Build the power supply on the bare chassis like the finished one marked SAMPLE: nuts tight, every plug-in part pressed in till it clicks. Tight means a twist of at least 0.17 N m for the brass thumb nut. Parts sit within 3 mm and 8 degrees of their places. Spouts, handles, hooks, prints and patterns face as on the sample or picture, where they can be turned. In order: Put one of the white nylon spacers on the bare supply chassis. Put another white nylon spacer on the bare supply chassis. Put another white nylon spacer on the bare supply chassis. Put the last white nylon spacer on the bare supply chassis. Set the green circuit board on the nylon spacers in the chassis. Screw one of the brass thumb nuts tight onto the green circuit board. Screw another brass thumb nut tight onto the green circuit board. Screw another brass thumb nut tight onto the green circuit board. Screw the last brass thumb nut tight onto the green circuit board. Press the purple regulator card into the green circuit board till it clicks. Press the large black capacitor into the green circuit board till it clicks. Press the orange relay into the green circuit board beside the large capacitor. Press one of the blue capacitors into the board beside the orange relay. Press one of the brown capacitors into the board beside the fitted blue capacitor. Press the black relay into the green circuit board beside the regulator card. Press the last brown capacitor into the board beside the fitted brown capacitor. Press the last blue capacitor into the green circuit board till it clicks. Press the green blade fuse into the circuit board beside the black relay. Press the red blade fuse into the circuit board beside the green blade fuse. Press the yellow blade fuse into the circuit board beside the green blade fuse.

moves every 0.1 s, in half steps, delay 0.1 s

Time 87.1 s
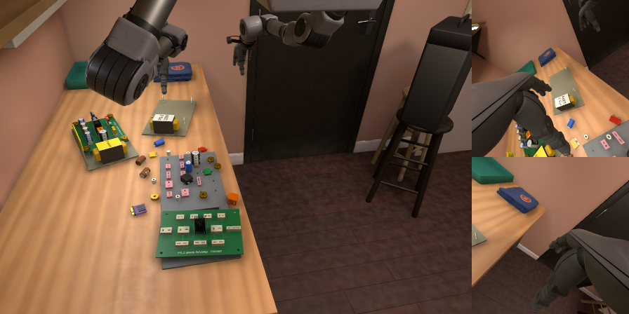C536 R506632598500600500480500598096t515488623i526605624m505606625r484606622l460602603e559568508 L443610501500600500520500402096t515512623i526395624m505394625r484394622l460398603e446561396

hold
R500506500 L500506500
R500518500e500518500 L500518500e500518500
R500532500e500536498 L500532500e496532501
R500536500e500542498 L500536500e494538501
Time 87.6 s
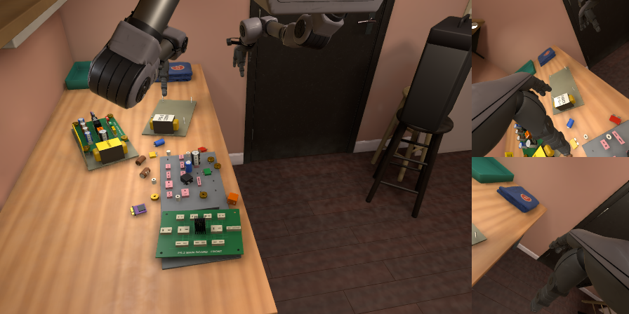C536 R506636598500600500480500598096t515488623i526605624m505606625r484606622l460602603e559572508 L443614501500600500520500402096t515512623i526395624m505394625r484394622l460398603e446565396

R500526500e500530500 L500526500e498528500
Re500512500 Le498512500
L500502500
hold
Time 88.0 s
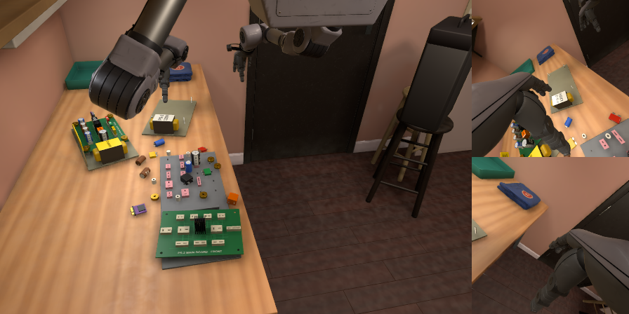C536 R506639598500600500480500598096t515488623i526605624m505606625r484606622l460602603e559575508 L443617501500600500520500402096t515512623i526395624m505394625r484394622l460398603e446568396

hold
hold
R500500502
R505500505502502500500
R518502514508506499500
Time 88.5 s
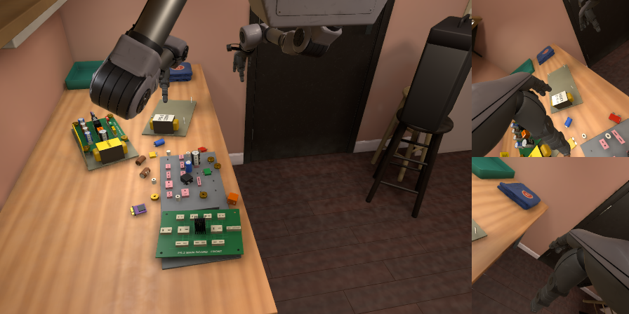C536 R506639598500600500481500598096t515488623i526605624m505606625r484606622l460602603e559575508 L443617501500600500520500402096t515512623i526395624m505394625r484394622l460398603e446568396

R537504523516512500500
R557506533522518499500
R574504540530522500500
R587496547540524501500
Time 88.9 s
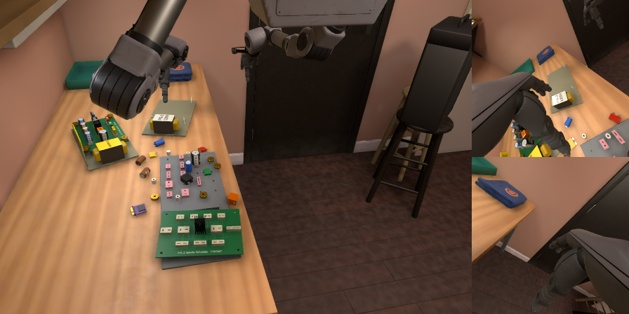C536 R517640606501599516493484598096t515488623i526605624m505606625r484606622l460602603e563579505 L443617501500600500520500402096t515512623i526395624m505394625r484394622l460398603e446568396

R599488545547522502500
R606478540553516503500
R609466532557510504500
R603456516559500506500
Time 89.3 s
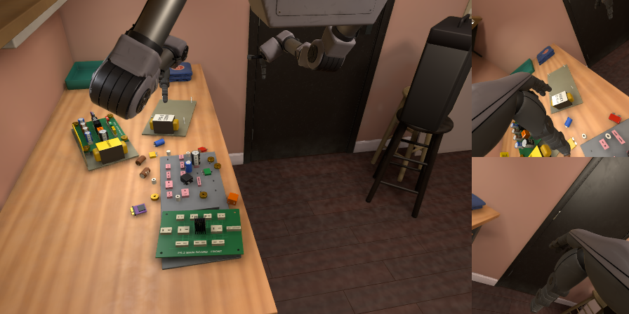C536 R540635615503586551506449586096t515488623i526605624m505606625r484606622l460602603e573586497 L443617501500600500520500402096t515512623i526395624m505394625r484394622l460398603e446568396

R591448500557488504500
R576446480551474503500
R559450458542462500500
R546460435530452498500e571520428
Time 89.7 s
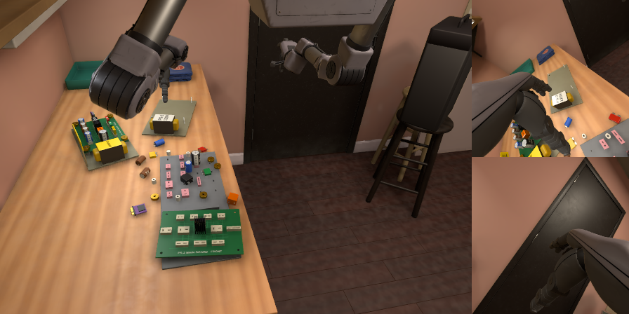C536 R555623613489561578495421561096t515488623i526605624m505606625r484606622l460602603e587592484 L443617501500600500520500402096t515512623i526395624m505394625r484394622l460398603e446568396

R531476415515446494500
R525492402499444490500
R527508389482446484500
R533524385469452480500
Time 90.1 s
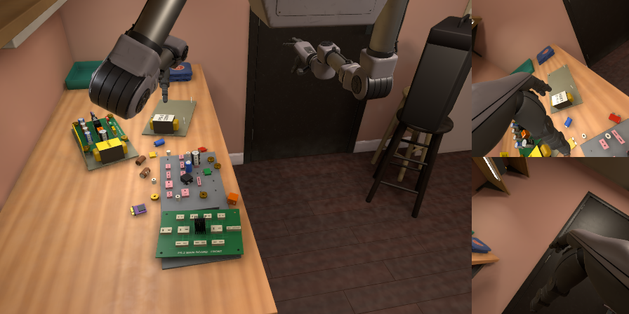C536 R561621592463563569466422553096t515488623i526605624m505606625r484606622l460602603e602594469 L443617501500600500520500402096t515512623i526395624m505394625r484394622l460398603e446568396

R542534381460460475500
R555534384454472472500
R565532386449482469500
R571526398451492466500
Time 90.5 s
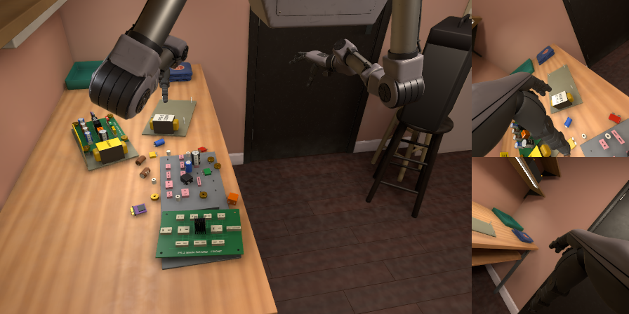C536 R572629566466587536440451563096t515488623i526605624m505606625r484606622l460602603e616591456 L443617501500600500520500402096t515512623i526395624m505394625r484394622l460398603e446568396

R574516409455500466500
R572508422461508469500
R564500435468512472500
R555496446474512475500
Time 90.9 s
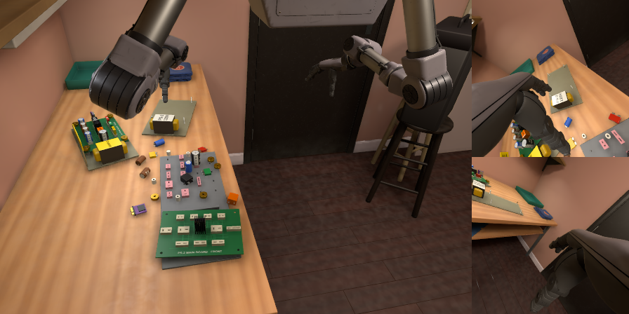C536 R588631548488599510436485575096t515488623i526605624m505606625r484606622l460602603e626586447 L443617501500600500520500402096t515512623i526395624m505394625r484394622l460398603e446568396

R545494460481512480500
R533494473488510485500
R518496485493506491500
hold
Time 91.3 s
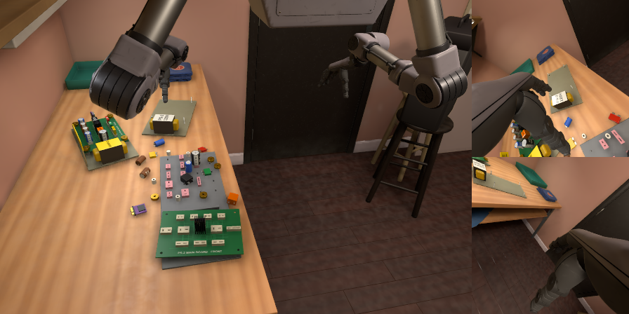C536 R595630541500600500441500581096t515488623i526605624m505606625r484606622l460602603e629583444 L443617501500600500520500402096t515512623i526395624m505394625r484394622l460398603e446568396

hold
hold
hold
Lm500512501r501507501l500501500
Lm500543488r503533498l504518506
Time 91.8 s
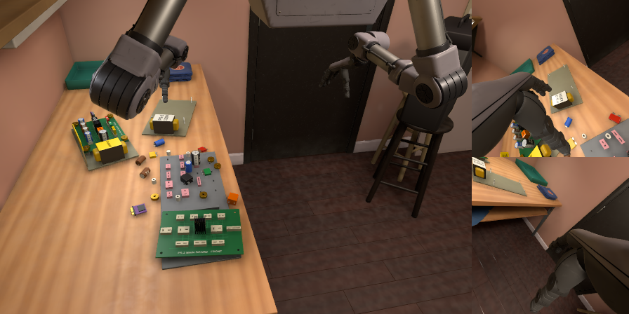C536 R595630541500600500441500581096t515488623i526605624m505606625r484606622l460602603e629583444 L443617501500600500520500402096t515512623i526395624m505396626r484395622l460398603e446568396

Lm500558464r505561474l510548499
Li500501500m500544455r504554453l512561473
Lm500520465r502530450l508542454
Lm500505485r500508473l503516459
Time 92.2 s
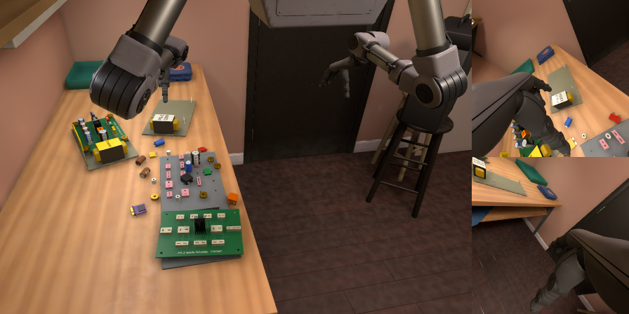C536 R595630541500600500441500581096t515488623i526605624m505606625r484606622l460602603e629583444 L443617501500600500520500402072t515512623i526396625m505455582r489459579l473462580e446568396

Li500499500m500502493
Lm500500495r500500495l500500494
L504510497500502500500t500497501i499508501l500500498
L511532492502506500500t500494501i499512501
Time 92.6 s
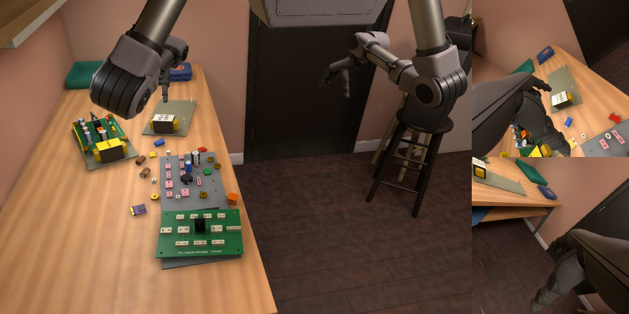C536 R595630541500600500441500581096t515488623i526605624m505606625r484606622l460602603e629583444 L443618501500600500519500402070t515512623i526397625m505456574r489460567l473463560e447569396

L522560487504512499500t500491501i499511500
L532582482504516499500t500490501i499509500
L537594479504520499500t500489500i499509500
L539598478504520501500t500489500i499510500
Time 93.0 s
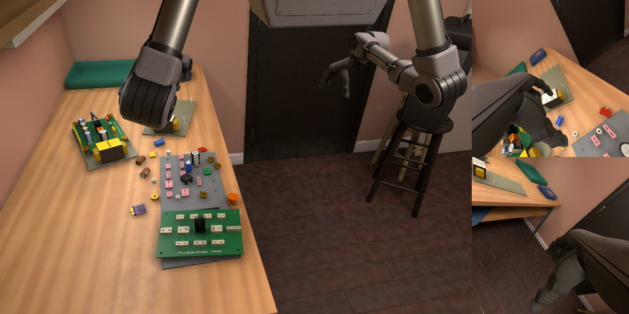C536 R595630541500600500441500581096t515488623i526605624m505606625r484606622l460602603e629583444 L449634498500600503508502400051t515500625i524412626m505456574r489460566l473463560e463574393

L539600478504520501500t500489500i499511500
L539602478506520499500t500490500i499511500
L532590482506518499500t500489500i499511500
L524576485504514499500t500491500i499511500
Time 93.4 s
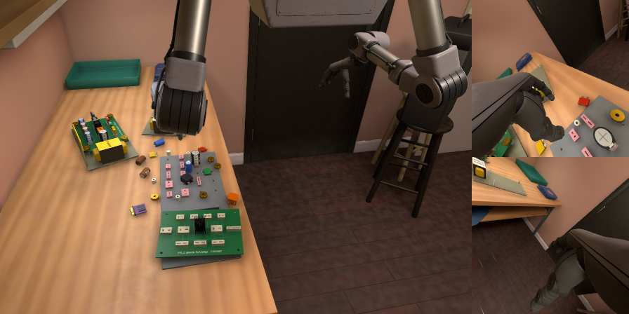C536 R595630541500600500441500581096t515488623i526605624m505606625r484606622l460602603e629583444 L457655494501600506494506400031t515487625i523425626m505456574r489460566l473463560e476578395

L515550492502508500500t500492500i500505500
L505524495t500492500i500505500
Lt500499499i500504499
Lt501483496i498521494m500500498r500500498l500500498
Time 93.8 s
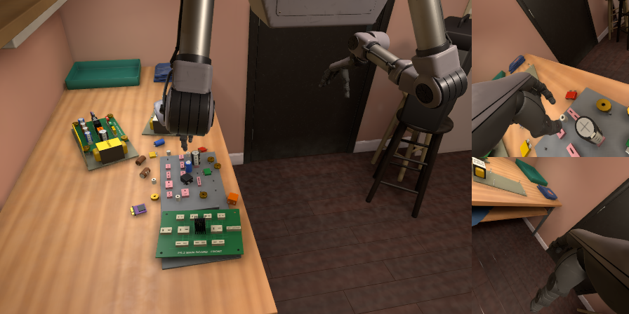C536 R595630541500600500441500581096t515488623i526605624m505606625r484606622l460602603e629583444 L459662492501600507490507401018t515478624i522433625m505456574r489460566l473463560e478579397

Lt500499500i500501500m500501500r500499500l500500499
Lt499498501i500495502m500500501r500500501l500500501
L500510502498500500500t499504502i501489503r500500501l500500501
L501528504494500501500
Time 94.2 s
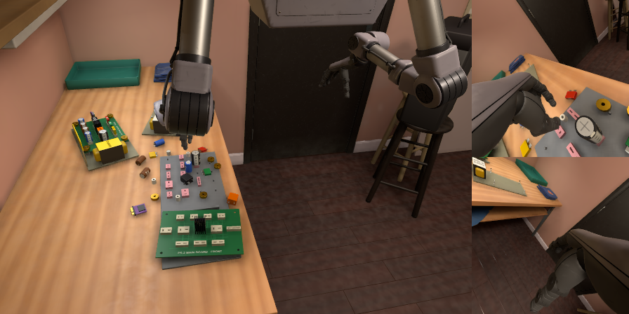C536 R595630541500600500441500581096t515488623i526605624m505606625r484606622l460602603e629583444 L459663492501600507490507401014t515474624i522434626m505456574r489460566l473463560e478580397

L501538504
L498538502
R500500498 L498534498498500500500
L500524500
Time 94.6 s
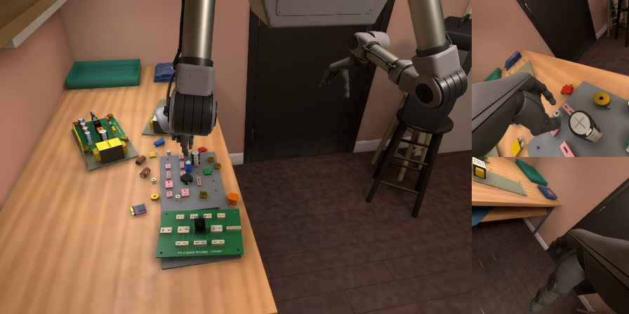C536 R595630541500600500441500581096t515488623i526605624m505606625r484606622l460602603e629583444 L459671493501600504490504401015t515474625i522433626m505456574r489460566l473463560e479583402

L502514500
hold
L500500500
hold
Lt500498500i500501500
Lt500494500i499504500
Lt500493500i499505500
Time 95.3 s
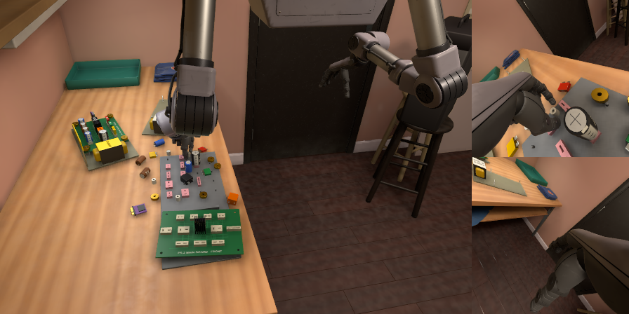C536 R595630541500600500441500581096t515488623i526605624m505606625r484606622l460602603e629583444 L459672493501600504490504401013t515473625i522434626m505456574r489460566l473463560e479583402

Lt500494500i499505500
Lt500494500i499506500
Lt500499500i500502500
Lt501494498i500506498m500500499r500500499l500500499
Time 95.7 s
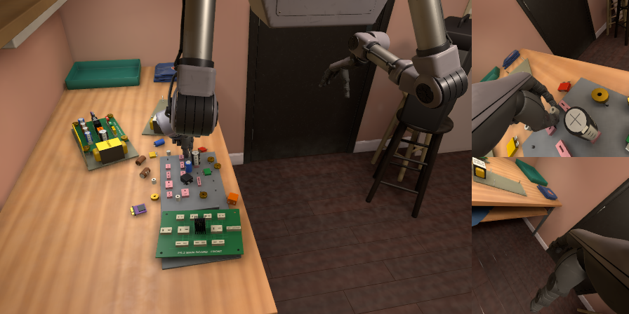C536 R595630541500600500441500581096t515488623i526605624m505606625r484606622l460602603e629583444 L459672493501600504490504401003t515466625i522440626m505456574r489460566l473463560e479583402

Lt501490496i499510496m500500497r500500497l500500498
Lt501488496i499511496l500500497
L500496500m500500497r500500497
L500490500m500500497r500500497l500500498
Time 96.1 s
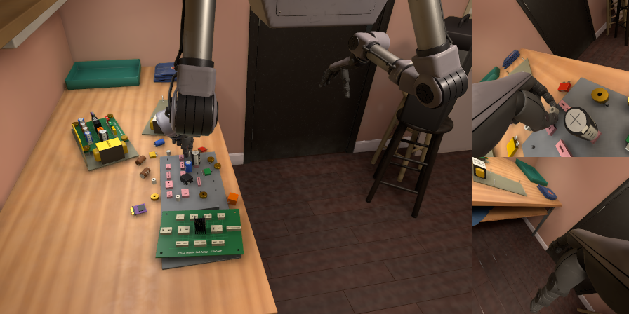C536 R595630541500600500441500581096t515488623i526605624m505606625r484606622l460602603e629583444 L459672493501600504490504401000t514464624i521441625m505456572r489460563l473463557e479583402

L497478508502502500500t503490497m500500497l500500498
L495464523502506502500m500500497r500500497l500500498
L489456550505510503500
L483454581509514505500m500500497r500499497l500499498
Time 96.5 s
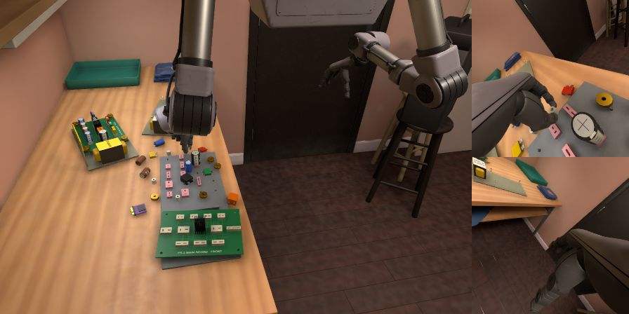C536 R595630541500600500441500581096t515488623i526605624m505606625r484606622l460602603e629583444 L458667496500600505487505401000t513464624i521442625m505456568r489460560l473463555e477583403

L478458604509516505500
L479466612506516503500m500500497r500499498l500499498
L477476616505514503500
L477486616500512502500t504490497m500499498r500499499l500499498
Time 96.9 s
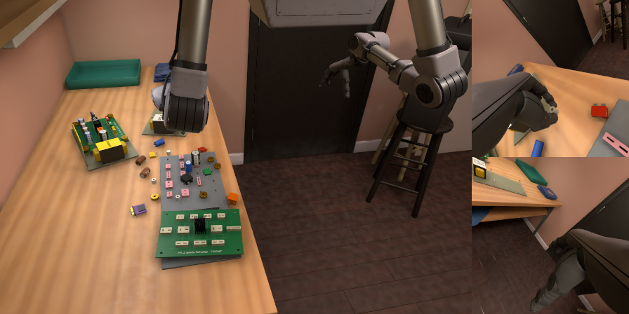C536 R595630541500600500441500581096t515488623i526605624m505606625r484606622l460602603e629583444 L454659518498599511476510403000t514464624i521442625m505456565r488459557l473461553e472590420

L480498618496512499500
L480506620492510497500
L483514599489508495500
L490522572491506495500
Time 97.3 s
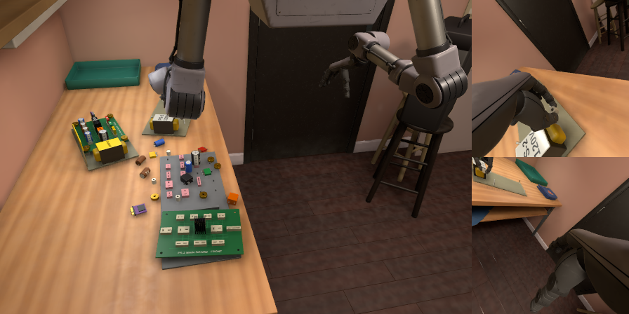C536 R595630541500600500441500581096t515488623i526605624m505606625r484606622l460602603e629583444 L449659543500600507468506405001t515464624i521442625m505455563r488458557l472461551e468593448

L493522539494502497500
hold
L500502502
hold
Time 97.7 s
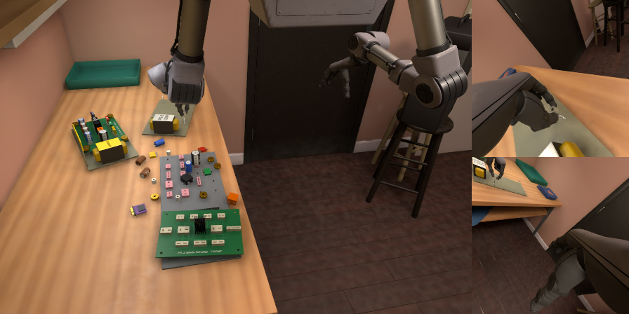C536 R595630541500600500441500581096t515488623i526605624m505606625r484606622l460602603e629583444 L448662550502600503467503406001t515464624i521442625m505455563r488458557l472461551e467592456

L500500500
L498502498
L497506494502500498500
L497508492
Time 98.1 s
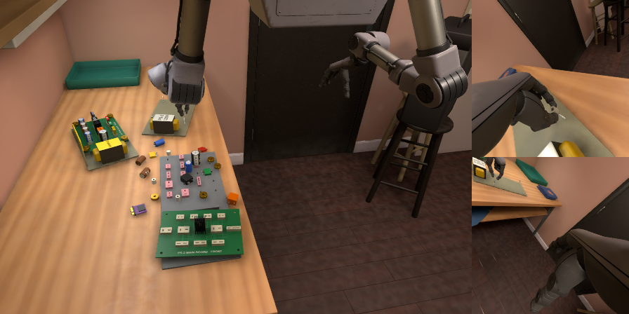C536 R595630541500600500441500581096t515488623i526605624m505606625r484606622l460602603e629583444 L448663550502600503467504406001t515464624i521442625m505455563r488458557l472461551e467592455

L499508496502500498500
L500508500
L500508500
L500510500
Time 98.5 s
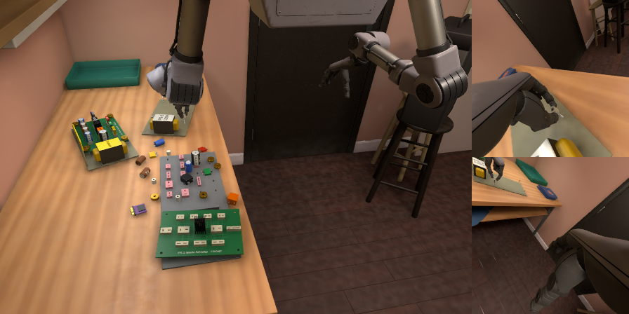C536 R595630541500600500441500581096t515488623i526605624m505606625r484606622l460602603e629583444 L448664549503600504467505406001t515464624i521442625m505455563r488458557l472461551e466592455

L500512500
L500514500
L500520500
L500522500
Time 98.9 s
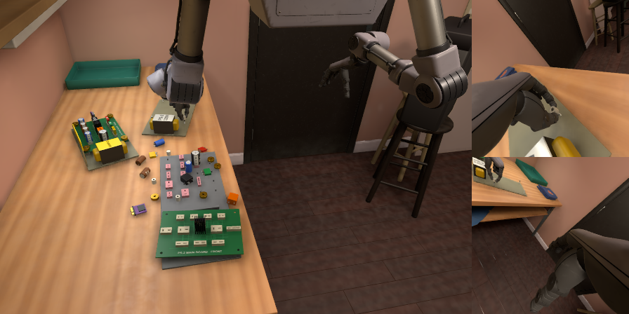C536 R595630541500600500441500581096t515488623i526605624m505606625r484606622l460602603e629583444 L448668549504600504467505406001t515464624i521442625m505455563r488458557l472461551e467592456

L500522500
L500518500
L500514500
hold
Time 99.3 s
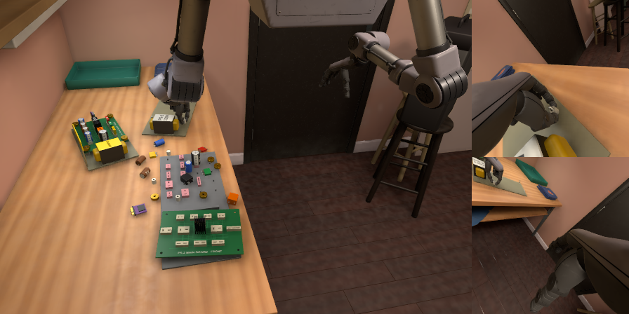C536 R595630541500600500441500581096t515488623i526605624m505606625r484606622l460602603e629583444 L448672549504600504467505406001t515464624i521442625m505455563r488458557l472461551e467592458

L500502500
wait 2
Lt501493498i499508497r500499499l500499500
Lt500498499i500502499r500499500l500499500
Lt500501500i500499500r500501500l500501500
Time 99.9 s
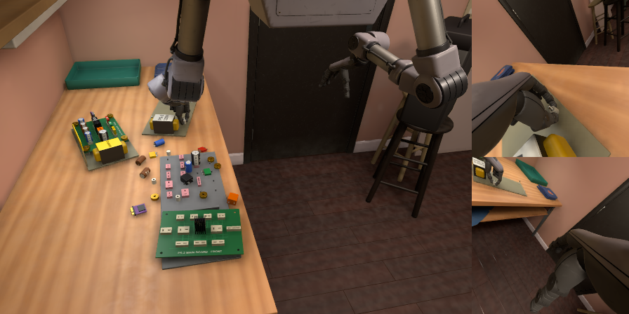C536 R595630541500600500441500581096t515488623i526605624m505606625r484606622l460602603e629583444 L448672549503600504467505406002t515465624i522441625m505455563r488457556l472460551e467592458

Lr500501501l500501500
Lt500501500
Lt500502500i500499500
Lt500505500i500497500
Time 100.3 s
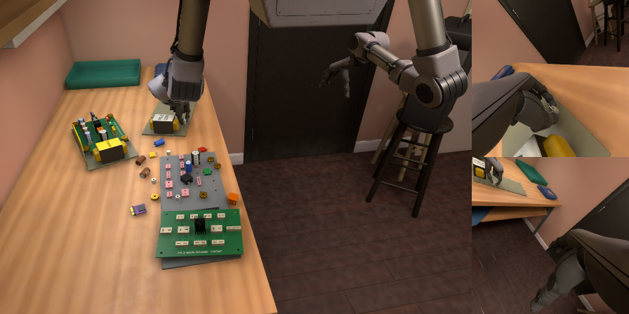C536 R595630541500600500441500581096t515488623i526605624m505606625r484606622l460602603e629583444 L448672549503600504467505406003t515465624i522439626m505455563r488458557l472461551e467592459

Lt500509501i500493500m500501504r500501503l500501503
Lt500511501m500500506r500501505l500501505
Lt500511501i500497500m500500506r500502506l500500506
Lt500509501m500500506r500501505l500501505
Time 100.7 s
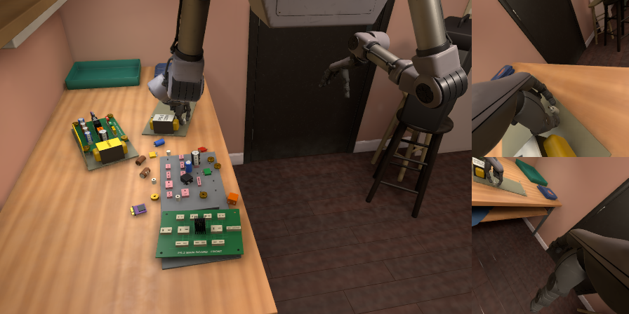C536 R595630541500600500441500581096t515488623i526605624m505606625r484606622l460602603e629583444 L448672549503600504467505406014t515473624i522433626m505455569r489460562l473462556e467592459

Lt500507501m500501505r500500504
Ll500501502
hold
Lr500500501
L502496498
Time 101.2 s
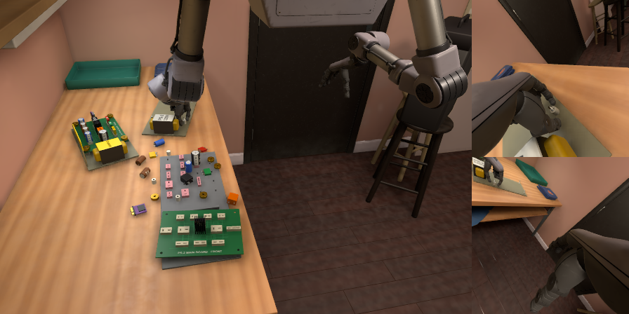C536 R595630541500600500441500581096t515488623i526605624m505606625r484606622l460602603e629583444 L448671550503600504467505406016t515476624i522433625m505456574r489460566l473463559e467592459

L502486498t499503501
L499462496
L496440488500502500500t500498500
L493424461500510500500t500496499
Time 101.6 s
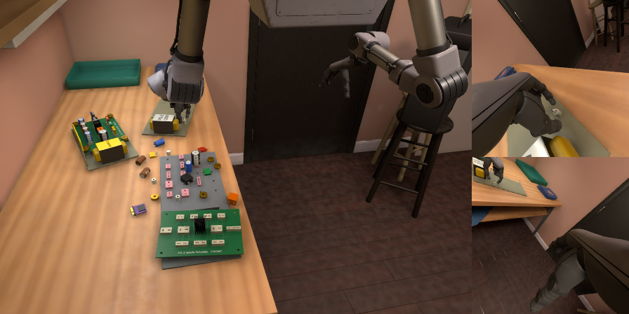C536 R595630541500600500441500581096t515488623i526605624m505606625r484606622l460602603e629583444 L448664548503600504466505406019t515478625i522433625m505456574r489460566l473463559e466592454

L490424429500518500500t500496499
L486444399500526500500
L484470385500530500500
L483494377500532500500t500499500
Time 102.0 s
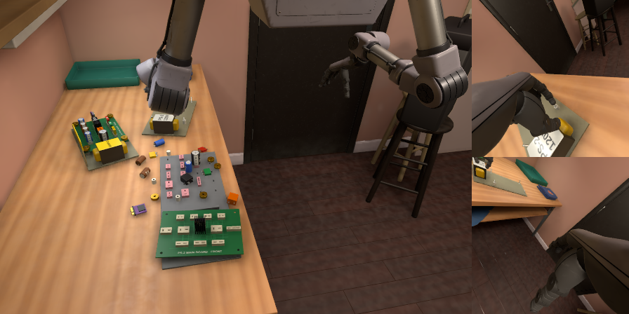C536 R595630541500600500441500581096t515488623i526605624m505606625r484606622l460602603e629583444 L445652529503600504451504413015t515475624i522433625m505456574r489460566l473463559e455589433

L483514377500532500500
L484532381500532500500
L485546391500528498500
L489552417500522498500
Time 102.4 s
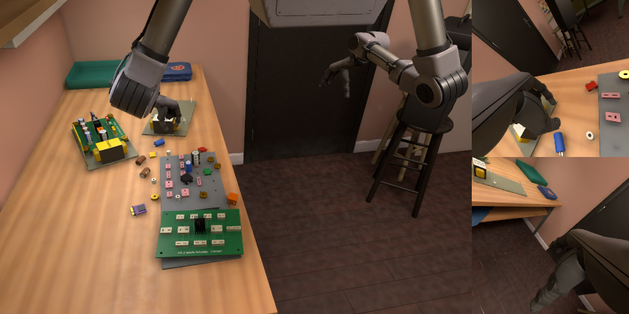C536 R595630541500600500441500581096t515488623i526605624m505606625r484606622l460602603e629583444 L442658504503600503433504426014t515474624i522433625m505456574r489460566l473463559e443578415

L493544448500514500500
L497526476
hold
hold
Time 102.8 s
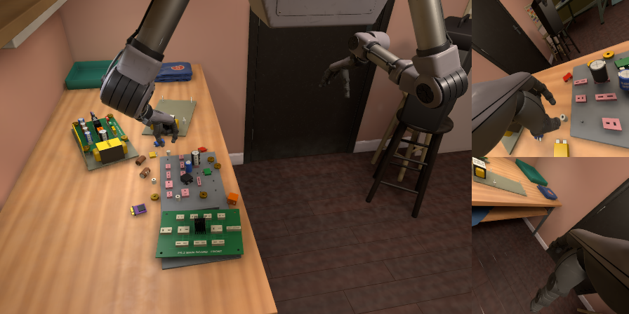C536 R595630541500600500441500581096t515488623i526605624m505606625r484606622l460602603e629583444 L441664497503600503428505431014t515474624i522433625m505456574r489460566l473463559e443577414

hold
L502516502
L502534502498500502500
L502542502
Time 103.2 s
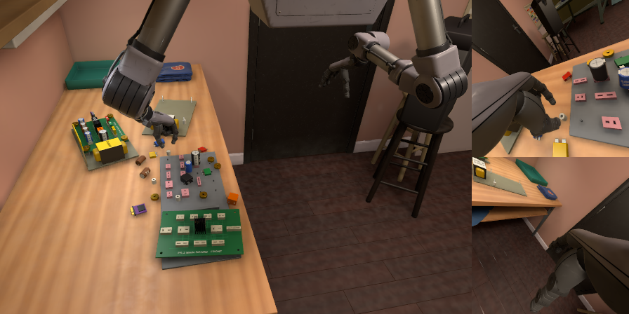C536 R595630541500600500441500581096t515488623i526605624m505606625r484606622l460602603e629583444 L441667497503600503428504430014t515474624i522433625m505456574r489460566l473463559e445579416

L500538502
L498530500
L500520500
L500510500
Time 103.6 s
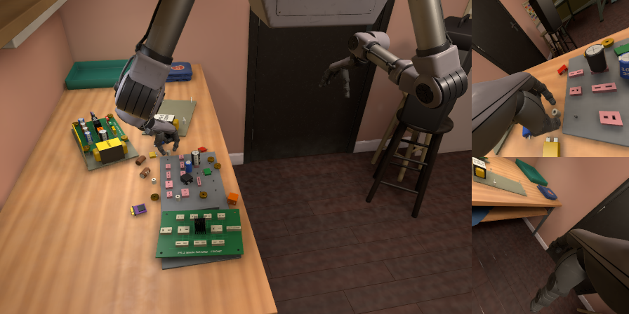C536 R595630541500600500441500581096t515488623i526605624m505606625r484606622l460602603e629583444 L441674497503600502428503430014t515474624i522433625m505456574r489460566l473463559e448582420

hold
hold
hold
Lt500497500i500503500
Lt500494500i500507500
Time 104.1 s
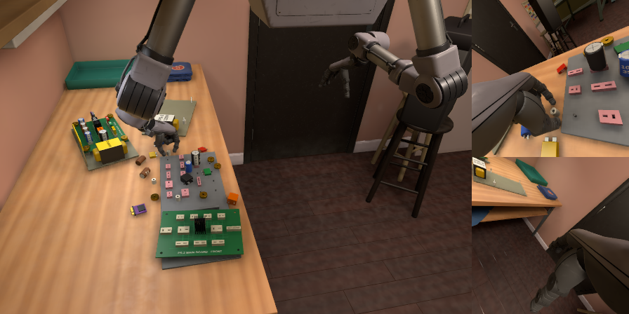C536 R595630541500600500441500581096t515488623i526605624m505606625r484606622l460602603e629583444 L441674497502600502428503430014t515474624i522434626m505456574r489460566l473463559e448583420

Lt500491500i500505500
Lt500495500i500505500
Lt500496500i500505500
Lt500499500i500501500
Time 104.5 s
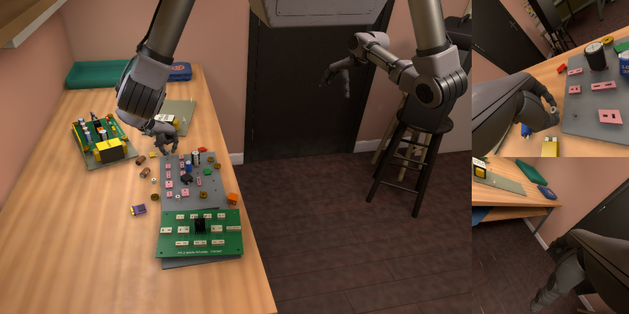C536 R595630541500600500441500581096t515488623i526605624m505606625r484606622l460602603e629583444 L441674497502600502428503430004t515468624i522441626m505456574r489460566l473463559e448583420

Lt500494498i499505498m500500499r500500499
Lt501489497i499509497m500500497r500500497l500500498
Lt501488496i499511496
Lt502490497m500500497r500500497l500500497
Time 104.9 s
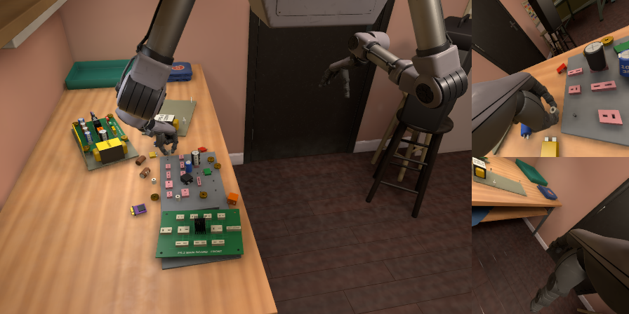C536 R595630541500600500441500581096t515488623i526605624m505606625r484606622l460602603e629583444 L441674497502600502428503430001t514465624i521442625m505456571r489460564l473463558e448583420

L500496500t502490497m500500497r500500497
L500490500m500500497l500500498
L497480505500498500500t503490497i499510496m500500497r500500497l500500498
L492464515500494500500
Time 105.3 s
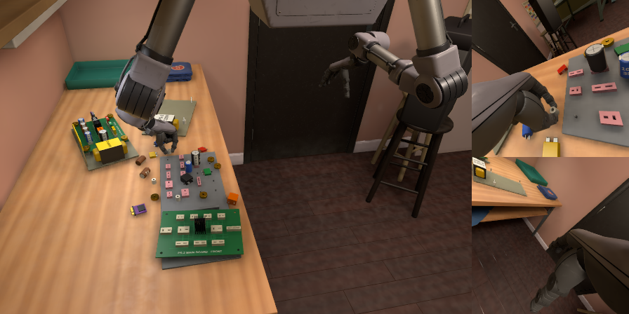C536 R596630541500600500441500581096t515488623i526605624m505606625r484606622l460602603e629583444 L441672498502600502429503430001t514465624i521443625m505456568r489460560l473463555e447582419

L483450535500484500500m500500497r500499497l500499498
L470440561500474500500
L460440580500466500500m500500497r500499498l500499498
L456442593500462500500
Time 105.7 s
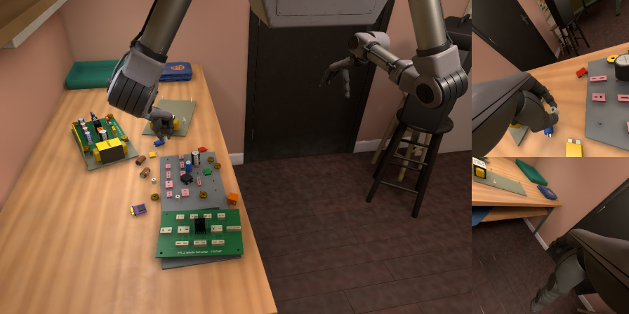C536 R595630541500600500441500581096t515488623i526605624m505606625r484606622l460602603e629583444 L435660509502600502442503419001t514465624i521443625m505456565r488459557l473462553e443580420

L456452593500460500500m500499498r500499498l500499498
L454464595500458500500
L451476600500456500500
L451486602500456500500
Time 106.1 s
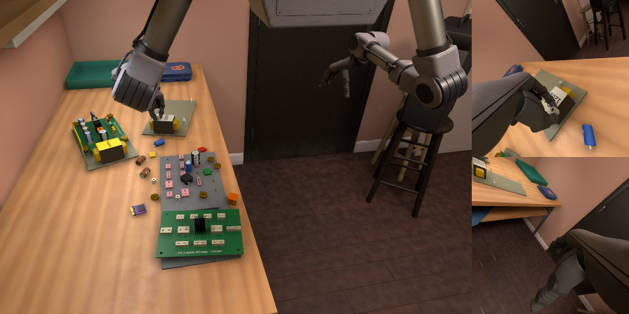C536 R595630541500600500441500581096t515488623i526605624m505606625r484606622l460602603e629583444 L425652529502600502469503405001t514465624i521443625m505455563r488458556l472461551e444584434

L451504600500458500500
L454524595500458502500
L464542578500466502500
L482554545500480502500
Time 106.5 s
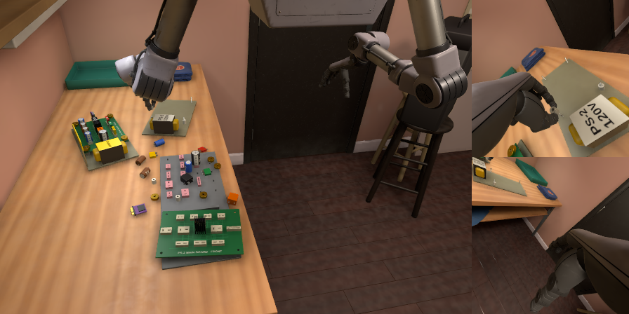C536 R595630541500600500441500581096t515488623i526605624m505606625r484606622l460602603e629583444 L416656549502600503497503400001t514465624i521443625m505455563r488458556l472461551e449587455

L492548515
L498526502500498502500
L500508500
hold
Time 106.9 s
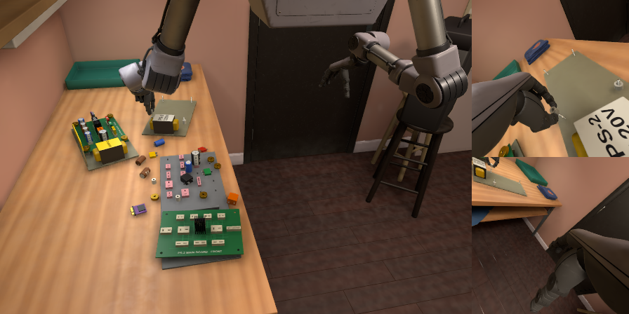C536 R595630541500600500441500581096t515488623i526605624m505606625r484606622l460602603e629583444 L415662551501600503501503400001t514465624i521443625m505455563r488458556l472461551e451586460

L502502498
hold
hold
L500506498502500500500
L499512496
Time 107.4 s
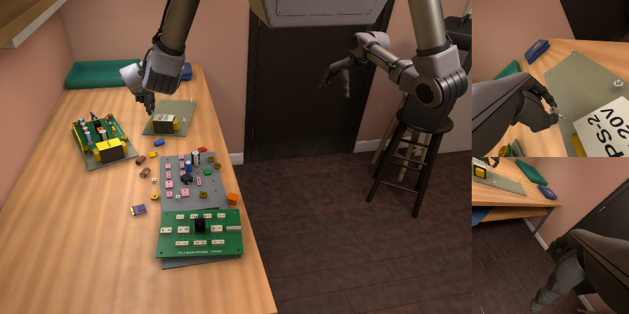C536 R595630541500600500441500581096t515488623i526605624m505606625r484606622l460602603e629583444 L415662551501600504501504400001t514465624i521443625m505455563r488458556l472461551e451587460

L499512496502500498500
L500510500t504489497r500499500l500499500
L498510500
L500512500
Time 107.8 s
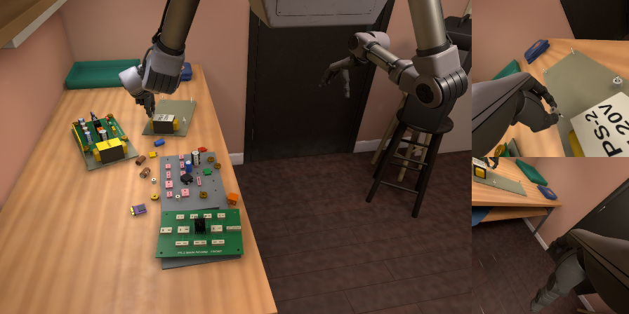C536 R595630541500600500441500581096t515488623i526605624m505606625r484606622l460602603e629583444 L415665551502600504501504400002t515465624i521442625m505455563r488457556l472460551e451586461

L500518500
L502522500
L502522500
L500520500
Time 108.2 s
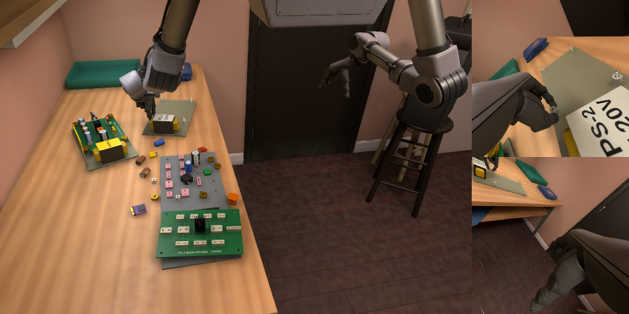C536 R595630541500600500441500581096t515488623i526605624m505606625r484606622l460602603e629583444 L415669551502600504501504400002t515465624i521442625m505455563r488457556l472460551e452586464

L500516500
L500512500
hold
hold
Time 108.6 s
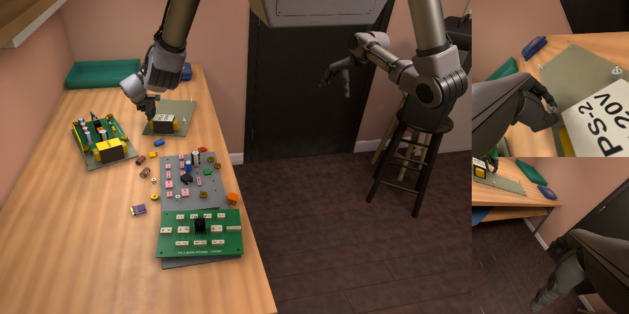C536 R595630541500600500441500581096t515488623i526605624m505606625r484606622l460602603e629583444 L415672551502600504501504400002t515465624i521442625m505455563r488457556l472460551e452585466

hold
Lt502492498i499508497
Lt501497499i500503499
Lt500501500i500499500
hold
Lt500501500i500499500
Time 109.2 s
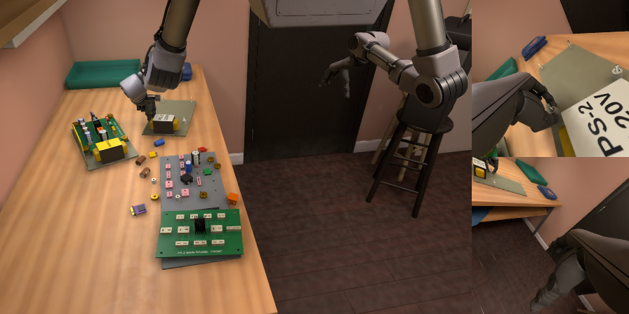C536 R595630541500600500441500581096t515488623i526605624m505606625r484606622l460602603e629583444 L415671551502600504501504400003t515466624i522441625m505455563r488457556l472460551e452585466

Lt500501500
Lt500503500i500497500
Lt500507500i500494500m500501503r500501503l500501502
Lt500509500m500501506r500503506l501502505
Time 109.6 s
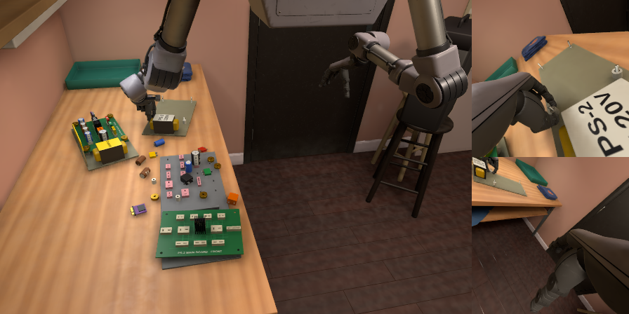C536 R595630541500600500441500581096t515488623i526605624m505606625r484606622l460602603e629583444 L415671551502600504501504400006t515468624i522439625m505455563r488457556l472460551e452585466

Lt500508500m500500507r500503506l501502506
Lt500506500m500500506r500502506l500501505
Li500499500m500500505r500500505l500500504
Lm500501504l500500502
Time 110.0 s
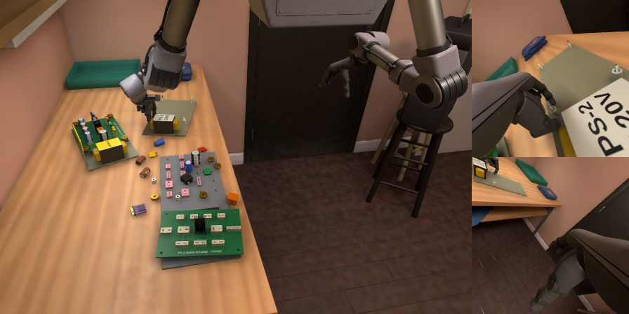C536 R595630541500600500441500581096t515488623i526605624m505606625r484606622l460602603e629583444 L415671551502600504501504400016t515476624i522434626m505456571r489460563l473462558e452585466

Lt500501501r500500502
Lt500500501m500500501
L500494498t500499501
L500486498t500498500
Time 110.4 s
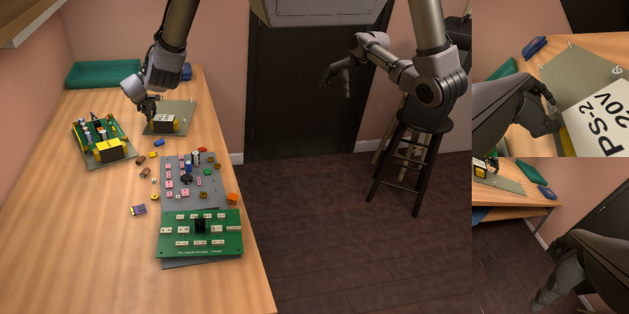C536 R595630541500600500441500581096t515488623i526605624m505606625r484606622l460602603e629583444 L415671551502600504501504400017t515477625i522433626m505457574r489460566l473462559e452585465

L500466500t500497500
L502442498500502502500
L504416483497508506500
L508404467493518511500
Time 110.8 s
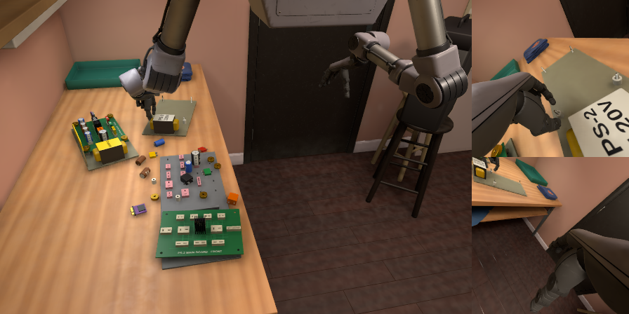C536 R595630541500600500441500581096t515488623i526605624m505606625r484606622l460602603e629583444 L415662550500600504499504400014t515474625i522433626m505457574r489460566l473462559e451587456

L514424442488532518500
L521454418485546522500
L524488406483552524500
L523508402481556525500
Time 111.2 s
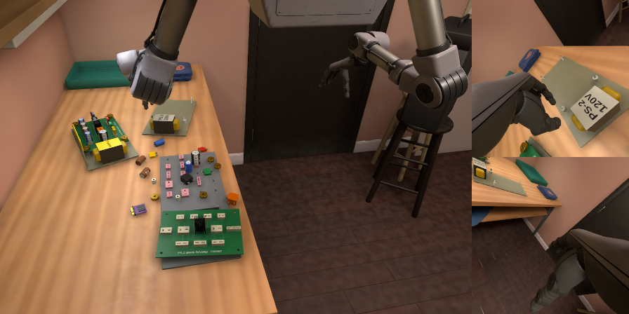C536 R595630541500600500441500581096t515488623i526605624m505606625r484606622l460602603e629583444 L418648536486599497474494404014t515474625i522433626m505457574r489460566l473462559e447586439

L523520404481556521500
L523524402480558519500
L521522402480558517500
L521520402480558515500
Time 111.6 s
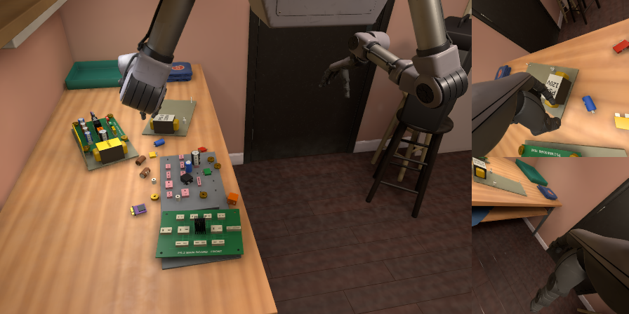C536 R595630541500600500441500581096t515488623i526605624m505606625r484606622l460602603e629583444 L422652515468594494440475424014t515474625i522433626m505457574r489460566l473462559e446583425

L521520404480558513500
L523520400479558511500
L523516402481558507500
L523516400480560503500
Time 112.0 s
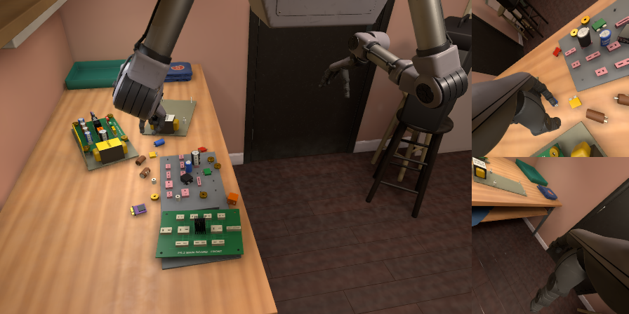C536 R596630541500600500441500581096t515488623i526605624m505606625r484606622l460602603e629583444 L426655495457590497418459460014t515474625i522433626m505457574r489460566l473462559e447580413

L523514404482558498500
L525514404481558496500
L527514401481558495500
L529514401481558491500
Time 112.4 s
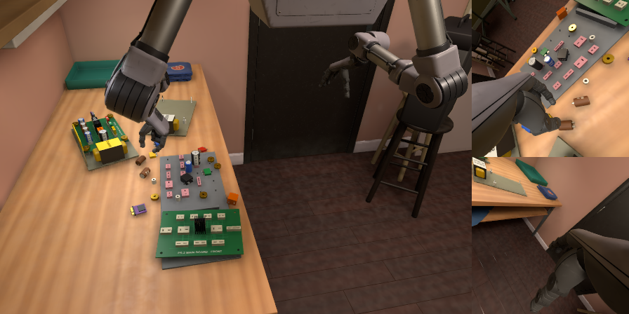C536 R595630541500600500441500581096t515488623i526605624m505606625r484606622l460602603e629583444 L431658474458590504410457504014t515474625i522433626m505457574r489460566l473462559e449575403

L529512401480558487500
L529512403481556482500
L533512401481556478500
L535512400480554474500
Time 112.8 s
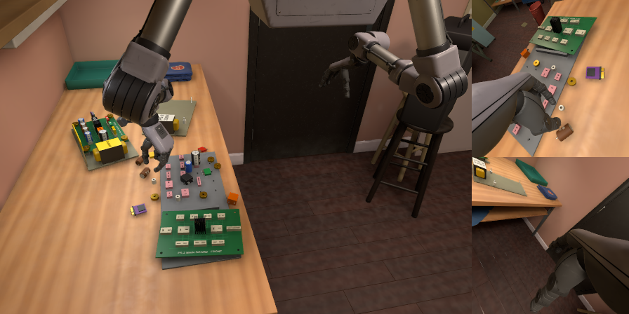C536 R595630541500600500441500581096t515488623i526605624m505606625r484606622l460602603e629583444 L438661453470595507417470547014t515474625i522433626m505457574r489460566l473462559e452571395

L537510400482552470500
L537508402484548468500
L531506419486538472500
L524506442491528477500
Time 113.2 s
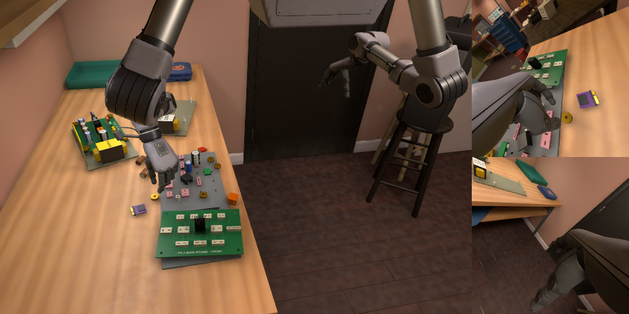C536 R595630541500600500441500581096t515488623i526605624m505606625r484606622l460602603e629583444 L447663432493600502436494577014t515474625i522433626m505457574r489460566l473462559e456568389

L512504468494516487500
hold
hold
L500500502
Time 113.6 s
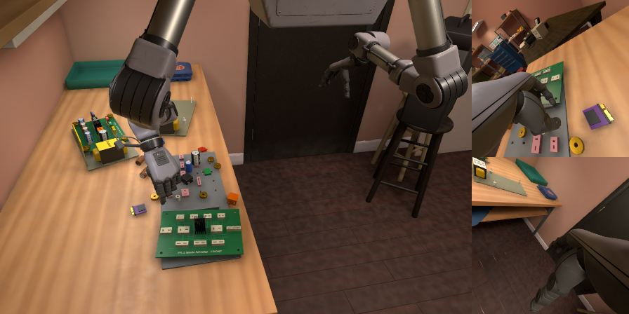C536 R595630541500600500441500581096t515488623i526605624m505606625r484606622l460602603e629583444 L449664426502600499444502583014t515474625i522433626m505457574r489460566l473462559e457568389

B501500500
B509502500
B523505500
B539508500
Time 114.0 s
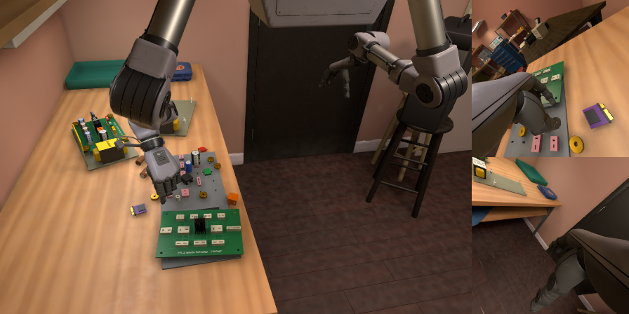C536 R595630543500600500441500581096t515488623i526605624m505606625r484606622l460602603e628583448 L449664427502600499444502583014t515474625i522433626m505457574r489460566l473462559e455568393

B550510500
B553510501
B549510501
B539508500
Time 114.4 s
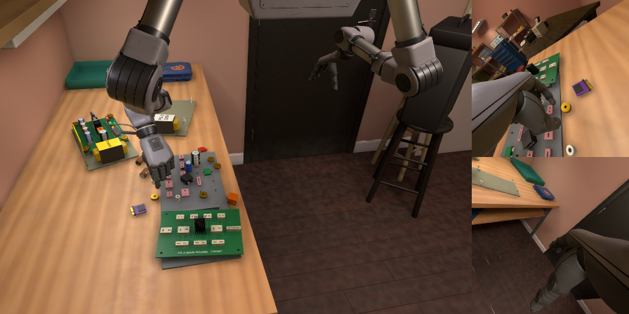C536 R586630563500600500441500581096t515488623i526605624m505606625r484606622l460602603e619583468 L440664447501600499444502583014t515474625i522433626m505457574r489460566l473462559e447568412

B524505500
hold
hold
hold
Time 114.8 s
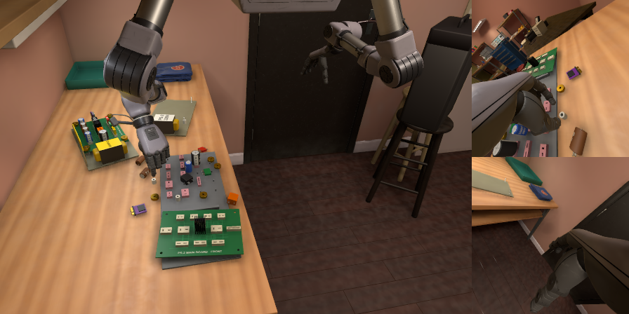C536 R583630571500600500441500581096t515488623i526605624m505606625r484606622l460602603e617583474 L437664456502600499444502583014t515474625i522433626m505457574r489460566l473462559e445568418

hold
hold
hold
L500516502
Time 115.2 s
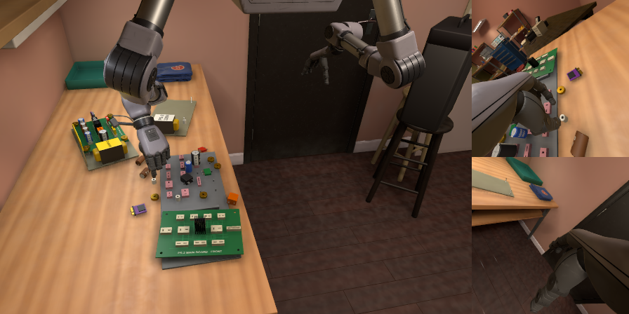C536 R583630570500600500441500581096t515488623i526605624m505606625r484606622l460602603e617583473 L437664455502600499444502583014t515474625i522433626m505457574r489460566l473462559e445568418

L500534502502500502500
L502540502
L500538500
L498530500
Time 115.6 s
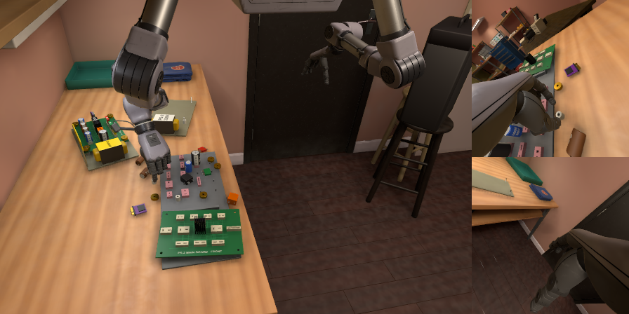C536 R583630571500600500441500581096t515488623i526605624m505606625r484606622l460602603e617583474 L437670455501600500444501583014t515474625i522433626m505457574r489460566l473462559e449573422

L500518500
L500508500
hold
hold
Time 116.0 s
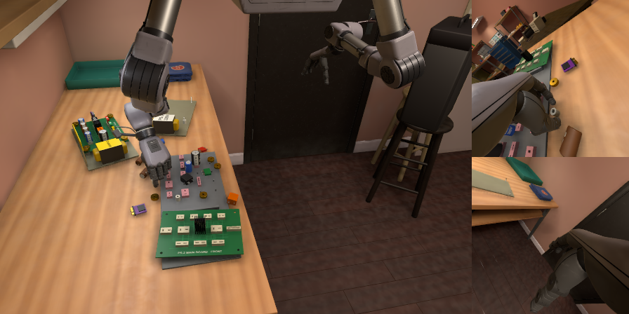C536 R583630571500600500441500581096t515488623i526605624m505606625r484606622l460602603e617583474 L437674455501600500444501583014t515474625i522433626m505457574r489460566l473462559e451575423

L500500500
Lt500498500i500501500
Lt500494500i500505500
Li499508500
Lt500494500i500505500
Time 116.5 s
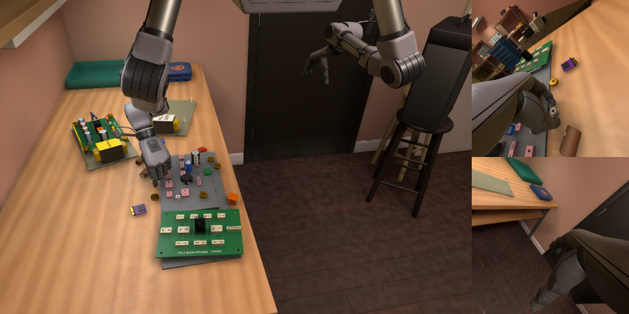C536 R583630571500600500441500581096t515488623i526605624m505606625r484606622l460602603e617583474 L437674456501600500444500583008t515470625i522438626m505457574r489460566l473462559e451574423

Lt500495500i500505500
Lt500496499i500503499
Lt500492498i499508498m500500498r500500498l500500499
Lt501489496i499511496m500500497r500500497l500500497
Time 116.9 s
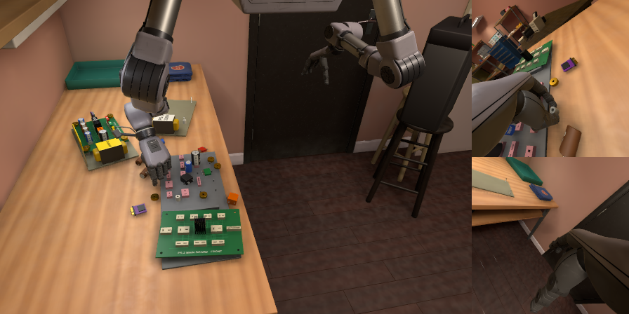C536 R583630571500600500441500581096t515488623i526605624m505606625r484606622l460602603e617583474 L437674455501600500444501583002t515466624i521441625m505457573r489460566l473462559e451574423

Lt501489496i499511496m500500497
L500494500t502489497i499511496m500500497r500500497
L500486500m500500497r500500497l500500498
L501466504t503489497i499511496m500500497l500500498
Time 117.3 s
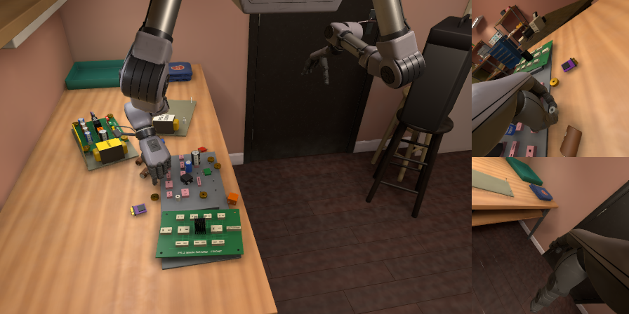C536 R583630571500600500441500581096t515488623i526605624m505606625r484606622l460602603e617583474 L437673456501600500444500583001t514465624i521442625m505456569r489460562l473462556e450574422

L502448516500494500500m500500497r500500497l500500498
L504442548498478500500m500500497l500499498
L505446584498462498500
L509460610500452498500m500500497r500499498l500499498
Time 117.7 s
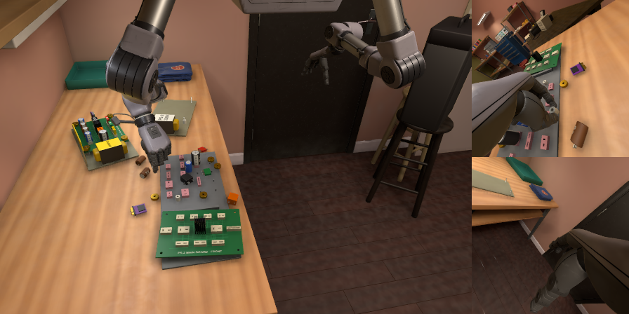C536 R583630571500600500441500581096t515488623i526605624m505606625r484606622l460602603e617583474 L438661465500600499432501574001t514465624i521442625m505456566r489460559l473461553e442570422

L510470616500448498500
L512478617500448498500
L510480620500448498500t503489497m500499499r500499499l500499499
L511484622500446500500
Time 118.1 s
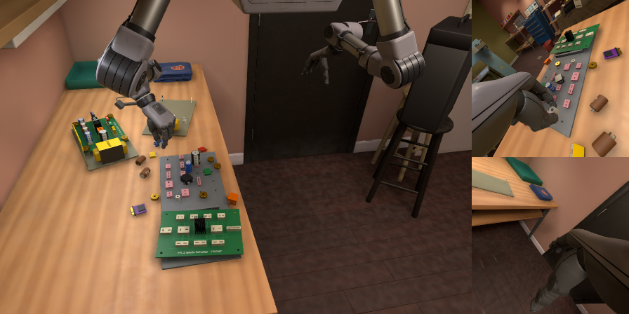C536 R583630571500600500441500581096t515488623i526605624m505606625r484606622l460602603e617583474 L440656490501600499410501544001t514465624i521442625m505456563r488459557l472461552e435575433

L510486620500446500500
L512488619502448498500r500499499
L512490615502448498500
L512492617502448500500
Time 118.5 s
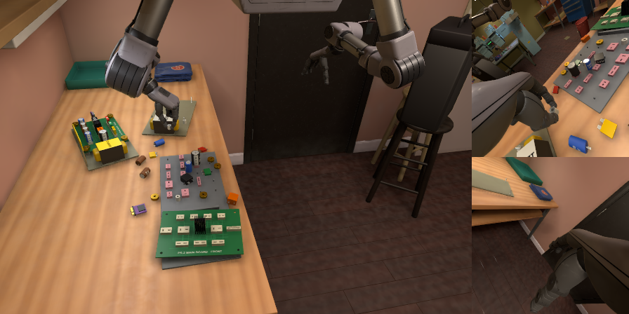C536 R583630571500600500441500581096t515488623i526605624m505606625r484606622l460602603e617583474 L443653515502600499400502506001t514465624i521442625m505455563r488457556l472460551e436581446

L510496618500448500500
L510498620500448500500
L510500618502448500500
L512502617502446500500
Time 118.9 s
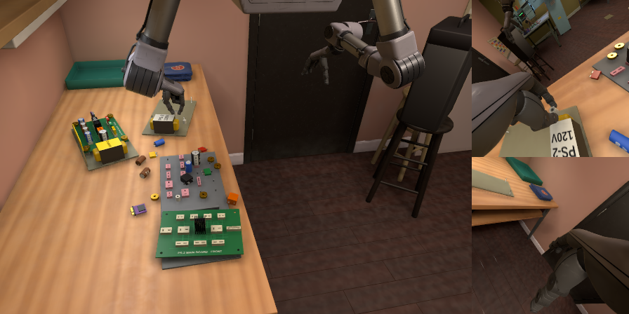C536 R583630571500600500441500581096t515488623i526605624m505606625r484606622l460602603e617583473 L445653540503600500405503468001t514465624i521442625m505455563r488457556l472460551e442588461

L512506617500446500500
L512508617500448500500
L512510617502448502500
L510512616502448502500t504489497i499512496
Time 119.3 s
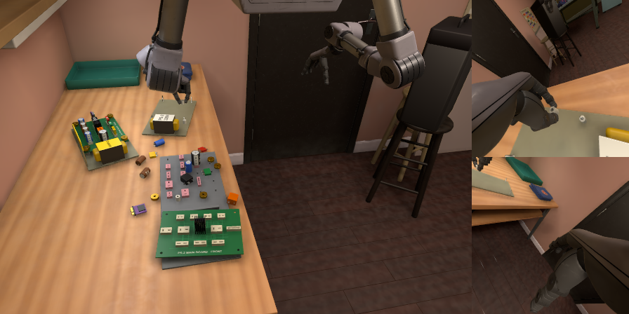C536 R583630571500600500441500581096t515488623i526605624m505606625r484606622l460602603e617583474 L447654566503600501425503434001t514465624i521442625m505455563r488457556l472460551e453592477

L512516615502448502500
L512518617502448502500
L511522612500450502500
L508526588500460502500
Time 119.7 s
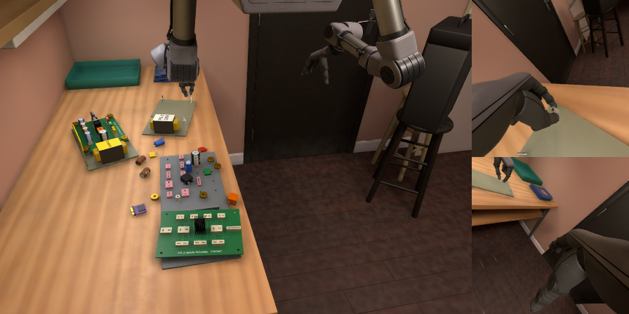C536 R583630571500600500441500581096t515488623i526605624m505606625r484606622l460602603e617583473 L450658590503600502454503411002t515465625i521442626m505455563r488457556l472460551e463591496

L506526560502472502500
L504518526
L501508508500496502500
hold
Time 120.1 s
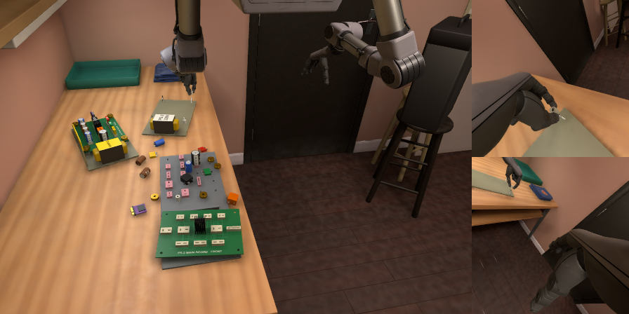C536 R583630571500600500441500581096t515488623i526605624m505606625r484606622l460602603e617583474 L451661598503600503466503406002t516465625i521442626m505455563r488457556l472460551e466589504

Lt502490497i499510496
hold
hold
L500502498t502489496i499511495
hold
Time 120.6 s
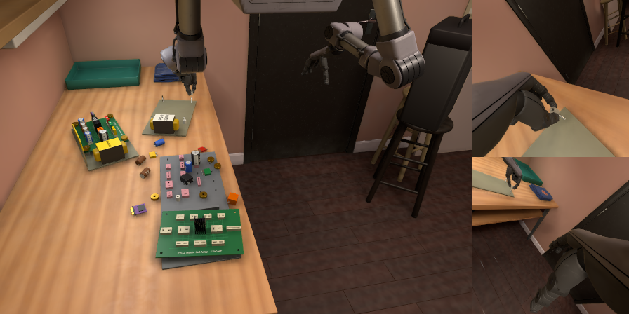C536 R583630571500600500441500581096t515488623i526605624m505606625r484606622l460602603e617583474 L451661598502600503466503406002t515465625i521442625m505455563r488457556l472460551e466589503

hold
hold
hold
L498508498500500502500
L498514498
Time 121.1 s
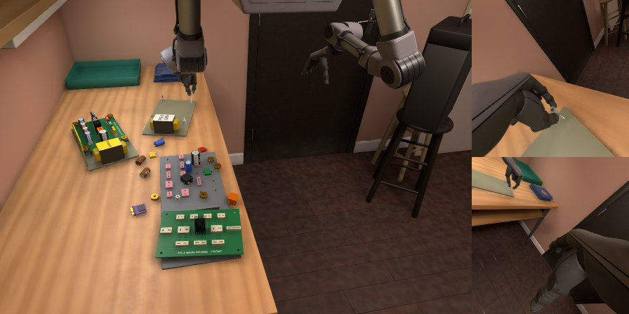C536 R583630571500600500441500581096t515488623i526605624m505606625r484606622l460602603e617583474 L451662598502600503466503406001t515465624i521443625m505455563r488457556l472460551e466589503

L498516498
L500512500
L500510500
L500512500
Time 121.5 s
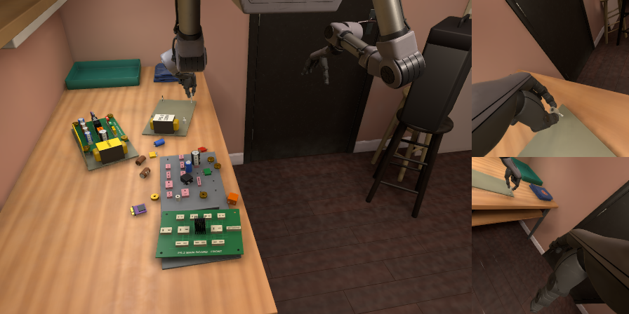C536 R583630571500600500441500581096t515488623i526605624m505606625r484606622l460602603e617583474 L450665598502600503466503406001t515465624i521443625m505455563r488457556l472460551e465589504

L500518498
L500522498
L500522500
L500520500
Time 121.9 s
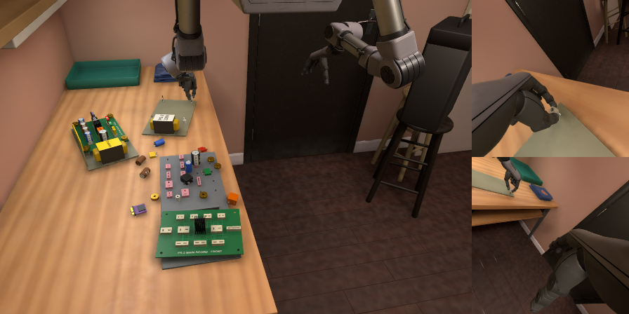C536 R583630571500600500441500581096t515488623i526605624m505606625r484606622l460602603e617583474 L450669598502600503466503406001t515465624i521442625m505455563r488457556l472460551e465588506

L500516500
L500510500
L500506500
hold
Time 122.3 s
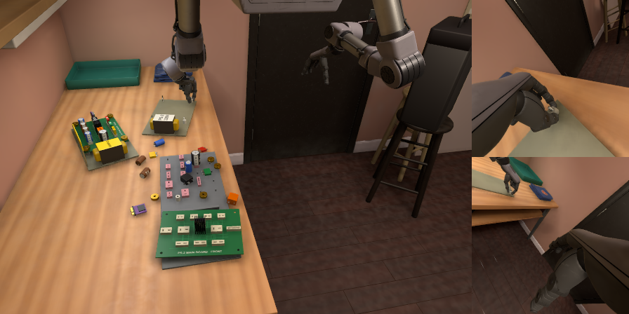C536 R583630571500600500441500581096t515488623i526605624m505606625r484606622l460602603e617583474 L450671598501600503466503406001t515465624i521442625m505455563r488457556l472460551e464587508

hold
Lt502492498i499509497
Lt501497499i500503499
Lt500501500i500499500
hold
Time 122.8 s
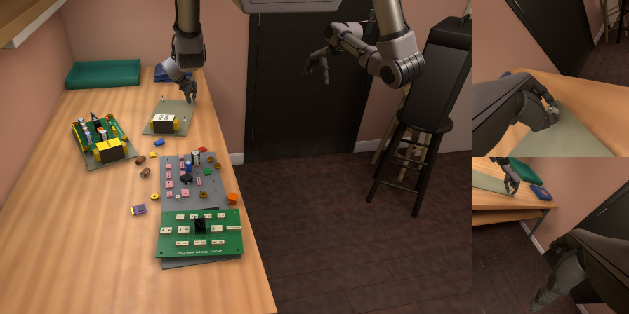C536 R583630571500600500441500581096t515488623i526605624m505606625r484606622l460602603e617583474 L450672598501600503466503406003t515466624i521441625m505455563r488457556l472460551e465587508

Lt500501500
Lt500501500i500499500
Lt500504500i500497500
Lt500508500i500494500m500501503r500501503l500501502
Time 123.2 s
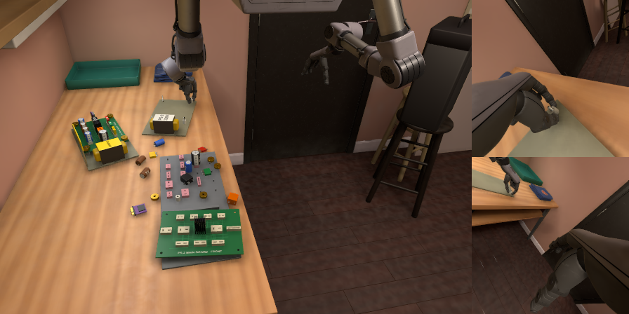C536 R583630571500600500441500581096t515488623i526605624m505606625r484606622l460602603e617583474 L450672598501600503466503406005t515467624i522439625m505455563r488457556l472460551e465587508

Lt500509500m500500506r500502506l500501504
Lt500508500m500500506r500503507l500501504
Lt500506500m500500506r500501506l500501505
Lt501504501i500499500m500501505r500500504l500501504
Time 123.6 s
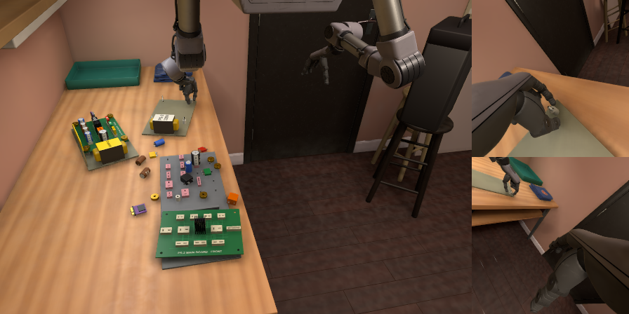C536 R583630571500600500441500581096t515488623i526605624m505606625r484606622l460602603e617583474 L450672598501600503466503406015t515475624i522434625m505456570r489460563l473461556e465587508

Lm500501504r500500503l500501503
L500494498
L500486498t500501501l500500501
L499468494500502500500t500498500l500500501
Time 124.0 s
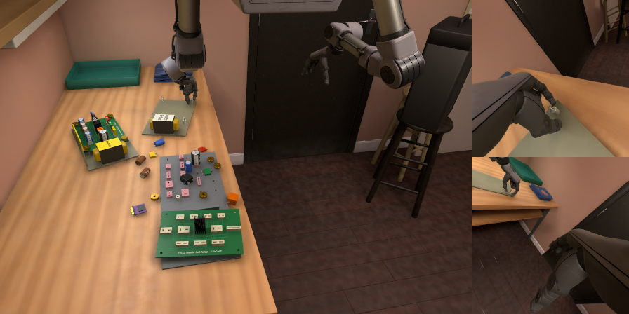C536 R583630571500600500441500581096t515488623i526605624m505606625r484606622l460602603e617583474 L450670598502600503466503406018t516478625i522433625m505457574r489460566l473462559e465588507

L500452484500508500500t499496500
L501456445500524500500
L503468407500540500500
L505478386498550500500t500499500
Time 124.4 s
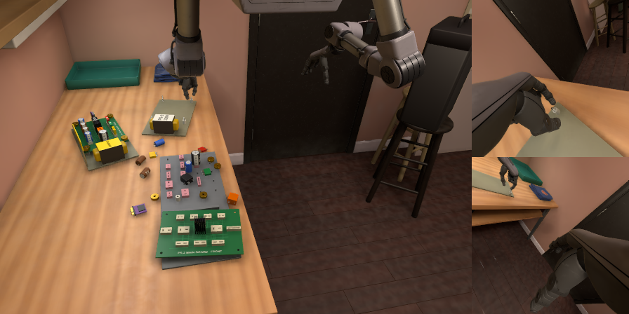C536 R583630571500600500441500581096t515488623i526605624m505606625r484606622l460602603e617583474 L451662587501600503451503413014t515474625i522433625m505457574r489460566l473462560e464592494

L504478384498552500500
L504480384500552500500
L504484382500552498500
L504486380500552498500
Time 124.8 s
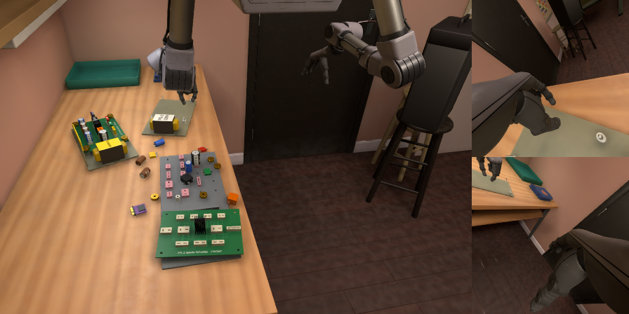C536 R583630571500600500441500581096t515488623i526605624m505606625r484606622l460602603e617583474 L452657563501600502423502436014t515474625i522433625m505457574r489460566l473462560e457593475

L504488380498552500500
L504492380498554500500
L504494384498552498500
L504494380500552498500
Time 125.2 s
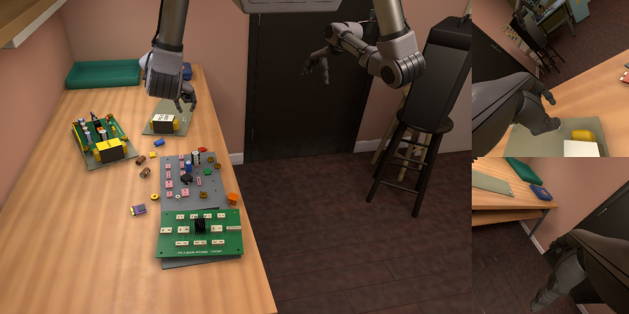C536 R583630571500600500441500581096t515488623i526605624m505606625r484606622l460602603e617583474 L453655538501600501405502469014t515474625i522433625m505457574r489460566l473462560e451590458

L504498378500552498500
L504502380498554500500
L504504384498552500500
L506506380500552500500
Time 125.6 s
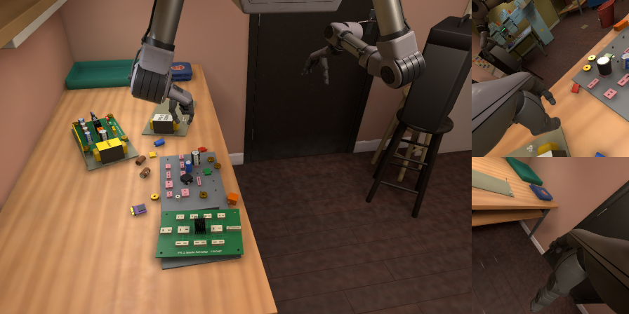C536 R583630571500600500441500581096t515488623i526605624m505606625r484606622l460602603e617583474 L454654513501600501400501507014t515474625i522433625m505457574r489460566l473462560e447585443

L504508380500552500500
L502510385498552500500
L505512386498550500500
L506514382498550500500
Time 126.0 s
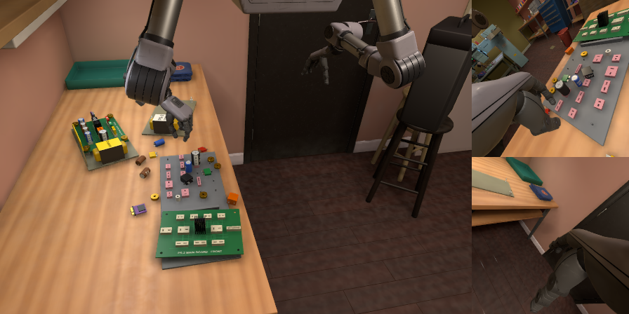C536 R583630571500600500441500581096t515488623i526605624m505606625r484606622l460602603e617583474 L454656487501600501410501544014t515474625i522433625m505457574r489460566l473462560e451579429

L506516382500550500500
L504518384500552500500
L505520390498550500500
L504518409498542500500
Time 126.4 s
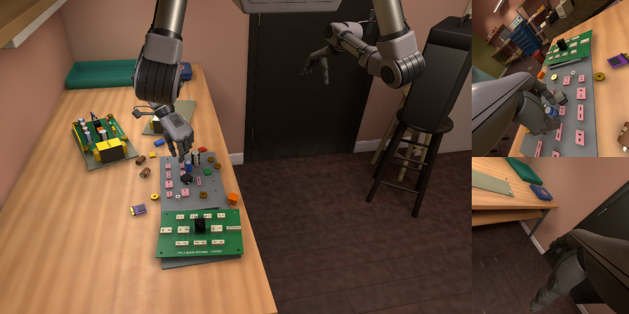C536 R583630571500600500441500581096t515488623i526605624m505606625r484606622l460602603e617583474 L456660463502600500433501574014t515474625i522433625m505457574r489460566l473462560e461573418

L503514431500530502500
L501508464500516502500
L502504488
hold
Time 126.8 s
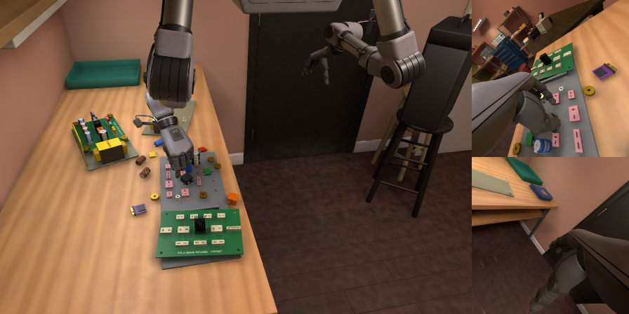C536 R583630571500600500441500581096t515488623i526605624m505606625r484606622l460602603e617583474 L456662453502600500444501583014t515474625i522433625m505457574r489460566l473462560e467570414

hold
B498500500
L500500500 B490500500
L500500498 B475500499
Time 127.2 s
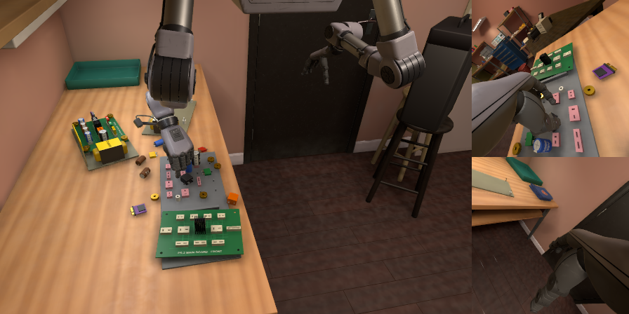C536 R583630570500600500441500581096t515488623i526605624m505606625r484606622l460602603e617583472 L456662453502600500444501583014t515474625i522433625m505457574r489460566l473462560e467570413

B461500499
B456500499
B462500500
B476500500
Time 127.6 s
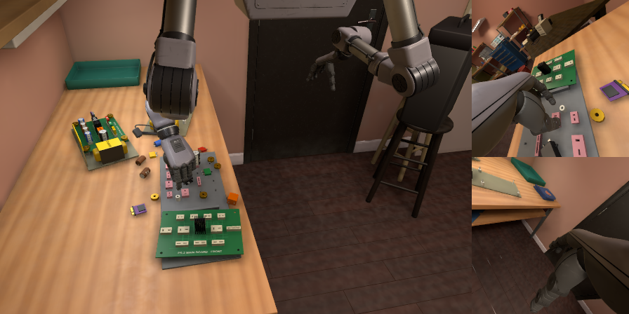C536 R587630552500600500441500581096t515488623i526605624m505606625r484606622l460602603e620583456 L460662435502600500444501583014t515474625i522433625m505457574r489460566l473462560e470570397

hold
hold
hold
hold
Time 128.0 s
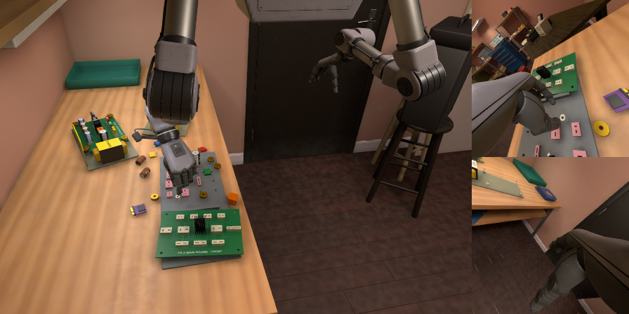C536 R587630551500600500441500581096t515488623i526605624m505606625r484606622l460602603e621583454 L460662434502600500444501583014t515474625i522433625m505457574r489460566l473462560e471570395

hold
hold
L500516502
L502534502498500502500
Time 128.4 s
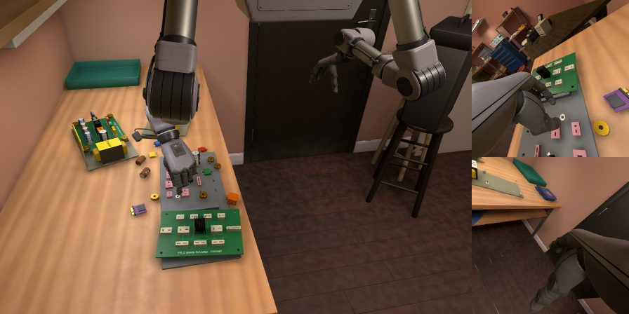C536 R587630551500600500441500581096t515488623i526605624m505606625r484606622l460602603e621583454 L460663434502600500444501583014t515474625i522433625m505457574r489460566l473462560e471571396

L502542502
L500538502
L498528500
L500520500
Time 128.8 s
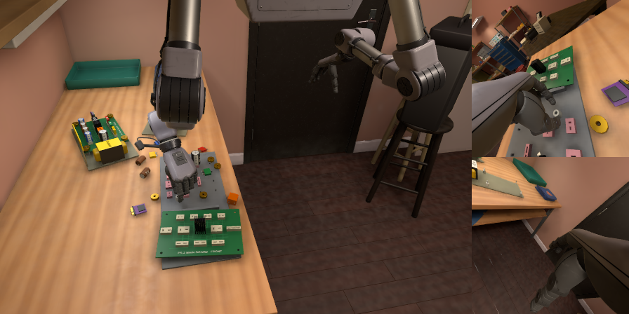C536 R587630551500600500441500581096t515488623i526605624m505606625r484606622l460602603e621583454 L460671434501600499444501583014t515474625i522433625m505457574r489460566l473462560e473575400

hold
hold
L500500500
hold
hold
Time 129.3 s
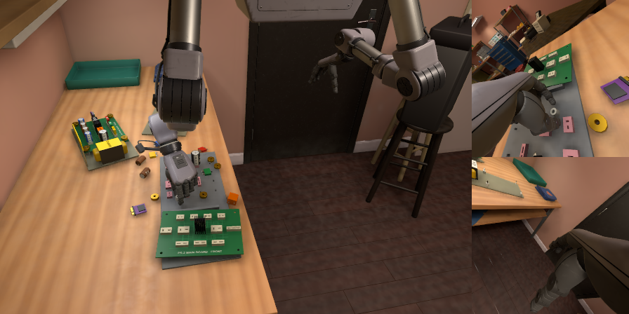C536 R587630551500600500441500581096t515488623i526605624m505606625r484606622l460602603e621583454 L460672434501600499444501583014t515474625i522433625m505457574r489460566l473462560e474575401

hold
hold
L500500502
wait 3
Lt500496500i500502500
Lt500494500i499506500
Li499509500
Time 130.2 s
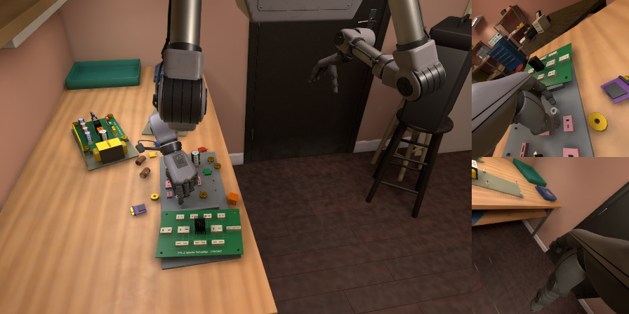C536 R587630551500600500441500581096t515488623i526605624m505606625r484606622l460602603e621583454 L460672435501600499444501583010t515471625i522436625m505457574r489460566l473462560e474575401

Lt500494500i499504500
Lt500495500i499505500
Lt501495499i500503499
Lt501492497i499508497m500500498r500499498l500500498
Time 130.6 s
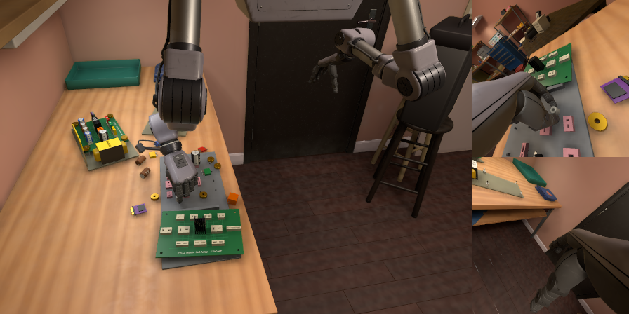C536 R587630551500600500441500581096t515488623i526605624m505606625r484606622l460602603e621583454 L460672435501600499444501583002t515466625i521441626m505457574r489460566l473462560e474575401

Lt501489496i499511496m500500497r500500497
L500496500m500500497l500500497
L500490500t502490497m500500497r500500497
L497480508500498500500m500500497r500500497l500500498
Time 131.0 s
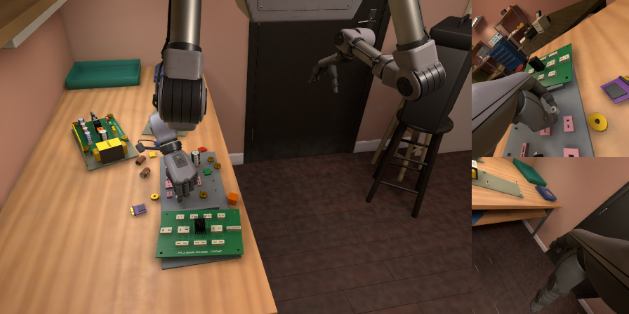C536 R587630551500600500441500581096t515488623i526605624m505606625r484606622l460602603e621583454 L460671434501600499444501583000t514465624i521442625m505457570r489460563l473462557e474575400

L493470523500492500500m500500497l500500498
L485462551500480500500m500500497r500500497l500500498
L477460582500466498500
L470462603500456498500i499511496m500500497r500499497l500499498
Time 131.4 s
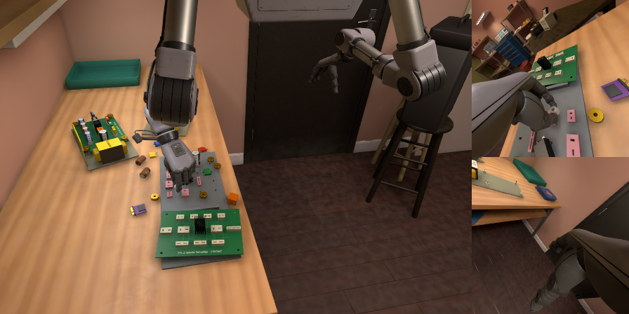C536 R587630551500600500441500581096t515488623i526605624m505606625r484606622l460602603e621583454 L457664445501600499433501574000t514465624i521442625m505457567r489460559l473462554e465575402

L470466609500454498500
L471468611500452498500
L471470611500452498500t503490497i499510496m500499498r500499499l500499498
L467472615500452498500
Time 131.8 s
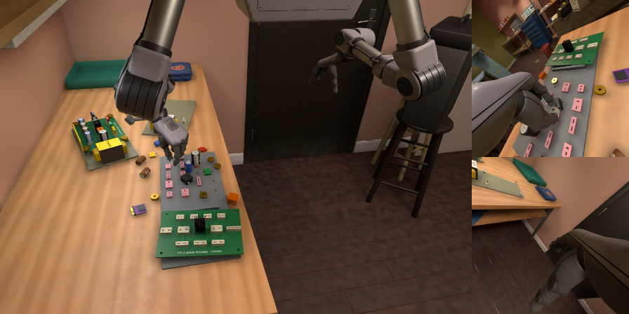C536 R587630551500600500441500581096t515488623i526605624m505606625r484606622l460602603e621583454 L451657468501600499412502547000t514465624i521442625m505457564r488459557l473461553e447578412

L469476611500452498500
L467478615500452500500m500499499r500499499l500499499
L467482613500452500500
L469484613502452500500
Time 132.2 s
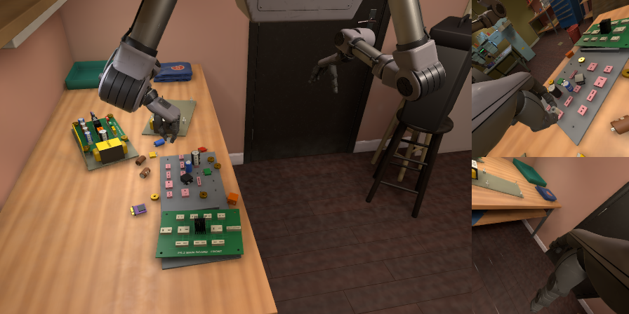C536 R587630551500600500441500581096t515488623i526605624m505606625r484606622l460602603e621583454 L444652492502600499401502514001t514465624i521442625m505455562r488457556l472460551e437580426

L469486613502452500500
L469490615502452500500
L469494615502450500500
L469496615502450500500
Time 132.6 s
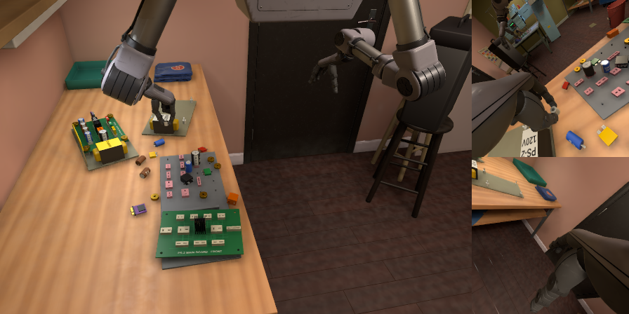C536 R587630551500600500441500581096t515488623i526605624m505606625r484606622l460602603e621583454 L438650516503600500402503478001t514465624i521442625m505455562r488457556l472460551e435583440

L469498615500452500500
L469502615500452500500
L469506611502452500500
L469510613502452502500
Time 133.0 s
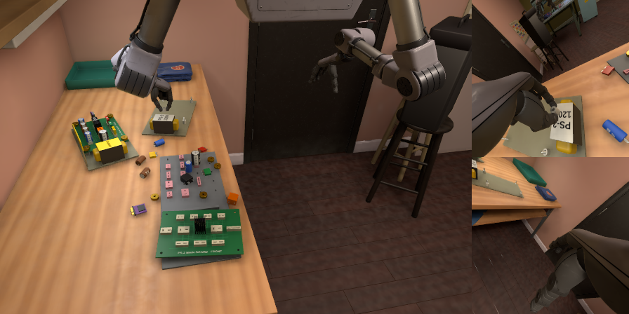C536 R587630551500600500441500581096t515488623i526605624m505606625r484606622l460602603e621583454 L431650541504600501417504445001t514465624i521442625m505455562r488457556l472460551e437585458

L471514611500452502500
L478526592500462502500
L485544556502476502500
L493542525502488502500
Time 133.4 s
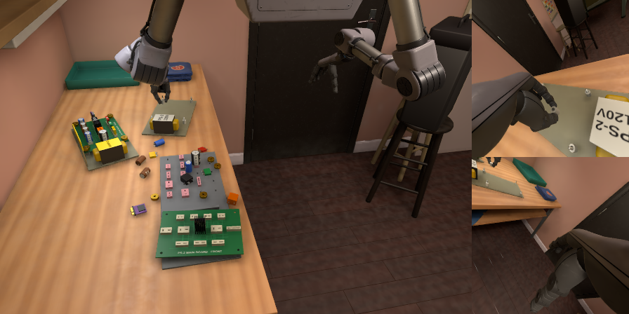C536 R587630551500600500441500581096t515488623i526605624m505606625r484606622l460602603e621583454 L426655560504600502435504424001t514465624i521442625m505455562r488457556l472460551e442585475

L499526506
hold
hold
hold
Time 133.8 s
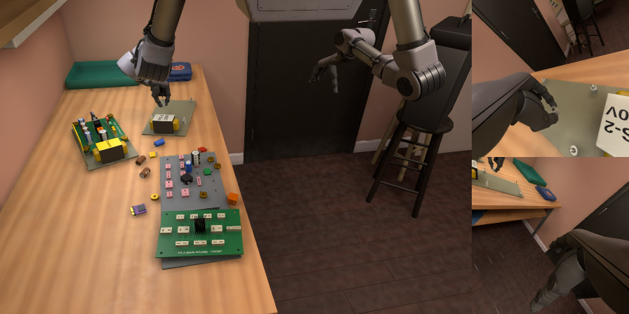C536 R587630551500600500441500581096t515488623i526605624m505606625r484606622l460602603e621583454 L426659561503600502436504423001t514465624i521442625m505455562r488457556l472460551e443585477

hold
B501500500
B509500500
B523500500
B538500501
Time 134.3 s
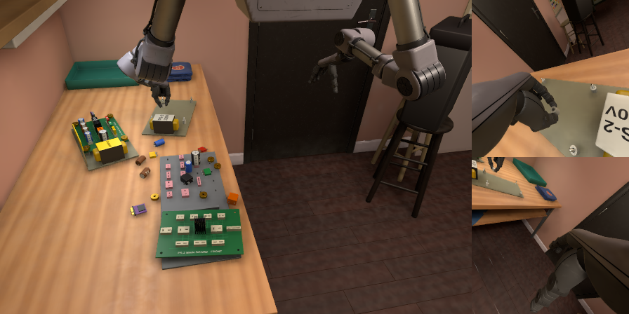C536 R587630553500600500441500581096t515488623i526605624m505606625r484606622l460602603e620583458 L426659563503600502436504423001t514465624i521442625m505455562r488457556l472460551e442585480

B550500501
B556500501
B558500500
L498498502 B553500500
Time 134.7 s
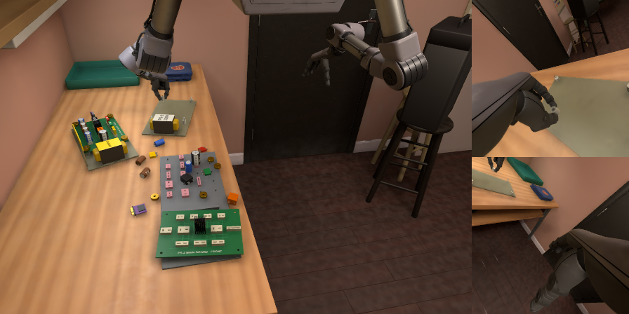C536 R582630574500600500441500581096t515488623i526605624m505606625r484606622l460602603e615583480 L421659584503600503436504423001t514465624i521442625m505455562r488457556l472460551e437585502

Lt504490497i499511496 B543500501
B529500501
B512500500
hold
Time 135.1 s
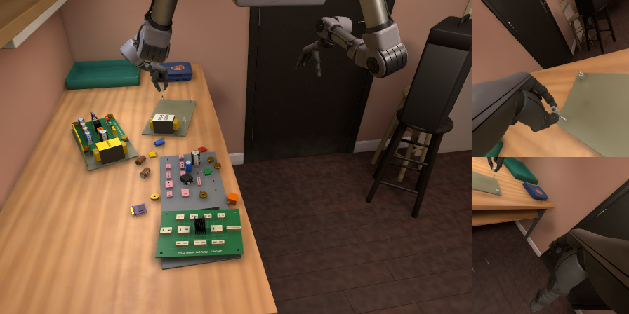C536 R579630591500600500441500580096t515488623i526605624m505606625r484606622l460602603e613583494 L417658601503600503436504423001t515465624i521442625m505455562r488457556l472460551e435585516

hold
hold
hold
hold
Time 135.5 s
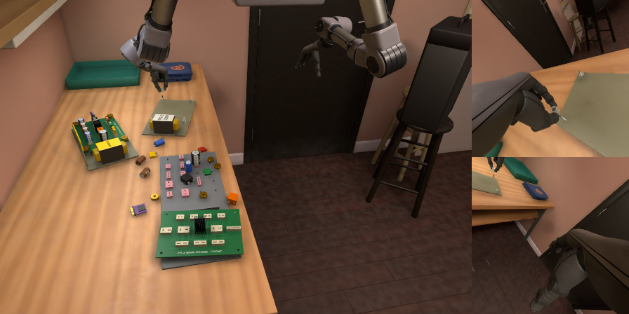C536 R579630590500600500441500580096t515488623i526605624m505606625r484606622l460602603e613583493 L418659600503600503436504423001t515465624i521442625m505455562r488457556l472460551e435585515

L496512503
L492522503500500498500
L494524503
L498520500
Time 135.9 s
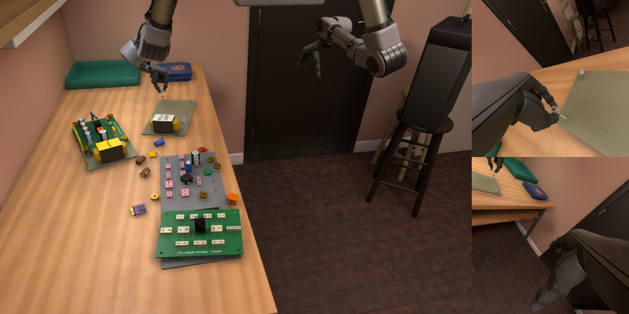C536 R579630590500600500441500580096t515488623i526605624m505606625r484606622l460602603e613583493 L417661600504600502437504423001t516465624i521442625m505455562r488457556l472460551e434584518

L502516500
L500512500
L500510502
L500510500t501490497
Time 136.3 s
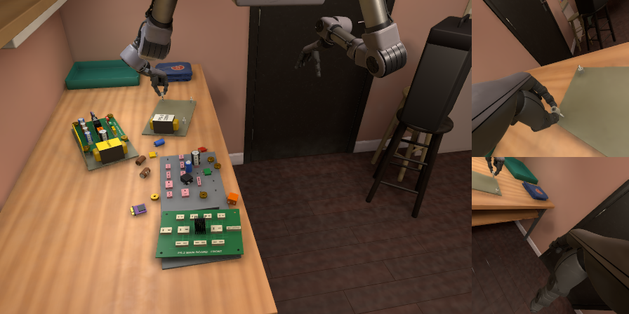C536 R579630590500600500441500580096t515488623i526605624m505606625r484606622l460602603e613583493 L416665600504600502436504423001t516465624i521442625m505455562r488457556l472460551e435583520

L500518500
L500522500
L500522500
L500518500
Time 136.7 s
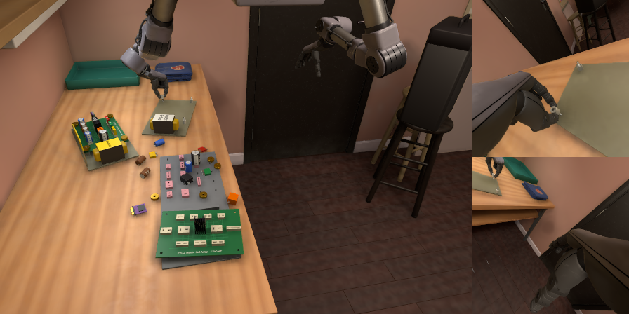C536 R579630590500600500441500580096t515488623i526605624m505606625r484606622l460602603e613583493 L417668600504600502436505423001t514465624i521443625m505455562r488457556l472460551e435582524

L500514500
L500510500
L500506500
L500504500
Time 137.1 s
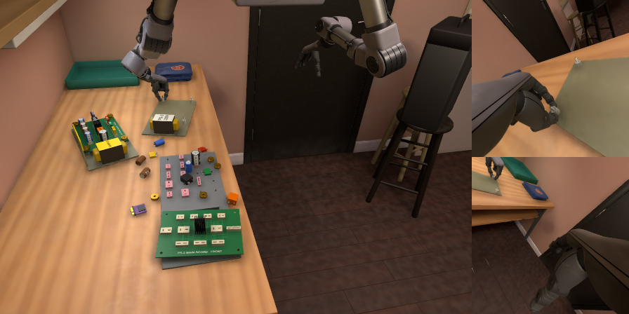C536 R579630590500600500441500580096t515488623i526605624m505606625r484606622l460602603e613583493 L417671600504600502436504423001t514465624i521443625m505455562r488457556l472460551e435581526

hold
hold
hold
Rr500499500
Rr502480501l502492504
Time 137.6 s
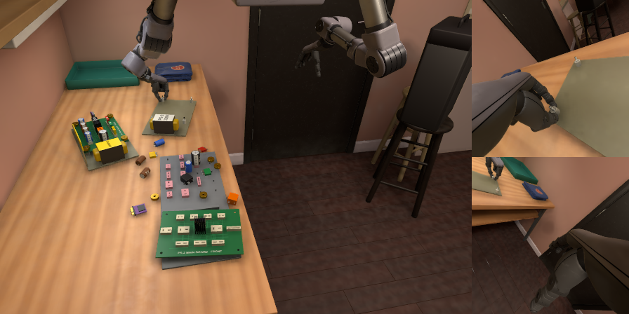C536 R579630590500600500441500580096t515488623i526605624m505606625r484606622l460602603e613583493 L417672600504600502436504423001t514465624i521443625m505455562r488457556l472460551e435581527

Rr504448487l508464505
Rr505438457l512440485
Rr503458447l510447458
Rr500486460l505473455
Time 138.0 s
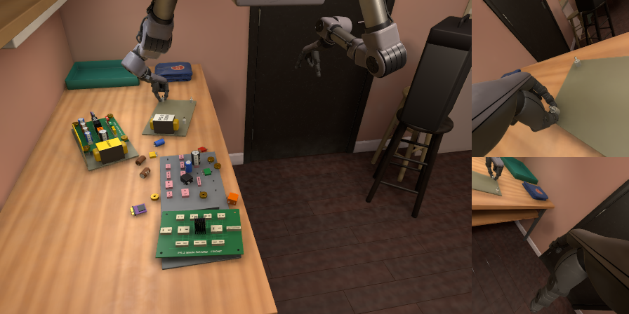C536 R579630590500600500441500581096t515488623i526605624m505606625r489541584l473542589e613583493 L417672600504600502436504423001t514465624i521443625m505455562r488457556l472460551e435581527

hold
Rr500500495l500501490
R498502502t500501501i500499501m500498500r500500498l500501495 Lt502493498i499508497
R489508510500496500500t500505501i500495501m500495500 Lt501498499i500503499
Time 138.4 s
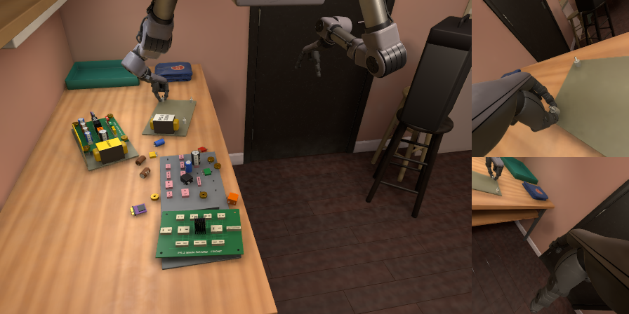C536 R579630590500600500441500580096t515488623i526605625m505606625r489540567l473538561e613583493 L417672600504600502436504423001t514465624i521442625m505455562r488457556l472460551e435581527

R478514517500490500500t500508501i499492501m500492500l500500499 Lt500501500i500499500
R466522529500484500500t500510501i499491500m500490500
R458530536500480500500t500510501i500494499m500489500 L500500498t500501500i500499500
R453530541500478500500t500511500m500489500 L500496500t500502500
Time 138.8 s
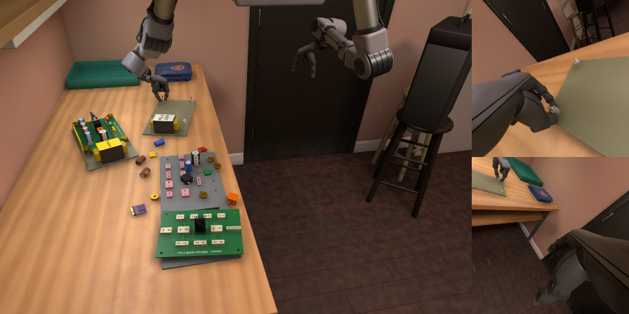C536 R572635596500600500432500574080t515499624i525592627m505595625r489540566l473538560e602589500 L417671600504600502436504423004t514466624i522440626m505455562r488457556l472460551e435581526

R455530538500478500500t500511500i500496499m500489500 L500490500t500504500i500498500
R453532541500478500500t500511500i499493500m500489500 L500472500i500497500
R453532541500480500500t500511500i499491500m500489500 L501456494500498500500m500501503r500501502l500501502
R453530539502480500500t500510500i499490500m500489500 L513446474498492500500t501502500i500498500m500501506r500501505l501502505
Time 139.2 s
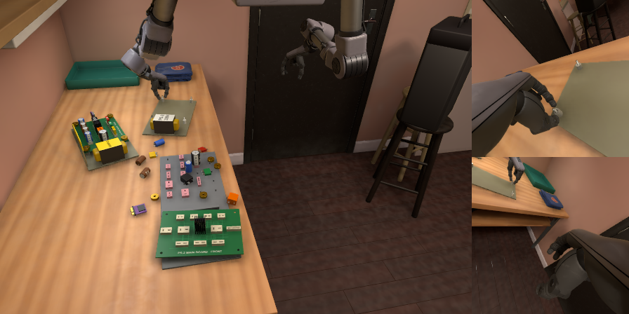C536 R562642605500600499422500562056t515512625i524585626m505581625r489540566l473538560e589593512 L417666600504600502437504423008t514470624i522438625m505455563r488457556l472460551e435583520

R455532538502480500500t500508500i499490500m500495500 L526444452498484500500m500500507r500501505l501503506
R455532538500478500500t500502500i500496500m500496500 L539436430498476500500i500499500m500500506r500501506l500502505
R455530538500480500500t500502500i500495500 L544430419498472502500m500500505r500501505l500500504
R462524531500482500500t500503499i500497499m500497499 L547426415498472502500m500501504r500501504
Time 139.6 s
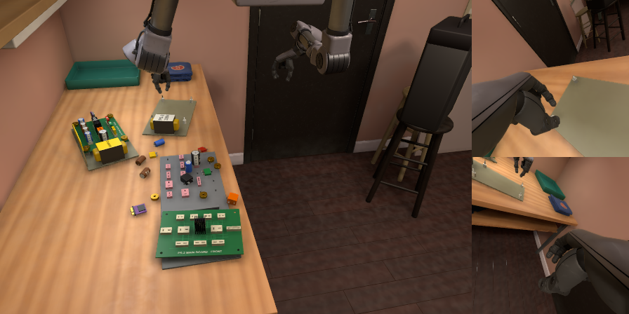C536 R552648613500600500413500549042t515519625i523577626m505574625r489540566l473538560e579594524 L423652587501600501449502414010t515471624i522437626m505456571r489459563l473463558e437589493

R473520522500488500500t501515497i499491498m500492498r500500498l500500498 L547426413498472500500
R485510512502494500500t500501500i500498500m500499500r500500499l500500499 L547424413498470500500m500500502l500500501
R495504505m500502501r500500501l500500501 L545426413498470500500r500500501
R500500500500500500500r500500501l500500501 L539440430498476500500
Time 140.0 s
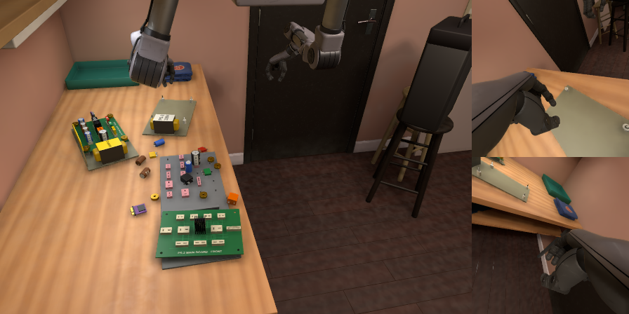C536 R548651616500600500410500544033t515524624i523572625m505571625r489540565l473537559e576593529 L433636568500600500469500405010t515471624i522436626m505456574r489460565l473462559e441586467

Ri500501500 L527456450500482500500
Rm500501500 L515476474
hold
L500498500
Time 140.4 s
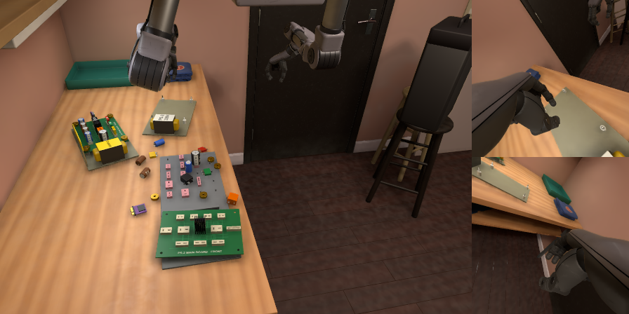C536 R548651616500600500410500544037t515521624i523573625m505573625r489540566l473538560e576593529 L437630561500600501477501403010t515471624i522436626m505456574r489460566l473462560e444583459

L500500500
hold
B498500503
B497501507
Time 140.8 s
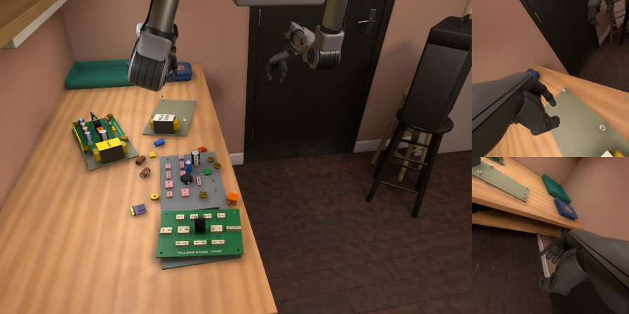C536 R548651616500600500410500544037t515521624i523573625m505573625r489540566l473538560e576593529 L437630561500600501477500403010t515471624i522436626m505456574r489460566l473462560e444583458

B495502513
B494502519
B492503524
B490503529
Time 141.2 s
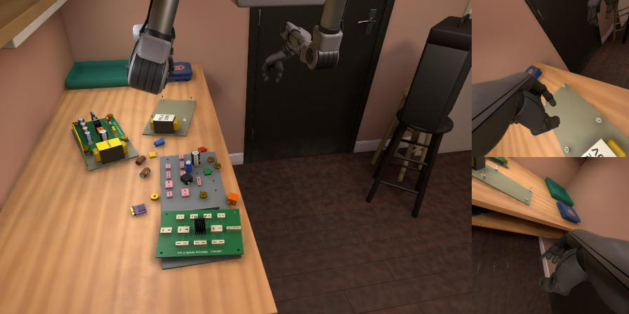C536 R542651614500600500408500539037t515521624i523573625m505573625r489540566l473538560e574593529 L433630554500600500482500402010t515471624i522436626m505456574r489460566l473462560e445583451

B487504534
B486504539
B484505545
B483505550
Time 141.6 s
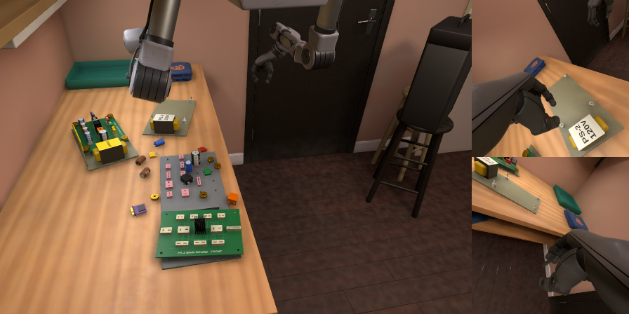C536 R528651610500600500404500528037t515521624i523573625m505573625r489540566l473538560e569593528 L426630537500600500493500400010t515471624i522436626m505456574r489460566l473462560e450583437

B481506554
B479506558
B478506561
R502500500 B476507566
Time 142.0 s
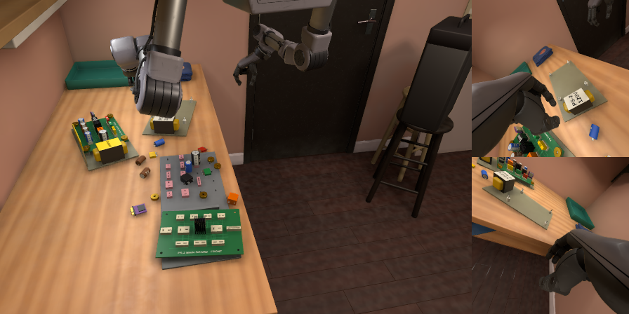C536 R508651599500600500401500511037t515521624i523573625m505573625r489540566l473538560e562593526 L420630511500600501510501401010t515471624i522436626m505456574r489460566l473462560e460583416

B475507569
B474507572
B474507576
B472508579
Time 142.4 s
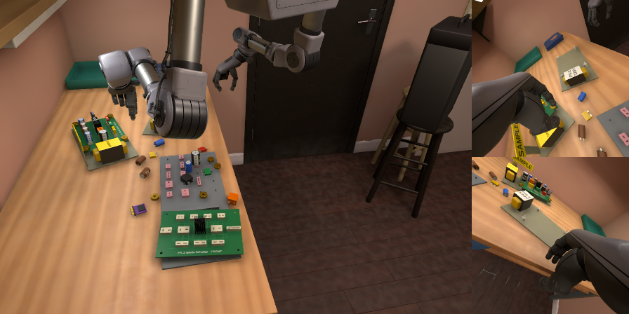C536 R486651582500600500400500490037t515521624i523573625m505573625r489540566l473538560e555593522 L419630477500600501531501405010t515471624i522436626m505456574r489460566l473462560e478583393

B471508582
B471508581
B470508583
B469508587
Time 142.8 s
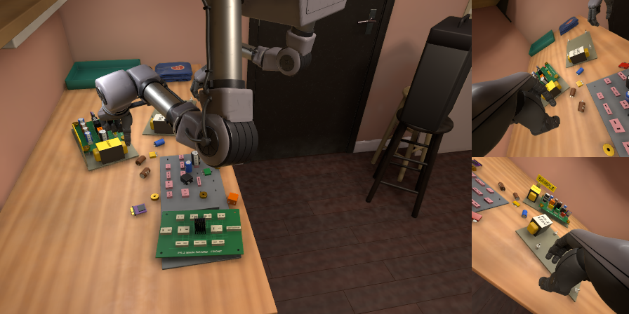C536 R465651558500600500406500466037t515521624i523573625m505573625r489540566l473538560e547593516 L426630439500600501553501415010t515471624i522436626m505456574r489460566l473462560e504583372

B468508588
B468508589
B468508589
B469508588
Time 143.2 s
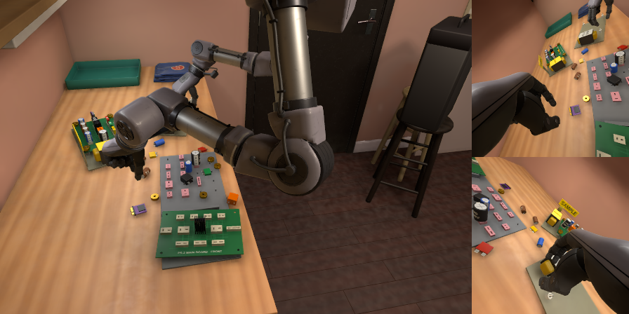C536 R451651526500600500418500443037t515521624i523573625m505573625r489540566l473538560e541593507 L444630402500600500573500432010t515471624i522436626m505456574r489460566l473462560e537583357

B469508589
B469508587
B469508587
B470508584
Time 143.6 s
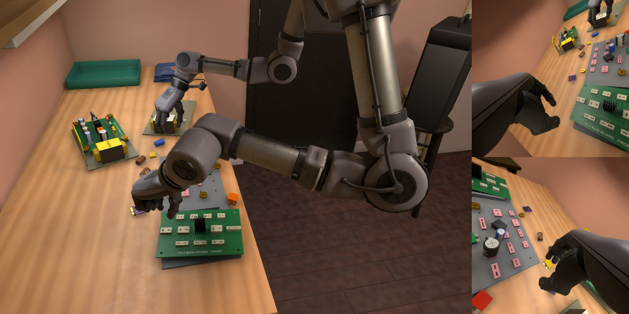C536 R446651492500600500435500424037t515521624i523573625m505573625r489540566l473538560e537593497 L471630370500600500588501453010t515471624i522436626m505456574r489460566l473462560e572583351

B471508582
B471508581
B472508578
B472508577
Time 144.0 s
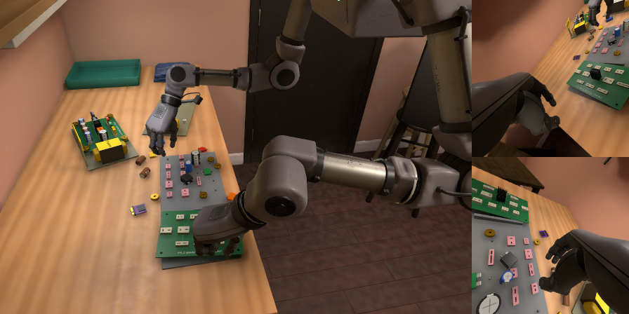C536 R448651460500600500456500410037t515521624i523573625m505573625r489540566l473538560e536593487 L502630348499600500597501476010t515471624i522436626m505456574r489460566l473462560e605583354

B474507573
B476507569
B477506566
B477506563
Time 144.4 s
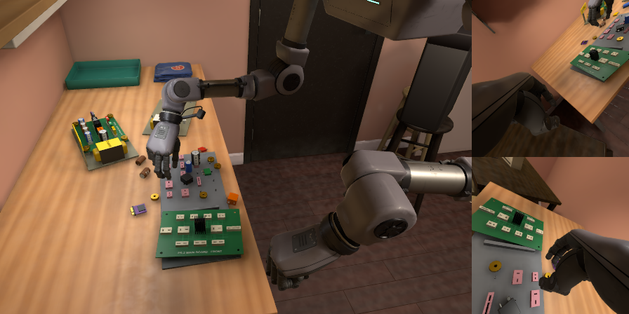C536 R457651434500600500475500403037t515521624i523573625m505573625r489540566l473538560e537593478 L533630335499600500600501497010t515471624i522436626m505456574r489460566l473462560e632583363

B479506559
B481506553
B482506550
B484505546
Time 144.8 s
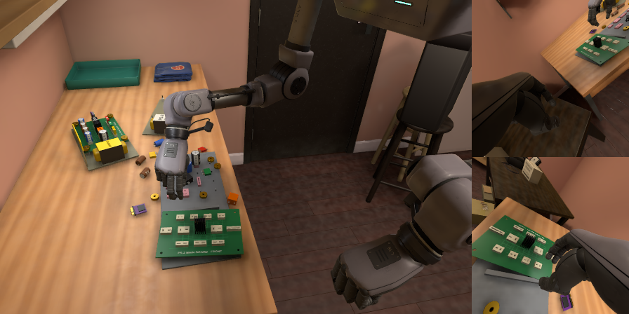C536 R467651415500600500491500400037t515521624i523573625m505573625r489540566l473538560e539593472 L558630330499600500599501513010t515471624i522436626m505456574r489460566l473462560e652583373

B486504541
B487504536
B489503530
B491503525
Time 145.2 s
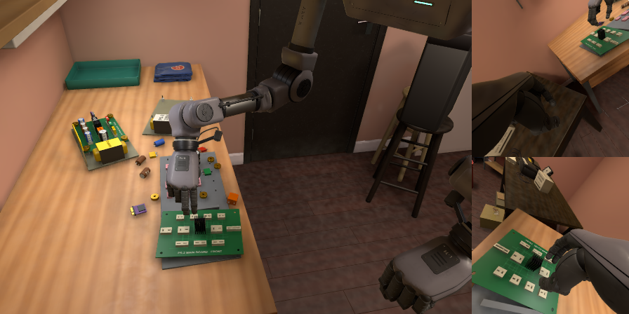C536 R476651404500600500502500400037t515521624i523573625m505573625r489540566l473538560e541593468 L576630329500600500597500524010t515471624i522436626m505456574r489460566l473462560e664583383

B493502520
B495502514
B497501509
hold
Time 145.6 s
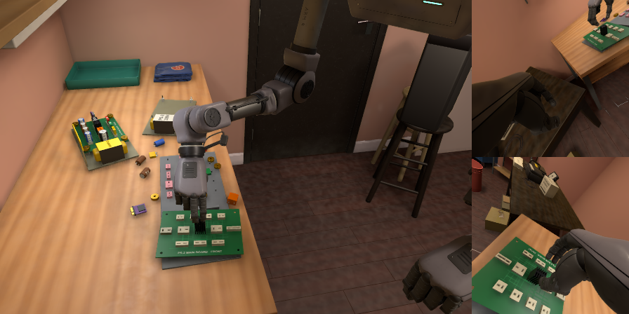C536 R480651399500600500507500400037t515521624i523573625m505573625r489540566l473538560e542593467 L583630329500600500596500528010t515471624i522436626m505456574r489460566l473462560e669583387

hold
hold
R499510504
R495522509
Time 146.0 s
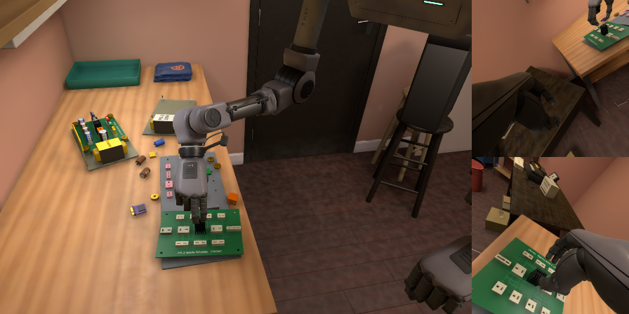C536 R480652399500600500507500400037t515521624i523573625m505573625r489540566l473538560e542593467 L583630329500600500596500528010t515471624i522436626m505456574r489460566l473462560e669583387

R495524507
R498522502
R502530500
R502538500
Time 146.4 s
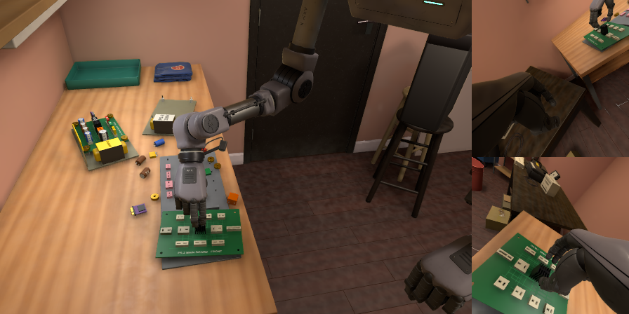C536 R479657400500600500507500400037t515521624i523573625m505573625r489540566l473538560e540593467 L583630329500600500596500528010t515471624i522436626m505456574r489460566l473462560e669583387

R500532500
R500520500
R500510500
hold
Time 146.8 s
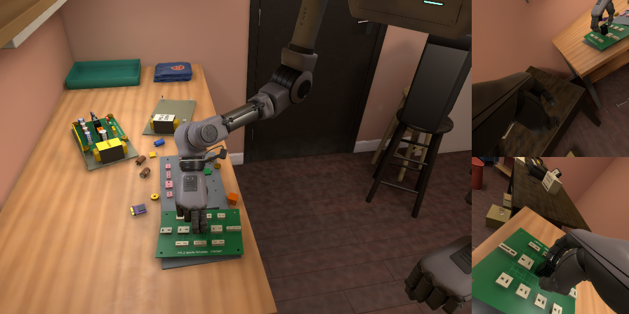C536 R479662400500600500507500400037t515521624i523573625m505573625r489540566l473538560e540593466 L583630329500600500596500528010t515471624i522436626m505456574r489460566l473462560e669583387

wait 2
Rt500504500i500497500m500497500
Rt500507500i499493500m500493500
Rt500510500i499490500m500490500
Rt500511500i499489500m500489500
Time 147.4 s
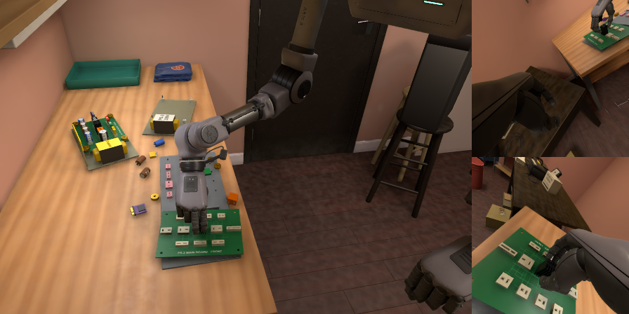C536 R479662400500600500507500400028t515526624i522569625m505569625r489540566l473538560e540593466 L583630329500600500596500528010t515471624i522436626m505456574r489460566l473462560e669583387

Rt500502499i500498499m500498499
Rt501512496i500495498m500495497r500500498l500500498
Rt502523491i499490496m500491495r500500497
Rt503529488i499486495m500487494r500500497l500500497
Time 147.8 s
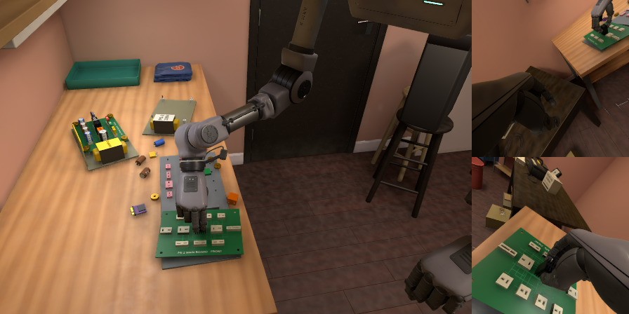C536 R480663400500600500507500400018t515531624i522564625m505564625r489540565l473538558e540593466 L583630329500600500596500528010t515471624i522436626m505456574r489460566l473462560e669583387

R498496498t503527489i499486495r500500497
R498490500t504527489i499485495m500486494r500500497l500500498
R499478508500498500500r500500497l500500498
R499466522500492500500r500500497l500500498
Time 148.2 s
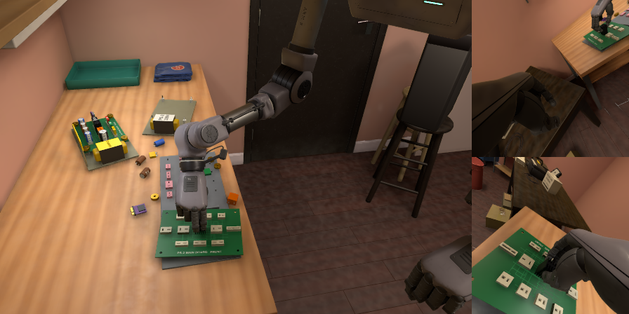C536 R479661400500600500507500400016t515532623i522563625m505563624r489540561l473538556e540593467 L583630329500600500596500528010t515471624i522436626m505456574r489460566l473462560e669583387

R497460549500484500500m500487495r500501497l500500498
R495456583500472500500
R494458606500464500500r500501498l500501498
R493462614500460500500
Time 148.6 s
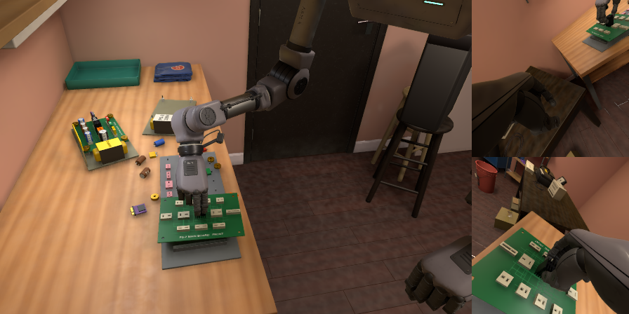C536 R479653413500600500523500403016t515532623i522563625m505563625r488541558l473538554e536592483 L583630329500600500596500528010t515471624i522436626m505456574r489460566l473462560e669583387

R495466612500462498500
R495468614500460498500m500487494r500501499l500501499
R494472616502460498500
R494476616502460498500
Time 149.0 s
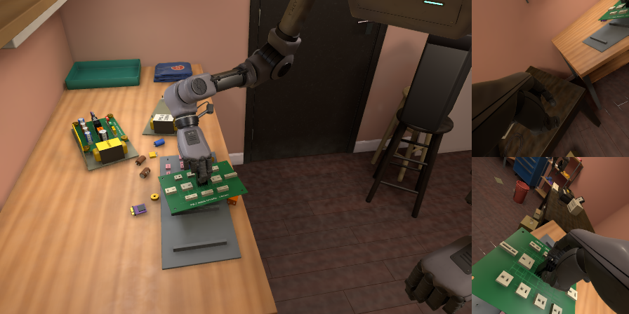C536 R478646437499600500549500413016t515532623i522563625m505563625r488542556l473539552e526584506 L583630330500600500596500528010t515471624i522436626m505456574r489460566l473462560e669583387

R494478618500460498500
R494480616500460498500l500501499
R494484618500458500500
R494488620500458500500
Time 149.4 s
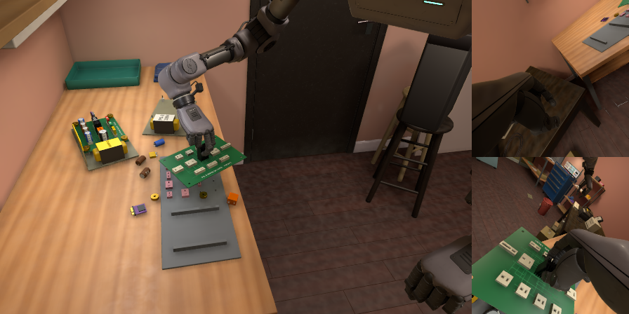C536 R477641462500600500573500431016t515532623i522563625m505563625r488542556l472540551e517569524 L583630329500600500596500528010t515471624i522436626m505456574r489460566l473462560e669583387

R494492618500460500500
R493494614502460498500
R494498618502460498500
R494502616500460500500
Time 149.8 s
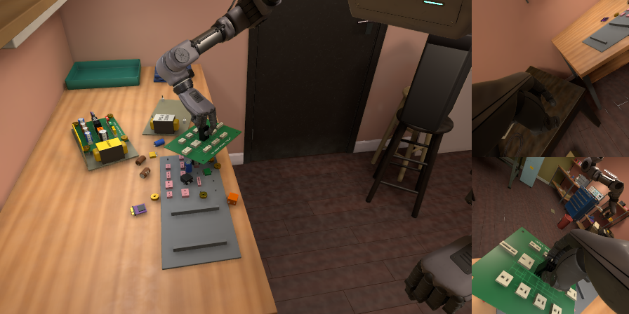C536 R476640487500600500590500456016t515532623i522563625m505563625r488542556l472540551e512555534 L583630329500600500596500528010t515471624i522436626m505456574r489460566l473462560e669583387

R494506618500460500500
R495508614502460500500
R496510603502464500500
R497510583502470500500
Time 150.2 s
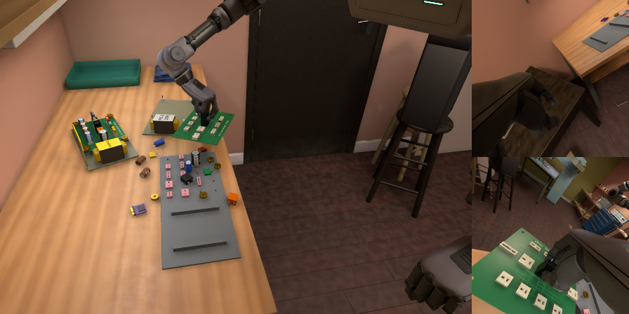C536 R475642512500600500599499484016t515532623i522563625m505563625r488542556l472540551e511549537 L583630329500600500596500528010t515471624i522436626m505456574r489460566l473462560e669583387

R497508555500480500500
hold
hold
R500498498
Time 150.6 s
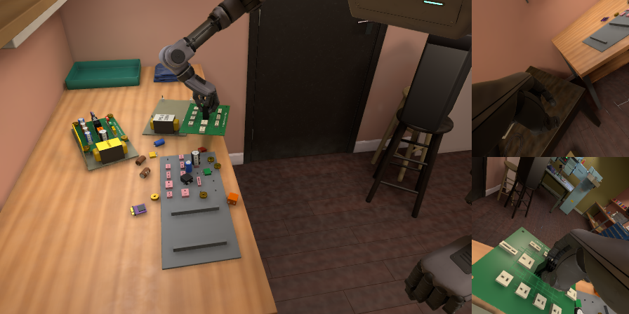C536 R474643521501600499600499496016t515532623i522563625m505563625r488542556l472540551e511549538 L583630329500600500596500528010t515471624i522436626m505456574r489460566l473462560e669583387

hold
B500497500
B499489500
R498498502 B498476500
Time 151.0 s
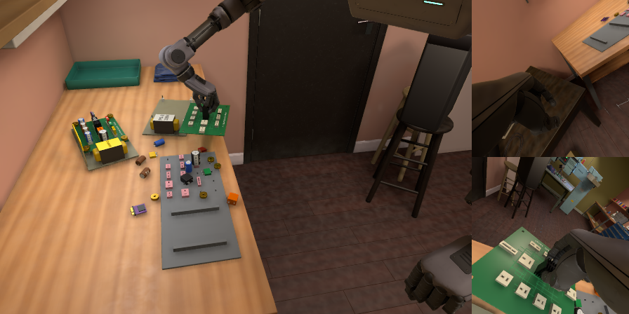C536 R474643521501600500600499496016t515532623i522563625m505563625r488542556l472540551e510549539 L583630330500600500596500528010t515471624i522436626m505456574r489460566l473462560e668583388

B498463500
B497452499
B497445499
B497439499
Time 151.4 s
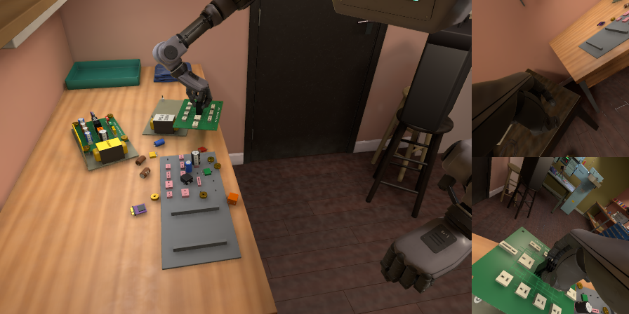C536 R464643535501600500600499496016t515532623i522563625m505563625r488542556l472540551e499549554 L572630343500600500596500528010t515471624i522436626m505456574r489460566l473462560e656583403

B496436499
Rt505527489i499485495r500501500 B496435499
B496437499
B497441499
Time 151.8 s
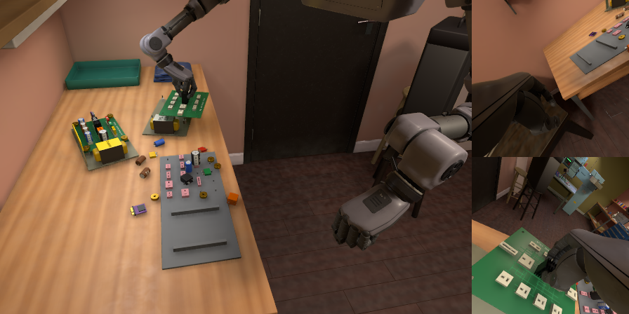C536 R447643557501600500600499495016t515532624i522563625m505563625r488543556l472540551e482549576 L555630365500600500596500528010t515471624i522436626m505456574r489460566l473462560e639583424

B497450499
B498459499
B498471499
B499483500
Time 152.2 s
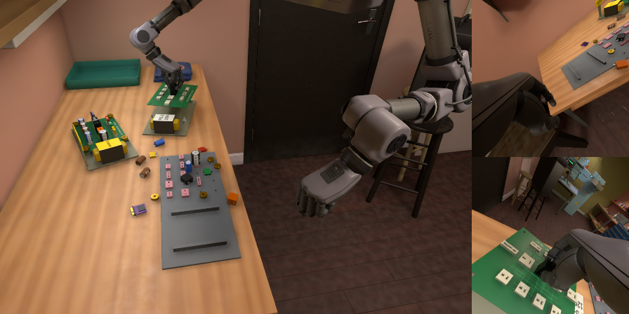C536 R434643574501600500600499495016t516532624i522563625m505562625r488543556l472540551e471549591 L542630381500600500596500528010t515471624i522436626m505456574r489460566l473462560e627583439

hold
hold
hold
hold
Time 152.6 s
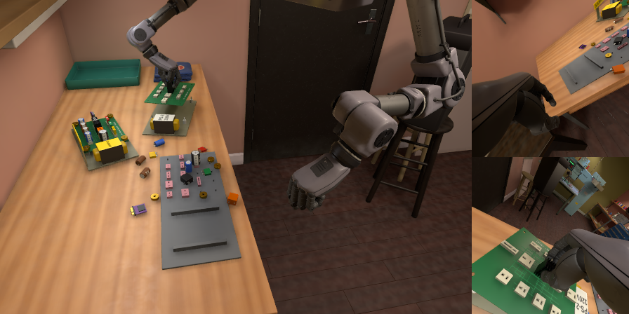C536 R433643575501600500600499495016t516532624i522563625m505562625r488543556l472540551e470549592 L541630383500600500596500528010t515471624i522436626m505456574r489460566l473462560e627583440

hold
hold
R500518498500494500500
R499536496500488498500
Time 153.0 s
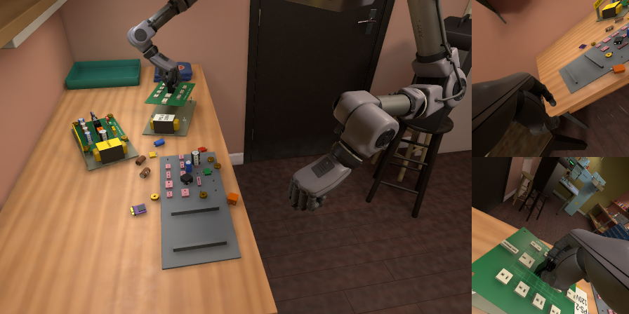C536 R433643576501600500600499496016t516532624i522563625m505562625r488543556l472540551e471551591 L541630383500600500596500528010t515471624i522436626m505456574r489460566l473462560e627583440

R503544492498488498500
R501544494498490500500
R500540498500494500500t502527489
R500534498
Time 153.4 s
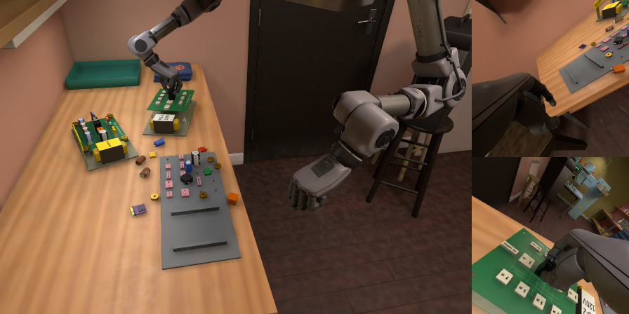C536 R433653575502600498600498503016t516532624i522563625m505562625r488543556l472540551e474563583 L541630383500600500596500528010t515471624i522436626m505456574r489460566l473462560e627583440

R500518500
hold
hold
hold
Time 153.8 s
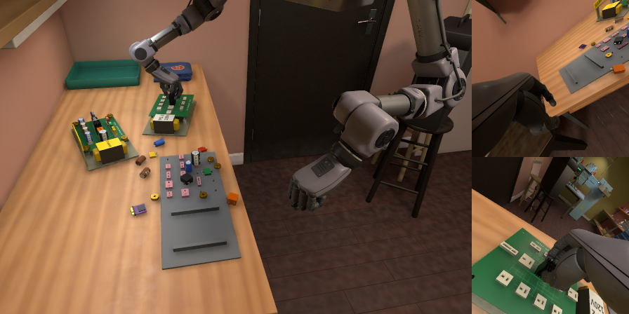C536 R434656575502600499600498504016t515532624i522563625m505563625r488543556l472540551e475566580 L541630383500600500596500528010t515471624i522436626m505456574r489460566l473462560e627583440

hold
R498500500500502500500
R498504502500504500500
R500506500
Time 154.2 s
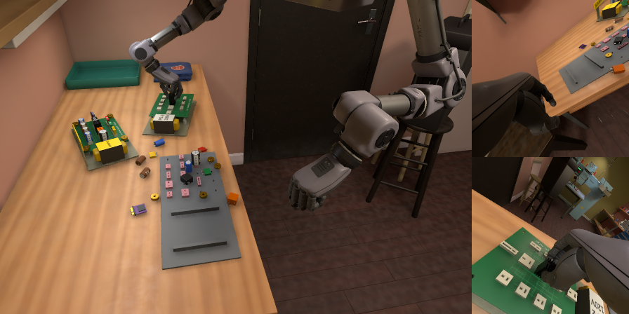C536 R433657575502600499600498503016t515532624i522563625m505563625r488543556l472540551e474566580 L541630383500600500596500528010t515471624i522436626m505456574r489460566l473462560e627583440

R500506500
R500506500
R500506500
R500508500
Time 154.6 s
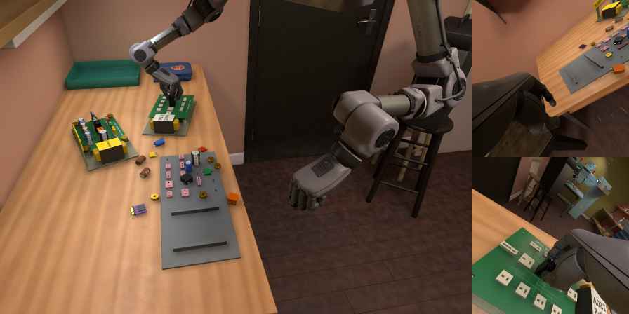C536 R433658575502600499600498502016t515532624i522563625m505563625r488543556l472540551e474567578 L541630383500600500596500528010t515471624i522436626m505456574r489460566l473462560e627583440

R500510500
R500510500
R500508502
R500506500
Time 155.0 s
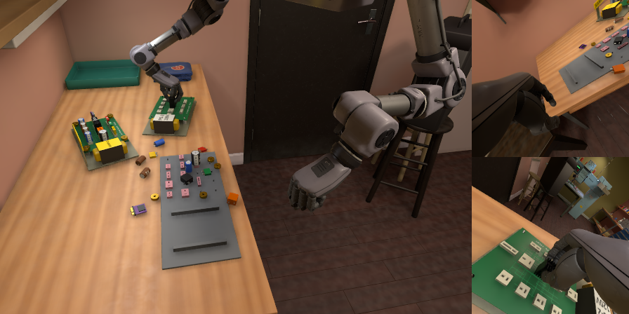C536 R433660575502600499600498502016t515532624i522563625m505562625r488543556l472540551e474569576 L541630383500600500596500528010t515471624i522436626m505456574r489460566l473462560e627583440

R500506500
hold
hold
R500498500
hold
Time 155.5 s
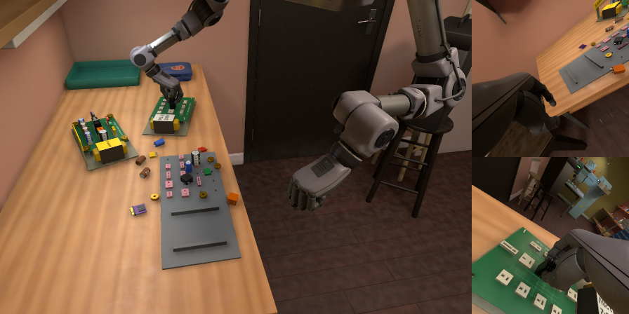C536 R433661575502600499600498502016t515532624i522563625m505563625r488543556l472540551e474570576 L541630383500600500596500528010t515471624i522436626m505456574r489460566l473462560e627583440

R500500500
hold
R500502500t503523491i499487495m500489495
Rt501510497i500494498m500495498
Rt500499500i500501500m500501500
R500500500
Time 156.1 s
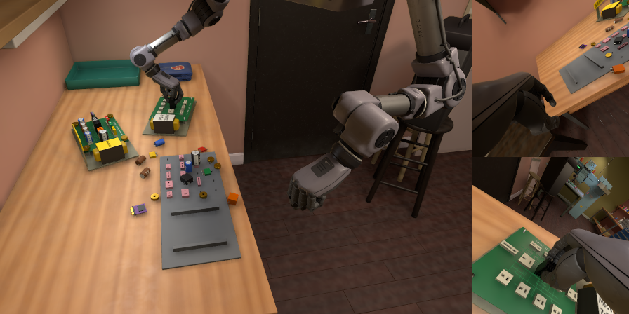C536 R433661575502600499600498502018t515531624i522564625m505563625r488543556l472540551e474570576 L541630383500600500596500528010t515471624i522436626m505456574r489460566l473462560e627583440

Ri500501500
Rt500499500m500501500
Rt500498500i500502500m500502500
Rt500493500i501506500m500506500r500499502l500499502
Rt500493500i501507500m500506500r500498505l500499504
Ri500504500r500497507l500499504
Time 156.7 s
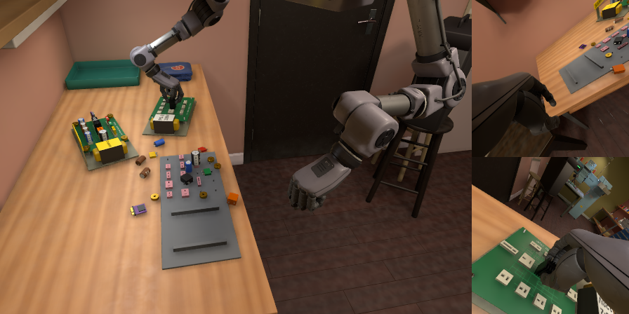C536 R433661575502600499600498502028t515526624i522569625m505568625r488543557l472540552e474570576 L541630383500600500596500528010t515471624i522436626m505456574r489460566l473462560e627583440

Rr500498507l500499505
Rl500499504
Rr500500503l500499504
hold
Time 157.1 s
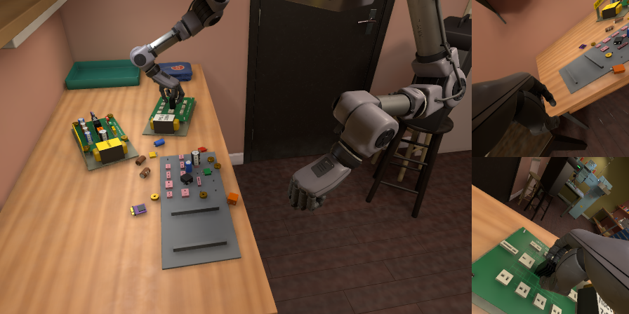C536 R433661575502600499600498502034t515522624i523571625m505571625r489540565l473538558e474570576 L541630383500600500596500528010t515471624i522436626m505456574r489460566l473462560e627583440

hold
R500496500
R500490498
R499472494500504502500
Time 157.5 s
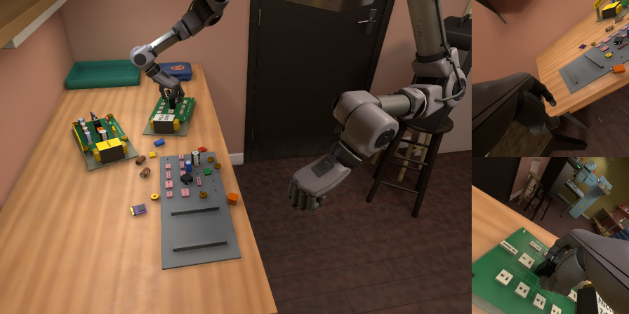C536 R433660575502600499600498502034t515522624i523571625m505571625r489540566l473538559e474569577 L541630383500600500596500528010t515471624i522436626m505456574r489460566l473462560e627583440

R500454482500508502500
R499454446500520500500
R497468402500534498500
R495482377498542500500
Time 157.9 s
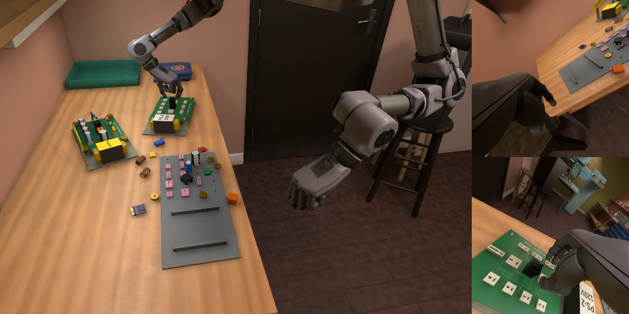C536 R433652563501600499599499488034t515522624i523571625m505571625r489540566l473538559e474564582 L541630383500600500596500528010t515471624i522436626m505456574r489460566l473462560e627583440

R495486374498544500500
R495490376500544500500
R497494371500544500500
R497496371500544500500
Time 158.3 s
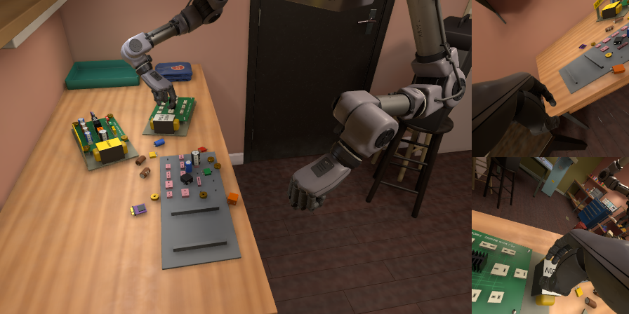C536 R432650537500600500590500457034t515522624i523571625m505571625r489540566l473538559e474570575 L541630383500600500596500528010t515471624i522436626m505456574r489460566l473462560e627583440

R495500372498544500500
R495504376498544500500
R497506375500544500500
R497510373500544500500
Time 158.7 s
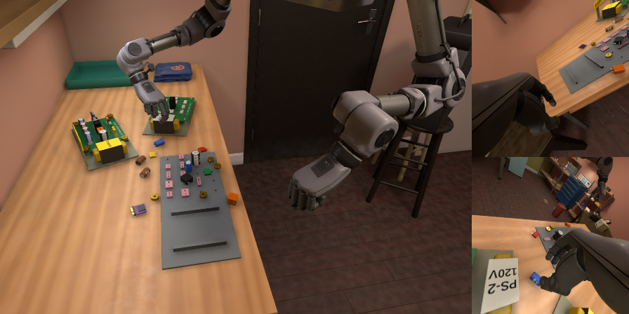C536 R431650510500600500572500430034t515522624i523571625m505571625r489540566l473538559e478580562 L541630383500600500596500528010t515471624i522436626m505456574r489460566l473462560e626583440

R495514374500544500500
R495518377500544500500
R495520377500544502500
R495524377500542502500
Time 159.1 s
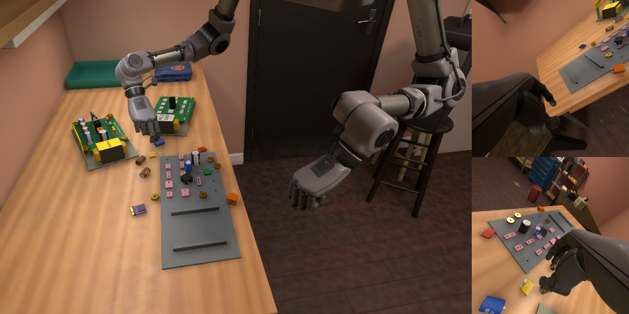C536 R430654483500600500545500411034t515522624i523571625m505571625r489540566l473538559e483588542 L541630383500600500596500528010t515471624i522436626m505456574r489460566l473462560e626583440

R497528377500542502500
R495530377500542502500
R496534379500542502500
R496530398500536502500
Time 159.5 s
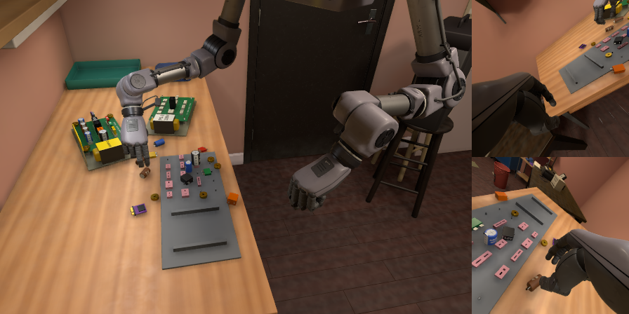C536 R429660456501600500516500401034t515522624i523571625m505571625r489540566l473538559e488591520 L541630383500600500596500528010t515471624i522436626m505456574r489460566l473462560e626583440

R500526423500528502500
R498516458500516502500
hold
hold
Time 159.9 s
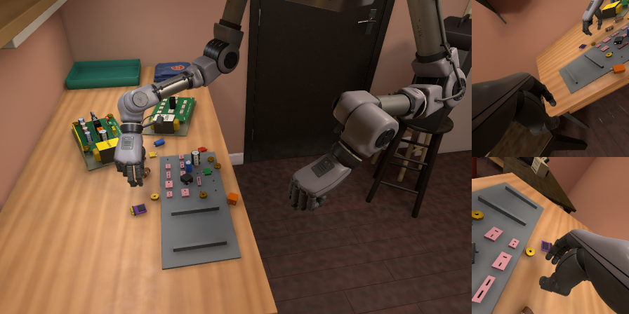C536 R429663445500600500502500400034t515522624i523571625m505571625r489540566l473538559e489590510 L541630383500600500596500528010t515471624i522436626m505456574r489460566l473462560e627583440

R501502504500500500500
hold
B498507500
R500500500 B495521501
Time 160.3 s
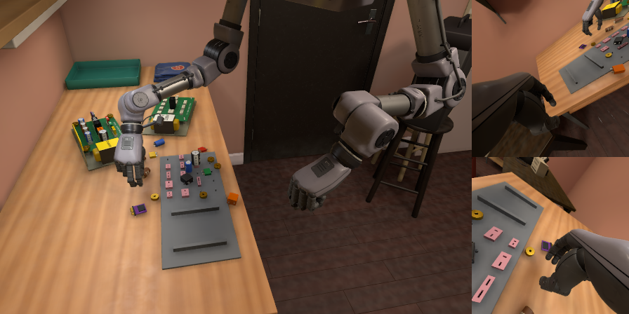C536 R429663446500600500502500400034t515522624i523571625m505571625r489540566l473538559e490590510 L541630383500600500596501528010t515471624i522436626m505456574r489460566l473462560e627583439

B492533501
B492537502
B493529501
B497515501
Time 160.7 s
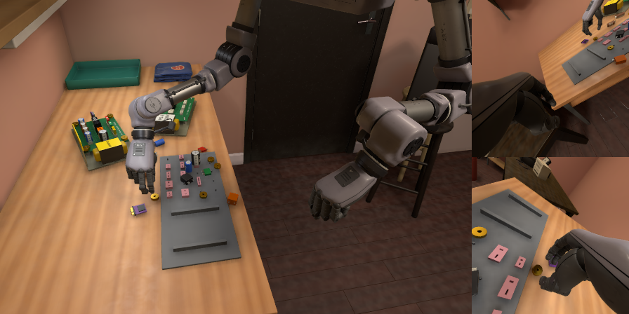C536 R442664436500600500503500400034t515522624i523571625m505571625r489540566l473538559e502590501 L554630374500600500596500528010t515471624i522436626m505456574r489460566l473462560e639583431

hold
hold
hold
hold
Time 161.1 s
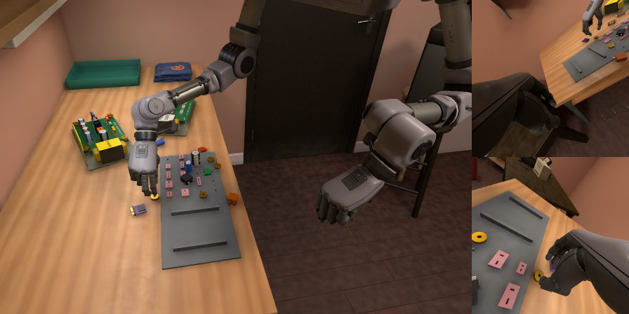C536 R442664436500600500503500400034t515522624i523571625m505571625r489540566l473538559e502590501 L554630374500600500596500528010t515471624i522436626m505456574r489460566l473462560e640583431

hold
hold
hold
R498510502
R497518506500500502500
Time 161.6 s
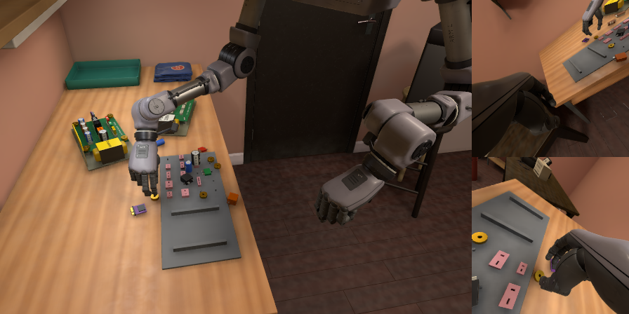C536 R442664436500600500503500400034t515522624i523571625m505571625r489540566l473538559e502590501 L554630374500600500596500528010t515471624i522436626m505456574r489460566l473462560e639583431

R497520506
R498520502
R498526498
R500532500
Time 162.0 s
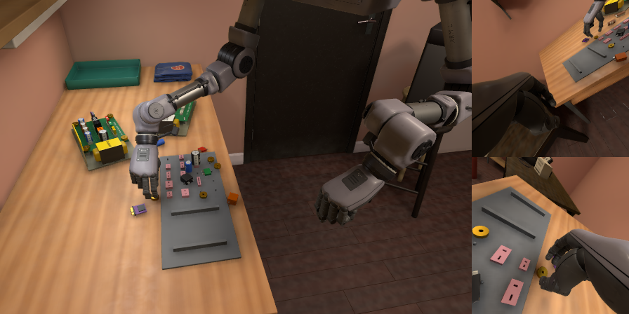C536 R441668436500600500503500400034t515522624i523571625m505571625r489540566l473538559e500589500 L554630374500600500596500528010t515471624i522436626m505456574r489460566l473462560e640583431

R502528502
R500520500
R500510500
hold
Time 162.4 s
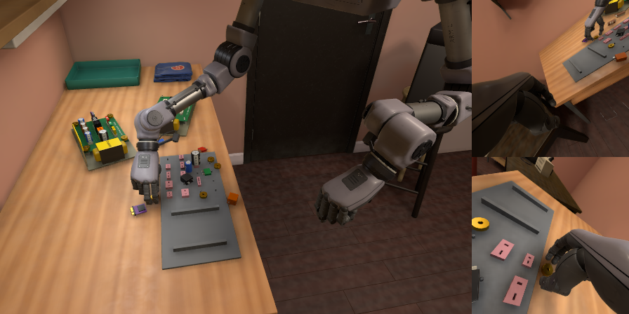C536 R441674436500600500503500400034t515522624i523571625m505571625r489540566l473538559e498588498 L554630374500600500596500528010t515471624i522436626m505456574r489460566l473462560e640583431

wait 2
Ri500499500m500499500
Rt500504500i500496500m500496500
Rt500507500i499492500m500492500
Rt500510500i499490500m500490500
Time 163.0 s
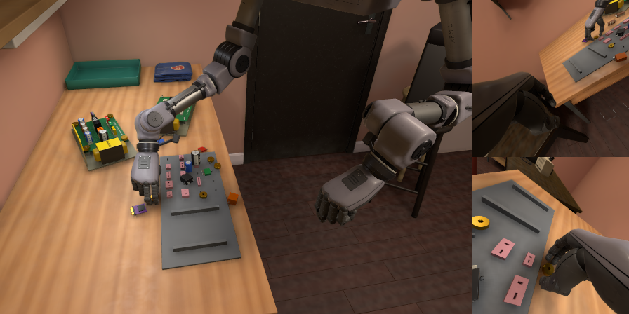C536 R441674437499600500503500400030t515524624i522569625m505569625r489540566l473538559e498588498 L554630374500600500596500528010t515471624i522436626m505456574r489460566l473462560e640583431

Rt500508500i500496500m500496500
Rt500498500i500496500m500501500
Rt501507498i500496499m500496498r500500499l500500499
Rt502516495i499491497m500491496r500500497l500500497
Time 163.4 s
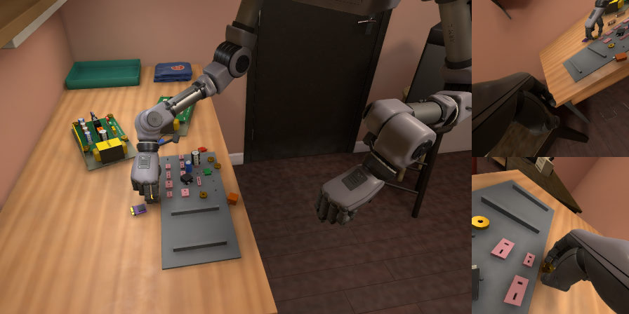C536 R441674437499600500503500400021t515528624i522563626m505564625r489540566l473538559e498588498 L554630374500600500596500528010t515471624i522436626m505456574r489460566l473462560e640583431

Rt502517495
R500494498t501517495i499492497m500492497r500500497
R498488502r500500497l500500498
R500476514500494500500l500500498
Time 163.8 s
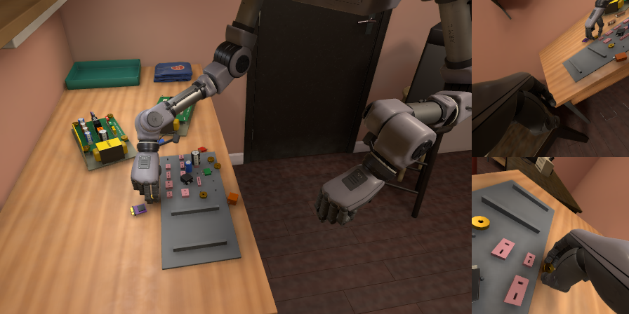C536 R441673436499600500503500400017t515530624i522562625m505562624r489540562l473538556e499589499 L554630374500600500596500528010t515471624i522436626m505456574r489460566l473462560e640583431

R498468533500486500500r500500497l500500498
R496468563500472500500l500501498
R496472591500458500500t502519494i499491497m500491497r500501497l500501498
R496474605500452500500t503521493i499490497m500489496l500501498
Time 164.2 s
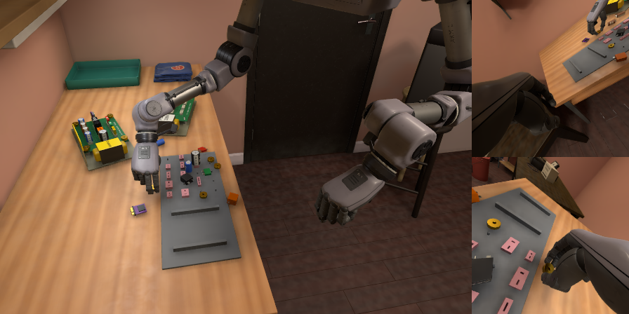C536 R441667446499600500517501402017t515530624i522562625m505562625r489540559l473538554e498590510 L554630374500600500596500528010t515471624i522436626m505456574r489460566l473462560e640583431

R497474609500452498500t503524491i499489496m500488495r500501498l500501498
R496474607500452498500r500501498
R496474607500452500500t503523492i499488496l500501499
R497474609500450500500r500501499
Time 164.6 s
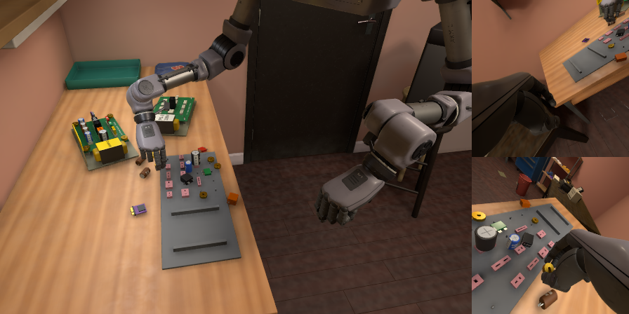C536 R440661469498600500551500414017t515531624i522562625m505562625r488542556l472540551e493588526 L554630374500600500596500528010t515471624i522436626m505456574r489460566l473462560e640583431

R496474607502452498500
R494472608502452498500
R495474610502450498500
R497474609500450500500
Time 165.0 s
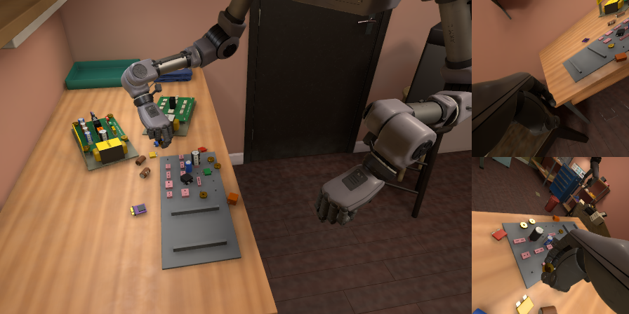C536 R440655491499600500577501437017t515530624i522562625m505562625r488543556l472540551e487584539 L554630374500600500596500528010t515471624i522436626m505456574r489460566l473462560e640583431

R496474603500454500500
R496480589502462500500
R497484565502470498500
R499492534500482498500
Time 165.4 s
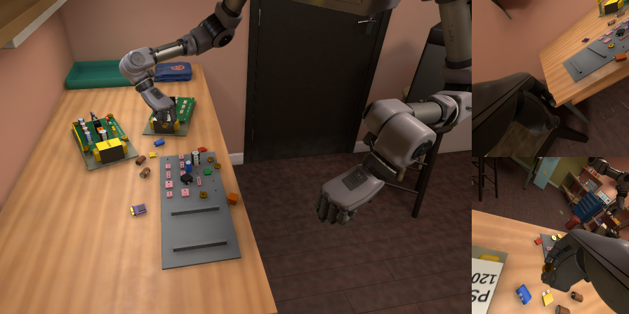C536 R439651512498600499593501464017t515530624i522562625m505562625r488543556l472540551e485579549 L554630374500600500596500528010t515471624i522436626m505456574r489460566l473462560e640583431

R500498512
hold
hold
B500499499
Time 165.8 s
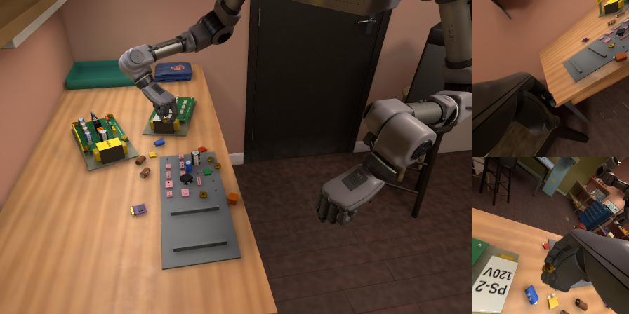C536 R439650514499600499595500469017t515530624i522562625m505562625r488543556l472540551e484578550 L554630374500600500596500528010t515471624i522436626m505456574r489460566l473462560e640583431

B496493495
B489483486
B480472476
B473462467
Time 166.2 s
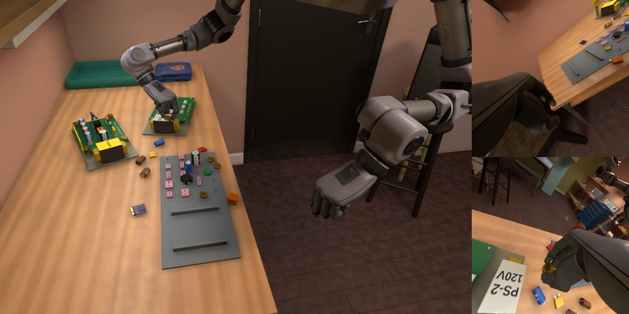C536 R439650527499600499594500465017t515530624i522562625m505562625r488543556l472540551e486578561 L549630382500600500597500524010t515471624i522436626m505456574r489460566l473462560e636583436

B468455461
B465450457
B464449457
B466451459
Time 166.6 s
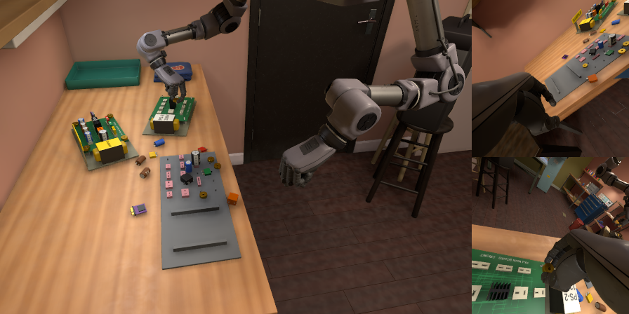C536 R443650567499600499589500454017t515530624i522562625m505562625r488543556l472540551e494578594 L534630410500600500599500513010t515471624i522436626m505456574r489460566l473462560e628583453

B470457463
B477466470
B484477479
B492489490
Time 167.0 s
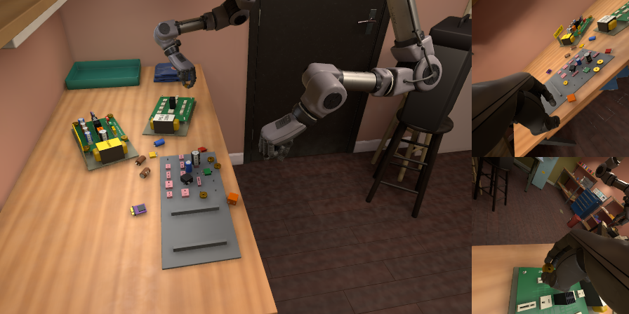C536 R449650597499600499584500446017t515530624i522562625m505562625r488543556l472540551e502578620 L526630432500600500600500503010t515471624i522436626m505456574r489460566l473462560e623583466

hold
hold
R500500498502500500500
hold
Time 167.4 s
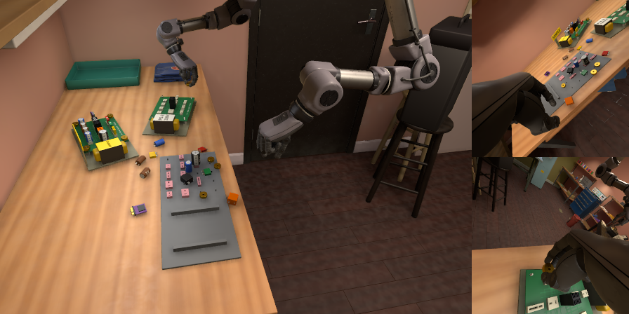C536 R450650597499600499584500446017t515530624i522562625m505562625r488543556l472540551e503578620 L526630432500600500600500503010t515471624i522436626m505456574r489460566l473462560e623583466

hold
hold
R500512502500486500500
R503526504500472500500
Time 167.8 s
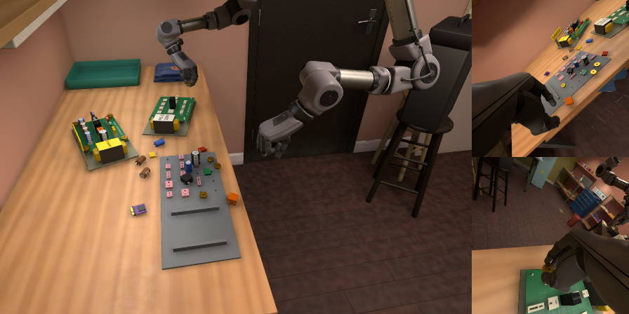C536 R450651598499600500586501449017t515530624i522562625m505562625r488543556l472540551e502579618 L526630432500600500600500503010t515471624i522436626m505456574r489460566l473462560e623583466

R504532501498466500500t501523492
R505532503498464500500
R503530504500464500500
R502530502500466500500
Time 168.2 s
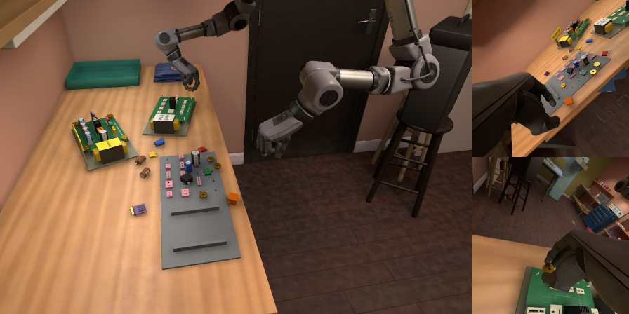C536 R451658598499600498596500472017t514530624i522561625m505562625r488543556l472540551e500583609 L526630432500600500600500503010t515471624i522436626m505456574r489460566l473462560e623583466

R503530504500466500500
R503528504500468500500
R502520500500480500500
R500512500
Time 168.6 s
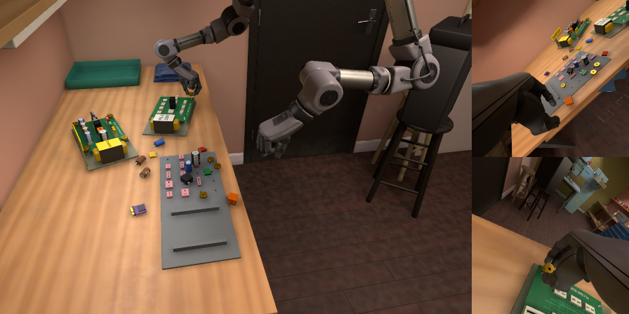C536 R451663598500600497600500493017t514530624i522561625m505562625r488543556l472540551e499585601 L526630432500600500600500503010t515471624i522436626m505456574r489460566l473462560e623583466

R500508502
R500506500t504523492i499489497
hold
hold
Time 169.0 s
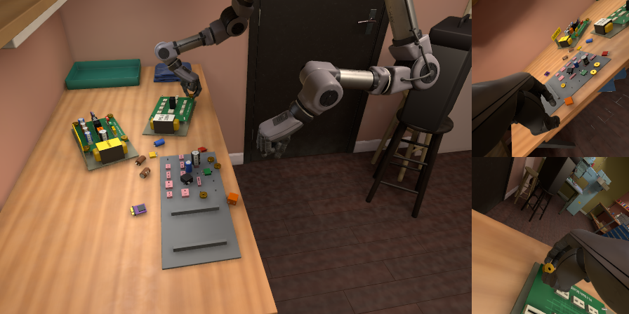C536 R451665599500600497600500494017t515530624i522562625m505562625r488543556l472540551e498585600 L526630432500600500600500503010t515471624i522436626m505456574r489460566l473462560e623583466

hold
R500506500500504500500t502520493i499490496m500489495
R500510500500514500500t502518494i499491497m500490496
R500508500500532500500t501516495i499492497m500491496
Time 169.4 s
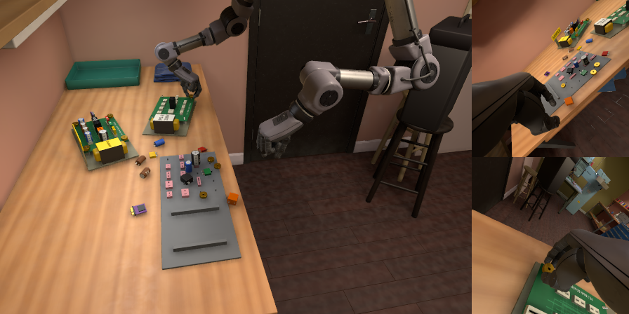C536 R451666599500600498599500489017t515530624i522562625m505562625r488543556l472540551e498584600 L526630432500600500600500503010t515471624i522436626m505456574r489460566l473462560e623583466

R502502500500552500500t501515496i500493498m500492497
R502502500500578500500t501514496
R504502499500602500500i500494498
R502502500500612500500m500493497
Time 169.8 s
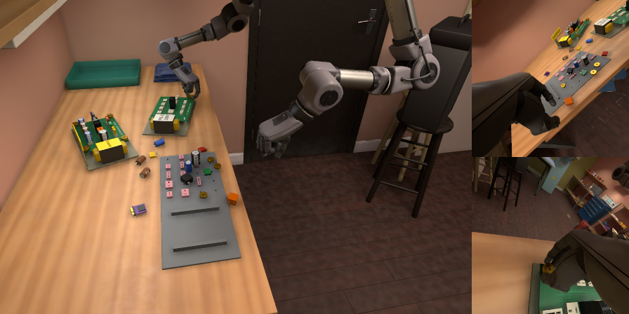C536 R451666599499600499580500440017t515530624i522562625m505562625r488543556l472540551e501582612 L526630432500600500600500503010t515471624i522436626m505456574r489460566l473462560e623583466

R502502498498618500500t502513496
R502502498498616500500
R502502498498614500500
R500502500498616500500
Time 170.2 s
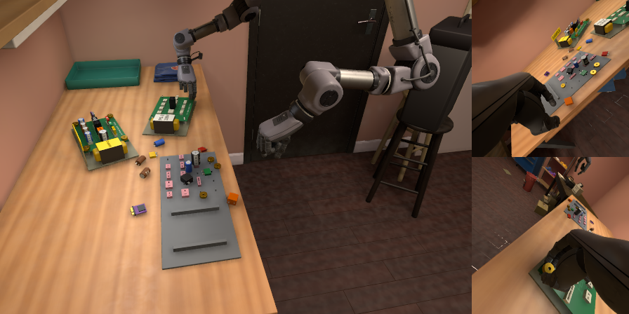C536 R451666598499600500509501400017t515530624i522562625m505562625r488543556l472540551e515576630 L526630432500600500600500503010t515471624i522436626m505456574r489460566l473462560e623583466

R500502500498616500500m500493498
R500502500500602500500
R500502500500588502500
R500502500500584502500
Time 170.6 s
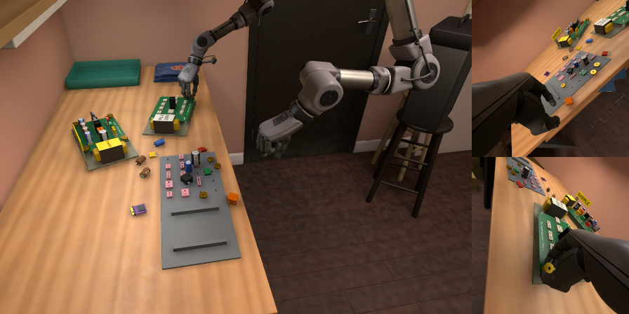C536 R451666598500600501438501422017t516530624i522562625m505562625r488543556l472540551e531574635 L526630432500600500600500503010t515471624i522436626m505456574r489460566l473462560e623583466

R500502500500582502500
R500502500500578502500
R500502500500582502500
R500502500502586500500
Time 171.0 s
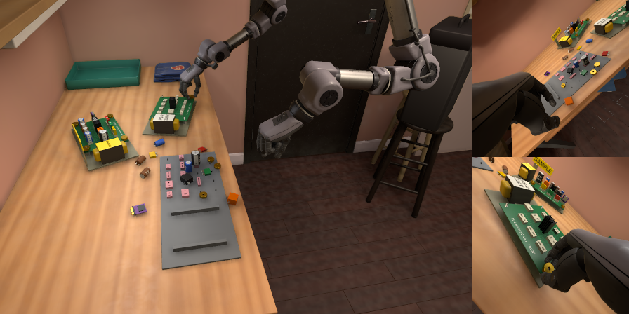C536 R451666598501600499404500471017t516530624i522562625m505562625r488543556l472540551e543581625 L526630432500600500600500503010t515471624i522436626m505456574r489460566l473462560e623583466

R500502500502586500500
R500502500502596500500
R500502500502608500500
R498502502502616500500t500512497
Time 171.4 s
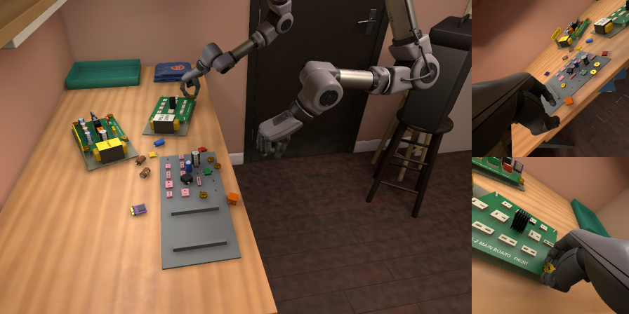C536 R451666598501600499408501539017t515530624i522562625m505563625r488543556l472540551e546588611 L526630432500600500600500503010t515471624i522436626m505456574r489460566l473462560e623583466

R498502502504616499500
R500502502504618497500
R500502502502616498500
R502502502502618498500
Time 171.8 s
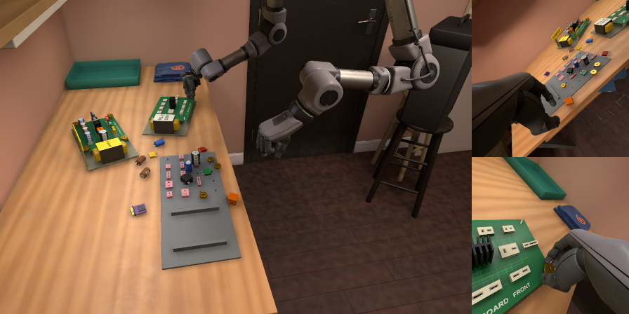C536 R450666598500600498469502595018t514529624i522561625m505562625r488543556l472540551e534593594 L526630432500600500600500503010t515471624i522436626m505456574r489460566l473462560e623583466

R502502502501616496500
R502502502501618496500
R502502502499616496500
R504502501499600496500
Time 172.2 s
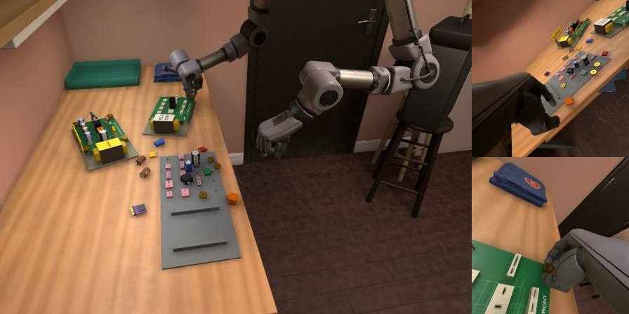C536 R450666599500600498551502586018t514529624i522561625m505562625r488543556l472540551e514592589 L526630432500600500600500503010t515471624i522436626m505456574r489460566l473462560e623583466

R504502499501574496500
R502500500502546498500
R502502498500518498500t503514496i500496499
hold
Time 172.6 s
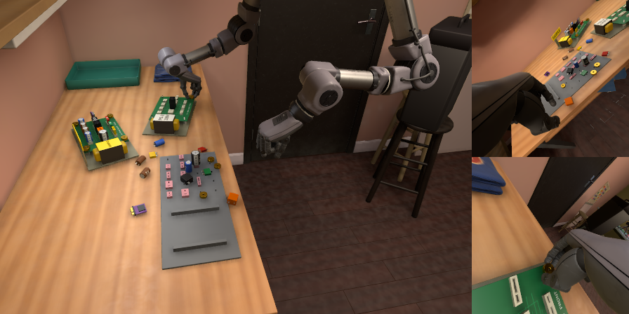C536 R451666599500600498578501563018t514529624i522561625m505562625r488543556l472540551e506590589 L526630432500600500600500503010t515471624i522436626m505456574r489460566l473462560e623583466

hold
R502500500500496502500t501512497
R502500498498490502500t500505499i500498500m500497499
R502500498498480500500t499500500i500500499m500501500
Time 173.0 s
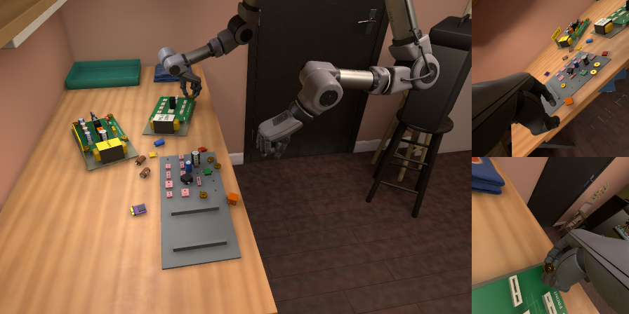C536 R451666598500600498576501565018t515529624i522562625m505562625r488543556l472540551e507590589 L526630432500600500600500503010t515471624i522436626m505456574r489460566l473462560e623583466

R502500498500464500500t500499500i500501500
R502500498500430502500m500501500
R500496498500400502500t500499500i500501500m500501500
R500494500500384502500t499498500i500501500m500502500
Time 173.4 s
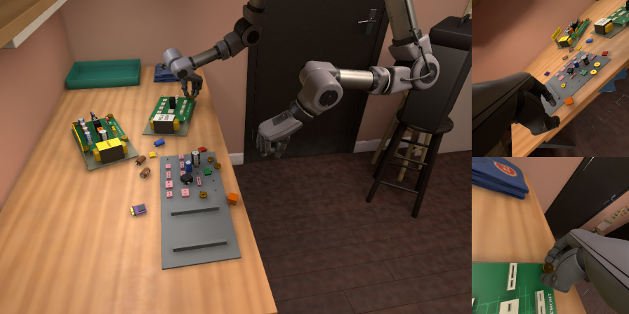C536 R451666598501600497538502592022t515527624i522564625m505564625r488543556l472540551e517593589 L526630432500600500600500503010t515471624i522436626m505456574r489460566l473462560e623583466

R500492498500380502500t499497500i500502500
R500494500500380502500t500499500m500502500
R500498500501382504500i500502500m500502500r500499502l500499502
R500500500501380504500m500502500r500499504l500499503
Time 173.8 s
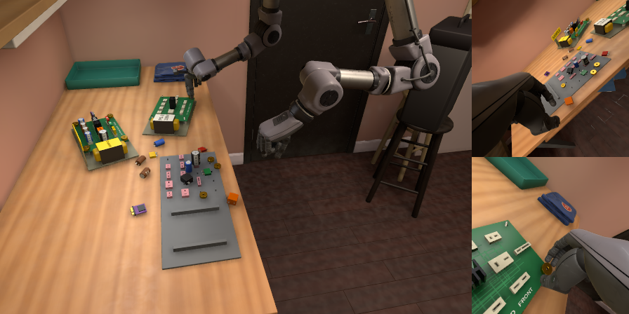C536 R451665598502600499454502589026t515526624i522566625m505566625r488542556l472540551e537592597 L526630432500600500600500503010t515471624i522436626m505456574r489460566l473462560e623583466

R502500500498380502500i500501500r500499505l500499504
R502498500498382502500r500499505l500499505
R500498500498382502500r500499505l500499504
R500498500498392502500r500499505l500499504
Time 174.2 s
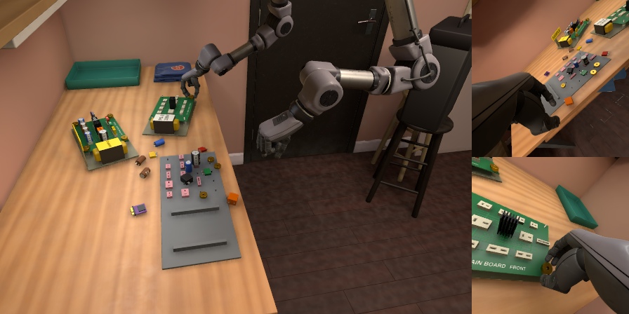C536 R451665598502600501403502523027t515526624i522567625m505568625r489541563l473538557e546586614 L526630432500600500600500503010t515471624i522436626m505456574r489460566l473462560e623583466

R500496500496402503500
R500498500496408503500
R498498502498414502500
R498498502498418502500
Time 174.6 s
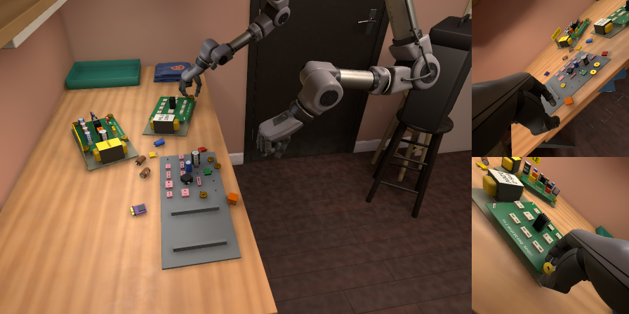C536 R451665598501600501410501457027t515526624i522567625m505568625r489540566l473538559e541579628 L526630432500600500600500503010t515471624i522436626m505456574r489460566l473462560e623583466

R500498502498416500500
R500498500500414498500
R498496498498412498500
R498496498498402498500
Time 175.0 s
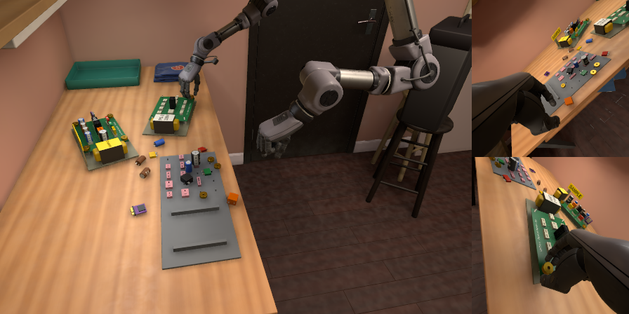C536 R452665598500600502452501412027t515526624i522567625m505568625r489540566l473538559e527573637 L526630432500600500600500503010t515471624i522436626m505456574r489460566l473462560e623583466

R498498500498390500500
R498496500498382500500
R498496498498384498500
R498500500500380498500
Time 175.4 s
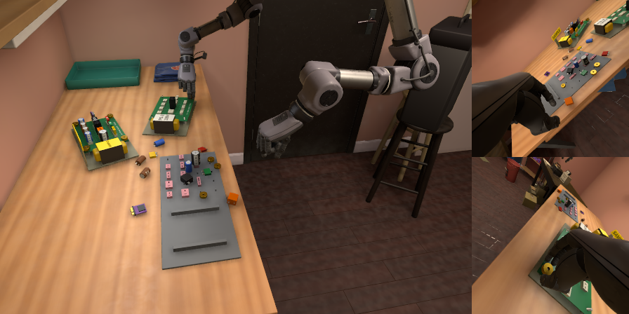C536 R452665599498600500532501405027t515526624i522567625m505568625r489540566l473538559e511577627 L526630432500600500600500503010t515471624i522436626m505456574r489460566l473462560e623583466

R498502500500380498500
R500502498502380498500
R498504498502382500500
R498502498502400500500
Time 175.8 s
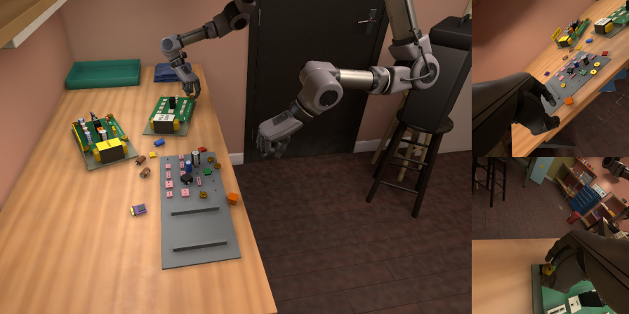C536 R451666598498600498593501463027t515526624i522567625m505568625r489540566l473538559e500583607 L526630432500600500600500503010t515471624i522436626m505456574r489460566l473462560e623583466

R500502498502428498500
R500500500504456497500
hold
R498498500502496500500
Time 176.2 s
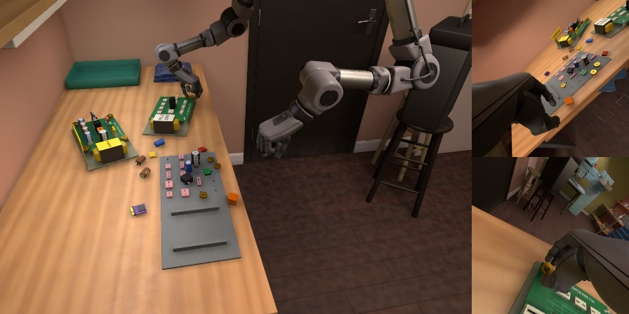C536 R451666598499600498600501497027t515526624i522567625m505568625r489540566l473538559e499585598 L526630432500600500600500503010t515471624i522436626m505456574r489460566l473462560e623583466

hold
hold
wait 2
Rt500502500i500497500m500497500
R500502502500502500500t500504500i499495500m500495500
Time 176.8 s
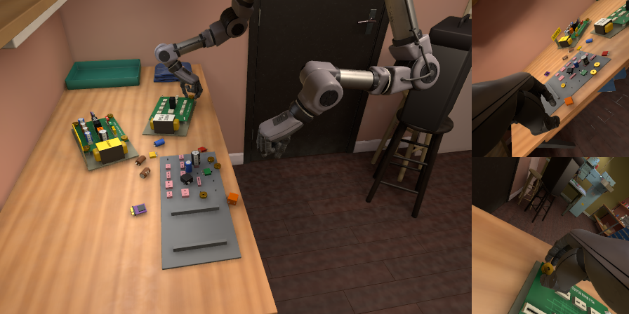C536 R451666598499600498600501498026t515526624i522567625m505567625r489540566l473538559e498585598 L526630432500600500600500503010t515471624i522436626m505456574r489460566l473462560e623583466

R500502502500504500500t500504500i499495500m500495500
R500500500500506500500t500499500i500495500m500495500
R500500500500510500500t500503499i500498499m500499499
R500500500500518500500t501509498i500496498m500497498r500500498l500500498
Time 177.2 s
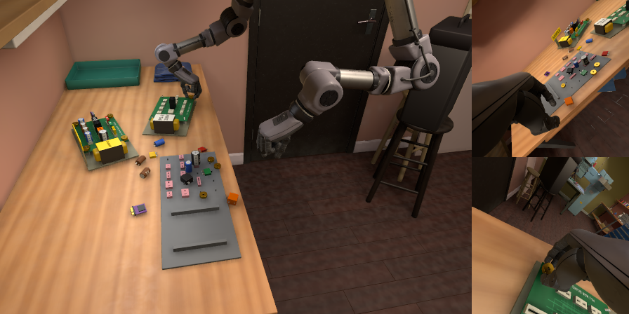C536 R451666598499600498600501493021t515527624i522563626m505563626r489540566l473538559e498585599 L526630432500600500600500503010t515471624i522436626m505456574r489460566l473462560e623583466

R498500500500534500500t501515496i500495498m500496497r500500497
R500498500500550500500i500494498m500495498l500500497
R502498500500572500500i499493498m500494498r500500497
R502500500498590500500r500500497l500500498
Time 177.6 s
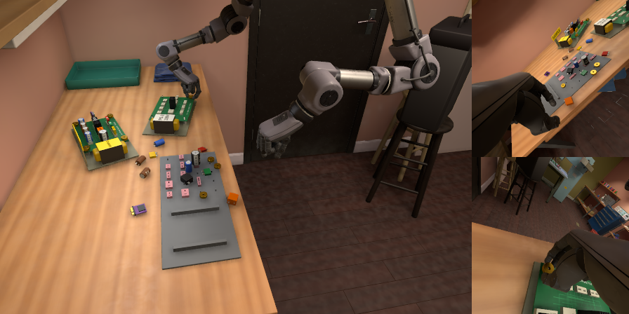C536 R451666598499600500591501458018t514530624i522563625m505563625r489540563l473538556e499583606 L526630432500600500600500503010t515471624i522436626m505456574r489460566l473462560e623583466

R502500500498606500500l500500498
R500500500498612500500t503513497r500500497l500500498
R500498500498618500500
R500498500498618500500r500501497l500501498
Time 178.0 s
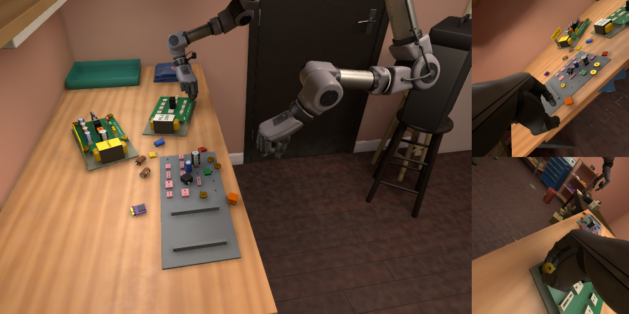C536 R451666598499600501533501406018t515530624i522563625m505563625r489540559l473538554e510578625 L526630432500600500600500503010t515471624i522436626m505456574r489460566l473462560e623583466

R502500500498618500500
R502500500498616500500
R500500500500604500500r500501499l500501498
R500500500500594502500
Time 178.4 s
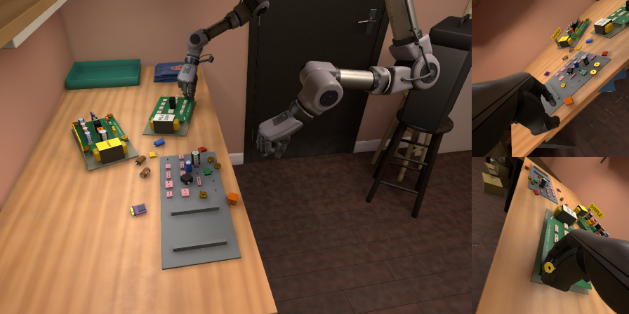C536 R451666598501600501453501412018t515530624i522563625m505563625r488541557l473539552e526574635 L526630432500600500600500503010t515471624i522436626m505456574r489460566l473462560e623583466

R500500500500586502500
R500500500500584502500i499492498r500501499l500501499
R500500500500582502500
R500500500502580502500
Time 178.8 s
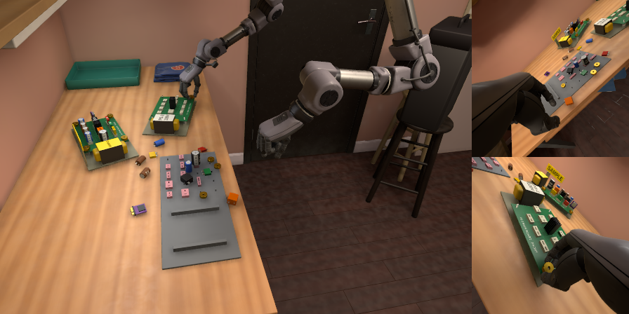C536 R451666598502600499411501455018t516530624i522563625m505563625r488543556l472540551e540579629 L526630432500600500600500503010t515471624i522436626m505456574r489460566l473462560e623583466

R500500500502584502500
R500500500502584502500
R500502500502594500500
R500502500504608499500
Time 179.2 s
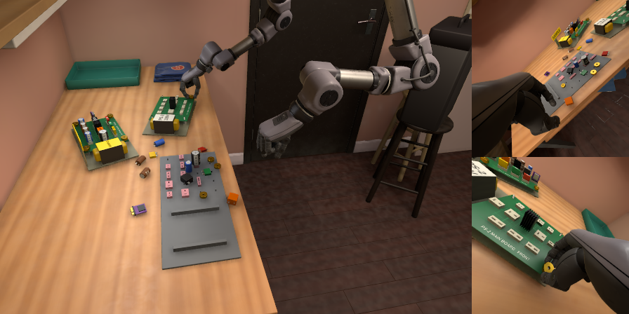C536 R451667598502600498402502518018t516530624i522563626m505563625r488543556l472540551e546585616 L526630432500600500600500503010t515471624i522436626m505456574r489460566l473462560e623583466

R500500500504614499500
R500500500502618500500
R500500502502618498500t500512496
R500500502504616497500
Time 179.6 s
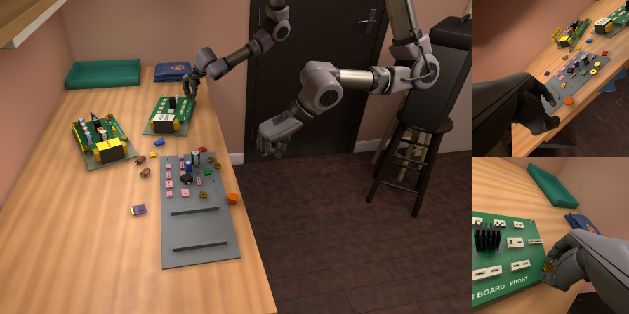C536 R451667598500600497449503586018t516530624i522563625m505562625r488543556l472540551e539592598 L526630432500600500600500503010t515471624i522436626m505456574r489460566l473462560e623583466

R500500500503616495500
R500500500501616496500
R500500502501616496500
R502500502501618496500
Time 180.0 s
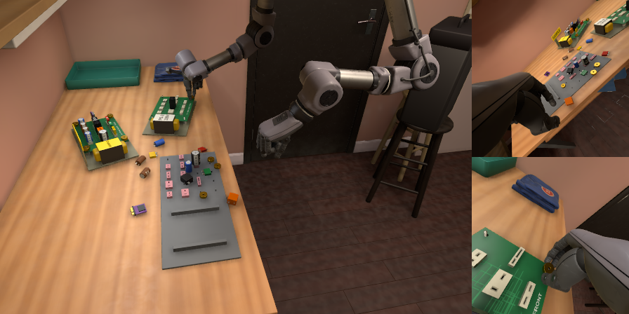C536 R451667598499600498531503595018t514529624i522562625m505562625r488543556l472540551e519593589 L526630432500600500600500503010t515471624i522436626m505456574r489460566l473462560e623583466

R502500500499598496500t503514496m500495498
R502500500499574496500
R502498500500544498500
R500498500500518498500
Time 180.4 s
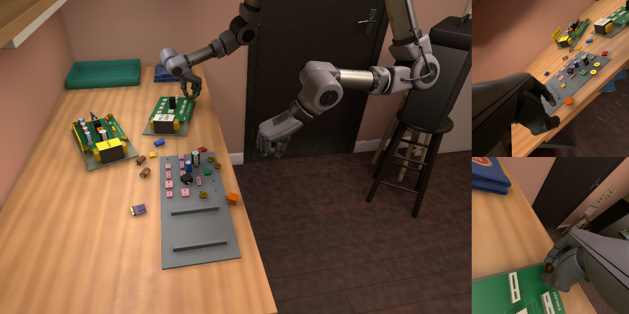C536 R451667598499600498577502564018t515529624i522562625m505562625r488543556l472540551e507590589 L526630432500600500600500503010t515471624i522436626m505456574r489460566l473462560e623583466

hold
R500500500
Rt502512497i500494498
R500500500500496500500t501506499i500497499m500498499
R500500500500492500500t500499500i500501500m500501500
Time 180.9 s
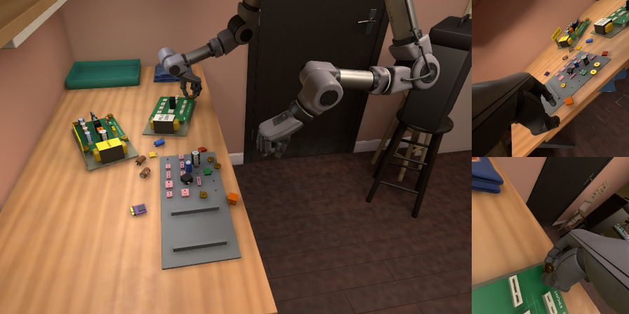C536 R451667598500600498578501562018t515529624i522562625m505562625r488543556l472540551e506590589 L526630432500600500600500503010t515471624i522436626m505456574r489460566l473462560e623583466

R500500500500484500500
R500500500500470500500t500499500i500501500m500501500
R500498500500442502500m500501500
R500496498500408502500t500498500i500502500m500502500
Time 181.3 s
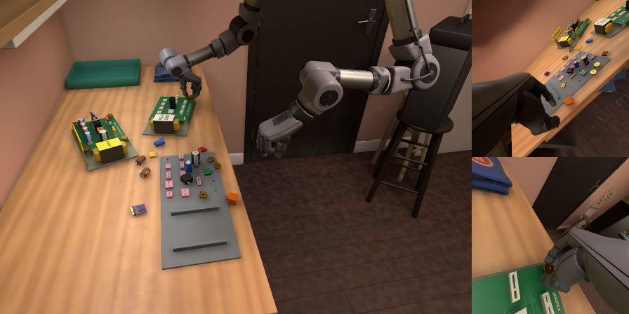C536 R450666599500600498566501575022t515527624i522564625m505564625r488543556l472540551e511591589 L526630432500600500600500503010t515471624i522436626m505456574r489460566l473462560e623583466

R502496498500390502500t500498500m500503500
R502494498500384502500i500502500m500502500
R500494500500384502500i500503500m500502500r500498504l500498503
R502498500500384502500i500502500r500497506l500499504
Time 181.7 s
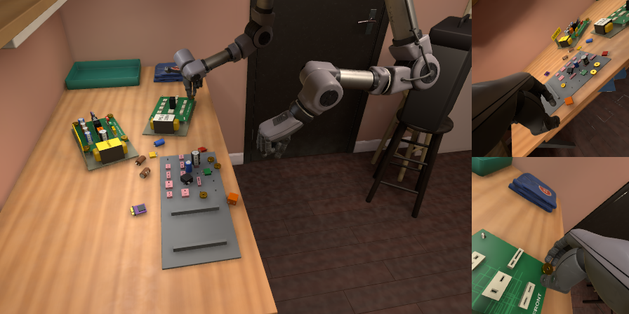C536 R451665598502600498491502600026t515526624i522566625m505567625r488543556l472540551e531593593 L526630432500600500600500503010t515471624i522436626m505456574r489460566l473462560e623583466

R502500500498382502500r500497507l500499504
R502500500498380502500r500499506l500499505
R500498500499382504500r500500504l500499504
R500498498498384502500l500499504
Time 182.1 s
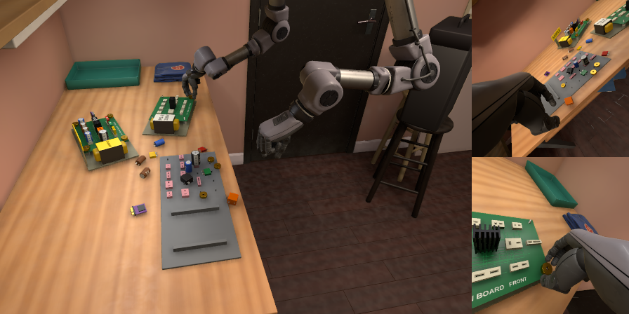C536 R451665598502600500419502559027t515525624i522568625m505568625r489540564l473538556e545589608 L526630432500600500600500503010t515471624i522436626m505456574r489460566l473462560e623583466

R502498500498390502500r500500501
R500498500496400503500r500500501
R500498500496408503500
R500498500498412502500
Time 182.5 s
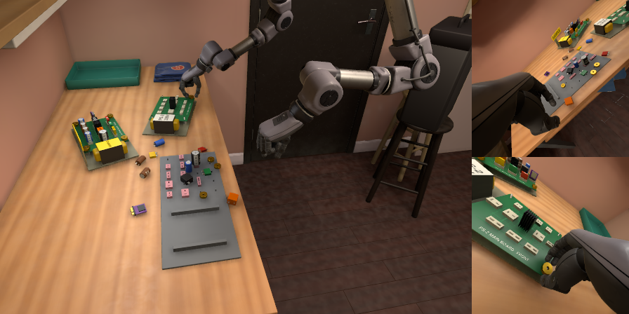C536 R451665598501600501401501485027t515525624i522568625m505568625r489540566l473538559e544581624 L526630432500600500600500503010t515471624i522436626m505456574r489460566l473462560e623583466

R500500502498414500500
R500500502498414500500
R498498502498414500500
R498498500498414498500
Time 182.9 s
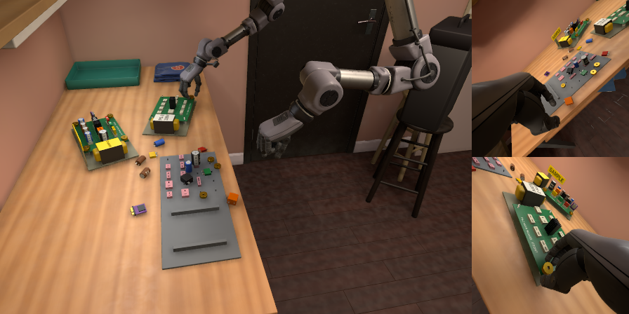C536 R452666598499600502429501430027t515525624i522568625m505568625r489540566l473538559e533574635 L526630432500600500600500503010t515471624i522436626m505456574r489460566l473462560e623583466

R498496498498406498500
R498496498498396498500
R498496500498390498500
R498496498498384498500
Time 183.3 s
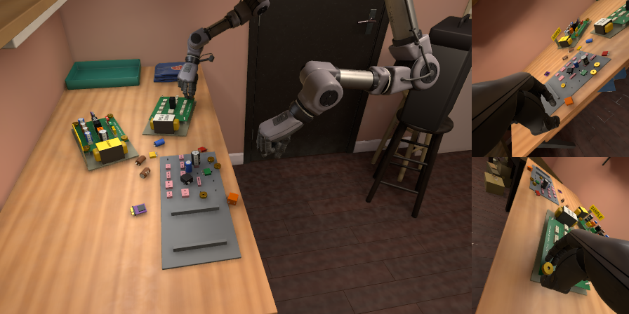C536 R451666599499600501492501400027t515525624i522568625m505568625r489540566l473538559e516574632 L526630432500600500600500503010t515471624i522436626m505456574r489460566l473462560e623583466

R500498498500384498500
R498502498500384498500
R498504500500384498500
R498506498502384498500
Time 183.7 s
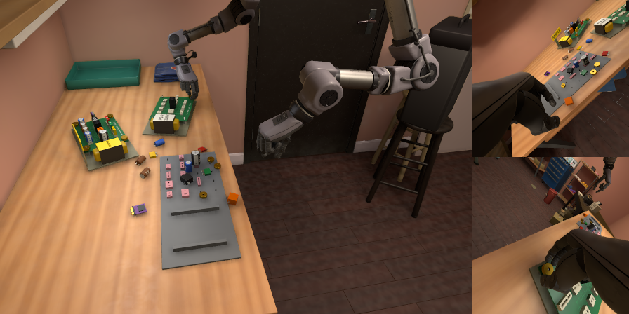C536 R451666599498600499570501428027t515525624i522568625m505568625r489540566l473538559e502581614 L526630432500600500600500503010t515471624i522436626m505456574r489460566l473462560e623583466

R500508498502394500500
R499506496502420498500
R500504500502446498500
R502504498502472500500
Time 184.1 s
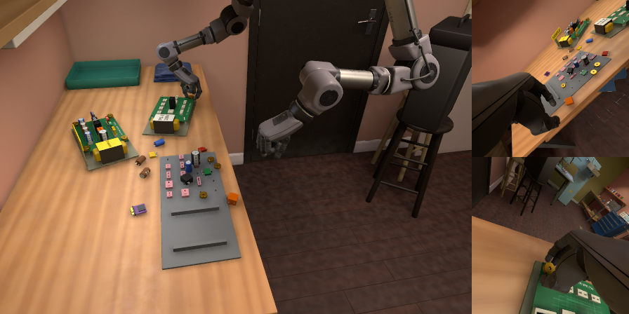C536 R451667599499600498599501488027t516526624i522568625m505568625r489540566l473538559e498585599 L526630432500600500600500503010t515471624i522436626m505456574r489460566l473462560e623583466

R501504496502488500500
hold
hold
Rt498499501
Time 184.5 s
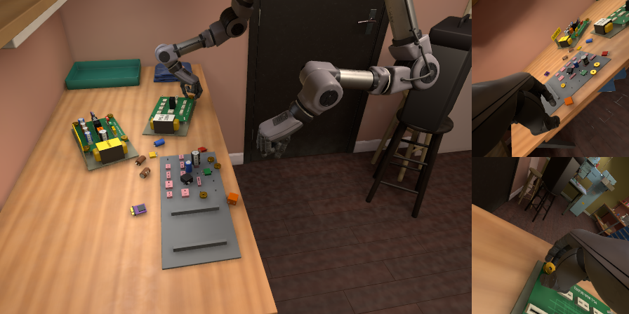C536 R451667599499600499600501497026t516527624i522568625m505568625r489540566l473538559e498585598 L526630432500600500600500503010t515471624i522436626m505456574r489460566l473462560e623583466

hold
R502502498t499501500i500496500m500497500
R502498498t499504500i499495500m500495500
R502496498498502498500t499505500i499494500
R502496500500504498500i500495500m500495500
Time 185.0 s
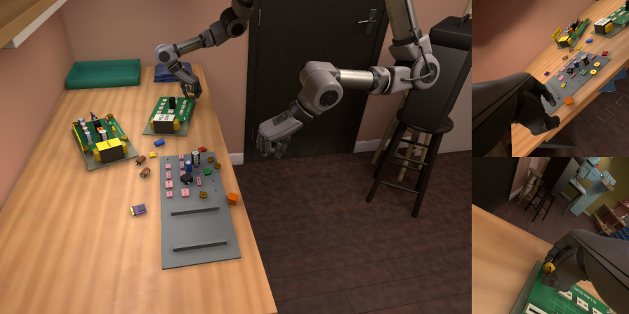C536 R451667598499600498600501497021t515529625i522564626m505564625r489540566l473538559e498585598 L526630432500600500600500503010t515471624i522436626m505456574r489460566l473462560e623583466

R500498500500508500500t500503499i500498499m500499499
R500498498500514500500t501508497i500496498m500497498r500500498l500500499
R500498500500526500500t502514496i500494498m500495498r500500497l500500497
R500500500500542500500t502515495i499493498m500495498
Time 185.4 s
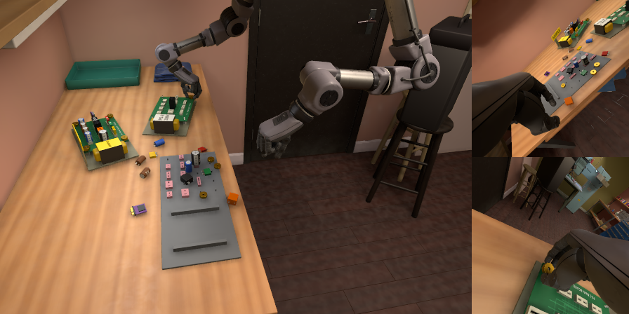C536 R451666598499600499599501486019t515529624i522563625m505563625r489540564l473538558e498585600 L526630432500600500600500503010t515471624i522436626m505456574r489460566l473462560e623583466

R500500500500562500500t502515496m500495498r500500497
R502498500498582500500i499492498m500494498r500500497l500500498
R502500500498600500500l500500498
R502500500498610498500r500500497l500500498
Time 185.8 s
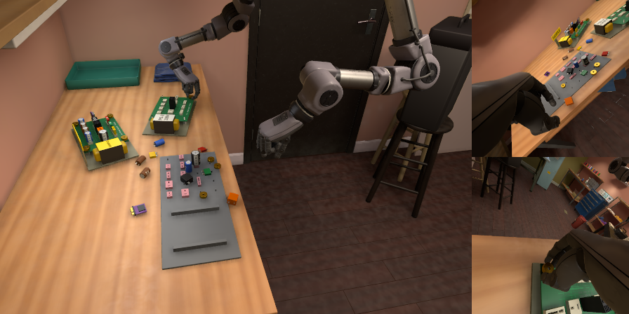C536 R451667598498600500576501435018t515530624i522562625m505562625r489540561l473538555e502582613 L526630432500600500600500503010t515471624i522436626m505456574r489460566l473462560e623583466

R500498500498616498500l500501498
R500500500500616500500r500501497l500501498
R500500500500618500500
R500500500498618500500r500501498l500501498
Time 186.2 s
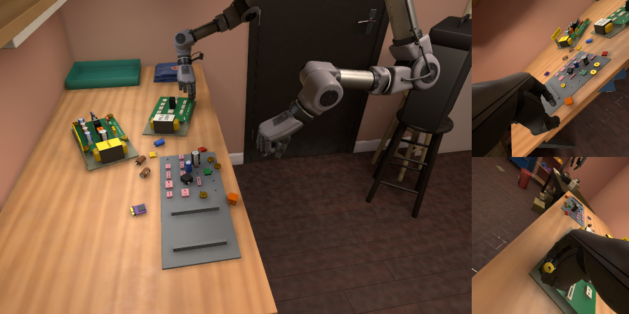C536 R451667598500600501501501400018t515530624i522563626m505563625r488541558l473539553e515575631 L526630432500600500600500503010t515471624i522436626m505456574r489460566l473462560e623583466

R500500500498612502500
R500500500500598502500
R500500500500590502500r500502499l500501499
R500500500500584502500
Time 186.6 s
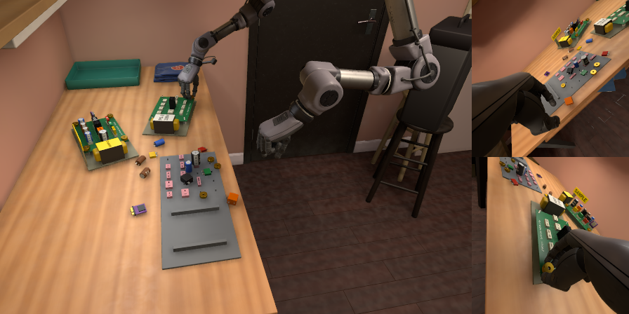C536 R451667598502600500434501425018t515530624i522563626m505563625r488542556l472540551e531575634 L526630432500600500600500503010t515471624i522436626m505456574r489460566l473462560e623583466

R500500500500584502500
R500500500502580502500
R500500500502584502500
R500500500502584500500
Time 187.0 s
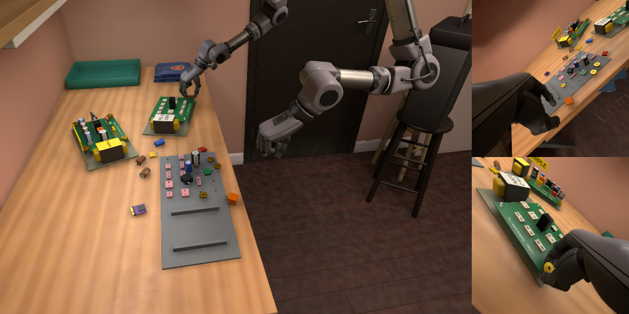C536 R451667598501600499403501477018t515530624i522563626m505563625r488543556l472540551e544581624 L526630432500600500600500503010t515471624i522436626m505456574r489460566l473462560e623583466

R500500500502590500500
R500502500502602500500
R500500500502614500500
R500500502502614500500
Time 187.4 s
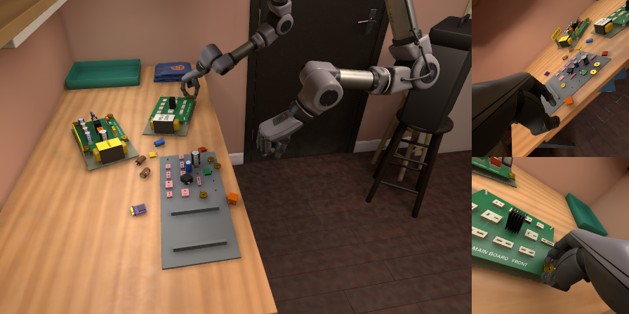C536 R451667598501600498412502547018t515530624i522563626m505563625r488543556l472540551e545588609 L526630432500600500600500503010t515471624i522436626m505456574r489460566l473462560e623583466

R498500502502618498500
R498500502502618498500
R500500502501618496500
R500500500501618496500
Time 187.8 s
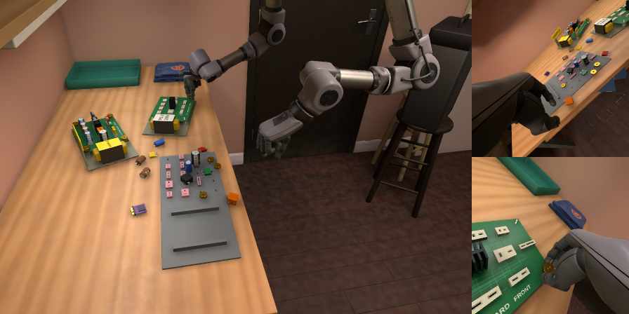C536 R451667598500600498479502598018t515530624i522562626m505562625r488543556l472540551e532593593 L526630432500600500600500503010t515471624i522436626m505456574r489460566l473462560e623583466

R500500502501616496500
R500500502499616496500
R500500500499608496500
R502500500499588496500
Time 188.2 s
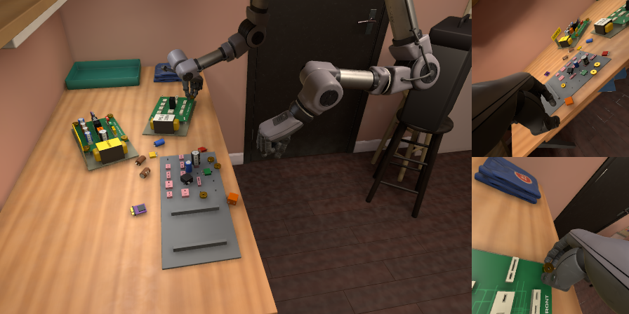C536 R451667598499600498558502581018t514530624i522562626m505562625r488543556l472540551e512592588 L526630432500600500600500503010t515471624i522436626m505456574r489460566l473462560e623583466

R502500500499560496500
R500500500500532498500
hold
hold
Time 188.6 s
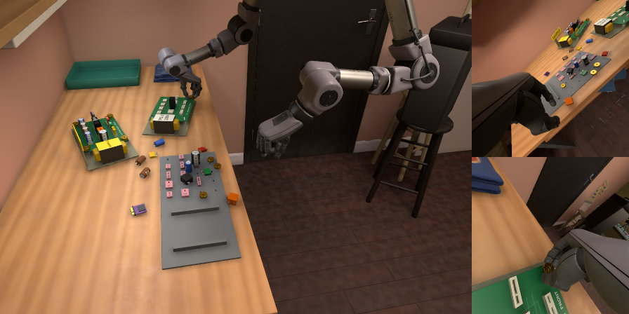C536 R451667598500600499579501562018t515530624i522562626m505562625r488543556l472540551e506590589 L526630432500600500600500503010t515471624i522436626m505456574r489460566l473462560e623583466

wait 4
R500500498
hold
R500500498498500500500
hold
Rt502513496m500496498
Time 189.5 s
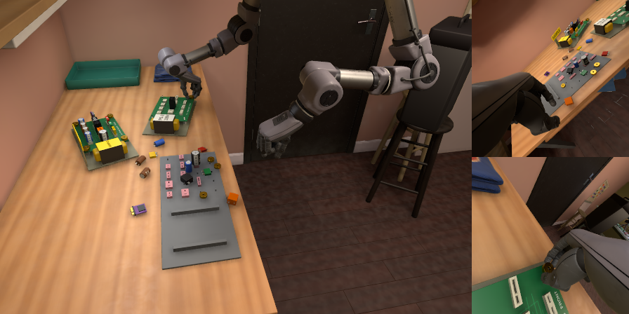C536 R451667598500600498578502562018t515530624i522562626m505562625r488543556l472540551e506590589 L526630432500600500600500503010t515471624i522436626m505456574r489460566l473462560e623583466

R500500498500498500500t501506498i500497499m500498499
R500500498500494500500t500499500i500501500m500499500
R502500498500482500500m500501500
R500500500500470500500t500499500
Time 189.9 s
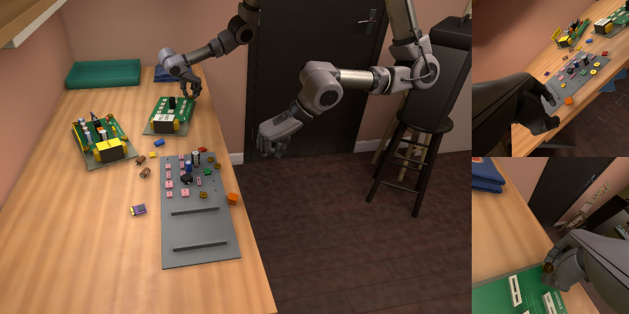C536 R451667598500600498574501567021t515528624i522564626m505564625r488543556l472540551e507590589 L526630432500600500600500503010t515471624i522436626m505456574r489460566l473462560e623583466

R500500500500440502500t500499500i500501500m500501500
R500496498500406502500t500498500m500502500
R502494498500386502500t500497500i500503500m500503500
R500494498500380502500
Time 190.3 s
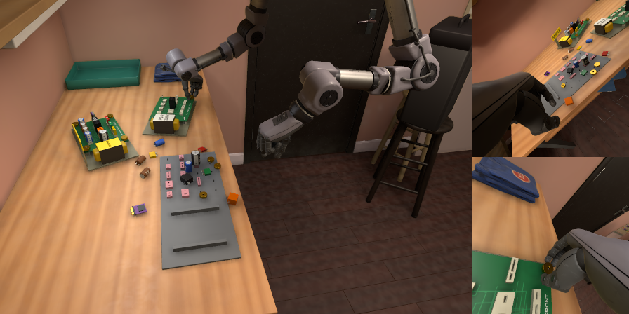C536 R451666598501600498523502597025t515527624i522566626m505566625r488543556l472540551e521593589 L526630432500600500600500503010t515471624i522436626m505456574r489460566l473462560e623583466

R500496500500380502500m500501500
R502498500500380502500i500501500r500498504l500498504
R502498500500380502500r500499505l500499504
R502500500498382502500t500501500m500501500r500500506l500499504
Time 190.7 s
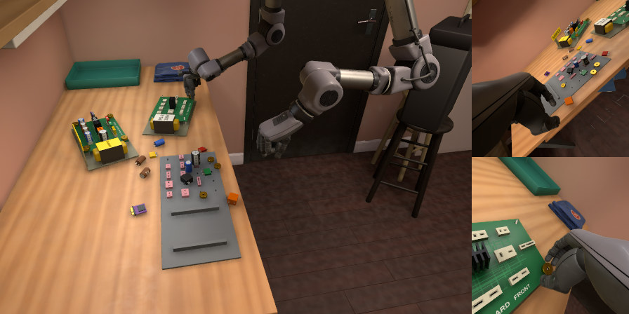C536 R451665598503600500439502580027t515525624i522568626m505567625r488541559l473539554e540592600 L526630432500600500600500503010t515471624i522436626m505456574r489460566l473462560e623583466

R500500500498380502500r500499506l500499505
R500498502496380503500
R502498502496390503500r500498503l500499503
R500498502496404503500r500499502
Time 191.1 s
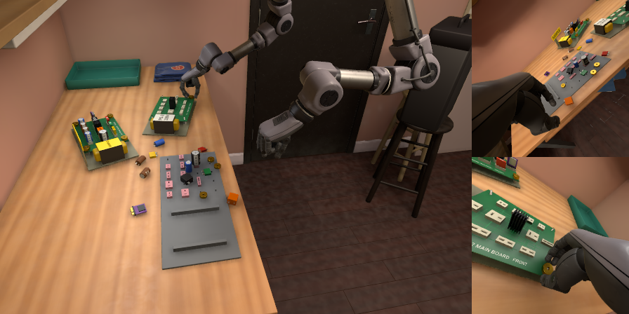C536 R451665598502600501400502506027t515526624i522568626m505568625r489540565l473538559e546584618 L526630432500600500600500503010t515471624i522436626m505456574r489460566l473462560e623583466

R500500500496412503500i500500499l500500501
R498498500498416502500
R500500502498418500500
R500500502498416498500
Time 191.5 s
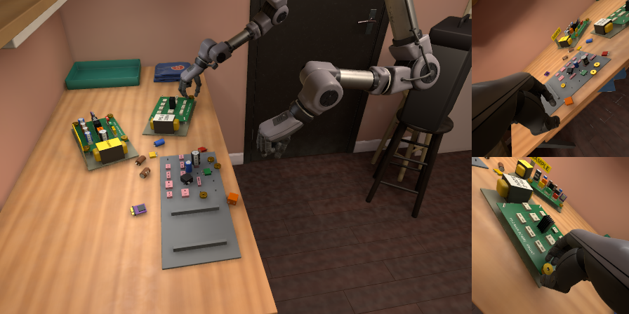C536 R451666598500600501416501447027t515526624i522568625m505568625r489540566l473538560e539578630 L526630432500600500600500503010t515471624i522436626m505456574r489460566l473462560e623583466

R498498502498414498500
R498498500498412498500
R500498500498406500500
R498496500498396500500
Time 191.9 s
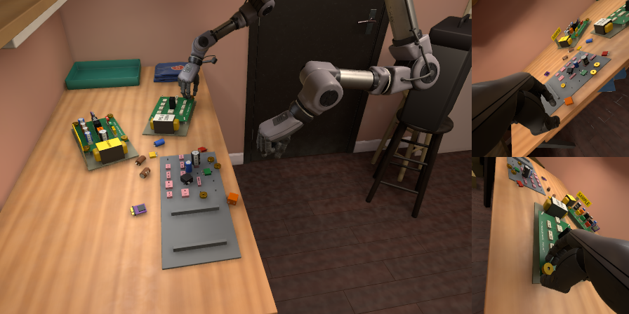C536 R452666598499600502465501406027t515526624i522568625m505568625r489540566l473538560e524573636 L526630432500600500600500503010t515471624i522436626m505456574r489460566l473462560e623583466

R498496500498384498500
R496498499497382496500
R498502500500378498500
R500506500500380498500
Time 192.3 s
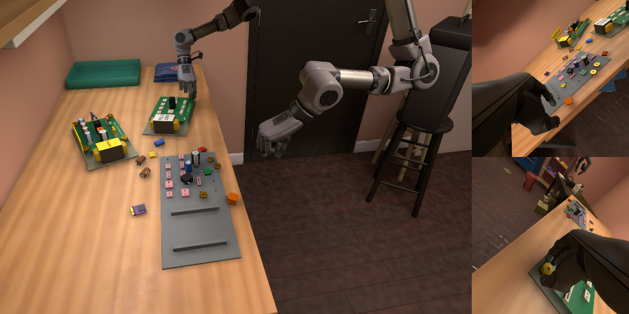C536 R451666598497600499548501412027t515526624i522568625m505568625r489540566l473538560e507579623 L526630432500600500600500503010t515471624i522436626m505456574r489460566l473462560e623583466

R500508500502388498500
R500504498502414498500
R500502498502440498500
R502504498502468498500
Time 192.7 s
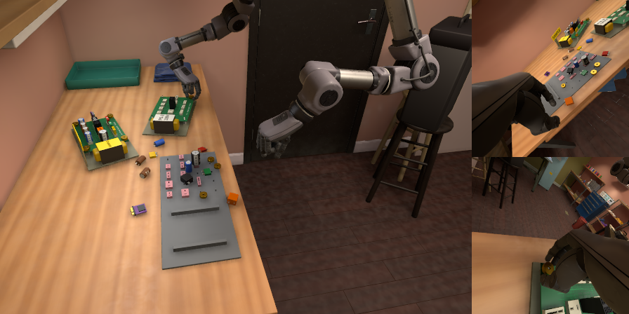C536 R451667598498600498592501460027t516526624i522568625m505568625r489540566l473538560e499583606 L526630432500600500600500503010t515471624i522436626m505456574r489460566l473462560e623583466

R502504498502484498500t499499500
R502504498
hold
hold
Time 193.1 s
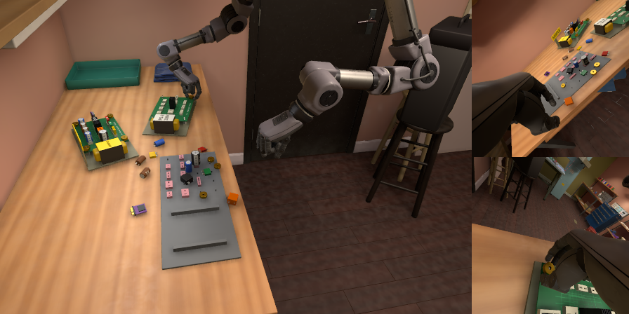C536 R451667599498600499594501467026t516527624i522568625m505568625r489540566l473538560e498583604 L526630432500600500600500503010t515471624i522436626m505456574r489460566l473462560e623583466

R502500498500502498500t499501500i500499500m500497500
R500498498t499503500i500496500m500495500
R500498500500504498500
R498498500500506500500t500504500i500496500m500500499
R500500500500512500500t500498500i500496500m500503500
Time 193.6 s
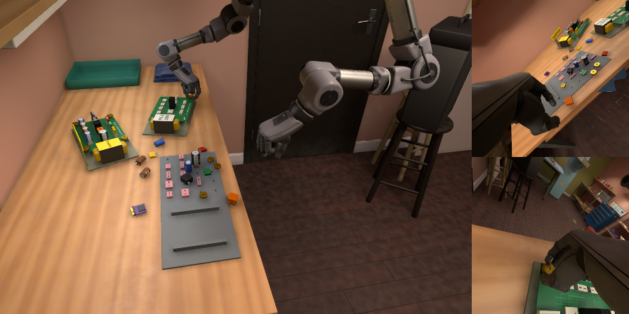C536 R451667598499600499594501465021t515529624i522565625m505565625r489540566l473538560e498583604 L526630432500600500600500503010t515471624i522436626m505456574r489460566l473462560e623583466

R500500500500520500500t500502500i500499500m500498500
R500498500500534498500t500507498i500498499m500494499r500501498l500500498
R500500500500552498500t501512497i500496498m500492498r500500497
R502500500500572500500t501509498i500496499m500495499r500500497l500500497
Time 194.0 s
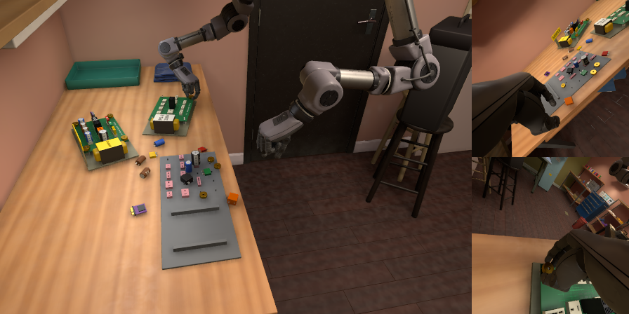C536 R451667598499600499582500443019t515530624i522564625m505563625r489540564l473538558e500582610 L526630432500600500600500503010t515471624i522436626m505456574r489460566l473462560e623583466

R502500500500590500500m500496498r500500497
R502500500498604500500t501510497i500495499m500495498r500500497l500500498
R502500500498610500500t502512497r500500497l500500498
R502500500498608500500i500494498m500494498r500500497l500500498
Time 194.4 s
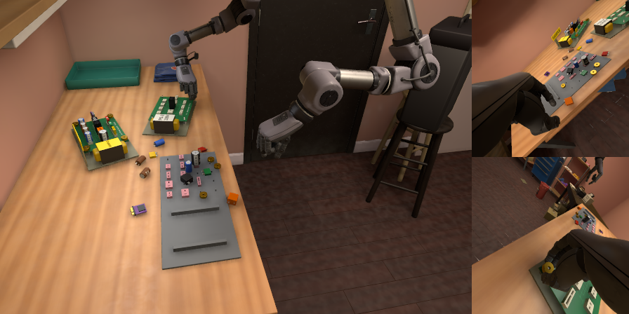C536 R451667598499600501524501403018t515530624i522564625m505563625r489540561l473538556e511577627 L526630432500600500600500503010t515471624i522436626m505456574r489460566l473462560e623583466

R502500498498608500500r500501497l500500498
R502500498500606500500r500501497l500501498
R502500500500604500500l500501498
R500500500500594502500
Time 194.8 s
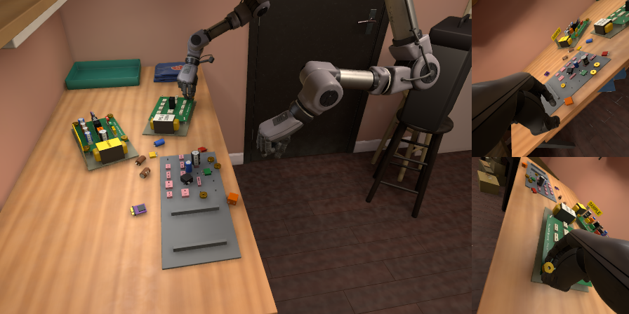C536 R451667598501600501450502413018t515530624i522564625m505563625r488541557l473539553e527574635 L526630432500600500600500503010t515471624i522436626m505456574r489460566l473462560e623583466

R500500500500586502500r500501499l500501498
R500500498500582502500
R500500498500582502500
R500500498500582502500
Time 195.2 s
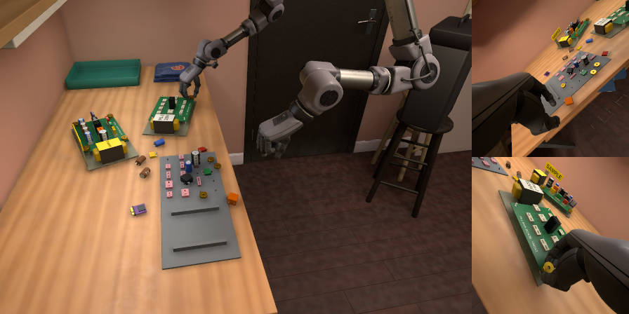C536 R451667598502600500409501458018t515530624i522564625m505563625r488542556l472539551e541579627 L526630432500600500600500503010t515471624i522436626m505456574r489460566l473462560e623583466

R500500498502576502500
R500500498502566502500
R498500498502550502500
R498498498502526502500
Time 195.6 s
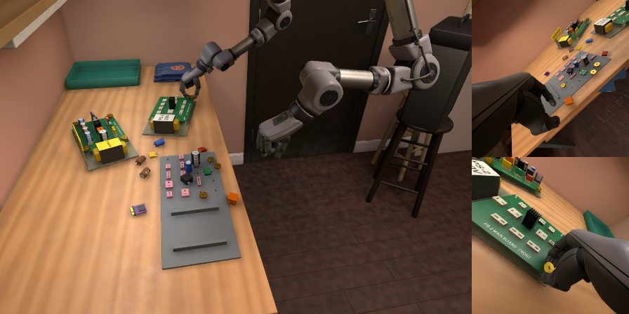C536 R451667598501600500400501505018t515530624i522563625m505563625r488542556l472539551e546584618 L526630432500600500600500503010t515471624i522436626m505456574r489460566l473462560e623583466

hold
Rt503510497i500496499m500495498r500501499l500501500
R500498500500500500500t503508497i500497499m500496498
Rt503510497i500496499m500495498
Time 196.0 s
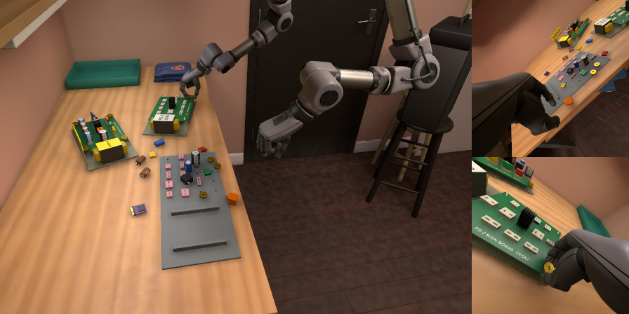C536 R451667598501600500400501508018t515530624i522564625m505563625r488543555l472540551e546585617 L526630432500600500600500503010t515471624i522436626m505456574r489460566l473462560e623583466

Rt502512497i500495499m500494498
Rt503523492i499489497m500489495r500500502l500500501
Rt505537482i498481493m500481491r500499502l500499501
R498500500500504500500t507543476i498478490m500478488r500500501
R498500498500512500500t506536483i499482493m500482491r500500499l500500499
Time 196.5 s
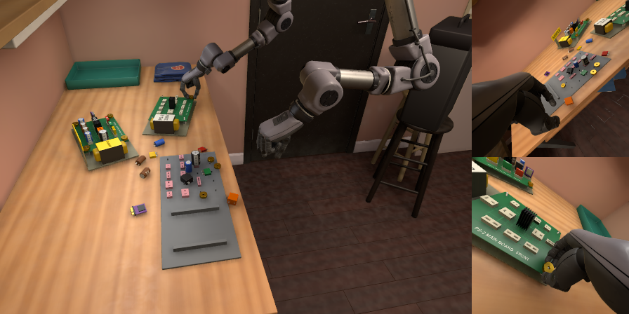C536 R451667598501600500400501508016t515532623i522563625m505562625r488542557l472540552e546585617 L526630432500600500600500503010t515471624i522436626m505456574r489460566l473462560e623583466

R498498498500520500500t506534483m500484492
R498498500500530500500t507539479i498480492m500481490
R498500500500538500500t508541477i498479491m500480489
R498498500500540500500t508542476i498478491m500479489
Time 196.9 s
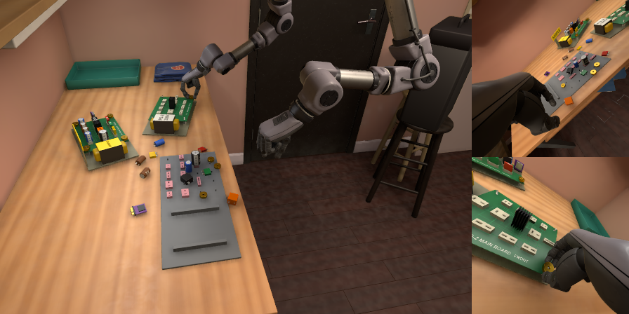C536 R451667598501600500403501525016t514532623i522563625m505562624r488543556l472540551e546587613 L526630432500600500600500503010t515471624i522436626m505456574r489460566l473462560e623583466

R498498500500540500500t508541477i498479491m500480489
R498498500500540498500t508540478m500480490
R498498500500540498500t507538480i498480492m500481491
R498498500502540500500t507537481i498481492m500482491
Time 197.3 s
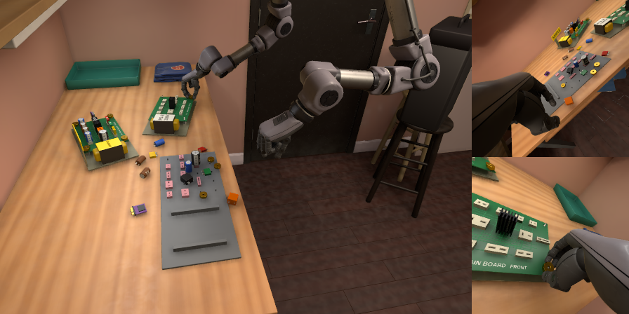C536 R451667598501600499415502552016t514532623i522563625m505562624r488543556l472540551e545589607 L526630432500600500600500503010t515471624i522436626m505456574r489460566l473462560e623583466

R498500500502538500500t507536482i499482493m500483491
R498498500500536500500t507535483
R498498500500530500500t507534484m500483492
R498500500500528498500i499483493m500484492
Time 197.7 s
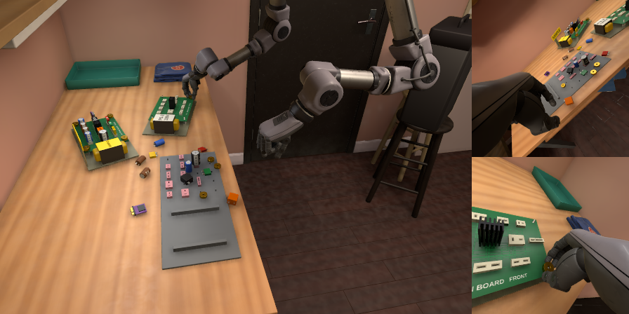C536 R451667598501600499432501573016t514532624i522563625m505562625r488543556l472540551e542591601 L526630432500600500600500503010t515471624i522436626m505456574r489460566l473462560e623583466

R498498500500530498500
R498498500500530500500
R498500500500530500500
R498498500500530500500
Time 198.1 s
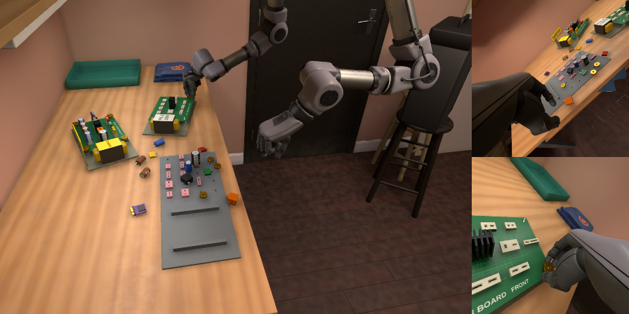C536 R451667598501600499449502586016t514531624i522563624m505562625r488543556l472540551e538592597 L526630432500600500600500503010t515471624i522436626m505456574r489460566l473462560e623583466

R498498500500530498500t508535483m500483492
R498500502500530498500
R498498502502530500500
R500498502502530500500t508536482i499482493m500483491
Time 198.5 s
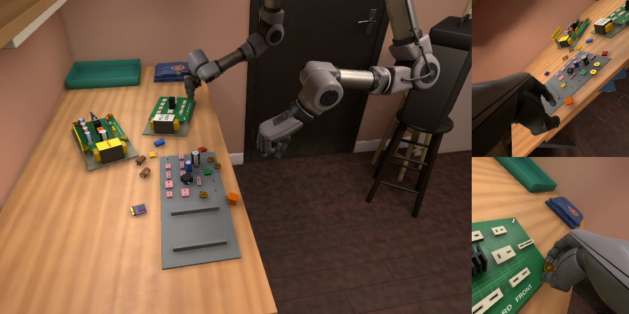C536 R451667598501600498469502595016t514531624i522563624m505562625r488543556l472540551e533593594 L526630432500600500600500503010t515471624i522436626m505456574r489460566l473462560e623583466

R498498502500526500500
R498498502500518500500
R500498502500512498500
R500498502500510498500
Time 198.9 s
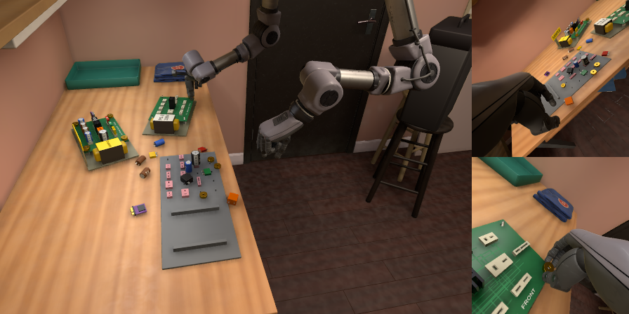C536 R451667598501600498484502599016t514532623i522563624m505562625r488543556l472540551e530593592 L526630432500600500600500503010t515471624i522436626m505456574r489460566l473462560e623583466

R500498502500510500500
R500498502500512500500
R500498502500512500500t510537481m500482491
R500498502500510500500
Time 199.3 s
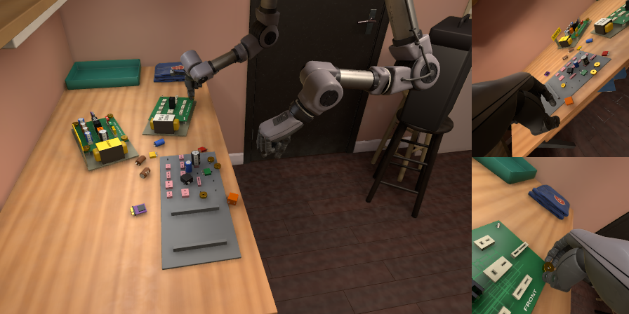C536 R451667598501600498491502600016t513532623i522563624m505562625r488543556l472540551e529594591 L526630432500600500600500503010t515471624i522436626m505456574r489460566l473462560e623583466

R500498502500510500500
R498498502500510500500
R498498502500512500500
R500498502500512500500
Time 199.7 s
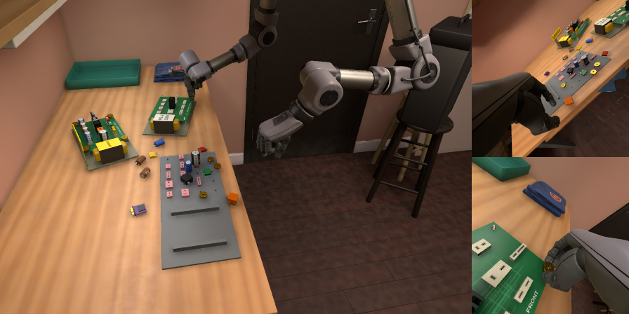C536 R451667598500600498498502600016t514531624i522563624m505562624r488543556l472540551e527594591 L526630432500600500600500503010t515471624i522436626m505456574r489460566l473462560e623583466

R500498502500510500500
R500498502500510498500
R498498502500512498500
R500500500500496502500
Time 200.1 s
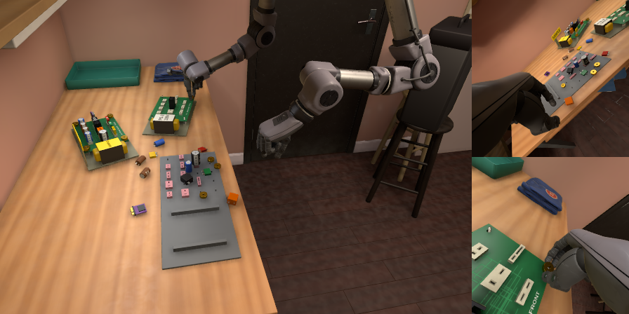C536 R451667598501600498505502600016t514531624i522563624m505562624r488543556l472540551e525593590 L526630432500600500600500503010t515471624i522436626m505456574r489460566l473462560e623583466

hold
R500500502500496500500
hold
hold
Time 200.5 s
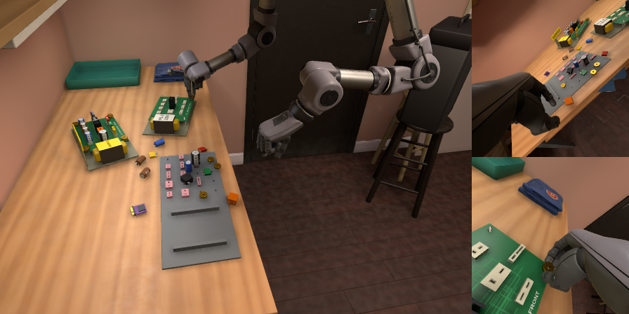C536 R451667598500600498502502600016t515531624i522563624m505562624r488543556l472540551e526593590 L526630432500600500600500503010t515471624i522436626m505456574r489460566l473462560e623583466

R498498502500512500500
R498496502502522500500
R498496502502528498500
R498496502502526498500
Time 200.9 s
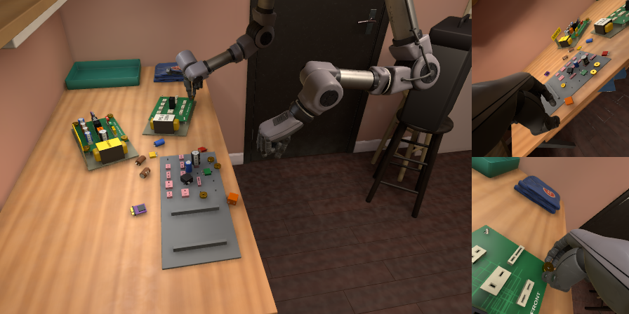C536 R451667598501600499511501599016t514532624i522563624m505562624r488543556l472540551e523593589 L526630432500600500600500503010t515471624i522436626m505456574r489460566l473462560e623583466

R498496502500516500500
hold
hold
hold
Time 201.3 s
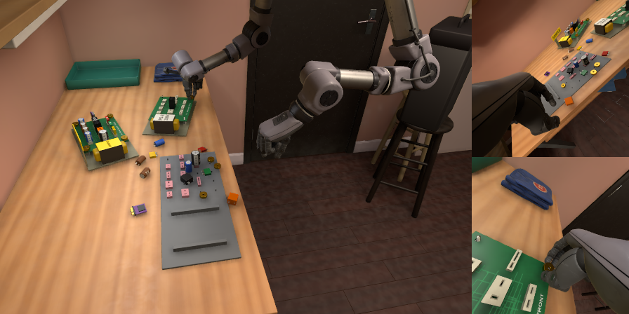C536 R450667598501600498521501598016t517532624i522562624m505562625r488543556l472540551e521593589 L526630432500600500600500503010t515471624i522436626m505456574r489460566l473462560e623583466

R500496502502514500500t507536482
R500496502502524500500
R500496502500518500500
hold
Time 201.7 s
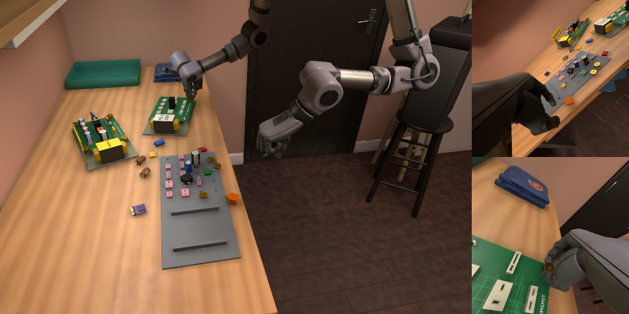C536 R450667598500600499530501595016t516532624i522562624m505563625r488543556l472540551e519593588 L526630432500600500600500503010t515471624i522436626m505456574r489460566l473462560e623583466

Rt507536482i499484494
hold
R500500500500500500500
hold
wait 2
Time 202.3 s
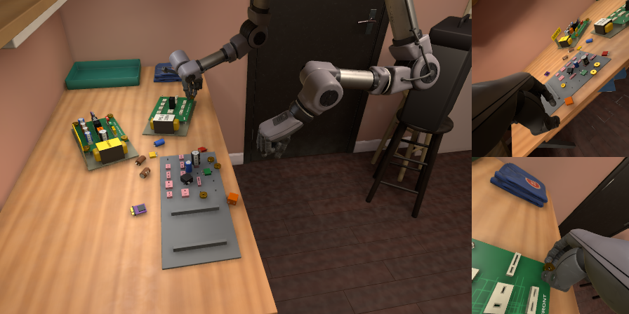C536 R450667598500600499530501595016t516532624i522562624m505563625r488543556l472540551e519593588 L526630432500600500600500503010t515471624i522436626m505456574r489460566l473462560e623583466

Rt505530487i499487495m500484492
Rt502514496i500494498m500493497
Rt501500500i500501500m500499500
Rt501500500m500501500
Rt501500500i500501500
Rt501500500m500501500
Rt500499500i500502500m500502500
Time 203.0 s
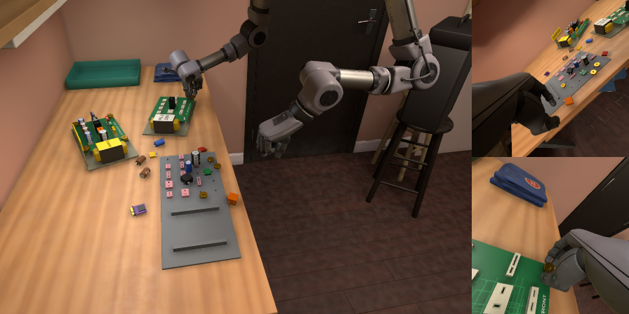C536 R450667598500600499531501595021t516529624i522564625m505565625r488543556l472540551e519593588 L526630432500600500600500503010t515471624i522436626m505456574r489460566l473462560e623583466

Rt500494499i501506500m500506499r500499502l500499502
Rt500491499i501510500m500507499r500499505l500499504
Rt500494500i501507500m500504500r500497506l500499504
Rt499498501i500502501r500498506l500499505
Rr500499505l500499504
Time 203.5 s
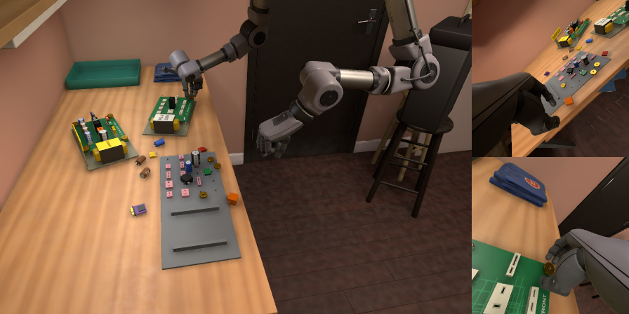C536 R450667598500600499531501595036t516521624i523573625m505572625r489540561l473539555e519593588 L526630432500600500600500503010t515471624i522436626m505456574r489460566l473462560e623583466

Rr500500504l500499504
Ri500499500
hold
hold
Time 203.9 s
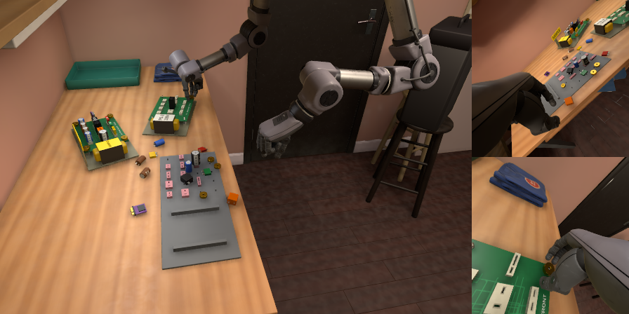C536 R450667598500600499531501595034t515522625i523571626m505571625r489540566l473538559e519593588 L526630432500600500600500503010t515471624i522436626m505456574r489460566l473462560e623583466

hold
R500494502
R502486502500502500500
R506476497500496500500
R509470493500484498500
R516474486500466498500
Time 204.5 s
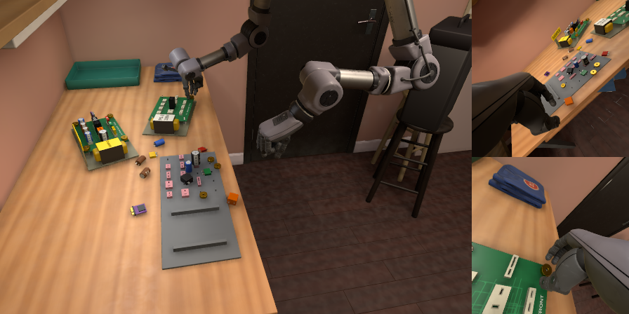C536 R451663598500600499528501596034t515522625i523571626m505571625r489540566l473538559e522593590 L526630432500600500600500503010t515471624i522436626m505456574r489460566l473462560e623583466

R525480478498450500500
R531488474498442500500
R531488474498440498500
R528486472498440498500
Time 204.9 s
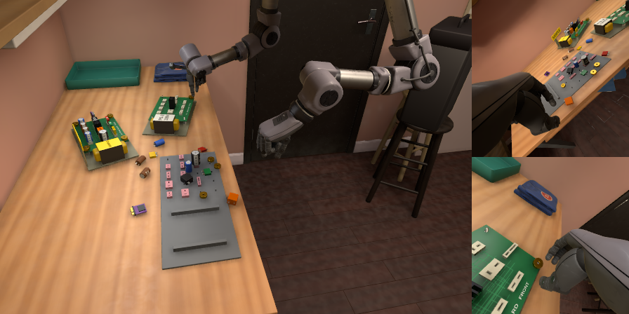C536 R456659593502600498492502600034t515522625i523571626m505571625r489540566l473538559e537594590 L526630432500600500600500503010t515471624i522436626m505456574r489460566l473462560e623583466

R529488474498440498500
R525490478498448500500
R520492483498460500500
R511494490498476500500
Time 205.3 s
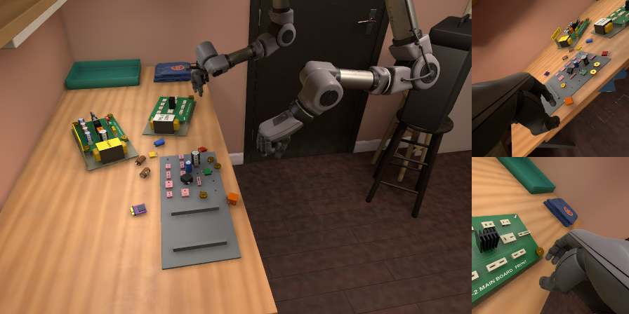C536 R462656588504600498454504588034t515522625i523571626m505571625r489540566l473538559e550592591 L526630432500600500600500503010t515471624i522436626m505456574r489460566l473462560e623583466

R505498495
hold
hold
hold
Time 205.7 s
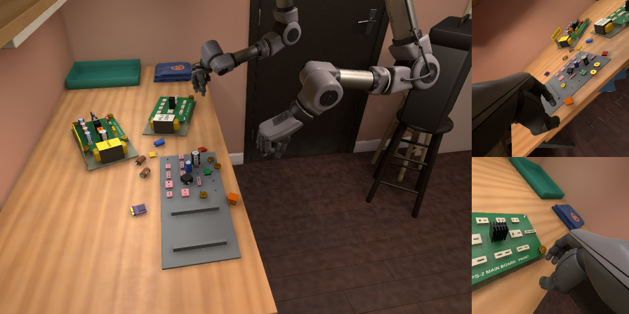C536 R463656587504600497448504585034t515522625i523571626m505571625r489540566l473538559e551592591 L526630432500600500600500503010t515471624i522436626m505456574r489460566l473462560e623583466

hold
R498500502
hold
R500500502
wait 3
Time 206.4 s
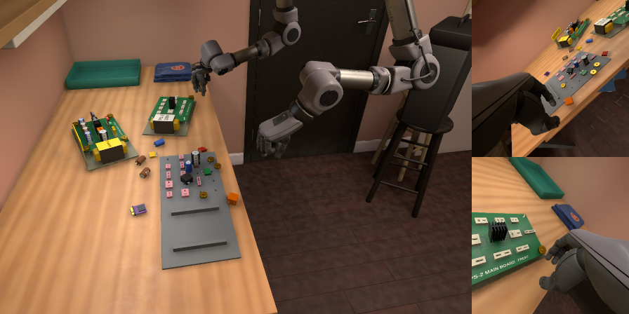C536 R463656587504600497448504585034t515522625i523571626m505571625r489540566l473538559e551591591 L526630432500600500600500503010t515471624i522436626m505456574r489460566l473462560e623583466

B500502502
B501508511
B502519526
B503531541
B504542554
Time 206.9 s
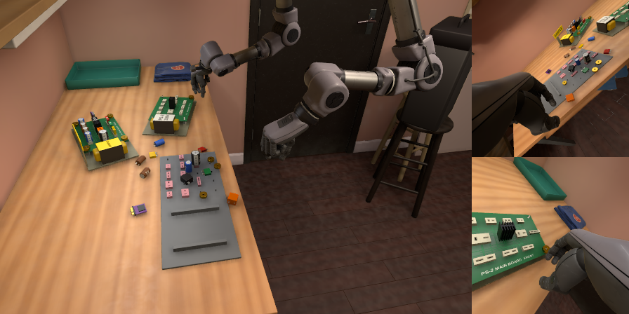C536 R462656578504600498443504582034t515522625i523571626m505571625r489540566l473538559e550591583 L533630426500600500600500508010t515471624i522436626m505456574r489460566l473462560e630583463

B505548563
B505554571
R502502498 B504556573
B504556574
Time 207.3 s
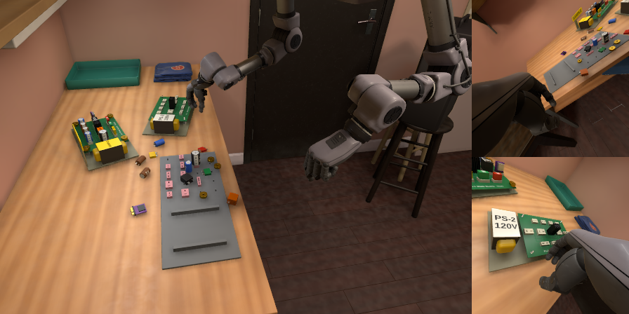C536 R464656537504600499429504570034t515522625i523571626m505571625r489540566l473538559e550592559 L563630402499600500596501527010t515471624i522436626m505456574r489460566l473462560e653583457

B504552569
B503546561
B503539552
B503530540
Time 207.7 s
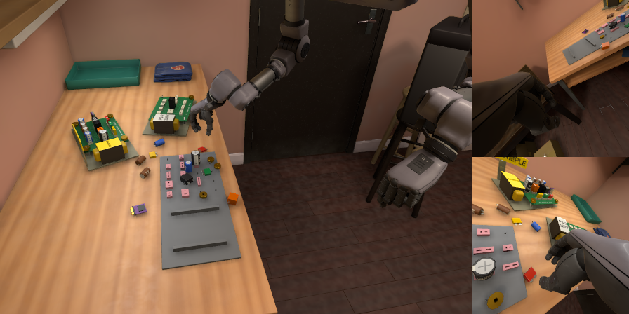C536 R475656497505600500416504555034t515522625i523571626m505571625r489540566l473538559e554592536 L599630383500600500589501546010t515471624i522436626m505456574r489460566l473462560e674583456

B502519525
B501508511
hold
hold
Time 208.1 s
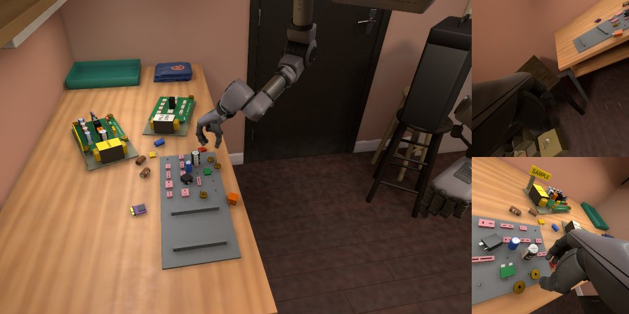C536 R481656484505600500413504549034t515522625i523571626m505571625r489540566l473538559e556592531 L611630379500600500586500551010t515471624i522436626m505456574r489460566l473462560e679583456

hold
hold
hold
hold
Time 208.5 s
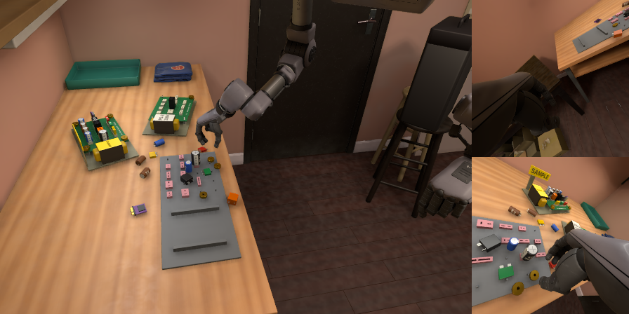C536 R480656485505600500413504549034t515522625i523571626m505571625r489540566l473538559e556592531 L610630380500600500586500551010t515471624i522436626m505456574r489460566l473462560e679583456

R502514500500500502500
R502528498501498504500
R502536498501498504500
R502534500501500504500
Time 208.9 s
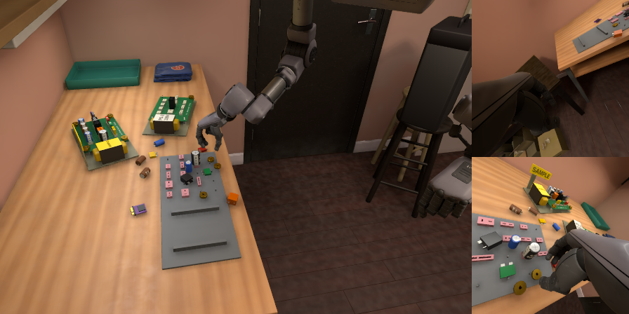C536 R480661485503600500412502548034t515522625i523571626m505571625r489540566l473538559e556592530 L610630380500600500586500551010t515471624i522436626m505456574r489460566l473462560e679583456

R500530500501500504500
R500528500
R500532498
R500536500
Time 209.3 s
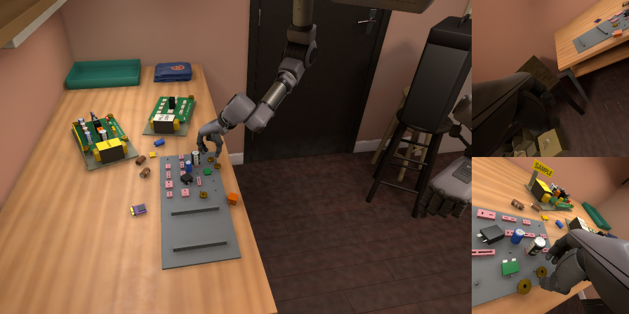C536 R481667485501600501412501548034t515522625i523571626m505571625r489540566l473538559e555592528 L610630380500600500586500551010t515471624i522436626m505456574r489460566l473462560e679583456

R500530500
R500520500
hold
R500502500
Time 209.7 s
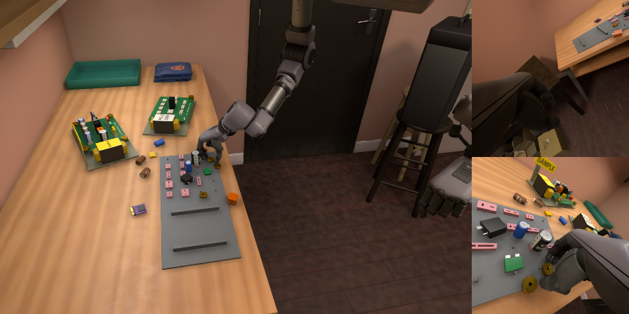C536 R481672485501600501412501548034t515522625i523571626m505571625r489540566l473538559e554593527 L610630380500600500586500551010t515471624i522436626m505456574r489460566l473462560e679583456

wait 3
Rt500502500i500497500m500499500
Rt500506500i499494500m500495500
Rt500509500m500492500
Rt500505500i499494500m500490500
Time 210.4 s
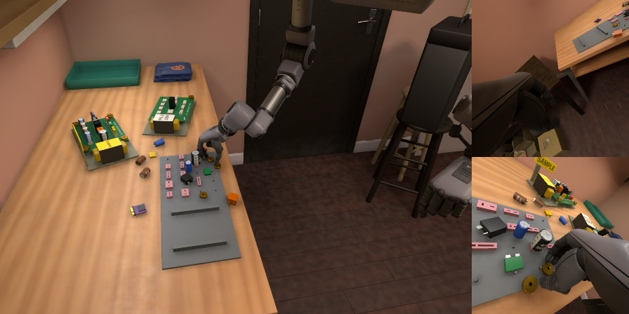C536 R481672485501600500412501548027t515526625i522567626m505568625r489540566l473538559e554593527 L610630380500600500586500551010t515471624i522436626m505456574r489460566l473462560e679583456

Rt500505500i499494500m500495500
Rt500501500i500498500m500500499
Rt501512496i500496498m500498498r500500499l500500499
Rt502521493i499492497m500493497r500500497l500500497
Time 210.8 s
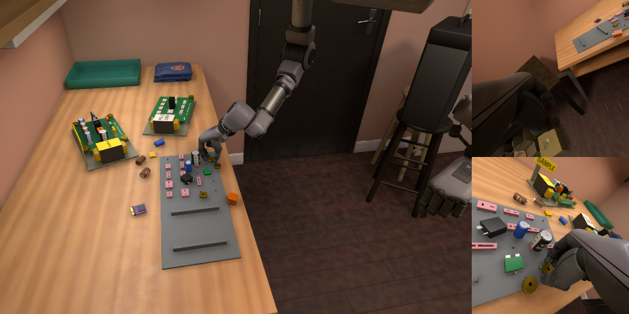C536 R480672485501600500412501548020t515528625i522564626m505564625r489540566l473538559e554593527 L610630380500600500586500551010t515471624i522436626m505456574r489460566l473462560e679583456

Rt502518494
R500494500i499490497m500491497r500500497
R500486500r500500497l500500498
R500466500500498500500l500500498
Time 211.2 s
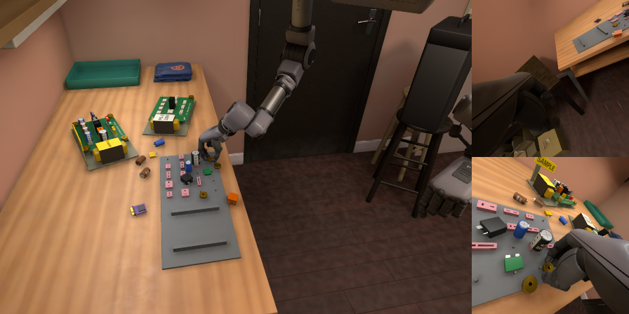C536 R480671485501600500412501548017t515532624i522564625m505564625r489540562l473538556e555592527 L610630380500600500586500551010t515471624i522436626m505456574r489460566l473462560e679583456

R498446500500490500500r500500497l500500498
R496442501500470500500r500501497l500501498
R492448501500450500500t502517495i499490497l500501498
R490460501500440500500t502520493i499488496m500490496r500501498l500501498
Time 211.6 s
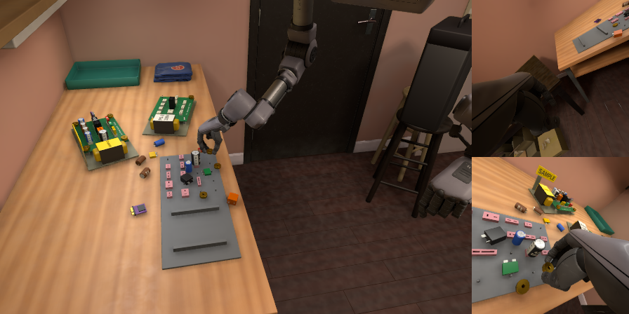C536 R480661484501600501406501535017t515531624i522564625m505564625r489540559l473538554e557590535 L610630380500600500586500551010t515471624i522436626m505456574r489460566l473462560e679583456

R488470500500438500500t503522492i499487496m500488495r500501498l500501498
R488476498500438500500t503523491
R490476499500436500500r500501499l500501499
R490480501500436500500r500501499
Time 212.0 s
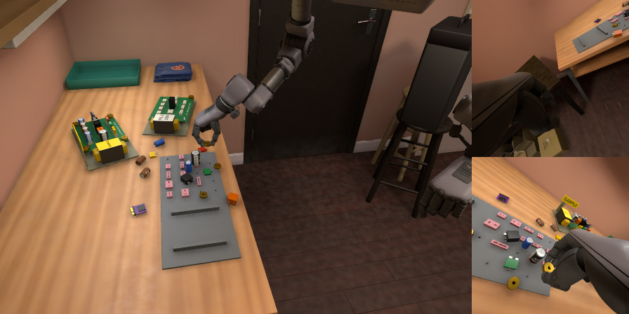C536 R478654484501600502401501490017t515532624i522563625m505563625r488542556l472539551e554586548 L610630380500600500586500551010t515471624i522436626m505456574r489460566l473462560e679583456

R490482501498438500500
R490482499498438500500
R490482499500436500500
R488484500500438500500
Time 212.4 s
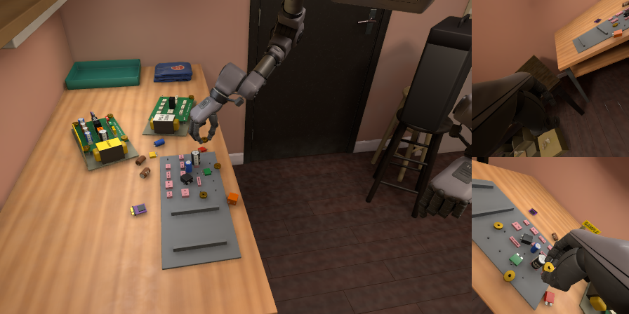C536 R476651484500600501416501446017t515532624i522564625m505563625r488543556l472540551e543580560 L610630380500600500586500551010t515471624i522436626m505456574r489460566l473462560e679583456

R488486500500438500500
R490488499500438500500
R490488501500438498500
R490490501500440498500
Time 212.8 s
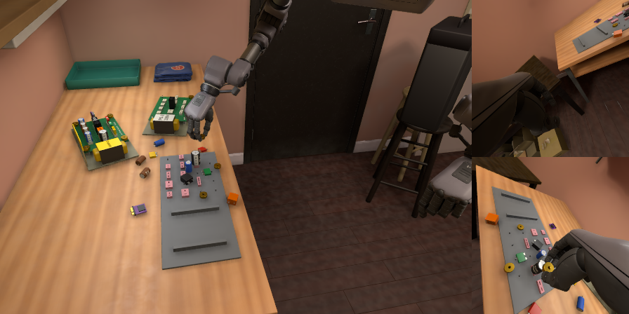C536 R473648484499600501449501414017t515532624i522564625m505563625r488543556l472540551e527571568 L610630380500600500586500551010t515471624i522436626m505456574r489460566l473462560e679583456

R488492500500440500500
R490494499500442500500
R490494499500442498500
R490496501500444498500
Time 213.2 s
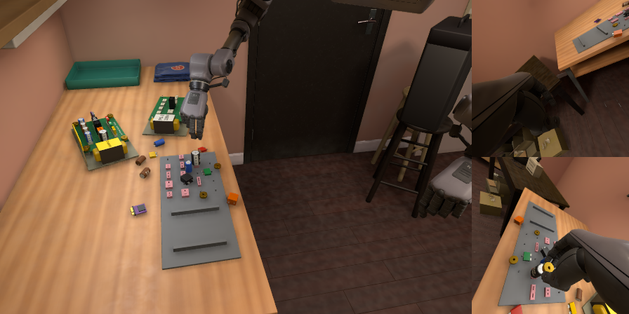C536 R471646484498600501490501400017t515532624i522564625m505563625r488543556l472540551e510562570 L610630380500600500586500551010t515471624i522436626m505456574r489460566l473462560e679583456

R488498502500442498500
R490498499502442500500
R490498499500440500500
R490500499500438498500
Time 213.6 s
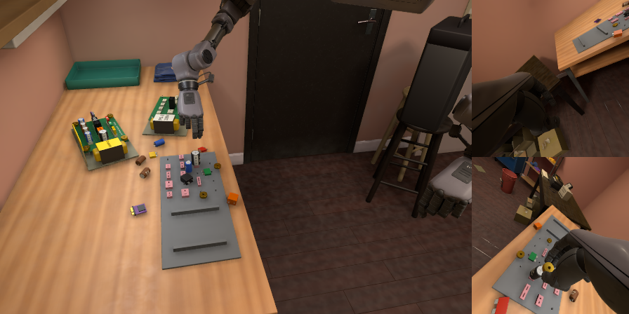C536 R469646484498600500532501405017t515532624i522564625m505563625r488543556l472540551e500560564 L610630380500600500586500551010t515471624i522436626m505456574r489460566l473462560e679583456

R490502499502438498500
R492504497502436500500
R490506499500436500500
R488508500502438500500
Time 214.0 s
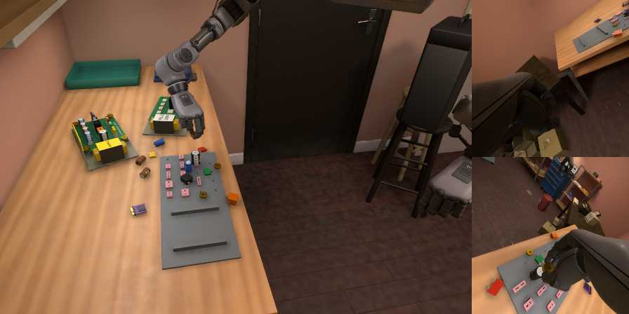C536 R467646484498600499572501430017t515532624i522564625m505563625r488543556l472540551e498568552 L610630380500600500586500551010t515471624i522436626m505456574r489460566l473462560e679583456

R490510499502438500500
R492510499502438500500
R490510501502440500500
R492510499502448502500
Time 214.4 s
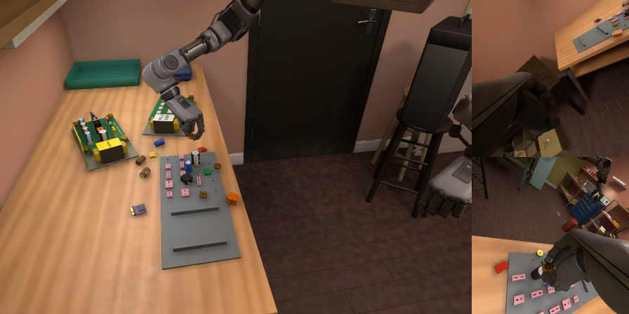C536 R465648484499600498595500468017t515532624i522564625m505563625r488543556l472540551e498576537 L610630380500600500586500551010t515471624i522436626m505456574r489460566l473462560e679583457

R494508499502460502500t502522492i499487495
R498506500502478500500
Rt501519493i499488496m500489495
Rt501515495i499491497m500491496
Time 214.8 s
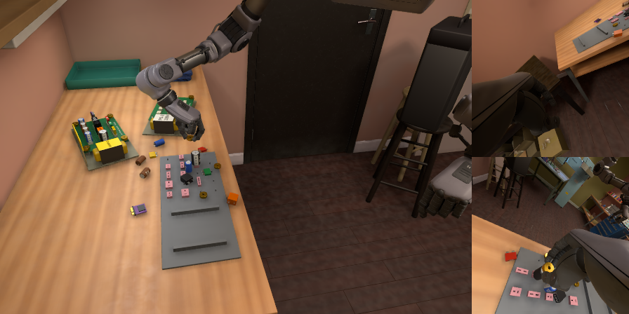C536 R464649484500600498600500492017t515532624i522563625m505563625r488543556l472540551e499579530 L610630380500600500586500551010t515471624i522436626m505456574r489460566l473462560e679583456

R500500500502500502500
hold
Rm500492497
B500499499
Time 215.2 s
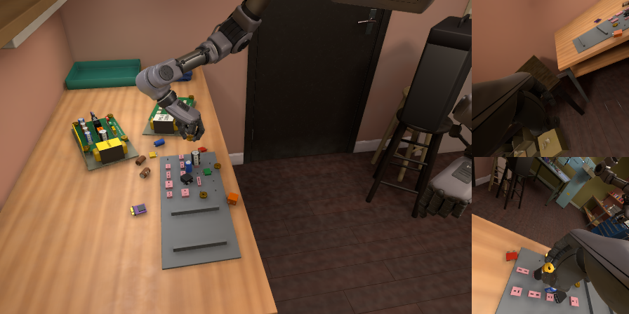C536 R464649484499600499600501493017t514531624i522563625m505563625r488543556l472540551e499579530 L610630380500600500586500551010t515471624i522436626m505456574r489460566l473462560e679583456

B501494494
B502484485
B504472475
B505461465
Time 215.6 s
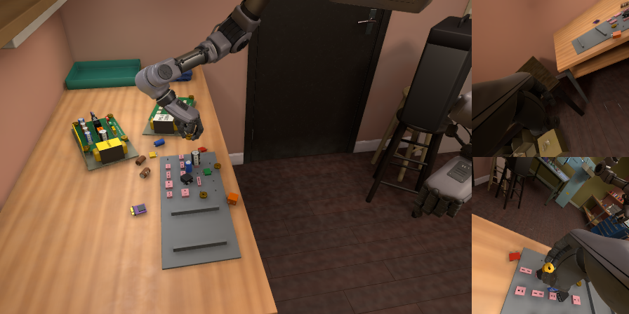C536 R460649489499600499599501490017t514531624i522563625m505563625r488543556l472540551e496579536 L604630381500600500587500549010t515471624i522436626m505456574r489460566l473462560e672583456

B506451455
B507444448
B508438443
B508434440
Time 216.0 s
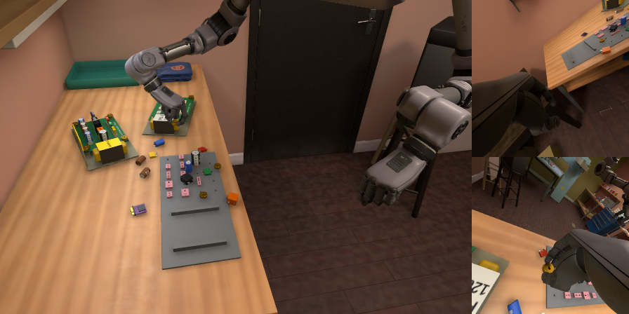C536 R442649518499600499597501476017t514531624i522563625m505563625r488543556l472540551e483579562 L570630391500600500593500536010t515471624i522436626m505456574r489460566l473462560e646583456

B507432438
B507434439
B507436441
B507443447
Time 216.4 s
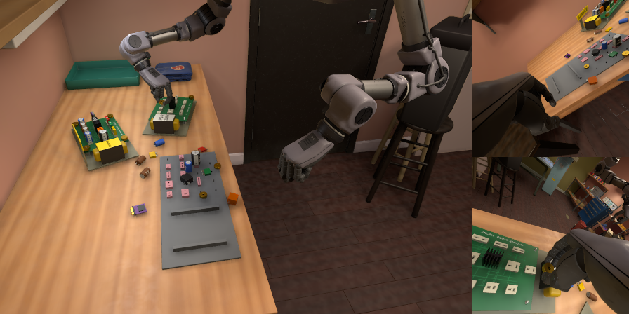C536 R425649560499600499591501459017t514531624i522563625m505563625r488543556l472540551e474579595 L528630412500600500598500519010t515471624i522436626m505456574r489460566l473462560e615583462

B506450453
B505458460
B504468470
B504478480
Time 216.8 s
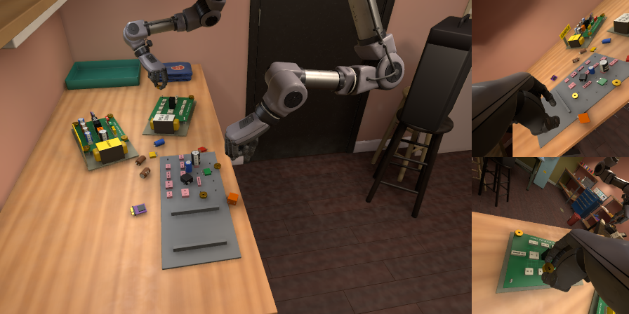C536 R418649592498600500585501447017t514531624i522563625m505563625r488543556l472540551e471579618 L500630432500600500600500506010t515471624i522436626m505456574r489460566l473462560e595583469

B502490491
Rt503516495m500491496
hold
hold
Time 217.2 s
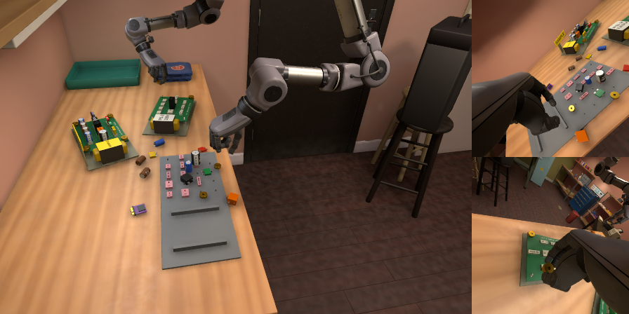C536 R417649598499600499584501445017t515531624i522563625m505563625r488543556l472540551e471579621 L495630436500600500600500503010t515471624i522436626m505456574r489460566l473462560e592583470

hold
hold
hold
R500514502500486500500
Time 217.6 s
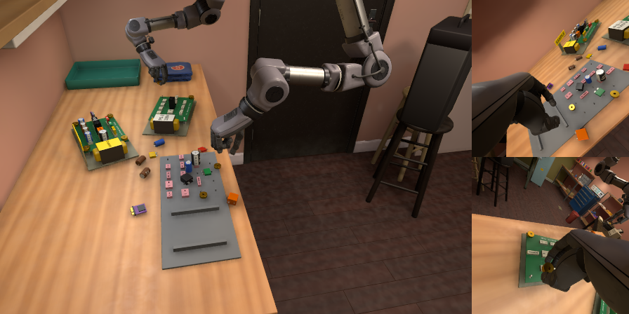C536 R417649598499600500584501445017t516531624i522563625m505563624r488543556l472540551e471579621 L495630436500600500600500503010t515471624i522436626m505456574r489460566l473462560e592583470

R501528504500472500500
R502534502498464500500t501518495
R502532502500464500500t501520494i499490497m500490496
R501534504500464500500t502523492i499489496m500489495
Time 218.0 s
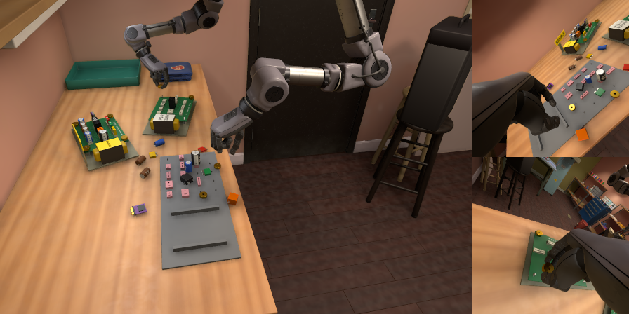C536 R417656599499600498594501466017t515531624i522563625m505563624r488543556l472540551e468582612 L495630436500600500600500503010t515471624i522436626m505456574r489460566l473462560e592583470

R500534502500466500500t502524491i499488496
R500532502500466502500
R502532502500468502500
R502522502500480500500
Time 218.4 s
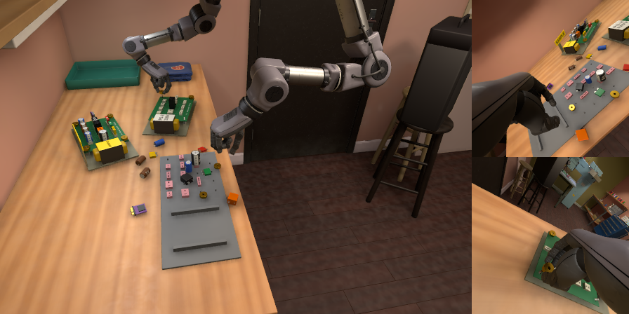C536 R417663599499600497599501490017t515531624i522563625m505563624r488543556l472540551e466584603 L495630436500600500600500503010t515471624i522436626m505456574r489460566l473462560e592583470

R500512502
R498506502t502520493i499490497m500490496
R500508500t503522492i499489496m500488495
Ri499488496
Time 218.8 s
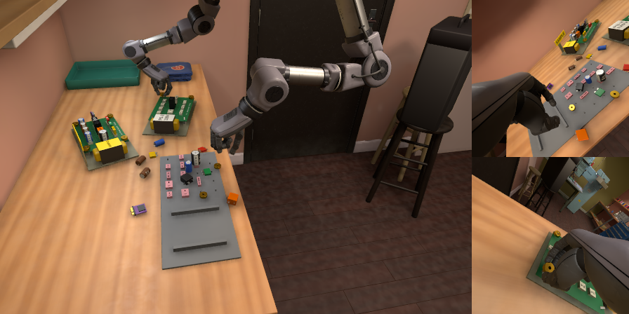C536 R417664599499600497600501493017t514532624i522563625m505563624r488543556l472540551e465584601 L495630436500600500600500503010t515471624i522436626m505456574r489460566l473462560e592583470

Rt503523492
R502502498500500500500t502520493i499490497m500489496
Rt502517495i499491498m500491497
Rt502516495i499492498
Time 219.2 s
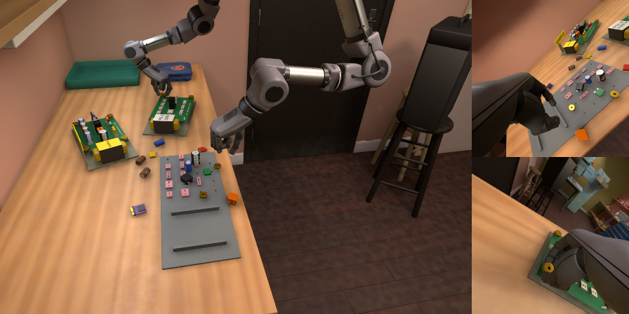C536 R417665599499600498600501493017t515531624i522563625m505563625r488543556l472540551e465584600 L495630436500600500600500503010t515471624i522436626m505456574r489460566l473462560e592583470

R502502498t502517494i499491497m500491496
R500504500t501516495m500492496
Rt501518494m500491496
Rt501517495m500492497
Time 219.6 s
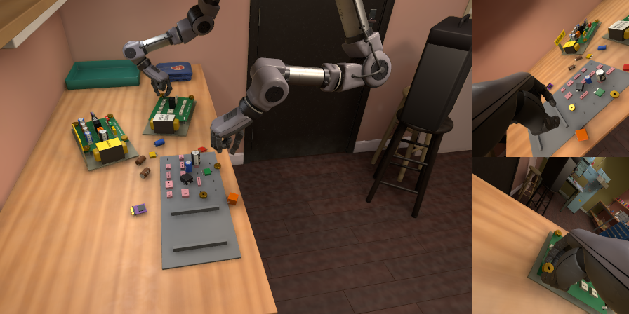C536 R417665599499600498600501493017t515531624i522563625m505562624r488543556l472540551e465584600 L495630436500600500600500503010t515471624i522436626m505456574r489460566l473462560e592583470

hold
hold
hold
hold
R502500498
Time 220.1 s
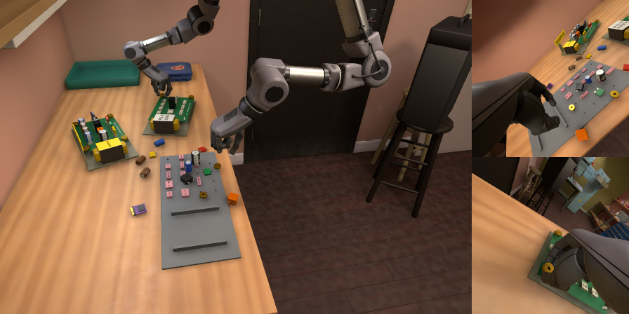C536 R417665599499600498600501493017t515530624i522563625m505563625r488543556l472540551e465584600 L495630436500600500600500503010t515471624i522436626m505456574r489460566l473462560e592583470

hold
hold
R502504498500506500500t501519494m500491496
R501508496500514500500
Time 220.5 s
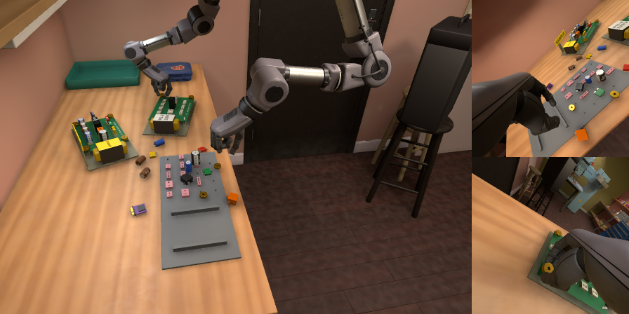C536 R417665599499600498600501492017t515530624i522563625m505562625r488543556l472540551e465584600 L495630436500600500600500503010t515471624i522436626m505456574r489460566l473462560e592583470

R501506496500532500500t501518494m500492496
R501502496498552500500t501517495i500493498m500493497
R502502498498580500500t501516495m500494497
R501502496498602500500m500494498
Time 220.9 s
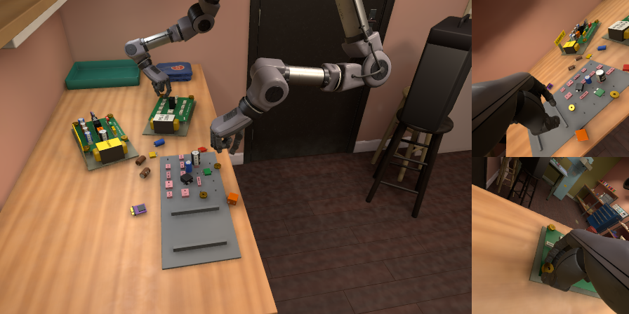C536 R418666599498600499590501456017t515530624i522563625m505562624r488543556l472540551e466583608 L495630436500600500600500503010t515471624i522436626m505456574r489460566l473462560e592583470

R503502495498614500500t501515496
R501502496498616500500i500494499m500494498
R501502496498618500500t501514496
R501502496498616500500
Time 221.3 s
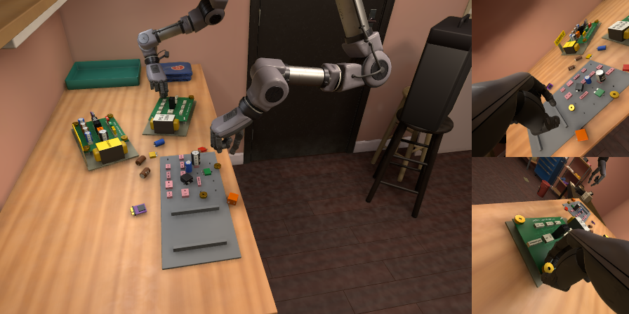C536 R418666599498600501528502404018t514530624i522562625m505562624r488543556l472540551e478579627 L495630436500600500600500503010t515471624i522436626m505456574r489460566l473462560e592583470

R502502498498618502500m500495498
R502502498498616502500
R502502498498604502500
R500502498498596502500
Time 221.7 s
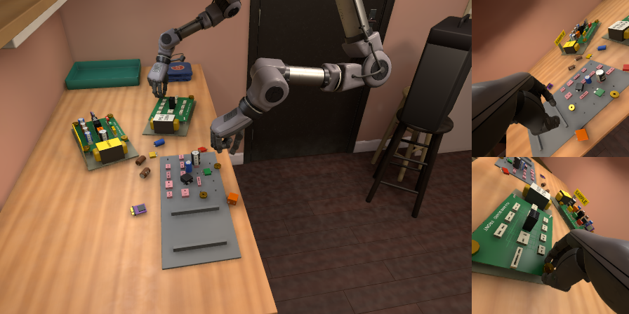C536 R418666599500600502449502414018t513530624i522562625m505563624r488543556l472540551e496576636 L495630436500600500600500503010t515471624i522436626m505456574r489460566l473462560e592583470

R500502498500590502500
R500502498500586502500
R502502498500588502500
R502502498502586502500
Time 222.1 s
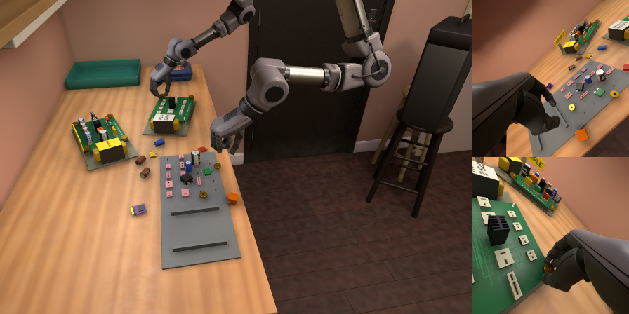C536 R418666599501600501407501462018t513530624i522563625m505563625r488543556l472540551e510582628 L495630436500600500600500503010t515471624i522436626m505456574r489460566l473462560e592583470

R500504498502590502500t504514496
R500502498502594502500
R500502498502604500500
R500502498502614500500
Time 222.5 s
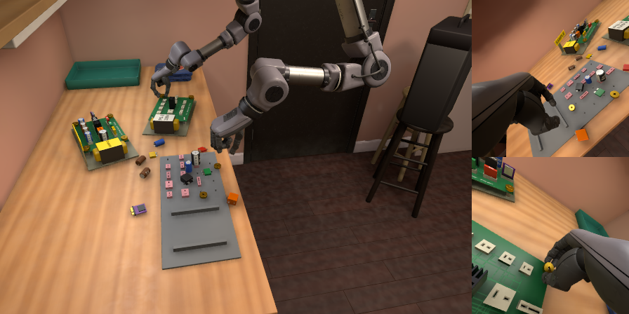C536 R418666599502600500405502531018t514531624i522563626m505564625r488543556l472540551e513588613 L495630436500600500600500503010t515471624i522436626m505456574r489460566l473462560e592583470

R500502498504614499500
R500502498504616499500
R502502500502616498500
R502502500502616498500
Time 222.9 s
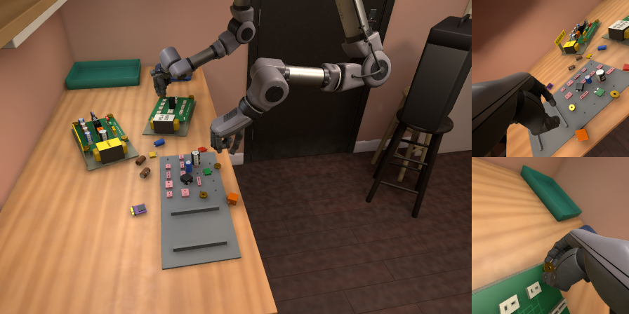C536 R417666599502600499459502591018t515531624i522564626m505564625r488543556l472540551e503593597 L495630436500600500600500503010t515471624i522436626m505456574r489460566l473462560e592583470

R502502498502616498500
R502502498502616498500
R502502500499616496500
R502502500499608496500
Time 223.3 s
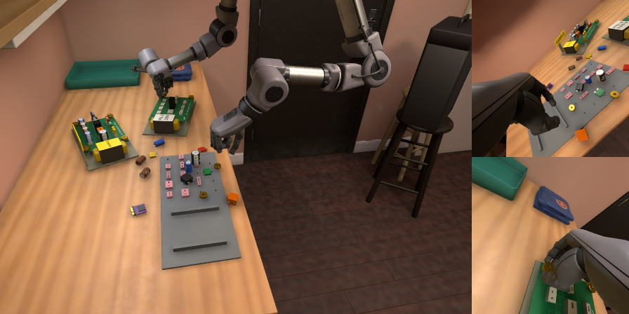C536 R417666599500600498541502591018t515531624i522564626m505563624r488543556l472540551e483592589 L495630436500600500600500503010t515471624i522436626m505456574r489460566l473462560e592583470

R504500497501588496500
R504500497499560496500
R502500498500530498500
hold
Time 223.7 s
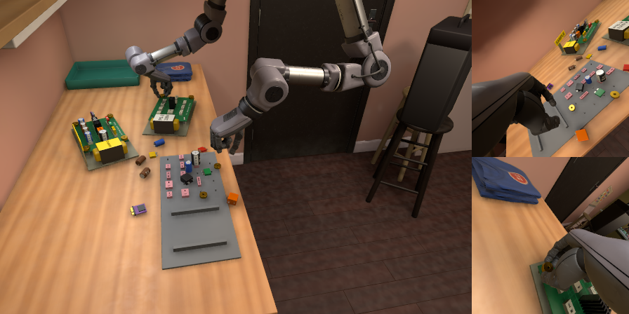C536 R417666599500600498578501562018t516531624i522564626m505563624r488543556l472540551e473589590 L495630436500600500600500503010t515471624i522436626m505456574r489460566l473462560e592583470

Rt500512497i499492498
hold
Rt500508498i500495499m500496499
R502500498500496500500t500502500i500499500m500499500
R502500498500488502500t501500500i500501500m500501500
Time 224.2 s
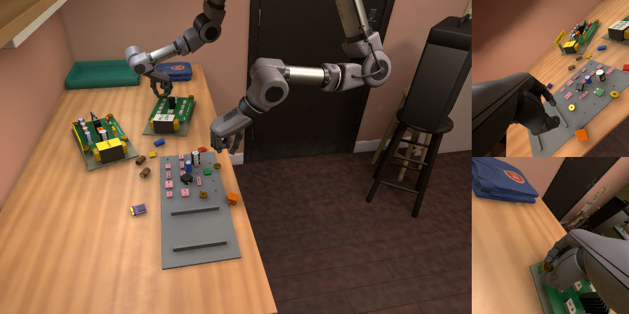C536 R417666599500600498578501562019t516530624i522564626m505563625r488543556l472540551e473589590 L495630436500600500600500503010t515471624i522436626m505456574r489460566l473462560e592583470

R502500498500476502500t500499500
R502500498500456500500i500501500m500501500
R500498498500422500500t499499500i500501500m500501500
R500494498500396502500t500498500i500502500m500503500
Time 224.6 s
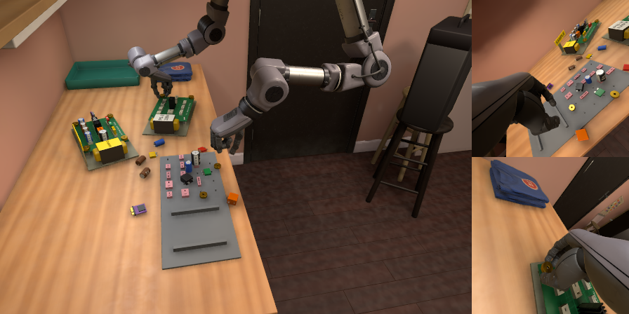C536 R417666599500600498553501585022t516529625i522567626m505565625r488543556l472540551e480591589 L495630436500600500600500503010t515471624i522436626m505456574r489460566l473462560e592583470

R502494498500382502500i500502499
R500494500500382502500
R500494500502380502500m500499500
R500496500500380502500m500499500
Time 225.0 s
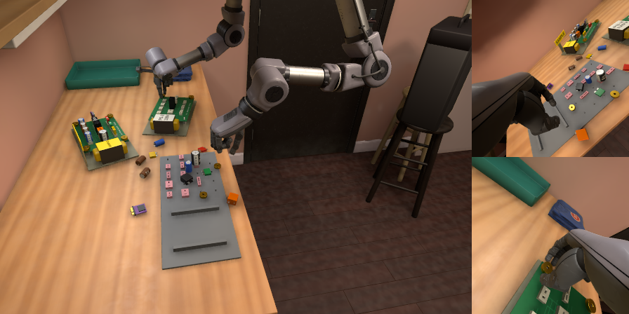C536 R417665599502600499471502596026t516527625i522568625m505567625r488543556l472540551e500594595 L495630436500600500600500503010t515471624i522436626m505456574r489460566l473462560e592583470

R500500500500380502500m500500501r500498505l500499504
R500500500500380502500t499499500m500501500r500499505
R502498498498380502500r500499504l500499504
R500498500498384502500
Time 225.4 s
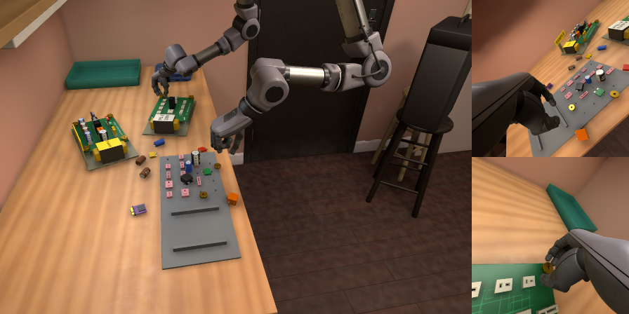C536 R418665598502600501408502539027t516526625i522569625m505568625r488541560l473539555e513589611 L495630436500600500600500503010t515471624i522436626m505456574r489460566l473462560e592583470

R500498502498392502500
R500496500498402502500m500499500
R500496502498406502500r500500501
R498498502498410500500
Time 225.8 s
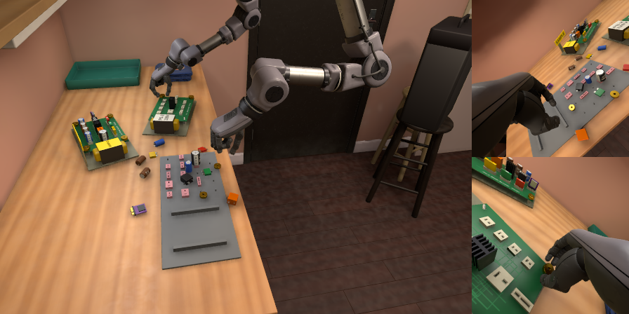C536 R418665598501600502405501467027t515526625i522569625m505567625r489541561l473539556e511582627 L495630436500600500600500503010t515471624i522436626m505456574r489460566l473462560e592583470

R498500502498410500500
R498498500498410500500
R498498500498408498500m500501500r500499502l500499502
R498496500498404498500r500499503
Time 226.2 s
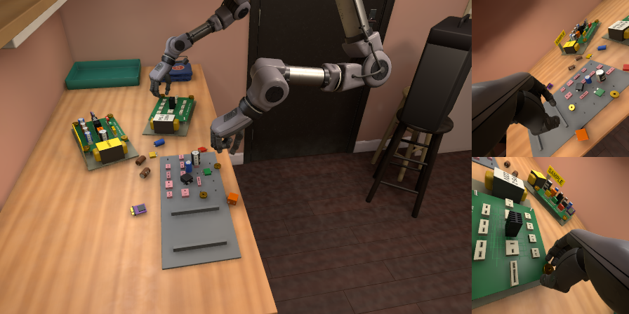C536 R418665599500600502445501417027t515526625i522569625m505567625r489541562l473538556e497576637 L495630436500600500600500503010t515471624i522436626m505456574r489460566l473462560e592583470

R498496500498392498500i500499500r500499503l500499503
R498496500500384498500r500500503
R496496499498382498500
R498498500498382498500
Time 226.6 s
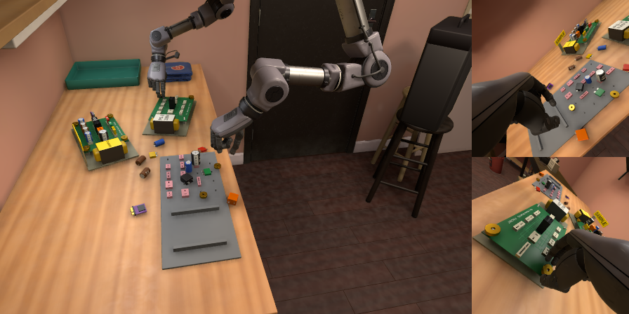C536 R418665599498600501523501403027t515526625i522568625m505568625r489540566l473538559e480578630 L495630436500600500600500503010t515471624i522436626m505456574r489460566l473462560e592583470

R498500502500380498500
R498502500502382498500
R498504498502380498500
R498502498502394498500
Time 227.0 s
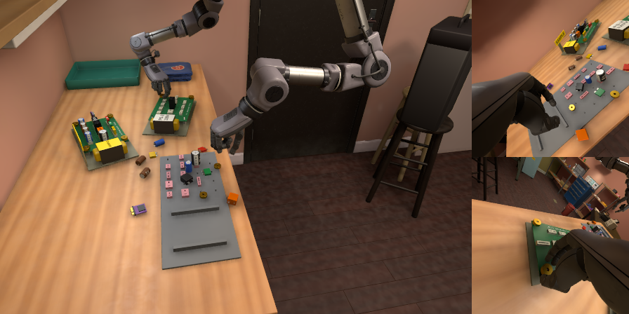C536 R418666599498600499589501454027t515526625i522568625m505568625r489540566l473538559e467583609 L495630436500600500600500503010t515471624i522436626m505456574r489460566l473462560e592583470

R500502498502414498500
R500502500502444500500
R500500500502474500500
hold
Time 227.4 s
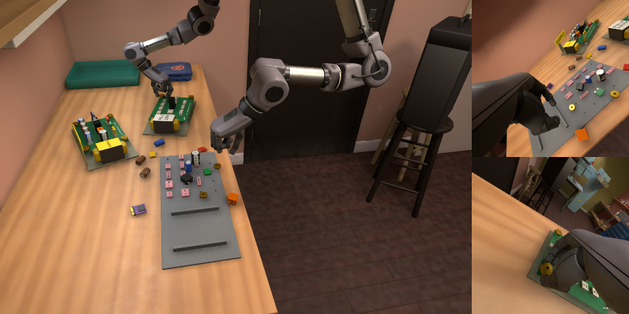C536 R418666599499600498600501497027t515526625i522568625m505568625r489540566l473538559e465585599 L495630436500600500600500503010t515471624i522436626m505456574r489460566l473462560e592583470

hold
hold
R499498504502502500500t500504500i500497500m500497500
R497498506t500506500i500496500m500496500
R499498506502502500500t500503500i500495500m500496500
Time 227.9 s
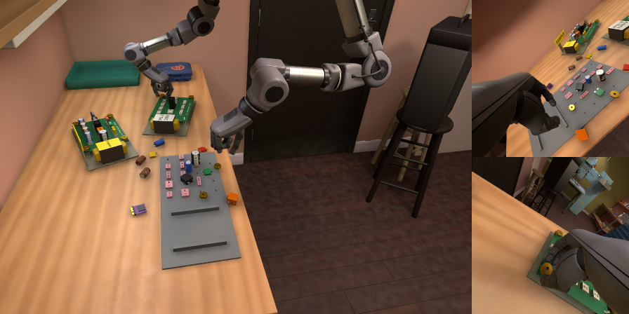C536 R418666599499600499600501496025t515527625i522566625m505567625r489540566l473538559e465585599 L495630436500600500600500503010t515471624i522436626m505456574r489460566l473462560e592583470

R500500502502506500500t500500499i500495500m500495500
R502500500500512500500m500495500
R500500500500518500500t501506499i500499500m500500499
R500500500500534500500t501513498i500498499m500499499r500500498l500500499
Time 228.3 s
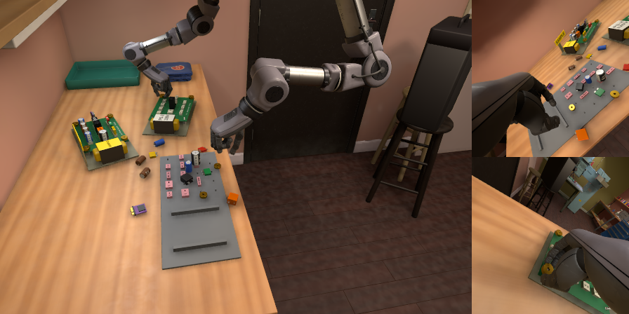C536 R418666600499600500599501490021t515527624i522562626m505562626r489540566l473538559e465584600 L495630436500600500600500503010t515471624i522436626m505456574r489460566l473462560e592583470

R498500500500550500500t502516496i500496498m500497498r500500497l500500497
R502500502500572502500t501512497
R502500500500590502500t502511497i500494498m500495498r500500497
R502500500498606500500t502512497i499493498m500494498r500500497l500500498
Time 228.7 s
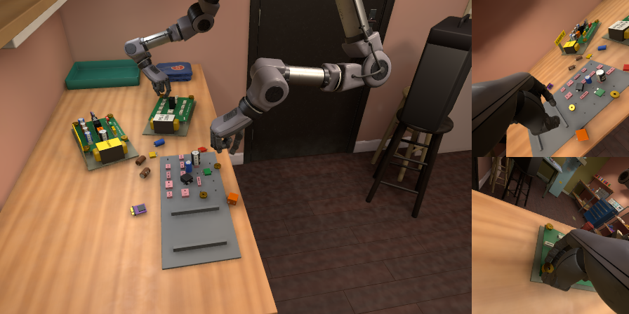C536 R417666600499600501586502449018t514530624i522563625m505564625r489540563l473538557e467582611 L495630436500600500600500503010t515471624i522436626m505456574r489460566l473462560e592583470

R502500500498614500500t503514496l500500498
R502500500498618502500r500500497l500500498
R502500500498618502500i499492498l500501498
R502500500498618502500r500501497l500501498
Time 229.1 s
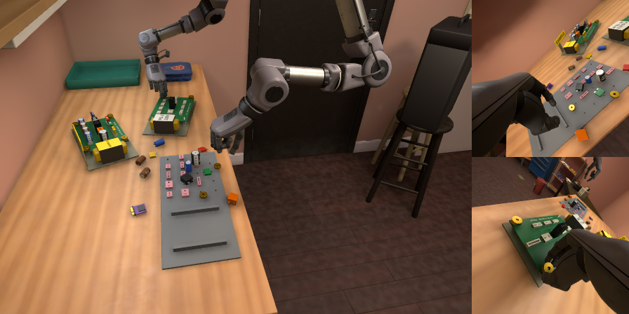C536 R418666600500600502521502402018t515531624i522564625m505564625r489540560l473538554e481577631 L495630436500600500600500503010t515471624i522436626m505456574r489460566l473462560e592583470

R500500500500616502500
R500500500500604502500m500493497r500501498l500501498
R500500500499594504500
R500500500501592504500
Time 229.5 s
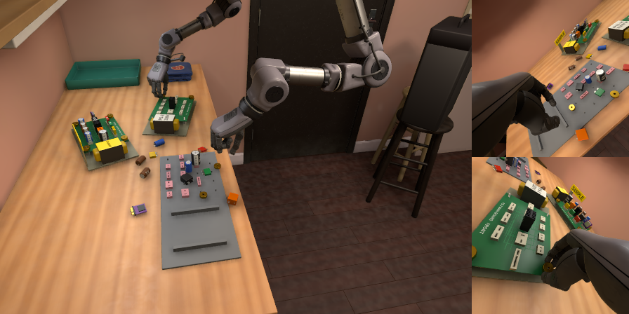C536 R418666599502600502444503417018t515531624i522564625m505564625r488541557l473539552e498576636 L495630436500600500600500503010t515471624i522436626m505456574r489460566l473462560e592583470

R500500500501588504500t501513496r500501499l500501499
R500500500503588504500
R500500500502586502500
R500500500502590502500
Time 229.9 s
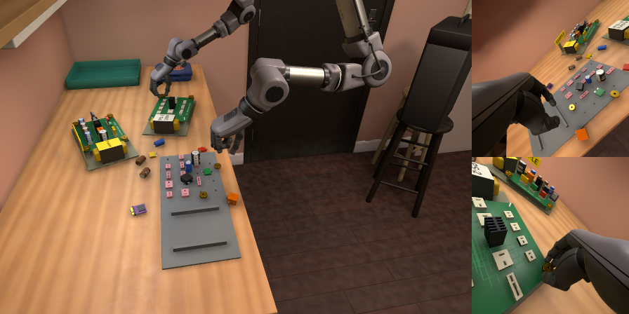C536 R418666599502600501406502467018t515531624i522564626m505563625r488542556l472540551e511583626 L495630436500600500600500503010t515471624i522436626m505456574r489460566l473462560e592583470

R498500500502594502500
R498502500502602502500
R498500502502610502500t501512497i499492498m500495498r500501500
R498500502502616502500t501514496m500494498
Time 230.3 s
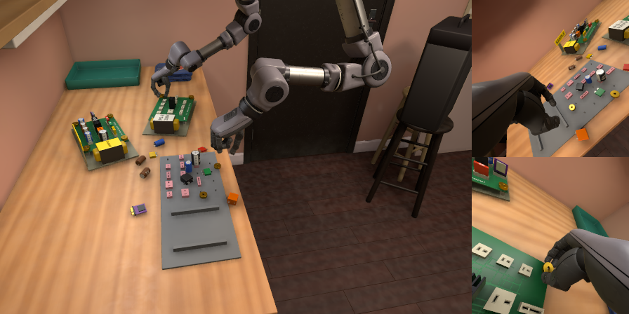C536 R417666599502600500407502537018t515531624i522563625m505563625r488542556l472540551e512589610 L495630436500600500600500503010t515471624i522436626m505456574r489460566l473462560e592583470

R498500502502616502500
R500500502502618500500t502514496
R501500504502618500500m500495498
R501500504502618498500
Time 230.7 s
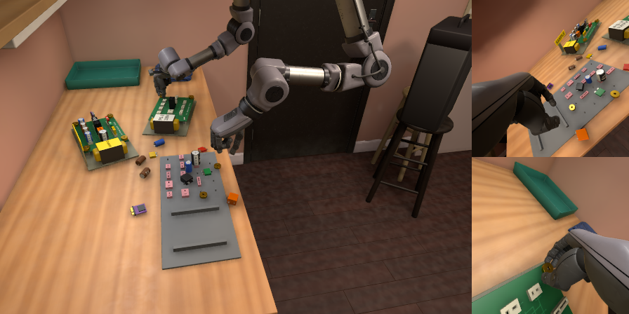C536 R417666599500600499467501595018t514530624i522563626m505563625r488543556l472540551e499594594 L495630436500600500600500503010t515471624i522436626m505456574r489460566l473462560e592583470

R501500504502616498500
R501500504500618498500
R503500504500608500500
R502500502502590498500
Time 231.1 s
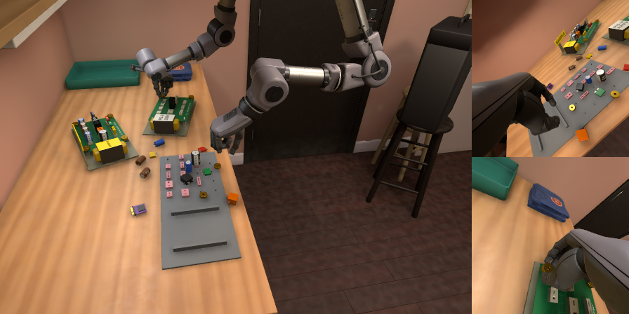C536 R417666599499600499549501587018t515530624i522563625m505563625r488543556l472540551e479591589 L495630436500600500600500503010t515471624i522436626m505456574r489460566l473462560e592583470

R502500502500564498500
R502500502500534498500
Rt502510498i500495498m500497499
Rt502512497i500495498m500496499
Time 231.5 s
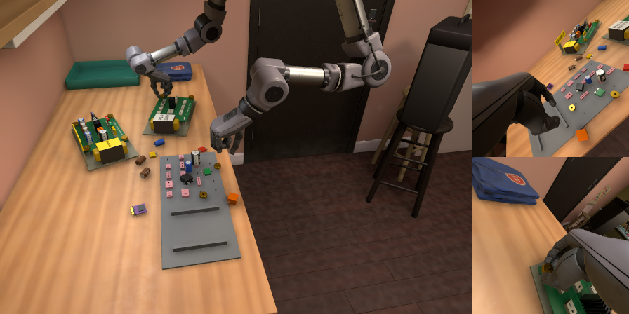C536 R417666599500600500579500562018t515530624i522563626m505563625r488543556l472540551e472589590 L495630436500600500600500503010t515471624i522436626m505456574r489460566l473462560e592583470

R502500502498500500500t502513496i500494497m500495498
Rt502512497i500495499m500496499
Rt502513496i500494498m500496498
Rt501510498i500495499m500497499
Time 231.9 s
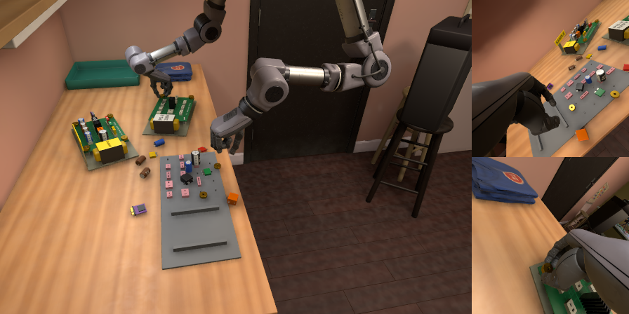C536 R417666599500600499579501561018t515530624i522563625m505563625r488543556l472540551e473589590 L495630436500600500600500503010t515471624i522436626m505456574r489460566l473462560e592583470

R500500502500496500500t500503499i500499499m500499499
R500500502500488500500t500499500i500501500m500501500
R500500500500476500500
R500500500500460500500t500499500i500501500m500501500
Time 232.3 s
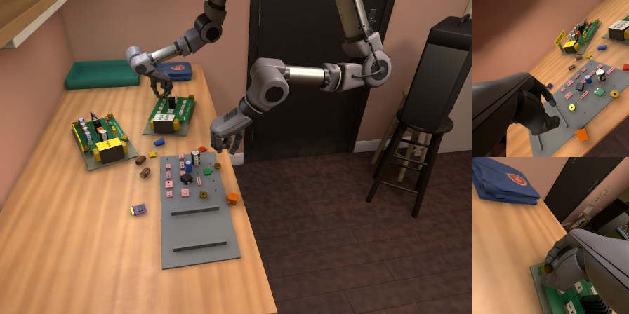C536 R417666600500600499573500568021t515528625i522564625m505564625r488543556l472540551e474590590 L495630436500600500600500503010t515471624i522436626m505456574r489460566l473462560e592583470

R502498498500428500500i500502500m500502500
R502496500500398500500t500498500i500503500m500503500
R502494498500382500500i500502500
R500494498500380500500
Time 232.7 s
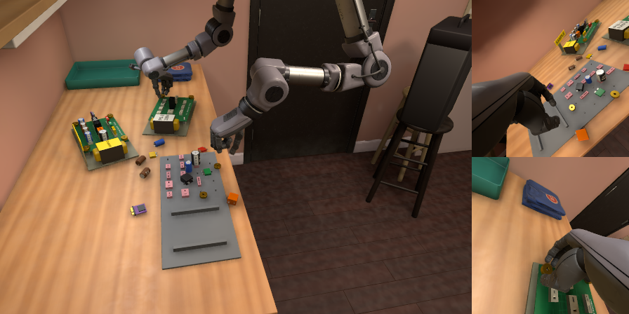C536 R417665599501600499517501599025t515526625i522566625m505567625r488543556l472540551e489593591 L495630436500600500600500503010t515471624i522436626m505456574r489460566l473462560e592583470

R500496498500380500500r500499502l500499502
R500498500500382502500i500501500r500499505l501498505
R502500500500380502500m500501500r500499505l501498506
R502500500498382502500r500499505l500499505
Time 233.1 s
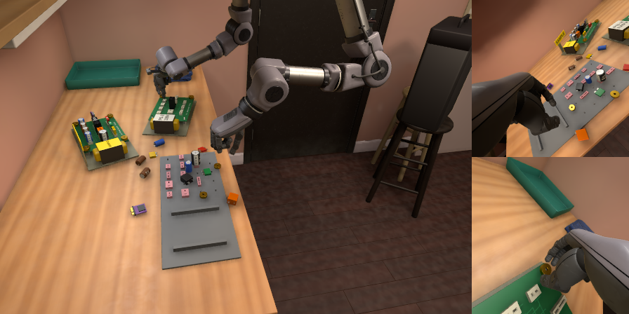C536 R418665599502600501435501576026t515526625i522567625m505567625r488542560l473538555e508592602 L495630436500600500600500503010t515471624i522436626m505456574r489460566l473462560e592583470

R500498498498382500500r500499505l500500504
R500498500498382500500i500501500r500499504
R500498500496390501500r500499503
R500498500496398501500
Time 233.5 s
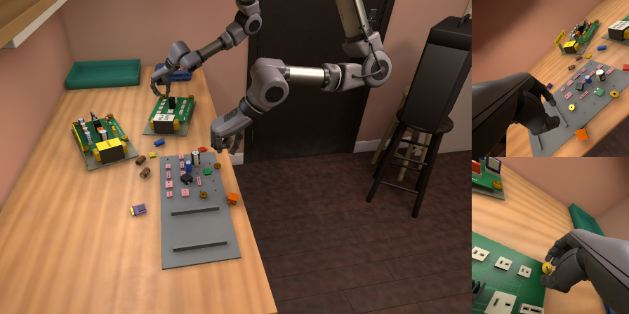C536 R418665599502600502400502503027t515526625i522568625m505568625r489541565l473538559e514585620 L495630436500600500600500503010t515471624i522436626m505456574r489460566l473462560e592583470

R500498500496406501500
R498498500498412500500
R498498502498412500500
R498498500498412498500
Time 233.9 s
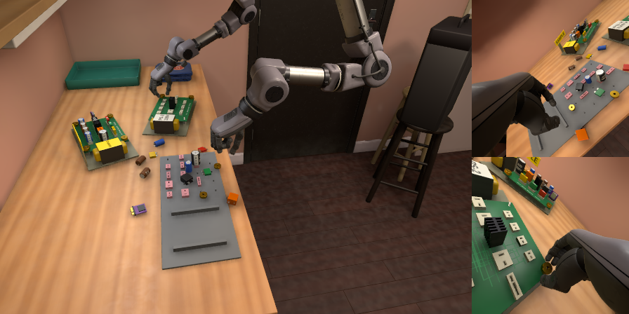C536 R418665600500600503420502440027t515526625i522568625m505568625r489540566l473538559e505578633 L495630436500600500600500503010t515471624i522436626m505456574r489460566l473462560e592583470

R500498500498410498500
R498496498498406498500
R498496500497396496500
R498496498497386496500
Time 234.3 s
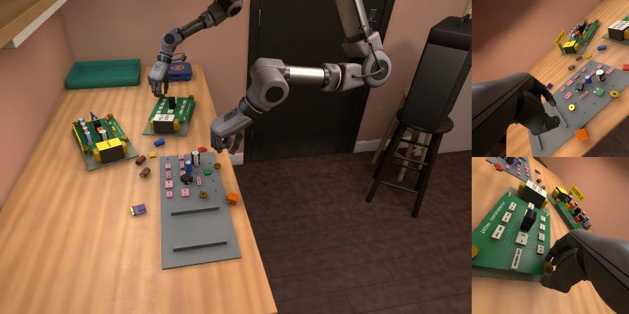C536 R418665600499600503478503402028t515526625i522568625m505568625r489540566l473538559e489575637 L495630436500600500600500503010t515471624i522436626m505456574r489460566l473462560e592583470

R498496498497384496500
R498498498497382496500
R498500500499382496500
R498502498500380498500
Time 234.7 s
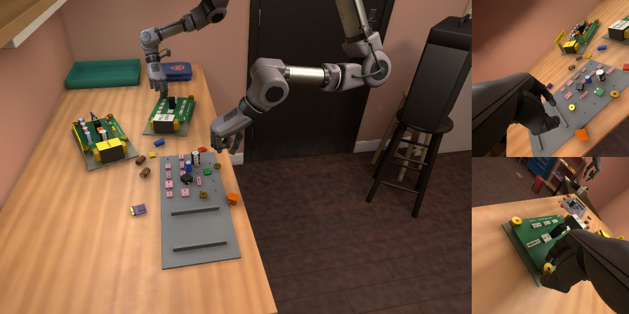C536 R418665600498600501560502420028t515526625i522568625m505568625r489540566l473538559e472580621 L495630436500600500600500503010t515471624i522436626m505456574r489460566l473462560e592583470

R498502498500382498500
R500502498501390496500
R499502496503414495500
R500502498502442498500
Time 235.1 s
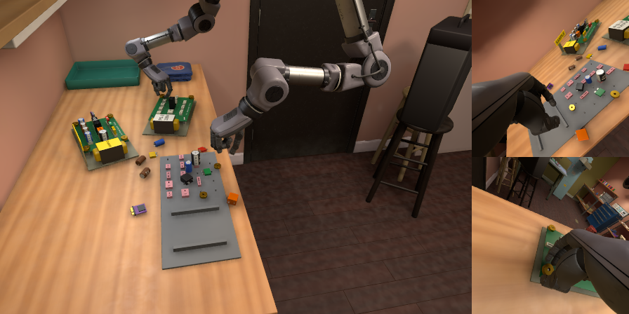C536 R418666600499600499599501484028t515526625i522568625m505568625r489540566l473538559e465584602 L495630436500600500600500503010t515471624i522436626m505456574r489460566l473462560e592583470

R498500500502472500500
hold
R500500498
hold
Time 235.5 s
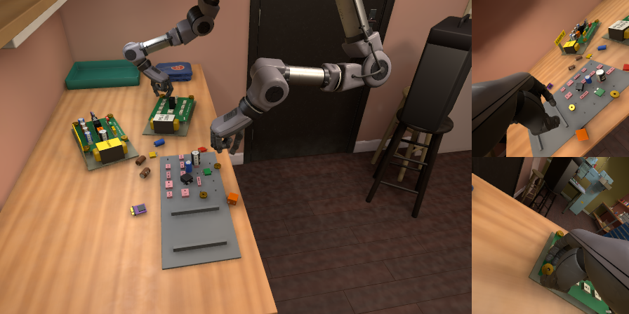C536 R418666600499600500600501496028t515526625i522568625m505568625r489540566l473538559e465585599 L495630436500600500600500503010t515471624i522436626m505456574r489460566l473462560e592583470

Rt500504499i500498500m500498500
R498500500t500506499i500496500m500496500
R496500501498502500500t500505500m500496500
R498500500t500499500i500496500m500496500
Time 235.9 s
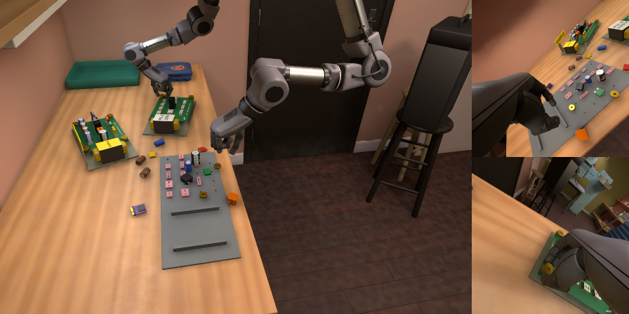C536 R417666600499600499600501496021t515529624i522565625m505565625r489540566l473538559e464584599 L495630436500600500600500503010t515471624i522436626m505456574r489460566l473462560e592583470

R500500500500506500500i500498500m500498500
R500500500500512500500t501504499
R498500500500522500500t501511498i500497499m500497499r500500497l500500498
R500500500500538500500t502515496i500494498m500494497
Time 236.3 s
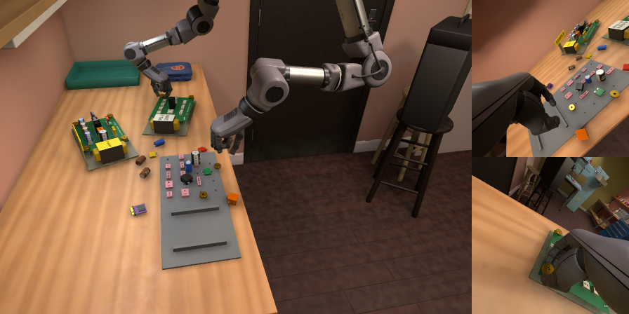C536 R417666600499600499599501487019t515530624i522564625m505564625r489540565l473538559e464584600 L495630436500600500600500503010t515471624i522436626m505456574r489460566l473462560e592583470

R502500500500558500500r500500497l500500498
R502500500500580500500i499493498m500493497r500500497l500500498
R502500500500596500500l500500498
R500500500498608500500r500500497l500500498
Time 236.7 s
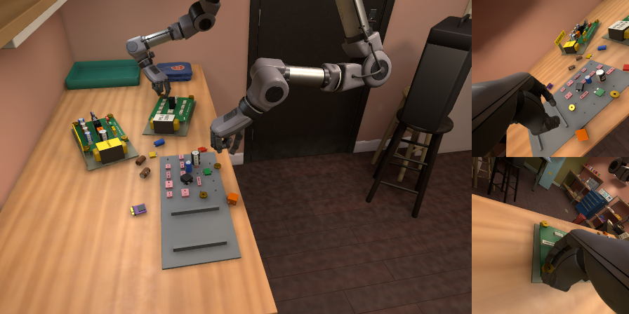C536 R417666600499600501578501437018t515531624i522564625m505563625r489540561l473538556e468582612 L495630436500600500600500503010t515471624i522436626m505456574r489460566l473462560e592583470

R500500500498614500500t501513497r500501497l500500498
R500500500498616502500
R500500498498618502500r500501497l500501498
R500500498498620502500
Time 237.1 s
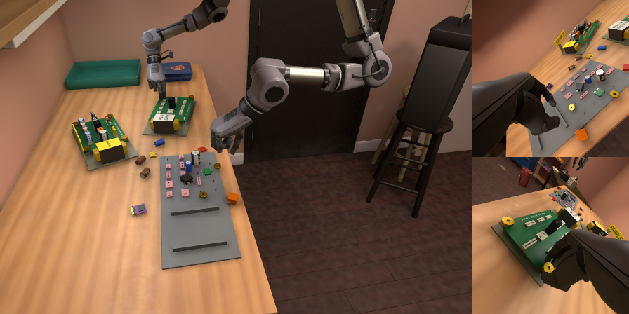C536 R418666600500600502505502400018t515531624i522564625m505563625r488541558l473538554e482577631 L495630436500600500600500503010t515471624i522436626m505456574r489460566l473462560e592583470

R500500498498616502500
R500500500500602502500t501513496r500501499l500501498
R498500500500594502500
R498500500501588504500
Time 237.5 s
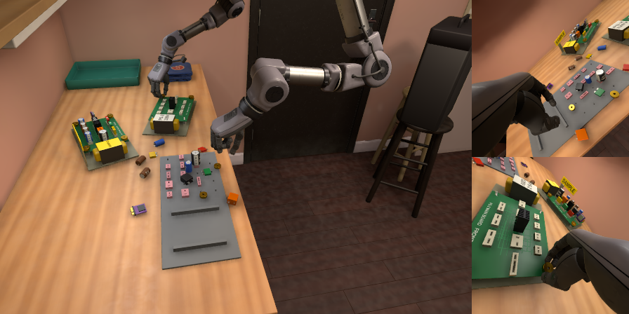C536 R418666599502600501434502425018t515531624i522564625m505563625r488542556l472540551e499577636 L495630436500600500600500503010t515471624i522436626m505456574r489460566l473462560e592583470

R498500500501586504500
R498500498502588502500
R498500498502588502500
R498500500502590502500
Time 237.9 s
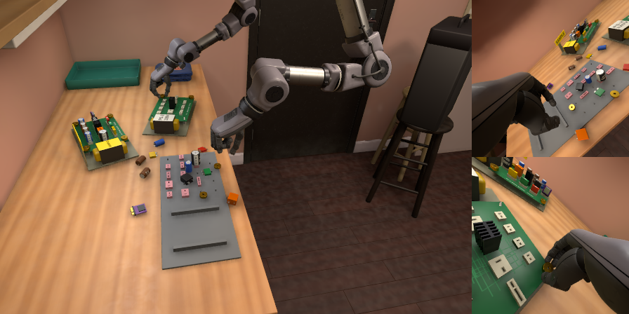C536 R418666599502600501402502479018t515531624i522564625m505563625r488543556l472540551e511583624 L495630436500600500600500503010t515471624i522436626m505456574r489460566l473462560e592583470

R498500500502594502500
R496502501502604502500
R496500503502612502500
R496500503502618502500
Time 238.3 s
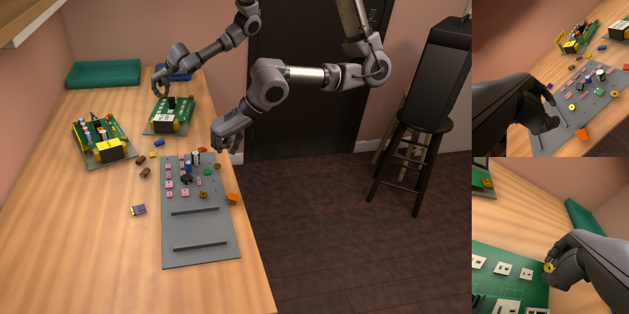C536 R417666599502600500415502552018t514530624i522563625m505563625r488543556l472540551e512590608 L495630436500600500600500503010t515471624i522436626m505456574r489460566l473462560e592583470

R498500502502616500500
R498500502502618500500
R498500502502616498500
R498500502502618498500
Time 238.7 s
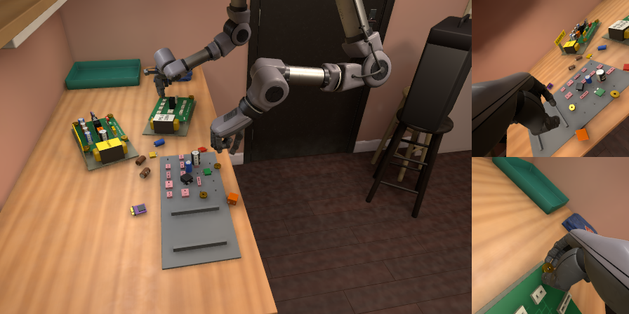C536 R417666599501600499483501598018t514530624i522563625m505563625r488543556l472540551e497594594 L495630436500600500600500503010t515471624i522436626m505456574r489460566l473462560e592583470

R498500502502618498500
R500500502500616498500
R500500502500606498500
R500500502500584498500t503514496m500494498l500501500
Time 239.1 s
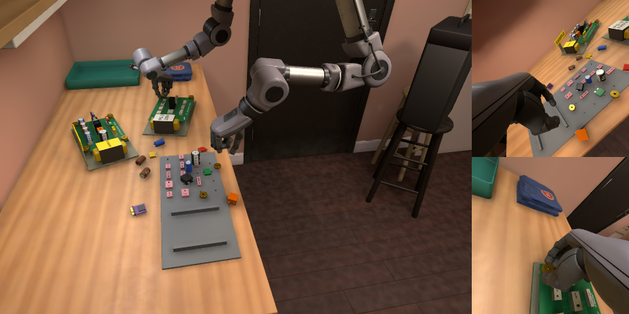C536 R417666599499600499562501579018t514530624i522563625m505563625r488543556l472540551e478591589 L495630436500600500600500503010t515471624i522436626m505456574r489460566l473462560e592583470

R500500502500554498500
R500500502498526498500
hold
hold
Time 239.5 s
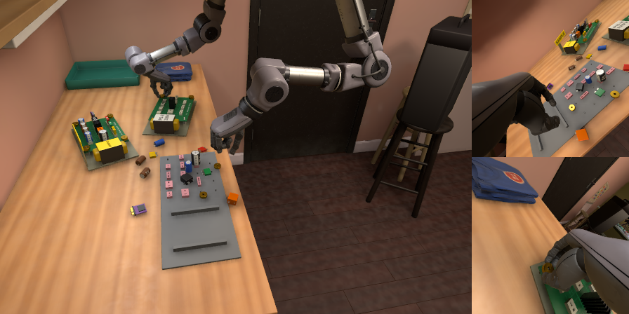C536 R417666599500600499579501561018t514530624i522563625m505563625r488543556l472541551e472589590 L495630436500600500600500503010t515471624i522436626m505456574r489460566l473462560e592583470

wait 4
R500500502
hold
hold
R500500502500496500500t502508498i500497499m500497499
R500500502500490500500t500501500i500499500m500499500
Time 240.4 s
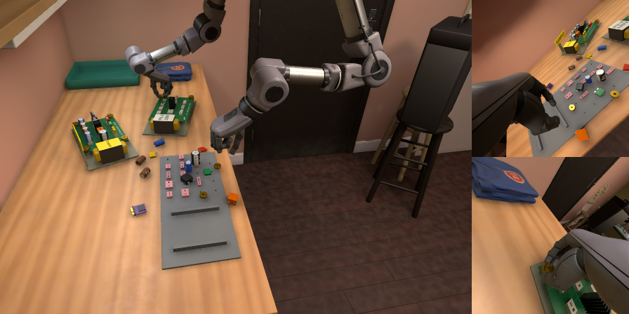C536 R417666600500600498578501562018t514530624i522563625m505563625r488543556l472541551e472589590 L495630436500600500600500503010t515471624i522436626m505456574r489460566l473462560e592583470

R500500502502480500500t500499500i500501500m500501500
R500500500500464500500
R500500500500432500500t500500499i500502500m500502500
R502496500500402500500t500499500
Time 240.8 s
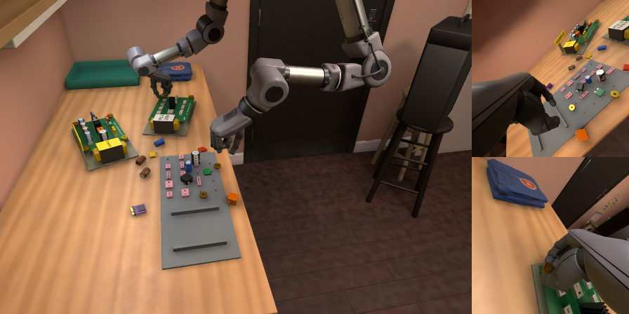C536 R417666600500600498557501582022t514528624i522564625m505565625r488543556l472541551e478591589 L495630436500600500600500503010t515471624i522436626m505456574r489460566l473462560e592583470

R502494498500388500500t500498500i500502500m500502500
R502494498500386500500
R500496498500386502500
R502498500498386502500r500499503l500499502
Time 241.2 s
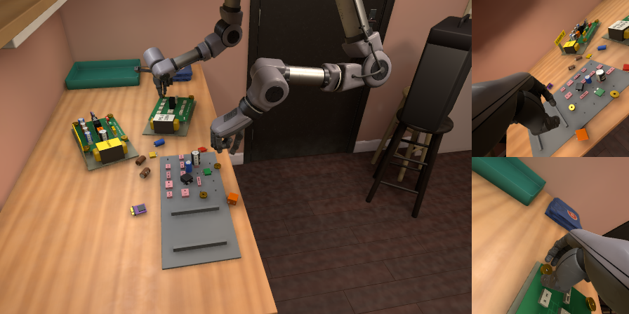C536 R417665599502600499477501597025t514526624i522566625m505567625r488543556l472541551e498594594 L495630436500600500600500503010t515471624i522436626m505456574r489460566l473462560e592583470

R502500500498386502500i500501500m500501500r500498506l501498505
R500500500498382502500r500497507l501498506
R502500498498384502500r500499506l500498505
R502498500498388500500i500501500r500500504l500499503
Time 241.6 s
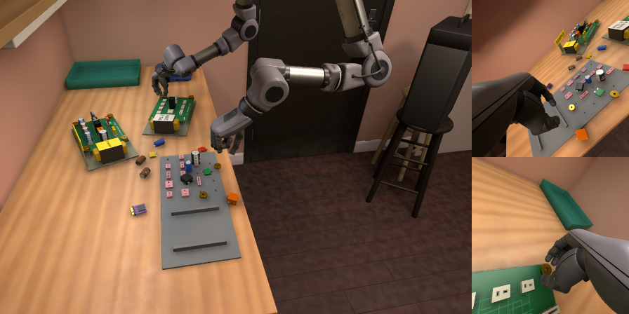C536 R417665599502600501412502548026t514526624i522567625m505568625r489540563l473538557e512590610 L495630436500600500600500503010t515471624i522436626m505456574r489460566l473462560e592583470

R500498500498394500500l500499502
R500498500496398501500r500500502
R500498500496406501500l500500501
R500498500496412501500
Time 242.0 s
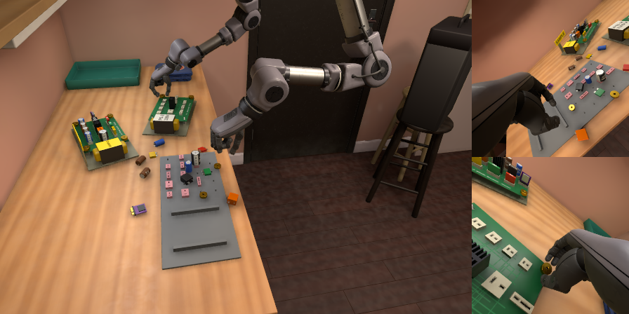C536 R418665599502600502403502476027t514526624i522568625m505568625r489540566l473537559e511583625 L495630436500600500600500503010t515471624i522436626m505456574r489460566l473462560e592583470

R498498500496414501500
R500498502498414500500
R498498500498412500500
R498498498498408498500
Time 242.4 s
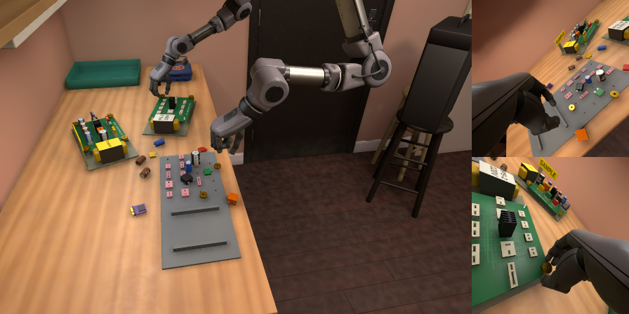C536 R418665600500600503436502424027t514526624i522568625m505568625r489540566l473537559e500576636 L495630436500600500600500503010t515471624i522436626m505456574r489460566l473462560e592583470

R498498498498398498500
R498496500498394498500
R500496498497388496500
R498496498497384496500
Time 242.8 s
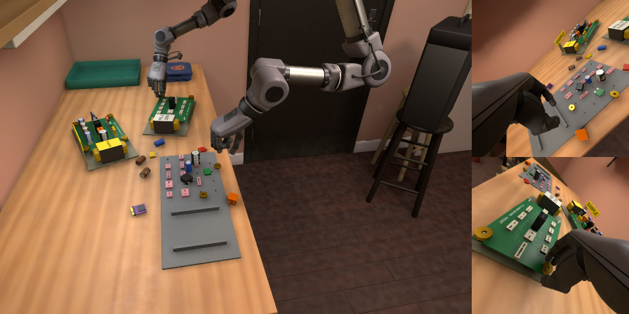C536 R418665600498600502507502400027t514526624i522568625m505568625r489540566l473537559e483576633 L495630436500600500600500503010t515471624i522436626m505456574r489460566l473462560e592583470

R498500498497384496500
R498502500500386498500
R500506498500386498500
R499506496501390496500
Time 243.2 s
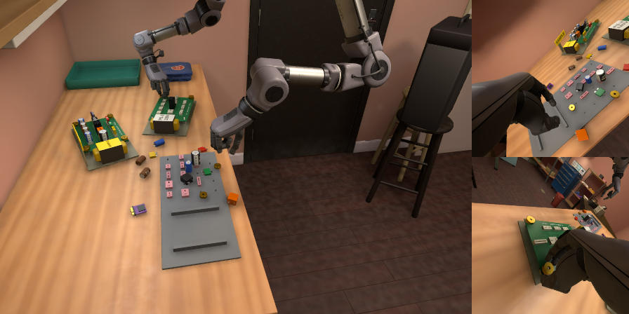C536 R417666600497600499579501439027t514526624i522568625m505568625r489540566l473537559e468582613 L495630436500600500600500503010t515471624i522436626m505456574r489460566l473462560e592583470

R499506496501412496500
R500504498502438498500
R500502500502464500500
R500502500502484500500
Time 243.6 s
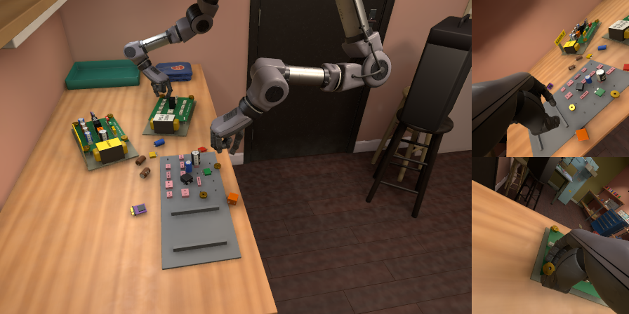C536 R417667600499600499599501483027t514526624i522568625m505568625r489540566l473537559e464584601 L495630436500600500600500503010t515471624i522436626m505456574r489460566l473462560e592583470

Ri500500501
hold
hold
hold
R500500500t501502500i500497500m500498500
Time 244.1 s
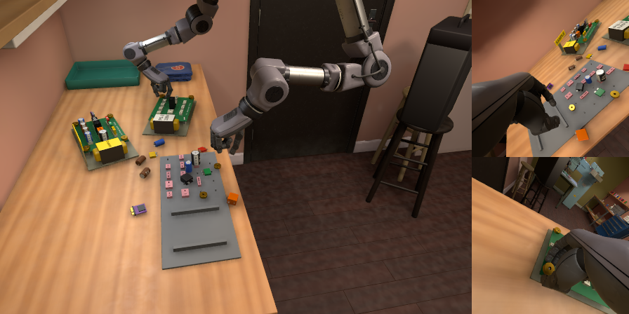C536 R417667600500600499599500485027t514526624i522568626m505568625r489540566l473537559e463584600 L495630436500600500600500503010t515471624i522436626m505456574r489460566l473462560e592583470

R500498500t501505500i499494500m500495500
R500498500500504500500
R500498500500506500500t500504500i500495499m500495500
R500498500500510500500t500502499i500497499m500499499
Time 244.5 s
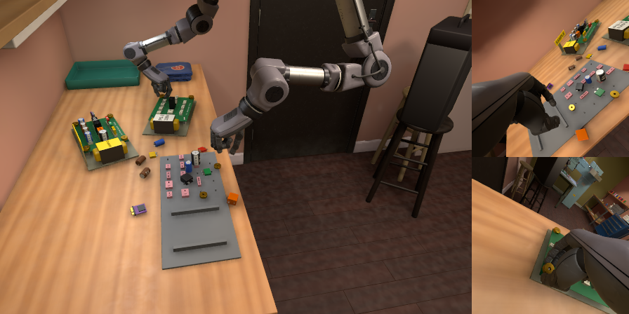C536 R417667600500600499599500483020t515529625i522563626m505564626r489540566l473537559e464584601 L495630436500600500600500503010t515471624i522436626m505456574r489460566l473462560e592583470

R500498500500518500500t501508498i500495499m500497499r500500498l500500499
R498500500500534500500t501514496i499494498m500495497r500500497l500500497
R500500500500552500500t502515496i499493498m500493497
R500500500500574502500t501509498i500495498m500495498r500500497
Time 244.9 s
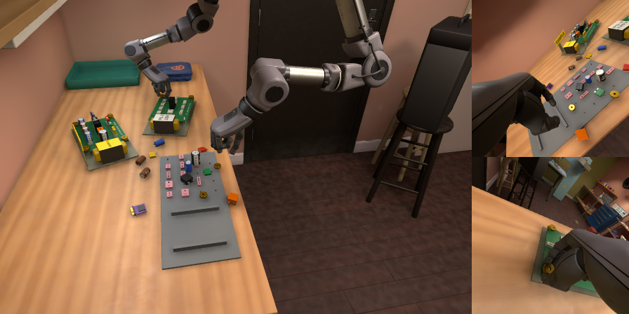C536 R418667600500600500592500460018t515530624i522562625m505564625r489540564l473538557e465583606 L495630436500600500600500503010t515471624i522436626m505456574r489460566l473462560e592583470

R500500498500590502500r500500497l500500498
R500500500498608500500t501510497i500494498m500494498l500500498
R498500500498618500500t502512497i499493498r500500497l500500498
R498498500500618502500t502512496m500493497l500501498
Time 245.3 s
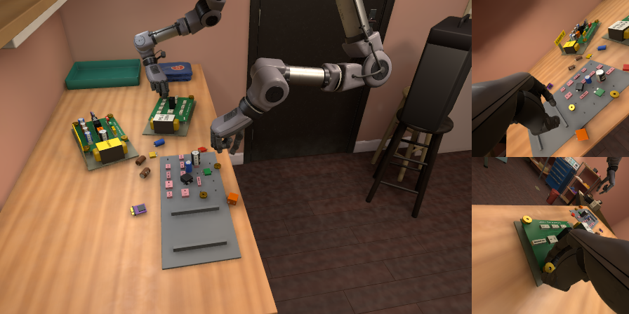C536 R418667600500600501541501409018t515531624i522563625m505564625r489540560l473537555e475579624 L495630436500600500600500503010t515471624i522436626m505456574r489460566l473462560e592583470

R498498498500620502500r500501497l500501498
R498500500498614502500i499492498l500501498
R498500500498604502500t501512497r500501498l500501498
R498500502500598502500
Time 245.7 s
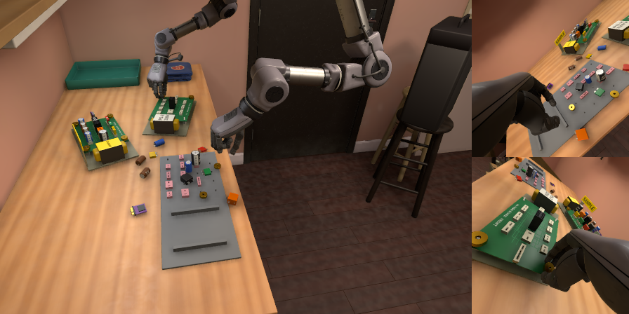C536 R418667599502600501460502408018t516531624i522563625m505564625r488541557l473539552e492576636 L495630436500600500600500503010t515471624i522436626m505456574r489460566l473462560e592583470

R496500503503592504500
R496500503503588504500t500512497r500501499l500501499
R496500503501586504500
R496500503502586502500
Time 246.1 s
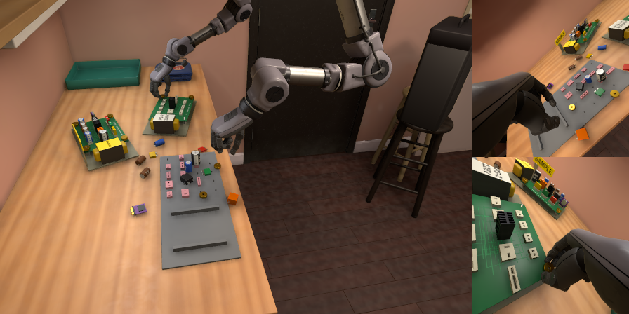C536 R418667599502600501412502452018t516530624i522563626m505564624r488542556l472540551e507580630 L495630436500600500600500503010t515471624i522436626m505456574r489460566l473462560e592583470

R498500502502582502500
R498500502502574502500
R499500504502562502500
R499498504502536502500
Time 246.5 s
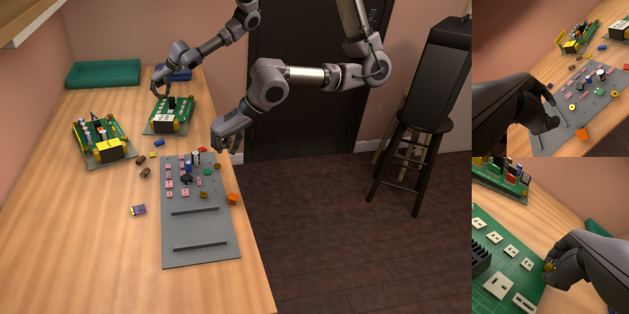C536 R418667599502600500400502504018t515530624i522562626m505564625r488542556l472540551e513586619 L495630436500600500600500503010t515471624i522436626m505456574r489460566l473462560e592583470

hold
hold
hold
R499500506500500500500t503524491i499487496m500489496r500500501l500500501
R499500506500502500500t506539480i498479491m500481491
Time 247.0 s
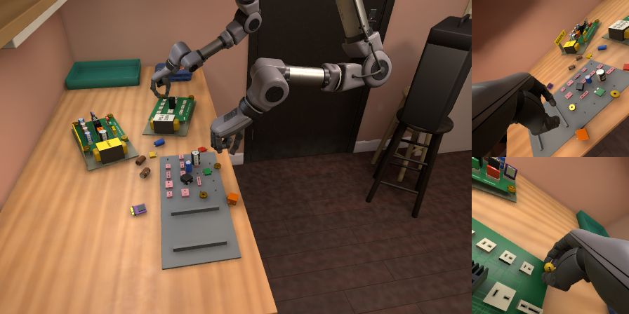C536 R417667599501600500400501509017t514530624i522562625m505563624r488542556l472540551e513586618 L495630436500600500600500503010t515471624i522436626m505456574r489460566l473462560e592583470

R499500506502508500500t507544475i498476489m500479489
R499498506502516500500t507544475i498475489m500478489
R499498506500526498500t506543476r500501499l500500499
R497500506500534498500t506541478i498477490m500479490
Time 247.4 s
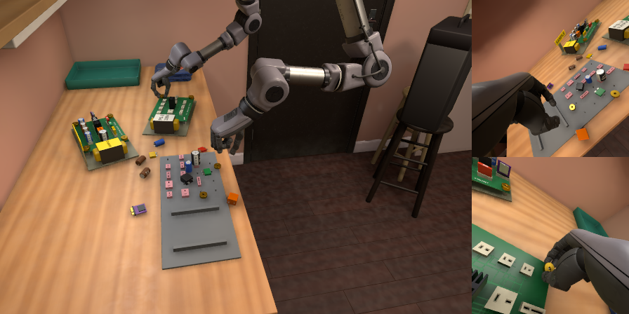C536 R417667598501600500402501520015t514532624i522561625m505563625r488543557l472540552e513587616 L495630436500600500600500503010t515471624i522436626m505456574r489460566l473462560e592583470

R499500506502538500500t506537481i498479491m500481491
R499498506502540500500t506533485i499482493m500484493
R499500506502540500500t505529487i499484494m500486494
R499500506502540498500t505527489i499486495m500487495
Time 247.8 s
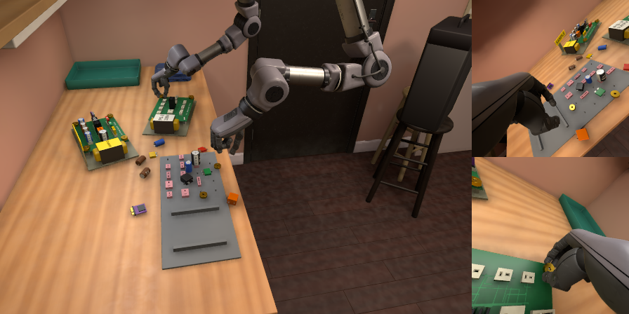C536 R417667598501600500412501547016t514531624i522561625m505563625r488543556l472540551e512590609 L495630436500600500600500503010t515471624i522436626m505456574r489460566l473462560e592583470

R501500506502540498500t505525491i499487496m500488496
R501500506502540500500
R501500506502536500500t505525491
R501500506500532498500t504524492i499488496m500490496
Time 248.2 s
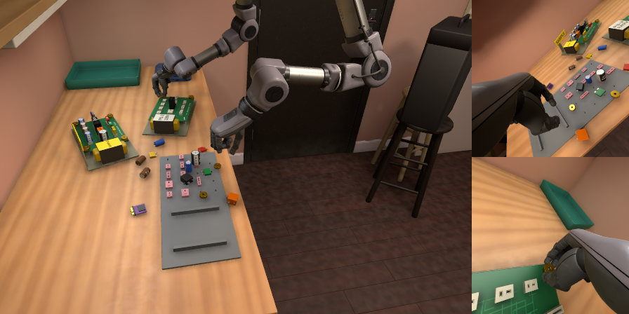C536 R417667599501600500428501570016t514530624i522560626m505563625r488543556l472540551e509592603 L495630436500600500600500503010t515471624i522436626m505456574r489460566l473462560e592583470

R503500506500530498500t505523492i499489496
R503500506502530498500
R503500504502530498500i499490496
R503500504500530498500t505525491i499489496
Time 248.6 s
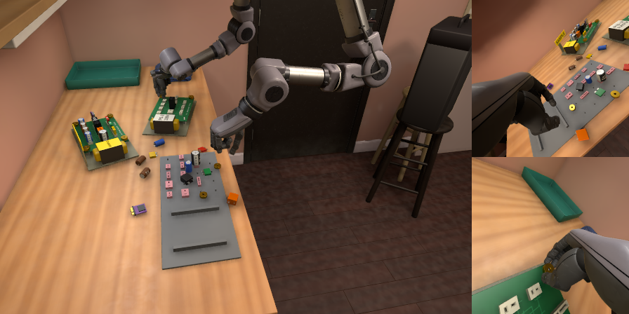C536 R417667599501600500445501583017t514530624i522560626m505563625r488543556l472540551e506593599 L495630436500600500600500503010t515471624i522436626m505456574r489460566l473462560e592583470

R503500504500530498500t505527490i499488495m500488495
R503500504500530498500t506529489i499487495m500487494
R505500503500522498500
R505500503502514498500t508530488i499487495
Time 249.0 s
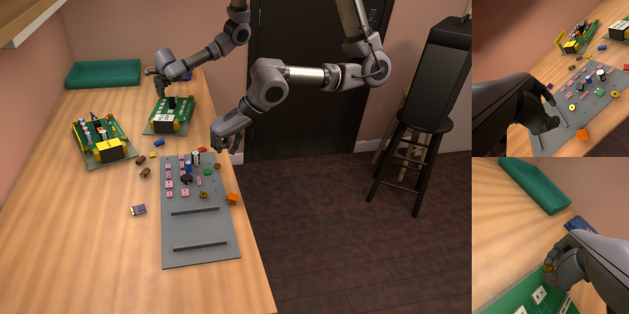C536 R417667599501600499462501592016t513530624i522560625m505563625r488543556l472540551e502593596 L495630436500600500600500503010t515471624i522436626m505456574r489460566l473462560e592583470

R505500503502512498500
R505500503500512498500
R505500503500510498500
R505500503500510498500
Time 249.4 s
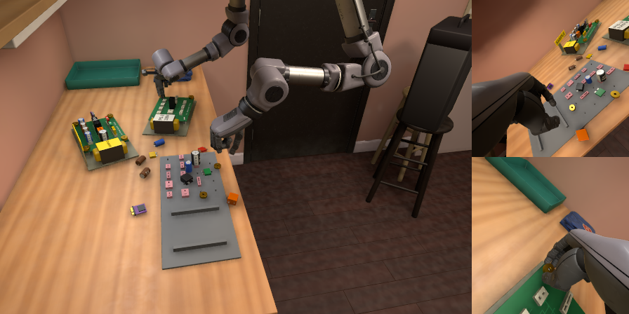C536 R417667599501600500469501595016t514530624i522560625m505563625r488543556l472540551e500594595 L495630436500600500600500503010t515471624i522436626m505456574r489460566l473462560e592583470

R505500503500510498500
R505500503500510498500
R505500503500512498500
R505500503500512498500
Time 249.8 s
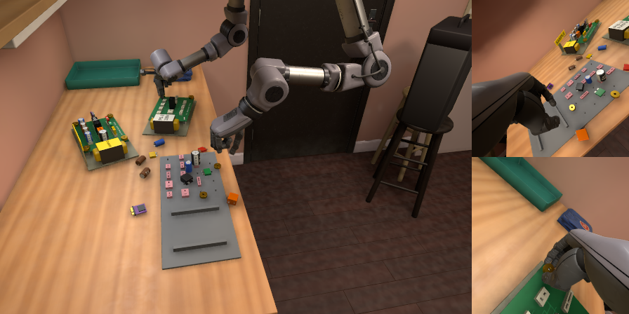C536 R417667599501600499476501597016t514530624i522560625m505563625r488543556l472540551e498594594 L495630436500600500600500503010t515471624i522436626m505456574r489460566l473462560e592583470

R505500503500510498500
R505500503500510498500t508529488
R505500503500512498500
R505500503500512500500
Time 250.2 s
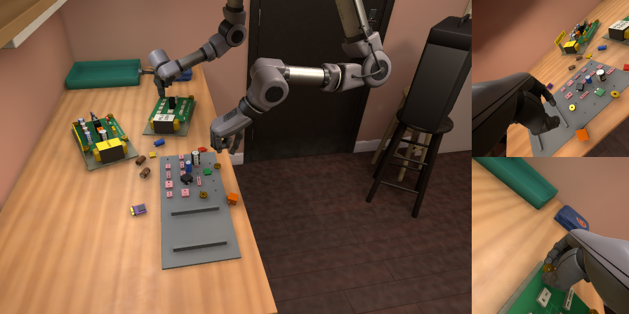C536 R417667599501600499483501599016t514530624i522560625m505563625r488543556l472540551e497594593 L495630436500600500600500503010t515471624i522436626m505456574r489460566l473462560e592583470

R505500503500510500500
R505500503500510498500
R505500503500512498500
R505500503500512498500
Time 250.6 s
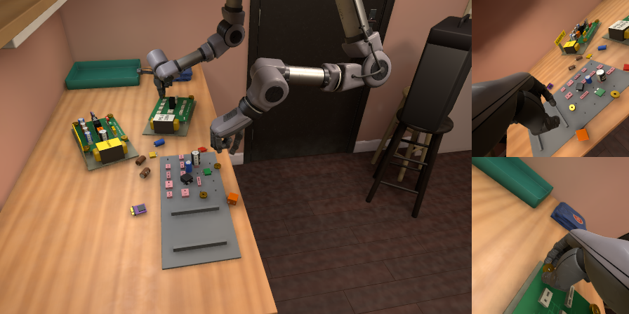C536 R416667599500600499490501600016t516531624i522560625m505563625r488543556l472540551e495594592 L495630436500600500600500503010t515471624i522436626m505456574r489460566l473462560e592583470

R505500503500510498500
R504500501500510498500t503529488i499487495m500485493
R502500502500510498500m500484492
R502500500500510498500t503530487
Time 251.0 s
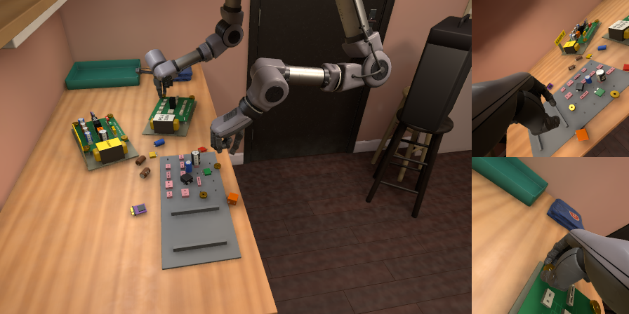C536 R417667600501600500497500600014t517532624i521559625m505563625r488543556l472540551e494594592 L495630436500600500600500503010t515471624i522436626m505456574r489460566l473462560e592583470

R502500500498510500500
R500500500498512500500
R500498500500518500500
R500498500500526500500
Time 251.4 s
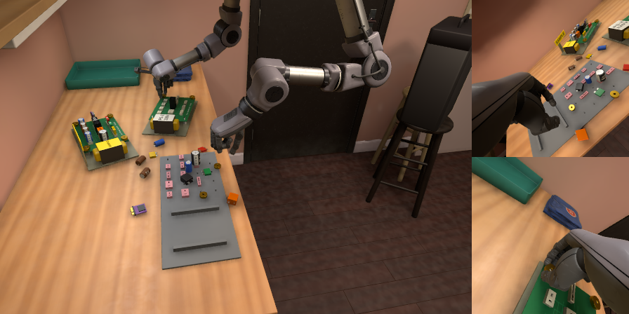C536 R417667600501600499507501600011t519535623i521557624m505564625r488543556l472540551e491593591 L495630436500600500600500503010t515471624i522436626m505456574r489460566l473462560e592583470

R502500500500530498500t500526489m500482492
R504500497500530498500t497520491i499490496m500485493
R505502493500530498500t496512495i499489496m500485494
R505502493500530498500t495507497i499491497m500486494
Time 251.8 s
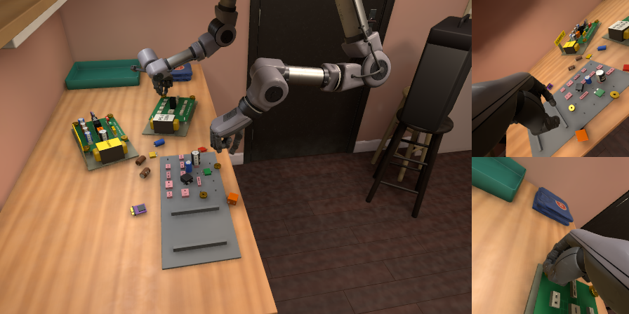C536 R416666601501600500528500596000t522549618i521554624m505563625r488543556l472540551e486593590 L495630436500600500600500503010t515471624i522436626m505456574r489460566l473462560e592583470

R505502491498530500500t495504499i499492498m500487495
R505502491498528500500t495501500i499494498m500489496
R505504489498518498500t495497502i500495499m500490497
R505504489t495494503i500497499m500492497
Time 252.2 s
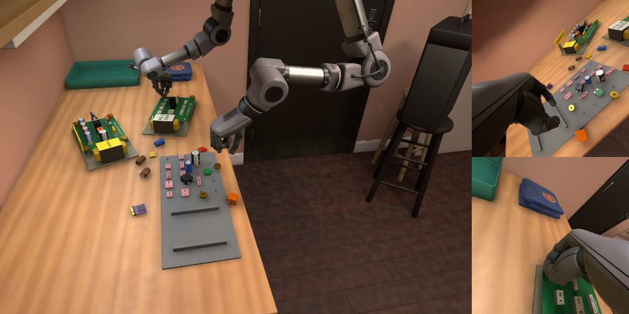C536 R416666601500600500545500589000t521549619i521556625m505564626r488543556l472540551e481592589 L495630436500600500600500503010t515471624i522436626m505456574r489460566l473462560e592583470

R507504489t495492504i500497499m500493498
Rt494490504i500497499m500494498r500499501l500500501
R501502496500500500500t494489504i500498499r500499502l500499502
Rr500499503l500499503
Rr500499503
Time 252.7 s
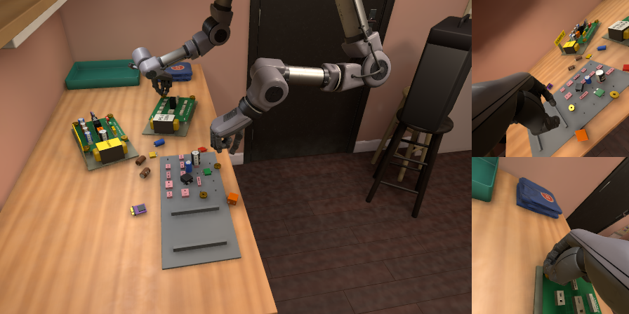C536 R416666602500600501545500589000t520546620i521557625m505562626r488542558l472539553e481592590 L495630436500600500600500503010t515471624i522436626m505456574r489460566l473462560e592583470

Rt495492503i500497499m500495498
R502500498500500500500
hold
R501502496
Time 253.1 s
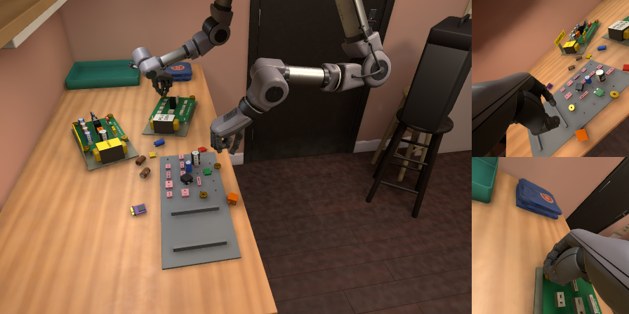C536 R416665602500600501546499589000t519544621i521556625m505560626r488542560l473539554e481592590 L495630436500600500600500503010t515471624i522436626m505456574r489460566l473462560e592583470

Rl500500501
Ri500497500m500497499
Rt497493502i500499500m500498499r500499501l500499501
Rt496487502i501506500m500503499r500499503l500499502
Rt496482503i501512500m500509500r500499505l500499504
Rt496481503i501513500m500510500r500499505l500499504
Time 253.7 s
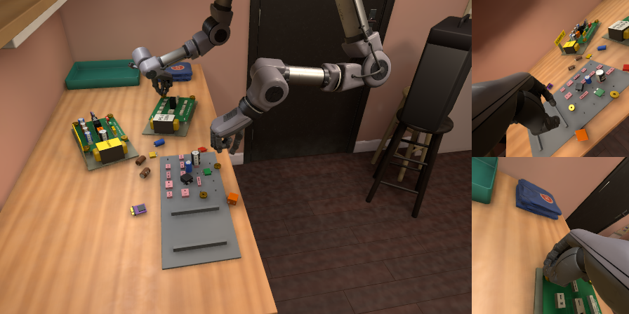C536 R416665602500600501546499589011t517536623i522561625m505563625r489540563l473538557e481592590 L495630436500600500600500503010t515471624i522436626m505456574r489460566l473462560e592583470

Rt497484501
Rt499492500
Rt500498500
hold
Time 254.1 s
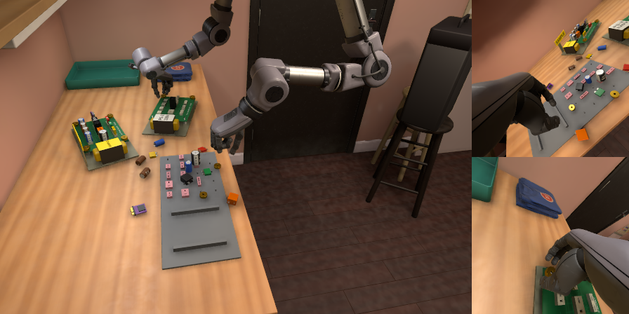C536 R416666601500600501546499589032t515523624i523570625m505570625r489540566l473537559e481592590 L495630436500600500600500503010t515471624i522436626m505456574r489460566l473462560e592583470

Rt500502500
hold
R501498496498500500500t500501500
R504494487496500499500
R504488487498494498500
R501480492500484500500
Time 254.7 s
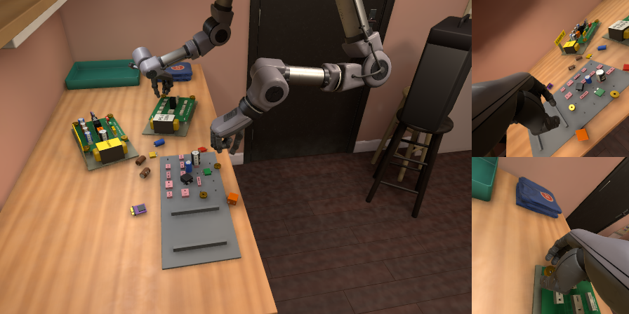C536 R417665600500600499545501589031t515524624i523570625m505570625r489540566l473537559e482592590 L495630436500600500600500503010t515471624i522436626m505456574r489460566l473462560e592583470

R502480498500466500500
R502490500500448498500
R502498500500440500500
R500498500500436500500
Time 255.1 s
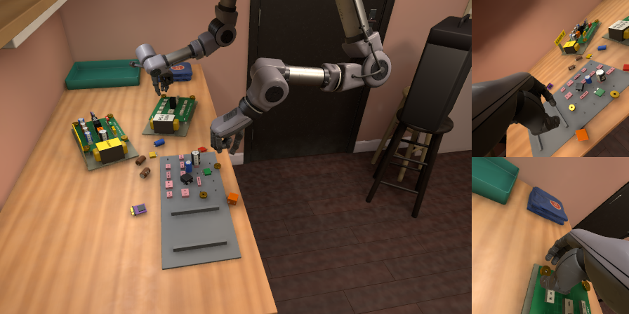C536 R417662599501600499517501598031t515524624i523570625m505570625r489540566l473537559e491593592 L495630436500600500600500503010t515471624i522436626m505456574r489460566l473462560e592583470

R500498500500436500500
R500498500500436500500
R502498500498436502500
R502498500498434502500
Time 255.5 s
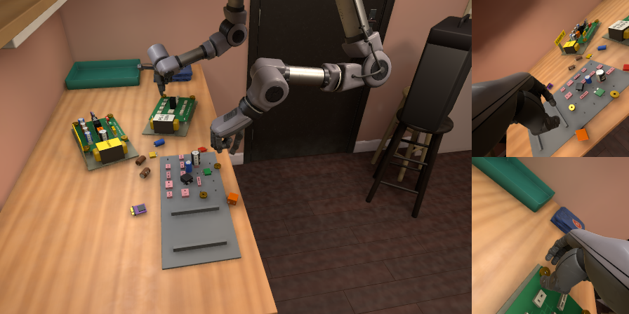C536 R417661599502600500470501596031t515524624i523570625m505570625r489540566l473537559e502593597 L495630436500600500600500503010t515471624i522436626m505456574r489460566l473462560e592583470

R502498500500436500500
R500498500500436500500
R500498500498436502500
R500498502498436500500
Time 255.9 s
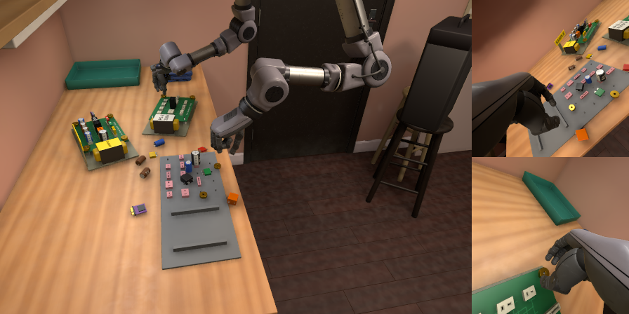C536 R417661599502600501430501571031t515524624i523570625m505570625r489540566l473537559e511591606 L495630436500600500600500503010t515471624i522436626m505456574r489460566l473462560e592583470

R500498500498436500500
R500498500498436500500
R502498500498438500500
R502498500500436500500
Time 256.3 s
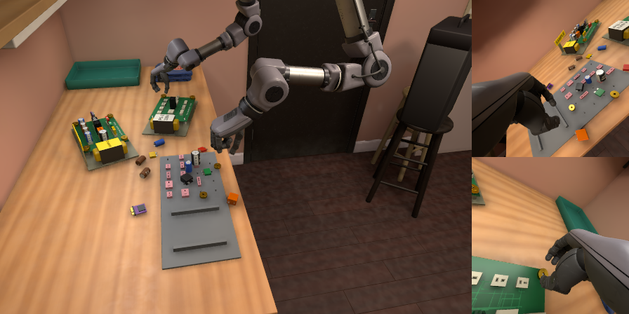C536 R418661599502600501405501531031t515524624i523570625m505570625r489540566l473537559e515586617 L495630436500600500600500503010t515471624i522436626m505456574r489460566l473462560e592583470

R500498500500436500500
R500498502498434500500
R500496502498438500500
R500498500498440500500
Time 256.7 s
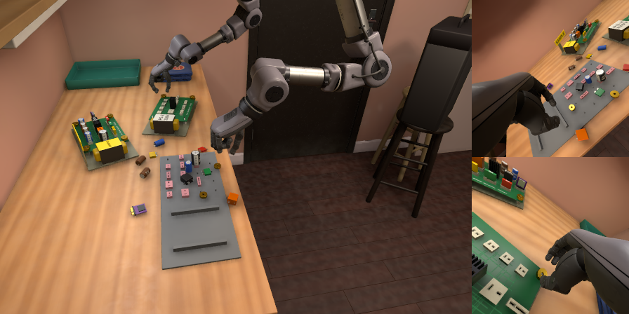C536 R418660599501600501401501483031t515524624i523570625m505570625r489540566l473537559e513581628 L495630436500600500600500503010t515471624i522436626m505456574r489460566l473462560e592583470

R500498500500444500500
R500498500500446500500
R502498500500444498500
R500498500500444498500
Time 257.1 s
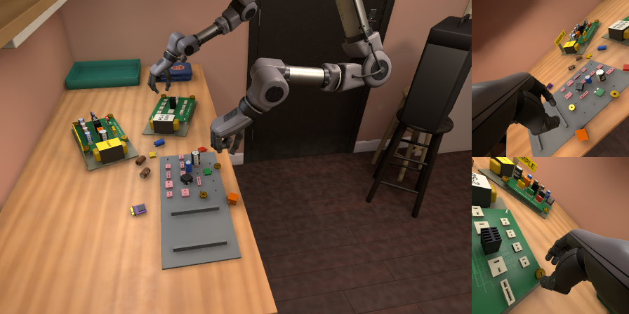C536 R418660599500600502416501445031t515524624i523570625m505570625r489540566l473537559e506576637 L495630436500600500600500503010t515471624i522436626m505456574r489460566l473462560e592583470

R500498502500444498500
R500498502500446498500
R500498500500444498500
R500498500498440498500
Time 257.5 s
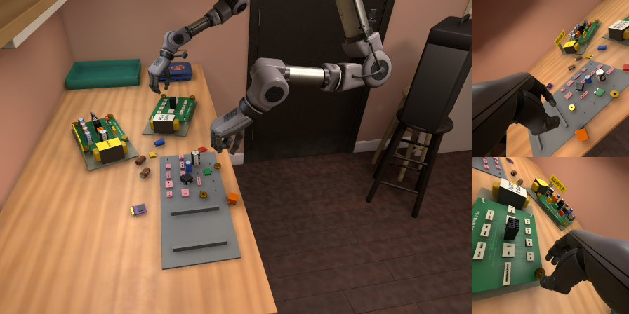C536 R418659599499600502445501417031t515524624i523570625m505570625r489540566l473537559e496571642 L495630436500600500600500503010t515471624i522436626m505456574r489460566l473462560e592583470

R500496500498436498500
R500496500500434500500
R500498498500434498500
R500498500500436498500
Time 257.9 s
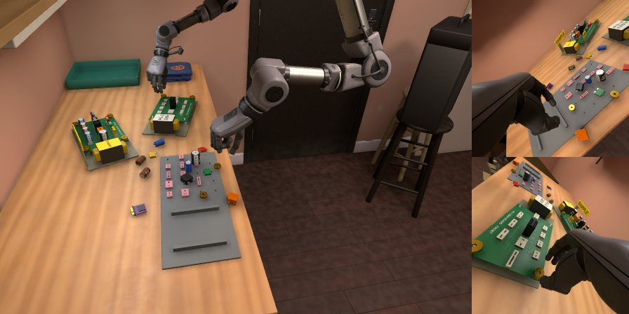C536 R418659599498600501489501401031t515524624i523570625m505570625r489540566l473537559e486572639 L495630436500600500600500503010t515471624i522436626m505456574r489460566l473462560e592583470

R500502500500444498500
R502512500502458498500
R502512500502474498500
R502506500
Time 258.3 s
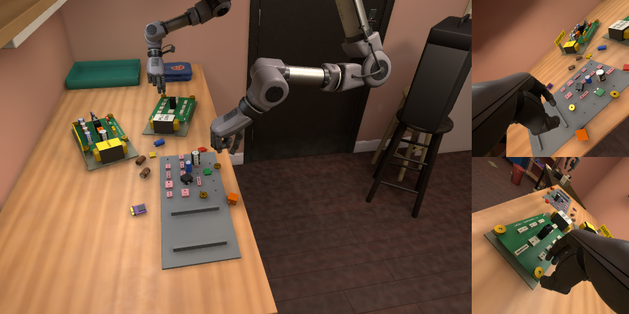C536 R418660599499600500525500403031t515524624i523570625m505570625r489540566l473537559e480576632 L495630436500600500600500503010t515471624i522436626m505456574r489460566l473462560e592583470

R500502502500498500500
hold
R500500500
R500500500500492500500
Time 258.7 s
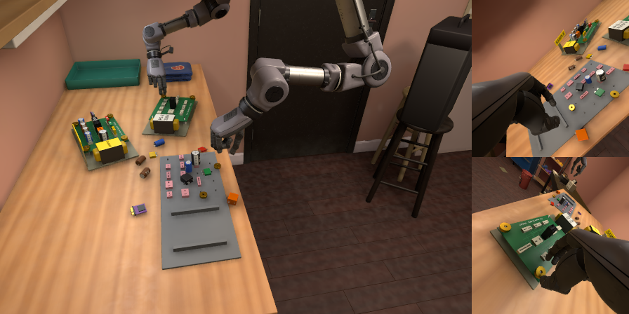C536 R418660599499600500528500404031t515524624i523570625m505570625r489540566l473537559e479576632 L495630436500600500600500503010t515471624i522436626m505456574r489460566l473462560e592583470

R500502502500480500500
R500504502500472500500
R500506502500468500500
R503506504502468500500
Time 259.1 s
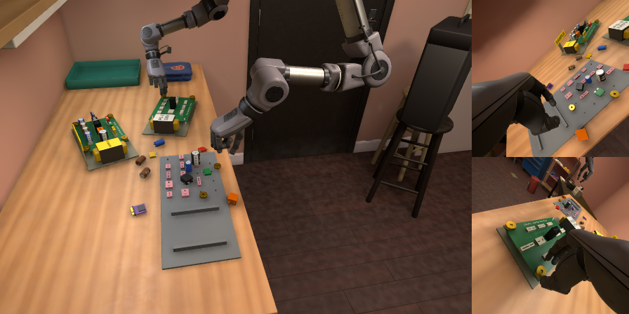C536 R418661599499600500542500409031t515524624i523570625m505570625r489540566l473537559e476578628 L495630436500600500600500503010t515471624i522436626m505456574r489460566l473462560e592583470

R502504502502468500500
R502504502500468500500
R500504502500468500500
R501504504500470500500
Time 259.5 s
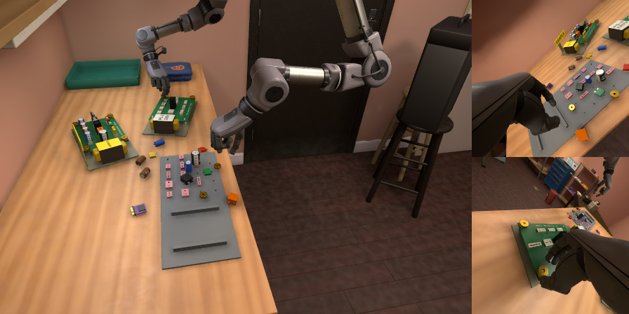C536 R419662600499600500562500422031t515524624i523570625m505570625r489540566l473537559e473580622 L495630436500600500600500503010t515471624i522436626m505456574r489460566l473462560e592583470

R502504502500470500500
R502510502502476500500
R500518500
R500518500
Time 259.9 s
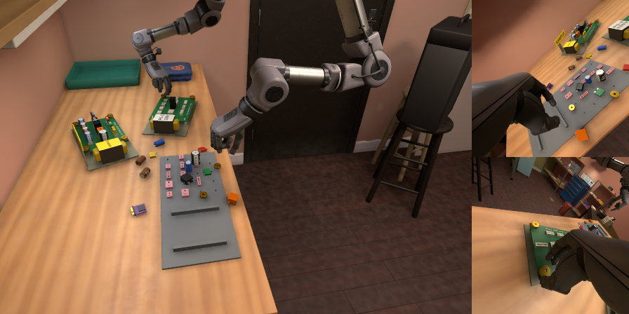C536 R419664600499600500576501435031t515524624i523570625m505570625r489540566l473537559e470581616 L495630436500600500600500503010t515471624i522436626m505456574r489460566l473462560e592583470

R500512502
R500506500
hold
hold
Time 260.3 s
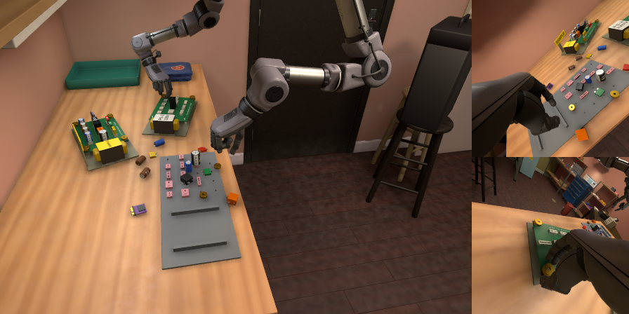C536 R419666600499600500576501435031t515524624i523570625m505570625r489540566l473537559e470582615 L495630436500600500600500503010t515471624i522436626m505456574r489460566l473462560e592583470

Ri500499500
Rt500503500i500496500m500496500
R500502500t500507500i500495500m500493500
Rt500510500i500495500m500493500
Rt500504500i499495500m500495500
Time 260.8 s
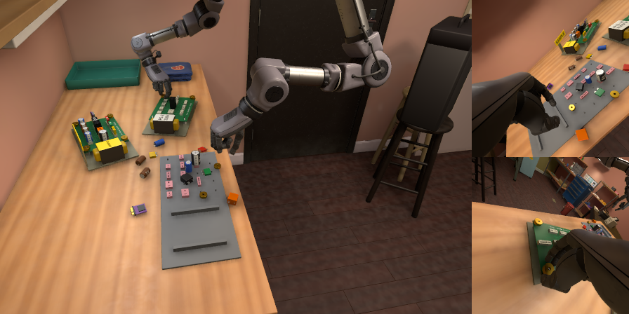C536 R419666600499600500576501435021t515529624i522565625m505565626r489540566l473537559e470582615 L495630436500600500600500503010t515471624i522436626m505456574r489460566l473462560e592583470

Rt500499500i499495500m500500499
Rt501504498i500498499m500497498
Rt501511497i500497498m500495498r500501498l500501498
Rr500500497l500500497
hold
Ri500496499m500495498r500500497l500500498
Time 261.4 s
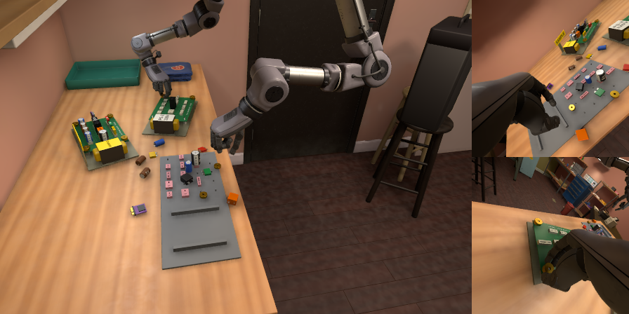C536 R419666600499600500576501435019t515530624i522564625m505564625r489540564l473538557e470582615 L495630436500600500600500503010t515471624i522436626m505456574r489460566l473462560e592583470

Rt501512497i500494499m500493498r500500497l500500498
Rt503523492i499489497m500488495l500500498
R500500500500502500500t504534484i499483494m500482492r500500497l500500498
Rt504535484l500501498
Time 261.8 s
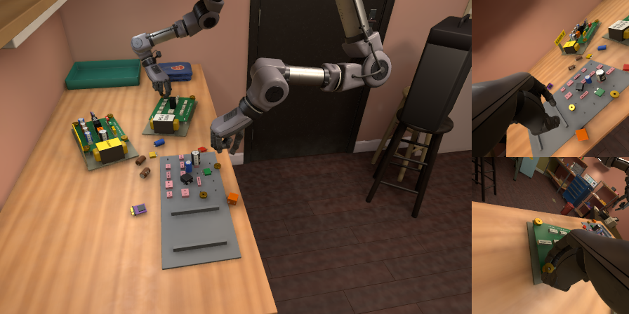C536 R419666600499600500576501435017t515531624i522562625m505564625r489540560l473538555e470582615 L495630436500600500600500503010t515471624i522436626m505456574r489460566l473462560e592583470

Ri499483494m500482492r500501497l500501498
R500500498498502500500t505534484l500501498
R500500498500508500500i499484494
R500500498500516500500r500501499l500501499
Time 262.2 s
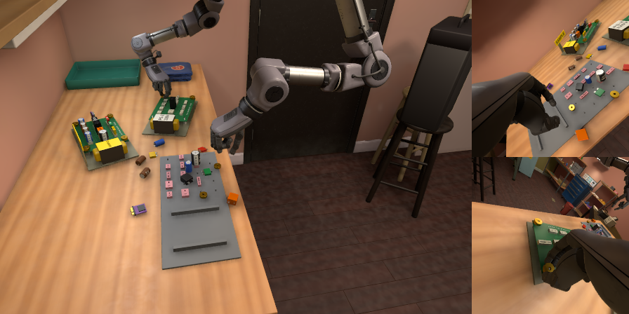C536 R419666601499600500575501434016t514532624i522562625m505564625r488541557l473539552e470582615 L495630436500600500600500503010t515471624i522436626m505456574r489460566l473462560e592583470

R500500498500524500500t505533485l500501499
R500500498500528502500t504531486i499485494m500482492r500501499l500501499
R498500498500530502500t505534484i499484494m500481491r500501499
R498500498498530500500t507537482i499483493m500479490r500501499
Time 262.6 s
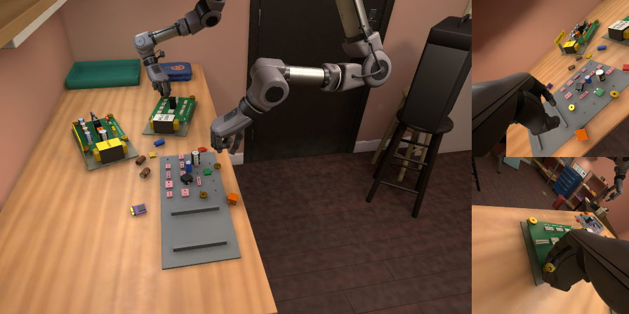C536 R419666601499600501562501422016t513532624i522561625m505564625r488542556l472540551e473581620 L495630436500600500600500503010t515471624i522436626m505456574r489460566l473462560e592583470

R498500498498530500500
R498500498500522500500i499484494
R495498497500516502500t510536483i499485494m500479490
R495498497500512502500t511534484i499486495
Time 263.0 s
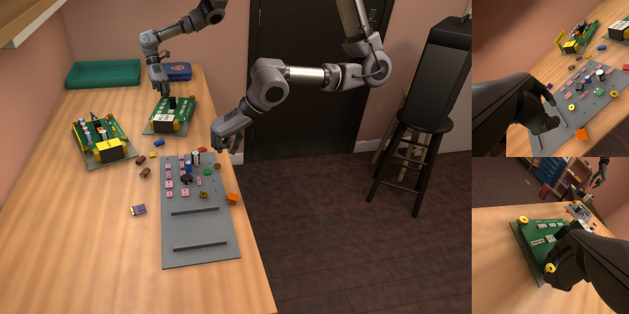C536 R420666601499600500547501412015t510532623i522560624m505564625r488543555l472540551e476579624 L495630436500600500600500503010t515471624i522436626m505456574r489460566l473462560e592583470

R496500499500510500500m500480491
R496500499500510500500t511533485i499487495m500481491
R498500498500500500500t511532486i499488495
hold
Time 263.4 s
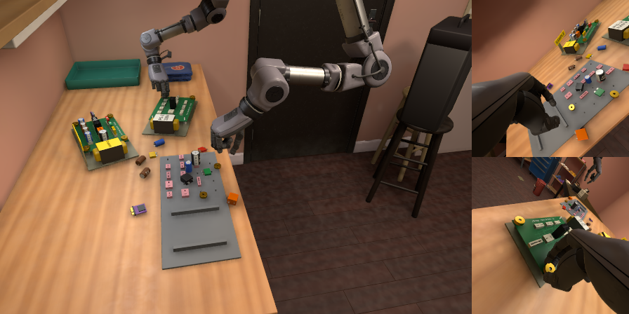C536 R420666601499600500541501409016t512532624i522560624m505564625r488543555l472540551e476579625 L495630436500600500600500503010t515471624i522436626m505456574r489460566l473462560e592583470

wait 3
Rt509531487m500482492
Rt505516495i500494498m500491496
Rt500499500i500501500m500499500
Rm500501500
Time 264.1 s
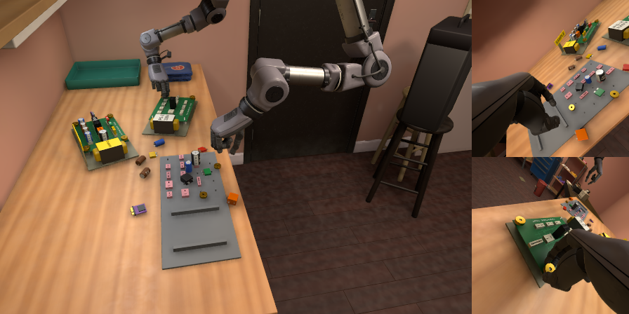C536 R420666600500600500543501410017t512531624i522561624m505565625r488543555l472540551e476579625 L495630436500600500600500503010t515471624i522436626m505456574r489460566l473462560e592583470

Ri500501500
Rt501500500m500501500
Rt501499500i500501500m500501500
Rt501495500i500505500m500505500r500500501l500500501
Rt502491499i501510500m500507499r500499505l500499504
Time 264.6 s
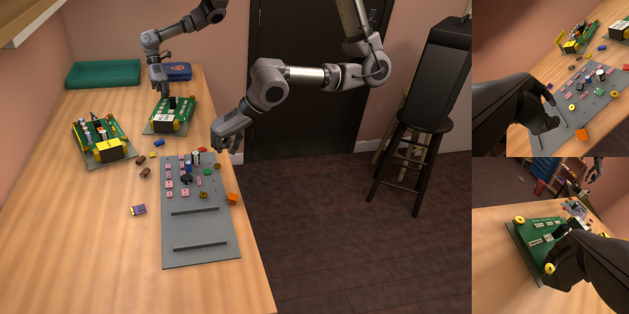C536 R419666600499600500543501410023t513528624i522564625m505567626r488543556l472540551e476579625 L495630436500600500600500503010t515471624i522436626m505456574r489460566l473462560e592583470

Rt502494500i501511500m500505499l501497505
Ri500505500m500502500r500499505l501498506
Rt501500501i500500501r500499505l500499505
Rr500499505
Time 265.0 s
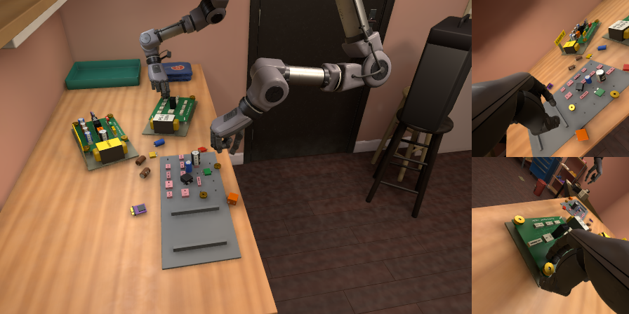C536 R419666600499600500543501410036t515521624i523573625m505571625r489541562l473537558e476579625 L495630436500600500600500503010t515471624i522436626m505456574r489460566l473462560e592583470

Rt500501500r500499504
Ri500499500
Rm500501501
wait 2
Rm500502500
R502498500
R502492500
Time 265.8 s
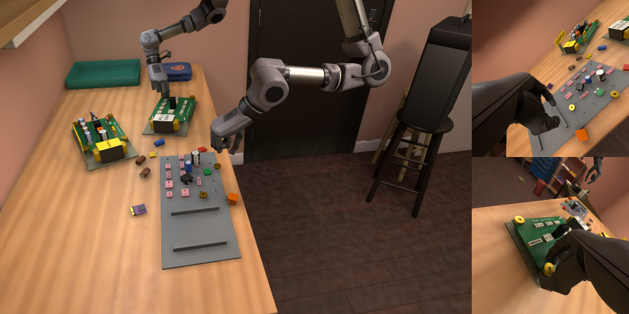C536 R419666600499600500543501410034t515522624i523571626m505571625r489540566l473538559e476579625 L495630436500600500600500503010t515471624i522436626m505456574r489460566l473462560e592583470

R502472498
R505450495m500499500
R525438478
R554440452500502500500
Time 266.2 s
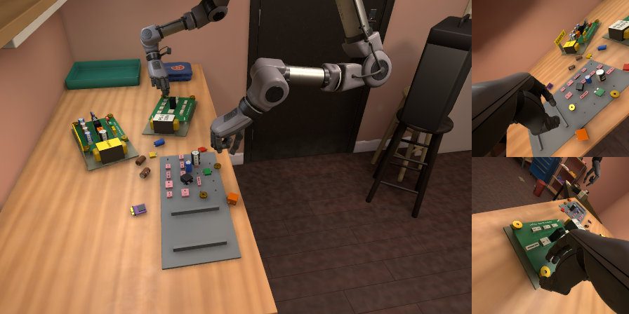C536 R420659600499600501543501410035t515522624i523571626m505572625r489540566l473538559e480576633 L495630436500600500600500503010t515471624i522436626m505456574r489460566l473462560e592583470

R577452429
R586470422498504500500
R591488415498504500500
R592500417500504500500
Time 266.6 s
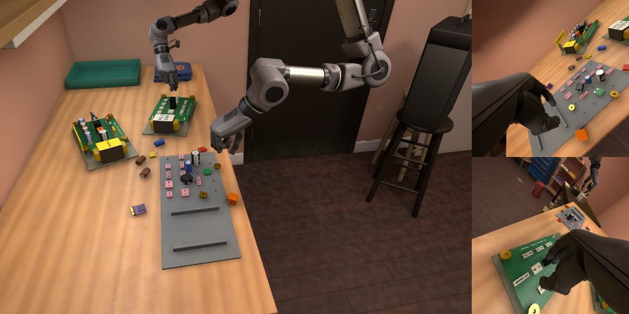C536 R437650585498600501541502409034t515522624i523571626m505572625r489540566l473538559e496576636 L495630436500600500600500503010t515471624i522436626m505456574r489460566l473462560e592583470

R590512417
R588522419500502500500
R588532419500504500500
R586540422
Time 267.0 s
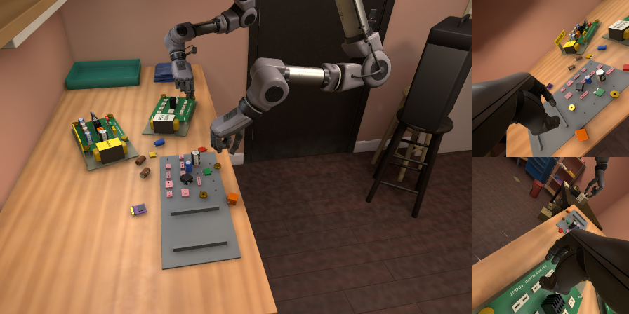C536 R456653567498600501539502408034t515522624i523571626m505572625r489540566l473538559e517586618 L495630436500600500600500503010t515471624i522436626m505456574r489460566l473462560e592583470

R575544431500502500500
R559538446500502498500
R534524469
hold
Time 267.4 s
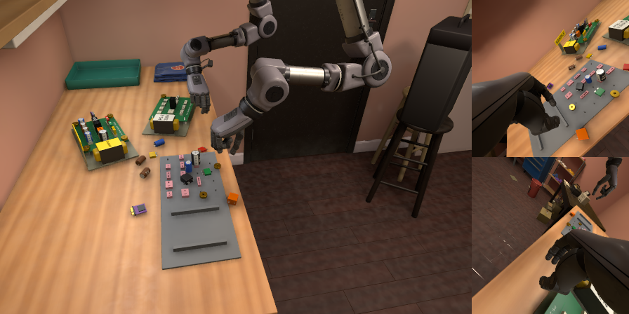C536 R470661554499600501537501407034t515522624i523571626m505572625r489540566l473538559e531588599 L495630436500600500600500503010t515471624i522436626m505456574r489460566l473462560e592583470

R502502498
hold
hold
hold
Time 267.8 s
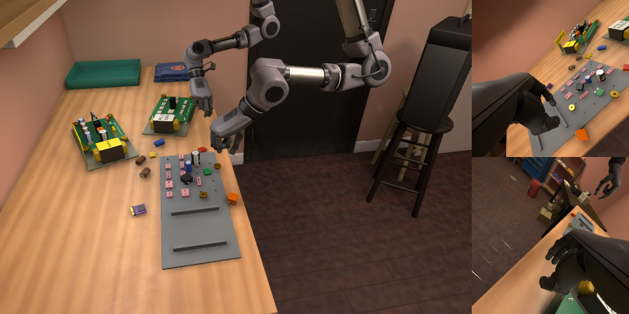C536 R471662553499600501537501407034t515522624i523571626m505572625r489540566l473538559e531588598 L495630436500600500600500503010t515471624i522436626m505456574r489460566l473462560e592583470

hold
R498500500
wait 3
B500501500
B502506500
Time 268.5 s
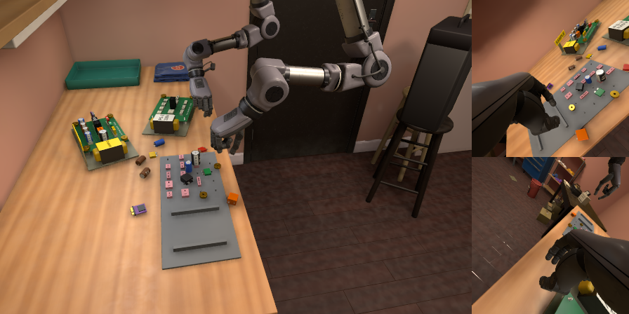C536 R471662553499600501537501407034t515522624i523571626m505572625r489540566l473538559e531588598 L495630436500600500600500503010t515471624i522436626m505456574r489460566l473462560e592583470

R500500500 B504516500
B508528499
B511539499
B513549499
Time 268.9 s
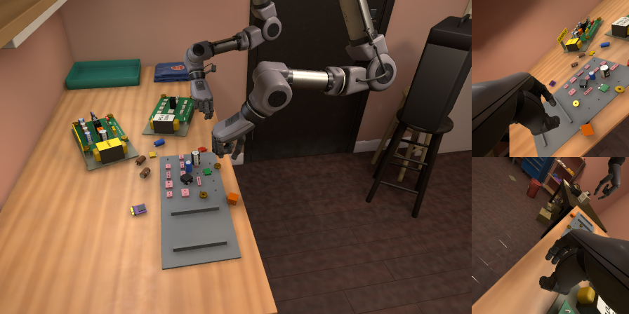C536 R473662543499600501537501407034t515522624i523571626m505572625r489540566l473538559e533588588 L497630426500600500600500503010t515471624i522436626m505456574r489460566l473462560e594583459

B515556499
B516561499
B517563499
B517564499
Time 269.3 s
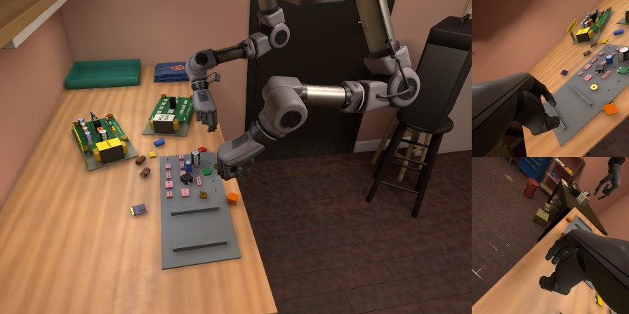C536 R479662517499600501537501407034t515522624i523571626m505572625r489540566l473538559e538588562 L502630400500600500600500503010t515471624i522436626m505456574r489460566l473462560e600583433

B517564499
B517561499
B516558499
B514550499
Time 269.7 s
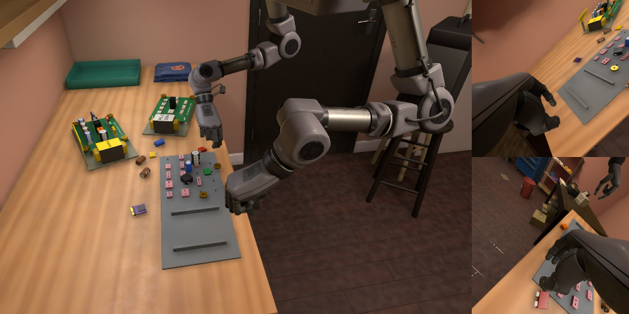C536 R484662490499600501536501407034t515522624i523571626m505572625r489540566l473538559e544588536 L507630373500600500600500503010t515471624i522436626m505456574r489460566l473462560e605583406

B511543500
B508533500
B506521500
B503510499
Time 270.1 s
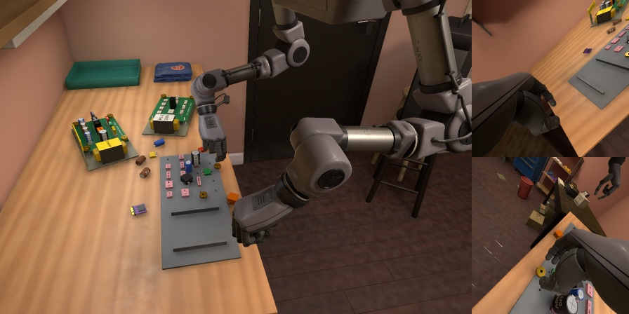C536 R488662475499600501536501407034t515522624i523571626m505572625r489540566l473538559e547588520 L511630358500600500600500502010t515471624i522436626m505456574r489460566l473462560e608583391

hold
hold
hold
hold
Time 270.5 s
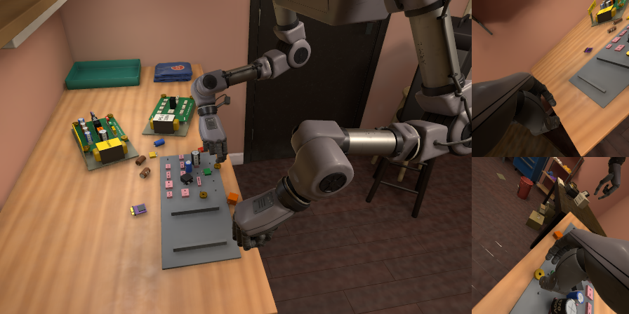C536 R487662475499600501536501407034t515522624i523571626m505572625r489540566l473538559e547588520 L510630358500600500600500502010t515471624i522436626m505456574r489460566l473462560e608583391

hold
R500516502
R498532502
R498538500498500500500
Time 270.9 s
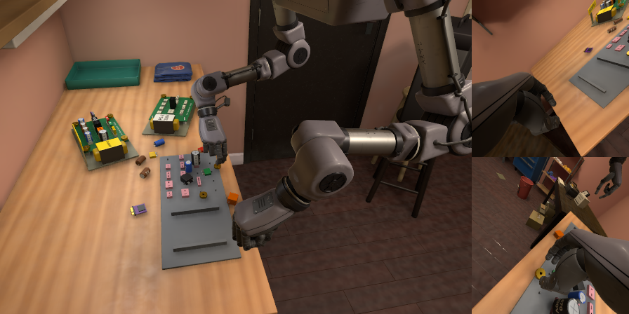C536 R487665476499600501536501407034t515522624i523571626m505572625r489540566l473538559e546588520 L510630358500600500600500502010t515471624i522436626m505456574r489460566l473462560e608583391

R500538500
R500530500
R500520500
hold
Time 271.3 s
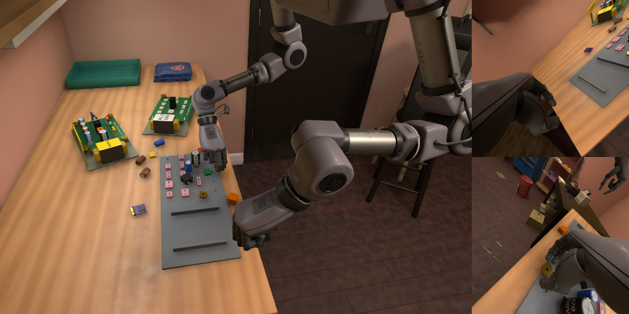C536 R487672475499600500536500407034t515522624i523571626m505572625r489540566l473538559e544589519 L510630358500600500600500502010t515471624i522436626m505456574r489460566l473462560e608583391

hold
R500500500
hold
Rt500501500i500497500m500498500
Rt500505500i499494500m500495500
Rt500508500m500491500
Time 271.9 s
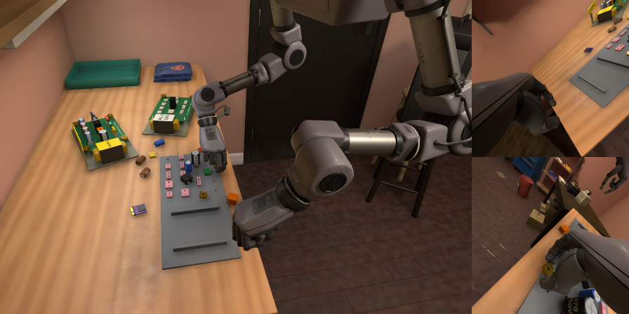C536 R487672475499600500536501407032t515523624i523570626m505571625r489540566l473538559e544589519 L510630358500600500600500502010t515471624i522436626m505456574r489460566l473462560e608583391

Rt500510500i499494500m500495500
Rt500504500i499494500m500495500
Rt500502499i500497499m500497499
Rt501511496i499493497m500492497r500500498l500500499
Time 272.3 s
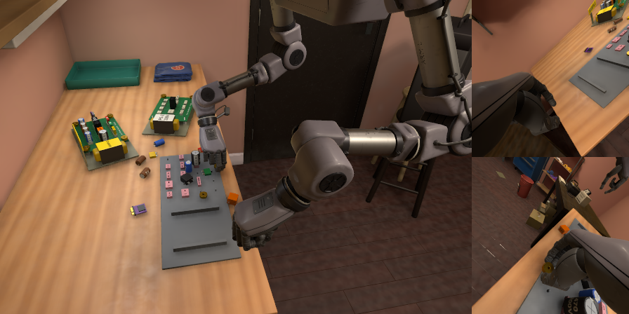C536 R487672475499600500536501407020t515529625i522564626m505564626r489540566l473538559e544589519 L510630358500600500600500502010t515471624i522436626m505456574r489460566l473462560e608583391

Rt502522492i499490496m500490495r500500497l500500497
Rt503525491i499489496m500489495
R500494500i499488496m500489495r500500497
R500484500r500500497l500500498
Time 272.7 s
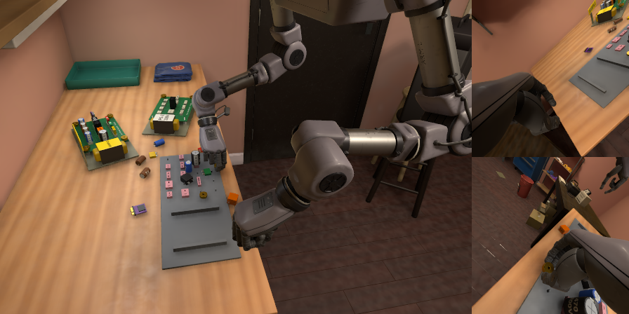C536 R487672475499600500536501407017t515531624i522563625m505563625r489540563l473538556e544589519 L510630358500600500600500502010t515471624i522436626m505456574r489460566l473462560e608583391

R498464502l500500498
R491444507r500500497l500500498
R469428524l500501498
R447426542500498500500
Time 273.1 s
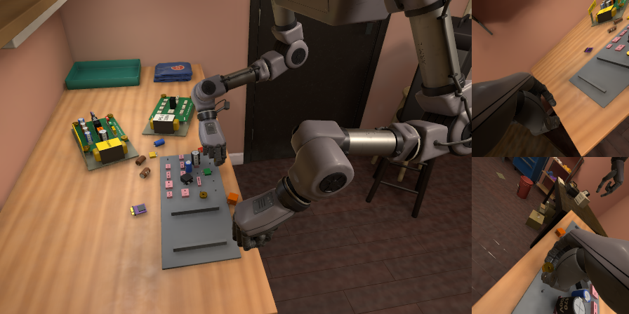C536 R486663477499600500536501407017t515531624i522563625m505563625r489540560l473538554e545588524 L510630357500600500600500502010t515471624i522436626m505456574r489460566l473462560e608583390

R425448559r500501498l500501498
R411472571500496500500
R403486576
R403490576500498498500r500501498l500501499
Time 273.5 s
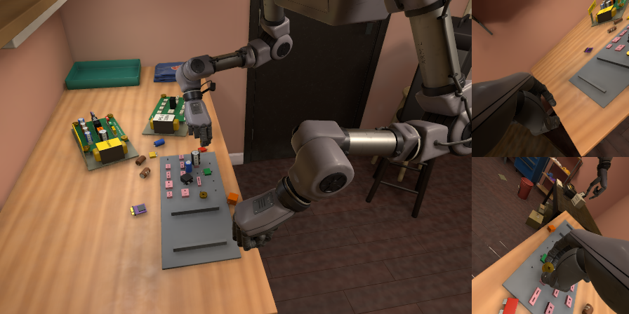C536 R470654490499600501538501408017t515531624i522563625m505563625r488541557l473539552e526584544 L510630358500600500600500502010t515471624i522436626m505456574r489460566l473462560e608583390

R405492575500498500500
R407492575
R405490575500498500500
R405490573500496500500
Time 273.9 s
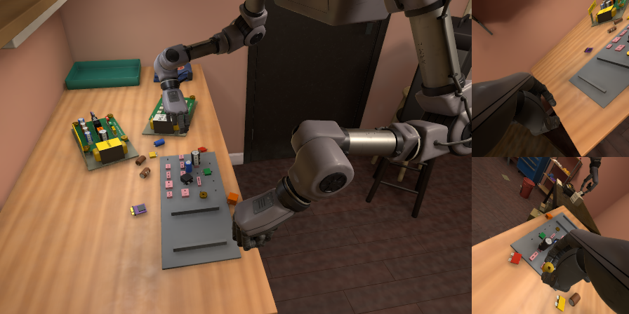C536 R450652506499600500539501408017t515531624i522563625m505563625r488542556l472540551e506577555 L510630358500600500600500502010t515471624i522436626m505456574r489460566l473462560e608583391

R405490573
R411492571
R424492561500498500500
R442494546
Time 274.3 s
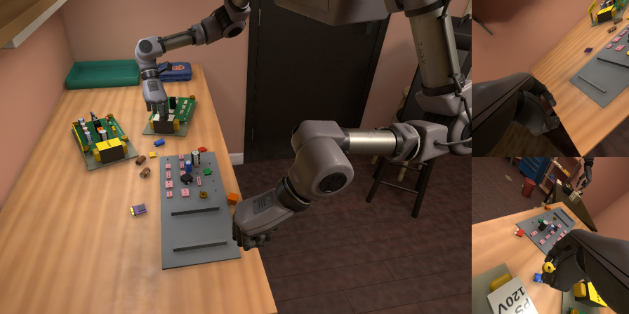C536 R430650521499600500541500409017t515531624i522563625m505563625r488542556l472540551e489573554 L510630358500600500600500502010t515471624i522436626m505456574r489460566l473462560e608583391

R471498524
hold
hold
hold
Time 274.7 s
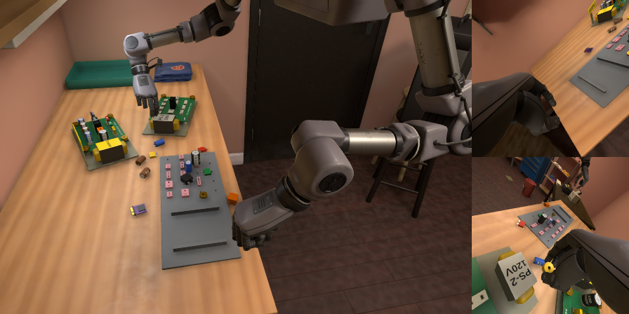C536 R424649526499600500542500409017t515531624i522563625m505563625r488542556l472540551e486572553 L510630358500600500600500502010t515471624i522436626m505456574r489460566l473462560e608583391

B501499499
B508498490
B521496473
B534494455
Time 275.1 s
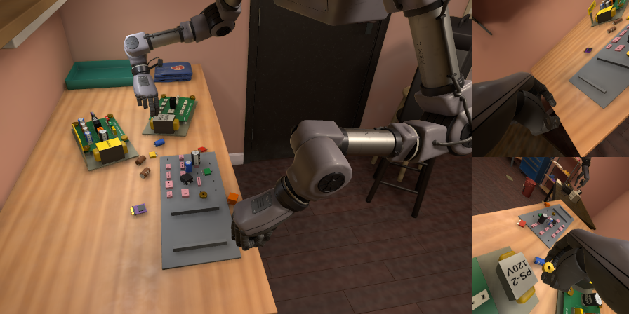C536 R424649528499600500540500408017t515531624i522563625m505563625r488542556l472540551e486572554 L507630358500600500600500500010t515471624i522436626m505456574r489460566l473462560e602583388

B544491442
B548490439
B546491441
B538493451
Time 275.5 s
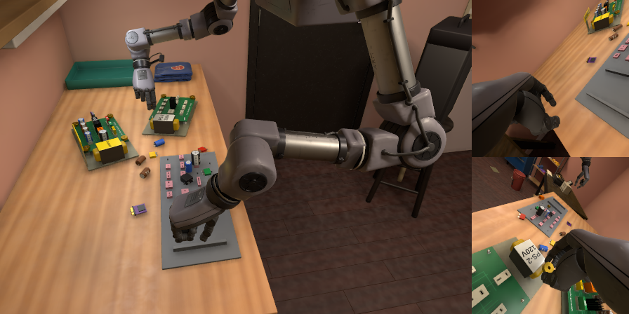C536 R418649544499600500524500403017t515531624i522563625m505563625r488542556l472540551e484572560 L472630363500600500599500484010t515471624i522436626m505456574r489460566l473462560e570583376

B525495466
B511498485
R504500499
hold
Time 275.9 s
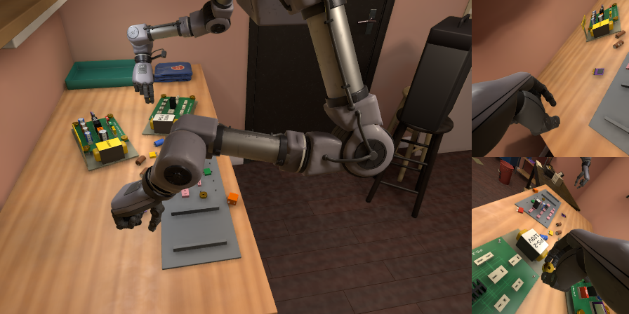C536 R417649552499600500516500401017t515531624i522563625m505563625r488542556l472540551e483572562 L454630367500600500597500475010t515471624i522436626m505456574r489460566l473462560e558583373

hold
hold
hold
hold
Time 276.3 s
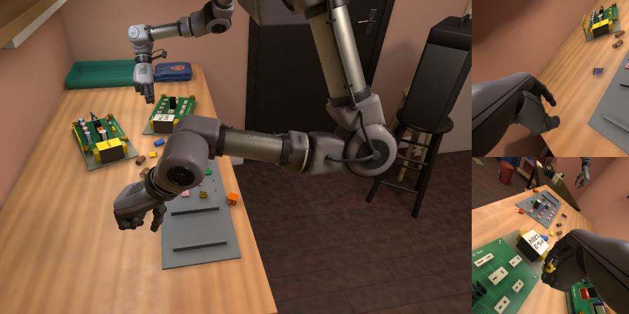C536 R417649552499600500516500401017t515531624i522563625m505563625r488542556l472540551e484572562 L456630367500600500597500476010t515471624i522436626m505456574r489460566l473462560e558583373

R498520500
R496540499502500502500
R495550495
R496548499504500501500
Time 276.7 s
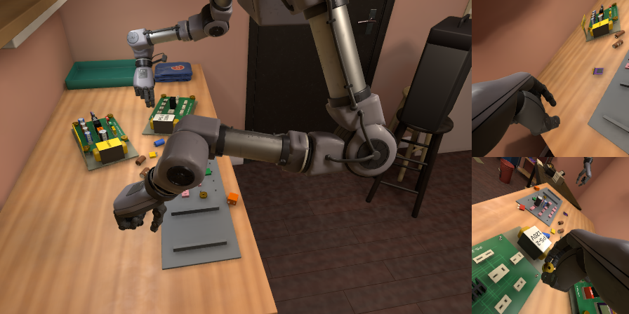C536 R416656551499600501516501401017t515531624i522563625m505563625r488542556l472540551e481575557 L455630367500600500597500476010t515471624i522436626m505456574r489460566l473462560e558583373

R498544500
R500536498
R500524498500500502500
R498512502
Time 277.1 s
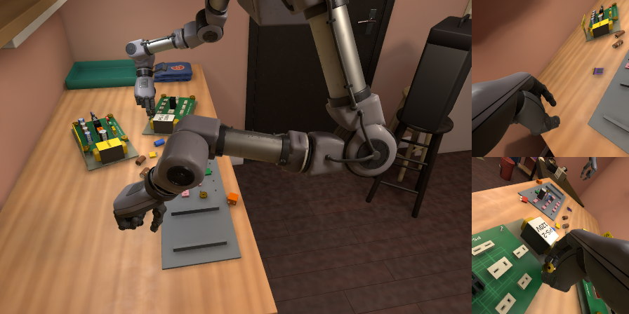C536 R416664551498600502516502401017t515531624i522563625m505563625r488542556l472540551e477578552 L455630367500600500597500476010t515471624i522436626m505456574r489460566l473462560e558583373

R500508502
R500506500
hold
hold
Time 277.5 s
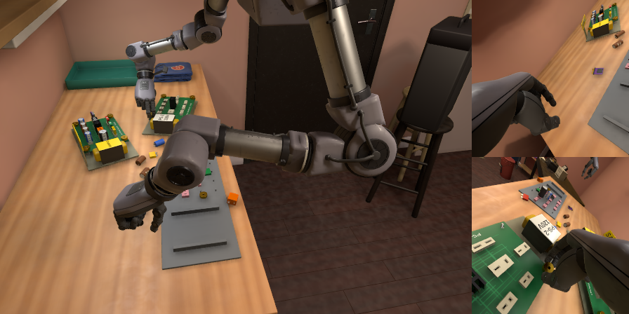C536 R416665551498600502516503401017t515531624i522563625m505563625r488542556l472540551e476578551 L455630367500600500597500476010t515471624i522436626m505456574r489460566l473462560e558583373

hold
R500506500500506500500t502520493i499490497m500490496r500501500
R500510500500514500500t502518494i499491497m500491496
R500508498500530500500t501516495i499492498m500492497
R500504498500550500500
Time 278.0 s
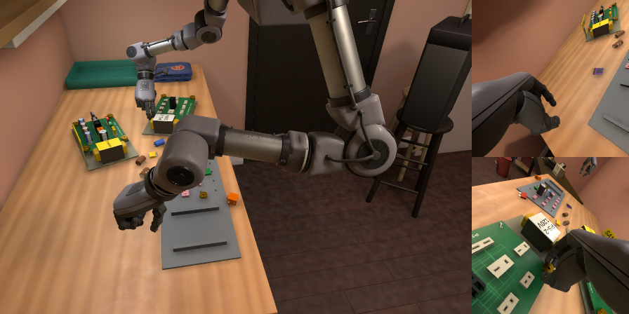C536 R416666551498600502509503400017t515530624i522563625m505562625r488543556l472540551e478578552 L455630367500600500597500476010t515471624i522436626m505456574r489460566l473462560e558583373

R500502498500578500500t501515496i500493498m500494498
R500502498500598500500t502515496
R500502498500606500500t502514496
R500502500500604500500i500494498
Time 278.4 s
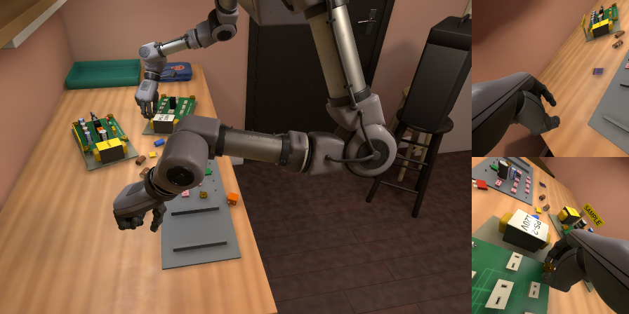C536 R416666551501600503451503413018t514530624i522563625m505562625r488543556l472540551e496577559 L455630367500600500597500476010t515471624i522436626m505456574r489460566l473462560e558583373

R500502500500598502500m500495498
R500502500502592502500
R500502498502590502500
R498502498502588502500
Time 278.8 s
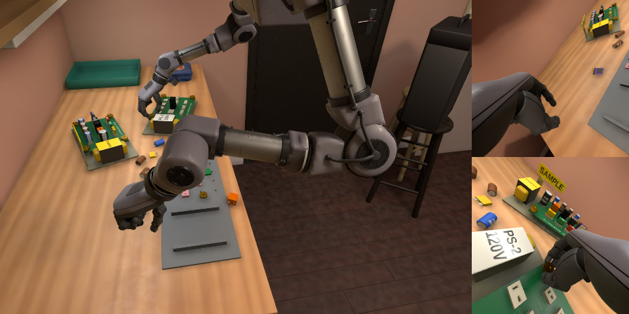C536 R416666551503600502406504465018t515530624i522563625m505563625r488543556l472540551e510581553 L455630367500600500597500476010t515471624i522436626m505456574r489460566l473462560e558583373

R498502498502590502500
R498502498502594500500
R498502498502598500500
R498502500502604500500
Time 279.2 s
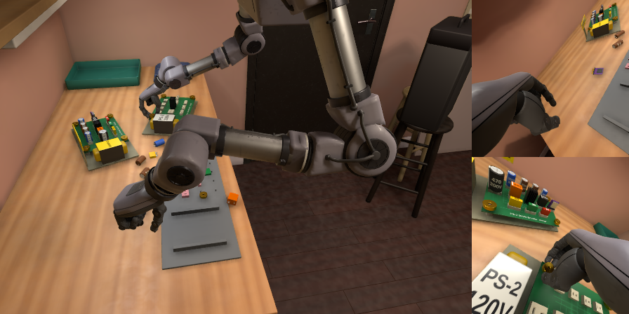C536 R416666551504600500405504531018t514530624i522563625m505563625r488543556l472540551e512587539 L455630367500600500597500476010t515471624i522436626m505456574r489460566l473462560e558583373

R498502500502606500500t502513496i500494499
R498502500502608500500
R498502500502612498500
R498502500502610498500
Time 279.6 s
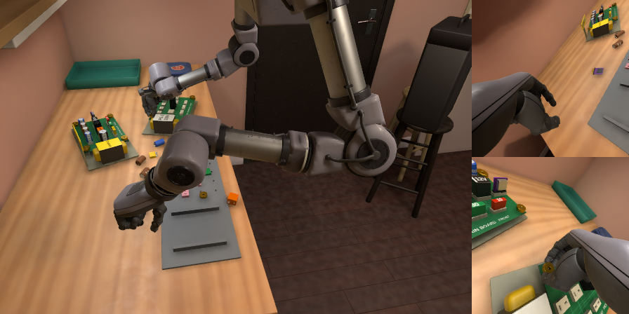C536 R416666551503600496454504589018t514530624i522563625m505563625r488543556l472540551e502592526 L455630367500600500597500476010t515471624i522436626m505456574r489460566l473462560e558583373

R500500500502610498500t503514496
R500500500501610496500
R500502500501612496500
R500500500499612496500
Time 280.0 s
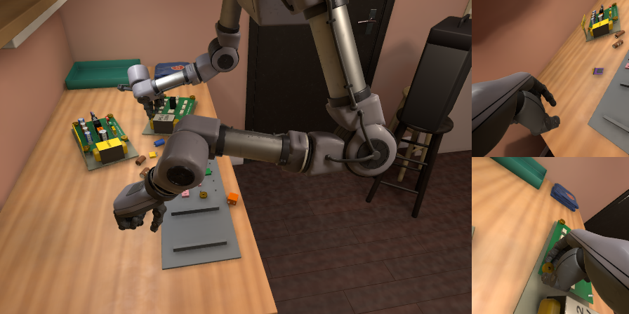C536 R415666551500600495533504594018t514530624i522563625m505563625r488543556l472540551e482591520 L455630367500600500597500476010t515471624i522436626m505456574r489460566l473462560e558583373

R502500500500608498500
R500500500500596498500
R500500498499574496500
R500500498499546496500
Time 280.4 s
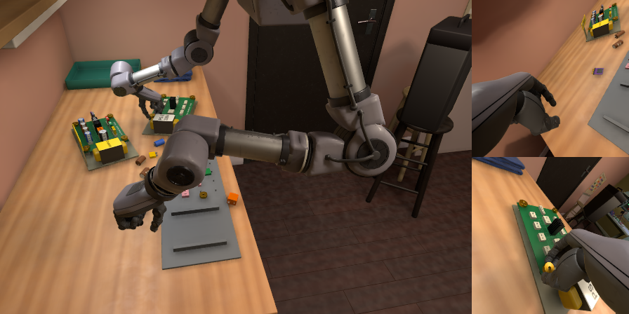C536 R416666552498600496587504550018t515530624i522563625m505563625r488543556l472540551e466585522 L455630367499600500597500476010t515471624i522436626m505456574r489460566l473462560e558583373

R500500498500520498500
hold
hold
R500500498502496498500t502512497
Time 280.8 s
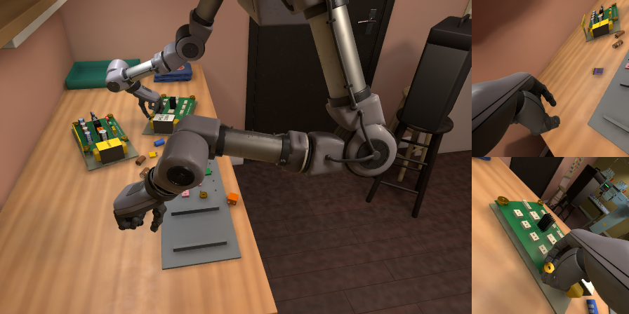C536 R416666551498600497593503536018t515530624i522563625m505563625r488543556l472540551e463584522 L455630367500600500597500476010t515471624i522436626m505456574r489460566l473462560e558583373

R500498498504490497500t501505499i500497499m500497499
R500498498502478498500t500499500i500501500m500501500
R500498500500464500500
R498496500500434500500m500501500
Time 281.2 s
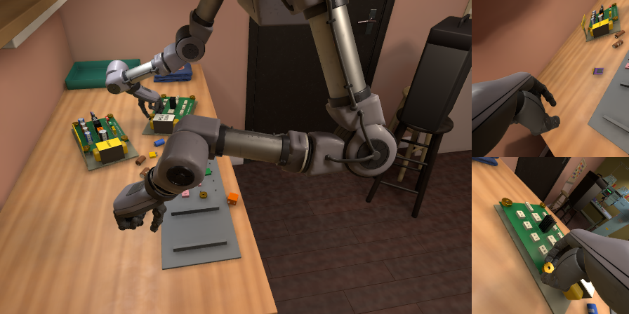C536 R416666551500600498588501547020t516529624i522565626m505564625r488543556l472540551e466585521 L455630367500600500597500476010t515471624i522436626m505456574r489460566l473462560e558583373

R500496500500404502500t500499500i500501500m500501500
R500496498500388502500t500498500i500502500m500502500
R500494498500388502500
R500494500500386502500i500502500r500499501l500500501
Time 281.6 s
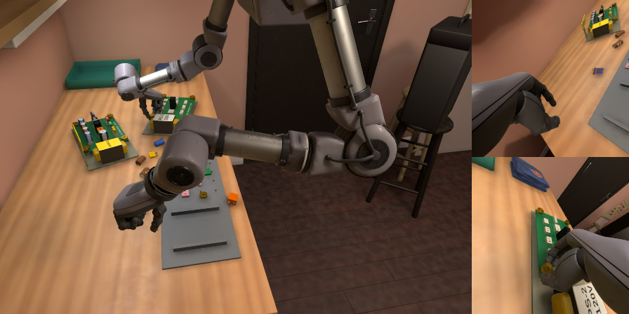C536 R415665551501600498537502593024t515528624i522566626m505566625r488543556l472540551e486592520 L455630367500600500597500476010t515471624i522436626m505456574r489460566l473462560e558583373

R502498500500388502500r500499503l500499503
R502500500500386502500t500499500r500499505l500499504
R500500500498388502500m500501500r500499505l500499505
R500500500498388502500r500499506l500499504
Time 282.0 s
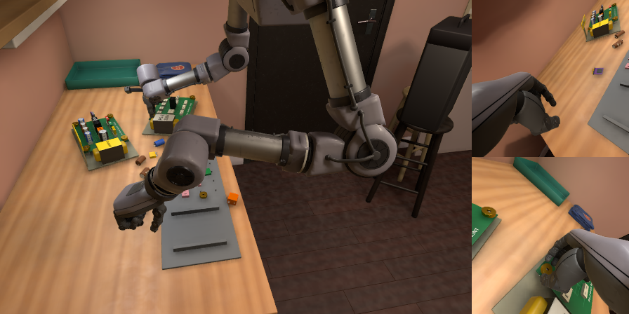C536 R416665551502600499457502590026t515527624i522568626m505567625r488542559l473539555e506592528 L455630367500600500597500476010t515471624i522436626m505456574r489460566l473462560e558583373

R502500500498388502500r500499505l500499504
R502500500498394502500r500499504
R500500502498396502500
R500498502496406503500
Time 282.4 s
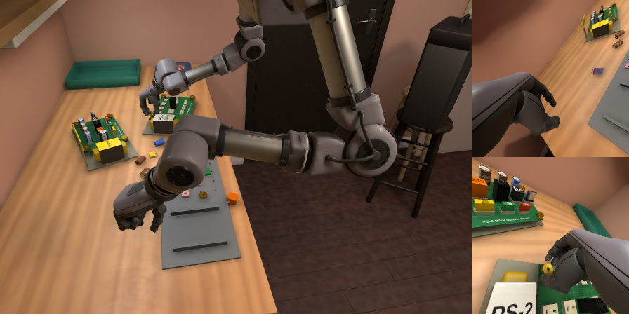C536 R416665551503600501405502532027t515526624i522568626m505568625r489540565l473538559e514586543 L455630367500600500597500476010t515471624i522436626m505456574r489460566l473462560e558583373

R500498502496414503500
R500500502498414500500
R498500502498416500500
R498498502496416501500
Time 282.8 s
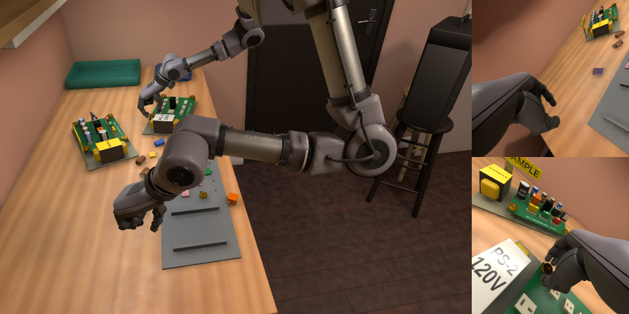C536 R416665551501600502405502468027t515526624i522568626m505568625r489540566l473538559e509579556 L455630367500600500597500476010t515471624i522436626m505456574r489460566l473462560e558583373

R500498502498414498500
R498498500498404498500
R498500500496396499500
R498502500496390499500
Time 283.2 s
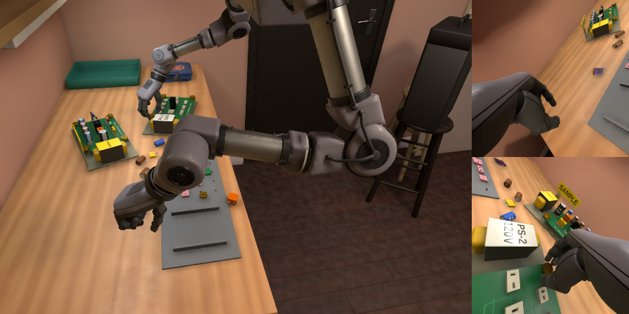C536 R416665551500600502445502416027t515526624i522568626m505568625r489540566l473538559e493576559 L455630367500600500597500476010t515471624i522436626m505456574r489460566l473462560e558583373

R498502498496392499500
R498502498498412498500
R500500500498440498500
R502500500500470498500
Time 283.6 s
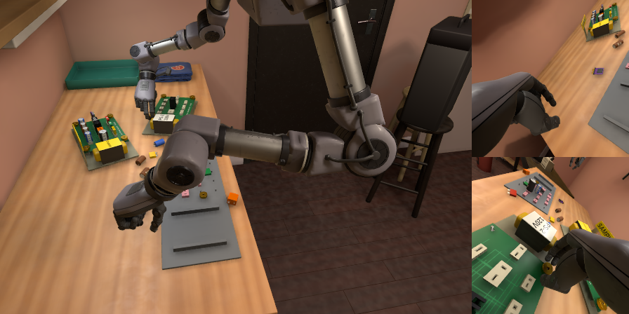C536 R416666551498600500512501401027t515526624i522568626m505568625r489540566l473538559e474577550 L455630367499600500597500476010t515471624i522436626m505456574r489460566l473462560e558583373

hold
hold
R498500500500500498500
hold
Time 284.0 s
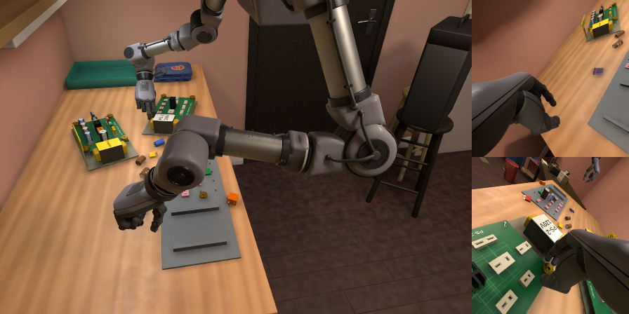C536 R416666551499600500520500402027t515526624i522568626m505568625r489540566l473538559e472577549 L455630367500600500597500476010t515471624i522436626m505456574r489460566l473462560e558583373

hold
R502498500t500501500i500496499m500498500
R500496500500502500500t500504500i499494499m500495500
R500496500500504500500
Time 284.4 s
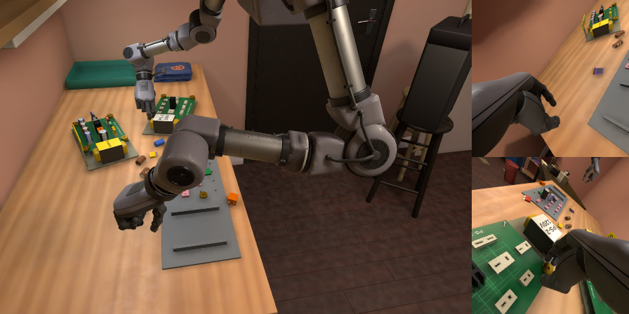C536 R416666551499600500520500402025t515527624i522566625m505567625r489540566l473538559e472577549 L455630367500600500597500476010t515471624i522436626m505456574r489460566l473462560e558583373

R500498500500506500500t500504500i500496500m500495500
R500500500500510500500t500501500i500501500m500499500
R500500500500518500500t501507498i500498499m500498499r500500499l500500499
R500500500500534500500t501512496i500495498m500496497r500500497l500500497
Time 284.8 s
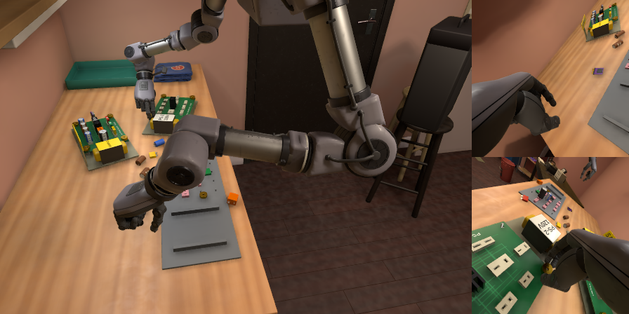C536 R416666551499600500514500401021t515528625i522564625m505563625r489540566l473538559e475577551 L455630367500600500597500476010t515471624i522436626m505456574r489460566l473462560e558583373

R500500500500550500500t501509497i500495499m500497498
R500500500500572500500t502509498m500497499r500500497
R500500498500590500500t502510498i500495499m500496499r500500497l500500498
R502500498500600500500t502511497i499494498l500500498
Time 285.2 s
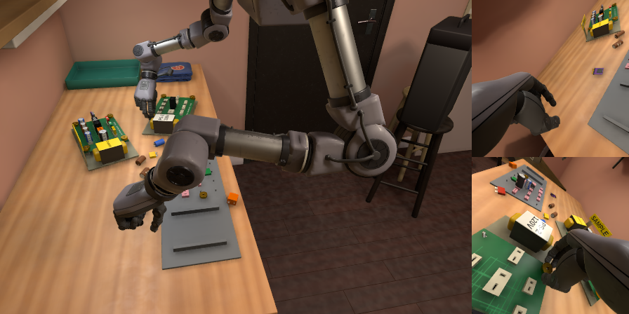C536 R416666551500600501472501404019t515530624i522564625m505562624r489540562l473538556e489577558 L455630367500600500597500476010t515471624i522436626m505456574r489460566l473462560e558583373

R502500498500606500500t502512497r500500497l500500498
R502500498500600502500m500496498r500501497l500501498
R500500498500590502500t503513497i499492498m500494498l500501498
R499500496500586502500r500501498l500501498
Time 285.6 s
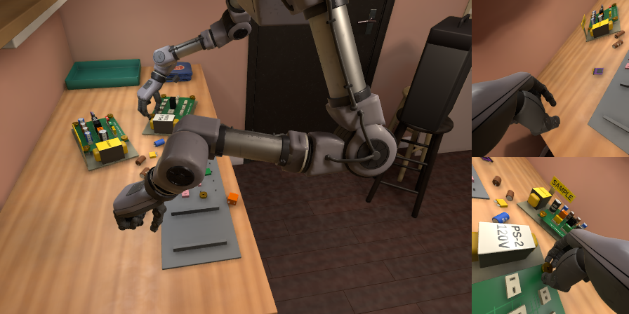C536 R416666551502600501415502448018t514530624i522564625m505562625r488541558l473538554e507578557 L455630367500600500597500476010t515471624i522436626m505456574r489460566l473462560e558583373

R497500496502586502500
R497500496502586502500
R497500496502588502500m500495498r500501499l500501499
R497500496502594502500
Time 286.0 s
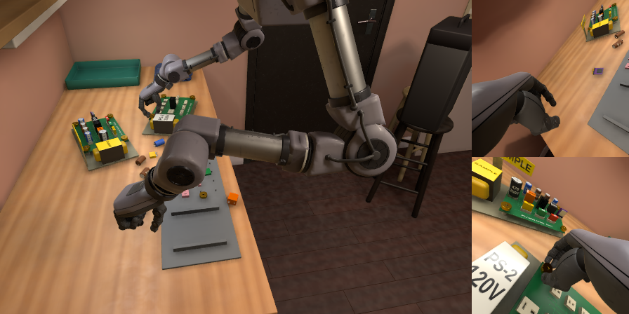C536 R416665551502600500400502508018t514530624i522563625m505562625r488542557l473539552e514585545 L455630367500600500597500476010t515471624i522436626m505456574r489460566l473462560e558583373

R497500496502598500500
R497500496502606500500
R496500499502610500500
R496500499502612500500
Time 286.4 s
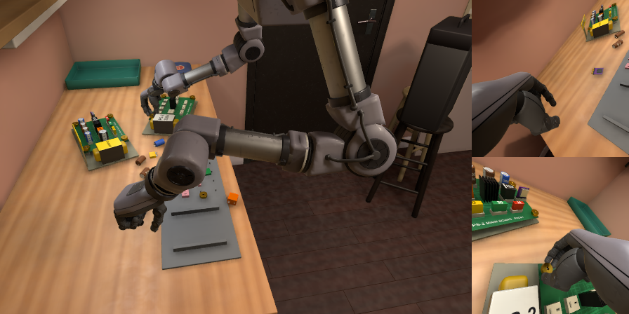C536 R416666551502600498431502572018t514530624i522563625m505562625r488542556l472540551e508591531 L455630367500600500597500476010t515471624i522436626m505456574r489460566l473462560e558583373

R496500499502614498500
R496498499504610497500
R496498499502612498500
R496498499502612498500
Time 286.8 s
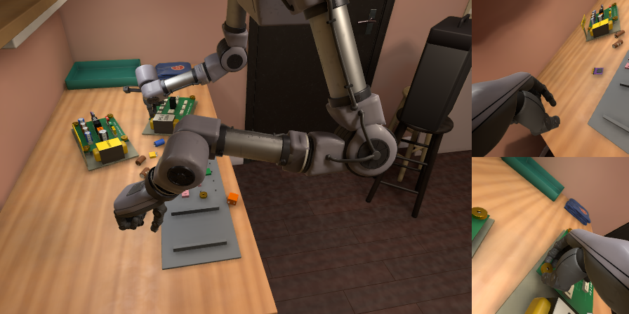C536 R416666551500600498506502600018t514530624i522563625m505562625r488542556l472540551e490592521 L456630367500600500597500476010t515471624i522436626m505456574r489460566l473462560e558583373

R496498501502612498500t504514496r500501499l500501499
R496498501501610496500
R496498501499600496500
R498498500500580498500
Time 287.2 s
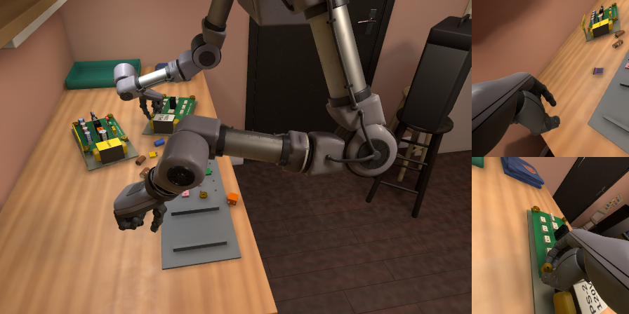C536 R416666551500600498576501565018t514530624i522563625m505562625r488543555l472541551e469587520 L456630367500600500597500476010t515471624i522436626m505456574r489460566l473462560e558583373

R498498500500556498500
R498498500500526498500
hold
hold
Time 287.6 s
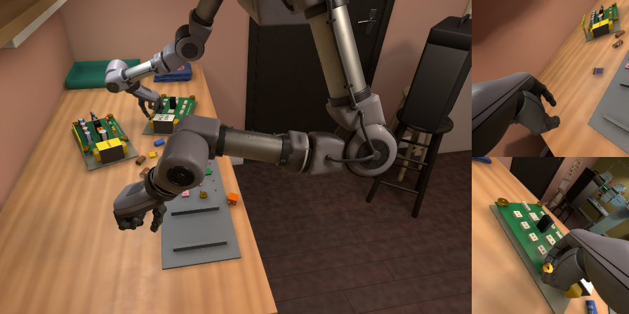C536 R416666551500600498593501537018t515530624i522564625m505562625r488543555l472541550e463584522 L455630367500600500597500476010t515471624i522436626m505456574r489460566l473462560e558583373

Rt503511497m500496499
R498498502500498500500t502506499i500496499m500498500
R498498502500494500500t500501500i500499500m500499500
R498500500500486500500t500499500i500501500m500500499
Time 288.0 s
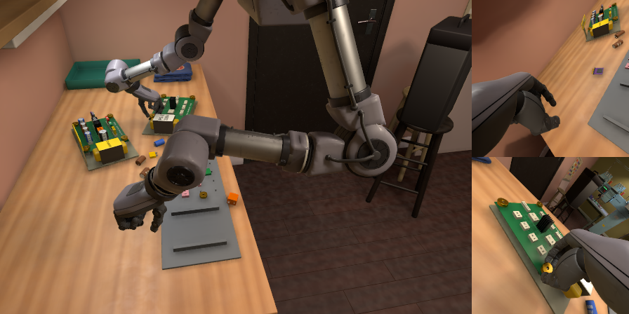C536 R416665551500600498592501538019t515530624i522564625m505563626r488543555l472541550e463584522 L456630367500600500597500476010t515471624i522436626m505456574r489460566l473462560e558583373

R498500500500474500500m500501500
R498498500500452500500t500499500i500501500
R498496500500420502500i500501500m500501500
R500496498500396502500t500497500i500503500m500502499
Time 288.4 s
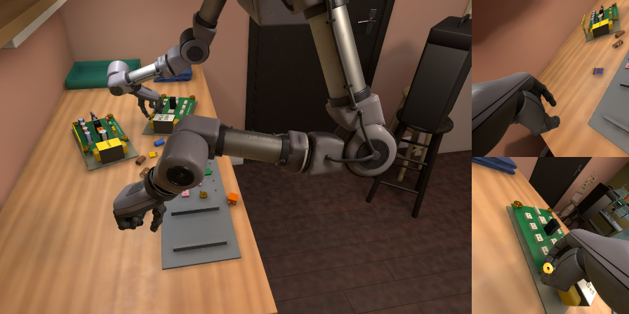C536 R415665551500600498573501569022t515528624i522566626m505565626r488543555l472541550e472588520 L455630367500600500597500476010t515471624i522436626m505456574r489460566l473462560e558583373

R500494498500390502500t500498500i500502500m500502499
R500494498500386500500
R502498500500386500500r500498504l500498504
R502500500498386502500r500499505l500499504
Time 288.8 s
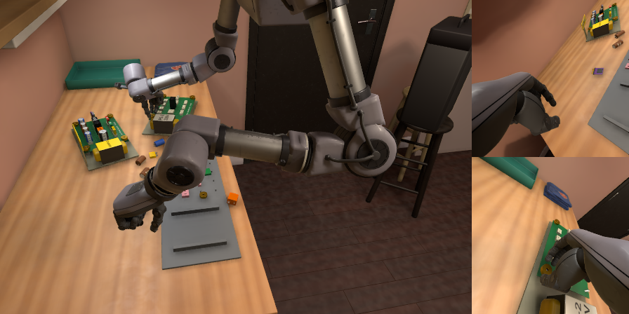C536 R415664551502600498499502600026t515527624i522568626m505567625r488543556l472540551e493593522 L455630367500600500597500476010t515471624i522436626m505456574r489460566l473462560e558583373

R500500500498388502500t500499500r500499505l500499504
R502500500498388502500m500501500r500499506l500499505
R502502498498386502500
R502500500498390502500r500499504l500499504
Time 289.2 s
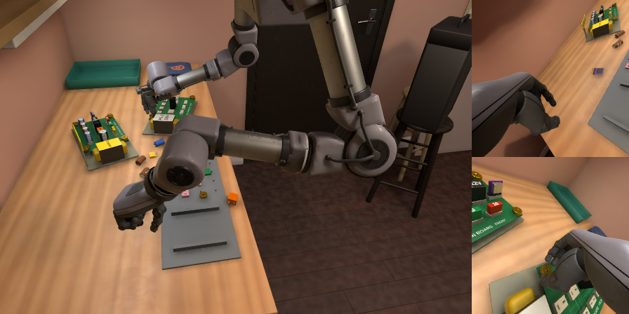C536 R416664551503600500425502566027t515526624i522568626m505568625r489541564l473538558e511590533 L456630367500600500597500476010t515471624i522436626m505456574r489460566l473462560e558583373

R500500500496398503500r500499502l500499502
R500500502496402503500
R502500502496408503500
R500498502496416501500
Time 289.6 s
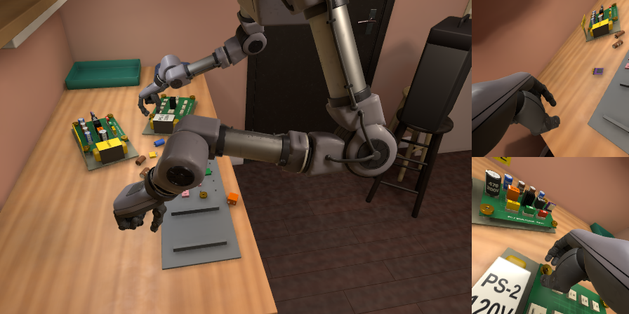C536 R416664551502600501400502499027t515526624i522568626m505568625r489540566l473537560e514583548 L455630367500600500597500476010t515471624i522436626m505456574r489460566l473462560e558583373

R500500502498418500500
R498500502498416500500
R500500500498416498500
R500498500496408499500
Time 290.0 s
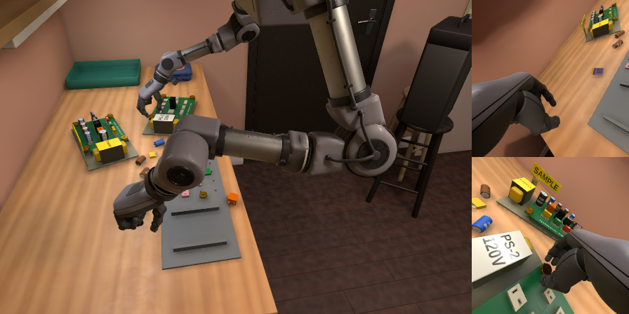C536 R416664551501600503418502443027t515526624i522568626m505568625r489540566l473537560e505577559 L455630367500600500597500476010t515471624i522436626m505456574r489460566l473462560e558583373

R498500500496398499500
R498500500496394501500
R498502500496388499500
R498502500498402498500
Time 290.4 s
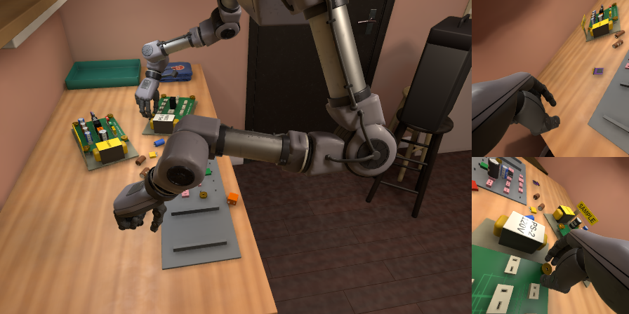C536 R416665552498600502482501402027t515526624i522568626m505568625r489540566l473537560e485577556 L455630367500600500597500476010t515471624i522436626m505456574r489460566l473462560e558583373

R497502496497426496500
R502502498497454496500
R502500498500478498500
R502498500
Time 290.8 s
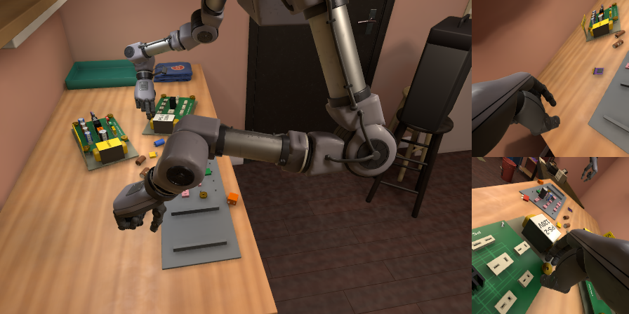C536 R416666551498600500520500402027t515526624i522568626m505568625r489540566l473537560e473577549 L455630367500600500597500476010t515471624i522436626m505456574r489460566l473462560e558583373

R502500500500500498500
hold
hold
R500498500
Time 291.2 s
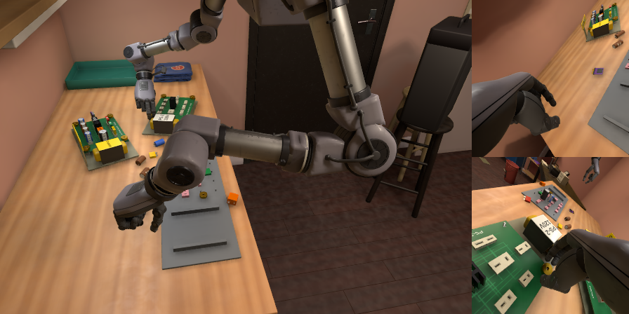C536 R416666551499600500520500402027t515526624i522568626m505568625r489540566l473537560e472577549 L455630367500600500597500476010t515471624i522436626m505456574r489460566l473462560e558583373

hold
Rt500502500i500497500m500499500
R500500502t500505500i499494500m500496500
R503500504500502500500
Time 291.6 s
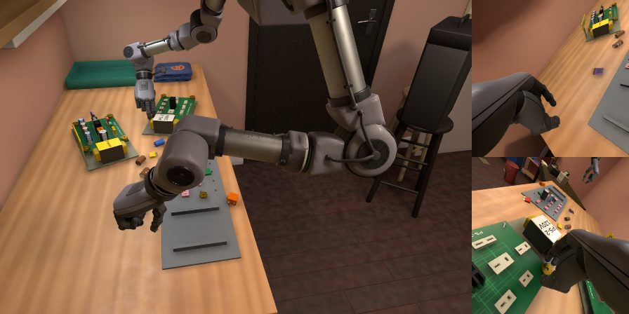C536 R416665551499600500520500402024t515527624i522565626m505567625r489540566l473537560e472577549 L455630367500600500597500476010t515471624i522436626m505456574r489460566l473462560e558583373

R501500504500504500500t500505500i500495500m500496500
R500502502500506500500t500499500i500499499m500496500
R500500500500510500500t500503499i500496499m500499500
R500500500500520500500t501508498i499493498m500497499r500500499l500500499
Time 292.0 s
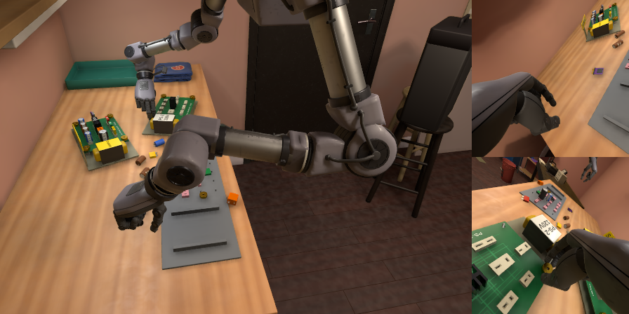C536 R416665551499600500515500401021t515528625i522564626m505564625r489540566l473537560e474577550 L455630367500600500597500476010t515471624i522436626m505456574r489460566l473462560e558583373

R500500502500536500500t502514496i499491498m500496498r500500497l500500497
R500500500500554500500t502510497i499493498m500496498
R500500500500574500500t502511497i499492498m500496498r500500497
R500500500500592500500t502512497i499491497m500495498r500500497l500500498
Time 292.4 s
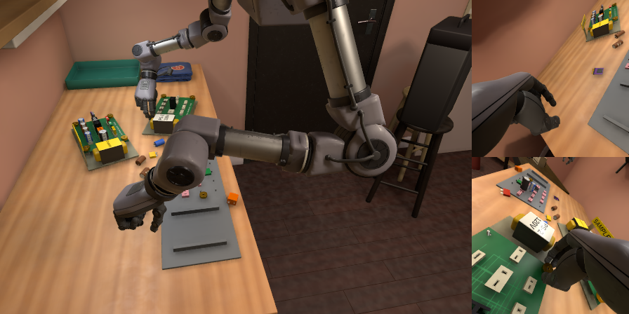C536 R416665551500600501478501402018t515531624i522563626m505564625r489540563l473537557e485577556 L455630367500600500597500476010t515471624i522436626m505456574r489460566l473462560e558583373

R500502500502602500500t502513496i499490497m500495498l500500498
R500502500502604500500m500494498r500500497l500500498
R500500500500600502500r500501497l500500498
R500500502500592502500l500501498
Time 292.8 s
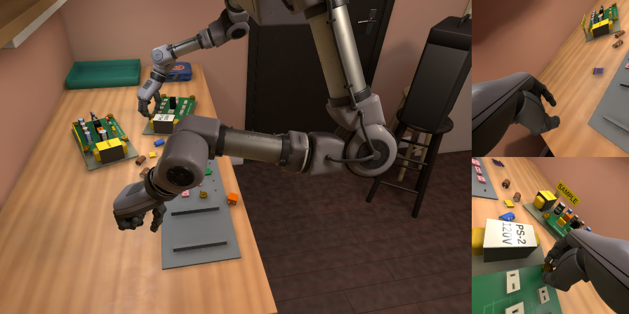C536 R416665551502600501418502442018t515531624i522563626m505563625r489540559l473537554e504577559 L455630367500600500597500476010t515471624i522436626m505456574r489460566l473462560e558583373

R498500502500586502500
R498500500502584502500r500501498l500501498
R498500500502582502500
R498502500502586502500
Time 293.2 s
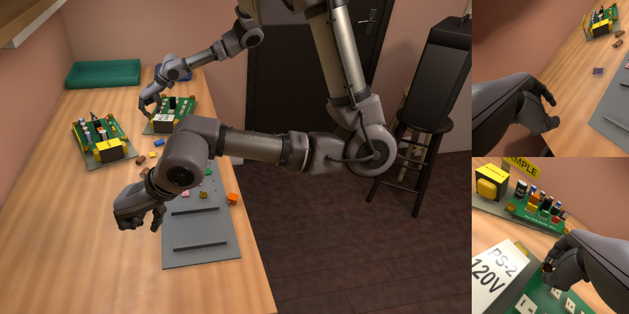C536 R416665551502600500400502501017t515531624i522563626m505563625r488542556l473539552e513583548 L455630367500600500597500476010t515471624i522436626m505456574r489460566l473462560e558583373

R498500500502592500500r500501499l500501499
R498500502502600500500
R498502502502606500500
R498500502502610500500
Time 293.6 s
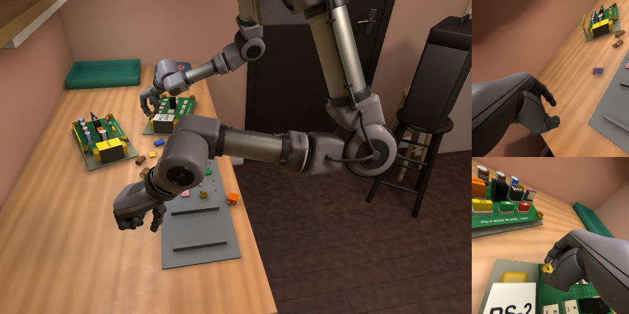C536 R416665551502600498424502565017t515530624i522563626m505562625r488543556l472540551e511589534 L455630367500600500597500476010t515471624i522436626m505456574r489460566l473462560e558583373

R498500502502612500500
R498500502502612498500
R500500502502610498500
R500500502502610498500
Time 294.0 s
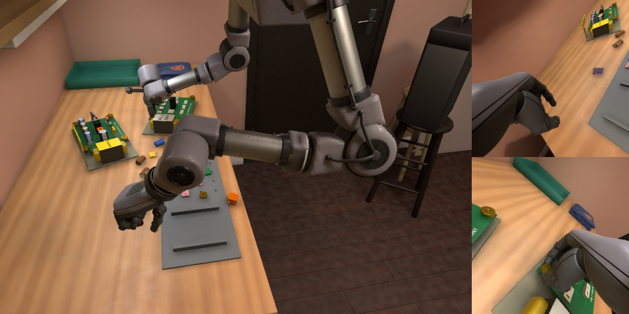C536 R416665551500600498496502600017t514530624i522562626m505562625r488543556l472540551e495593522 L455630367500600500597500476010t515471624i522436626m505456574r489460566l473462560e558583373

R500500502502610498500
R500500502499610496500
R500500502499614496500
R500500502500602498500
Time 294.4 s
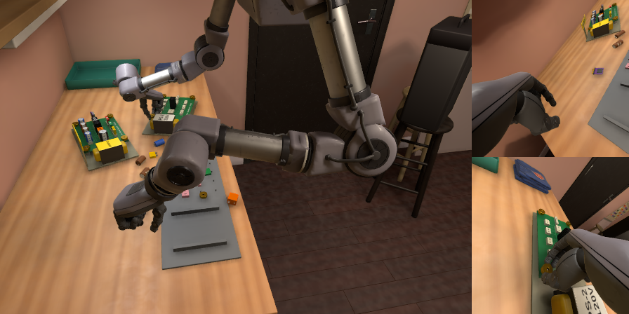C536 R416665552500600498570501571017t514530624i522562626m505562625r488543556l472540551e473588520 L455630367499600500597500476010t515471624i522436626m505456574r489460566l473462560e558583373

R500500502500580498500
R500500502498554498500
R500500502498526498500
hold
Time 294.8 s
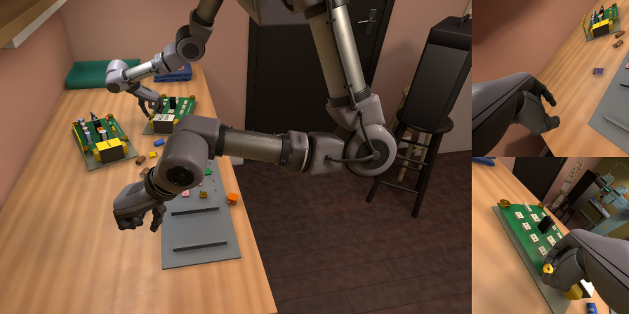C536 R416665552500600499593501537017t514530624i522562626m505563625r488543556l472540551e463584522 L455630367500600500597500476010t515471624i522436626m505456574r489460566l473462560e558583373

Rt504510498i500494498m500498499l500501500
hold
R500500500500498500500t502505499i500497499
R500500502500494500500t499501500i500499500m500499500l500499500
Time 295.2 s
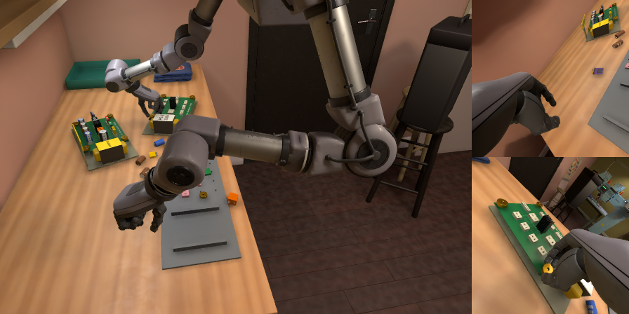C536 R416665552500600498593501537018t515530624i522563626m505563625r488543556l472540551e463583522 L455630367500600500597500476010t515471624i522436626m505456574r489460566l473462560e558583373

R500500502500486500500t499500500i500499500m500501500
R500500500500474500500t499500500i500501500
R500500498500452500500t500500499m500501500
R500498498498420500500t500499500i500502500m500501500
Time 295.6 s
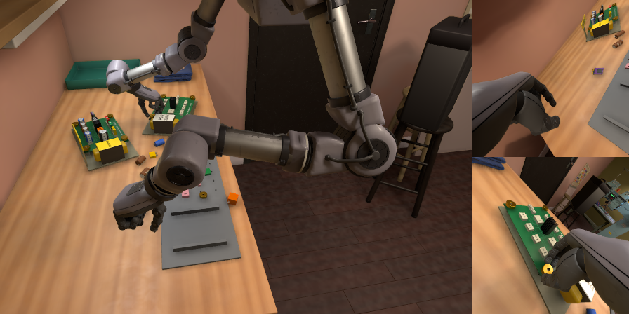C536 R416665552500600498583501555021t514528624i522564626m505564625r488543556l472539551e467586521 L455630367500600500597500476010t515471624i522436626m505456574r489460566l473462560e558583373

R500496498498398502500t500497500i500503500m500503500
R500494500500390502500t500498500r500500501
R500494498500386502500t501499500i500503500r500499504l500499503
R500496498500386502500r500499505l500499504
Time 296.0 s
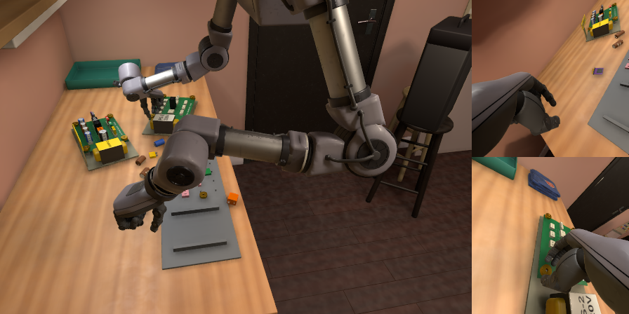C536 R415664552502600498520502598026t514526624i522567626m505567625r488542557l473539552e488592521 L455630367500600500597500476010t515471624i522436626m505456574r489460566l473462560e558583373

R502500498500386502500r500499505l500499506
R500500500498388502500r500499505l500499505
R500500500498386502500r500499505l500499504
R502498500499386504500r500499504
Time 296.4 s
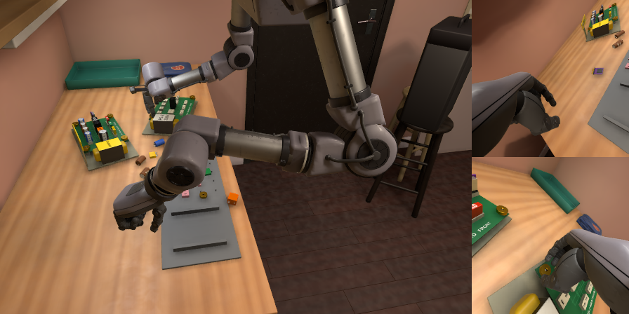C536 R416664551503600500442502581027t514526624i522568626m505567625r489541564l473538558e507591530 L455630367500600500597500476010t515471624i522436626m505456574r489460566l473462560e558583373

R502500498497388505500
R500498500496394503500t501500500
R498498500498402502500
R500498500498410502500
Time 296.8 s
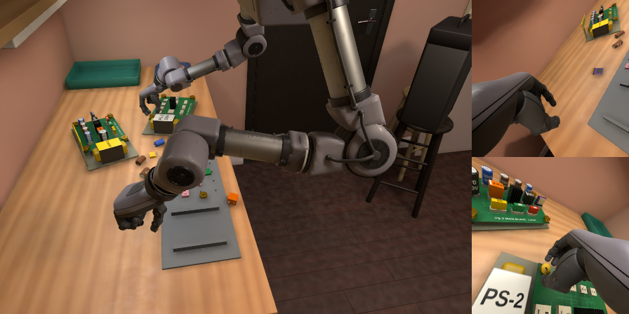C536 R416664551502600501401502516027t515526624i522568626m505567625r489540566l473537559e514585545 L455630367500600500597500476010t515471624i522436626m505456574r489460566l473462560e558583373

R502500502496414501500
R500498502496414501500
R496496501498416500500
R498498500498416500500
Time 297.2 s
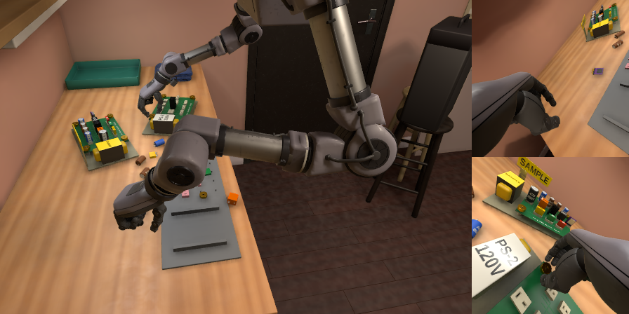C536 R416664552501600502411502455027t515526624i522568626m505567625r489540566l473537559e508578558 L455630367500600500597500476010t515471624i522436626m505456574r489460566l473462560e558583373

R500500500496410501500
R498500500496400501500
R496500501496392501500
R496500499498390498500
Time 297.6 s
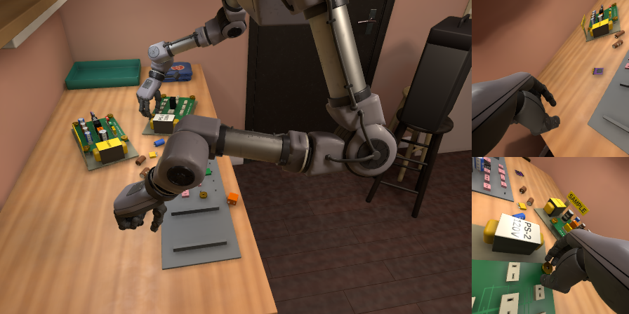C536 R417665552499600502462501407027t515526624i522568626m505567625r489540566l473537559e491576559 L455630367500600500597500476010t515471624i522436626m505456574r489460566l473462560e558583373

R498502498498402498500
R498502498498422498500
R500500498498452498500
hold
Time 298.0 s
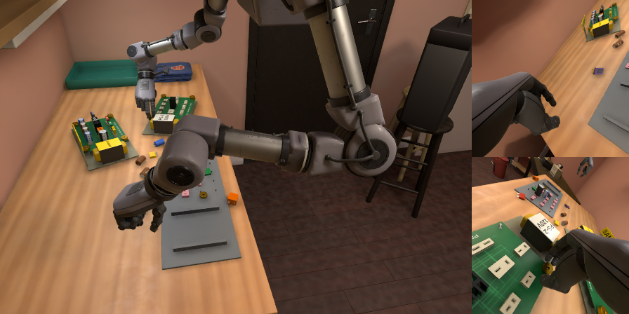C536 R416665552498600500518500402027t515526624i522568626m505567625r489540566l473537559e474577550 L455630367500600500597500476010t515471624i522436626m505456574r489460566l473462560e558583373

R500500500500496498500
R500500500
hold
hold
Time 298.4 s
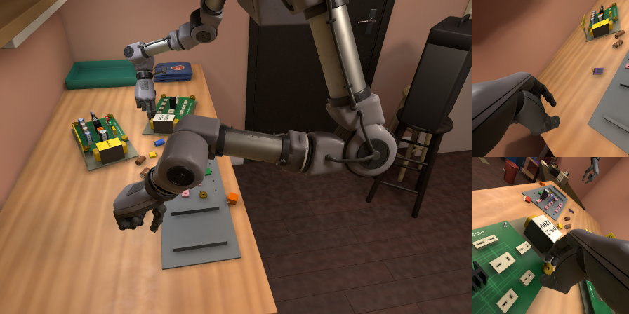C536 R416665552499600500520500402027t515526624i522568626m505567625r489540566l473537559e472577549 L455630367500600500597500476010t515471624i522436626m505456574r489460566l473462560e558583373

hold
R502500500
hold
hold
hold
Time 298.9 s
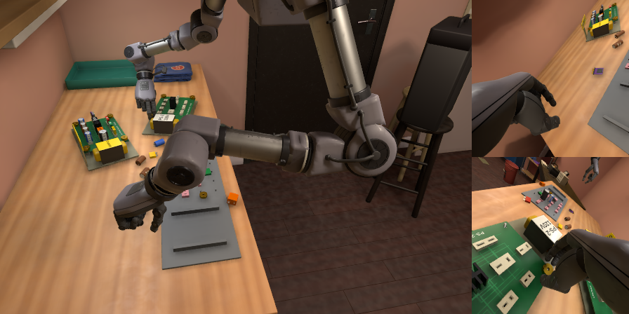C536 R416665551499600500520500402027t515526624i522568626m505567625r489540566l473537559e473577549 L455630367500600500597500476010t515471624i522436626m505456574r489460566l473462560e558583373

Rt500502500i500496499m500499500
R500502502502500500500t500504500i499493499m500496500
R498502502502502500500t500504500
R500500500500504500500t500504500i500498500m500496500
R500500502500510500500t500501500m500499500
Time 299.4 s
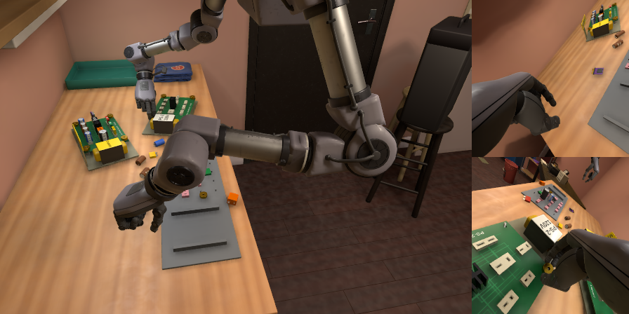C536 R416666552499600500518500402020t515529624i522564625m505565625r489540566l473537559e473577549 L455630367500600500597500476010t515471624i522436626m505456574r489460566l473462560e558583373

R498500502500518500500t500506498i500497499m500498499r500500499
R498500500500534500500t501510497i500494498m500495498r500500497l500500498
R500500500500552502500t501512496i499493498m500493497
R500500500502574502500i499493498r500500497l500500497
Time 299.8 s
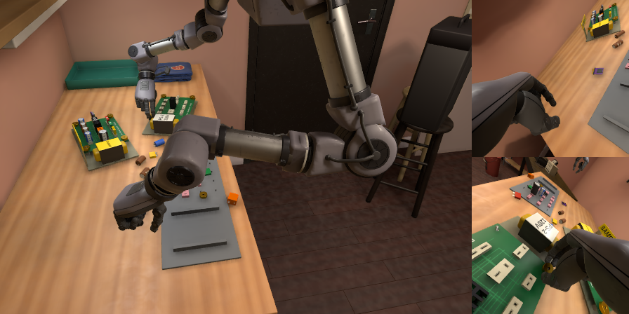C536 R416666552500600501494501400018t515531624i522563625m505564625r489540563l473537558e481577554 L455630367500600500597500476010t515471624i522436626m505456574r489460566l473462560e558583373

R498500500500590500500t501511497r500500497
R498500500500598500500l500500498
R498500502500600502500r500500497l500500498
R498500502500596502500l500500498
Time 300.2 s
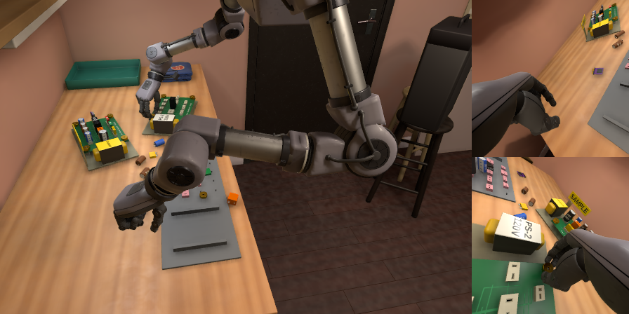C536 R417666551502600501432502427018t515531624i522564625m505564625r489540560l473537555e499576560 L456630367500600500597500476010t515471624i522436626m505456574r489460566l473462560e558583373

R498500502502590502500i499492498r500501497l500501498
R498500502502584502500
R498500502503582504500
R498500502502584502500r500501498l500501498
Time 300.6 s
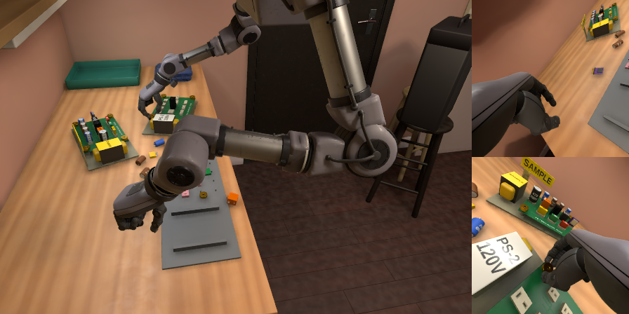C536 R416666551502600501402502481018t516531624i522563625m505564625r488541557l473538553e512581552 L455630367500600500597500476010t515471624i522436626m505456574r489460566l473462560e558583373

R498500502502584502500
R499502504502592500500
R499502504502600500500
R499500504502606502500m500495498r500501500l500501499
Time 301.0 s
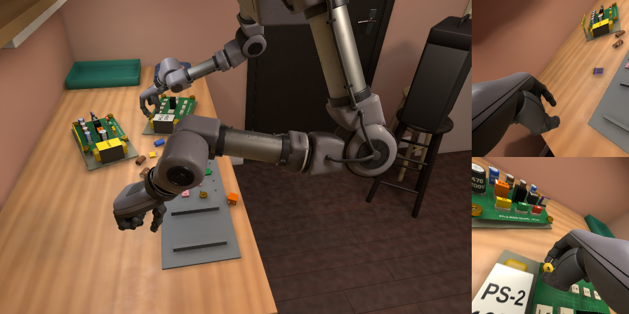C536 R416666551502600499411502545018t516530624i522563625m505563625r488542556l473539551e513588538 L455630367500600500597500476010t515471624i522436626m505456574r489460566l473462560e558583373

R499500504502614500500
R499502504502620500500
R499500506502622500500
R501500506502622500500
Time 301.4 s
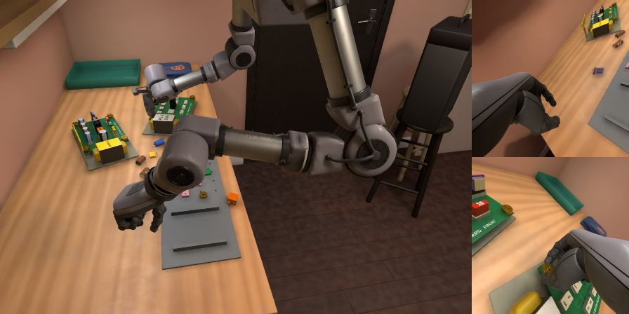C536 R415666551500600498476502597018t515530624i522562625m505563624r488543556l472540550e500593524 L455630367500600500597500476010t515471624i522436626m505456574r489460566l473462560e558583373

R501500504502620498500
R503502504501620496500t501514496i500495498m500496499
R503502504500618498500
R503500504500606498500
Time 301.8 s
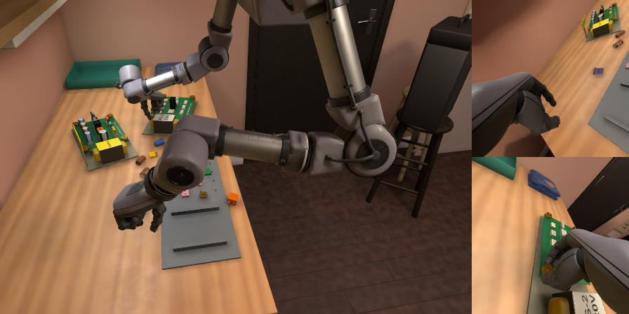C536 R415666552499600499559501581018t514530624i522562625m505563625r488543556l472540550e477590519 L455630367499600500597501476010t515471624i522436626m505456574r489460566l473462560e558583373

R502500502500584498500
R502500502500552498500
R502500502498522498500t504513497m500495498
Rt503508498i500497499m500497499
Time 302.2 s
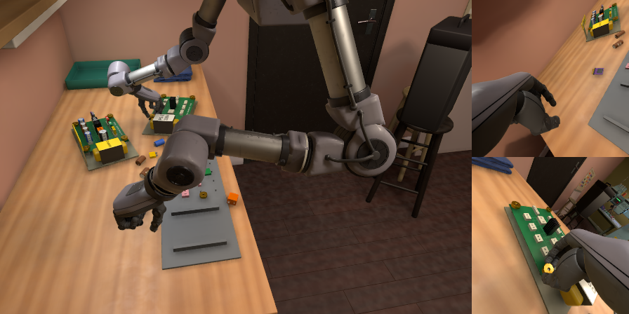C536 R416666552500600499587501550018t514530624i522562625m505563625r488543556l472540550e466585521 L455630367500600500597500476010t515471624i522436626m505456574r489460566l473462560e558583373

Rt503510497i500496499m500497498
R502500502500500500500t502512497i500495499m500496498
Rt502513496
hold
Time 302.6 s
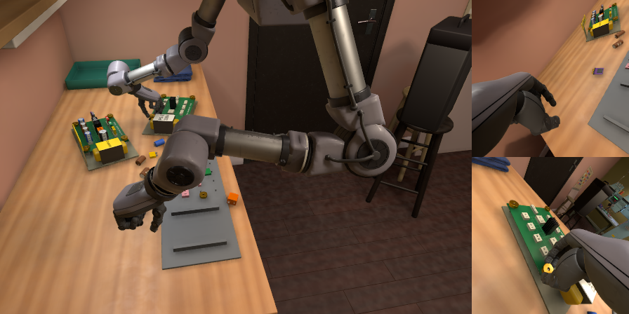C536 R416666552500600499587501549018t515530624i522562625m505563625r488543556l472540550e466585521 L455630367500600500597500476010t515471624i522436626m505456574r489460566l473462560e558583373

R500500502500498500500t501507498i500497499m500498499
R500500502500494500500t500499500i500500499m500500501
R500500502500484500500i500501500m500501500
R500500500500472500500i500501500
R500500500500448500500t501500500i500502500m500501499
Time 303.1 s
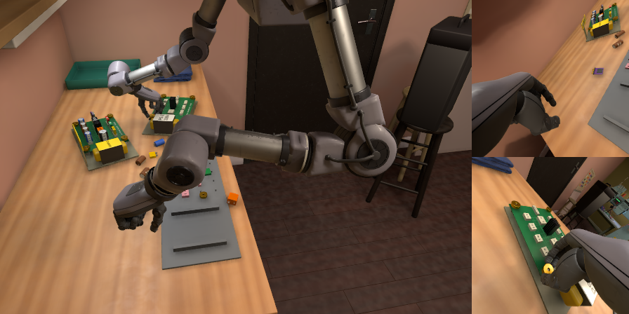C536 R416666552500600499583501556021t515528624i522563625m505564625r488543556l472540550e468586520 L455630367500600500597500476010t515471624i522436626m505456574r489460566l473462560e558583373

R500498500500416500500t500499500i500502500m500502500
R502496498500392500500t500498500i500502500m500502500
R504494497500384500500
R502496498500384502500
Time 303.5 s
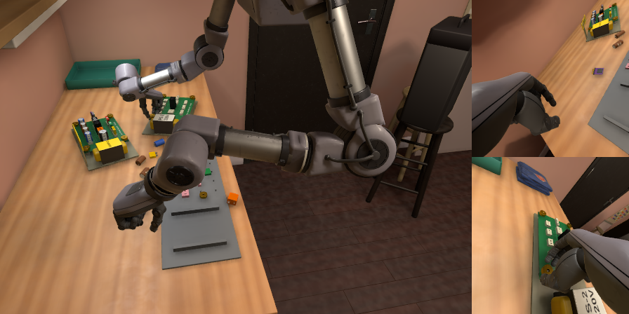C536 R416665552501600499533501594024t515526624i522565625m505566625r488543556l472540550e487592520 L455630367500600500597500476010t515471624i522436626m505456574r489460566l473462560e558583373

R500498498498382502500i500501500r500499502l500499502
R500498498498384502500i500502500m500501500r500498506l501498505
R500498500500382502500r500497507l501497505
R502500498500382502500r500498506l500499505
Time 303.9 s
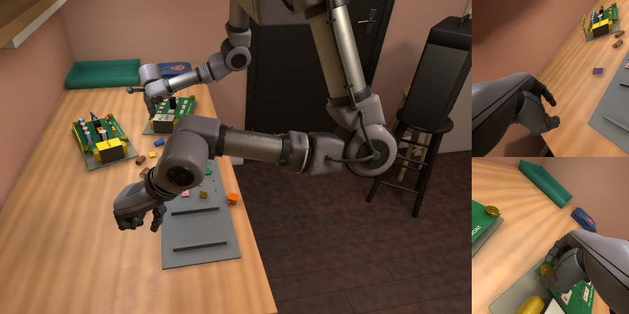C536 R416664552502600500450501587026t515526624i522567625m505567625r488541560l473538554e508591530 L455630367500600500597500476010t515471624i522436626m505456574r489460566l473462560e558583373

R500500498498384502500r500499504l500500504
R500498500498390502500r500500503
R500496502498402502500l500500502
R500498500498410500500
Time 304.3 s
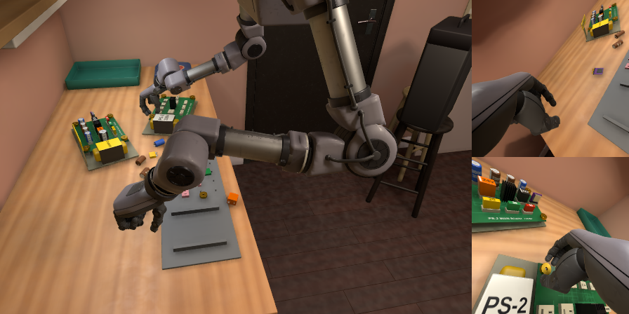C536 R416665552502600502403501523027t515526624i522567625m505567625r489540565l473538558e515585545 L455630367500600500597500476010t515471624i522436626m505456574r489460566l473462560e558583373

R498498500498416500500
R498498500498416500500
R500498500498418500500
R500498500496414499500
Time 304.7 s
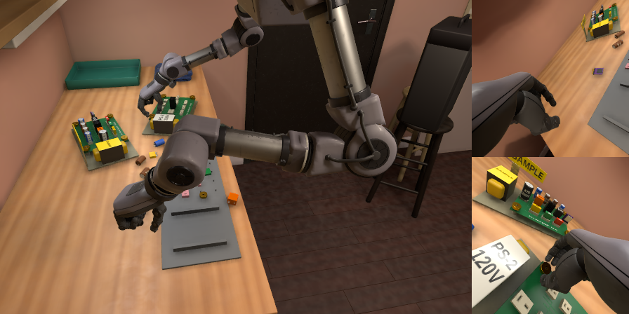C536 R416665552501600503407502463027t515526624i522567625m505567625r489540566l473538559e508578557 L455630367500600500597500476010t515471624i522436626m505456574r489460566l473462560e558583373

R498498500496410499500
R496500501498404500500
R498506500498394500500
R498508500498396498500
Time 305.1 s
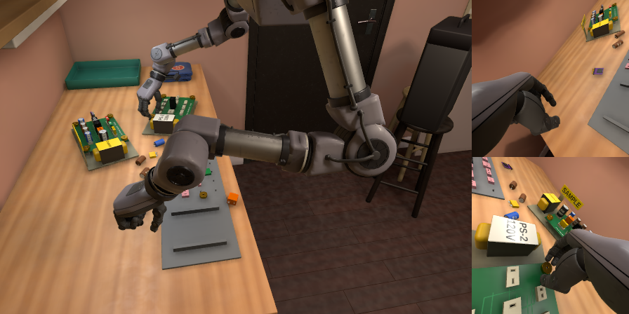C536 R417665552500600503450502413027t515526624i522568625m505568625r489540566l473538559e492576559 L455630367500600500597500476010t515471624i522436626m505456574r489460566l473462560e558583373

R498504498498416498500i500500501m500500501
R500502498498444498500
R502502500498468498500
R498500500500486498500
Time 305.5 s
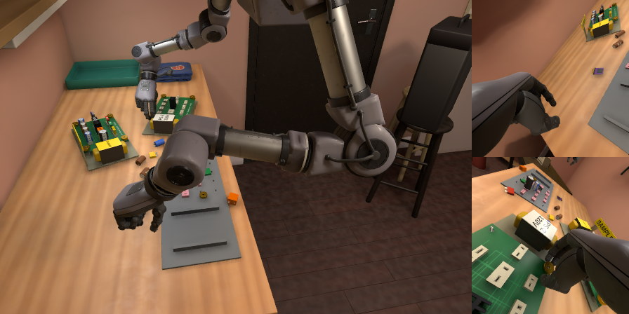C536 R416667552499600501503501400027t516526624i522568626m505568626r489540566l473538559e477577552 L455630367500600500597500476010t515471624i522436626m505456574r489460566l473462560e558583373

hold
R500500498
hold
hold
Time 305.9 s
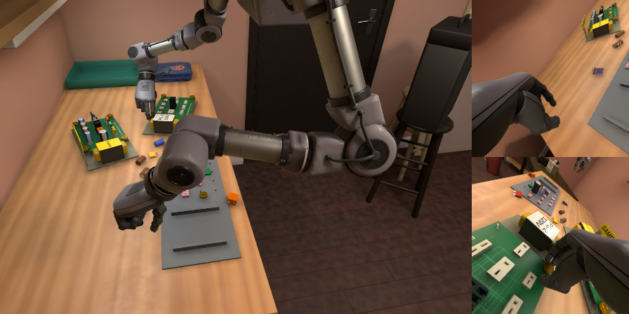C536 R416667552499600501506501400027t516526624i522568626m505568626r489540566l473538559e476578551 L455630367500600500597500476010t515471624i522436626m505456574r489460566l473462560e558583373

Rt499502500i500495499m500496499
R500498500t499504500i499493499m500494499
R500498500500502500500
R500498502500506500500t500504500i500501500m500500501
R500498502500512500500t501502500i500499500m500499500
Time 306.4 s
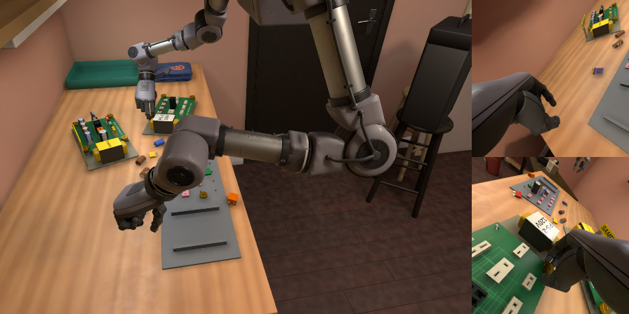C536 R416666551499600501505501400020t515529624i522564626m505564625r489540566l473538559e477578552 L455630367500600500597500476010t515471624i522436626m505456574r489460566l473462560e558583373

R500498500500518500500t501507498i500495498m500496498r500500499l500500499
R500500500500534500500t502511497i499491498m500492497r500500497l500500497
R500500500500552500500t502513496m500492497
R500500502500572502500i499492498r500500497
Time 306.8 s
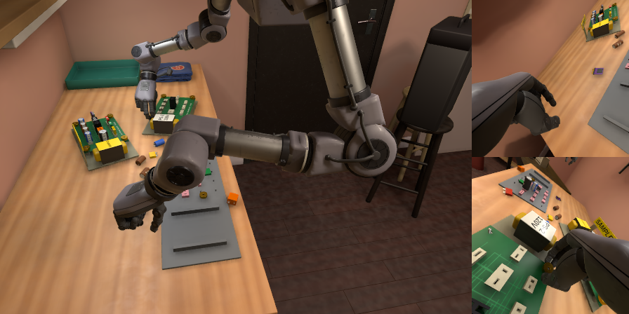C536 R416666551500600501485501401018t515530624i522563625m505563625r489540564l473538557e484577555 L455630367500600500597500476010t515471624i522436626m505456574r489460566l473462560e558583373

R500500502500590502500r500500497l500500498
R500500502500598500500l500500498
R500500502500598500500r500500497l500500498
R500500500502592502500r500501497l500501498
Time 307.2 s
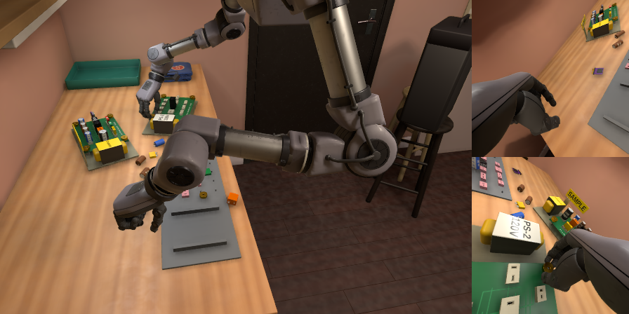C536 R416666551502600501428502430018t515531624i522564625m505563625r489540560l473538555e502577559 L455630367500600500597500476010t515471624i522436626m505456574r489460566l473462560e558583373

R500500502502584502500
R500500500500584502500
R498500502502582502500t500512496r500501498l500501498
R498500500502582502500
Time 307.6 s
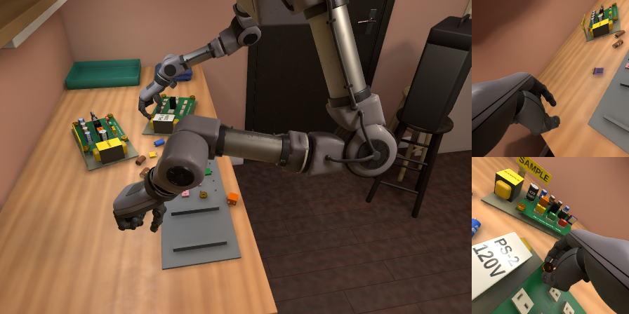C536 R416666551502600500401502485018t515531624i522563625m505563625r488541558l473539553e512583549 L455630367500600500597500476010t515471624i522436626m505456574r489460566l473462560e558583373

R498500500502574502500
R498498502502562502500r500501499l500501499
R500498502502538502500
hold
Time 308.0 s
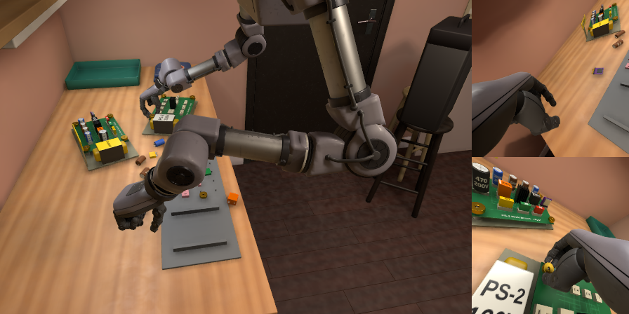C536 R416666551501600500406501533018t513530624i522563625m505563625r488542556l472540551e514587540 L455630367500600500597500476010t515471624i522436626m505456574r489460566l473462560e558583373

Rt504513497
hold
Rt504517495i499491497m500491496r500500501
Rt505531487i499484494m500484492l500500501
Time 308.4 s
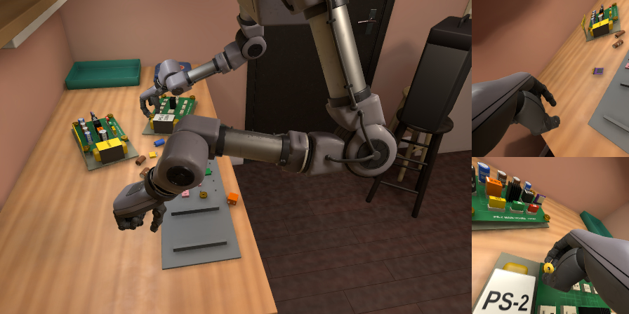C536 R416666551501600500407501536018t514530624i522563625m505563625r488543556l472540551e514587540 L455630367500600500597500476010t515471624i522436626m505456574r489460566l473462560e558583373

R500500502500502498500t508545474i498476489m500477487
R500498502500508498500t508546473i498475489m500476487
R498498502500516500500i498474488
R498498502500526500500r500500499l500500499
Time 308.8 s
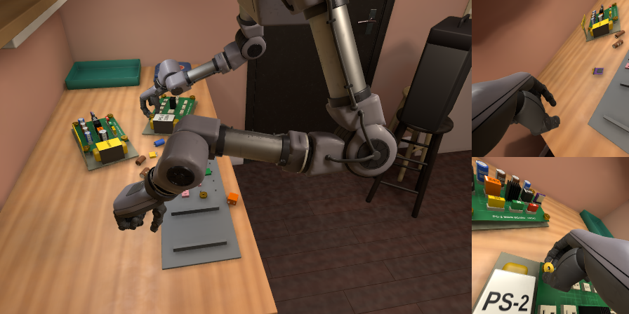C536 R416666551502600500408501539016t513532623i522562625m505562624r488543556l472540552e513587539 L455630367500600500597500476010t515471624i522436626m505456574r489460566l473462560e558583373

R499498504500534500500t509543477i498476490m500478489
R499498504502540500500t509539480i498479491m500480490
R501498504502540500500t509536482i498481492m500482491
R501498504502540500500t509533486i499483494m500484493
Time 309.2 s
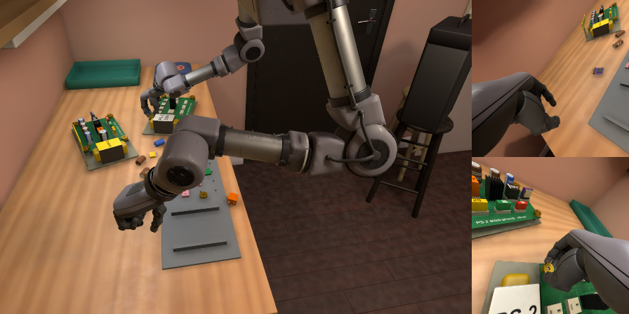C536 R416666551501600500421501561016t512531624i522562625m505562625r488543556l472540551e511590534 L455630367500600500597500476010t515471624i522436626m505456574r489460566l473462560e558583373

R501498504500542500500t508530487i499484494m500486493
R498498502500542500500t507529489i499485495m500487494
R498500502500540500500t506527489
R500500502502536500500t506527490i499486495m500488495
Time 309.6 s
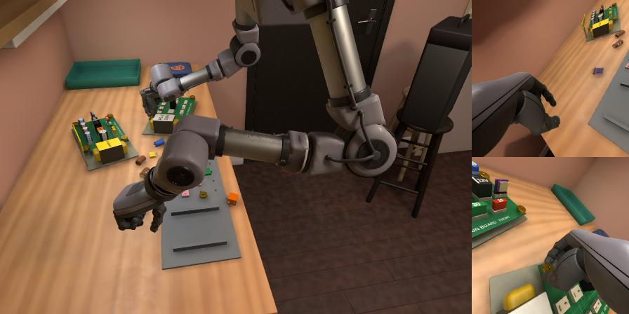C536 R416666551501600499442501581017t514530624i522562625m505562625r488543556l472540551e507591529 L455630367500600500597500476010t515471624i522436626m505456574r489460566l473462560e558583373

R500498502502532498500
R500500502500530498500t506529488i499485494m500487494
R500500502500530500500t507530487m500486493
R500498502500530500500t508532487i499485494
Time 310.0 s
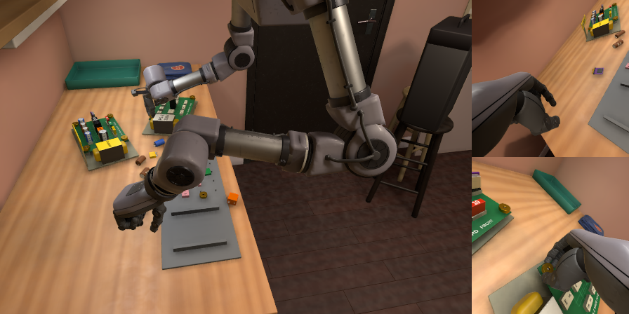C536 R416666551501600499462501593017t513530624i522562625m505562625r488543556l472540551e502592525 L455630367500600500597500476010t515471624i522436626m505456574r489460566l473462560e558583373

R500498502500530500500t508534485i499483494m500484493
R500498502500524500500t509535484i499483493m500484492
R500498502502516500500
R500500502502510498500t509534485
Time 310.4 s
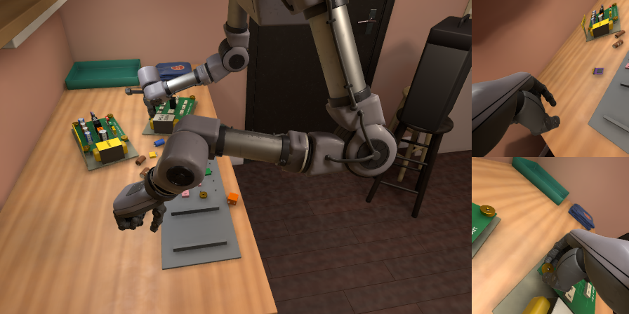C536 R416666551501600499480501598016t513530624i522561625m505562625r488543556l472540551e498593523 L455630367500600500597500476010t515471624i522436626m505456574r489460566l473462560e558583373

R502500502500510498500
R502498502500510500500
R502498502500512500500t509533485i499485494
R502500502500518500500
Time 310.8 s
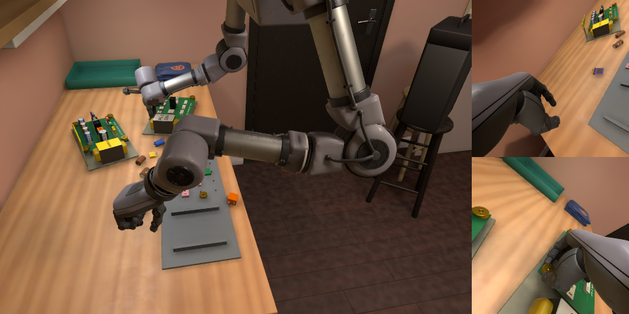C536 R415666551501600499486501599016t514530624i522561625m505562625r488543556l472540551e496593522 L455630367500600500597500476010t515471624i522436626m505456574r489460566l473462560e558583373

R502500502500524500500
R504498501500522500500t507534485i499485494
R504498501500516498500
R504500501500512498500
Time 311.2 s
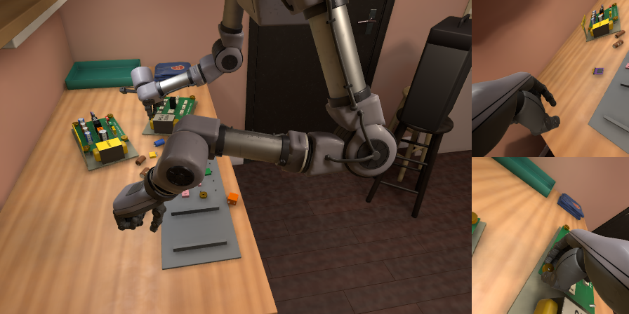C536 R415666551500600499501501600016t515531624i522561625m505562625r488543556l472540551e493593521 L455630367500600500597500476010t515471624i522436626m505456574r489460566l473462560e558583373

R504500501500512500500
R504498501500512500500
R504498501500510498500
R502500502500498500500
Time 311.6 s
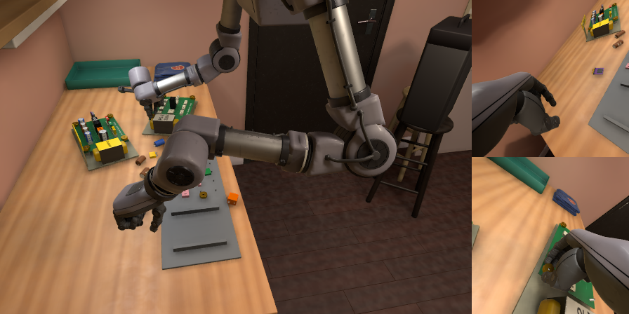C536 R415666551500600499508501600016t514531624i522561625m505563625r488543556l472540551e491593521 L455630367500600500597500476010t515471624i522436626m505456574r489460566l473462560e558583373

hold
hold
hold
hold
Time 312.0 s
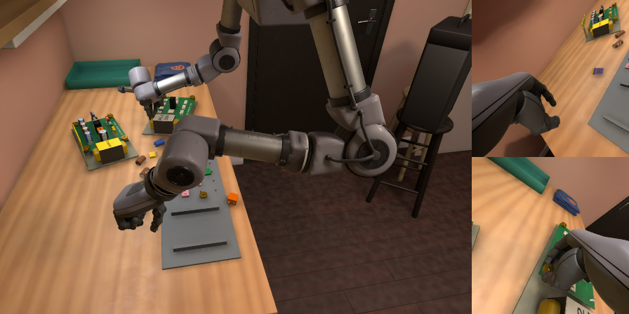C536 R415666551500600499506501600016t514531624i522560625m505563625r488543556l472540551e492593521 L455630367500600500597500476010t515471624i522436626m505456574r489460566l473462560e558583373

R504500501500510498500
R504498501500522498500
R504498501500526498500
R504498501500526500500
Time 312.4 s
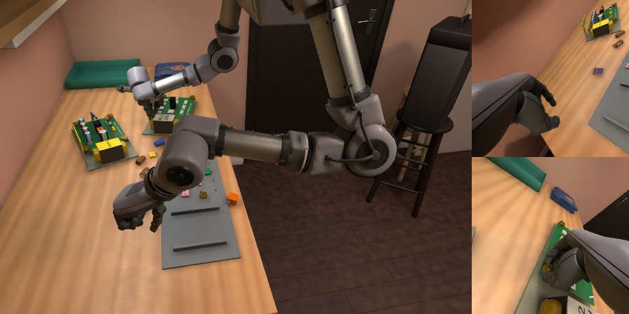C536 R415666551500600499516501599016t514531624i522560625m505563625r488543556l472540551e488592520 L455630367499600500597500476010t515471624i522436626m505456574r489460566l473462560e558583373

R504498501500516500500
hold
hold
R502500500500500500500
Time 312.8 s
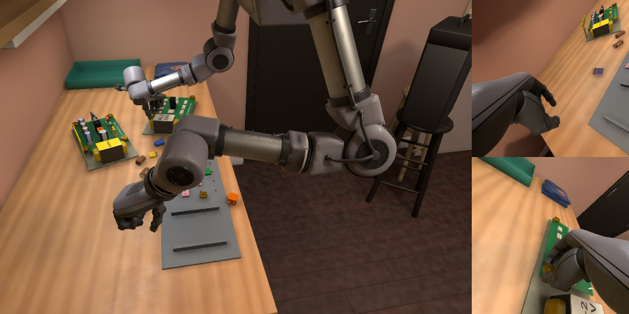C536 R415666551500600499524501597016t513531624i522560625m505563625r488543556l472540551e487592520 L455630367500600500597500476010t515471624i522436626m505456574r489460566l473462560e558583373

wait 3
R500500500500500500500
Rt510534485i499486495m500482491
hold
hold
Rt504531485m500481490
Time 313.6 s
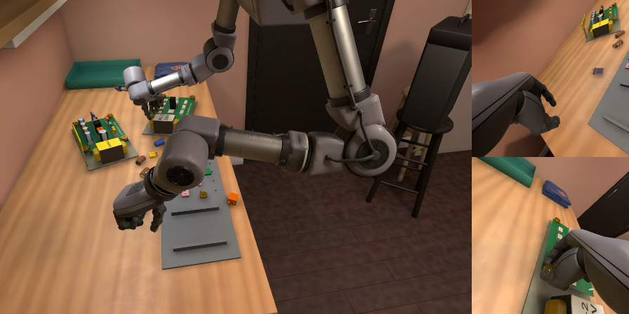C536 R415666552500600499523501597013t520533624i522559625m505563625r488543556l472540551e487592520 L455630367500600500597500476010t515471624i522436626m505456574r489460566l473462560e558583373

hold
Rt495522489i499487495m500484493
Rt494512494i499487495m500485493
Rt494508496i499490496m500488494r500500501l500500501
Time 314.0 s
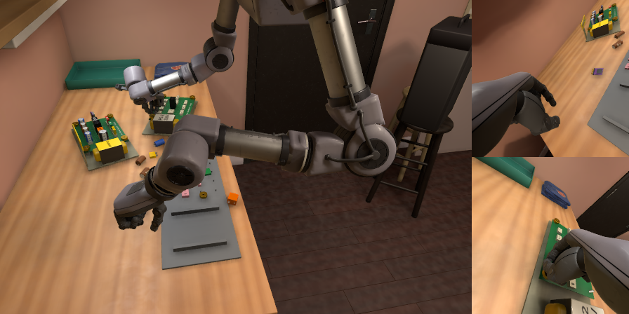C536 R415666553500600500524500597000t525552617i521557624m505559624r488543556l472540551e486592520 L455630367500600500597500476010t515471624i522436626m505456574r489460566l473462560e558583373

Rt494492502i500500499m500497498r500499504l500499504
Rt492475506i501511501m500509500r500497507l501497506
R501502490t492468507i501515502m500513501r500499506l500499505
Rt491465508m500513501r500499506l500499505
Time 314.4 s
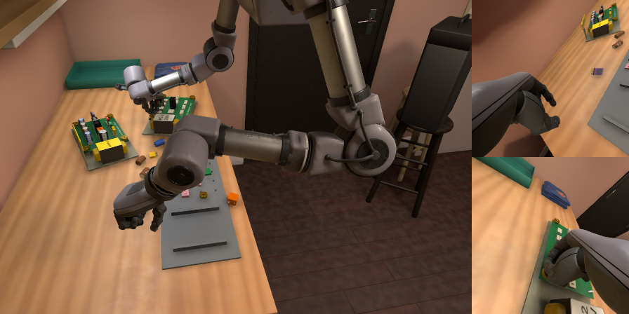C536 R414665553499600500524500597008t520544618i522567625m505566624r489540562l473538556e487592520 L455630367500600500597500476010t515471624i522436626m505456574r489460566l473462560e558583373

Rt493467506i501506501m500506501r500500504
Rt493470505i500501500
Rt494472504m500499500
Rt500498501
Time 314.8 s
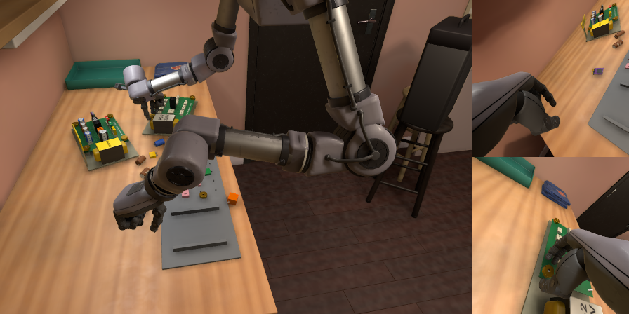C536 R415666551500600499524501597046t512510624i523573626m505570624r489540566l473538559e487592520 L455630367500600500597500476010t515471624i522436626m505456574r489460566l473462560e558583373

Rt503510500i500499499
Rt503513500m500502501
Rt502509500m500503501
Rm500503502
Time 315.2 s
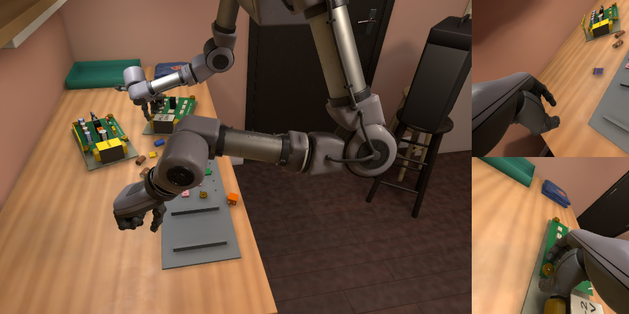C536 R415666551500600499524501597035t515520624i523572625m505569624r489540566l473538559e487592520 L455630367500600500597500476010t515471624i522436626m505456574r489460566l473462560e558583373

Rm500504502
R500498500
R504492501500502498500m500505501
R506476501
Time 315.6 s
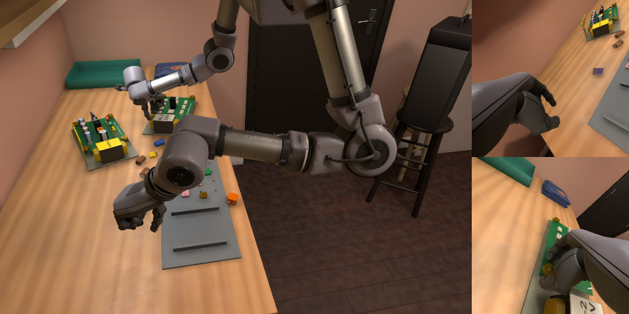C536 R415666551501600499524501597034t515522624i523572625m505572626r489540566l473538559e487592520 L455630367500600500597500476010t515471624i522436626m505456574r489460566l473462560e558583373

R504454499500498500500
R509442489500484500500m500499500
R521442475500464500500m500498499
R531450463498448500500
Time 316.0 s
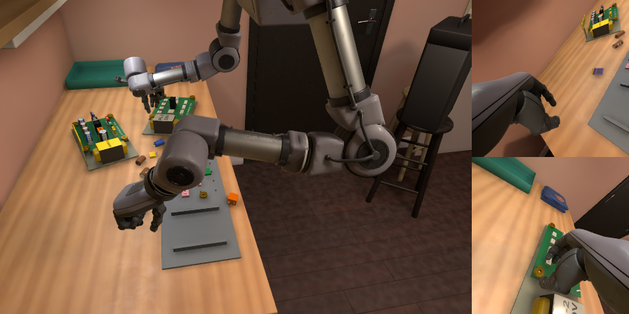C536 R418654549501600499512501599035t515522624i523572625m505573626r489540566l473538559e495593522 L455630367500600500597500476010t515471624i522436626m505456574r489460566l473462560e558583373

R537464459498440500500m500498499
R535474457500438500500m500499500
R535480457500438500500
R536484457500438500500
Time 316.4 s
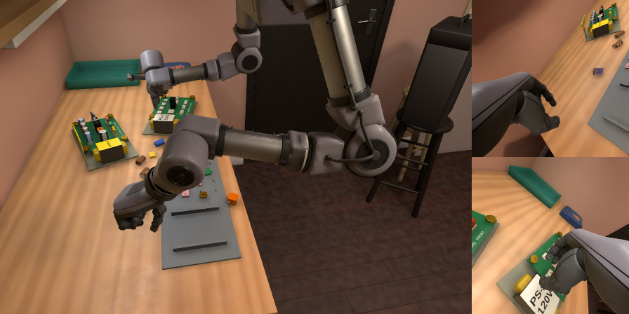C536 R425648540501600499468501595034t515522624i523572625m505571625r489540566l473538559e514593520 L455630367500600500597500476010t515471624i522436626m505456574r489460566l473462560e558583373

R535488461498440500500
R535490459498440500500
R535492459498440502500
R536496457498440502500
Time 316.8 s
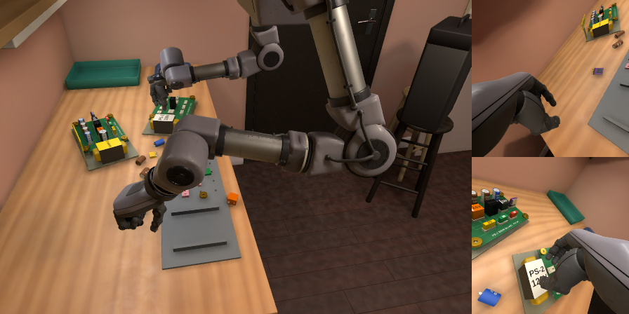C536 R433646531501600500430501571034t515522624i523572625m505571625r489540566l473538559e531589519 L455630367500600500597500476010t515471624i522436626m505456574r489460566l473462560e558583373

R535498459498440500500
R535500459498440500500
R533504461498440500500
R535508459498440500500
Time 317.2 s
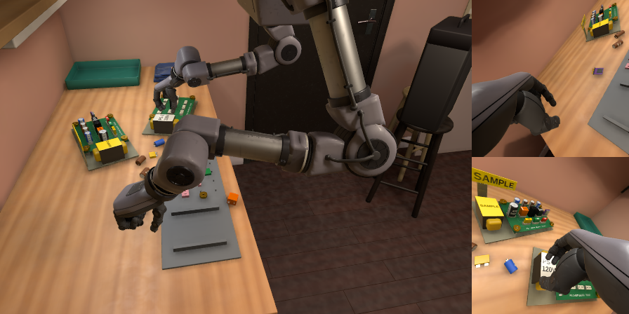C536 R440645522501600500406501534034t515522624i523572625m505571625r489540566l473538559e543583519 L455630367500600500597500476010t515471624i522436626m505456574r489460566l473462560e558583373

R535510459498440500500
R535514459498440498500
R535516459498440498500
R533520459498440500500
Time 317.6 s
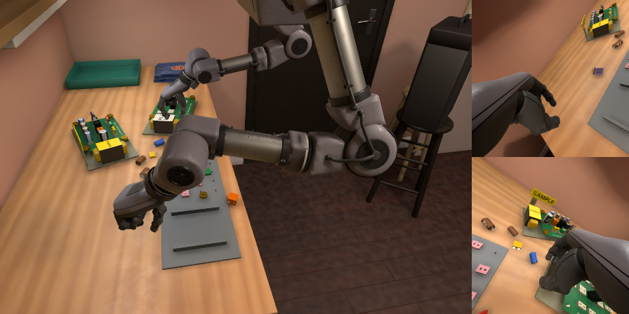C536 R447648514502600501400502491034t515522624i523572625m505571625r489540566l473538559e549579520 L455630367500600500597500476010t515471624i522436626m505456574r489460566l473462560e558583373

R535522459498438500500
R531522463498446498500
R526520470498456498500
R517514479498470498500
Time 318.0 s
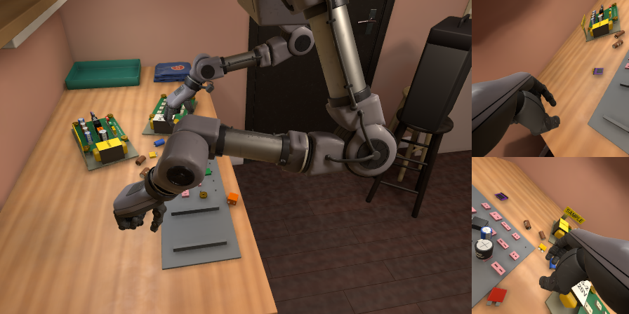C536 R454652506501600501411501453034t515522624i523572625m505571625r489540566l473538559e550578523 L455630367500600500597500476010t515471624i522436626m505456574r489460566l473462560e558583373

hold
hold
hold
R500502500
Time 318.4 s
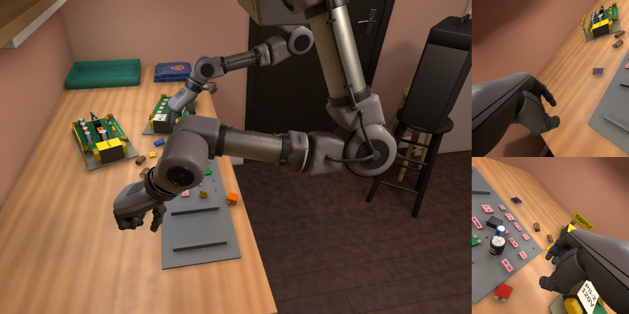C536 R455653505502600500414501448034t515522624i523572625m505571625r489540566l473538559e550578524 L455630367500600500597500476010t515471624i522436626m505456574r489460566l473462560e558583373

hold
B499506500
B498517500
B496530500
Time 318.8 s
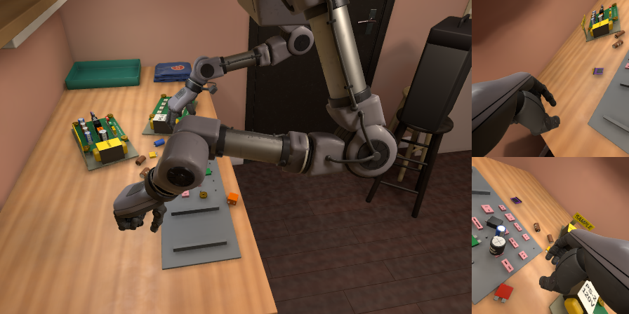C536 R456653503502600500414502448034t515522624i523572625m505571625r489540566l473538559e551578521 L456630365500600500597500476010t515471624i522436626m505456574r489460566l473462560e559583370

B494542500
B493551500
B492559500
B491562500
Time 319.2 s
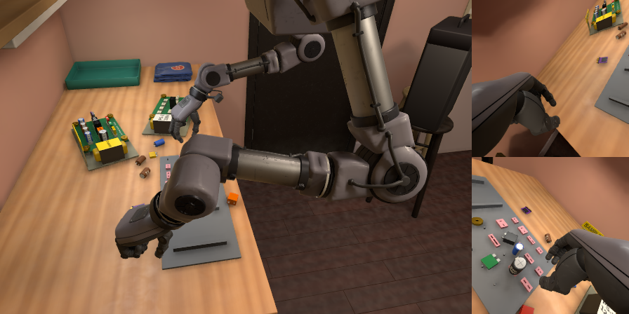C536 R462653482502600500414502448034t515522624i523572625m505571625r489540566l473538559e557578501 L463630344500600500597500476010t515471624i522436626m505456574r489460566l473462560e566583351

B491565500
B491564500
B492561500
B492556501
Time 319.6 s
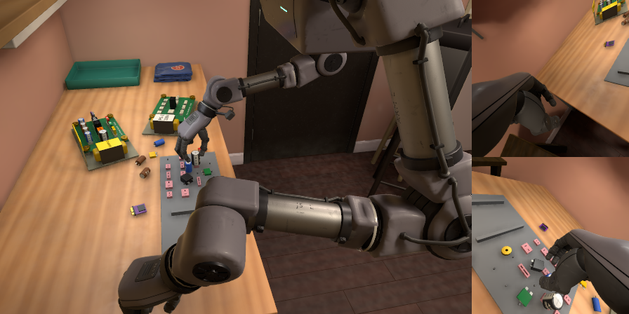C536 R472653456502600500414502448034t515522624i523572625m505571625r489540566l473538559e566578475 L472630318500600500597500476010t515471624i522436626m505456574r489460566l473462560e575583325

B493550501
B495539500
B496529500
B498517500
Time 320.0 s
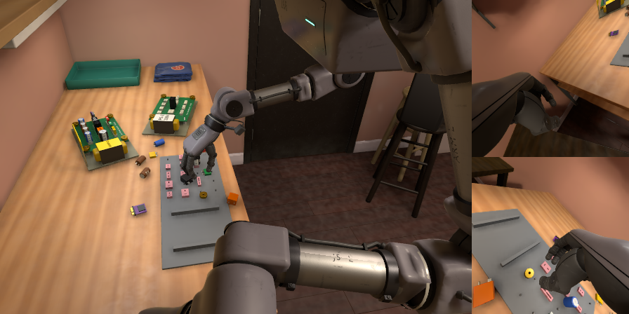C536 R477653439502600500414502448034t515522624i523572625m505571625r489540566l473538559e572578458 L478630301500600500597500476010t515471624i522436626m505456574r489460566l473462560e581583307

hold
hold
hold
hold
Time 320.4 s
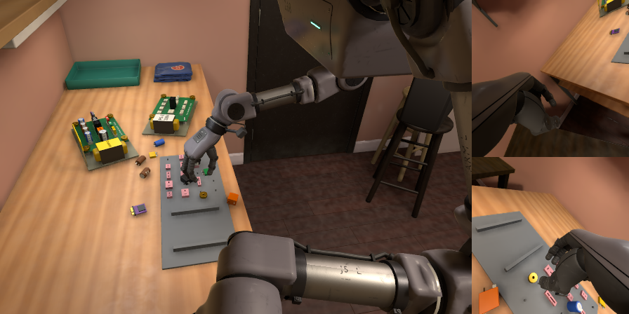C536 R478653438502600500414502448034t515522624i523572625m505571625r489540566l473538559e573578457 L478630300500600500597500476010t515471624i522436626m505456574r489460566l473462560e581583306

hold
hold
R500518500
R502538500502500502500
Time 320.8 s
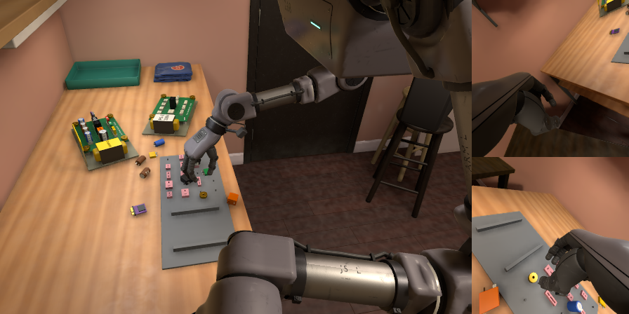C536 R478654438502600500414502448034t515522624i523572625m505571625r489540566l473538559e572578456 L478630300500600500597500476010t515471624i522436626m505456574r489460566l473462560e581583306

R502546500
R502544500
R500538502502500500500
R500536500
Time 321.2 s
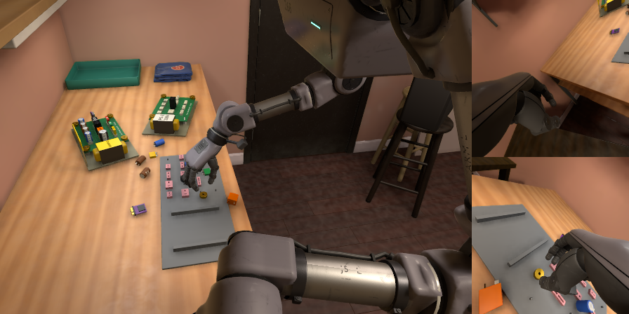C536 R478664438501600502414502448034t515522624i523572625m505571625r489540566l473538559e570580454 L478630300500600500597500476010t515471624i522436626m505456574r489460566l473462560e581583306

R500536500
R500536500
R500528500
R500518500
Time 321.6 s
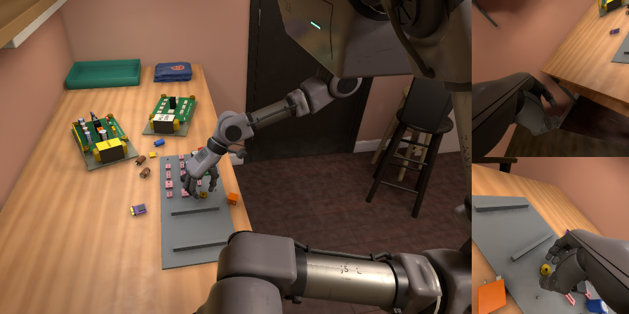C536 R478671438501600502414502448034t515522624i523572625m505571625r489540566l473538559e567582453 L478630300500600500597500476010t515471624i522436626m505456574r489460566l473462560e581583306

R500510500
R500504500
hold
hold
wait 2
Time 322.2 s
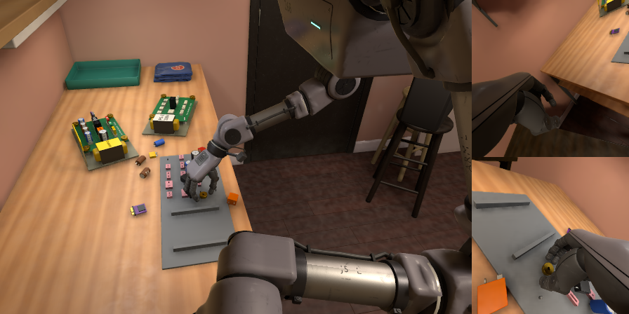C536 R478672438501600502414502448034t515522624i523572625m505571625r489540566l473538559e566583453 L478630300500600500597500476010t515471624i522436626m505456574r489460566l473462560e581583306

hold
R498500502
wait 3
Rt500502500i500499500m500498500
Rt500505500i500495500m500495500
Rt500508500i499492500m500492500
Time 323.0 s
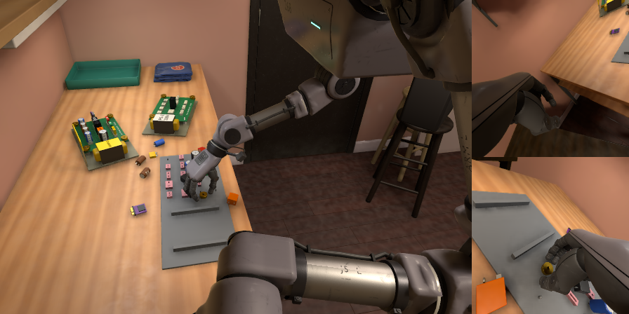C536 R478672438501600502414502448032t515523624i523571625m505570625r489540566l473538559e566583453 L478630300500600500597500476010t515471624i522436626m505456574r489460566l473462560e581583306

Rt500505500i499490500m500495500
Rt500504500i500495500m500495500
Rt500503499i500499499m500498499
Rt501514496i500495498m500495498r500500498l500500498
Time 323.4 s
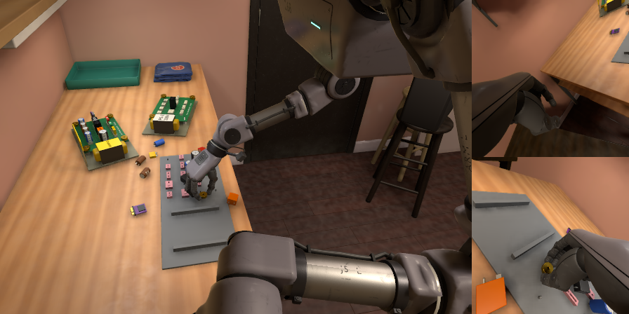C536 R478672438501600502414502448021t515528625i522564626m505563625r489540566l473538559e566583453 L478630300500600500597500476010t515471624i522436626m505456574r489460566l473462560e581583306

Rt502523492i499490497m500491496r500500497
R500498500t502517495i499492498m500493497l500500497
R500494500i499490497m500492497r500500497
R498488500500498500500r500500497l500500498
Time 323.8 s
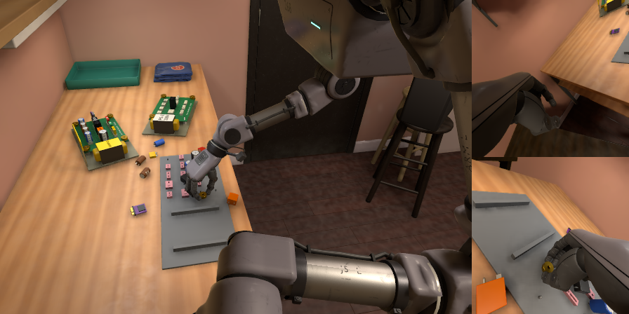C536 R478672438501600502414502448017t515531624i522564625m505563625r489540563l473538557e567583453 L478630300500600500597500476010t515471624i522436626m505456574r489460566l473462560e581583306

R486474502500494500500l500500498
R471462506500488500500r500500497l500500498
R439456514500476500500
R412454522500466500500r500501497l500501498
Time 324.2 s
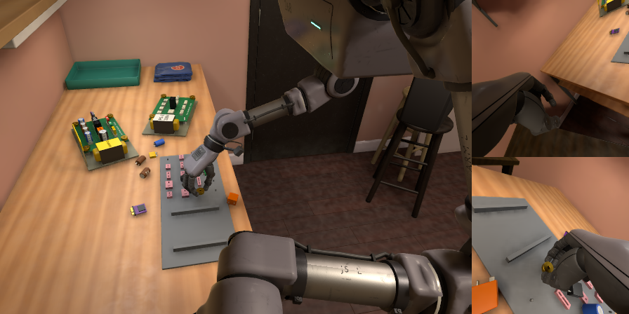C536 R474666439501600502418502443017t515531624i522564625m505562625r489540559l473538554e562583459 L479630300500600500597500476010t515471624i522436626m505456574r489460566l473462560e581583306

R396452524498460500500t502517495i499490497m500492497l500501498
R396454522498460500500t502516495r500501498l500501498
R396454524498460500500t502518494i499489497m500491497r500501499
R400454522500460500500t502521493i499488496m500490496r500501499l500501499
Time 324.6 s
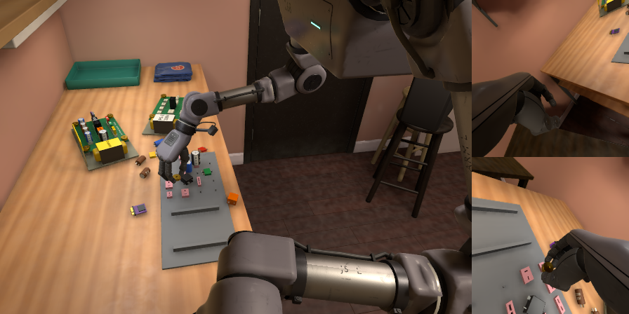C536 R452656444500600502438501422017t515531624i522564625m505562625r488542557l473539552e539586473 L479630300500600500597500476010t515471624i522436626m505456574r489460566l473462560e581583306

R418462519500466500500t503523491i499487495m500489495r500501499
R439472512498476500500l500501499
R469486508498488500500i499487496
R488494504500496500500t502520493i499489496m500491496
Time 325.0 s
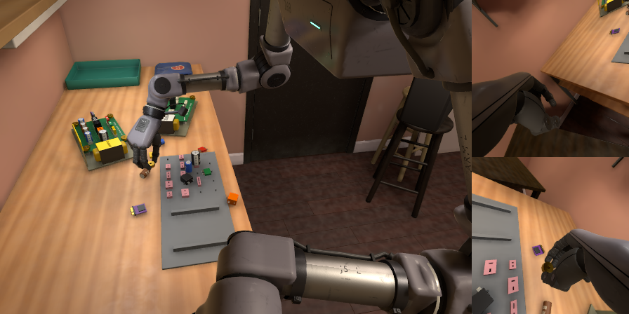C536 R436649447500600501456501410017t515531624i522564625m505562625r488543556l472540551e523586477 L478630300500600500597500476010t515471624i522436626m505456574r489460566l473462560e581583306

Rt502515495i499491497m500493497
Ri499490497
B501499499
B504494492
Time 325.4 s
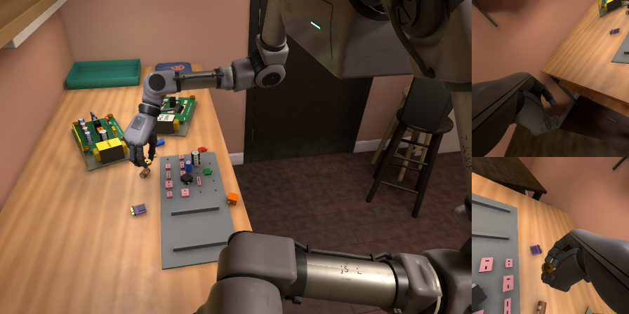C536 R436649448500600501457501410017t515531624i522564625m505562625r488543555l472540551e523586477 L478630300500600500597500476010t515471624i522436626m505456574r489460566l473462560e581583306

B509485480
B516474465
B522463450
B527455439
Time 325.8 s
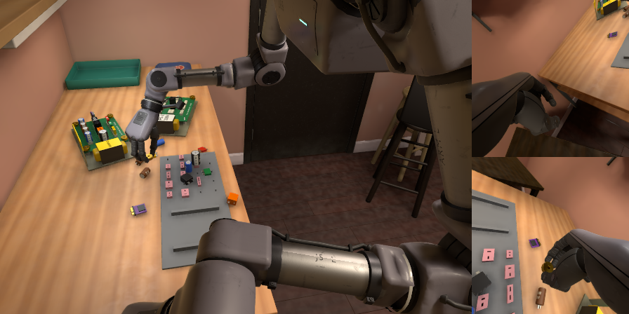C536 R435649462500600501450501413017t515531624i522564625m505562625r488543555l472540551e524586488 L466630311500600500595500469010t515471624i522436626m505456574r489460566l473462560e565583312

B530450433
B532446428
B532445426
R500500502 B530447428
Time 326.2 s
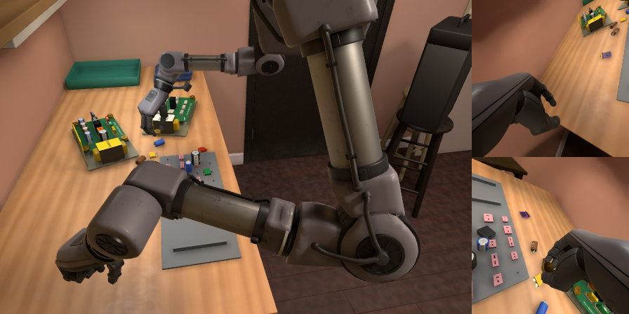C536 R436649503500600501434501425017t515531624i522564625m505562625r488543555l472540551e529586510 L436630349500600500587500450010t515471624i522436626m505456574r489460566l473462560e533583330

B528451434
B525457442
B521466453
B515476466
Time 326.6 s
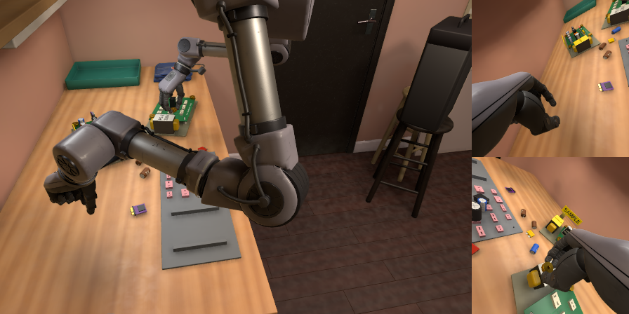C536 R445649540500600501421501439017t515531624i522564625m505562625r488543555l472540551e537586528 L416630389500600500576500435010t515471624i522436626m505456574r489460566l473462560e509583350

B508487482
hold
hold
hold
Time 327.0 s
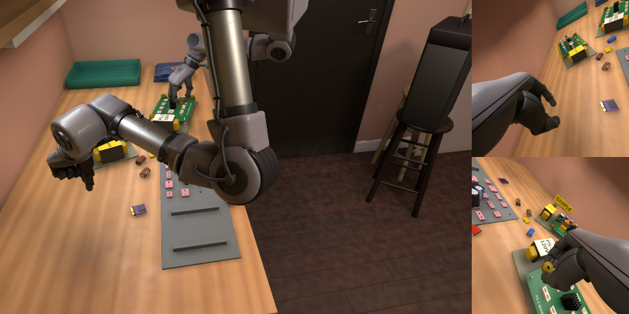C536 R448649548500600501418501443017t515531624i522564625m505562625r488543555l472540551e539586531 L412630399500600500573500431010t515471624i522436626m505456574r489460566l473462560e505583353

hold
hold
hold
R503520504
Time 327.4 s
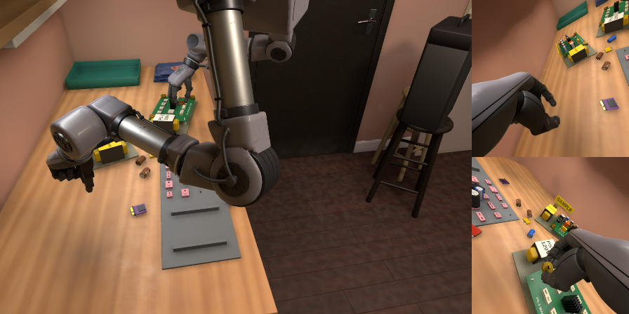C536 R448649548500600501418501443017t515531624i522564625m505562625r488543555l472540551e539586531 L413630398500600500573500431010t515471624i522436626m505456574r489460566l473462560e505583353

R503540508t501515495
R505552507
R505548505t501517495
R503544504t501516495
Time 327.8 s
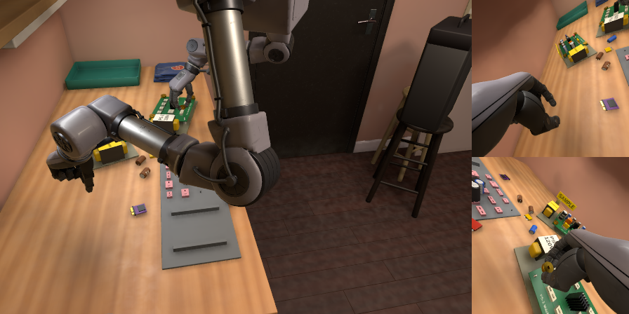C536 R449657549500600501418501443017t515531624i522564625m505562625r488543555l472540551e536587529 L412630399500600500573500431010t515471624i522436626m505456574r489460566l473462560e505583353

R500538502t501518495i499489497m500492497
R500524502t502517495i499490497
R500514502t502516495i499491497m500493497
R500506500
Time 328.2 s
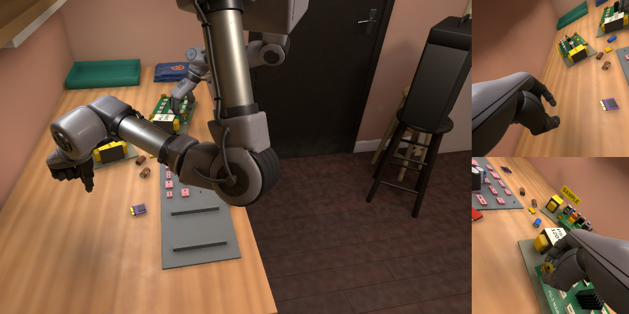C536 R449664550500600501418501443017t514531624i522563625m505562625r488543555l472540551e533588528 L413630399500600500573500431010t515471624i522436626m505456574r489460566l473462560e505583353

R500504500
R500504500t503519494i499490497m500492496
Rt503521493i499488497m500491496
Rt503523492i499487496m500490496
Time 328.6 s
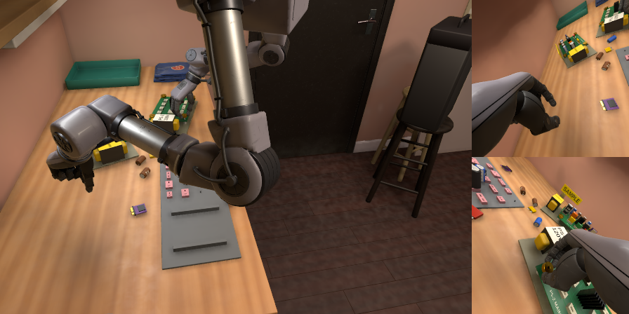C536 R449665550500600501418501443017t515531624i522563625m505562625r488543555l472540551e533588528 L413630399500600500573500431010t515471624i522436626m505456574r489460566l473462560e505583353

hold
hold
R500504500
R502506500
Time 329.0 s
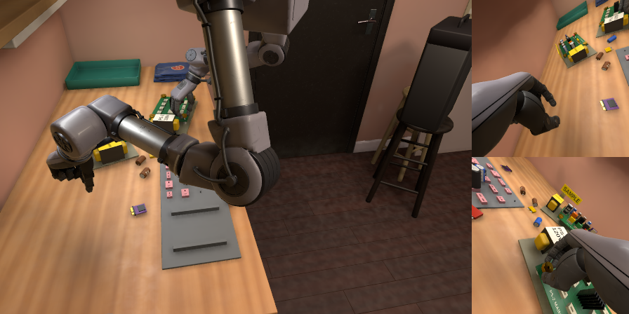C536 R449665550500600501418501443017t515531624i522563625m505561625r488543555l472540551e533588528 L413630399500600500573500431010t515471624i522436626m505456574r489460566l473462560e505583353

hold
Rt503520493i499489496m500492496
Rt502516495i499491497m500494497
hold
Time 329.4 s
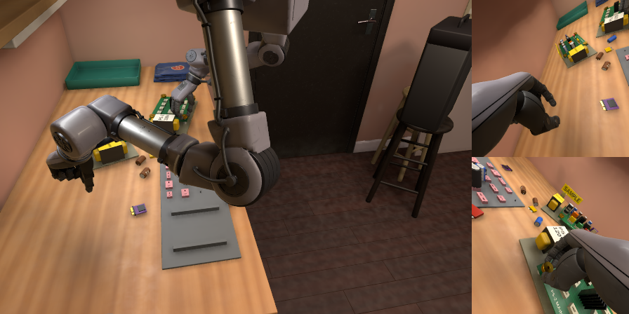C536 R449665550500600501418501443017t515531624i522563625m505562625r488543555l472540551e533588527 L412630399500600500573500431010t515471624i522436626m505456574r489460566l473462560e505583353

R498500500500502500500t502515496
R498504500500506500500t501513497i499492498m500495498
R498506500500514500500t501512497
R498504500500532500500t501511497i500493498m500496499
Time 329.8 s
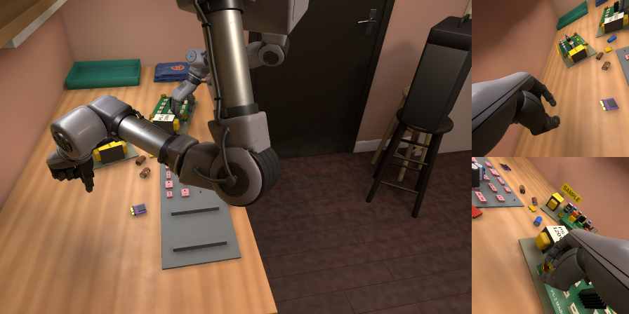C536 R449666550501600501416501446017t515530624i522564625m505562624r488543555l472540551e533589526 L413630399500600500573500431010t515471624i522436626m505456574r489460566l473462560e505583353

R498502502500552500500
R500502502500578500500t501513496
R500502500502598500500t501514496i499492498
R500502500502606500500
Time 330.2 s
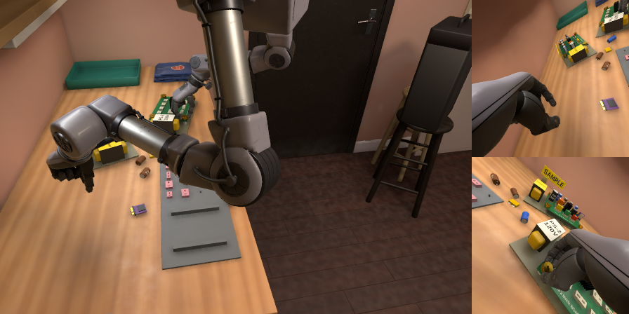C536 R450666550502600500401502488017t515530624i522564625m505561625r488543555l472540551e539591515 L413630399500600500573500431010t515471624i522436626m505456574r489460566l473462560e505583353

R498502500502602500500
R498502500502602502500
R498502500502600502500
R498502500502602500500
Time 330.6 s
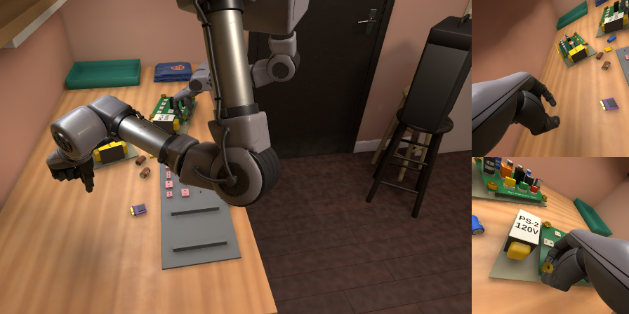C536 R449666549501600499419502558017t515530624i522563625m505561625r488543555l472540551e536593498 L413630398500600500573500431010t515471624i522436626m505456574r489460566l473462560e505583353

R498502500502608500500
R498502500502612500500
R496502501502616500500
R496502501502616498500
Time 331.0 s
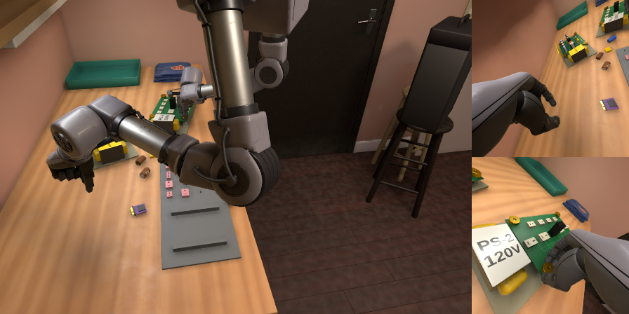C536 R449666549500600498484502599017t514530624i522563625m505561625r488543555l472540551e521594491 L413630399500600500573500431010t515471624i522436626m505456574r489460566l473462560e505583353

R496502501500614498500
R498502500500614500500t505514496i500494498
R496502501500616500500
R496502503500616498500
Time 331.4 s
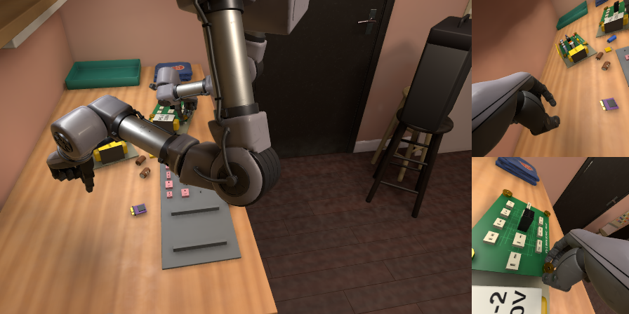C536 R449666549498600499562502578018t513530624i522563625m505562625r488543555l472540551e501592496 L413630399500600500573500431010t515471624i522436626m505456574r489460566l473462560e505583353

R496502503500616498500
R496500503500604498500
R496500503498584498500
R498500502498556500500
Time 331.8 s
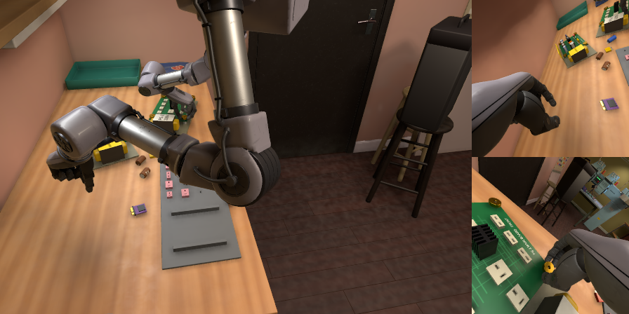C536 R449666549499600500599501512018t514531624i522564625m505563625r488543555l472540551e486586508 L413630399500600500573500431010t515471624i522436626m505456574r489460566l473462560e505583353

R498500502500528500500t504511497i499491498m500494498
hold
hold
R499500504498496500500t502509498i499492498m500495499
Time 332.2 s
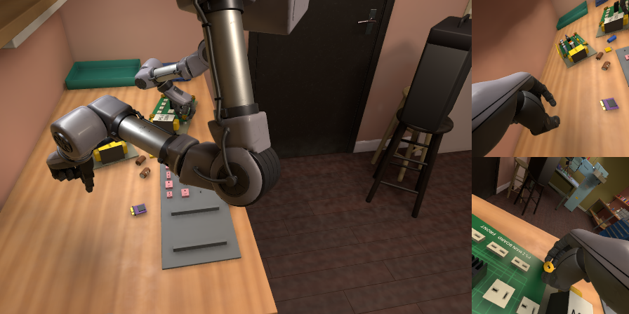C536 R449666549499600500600501494018t516531624i522565626m505563625r488543555l472540551e485585510 L413630398500600500573500431010t515471624i522436626m505456574r489460566l473462560e505583353

R499500506498490500500t501504499i500497499m500498499
R499500506498478500500t499500500i500501500m500501500
R499500506500462500500t500499500
R499498504502432502500i500501500m500501500
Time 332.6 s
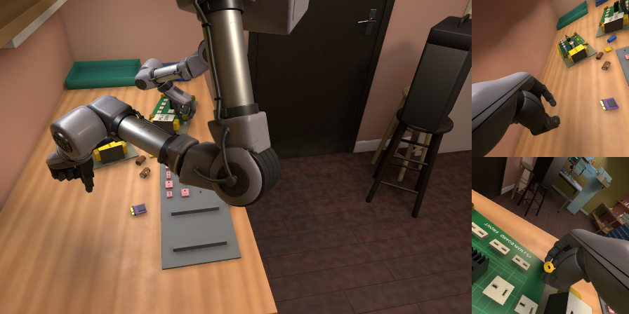C536 R449666549499600499600501506020t515530624i522566626m505564625r488543555l472540551e486586508 L413630398500600500573500431010t515471624i522436626m505456574r489460566l473462560e505583353

R498496502500400502500t501499500i500501500m500501500
R500494498500386500500t500498500i500503500m500501499
R500494500502384500500t500498500
R500496498502384500500
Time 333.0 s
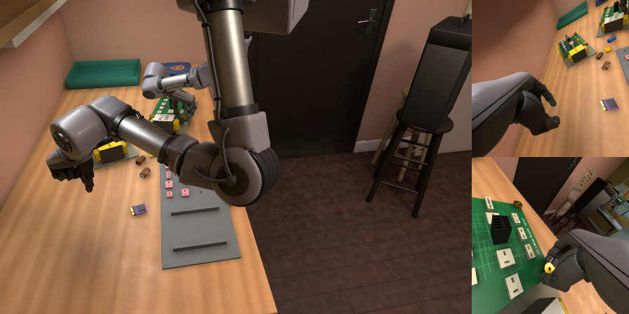C536 R449665550500600498572501570024t515528624i522568626m505566625r488543555l472540551e502592496 L412630399500600500573500431010t515471624i522436626m505456574r489460566l473462560e505583353

R502500498500380500500m500501500r500499502l500499502
R502500498500382502500t500499500r500499505l500499504
R502500498500382502500i500499500r500499506l501498505
R502500498500384502500r500499505l500499504
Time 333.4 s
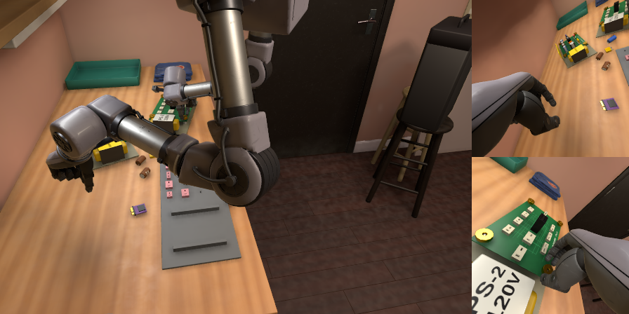C536 R449665550502600499493501600026t515527624i522569626m505567625r488542559l473539554e523594491 L413630399500600500573500431010t515471624i522436626m505456574r489460566l473462560e505583353

R502500500500384502500r500499504l500499503
R502500502498390502500t500499500r500499503l500500503
R502500502498394502500
R500502500498398502500
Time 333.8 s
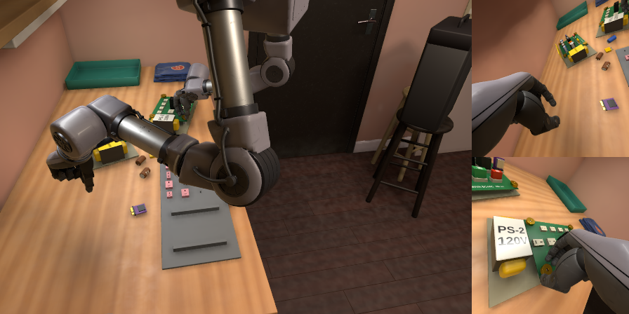C536 R449665549503600501421502562026t515526624i522568626m505567625r489540564l473538558e537593500 L413630399500600500573500431010t515471624i522436626m505456574r489460566l473462560e505583353

R500502500498398502500r500500501
R500504500496394501500
R500504500496394501500r500500501
R500504500496396501500
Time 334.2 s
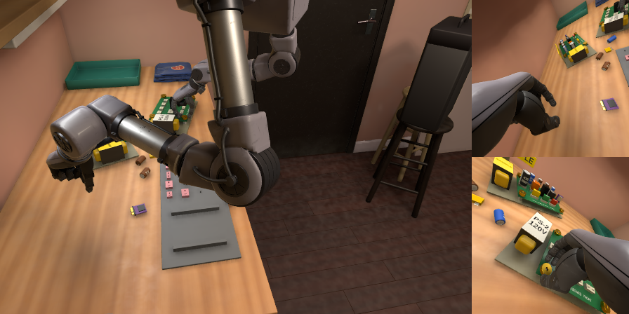C536 R449666549502600503401502490027t515526624i522568626m505567625r489540565l473538559e538590518 L413630399500600500573500431010t515471624i522436626m505456574r489460566l473462560e505583353

R500502500496418501500r500500501l500500501
R500500498496442501500
R500500498496472499500
hold
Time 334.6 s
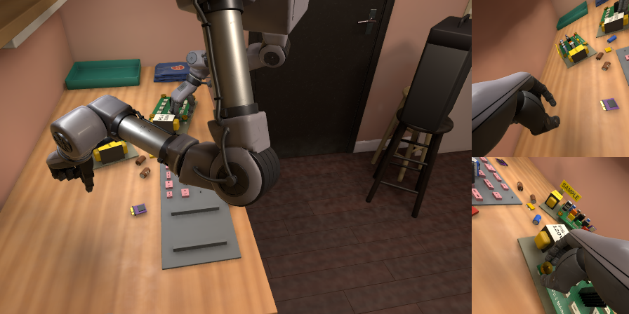C536 R449666549500600502419501441027t515526624i522568626m505567625r489540566l473538560e532589527 L412630399500600500573500431010t515471624i522436626m505456574r489460566l473462560e505583353

R500500500498498500500
hold
hold
R502498498500502498500t500502500i500496499m500498500
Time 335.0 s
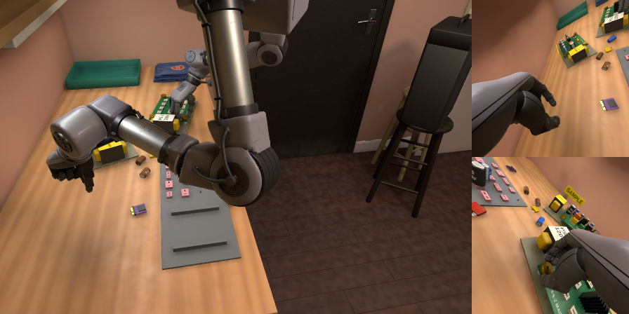C536 R449666549500600502420501440027t515526624i522568626m505567625r489540566l473538560e531589527 L413630399500600500573500431010t515471624i522436626m505456574r489460566l473462560e505583353

R502496498500504498500t500504500i499494499m500496500
R502498498500504500500i499495500m500496500
R502500498500506500500t500499500i500496500m500496500
R500500500500510500500i500502500m500496500
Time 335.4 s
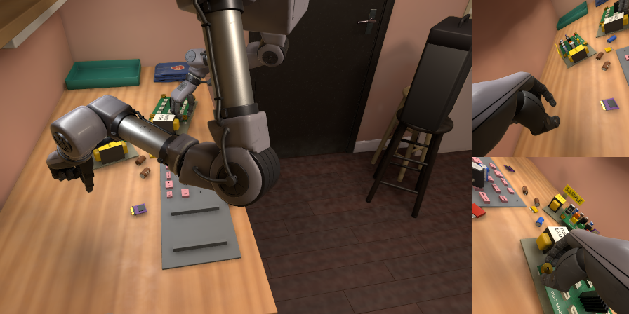C536 R449666549500600501419501442021t515528624i522564625m505564625r489540566l473538560e532589527 L412630399500600500573500431010t515471624i522436626m505456574r489460566l473462560e505583353

R500500500500518500500t500505499i500498499m500499499
R500500500500534500500t501511497i500496498m500497498r500500497l500500498
R500500500500552500500t501511498i500495499
R500500498500572500500i500495499m500496499r500500497l500500497
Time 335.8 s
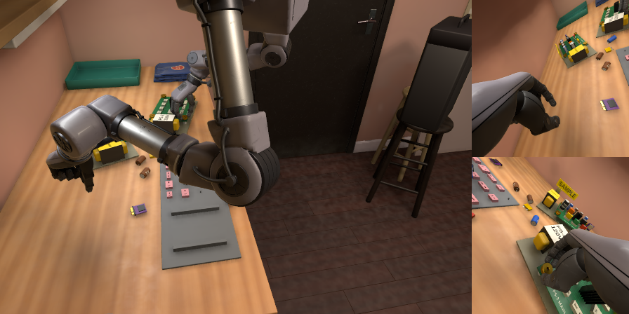C536 R449666549501600501409501458019t514529624i522563625m505563624r489540564l473538559e537589523 L412630399500600500573500431010t515471624i522436626m505456574r489460566l473462560e505583353

R500500498500590500500t502511498i500494499r500500497
R498500498502598500500t502512497i499493498m500495498l500500498
R498502498502600500500m500494498r500500497l500500498
R498502498502600500500r500500497l500500498
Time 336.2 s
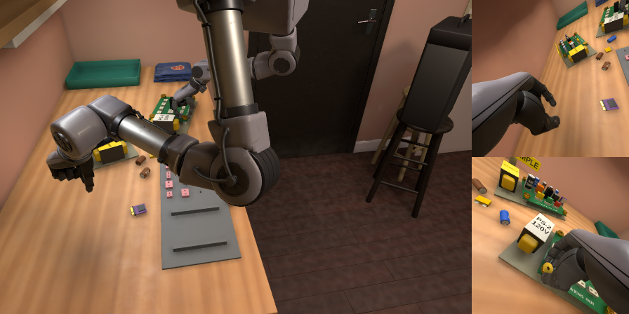C536 R449666549502600500403502523018t514530624i522563625m505562625r489540561l473538556e539592506 L413630399500600500573500431010t515471624i522436626m505456574r489460566l473462560e505583353

R498500498502600500500t502512496l500500498
R498500498502602500500m500495498r500501497l500501498
R498502498502608500500
R498500500502616500500t503512497l500501498
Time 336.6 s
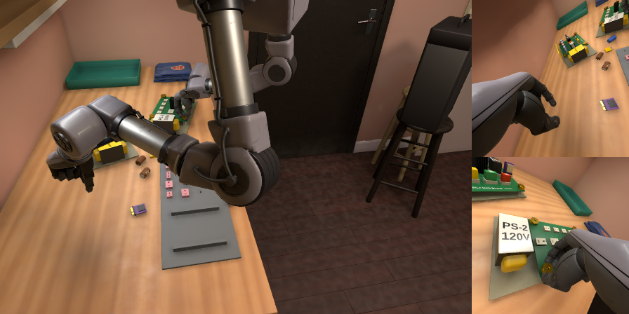C536 R449666549501600498444502583018t514530624i522563625m505562625r488541557l473539553e530594493 L413630399500600500573500431010t515471624i522436626m505456574r489460566l473462560e505583353

R498500500502616498500r500501499l500501498
R498500500502618498500
R498500500502616498500
R498500500502616498500
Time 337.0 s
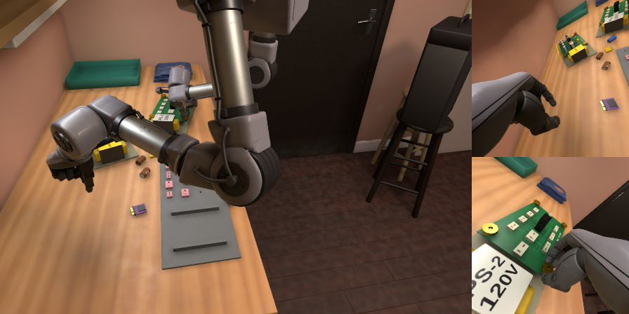C536 R449666549500600498525502597018t515530624i522563625m505562625r488542556l472540551e511594492 L413630399500600500573500431010t515471624i522436626m505456574r489460566l473462560e505583353

R498500500500614498500
R498500500498616498500
R498500502498616498500
R498498502497604496500
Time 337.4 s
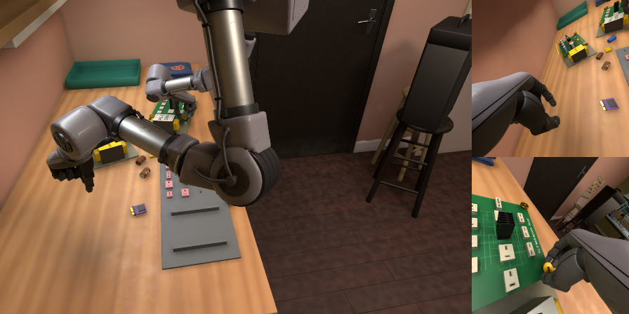C536 R449666549498600499589502546018t515530624i522563625m505562625r488542556l472540551e492589503 L413630399500600500573500431010t515471624i522436626m505456574r489460566l473462560e505583353

R498498500497584496500
R500498500498554498500
R500498500498526500500
hold
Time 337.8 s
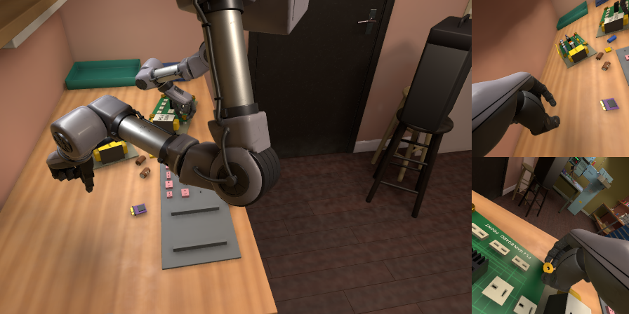C536 R449666549499600500600501495018t515530624i522563625m505562625r488542556l472540551e486585510 L412630399500600500573500431010t515471624i522436626m505456574r489460566l473462560e505583353

Rt502508498i499494498m500497499r500501500l500501499
hold
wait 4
R498500500500496500500t501504499i500497499m500498499
R498500500500490500500t500501500i500499500m500499500
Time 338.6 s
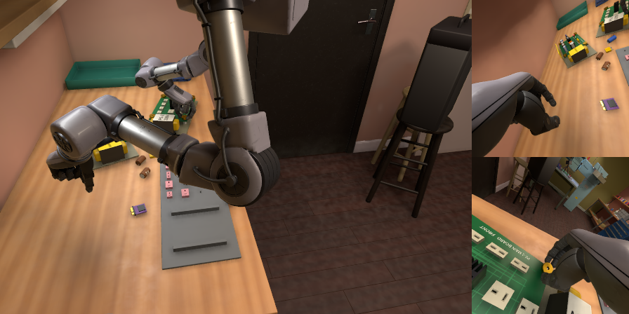C536 R449666549499600499600501494018t515530624i522563625m505563625r488543556l472541550e485585510 L413630399500600500573500431010t515471624i522436626m505456574r489460566l473462560e505583353

R498498500500480500500t500499500i500501500m500501500
R498498500500464500500
R498498498500430500500t500499500i500501500m500501500
R500496498500400500500t500498500m500501500
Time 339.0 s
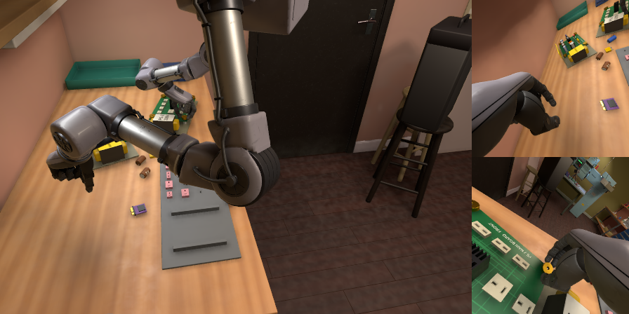C536 R449665549499600498599501515022t515529624i522566625m505565625r488543556l472541550e489587505 L412630399500600500573500431010t515471624i522436626m505456574r489460566l473462560e505583353

R500494498500384502500i500501500m500502500
R498494500502384502500i500501499m500501499
R500496498502380502500
R502500498500382502500t500499500i500501500m500501500r500499503l500499503
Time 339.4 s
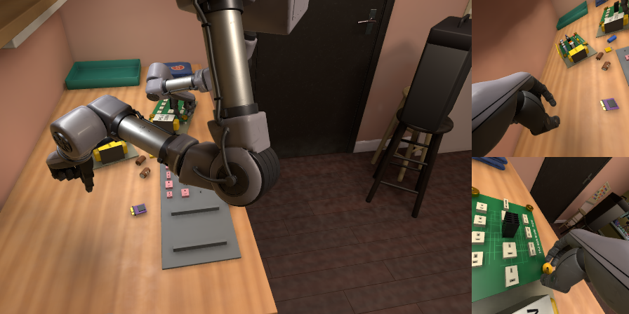C536 R449664549501600498555501583025t515527624i522567625m505566625r488543556l472541550e508593493 L412630399500600500573500431010t515471624i522436626m505456574r489460566l473462560e505583353

R502500498500382502500r500498506l501497505
R502500500500384502500r500497507l501498506
R502500498500382502500m500501500r500498506l500498505
R502500500500382502500r500499504l500500504
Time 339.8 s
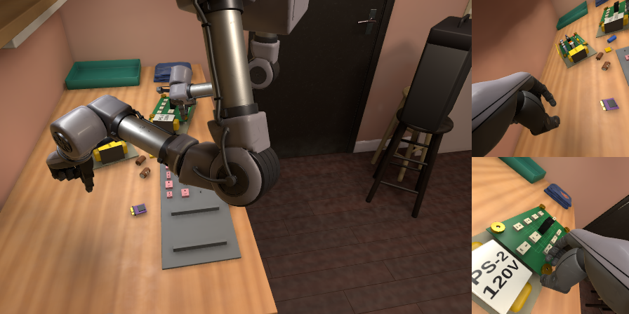C536 R449664549502600499473502596026t515526624i522568625m505567625r489540562l473538556e528594492 L412630399500600500573500431010t515471624i522436626m505456574r489460566l473462560e505583353

R502500500500386502500l500500503
R500500502498394502500
R500500500498396502500r500500501
R500500500496400503500
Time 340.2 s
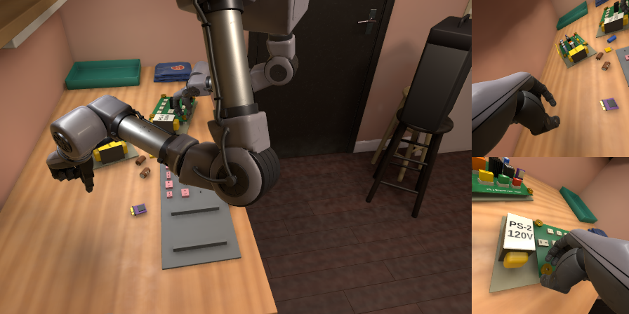C536 R449664549503600501412502547027t515526624i522568625m505568625r489540565l473538559e539593503 L413630399500600500573500431010t515471624i522436626m505456574r489460566l473462560e505583353

R502502500496396503500
R500504502496392501500
R500504500496396501500
R498502500496414501500
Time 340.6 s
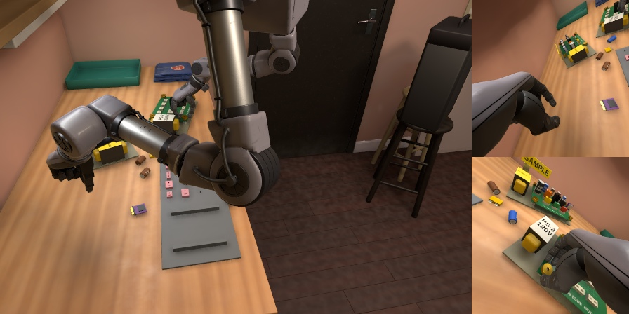C536 R450665549502600503404502473027t515526624i522568625m505568625r489540566l473538559e537590522 L413630399500600500573500431010t515471624i522436626m505456574r489460566l473462560e505583353

R500502498496442501500
R500500498496472501500
hold
hold
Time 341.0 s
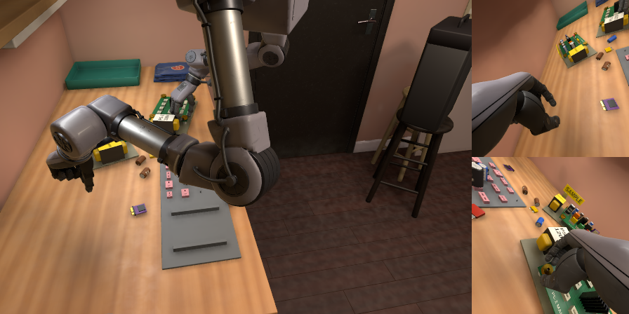C536 R449666549500600502420501440027t515526624i522568625m505568625r489540566l473538559e532589527 L412630399500600500573500431010t515471624i522436626m505456574r489460566l473462560e505583353

hold
hold
R502502502
R505502503500502500500t500504500i500496500m500496500
R505502503
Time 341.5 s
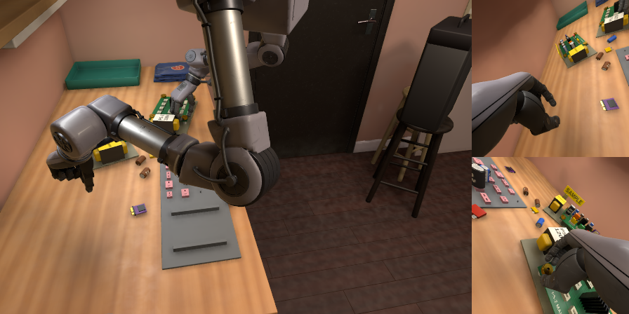C536 R450666549500600501419501441025t515527624i522567625m505567625r489540566l473538559e532588527 L412630399500600500573500431010t515471624i522436626m505456574r489460566l473462560e505583353

R502502500500504500500t500504500i500496500m500496500
R500500500500512500500t500504500i500501500m500501500
R502500500500520500500t500501500i500499500m500499500
R500500500500534500500t501506498i500496499m500497499r500500499l500500499
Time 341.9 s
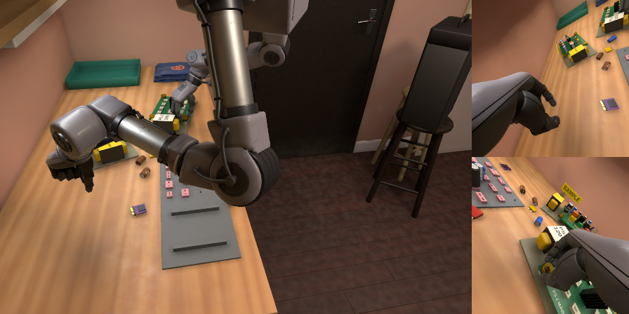C536 R450666549500600501415501448021t515530624i522566625m505566625r489540566l473538559e534589526 L412630399500600500573500431010t515471624i522436626m505456574r489460566l473462560e505583353

R500500500502550500500t501510497i499492498m500493498r500500497l500500497
R500502500502574500500t501512496m500493497
R500502500500590500500t501512497i499492498m500493498r500500497
R500500500500598500500m500493498r500500497l500500498
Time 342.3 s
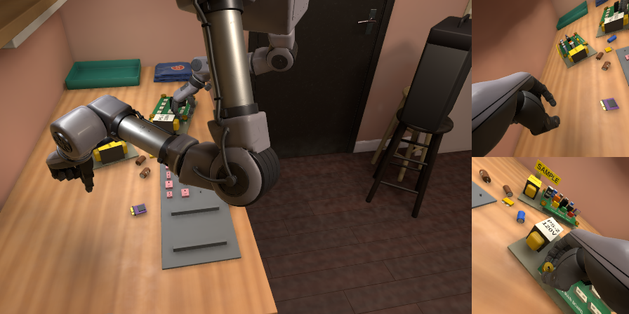C536 R450666549501600500400501495018t515531624i522564625m505564625r489540563l473538557e540591515 L412630398500600500573500431010t515471624i522436626m505456574r489460566l473462560e505583353

R500500500502600500500l500500498
R500500500504600499500r500500497l500500498
R500500502502600500500r500501497l500501498
R500502502502602500500
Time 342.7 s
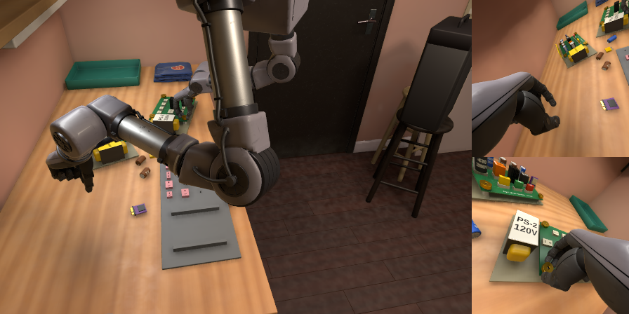C536 R450666549501600499423502563018t515531624i522564625m505564625r489540559l473538554e537593498 L412630398500600500573500431010t515471624i522436626m505456574r489460566l473462560e505583353

R500502502502608500500r500501498l500501498
R500500502502612498500
R501500504502618498500t502513496r500501498l500501498
R503500504502616498500
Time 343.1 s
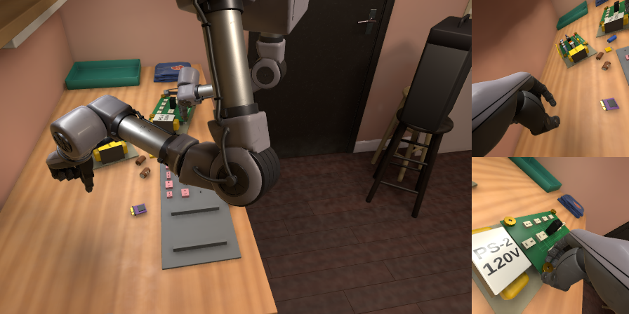C536 R449666549501600498494502600018t515530624i522563625m505563625r488541557l472539552e521594491 L412630398499600500573500431010t515471624i522436626m505456574r489460566l473462560e505583353

R503500504502614500500
R502500502500614500500
R502500502500616498500
R502500502500614498500
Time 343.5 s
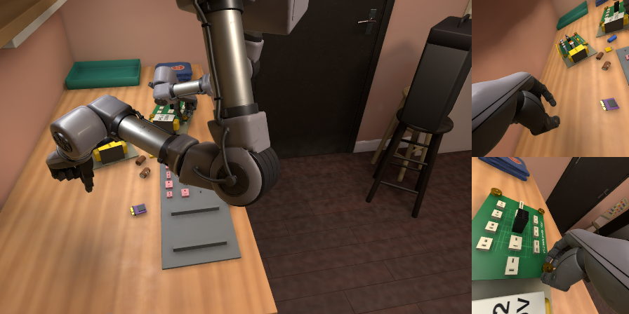C536 R449666549499600499570501571018t516530624i522563625m505562625r488542556l472540551e501592497 L412630399499600500573500431010t515471624i522436626m505456574r489460566l473462560e505583353

R502500502500616498500
R504500501498602498500
R504498501498582498500
R504500501498556500500
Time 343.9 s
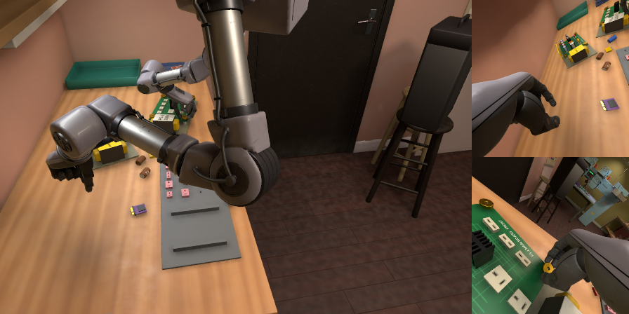C536 R449666550499600500600501505018t515530624i522563625m505562625r488542556l472540551e487586508 L412630399499600500573501431010t515471624i522436626m505456574r489460566l473462560e505583353

R502500502498526500500
hold
hold
R502500500500496500500t501512497i500496499m500496498r500501500
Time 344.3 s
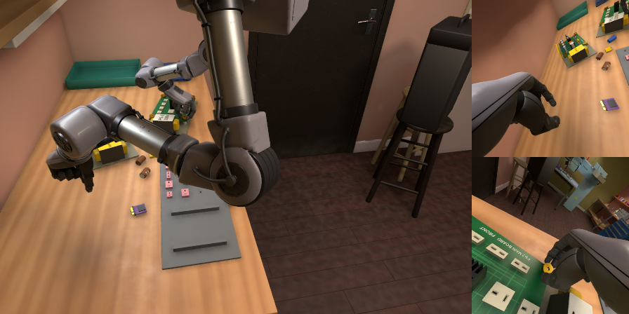C536 R449666550499600499600500494018t515530624i522563625m505562625r488542556l472540551e485585510 L412630399500600500573500431010t515471624i522436626m505456574r489460566l473462560e505583353

R502500500500490500500t500504499i500498499m500499499
R502500500500478500500t500499500i500501500m500501500r500499500
R502500502498462502500r500499500
R500500500498428502500i500501500m500501500
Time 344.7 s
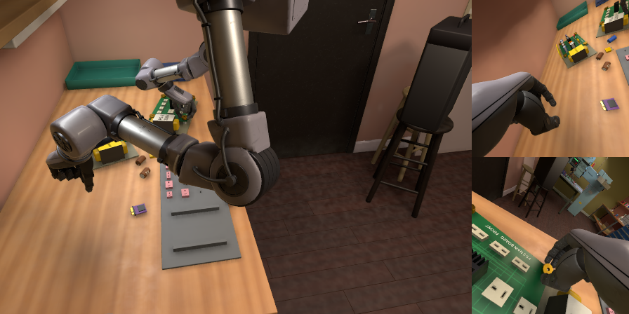C536 R450666550500600499600500509021t515527625i522563625m505563625r488542556l472540551e487586508 L412630399500600500573500431010t515471624i522436626m505456574r489460566l473462560e505583353

R500498500500398502500t500500499i500502500m500501500
R499496496500384500500t500498500i500503500m500503500
R500494498500382500500
R500496498500380502500
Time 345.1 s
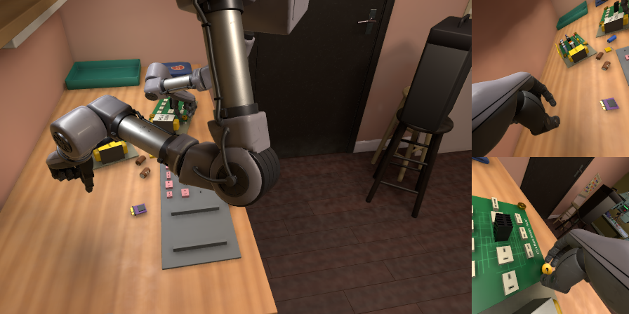C536 R449665550501600498565501576025t515526624i522566625m505566625r488542556l472540551e502592496 L412630399500600500573500431010t515471624i522436626m505456574r489460566l473462560e505583353

R500498498500378502500i500501500m500502500r500499504l500499504
R500500498500382502500i500501500r500499505
R500498500500380502500i500501500r500499508l500499505
R502498500500378502500t500501500l500499504
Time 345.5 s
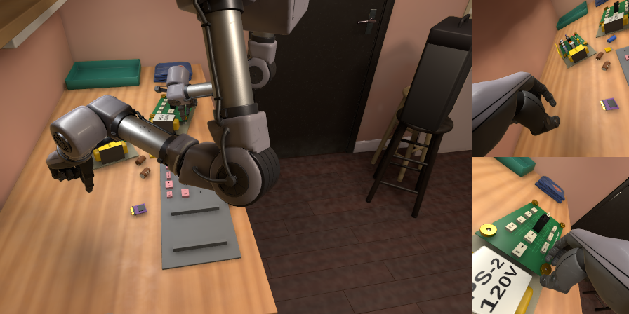C536 R450665549503600498483502599027t515525625i522567625m505568625r489540561l473539555e524594491 L412630399500600500573500431010t515471624i522436626m505456574r489460566l473462560e505583353

R500498500501382504500r500500504l500499504
R500498500501386504500r500500502
R500496500501392504500
R500496500501396504500
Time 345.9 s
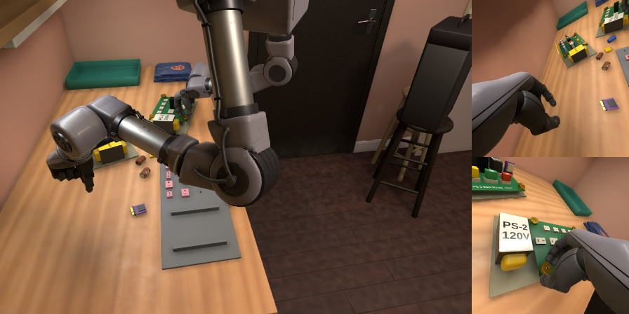C536 R450665549503600500417502556027t515526625i522568625m505568625r489540566l473538559e538593499 L413630399500600500573500431010t515471624i522436626m505456574r489460566l473462560e505583353

R500498500498394502500
R498500502498394502500
R498502502498390502500
R500502500498394502500
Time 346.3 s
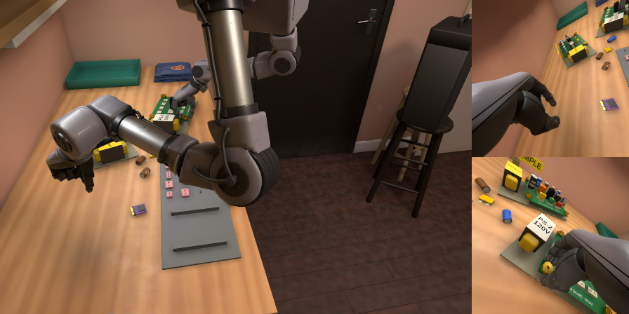C536 R450666549502600502402503483027t515526625i522568625m505568625r489540566l473538559e539590518 L413630399500600500573500431010t515471624i522436626m505456574r489460566l473462560e505583353

R498500500498412502500
R498498500496442503500
R498498500498472502500
hold
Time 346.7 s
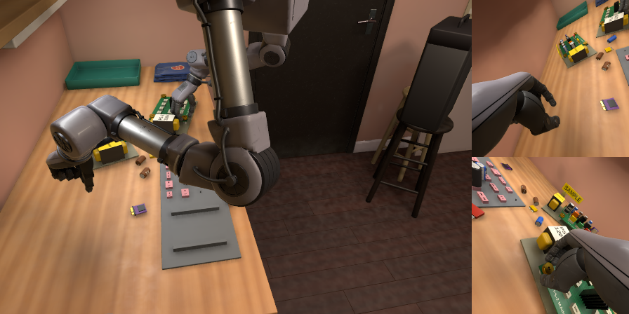C536 R450666549500600502419501441027t515526625i522568625m505568625r489540566l473538559e533588527 L412630399500600500573500431010t515471624i522436626m505456574r489460566l473462560e505583353

R500500498
R500500498498500500500
hold
hold
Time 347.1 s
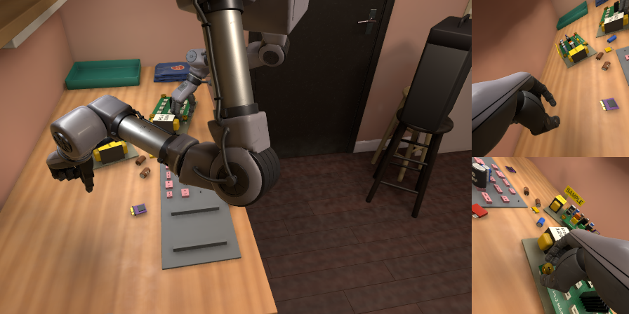C536 R450666549500600501420501440027t515526625i522568625m505568625r489540566l473538559e533588527 L412630399500600500573500431010t515471624i522436626m505456574r489460566l473462560e505583353

Rt500503500i500498500m500497500
R500500500500502500500t500505500i500496500m500495500
Rt500505500i500496500
R500502500500506500500t500505500i500495500m500498500
R500500500500512500500t500501500i500499500
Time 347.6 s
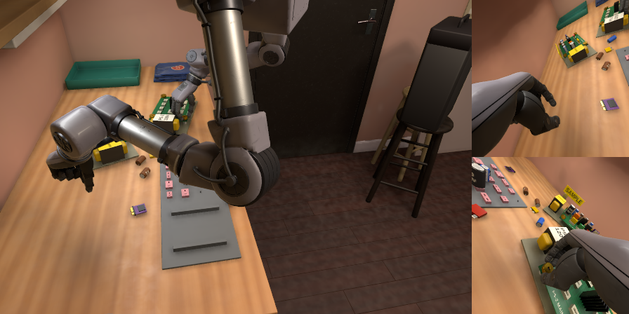C536 R450666549500600501419501441020t515529625i522565625m505565626r489540566l473538559e533588527 L412630399500600500573500431010t515471624i522436626m505456574r489460566l473462560e505583353

R500500500500518500500t500506498i500498499m500497499
R500502500500532500500t501512496i500496498m500494497r500500497l500500498
R500502500500552500500t502515495i500494498m500492497
R500500500502574500500r500500497l500500497
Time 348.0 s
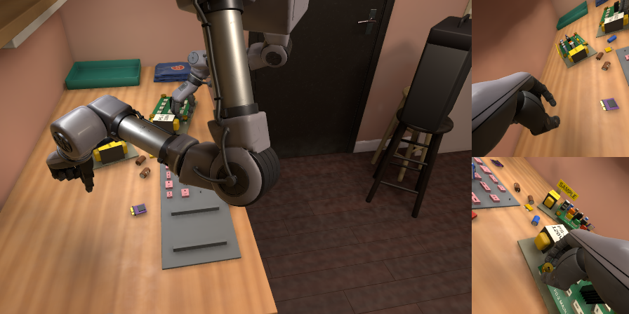C536 R450666549500600501409501458018t515531624i522564625m505565625r489540564l473538558e537589523 L412630399500600500573500431010t515471624i522436626m505456574r489460566l473462560e505583353

R500500500502590500500i499494498r500500497
R500500500500598500500l500500498
R498500502500598500500r500500497l500500498
R498500502502600500500
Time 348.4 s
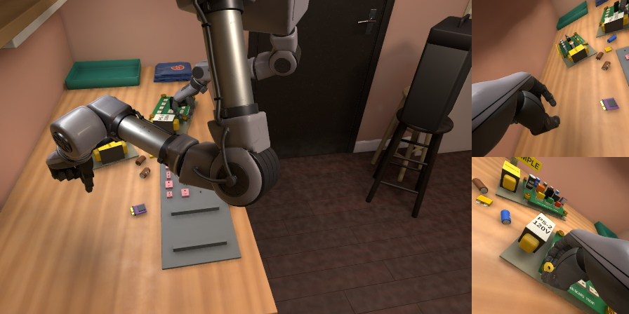C536 R450666549501600500403501522018t516532624i522564625m505565625r489540561l473538556e540592506 L412630398500600500573500431010t515471624i522436626m505456574r489460566l473462560e505583353

R498500502502602500500t500512496i499493498r500501497l500501498
R500500502502604500500
R500500502502608498500r500501498l500501498
R501500504502614498500
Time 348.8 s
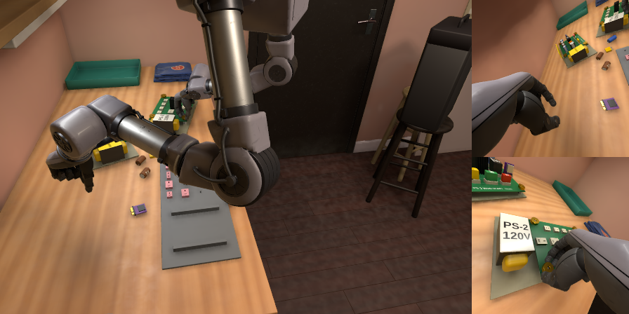C536 R449666549501600499443502582018t515531624i522564625m505564625r488541558l473539553e531594493 L412630399500600500573500431010t515471624i522436626m505456574r489460566l473462560e505583353

R501500504502618498500r500501499l500501498
R503500504502616500500
R503500504502616500500
R505500503502616498500
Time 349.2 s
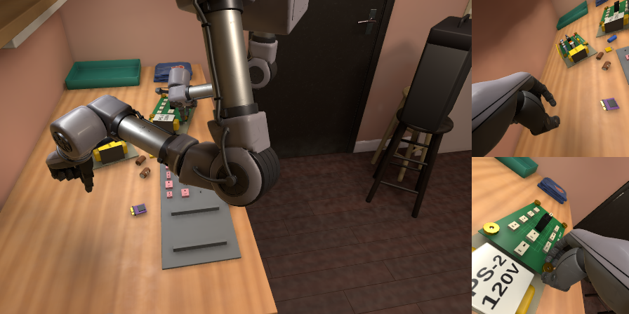C536 R449666549499600499525502597018t515531624i522563625m505563625r488542557l472540551e511594492 L412630398499600500573500431010t515471624i522436626m505456574r489460566l473462560e505583353

R504500501500614498500
R504498501500616498500
R504498501498614498500t502515496i500495499r500501499
R504498501498602498500
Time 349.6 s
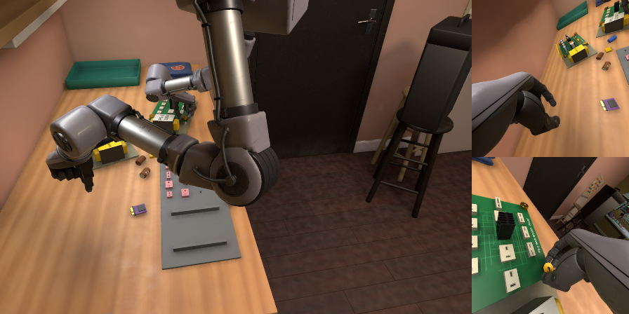C536 R449666550499600499589501546018t515530624i522563624m505563625r488542556l472540551e492589503 L412630399499600500573501431010t515471624i522436626m505456574r489460566l473462560e505583353

R504498499500582498500
R504498499500556498500
hold
R504500499498506500500
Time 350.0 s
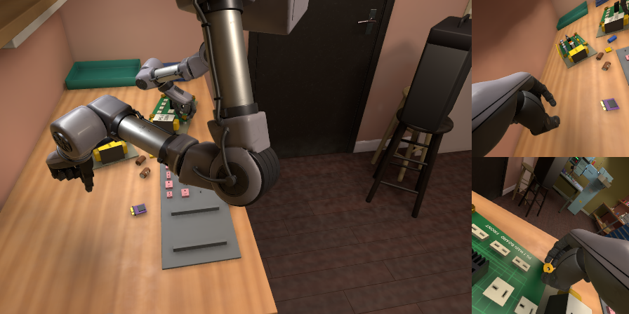C536 R449666550499600500600501494018t515530624i522563625m505563625r488543556l472540551e486585510 L412630399499600500573501431010t515471624i522436626m505456574r489460566l473462560e505583353

hold
hold
R502500500500500500500
hold
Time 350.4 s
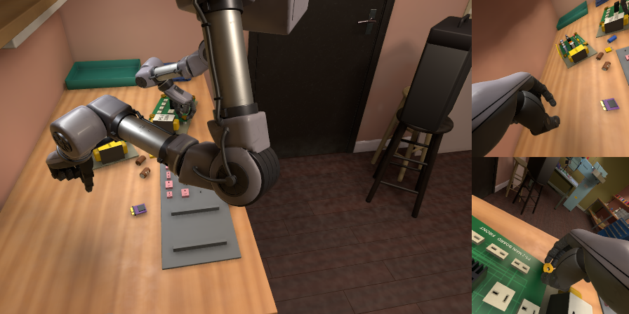C536 R449666550499600499600501493018t515530624i522563625m505563625r488543556l472540551e485585511 L412630399500600500573500431010t515471624i522436626m505456574r489460566l473462560e505583353

hold
hold
R502500500500494500500t501510497i500497499m500497498
R504500497500488500500t500502500i500499500m500499500
R504500497502476500500t500499500i500501500m500501500
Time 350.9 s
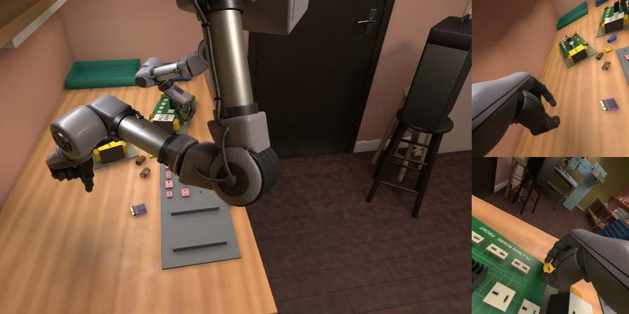C536 R449666550499600499600500495019t515530624i522563625m505563625r488543556l472540551e486585510 L412630399500600500573500431010t515471624i522436626m505456574r489460566l473462560e505583353

R502500498500460502500
R500498498500428502500t500501499i500502500m500502500
R500496500500398502500t500500499m500502500
R500496498500384500500t500498500i500502500m500503500
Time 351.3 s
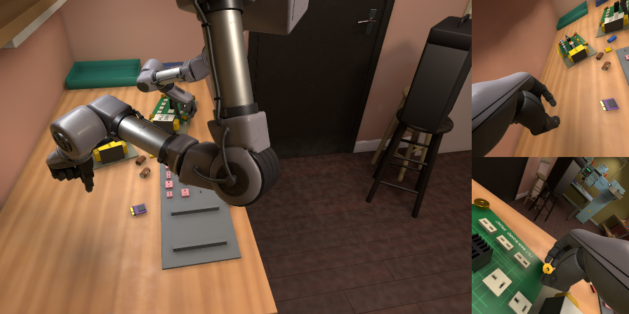C536 R450665550499600498594501533022t516527624i522564625m505565625r488543556l472540551e493589502 L412630399500600500573500431010t515471624i522436626m505456574r489460566l473462560e505583353

R500494498502382500500
R500494498502378502500
R500496498502378502500i500501500m500501500r500498504l500499503
R500498498502380502500i500501500r500499505l500499504
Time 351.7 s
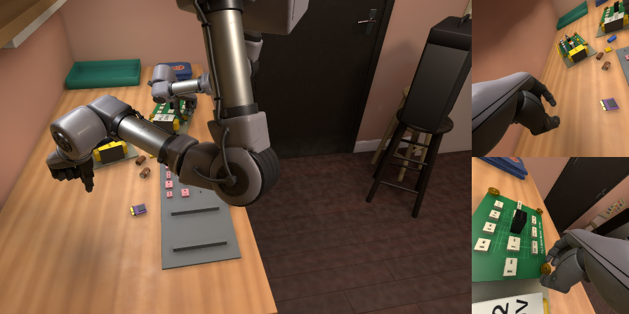C536 R450665549501600498538502593026t516526624i522566625m505567625r488543556l472540551e513594492 L413630398500600500573500431010t515471624i522436626m505456574r489460566l473462560e505583353

R500498498500376502500t499500500i500502500r500499505l500499505
R500498500500376502500r500499506l500499505
R500496500501380504500
R500494500501384504500
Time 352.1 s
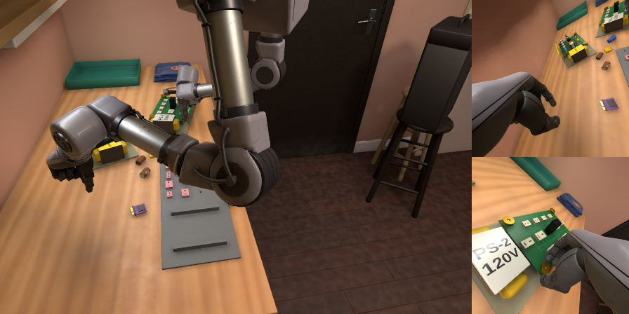C536 R450665549503600498453503588027t515525624i522568625m505568625r489541563l473538557e532594494 L413630399500600500573500431010t515471624i522436626m505456574r489460566l473462560e505583353

R500494500503392504500r500499502l500500501
R500496502503394504500
R500498500501396504500
R498498502500392502500
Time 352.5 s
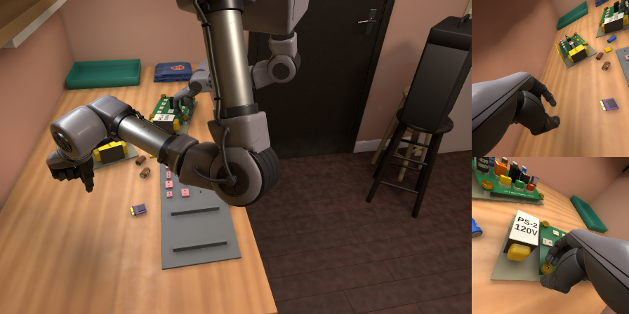C536 R450665549503600500405502531028t515525624i522568625m505568625r489540566l473538559e540592508 L412630399500600500573500431010t515471624i522436626m505456574r489460566l473462560e505583353

R498500500500388502500
R500500500498396502500
R498498500498416502500
R498498500498440502500
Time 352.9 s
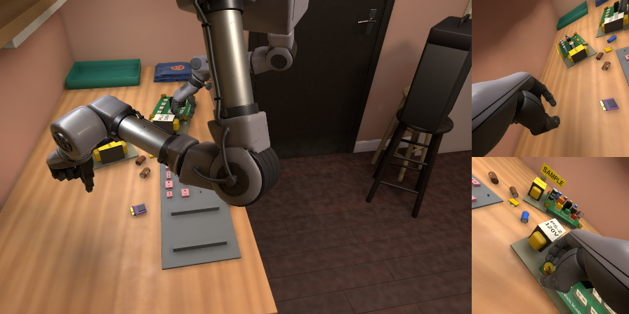C536 R450666549502600502410502457028t515525624i522568625m505568625r489540566l473538559e535589525 L412630399500600500573500431010t515471624i522436626m505456574r489460566l473462560e505583353

R500500500498470502500
hold
hold
hold
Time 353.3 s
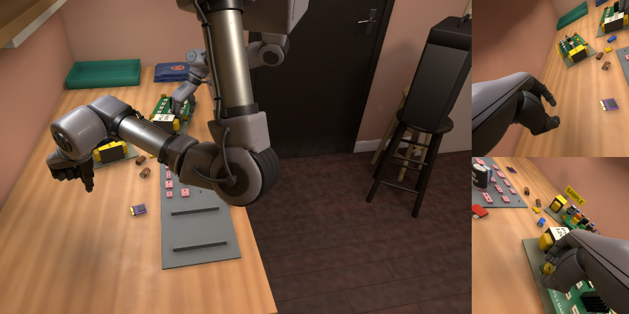C536 R450666549500600501420501440028t515525624i522568625m505568625r489540566l473538559e533588527 L413630399500600500573500431010t515471624i522436626m505456574r489460566l473462560e505583353

R496500501t500503500i500499500m500497500
R496500503502502502500t500506500i500495500m500495500
R498500500502504502500i500497500
R500500500500506500500t500502500i500497500m500495500
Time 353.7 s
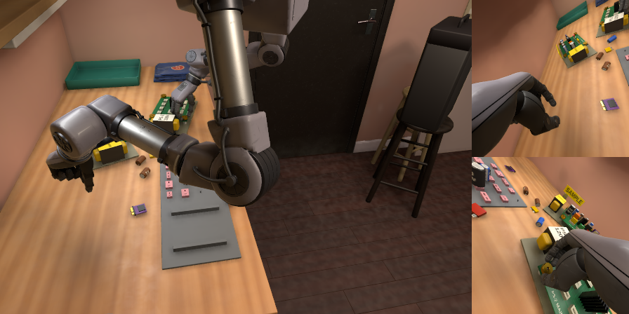C536 R450666549500600502419501441021t515529625i522565625m505564625r489540566l473538559e533589527 L412630399500600500573500431010t515471624i522436626m505456574r489460566l473462560e505583353

R500500500500510500500t501502499i500501500m500499499
R500500500500518500500t501507498i500498500m500497499r500500499
R500502498500534500500t501513497i500495499m500496498r500500497l500500497
R500502498500552500500t501513497m500494498
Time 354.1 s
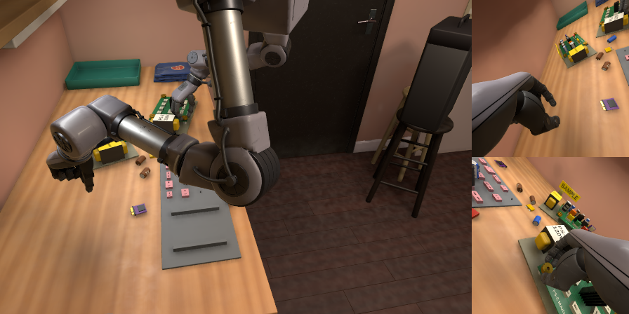C536 R450666549500600502411501454019t514530624i522564625m505563625r489540565l473538558e535589525 L412630399500600500573500431010t515471624i522436626m505456574r489460566l473462560e505583353

R500500498500574500500r500500497
R498500498500590500500t502514496i500495498m500493497r500500497l500500498
R498500498500600502500l500500498
R498500500502602502500t503513496r500500497l500500498
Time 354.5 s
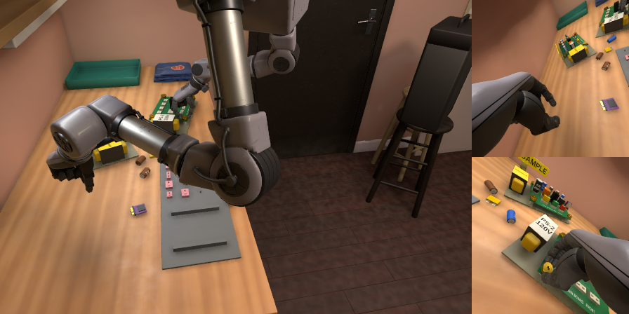C536 R450666549501600500401501514018t514531624i522564625m505563625r489540561l473538555e540591510 L413630399500600500573500431010t515471624i522436626m505456574r489460566l473462560e505583353

R498500500502598500500r500501497l500501498
R498500500502598500500
R496500501502600500500r500501498l500501498
R496500501502604500500
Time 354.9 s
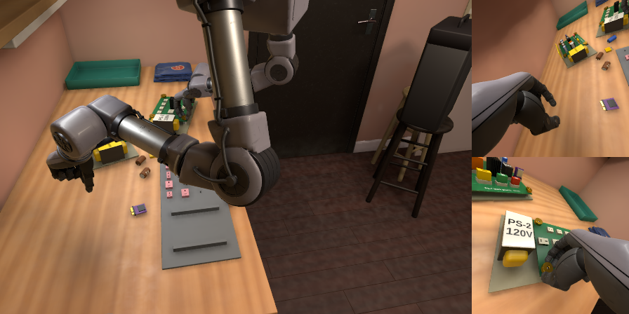C536 R450666549501600499435502576018t515531624i522564625m505563625r488541558l473539553e534594495 L413630399500600500573500431010t515471624i522436626m505456574r489460566l473462560e505583353

R496500501502606500500
R498500502502606500500t501513496m500494498r500501499l500501499
R498500502502606500500
R498500502502608500500
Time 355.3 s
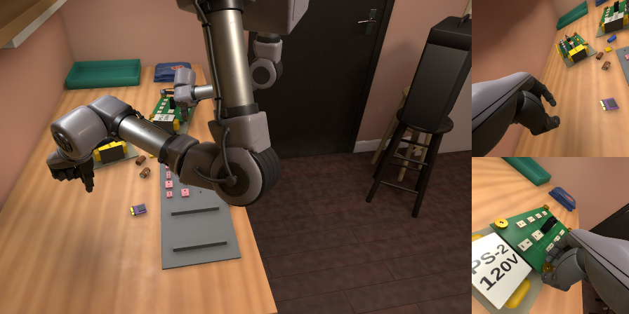C536 R449666549500600499507501600018t514531624i522564624m505563625r488542556l472540551e518594491 L413630398500600500573500431010t515471624i522436626m505456574r489460566l473462560e505583353

R498498502502592498500
R498498502500574498500
R500498502500546498500
R500498502500520498500
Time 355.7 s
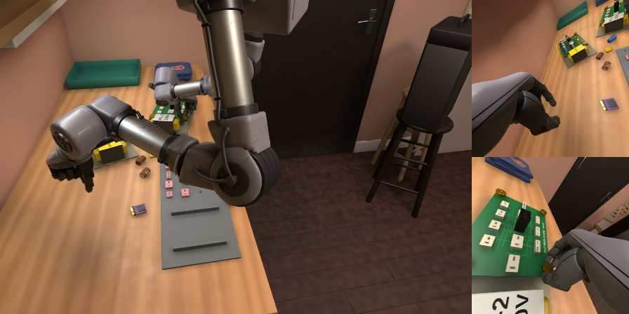C536 R449666549499600499557501582018t514531624i522564624m505563625r488542556l472540551e505593494 L412630399500600500573500431010t515471624i522436626m505456574r489460566l473462560e505583353

hold
hold
R500500502500496500500t503512497r500501499
R500500502500490500500t501505499i500498500m500497499
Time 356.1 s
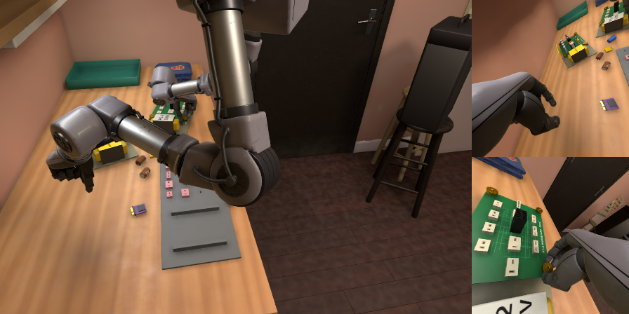C536 R449666549500600499557501582018t514531624i522564624m505563625r488542556l472540551e505593494 L412630399500600500573500431010t515471624i522436626m505456574r489460566l473462560e505583353

R500498502500480500500t499500500i500501500m500501500r500499500
R500498502500464500500t499500500r500499501
R500498500500434500500t500500499i500501500m500501500
R502496500500406500500t500500499i500501500m500501500
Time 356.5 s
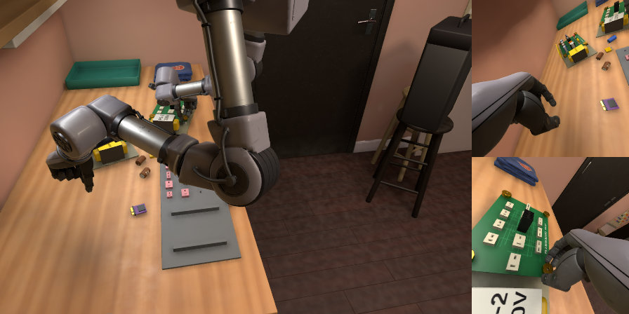C536 R449666549500600499532501595022t514528624i522565624m505565625r488542556l472540551e511594492 L412630399500600500573500431010t515471624i522436626m505456574r489460566l473462560e505583353

R504494497500392500500t500499500i500502500m500502500
R502494500502390500500i500501500
R500496500502388502500t500498500m500502500r500500501l500499501
R502498498500390502500t501498500r500499505l500499504
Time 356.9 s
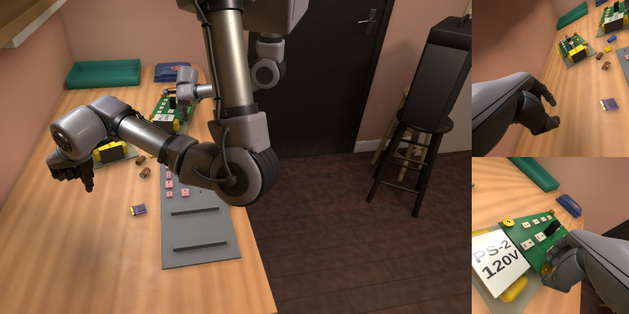C536 R449665549502600500455501589024t514527624i522566625m505567625r488542557l472540551e530594492 L412630399500600500573500431010t515471624i522436626m505456574r489460566l473462560e505583353

R502498500500394502500i500501501m500501500r500499505l500499504
R500498500500398500500r500499506l500499505
R500500500498400500500r500499505l500499504
R500502500498396500500l500499504
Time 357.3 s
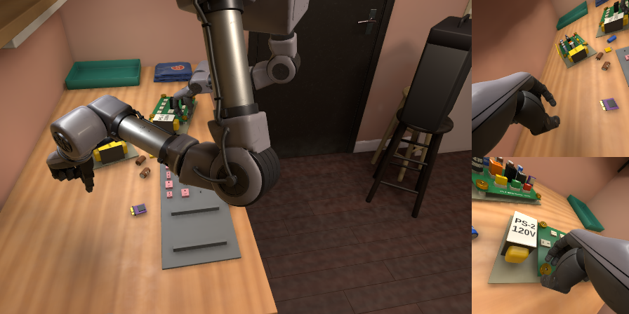C536 R449665549502600501406501534027t515526624i522567626m505568625r489540564l473538557e540592504 L412630398500600500573500431010t515471624i522436626m505456574r489460566l473462560e505583353

R502504502498394500500r500500502
R500506500498394500500
R498506500498408500500
R498504500496428501500
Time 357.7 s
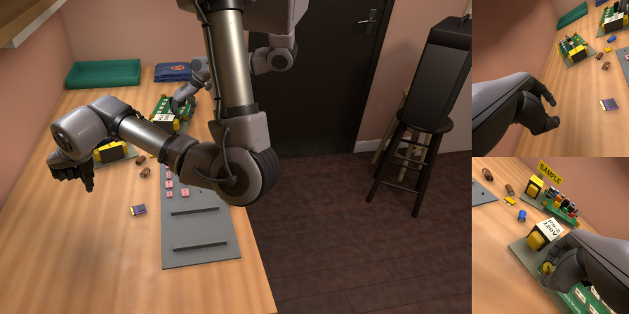C536 R450666549501600503408502462027t515526624i522567626m505568625r489540566l473538559e537589522 L412630399500600500573500431010t515471624i522436626m505456574r489460566l473462560e505583353

R500504500496450501500
R502502500498474500500
hold
hold
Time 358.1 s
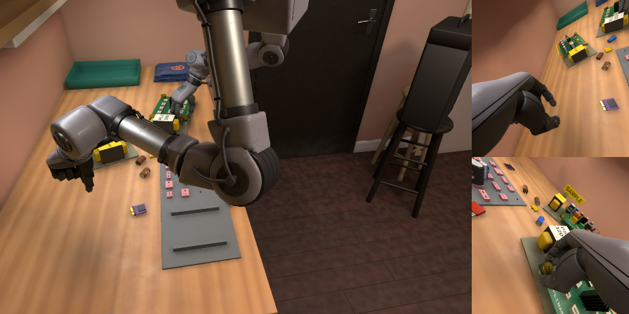C536 R450667549500600502419501441027t515526624i522567626m505568625r489540566l473538559e532589527 L413630399500600500573500431010t515471624i522436626m505456574r489460566l473462560e505583353

R498500500
hold
Ri500499500m500499500
R500500500498498500500t500504500i500495500m500496500
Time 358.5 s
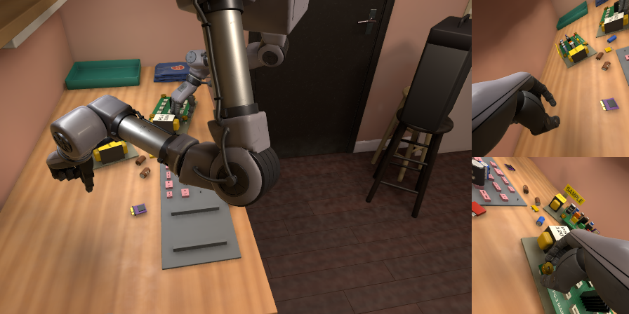C536 R450667549500600502419501441027t515526624i522567626m505567625r489540566l473538559e532589527 L412630399500600500573500431010t515471624i522436626m505456574r489460566l473462560e505583353

R502498500i499494500m500495500
R500498500500500498500t500504500i499494500m500495500
R502500498500504498500t500501500i500499499m500495500
R502500500500510500500t501504499i500496498m500498499
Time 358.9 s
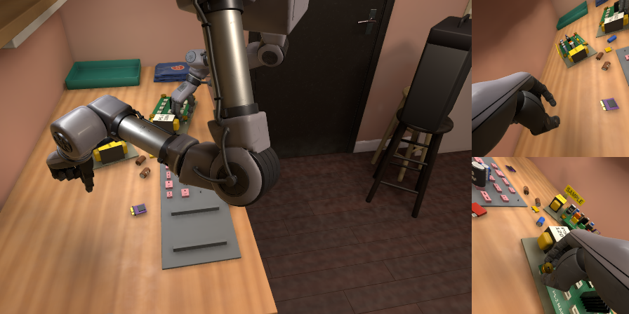C536 R449666549500600501419501441020t514528625i522563626m505563626r489540566l473538559e532589527 L412630399500600500573500431010t515471624i522436626m505456574r489460566l473462560e505583353

R502500500500514500500t502511497i500494498m500497498r500500497l500500498
R500500500500528500500t502515496i499491498m500495497
R500500500500546500500t502513496m500494497r500500497l500500497
R500500500500568500500t502514496m500493497r500500497
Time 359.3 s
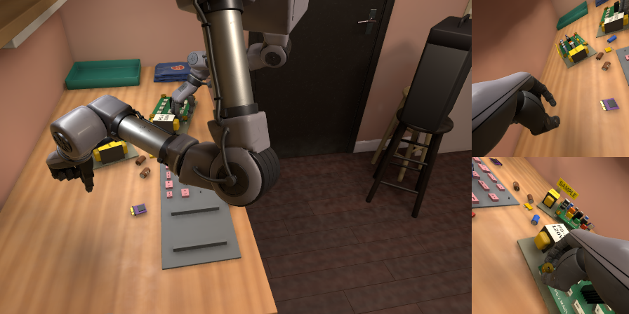C536 R450666549501600501408501460018t514530624i522563626m505563625r489540563l473538557e536589524 L412630399500600500573500431010t515471624i522436626m505456574r489460566l473462560e505583353

R500500500500584500500l500500498
R500500500502596500500r500500497l500500498
R500500500502600500500r500501497l500500498
R500500500502600500500
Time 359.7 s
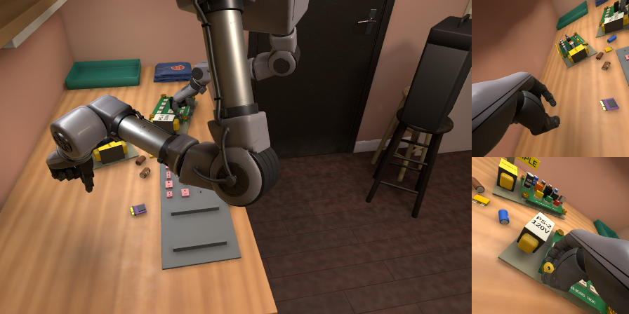C536 R449666549501600500403501525018t515530624i522563626m505563625r489541559l473538555e540592508 L412630398500600500573500431010t515471624i522436626m505456574r489460566l473462560e505583353

R500500500502600500500i499491497r500501498l500501498
R500500500502600500500
R500500500502604498500r500501498l500501498
R500500500502594498500
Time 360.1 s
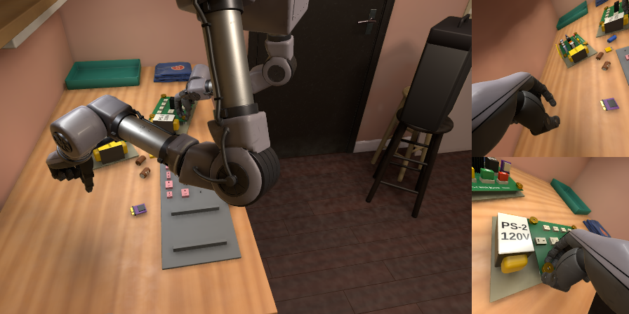C536 R449666549501600498445502584018t515530624i522563626m505563625r488542557l473539553e532594494 L412630399500600500573500431010t515471624i522436626m505456574r489460566l473462560e505583353

R500500500504576499500
R500500500502552500500r500501499l500501499
hold
R500500500500506498500
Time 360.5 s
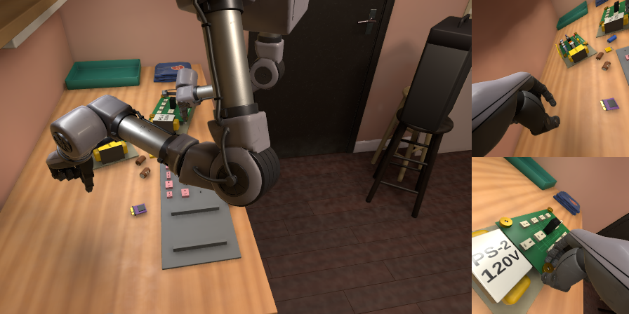C536 R449666549500600499481501598018t514530624i522563625m505563625r488543555l472540551e524594491 L412630399500600500573500431010t515471624i522436626m505456574r489460566l473462560e505583353

hold
hold
Rt503525491i499485495m500488495r500499502
Rt506540480i498477491m500480490l500500501
R500500500500508500500t508546473i498473488m500477487r500500501
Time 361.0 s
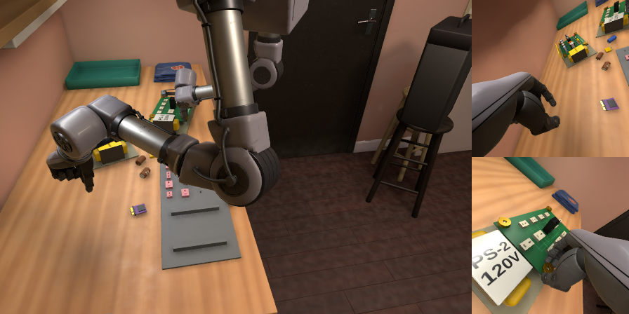C536 R449667549501600499482501598017t514530624i522562625m505562625r488542556l472540551e524594491 L412630399500600500573500431010t515471624i522436626m505456574r489460566l473462560e505583353

R500498500500516500500t508547473i498473488m500477488l500501500
R500498500500526500500t508546474r500501499l500500499
R500500502500536500500t508543476i498475489m500478489l500500499
R502500502500540498500t508538481i498478491m500481491
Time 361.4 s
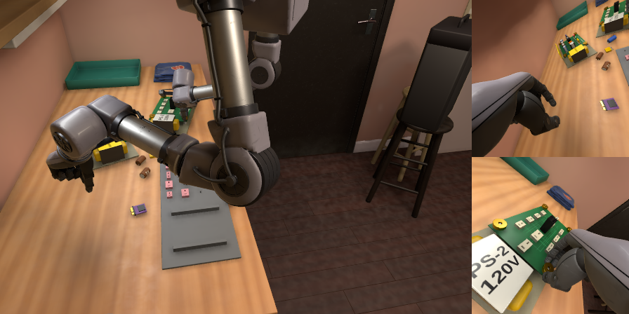C536 R449667549500600499496501600016t512531624i522562625m505562625r488543556l472540551e520594491 L412630399500600500573500431010t515471624i522436626m505456574r489460566l473462560e505583353

R502500502500540498500t509534485i498481493m500484493
R502500500500538500500t508530488i499483494m500486494
R502500500500540500500t507527489i499485494m500487494
R500500500500540498500t505525491i499486495m500488495
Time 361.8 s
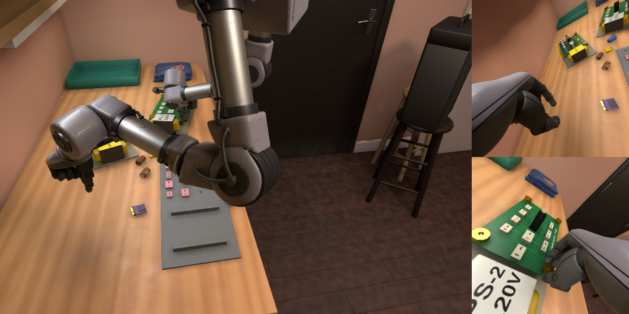C536 R449666549500600499525501597016t514531624i522562626m505562625r488543556l472540551e512594492 L412630399500600500573500431010t515471624i522436626m505456574r489460566l473462560e505583353

R500500500500538498500t504523492m500490496
R500500500500534500500t504524491m500489495
R500500500498532500500t505526490m500488495
R500500500498530500500t505528489i499484494m500487494
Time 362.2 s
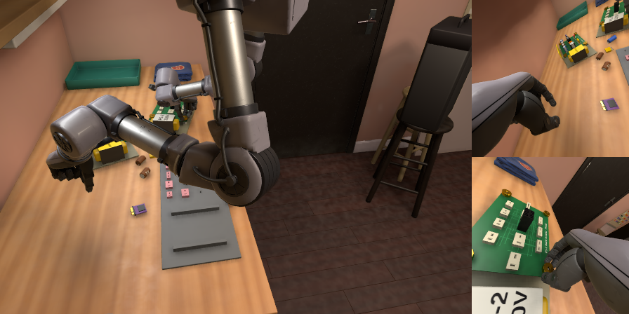C536 R449666549500600499550501586017t514530624i522562626m505562625r488543556l472540551e506593494 L412630399500600500573500431010t515471624i522436626m505456574r489460566l473462560e505583353

R500500500500528500500t506531487i499482493m500485493
R502500500500530500500t507532486
R502500500500530498500
R502500500500530498500
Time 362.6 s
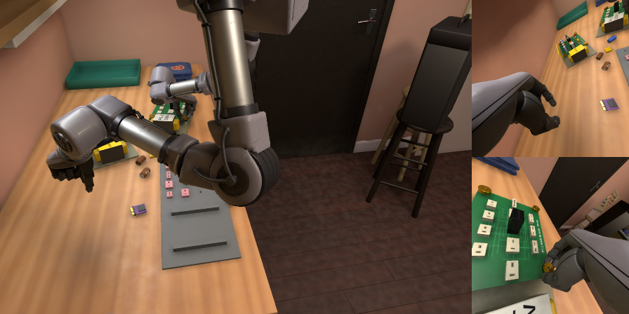C536 R449666549499600499568501574016t513531624i522562625m505562625r488543556l472540551e500592497 L412630399500600500573500431010t515471624i522436626m505456574r489460566l473462560e505583353

R502498500500530500500
R502500500498530500500
R502500500498528500500
R502500500500522500500t508531487i499483494
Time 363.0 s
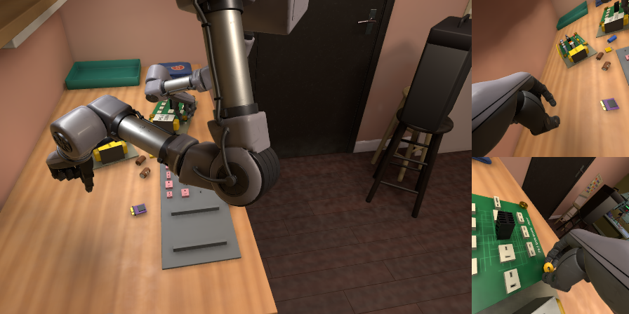C536 R449666550499600499582501557016t513531624i522562625m505562625r488543556l472540551e496590500 L412630399500600500573500431010t515471624i522436626m505456574r489460566l473462560e505583353

R502500500500514498500
R502500500500510498500t509530488i499484494m500486493
R502500498500510500500
R502500498500510500500t509528489i499485495m500487494
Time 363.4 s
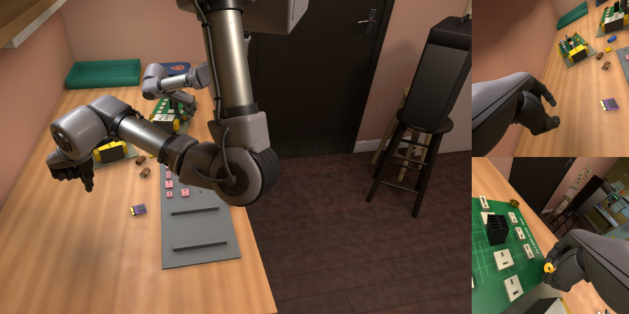C536 R449666550500600499587501549016t513530624i522561625m505562625r488543556l472540551e494590501 L412630399500600500573500431010t515471624i522436626m505456574r489460566l473462560e505583353

R502500500498510500500
R500500500498512500500
R500500500500512500500
R502500500500510500500t508527490m500488495
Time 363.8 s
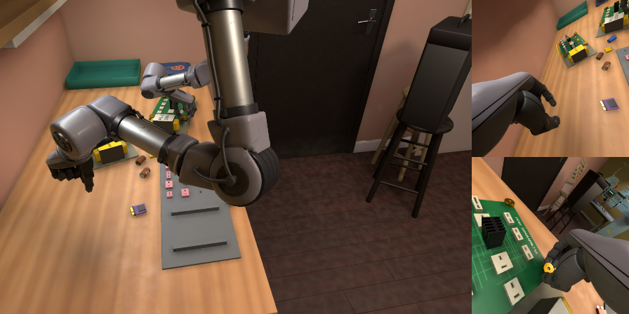C536 R449666550500600499591501542017t513530624i522562626m505562625r488543556l472540551e492589502 L412630399500600500573500431010t515471624i522436626m505456574r489460566l473462560e505583353

R502500500500510500500i499486495
R500500500500512500500t508526490
R500500498500512500500
R502500498500510500500
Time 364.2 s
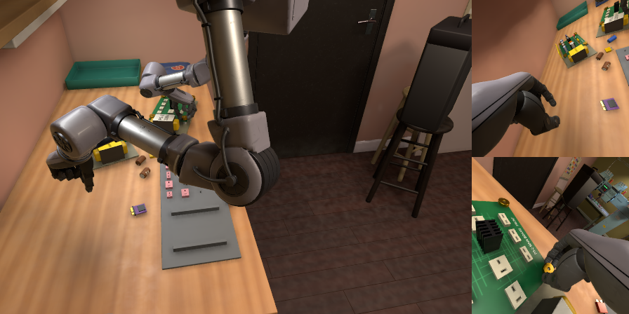C536 R449666550499600499593501536017t513530624i522561626m505562625r488543556l472540551e491588503 L412630399500600500573500431010t515471624i522436626m505456574r489460566l473462560e505583353

R502500498500510500500
R502500498498512500500t506527489m500487494
R502500498498512500500t506529488i499486494m500486493
R501500496500510500500
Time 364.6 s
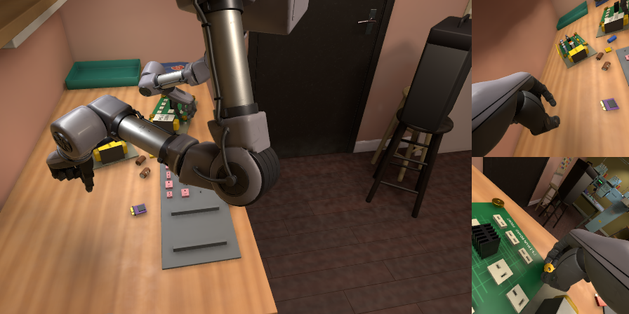C536 R449666550499600499596501529016t516530624i522560625m505562625r488543556l472540551e490588505 L412630399500600500573500431010t515471624i522436626m505456574r489460566l473462560e505583353

R501500496500512500500t506531487m500485493
R501500496500520500500t506533486i499485495m500484493
R500500498500498500500t506534485i499484494m500484492
hold
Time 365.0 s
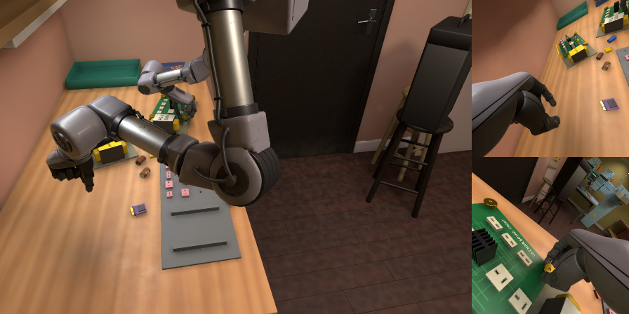C536 R449666550499600500598501520016t515531624i522560625m505563625r488543556l472540551e489587506 L412630399500600500573500431010t515471624i522436626m505456574r489460566l473462560e505583353

Ri499485494m500483492
hold
hold
R502500498500510500500t505531487i499486495m500484493
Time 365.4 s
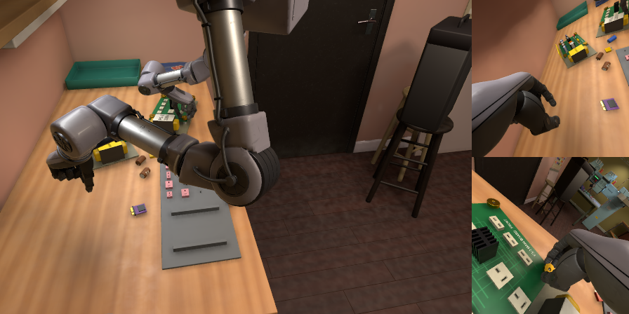C536 R449666550499600500597501526016t516531624i522560625m505562625r488543556l472540551e489588505 L412630399500600500573500431010t515471624i522436626m505456574r489460566l473462560e505583353

R502500498500522500500t505530488m500485493
R501500496498528500500t505529488i499487495m500486493
R501500494498526500500t503527489i499489496
R501500494498516500500t502525490i499490496m500486494
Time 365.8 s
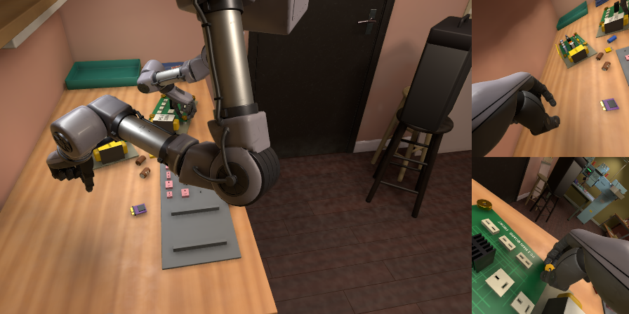C536 R449666551499600500599501511014t517531624i521559625m505563625r488543556l472540551e487586508 L412630399500600500573500431010t515471624i522436626m505456574r489460566l473462560e505583353

hold
Ri499491497
hold
R501500494500502500500
R501500494500512500500t502524491
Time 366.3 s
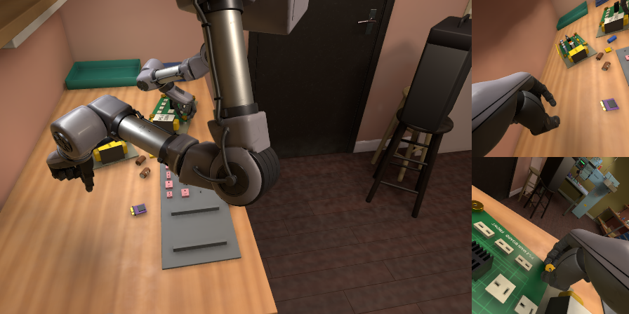C536 R449666551498600500600502507015t516531624i521559625m505563625r488543556l472540551e487586509 L412630399500600500573500431010t515471624i522436626m505456574r489460566l473462560e505583353

R501500492498522500500
R501500492498518498500
Rt503523491i500493497
Rt503522492m500486494
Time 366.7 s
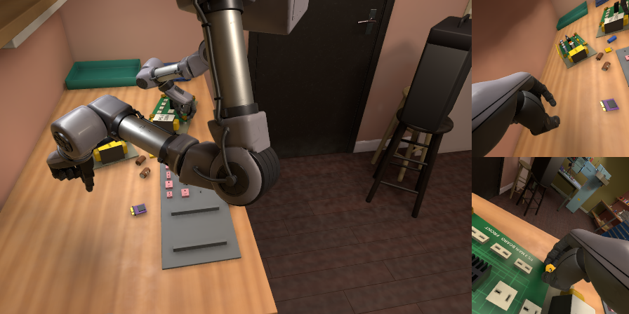C536 R449666551499600500600501497015t515531624i521558625m505563626r488543556l472540551e485585510 L412630399500600500573500431010t515471624i522436626m505456574r489460566l473462560e505583353

hold
Rt503517494i500495498m500490495
Rt501506499i500498500m500496499
Rt500499500i500501500m500500501
R499500490m500501500
R499500492500498502500
R497500496500494502500t499500499i500500499m500501499
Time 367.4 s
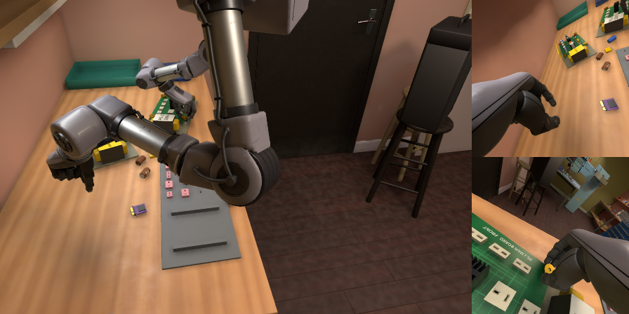C536 R450666550499600500600501496020t515528624i522561625m505565626r488543556l472540551e486585510 L413630399500600500573500431010t515471624i522436626m505456574r489460566l473462560e505583353

R499502496498490500500t499498500i500501500m500503500
R497500496498480500500t500496500i501506500m500504500r500499503l500499502
R497500496500466500500i501507500m500503500r500499505l501498505
R500498498502444500500t500499500i501506500m500501500r500499505l501498506
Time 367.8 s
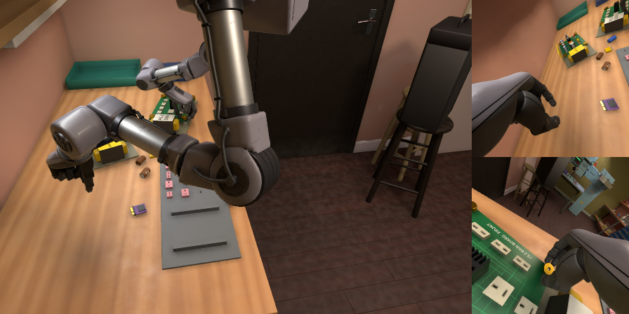C536 R449666550499600499600501508026t515525624i522565625m505568626r488543558l472539552e487587507 L412630399500600500573500431010t515471624i522436626m505456574r489460566l473462560e505583353

R500498500502424500500t500501500i500502500r500499505l500499505
R500498500500414500500i500499500r500499504l500500504
R500500500500418500500r500498504
R500502500502424500500
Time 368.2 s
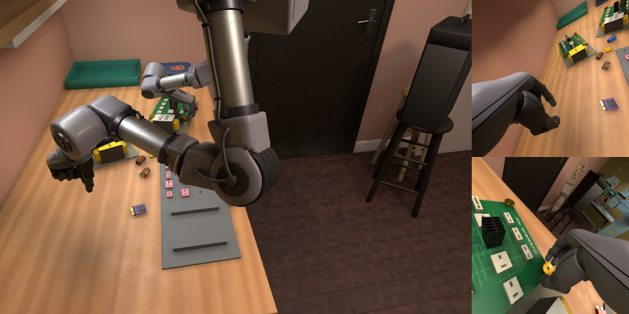C536 R449666549500600498581501558028t515526624i522568625m505568626r489541564l473538559e498591498 L412630399500600500573500431010t515471624i522436626m505456574r489460566l473462560e505583353

R500504500502438500500
R498502500502466502500
R498500500500488502500
hold
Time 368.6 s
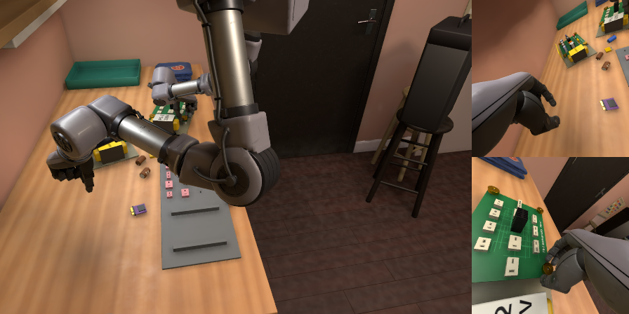C536 R449666549500600499555500583027t515526624i522568625m505568626r489540566l473538559e505593494 L413630399500600500573500431010t515471624i522436626m505456574r489460566l473462560e505583353

hold
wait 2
Rt500503500i500497500m500496499
R500502502t500505500i500496500m500494499
Ri500496500
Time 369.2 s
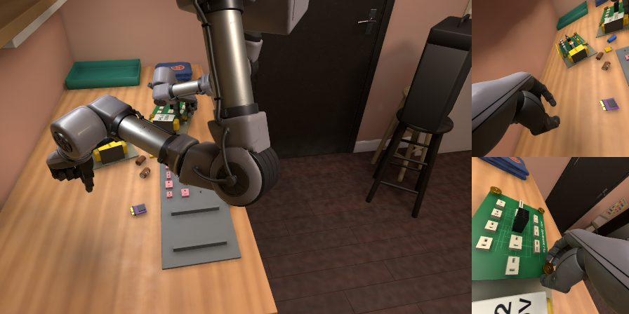C536 R449667549500600499555501583022t515528624i522565625m505565625r489540566l473538559e505593495 L412630399500600500573500431010t515471624i522436626m505456574r489460566l473462560e505583353

Rt500502500i500496500m500496500
Rt500499500i500496500m500501500
Rt501504499i500499500m500499500
Rt501511497i500498499m500497498r500501498l500500498
Rt502514496i500496498m500495498r500500497
Rt501510498i500496499r500500497l500500497
Rt501510498r500500497
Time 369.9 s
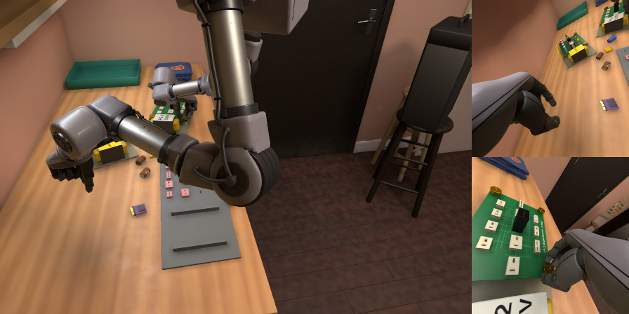C536 R449667549500600499555501583018t515530624i522563625m505563625r489540563l473538558e505593495 L412630399500600500573500431010t515471624i522436626m505456574r489460566l473462560e505583353

Ri500495499r500500497l500500498
Rt501511497r500500497l500500498
Rr500501497l500500498
Rm500495499r500501497l500501498
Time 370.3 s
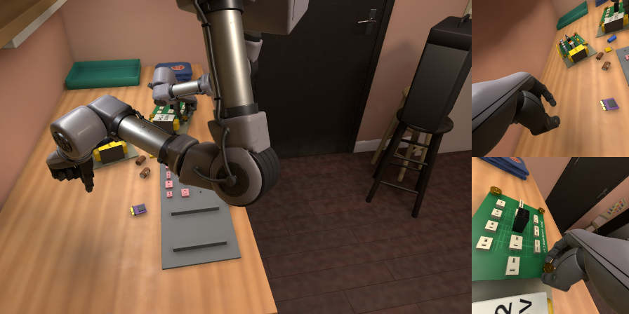C536 R449667549500600499555501583018t515530624i522563625m505563625r489540560l473538555e505593495 L412630399500600500573500431010t515471624i522436626m505456574r489460566l473462560e505583353

R502500502t501511497l500501498
Rt501512497m500495498r500501498l500501498
Ri500495498l500501498
Rt501514496i500494498m500494498r500501499
Rt503527490i499488496m500489495r500501500
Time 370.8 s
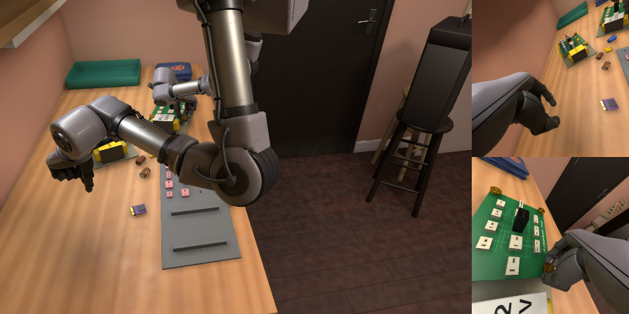C536 R449667550500600499555501583018t515530624i522563625m505562625r488542556l472540552e505593495 L412630399500600500573500431010t515471624i522436626m505456574r489460566l473462560e505583353

R500500502500502500500t506542479i498480492m500481491r500500501
Rt507548472i498476489m500478488
Ri498476489m500477488r500500499
R502500502500502500500
R502500502500504500500t508545474i498477490r500501499
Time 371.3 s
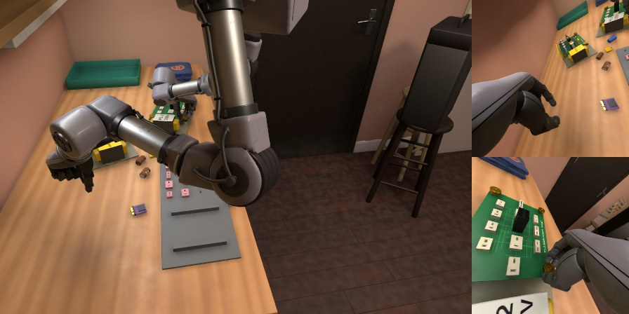C536 R449667550500600499556501583016t513531624i522561625m505562625r488542556l472540551e504593495 L412630398500600500573500431010t515471624i522436626m505456574r489460566l473462560e505583353

R504500501500512500500t508542478i498479492m500479490
R504500501500522500500t507538481i498481493m500481491l500501499
R502500502500528500500t507535484i499483494m500483492
R502500502500528500500t507532486i499485494m500485493
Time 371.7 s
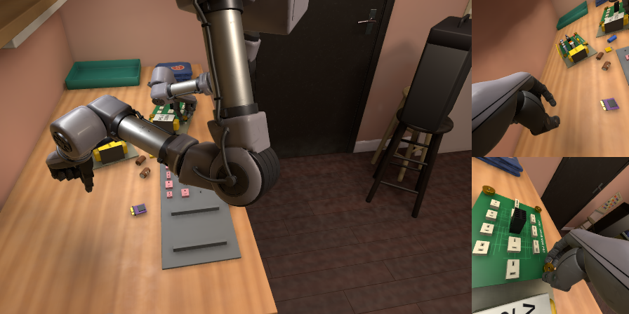C536 R449667550499600499565501576016t512531624i522561625m505562625r488543556l472540551e501592496 L412630399500600500573500431010t515471624i522436626m505456574r489460566l473462560e505583353

R502500500500526498500t507528489i499487495m500486494
R502500500500518498500t508526490i499489496m500487494
R502500500500512500500t508525491i499490496m500488495
R504500499500510500500t509526491
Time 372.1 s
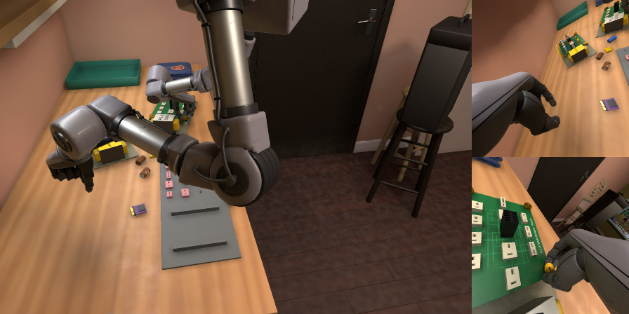C536 R449667550500600499576501565017t511530624i522561625m505563625r488543556l472541551e498591498 L412630399500600500573500431010t515471624i522436626m505456574r489460566l473462560e505583353

R502500500500512500500t510528490i499489496m500487494
R502500500500512500500t510531488i499488496m500485494
R504500499500510500500t508533486i499486495m500484493
R504500499500510500500t507534485m500483492
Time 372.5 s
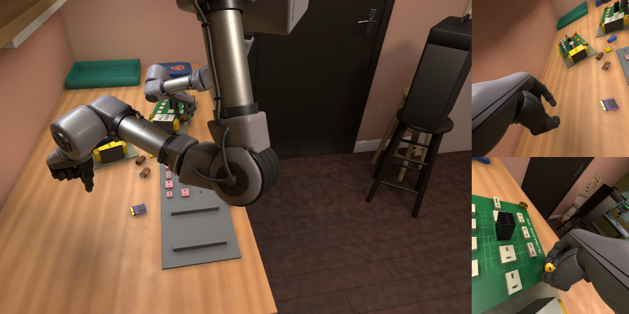C536 R449667550499600500580501560016t514531624i522561625m505563625r488543556l472541551e496591499 L412630399500600500573500431010t515471624i522436626m505456574r489460566l473462560e505583353

R504500497498512500500t507533485
R504500497498512500500t507533486
R502500500500496500500
hold
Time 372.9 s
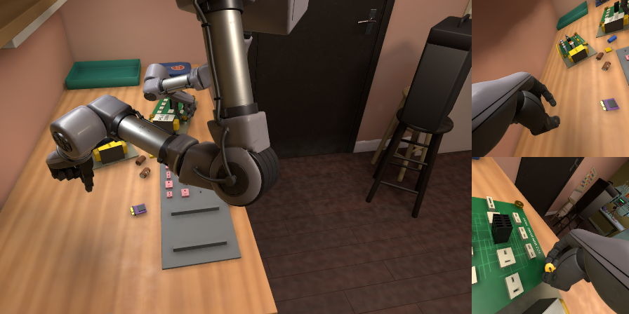C536 R449667550499600499584501554016t513531624i522560625m505563625r488543556l472541551e496590500 L412630399500600500573500431010t515471624i522436626m505456574r489460566l473462560e505583353

hold
hold
hold
R502500498500512500500t507531487i499488496m500484493
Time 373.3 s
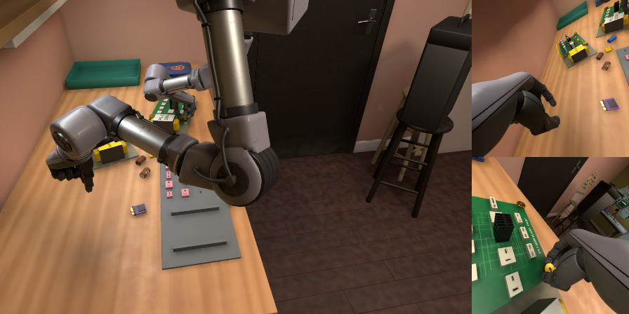C536 R449667550499600499582501558016t514531624i522560625m505563625r488543556l472541551e496590500 L412630399500600500573500431010t515471624i522436626m505456574r489460566l473462560e505583353

R501500496500522498500
R501500496500526498500t508530488i499489496m500485493
R501500496500526500500t508529489i499490496
R501500496498518500500t508527489
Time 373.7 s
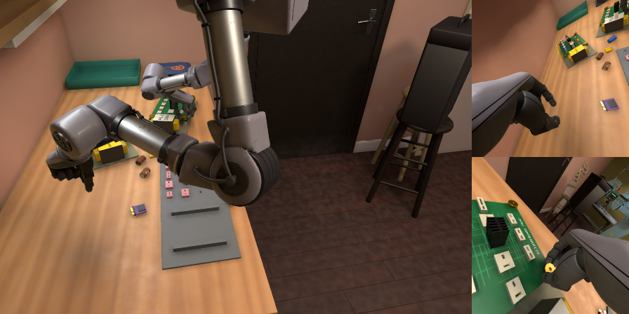C536 R449667550499600500590501543016t513531624i522560625m505563625r488543556l472541551e492589502 L412630399500600500573500431010t515471624i522436626m505456574r489460566l473462560e505583353

Rt508527490i499491497
Rm500485493
R501500494t509528489m500484493
R502500498500500500500
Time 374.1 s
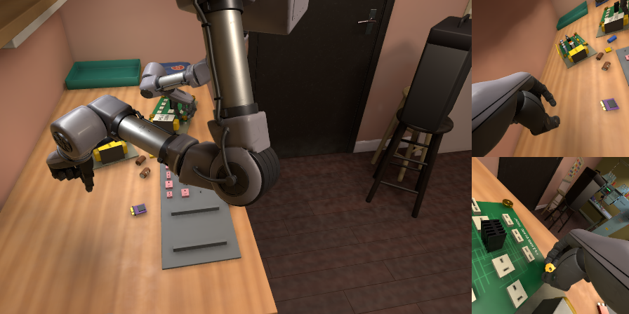C536 R449667550499600500591501541014t518532624i522559625m505564626r488543556l472541551e492589503 L412630399500600500573500431010t515471624i522436626m505456574r489460566l473462560e505583353

Rt503526489i499491496
Rt498522491i499491496m500483492
hold
Rt497518493i499493497m500485493 Lt500502500i500498500
Rt499508497i500497499m500494497 L505510505500502500500t500505500i500495500
Rt501500500i500501500m500500501 L510522515500504500500t500508500i501492500
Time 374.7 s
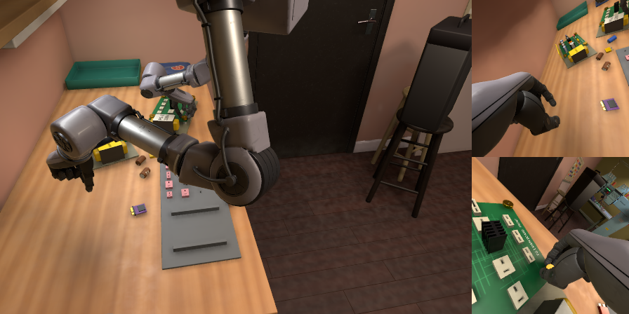C536 R449667551499600500591501541010t522535623i521558624m505563625r488543556l472541551e492589503 L412630399499600500572500431011t515472624i522435626m505456574r489460566l473462560e505584354

Rm500501500 L518534526500506500500t500510500i501490500
Rt500500499i500501500 L522542531498508500500t500510500i501490500
R499502496t499500500m500501500 L525550535498510498500
Rt499498500i500502500m500502500 L523550535500510498500
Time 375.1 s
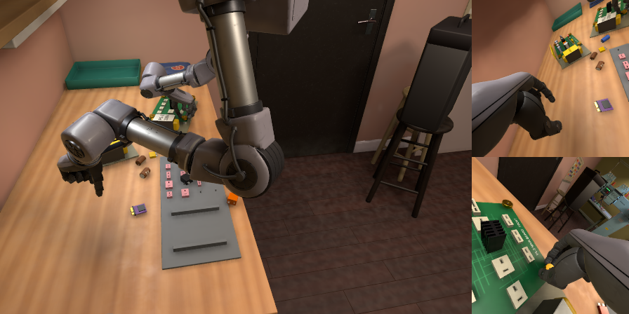C536 R449666551499600500591501541015t523533623i522560624m505565626r488543556l472541551e492589503 L416638405500600500569500428028t515483624i523424626m505456574r489460566l473462560e510588367

Rt498494500i501506500m500505500r500499502l500499502 L521550537500510500500
Rt494492500i501508500m500504499r500499505l500499504 L523550537500510500500
R500496498t493493501i501508501m500501500r500499505l500499504 L523550537500510500500
R499488496t495497501i500503501r500499505l500499505 L523548537498510500500
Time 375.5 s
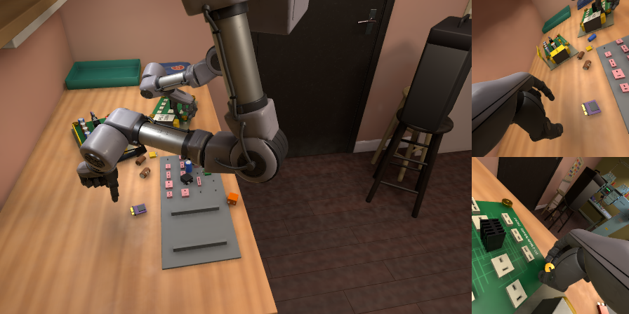C536 R449667550499600500591501541026t519527624i522567624m505569625r488542559l472540553e492589503 L421649413500600499563499423031t515485624i523422626m505456574r489460566l473462560e513589380

R499476496500494500500m500499500r500499505l500499504 L525550537498510498500
R501466496500482500500r500499504l500499504 L523548535500510498500
R505466491500464500500i500499500r500499503l500499503 L516544528500508500500
R507470489500446500500 L513538518
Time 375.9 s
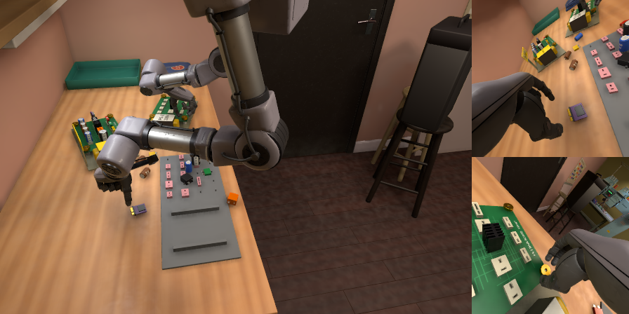C536 R449661549499600499587501549029t516525625i522569625m505568625r489541565l473538558e497591498 L426659420501600499557498418031t515485624i523422626m505456574r489460566l473462560e514590389

R509476489500438500500 L507522507500502500500
R507476489500436500500
R507474489502436500500
R507474491502436500500 L500500500
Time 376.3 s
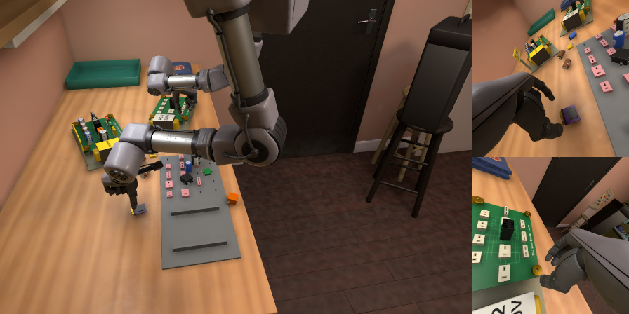C536 R450655547500600499557501582028t516525625i522568625m505568625r489540566l473538560e510593489 L427663422501600499556498417031t515485624i523422626m505456574r489460566l473462560e514590390

R509476489500436500500
R507476491500434500500
R509476489500436500500
R507476489500436500500
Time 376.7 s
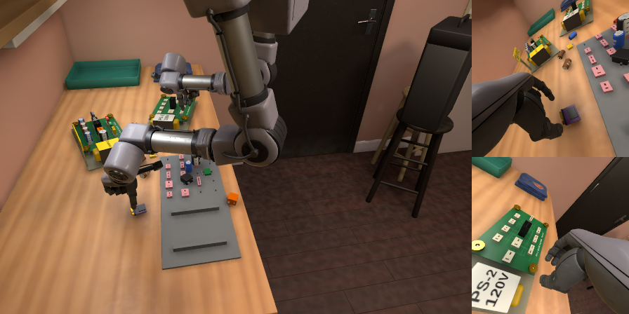C536 R452650545501600499512501599028t516525625i522568625m505568625r489540566l473538560e523593483 L427663422501600499556498417031t515485624i523422626m505456574r489460566l473462560e514590390

R507476489500436502500
R507476491500434502500
R509476489500436500500
R509474489500436500500
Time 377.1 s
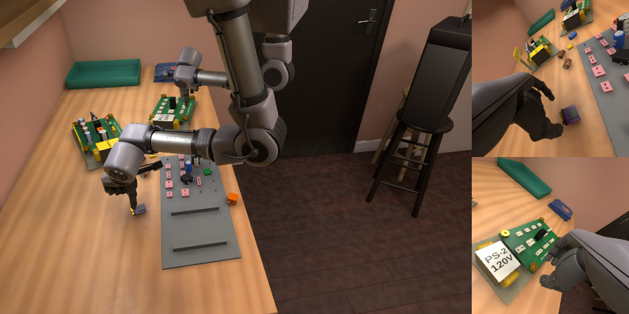C536 R454645542500600500466500594028t516525625i522568625m505568625r489540566l473538560e535592481 L427663422501600499556498417031t515485624i523422626m505456574r489460566l473462560e514590390

R509474491500436500500
R509476491500436500500
R507476491500436500500
R507474489500434500500
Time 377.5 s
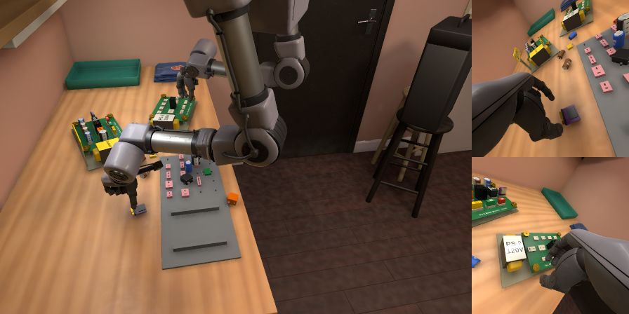C536 R455639540501600500427500568028t516525625i522568625m505568625r489540566l473538560e546590486 L427663422501600499556498417031t515485624i523422626m505456574r489460566l473462560e514590390

R507474491500436500500
R509476489498436500500
R509476491498436500500
R509476491498436500500
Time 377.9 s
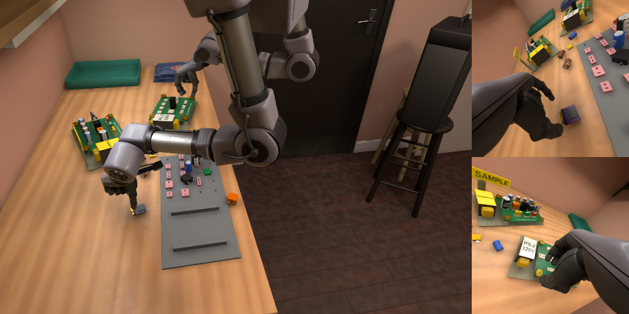C536 R457634538500600501404500527028t516525625i522568625m505568625r489540566l473538560e555588502 L427663422501600499556498417031t515485624i523422626m505456574r489460566l473462560e514590390

R507480493498446500500
R505484493498456498500
R503490495500474498500
hold
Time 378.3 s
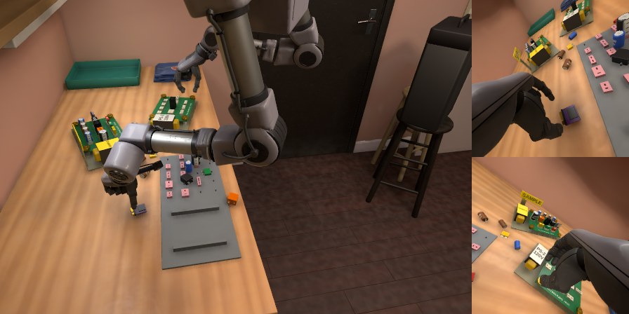C536 R458630536500600501400500490028t516525625i522568625m505568625r489540566l473538560e559584516 L427663422501600499556498417031t515485624i523422626m505456574r489460566l473462560e514590390

hold
hold
L500518502
L500536502502500502500
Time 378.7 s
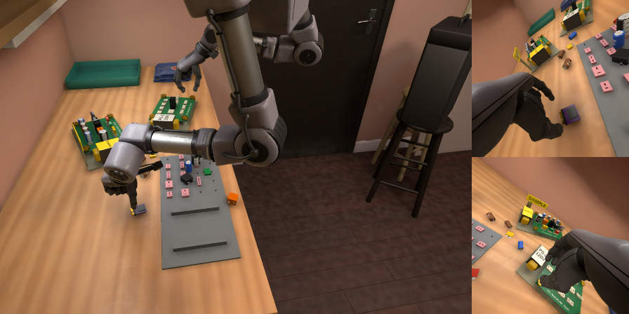C536 R458629536500600501401500489028t516525625i522568625m505568625r489540566l473538560e559584516 L427664422501600499556498417031t515485624i523422626m505456574r489460566l473462560e513590390

L500542502
L500538500
L500530500
L500520500
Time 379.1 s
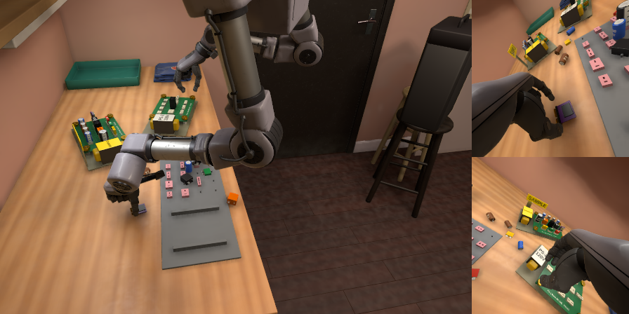C536 R458629536500600501401500489028t516525625i522568625m505568625r489540566l473538560e559584516 L427672422500600500556500417031t515485624i523422626m505456574r489460566l473462560e511591389

L500510500
hold
hold
Rt500501500m500499500 Lt500496500i500503500
Rt500510498i500495499m500496499r500500499l500500499 Lt500492500i499507500
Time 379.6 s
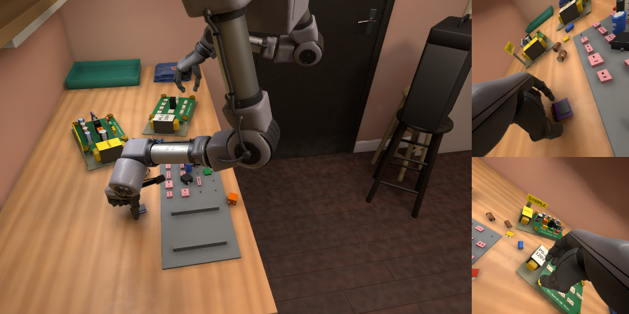C536 R458629536500600501401500489028t516525625i522568625m505568625r489540566l473538560e559584516 L427674422500600500556500417030t515485624i523422626m505456574r489460566l473462560e510591389

Rt499502500i500498500m500499500r500500501l500499500 Lt500489500i499510500
Rt500506498i500497499m500497499r500500499 Lt500493500
Rt500497501i500500501m500500501r500500501 Li500504499m500500499r500500499l500500499
Lt501492499i499508498m500500497r500500497l500500497
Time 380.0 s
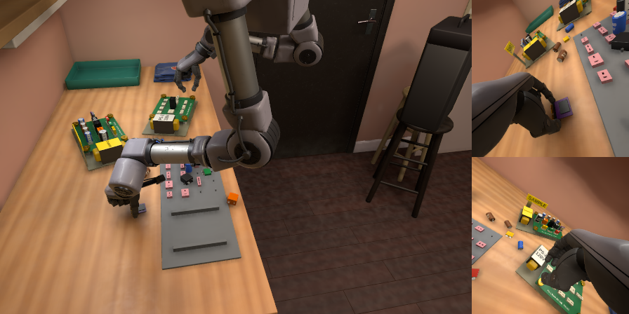C536 R458629536500600501401500489019t515531623i522565625m505565625r489540566l473537560e559584516 L427674422500600500556500417019t515477624i523430626m505456574r489460566l473462559e510591389

Rl500501500 Lt502487497i499512496
Lm500500497r500500497
R492500489501494506500 L500498500t502486497i499514497m500500497r500500497l500500498
R480500470506484513500 L500492500m500500497l500500498
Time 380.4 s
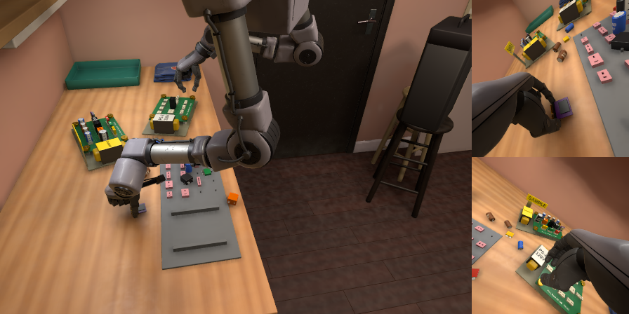C536 R457629535499600501401499487023t515528625i522565626m505566626r489540566l473538560e559584515 L427674422500600500556500417018t515476624i522431625m505456570r489460562l473462556e510591389

R466500444509474521500 L497478505502498498500m500500497r500500497l500500498
R455498423510464531500 L490464515507496495500m500500497l500500498
R448496414509456539500 L477454537519494491500m500500497r500499497l500499498
R445498411508454541500 L464446561532490486500
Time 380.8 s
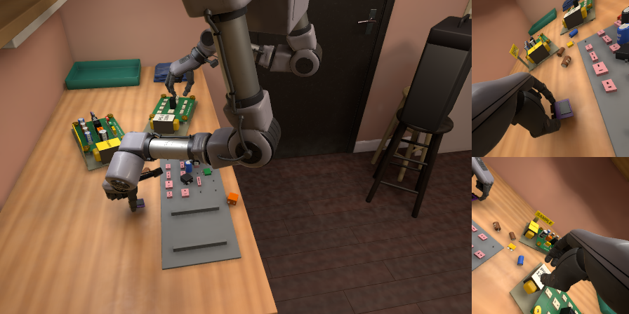C536 R448629521477597505409480463023t515528625i522565626m505566626r489540566l473538560e554588498 L425667426503600506558503419018t514476624i522431626m505456566r488459559l473462554e510591390

R441498409504454544500 L452440579542486480500m500500497r500499498l500499498
R439498409500452544500 L451440583544484480500
R441500411498452543500 L453442585546484482500m500499498r500499498l500499498
R441500411494452541500 L455444583546484484500
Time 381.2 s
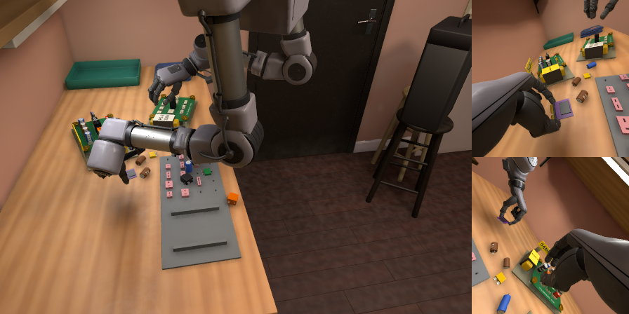C536 R434628501448585494437457435023t515528625i522565626m505566626r489540567l473538560e546591490 L416654445514592537568518429018t514476624i522431626m505456563r488458557l472461552e500593393

R441502411488452542500 L453446581544484486500
R440502415483452541500 L453444585547482488500
R444504427485458534500 L460450576543484488500
R450512444489470522500 L468462559533488491500
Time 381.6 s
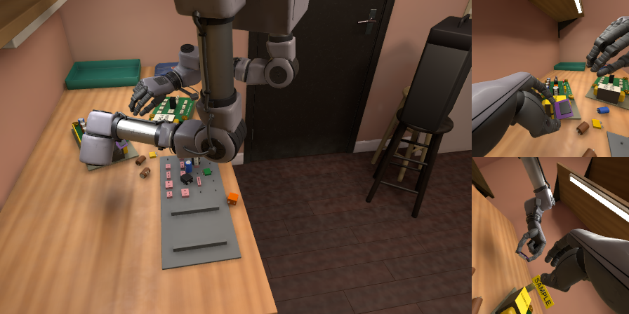C536 R421628482432566468476438425023t515528625i522565626m505566626r489540567l473538560e531594491 L406642463516574565578531446018t514476624i522431626m505455563r488458556l472460551e492594398

R465514462491482511500 L479474539524492495500
R486508486 L492488517
R499504496
R502502500500500500500
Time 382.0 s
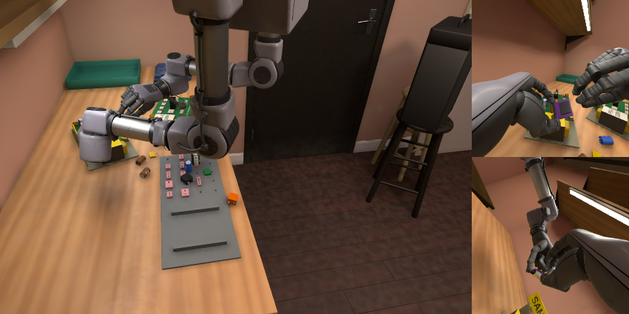C536 R416630477431561460485435426023t515528625i522565626m505566626r489540567l473538560e524594492 L404638469516566573581534452018t514476624i522431626m505455563r488458556l472460551e490594400

hold
hold
R496516499488498516500
R490528497479498527500
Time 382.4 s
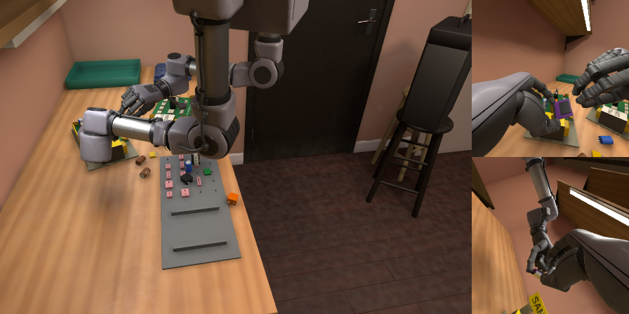C536 R416631476429557458488432428023t515528625i522565626m505566626r489540567l473538560e523594493 L404639469515566573581534452018t514476624i522431626m505455563r488458556l472460551e490594400

R481528496485500520500
R476518489493500509500
R480512487
R487510492
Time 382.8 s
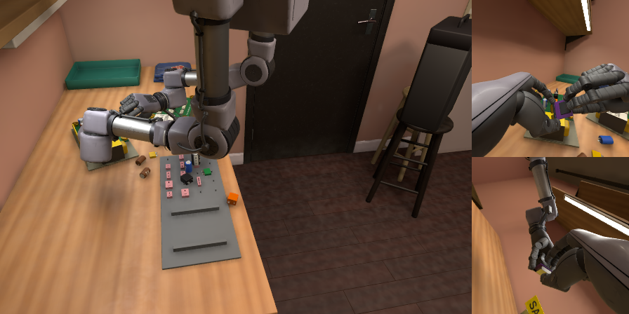C536 R412635475424546454495426433023t515528625i522565626m505566626r489540567l473538560e517594497 L404638469515566573581534452018t514476624i522431626m505455563r488458556l472460551e490594400

hold
hold
R500500500
hold
Rt500503500i500496500m500497500
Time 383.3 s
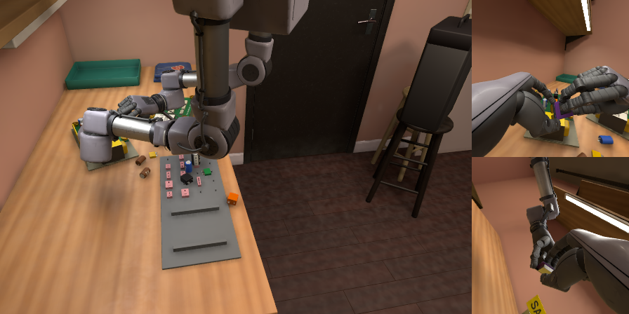C536 R411636474424546454495426433023t515528625i522565626m505566626r489540567l473538560e515594497 L404639469515566573581534452018t514476624i522431626m505455563r488458556l472460551e490594400

Rt500506500i499493500m500494500
Rt500506500i499493500m500494500
Rt500506499i499493499m500494499
Rt500505499i499493499m500494499 Lt504486497r500499500l500499500
Rt500501500i500498500m500494500
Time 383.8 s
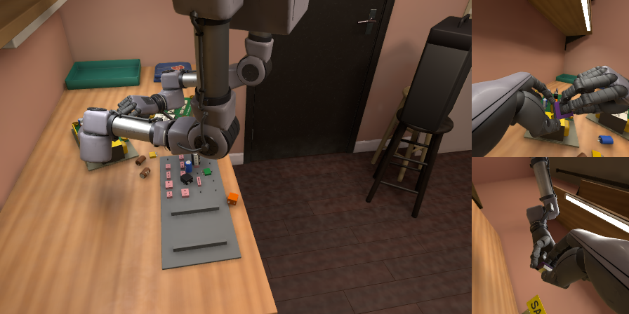C536 R411636474424546454495426433010t515534625i521558626m505559626r489540567l473538560e515594497 L404639469515566573581534452018t514476624i522431626m505455563r488458556l472460551e490594400

Rt500506498i500495498m500497498r500500499
Rt502522492i499489495m500492495r500500497l500500498
Rt504535484i499483493m500487492
Rt505537481i498481491m500484491r500500497l500500497
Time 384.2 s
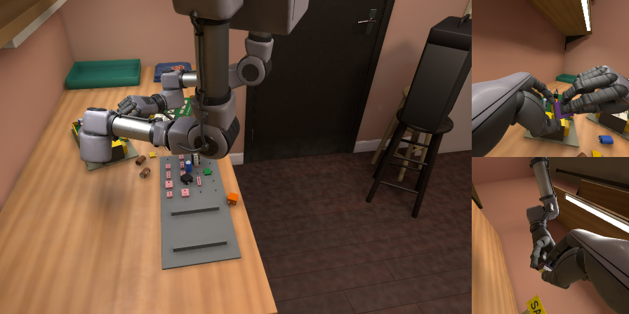C536 R411636474424546454495426433007t515535624i521556625m505557625r489540565l473538559e515594497 L404639469516566573581534452018t515476624i522431626m505455563r488457556l472459551e490594400

Ri498480491r500500497
Rt506535482m500483491r500500497l500500498
Rr500500497l500500498
Rr500500497l500500498
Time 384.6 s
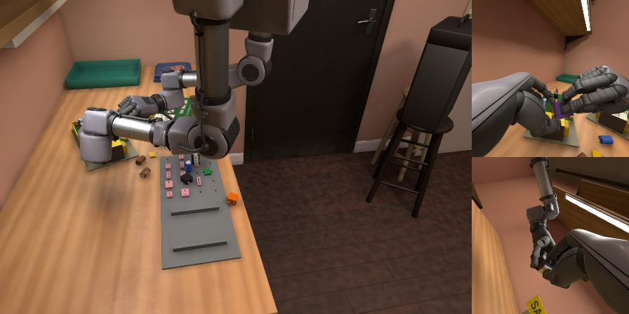C536 R411636474424546454495426433006t514536624i521557626m505557625r489540561l473538556e515594497 L404639469515566573581534452018t515476624i522431626m505455563r488457556l472459551e490594400

hold
Rr500501497l500501498 Lt501489498i499510498
Lt501496499i500503499
Lt500501500i500499500
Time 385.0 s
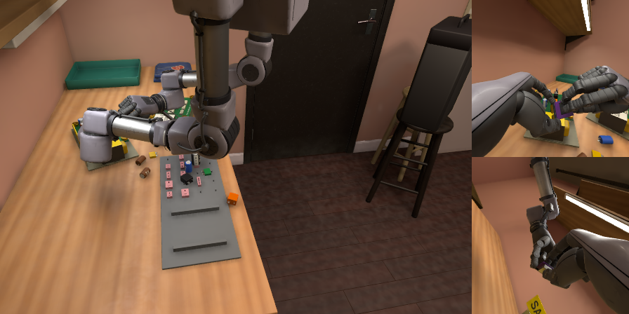C536 R411636474424546454495426433006t515536624i521557626m505557625r488541558l473539554e515594497 L404639469516566573581534452018t515476624i522431626m505455563r488457556l472459551e490594400

Rr500501499l500501498
Lt500501500
Li500499500
Lt500503500i500497500
Lt501506500i501495500m500501503r500501503l500501502
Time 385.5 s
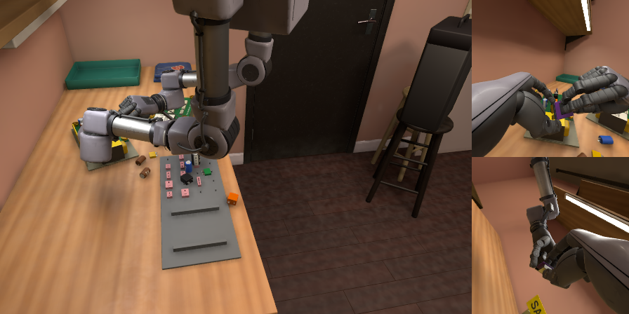C536 R411636474424546454495426433006t515536624i521557626m505557625r488542556l472540551e515594497 L404639469515566573581534452022t515479624i523428626m505455563r488457556l472459551e490594400

Lt500504500m500501507r500503506l501502505
Lt500502500i500498500m500502507r500503506l501503505
Lm500500506r500502506l500502506
Lm500500505r500500505
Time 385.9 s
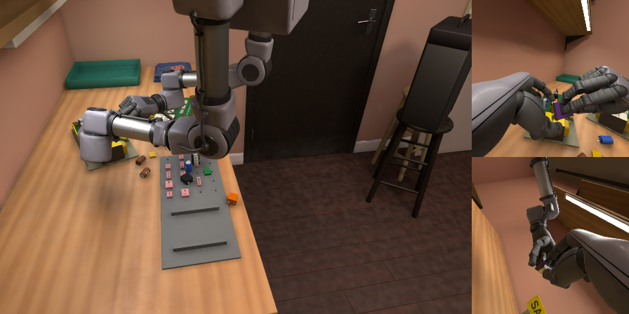C536 R411636474424546454495426433006t515536624i521557626m505557625r488542556l472540551e515594497 L404638469515566573581534452027t515483624i523424626m505457571r489460562l473463557e490594400

hold
Lr500500502l500500501
hold
L498498498
L497494494
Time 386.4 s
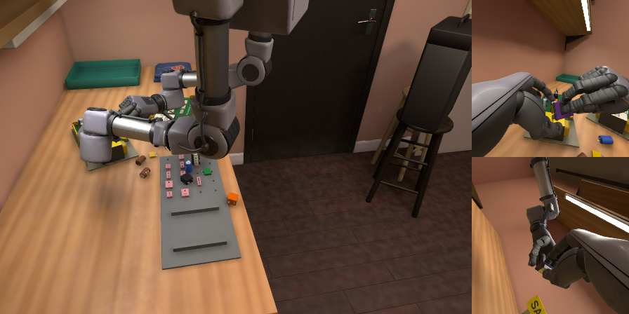C536 R411636474424546454495426433006t515536624i521557626m505557625r488542556l472540551e515594497 L404638469516566573581534452027t515483624i523424626m505457574r489460566l473463559e490594400

L496486484
R501500504 L498482474
R507498523503506494500 L513490464498498498500
R517498550507514489500 L528502456494496499500
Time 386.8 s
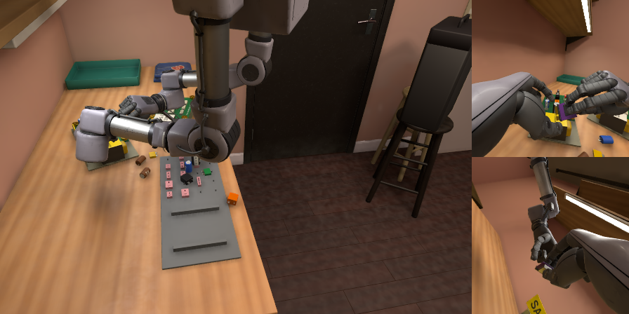C536 R411636476424548455493426433006t515536624i521557626m505557625r488542556l472540551e517594497 L404636463515567573581534452027t515483624i523424626m505457574r489460566l473463559e491594396

R525502581509524481500 L542516454492494499500
R524506604513530476500 L546522455492492497500
R522506614513532474500 L547524457494492497500
R522506618510534472500 L549526457492492497500
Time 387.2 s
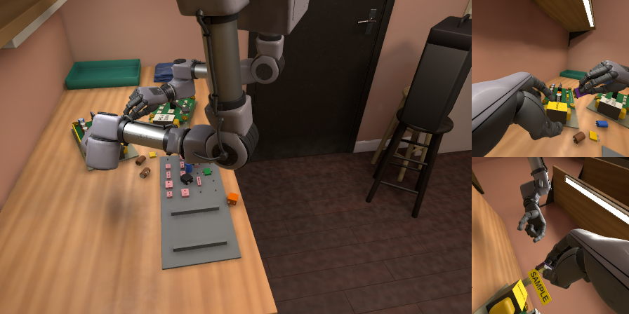C536 R416637497427563475468435431006t515536624i521557626m505557625r488542556l472540551e529594505 L413640453513571569584530454027t515483624i523424626m505457574r489460566l473463559e502593389

R522506614508534471500 L549526459492494497500
R520508614508536471500 L547526457492494497500
R518508615506536471500 L547526457492492497500
R520508618504536469500 L549526457492492497500
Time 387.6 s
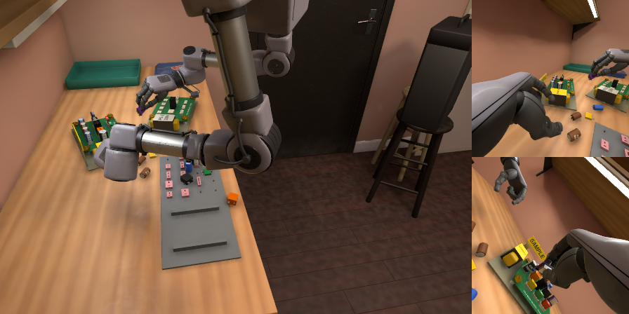C536 R421639522439579495439449440006t515536624i521557626m505557625r488542556l472540551e537591514 L423645444511575565587525457027t515483624i523424626m505457574r489460566l473463559e513590383

R520506620502534469500 L549526457491494495500
R518508621500534470500t507535482i498479490r500501499l500501499 L546526455491494495500
R518508621498536470500 L546526455492492497500
R518510621498536468500 L549526459492492497500
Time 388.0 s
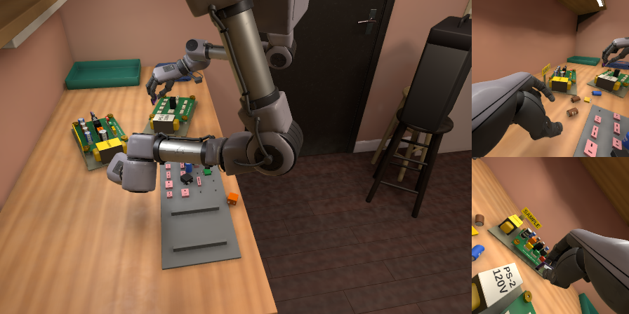C536 R426641548458590506417464458006t515536624i521557626m505556625r488543555l472540551e538588525 L433651435509578561590520461027t515483624i523424626m505457574r489460566l473463559e522586377

R519510623496536468500 L551528457491492495500
R516508621494534471500 L545526458491494495500
R519508623492534471500 L546526455491494495500
R518512621490534471500 L547526457492492497500
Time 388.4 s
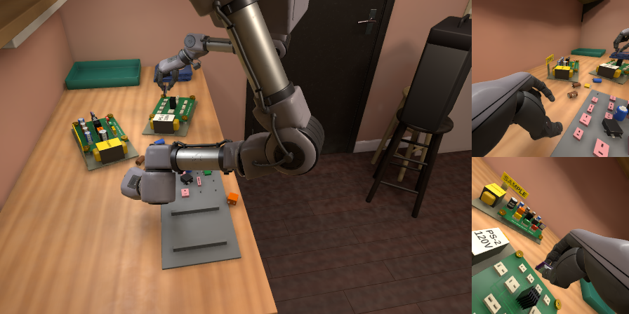C536 R431643573481598509403483482006t515536624i521557626m505556625r488543555l472541550e532584537 L443657425509582557592515464027t515483624i523424626m505457574r489460566l473463559e529581371

R518522621488534471500 L549526457492492497500
R517534609489530475500 L545524460493494495500
R512548575492522483500 L540522464493494495500
R507554535497510492500 L529516474
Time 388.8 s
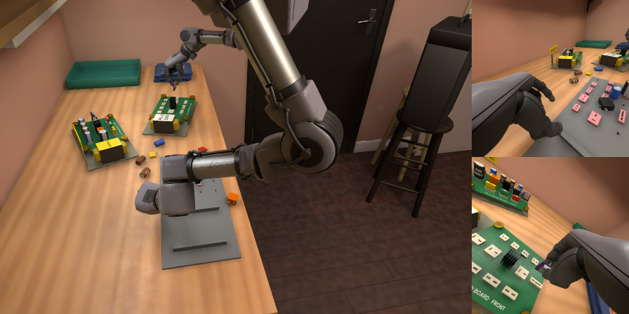C536 R435650595499600502400499503006t515536624i521557626m505556625r488543555l472541550e519580545 L453662416508585553594510469027t515483624i523424626m505457574r489460566l473463559e534576367

R501538510 L518510485498498498500
R498514500
R498502500500500500500
hold
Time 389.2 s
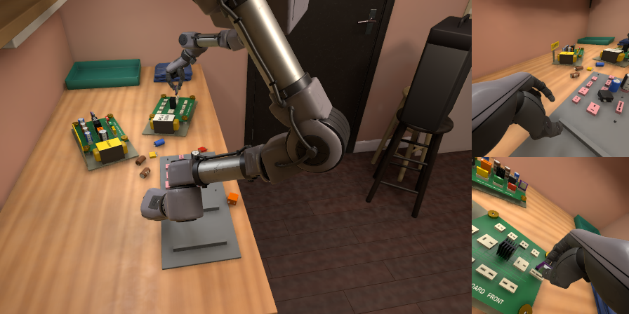C536 R435655596500600502400500504006t515536624i521557626m505556625r488543555l472541550e516580545 L455663415508585552595509469027t515483624i523424626m505457574r489460566l473463559e535575366

hold
R502506502498498500500
R502514502498494500500
R502512502
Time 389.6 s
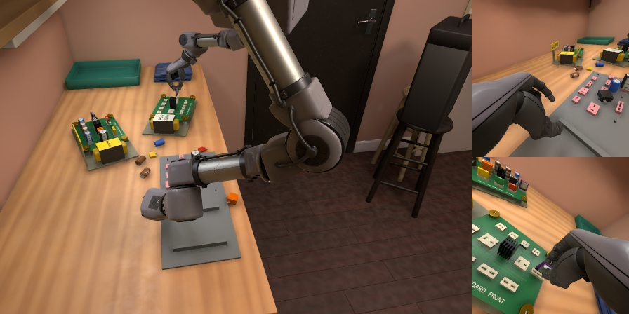C536 R436657597500600501400500503006t515536624i521557626m505556625r488543555l472541550e514579545 L455663415509585552595509469027t515483624i523424626m505457574r489460566l473463559e535575366

R500510498
R502508500
R500508500
R504512499498500498500
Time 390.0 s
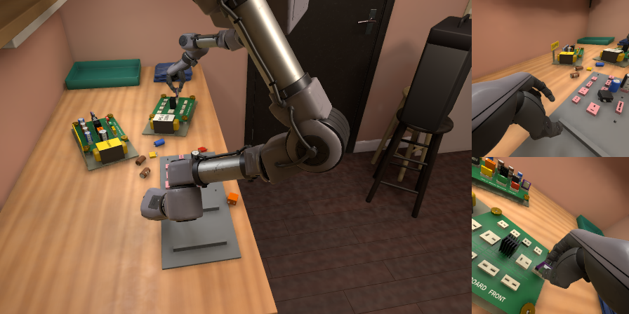C536 R436658597500600501400500502006t515536624i521557626m505556625r488543555l472541550e513579545 L455663415509585552595509469027t515483624i523424626m505457574r489460566l473463559e535575366

R505518495 L500500498
R509524495
R511528490498500498500
R511524490
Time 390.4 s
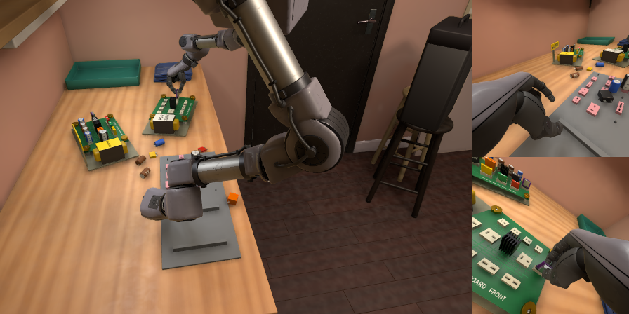C536 R436660597500600500400500502005t516536624i521557625m505556625r488543555l472541550e512579545 L455663415509585552595509469027t515483624i523424626m505457574r489460566l473463559e535575366

R511520492499500496500t504535482i498480491
hold
hold
hold
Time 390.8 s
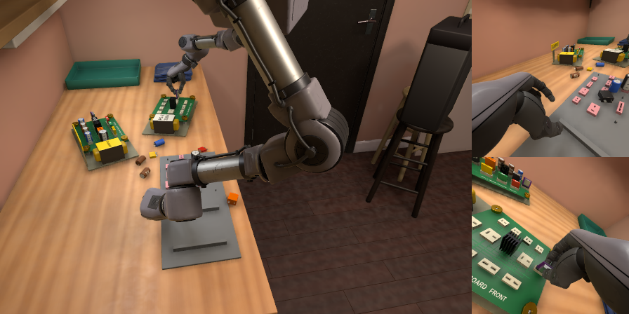C536 R436660597500600500400500502005t515536624i521557626m505556625r488543555l472541550e511579545 L455663415508585552595509469027t515483624i523424626m505457574r489460566l473463559e535575366

R507512495
R504506497500500500500
R502502500
R500500500
R498498502
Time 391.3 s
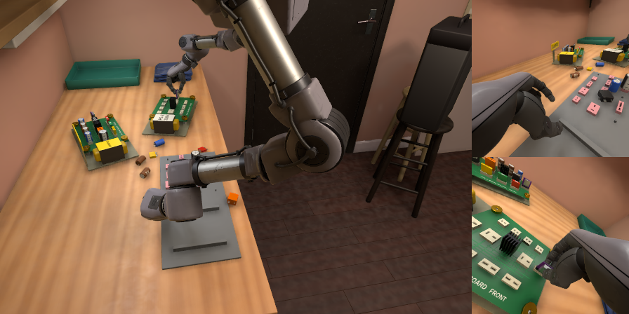C536 R436660597500600500400500502006t515536624i521557626m505556625r488543555l472541550e512579545 L455663414509585552595509469027t515483624i523424626m505457574r489460566l473463559e535575366

R498496502
hold
hold
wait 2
R496494503
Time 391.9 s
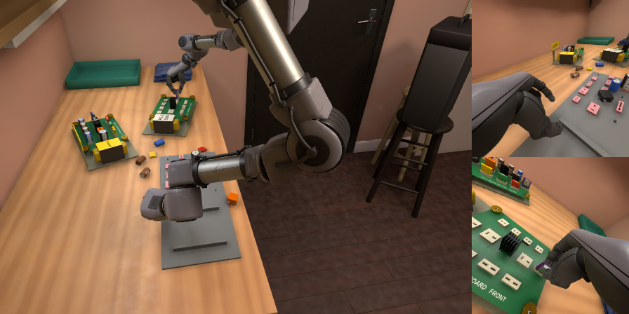C536 R435660597500600500400500502006t515536624i521557626m505556625r488543555l472541550e511579545 L455663414509585552595509469027t515483624i523424626m505457574r489460566l473463559e535575366

hold
hold
R497492505
hold
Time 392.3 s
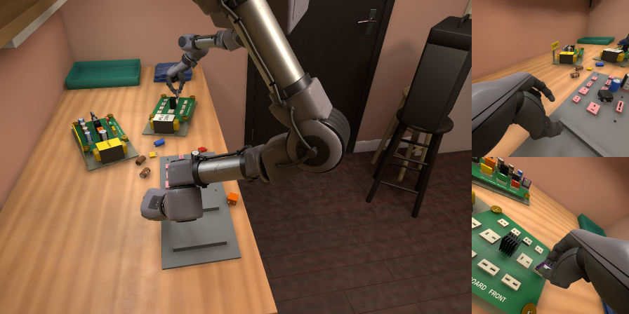C536 R435660597500600500400500502006t515536624i521557626m505557625r488543555l472541550e511579545 L455663414509585552595509469027t515483624i523424626m505457574r489460566l473463559e535575366

hold
hold
Rt502519493i499489496m500491495 Lt500498500i500503500
Rt500499500i500499500m500499500 Lt500493499i499508499m500500499r500500499l500500499
Ri500501500m500501500 Lt500499500i500501500m500500501r500500501l500500501
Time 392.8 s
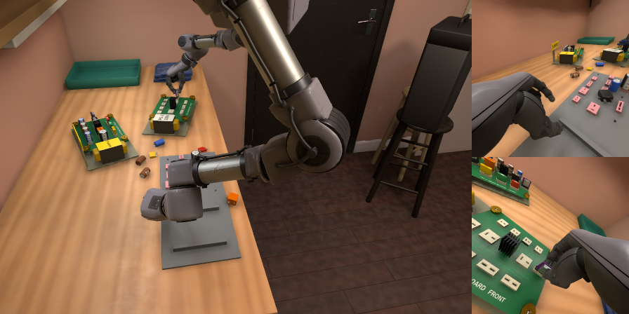C536 R435660597500600500400500502008t515535624i521558626m505557626r488543555l472541550e511579546 L455663414509585552595509469024t515481624i523428626m505457574r489460566l473463559e535575366

Lr500500501
Rt500501499i500501499m500501499 Lm500500501l500500501
R502502500500500500500t500500499i500501500m500501500
Rt500497500i500505500m500504500 Lr500500499
Rt500497500
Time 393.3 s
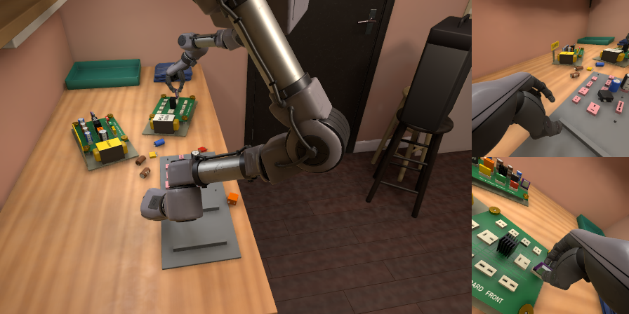C536 R435659597500600500400500502011t515533624i522559626m505559625r488543555l472541550e511579546 L455663414509585552595509469025t515481624i523426626m505457575r489460567l473463560e535575366

Ri500503500
Rr500499501l500500501
Rt500501500r500499505l500499504
Rr500497506
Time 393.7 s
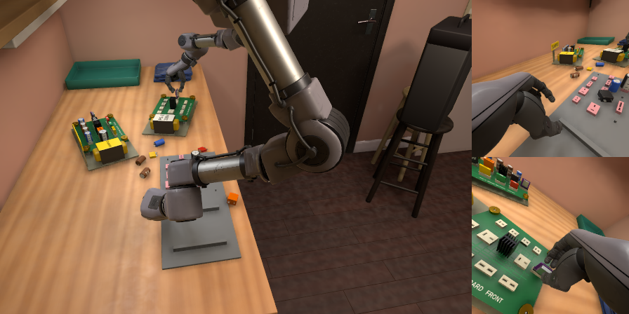C536 R435659597500600500400500502018t515530624i522563626m505562625r488542556l472541551e511579546 L455663414509585552595509469025t515481624i523426626m505457575r489460566l473463560e535575366

R500494498r500497507l500499504
R500484498r500499505l500499504
R500474500r500500504l500499504 L502500498
R500464502l500499503
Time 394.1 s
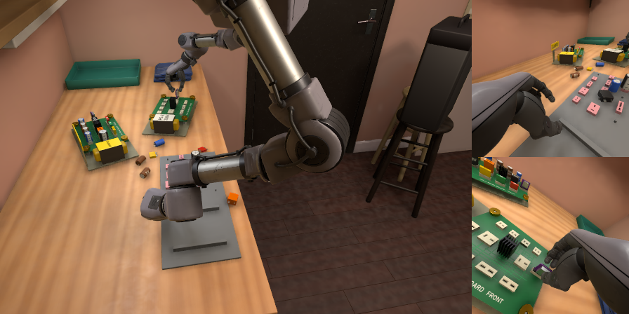C536 R435657597500600500400500502017t515531624i522563626m505562625r489540564l473539557e513579546 L455663414509585552595509469025t515481624i523426626m505457575r489460566l473463560e535575366

R502464500l500499502 L500500500
R500468500r500500501
R500480500
hold
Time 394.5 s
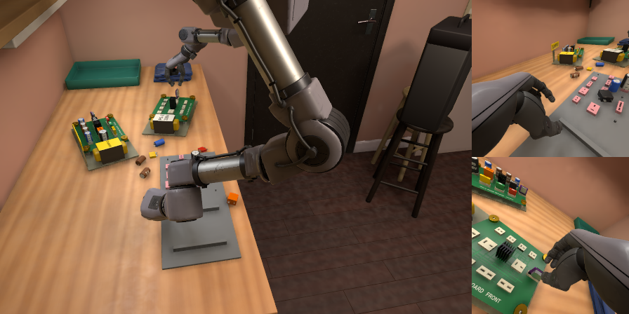C536 R435650597500600500400500502017t515531624i522563626m505562625r489540566l473538559e517578547 L455663414509585552595509469025t515481624i523426626m505457575r489460566l473463560e535575366

hold
hold
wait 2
R502502498
hold
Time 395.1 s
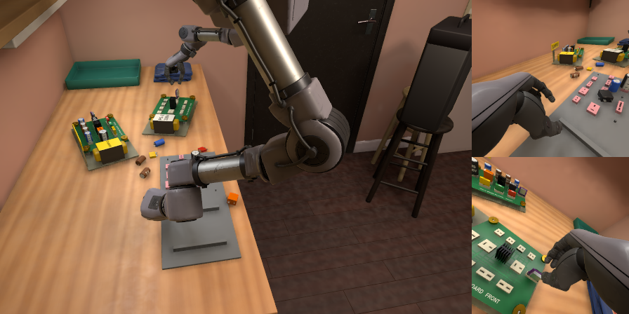C536 R435649597500600500400500502017t515531624i522563626m505562625r489540566l473538559e518578547 L455663414509585552595509469025t515481624i523426626m505457575r489460566l473463560e535575366

hold
R500502500
hold
B499499501
B495494507
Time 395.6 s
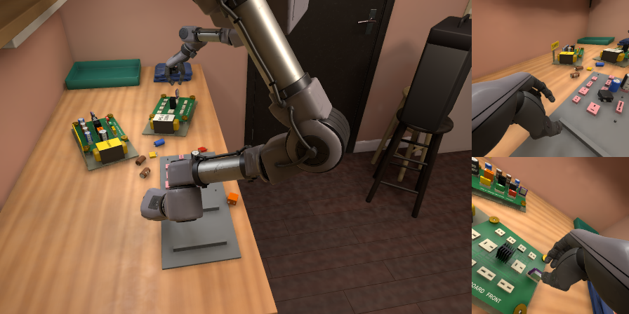C536 R435650597500600500400500502017t515531624i522563626m505562625r489540566l473538559e518579547 L455663414509585552595509469025t515481624i523426626m505457575r489460566l473463560e535575366

B487484517
B477472529
B469462540
B464455547
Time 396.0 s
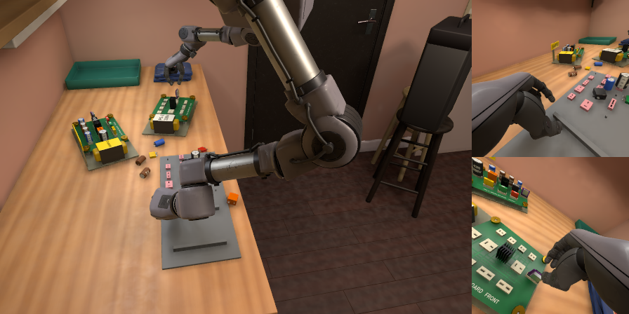C536 R434650597500600500400500496017t515531624i522563626m505562625r489540566l473538559e521579555 L466663416505585552596509475025t515481624i523426626m505457575r489460566l473463560e553575375

B463454548
B464454548
B468459543
B475468533
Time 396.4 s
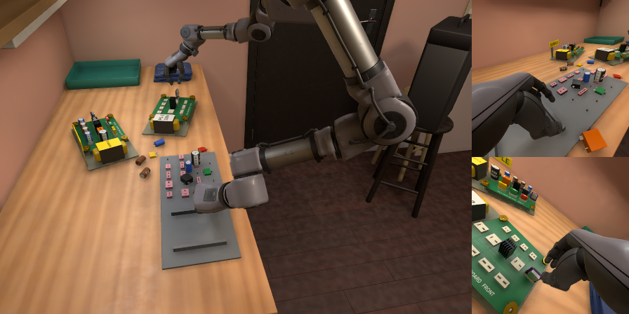C536 R434650599500600500402500482017t515531624i522563626m505562625r489540566l473538559e525579568 L491663424498585553599509489025t515481624i523426626m505457575r489460566l473463560e581575395

B482478523
B492490511
hold
hold
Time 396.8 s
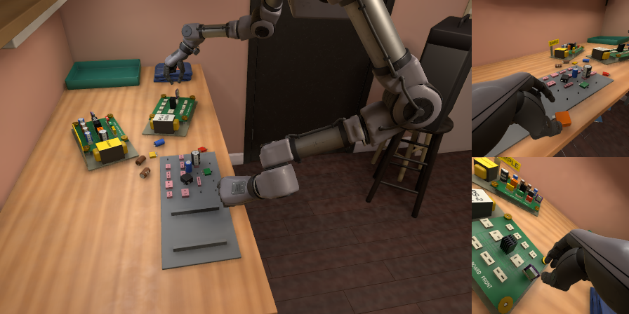C536 R434650600500600500403500476017t515531624i522563626m505562625r489540566l473538559e526579573 L500663429495585552599509495025t515481624i523426626m505457575r489460566l473463560e590575402

hold
hold
hold
R515502480t500499501i500501500m500502500 L487488492496504499500
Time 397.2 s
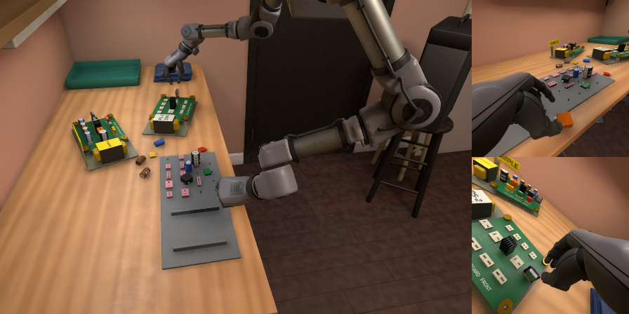C536 R433650599500600500403500476017t515531624i522563626m505562625r489540566l473538559e526579573 L499663428495585552599509495025t515481624i523426626m505457575r489460566l473463560e589575402

R533504457t500495501i500505500m500505500 L474476483490508499500
R549508431500502500500t500492500i501508499m500509500 L458462471482512500500
R559506415t500489500i501510500m500510500 L447452467478516499500
R565508410m500508500 L443446463476518499500
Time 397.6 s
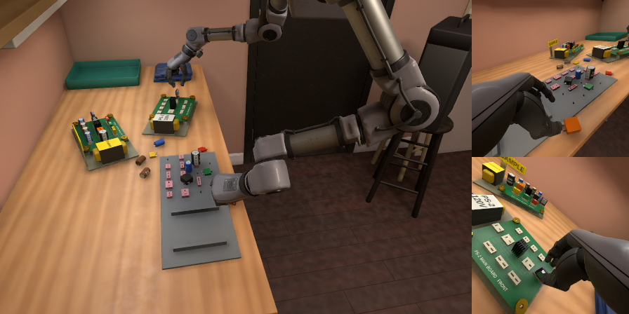C536 R441650589500600501403500477028t515525625i522569625m505569625r489540566l473538559e540583569 L493657424499589545599508487025t515481624i523426626m505457575r489460566l473463560e587576399

R566508408t500495500 L440446462474518502500
R564508408498502500500i500502500 L440446462474520504500
R564508408 L440446462474520504500
R563508411500502498500 L445448463476518503500
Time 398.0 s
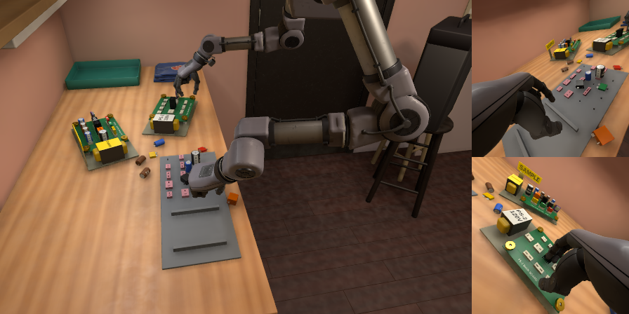C536 R455652570499600500402500478041t515519625i523575626m505575625r489540566l473538559e557586559 L481646415503596527596505472025t515481624i523426626m505457575r489460566l473463560e579580393

R565508410500502498500 L443448463476518503500
R564508408 L443448463475518505500
R563508413 L443450463476518505500
R553506428 L456458470480514505500
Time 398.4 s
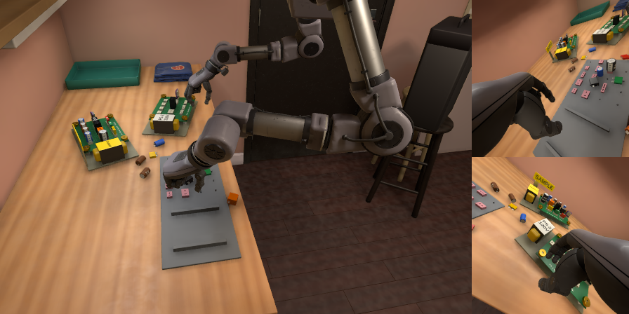C536 R468653550500600501402500479041t515519625i523575626m505575625r489540566l473538559e571588540 L468635407502600509591502459025t515481624i523426626m505457575r489460566l473463560e568583385

R537506447500502500500 L467468478486512504500
R521502473 L483484490492506503500
R509502489
R500500500
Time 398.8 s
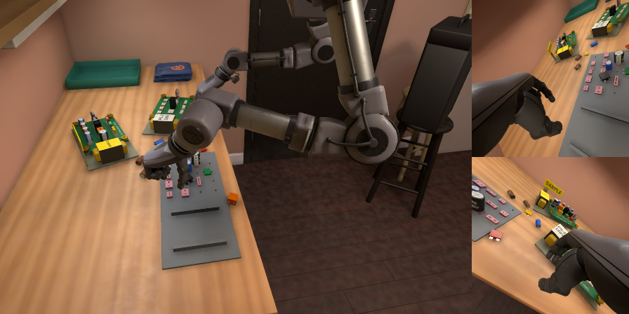C536 R475654541500600501402500480041t515519625i523575626m505575625r489540566l473538559e576588531 L462629402500600500588500453025t515481624i523426626m505457575r489460566l473463560e563583382

hold
hold
hold
B500503500
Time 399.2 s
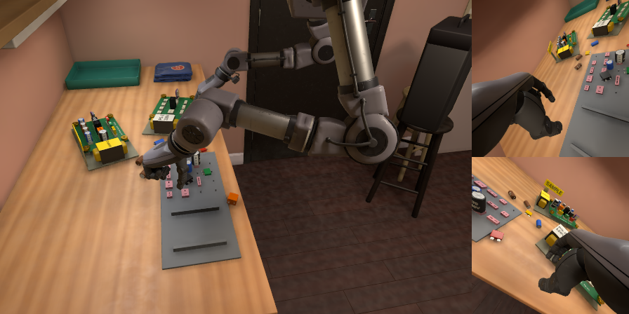C536 R475654541500600501402500480041t515519625i523575626m505575625r489540566l473538559e575588531 L462630402500600500588500453025t515481624i523426626m505457575r489460566l473463560e563583382

B501512500
B502525500
B502539500
B502550500
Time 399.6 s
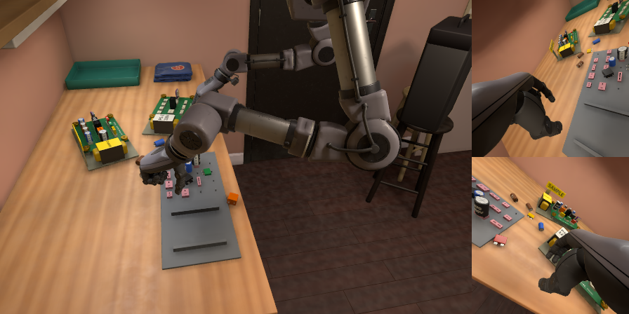C536 R474654532500600501402500480041t515519625i523575626m505575625r489540566l473538559e574588522 L461630393500600500588500453025t515481624i523426626m505457575r489460566l473463560e562583373

B503558500
B504562500
B504565500
B503563500
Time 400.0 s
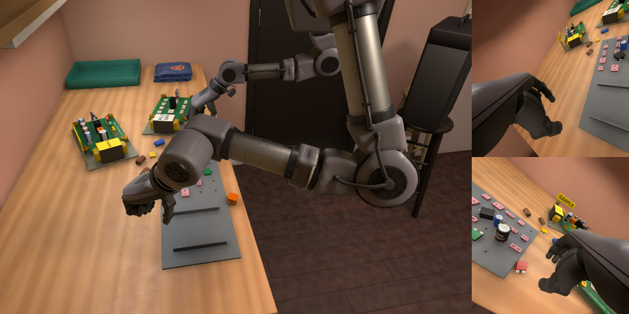C536 R471654506500600500402500480041t515519625i523575626m505575625r489540566l473538559e571588496 L458630367500600500588500453025t515481624i523426626m505457575r489460566l473463560e559583347

B503560499
B503553499
B503543500
B502532500
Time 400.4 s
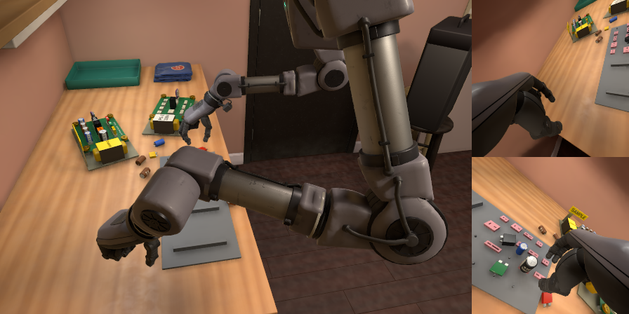C536 R468654483500600501402500480041t515519625i523575626m505575625r489540566l473538559e569588473 L455630344500600500588500453025t515481624i523426626m505457575r489460566l473463560e556583324

B501519500
hold
hold
hold
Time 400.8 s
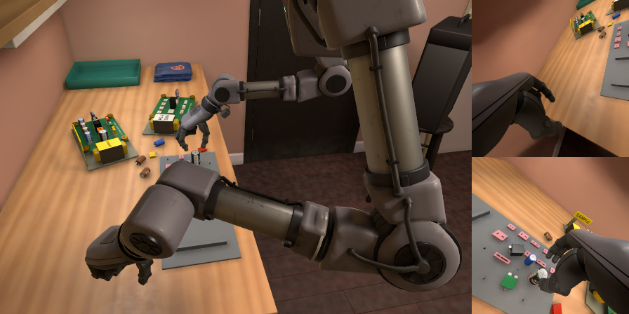C536 R468654478500600501402500480041t515519625i523575626m505575625r489540566l473538559e568588468 L455630340500600500588500453025t515481624i523426626m505457575r489460566l473463560e556583319

hold
hold
hold
R500514500
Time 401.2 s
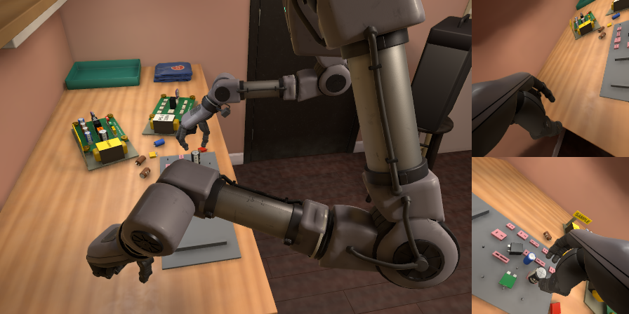C536 R468654479500600501402500480041t515519625i523575626m505575625r489540566l473538559e568588469 L455630340500600500588500453025t515481624i523426626m505457575r489460566l473463560e556583319

R500528502498500500500
R502534502
R500532502
R500528498
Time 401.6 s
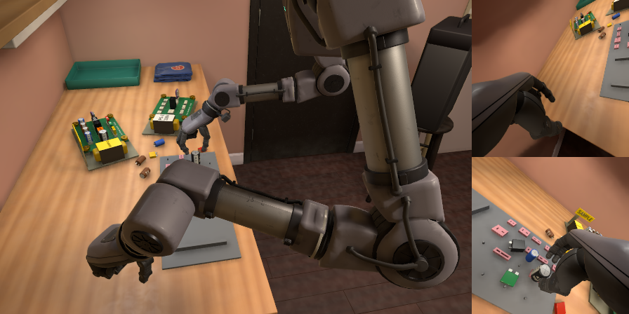C536 R468661479500600500402500480041t515519625i523575626m505575625r489540566l473538559e567588469 L455630340500600500588500453025t515481624i523426626m505457575r489460566l473463560e556583319

R500518498
hold
R500502500
hold
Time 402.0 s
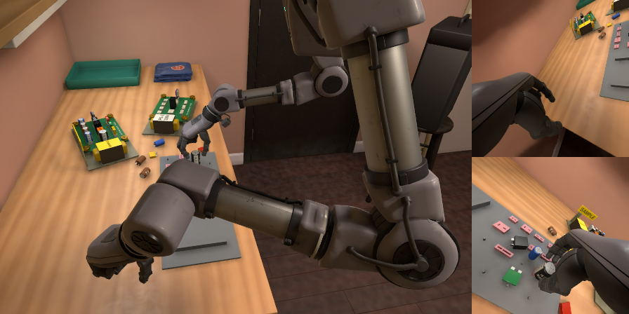C536 R468663478500600500402500480041t515519625i523575626m505575625r489540566l473538559e566589469 L455630340500600500588500453025t515481624i523426626m505457575r489460566l473463560e556583319

hold
Rt500505500i500495500m500496500
Rt500508500i499492500m500493500
Rt500511500i499489500m500490500
Rt500505500i499494500m500495500
Ri500495500m500495500
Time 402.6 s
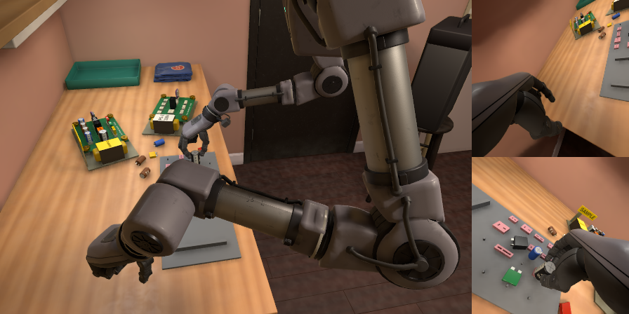C536 R468663478500600500402500480025t515526625i522566626m505567626r489540566l473538559e566589468 L455630340500600500588500453025t515481624i523426626m505457575r489460566l473463560e556583319

Rt502519494i499490497m500492497r500500499l500500499
Rt504536484i499482493m500484492r500500497l500500497
Rt505543478i498479491m500481490
R500498500t505538482i498480492m500482491r500500497 L505506505502498500500
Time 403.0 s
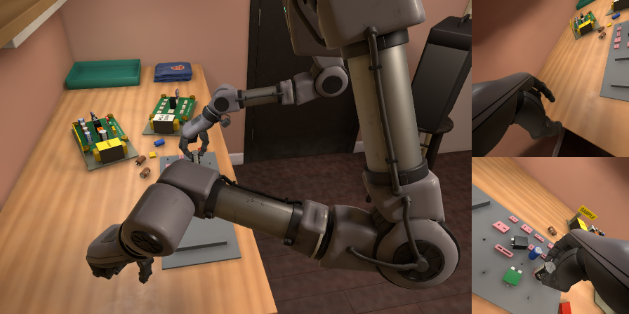C536 R468663478500600500402500480021t514529624i522565625m505566625r489540564l473538557e566589468 L455630340500600500588500453025t515481624i523426626m505457575r489460566l473463560e556583319

R500492500t505538482i498478492m500480491r500500497l500500498 L512518516508494497500
R493480505t505536483i498479492l500500498 L522532531516490496500
R477468509500502500500t505533486i498481493m500482492r500500497l500500498 L532542542520484495500
R450460517500506500500t505529489i499483495m500485494r500501497l500501498 L537548547524482495500
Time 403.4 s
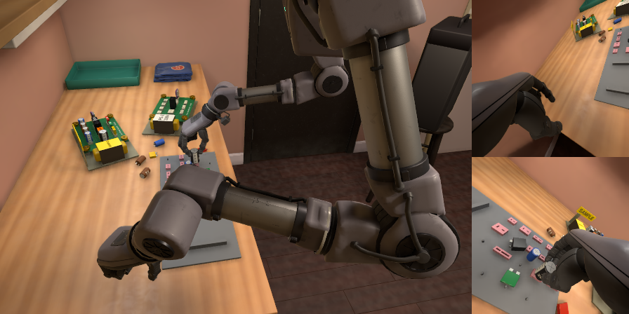C536 R466659479500600500402500481021t514529624i522565625m505566625r489540560l473538555e565589470 L460636346502599510591502459025t515481624i523426626m505457575r489460566l473463560e561584327

R421458525500512500500t504526490i499485495m500486494l500501498 L537550549524482497500
R399458530500514500500t504524492i499486496m500487495r500501498l500501498 L537550547524482497500
R394460535502514500500t503522493i499487496m500488496r500501498l500501498 L537552549524482497500
R394460535502514500500t503521493m500489496 L539554549526482498500
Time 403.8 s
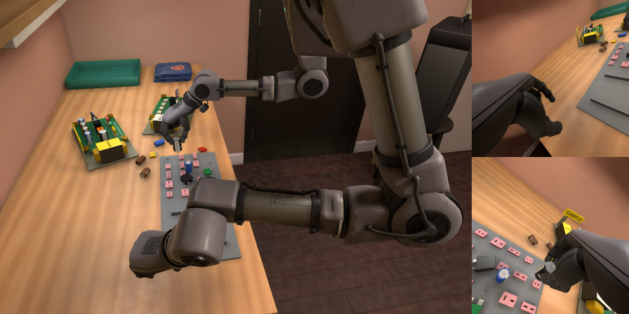C536 R447651485500600500401500490022t515529624i522565626m505566625r488541557l473539552e549593473 L468647357502596528596505473025t515481624i523426626m505457575r489460566l473463560e568584338

R391460533500514502500i499488496r500501499l500501499 L539552549526482498500
R395460532500514502500r500501499 L539550547524482499500
R395460532500514500500t503525491i499486495m500488495 L539552549524482501500
R407464531502512500500t503527490i499485495m500487494 L536546544522484501500
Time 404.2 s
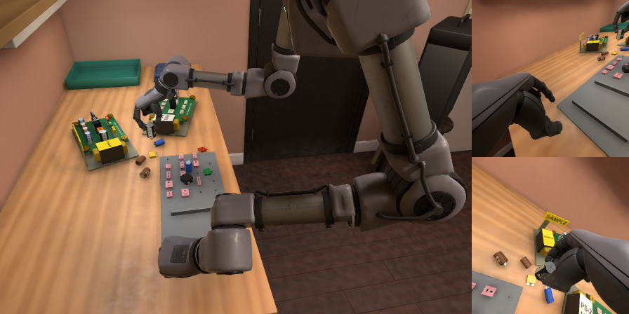C536 R424642493500600500400500500022t515529624i522565625m505566625r488543556l472540551e527593476 L476658368498589545599509487025t515481624i523426626m505457575r489460566l473463560e573582347

R425470524502510500500m500486494 L529536534516488502500
R452480515500508500500t504528489i499484495 L519524522510492501500
R479490507t504529489 L510512511
Rm500486494 L502504502502500500500
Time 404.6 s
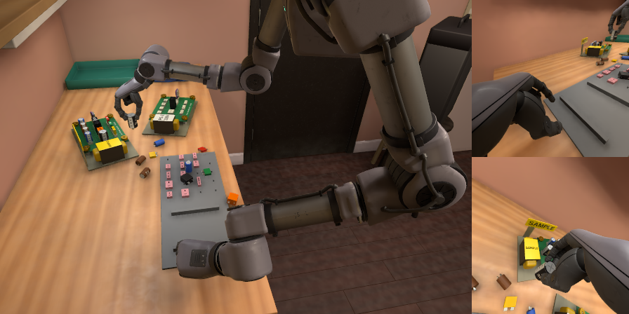C536 R413638496500600500400500506022t515529624i522565626m505566625r488543556l472540551e515591477 L480663374494585552599510495025t515481624i523426626m505457575r489460566l473463560e575581350

L500500498
hold
hold
Rt504527490i499485495m500487495 B499496500
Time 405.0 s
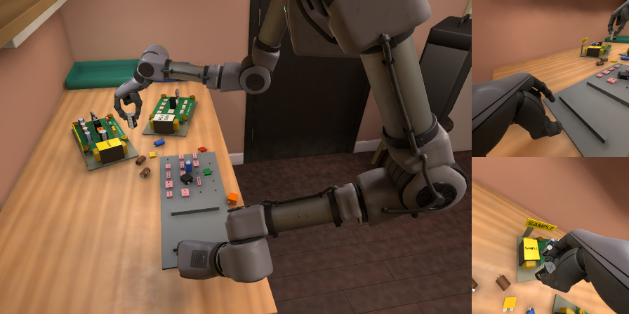C536 R413638496500600500400500506022t515529624i522565626m505566625r488543556l472540551e515591477 L480663374494585553599510494025t515481624i523426626m505457575r489460566l473463560e574581350

B497487500
R500500502 B493475500
B489463500
B486452499
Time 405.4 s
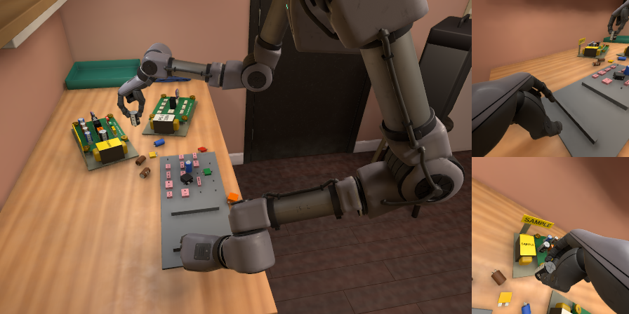C536 R416638505500600500400500506022t515529624i522565626m505566625r488543556l472540551e519591486 L483663383494585553599510494025t515481624i523426626m505457575r489460566l473463560e578581359

B484444499
B483439499
B482439500
R500500500 B483441500
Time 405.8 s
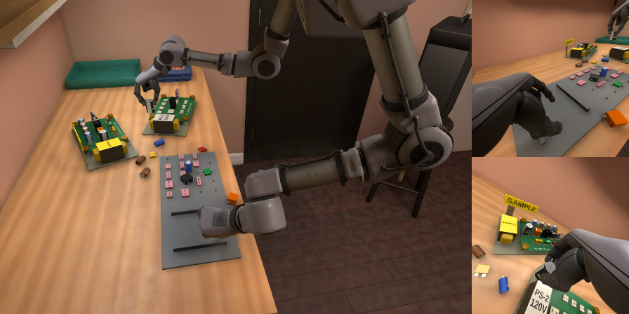C536 R425638530500600500400500506022t515529624i522565626m505566625r488543556l472540551e527591510 L492663408494585553599510494025t515481624i523426626m505457575r489460566l473463560e586581383

L502500500 B485447500
B487453499
B490465499
B493477500
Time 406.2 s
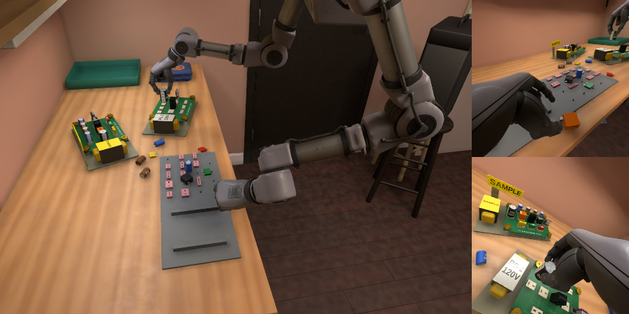C536 R432638551500600500400500506022t515529624i522565626m505566625r488543556l472540551e535591530 L499663428494585553599510494025t515481624i523426626m505457575r489460566l473463560e593581403

hold
hold
hold
hold
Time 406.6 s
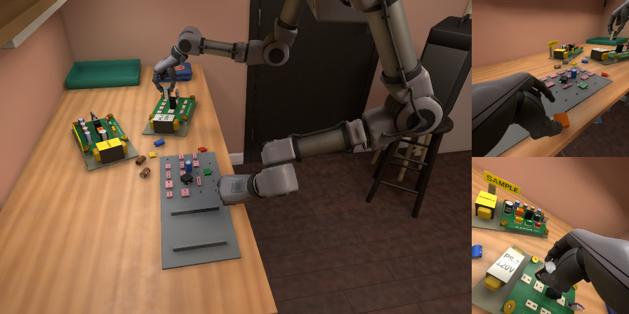C536 R433638552500600500400500506022t515529624i522565626m505566625r488543556l472540551e535591532 L500663429494585552599510494025t515481624i523426626m505457575r489460566l473463560e594581405

hold
hold
hold
R500516500 L500498498
R500532498 L499496496
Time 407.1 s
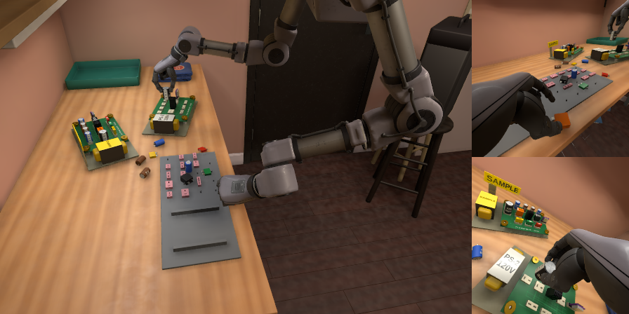C536 R433638552500600500400500506022t515529624i522565626m505566625r488543556l472540551e535591532 L500663430494585553599510494025t515481624i523426626m505457575r489460566l473463560e594581405

R499550494 L499496494
R499558494 L499498496
R499554496500498500500 L500502498
R500542498 L500506500
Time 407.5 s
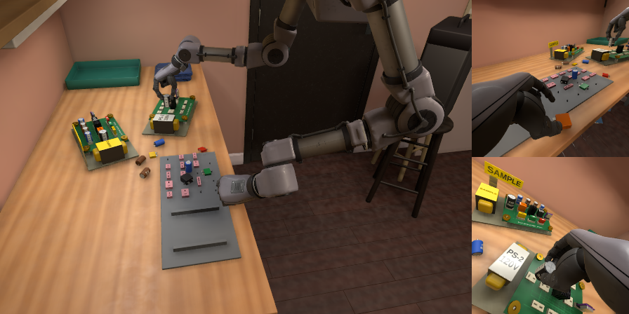C536 R433649551500600500400500506022t515529624i522565626m505566625r488543556l472540551e534591531 L500662429494585553599510494025t515481624i523426626m505457575r489460566l473463560e594581404

R500522500
hold
hold
hold
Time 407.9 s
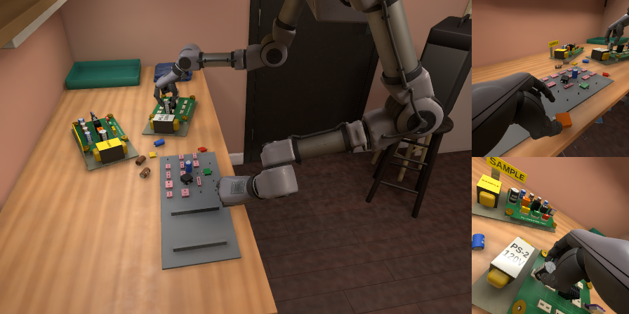C536 R433653551500600500400500505022t515529624i522565626m505566625r488543556l472540551e534591530 L500663429494585553599510494025t515481624i523426626m505457575r489460566l473463560e594581404

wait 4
R498506498501502504500
R498512498499502506500
R502514498
R502510502
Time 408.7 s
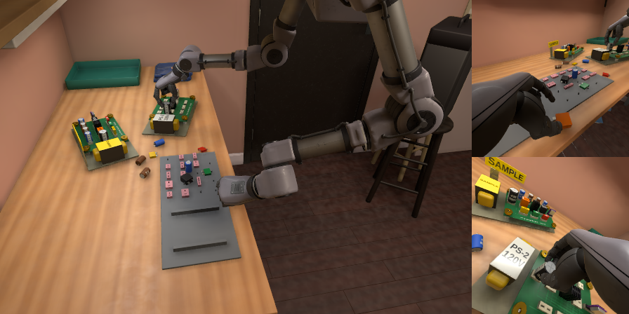C536 R433655551498600499400498506022t515529624i522565626m505566625r488543556l472540551e534591530 L500663429494585553599510494025t515481624i523426626m505457575r489460566l473463560e594581404

R500508500
R500510500t503527490
R506518499500500498500
R510526499499500496500
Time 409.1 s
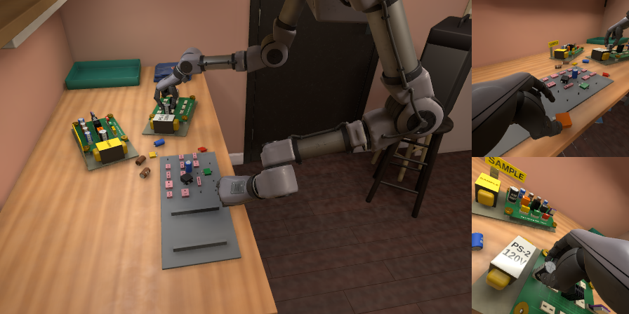C536 R433656551497600499400497506022t515529624i522565625m505566625r488543556l472540551e534591530 L500663429494585553599510494025t515481624i523426626m505457575r489460566l473463560e594581404

R516534496
R518538496499500494500
R518534498t503528489m500486495
Rt503530488i499484494m500486494
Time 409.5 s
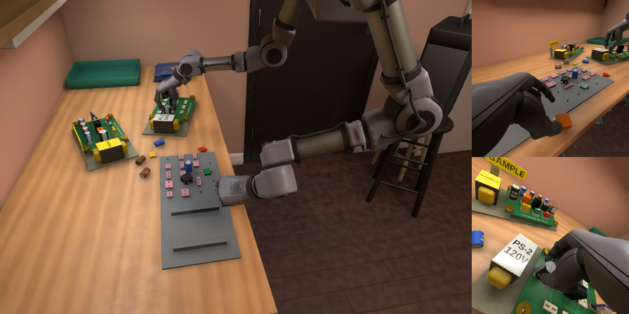C536 R433658551498600499400498506021t515528624i522564625m505565624r488543556l472540551e533591529 L499663429494585553599511494025t515481624i523426626m505457575r489460566l473463560e594581404

Rt504534486i499482494m500484494
Rt505537484i498480493m500483493
Rt505541481i498478492m500481492
hold
R518530498t505539481i498479492
R512520498499500496500t505538483i498480493m500482493
R506508499500500498500
R502502500500500500500t505536484m500483493 L504500499
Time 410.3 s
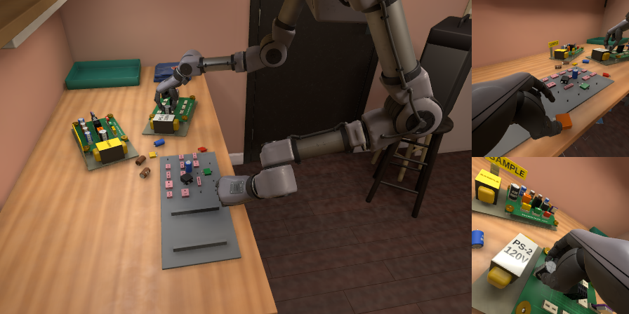C536 R433658551498600499400499506021t515529624i522564625m505565624r488543556l472540551e533591530 L499663429494585553599510494025t515481624i523426626m505457575r489460566l473463560e594581404

R500498500t504535485i498481493
R498494500500500500500t504532487i499482494m500484494
R496492501500500502500t504530488i499483494m500485494
Rt503529489i499484495m500486494
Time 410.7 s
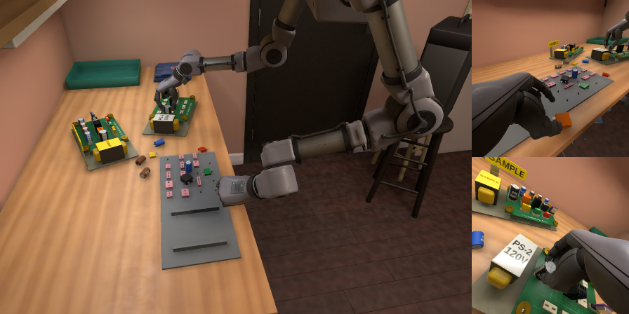C536 R433658551498600499400498507021t515529624i522565625m505566625r488543556l472540551e533591530 L500663429494585553599510494025t515481624i523426626m505457575r489460566l473463560e594581404

Rt503527490i499485495
Rt503526491i499486496m500487495
Rt503525492m500488495
R498500500i499487496
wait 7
Rt503524492i499488496m500489496
Rt501512497i500494498m500495498 L498498498
Rt500499500i500501500m500499500 L498496498
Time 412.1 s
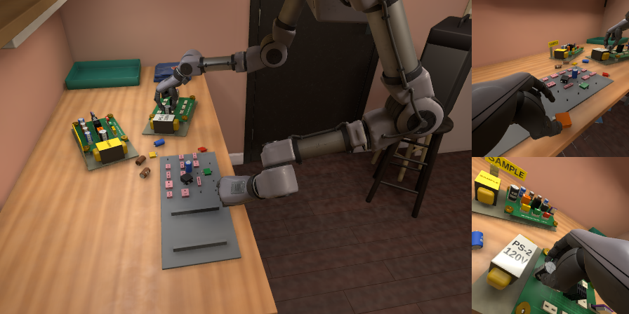C536 R433658551497600499400498507022t515528624i522564626m505565625r488543556l472540551e533591530 L500663429494585553599510494025t515481624i523426626m505457575r489460566l473463560e594581404

Rm500501500
R500498500i500501500 L500502500
R500492500t500500499i500501500m500501500 L500504502
R500482500i500502500m500502500 L498506502
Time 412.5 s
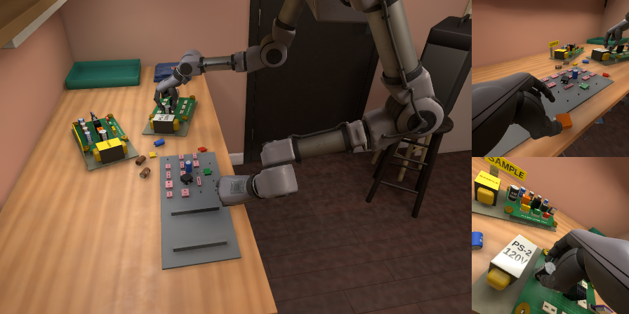C536 R432657551497600499400497506026t515525625i522566626m505567625r488543556l472540551e534591530 L500663429494585553599510494025t515481624i523426626m505457575r489460566l473463560e594581404

R506468499500498500500t500496500i501505500m500505500r500500501l500500501
R522456495500494498500t500495500i501506500m500505500r500499505l500499504
R557454488500486498500t500497501i500504500m500503500r500497506l501498505
R586458482500480498500r500498507l501498506 L502500500
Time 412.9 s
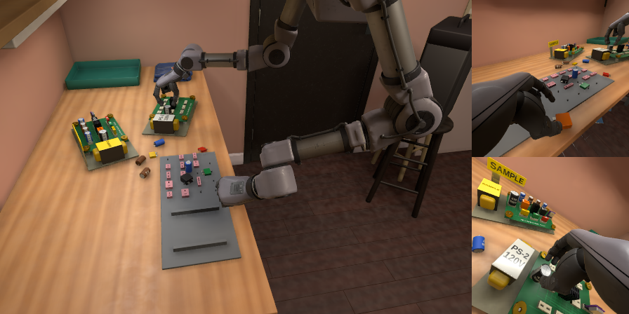C536 R435649550498600500400498503035t514521624i523571626m505572626r488542559l472539553e541592531 L499663429494585553599510494025t515481624i523426626m505457575r489460566l473463560e594581404

R602462478500476498500r500499505
R602460478500474498500t501501500r500500504l500500503
R602458480500474498500
R604460480500476498500l500500501
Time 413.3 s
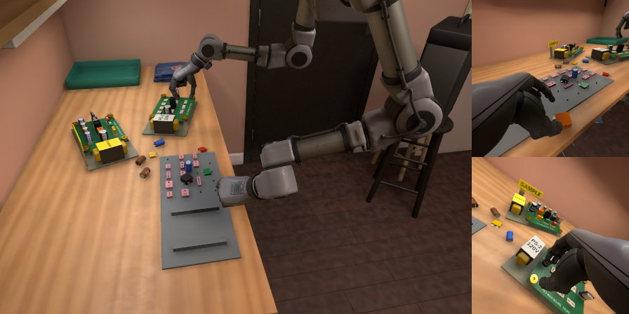C536 R456641546498600500401498486035t515522625i523572626m505572626r489540565l473538559e563592536 L500663429494585553599510494025t515481624i523426626m505457575r489460566l473463560e594581404

R606458477500474498500
R600460478500476498500
R582468483497480496500
R565476487497484496500
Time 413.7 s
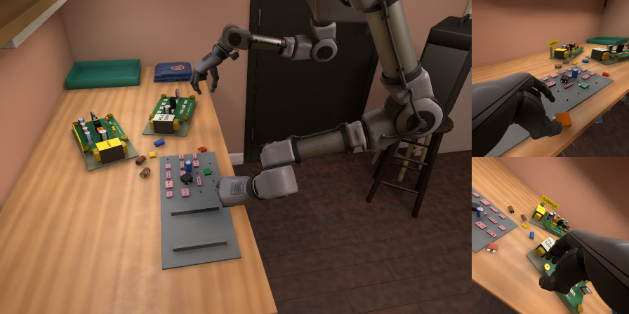C536 R478632542499600501405499469035t515522625i523572626m505572626r489540566l473538559e583586544 L499663429494585553599510494025t515481624i523426626m505457575r489460566l473463560e594581404

R535488493
hold
hold
R498500500500498500500
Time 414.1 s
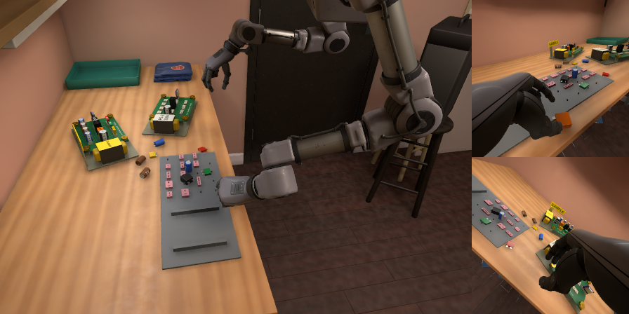C536 R484629540500600500407500464035t515522625i523572626m505572626r489540566l473538559e587583547 L499663429494585553599510494025t515481624i523426626m505457575r489460566l473463560e594581404

hold
R500500500500500500500
hold
L500494498
L502490498
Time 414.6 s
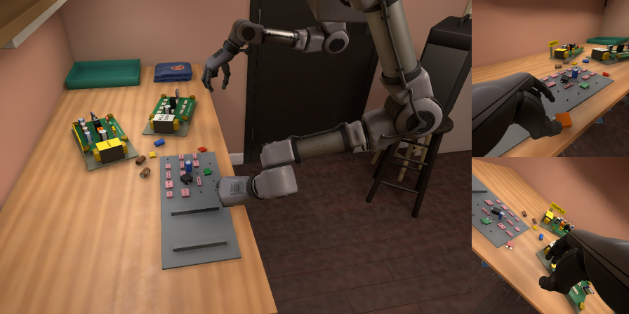C536 R484629540500600500407500464035t515522625i523572626m505572626r489540566l473538559e587583547 L499663429494585553599510494025t515481624i523426626m505457575r489460566l473463560e594581404

L502496498
L502504500
L500506502
hold
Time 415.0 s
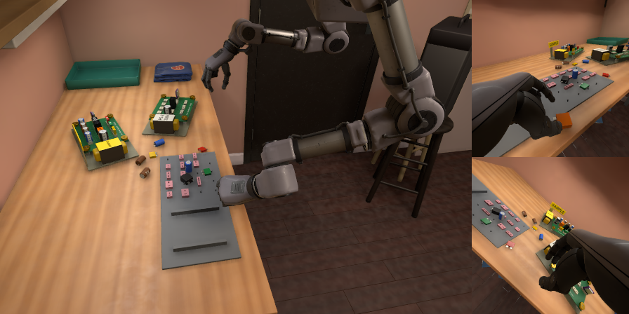C536 R484629540500600500407500464035t515522625i523572626m505572626r489540566l473538559e587583547 L500663429494585553599510494025t515481624i523426626m505457575r489460566l473463560e594581404

hold
hold
L500494498
L499490496
L500498498
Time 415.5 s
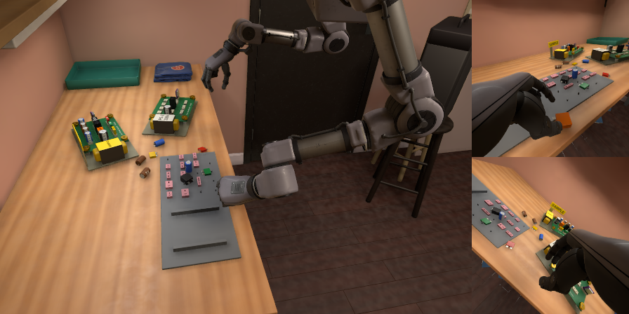C536 R484629540500600500407500464035t515522625i523572626m505572626r489540566l473538559e587583547 L500662429494585553599510494025t515481624i523426626m505457575r489460566l473463560e595581404

L500508502
hold
hold
L500500500
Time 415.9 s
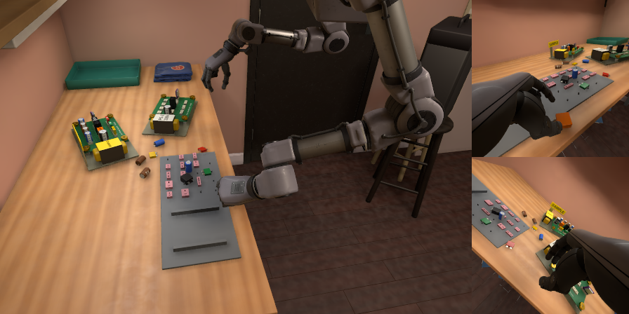C536 R484629540500600500407500464035t515522625i523572626m505572626r489540566l473538559e587583547 L500663429494585553599510494025t515481624i523426626m505457575r489460566l473463560e594581404

hold
L500504502
L499518506
L497534510500500498500
L497540510
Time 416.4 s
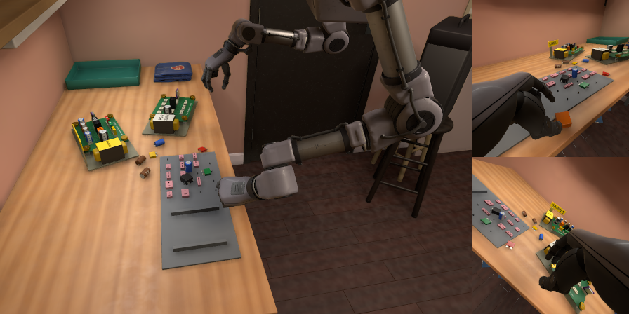C536 R484629540500600500407500464035t515522625i523572626m505572626r489540566l473538559e587583547 L500666430494585553599510494025t515481624i523426626m505457575r489460566l473463560e592582405

L497538510
L499528506
L501518504
L502510502
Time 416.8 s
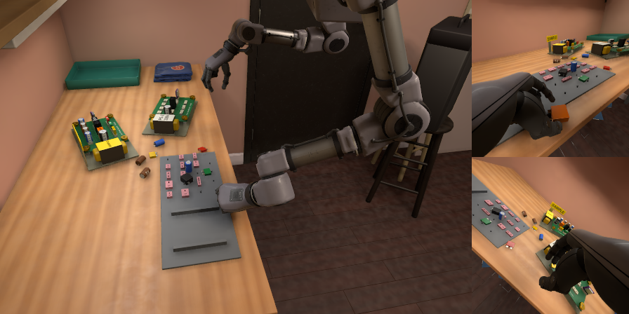C536 R484629540500600500407500464035t515522625i523572626m505572626r489540566l473538559e587583547 L499673432495585553599510494025t515481624i523426626m505457575r489460566l473463560e589584406

hold
hold
Rt500502500i500498500m500498500 Lt500496500i500504500
Lt500493500i499508500
Lt500490500i499511500
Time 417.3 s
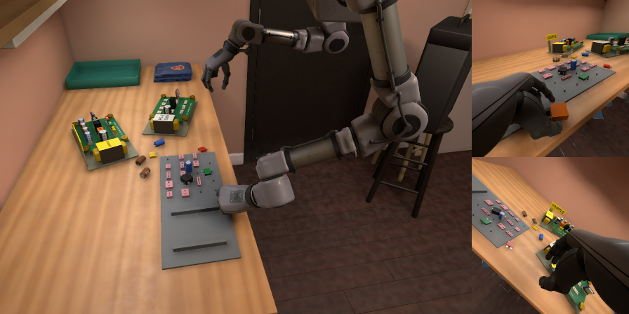C536 R484629540500600500407500464033t515523625i523571626m505571625r489540566l473538559e587583547 L499673432495585552599509494022t515480624i523428626m505457575r489460566l473463560e588584406

Lt500490500i500506500
Lt500496500i500506500
Lt500497499i499506498m500500499l500500499
Lt501493497i499512496m500500497r500500497l500500498
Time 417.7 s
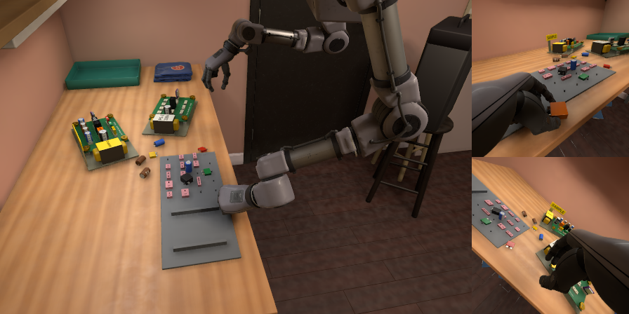C536 R484629540500600500407500464031t515524625i523570626m505570625r489540566l473538559e587583547 L499673432495585553599509494013t515474625i522434627m505457575r489460566l473463560e588584406

Lt502487496i499515494l500500497
R497498492498498502500 L500496500t502485496m500500497r500500497
R489494477495492507500 L498492500t502484496i499513496m500500497r500500497l500500497
R480490456489486512500 L495480505504500497500m500500497
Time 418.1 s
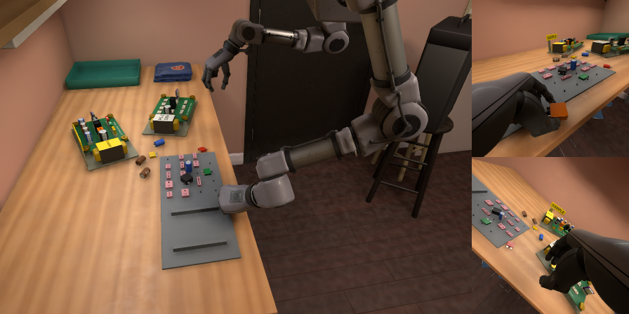C536 R484629539499600499407498462031t515524625i523570626m505570625r489540566l473538559e586584546 L499673432495585553599509494012t514474624i522437625m505457571r489460563l473463557e589584406

R472486441484482514500 L484466512507502495500m500500497r500500497l500500498
R469482434482478517500 L466454529518506487500t503486497m500500497r500499497l500500498
R467482432480476517500 L442448548532512480500
R464484430480478515500 L425444561539514475500i499514495m500500497r500499498l500499498
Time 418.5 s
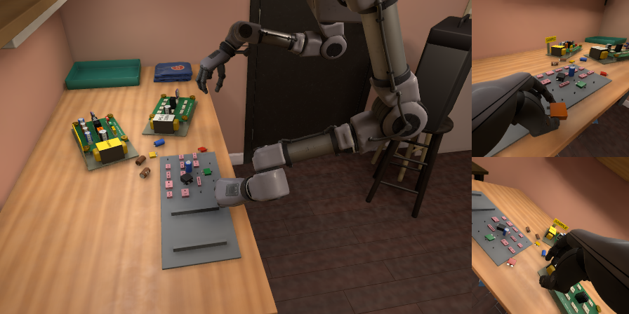C536 R477626526489599487415484450031t515524625i523570626m505570625r489540566l473538559e582588539 L495665437502579561600503492012t514473624i522437626m505457567r488459559l473463554e584587407

R464484430478478515500 L422444565541514472500
R466484430478478513500 L424446565540514470500t504486496m500500497r500499498l500499498
R466482430478476513500 L423444569542516468500
R464484430475476511500 L420444567540516468500
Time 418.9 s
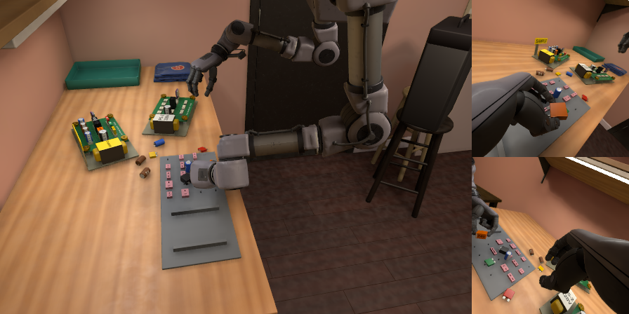C536 R470622510482594470426467441031t515524625i523570626m505570625r489540566l473538559e573592532 L480653451524556579597487480012t514474624i522437625m505457564r488458557l473462552e564593409

R464484430475476511500 L421444569540514466500m500499499r500499499l500499499
R465484432475478509500 L425448569538514467500
R465486432475478509500 L425448569536514465500
R468494440479482507500 L430450562532512467500
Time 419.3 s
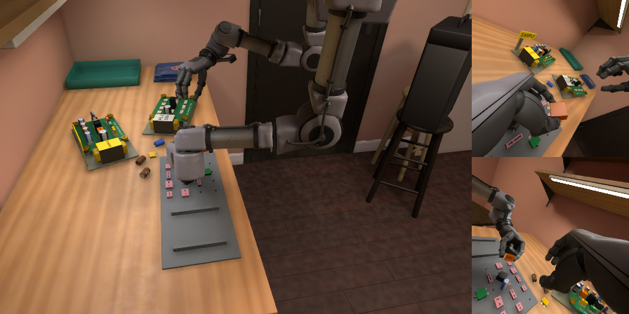C536 R462619494482585451440451437031t515524625i523570626m505570625r489540566l473538559e562594525 L464640466543524587589472464013t515474624i522437625m505456563r488457555l472461551e538594414

R477510453488488504500 L444462550525510474500
R490516469494494501500 L468478533516506484500
R496510486 L484488514507502493500
hold
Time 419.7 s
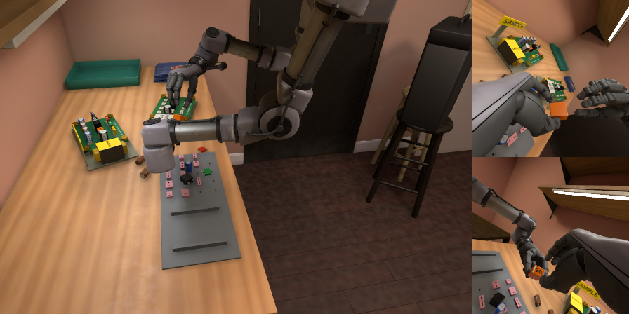C536 R458620485484580443447444437031t515524625i523570626m505570625r489540566l473538559e556594520 L454632475551502586581464453013t515474624i522437625m505456563r488457555l472461551e524591416

L502502500
hold
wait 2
R502502502
hold
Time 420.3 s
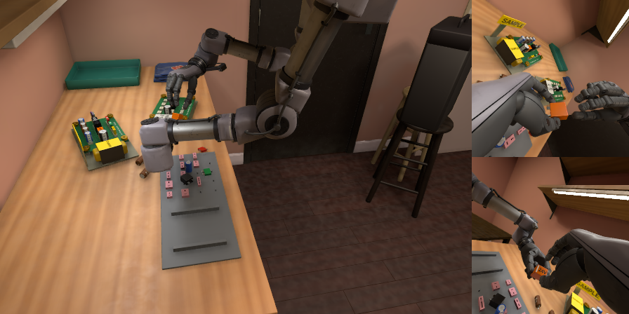C536 R458620485484580443446444437031t515524625i523570626m505570625r489540566l473538559e557594520 L454632476550502586581464453013t515474624i522437625m505456563r488457555l472461551e524591416

hold
hold
R499506490505498507500
R495514478508498513500
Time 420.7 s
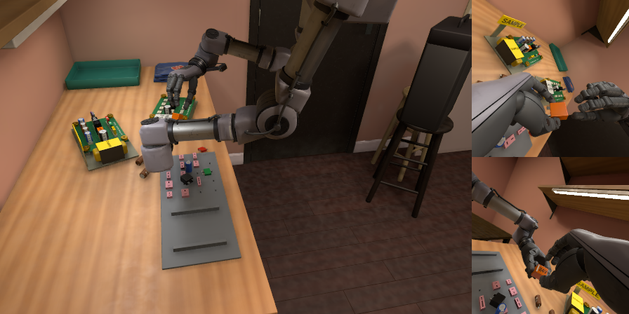C536 R458620485483581443447444436031t515524625i523570626m505570625r489540566l473538559e557594519 L454632476550502586581464453013t515474624i522437625m505456563r488457555l472461551e524591416

R495522475505498509500
R493524479
R494522487
R497516490
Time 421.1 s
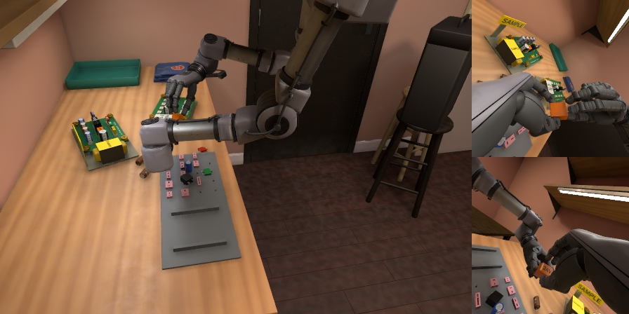C536 R457625481479581446451443434031t515524625i523570626m505570625r489540566l473538559e556594514 L454632476550502586581464453013t515474624i522437625m505456563r488457555l472461551e524591416

R499508494
hold
hold
hold
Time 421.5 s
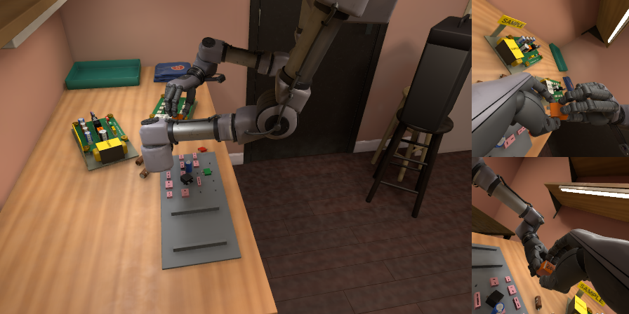C536 R456626480479581446451443434031t515524625i523570626m505570625r489540566l473538559e555594513 L454632476550502586581464453013t515474624i522437625m505456563r488457555l472461551e524591416

Rt500504500i500495500m500496500
Rt500506500i499494500m500493500
Ri499494500m500495500
Rt500505500i499494500m500494500
Rt500505500m500495500
Rt500509497i500494498m500496498
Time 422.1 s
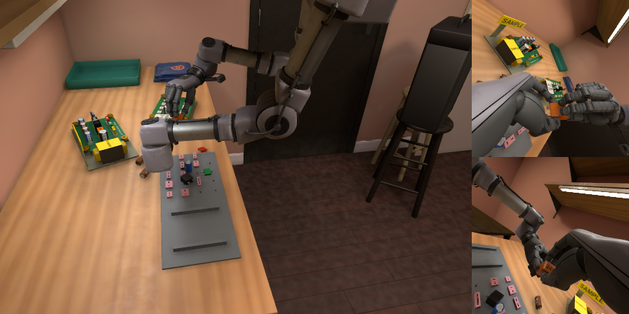C536 R456626480479581446451443434018t515530625i522563626m505563626r489540566l473538559e555594513 L454632476550502586581464453013t515474624i522437625m505456563r488457555l472461551e525591416

Rt502527489i499486495m500488494r500500498l500500498
Rt505539480i498480491m500482490r500500497
Rt505534483i498481492m500484491l500500497
Rt505534484i498480492m500482491r500500497
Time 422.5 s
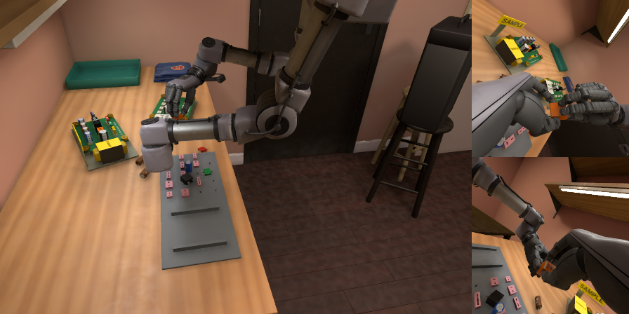C536 R456626480479581446451443434014t515533624i522562625m505562625r489540563l473538558e555594513 L454632476550502586581464453013t515474624i522437625m505456563r488457555l472461551e525591416

Rr500500497l500500498
Rt504532485m500483492l500500498
Rt504530487i499482493m500485493r500500497l500500498
Rt504527489i499484494m500486494l500501498 Lt502493498i500507498
Rt504525490m500487494r500501497l500501498 Lt500499500i500501500
Ri499485495l500501498 Lt500501500i500499500
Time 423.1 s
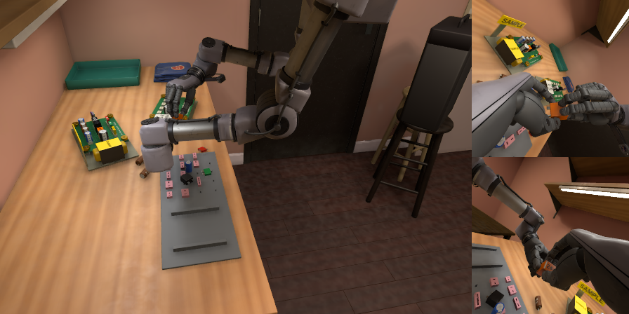C536 R456626480479581446451443434014t515533624i522562625m505562625r488540558l473538553e555594513 L454632476550502586581464453014t515474624i522436626m505456563r488457555l472461551e525591416

Rt503524491m500488495l500501498
Rt503523491i499486495r500501499 Lt500501500i500499500
Rl500501499
Rt503522492m500489495r500501499 Lt500505500i500495500m500500501r500500501
Rt503523492m500488495r500501499 Li501494500m500501505r500502505l500501504
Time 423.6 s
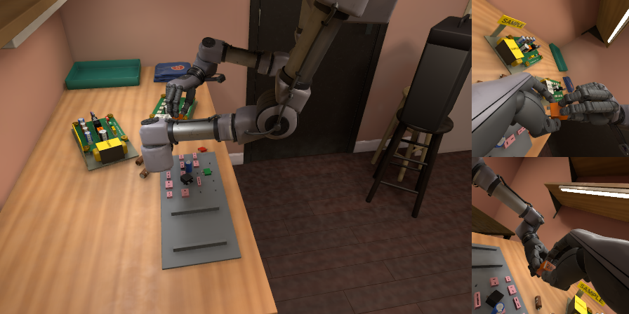C536 R456626480479581446451443434014t515533624i522562626m505562625r488542556l472540551e555594513 L454632476550502586581464453016t514476624i522434626m505456563r488457555l472461551e525591416

Rt503524491i499485495 Lt500503500m500502507r500503506l500501505
Lt501500500m500501507r500503507l500500506
Lm500500506r500501506l500501505
Lm500499504
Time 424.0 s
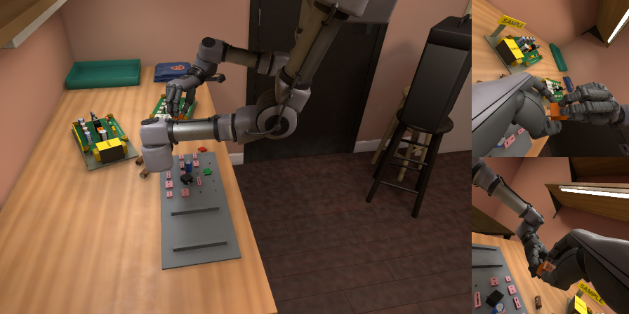C536 R456626480479581446451443434014t515532624i522561626m505561625r488543556l472540551e555594513 L454632476550502586581464453022t515480624i523428626m505457570r489460563l473461556e525591416

Lm500499503l500501502
hold
Rt503523491i499487495m500489495 L500500498m500500501
L497500494
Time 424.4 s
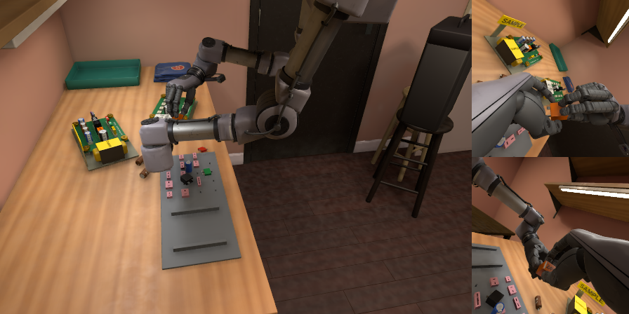C536 R456626480479581446451443434014t515532624i522561626m505561625r488543556l472540551e555594513 L454632475550502586581464453022t515479624i523428626m505456574r489460565l473462559e524591416

L492500487
L484498474
R500498514502504500500t503525490i499485494m500488494 L486496457492502503500
R503498538504510499500t504526490 L496494442481506511500
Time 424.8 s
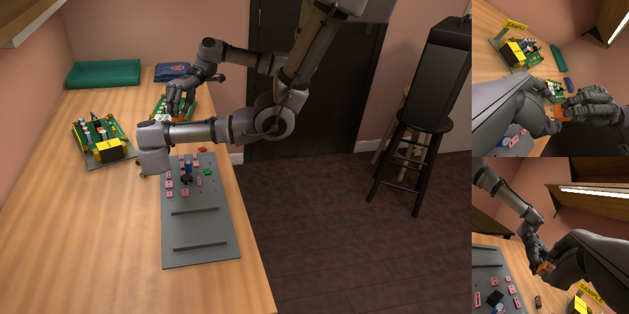C536 R456626481479582446450444434014t515532624i522561625m505561625r488543556l472540551e556594514 L452632470551504586581464454022t515479624i523428626m505456574r489460566l473462559e523590413

R507502570508516497500 L511494436472508516500
R509508598511524494500t504528489i499484494m500487494 L520494437468508520500
R510510616513530492500t504528488 L522494436467508523500
R508512620513532492500 L522492436467510523500
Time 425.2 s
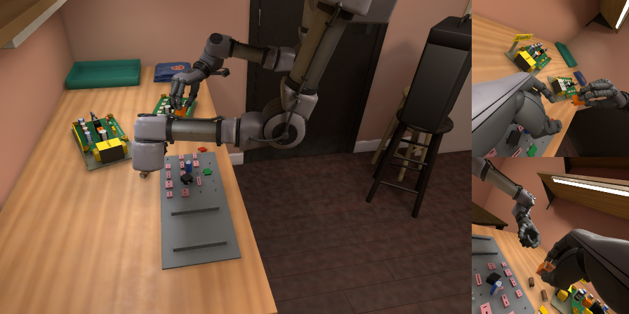C536 R458628500474586456438450439014t515532624i522561625m505561625r488543556l472540551e563594528 L455631456553530579584466457022t515479624i523428626m505456574r489460566l473462559e530592407

R509514622513532492500 L521492435469510522500
R508514620511532492500 L522492436469510522500
R508514618511532490500 L522494438469510522500
R506514620511534488500 L522494438469510524500
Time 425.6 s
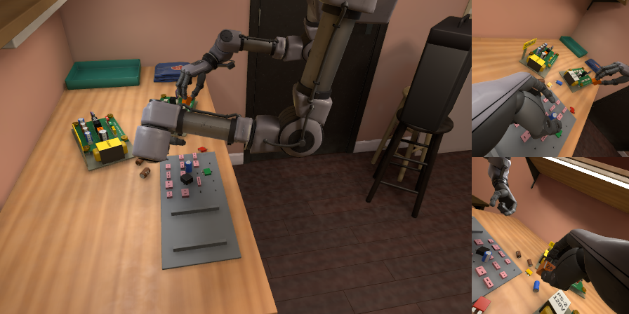C536 R460631526472591469422459452014t516532624i522561625m505561625r488543556l472540551e571588547 L459631442550556565586470459022t515479624i523428626m505456574r489460566l473462559e537593401

R507514622511534488500t503528489 L524494436469510526500
R506514620511532488500 L524494440469510524500
R507514622511532488500 L524494438469510524500
R507514622510532486500t503526490i499485495m500488495 L522494438471510526500
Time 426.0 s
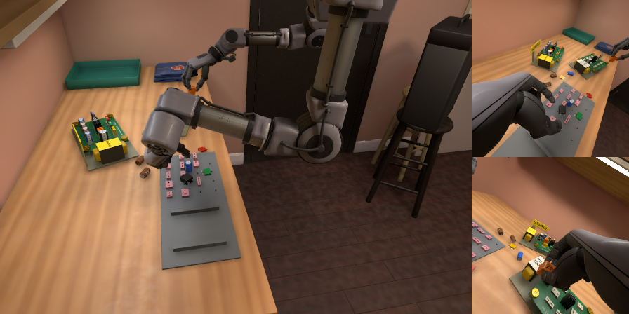C536 R461633552474595482410470469014t515532624i522561625m505561625r488543556l472540551e574580562 L464630428541578547588477459022t515479624i523428626m505456574r489460566l473462559e546594396

R507514622508532487500 L526496438472510528500
R504514621508532487500t503525490 L524496440471508526500
R505514623506534487500t503524491i499486495m500489495 L524496440471508526500
R504516621506534485500t503523492 L524498438472510528500
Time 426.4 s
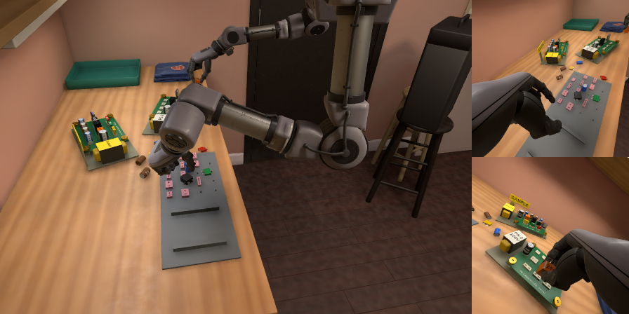C536 R462636578481598492403480490014t515532624i522561626m505561625r488543556l472540551e573573573 L468630414526593526589487457022t515479624i523428626m505456574r489460566l473462559e557592388

R507516624506532485500t503522492i499487495 L526498436472510530500
R507516622504532485500m500490495 L526498438472508530500
R505514626504534485500 L525498444475508528500
R505514623502532484500t503524491i499486495m500489495 L518500455481506521500
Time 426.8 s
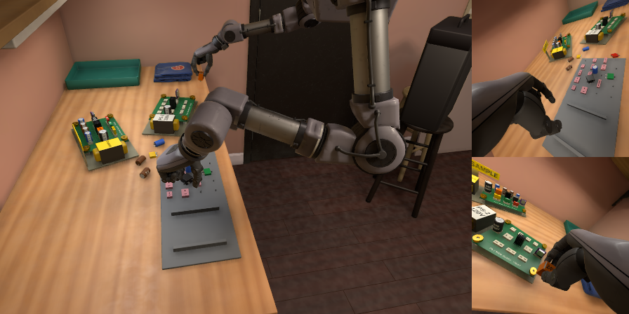C536 R464639604490599497401491513014t515532624i522561625m505561625r488543556l472540551e567569579 L473630400506600506588497453022t515479624i523428626m505456574r489460566l473462559e571586378

R503512609502528486500t504527489i499485494m500488494 L510500470488504514500
R504510588502524488500t504528488i499484494m500487494 L505500489
R504508558501516492500
R502504526 L500500500
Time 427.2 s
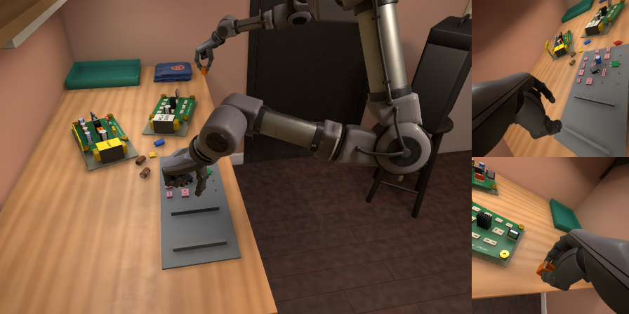C536 R465641623498600498404499530014t515532624i522561625m505561625r488543556l472540551e558568581 L474629396500600500587500451022t515479624i523428626m505456574r489460566l473462559e575583375

hold
hold
Rt504528489
hold
B500501501
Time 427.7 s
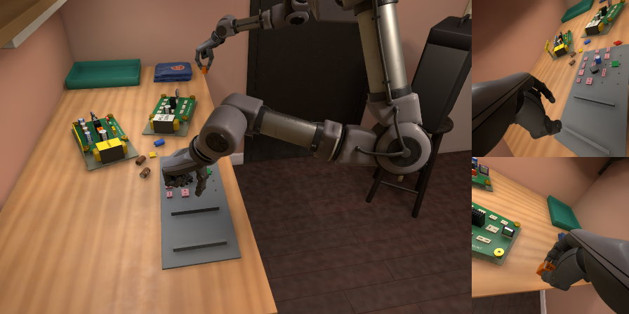C536 R465642624499600498405499530014t515532624i522561625m505561625r488543556l472540551e557568581 L474629396500600500587500451022t515479624i523428626m505456574r489460566l473462559e575583375

Rt503526490i499485495m500488495 B499509510
B497523527
Rt503525490m500489495 B494538545
R499504492t503524491i499486495 B491548558
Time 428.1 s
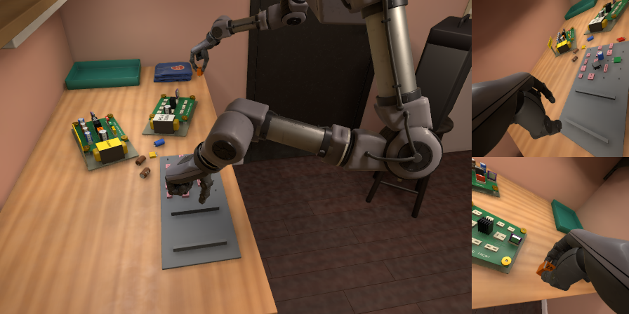C536 R454641608499600498403499523014t515532624i522561626m505561625r488543556l472540551e549568572 L480630381500600500591500458022t515479624i523428626m505456574r489460566l473462559e582583367

Rt503523492 B491551561
Rt503522492m500490496 B492548556
Ri499487495 B494539546
B496523529
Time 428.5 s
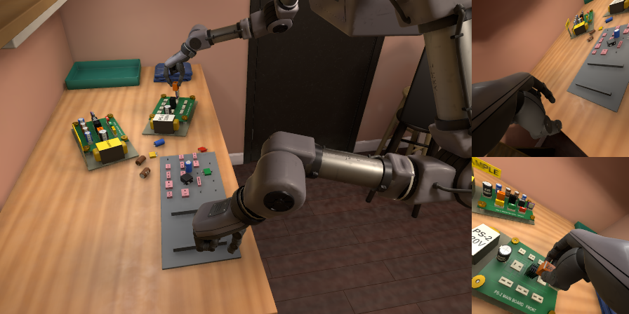C536 R435642567499600498400499507014t515532624i522561626m505561625r488543556l472540551e535568548 L497629348500600500596500473022t515479624i523428626m505456574r489460566l473462559e600583351

Rt503524491i499486495m500489495
Rt503525491i499485495
Rt503526490m500488495
Ri499485494
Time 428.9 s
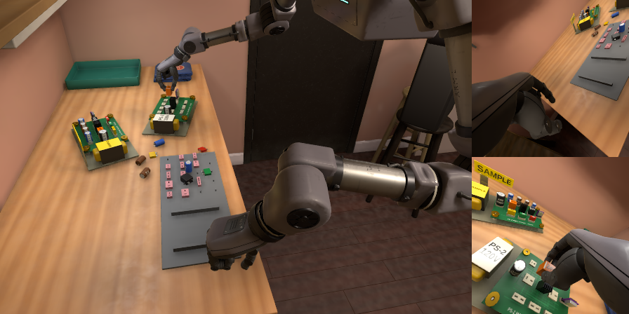C536 R433642564499600498400499505014t515532624i522561626m505561625r488543556l472540551e533568546 L500630346500600501597500475022t515479624i523428626m505456574r489460566l473462559e602583351

Rt503525491
hold
hold
R500528498t503524491i499487495m500490495
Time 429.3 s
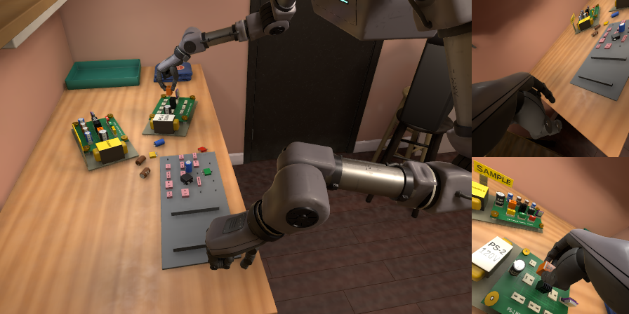C536 R433642564499600498400499505014t515532624i522561625m505561625r488543556l472540551e533568546 L500629346500600500597500475022t515479624i523428626m505456574r489460566l473462559e602583351

R499556494
R497570490
R497564494502500500500t504525490i499486495
R500540498t504526490m500489495
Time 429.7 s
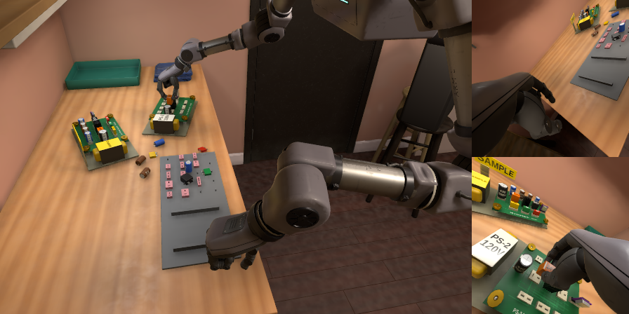C536 R433655563499600498400500505014t515532624i522561625m505561625r488543556l472540551e527574537 L500629345500600500597500475022t515479624i523428626m505456574r489460566l473462559e602583351

hold
R500500502
hold
hold
hold
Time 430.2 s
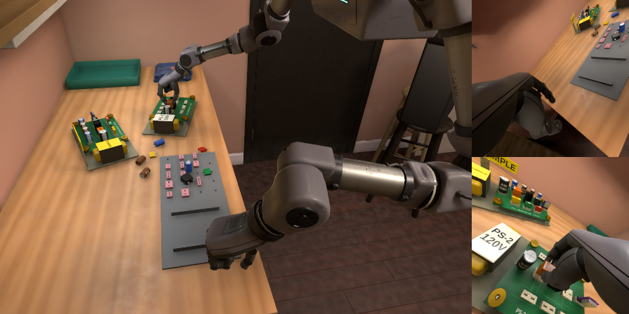C536 R433656563499600499400500505014t516532624i522561625m505561625r488543556l472540551e526575536 L500629346500600500597500475022t515479624i523428626m505456574r489460566l473462559e602583351

R500498502
hold
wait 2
R498506502498496498500
R498512502497490496500
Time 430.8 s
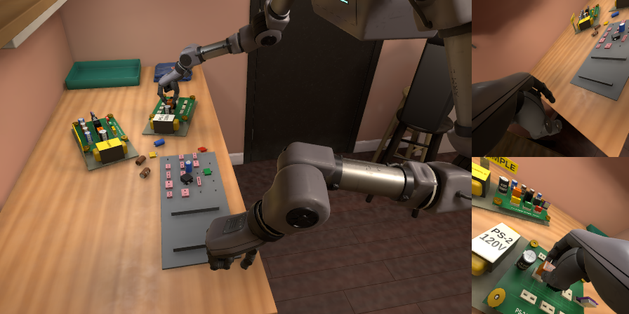C536 R433657563500600499400500504014t516532624i522561625m505561625r488543556l472540551e525575536 L500629345500600500597500475022t515479624i523428626m505456574r489460566l473462559e602583351

R496510501
R500508500
R502508500
R502510500500500498500
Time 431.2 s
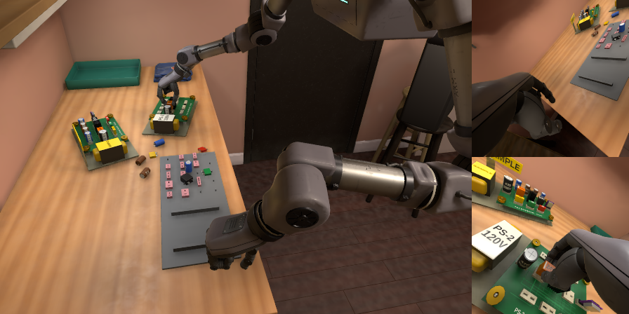C536 R433659563501600498400501500014t516532624i522561625m505561625r488543556l472540551e523574535 L500629345500600500597500475022t515479624i523428626m505456574r489460566l473462559e602583351

R504518499
R510526497498500498500
R516534496497502496500
R519540493t502528488i499485494m500488494
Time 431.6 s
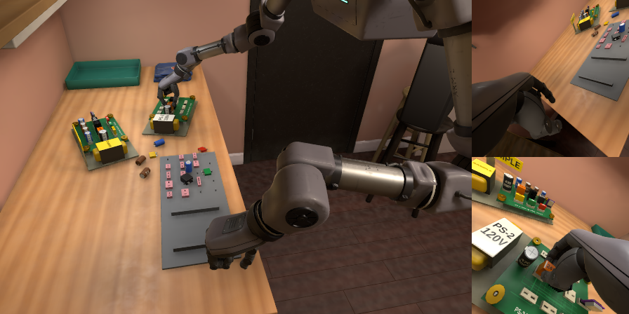C536 R433660563502600497400502500014t516532624i522561625m505561625r488543556l472540551e521574534 L499629346500600500597500475022t515479624i523428626m505456574r489460566l473462559e602583351

R517536492499500496500t502530487i499484494m500487494
Rt503534485i499483494m500486494
R520530495t504541479i498479491m500483492
Rt505544476i498477490m500481491
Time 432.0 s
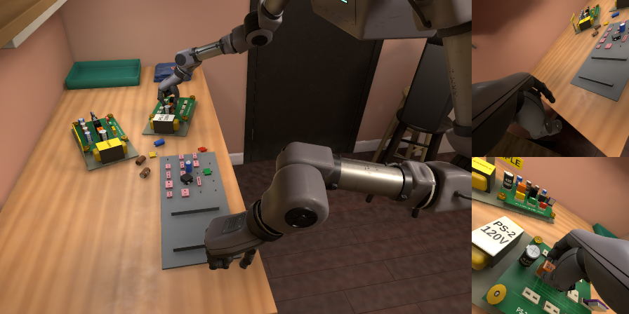C536 R433661563502600497400502501013t517532624i522560625m505559623r488543556l472540551e520575533 L499630346500600500597500475022t515479624i523428626m505456574r489460566l473462559e602583351

Rt505543477m500482491
Ri498478490
R518528496t504540479i498479491m500483492
R512518496t504538481i498480492m500484493
R506508499500500498500t503537483i498481493m500485494
R502502500500500500500t503535484i498482493
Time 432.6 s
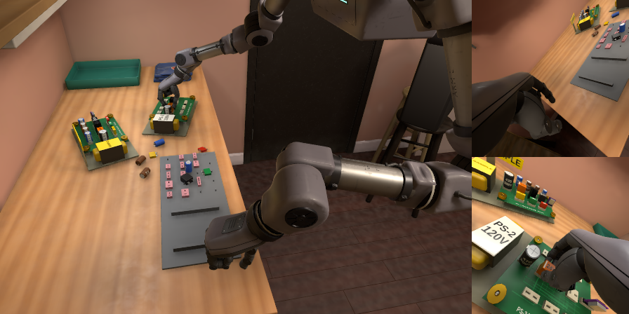C536 R433661563503600497400503500013t517532624i522561625m505560624r488543556l472540551e520574533 L499630346500600500597500475022t515479624i523428626m505456574r489460566l473462559e602583351

R500498500t503533485i499482493m500486493
R498496500500500502500t502531487i499484494m500487494
Rt502529488m500488494
R496496503t502527489i499486495m500489495
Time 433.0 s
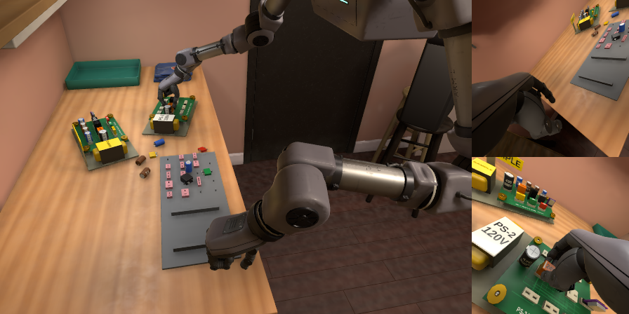C536 R433661563502600497400502500014t516532624i522561625m505560624r488543556l472540551e520574534 L500629345500600500597500475022t515479624i523428626m505456574r489460566l473462559e602583350

Rt502526490
Rm500490495
Rt502525491i499487496
Rm500490496
R496494503t502527490
hold
R496494503t502525491
Rt502523492i499488496m500491496
Rt501521493i499489496m500492496
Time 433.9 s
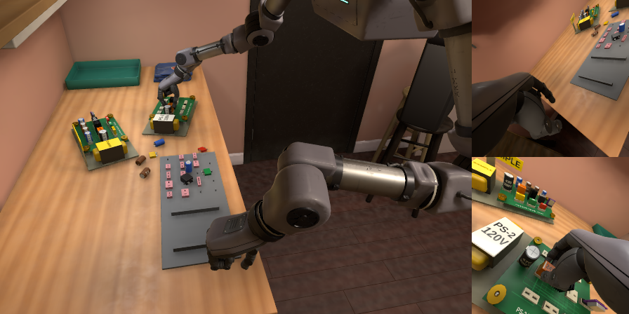C536 R433661563502600497400502500015t516531625i522561625m505560625r488543556l472540551e520574534 L500629345500600500597500475022t515479624i523428626m505456574r489460566l473462559e602583351

Rt501520493i499490496
Rt501515496i499493498m500495498
Rt500505499i500498500m500498500
Rt500500499i500501500m500501500
Rt500500499
Ri500501500m500501500
Rt500501500i500502500m500502500
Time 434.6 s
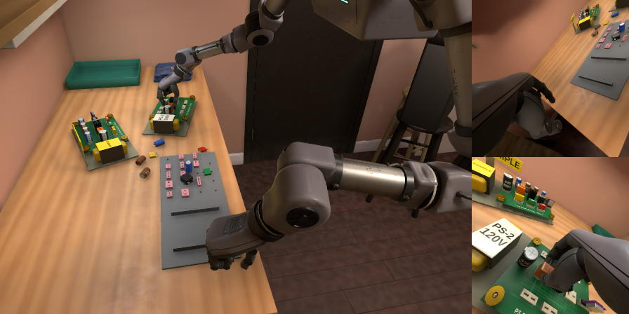C536 R432660563502600497400502500019t516527625i522562626m505561625r488543556l472540551e520574534 L500629346500600500597500475022t515479624i523428626m505456574r489460566l473462559e602583351

Rt500499500i500504500m500504500
Rt500496500i501507500m500507500r500499503l500499502
Rt499494499i501508500m500508500r500499505l500499504
Rr500499505l500499504
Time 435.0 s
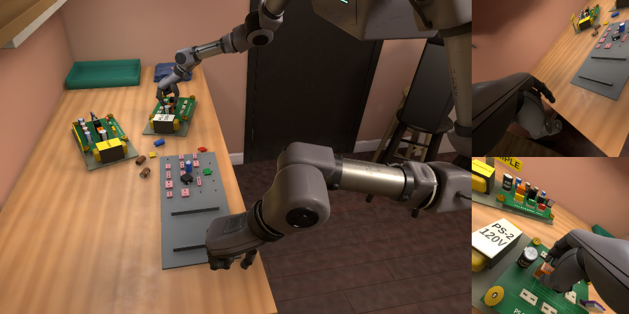C536 R432660563502600497400502500029t516524625i522569626m505568625r488542558l473539553e520574534 L500629346500600500597500475022t515479624i523428626m505456574r489460566l473462559e602583351

Rt499498500i500502500r500499506l500499505
Rr500499505l500499504
Rr500499504l500499503
Rt500501500
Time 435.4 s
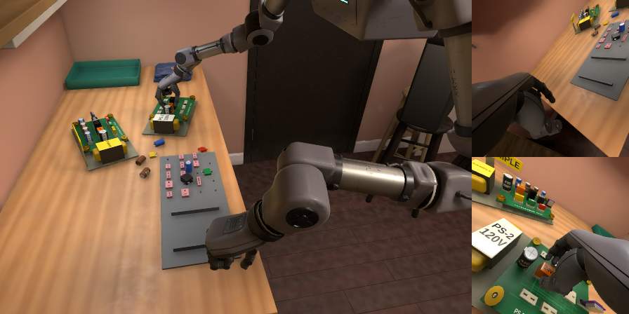C536 R432660563502600497400502500034t515522625i523571626m505571625r489540565l473538559e520574534 L500629346500600500597500475022t515479624i523428626m505456574r489460566l473462559e602583351

R500500498l500500501
R500494498r500500501
R500484500
R502464500500498500500
R507448489500494500500
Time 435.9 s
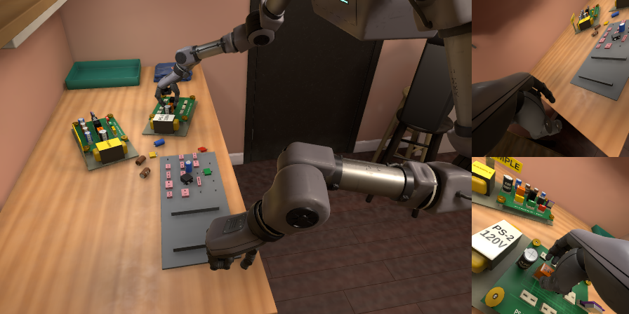C536 R432658563502600497400502500034t515522624i523571626m505571625r489540566l473538559e523574536 L500629345500600500597500475022t515479624i523428626m505456574r489460566l473462559e602583351

R526452454500480500500
R545470417500464500500
R558492393500454500500
R558504389500450500500
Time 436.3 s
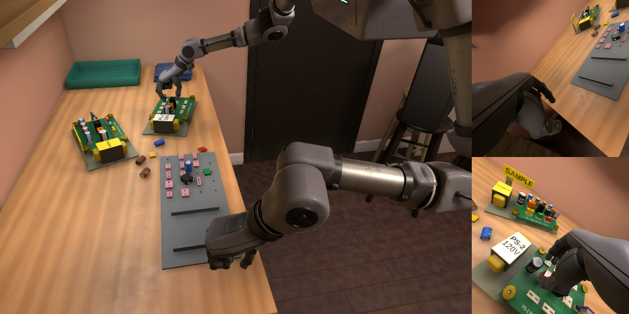C536 R439649551502600498402502482034t515522624i523571626m505571625r489540566l473538559e538572543 L500629346500600500597500475022t515479624i523428626m505456574r489460566l473462559e602583350

R558510389498450500500
R560512389498450500500
R560512389498450500500
R558512389498450500500
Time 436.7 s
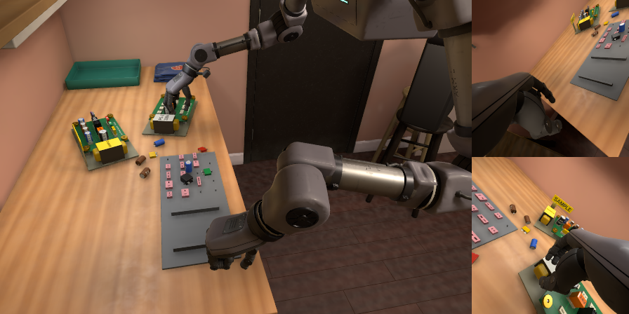C536 R451651528502600500414501448034t515522624i523571626m505571625r489540566l473538559e547575540 L500629346500600500597500475022t515479624i523428626m505456574r489460566l473462559e602583351

R558512389498450500500
R561512387500448500500
R559510387500448500500
R557510387498450500500
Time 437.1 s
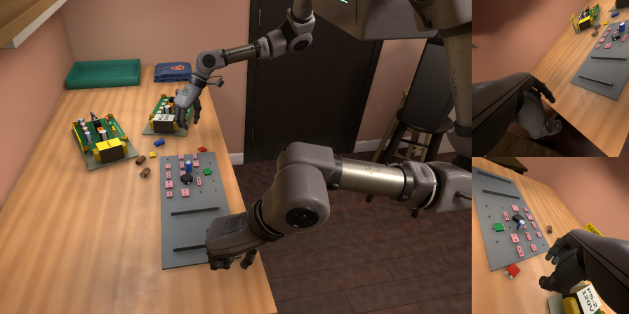C536 R464653505501600501439501421034t515522624i523571626m505571625r489540566l473538559e554582530 L500629346500600500597500475022t515479624i523428626m505456574r489460566l473462559e602583351

R557512387498450500500
R559512385498450500500
R557510387498450500500
R556510391498452500500
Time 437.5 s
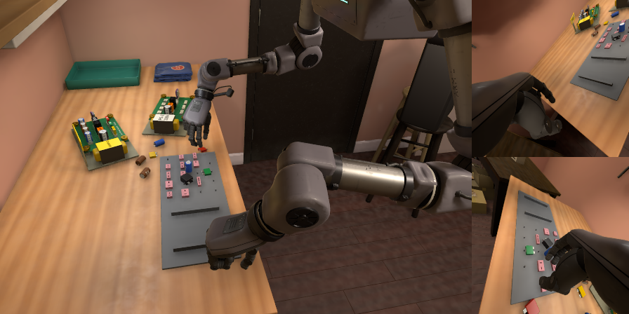C536 R476655481500600501470501404034t515522624i523571626m505571625r489540566l473538559e559590510 L500629345500600500597500475022t515479624i523428626m505456574r489460566l473462559e602583351

R548508407498458500500
R535506431500468500500
R517502463500482500500
hold
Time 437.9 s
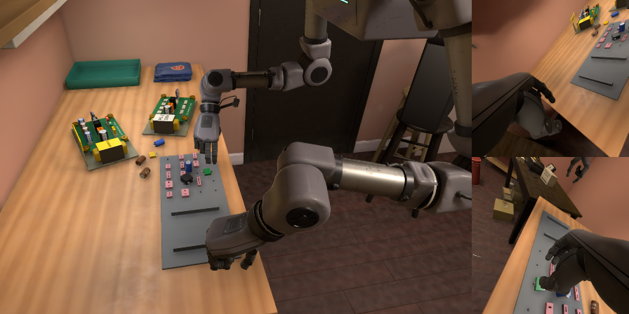C536 R485657464500600500498500400034t515522624i523571626m505571625r489540566l473538559e561593492 L500629345500600500597500475022t515479624i523428626m505456574r489460566l473462559e602583351

R500500500
hold
hold
hold
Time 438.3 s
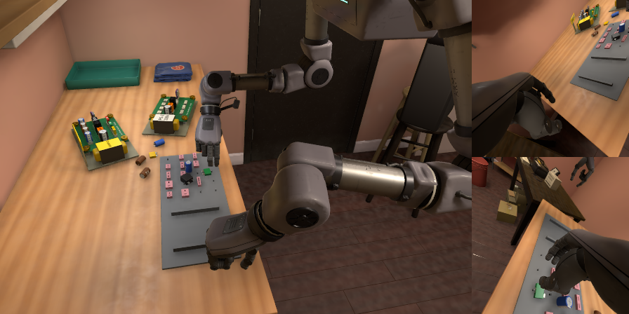C536 R485657463500600500499500400034t515522624i523571626m505571625r489540566l473538559e561593492 L500629346500600500597500475022t515479624i523428626m505456574r489460566l473462559e602583351

R500502500
hold
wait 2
B504498500
B515492501
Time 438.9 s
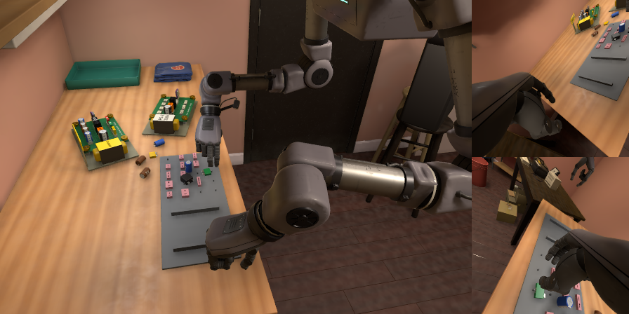C536 R485657463500600500499500400034t515522624i523571626m505571625r489540566l473538559e560593492 L500629346500600500597500475022t515479624i523428626m505456574r489460566l473462559e602583351

B529485502
B539480502
B541480502
B534483502
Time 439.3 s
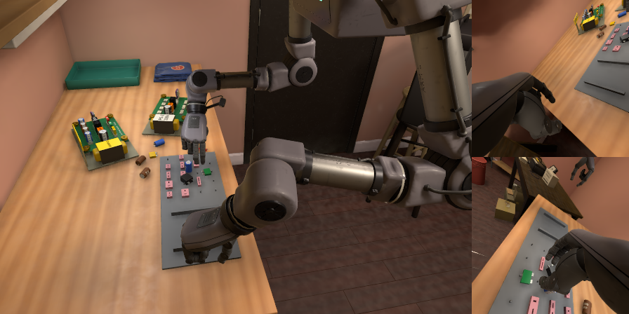C536 R469657467500600500499500400034t515522624i523571626m505571625r489540566l473538559e545593497 L484629350500600500597500476022t515479624i523428626m505456574r489460566l473462559e587583355

B521490501
hold
hold
hold
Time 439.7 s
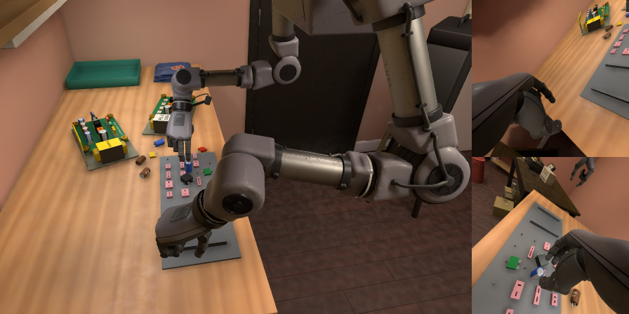C536 R464657468500600500499500400034t515522624i523571626m505571625r489540566l473538559e539593498 L479629351501600500597500476022t515479624i523428626m505456574r489460566l473462559e581583357

hold
hold
hold
R498514500
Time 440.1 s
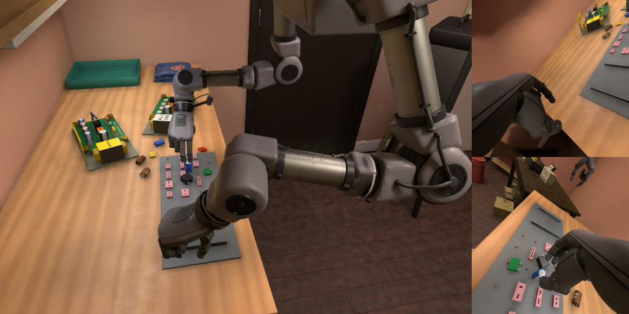C536 R464657468500600500499500400034t515522624i523571626m505571625r489540566l473538559e539593498 L479629351500600500597500476022t515479624i523428626m505456574r489460566l473462559e582583357

R498526502500502500500
R498534500
R500534500
R500526500
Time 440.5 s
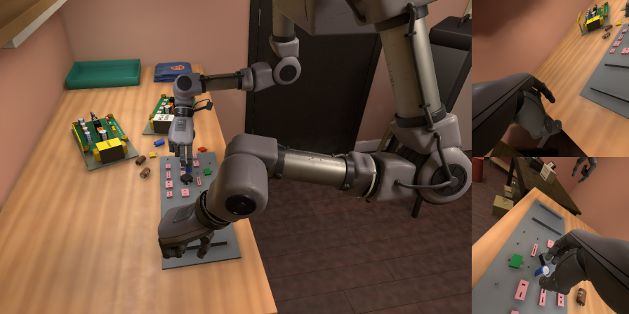C536 R463663468500600500498500400034t515522624i523571626m505571625r489540566l473538559e537593498 L479629351500600500597500476022t515479624i523428626m505456574r489460566l473462559e581583357

R500518500
R500510500
hold
hold
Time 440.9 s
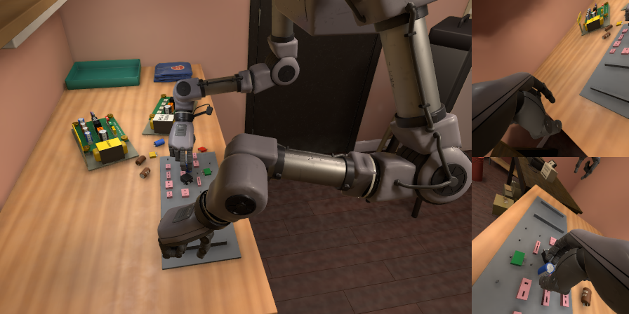C536 R463666468500600500498500400034t515522624i523571626m505571625r489540566l473538559e537593497 L479629351500600500597500476022t515479624i523428626m505456574r489460566l473462559e581583357

hold
hold
hold
R502500498
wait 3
Rt500502500i500497500m500499501 Lt500499500i500501500
Rt500505500i499494500m500496501
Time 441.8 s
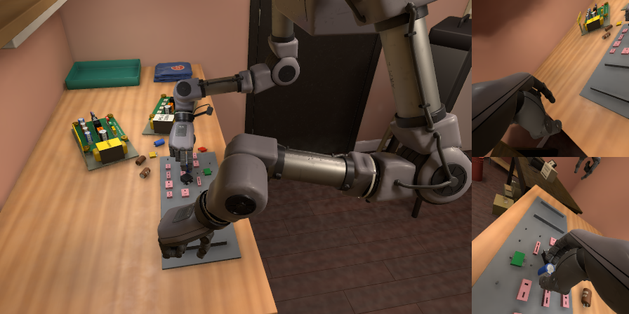C536 R464666468500600500498500400033t515523624i523570626m505571625r489540566l473538559e537593497 L479629351500600500597500476022t515479624i523428626m505456574r489460566l473462559e581583357

Rt500509500i499491500m500492500
Rt500510500i499494500m500494500
Rt500504500i499494500m500494500
Rm500495500
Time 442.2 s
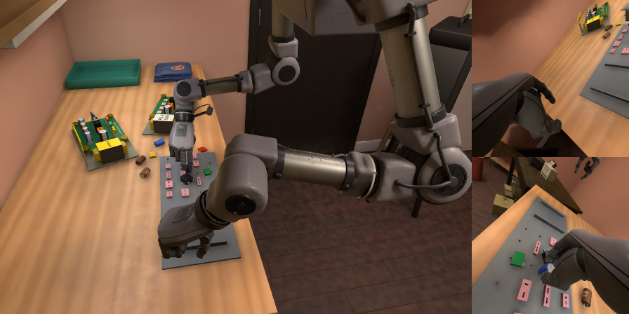C536 R464666468500600500498500400017t515531625i522562626m505564626r489540566l473538559e537593497 L479629351500600500597500476020t515478624i523429626m505456574r489460566l473462559e581583357

Rt501517494i499489496m500491496r500500499l500500499
Rt504536483i499482492m500485491r500500497l500500497
R500498500t505542478i498480491m500482490 L500500502
R500494500t505538480i498481492m500483491r500500497 L498506512506496497500
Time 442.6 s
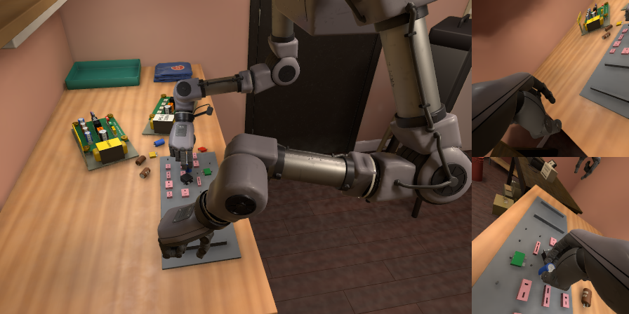C536 R464666468500600500498500400012t515533624i522559625m505562625r489540564l473538557e537593497 L479629351500600500597500476020t515478624i523429626m505456574r489460566l473462559e581583357

R498486502500502500500t506538479i498480491m500481490r500500497l500500498 L494512527512492496500
R495474511500510500500t506536481i498481491l500500498 L490518542519486493500
R491466523500520500500t505533484i499482492m500482491r500500497l500500498 L489522550523482493500
R481464541500538500500t505530486i499484493m500484492l500501498 L489526554525482493500
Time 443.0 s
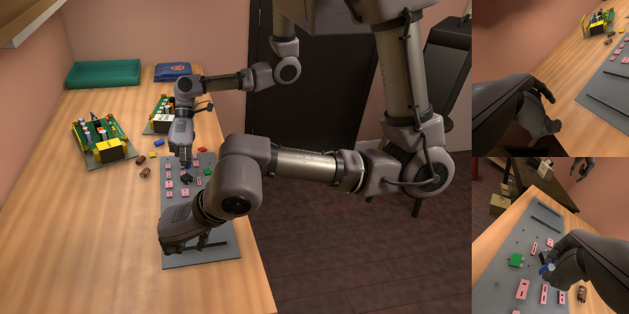C536 R463661470500600500491500400012t515534623i522560625m505562625r489540560l473538555e539593500 L477633359504599513599498485020t515478624i523429626m505456574r489460566l473462559e578587367

R473466556500556500500t504528488i499485494m500485493r500501497l500501498 L490526558527482492500
R470470563500562500500t504527488m500486493r500501497l500501498 L489524556527482494500
R470472563498562500500t504526489i499486495l500501498 L491526554527482494500
R470474565500564500500m500487494r500501498 L491528554526480496500
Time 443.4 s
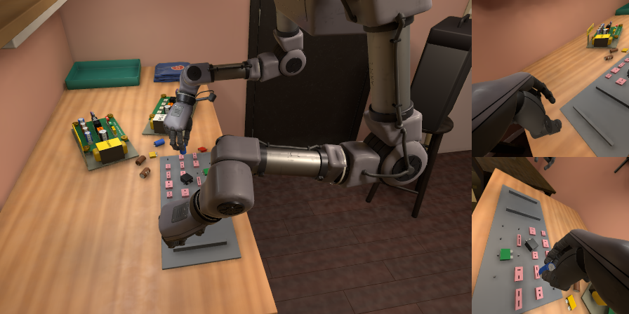C536 R457654483500600500450500413013t515533623i522560625m505562625r488541557l472539552e544589514 L475638372506594534600495498020t515478624i523429626m505456574r489460566l473462559e574590378

R470474565500564500500t503525490l500501499 L489526554526482498500
R472476564500564502500 L494522545522486499500
R470478565500564502500 L494516533516488500500
R470482563500564500500 L498508518508492499500
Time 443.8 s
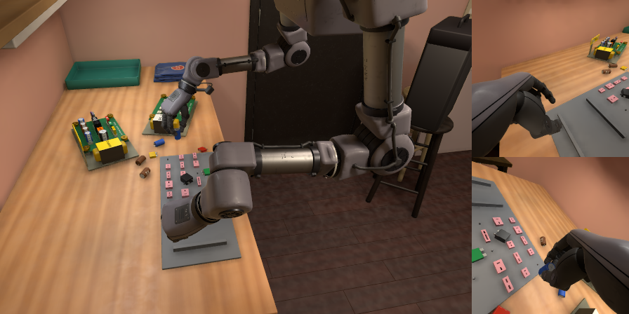C536 R451649497500600499417500445013t515533624i522560625m505562625r488542556l472540551e548585522 L474643382502587548599493508020t515478624i523429626m505456574r489460566l473462559e573590386

R468482565502566500500t503527489r500501500
R470486565502564500500t503527488i499485494m500486493
R470488565502564500500
R470488565502564500500
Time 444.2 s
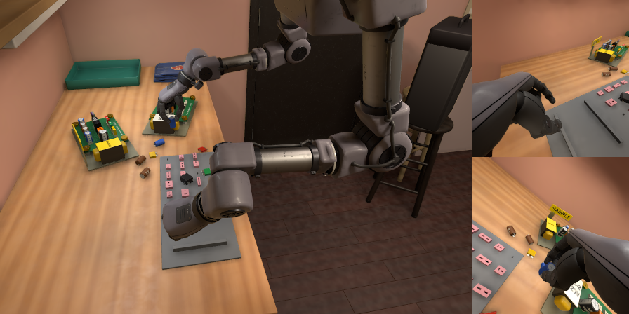C536 R444645510500600499401500489013t515533623i522560625m505562625r488543556l472540551e548584525 L474643383502587550599493509020t515478624i523429626m505456574r489460566l473462559e573590387

R470490563502564502500t504530487i499484494m500485493
R470494565502564500500t504530486i499484493
R470494565502566500500
R470494565502564500500
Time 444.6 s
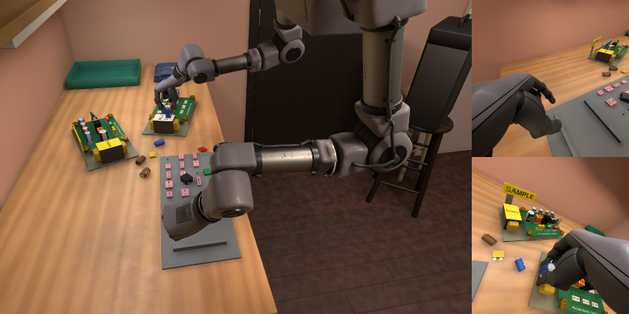C536 R438643524499600499407500536013t515533623i522560625m505562625r488543556l472540551e542586525 L473643383502587549599493509020t515478624i523429626m505456574r489460566l473462559e573590387

R470498565502564500500
R470500565502564498500t504531485i499483493m500484492
R470500563502564498500
R470502565502566498500
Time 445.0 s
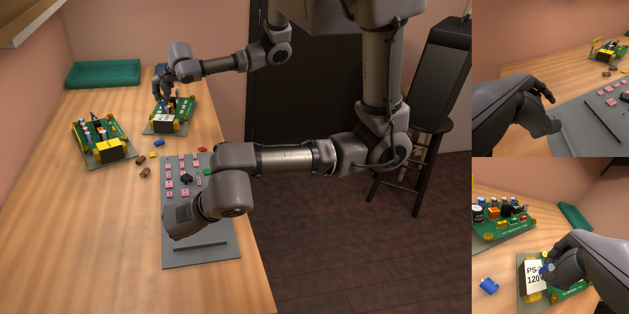C536 R431643537499600499432500574012t515534623i522560625m505562625r488543556l472540551e531587525 L473643383501587549599493509020t515478624i523429626m505456574r489460566l473462559e573590387

R471504567502566498500
R470506565502564498500
R470510563502564498500
R472522562502564498500
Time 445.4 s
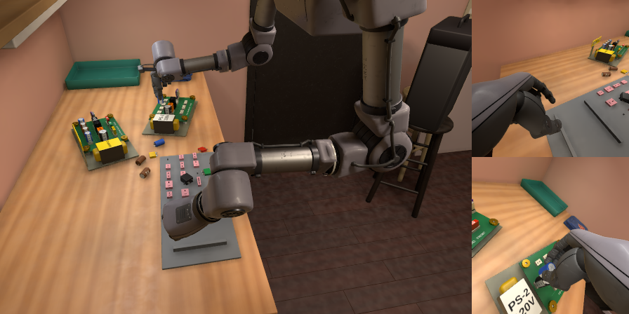C536 R425644551499600499473501596012t515534623i522560625m505562625r488543556l472540551e514587524 L474643383501587549599493509020t515478624i523429626m505456574r489460566l473462559e573590387

R474534560502560498500t504530486
R483548539502540498500
R490558517502522500500
R498542502
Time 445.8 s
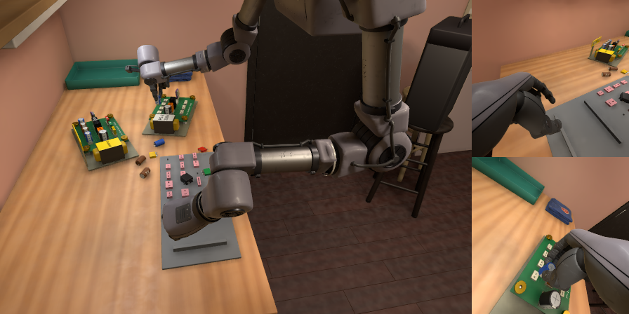C536 R421653560499600500505500600013t515533623i522560625m505562625r488543556l472540551e499585519 L473643383501587549599493509020t515478624i523429626m505456574r489460566l473462559e573590387

hold
hold
hold
R502510500504500497500
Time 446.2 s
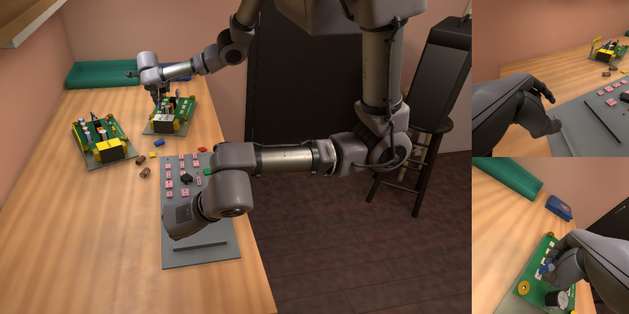C536 R421655560499600500505500600013t515533623i522560625m505562625r488543556l472540551e498585518 L473643383502587549599493509020t515478624i523429626m505456574r489460566l473462559e573590387

R500516500507498495500
R500516498507498495500
R500510498
R500508500
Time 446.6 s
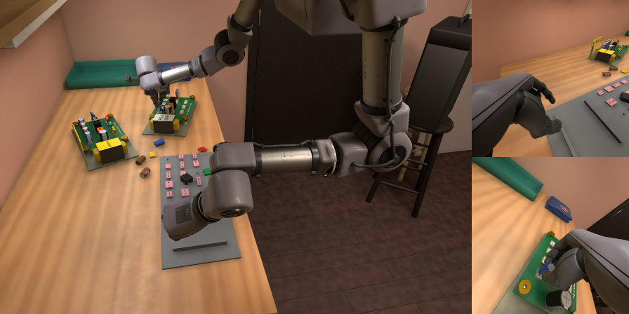C536 R421658560502600504504495600013t515533623i522560625m505562625r488543556l472540551e495585516 L473643383502587549599493509020t515478624i523429626m505456574r489460566l473462559e573590387

R500508500
R504514499
R508520497498500498500
R512524496
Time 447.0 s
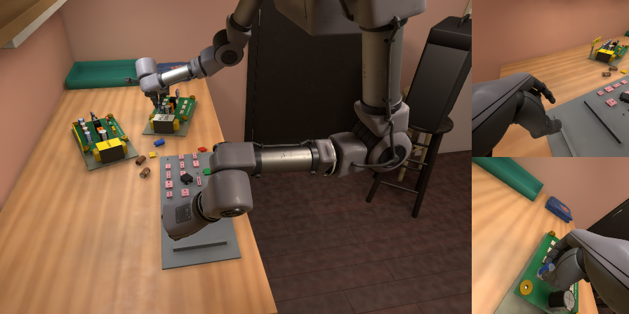C536 R420659560502600504504496600012t515533623i522560625m505562624r488543556l472540551e494585515 L473643383502587549599493509020t515478624i523429626m505456574r489460566l473462559e573590387

R514528496
R513524494
R513522494t504533484i499483493
Rt505536482i498481492m500483492
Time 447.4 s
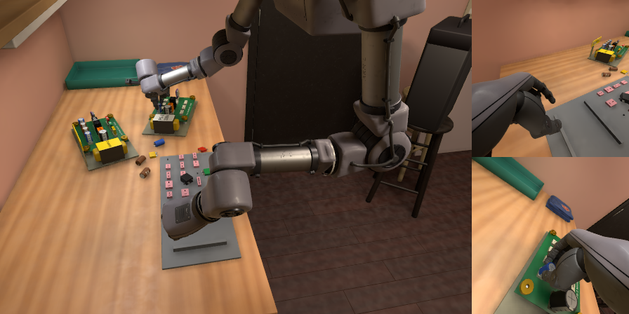C536 R420660560502600504504496600012t515534623i522560625m505562624r488543556l472540551e494585515 L473643383501587549599493509020t515478624i523429626m505456574r489460566l473462559e573590387

hold
Rt505536481m500482491
hold
R513520494
R510514497
R506506497
R502502500
R502500500500500500500
R500496500t505535483m500483492 L500500500
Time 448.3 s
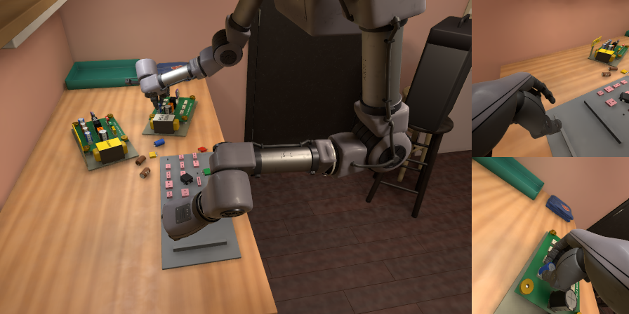C536 R420660560502600504504496600012t515534623i522560625m505562624r488543556l472540551e494585515 L473643383502587549599493509020t515478624i523429626m505456574r489460566l473462559e573590387

Rt504534484i499482493
R498496500
Rt504532485i499483493m500484492
Rt504530486
Rt504529487i499484494m500485493
R500500500t504528488
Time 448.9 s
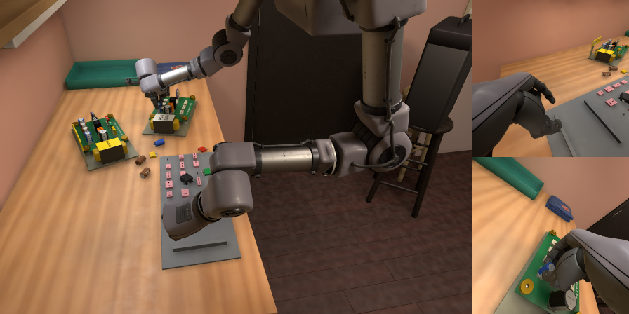C536 R420660560502600504504496600013t515534623i522560625m505562625r488543556l472540551e494585515 L473643383502587549599493509020t515478624i523429626m505456574r489460566l473462559e573590387

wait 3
Rt503525490i499487495m500488494
Rt501511497i500494498m500495498
Rt500499500i500501500m500500501
Rm500501500
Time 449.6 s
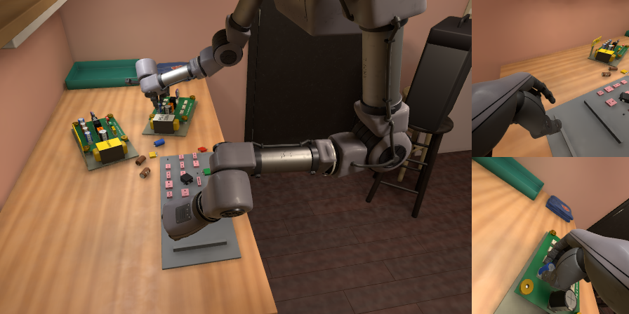C536 R420660560502600504504496600015t515532624i522561625m505563625r488543556l472540551e494585515 L473643383502587549599493509020t515478624i523429626m505456574r489460566l473462559e573590387

hold
Rt500500499i500501500m500501499
Rt500498500i500502500m500502500
Rt500495500i501506500m500505500r500499502l500499502
Rm500505500r500498506l500499504
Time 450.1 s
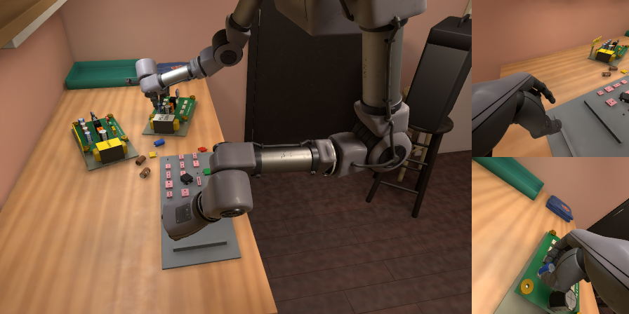C536 R420660560502600504504496600021t515529624i522564625m505566625r488543556l472540552e494585515 L473643383502587549599493509020t515478624i523429626m505456574r489460566l473462559e573590387

Rt500497501m500503500r500497507l501498505
Ri500501500m500499500r500498506l500499505
Rr500499504l500499504 L502500500
Rr500500503
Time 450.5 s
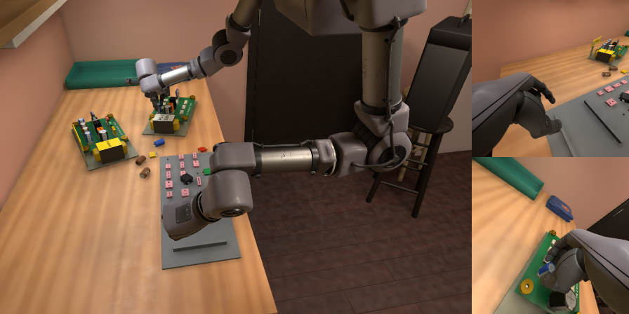C536 R420660560502600504504496600027t515526624i522568625m505568625r489540564l473538558e494585515 L473643383502587549599493509020t515478624i523429626m505456574r489460566l473462559e573590387

R500490500
R500478500l500500501
R500468502
R500462502
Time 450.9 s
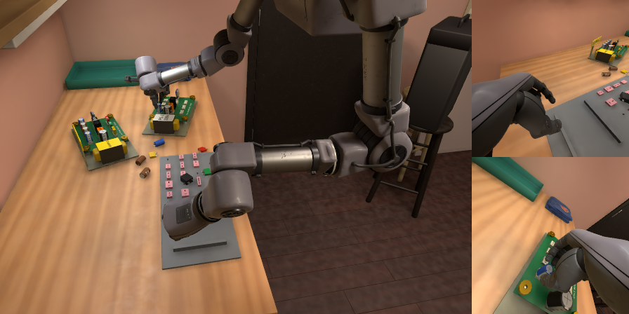C536 R421656560502600504504496600027t515526624i522568625m505567625r489540566l473538559e496585516 L474643383502587549599493509020t515478624i523429626m505456574r489460566l473462559e573590387

R498464500
R500472500
R500484500
hold
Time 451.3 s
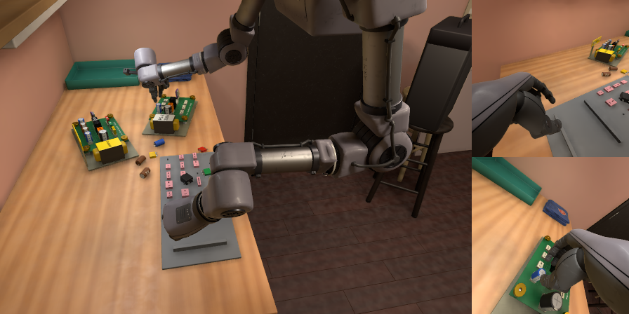C536 R421650561502600504504496600027t515526624i522568625m505567625r489540566l473538559e498585519 L474643383502587549599493509020t515478624i523429626m505456574r489460566l473462559e573590387

hold
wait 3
B501499499
B504493496
B508483492
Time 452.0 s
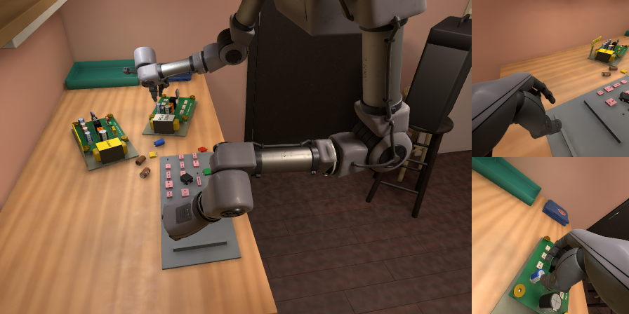C536 R420650561502600504504496600027t515526624i522568625m505567625r489540566l473538559e497585520 L473643384502587549599493509020t515478624i523429626m505456574r489460566l473462559e572590388

B514473487
B519464481
B522456477
B525449474
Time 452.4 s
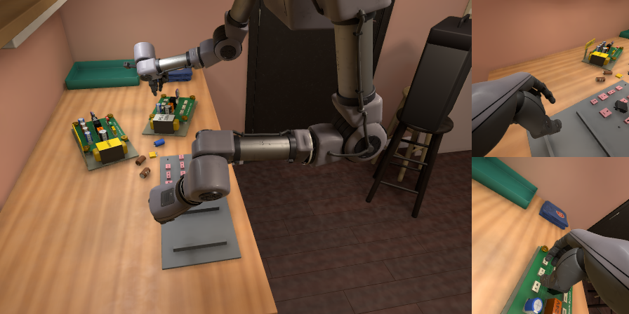C536 R417650580502600504509496599027t515526624i522568625m505567625r489540566l473538559e492585535 L460643400504587549600493504020t515478624i523429626m505456574r489460566l473462559e560590399

B528443472
B530441470
B530441469
B530439469
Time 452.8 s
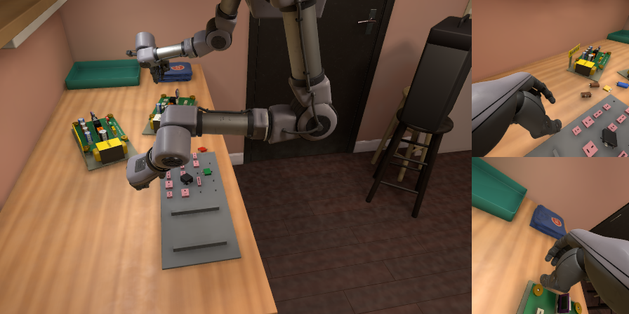C536 R413650614502600504518496598027t515526624i522568625m505567625r489540566l473538559e484585562 L440643431509587549600493495020t515478624i523429626m505456574r489460566l473462559e539590420

B529442470
B527446472
R501502496 B525450474
B522457478
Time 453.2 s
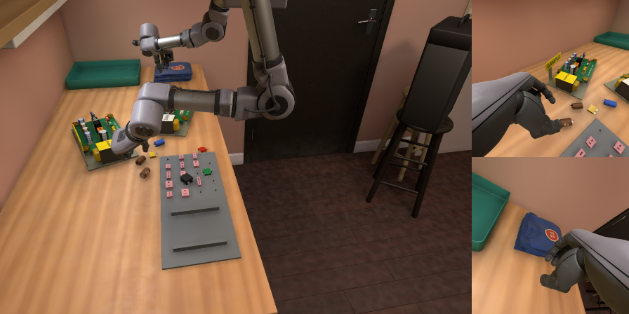C536 R412650646503600504526496596027t515526624i522568625m505567625r489540566l473538559e479585588 L424643461513587548599493487020t515478624i523429626m505456574r489460566l473462559e522590442

B518465482
B513475487
B508484492
hold
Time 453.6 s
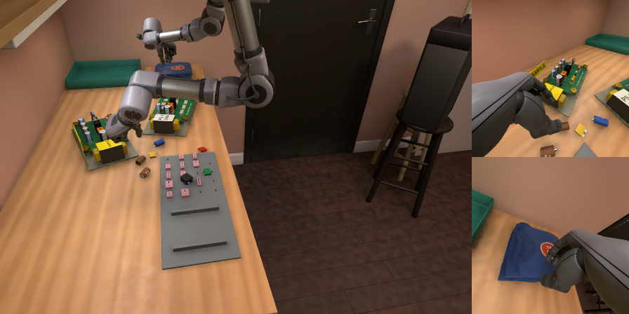C536 R413650662503600503531496595027t515526624i522568625m505567625r489540566l473538559e477585601 L417643477515587547598493482020t515478624i523429626m505456574r489460566l473462559e514590454

hold
hold
hold
hold
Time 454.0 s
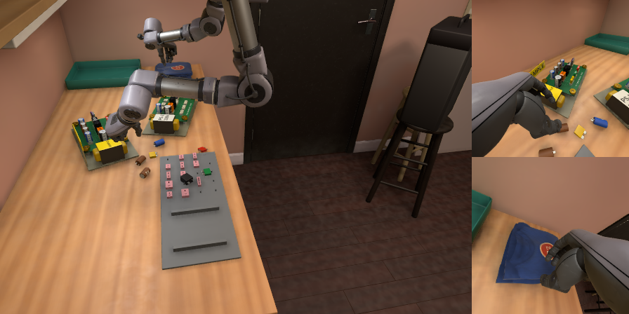C536 R413650662503600503531496595027t515526624i522568625m505567625r489540566l473538559e477585601 L417643477515587547598493482020t515478624i523429626m505456574r489460566l473462559e514590454

hold
hold
L498522498
L498546498
L498568498
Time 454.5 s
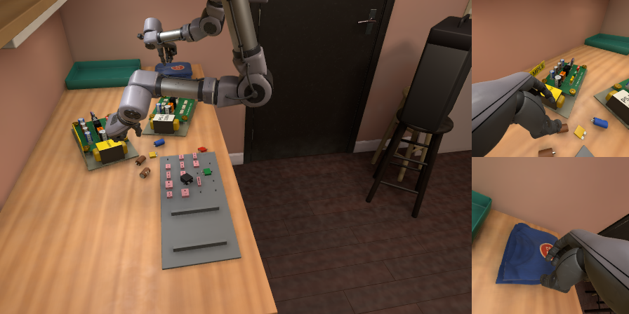C536 R413650662503600503531496595027t515526624i522568625m505567625r489540566l473538559e477585601 L417646477515587547598493482020t515478624i523429626m505456574r489460566l473462559e513591453

L496580499502498500500
L498574498
L500554500
L500530502
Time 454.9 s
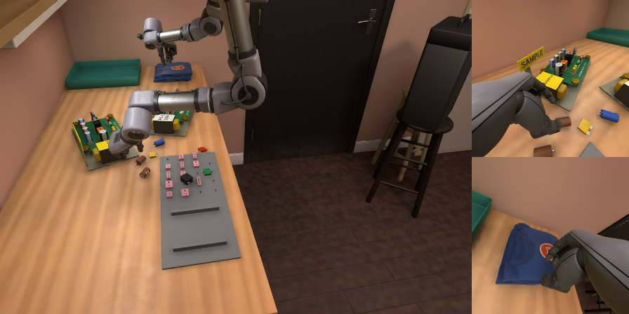C536 R413650662503600503531496595027t515526624i522568625m505567625r489540566l473538559e477585601 L416662476515586548598493483020t515478624i523429626m505456574r489460566l473462559e509592453

hold
hold
hold
hold
L503518504
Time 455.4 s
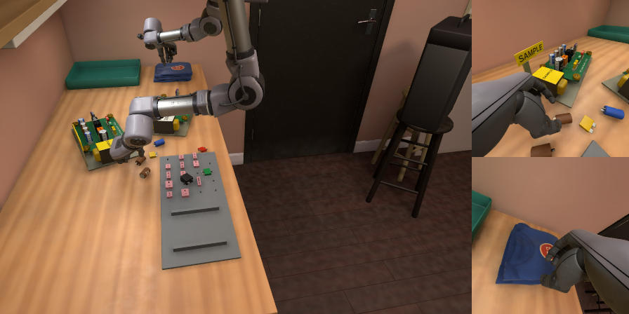C536 R413650662503600503531496595027t515526624i522568625m505567625r489540566l473538559e477585601 L416664477515586548598493483020t515478624i523429626m505456574r489460566l473462559e508592453

L505534507
L506540511500498500500
L503536510
L503528508
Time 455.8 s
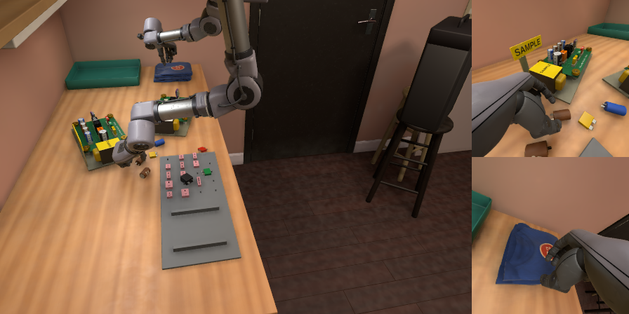C536 R413650662503600503531496595027t515526624i522568625m505567625r489540566l473538559e477585601 L417671478514586548598493484020t515478624i523429626m505456574r489460566l473462559e506592455

L503520504
hold
hold
L498500500
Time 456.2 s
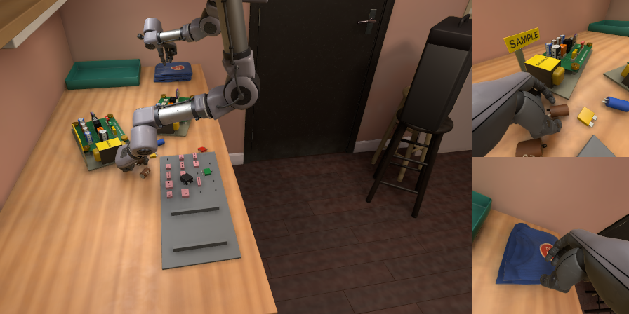C536 R413650662503600503531496595027t515526624i522568625m505567625r489540566l473538559e477585601 L418674479514586548598493484020t515478624i523429626m505456574r489460566l473462559e505593455

hold
Rt500498500i500501500m500502500 Lt500499500i500503500
Rt500497500i500503500m500503500 Lt500496500i500506500
Rt500497500m500503500 Lt499492500i499509500
Lt499490500i499506500
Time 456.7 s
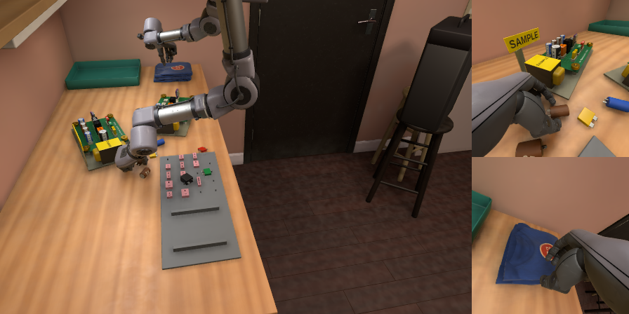C536 R413650662503600503531496595032t515524625i523570625m505570625r489540566l473538559e477585601 L417674479514586548598493484014t515475624i522435626m505456574r489460566l473462559e505593455

Lt500491500i500506499
Lt501499500i500505499
Lt501495498i499510497m500500498r500500498l500500499
Lt502490496i499515495m500500497r500500497l500500497
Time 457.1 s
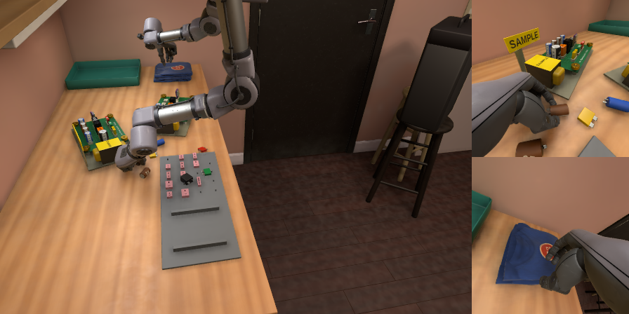C536 R413650662503600503531496595033t515523625i523571625m505571625r489540566l473538559e477585601 L417674479514586548598493484009t515471625i522439626m505456574r489460565l473462559e505593455

R500500498500498500500 Lt502487496m500500497
R500496484500486498500 L500496500t502485496i499514495m500500497r500500497
R497492466501470494500 L500490500m500500497r500500497l500500498
R497488446503454492500 L502478500m500500497l500500498
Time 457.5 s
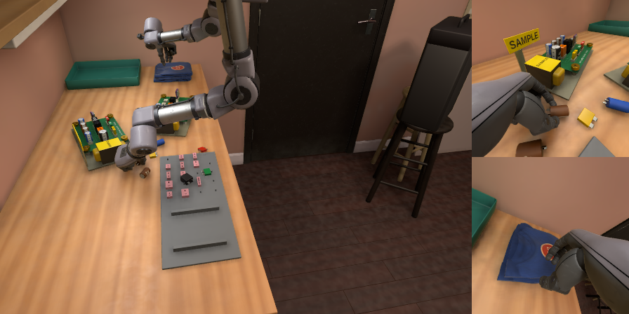C536 R413649659505600504520495598033t515523625i523571625m505571625r489540566l473538559e480586600 L417673479514586548598493484007t514471624i522440625m505456570r489460561l473462556e506592455

R495484430503444490500 L500464500m500500497r500499497l500500498
R496482426503440490500 L502448500m500500497l500499498
R494482424505436489500 L498434502
R496482426507436489500 L497428505502502500500t504486496m500500497r500499498l500499498
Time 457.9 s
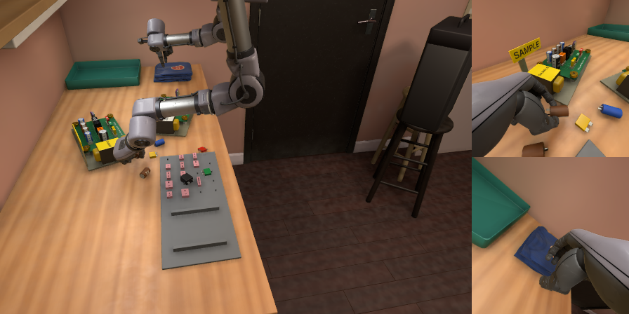C536 R412645644509599510476492597033t515523625i523571625m505571625r489540566l473538559e492591592 L417663479514587548598493484007t513470624i522440625m505456566r488459558l473462553e510591456

R496484426507436491500 L495430507504502499500
R494482424507436493500 L492428513508504499500
R496482426509438495500 L492432517510506497500m500499498r500499499l500499499
R496482426509438495500 L487434522512506496500
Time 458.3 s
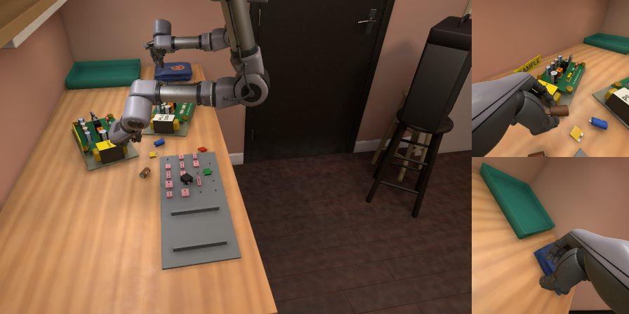C536 R411641628508597521435489575033t515523625i523571625m505571625r489540566l473538559e503593583 L416648482516584551598493481007t514470624i522440625m505456564r488458557l473461552e511591457

R498484426510436497500 L483436526513506494500
R498484426512436498500 L478440531517508494500
R498484426512436498500 L477444535519510493500
R498484428510438501500 L473452540521512491500
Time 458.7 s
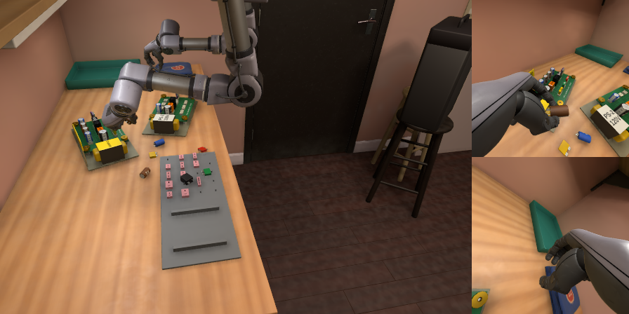C536 R410637613498595532408486537033t515523625i523571625m505571625r489540566l473538559e513592574 L412635489523577559596491475008t514470624i522440625m505455563r488457556l472460551e506592458

R498482428510436503500 L470456548525514489500
R498484430510438503500 L467466553527514488500
R499486432508442503500 L467478555526514486500
R499486436507444505500 L463488557528514484500
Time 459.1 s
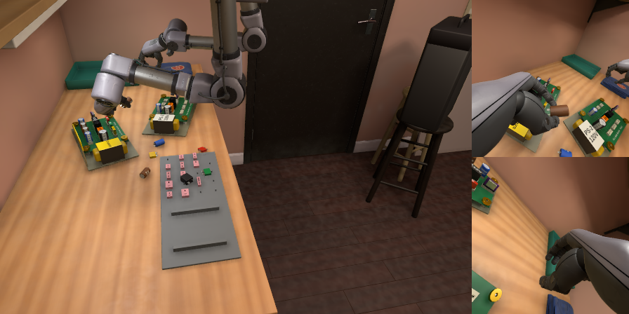C536 R409633598482592536402484492033t515523625i523571625m505571625r489540566l473538559e520591566 L406627500536563569592488463008t514470624i522440625m505455563r488457556l472460551e492594460

R499486436507442507500 L462496560528516484500
R499486436507442507500 L464506559528516484500
R499484434507440507500 L464514559526514484500
R498484430505436509500 L467520555522512485500
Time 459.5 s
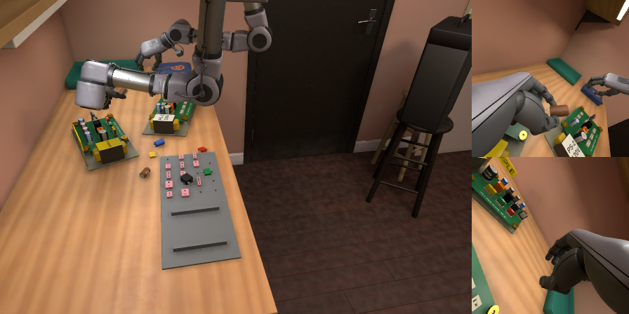C536 R408629584463588530415481451033t515523625i523571625m505571625r489540566l473538559e524590563 L399627513551542575585486450008t514470624i522440625m505455563r488457556l472460551e476593463

R498484430503434510500 L470520548520512485500
R499484432501434510500 L479518537515508488500
R497484432501436510500 L485514524509506493500
R499484432500436512500 L494510513
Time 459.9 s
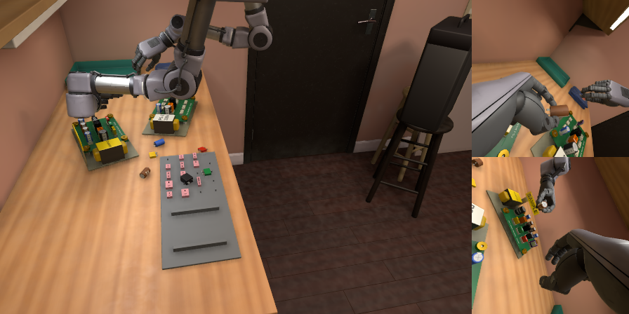C536 R407625569446583512448478417033t515523625i523571625m505571625r489540566l473538559e523590569 L395630522559528575580485442008t514470624i522440625m505455563r488457556l472460551e463590465

R497484432498436512500
R495484434497434510500
R495484432497434510500
R493484432495434511500
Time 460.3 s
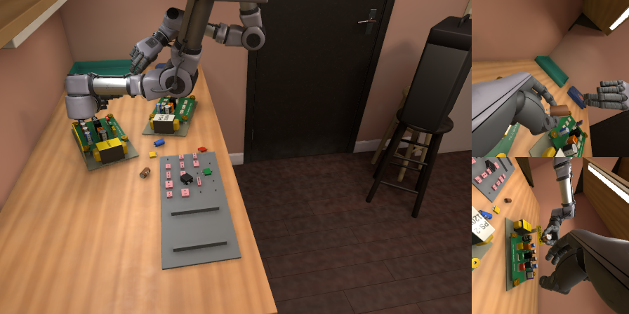C536 R406621553439578485493476403033t515523625i523571625m505571625r489540566l473538559e515592575 L394631522560528575580485442008t514470624i522440625m505455563r488457556l472460551e462590466

R495484432493434511500
R493484434493436509500
R491486435491438509500
R486498441493450505500
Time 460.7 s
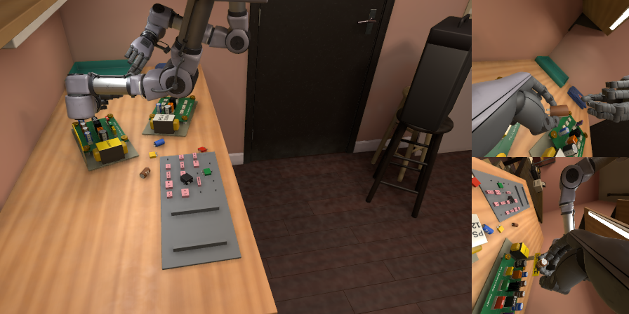C536 R405618538446571455538473411033t515523625i523571625m505571625r489540566l473538559e498594571 L394631522560528575580485442008t514470624i522440625m505455563r488457556l472460551e462590466

R484508454494466503500
R488508473498484500500
hold
R502502500500498498500
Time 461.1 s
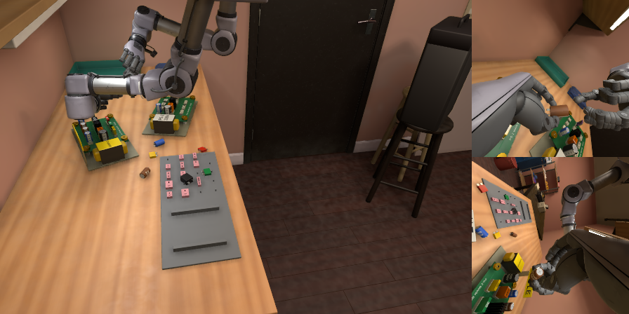C536 R403619531452569446552472419033t515523625i523571625m505571625r489540566l473538559e490594566 L394631522560528575580485442008t514470624i522440625m505455563r488457556l472460551e462590466

hold
hold
hold
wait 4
R495512495494514499500
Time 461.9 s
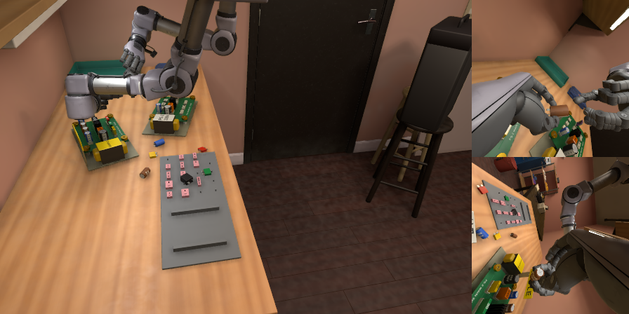C536 R403619531453569445552472419033t515523625i523571625m505571625r489540566l473538559e490594566 L394631522560528575580485442008t514470624i522440625m505455563r488457556l472460551e462590466

R492526487489526495500 Lt505486496l500499499
R492530483492520497500 L502500498
R485524482
R484516486
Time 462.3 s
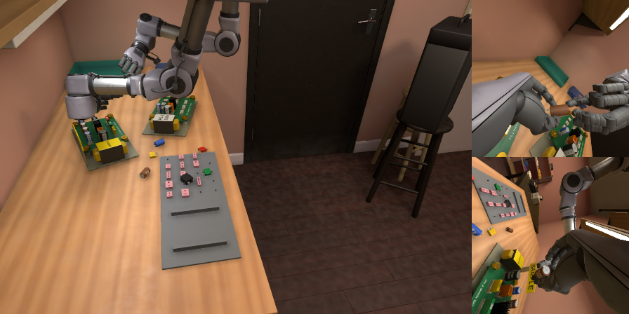C536 R401624528447567448541467415033t515523625i523571625m505571625r489540566l473538559e492594563 L394631522560528575580485442008t516471624i522440625m505455563r488457556l472459550e462590466

R488514489
hold
hold
Lt502485496
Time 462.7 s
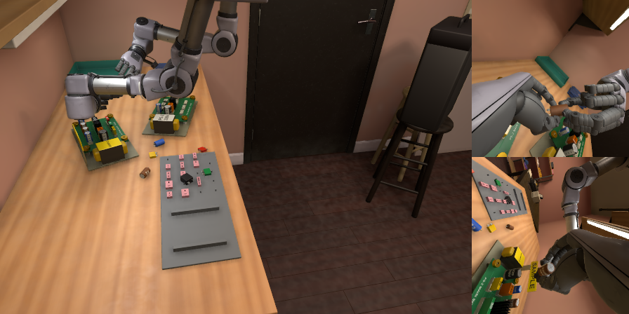C536 R399626527447567448541467415033t515523625i523571625m505571625r489540566l473538559e491594562 L394631522560528575580485442008t516471624i522440625m505455563r488457556l472459550e462590466

hold
Rt500503500i500498500m500498500
Rt500506500i499495500m500495500
Rt500510500i499491500m500492500
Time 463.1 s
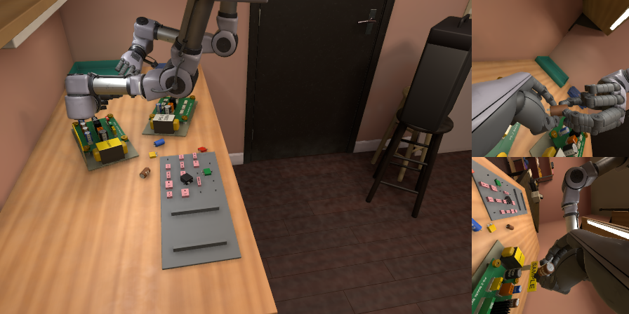C536 R399626527447567448541467415029t515525625i522569625m505569625r489540566l473538559e491594562 L394631522560528575580485442008t515470624i522440625m505455563r488457556l472459550e462590466

Rt500505500i499495500m500493500
Rt500505500i499494500m500495500
Rt500501500i500499500m500499500
Rt502520493i499490497m500492496r500500499l500500499
Rt505537482i499481492m500483491r500500497l500500497
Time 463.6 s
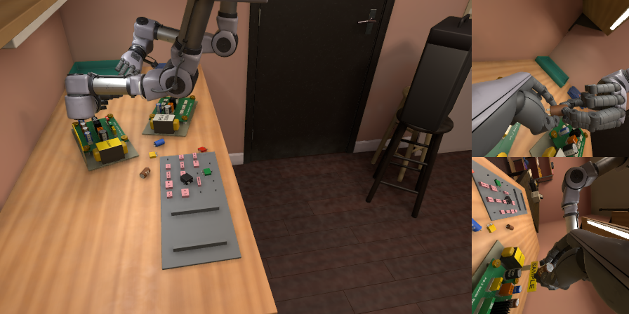C536 R399626527447567448541467415017t515531625i522563626m505563626r489540566l473538559e491594562 L394631522560528575580485442008t515470624i522440626m505455563r488457556l472459550e462590466

Rt506543476i498477490m500479489
Rt506540477r500500497
Rt506540478i498477490m500478489r500500497l500500498 L500500500
Rt506538480i498478491m500479490l500500498
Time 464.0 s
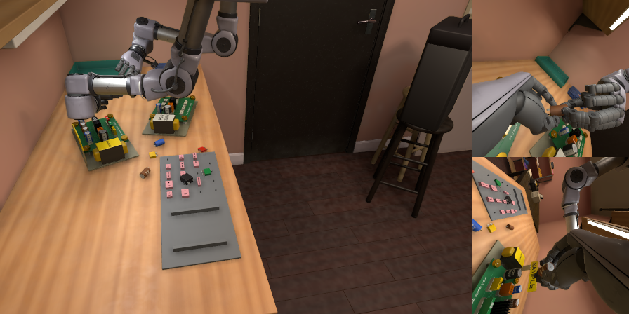C536 R399626527447567448541467415013t515535624i522562625m505563625r489540562l473538556e491594562 L394630522560528575580485442008t515470624i522440626m505455563r488457556l472459550e462590466

Rt505535482i498479491m500480490r500500497l500500498
Rt504530486i499482493m500484492r500501497l500501498 Lt502489497i499511496
Rt504527488i499484494m500486493l500501498 Lt501496499i500504499
Rt504525490i499485495m500486494r500501498l500501498 Lt500501500i500499500
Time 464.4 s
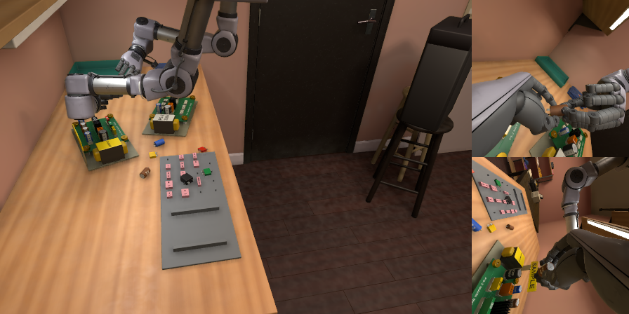C536 R399626527447567448541467415013t515534624i522562625m505563625r488541558l473538554e491594562 L394630522560528575580485442008t514470624i522439626m505455563r488457556l472459550e462590466

Rt503524490i499486495r500501498l500501498
Rm500487494 Lt500501500i500499500
Rt503523490r500501499l500501499 Lt500501500
Rt503526489i499485494m500486493r500501499l500501499 Lt500503500i500497500
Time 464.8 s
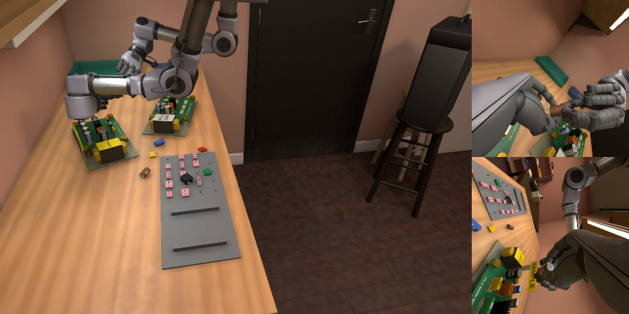C536 R399626527447567448541467415013t515534624i522562625m505563625r488542556l472540551e491594562 L394630522560528575580485442011t514472624i522437626m505455563r488457556l472459550e462590466

Rt504528488i499483494m500485493 Lt501506500i501492499m500501503r500501503l500501502
Rt504531486i499483493m500484492 Lt501509500i501489499m500501506r500501505l500501504
Rt504533485i499482493m500483492 Li501491500r500501505l500501504
Lt500504500m500500506r500501505l500501505
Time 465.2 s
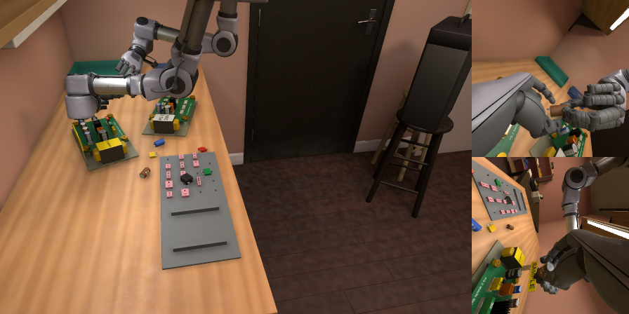C536 R399626527447567448541467415013t515534624i522562625m505562625r488543555l472540551e491594562 L394630522560528575580485442023t515480624i523427625m505456568r488459561l472460554e462590466

Lm500500506r500501505l500501504
Lr500501504l500501504
Lm500500503l500501503
Rt505531485m500484492
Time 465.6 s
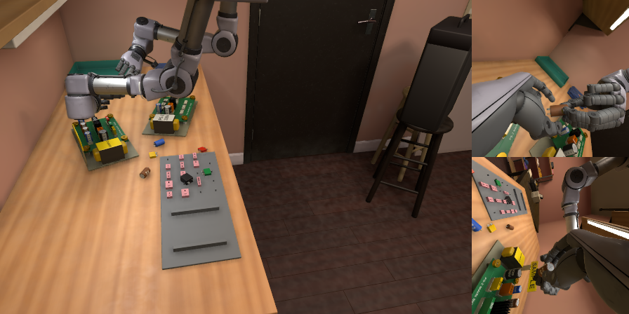C536 R399626527447567448541467415013t514534624i522561625m505562625r488543555l472540551e491594562 L394630522560528575580485442026t515482624i523426626m505457574r489460566l473462559e462590466

hold
hold
L497498496
L492496489
L486492474498502502500
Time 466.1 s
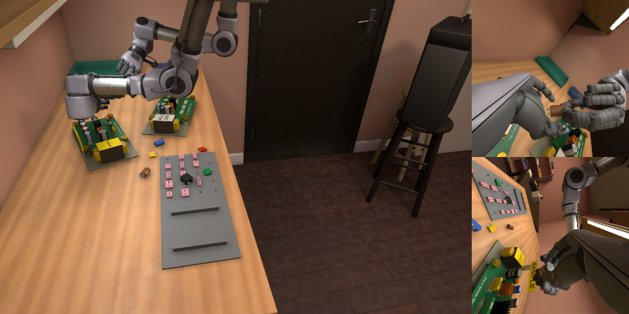C536 R399626527447567448541467415013t515534624i522562625m505562625r488543555l472540551e491594562 L394630521560528575580485442026t515482624i523426626m505457574r489460566l473462560e462590465

R500500502500502498500 L490494459495508505500
R505498509501508494500 L519504447484524516500
R513498520504514487500 L552516449475538526500
R518502532509524481500 L570522448474544532500
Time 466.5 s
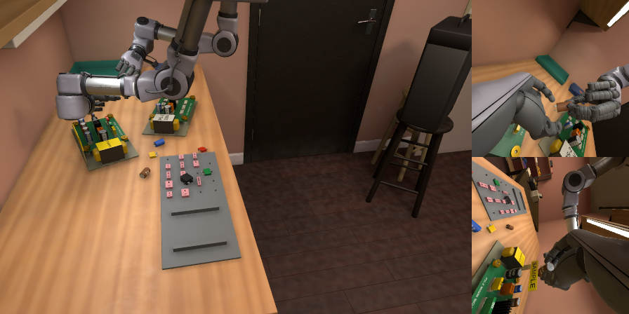C536 R400626528447569450537466413013t515534624i522562625m505562625r488543555l472540551e493594563 L396631512565539565574487434026t515482624i523426626m505457574r489460566l473462560e461590461

R519508538511534474500 L572524448475546536500
R522512539508538473500 L573524446477546537500
R522514541508540473500 L576524447481548539500
R522516543508540473500 L578526447483548541500
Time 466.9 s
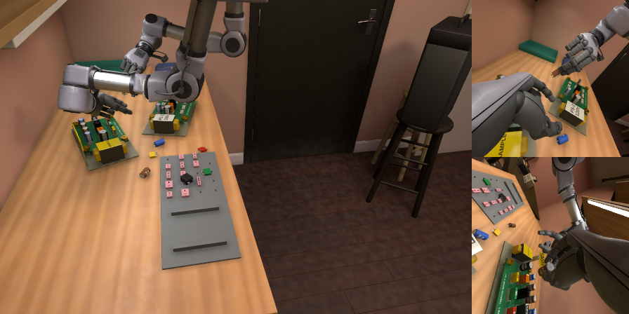C536 R404628537452581468509468406013t515534624i522562625m505562625r488543555l472540551e502594563 L411636499567566534553490416026t515482624i523426626m505457574r489460566l473462560e471593462

R522518541506540473500 L580526447488548542500
R524522543504540473500 L578524447492548542500
R524524543502542473500 L579526445494548541500
R524524543503540475500 L579526445498546543500
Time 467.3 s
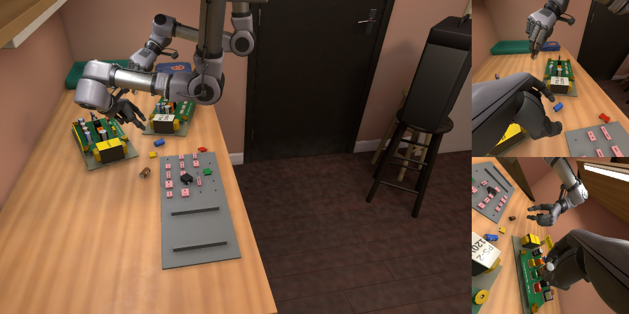C536 R410633547463591484474473407013t515534624i522562625m505562625r488543555l472540551e511593563 L427643487550586507523495403026t515482624i523426626m505457574r489460566l473462560e487594463

R524528543502542473500 L583528442502548544500
R524532541503542475500 L579528441506546542500
R522534543503542477500 L576528439510546541500
R524538545503544477500 L580528437514546541500
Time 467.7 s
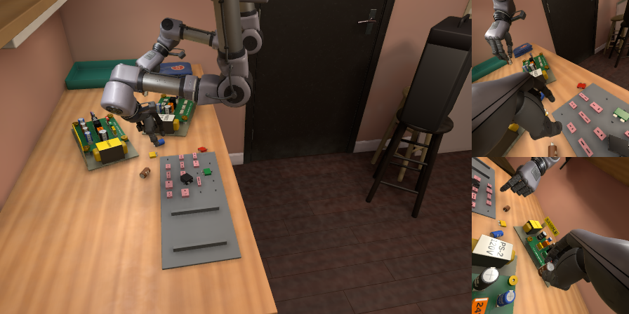C536 R415639557477597494443482420013t515534624i522562625m505562625r488543555l472540551e517592564 L442649474520598497491499400026t515482624i523426626m505457574r489460566l473462560e508592455

R524540545503544477500 L580528439517546538500
R522544543503544477500 L578528437519546538500
R518546542503540479500 L573530440523544535500
R514548532502530486500 L560532449520536528500
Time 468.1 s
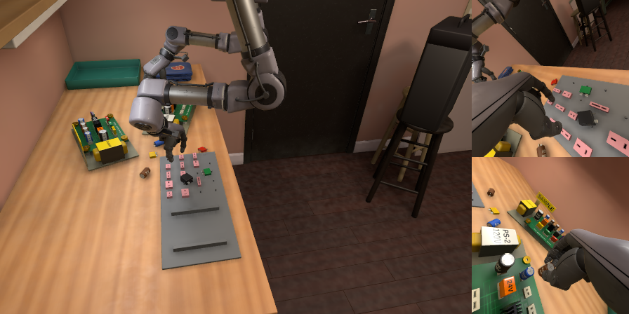C536 R421648567493600500418495443013t515534624i522562625m505562625r488543555l472540551e520591565 L458655461492599508457504410026t515482624i523426626m505457574r489460566l473462560e526582432

R509544519501518492500 L538528465515524518500
R503528510 L518518483507512509500
R500510502502502500500 L505506495503504504500
hold
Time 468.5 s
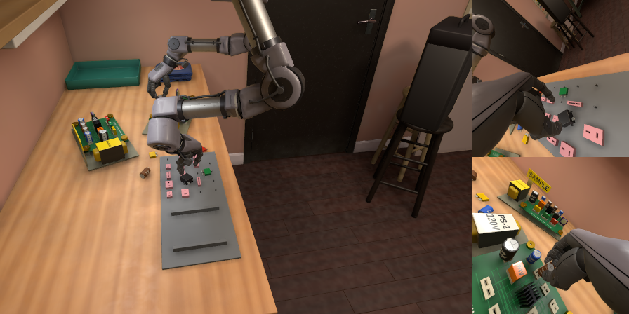C536 R422655570499600501412499453013t515534624i522562625m505562625r488543555l472540551e520591565 L465660455483597519443506418026t515482624i523426626m505457574r489460566l473462560e528578425

L500500500
hold
R500506498500500498500
R500510498498500498500
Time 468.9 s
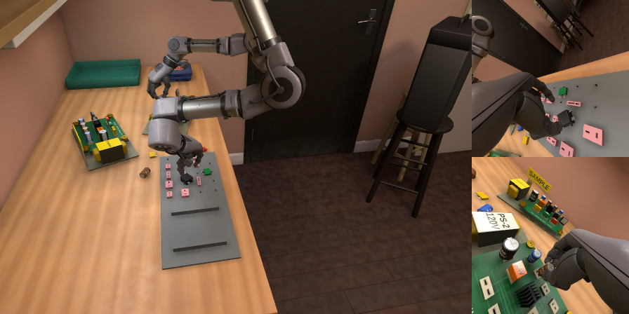C536 R423656570499600502412500453013t515534624i522562625m505562625r488543555l472540551e520591565 L465660455483597519443506418026t515482624i523426626m505457574r489460566l473462560e528578425

R500510498
R500508500
R500508500
R500508500
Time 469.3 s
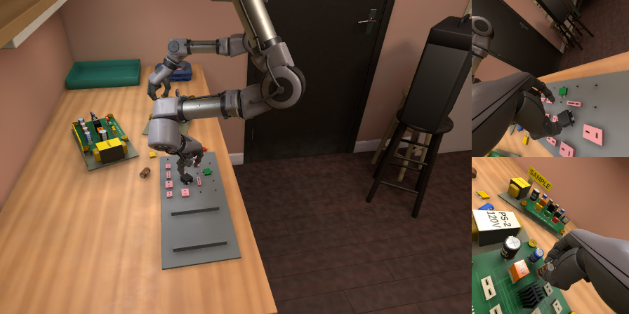C536 R423658570499600501412500453013t515534624i522562625m505562625r488543555l472540551e519591565 L465660455483597519443506418026t515482624i523426626m505457574r489460566l473462560e528578425

R502514500500500498500
R506518499
R508522499499500496500
R510526499
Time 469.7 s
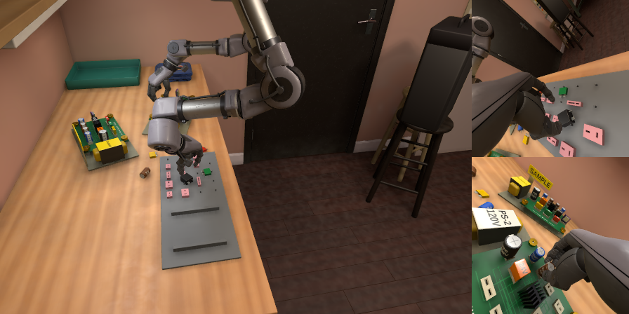C536 R423660570500600501412500453013t515534623i522562625m505562624r488543555l472540551e519591565 L465660455483597519443506418026t515482624i523426626m505457574r489460566l473462560e528578425

Rt505532485i498481492m500482492
R510520499t505536482
Rt505537481i498480492m500482492
hold
Rt506538481
hold
Rt506537481
R506512499500500498500
R504506499
R500502500500500500500t505536482i498481492
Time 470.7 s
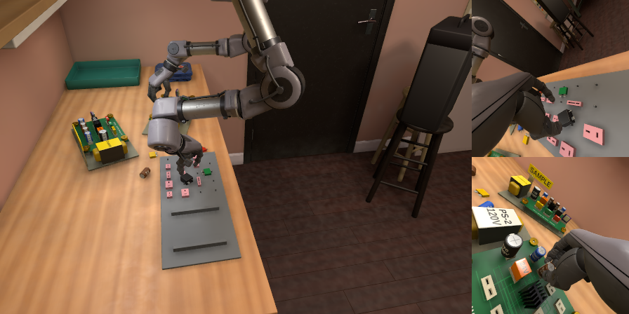C536 R423660570500600500412500453013t514534623i522561625m505562625r488543555l472540551e519591565 L465660455483597519443506418026t515482624i523426626m505457574r489460566l473462560e528578425

R500498500
R498496500t505535483
R496496501
R496496501500500502500t505534484i499482493m500483492
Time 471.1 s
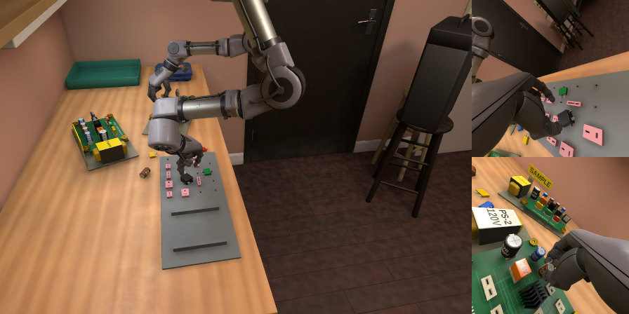C536 R423659570500600500412500453013t514534623i522561625m505562625r488543555l472540551e519591566 L465660455483597519443506418026t515482624i523426626m505457574r489460566l473462560e528578425

Rt505533484
R498496500t505532485i499483493
Rm500484492
hold
R498494500
R496494501
R496494501
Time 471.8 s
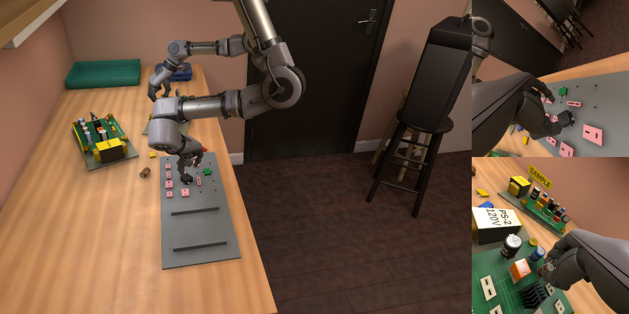C536 R422659570499600501412500453013t514534623i522561625m505562625r488543555l472540551e519591566 L465660455483597519443506418026t515482624i523426626m505457574r489460566l473462560e528578425

Rt505531486i499483494
hold
hold
Rt502517494i499491497m500492496 L496518503
Rt500501500i500500499m500499500 L497536505
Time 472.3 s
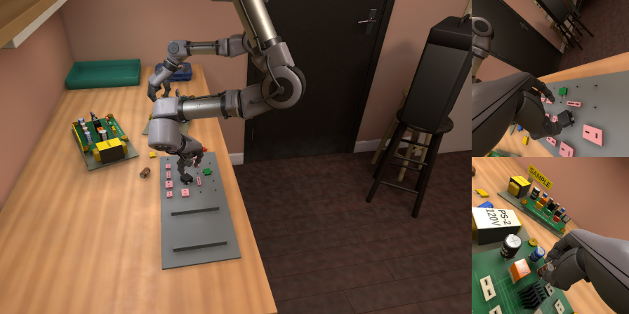C536 R422659570499600501412500453014t514533624i522561625m505562625r488543555l472540551e519591566 L465661455483597519443506418026t515482624i523426626m505457574r489460566l473462560e527578426

Rt500499500i500501500m500501500 L495542507
R498494500 L497538505
R500488500t500501499i500501500m500501499 L496530503
R502478500t500501500i500501500m500501500 L498520502
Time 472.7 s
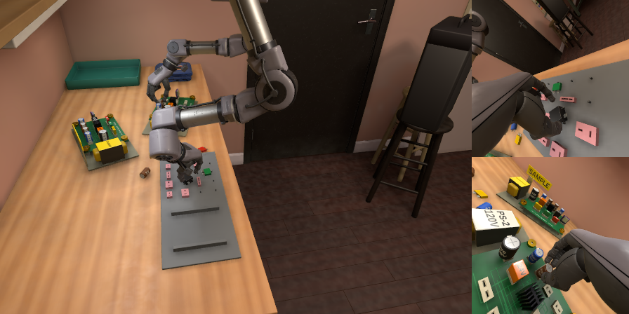C536 R422658570499600501412499453018t514531624i522563626m505564625r488543555l472540551e519591565 L465669456483597520443507418026t515482624i523426626m505457574r489460566l473462560e524582430

R502462500t500497499i500505499m500505500r500500501 L498510500
R502454500t500495500i500504500m500504500r500498505l500499504
R502468500m500502500r500497506
R502490500r500498507l500499504
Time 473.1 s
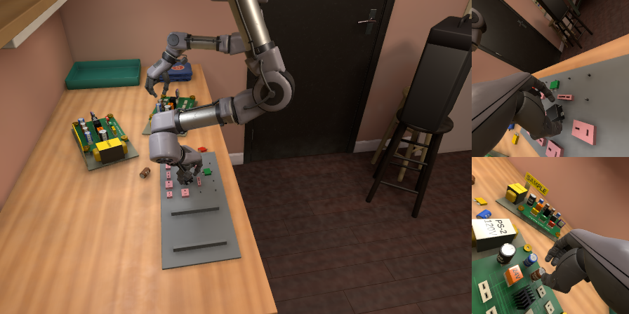C536 R422650570499600501412499453025t514527624i522567625m505568625r488541560l472539554e520591565 L464670456483597519443506418026t515482624i523426626m505457574r489460566l473462560e524582431

R500498500r500499506l500499504
Rl500499504
Rt501497501i500502500m500502500l500499504 Lt500499500i500502500
Rl500499502 Lt500495500i499505500
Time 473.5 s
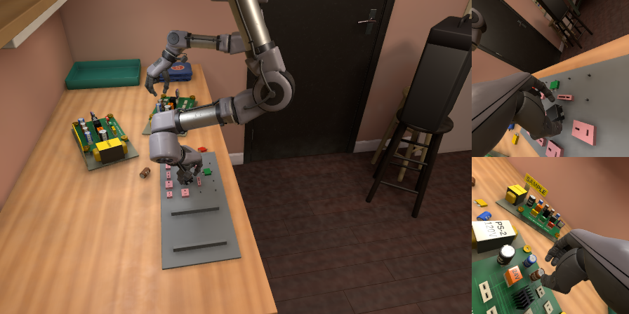C536 R422649570499600501412499453027t515526624i522568625m505568625r489540565l473538558e520591565 L464670456483597519443506418025t515481624i523426626m505457574r489460566l473462560e524582431

Ri500502500m500502500 Lt500492500i499508500
Lt500489500i499510500
Lt500499500i500502500
Lt501495499i500507498m500500499r500500499l500500499
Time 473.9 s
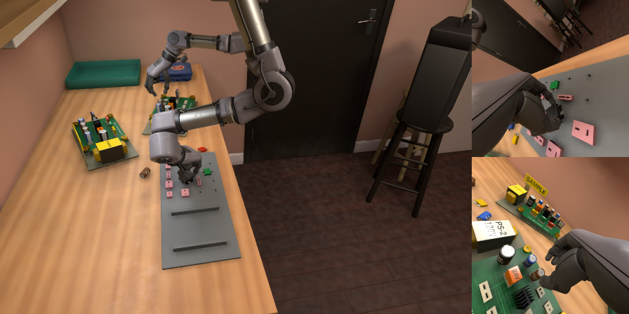C536 R422649570499600501412499453031t515524625i523570625m505569625r489540566l473538559e520591565 L464670456483597519443506418014t515474624i522434626m505457574r489460566l473462560e524582431

Lt501490497i499511496m500500497r500500497l500500497
Lt501486497i499514496
R500500498498500498500 L500498500t501487497i499512496m500500497r500500497
R497492492487498496500 L500494500t502487497i499513496m500500497r500500497l500500498
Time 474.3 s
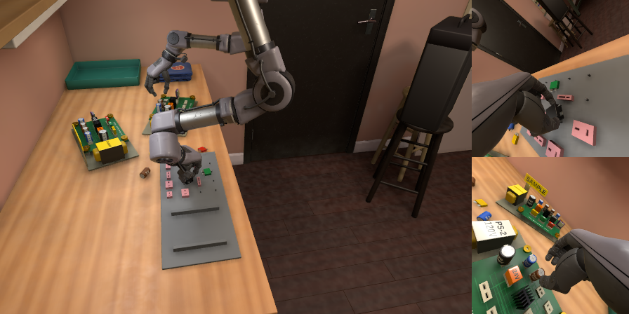C536 R422649570499600500412499453031t515524625i523570625m505570625r489540566l473538559e520591565 L464670456483597519443506418012t514473624i522436625m505456571r489460563l473462557e524582431

R492482485475494493500 L498486500m500500497l500500498
R489472477462490487500 L491472509503500495500t503487497m500500497r500500497l500500498
R486468468451488482500 L483456521506498487500m500500497r500499497l500500498
R483464464447486479500 L463442539515496476500
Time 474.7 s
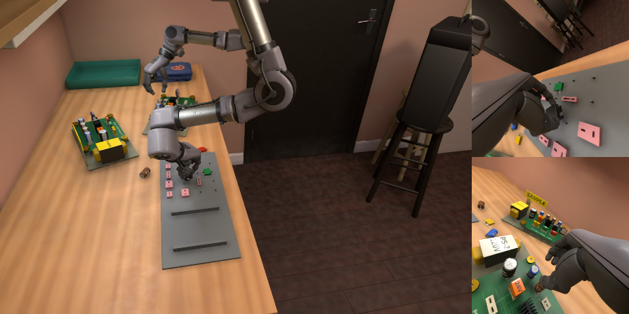C536 R420645564509597476415494448031t515524625i523570625m505570625r489540566l473538559e515592577 L463664458486597521444510418012t514473624i522436625m505456567r489460559l473462554e523582430

R483464464446486477500 L449434555521494465500m500500497r500499498l500499498
R483466464446486475500 L440432565525494460500
R485466464446486475500 L440434567527494458500
R483466462448486473500 L440434567527494458500m500499498r500499499l500499498
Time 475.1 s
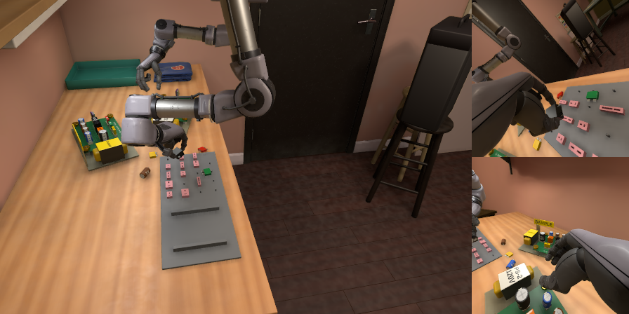C536 R418636555528577443419488443031t515524625i523570625m505570625r489540566l473538559e502592588 L452650472511592537455538420012t514473624i522436625m505456564r488459557l473461553e508589434

R483468462450486473500 L442436564527494460500
R484470460450486471500 L442436564527494460500
R484470458449488469500 L442436566529494460500
R482470458451488468500 L444436564529494460500
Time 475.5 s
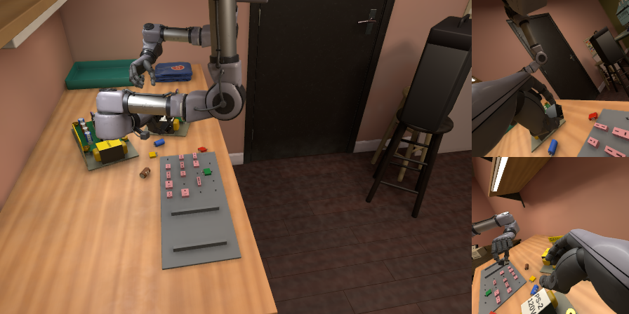C536 R415628545548544424422483440031t515524625i523570625m505570625r489540566l473538559e487592587 L441635487535576555473564428012t514473624i522436625m505455563r488458556l472460551e491593440

R484472458453486468500 L446438564527494462500
R486472456455486466500 L444436566529492462500
R486472456455486466500 L445436568529492462500
R488472455457486465500 L446438566529494462500
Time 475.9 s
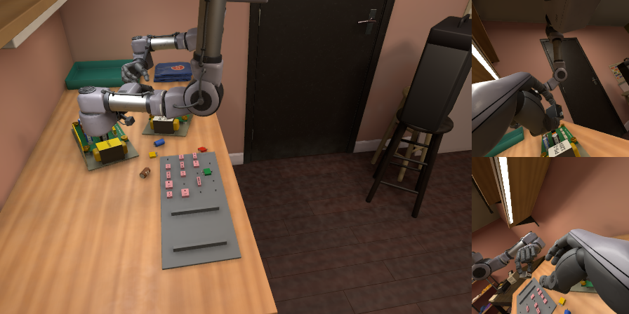C536 R413621536562504422423481438031t515524625i523570625m505570625r489540566l473538559e473590581 L430621501550551570497582443012t514473624i522436625m505455563r488458556l472460551e478594448

R490472455459486465500 L446440566529494464500
R500476458470490474500 L457450554524494470500
R511480460481494482500 L469464541519494477500
R513490476491498491500 L485480522510496486500t504486496r500499499l500499500
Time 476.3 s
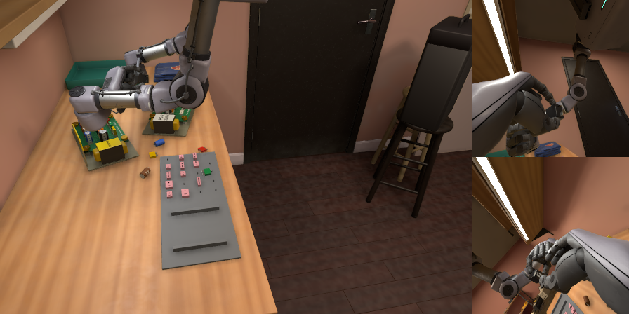C536 R413614527566473429425482437031t515524625i523570625m505570625r489540566l473538559e466589574 L421609513556525579519589459012t514473624i522436625m505455563r488458556l472460551e470593456

R505496491497500496500 L495494507503498495500
hold
hold
hold
hold
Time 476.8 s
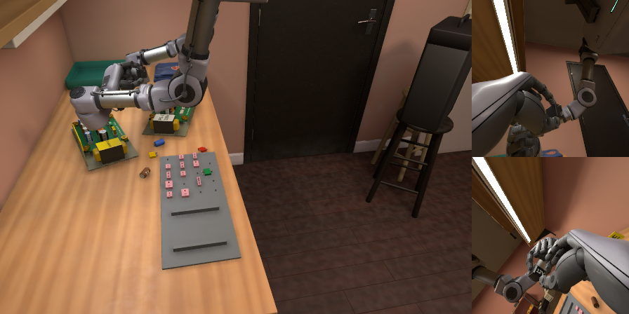C536 R413614526565471430424482437031t515524625i523570625m505570625r489540566l473538559e467589573 L420608514556522580521589460012t515473624i522436625m505455563r488457555l472460551e469592456

R507496495502502500500
R515490488504504501500
R522488481
R521490477
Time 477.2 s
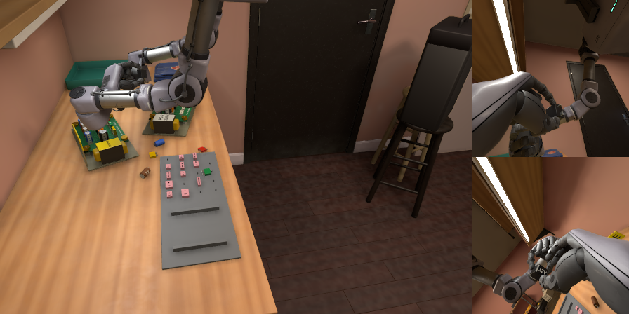C536 R416612524564473428423483438031t515524625i523570625m505570625r489540566l473538559e474591572 L420608514556523580521589460012t515473624i522436625m505455563r488457555l472460551e469592456

R517492479
R512494484
R505498493
R502500498
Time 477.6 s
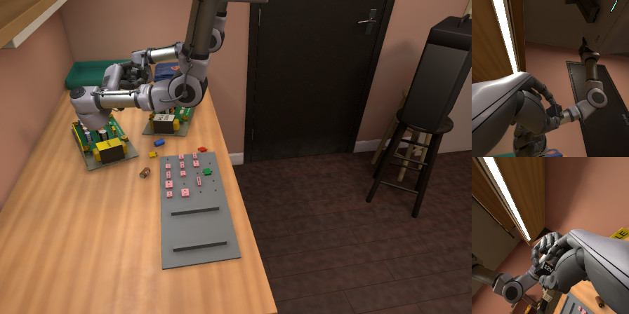C536 R419611521564473428423483438031t515524625i523570625m505570625r489540566l473538559e478592569 L420608514556523580521589460012t515473624i522436625m505455563r488457555l472460551e469592456

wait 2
Rt500505500i500496500m500497500
Rt500506500i499493500m500493500
Rt500506500i500495500
Rt500505500i499495500m500495500
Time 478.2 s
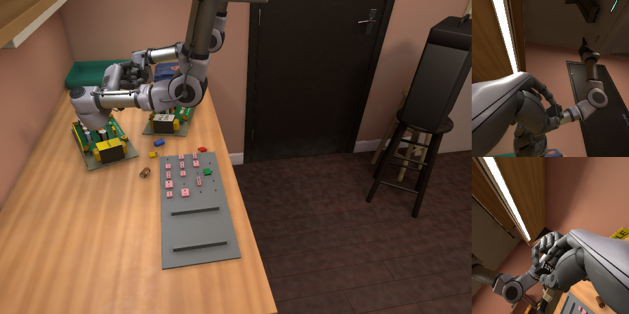C536 R419611521564473428423483438022t515528625i522565625m505565625r489540566l473538559e478593569 L420608514556523580521589460012t515473624i522436625m505455563r488457555l472460551e469592456

Rt500505500i500495500m500496500
Rt500509497i500496498m500496498
Rt503528488i499487495m500488494r500501498l500500498
Rt505542477i498480491m500481489r500500497
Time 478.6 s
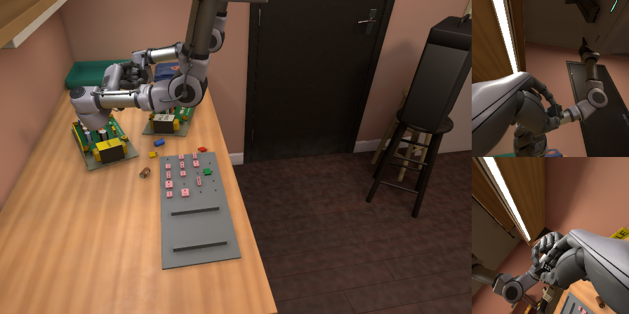C536 R419611521564473428423483438016t515531625i522562625m505562625r489540566l473538559e478593569 L420608514556523580521589460012t515473624i522436625m505455563r488457555l472460551e469592456

Rr500500497l500500497
Rt506542476i498477490m500478488r500500497
Rt507540477r500500497l500500498
Rt506538479i498479491m500480489l500500498
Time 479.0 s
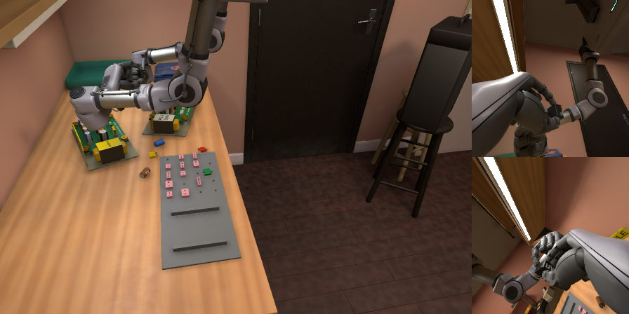C536 R419611521564473428423483438013t515534624i522562625m505562625r489540562l473538556e478593569 L420608514556523580521589460012t515473624i522436625m505455563r488457555l472460551e469592456

Rt506535482i498480492m500481490r500501497l500500498
Rt505531485i499483493m500483492l500501498 Lt501493499i499506499
Rt505530486m500484492r500501497l500501498 Lt501500500i500501500
Rt504529487i499484494m500485493r500501498l500501498 Lt500501500i500499500
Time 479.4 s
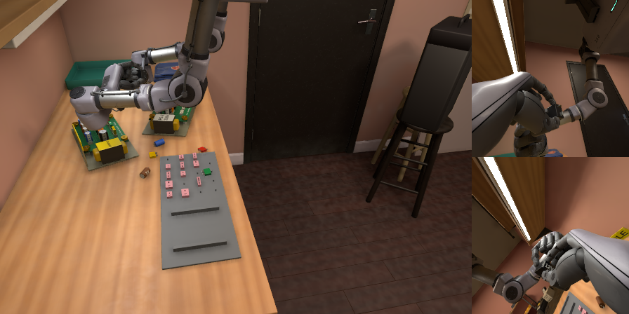C536 R419611521564473428423483438014t515533624i522562625m505562625r488541558l473538554e478593569 L420608514556523580521589460013t514473624i522435625m505455563r488457555l472460551e469592456

Rt504529487r500501498l500501498
Rr500501499 Lt500501500i500499500
Rr500501499l500501499 Li500499500
Lt500504500i500496500
Lt500503500
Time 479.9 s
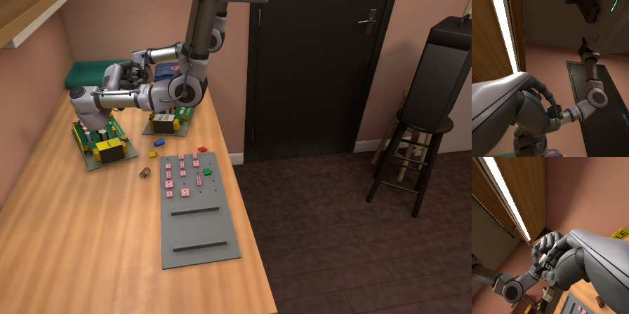C536 R419611521564473428423483438014t515533624i522562625m505562625r488543556l472540551e478592569 L420608514556523580521589460017t514476624i522433625m505455563r488457555l472460551e469592456

Lm500501503r500501503l500501502
Li500498500m500501506r500503506l500501504
Lt501501500r500503506l500501504
Lm500500506r500502506l500501505
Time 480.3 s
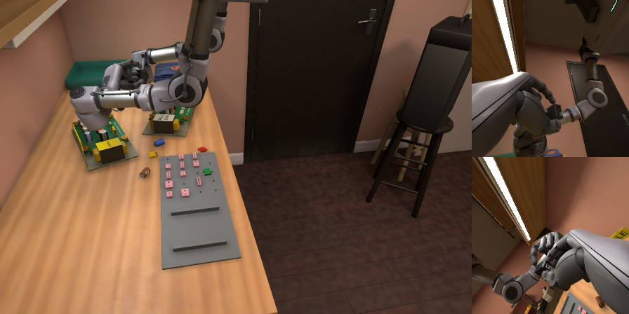C536 R419611521564473428423483438014t515533624i522562625m505562625r488543556l472540551e478592569 L420608514556523580521589460020t514478624i523429625m505456568r489459561l472461554e469592456

Lm500500506r500500505l500501504
Lr500500504l500501504
L498498498l500501502
L495498495m500500501
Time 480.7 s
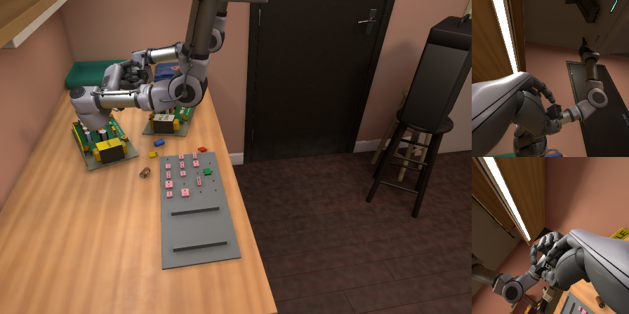C536 R419611521564473428423483438014t515533624i522562625m505562625r488543556l472540551e478592569 L420608514556523580521589460021t515479624i523429625m505457574r489460566l473462559e469592456

L487496482
L479496466498496500500
R501500508505504503500 L484506454491486505500
R502502526512510511500 L497526450480472513500
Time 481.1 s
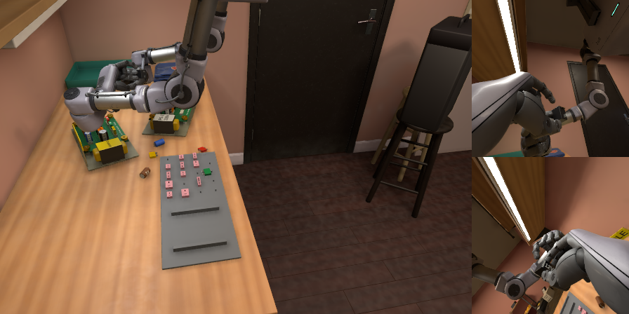C536 R418611521564475427423483439014t515533624i522562625m505562625r488543556l472540551e479593570 L416608508552526581521588458021t515479624i523429625m505457574r489460566l473462559e468592450

R508504545523516517500 L509544450472460514500
R514506557532522526500 L511548450470456514500
R519506564539528531500 L511548450467456513500
R521510566543528531500 L510548452465456509500
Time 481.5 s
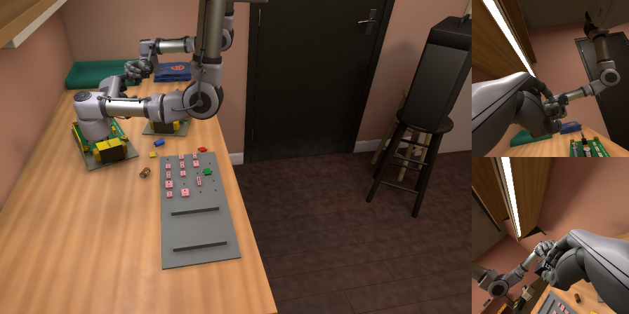C536 R420613532553503415417481447014t515533624i522562625m505562625r488543556l472540551e491593581 L417618497523549584527580446021t515479624i523429625m505457574r489460566l473462559e486592436

R523514564544528526500 L510548456466456505500
R523516562544528524500 L508548456466456505500
R523520562545528522500 L510550456464454501500
R523526562547530520500 L508550456465454497500
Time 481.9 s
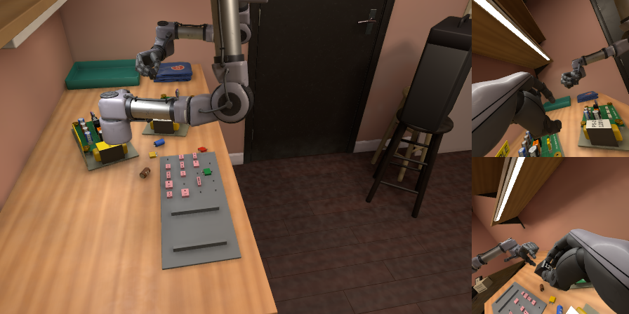C536 R424618546531540414411481459014t515533624i522562625m505562625r488543556l472540551e509588596 L418630487496570572544566439021t515479624i523429625m505457574r489460566l473462559e504588427

R522532560549530516500 L506550457465456495500
R522536560548530514500 L506550457465456493500
R520538556548528512500 L505548459466456490500
R520542556550528509500 L505548459470458488500
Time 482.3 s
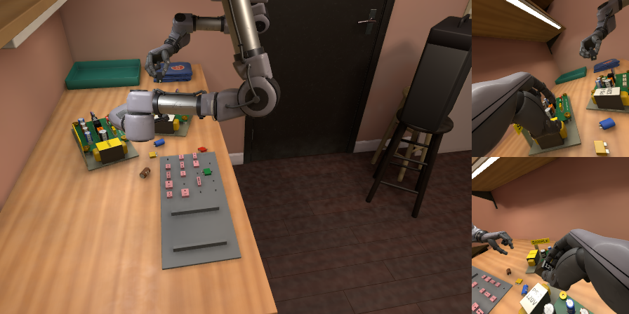C536 R428626559508571430405484472014t515533624i522562625m505562625r488543556l472540551e526581602 L418641477481586548566547442021t515479624i523429625m505457574r489460566l473462559e518585431

R517546554551528507500 L503546461472460486500
R517550554551528503500 L501546462472460484500
R517552552548528499500 L501544466474460483500
R517558552548528497500 L501546466475460481500
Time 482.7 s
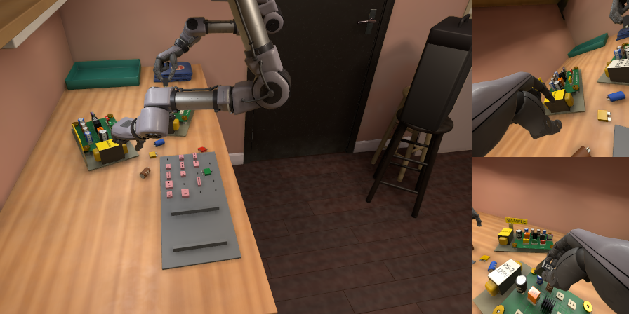C536 R431637572494591460402488486014t515533624i522562625m505562625r488543556l472540551e537580590 L419650467480595525585529456021t515479624i523429625m505457574r489460566l473462559e524585445

R517564550550528495500t505528488m500484492 L501548464477460477500
R517564548550528493500 L499546464477462477500
R514564541541524492500 L497542466479464477500
R510562527529516494500 L500536474485470480500
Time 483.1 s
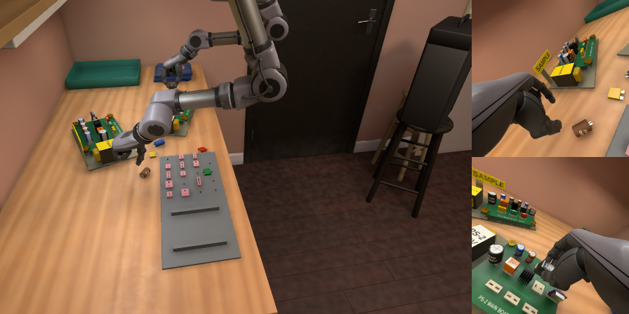C536 R434649583493599493400493501014t517533624i522562625m505561624r488543556l472540551e538583572 L419659458491599506597510478021t515479624i523429625m505457574r489460566l473462559e522587457

R504550514518510496500t503530487 L498526484490478487500
R502526502
L500504500497496496500
hold
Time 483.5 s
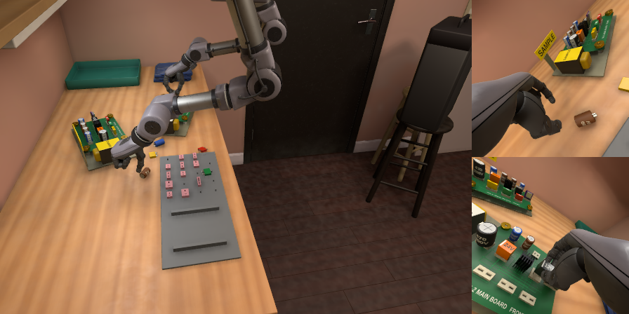C536 R435655586494600501400494505014t516533624i522562625m505561624r488543556l472540551e536584567 L419663456497600501599503487021t515479624i523429625m505457574r489460566l473462559e520588459

L500502500500500500500
hold
hold
R498504500497492496500
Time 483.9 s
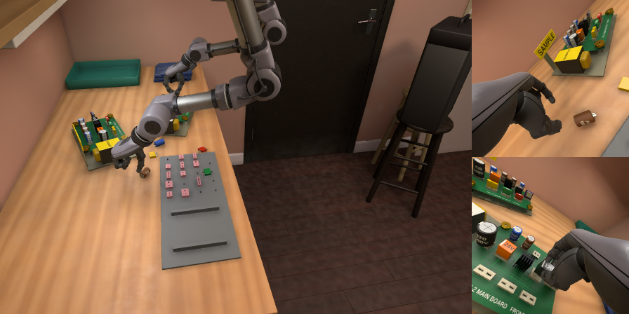C536 R435656586495600501400495505014t516533624i522562625m505561624r488543556l472540551e536584567 L419663456497600501599503487021t515479624i523429625m505457574r489460566l473462559e520588459

R496506503495484493500
R497506505497488494500
R500508502
R502510498
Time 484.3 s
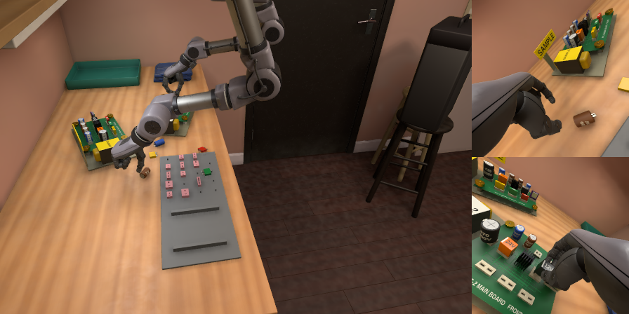C536 R434657586498600499400498498014t516533624i522562625m505561624r488543556l472540551e534585572 L419663456497600501599503487021t515479624i523429625m505457574r489460566l473462559e520588459

R500508500
R500508500
R502508500
R504516499500500498500t502530487i499483494
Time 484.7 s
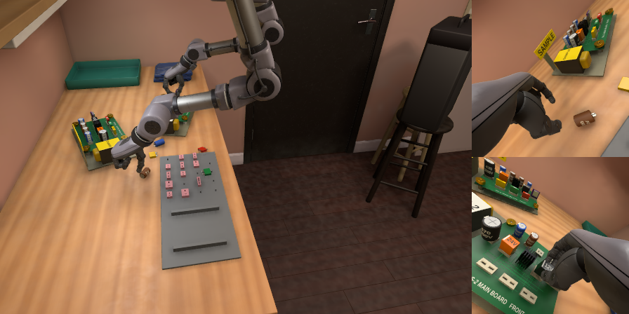C536 R434659586498600499400498498014t516533624i522562625m505561624r488543556l472540551e534585571 L419663456497600501599503487021t515479624i523429625m505457574r489460566l473462559e520588459

R510526499499500496500
R514532496499500494500
R516538496t504533484
R516534496t504534483i499482493
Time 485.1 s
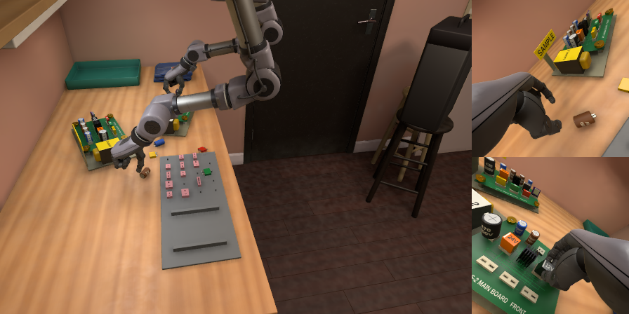C536 R435661586499600498400499498013t516533624i522561625m505561623r488543556l472540551e533585571 L419663456497600501599503487021t515479624i523429625m505457574r489460566l473462559e520588459

R516530498499500494500t504537482i499482493m500484493
R516530498t505541477i498478491m500481491
Rt506544474i498477490m500479490
hold
Rt506543475m500480490
R514528498499500496500t505542476i498478491
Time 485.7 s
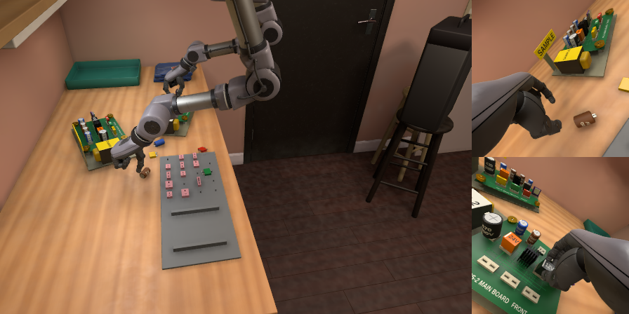C536 R435661586499600498400499498013t516533623i522562625m505561623r488543556l472540551e533586571 L419663456497600501599503487021t515479624i523429625m505457574r489460566l473462559e520588459

R510518499t505540477m500481491
R506508499500500498500t505539479i498479492m500482492
R502502500
R500500500500500500500t504537481i498480492m500483492
R498498500t504535482i498481492
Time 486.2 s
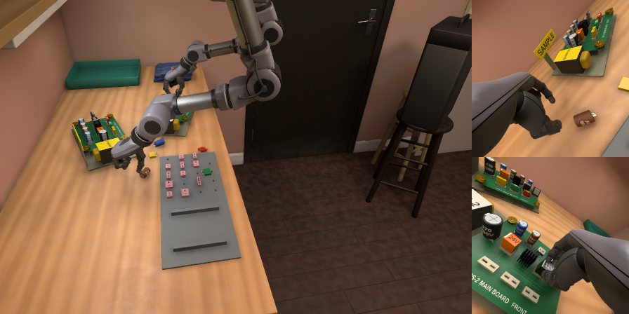C536 R435660586499600498400499498014t516533623i522562625m505561624r488543556l472540551e533586571 L419663456497600501599503487021t515479624i523429625m505457574r489460566l473462559e520588459

R498496500t504534484i499482493m500484493
Rt504533484
Ri499483493m500485493
Rt503532485i499484494
Rt503531486m500486493
hold
Ri499485494
R498496500t503531486
hold
R496494501
R496494501500500502500
hold
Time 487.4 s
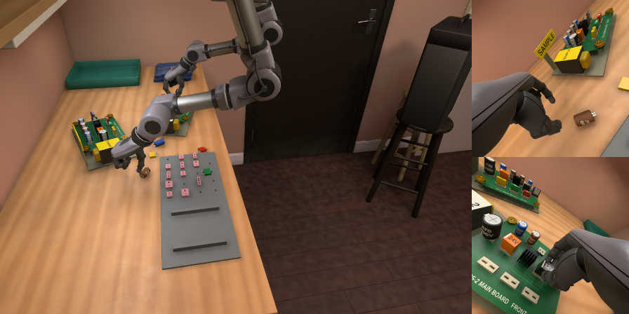C536 R434660586499600498400499498014t516532624i522562625m505561624r488543556l472540551e533586571 L419663456497600501599503487021t515479624i523429625m505457574r489460566l473462559e520588459

hold
Rt501517494i499492497m500493497 Lt500499500
Rt500499500i500499500m500499500
R498496500i500501500m500501500
hold
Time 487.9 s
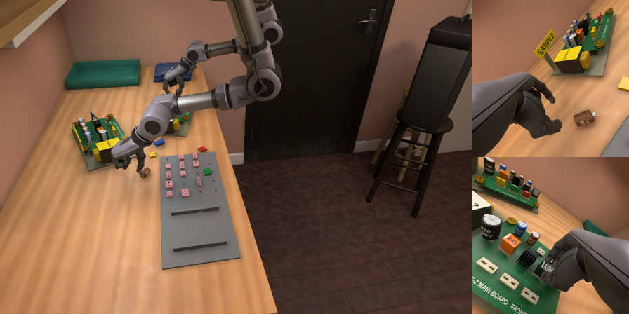C536 R434660586498600498400498498018t516529624i522562625m505561625r488543556l472540551e533586571 L419663456497600501599503487020t515478624i523429625m505457574r489460566l473462559e520588459

Rt500501499i500502500m500502500
Ri500502500
Rt500499499i500503500m500503500 L500500500
Ri500501500m500501500
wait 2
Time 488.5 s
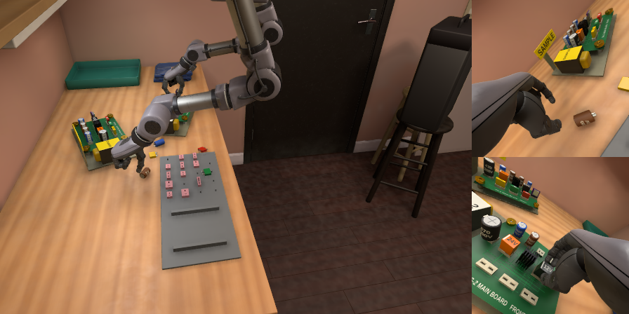C536 R434660586498600498400498498022t516528623i522565625m505564624r488543556l472540551e533586571 L419663456497600501599503487020t515478624i523429625m505457574r489460566l473462559e520588459

R500494502
R500486500
R500474500
R500464500t500499501m500501500r500499503l500499503
R500462500i500501500r500497506l500498505
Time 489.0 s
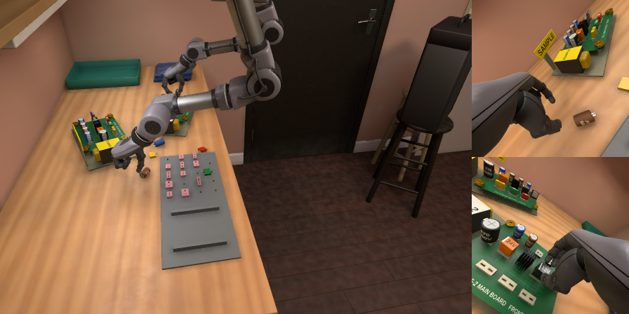C536 R434656586499600498400498498022t516528623i522565625m505564624r488543556l472540551e535585572 L419663456497600501599503487020t515478624i523429625m505457574r489460566l473462559e520588459

R500468500m500502501r500498507l501498505
R502482500r500499506l500499505
R500492500r500500504
Rr500500503
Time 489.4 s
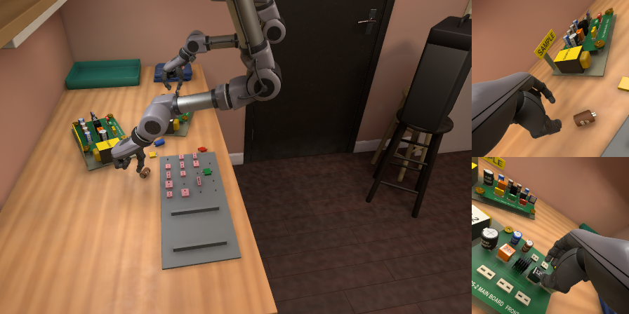C536 R434650586499600498400499498024t516527624i522566625m505566625r489540564l473538558e536584572 L419663456497600501599503487020t515478624i523429625m505457574r489460566l473462559e520588459

Rl500500501
Rl500500501
Rt499500500
hold
R502504500
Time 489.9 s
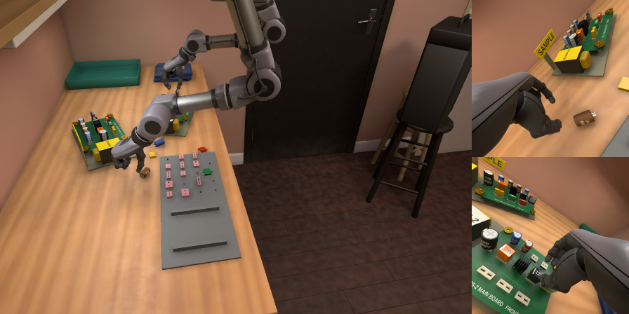C536 R434650586499600498400499498024t515527624i522566625m505566625r489540566l473538559e536584572 L419663456497600501599503487020t515478624i523429625m505457574r489460566l473462559e520588459

hold
hold
hold
B498496501
B492486502
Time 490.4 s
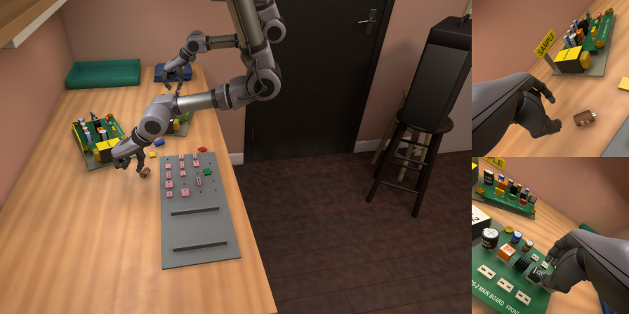C536 R434650586499600498400499498024t515527624i522566625m505566625r489540566l473538559e536584573 L419663456497600501599503487020t515478624i523429625m505457574r489460566l473462559e520588460

B486474503
L505502505 B484468503
B487472503
B493486501
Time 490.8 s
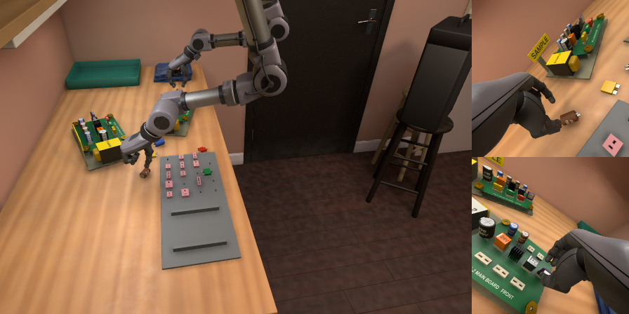C536 R440650596499600498400499497024t515527624i522566625m505566625r489540566l473538559e542584584 L426663466497600501599503488020t515478624i523429625m505457574r489460566l473462559e527588471

hold
hold
hold
hold
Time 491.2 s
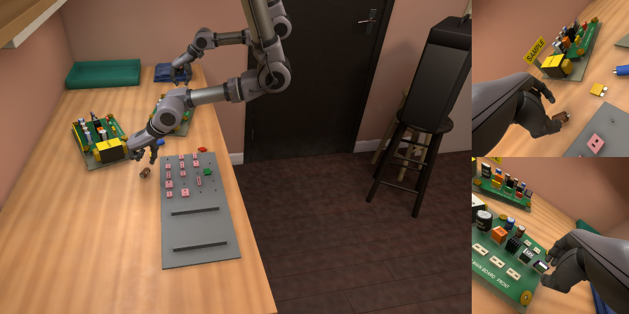C536 R441650597499600498400498497024t515527624i522566625m505566625r489540566l473538559e543584585 L427663467497600501599503488020t515478624i523429625m505457574r489460566l473462559e528588472

hold
L498518500
L498534500
L498542500
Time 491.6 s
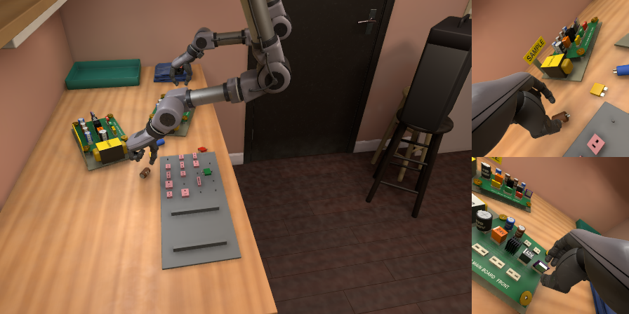C536 R441650597499600498400499497024t515527624i522566625m505566625r489540566l473538559e543584585 L427665467497600501599503488020t515478624i523429625m505457574r489460566l473462559e526589471

L500538500
L500530500
L500520500
hold
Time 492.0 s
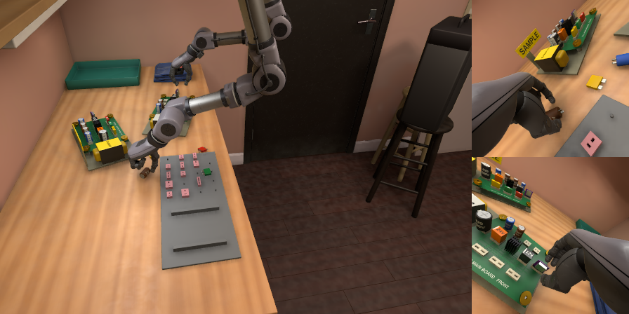C536 R441650597499600498400499497024t515527624i522566625m505566625r489540566l473538559e543584585 L427673467497600501599503488020t515478624i523429625m505457574r489460566l473462559e524590471

L500502500
hold
hold
Rt500496500i500505500m500504500 Lt500497500i500503500
Rm500505500 Lt500494500i500506500
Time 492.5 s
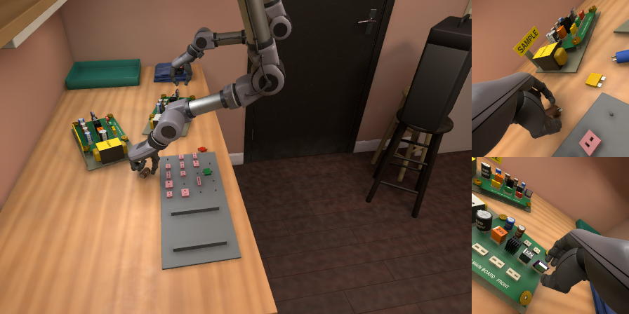C536 R441650597499600498400499497026t515526624i522567625m505567625r489540566l473538559e543584585 L427673467497600501599503488019t515477624i523430625m505457574r489460566l473462559e524590471

Lt500491500i499509500
Lt500492500i499508500
Lt500496499i500504499
Lt500492498i499508497m500500497r500500497l500500498
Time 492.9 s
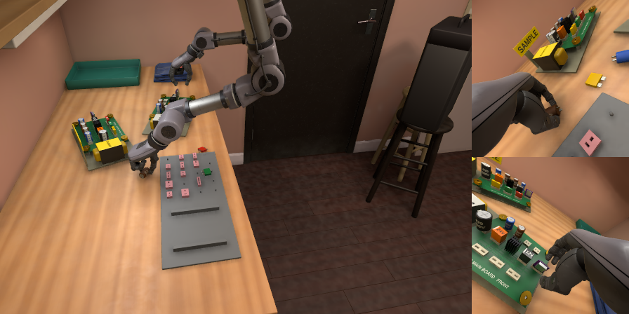C536 R441650597499600498400499497033t515523624i523571625m505571625r489540566l473538559e543584585 L427673467497600501599503488009t515470624i522437626m505457574r489460566l473462559e524590471

Lt501487496i499513495
Li499512496m500500497r500500497l500500497
R497496494494500501500 L500498500t503487496i499512496m500500497r500500497
R490488487486500502500 L500492500m500500497l500500498
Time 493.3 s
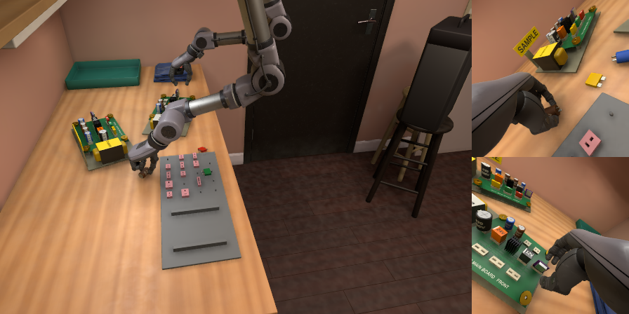C536 R441650597498600497400498497033t515523624i523571625m505571625r489540566l473538559e543584585 L427673467497600501599503488007t514469624i522438625m505457570r489460562l473462556e524590471

R481480478474500504500 L497478505504498497500m500500497r500500497l500500498
R474474469464500505500 L493458509509494491500t503488497i499513496m500500497r500499497l500500498
R471472466458500506500 L486442516520486481500
R471470462455500508500 L477430525532478471500m500500497r500499497l500499498
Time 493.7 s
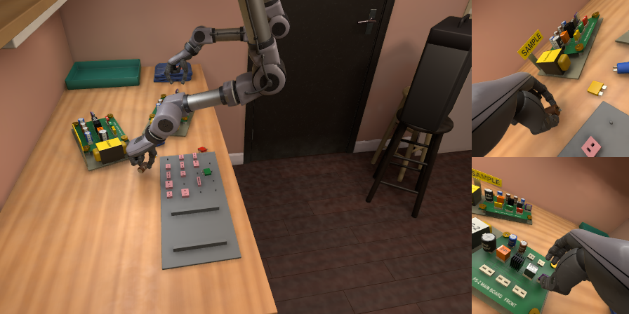C536 R436645590495596474400495498033t515523624i523571625m505571625r489540566l473538559e541584592 L426665469504600508600497493007t514469624i522438625m505456566r488459559l473462554e524590471

R469468462455500508500 L468424533542474466500
R469470462454500506500 L468424535545472464500
R469472462454500506500 L470426534550472465500m500499498r500499499l500499498
R469472462454500506500 L473430536552472469500
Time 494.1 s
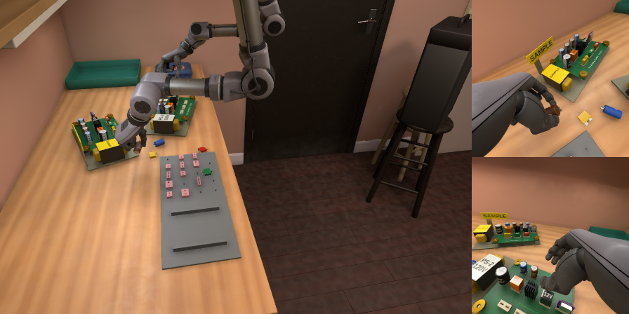C536 R429638580490582444401489501033t515523624i523571625m505571625r489540566l473538559e537584601 L421649478522588542596472508007t514469624i522438625m505456564r488458556l473461552e514592466

R468472460457500508500 L472434534553472471500
R469472462457500508500 L474438534553472473500
R470474460456500506500 L474440534555472476500
R470474460456500506500 L475444536558472480500
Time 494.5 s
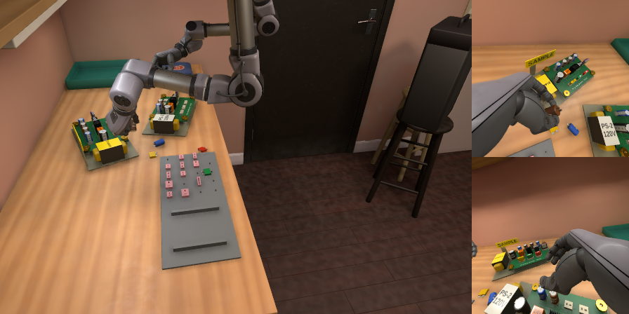C536 R422631571487560421401485505033t515523624i523571625m505571625r489540566l473538559e531586604 L415635487525561575586450512007t514469624i522438625m505455563r488458556l472461551e507593456

R470474460456500506500 L477448535558470484500
R468474460455500508500 L477450537559470486500
R468474460457500508500 L479454539557472490500
R468474458456500506500 L477454539560470494500
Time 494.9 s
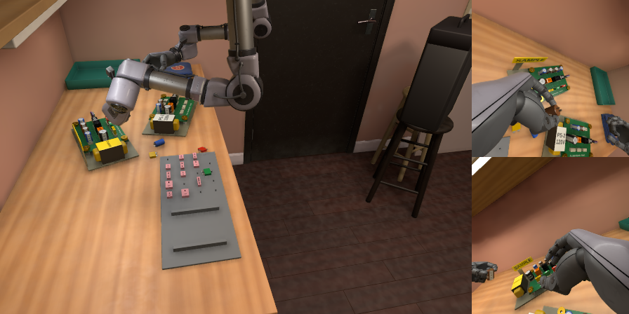C536 R416625561484531406402482510033t515523624i523571625m505571625r489540566l473538559e523589602 L410623496511522597579438505007t514469624i522438625m505455563r488458556l472461551e507592450

R470474458456498506500 L479458541560470496500
R470474456454498506500 L479462541560470498500
R468474458456500506500 L478464543559470502500
R468474456456500506500 L478466543559470504500
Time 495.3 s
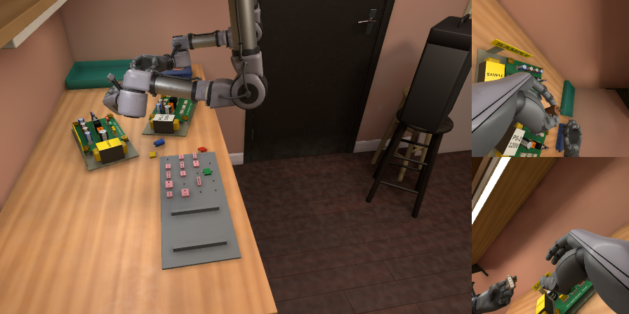C536 R409618552484499401403482516033t515523624i523571625m505571625r489540566l473538559e514592595 L405612505490479597578438494007t514469624i522438625m505455563r488458556l472461551e511592455

R470476456457500508500 L478470545558470508500
R469474454457500508500 L478472545556470511500
R467474454456500506500 L478472547556472513500
R467474452456500506500 L478474545553474515500t504487496r500499500l500499500
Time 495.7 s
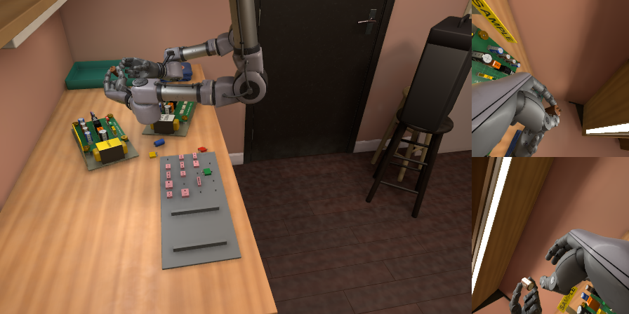C536 R402611542485467407404483522033t515523624i523571625m505571625r489540566l473538559e502594585 L399604515475441576584448487007t514469624i522438625m505455563r488458556l472461551e510593466

R473474453464498505500 L479478539545478516500
R480476456478498503500 L482484533536482515500
R490484469490500501500 L489490522524486511500
R496492486
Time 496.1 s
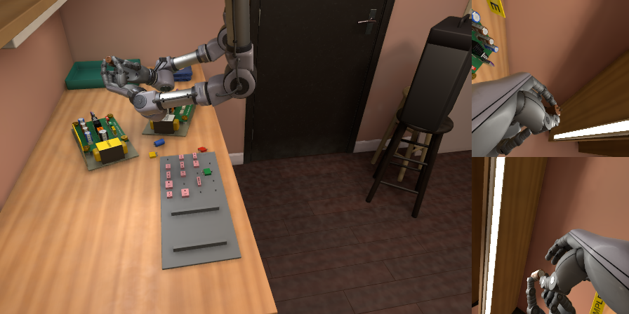C536 R398606534487450415404484524033t515523624i523571625m505571625r489540566l473538559e495594576 L396600521472420554591460487007t515469624i522438625m505455563r488457556l472460551e503594476

L500498500502500502500
hold
L500500500
hold
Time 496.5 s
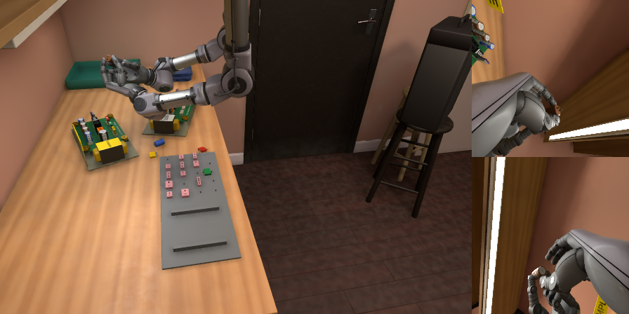C536 R398605534487449415404484524033t515523624i523571625m505571625r489540566l473538559e495594576 L396600521473419553591461487007t515469624i522438625m505455563r488457556l472460551e503594476

hold
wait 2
R497494490502506518500
R493488481503512534500 L500500502
R490482473502510528500 L498500500
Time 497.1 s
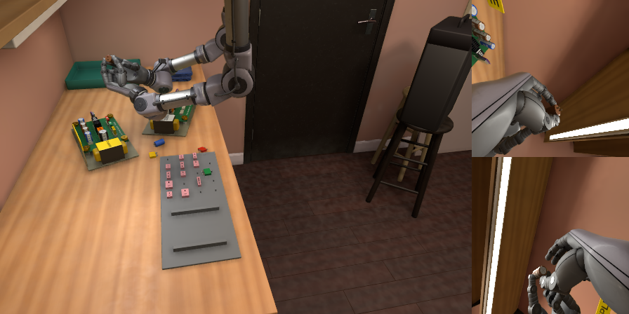C536 R397604532489449415408473528033t515523624i523571625m505571625r489540566l473538559e490593575 L396600521473420553591461487007t515469624i522438625m505455563r488457556l472460551e503594476

R495484475
R499488478
R498490484
R499494490
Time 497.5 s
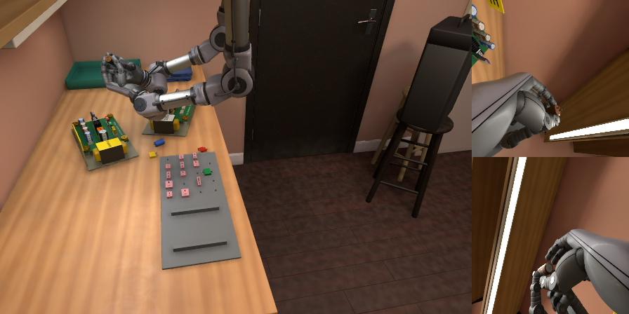C536 R396601527490449415410468530033t515523624i523571625m505571625r489540566l473538559e488593572 L396600521473420553591461487007t515469624i522438625m505455563r488457556l472460551e503594476

hold
hold
hold
Rt500503500i500498500m500496500
Rt500507500i499494500m500493500
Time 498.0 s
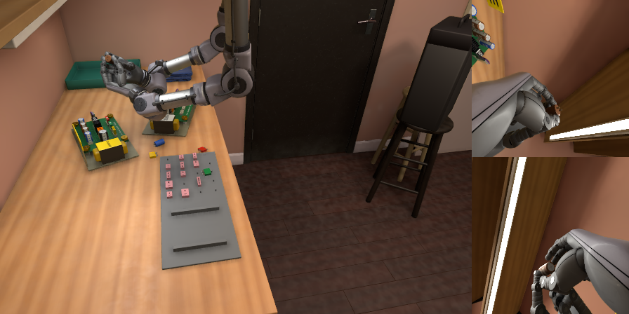C536 R396601526490449415410468530032t515523624i523570625m505570625r489540566l473538559e489593571 L396600521473420553591461487007t515469624i522438625m505455563r488457556l472460551e503594476

Rt500510500i499491500m500490500
Rt500509500i499491500m500495500
Rt500503500i500496500m500495500
Rt501500500i500500499m500498499
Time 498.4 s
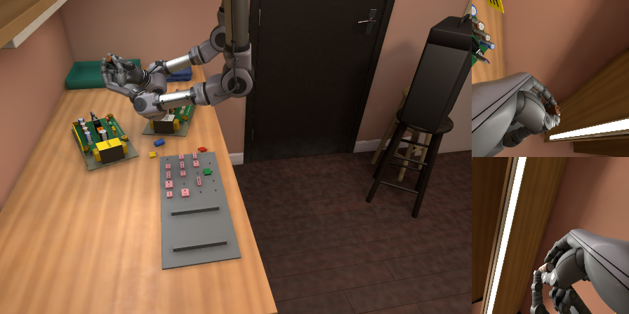C536 R396601526490449415410468530017t514531625i522563626m505563626r489540566l473538559e489593571 L396600521473420553591461487007t516469624i522438625m505455563r488457556l472460551e503594476

Rt502518493i499492497m500489495r500500499l500500499
R500500500t505536483i499483493m500482490r500500497l500500497
Rt507546473i498476490m500476487
Rm500476486r500500497
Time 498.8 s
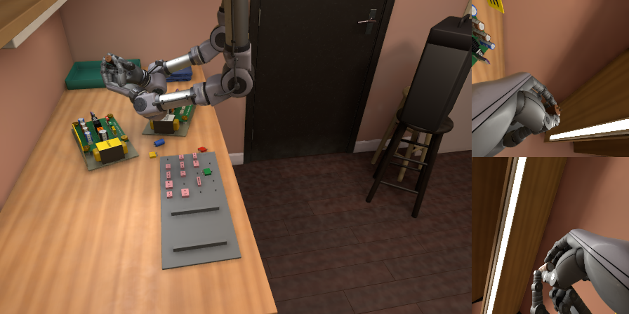C536 R396601526490449415410468530013t515534623i522562624m505562625r489541563l473538557e489593571 L396600521473420553591461487007t515469624i522438625m505455563r488457556l472460551e503594476

Rt507544473i498475489m500475486r500500497l500500498
Rt507542474i498476489l500500498
Rt506539478i498478491m500477488r500500497l500500498
Rt506536481i498479492m500478489l500500498
Rt505533484i498481493m500480490r500501497l500501498
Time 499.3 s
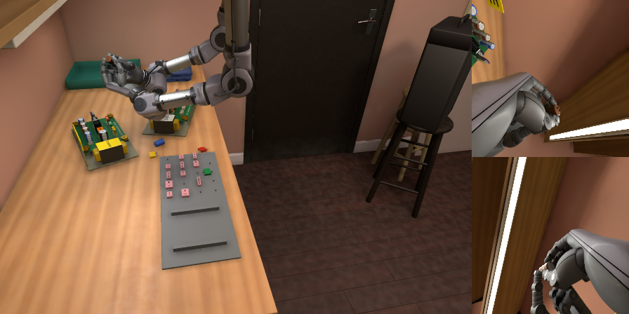C536 R396601526490449415410468530012t514535623i522562625m505562625r489541560l473538555e489593571 L396600521473420553591461487007t515469624i522438625m505455563r488457556l472460551e502594476

Rt504529486i499483493m500482491l500501498 Lt501494498i499506498
Rt504527488i499484494m500483492r500501498l500501498 Lt499500500i500501500
Rt503524490i499486495m500484493r500501498 Lt500501500i500499500
Rl500501499
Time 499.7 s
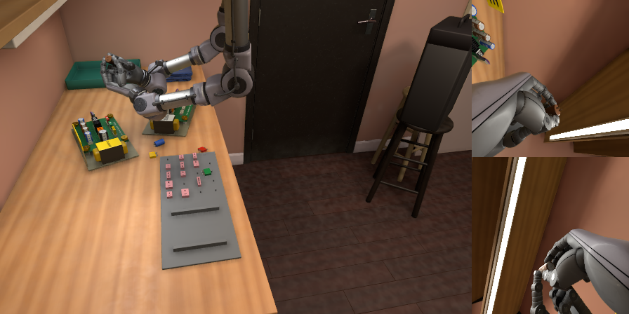C536 R396601527490449415410468530013t514534623i522562625m505562625r488542557l473539552e489593571 L396600521473420553591461487009t514470624i522437626m505455563r488457556l472460551e502594476

Rt504526489r500501499l500501499 Lt501501500i500499500
Ri499486495l500501499 Li500499500
Lt501505500i501495500m500500501
Rt504529488i499484494m500483492 Lt501507500i501493500m500501505r500502504l500501504
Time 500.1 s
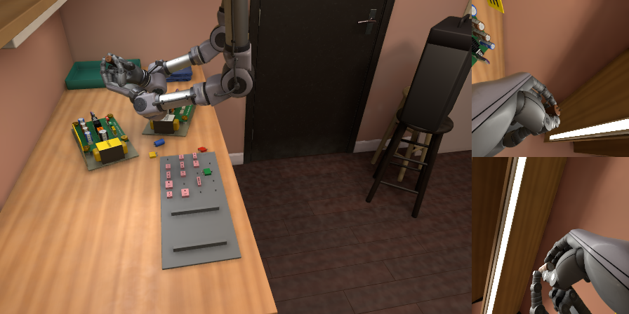C536 R396601527490449415410468530013t515533623i522562625m505562626r488543556l472540551e489593571 L396600521473420553591461487011t515471624i522436626m505455563r488457556l472460551e503594476

Lt500506500m500500506r500501505
Lm500500506r500501505l500501504
Lm500500506r500501505l500501504
Lm500501505r500501505l500501504
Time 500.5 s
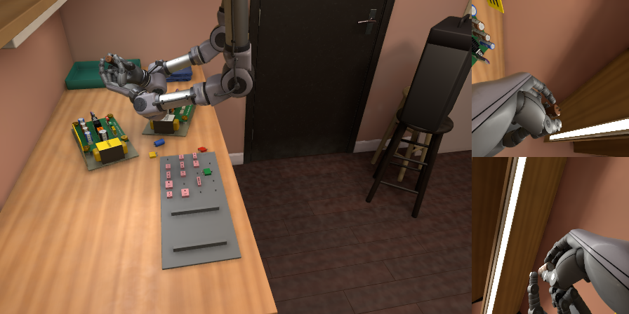C536 R396601527490449415410468530013t515533624i522561625m505561625r488543555l472540551e489593571 L396600521473420553591461487020t515478624i523429626m505456570r488458561l473461555e503594476

Rt503528488i499485494m500484492 Lr500501504l500501504
Lr500501502l500501502
Rt503527489i499486495m500485493
hold
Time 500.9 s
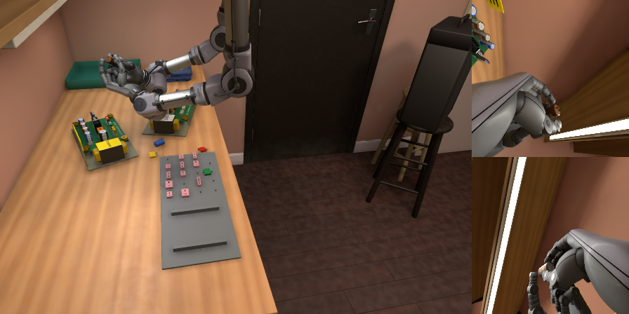C536 R396601527490449415410468530013t514533624i522561625m505562625r488543555l472540551e489593571 L396600521473420553591461487020t515478624i523429626m505457574r489460566l473462559e503594476

hold
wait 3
R503502510508500499500 L502502498
R509506525520500497500 L503508495
R518512542536498497500 L507518493498500500500
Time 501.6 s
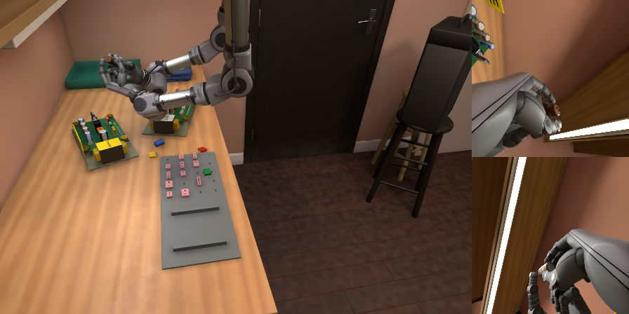C536 R397601528490452413410468528013t514533624i522561625m505562625r488543555l472540551e492594574 L396600520473420553591461487020t515478624i523429626m505457574r489460566l473462559e502594476

R523514551550496497500 L513528488494500503500
R526516557560494496500 L518528500482504513500
R528520557562496496500 L524518525463510523500
R528526557564496495500 L526510541449512529500
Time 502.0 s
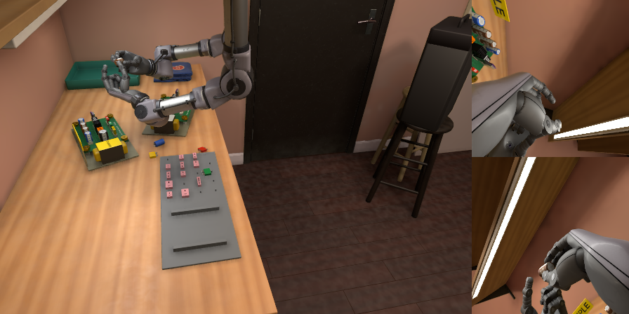C536 R402606538492489401408463512013t514533624i522561625m505562625r488543555l472540551e504594586 L399606520479424561593465489020t515478624i523429626m505457574r489460566l473462559e501594473

R528530555564496497500 L526510543446512532500
R528534555564496497500 L525518537446512532500
R527538551562494498500 L522522531448512531500
R527542551564494499500 L519526524446512534500
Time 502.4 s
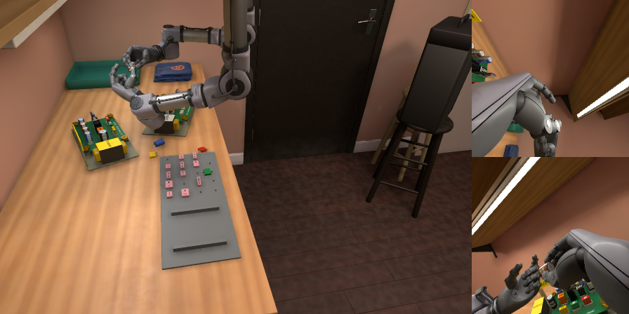C536 R408615550495535406407464491013t514533624i522561625m505562625r488543555l472540551e512592595 L405610530500451587598483490020t515478624i523429626m505457574r489460566l473462559e501594473

R529548551564494499500 L518530516446512534500
R529554549565496501500 L515534508446512532500
R529560547567496501500 L512538502446512532500
R529566547567494501500 L509540493446512532500
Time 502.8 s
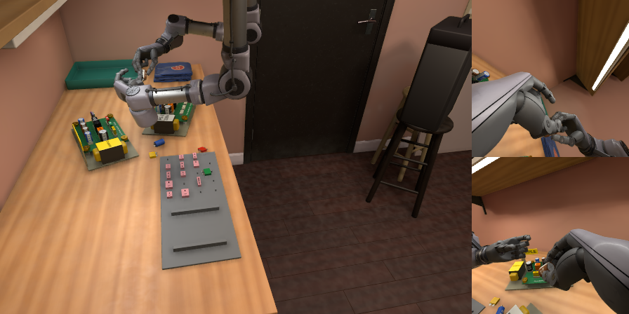C536 R414627562498574433408473473013t514533624i522561625m505562625r488543555l472540551e518592594 L410618533516491598599503484020t515478624i523429626m505457574r489460566l473462559e501594474

R528570545565494501500 L504538485446512532500
R528576545565494501500 L501538478446512532500
R530582544565494503500 L498538468444512532500
R525580537557496502500 L494536458444512530500
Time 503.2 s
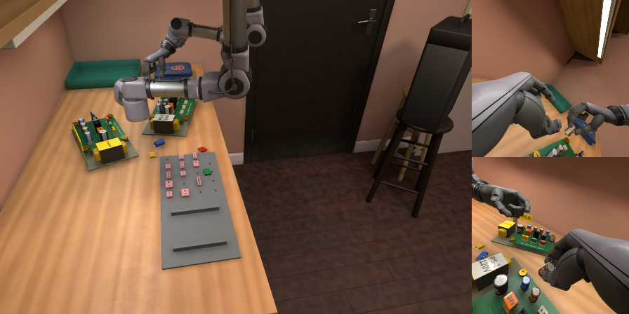C536 R420642574499596473409488460013t514533624i522561625m505562625r488543555l472540551e521592582 L411628529522533592594517472020t515478624i523429626m505457574r489460566l473462559e500594474

R519572524540496501500 L492532453443510528500
R510554511522498501500 L488528445443510526500
R505526503 L488524439443510526500
L484518429441510526500
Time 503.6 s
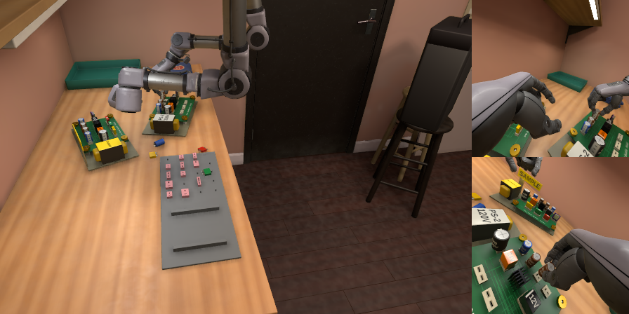C536 R423655580498600498410497456013t514533624i522561625m505562625r488543555l472540551e522592576 L409636518517571568588520456020t515478624i523429626m505457574r489460566l473462559e500594475

R500500498502498500500 L483510422440510522500
L482502414440508520500
R500500498500500500500 L481494408438508521500
L484488415446506517500
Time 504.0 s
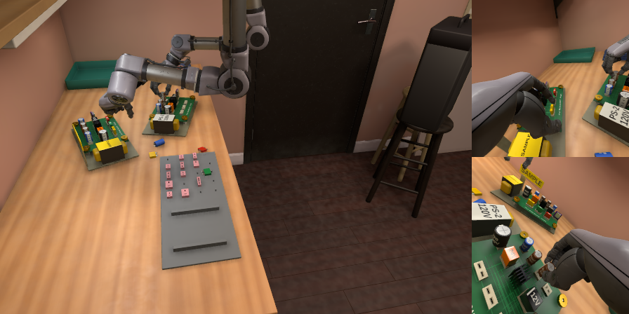C536 R423656579498600498410497456013t514533624i522561625m505562625r488543555l472540551e522592575 L405638498506595530581513443020t515478624i523429626m505457574r489460566l473462559e500594475

L489486431455504512500
R498500500 L492488453469502508500
L497494480
L499498496
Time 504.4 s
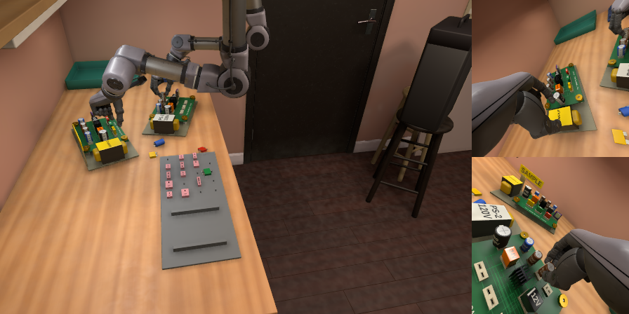C536 R423656579498600498410497456013t514533624i522561625m505562625r488543555l472540551e522592575 L402636484498600502579503439020t515478624i523429626m505457574r489460566l473462559e500594476

hold
hold
hold
R498506500
R498512500500500498500
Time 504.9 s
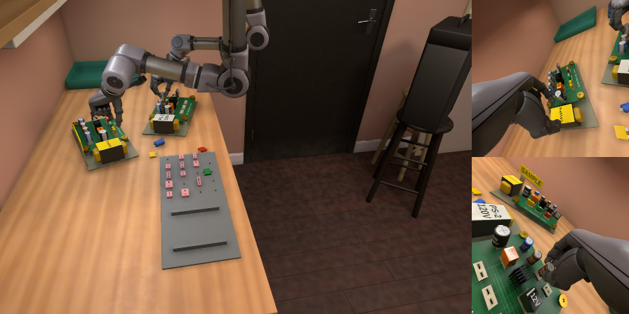C536 R423656579498600498410497456013t514533624i522561625m505562625r488543555l472540551e521592575 L402636484498600502579503439020t515478624i523429626m505457574r489460566l473462559e500594476

R498512500
R498508500
R500508500
R502508500
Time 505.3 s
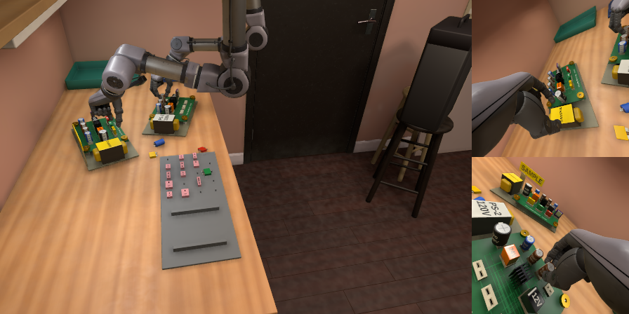C536 R423658580499600498410498456013t514533624i522561625m505562625r488543555l472540551e520592576 L402636484498600502579503439020t515478624i523429626m505457574r489460566l473462559e500594476

R504514499500500498500
R506518499t505527488i499485494m500484492
R508524499499500496500
R510526499t505529487i499484494m500483492
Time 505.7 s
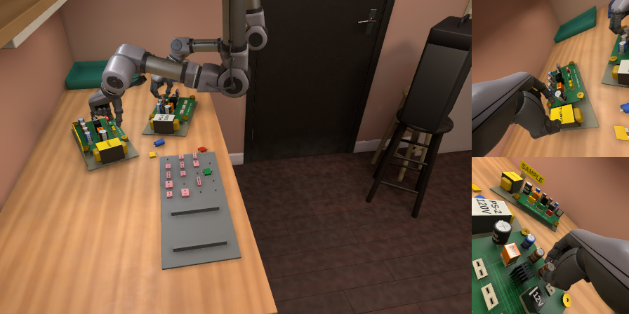C536 R423659580499600498410498456013t515533624i522561625m505561625r488543555l472540551e520592576 L402636484498600502579503439020t515478624i523429626m505457574r489460566l473462559e500594476

R510522499t505535483i499482493m500481491
R512520498t505539480i498481492m500480490
Rt506540478i498480491m500479489
Rt506539479
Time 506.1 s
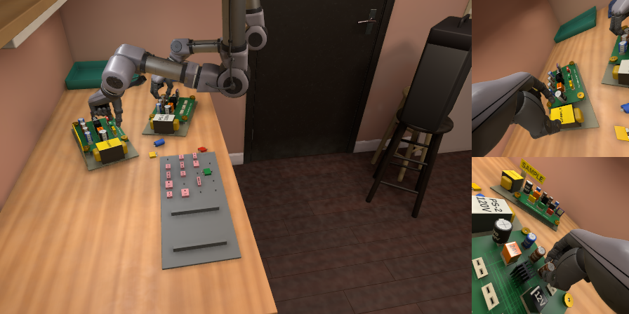C536 R423660580499600498410498456013t515534623i522561624m505561625r488543555l472540551e520592576 L402636484498600502579503439020t515478624i523429626m505457574r489460566l473462559e500594476

Ri498480492
Rt506538480i498481492m500480490
R510518499t505536482i499482493
R506512499500500498500t505535483m500481491
R502506500500500500500t505534483i499483493
R500502500t505533484m500482491
R498498498500500500500i499483494
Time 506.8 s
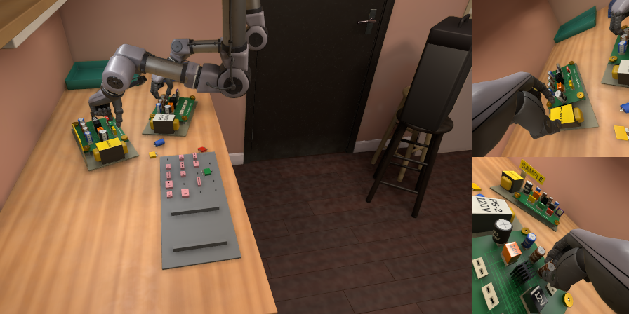C536 R423660580499600498410498456013t515533623i522561625m505561625r488543555l472540551e520593576 L402636484498600502579503439020t515478624i523429626m505457574r489460566l473462559e500594476

R498496498t504532485i499484494m500483492
R496496501500500502500
R496496501t504531486
Rt504530487i499485494
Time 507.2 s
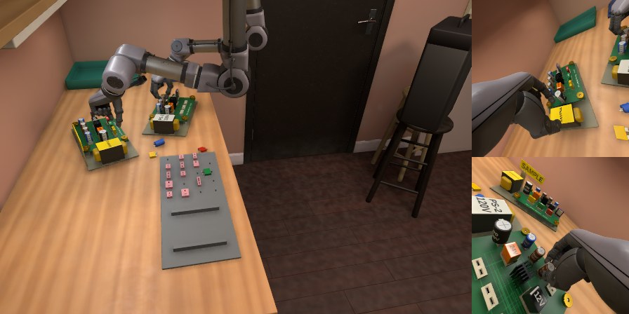C536 R423660580498600498410498456013t515533623i522561625m505561625r488543555l472540551e520593576 L402636484498600502579503439020t515478624i523429626m505457574r489460566l473462559e500594476

Rt504529487m500484492
hold
Rt504528488i499486495
R496494499
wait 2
R496494501
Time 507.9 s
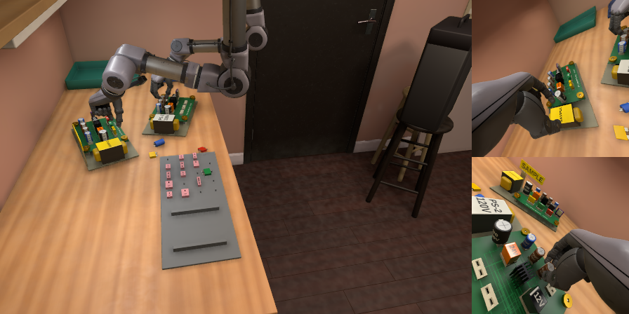C536 R423660580498600498410498456013t515533624i522561625m505561625r488543555l472540551e520593576 L402636484498600502579503439020t515478624i523429626m505457574r489460566l473462559e500594476

hold
Rm500485493
Rt503522492i499489496m500488495
Rt501508498i500496499m500496498
Rt500499500i500501500m500500499
Rm500501500
Ri500501500m500501500
Rt500501499i500501500m500502500
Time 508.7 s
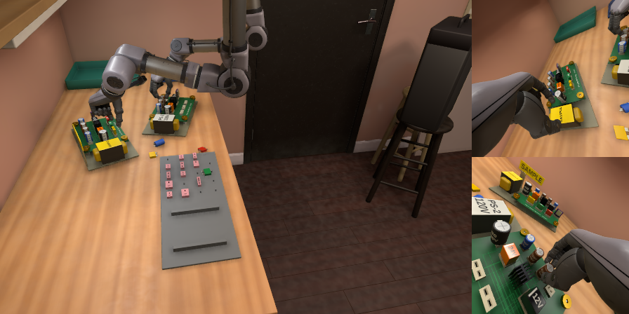C536 R422659580498600498410497456018t515529624i522562625m505562625r488543555l472540551e520593576 L402636484498600502579503439020t515478624i523429626m505457574r489460566l473462559e500594476

Rt500499499i500503500m500503500
Rt500496500i500505500m500505500r500499503l500499502
Rr500499505l500499504
Ri500502500m500502500r500499505l500499504
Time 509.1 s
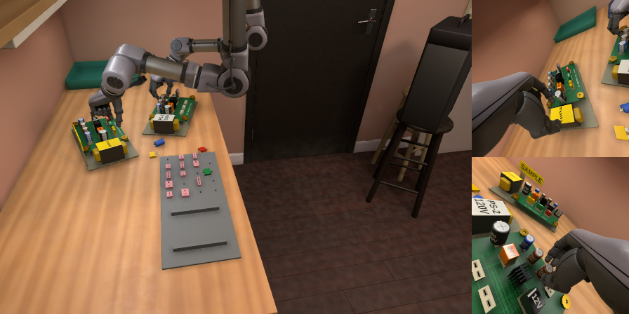C536 R422659580498600498410497456026t515526624i522567625m505567626r488542558l472539553e520593576 L402636484498600502579503439020t515478624i523429626m505457574r489460566l473462559e500594476

Rt500500501r500499506l500499505
Rr500499505l500499504
R502498500r500499504l500499504 L500502500
R502490500
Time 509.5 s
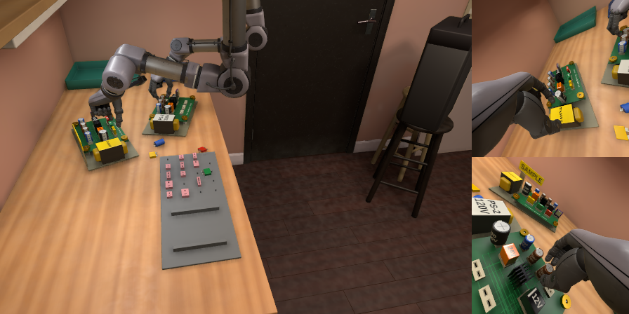C536 R422659580498600498410497456026t515526625i522567625m505567626r489541565l473538558e520592576 L402636484498600502579503439020t515478624i523429626m505457574r489460566l473462559e500594476

R500480500 L502500500
R500470500r500500501
R500462500
R500466500
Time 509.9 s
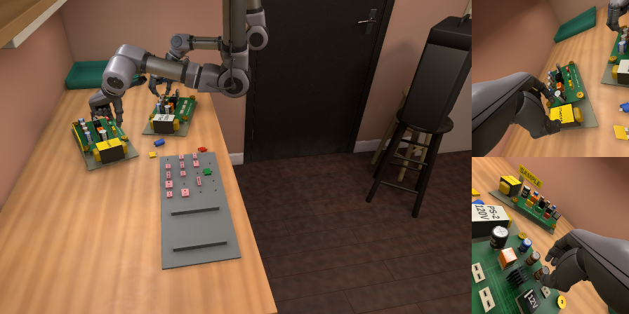C536 R422653580498600498410497456026t515526625i522567625m505567626r489540566l473538559e521592575 L402636484498600502579503439020t515478624i523429626m505457574r489460566l473462559e500594476

R500474500
R502486500
hold
hold
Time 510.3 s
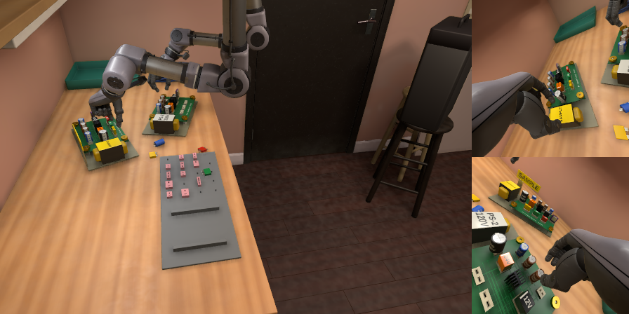C536 R423649580498600498410497456026t515526625i522567625m505567626r489540566l473538559e522592575 L402636484498600502579503439020t515478624i523429626m505457574r489460566l473462559e500594476

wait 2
B499499500
B494494500
B485483500
B475471500
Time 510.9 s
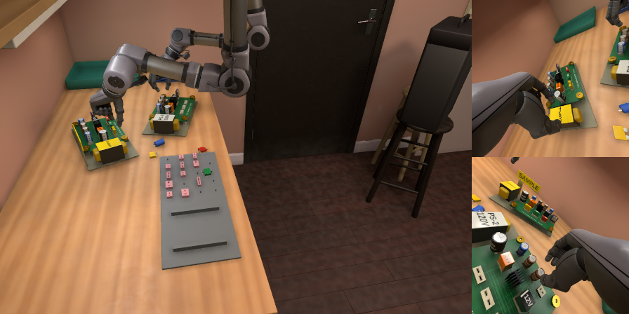C536 R425649582498600498410497456026t515526625i522567625m505567626r489540566l473538559e525592578 L405636486498600502579503439020t515478624i523429626m505457574r489460566l473462559e503594479

B468462500
B464458500
B464457501
B469464501
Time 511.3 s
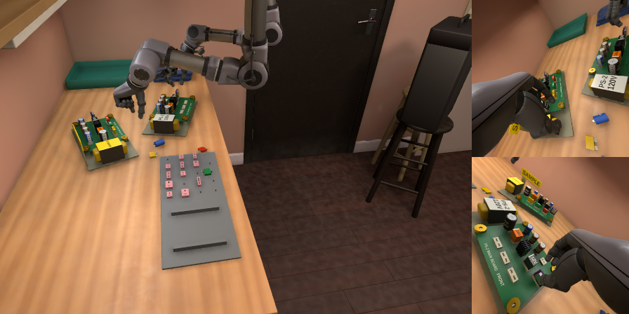C536 R441649599498600498410498456026t515526625i522567625m505567626r489540566l473538559e540592594 L421636503498600502579503439020t515478624i523429626m505457574r489460566l473462559e518594495

B477473500
B488486500
hold
hold
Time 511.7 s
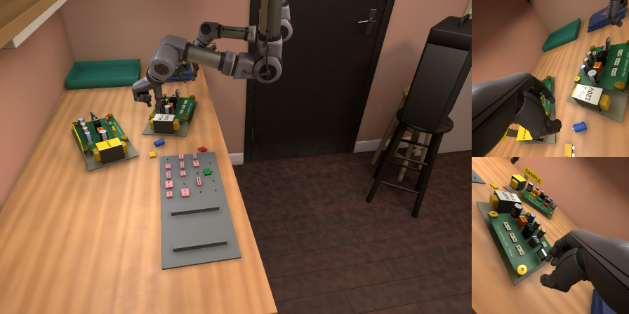C536 R448649606498600498410497456026t515526625i522567625m505567626r489540566l473538559e547592602 L428636511498600502579503439020t515478624i523429626m505457574r489460566l473462559e526594502

hold
hold
hold
hold
L500528500
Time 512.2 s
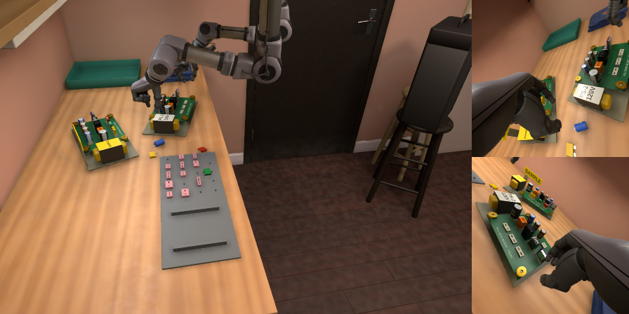C536 R448649605498600498410497456026t515526625i522567625m505567626r489540566l473538559e547592601 L428636510498600502579503439020t515478624i523429626m505457574r489460566l473462559e525594502

L500558500
L500588500
L500604500
L500596500
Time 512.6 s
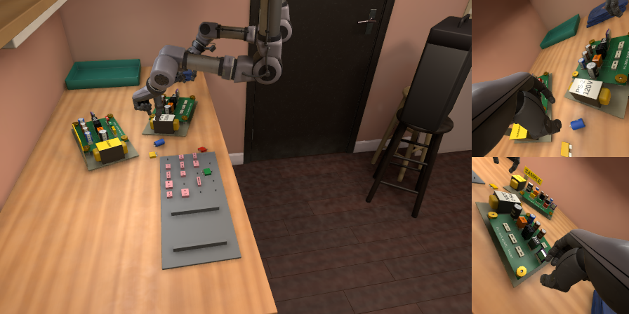C536 R448649605498600498410497456026t515526625i522567625m505567626r489540566l473538559e547592601 L427650510499600502579502439020t515478624i523429626m505457574r489460566l473462559e525594500

L500572498
L500540498
L500512500
hold
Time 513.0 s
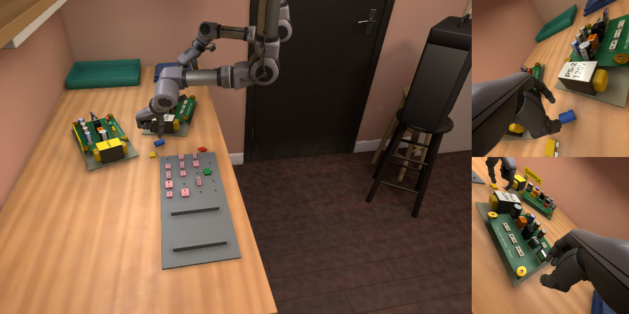C536 R448649605498600498410497456026t515526625i522567625m505567626r489540566l473538559e547592601 L427663510498600502579503439020t515478624i523429626m505457574r489460566l473462559e523594499

hold
hold
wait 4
L500518498
L499536496500502500500
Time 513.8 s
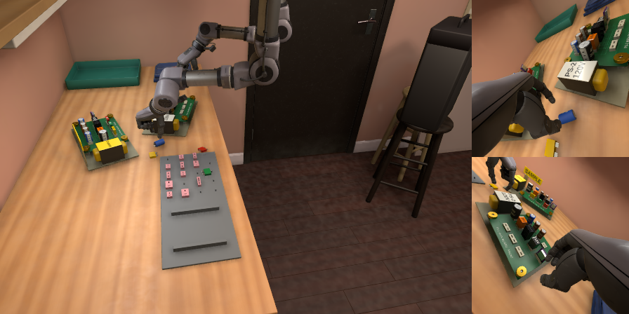C536 R448649605498600498410497456026t515526625i522567625m505567626r489540566l473538559e547592601 L427664510498600502579503439020t515478624i523429626m505457574r489460566l473462559e523594499

L497542496
L498536500
L500528500
L502520500
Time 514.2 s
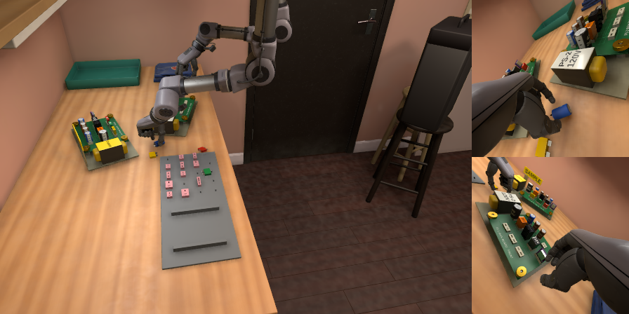C536 R448649605498600498410497456026t515526625i522567625m505567626r489540566l473538559e547592601 L427672509498600502579503438020t515478624i523429626m505457574r489460566l473462559e520594498

L500510500
hold
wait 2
Rt500497500i500503501m500503500 Lt500497500i500503500
Rt500496500i500504501 Lt500494500i499507500
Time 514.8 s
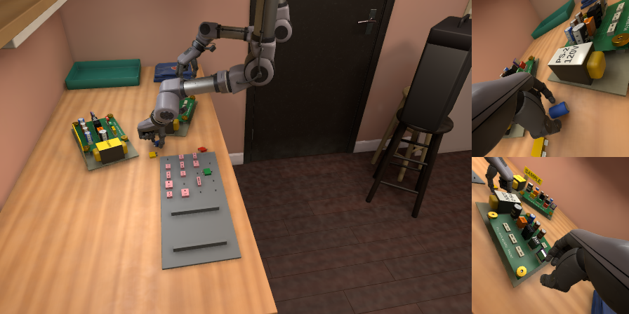C536 R448649605498600498410497456026t515526625i522567625m505568626r489540566l473538559e547592601 L427673509498600502579503438020t515478624i523429626m505457574r489460566l473462559e519594498

Ri500503500m500503500 Lt500491500i499510500
Lt500490500
Lt500497500i500504499
Lt501493498i500508497m500500498r500499498l500500498
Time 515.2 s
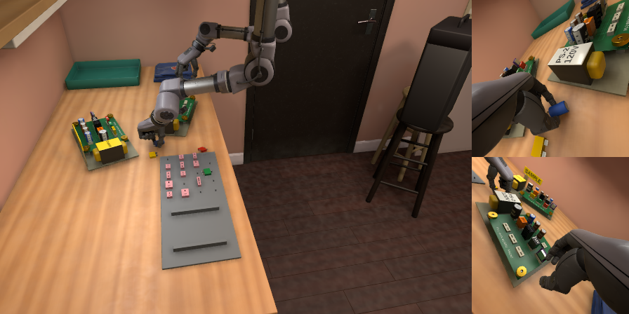C536 R448649605498600498410497456033t515523625i523571625m505571626r489540566l473538559e547592601 L427673509498600502579503438008t515470624i522437626m505457574r489460566l473462559e519594498

Lt502488496i499513495m500500497r500500497
Lm500500497r500500497l500500497
R501502490492502499500 L500498500t502487497i499513496m500500497r500500497
R502506471479508497500 L500494500m500500497r500500497l500500498
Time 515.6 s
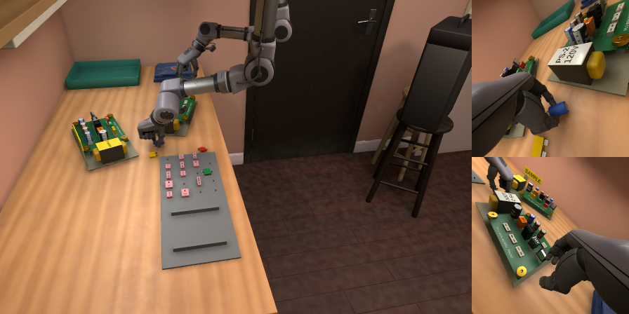C536 R448649605498600497410497456033t515522625i523571625m505571626r489540566l473538559e547592601 L427673509498600502579503438007t515469624i522438625m505457571r489460563l473462557e519594498

R503508451465514495500 L500484500m500500497r500500497l500500498
R503508435450518491500 L500470502500500502500m500500497r500500497l500500498
R502504427442522490500 L502454514501504510500
R502500429440524486500 L504442528503510522500t503487496m500500497r500499497l500499498
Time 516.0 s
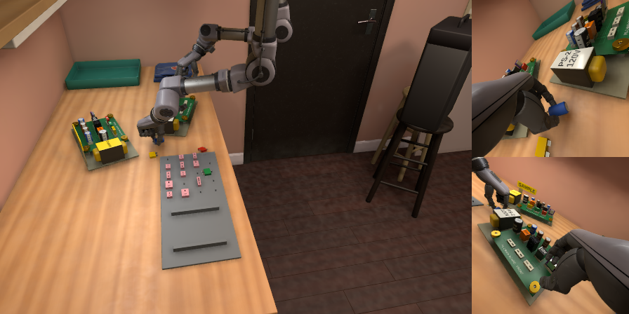C536 R448651592501595469406491468034t515522625i523571625m505571626r489540566l473538559e547592601 L427668510497600502578504438007t514469624i522439625m505457567r489460559l473462554e523594499

R505494433441524484500 L505436538506514529500
R502488439441524484500 L505434540506514531500
R500482441439524482500 L504432542507516533500m500499498r500499499l500499498
R499480450439524480500 L506434544509516533500
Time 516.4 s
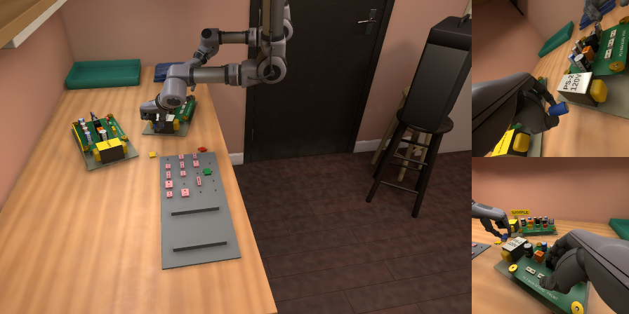C536 R449648577502573432401493489034t515522625i523571625m505571626r489540566l473538559e548592601 L427655518476597507569522431007t514469624i522438625m505457564r488459557l473461553e533593503

R498476456441524480500 L506436544511516535500
R497474462443522480500 L504440544513516535500
R496472468442522478500 L504440546513518537500
R495472476444522477500 L504442546515518534500
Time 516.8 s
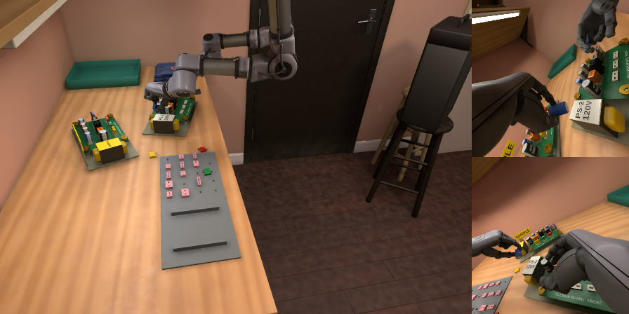C536 R448642567497537407401508506034t515522625i523571625m505571626r489540566l473538559e549592602 L428641528454587518552543426007t514469624i522438625m505456563r488458556l472461551e540591505

R493472481442522476500 L504446546517518534500
R492472485442520476500 L502448546517518534500
R491472493444520475500 L502452544519518534500
R490472499442520476500 L502456546521518534500
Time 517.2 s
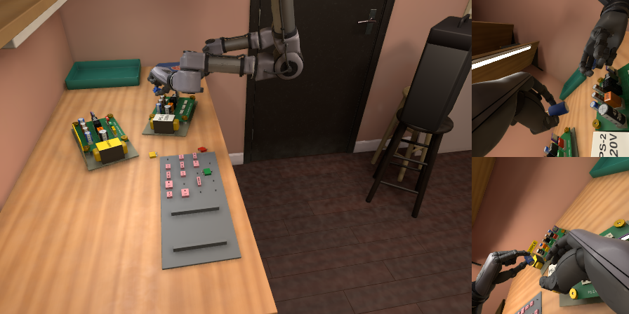C536 R446634563485498401405530514034t515522625i523571625m505571626r489540566l473538559e550591602 L428628538437570533530561427007t514469624i522438625m505456563r488458556l472461551e542591504

R488476504442520476500 L502462544520518532500
R485478510444518475500 L500466544520518532500
R486480516442518476500 L500468544520518532500
R489484520444518475500 L502470544522518529500
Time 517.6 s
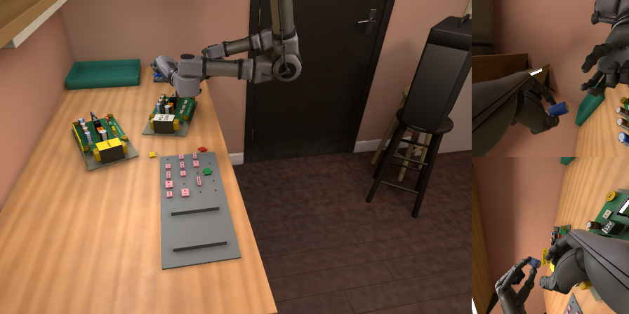C536 R443627564467462414415552509034t515522625i523571625m505571626r489540566l473538559e550591603 L428619549428548550504576435007t514469624i522439625m505456563r488458556l472461551e538592500

R489488524442518474500 L500472546524518531500
R487490526442518476500 L498476547524518529500
R485490522451516480500 L497480541524516527500
R479482511462512485500 L499484534521514521500
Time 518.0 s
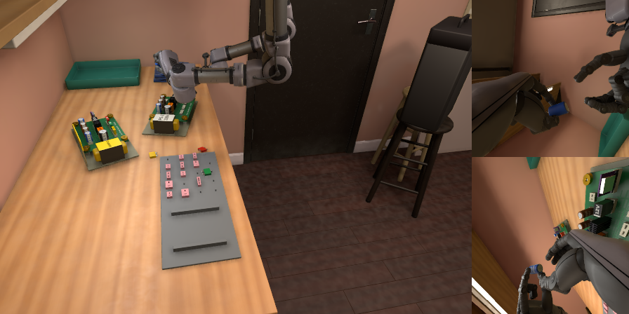C536 R439624571448438441427568494034t515522625i523571625m505571626r489540566l473538559e551591602 L428612559427522565480584449007t514469624i522439625m505456563r488458556l472461551e529594501

R480482501477506491500 L499490522512510515500
hold
hold
hold
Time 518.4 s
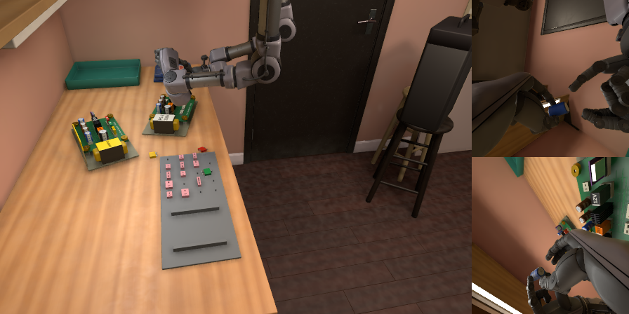C536 R436621572442434452430570487034t515522625i523571625m505571626r489540566l473538559e551591600 L428610563429510570470585457007t514469624i522439625m505456563r488458556l472461551e525594502

R500500500
hold
R498498500498498500500
R491494493486488498500
R482486488475478495500 L500500500502500500500
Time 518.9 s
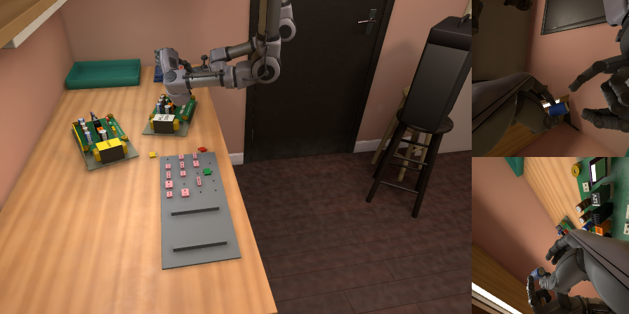C536 R436621572443433453430570485034t515522625i523571625m505571626r489540566l473538559e549592601 L428610563430511570470585457007t514469624i522439625m505456563r488458556l472461551e525594502

R478480487481482496500
R480478487
R486480488
R491486491
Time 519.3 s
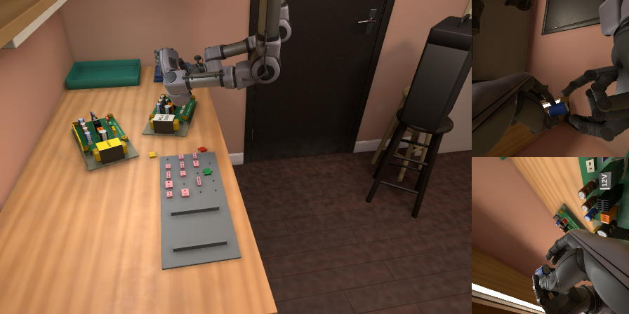C536 R432616569446429455434569471034t515522625i523571625m505571626r489540566l473538559e546592599 L428610563430510570470585458007t514469624i522439625m505456563r488458556l472461551e524594502

R495494497
hold
Lt504487496m500499500r500499500l500499500
hold
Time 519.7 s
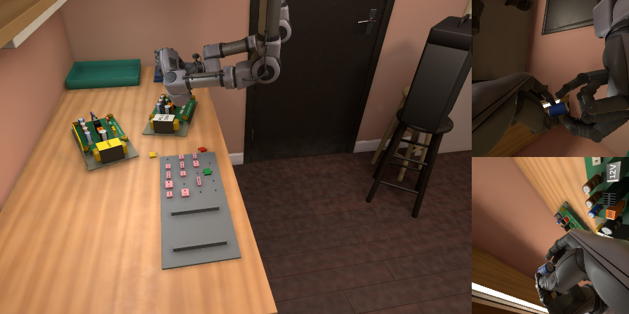C536 R431615568446429454434569471034t515522625i523571625m505571626r489540566l473538559e546592598 L428610563430510570470585458007t514469624i522439625m505456563r488458556l472461551e524594502

Rt500504500i500498500m500498500
Rt500508500i500495500m500494500
Ri499492500m500491500
Rt500507500i500495500m500494500
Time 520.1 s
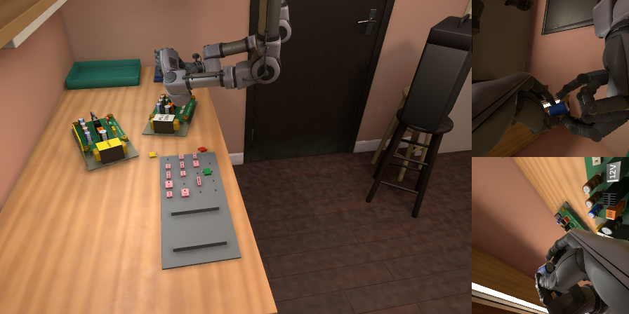C536 R431615568446429454434569471025t515527625i522568625m505567626r489540566l473538559e546592598 L428610563430510570470585458008t515469624i522438625m505455563r488457556l472460551e524594502

Rt500506500i499495500m500494500
Rt500502499i500499500m500499499
Rt502520493i499490497m500491496r500500498l500500499
Rt505536483i499483493m500483491r500500497l500500497
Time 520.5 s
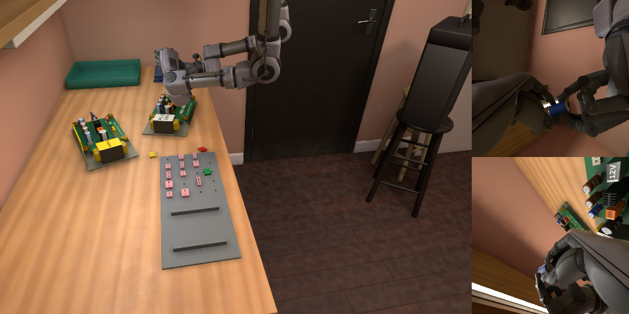C536 R431615568446429454434569471017t515531625i522563626m505562626r489540566l473538559e546592598 L428610563430510570470585458008t515469624i522438625m505455563r488457556l472460551e524594502

Rt505539479i498480491m500481490
Rt506539480i498479492m500480490r500500497
R500500500t506538480i498479492r500500497l500500498
Rl500500498
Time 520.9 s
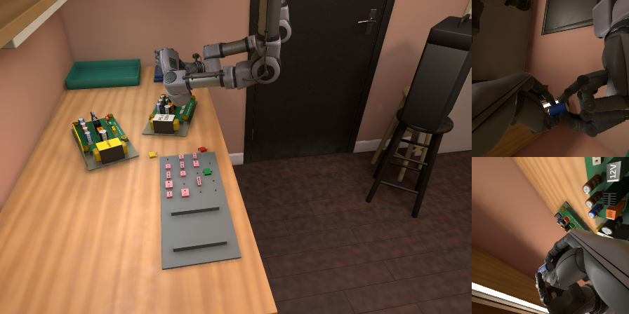C536 R431615568446429454434569471013t514534624i522562625m505562625r489540562l473538556e546592598 L428610563430510570470585458008t515469624i522439625m505455563r488457556l472460551e524594502

Rt505534483i498481492m500481490r500500497l500500498
Rt504529487i499483494m500484492l500501498 Lt503490497i499509497
Rt504526489i499485494m500485493r500501497l500501498 Lt501497499i500503499
Rt504525490i499486495m500486494l500501498 Lt500501500i500499500
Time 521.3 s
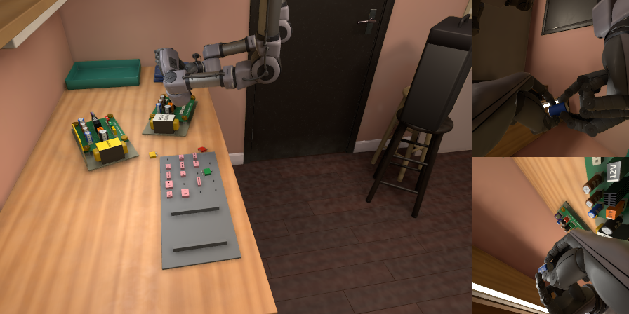C536 R431615568446429454434569471013t514534624i522562625m505562625r489540559l473538554e546592598 L428610563430510570470585458008t515470624i522439625m505455563r488457556l472460551e524594502

Rt504524491r500501498l500501498
Rt503523491m500487494r500501498 Li500499500
Ri499487495l500501499 Lt500501500i500499500
Rr500501499 Lt500503500i500497500
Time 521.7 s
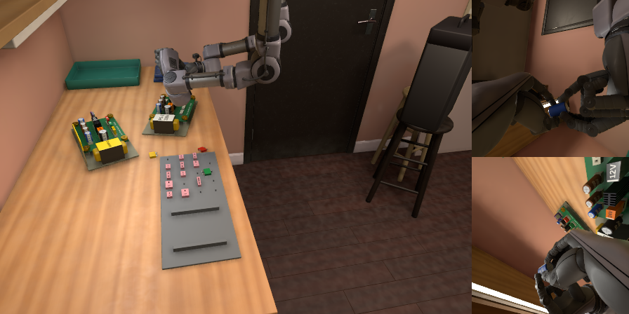C536 R431615568446429454434569471014t515533624i522562625m505561625r488542556l472540551e546592598 L428610563430510570470585458011t514471624i522437626m505455563r488457556l472460551e524594502

Rt504526489i499486495m500486494 Lt501507500i501493500m500501503r500501503l500501502
Rt504528488i499484494m500485493 Lt501510500i501490500m500500506r500501505l500501504
Rt504530487 Lm500500506r500501505l500501504
Lt500504500m500500506r500501505l500501505
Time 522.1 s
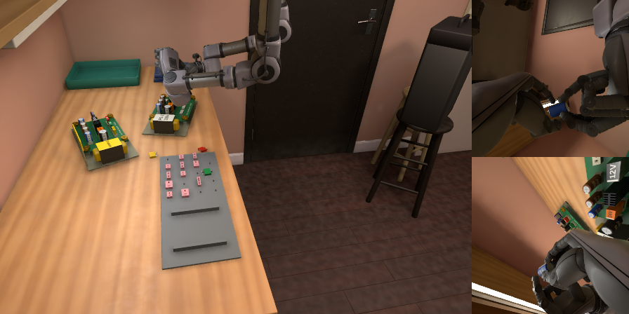C536 R431615568446429454434569471013t515534624i522562625m505561625r488543556l472540551e546592598 L428610563430510570470585458024t515480624i523427626m505455568r488458560l473461554e524594502

Rm500484492 Lm500501505r500501505l500501504
Li500499500m500501504r500501504l500501504
hold
Lr500501501
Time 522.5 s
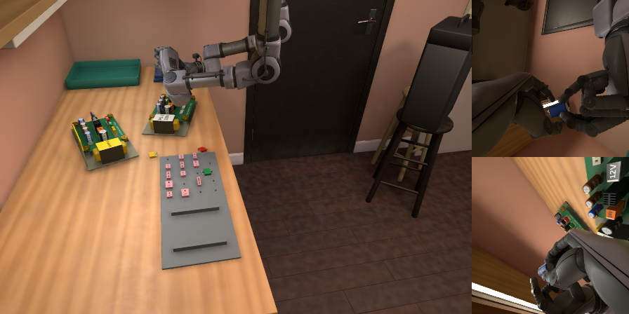C536 R431615568446429454434569471013t515534624i522562625m505561625r488543556l472540551e546592598 L428610563430510570470585458026t515482624i523425626m505456574r489460566l473462560e524594502

Lm500500501
hold
L502500498
L507500493
L516498484
R502500498500500502500t504529488 L527498474498500498500
R504500497511498507500 L535508461491498491500
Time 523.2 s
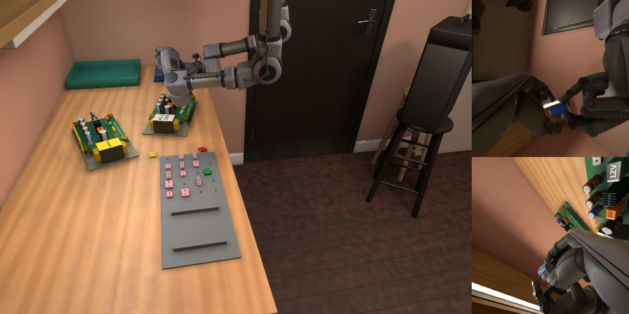C536 R431615568446429454434569471013t515534624i522562625m505561625r488543556l472540551e546592598 L430610561430510570470585457026t515482624i523425626m505456574r489460566l473462560e528594499

R505498495524496513500 L540522452486498486500
R505492491537494521500 L540530450481496480500
R502488488548492528500 L537534448479496479500
R502488488552490529500 L538534450479496477500
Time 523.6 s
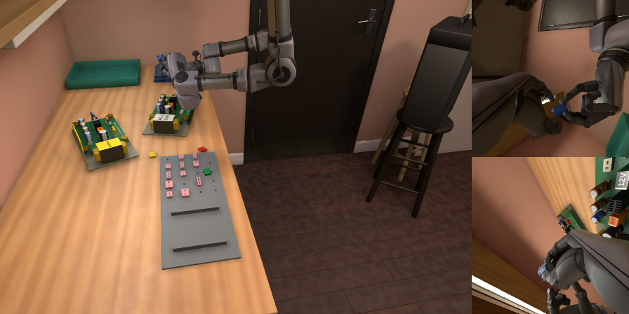C536 R432614566456434439426565482013t515533624i522562625m505561625r488543556l472540551e545592600 L438615550430527567481583447026t515482624i523425626m505456574r489460566l473462560e540592491

R503492490553490531500t504528488m500485493 L538536450479494477500
R503498492553490531500 L538536450479494477500
R503502495552492529500 L536536451479496477500
R502506500552492529500 L534534451479496477500
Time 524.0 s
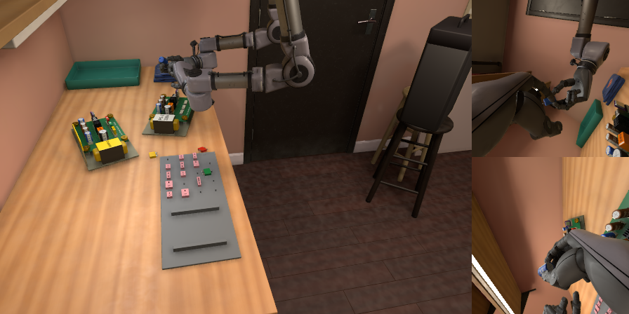C536 R434614563475456414414550500013t515533624i522562625m505561625r488543556l472540551e544593601 L447624539435548559497575434026t515482624i523425626m505456574r489460566l473462560e550588482

R502510502552490529500 L536536453479494477500
R503514508554488529500 L538536452478494475500
R503518510554490527500 L536536451479496477500
R500522516554490527500 L536538451479496477500
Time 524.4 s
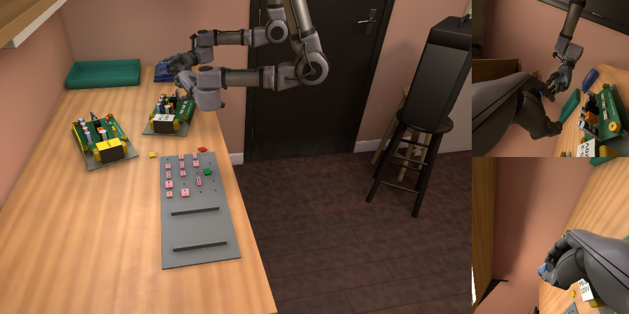C536 R435618563488490401405529509013t515533624i522562625m505561625r488543556l472540551e543593602 L454632529444568547511563423026t515482624i523425626m505456574r489460566l473462560e557584476

R498524518554488527500 L536538451478494475500
R500526526556486525500 L534536453480494474500
R498528531556486525500 L534536451480494474500
R497530535556486523500 L534538451478496475500
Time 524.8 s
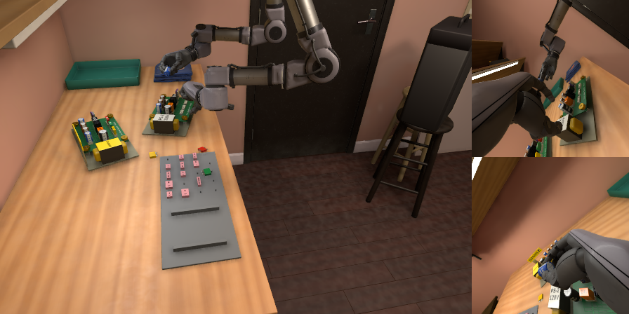C536 R435625568495529404400506507013t515533624i522562625m505561625r488543556l472540551e541593604 L462641517456583534524548416026t515482624i523425626m505456574r489460566l473462560e562581472

R495530539555486521500 L534538453480496474500
R494532545555484521500 L534538453480496474500
R493532549555484519500 L536538451480496474500
R493532555557482516500 L534538453480494474500
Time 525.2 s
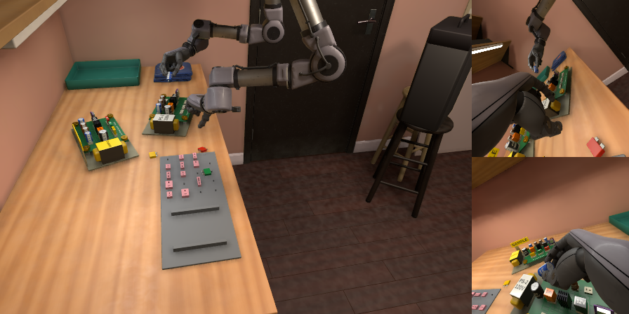C536 R434633578497564423401490495013t515533624i522562625m505561625r488543556l472540551e538594606 L470649507472594521534530411026t515482624i523425626m505456574r489460566l473462560e564579469

R492532560558482514500 L534540451480494474500
R489532568560480512500 L534540451480496472500
R487528570558480508500 L532538453482496474500
R488526574557480506500 L527532460485496478500
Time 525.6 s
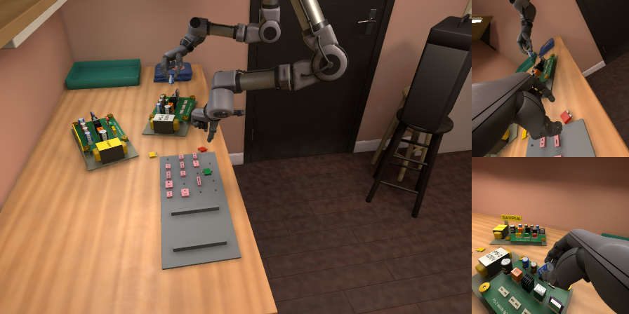C536 R432641593498590456404486475013t515533624i522562625m505561625r488543556l472540551e534594607 L478658496490599507541510410026t515482624i523425626m505456574r489460566l473462560e563578467

R488524574557480504500 L522524471488498484500
R491520566549482503500 L512514484493498491500
R491510550536486501500
R496506527520492499500 L500500500
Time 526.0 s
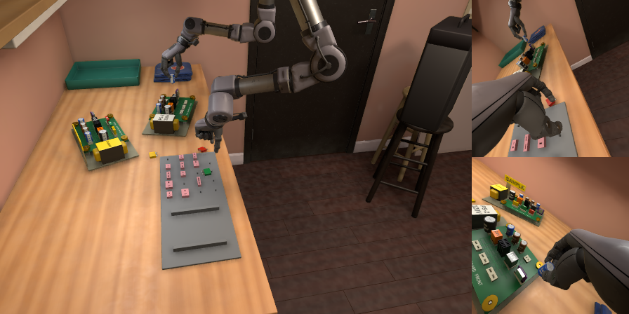C536 R430646609499600492409496459013t515533624i522562625m505561625r488543556l472540551e530594608 L482662490500600500544500410026t515482624i523425626m505456574r489460566l473462560e563579467

hold
R500500500502500500500
hold
hold
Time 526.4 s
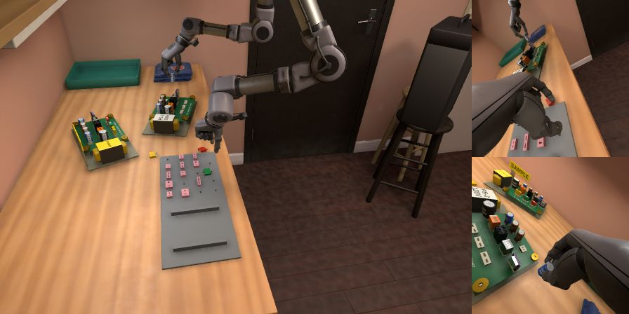C536 R429646611499600498410499457013t515533624i522562625m505561625r488543556l472540551e529594608 L482662490500600499544499410026t515482624i523425626m505456574r489460566l473462560e563579467

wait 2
B501505500
B504517500
B507532499
B509543499
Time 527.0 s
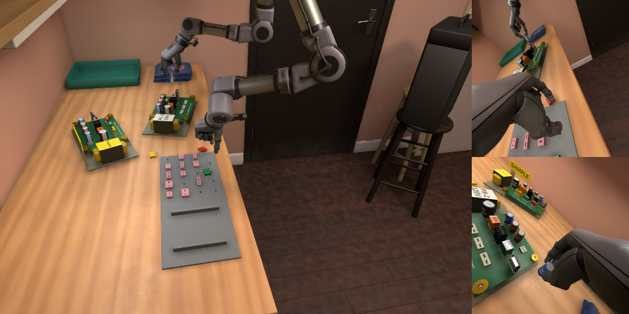C536 R428646608499600498410499457013t515533624i522562625m505561625r488543556l472540551e527594601 L481662486500600500544500410026t515482624i523425626m505456574r489460566l473462560e561579461

B509545499
B507538499
B504522500
hold
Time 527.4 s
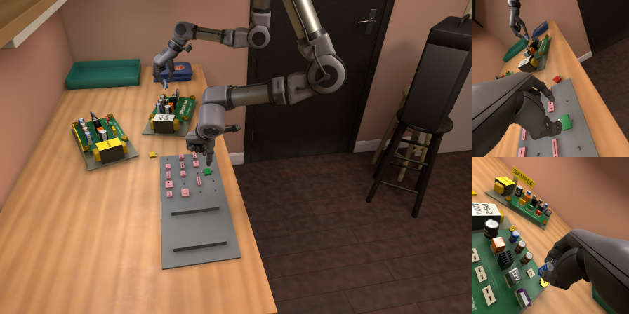C536 R424646589499600498410498457013t515533624i522562625m505561625r488543556l472540551e523594586 L476662468500600499543499410026t515482624i523425626m505456574r489460566l473462560e557579445

hold
hold
hold
hold
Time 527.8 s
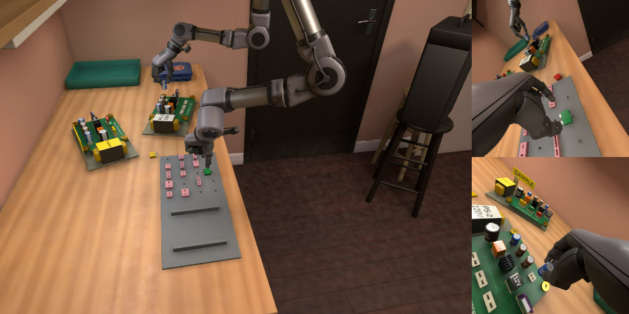C536 R424646590499600498410499457013t515533624i522562625m505561625r488543556l472540551e523594586 L476662469500600500544500410026t515482624i523425626m505456574r489460566l473462560e557579445

hold
R500514498500498500500
R500528498502498500500
R498536498502498500500
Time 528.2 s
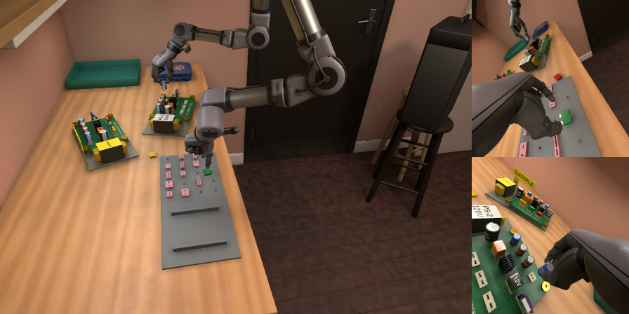C536 R424648590499600498410499456013t515533624i522562625m505561625r488543556l472540551e523594586 L476662468500600499544499410026t515482624i523425626m505456574r489460566l473462560e557579445

R498536498502498500500
R500532498
R502526500
R500518500
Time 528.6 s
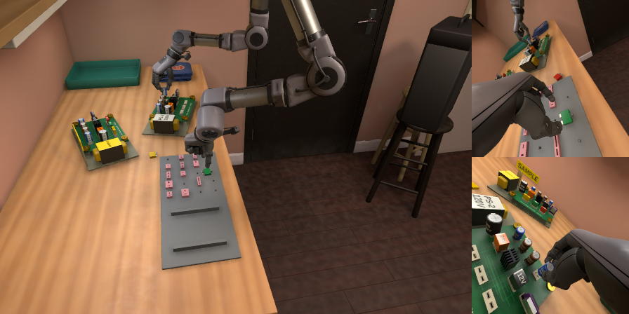C536 R423655589500600499411499455013t515533624i522562625m505561625r488543556l472540551e521594585 L476662468500600499544499410026t515482624i523425626m505456574r489460566l473462560e557579445

R500512500
R500508500
R500508500
R502512502500500498500
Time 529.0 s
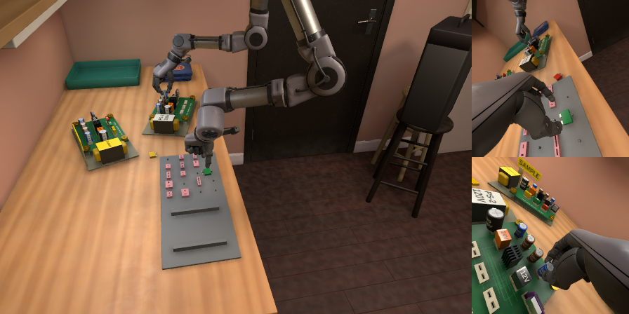C536 R423658589500600499411499455013t515533624i522562625m505561625r488543556l472540551e521594585 L476662468500600499544499410026t515482624i523425626m505456574r489460566l473462560e557579445

R506518499
R508524499499498496500
R512528498
R512524498t504529488i499483494m500484492
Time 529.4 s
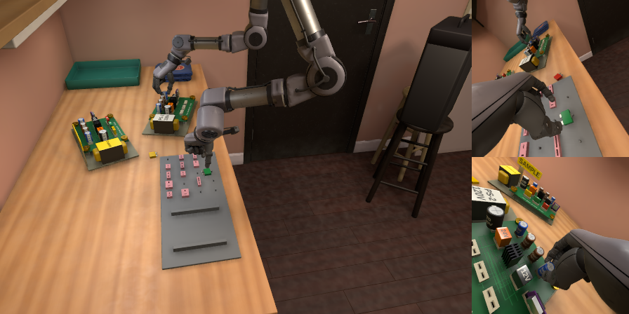C536 R423660589501600499411500455013t515533624i522562625m505561625r488543556l472540551e520594585 L476662468500600499544500410026t515482624i523425626m505456574r489460566l473462560e557579445

R512520500501500496500t504532486i499484495m500485493
Rt504533485i499483494m500484493
hold
Rt504532485
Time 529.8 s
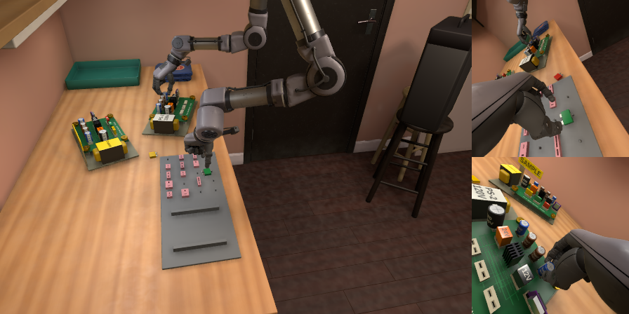C536 R423660589501600499411500455013t514534624i522562625m505561625r488543556l472540551e520594585 L476662468500600500544500410026t515482624i523425626m505456574r489460566l473462560e557579445

Ri499484494
R510518501t504531486m500485493
R506512501500500498500
R504504501502500500500
R502500500
R498498500
R498494502500500500500
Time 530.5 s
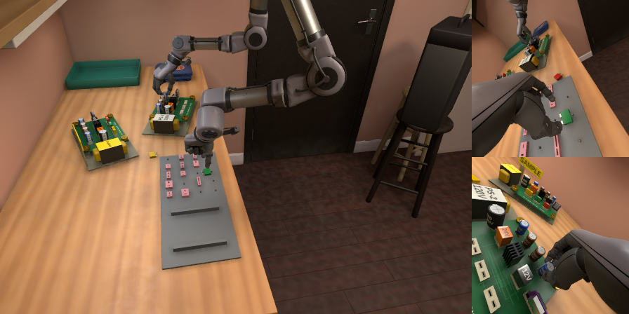C536 R424660589500600500411500455013t514534624i522562625m505562625r488543556l472540551e520594585 L476662468500600499544499410026t515482624i523425626m505456574r489460566l473462560e557579445

R496492503
Rt504529487i499485494
hold
Rt504528488i499485495m500485493
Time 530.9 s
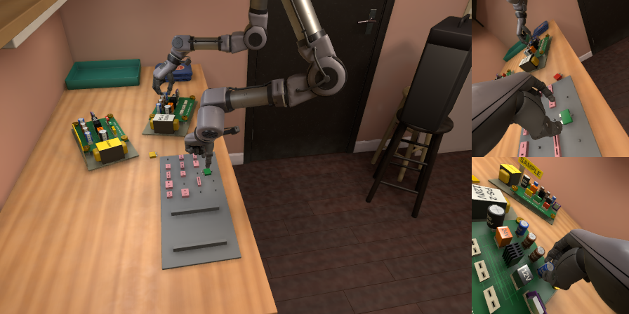C536 R423659589501600500411500455013t514534624i522562625m505561625r488543556l472540551e520594585 L477662468500600499544499410026t515482624i523425626m505456574r489460566l473462560e557579445

hold
R498500500
hold
hold
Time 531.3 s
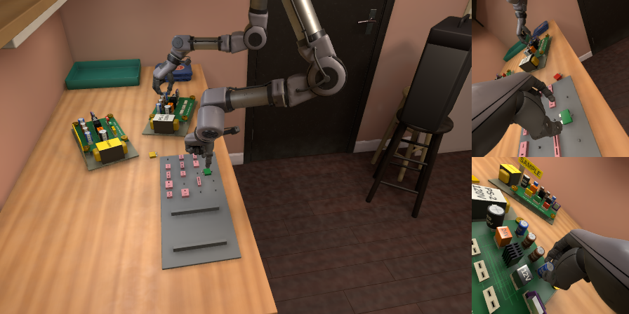C536 R423660589500600500411500455013t514534624i522562625m505561625r488543556l472540551e520594585 L477662468500600499544499410026t515482624i523425626m505456574r489460566l473462560e557579445

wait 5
Rt504527488m500486493 L500502500
Rt502514496i499493498m500493497 L500518500
Rt500499500i500501500m500499500 L500534500
Rm500501500 L498540500
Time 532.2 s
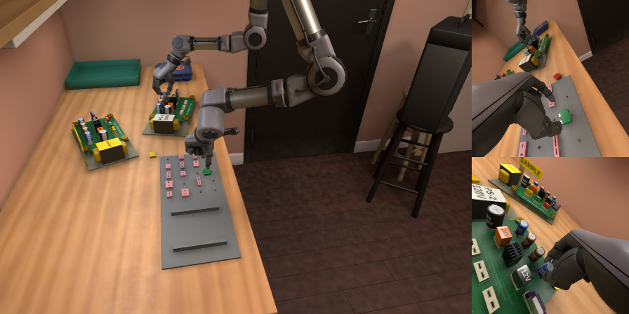C536 R423659589500600500411500455014t515533624i522563625m505562625r488543556l472540551e520594585 L477665468500600499544499410026t515482624i523425626m505456574r489460566l473462560e556580447

R500498500i500501500 L500536498
R500486500t500500499m500501500 L500530500
R500472502t500499500i500501500m500501500 L500520500
R498456502t500495500i500505500m500505500r500500501l500500501 L500510500
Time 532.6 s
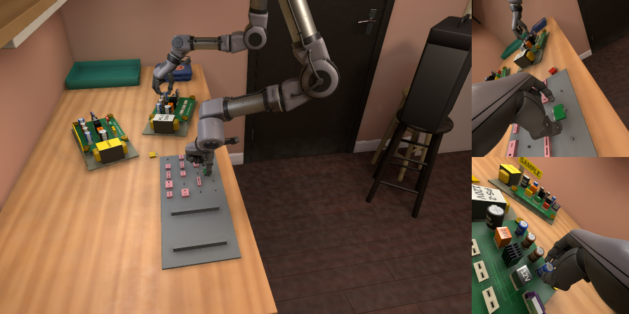C536 R423658589500600500411500455018t514531624i522564626m505564626r488543556l472540551e521594585 L476672468500600500544500410026t515482624i523425626m505456574r489460566l473462560e553582448

R500452500m500504499r500499505l500499504
R500468498i500502499l500499504
R502488500i500499500r500499505l500499505 L500500500
Ri500499500r500499505l500499504
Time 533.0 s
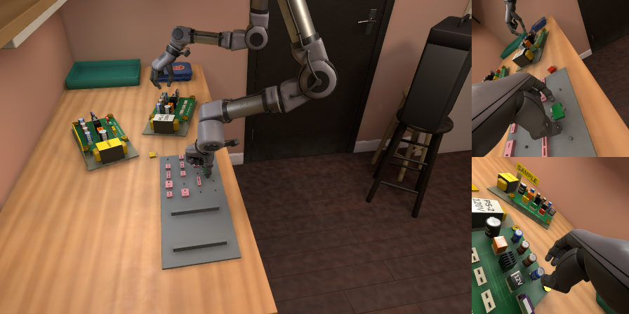C536 R423650589500600500411500455027t514526624i522568625m505567625r488542560l473539555e522594585 L476672468500600500544500410026t515482624i523425626m505456574r489460566l473462560e553582449

R500500500r500499505l500499504
Rt501502500i500498500m500499500r500499504 Lt500499500i500502500
Rt501501500i500499500m500501500 Lt500495500i500505500
Rt501505499i500497499m500498499r500499500l500500499 Lt500492500i499508500
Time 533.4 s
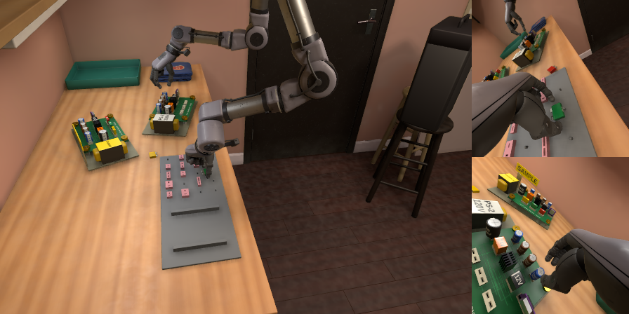C536 R423650589500600500411500455025t515527624i522567625m505567625r489540566l473538559e522594585 L476673468500600499544499410025t515481624i523426626m505456574r489460566l473462560e553582449

Rt500501500i500498500m500499500r500500501l500499500 Lt500489500i499510500
Ri500499500m500501500r500500501 Lt500499500i500503500
Rt500504499i500498500m500499500r500500499l500500499 Lt500495499i499507498m500500498r500500499l500500499
Rt500499500i500499500m500500501r500500499l500500501 Lt501489497i499511496m500500497r500500497l500500497
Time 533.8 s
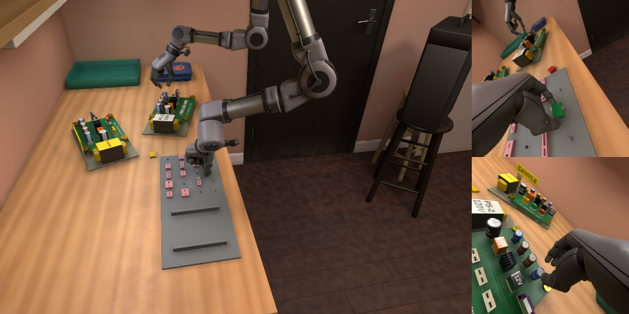C536 R423650589500600500411500455022t515529624i522565625m505567625r489540567l473537559e522594585 L476672468500600500544500410015t515475624i522433626m505456574r489460566l473462560e553582449

Rt500499500m500501500l500500501 Lt501486496i499512496m500500497
R499500496498500500500t500504499i500497499m500498499r500500499l500501500 Lt502486496i499512496m500500497r500500497
R493502481488502502500t500499501i500501500m500499500r500500501l500501500 L500494500m500500497r500500497l500500498
R486506459474504504500t500501500i500499500r500500501 L498486502t503487497i499513496m500500497l500500498
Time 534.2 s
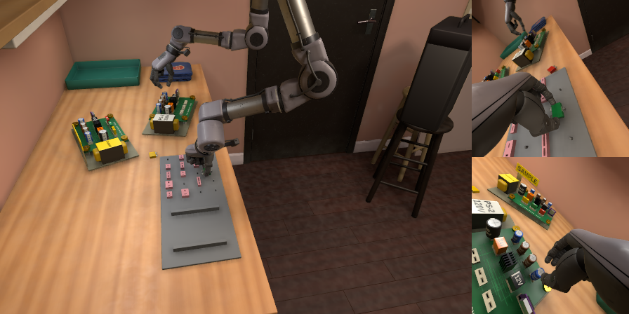C536 R423650589500600498411499455018t515531623i522562625m505566624r489540565l473538559e521594585 L476672468500600499544500410012t514473624i522435625m505456570r489460562l473462557e553582448

R479504438462506505500t500504499i500498500m500498500r500500499l500500499 L487474508505498503500m500500497r500500497l500500498
R476502425452510506500t500499500i500501500m500499500r500500501l500499500 L470462520511496507500m500500497r500499497l500500498
R473494423446512507500t500498501r500500501 L445454538518494512500
R476488427444514506500r500500501 L423454555524490517500m500500497r500499498l500499498
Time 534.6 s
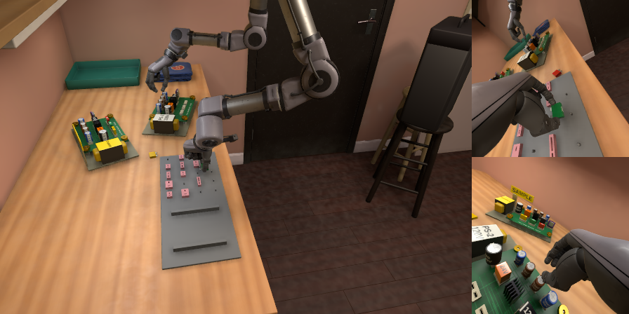C536 R418650574495595469409484463017t515532623i522563625m505564625r489540566l473538559e519594584 L472666471497600505545506411013t514473624i522435625m505456566r488459559l473462554e552582448

R475482437448516503500 L412456564529488518500
R474480439446516501500 L410454563531488520500
R472476445446518501500 L410454563529490522500m500499498r500499499l500499498
R473472453447520499500 L412456564527490523500
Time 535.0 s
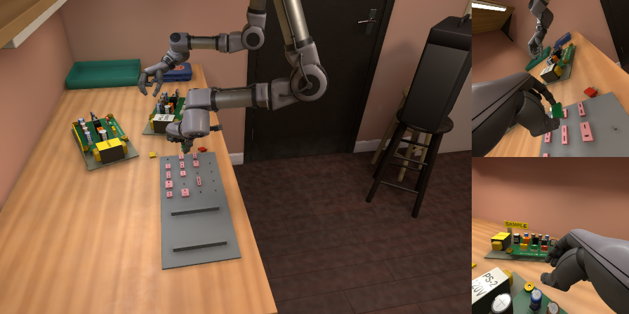C536 R412646559488576436406471482020t515529625i522564625m505565625r489540566l473537559e517594584 L453656485482595524550530418013t514473624i522435625m505456564r488459557l473461552e545587453

R475470461449520497500 L412456564527488523500
R471468468449520497500 L410454565530488524500
R470468476449522495500 L412456564528488525500
R471470480449522493500 L412456564526488525500
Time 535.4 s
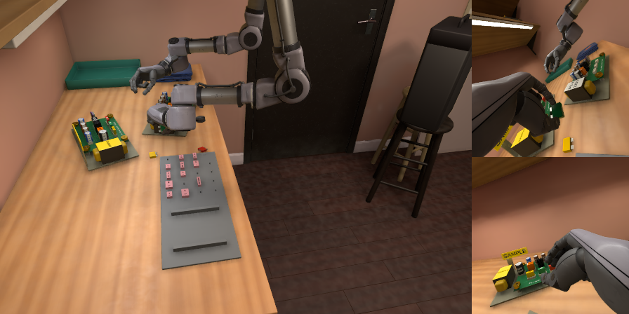C536 R406638550478548415405471508020t515529625i522564625m505565625r489540566l473537559e515594583 L433646500464584540549554431013t514473624i522435625m505455563r488458556l472460551e535591461

R472470488451522493500 L414458564526490525500
R471472494453524492500 L412458564526490525500
R472474500452524490500 L412456564524488525500
R473478506452524488500 L412456566524488527500
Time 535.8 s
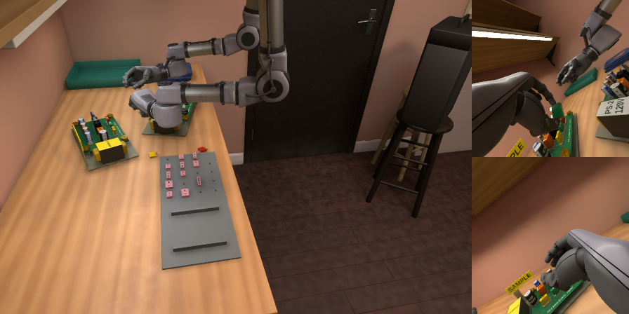C536 R399631547464518408407484533020t515529625i522564625m505565625r489540566l473537559e512594582 L414637514446568550542573447013t514473624i522435625m505455563r488458556l472460551e522594470

R471482512452524486500 L412458566524488527500
R472486514452524486500 L412458564522488527500
R474490518452522486500 L412458566522490527500
R476494517453522484500 L412458566522490527500
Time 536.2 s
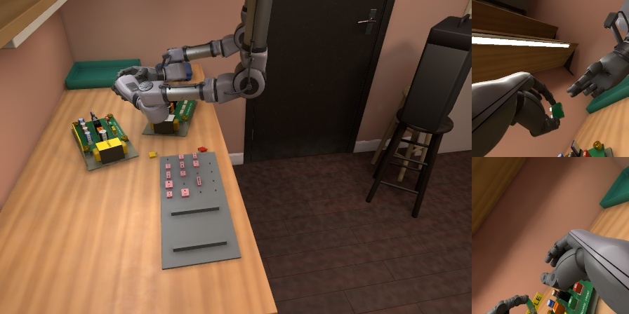C536 R393626550449490415414508550020t515529625i522564625m505565625r489540566l473537559e510594582 L394627528430547554530588463013t514473624i522435625m505455563r488458556l472460551e503593478

R471492506464518487500 L427464554517492524500
R473492492477512491500 L449476537512494516500
R482496488 L474490518505496507500
Lt504486497r500499499l500499500
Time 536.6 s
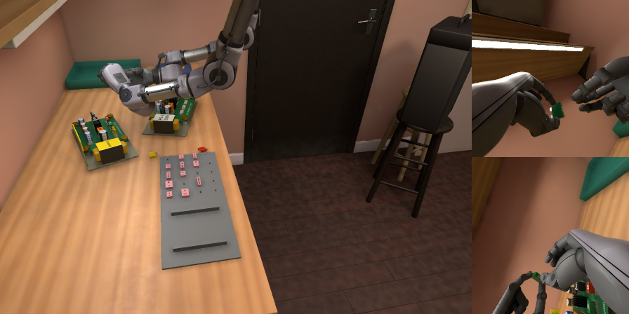C536 R387624551439475425421527555020t515529625i522564625m505565625r489540566l473537559e507593579 L380619539422529555518595476013t514473624i522435625m505455563r488458556l472460551e486589482

R502500500500500500500 L502502500500500500500
R502500500
hold
hold
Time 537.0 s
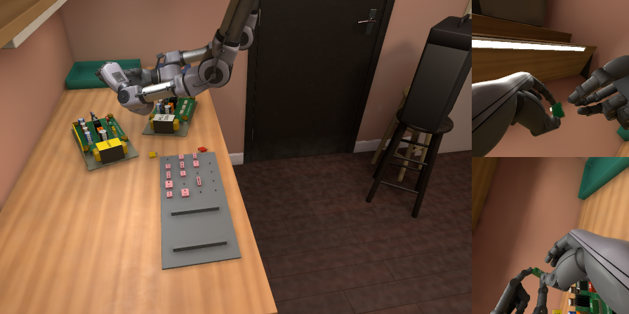C536 R387624551438475425422528556020t515529625i522564625m505565625r489540566l473537559e507593579 L380619539421529554518595476013t516473624i522435625m505455563r488457556l472460551e486589482

hold
hold
L502502502
hold
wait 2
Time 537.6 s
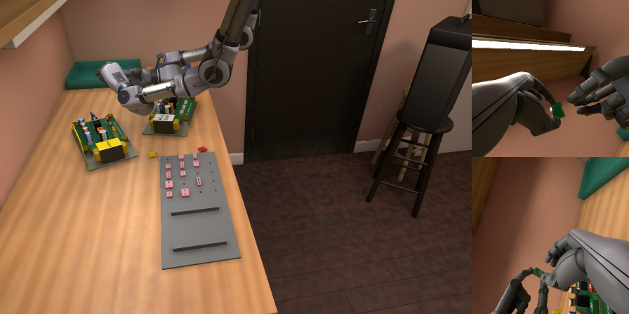C536 R387624551438475425422528555020t515529625i522564625m505565625r489540566l473537559e507593579 L380620539421529555518595475013t516473624i522435625m505455563r488457556l472459551e487589482

R492496489501502508500
R487494480504506514500
R481490476
R481490476501502504500
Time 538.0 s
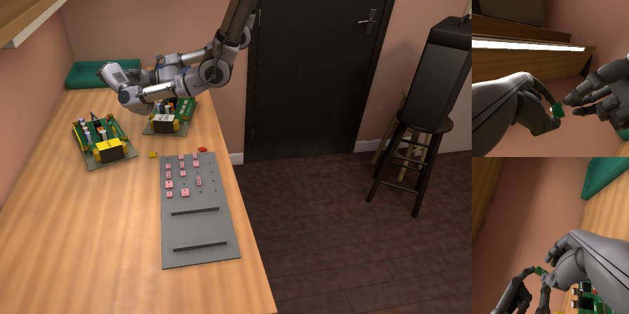C536 R385623548438473426422522558020t515529625i522564625m505565625r489540566l473537559e502592578 L380620539421529554518595475013t516473624i522435625m505455563r488457556l472459551e487589482

R483494480
R488494487
R495498495
L500500500
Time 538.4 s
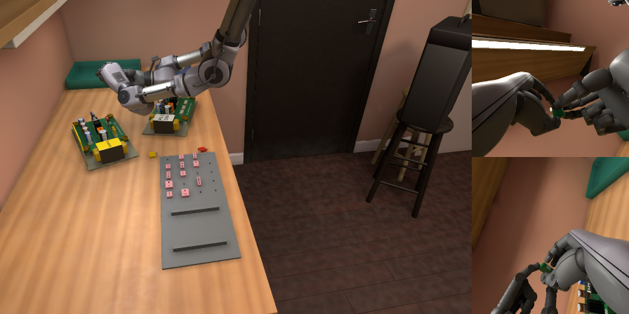C536 R382621544438472427422521558020t515529625i522564625m505565625r489540566l473537559e499591577 L380620539421529555518595475013t516473624i522435625m505455563r488457556l472459551e487589482

hold
hold
Rt500504500i500498501m500497501 Lt501486496i499512497
Rt500506500i500496501m500496501
Ri500495500m500495500
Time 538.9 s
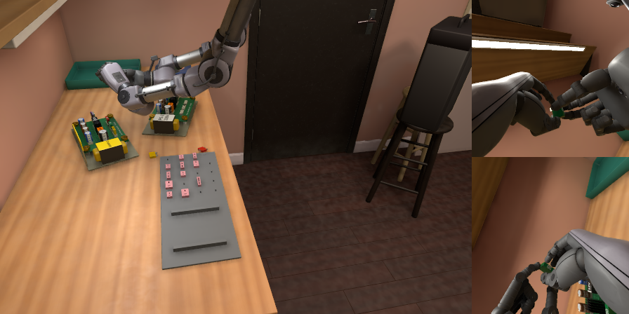C536 R381621544438472427422522558018t515531625i522564626m505563626r489540566l473537559e499591577 L380620539421529555518595475013t515473624i522435625m505455563r488457556l472459551e486589482

Rt500505500i499493500m500494500
Rt500505500i499493500m500494500
Rt500505500i500499500m500494500
R500500498t500502499i500496499m500498499
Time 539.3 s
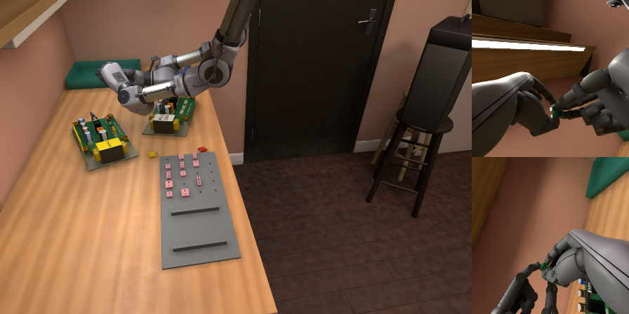C536 R381621544438472427422522558007t515536625i521558627m505557626r489540566l473537559e499591577 L380620539421529555518595475013t514472624i522434626m505455563r488457556l472459551e487589482

Rt502515494i499490496m500493496r500500498l500500499 Lt504487497i499513496
Rt503528487i499482493m500487492r500500497l500500498
Rt505536481i498478490m500482490r500500497l500500497
Rr500500497
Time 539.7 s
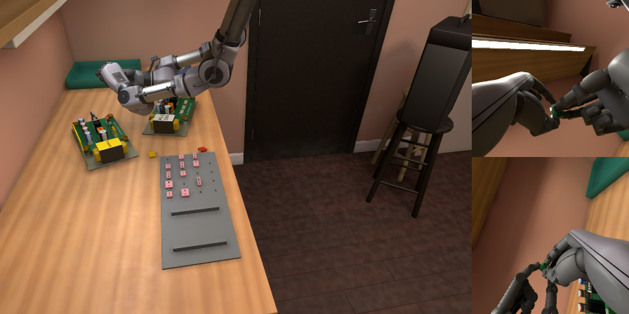C536 R381621544438472427422522558003t515538624i521557626m505556625r489540564l473537558e499591577 L380620539421529555518595475013t515473624i522435626m505455563r488457556l472459551e487589482

Rr500500497l500500498
Rm500482490r500500497l500500498
Rr500500497l500500498
hold
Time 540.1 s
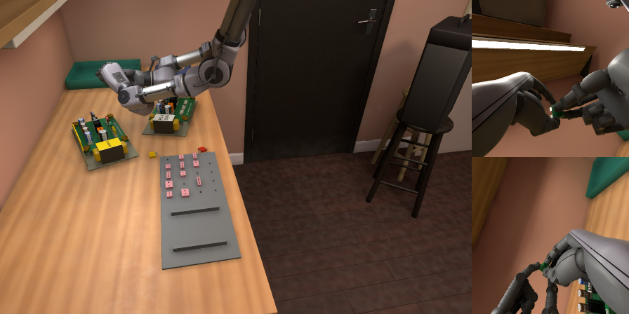C536 R381621544438472427422522558003t515539624i521557626m505556625r489540560l473537555e499591577 L380620539421529555518595475013t515473624i522435625m505455563r488457556l472459551e487589482

Ri498478490r500501497l500501498 Lt501493498i499507498
Lt500499500i500500501
Lt500501500i500499500
Rr500501499l500501498
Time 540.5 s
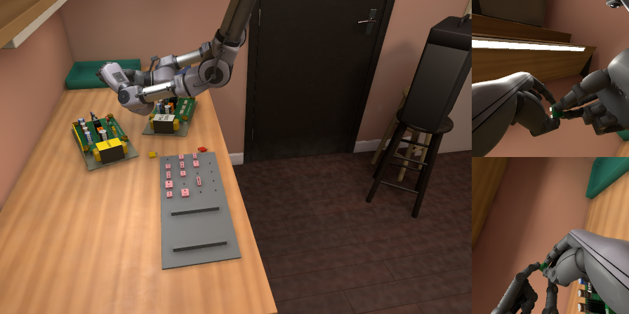C536 R381621544438472427422522558003t515539624i521557626m505556625r488541557l473538553e499591577 L380620539421529555518595475014t514474624i522434626m505455563r488457556l472459551e487589482

Lt500501500i500499499
Li500499500
Rr500501499l500501499 Lt501505500i501495500m500500501
Lt501508500i501493500m500501505r500502505l500501504
Lt501507500m500502507r500501505
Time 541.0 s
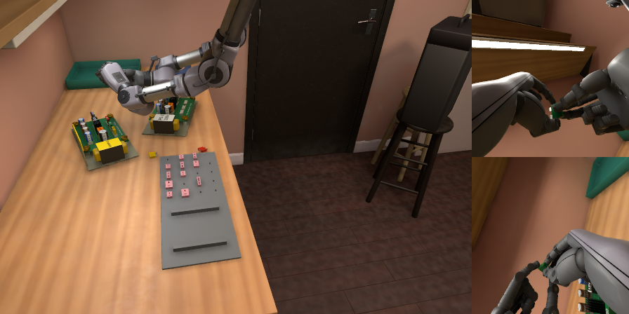C536 R381621544438472427422522558003t515539624i521557626m505556625r488542556l472539551e499591577 L380620539421529555518595475020t515477624i523430626m505455563r488457556l472460551e486589482

Lt500503500m500502508r500501505l500501504
Lm500500506r500501505l500501504
Lm500499504r500501505l500501504
Lr500501504l500501503
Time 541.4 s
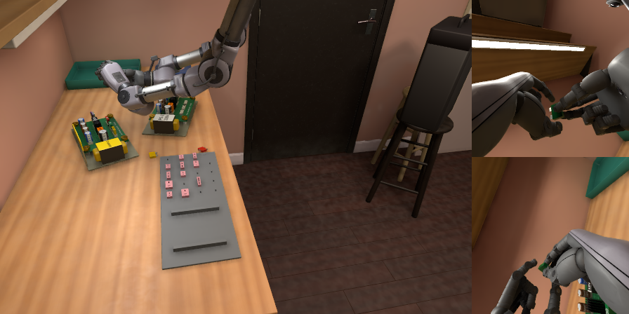C536 R381621544438472427422522558003t515539624i521557626m505556625r488543556l472540551e499591577 L380620539421529555518595475026t515482624i523426625m505457572r489459563l473461556e486589482

Lm500500502l500501502
Lm500500501
hold
L502500498
L504498497
L515494490
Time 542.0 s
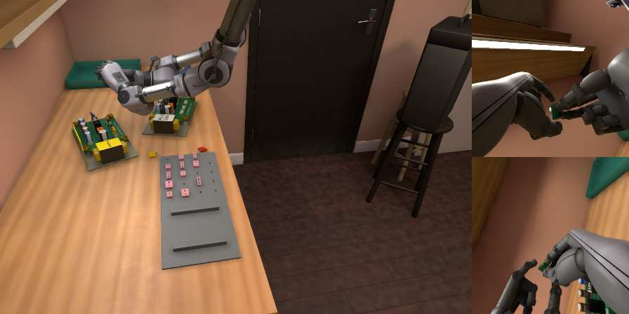C536 R381621544438472426422522558003t515539624i521557626m505556625r488543556l472540551e499591577 L380620539421529555518595475026t515482624i523426625m505456574r489460566l473462559e487589482

L528490480
R508500503506498503500 L546496466497508496500
R521500509517496508500 L564508451495520493500
R538500513530494516500 L575518441490530489500
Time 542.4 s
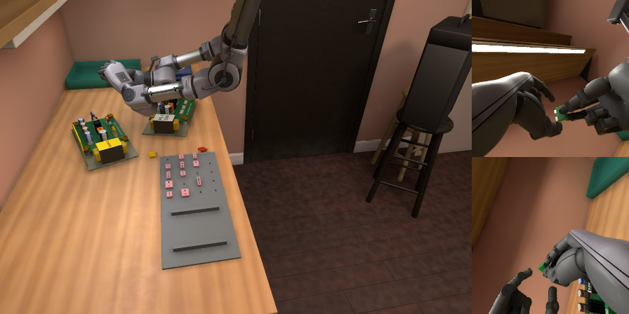C536 R383621545439474425421518558003t515539624i521557626m505556625r488543556l472540551e501592578 L388618534424531557519595473026t515482624i523426625m505456574r489460566l473462559e499593477

R550500513543490522500 L579522441488534487500
R558502512550488527500 L577522441488536485500
R560504510552486529500 L575524441486534488500
R562506510554484529500 L575524439484536488500
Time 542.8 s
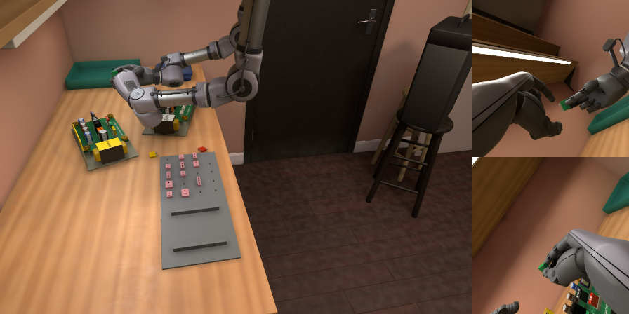C536 R394622547448491415416486553003t515539624i521557626m505556625r488543556l472540551e510594583 L405624521444543571519590461026t515482624i523426625m505456574r489460566l473462559e509594464

R566510509554482529500 L577524441484536488500
R568514511552482529500 L575522443485536490500
R570516511552480529500 L577524441485536492500
R570518513550480527500 L573524444485534492500
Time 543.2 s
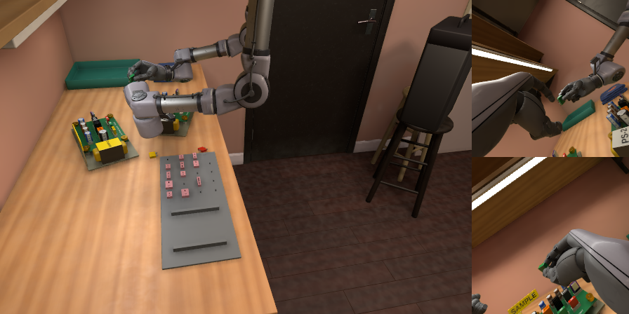C536 R409626549459517411418451529003t515539624i521557626m505556625r488543556l472540551e520594589 L423629509467556576514583446026t515482624i523426625m505456574r489460566l473462559e513592450

R573520514550478527500 L575524443483534494500
R577524518550476527500 L577524443481536495500
R575526518548474526500 L575524445483536496500
R578528522550472527500 L575524443481536496500
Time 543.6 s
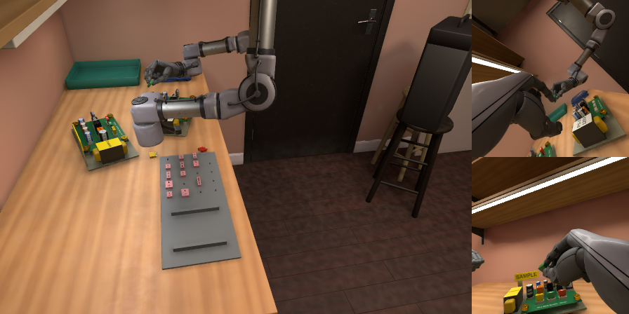C536 R425631552467543416428431493003t515539624i521557626m505556625r488543556l472540551e530593596 L440635496489567574502574433026t515482624i523426625m505456574r489460566l473462559e516589440

R578528524548470526500 L575524445482536498500
R580530527548468526500 L575524445482536500500
R581530529546468524500 L576524447482534500500
R585530535546464524500 L579524445482536500500
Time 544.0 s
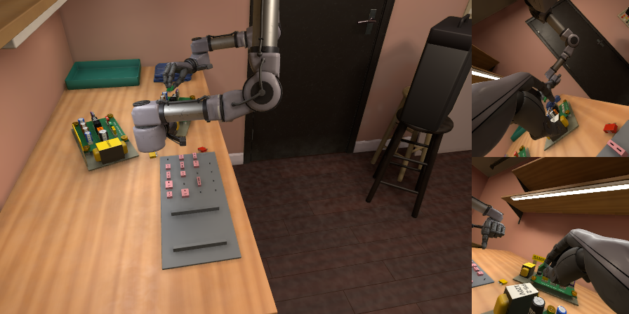C536 R442639558474565429449428453003t515539624i521557626m505556625r488543556l472540551e539590603 L457640484507576565484565426026t515482624i523426625m505456574r489460566l473462559e519586434

R586530539543462522500 L580524447482536502500
R585528545543460522500 L578524447482536504500
R585528547541458521500 L578526447483536506500
R588528551539456519500 L580526447483536506500
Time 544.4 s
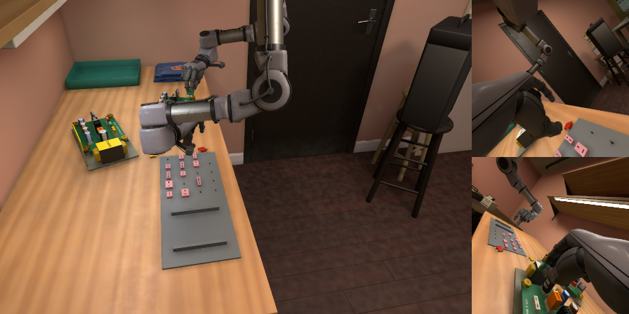C536 R461645568478582447478443421003t515539624i521557626m505556625r488543556l472540551e547586610 L474646472520584550463554425026t515482624i523426625m505456574r489460566l473462559e525584431

R588526557539454517500 L580524447483536508500
R587522561538452513500 L580524449483534508500
R585520563536450511500 L580526447483534510500
R584518567534448510500 L580526447483536510500
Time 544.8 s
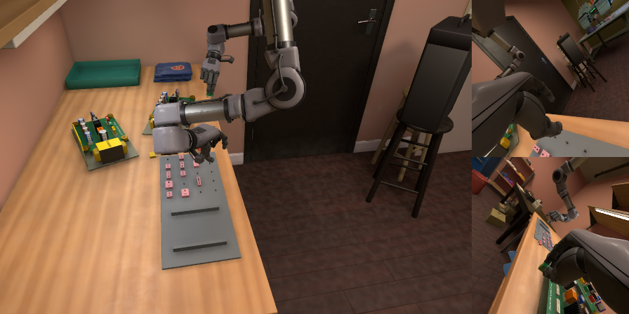C536 R480651581483592465514467407003t515539624i521557626m505556625r488543556l472540551e555580617 L492651459526591533441542431026t515482624i523426625m505456574r489460566l473462559e534581430

R583514574531448508500 L582524448485536510500
R583508579531446506500 L584524448485536512500
R580504580529444502500 L584526448488534514500
R576500583526442498500 L584526446488536516500
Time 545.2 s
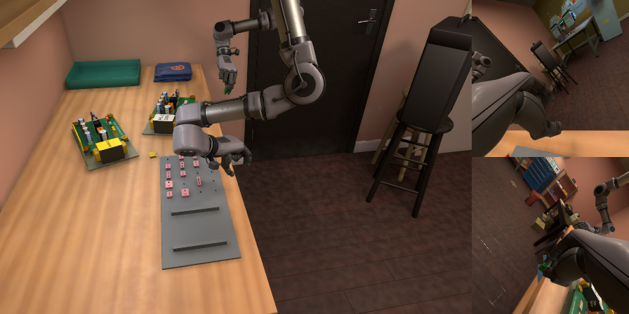C536 R498654597488597481552490415003t515539624i521557626m505556625r488543556l472540551e561574623 L509657447524596517421529445026t515482624i523426625m505456574r489460566l473462559e546577431

R572496585524442495500 L581524445488536516500
R563492580521448493500 L574522452490532514500
R547490564517458494500 L559518462491524511500
R528492543511472494500 L539512475495516509500
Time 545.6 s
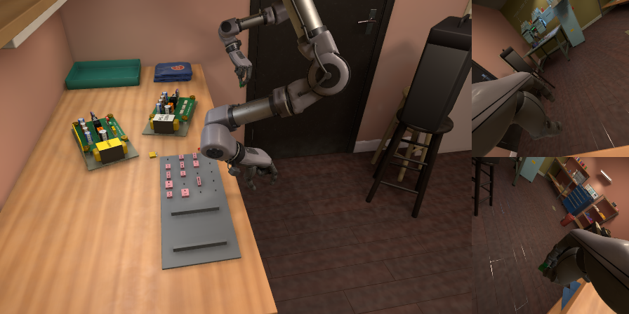C536 R513653615496600494581500441003t515539624i521557626m505556625r488543556l472540551e564569627 L526662436516599505408517464026t515482624i523426625m505456574r489460566l473462559e558571433

R512496516
L502500498
R498500500
hold
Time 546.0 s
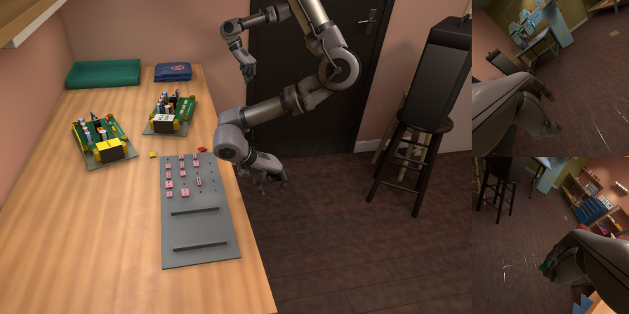C536 R515652619498600497586500448003t515539624i521557626m505556625r488543556l472540551e565569627 L529663433514599503406514469026t515482624i523426625m505456574r489460566l473462559e560570433

B501501503
Rt506533482i498477489m500483490 B505504513
L500500498 B511508528
B517512543
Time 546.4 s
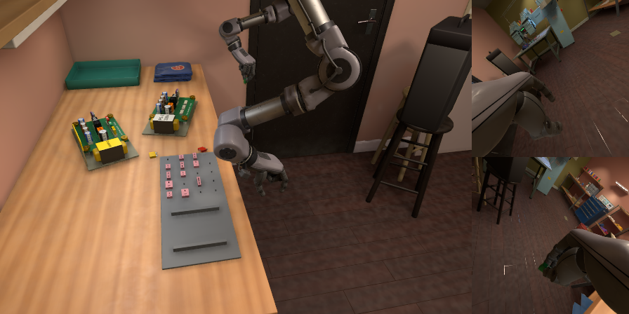C536 R512652618498600497587500450003t515539624i521557626m505556625r488543556l472540551e558569627 L530663433514599503407514466026t515482624i523426625m505456574r489460566l473462559e562570433

B521516555
B525519565
B527521570
B529522575
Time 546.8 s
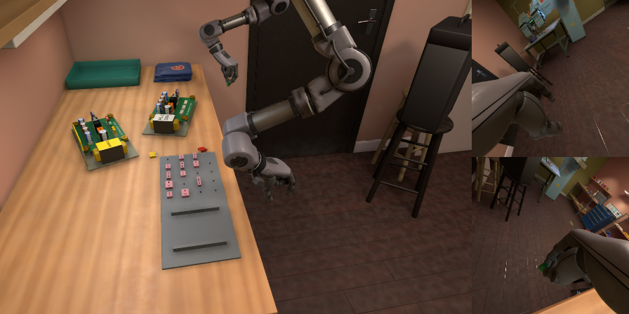C536 R487652607499600497594500465003t515539624i521557626m505556625r488543556l472540551e529569623 L536663427513599505414514451026t515482624i523426625m505456574r489460566l473462559e568570433

B528522575
B526520570
B524519565
B521516555
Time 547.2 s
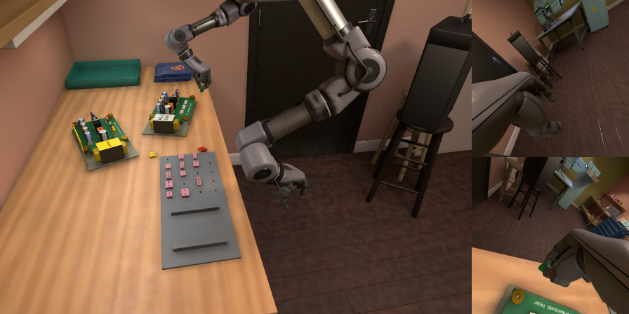C536 R458652587499600496599500486003t515539624i521557626m505556625r488543556l472540551e497569613 L545663422512599508427514434026t515482624i523426625m505456574r489460566l473462559e575570435

B517513544
R502500502 B512508530
B506504515
hold
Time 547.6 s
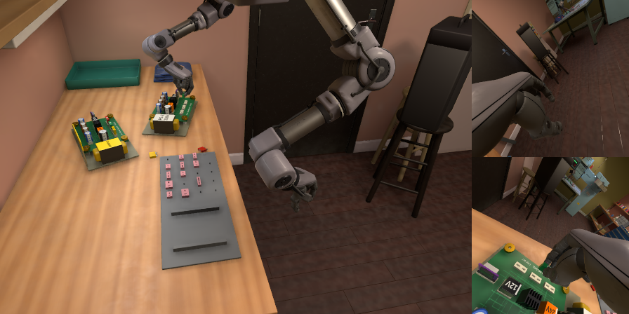C536 R445652574500600496600500498003t515539624i521557626m505556625r488543556l472540551e483569605 L551663420510599509435514425026t515482624i523426625m505456574r489460566l473462559e578570436

hold
hold
hold
hold
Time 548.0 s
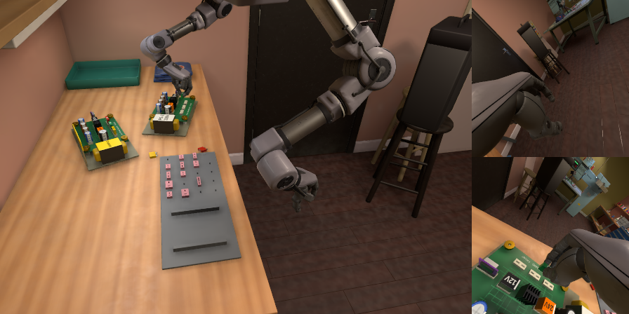C536 R445652574500600496600500498003t515539624i521557626m505556625r488543556l472540551e483569606 L551663421511599509435514425026t515482624i523426625m505456574r489460566l473462559e578570436

R500502500
R500516500500498498500
R502532500499496496500
R502536498499496496500
R502532500
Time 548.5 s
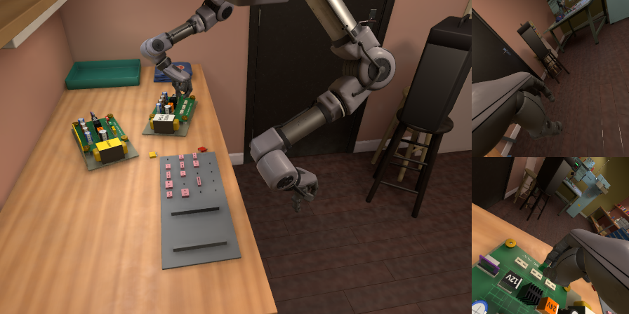C536 R445656574502600496600498500003t515539624i521557626m505556625r488543556l472540551e484574600 L551663421511599509435514425026t515482624i523426625m505456574r489460566l473462559e578570436

R500522500
R500512500
R498508500
R498508500
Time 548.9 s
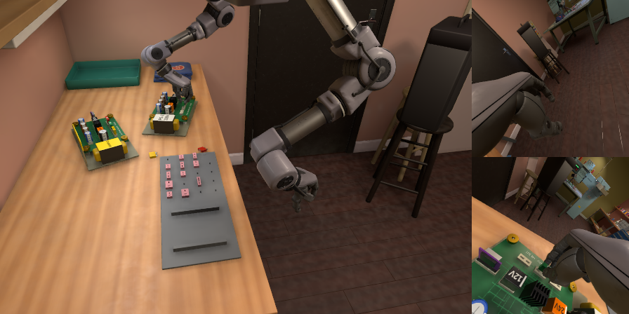C536 R445660574502600496600498501003t515539624i521557626m505556625r488543556l472540551e485576597 L551663421511599509435514425026t515482624i523426625m505456574r489460566l473462559e578570436

R500510502
R502514502
R502518500
R502520500500502500500
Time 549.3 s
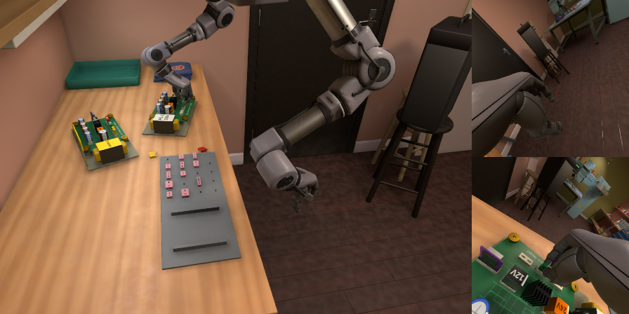C536 R445661574502600496600498501002t515539623i521557626m505556625r488543556l472540551e485576596 L551663421510599509435514425026t515482624i523426625m505456574r489460566l473462559e578570436

Rt505534482i498479491
hold
hold
R501516496t506539477i498476488m500480489
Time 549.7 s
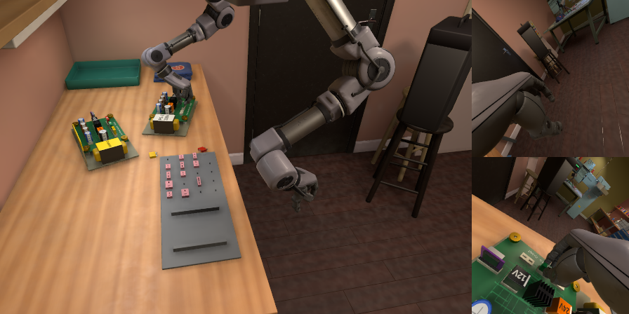C536 R445662574502600496600498500002t515539623i521557626m505556624r488543556l472540551e485577596 L551663421510599510435514425026t515482624i523426625m505456574r489460566l473462559e578570436

Rt508544472i498473486m500478487
R502514500t508545470i498472485m500477486
R502518498
R504518497
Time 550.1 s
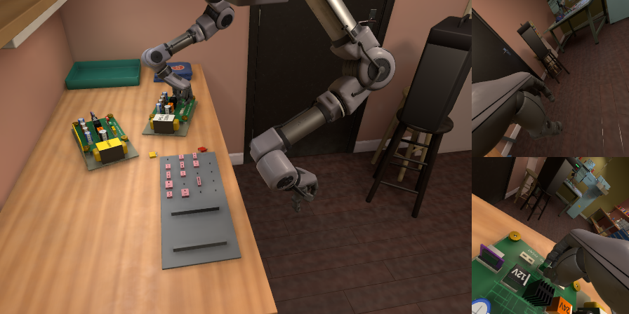C536 R445663574503600496600497500002t514539623i521556626m505556624r488543556l472540551e485577595 L551663421510599509435514425026t515482624i523426625m505456574r489460566l473462559e578570436

R504520497
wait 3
R502512498
R502504500
R500502500500500500500
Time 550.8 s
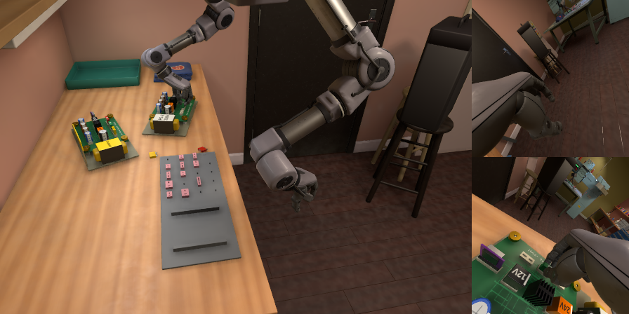C536 R445663574503600496600497500002t514539623i521556626m505556625r488543556l472540551e485577596 L551663421510599509435514425026t515482624i523426625m505456574r489460566l473462559e578570436

R500500500
R500498498
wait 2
R498496500
hold
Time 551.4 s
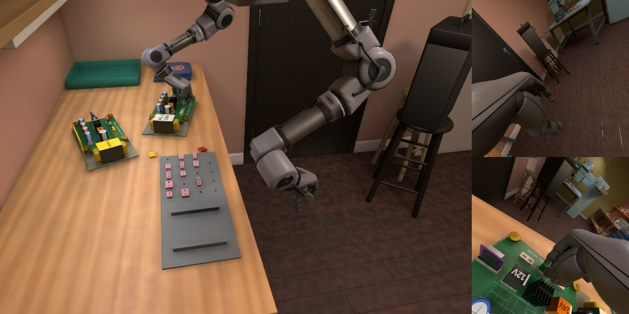C536 R445662574503600496600497500002t514539623i521556626m505556625r488543556l472540551e484577596 L551663421511599509435514425026t515482624i523426625m505456574r489460566l473462559e578570436

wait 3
Rt504525488i499485494m500487493
Rt500499500i500499500m500499500
Ri500501500m500501500
hold
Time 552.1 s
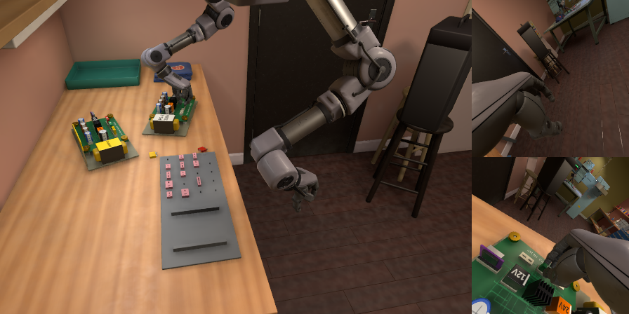C536 R445662574503600496600497500006t515537624i521558626m505557626r488543556l472540551e484577596 L551663421511599509435514425026t515482624i523426625m505456574r489460566l473462559e578570436

Rt500500499i500500499m500500499
Ri500500499m500500499
Rt500496499i500503499m500503499
R500500500t500496500i500504500m500504500
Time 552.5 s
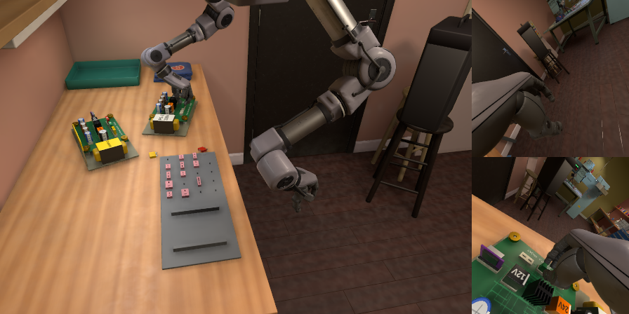C536 R445662574503600496600497500009t514536623i522560626m505559625r488543556l472540551e484577596 L551663421511599509435514425026t515482624i523426625m505456574r489460566l473462559e578570436

Rt500497500m500503500
Rt500498501i500501500m500501500r500499502l500499502
R500492500m500499500
R500480500
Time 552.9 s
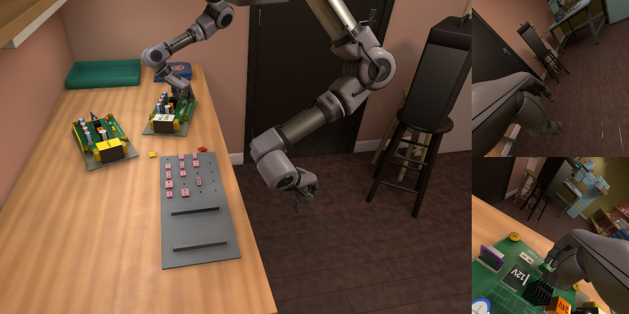C536 R445661574503600496600497500014t514533623i522563626m505562625r488542557l473539552e484576597 L551663421511599509435514425026t515482624i523426625m505456574r489460566l473462559e578570436

R500466500r500500502l500500501
R500454500i500499500r500499505l500499504
R500452500r500499505l500499505
R500460500t501501501r500499505l500499505
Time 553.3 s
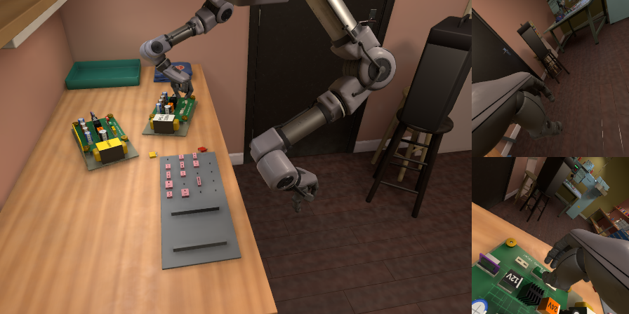C536 R445653574502600496600498500014t514532624i522562625m505561625r489541562l473538556e483571604 L551663421510599510435514425026t515482624i523426625m505456574r489460566l473462559e578570436

R500474500r500499504
Rl500500502
hold
hold
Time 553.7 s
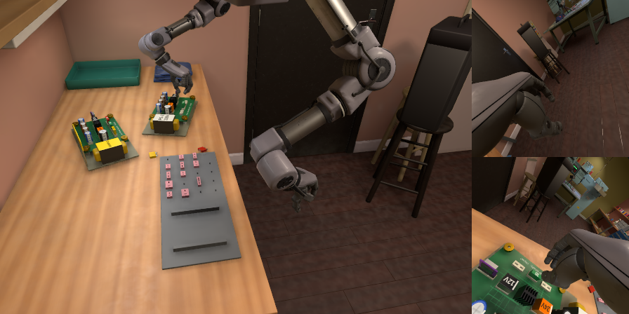C536 R445649574503600496600497500013t515533625i522562625m505561625r489540566l473538559e482568607 L551663421511599509435514425026t515482624i523426625m505456574r489460566l473462559e578570436

hold
hold
R500500502
hold
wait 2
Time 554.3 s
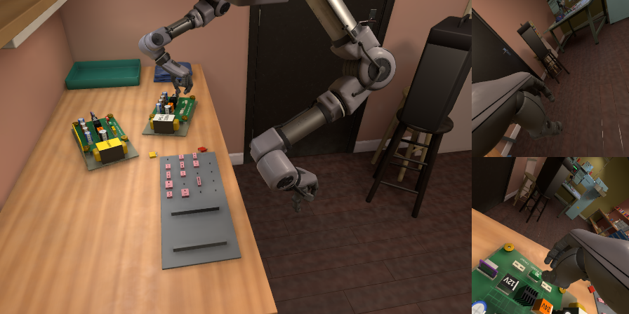C536 R445649574503600496600497500013t515533625i522562625m505561625r489540566l473538559e481567608 L551663421511599509435514425026t515482624i523426625m505456574r489460566l473462559e578570436

hold
B499499496
B498497490
L500500500 B497494483
B496492476
B495490469
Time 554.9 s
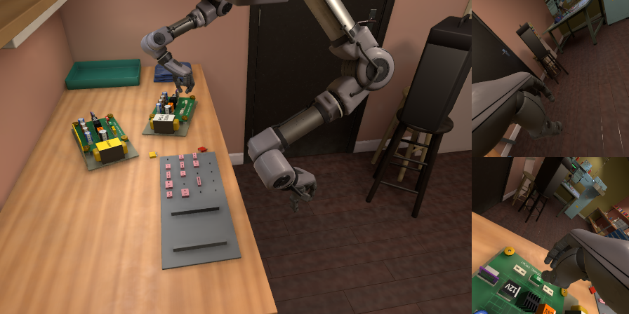C536 R448649578503600496600497497013t515533625i522562625m505561625r489540566l473538559e487567611 L548663421511599509432514428026t515482624i523426625m505456574r489460566l473462559e575570435

B494488463
B493486457
B491485451
R500500500 B490483444
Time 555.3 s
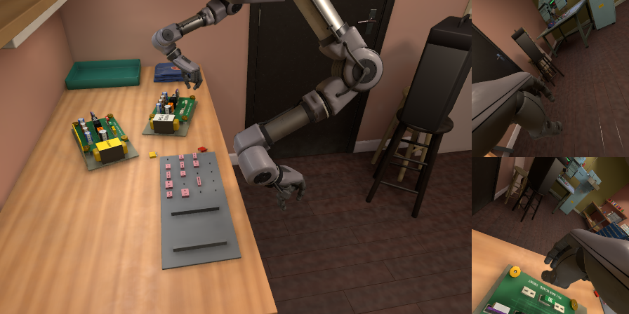C536 R457649590502600496599497485013t515533625i522561625m505561625r489540566l473538559e501567619 L538663422512599508424514436026t515482624i523426625m505456574r489460566l473462559e566570433

B489481440
B489479435
B488478431
B487477426
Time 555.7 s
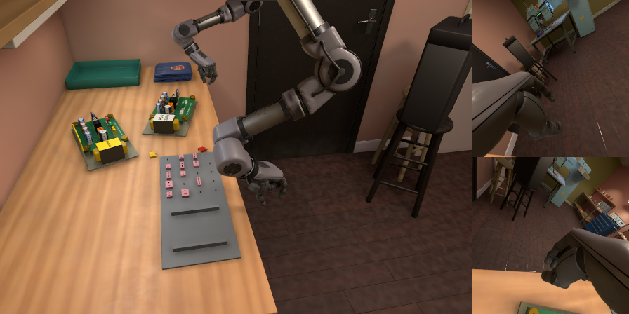C536 R475649606501600495594497467013t515533625i522561625m505561625r489540566l473538559e524567627 L524663426513599505414514451026t515482624i523426625m505456574r489460566l473462559e553570432

B486476424
B485475420
B485475418
B484474415
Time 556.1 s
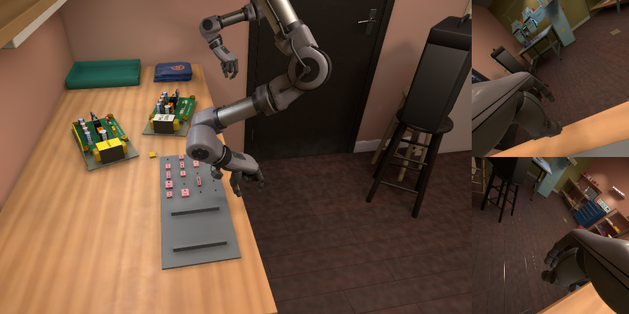C536 R501649622500600495584497446013t515533625i522561625m505561625r489540566l473538559e554567630 L508663435514599502405514472026t515482624i523426625m505456574r489460566l473462559e537570434

B484473413
B484473414
B484473415
B484474414
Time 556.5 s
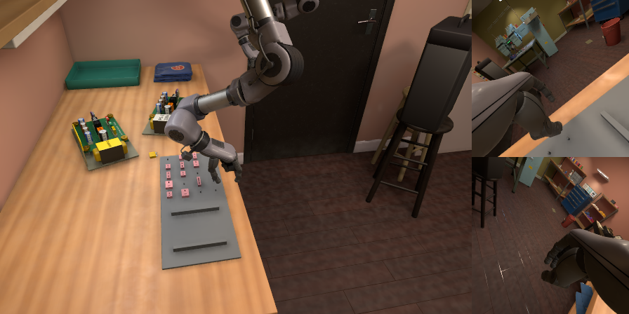C536 R533649631499600495568497427013t515533625i522561625m505561625r489540566l473538559e587567627 L493663449514599499401514497026t515482624i523426625m505456574r489460566l473462559e521570441

B484474414
B485474417
B486475420
B486476423
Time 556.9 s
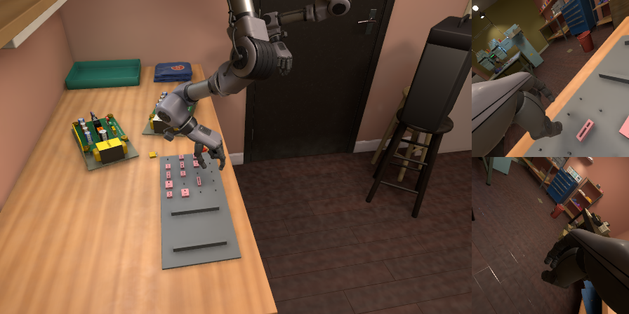C536 R567649632498600496547497412013t515533625i522561625m505561625r489540566l473538559e617567614 L482663466513599495403514522026t515482624i523426625m505456574r489460566l473462559e506570451

B486477427
B487478430
B488479433
B489480437
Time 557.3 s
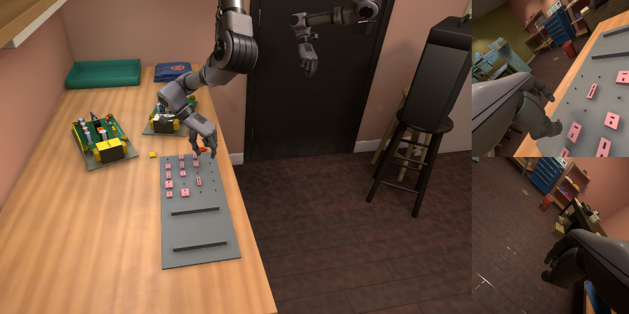C536 R595649627497600496528497404013t515533625i522561625m505561625r489540566l473538559e639567599 L476663483512599492410514542026t515482624i523426625m505456574r489460566l473462559e497570462

B490482443
B491484448
B493486455
B494488462
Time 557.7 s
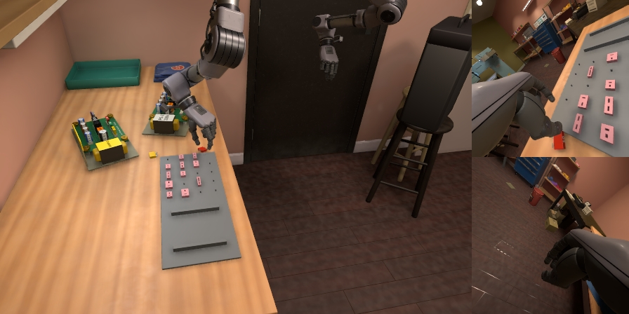C536 R615649618496600497511497401013t515533625i522561625m505561625r489540566l473538559e653567584 L474663496511599491419514556026t515482624i523426625m505456574r489460566l473462559e492570472

B495490468
B495492474
B497494482
B498496489
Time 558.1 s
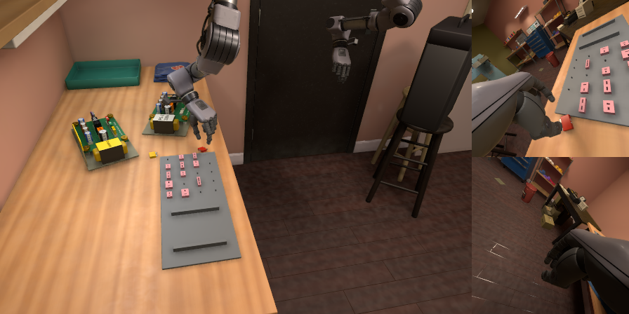C536 R625649612496600497502497400013t515533625i522561625m505561625r489540566l473538559e660567576 L474663503510599490424514563026t515482624i523426625m505456574r489460566l473462559e489570477

hold
hold
hold
hold
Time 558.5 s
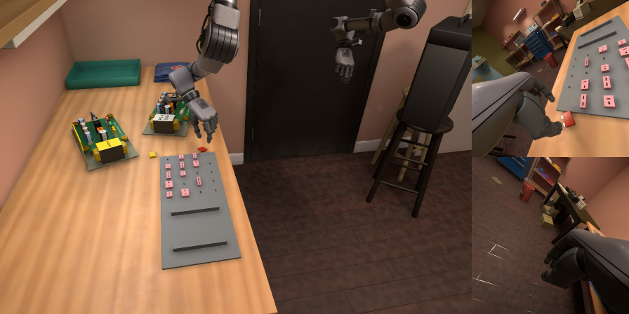C536 R627649611496600497501497400013t515533625i522561625m505561625r489540566l473538559e660567575 L474663504509599490425514564026t515482624i523426625m505456574r489460566l473462559e489570477

hold
L498510500500502500500
L496520501500504500500
L498522502
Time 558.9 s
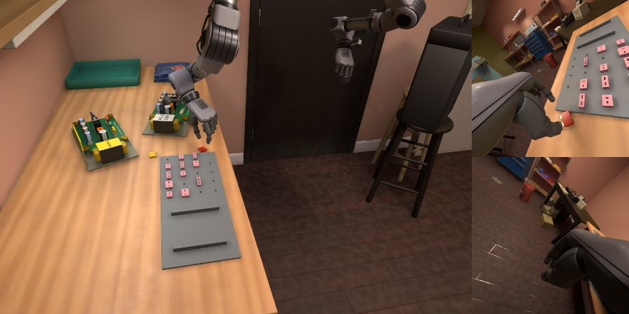C536 R627649612496600497501497400013t515533625i522561625m505561625r489540566l473538559e660567575 L473665504510599489426514565026t515482624i523426625m505456574r489460566l473462559e490572479

L500520500500502500500
L500526498
L502532498
L502530500
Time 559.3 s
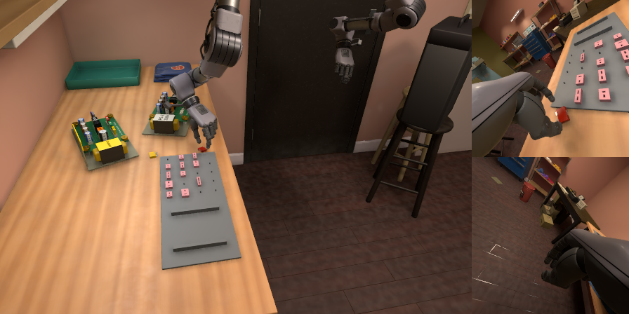C536 R627649612496600497501497400013t515533625i522561625m505561625r489540566l473538559e660567575 L473671504510599489426514566026t515482624i523426625m505456574r489460566l473462559e492575483

L502520500
L498510500
hold
hold
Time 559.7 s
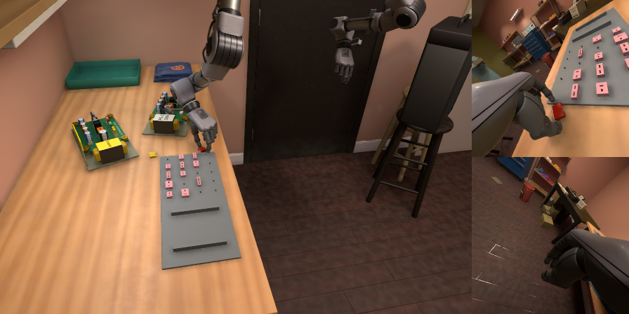C536 R627649612496600497501497400013t515533625i522561625m505561625r489540566l473538559e660567575 L473673504509599489426514566025t515481624i523426625m505456574r489460566l473462559e493577484

hold
Rt500496500i500503500m500503500 Lt501498500i500503500
Lt500494500i499506500
Rm500503500 Lt500491500i499509500
Lt500489500i499510500
Lt501498500i500503500
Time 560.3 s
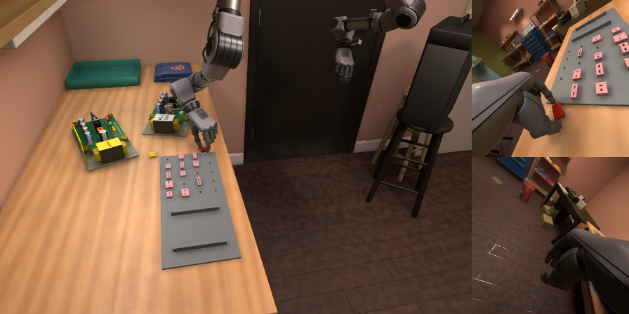C536 R626649612496600497501497400020t515530625i522564625m505564625r489540566l473538559e660567575 L473673504509599489426514566015t515475624i522433626m505456574r489460566l473462559e493577484

Lt501494499i499507498m500500498r500500498l500500499
Lt501489497i499512496m500500497r500500497l500500497
Lt501487497i499513496m500500497
R490506501500508502500 L502498500t502486496i499514496m500500497r500500497
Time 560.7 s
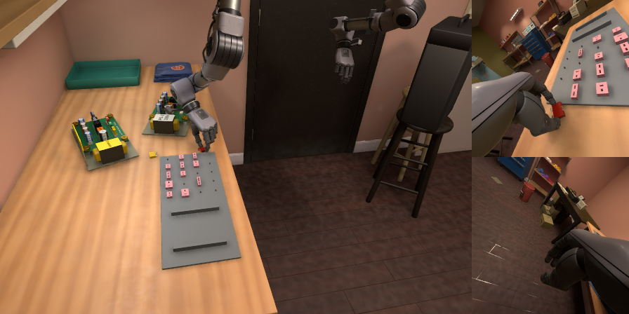C536 R627649612496600497501497400020t515529625i522564625m505564625r489540566l473538559e660567575 L473673504509599489426514566013t514473624i522435625m505456572r489460563l473462557e493577485

R472514504498522502500 L502492500m500500497r500500497l500500498
R449524509497538505500 L499482510498496498500m500500497l500500498
R427532512495552509500 L498470527497492496500m500500497r500500497l500500498
R416534518493560509500 L498466557497482492500m500500497l500499498
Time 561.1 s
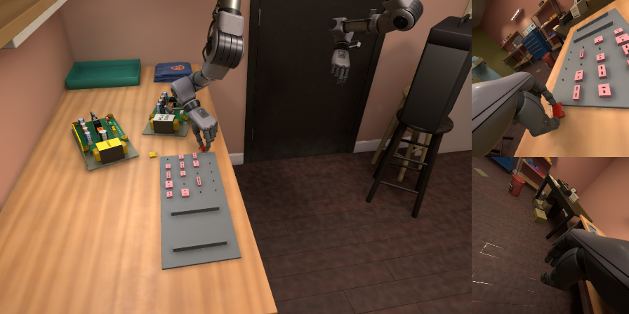C536 R619653613493600497481495402020t515529625i522564625m505564625r489540566l473538559e656572576 L474671506510599489425515564012t514473624i522435625m505456568r489460560l473462555e492576484

R412530520489562510500 L502470587492470487500
R408524525487562510500 L501472611492462483500m500500497r500499498l500499498
R407518529483562510500 L502472621493458481500
R407514529480560513500 L502472615495458478500
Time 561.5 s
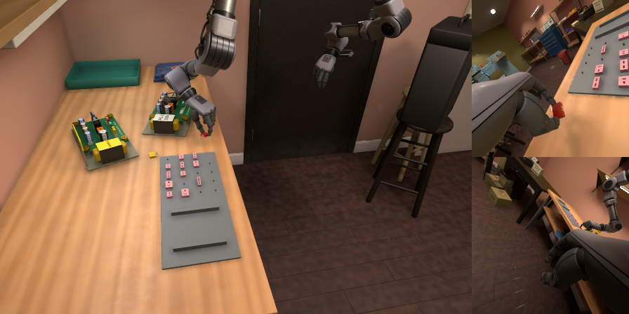C536 R599659617485599493440485421020t515529625i522564625m505564625r489540566l473538559e647579578 L475664525522597488415525545012t514473624i522435625m505456565r488459558l473461553e484581493

R406508533478560513500 L504472617497458478500m500499498r500499499l500499499
R408502537476558513500 L504474617497460480500
R410498538472556514500 L503474615499460480500
R409496543468556516500 L504472617501458478500
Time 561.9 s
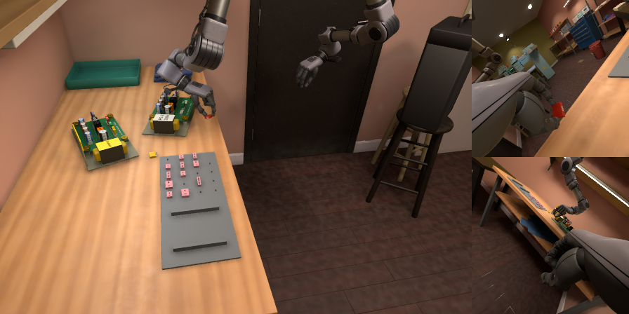C536 R579660624471595485415468458020t515529625i522564625m505564625r489540566l473538559e639584581 L476658550538592494410539518013t514473624i522435625m505455563r488458556l472460551e476585505

R409490547466554517500 L502472617503458479500
R413486546464550517500 L503474615505458479500
R416482550462550519500 L505474614505458479500
R418480552462548519500 L503474613507458481500
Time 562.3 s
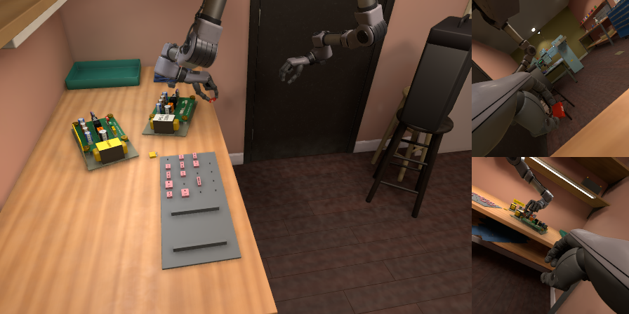C536 R559658634453585476412452502020t515529625i522564625m505564625r489540566l473538559e629589584 L477652575552585509415552493013t514473624i522435625m505455562r488458556l472460551e472587515

R420478553461546522500 L506474616510456483500
R425476557459544522500 L505474614510456483500
R429474556457542524500 L507474612510458483500
R431470556457538524500 L507476612512458484500
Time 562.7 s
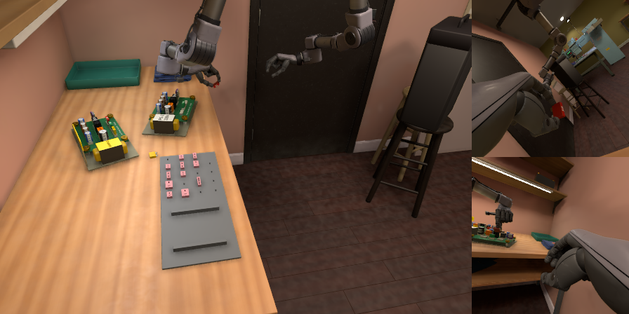C536 R542652645432568472429447546020t515529625i522564625m505564625r489540566l473538559e620592588 L479646600556577530428564472013t514473624i522435625m505455562r488458556l472460551e472589522

R435470559455538526500 L507474614514458486500
R440470561453536527500 L507474614515458488500
R443472558453534527500 L509476612516458488500
R443472558453532529500 L511476612517456490500
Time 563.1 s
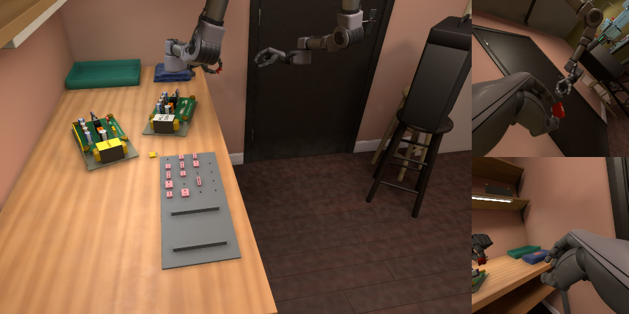C536 R527645658414543474455457579020t515529625i522564625m505564625r489540566l473538559e610593593 L480639625552567553446574459013t514473624i522435625m505455562r488458556l472460551e477591530

R447472558452532531500 L509476614517456490500
R449474557452530531500 L509474614517458492500
R451474557450528531500 L510476616519456493500
R453476557450526531500 L512476615520456495500
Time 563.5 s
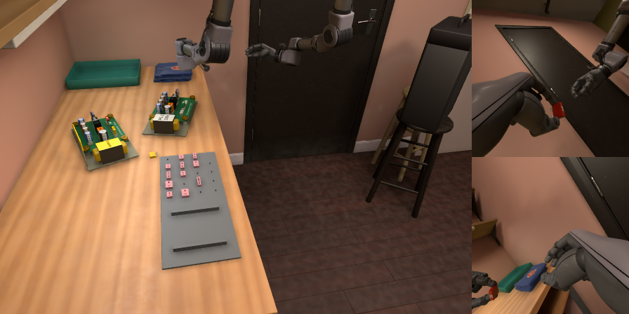C536 R515638671402514484482483597020t515529625i522564625m505564625r489540566l473538559e600594597 L482633650537555575465583456013t514473624i522435625m505455562r488458556l472460551e486593541

R459480552452524533500 L513476613520458495500
R458480550452524533500 L513476613518458498500
R458482550450524533500 L513476613518458500500t504486497r500499499
R457484542457520528500 L511480597516464500500
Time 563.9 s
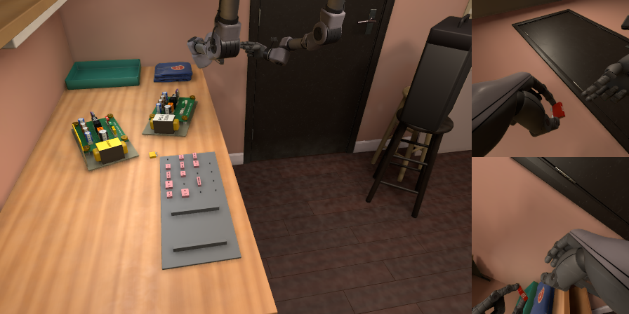C536 R506632683401486502500517598020t515529625i522564625m505564625r489540566l473538559e591593601 L483627675514543589482590460013t514473624i522435625m505455562r488458556l472460551e493592557

R456486530470512520500 L508486572510472501500
R462490517482508513500 L506492544506482501500
R481496507 L502498518
hold
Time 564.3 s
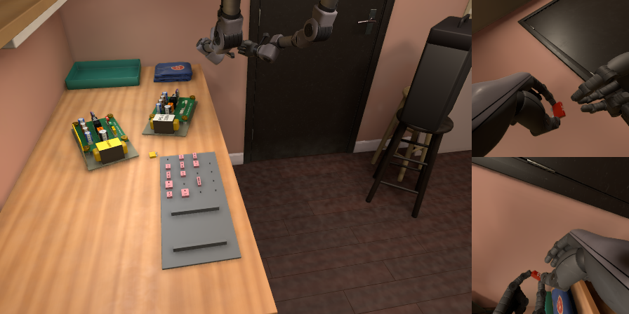C536 R498629689404474515504537593020t515529625i522564625m505564625r489540566l473538559e584592604 L484624689498536593488593464013t515473624i522435625m505455562r488457555l472460551e494589567

hold
hold
R488494500504504499500
R474490500508510499500 L500500500
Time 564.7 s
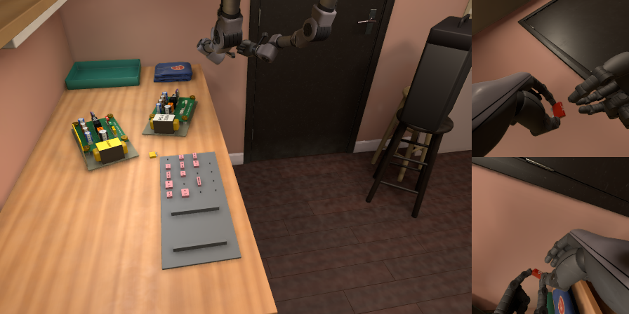C536 R498629689404475515505536593020t515529625i522564625m505564625r489540566l473538559e584591604 L484624688497536593488593464013t515473624i522435625m505455562r488457555l472460551e494589567

R464488503508508499500
R467490507
R475492505
R482494502
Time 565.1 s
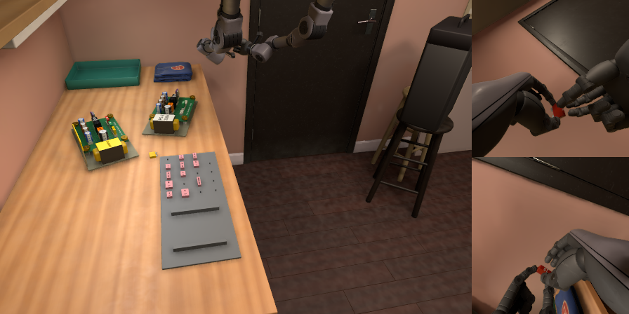C536 R491627690405474518509532594020t515529625i522564625m505564625r489540566l473538559e579590607 L484624689497536593488593464013t515473624i522435625m505455562r488457555l472460551e494589567

R490498501
hold
hold
hold
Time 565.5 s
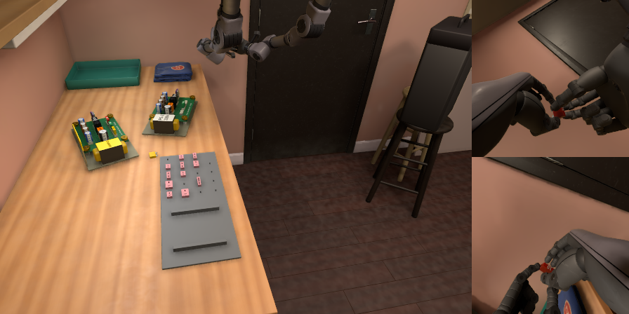C536 R489626690405474518509532594020t515529625i522564625m505564625r489540566l473538559e578589608 L484624688498536593488593464013t515473624i522435625m505455562r488457555l472460551e494589567

Rt500505500i500496500m500497500
Rt500507500i499495500m500495500
Ri499494500 Lt502486496
Rt500506500i499494500m500495500
Rt500505500i499494500m500495500
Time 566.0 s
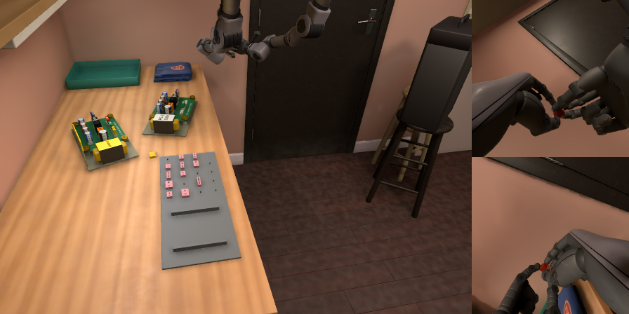C536 R489626690405475518509532594009t515535625i521559626m505560625r489540566l473538559e578589608 L484624688498536593488593464013t515473624i522435625m505455562r488457555l472460551e494589567

Rt500501499i500497499m500495500
Rt501508497i500495498m500497498
Rt502523491i499489495m500492495r500501498l500500498
Rt504535483i499483493m500487492r500500497
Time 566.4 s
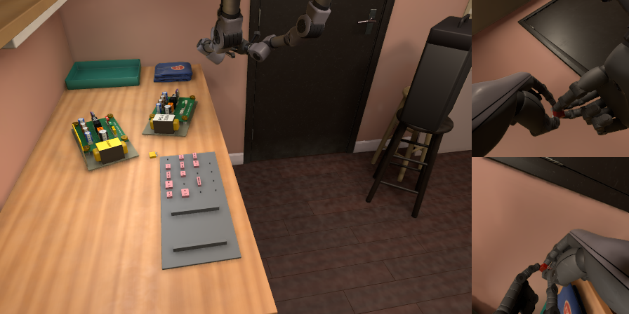C536 R489626690405475518509532594005t515536625i521557625m505557625r489540566l473538559e578589608 L484624688498536593488593464013t514473624i522435625m505455562r488457555l472460551e494589567

Rt505538480i498480491m500484491r500500497l500500497
Rr500500497
Rt506535481r500500497l500500498
Rl500500498
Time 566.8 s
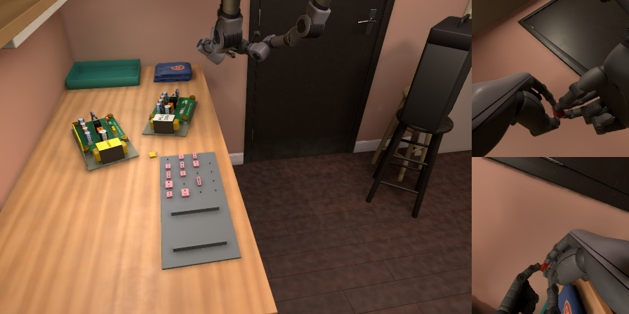C536 R489626690405474518509532594003t514539624i521556625m505557625r489540562l473538556e578589608 L484624688498536593488593464012t514473624i522436625m505455562r488457555l472460551e494589567

Rr500501497l500500498
hold
Rt507535481r500501497l500501498 Lt501493498i499507498
Lt500501500i500499500
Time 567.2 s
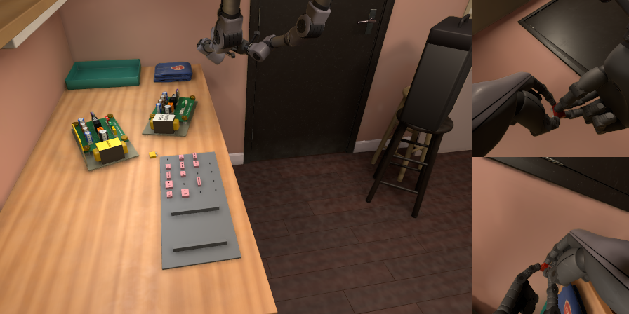C536 R489627690405475518509532594003t513539624i521556625m505558625r488541558l473538554e578589608 L484624688498536593488593464007t515469623i522438625m505455562r488457555l472460551e494589567

hold
Rm500482490r500501499l500501498
Lt500505501i500498500
Lt500505501i500498500
Lt500510501i501494500m500500501r500500501
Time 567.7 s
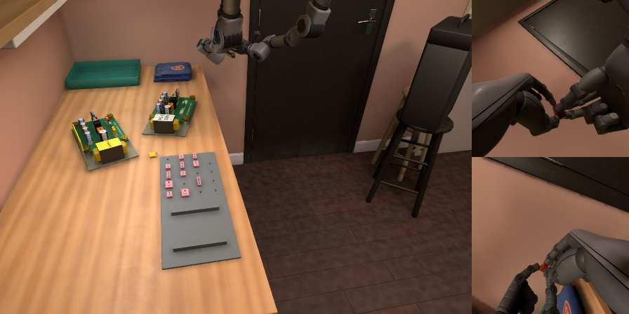C536 R489626690405475518509532594003t513539624i521556625m505558625r488542556l472539551e578589608 L484624688498536593488593464011t515471623i522434625m505455562r488457555l472460551e494589567

Lt500514501i501492500m500501505r500502505l500501504
Lt500510500m500502507r500501505
Lt500503500m500502508r500501505l500501505
Lm500500506r500501505l500501504
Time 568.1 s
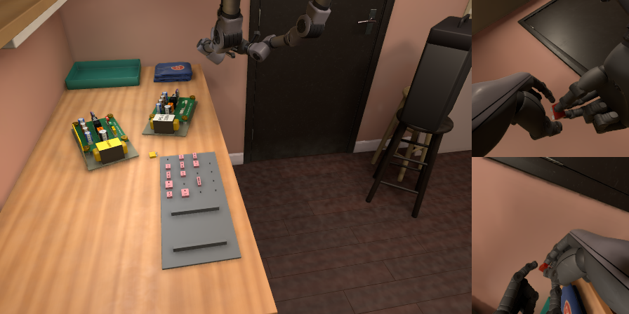C536 R489626690405475518509532594003t514539624i521556625m505557625r488542556l472540551e578589608 L484624688497536593488593464027t515484624i523426625m505457568r488458560l473461555e494589567

Lm500499504r500501505l500501504
Lt500499500m500499503r500501504
hold
hold
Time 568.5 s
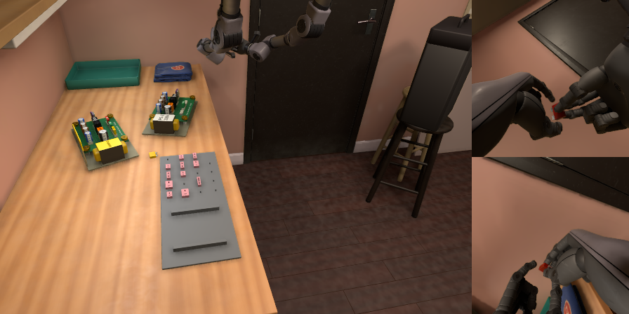C536 R489626690405475518509532594003t514539624i521556625m505557625r488542556l472540551e578589608 L484624688498536593488593464026t515482624i523426625m505456574r489460566l473462559e494589567

hold
Rt508535481r500501499l500501500 L502500498
L501498494
L502494482
L501486466
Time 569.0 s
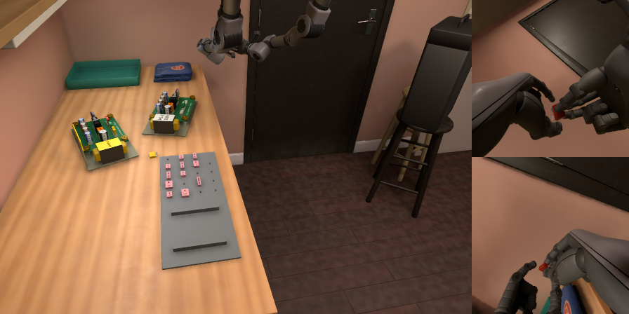C536 R489626690405475518509532594003t515539624i521556626m505557624r488543555l472540551e578589608 L484624688498536593488593464026t515482624i523426625m505456574r489460566l473462559e495589565

R507502495504498497500 L516480453499512496500
R519504489513496492500 L536478453498530486500
R530504482524492485500 L546480455493542481500
R535504473537488477500 L548488453485546480500
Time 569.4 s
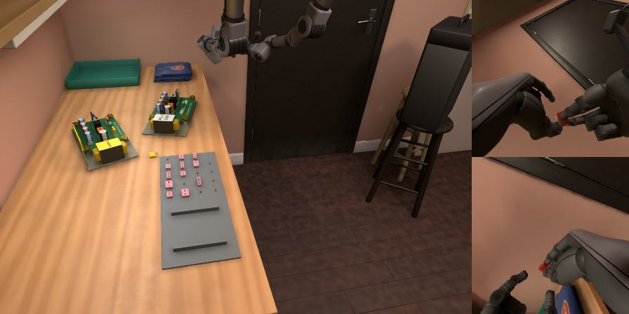C536 R492627689404477514508526596003t515539624i521557626m505557624r488543555l472540551e581591606 L490620678513537592489593465026t515482624i523426625m505456574r489460566l473462559e500592554

R538508465545486474500 L543500446475542479500
R539510462545484474500 L532508441467536478500
R539512460545482474500 L523516434457532480500
R539512458543482474500 L513522432451526480500
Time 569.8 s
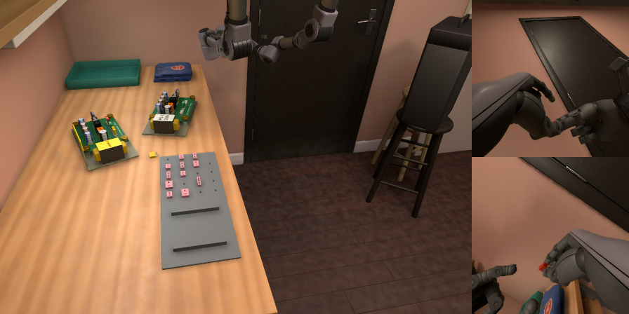C536 R500629681400494499499494600003t515539624i521557626m505557624r488543555l472540551e589593602 L499620666544549575490586450026t515482624i523426625m505456574r489460566l473462559e503594547

R540516456545480474500 L505526431445518481500
R540518454543478474500 L496528430441508482500
R542520454543478476500 L487528431439500482500
R544522452543478476500 L479530432437492484500
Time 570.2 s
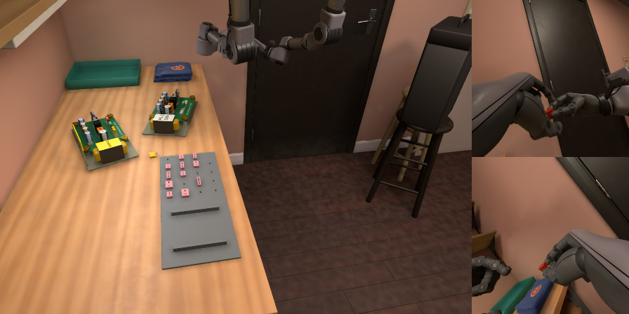C536 R508634671402517486481464591003t515539624i521557626m505557624r488543555l472540551e598594598 L500627650559567546494560420026t515482624i523426625m505456574r489460566l473462559e506594539

R546524451541476476500 L473532435438486486500
R548524451541474476500 L470530440440480486500
R550526451541474476500i498479490m500484491 L464528442442474488500
R552526449541472476500 L462528445444470489500
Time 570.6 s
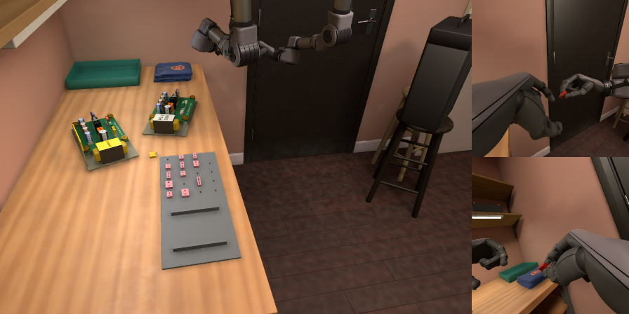C536 R519640660411539478458444571003t515539624i521557626m505557624r488543555l472540551e607594595 L494633635563575521509520402026t515482624i523426625m505456574r489460566l473462559e508594533

R556526450539470476500 L458528447446466491500
R558526452539470478500 L457528451447462493500
R560526451537470479500 L455526454451460495500
R564528451537466479500 L453524454453456496500
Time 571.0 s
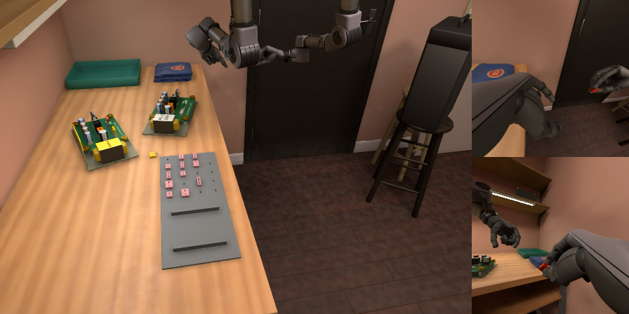C536 R531646649424561476435436541003t515539624i521557626m505557624r488543555l472540551e616593591 L485639623564576507534480408026t515482624i523426625m505456574r489460566l473462559e508594530

R566526453535464479500 L449524454456454500500
R571524456535464479500 L450522458458452502500
R575522456534462479500 L448522459458450504500
R575520457532462482500 L448520459460448505500
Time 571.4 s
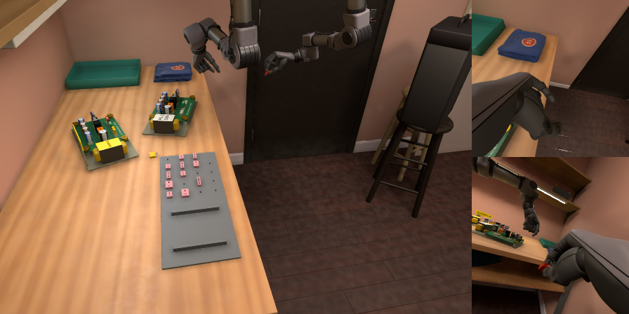C536 R547653639442578477419441505003t515539624i521557626m505557624r488543555l472540551e624591587 L474644613563578505562454436026t515482624i523426625m505456574r489460566l473462559e507594529

R579518459532460482500 L444518459463446509500
R581518459530458480500 L444516461467446511500
R584514462528458480500 L446514461469446512500
R584508466526456482500 L445514463470446516500
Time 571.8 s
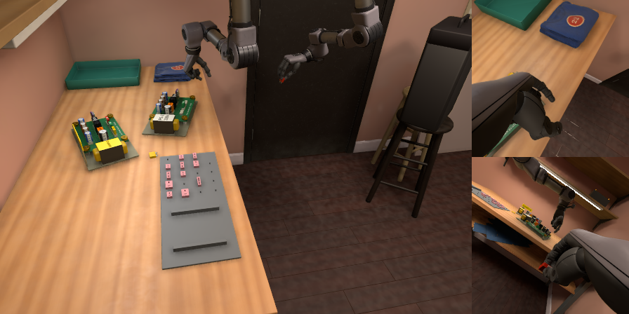C536 R565657630460590482416456468003t515539624i521557626m505557624r488543555l472540551e633587584 L462648604555583508582447479026t515482624i523426625m505456574r489460566l473462559e506594530

R589504470526454482500 L445512463472446520500
R589502472524454481500 L445508463473444522500
R587496474520454481500 L447504463475446524500
R588492478518452483500 L447502465477446527500
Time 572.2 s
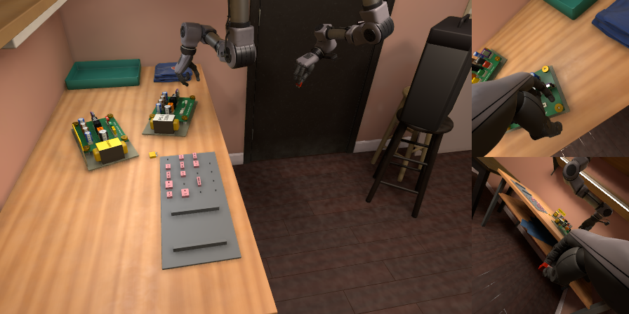C536 R584658624477597489428476435003t515539624i521557626m505557624r488543555l472540551e641583581 L450650596539592510588460524026t515482624i523426625m505456574r489460566l473462559e503594532

R590486482518452483500 L447500465478448531500
R591482484516452482500 L449498465479450535500
R579480487512456482500 L456496470482456533500
R563480491508464485500 L465496477486464528500
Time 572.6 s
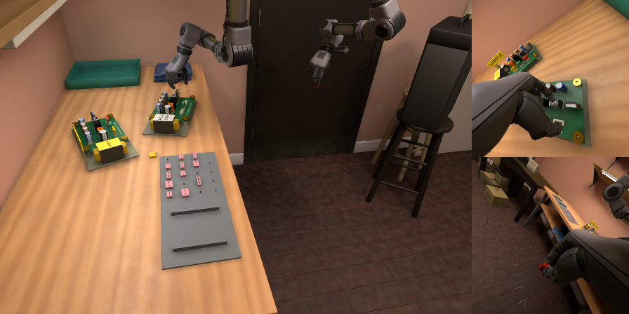C536 R604655620492600496454493412003t515539624i521557626m505557624r488543555l472540551e649578579 L437649588513599506578486560026t515482624i523426625m505456574r489460566l473462559e501594536

R540486495505476491500 L476496485491478519500
R518494498 L491498493
R504500499500498498500
L500500500500500500500
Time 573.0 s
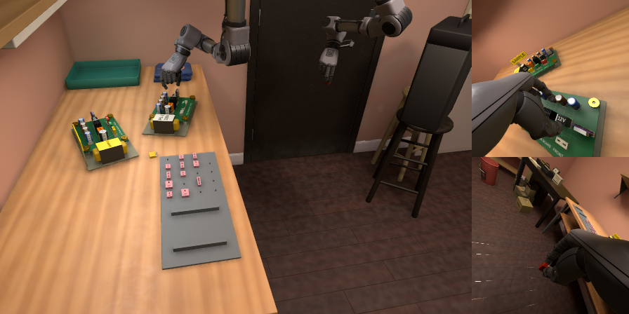C536 R612652619498600499467498406003t515539624i521557626m505557624r488543555l472540551e651576578 L433648585501600502570498571026t515482624i523426625m505456574r489460566l473462559e500594537

R498500500
B500500501
B501500505
B501501512
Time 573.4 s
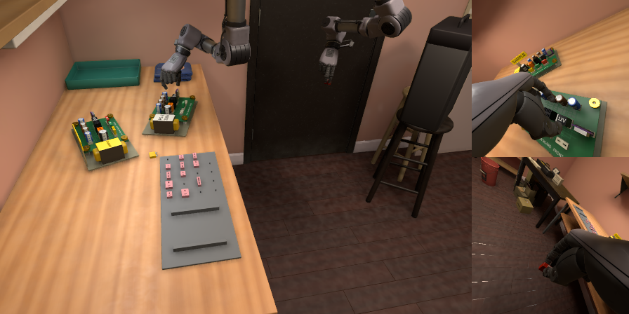C536 R611652619498600499467498406003t515539624i521557626m505557624r488543555l472540551e651576579 L433649585501600502570498571026t515482624i523426625m505456574r489460566l473462559e500594537

B502501518
B503501524
B504502529
B504502535
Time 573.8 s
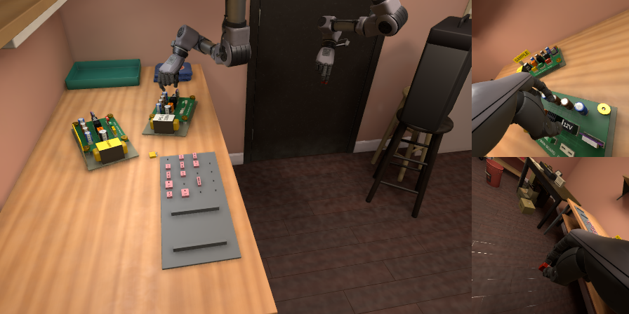C536 R606652623498600499472498404003t515539624i521557626m505557624r488543555l472540551e648576586 L430649578501600502566498575026t515482624i523426625m505456574r489460566l473462559e500594535

B505503542
B505503546
B506503551
B506503556
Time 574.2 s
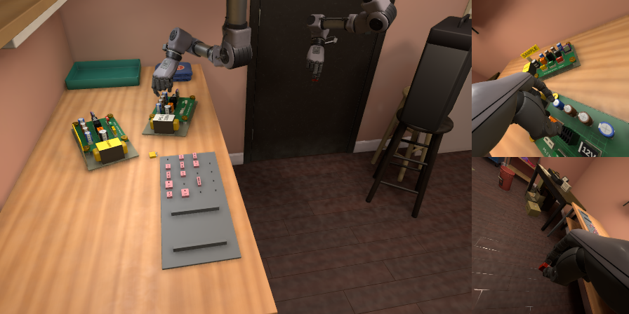C536 R595652631499600498485498401003t515539624i521557626m505557624r488543555l472540551e640576600 L426648564501600502556498583026t515482624i523426625m505456574r489460566l473462559e501594529

B507504562
B507504565
B508504569
B509504573
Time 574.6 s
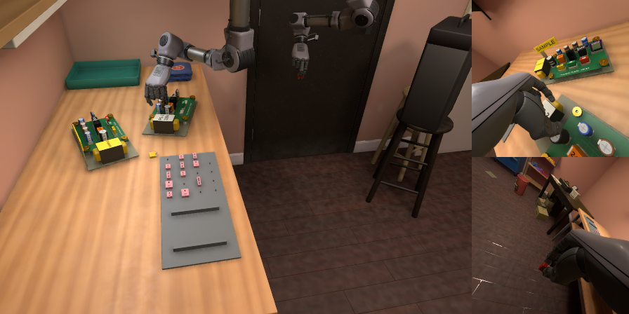C536 R577652639499600498503498400003t515539624i521557626m505557624r488543555l472540551e627576617 L423648542501600502540498592026t515482624i523426625m505456574r489460566l473462559e504594521

B509505576
B509505580
B509505582
B509505582
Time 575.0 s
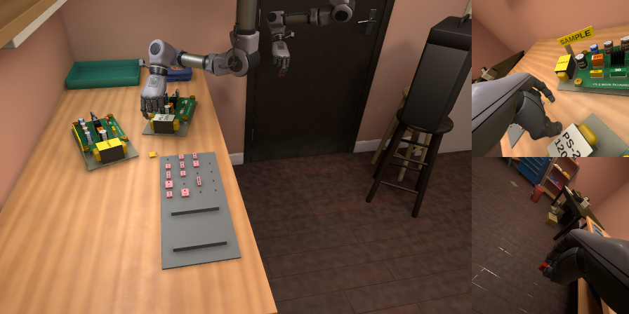C536 R553652644499600498526498403003t515539624i521557626m505557624r488543555l472540551e606576635 L426648515500600502518498598026t515482624i523426625m505456574r489460566l473462559e509594513

Rt507534482i498478489 B510506585
B510506586
B510506587
B510505588
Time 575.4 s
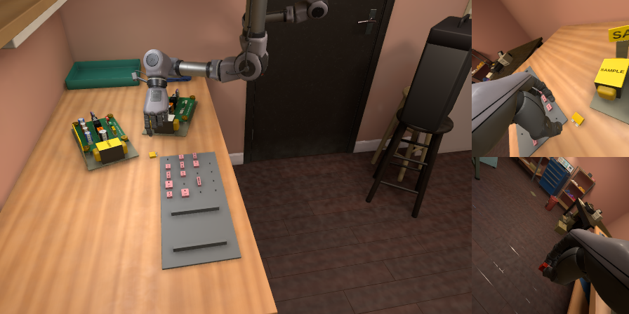C536 R526652644500600498549498413003t515539624i521556625m505556624r488543555l472540551e580576648 L435648486499600502492498600026t515482624i523426625m505456574r489460566l473462559e516594505

B510505588
B509505587
B509506585
B510506585
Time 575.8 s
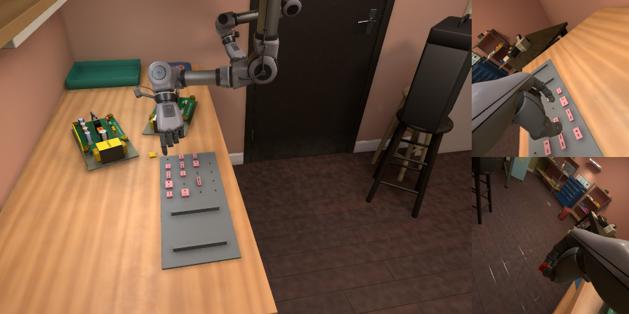C536 R500652636501600498570498429003t515539624i521556625m505556624r488543555l472540551e550576654 L452648461499600502467497594026t515482624i523426625m505456574r489460566l473462559e526594499

B510505583
B509505581
B509505578
B509505575
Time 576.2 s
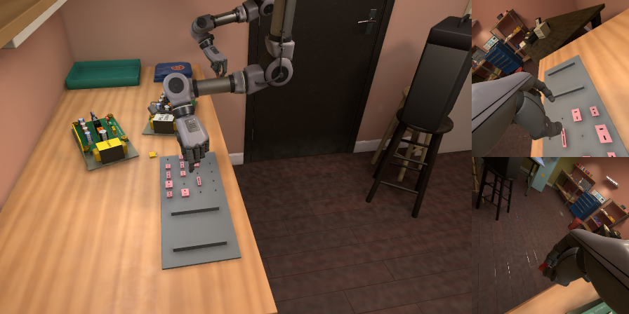C536 R477652623501600498585498448003t515539624i521556625m505556624r488543555l472540551e522576652 L474649441498600502445497584026t515482624i523426625m505456574r489460566l473462559e536594497

B508504571
B507504568
B507504563
B507504557
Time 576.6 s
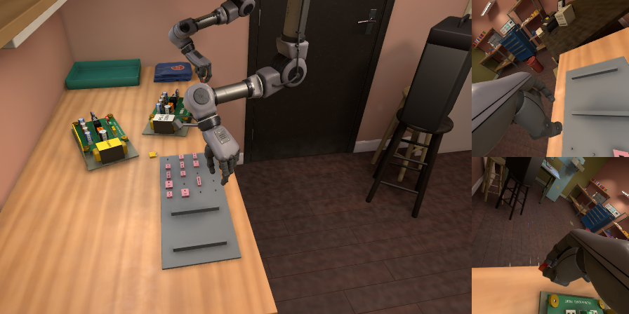C536 R461652607501600498594498467003t515539624i521556625m505556624r488543555l472540551e500576646 L496649429498600502429498570026t515482624i523426625m505456574r489460566l473462559e544594496

B506503554
B505503549
B505502543
B505502537
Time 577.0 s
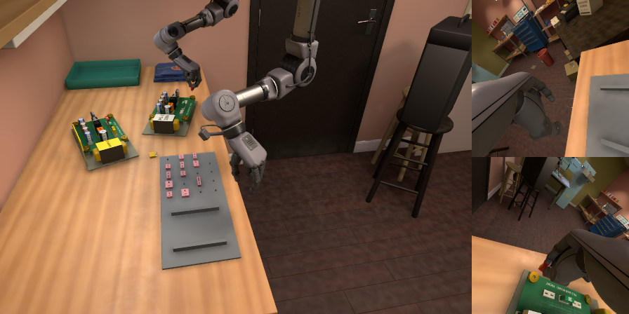C536 R452652594502600499598498482003t515539624i521556625m505556624r488543555l472540551e484576638 L514649423498600501419498558026t515482624i523426625m505456574r489460566l473462559e551594497

B504502531
B503502526
B502501521
B501501514
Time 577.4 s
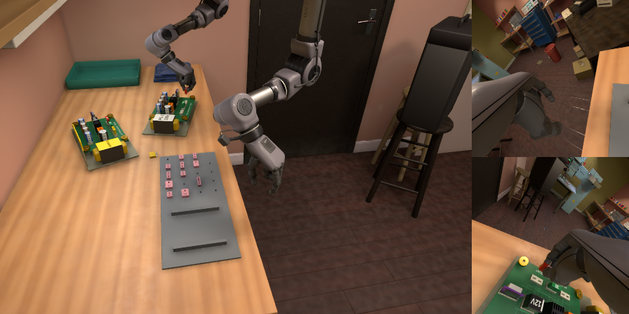C536 R447652585502600499600498491003t515539624i521556625m505556624r488543555l472540551e477576633 L524648421498600501414498551026t515482624i523426625m505456574r489460566l473462559e554594498

B501500508
hold
hold
hold
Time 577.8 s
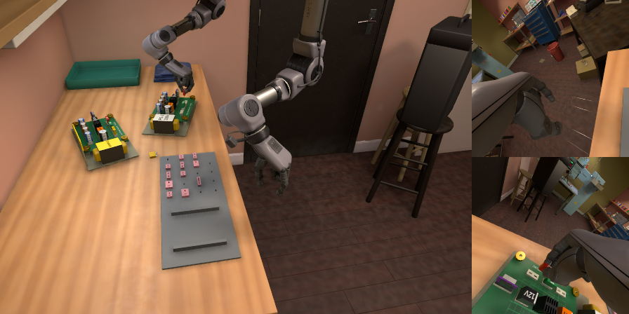C536 R446652584502600499600498493003t515539624i521556625m505556624r488543555l472540551e475576633 L526649421498600501413498549026t515482624i523426625m505456574r489460566l473462559e554594498

hold
hold
R501516506500496500500
R502532512500492498500
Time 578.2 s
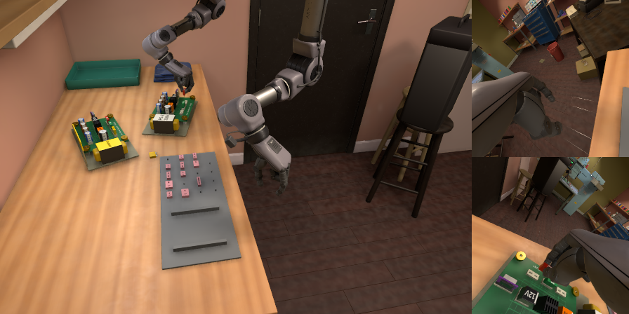C536 R446652584502600499600498493003t515539624i521556625m505556624r488543555l472540551e476577632 L526649421498600501413498549026t515482624i523426625m505456574r489460566l473462559e554594498

R501538510
R499532504500498500500
R500522500
R500510498
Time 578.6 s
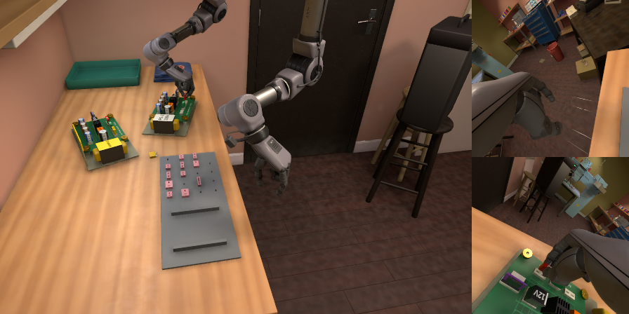C536 R446660585503600498600497496003t515539624i521556625m505556624r488543555l472540551e477580628 L526649421498600501413498549026t515482624i523426625m505456574r489460566l473462559e554594498

R500506500
R500508500t505534482m500485492
R500510502
R500514502
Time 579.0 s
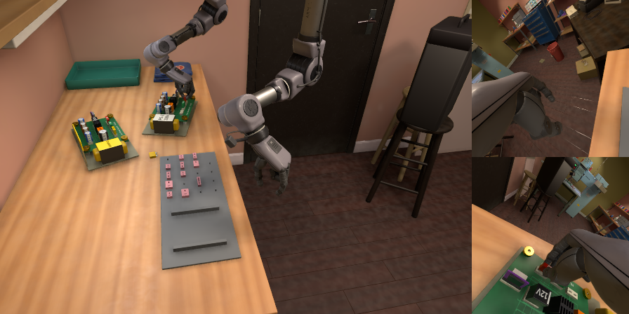C536 R446661585503600499600497496003t515539624i521556625m505556624r488543555l472540551e478581627 L526649421498600501413498549026t515482624i523426625m505456574r489460566l473462559e554594498

R502518502
R502518502
R502518502t505536481i498480491m500484492
hold
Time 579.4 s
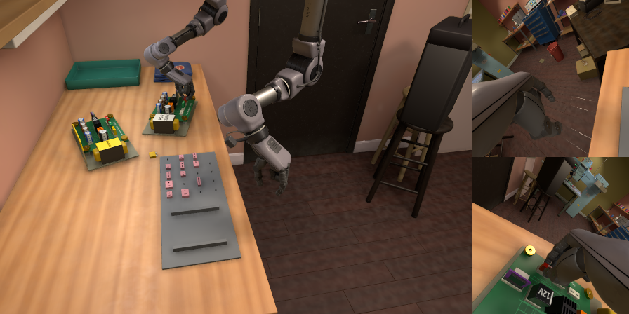C536 R446663586502600498600497496002t515539624i521556625m505556624r488543555l472540551e478581626 L526649421498600501413498549026t515482624i523426625m505456574r489460566l473462559e554594498

hold
hold
R502506500
R500502500
R500500500
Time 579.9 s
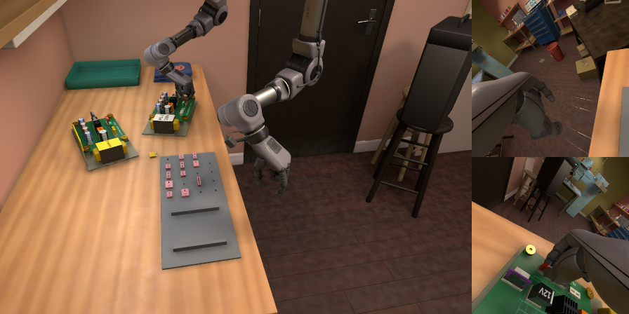C536 R446663586503600499600497496003t514539624i521557625m505557625r488543555l472540551e478581626 L526649421498600501413498549026t515482624i523426625m505456574r489460566l473462559e554594498

R500500500
R500498500
hold
R500498500
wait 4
R500496498
hold
hold
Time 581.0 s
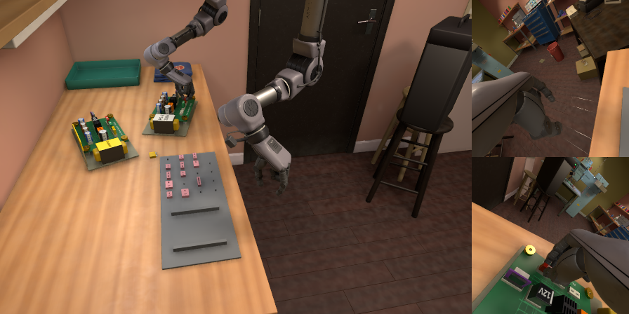C536 R446663585503600499600497496003t514539624i521557626m505557625r488543555l472540551e478581626 L526649421498600501413498549026t515482624i523426625m505456574r489460566l473462559e554594498

Rt503519492i499489496m500491495 L500510500
Rt499500500i500499500m500499500 L500522500
Rt500499500i500501500m500501500 L500534500
R500494500 L500542498
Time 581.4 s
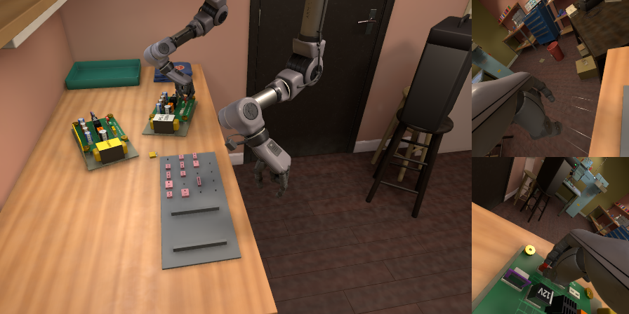C536 R446662585503600499600497496006t514537625i521558626m505558626r488543555l472540551e478581626 L526653421498600501413498549026t515482624i523426625m505456574r489460566l473462559e554594498

R500486500t500500499i500501499m500501499 L500544500
R500474500 L500542500
R498460500t500497500i500504500m500504500 L498536500
R498450502t500496500i500503500m500503500r500498503l500499503 L500528500
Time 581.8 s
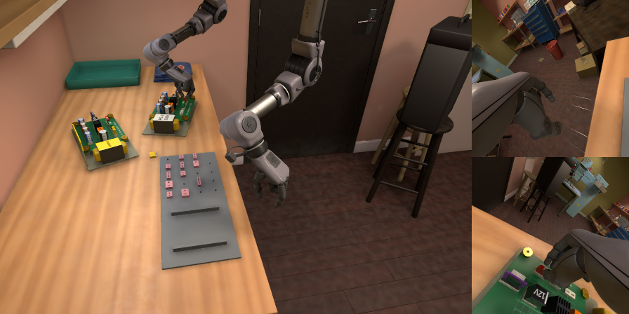C536 R446657585502600499600498496008t514536624i522560625m505559625r488543555l472540551e476578630 L526662420498600501413498549026t515482624i523426625m505456574r489460566l473462559e553594496

R500456502m500501500r500499505l500499504
R502466500r500499505l500499504
R502482498r500499506l500499504 L500500500
Rr500499505l500499504
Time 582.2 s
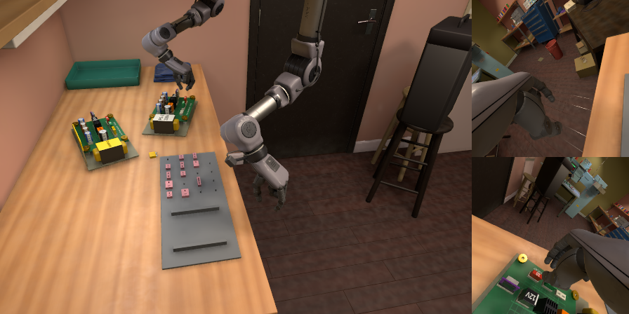C536 R446649585502600499600498496013t514533624i522561625m505561625r488541561l473539556e473574635 L526663421498600501413498549026t515482624i523426625m505456574r489460566l473462559e553594496

Rt501500501m500500501r500499504l500499503
Rr500499503l500499502
hold
hold
R498502500
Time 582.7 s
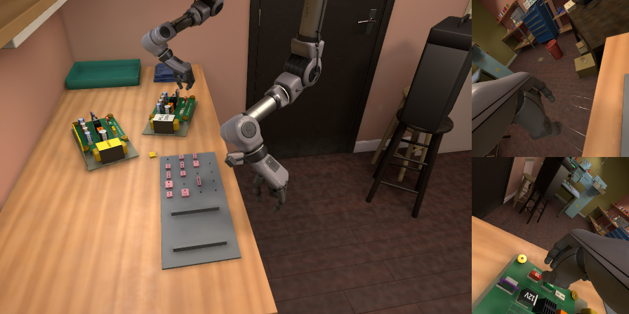C536 R446649585502600499600497496013t515533625i522561625m505561626r489540566l473538559e473574635 L526664421498600501413498549026t515482624i523426625m505456574r489460566l473462559e552594496

hold
hold
hold
B500497497
B500489487
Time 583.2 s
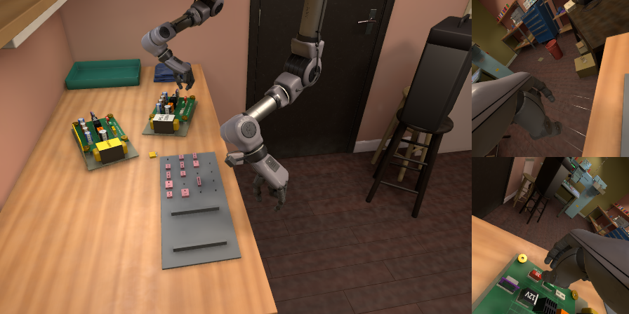C536 R446650586503600498600497496013t515533625i522561625m505561626r489540566l473538559e473574636 L526663421498600501413498549026t515482624i523426625m505456574r489460566l473462559e552594496

B501476472
B501463457
B501453446
B500445436
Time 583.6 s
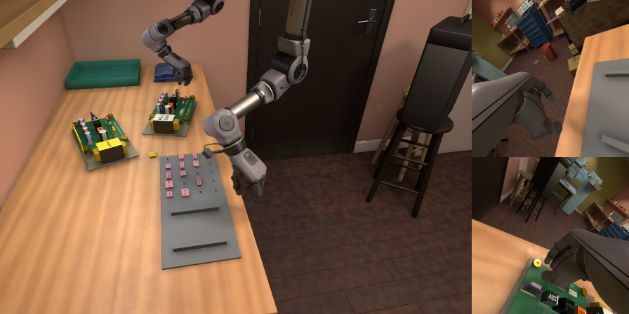C536 R441650604502600498599497485013t515533625i522562625m505561626r489540566l473538559e474574651 L502663431498600501419498559026t515482624i523426625m505456574r489460566l473462559e537594504

Ri500499500 B499440431
B499437427
B499437427
B499439428
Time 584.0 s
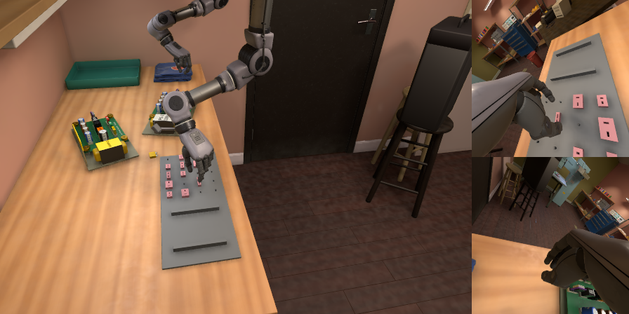C536 R439650642502600498593497464013t515533625i522561625m505561626r489540566l473538559e481574680 L461663460499600501434498575026t515482624i523426625m505456574r489460566l473462559e511594523

B500444434
B500452443
B500462455
B500472467
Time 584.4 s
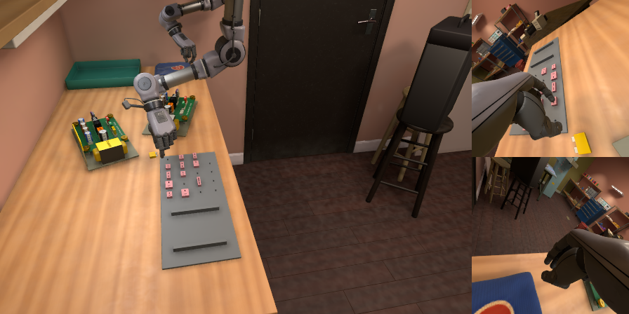C536 R443649672501600497586497448013t515533625i522561625m505561626r489540566l473538559e491574702 L433664489499600502448498585026t515482624i523426625m505456574r489460566l473462559e493594542

B501485482
hold
hold
hold
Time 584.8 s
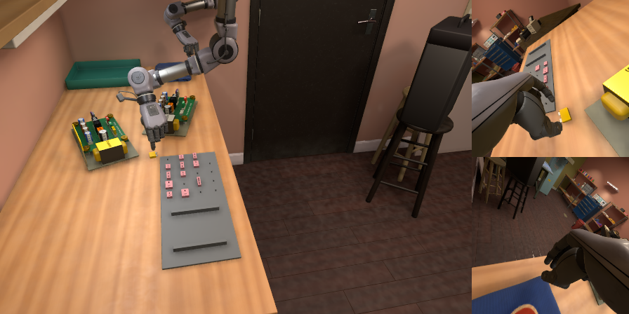C536 R444650676501600497584497446013t515533625i522561625m505561626r489540566l473538559e493574706 L429663494499600501450498587026t515482624i523426625m505456574r489460566l473462559e490594545

hold
hold
hold
L500516500
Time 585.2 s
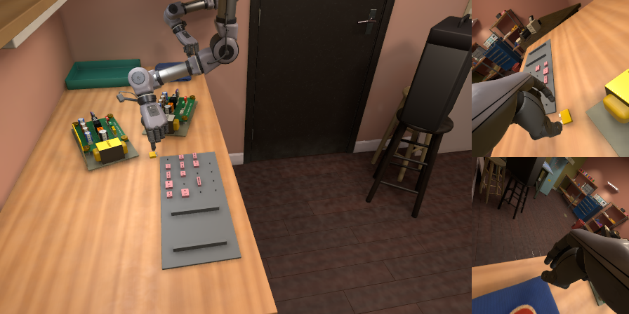C536 R444650676501600498584497446013t515533625i522561625m505561626r489540566l473538559e493574705 L429663494499600502450498587026t515482624i523426625m505456574r489460566l473462559e490594545

L498534500498502500500
L498542500
L498538500
L500528500
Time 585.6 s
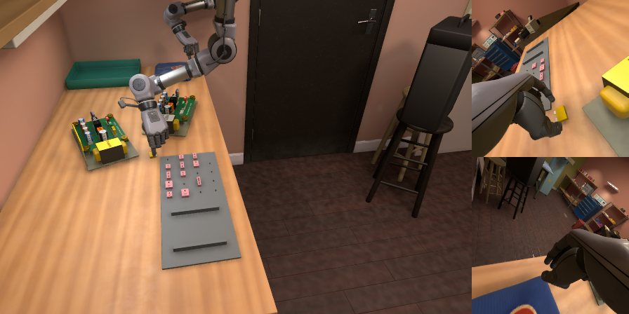C536 R444650677501600498584498446013t515533625i522561625m505561626r489540566l473538559e493574705 L429671494499600501451499587026t515482624i523426625m505456574r489460566l473462559e488594545

L502520500
L500510500
hold
hold
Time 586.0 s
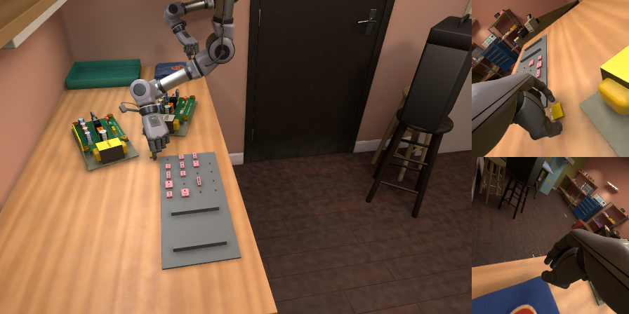C536 R444650677501600498584497446013t515533625i522561625m505561626r489540566l473538559e493574705 L429674494499600501451499587026t515482624i523426625m505456574r489460566l473462559e487594545

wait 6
Rt500497500i500503500m500503500 L500498498t500497500i500503500
Ri500504500m500504500 Lt500493500i499506500
Rt500497500 Lt500490500i499509500
Lt500489500i499510500
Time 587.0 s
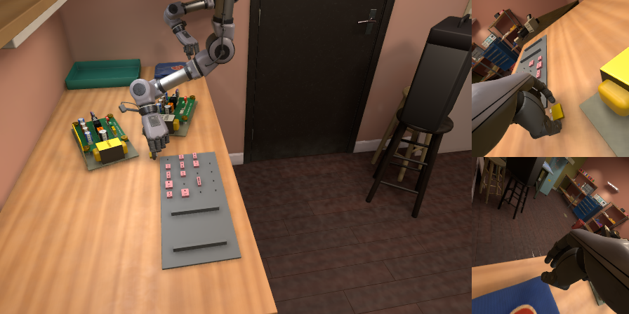C536 R444650677501600498584497446019t515530625i522564625m505564626r489540566l473538559e493574705 L429674494499600501451499587017t515476624i522431625m505456574r489460566l473462559e487594545

Lt501497499i500504499m500500499
Lt501493498i499508497m500500497r500500498l500500498
Lt502488496i499512495r500500497
Lt501487497i499511497m500500497l500500497
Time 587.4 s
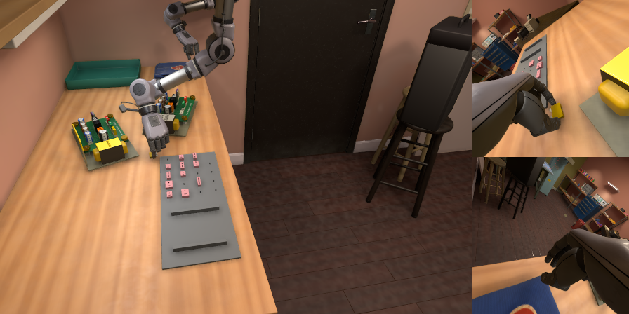C536 R444650677501600498584497446020t515529625i522564625m505565626r489540566l473538559e493574705 L429674494499600501451499587012t515473624i522435625m505456572r489460564l473462558e487594545

R497504492498506500500 L500498500t501487497i499511497m500500497r500500497
R491508479496516499500 L502492502t502487497m500500497r500500497l500500498
R483514462493528495500 L503476504502500500500i499511497m500500497l500500498
R475518449491538493500 L499456508504504501500t502490497i499510497m500500497r500500497l500500498
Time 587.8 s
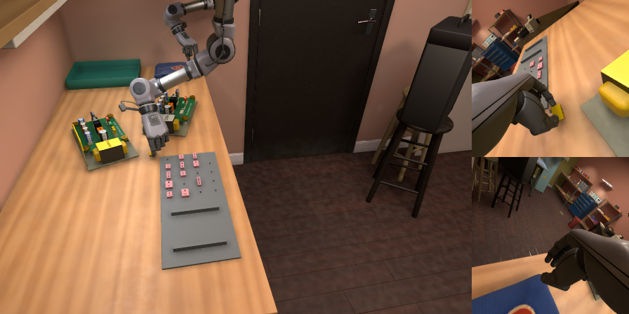C536 R442651672503600495577495437020t515529625i522564625m505565626r489540566l473538559e492576704 L429671494499600501451498587007t515469623i522439624m505456568r489460561l473462555e488594545

R469520438489546491500 L495444521515516504500
R467518436489548491500 L494448543530532510500t501488497m500500497r500499497l500499498
R465514438488546489500 L492460562538542513500
R463510436486544488500 L489470570541550517500
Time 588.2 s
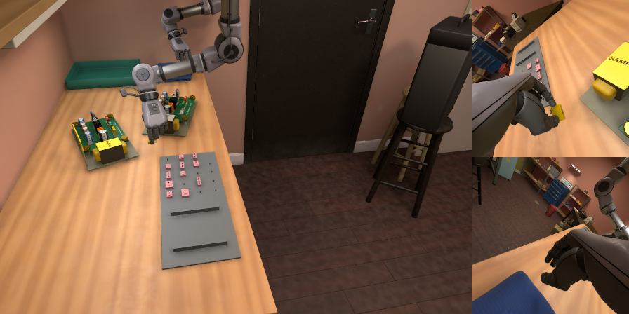C536 R436655659506599485552484416020t515529625i522564625m505565626r489540566l473538559e489580698 L428661503495598520470479593006t514469623i522439624m505456565r488459557l473461553e497594548

R461506437484544486500 L484474573537552519500t502488497i499510497m500499498r500499499l500499498
R461504439484544484500 L485474571533554520500
R460502441486542484500 L483472571531554520500
R458498441483540482500 L483470569527554523500t503486496i499511497r500499499l500499499
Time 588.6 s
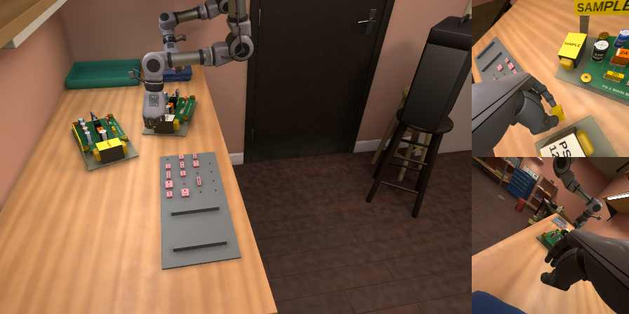C536 R427656645511595472520470407020t515529625i522564625m505565626r489540566l473538559e486584692 L424654519495589546511455589007t514469624i522440624m505455563r488458557l472461551e506593551

R456496441483540480500 L481468569524554527500
R454494444481540478500 L481466571522556529500
R452492444481540478500 L479464569520556532500
R450490446481540478500 L477464570517556534500
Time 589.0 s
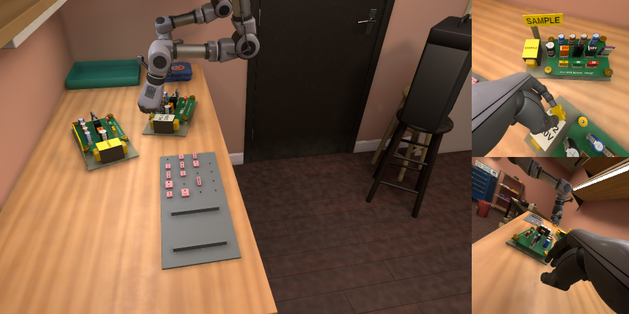C536 R418654632515588455486457411020t515529625i522564625m505565626r489540566l473538559e482588686 L421647535500580560554449567007t514469624i522440625m505455563r488457556l472460550e510592554

R453488448481536476500 L477464566515552534500
R449484450478536475500 L475464566513552537500t503487496i499510496
R447482451476534475500 L470462565510550541500
R449484454476534475500 L472464562508548543500
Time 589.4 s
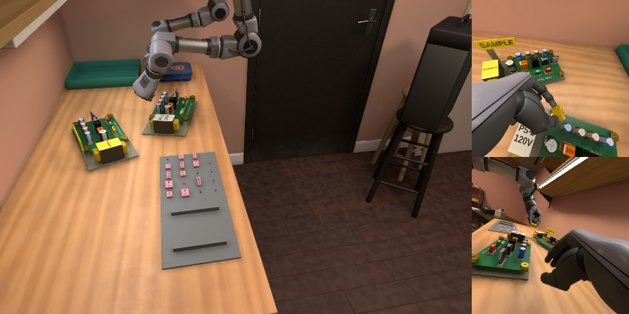C536 R407651620517577438456450426020t515529625i522564625m505565626r489540566l473538559e478590680 L415638549503575566586465536007t514469624i522440625m505455563r488457556l472460550e511592556

R450482456476532475500 L470464561508546545500
R448482459476532473500 L468464559507544550500
R446480461474530471500 L462464560505542552500
R448480463474528471500 L461466556505536552500
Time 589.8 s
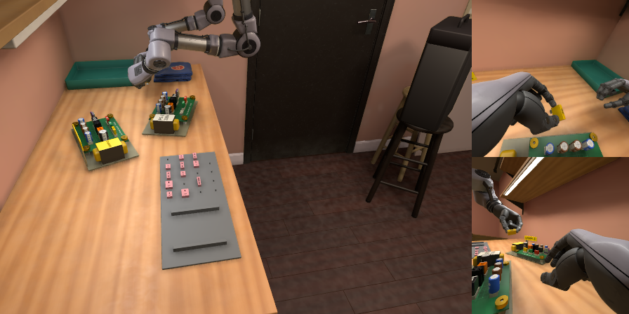C536 R396646611515560422430450449020t515529625i522565625m505565626r489540566l473538559e473592674 L408630562499573568600498504007t514469624i522440625m505455563r488457556l472460550e509592557

R447478465474528473500 L457466552504532556500
R447478467474528471500 L454468551502530558500
R447480469472526472500 L450470551502526558500
R447480469470526470500 L444470548502522562500
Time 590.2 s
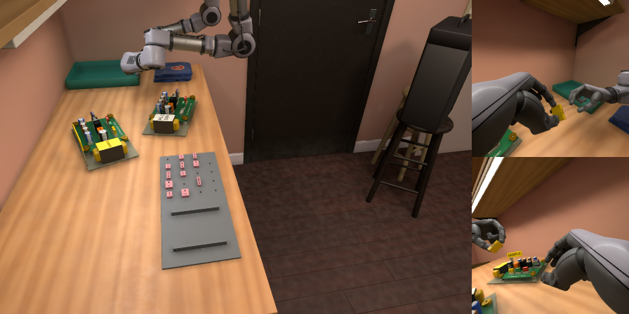C536 R384641603509540409412459474020t515529625i522564625m505565626r489540566l473538559e469593668 L398623573484569570590539482007t514469624i522440625m505455563r488457556l472460550e504593558

R448480473472524470500 L439474543502514562500
R450480475472524470500 L434476537501508564500
R450480476470522470500 L428478532500500563500
R450482476468522472500 L425482524500492559500
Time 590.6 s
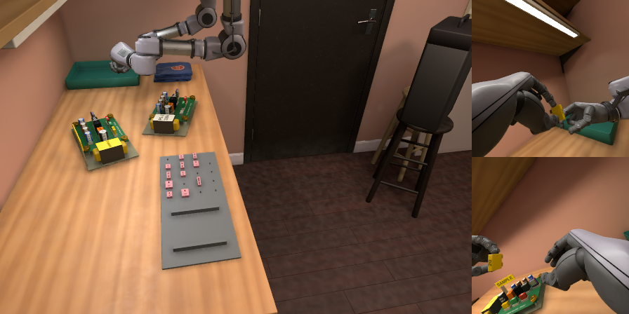C536 R373636597499518402403477497020t515529625i522565625m505565626r489540566l473538559e464594662 L384617582460556572562575476007t514469624i522440625m505455563r488457556l472460550e494594556

R450484476468522470500 L423486514499484555500
R453484478468520470500 L424492504497476551500
R453486480467518468500 L425500494494470543500
R455488482468518470500 L427508486493464535500
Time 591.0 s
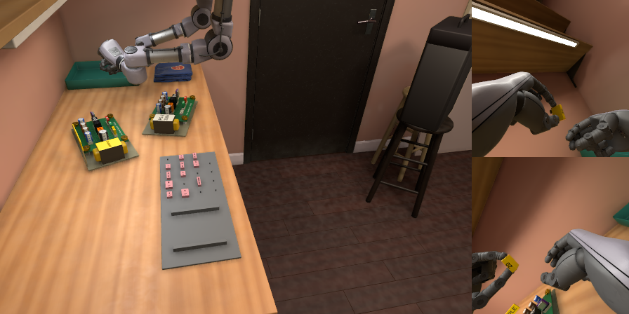C536 R362632592486496401401501514020t515529625i522565625m505565626r489540566l473538559e459594656 L367614583431538562534592482007t514469624i522440625m505455563r488457556l472460550e482593553

R455490482468518470500 L430518475490458528500
R459490481468518470500 L435528466486456518500
R463490477472514474500 L443532463485458510500
R469490468481510482500 L457530465486464504500
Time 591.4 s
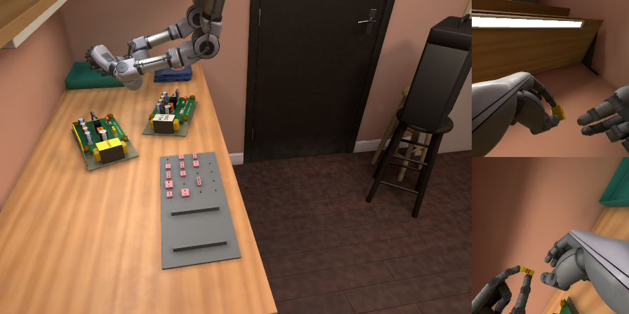C536 R352629588471478407406526523020t515529625i522565625m505565626r489540566l473538559e455593650 L352619575411530535526595483007t514469624i522440625m505455563r488457556l472460550e471591550

R480492472489506491500 L475522477490476499500
R492496485495502497500 L490512489494488499500
hold
hold
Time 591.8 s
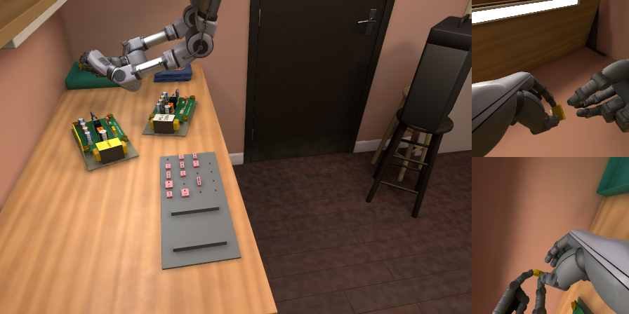C536 R349627585468474409408531523020t515529625i522565625m505565626r489540566l473538559e453592646 L348622572408532523528594481007t514469624i522440625m505455563r488457556l472460550e468590549

Lt502486496
hold
hold
hold
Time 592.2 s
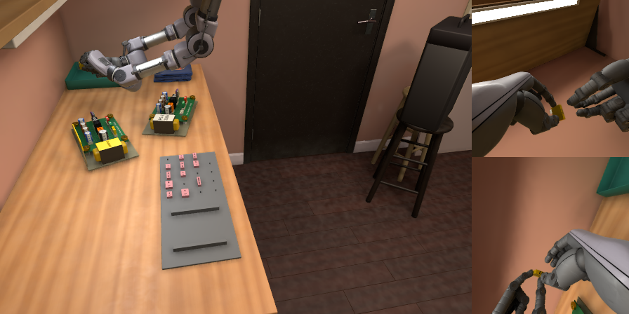C536 R349627585468474409408531524020t515529625i522565625m505565626r489540566l473538559e453592646 L348622572408532523528594481007t514469624i522440625m505455563r488457556l472460550e468591549

hold
R499504504506506503500 L492506501505502495500
R495506509515514504500 L484510500511504490500
R492510515521520505500 L476514501516506486500
R490512515527522506500 L472520500520506481500
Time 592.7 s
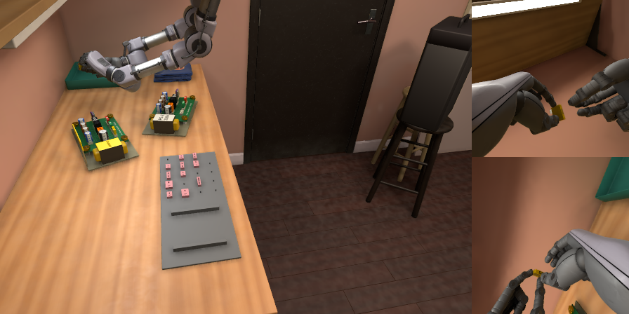C536 R348629586463480409409527531020t515529625i522565625m505565626r489540566l473538559e455593646 L346624572410534527532594485007t514469624i522440625m505455563r488457556l472460550e465589548

R484510502523516505500 L472520502518506481500
R484506486512510502500 L478514501512504486500
R488502485504504501500 L490506499507502493500
R497500494502502500500 L498502500
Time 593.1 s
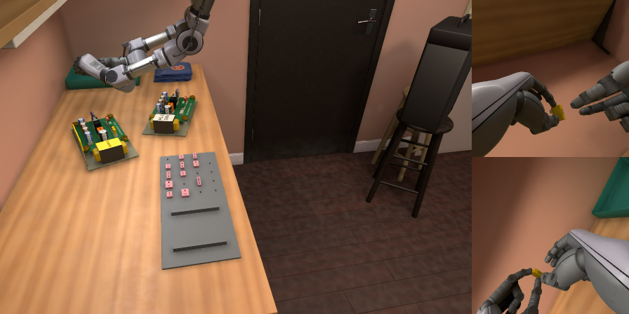C536 R345631586454491412412520544020t515529625i522565625m505565626r489540566l473538559e453592645 L341627573415541534542591495007t514469624i522440625m505455563r488457556l472460550e458587547

L502502500500500498500
L500500500
R500500500
hold
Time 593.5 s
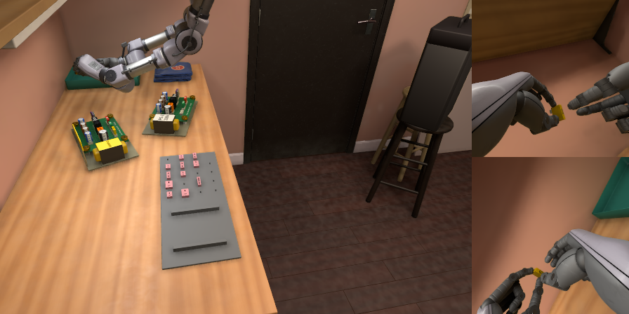C536 R345631585453491412413519545020t515529625i522565625m505565626r489540566l473538559e454592645 L341628573416542535543590495007t514469624i522440625m505455563r488457556l472460550e459587547

L500500500
R497500494
R494498485
R489496475
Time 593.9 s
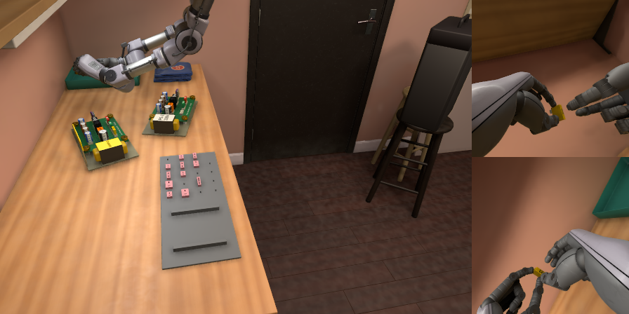C536 R345631584453491412413520545020t515529625i522564625m505565626r489540566l473538559e453592644 L341628573416542534543590495007t514469624i522440625m505455563r488457556l472460550e459587547

R484496470
R484498474
R489498479
R494500487
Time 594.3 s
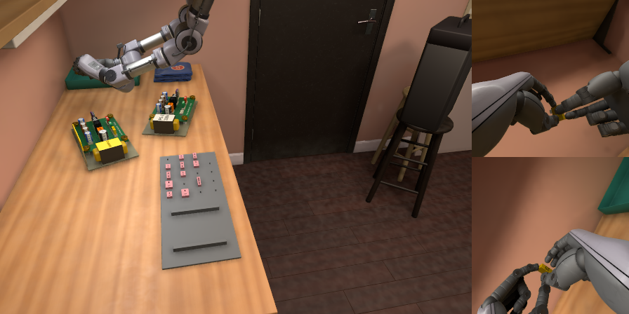C536 R342630579453491412413520545020t515529625i522564625m505565626r489540566l473538559e448590641 L341628573416542534543590495007t514469624i522440625m505455563r488457556l472460550e459587547

Lt503485495i499510497
hold
Rt500500499
hold
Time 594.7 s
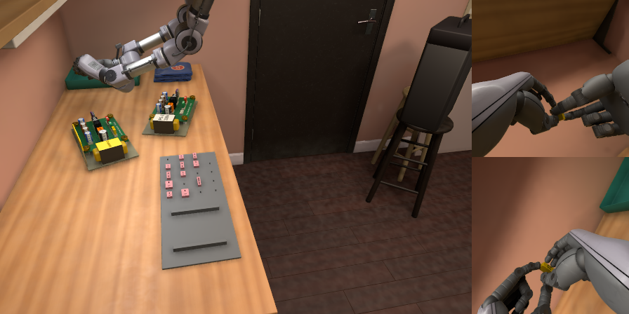C536 R341630578453491412413520544020t516529624i522565625m505565626r489540566l473538559e447590640 L341628573416542534543590495006t514469624i522439625m505455563r488457556l472460550e459587547

Rt499505500i500497500m500496500
Rt499504500i500495500m500494500
Rt499504500
Rt500506500i500495500m500494500
R500500500i500495500m500499500
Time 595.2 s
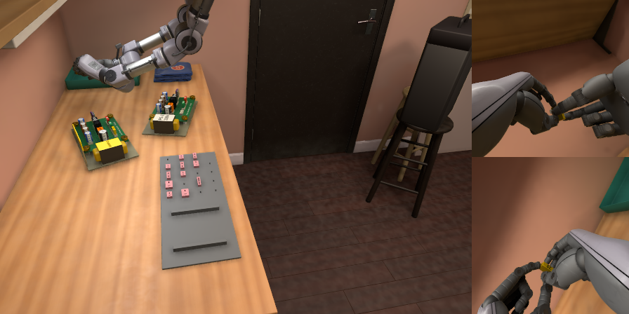C536 R341630578453491412413520544014t515532625i522560625m505560626r489540566l473538559e447590640 L341628573416542534543590495006t514469624i522439625m505455563r488457556l472460550e459587547

Rt499506499i500495500m500500499
Rt499507499i500501500 Lt504486496
Rt499507499
Rt499502499i500497499m500499500
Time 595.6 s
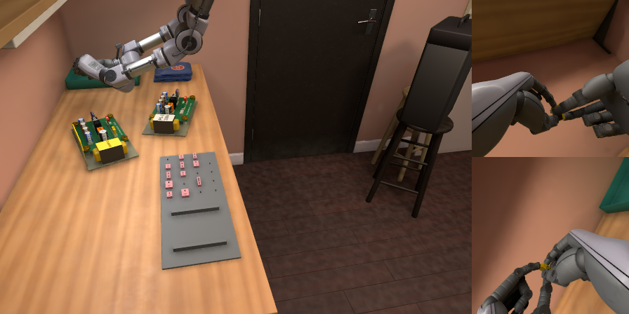C536 R341630578453491412413520544008t516537625i521559626m505559625r489540566l473538559e447590640 L341628573416542534543590495007t514469624i522439625m505455563r488457556l472460550e459587547

Rt501513495i499488497m500492497r500500499l500500499
Rt502526488i498481493m500486493r500500497l500500497 Lt503487496i499509497
Rt504535481i498478490m500482490 Li499508497
Rm500484491r500500497 Lt503488496
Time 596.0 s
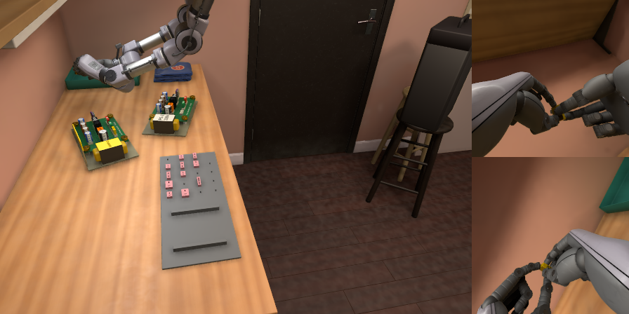C536 R341630578453491412413520545004t515538624i521557626m505557625r489540564l473538557e447590640 L341628573416542534543590495007t514469624i522440625m505455563r488457556l472460550e459587547

Rt505535481r500500497l500500498 Li499507498
Rm500484491l500500498 Lt503485495i499509497
Ri498479490r500500497l500500498
Rr500501497l500501498
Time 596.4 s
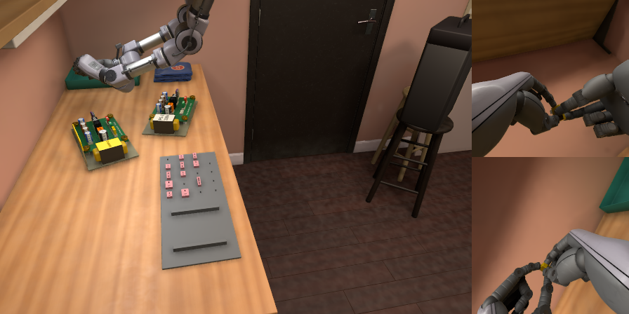C536 R341630578453491412413520545003t515539624i521557626m505557624r489540561l473538555e447590640 L341628573416542534543590495007t515469624i522440625m505455563r488457556l472460550e459587547

Lt501492498i499505499
Rr500501497l500501498 Lt500501500i500500501
Li500499500
Lt500501500
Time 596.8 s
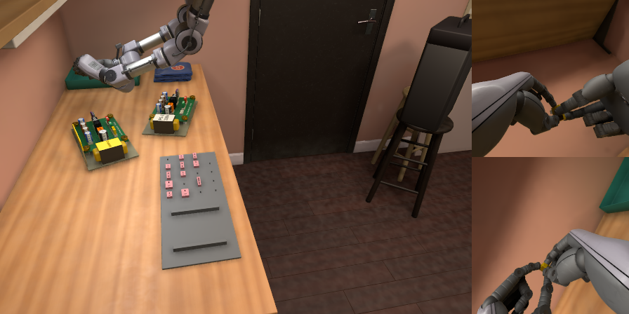C536 R341630578453491412413520545003t515539624i521557626m505557624r488541557l473539552e447590640 L341628573416542534542590495008t514471624i522439626m505455563r488457556l472460550e459587547

Rr500501499l500501499 Li500498500
Lt500501500i500498500
Lt500505500i500495500m500500501
Lt501510500i501491500m500501505r500502505l500501504
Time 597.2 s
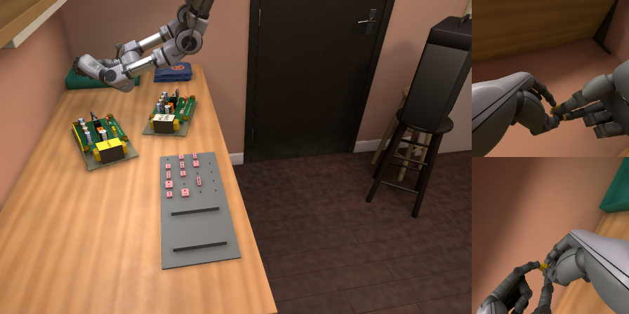C536 R341630578453491412413520545003t515539624i521557626m505557624r488542556l472540551e447590640 L341628573416542534543590495011t514472624i522437625m505455563r488457556l472460550e459587547

Lt501510500m500500506r500503506
Lm500500506r500503507l500501504
Lt500501500i500498500m500500506r500501506l500501504
Lt500498500m500501505l500501504
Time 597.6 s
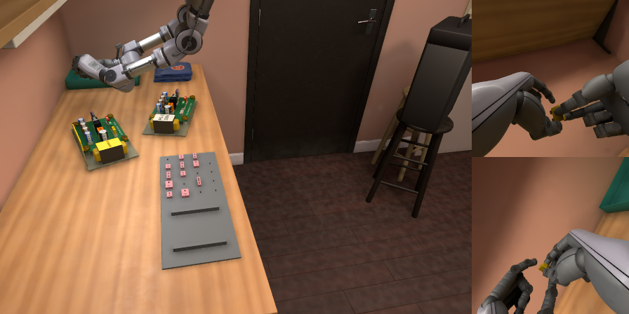C536 R341630578453491412413520544003t515539624i521557626m505557624r488542556l472540551e447590640 L341628573416542534543590495024t515481624i523429625m505456571r489461563l473461555e459587547

Ll500501504
hold
hold
L502500498
L508496497
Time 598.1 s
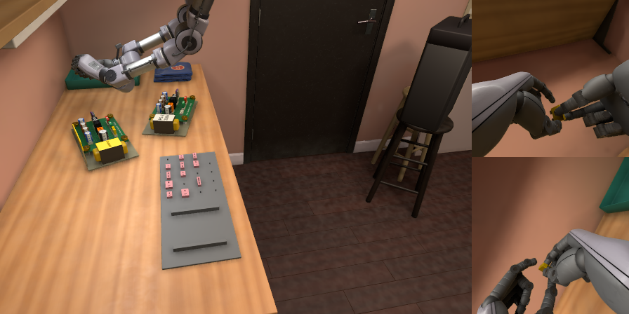C536 R341630578453491412413520544003t515539624i521557626m505557624r488542556l472540551e447590640 L341628573416542534543590495022t515479624i523428625m505457574r489460566l473462559e459587547

L517492494
R506504513505498505500 L531492488500502500500
R517512534515496510500 L546496482498506498500
R530522560528494516500 L556506478495512495500
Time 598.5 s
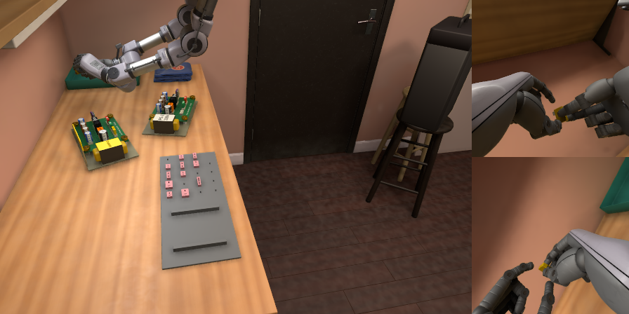C536 R342631580454493411412516544003t515539624i521557626m505557624r488542556l472540551e449591643 L346626571416542535543590494022t515479624i523428625m505457574r489460566l473462559e468591548

R541530579540488527500 L561518476495518491500
R549534590549484532500 L561524474492520489500
R553532590551482531500 L561526474492520487500
R561534589551480531500 L562528469490520483500
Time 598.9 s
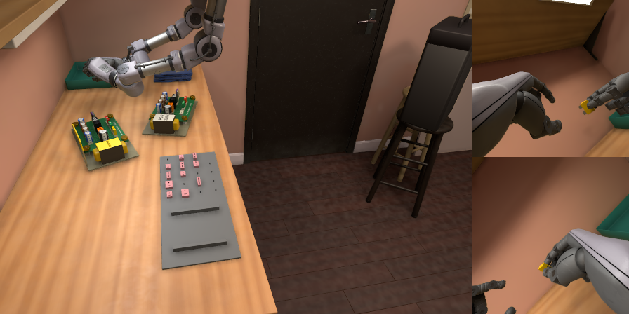C536 R351638597462513408408486536003t515539624i521557626m505557624r488542556l472540551e457593657 L359630566425549543547587484022t515479624i523428625m505457574r489460566l473462559e480593544

R562530582550476529500 L561526472489516481500
R563528580550474529500 L560524468489514479500
R567528578548472528500 L560524470491514479500
R571526575546470526500 L558522466489512477500
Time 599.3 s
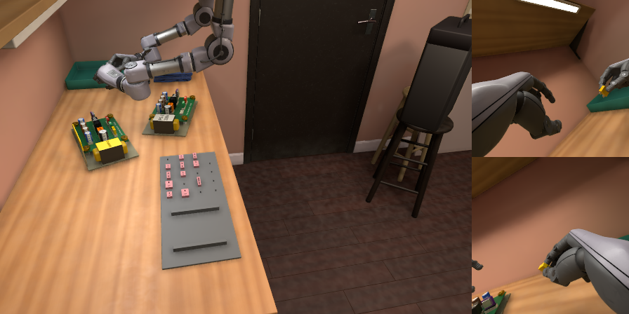C536 R365646615472540413410457508003t515539624i521557626m505557624r488542556l472540551e465592672 L373636559438563547556577471022t515479624i523428625m505457574r489460566l473462559e489594539

R571522573546468526500 L556520466489508477500
R575522575546464524500t506534482i498478490m500484492r500501500 L558518464487506476500
R574520573543462522500 L557516462486506474500
R576518572543460522500 L555512458486504474500
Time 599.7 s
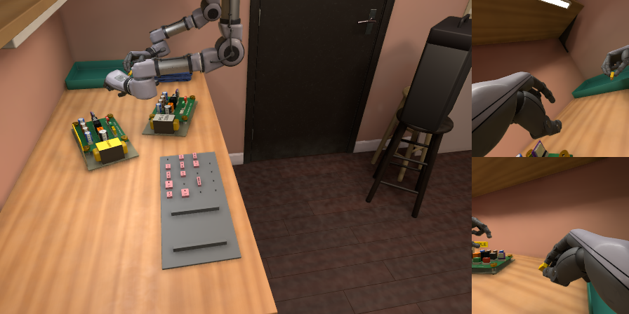C536 R382651631483564425422445470003t515539624i521557626m505557625r488543556l472540551e473588687 L386641551453576545567563461022t515479624i523428625m505457574r489460566l473462559e498594536

R576516572543458522500 L557508456486500474500
R578512572541456521500 L557504456486498474500
R576508572539454519500 L555502456485496476500
R576506572537452517500 L552498455483494476500
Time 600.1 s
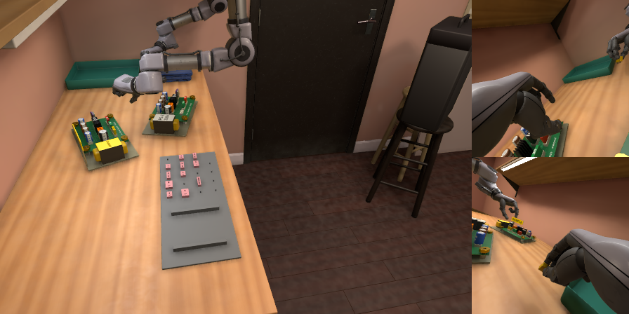C536 R399655647491583445447449432003t515539624i521557626m505557625r488543556l472540551e479580701 L399643542470588536577545456022t515479624i523428625m505457574r489460566l473462559e508592531

R574502571534452515500 L552494455485492476500
R575498575534448514500 L552488451483490476500
R570496571532448512500 L548484453483488476500
R569492573530446512500 L546478451481484478500
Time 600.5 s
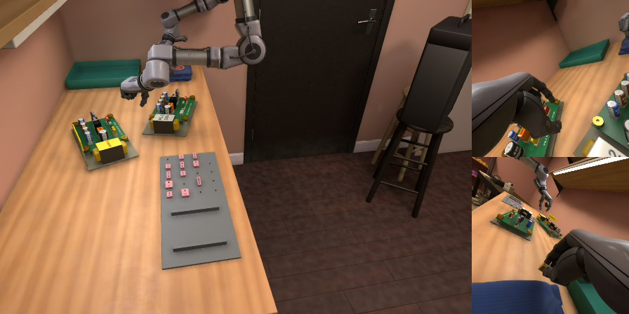C536 R415656664497594466482466408003t515539624i521557626m505557625r488543556l472540551e483571713 L411641531484596524586525456022t515479624i523428625m505457574r489460566l473462559e516589527

R569486573528444510500 L546474451481482480500
R564482572527444506500 L544470454481480482500
R560480571525442505500 L540464454482478484500
R554476567523442503500 L535464461482480488500
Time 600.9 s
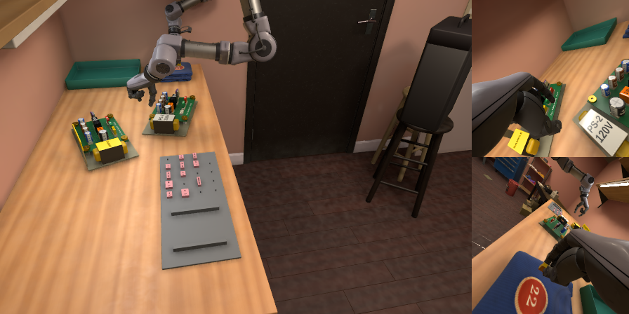C536 R429653680500599486524486404003t515539624i521557626m505557625r488543556l472540551e483559723 L421635520495599509594507467022t515479624i523428625m505457574r489460566l473462559e525585523

R552472568522440501500 L528468468485484492500
R543472561518446500500 L516478482491490495500
R533476548514456500500 L507490491
R520484530510472499500
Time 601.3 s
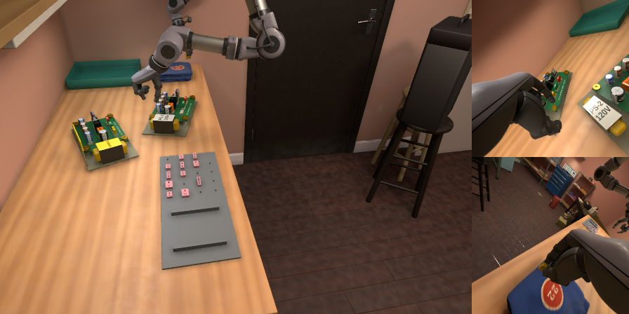C536 R440648693501600500560499420003t515539624i521557626m505557625r488543556l472540551e482549730 L426629514500600500597500477022t515479624i523428625m505457574r489460566l473462559e528583521

R506486527506486499500
hold
R494494517502500500500 B500500500
hold
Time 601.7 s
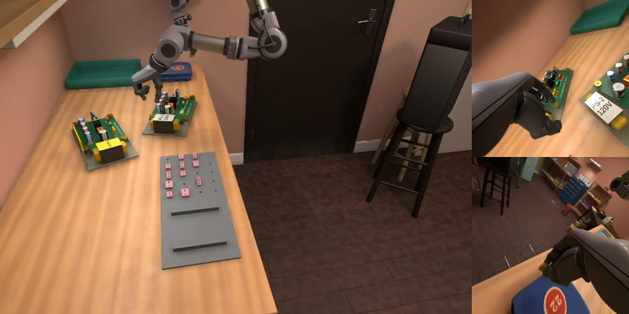C536 R442647694501600502567500426003t515539624i521557626m505557625r488543556l472540551e482548730 L427629512500600499597499476022t515479624i523428625m505457574r489460566l473462559e529583520

hold
hold
hold
R501496510
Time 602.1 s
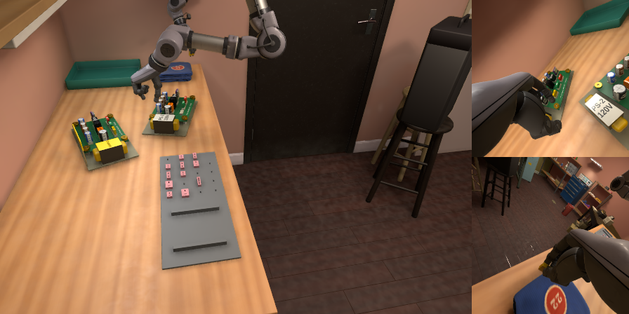C536 R442646695502600503567501426003t515539624i521557626m505557625r488543556l472540551e482548730 L426629512500600500597500477022t515479624i523428625m505457574r489460566l473462559e528583521

R501496510
hold
hold
hold
R504496512
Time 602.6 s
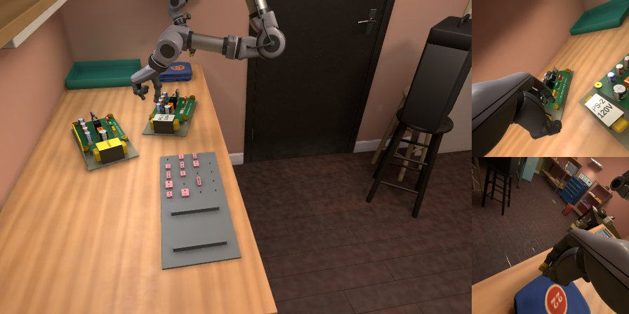C536 R442646695501600503567501426003t515539624i521557626m505557625r488543556l472540551e482548730 L426629513500600500597500476022t515479624i523428625m505457574r489460566l473462559e528583521

R502498512
R500498512502502500500
R495498509500504500500t506533482i498477489 L502502512
hold
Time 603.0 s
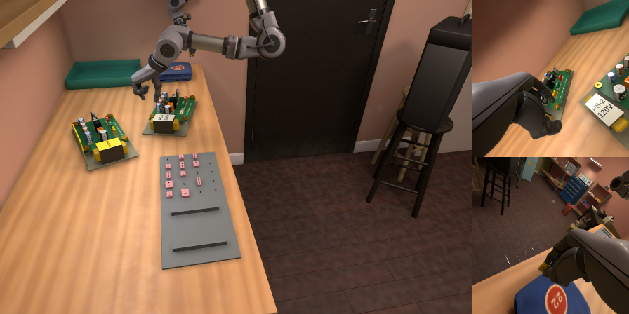C536 R441646695501600503567501426003t515539624i521557626m505557625r488543556l472540551e482548729 L426629513500600500597500476022t515479624i523428625m505457574r489460566l473462559e528583521

R499500504500504500500
hold
R503498508500500500500
hold
hold
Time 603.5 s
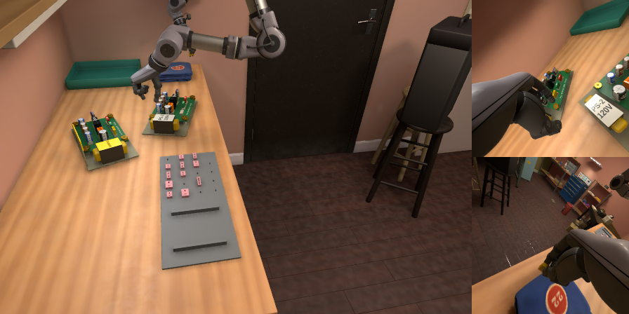C536 R441647695501600502566501425003t516539624i521557626m505557625r488543556l472540551e482549729 L426629513500600500597500476022t515479624i523428625m505457574r489460566l473462559e528583521

hold
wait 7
R501498510
hold
hold
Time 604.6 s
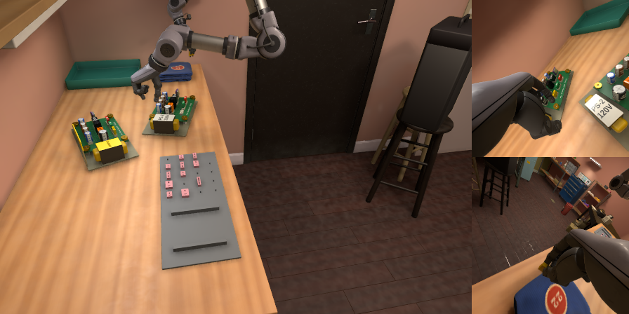C536 R441647695501600502566501425003t516539624i521557626m505557625r488543556l472540551e482549729 L426629513500600500597500476022t515479624i523428625m505457574r489460566l473462559e528583520

hold
R502498500
R501498492
R501498506
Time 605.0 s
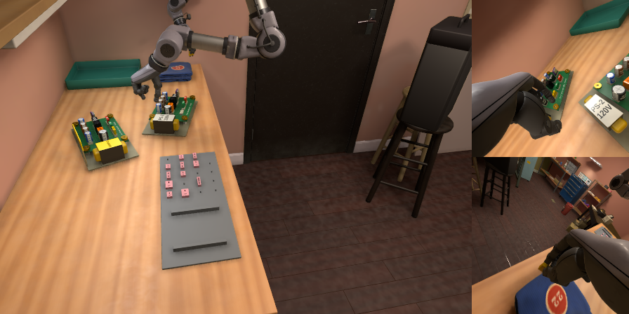C536 R441647695501600503566501425003t516539624i521557626m505557625r488543556l472540551e483549729 L426629513500600500597500476022t515479624i523428625m505457574r489460566l473462559e528583521

hold
hold
hold
R501498508
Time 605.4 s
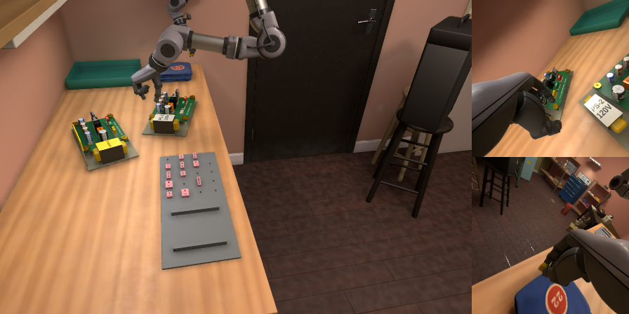C536 R441647695501600502566501425003t516539624i521557626m505557625r488543556l472540551e482549729 L426629513500600500597500476022t515479624i523428625m505457574r489460566l473462559e528583520

R501498506
R497498492
R494498473
R492500457
R492502455
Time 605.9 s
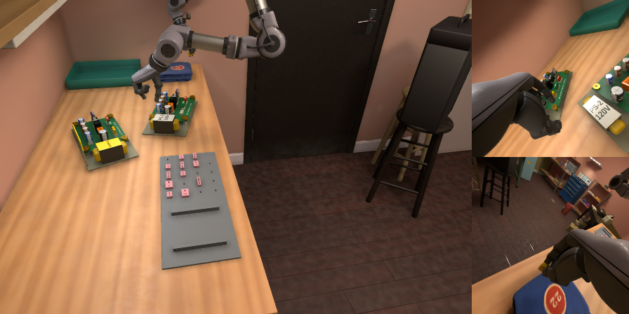C536 R441646692501600503566501425003t516539624i521557626m505557625r488543556l472540551e485554725 L426629514500600500597500476022t515479624i523428625m505457574r489460566l473462559e528583521

R493500463
R494500469
R497500480t505533483
R498500486
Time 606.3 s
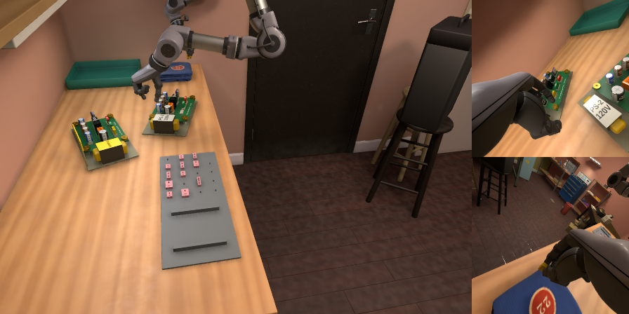C536 R439646684501600503566501425003t516539624i521557626m505557625r488543556l472540551e487561720 L426629514500600500597500476022t515479624i523428625m505457574r489460566l473462559e528583521

hold
hold
hold
hold
hold
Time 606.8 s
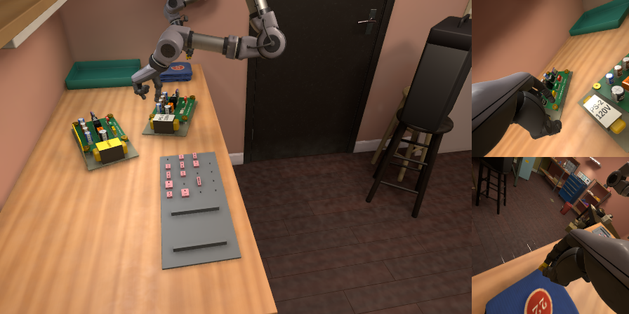C536 R439646683501600503566501425003t516539624i521557626m505557625r488543556l472540551e488562719 L426629514500600500597500476022t515479624i523428625m505457574r489460566l473462559e528583521

B500501502
B499506509
B499514521
R501502496 B498523533
B496531543
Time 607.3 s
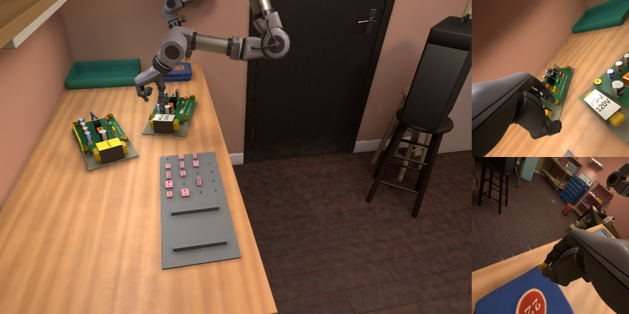C536 R436646675501600503570501429003t516539624i521557626m505557625r488543556l472540551e483562713 L432629505500600500598500482022t515479624i523428625m505457574r489460566l473462559e534583518

B495537553
B494543563
B493548570
B492551574
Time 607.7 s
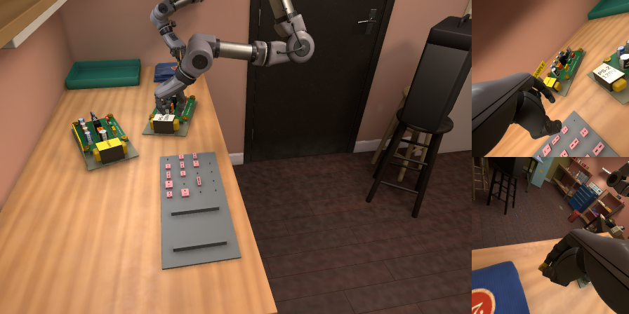C536 R430646647501600503582501443003t516539624i521557626m505557625r488543556l472540551e470563693 L457629479500600500600500500022t515479624i523428625m505457574r489460566l473462559e555583510

B492552576
B492554578
B491554579
B491552577
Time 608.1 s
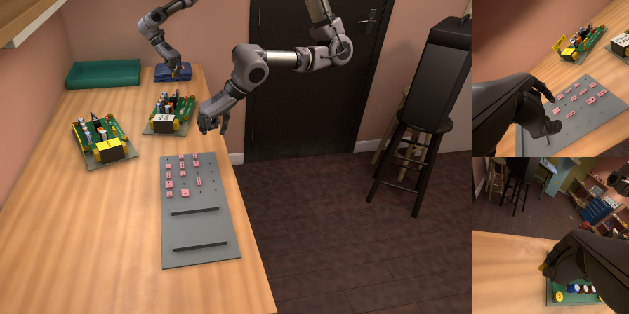C536 R431646610500600503593501463003t516539624i521557626m505557625r488543556l472540551e459563664 L495629453500600500597500523022t515479624i523428625m505457574r489460566l473462559e584583505

B492550574
Rt504532483i498476488 B493548569
B494543562
B495536553
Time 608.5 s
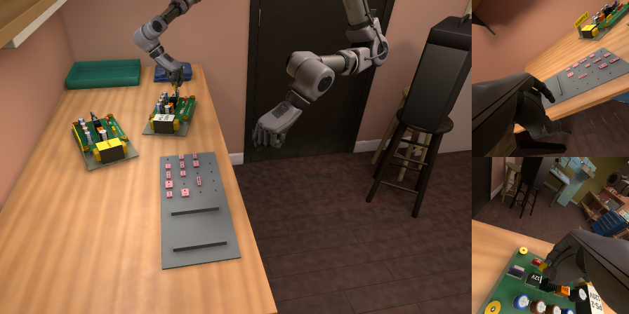C536 R439647578500600503599501483003t516539624i521556626m505557625r488543556l472540551e454563637 L534629438500600500591500542022t515479624i523428625m505457574r489460566l473462559e610583507

B496530544
B497522532
B499514521
B500506510
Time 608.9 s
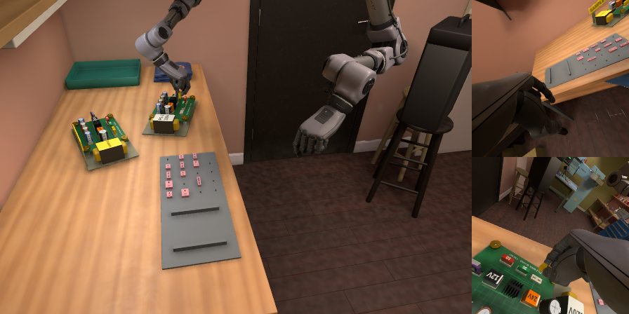C536 R445647563499600503600501494003t515539624i521556626m505557625r488543556l472540551e454563623 L554629434500600500586500551022t515479624i523428625m505457574r489460566l473462559e622583511

hold
hold
hold
hold
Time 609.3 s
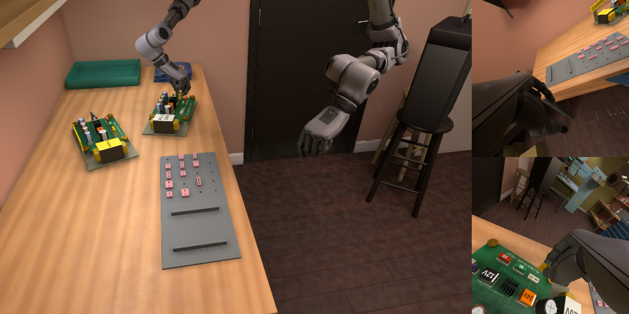C536 R445646563499600503600501494003t515539624i521556626m505557625r488543556l472540551e454563623 L554629434500600500586500552022t515479624i523428625m505457574r489460566l473462559e622583511

hold
R498522498500498498500
R498544498500496498500
R501554496499496496500
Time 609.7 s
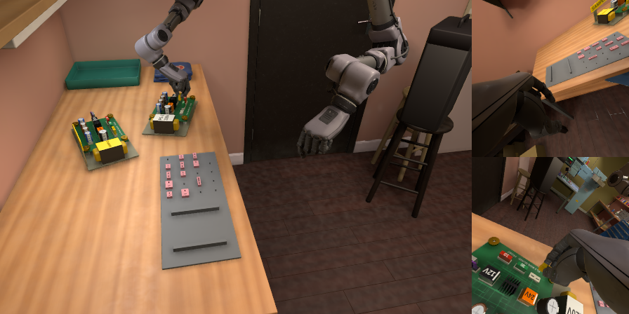C536 R445651563500600503600500495003t515539624i521556626m505557625r488543556l472540551e458568620 L554629434500600500586500552022t515479624i523428625m505457574r489460566l473462559e622583511

R500550498
R500530498500498500500
hold
R500500500
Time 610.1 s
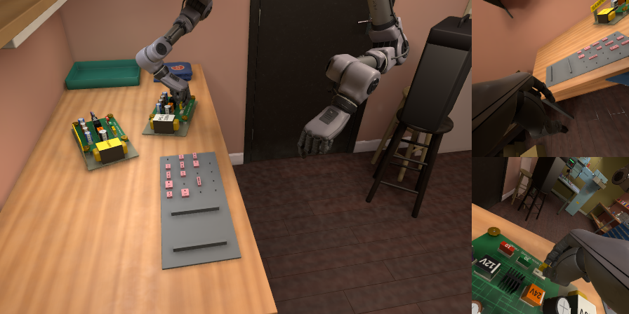C536 R445658562501600503600499497003t515539624i521556626m505557625r488543556l472540551e463574615 L555629434500600500586500552022t515479624i523428625m505457574r489460566l473462559e622583511

hold
R500502500
R500506500
R500512500
R500512500
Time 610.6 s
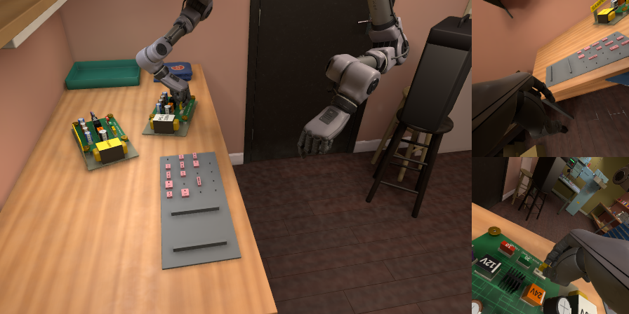C536 R445659562501600503600499497003t515539624i521556626m505557625r488543556l472540551e463575614 L555629434500600500586500552022t515479624i523428625m505457574r489460566l473462559e623583511

R500510502
R500508500
R500508500
R500510500
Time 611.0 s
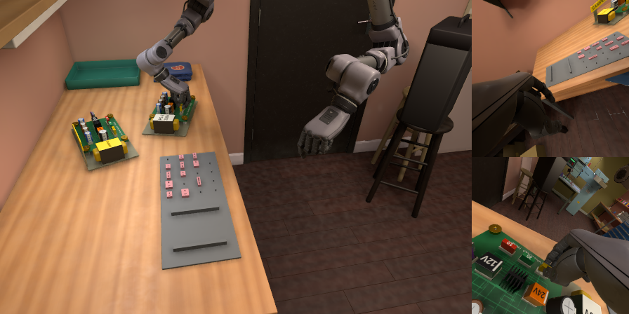C536 R445661562501600503600499497003t515539624i521556626m505556625r488543556l472540551e464576613 L554629434500600500586500552022t515479624i523428625m505457574r489460566l473462559e623583511

R502514502
R502516502
R502520502
R502518502502502500500t505535481i498480491
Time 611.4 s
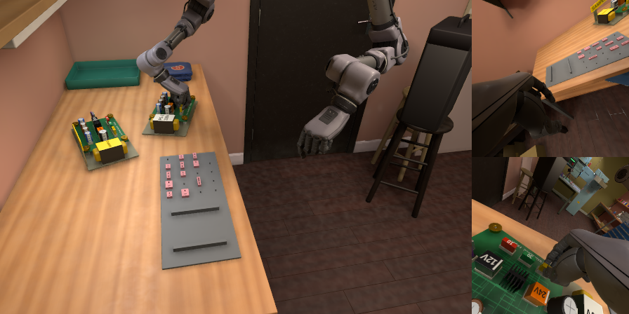C536 R445662562501600502600499497002t515539624i521556625m505556624r488543556l472540551e465576612 L554630434500600500586500552022t515479624i523428625m505457574r489460566l473462559e622583511

hold
hold
R502510502500500500500
hold
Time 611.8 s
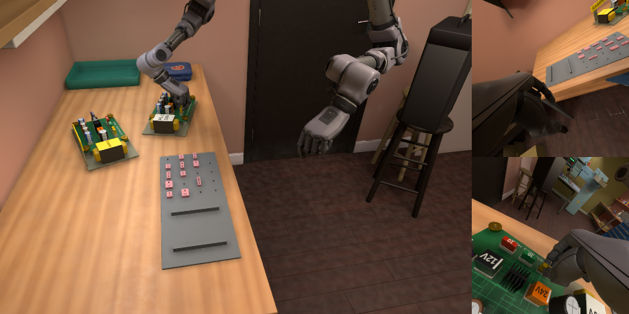C536 R445662562501600503600499496003t515539624i521556626m505556624r488543556l472540551e465577611 L554630434500600500586500552022t515479624i523428625m505457574r489460566l473462559e622583511

hold
R502506502
R502502500
R500500500
R500500500
R500498500
hold
Rm500484491
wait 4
R500496500
hold
hold
Rt502519493i499489496m500491496
Rt500499500i500499500m500499500
Ri500501500m500501500
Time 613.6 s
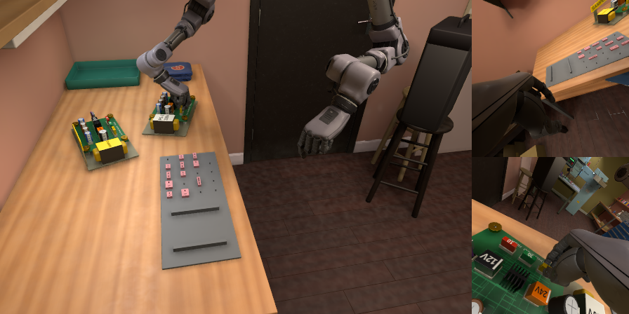C536 R445662562501600503600499496004t515538624i521557626m505557625r488543556l472540551e465577612 L555629434500600500586500552022t515479624i523428625m505457574r489460566l473462559e623583511

hold
R498498500t500501499i500501499m500501499
Rt500500499m500501499
Rt500497500i500503500m500503500
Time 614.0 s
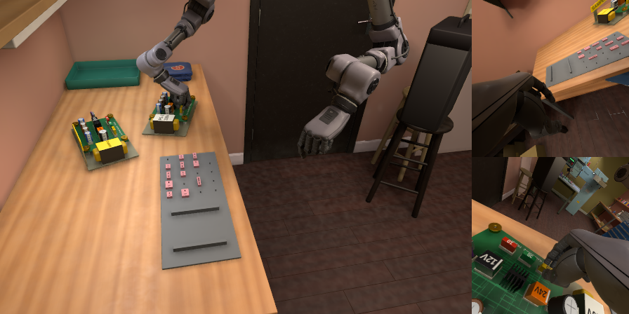C536 R444662562501600503600499496008t515536624i522559626m505559625r488543556l472540551e464576612 L555629434500600500586500552022t515479624i523428625m505457574r489460566l473462559e623583511

Rt500497500i500503500m500503500
Rm500502500
Rm500499500r500498504l500499504
R500498500m500499500r500499505l501498505
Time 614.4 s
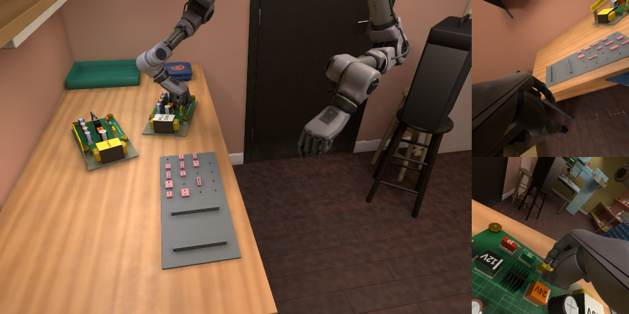C536 R444662562501600503600499496013t515533624i522562626m505561625r488543557l472539552e464576612 L555629434500600500586500552022t515479624i523428625m505457574r489460566l473462559e623583511

R500494500i500499500r500499505l501498506
R500480500t500499501r500499505l500499504
R500462500r500499505l500500503
R498438500r500499504
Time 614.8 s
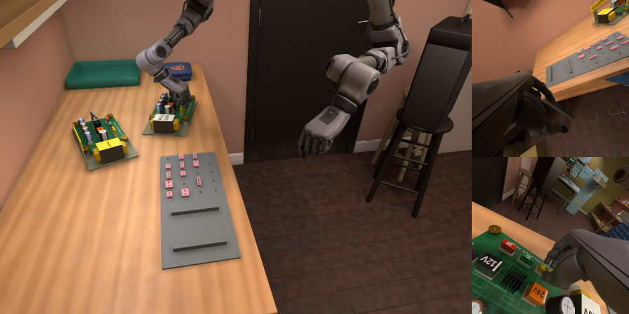C536 R444657562501600503600499496013t515533624i522561626m505561625r489541564l473538558e462573615 L555629434500600500586500552022t515479624i523428625m505457574r489460566l473462559e623583511

R498418500
R500414500
R500430500
R502456500
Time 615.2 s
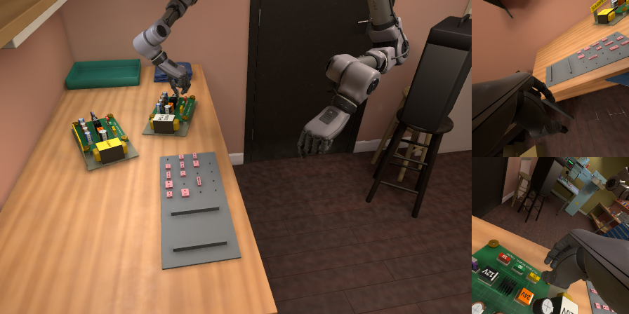C536 R444641562501600503600500496013t515532625i522561626m505561625r489540566l473538559e448557624 L554629434500600500586500552022t515479624i523428625m505457574r489460566l473462559e623583511

R502480500
hold
hold
hold
hold
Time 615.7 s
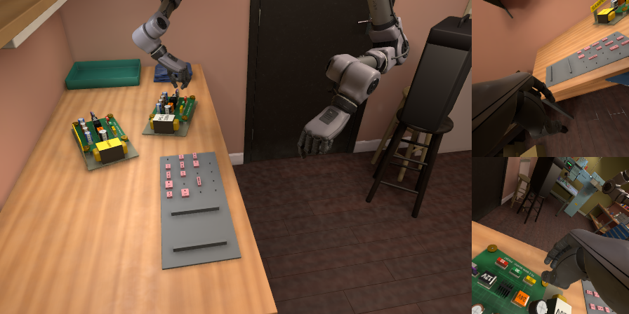C536 R445638562501600503600499496013t515532625i522561626m505561625r489540566l473538559e445553625 L555629434500600500586500552022t515479624i523428625m505457574r489460566l473462559e623583511

hold
R498502500
hold
hold
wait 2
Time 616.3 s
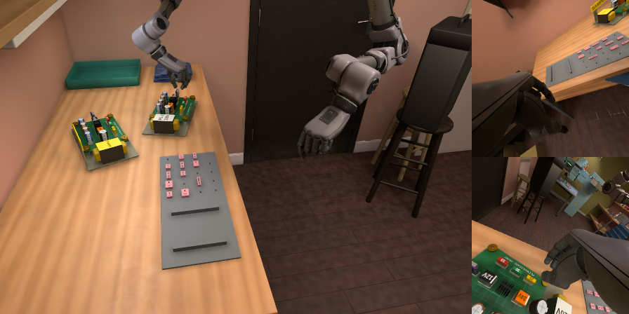C536 R444638562501600503600499496013t515532625i522561626m505561625r489540566l473538559e445554624 L555629434500600500586500552022t515479624i523428625m505457574r489460566l473462559e623583511

hold
hold
hold
hold
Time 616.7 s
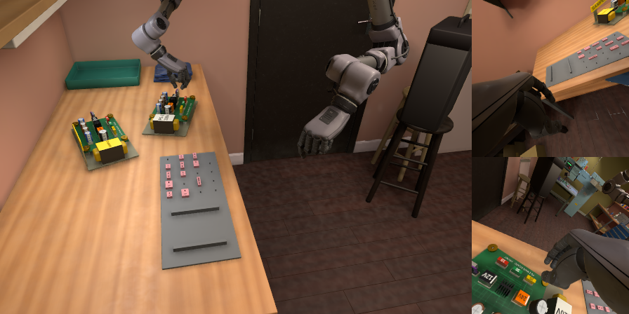C536 R444638562501600503600499496013t515532625i522561626m505561625r489540566l473538559e445554624 L555629434500600500586500552022t515479624i523428625m505457574r489460566l473462559e623583511

hold
hold
hold
hold
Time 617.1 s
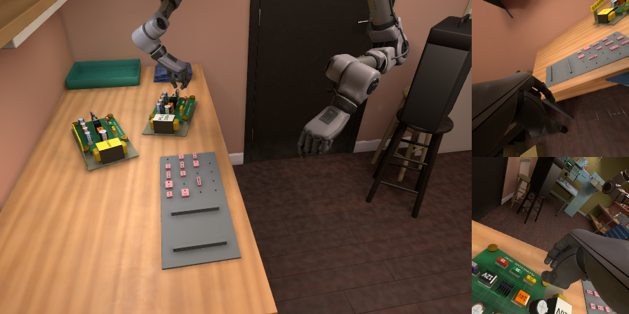C536 R444638562501600503600499496013t515532625i522561626m505561625r489540566l473538559e445554624 L555629434500600500586500552022t515479624i523428625m505457574r489460566l473462559e623583511

done
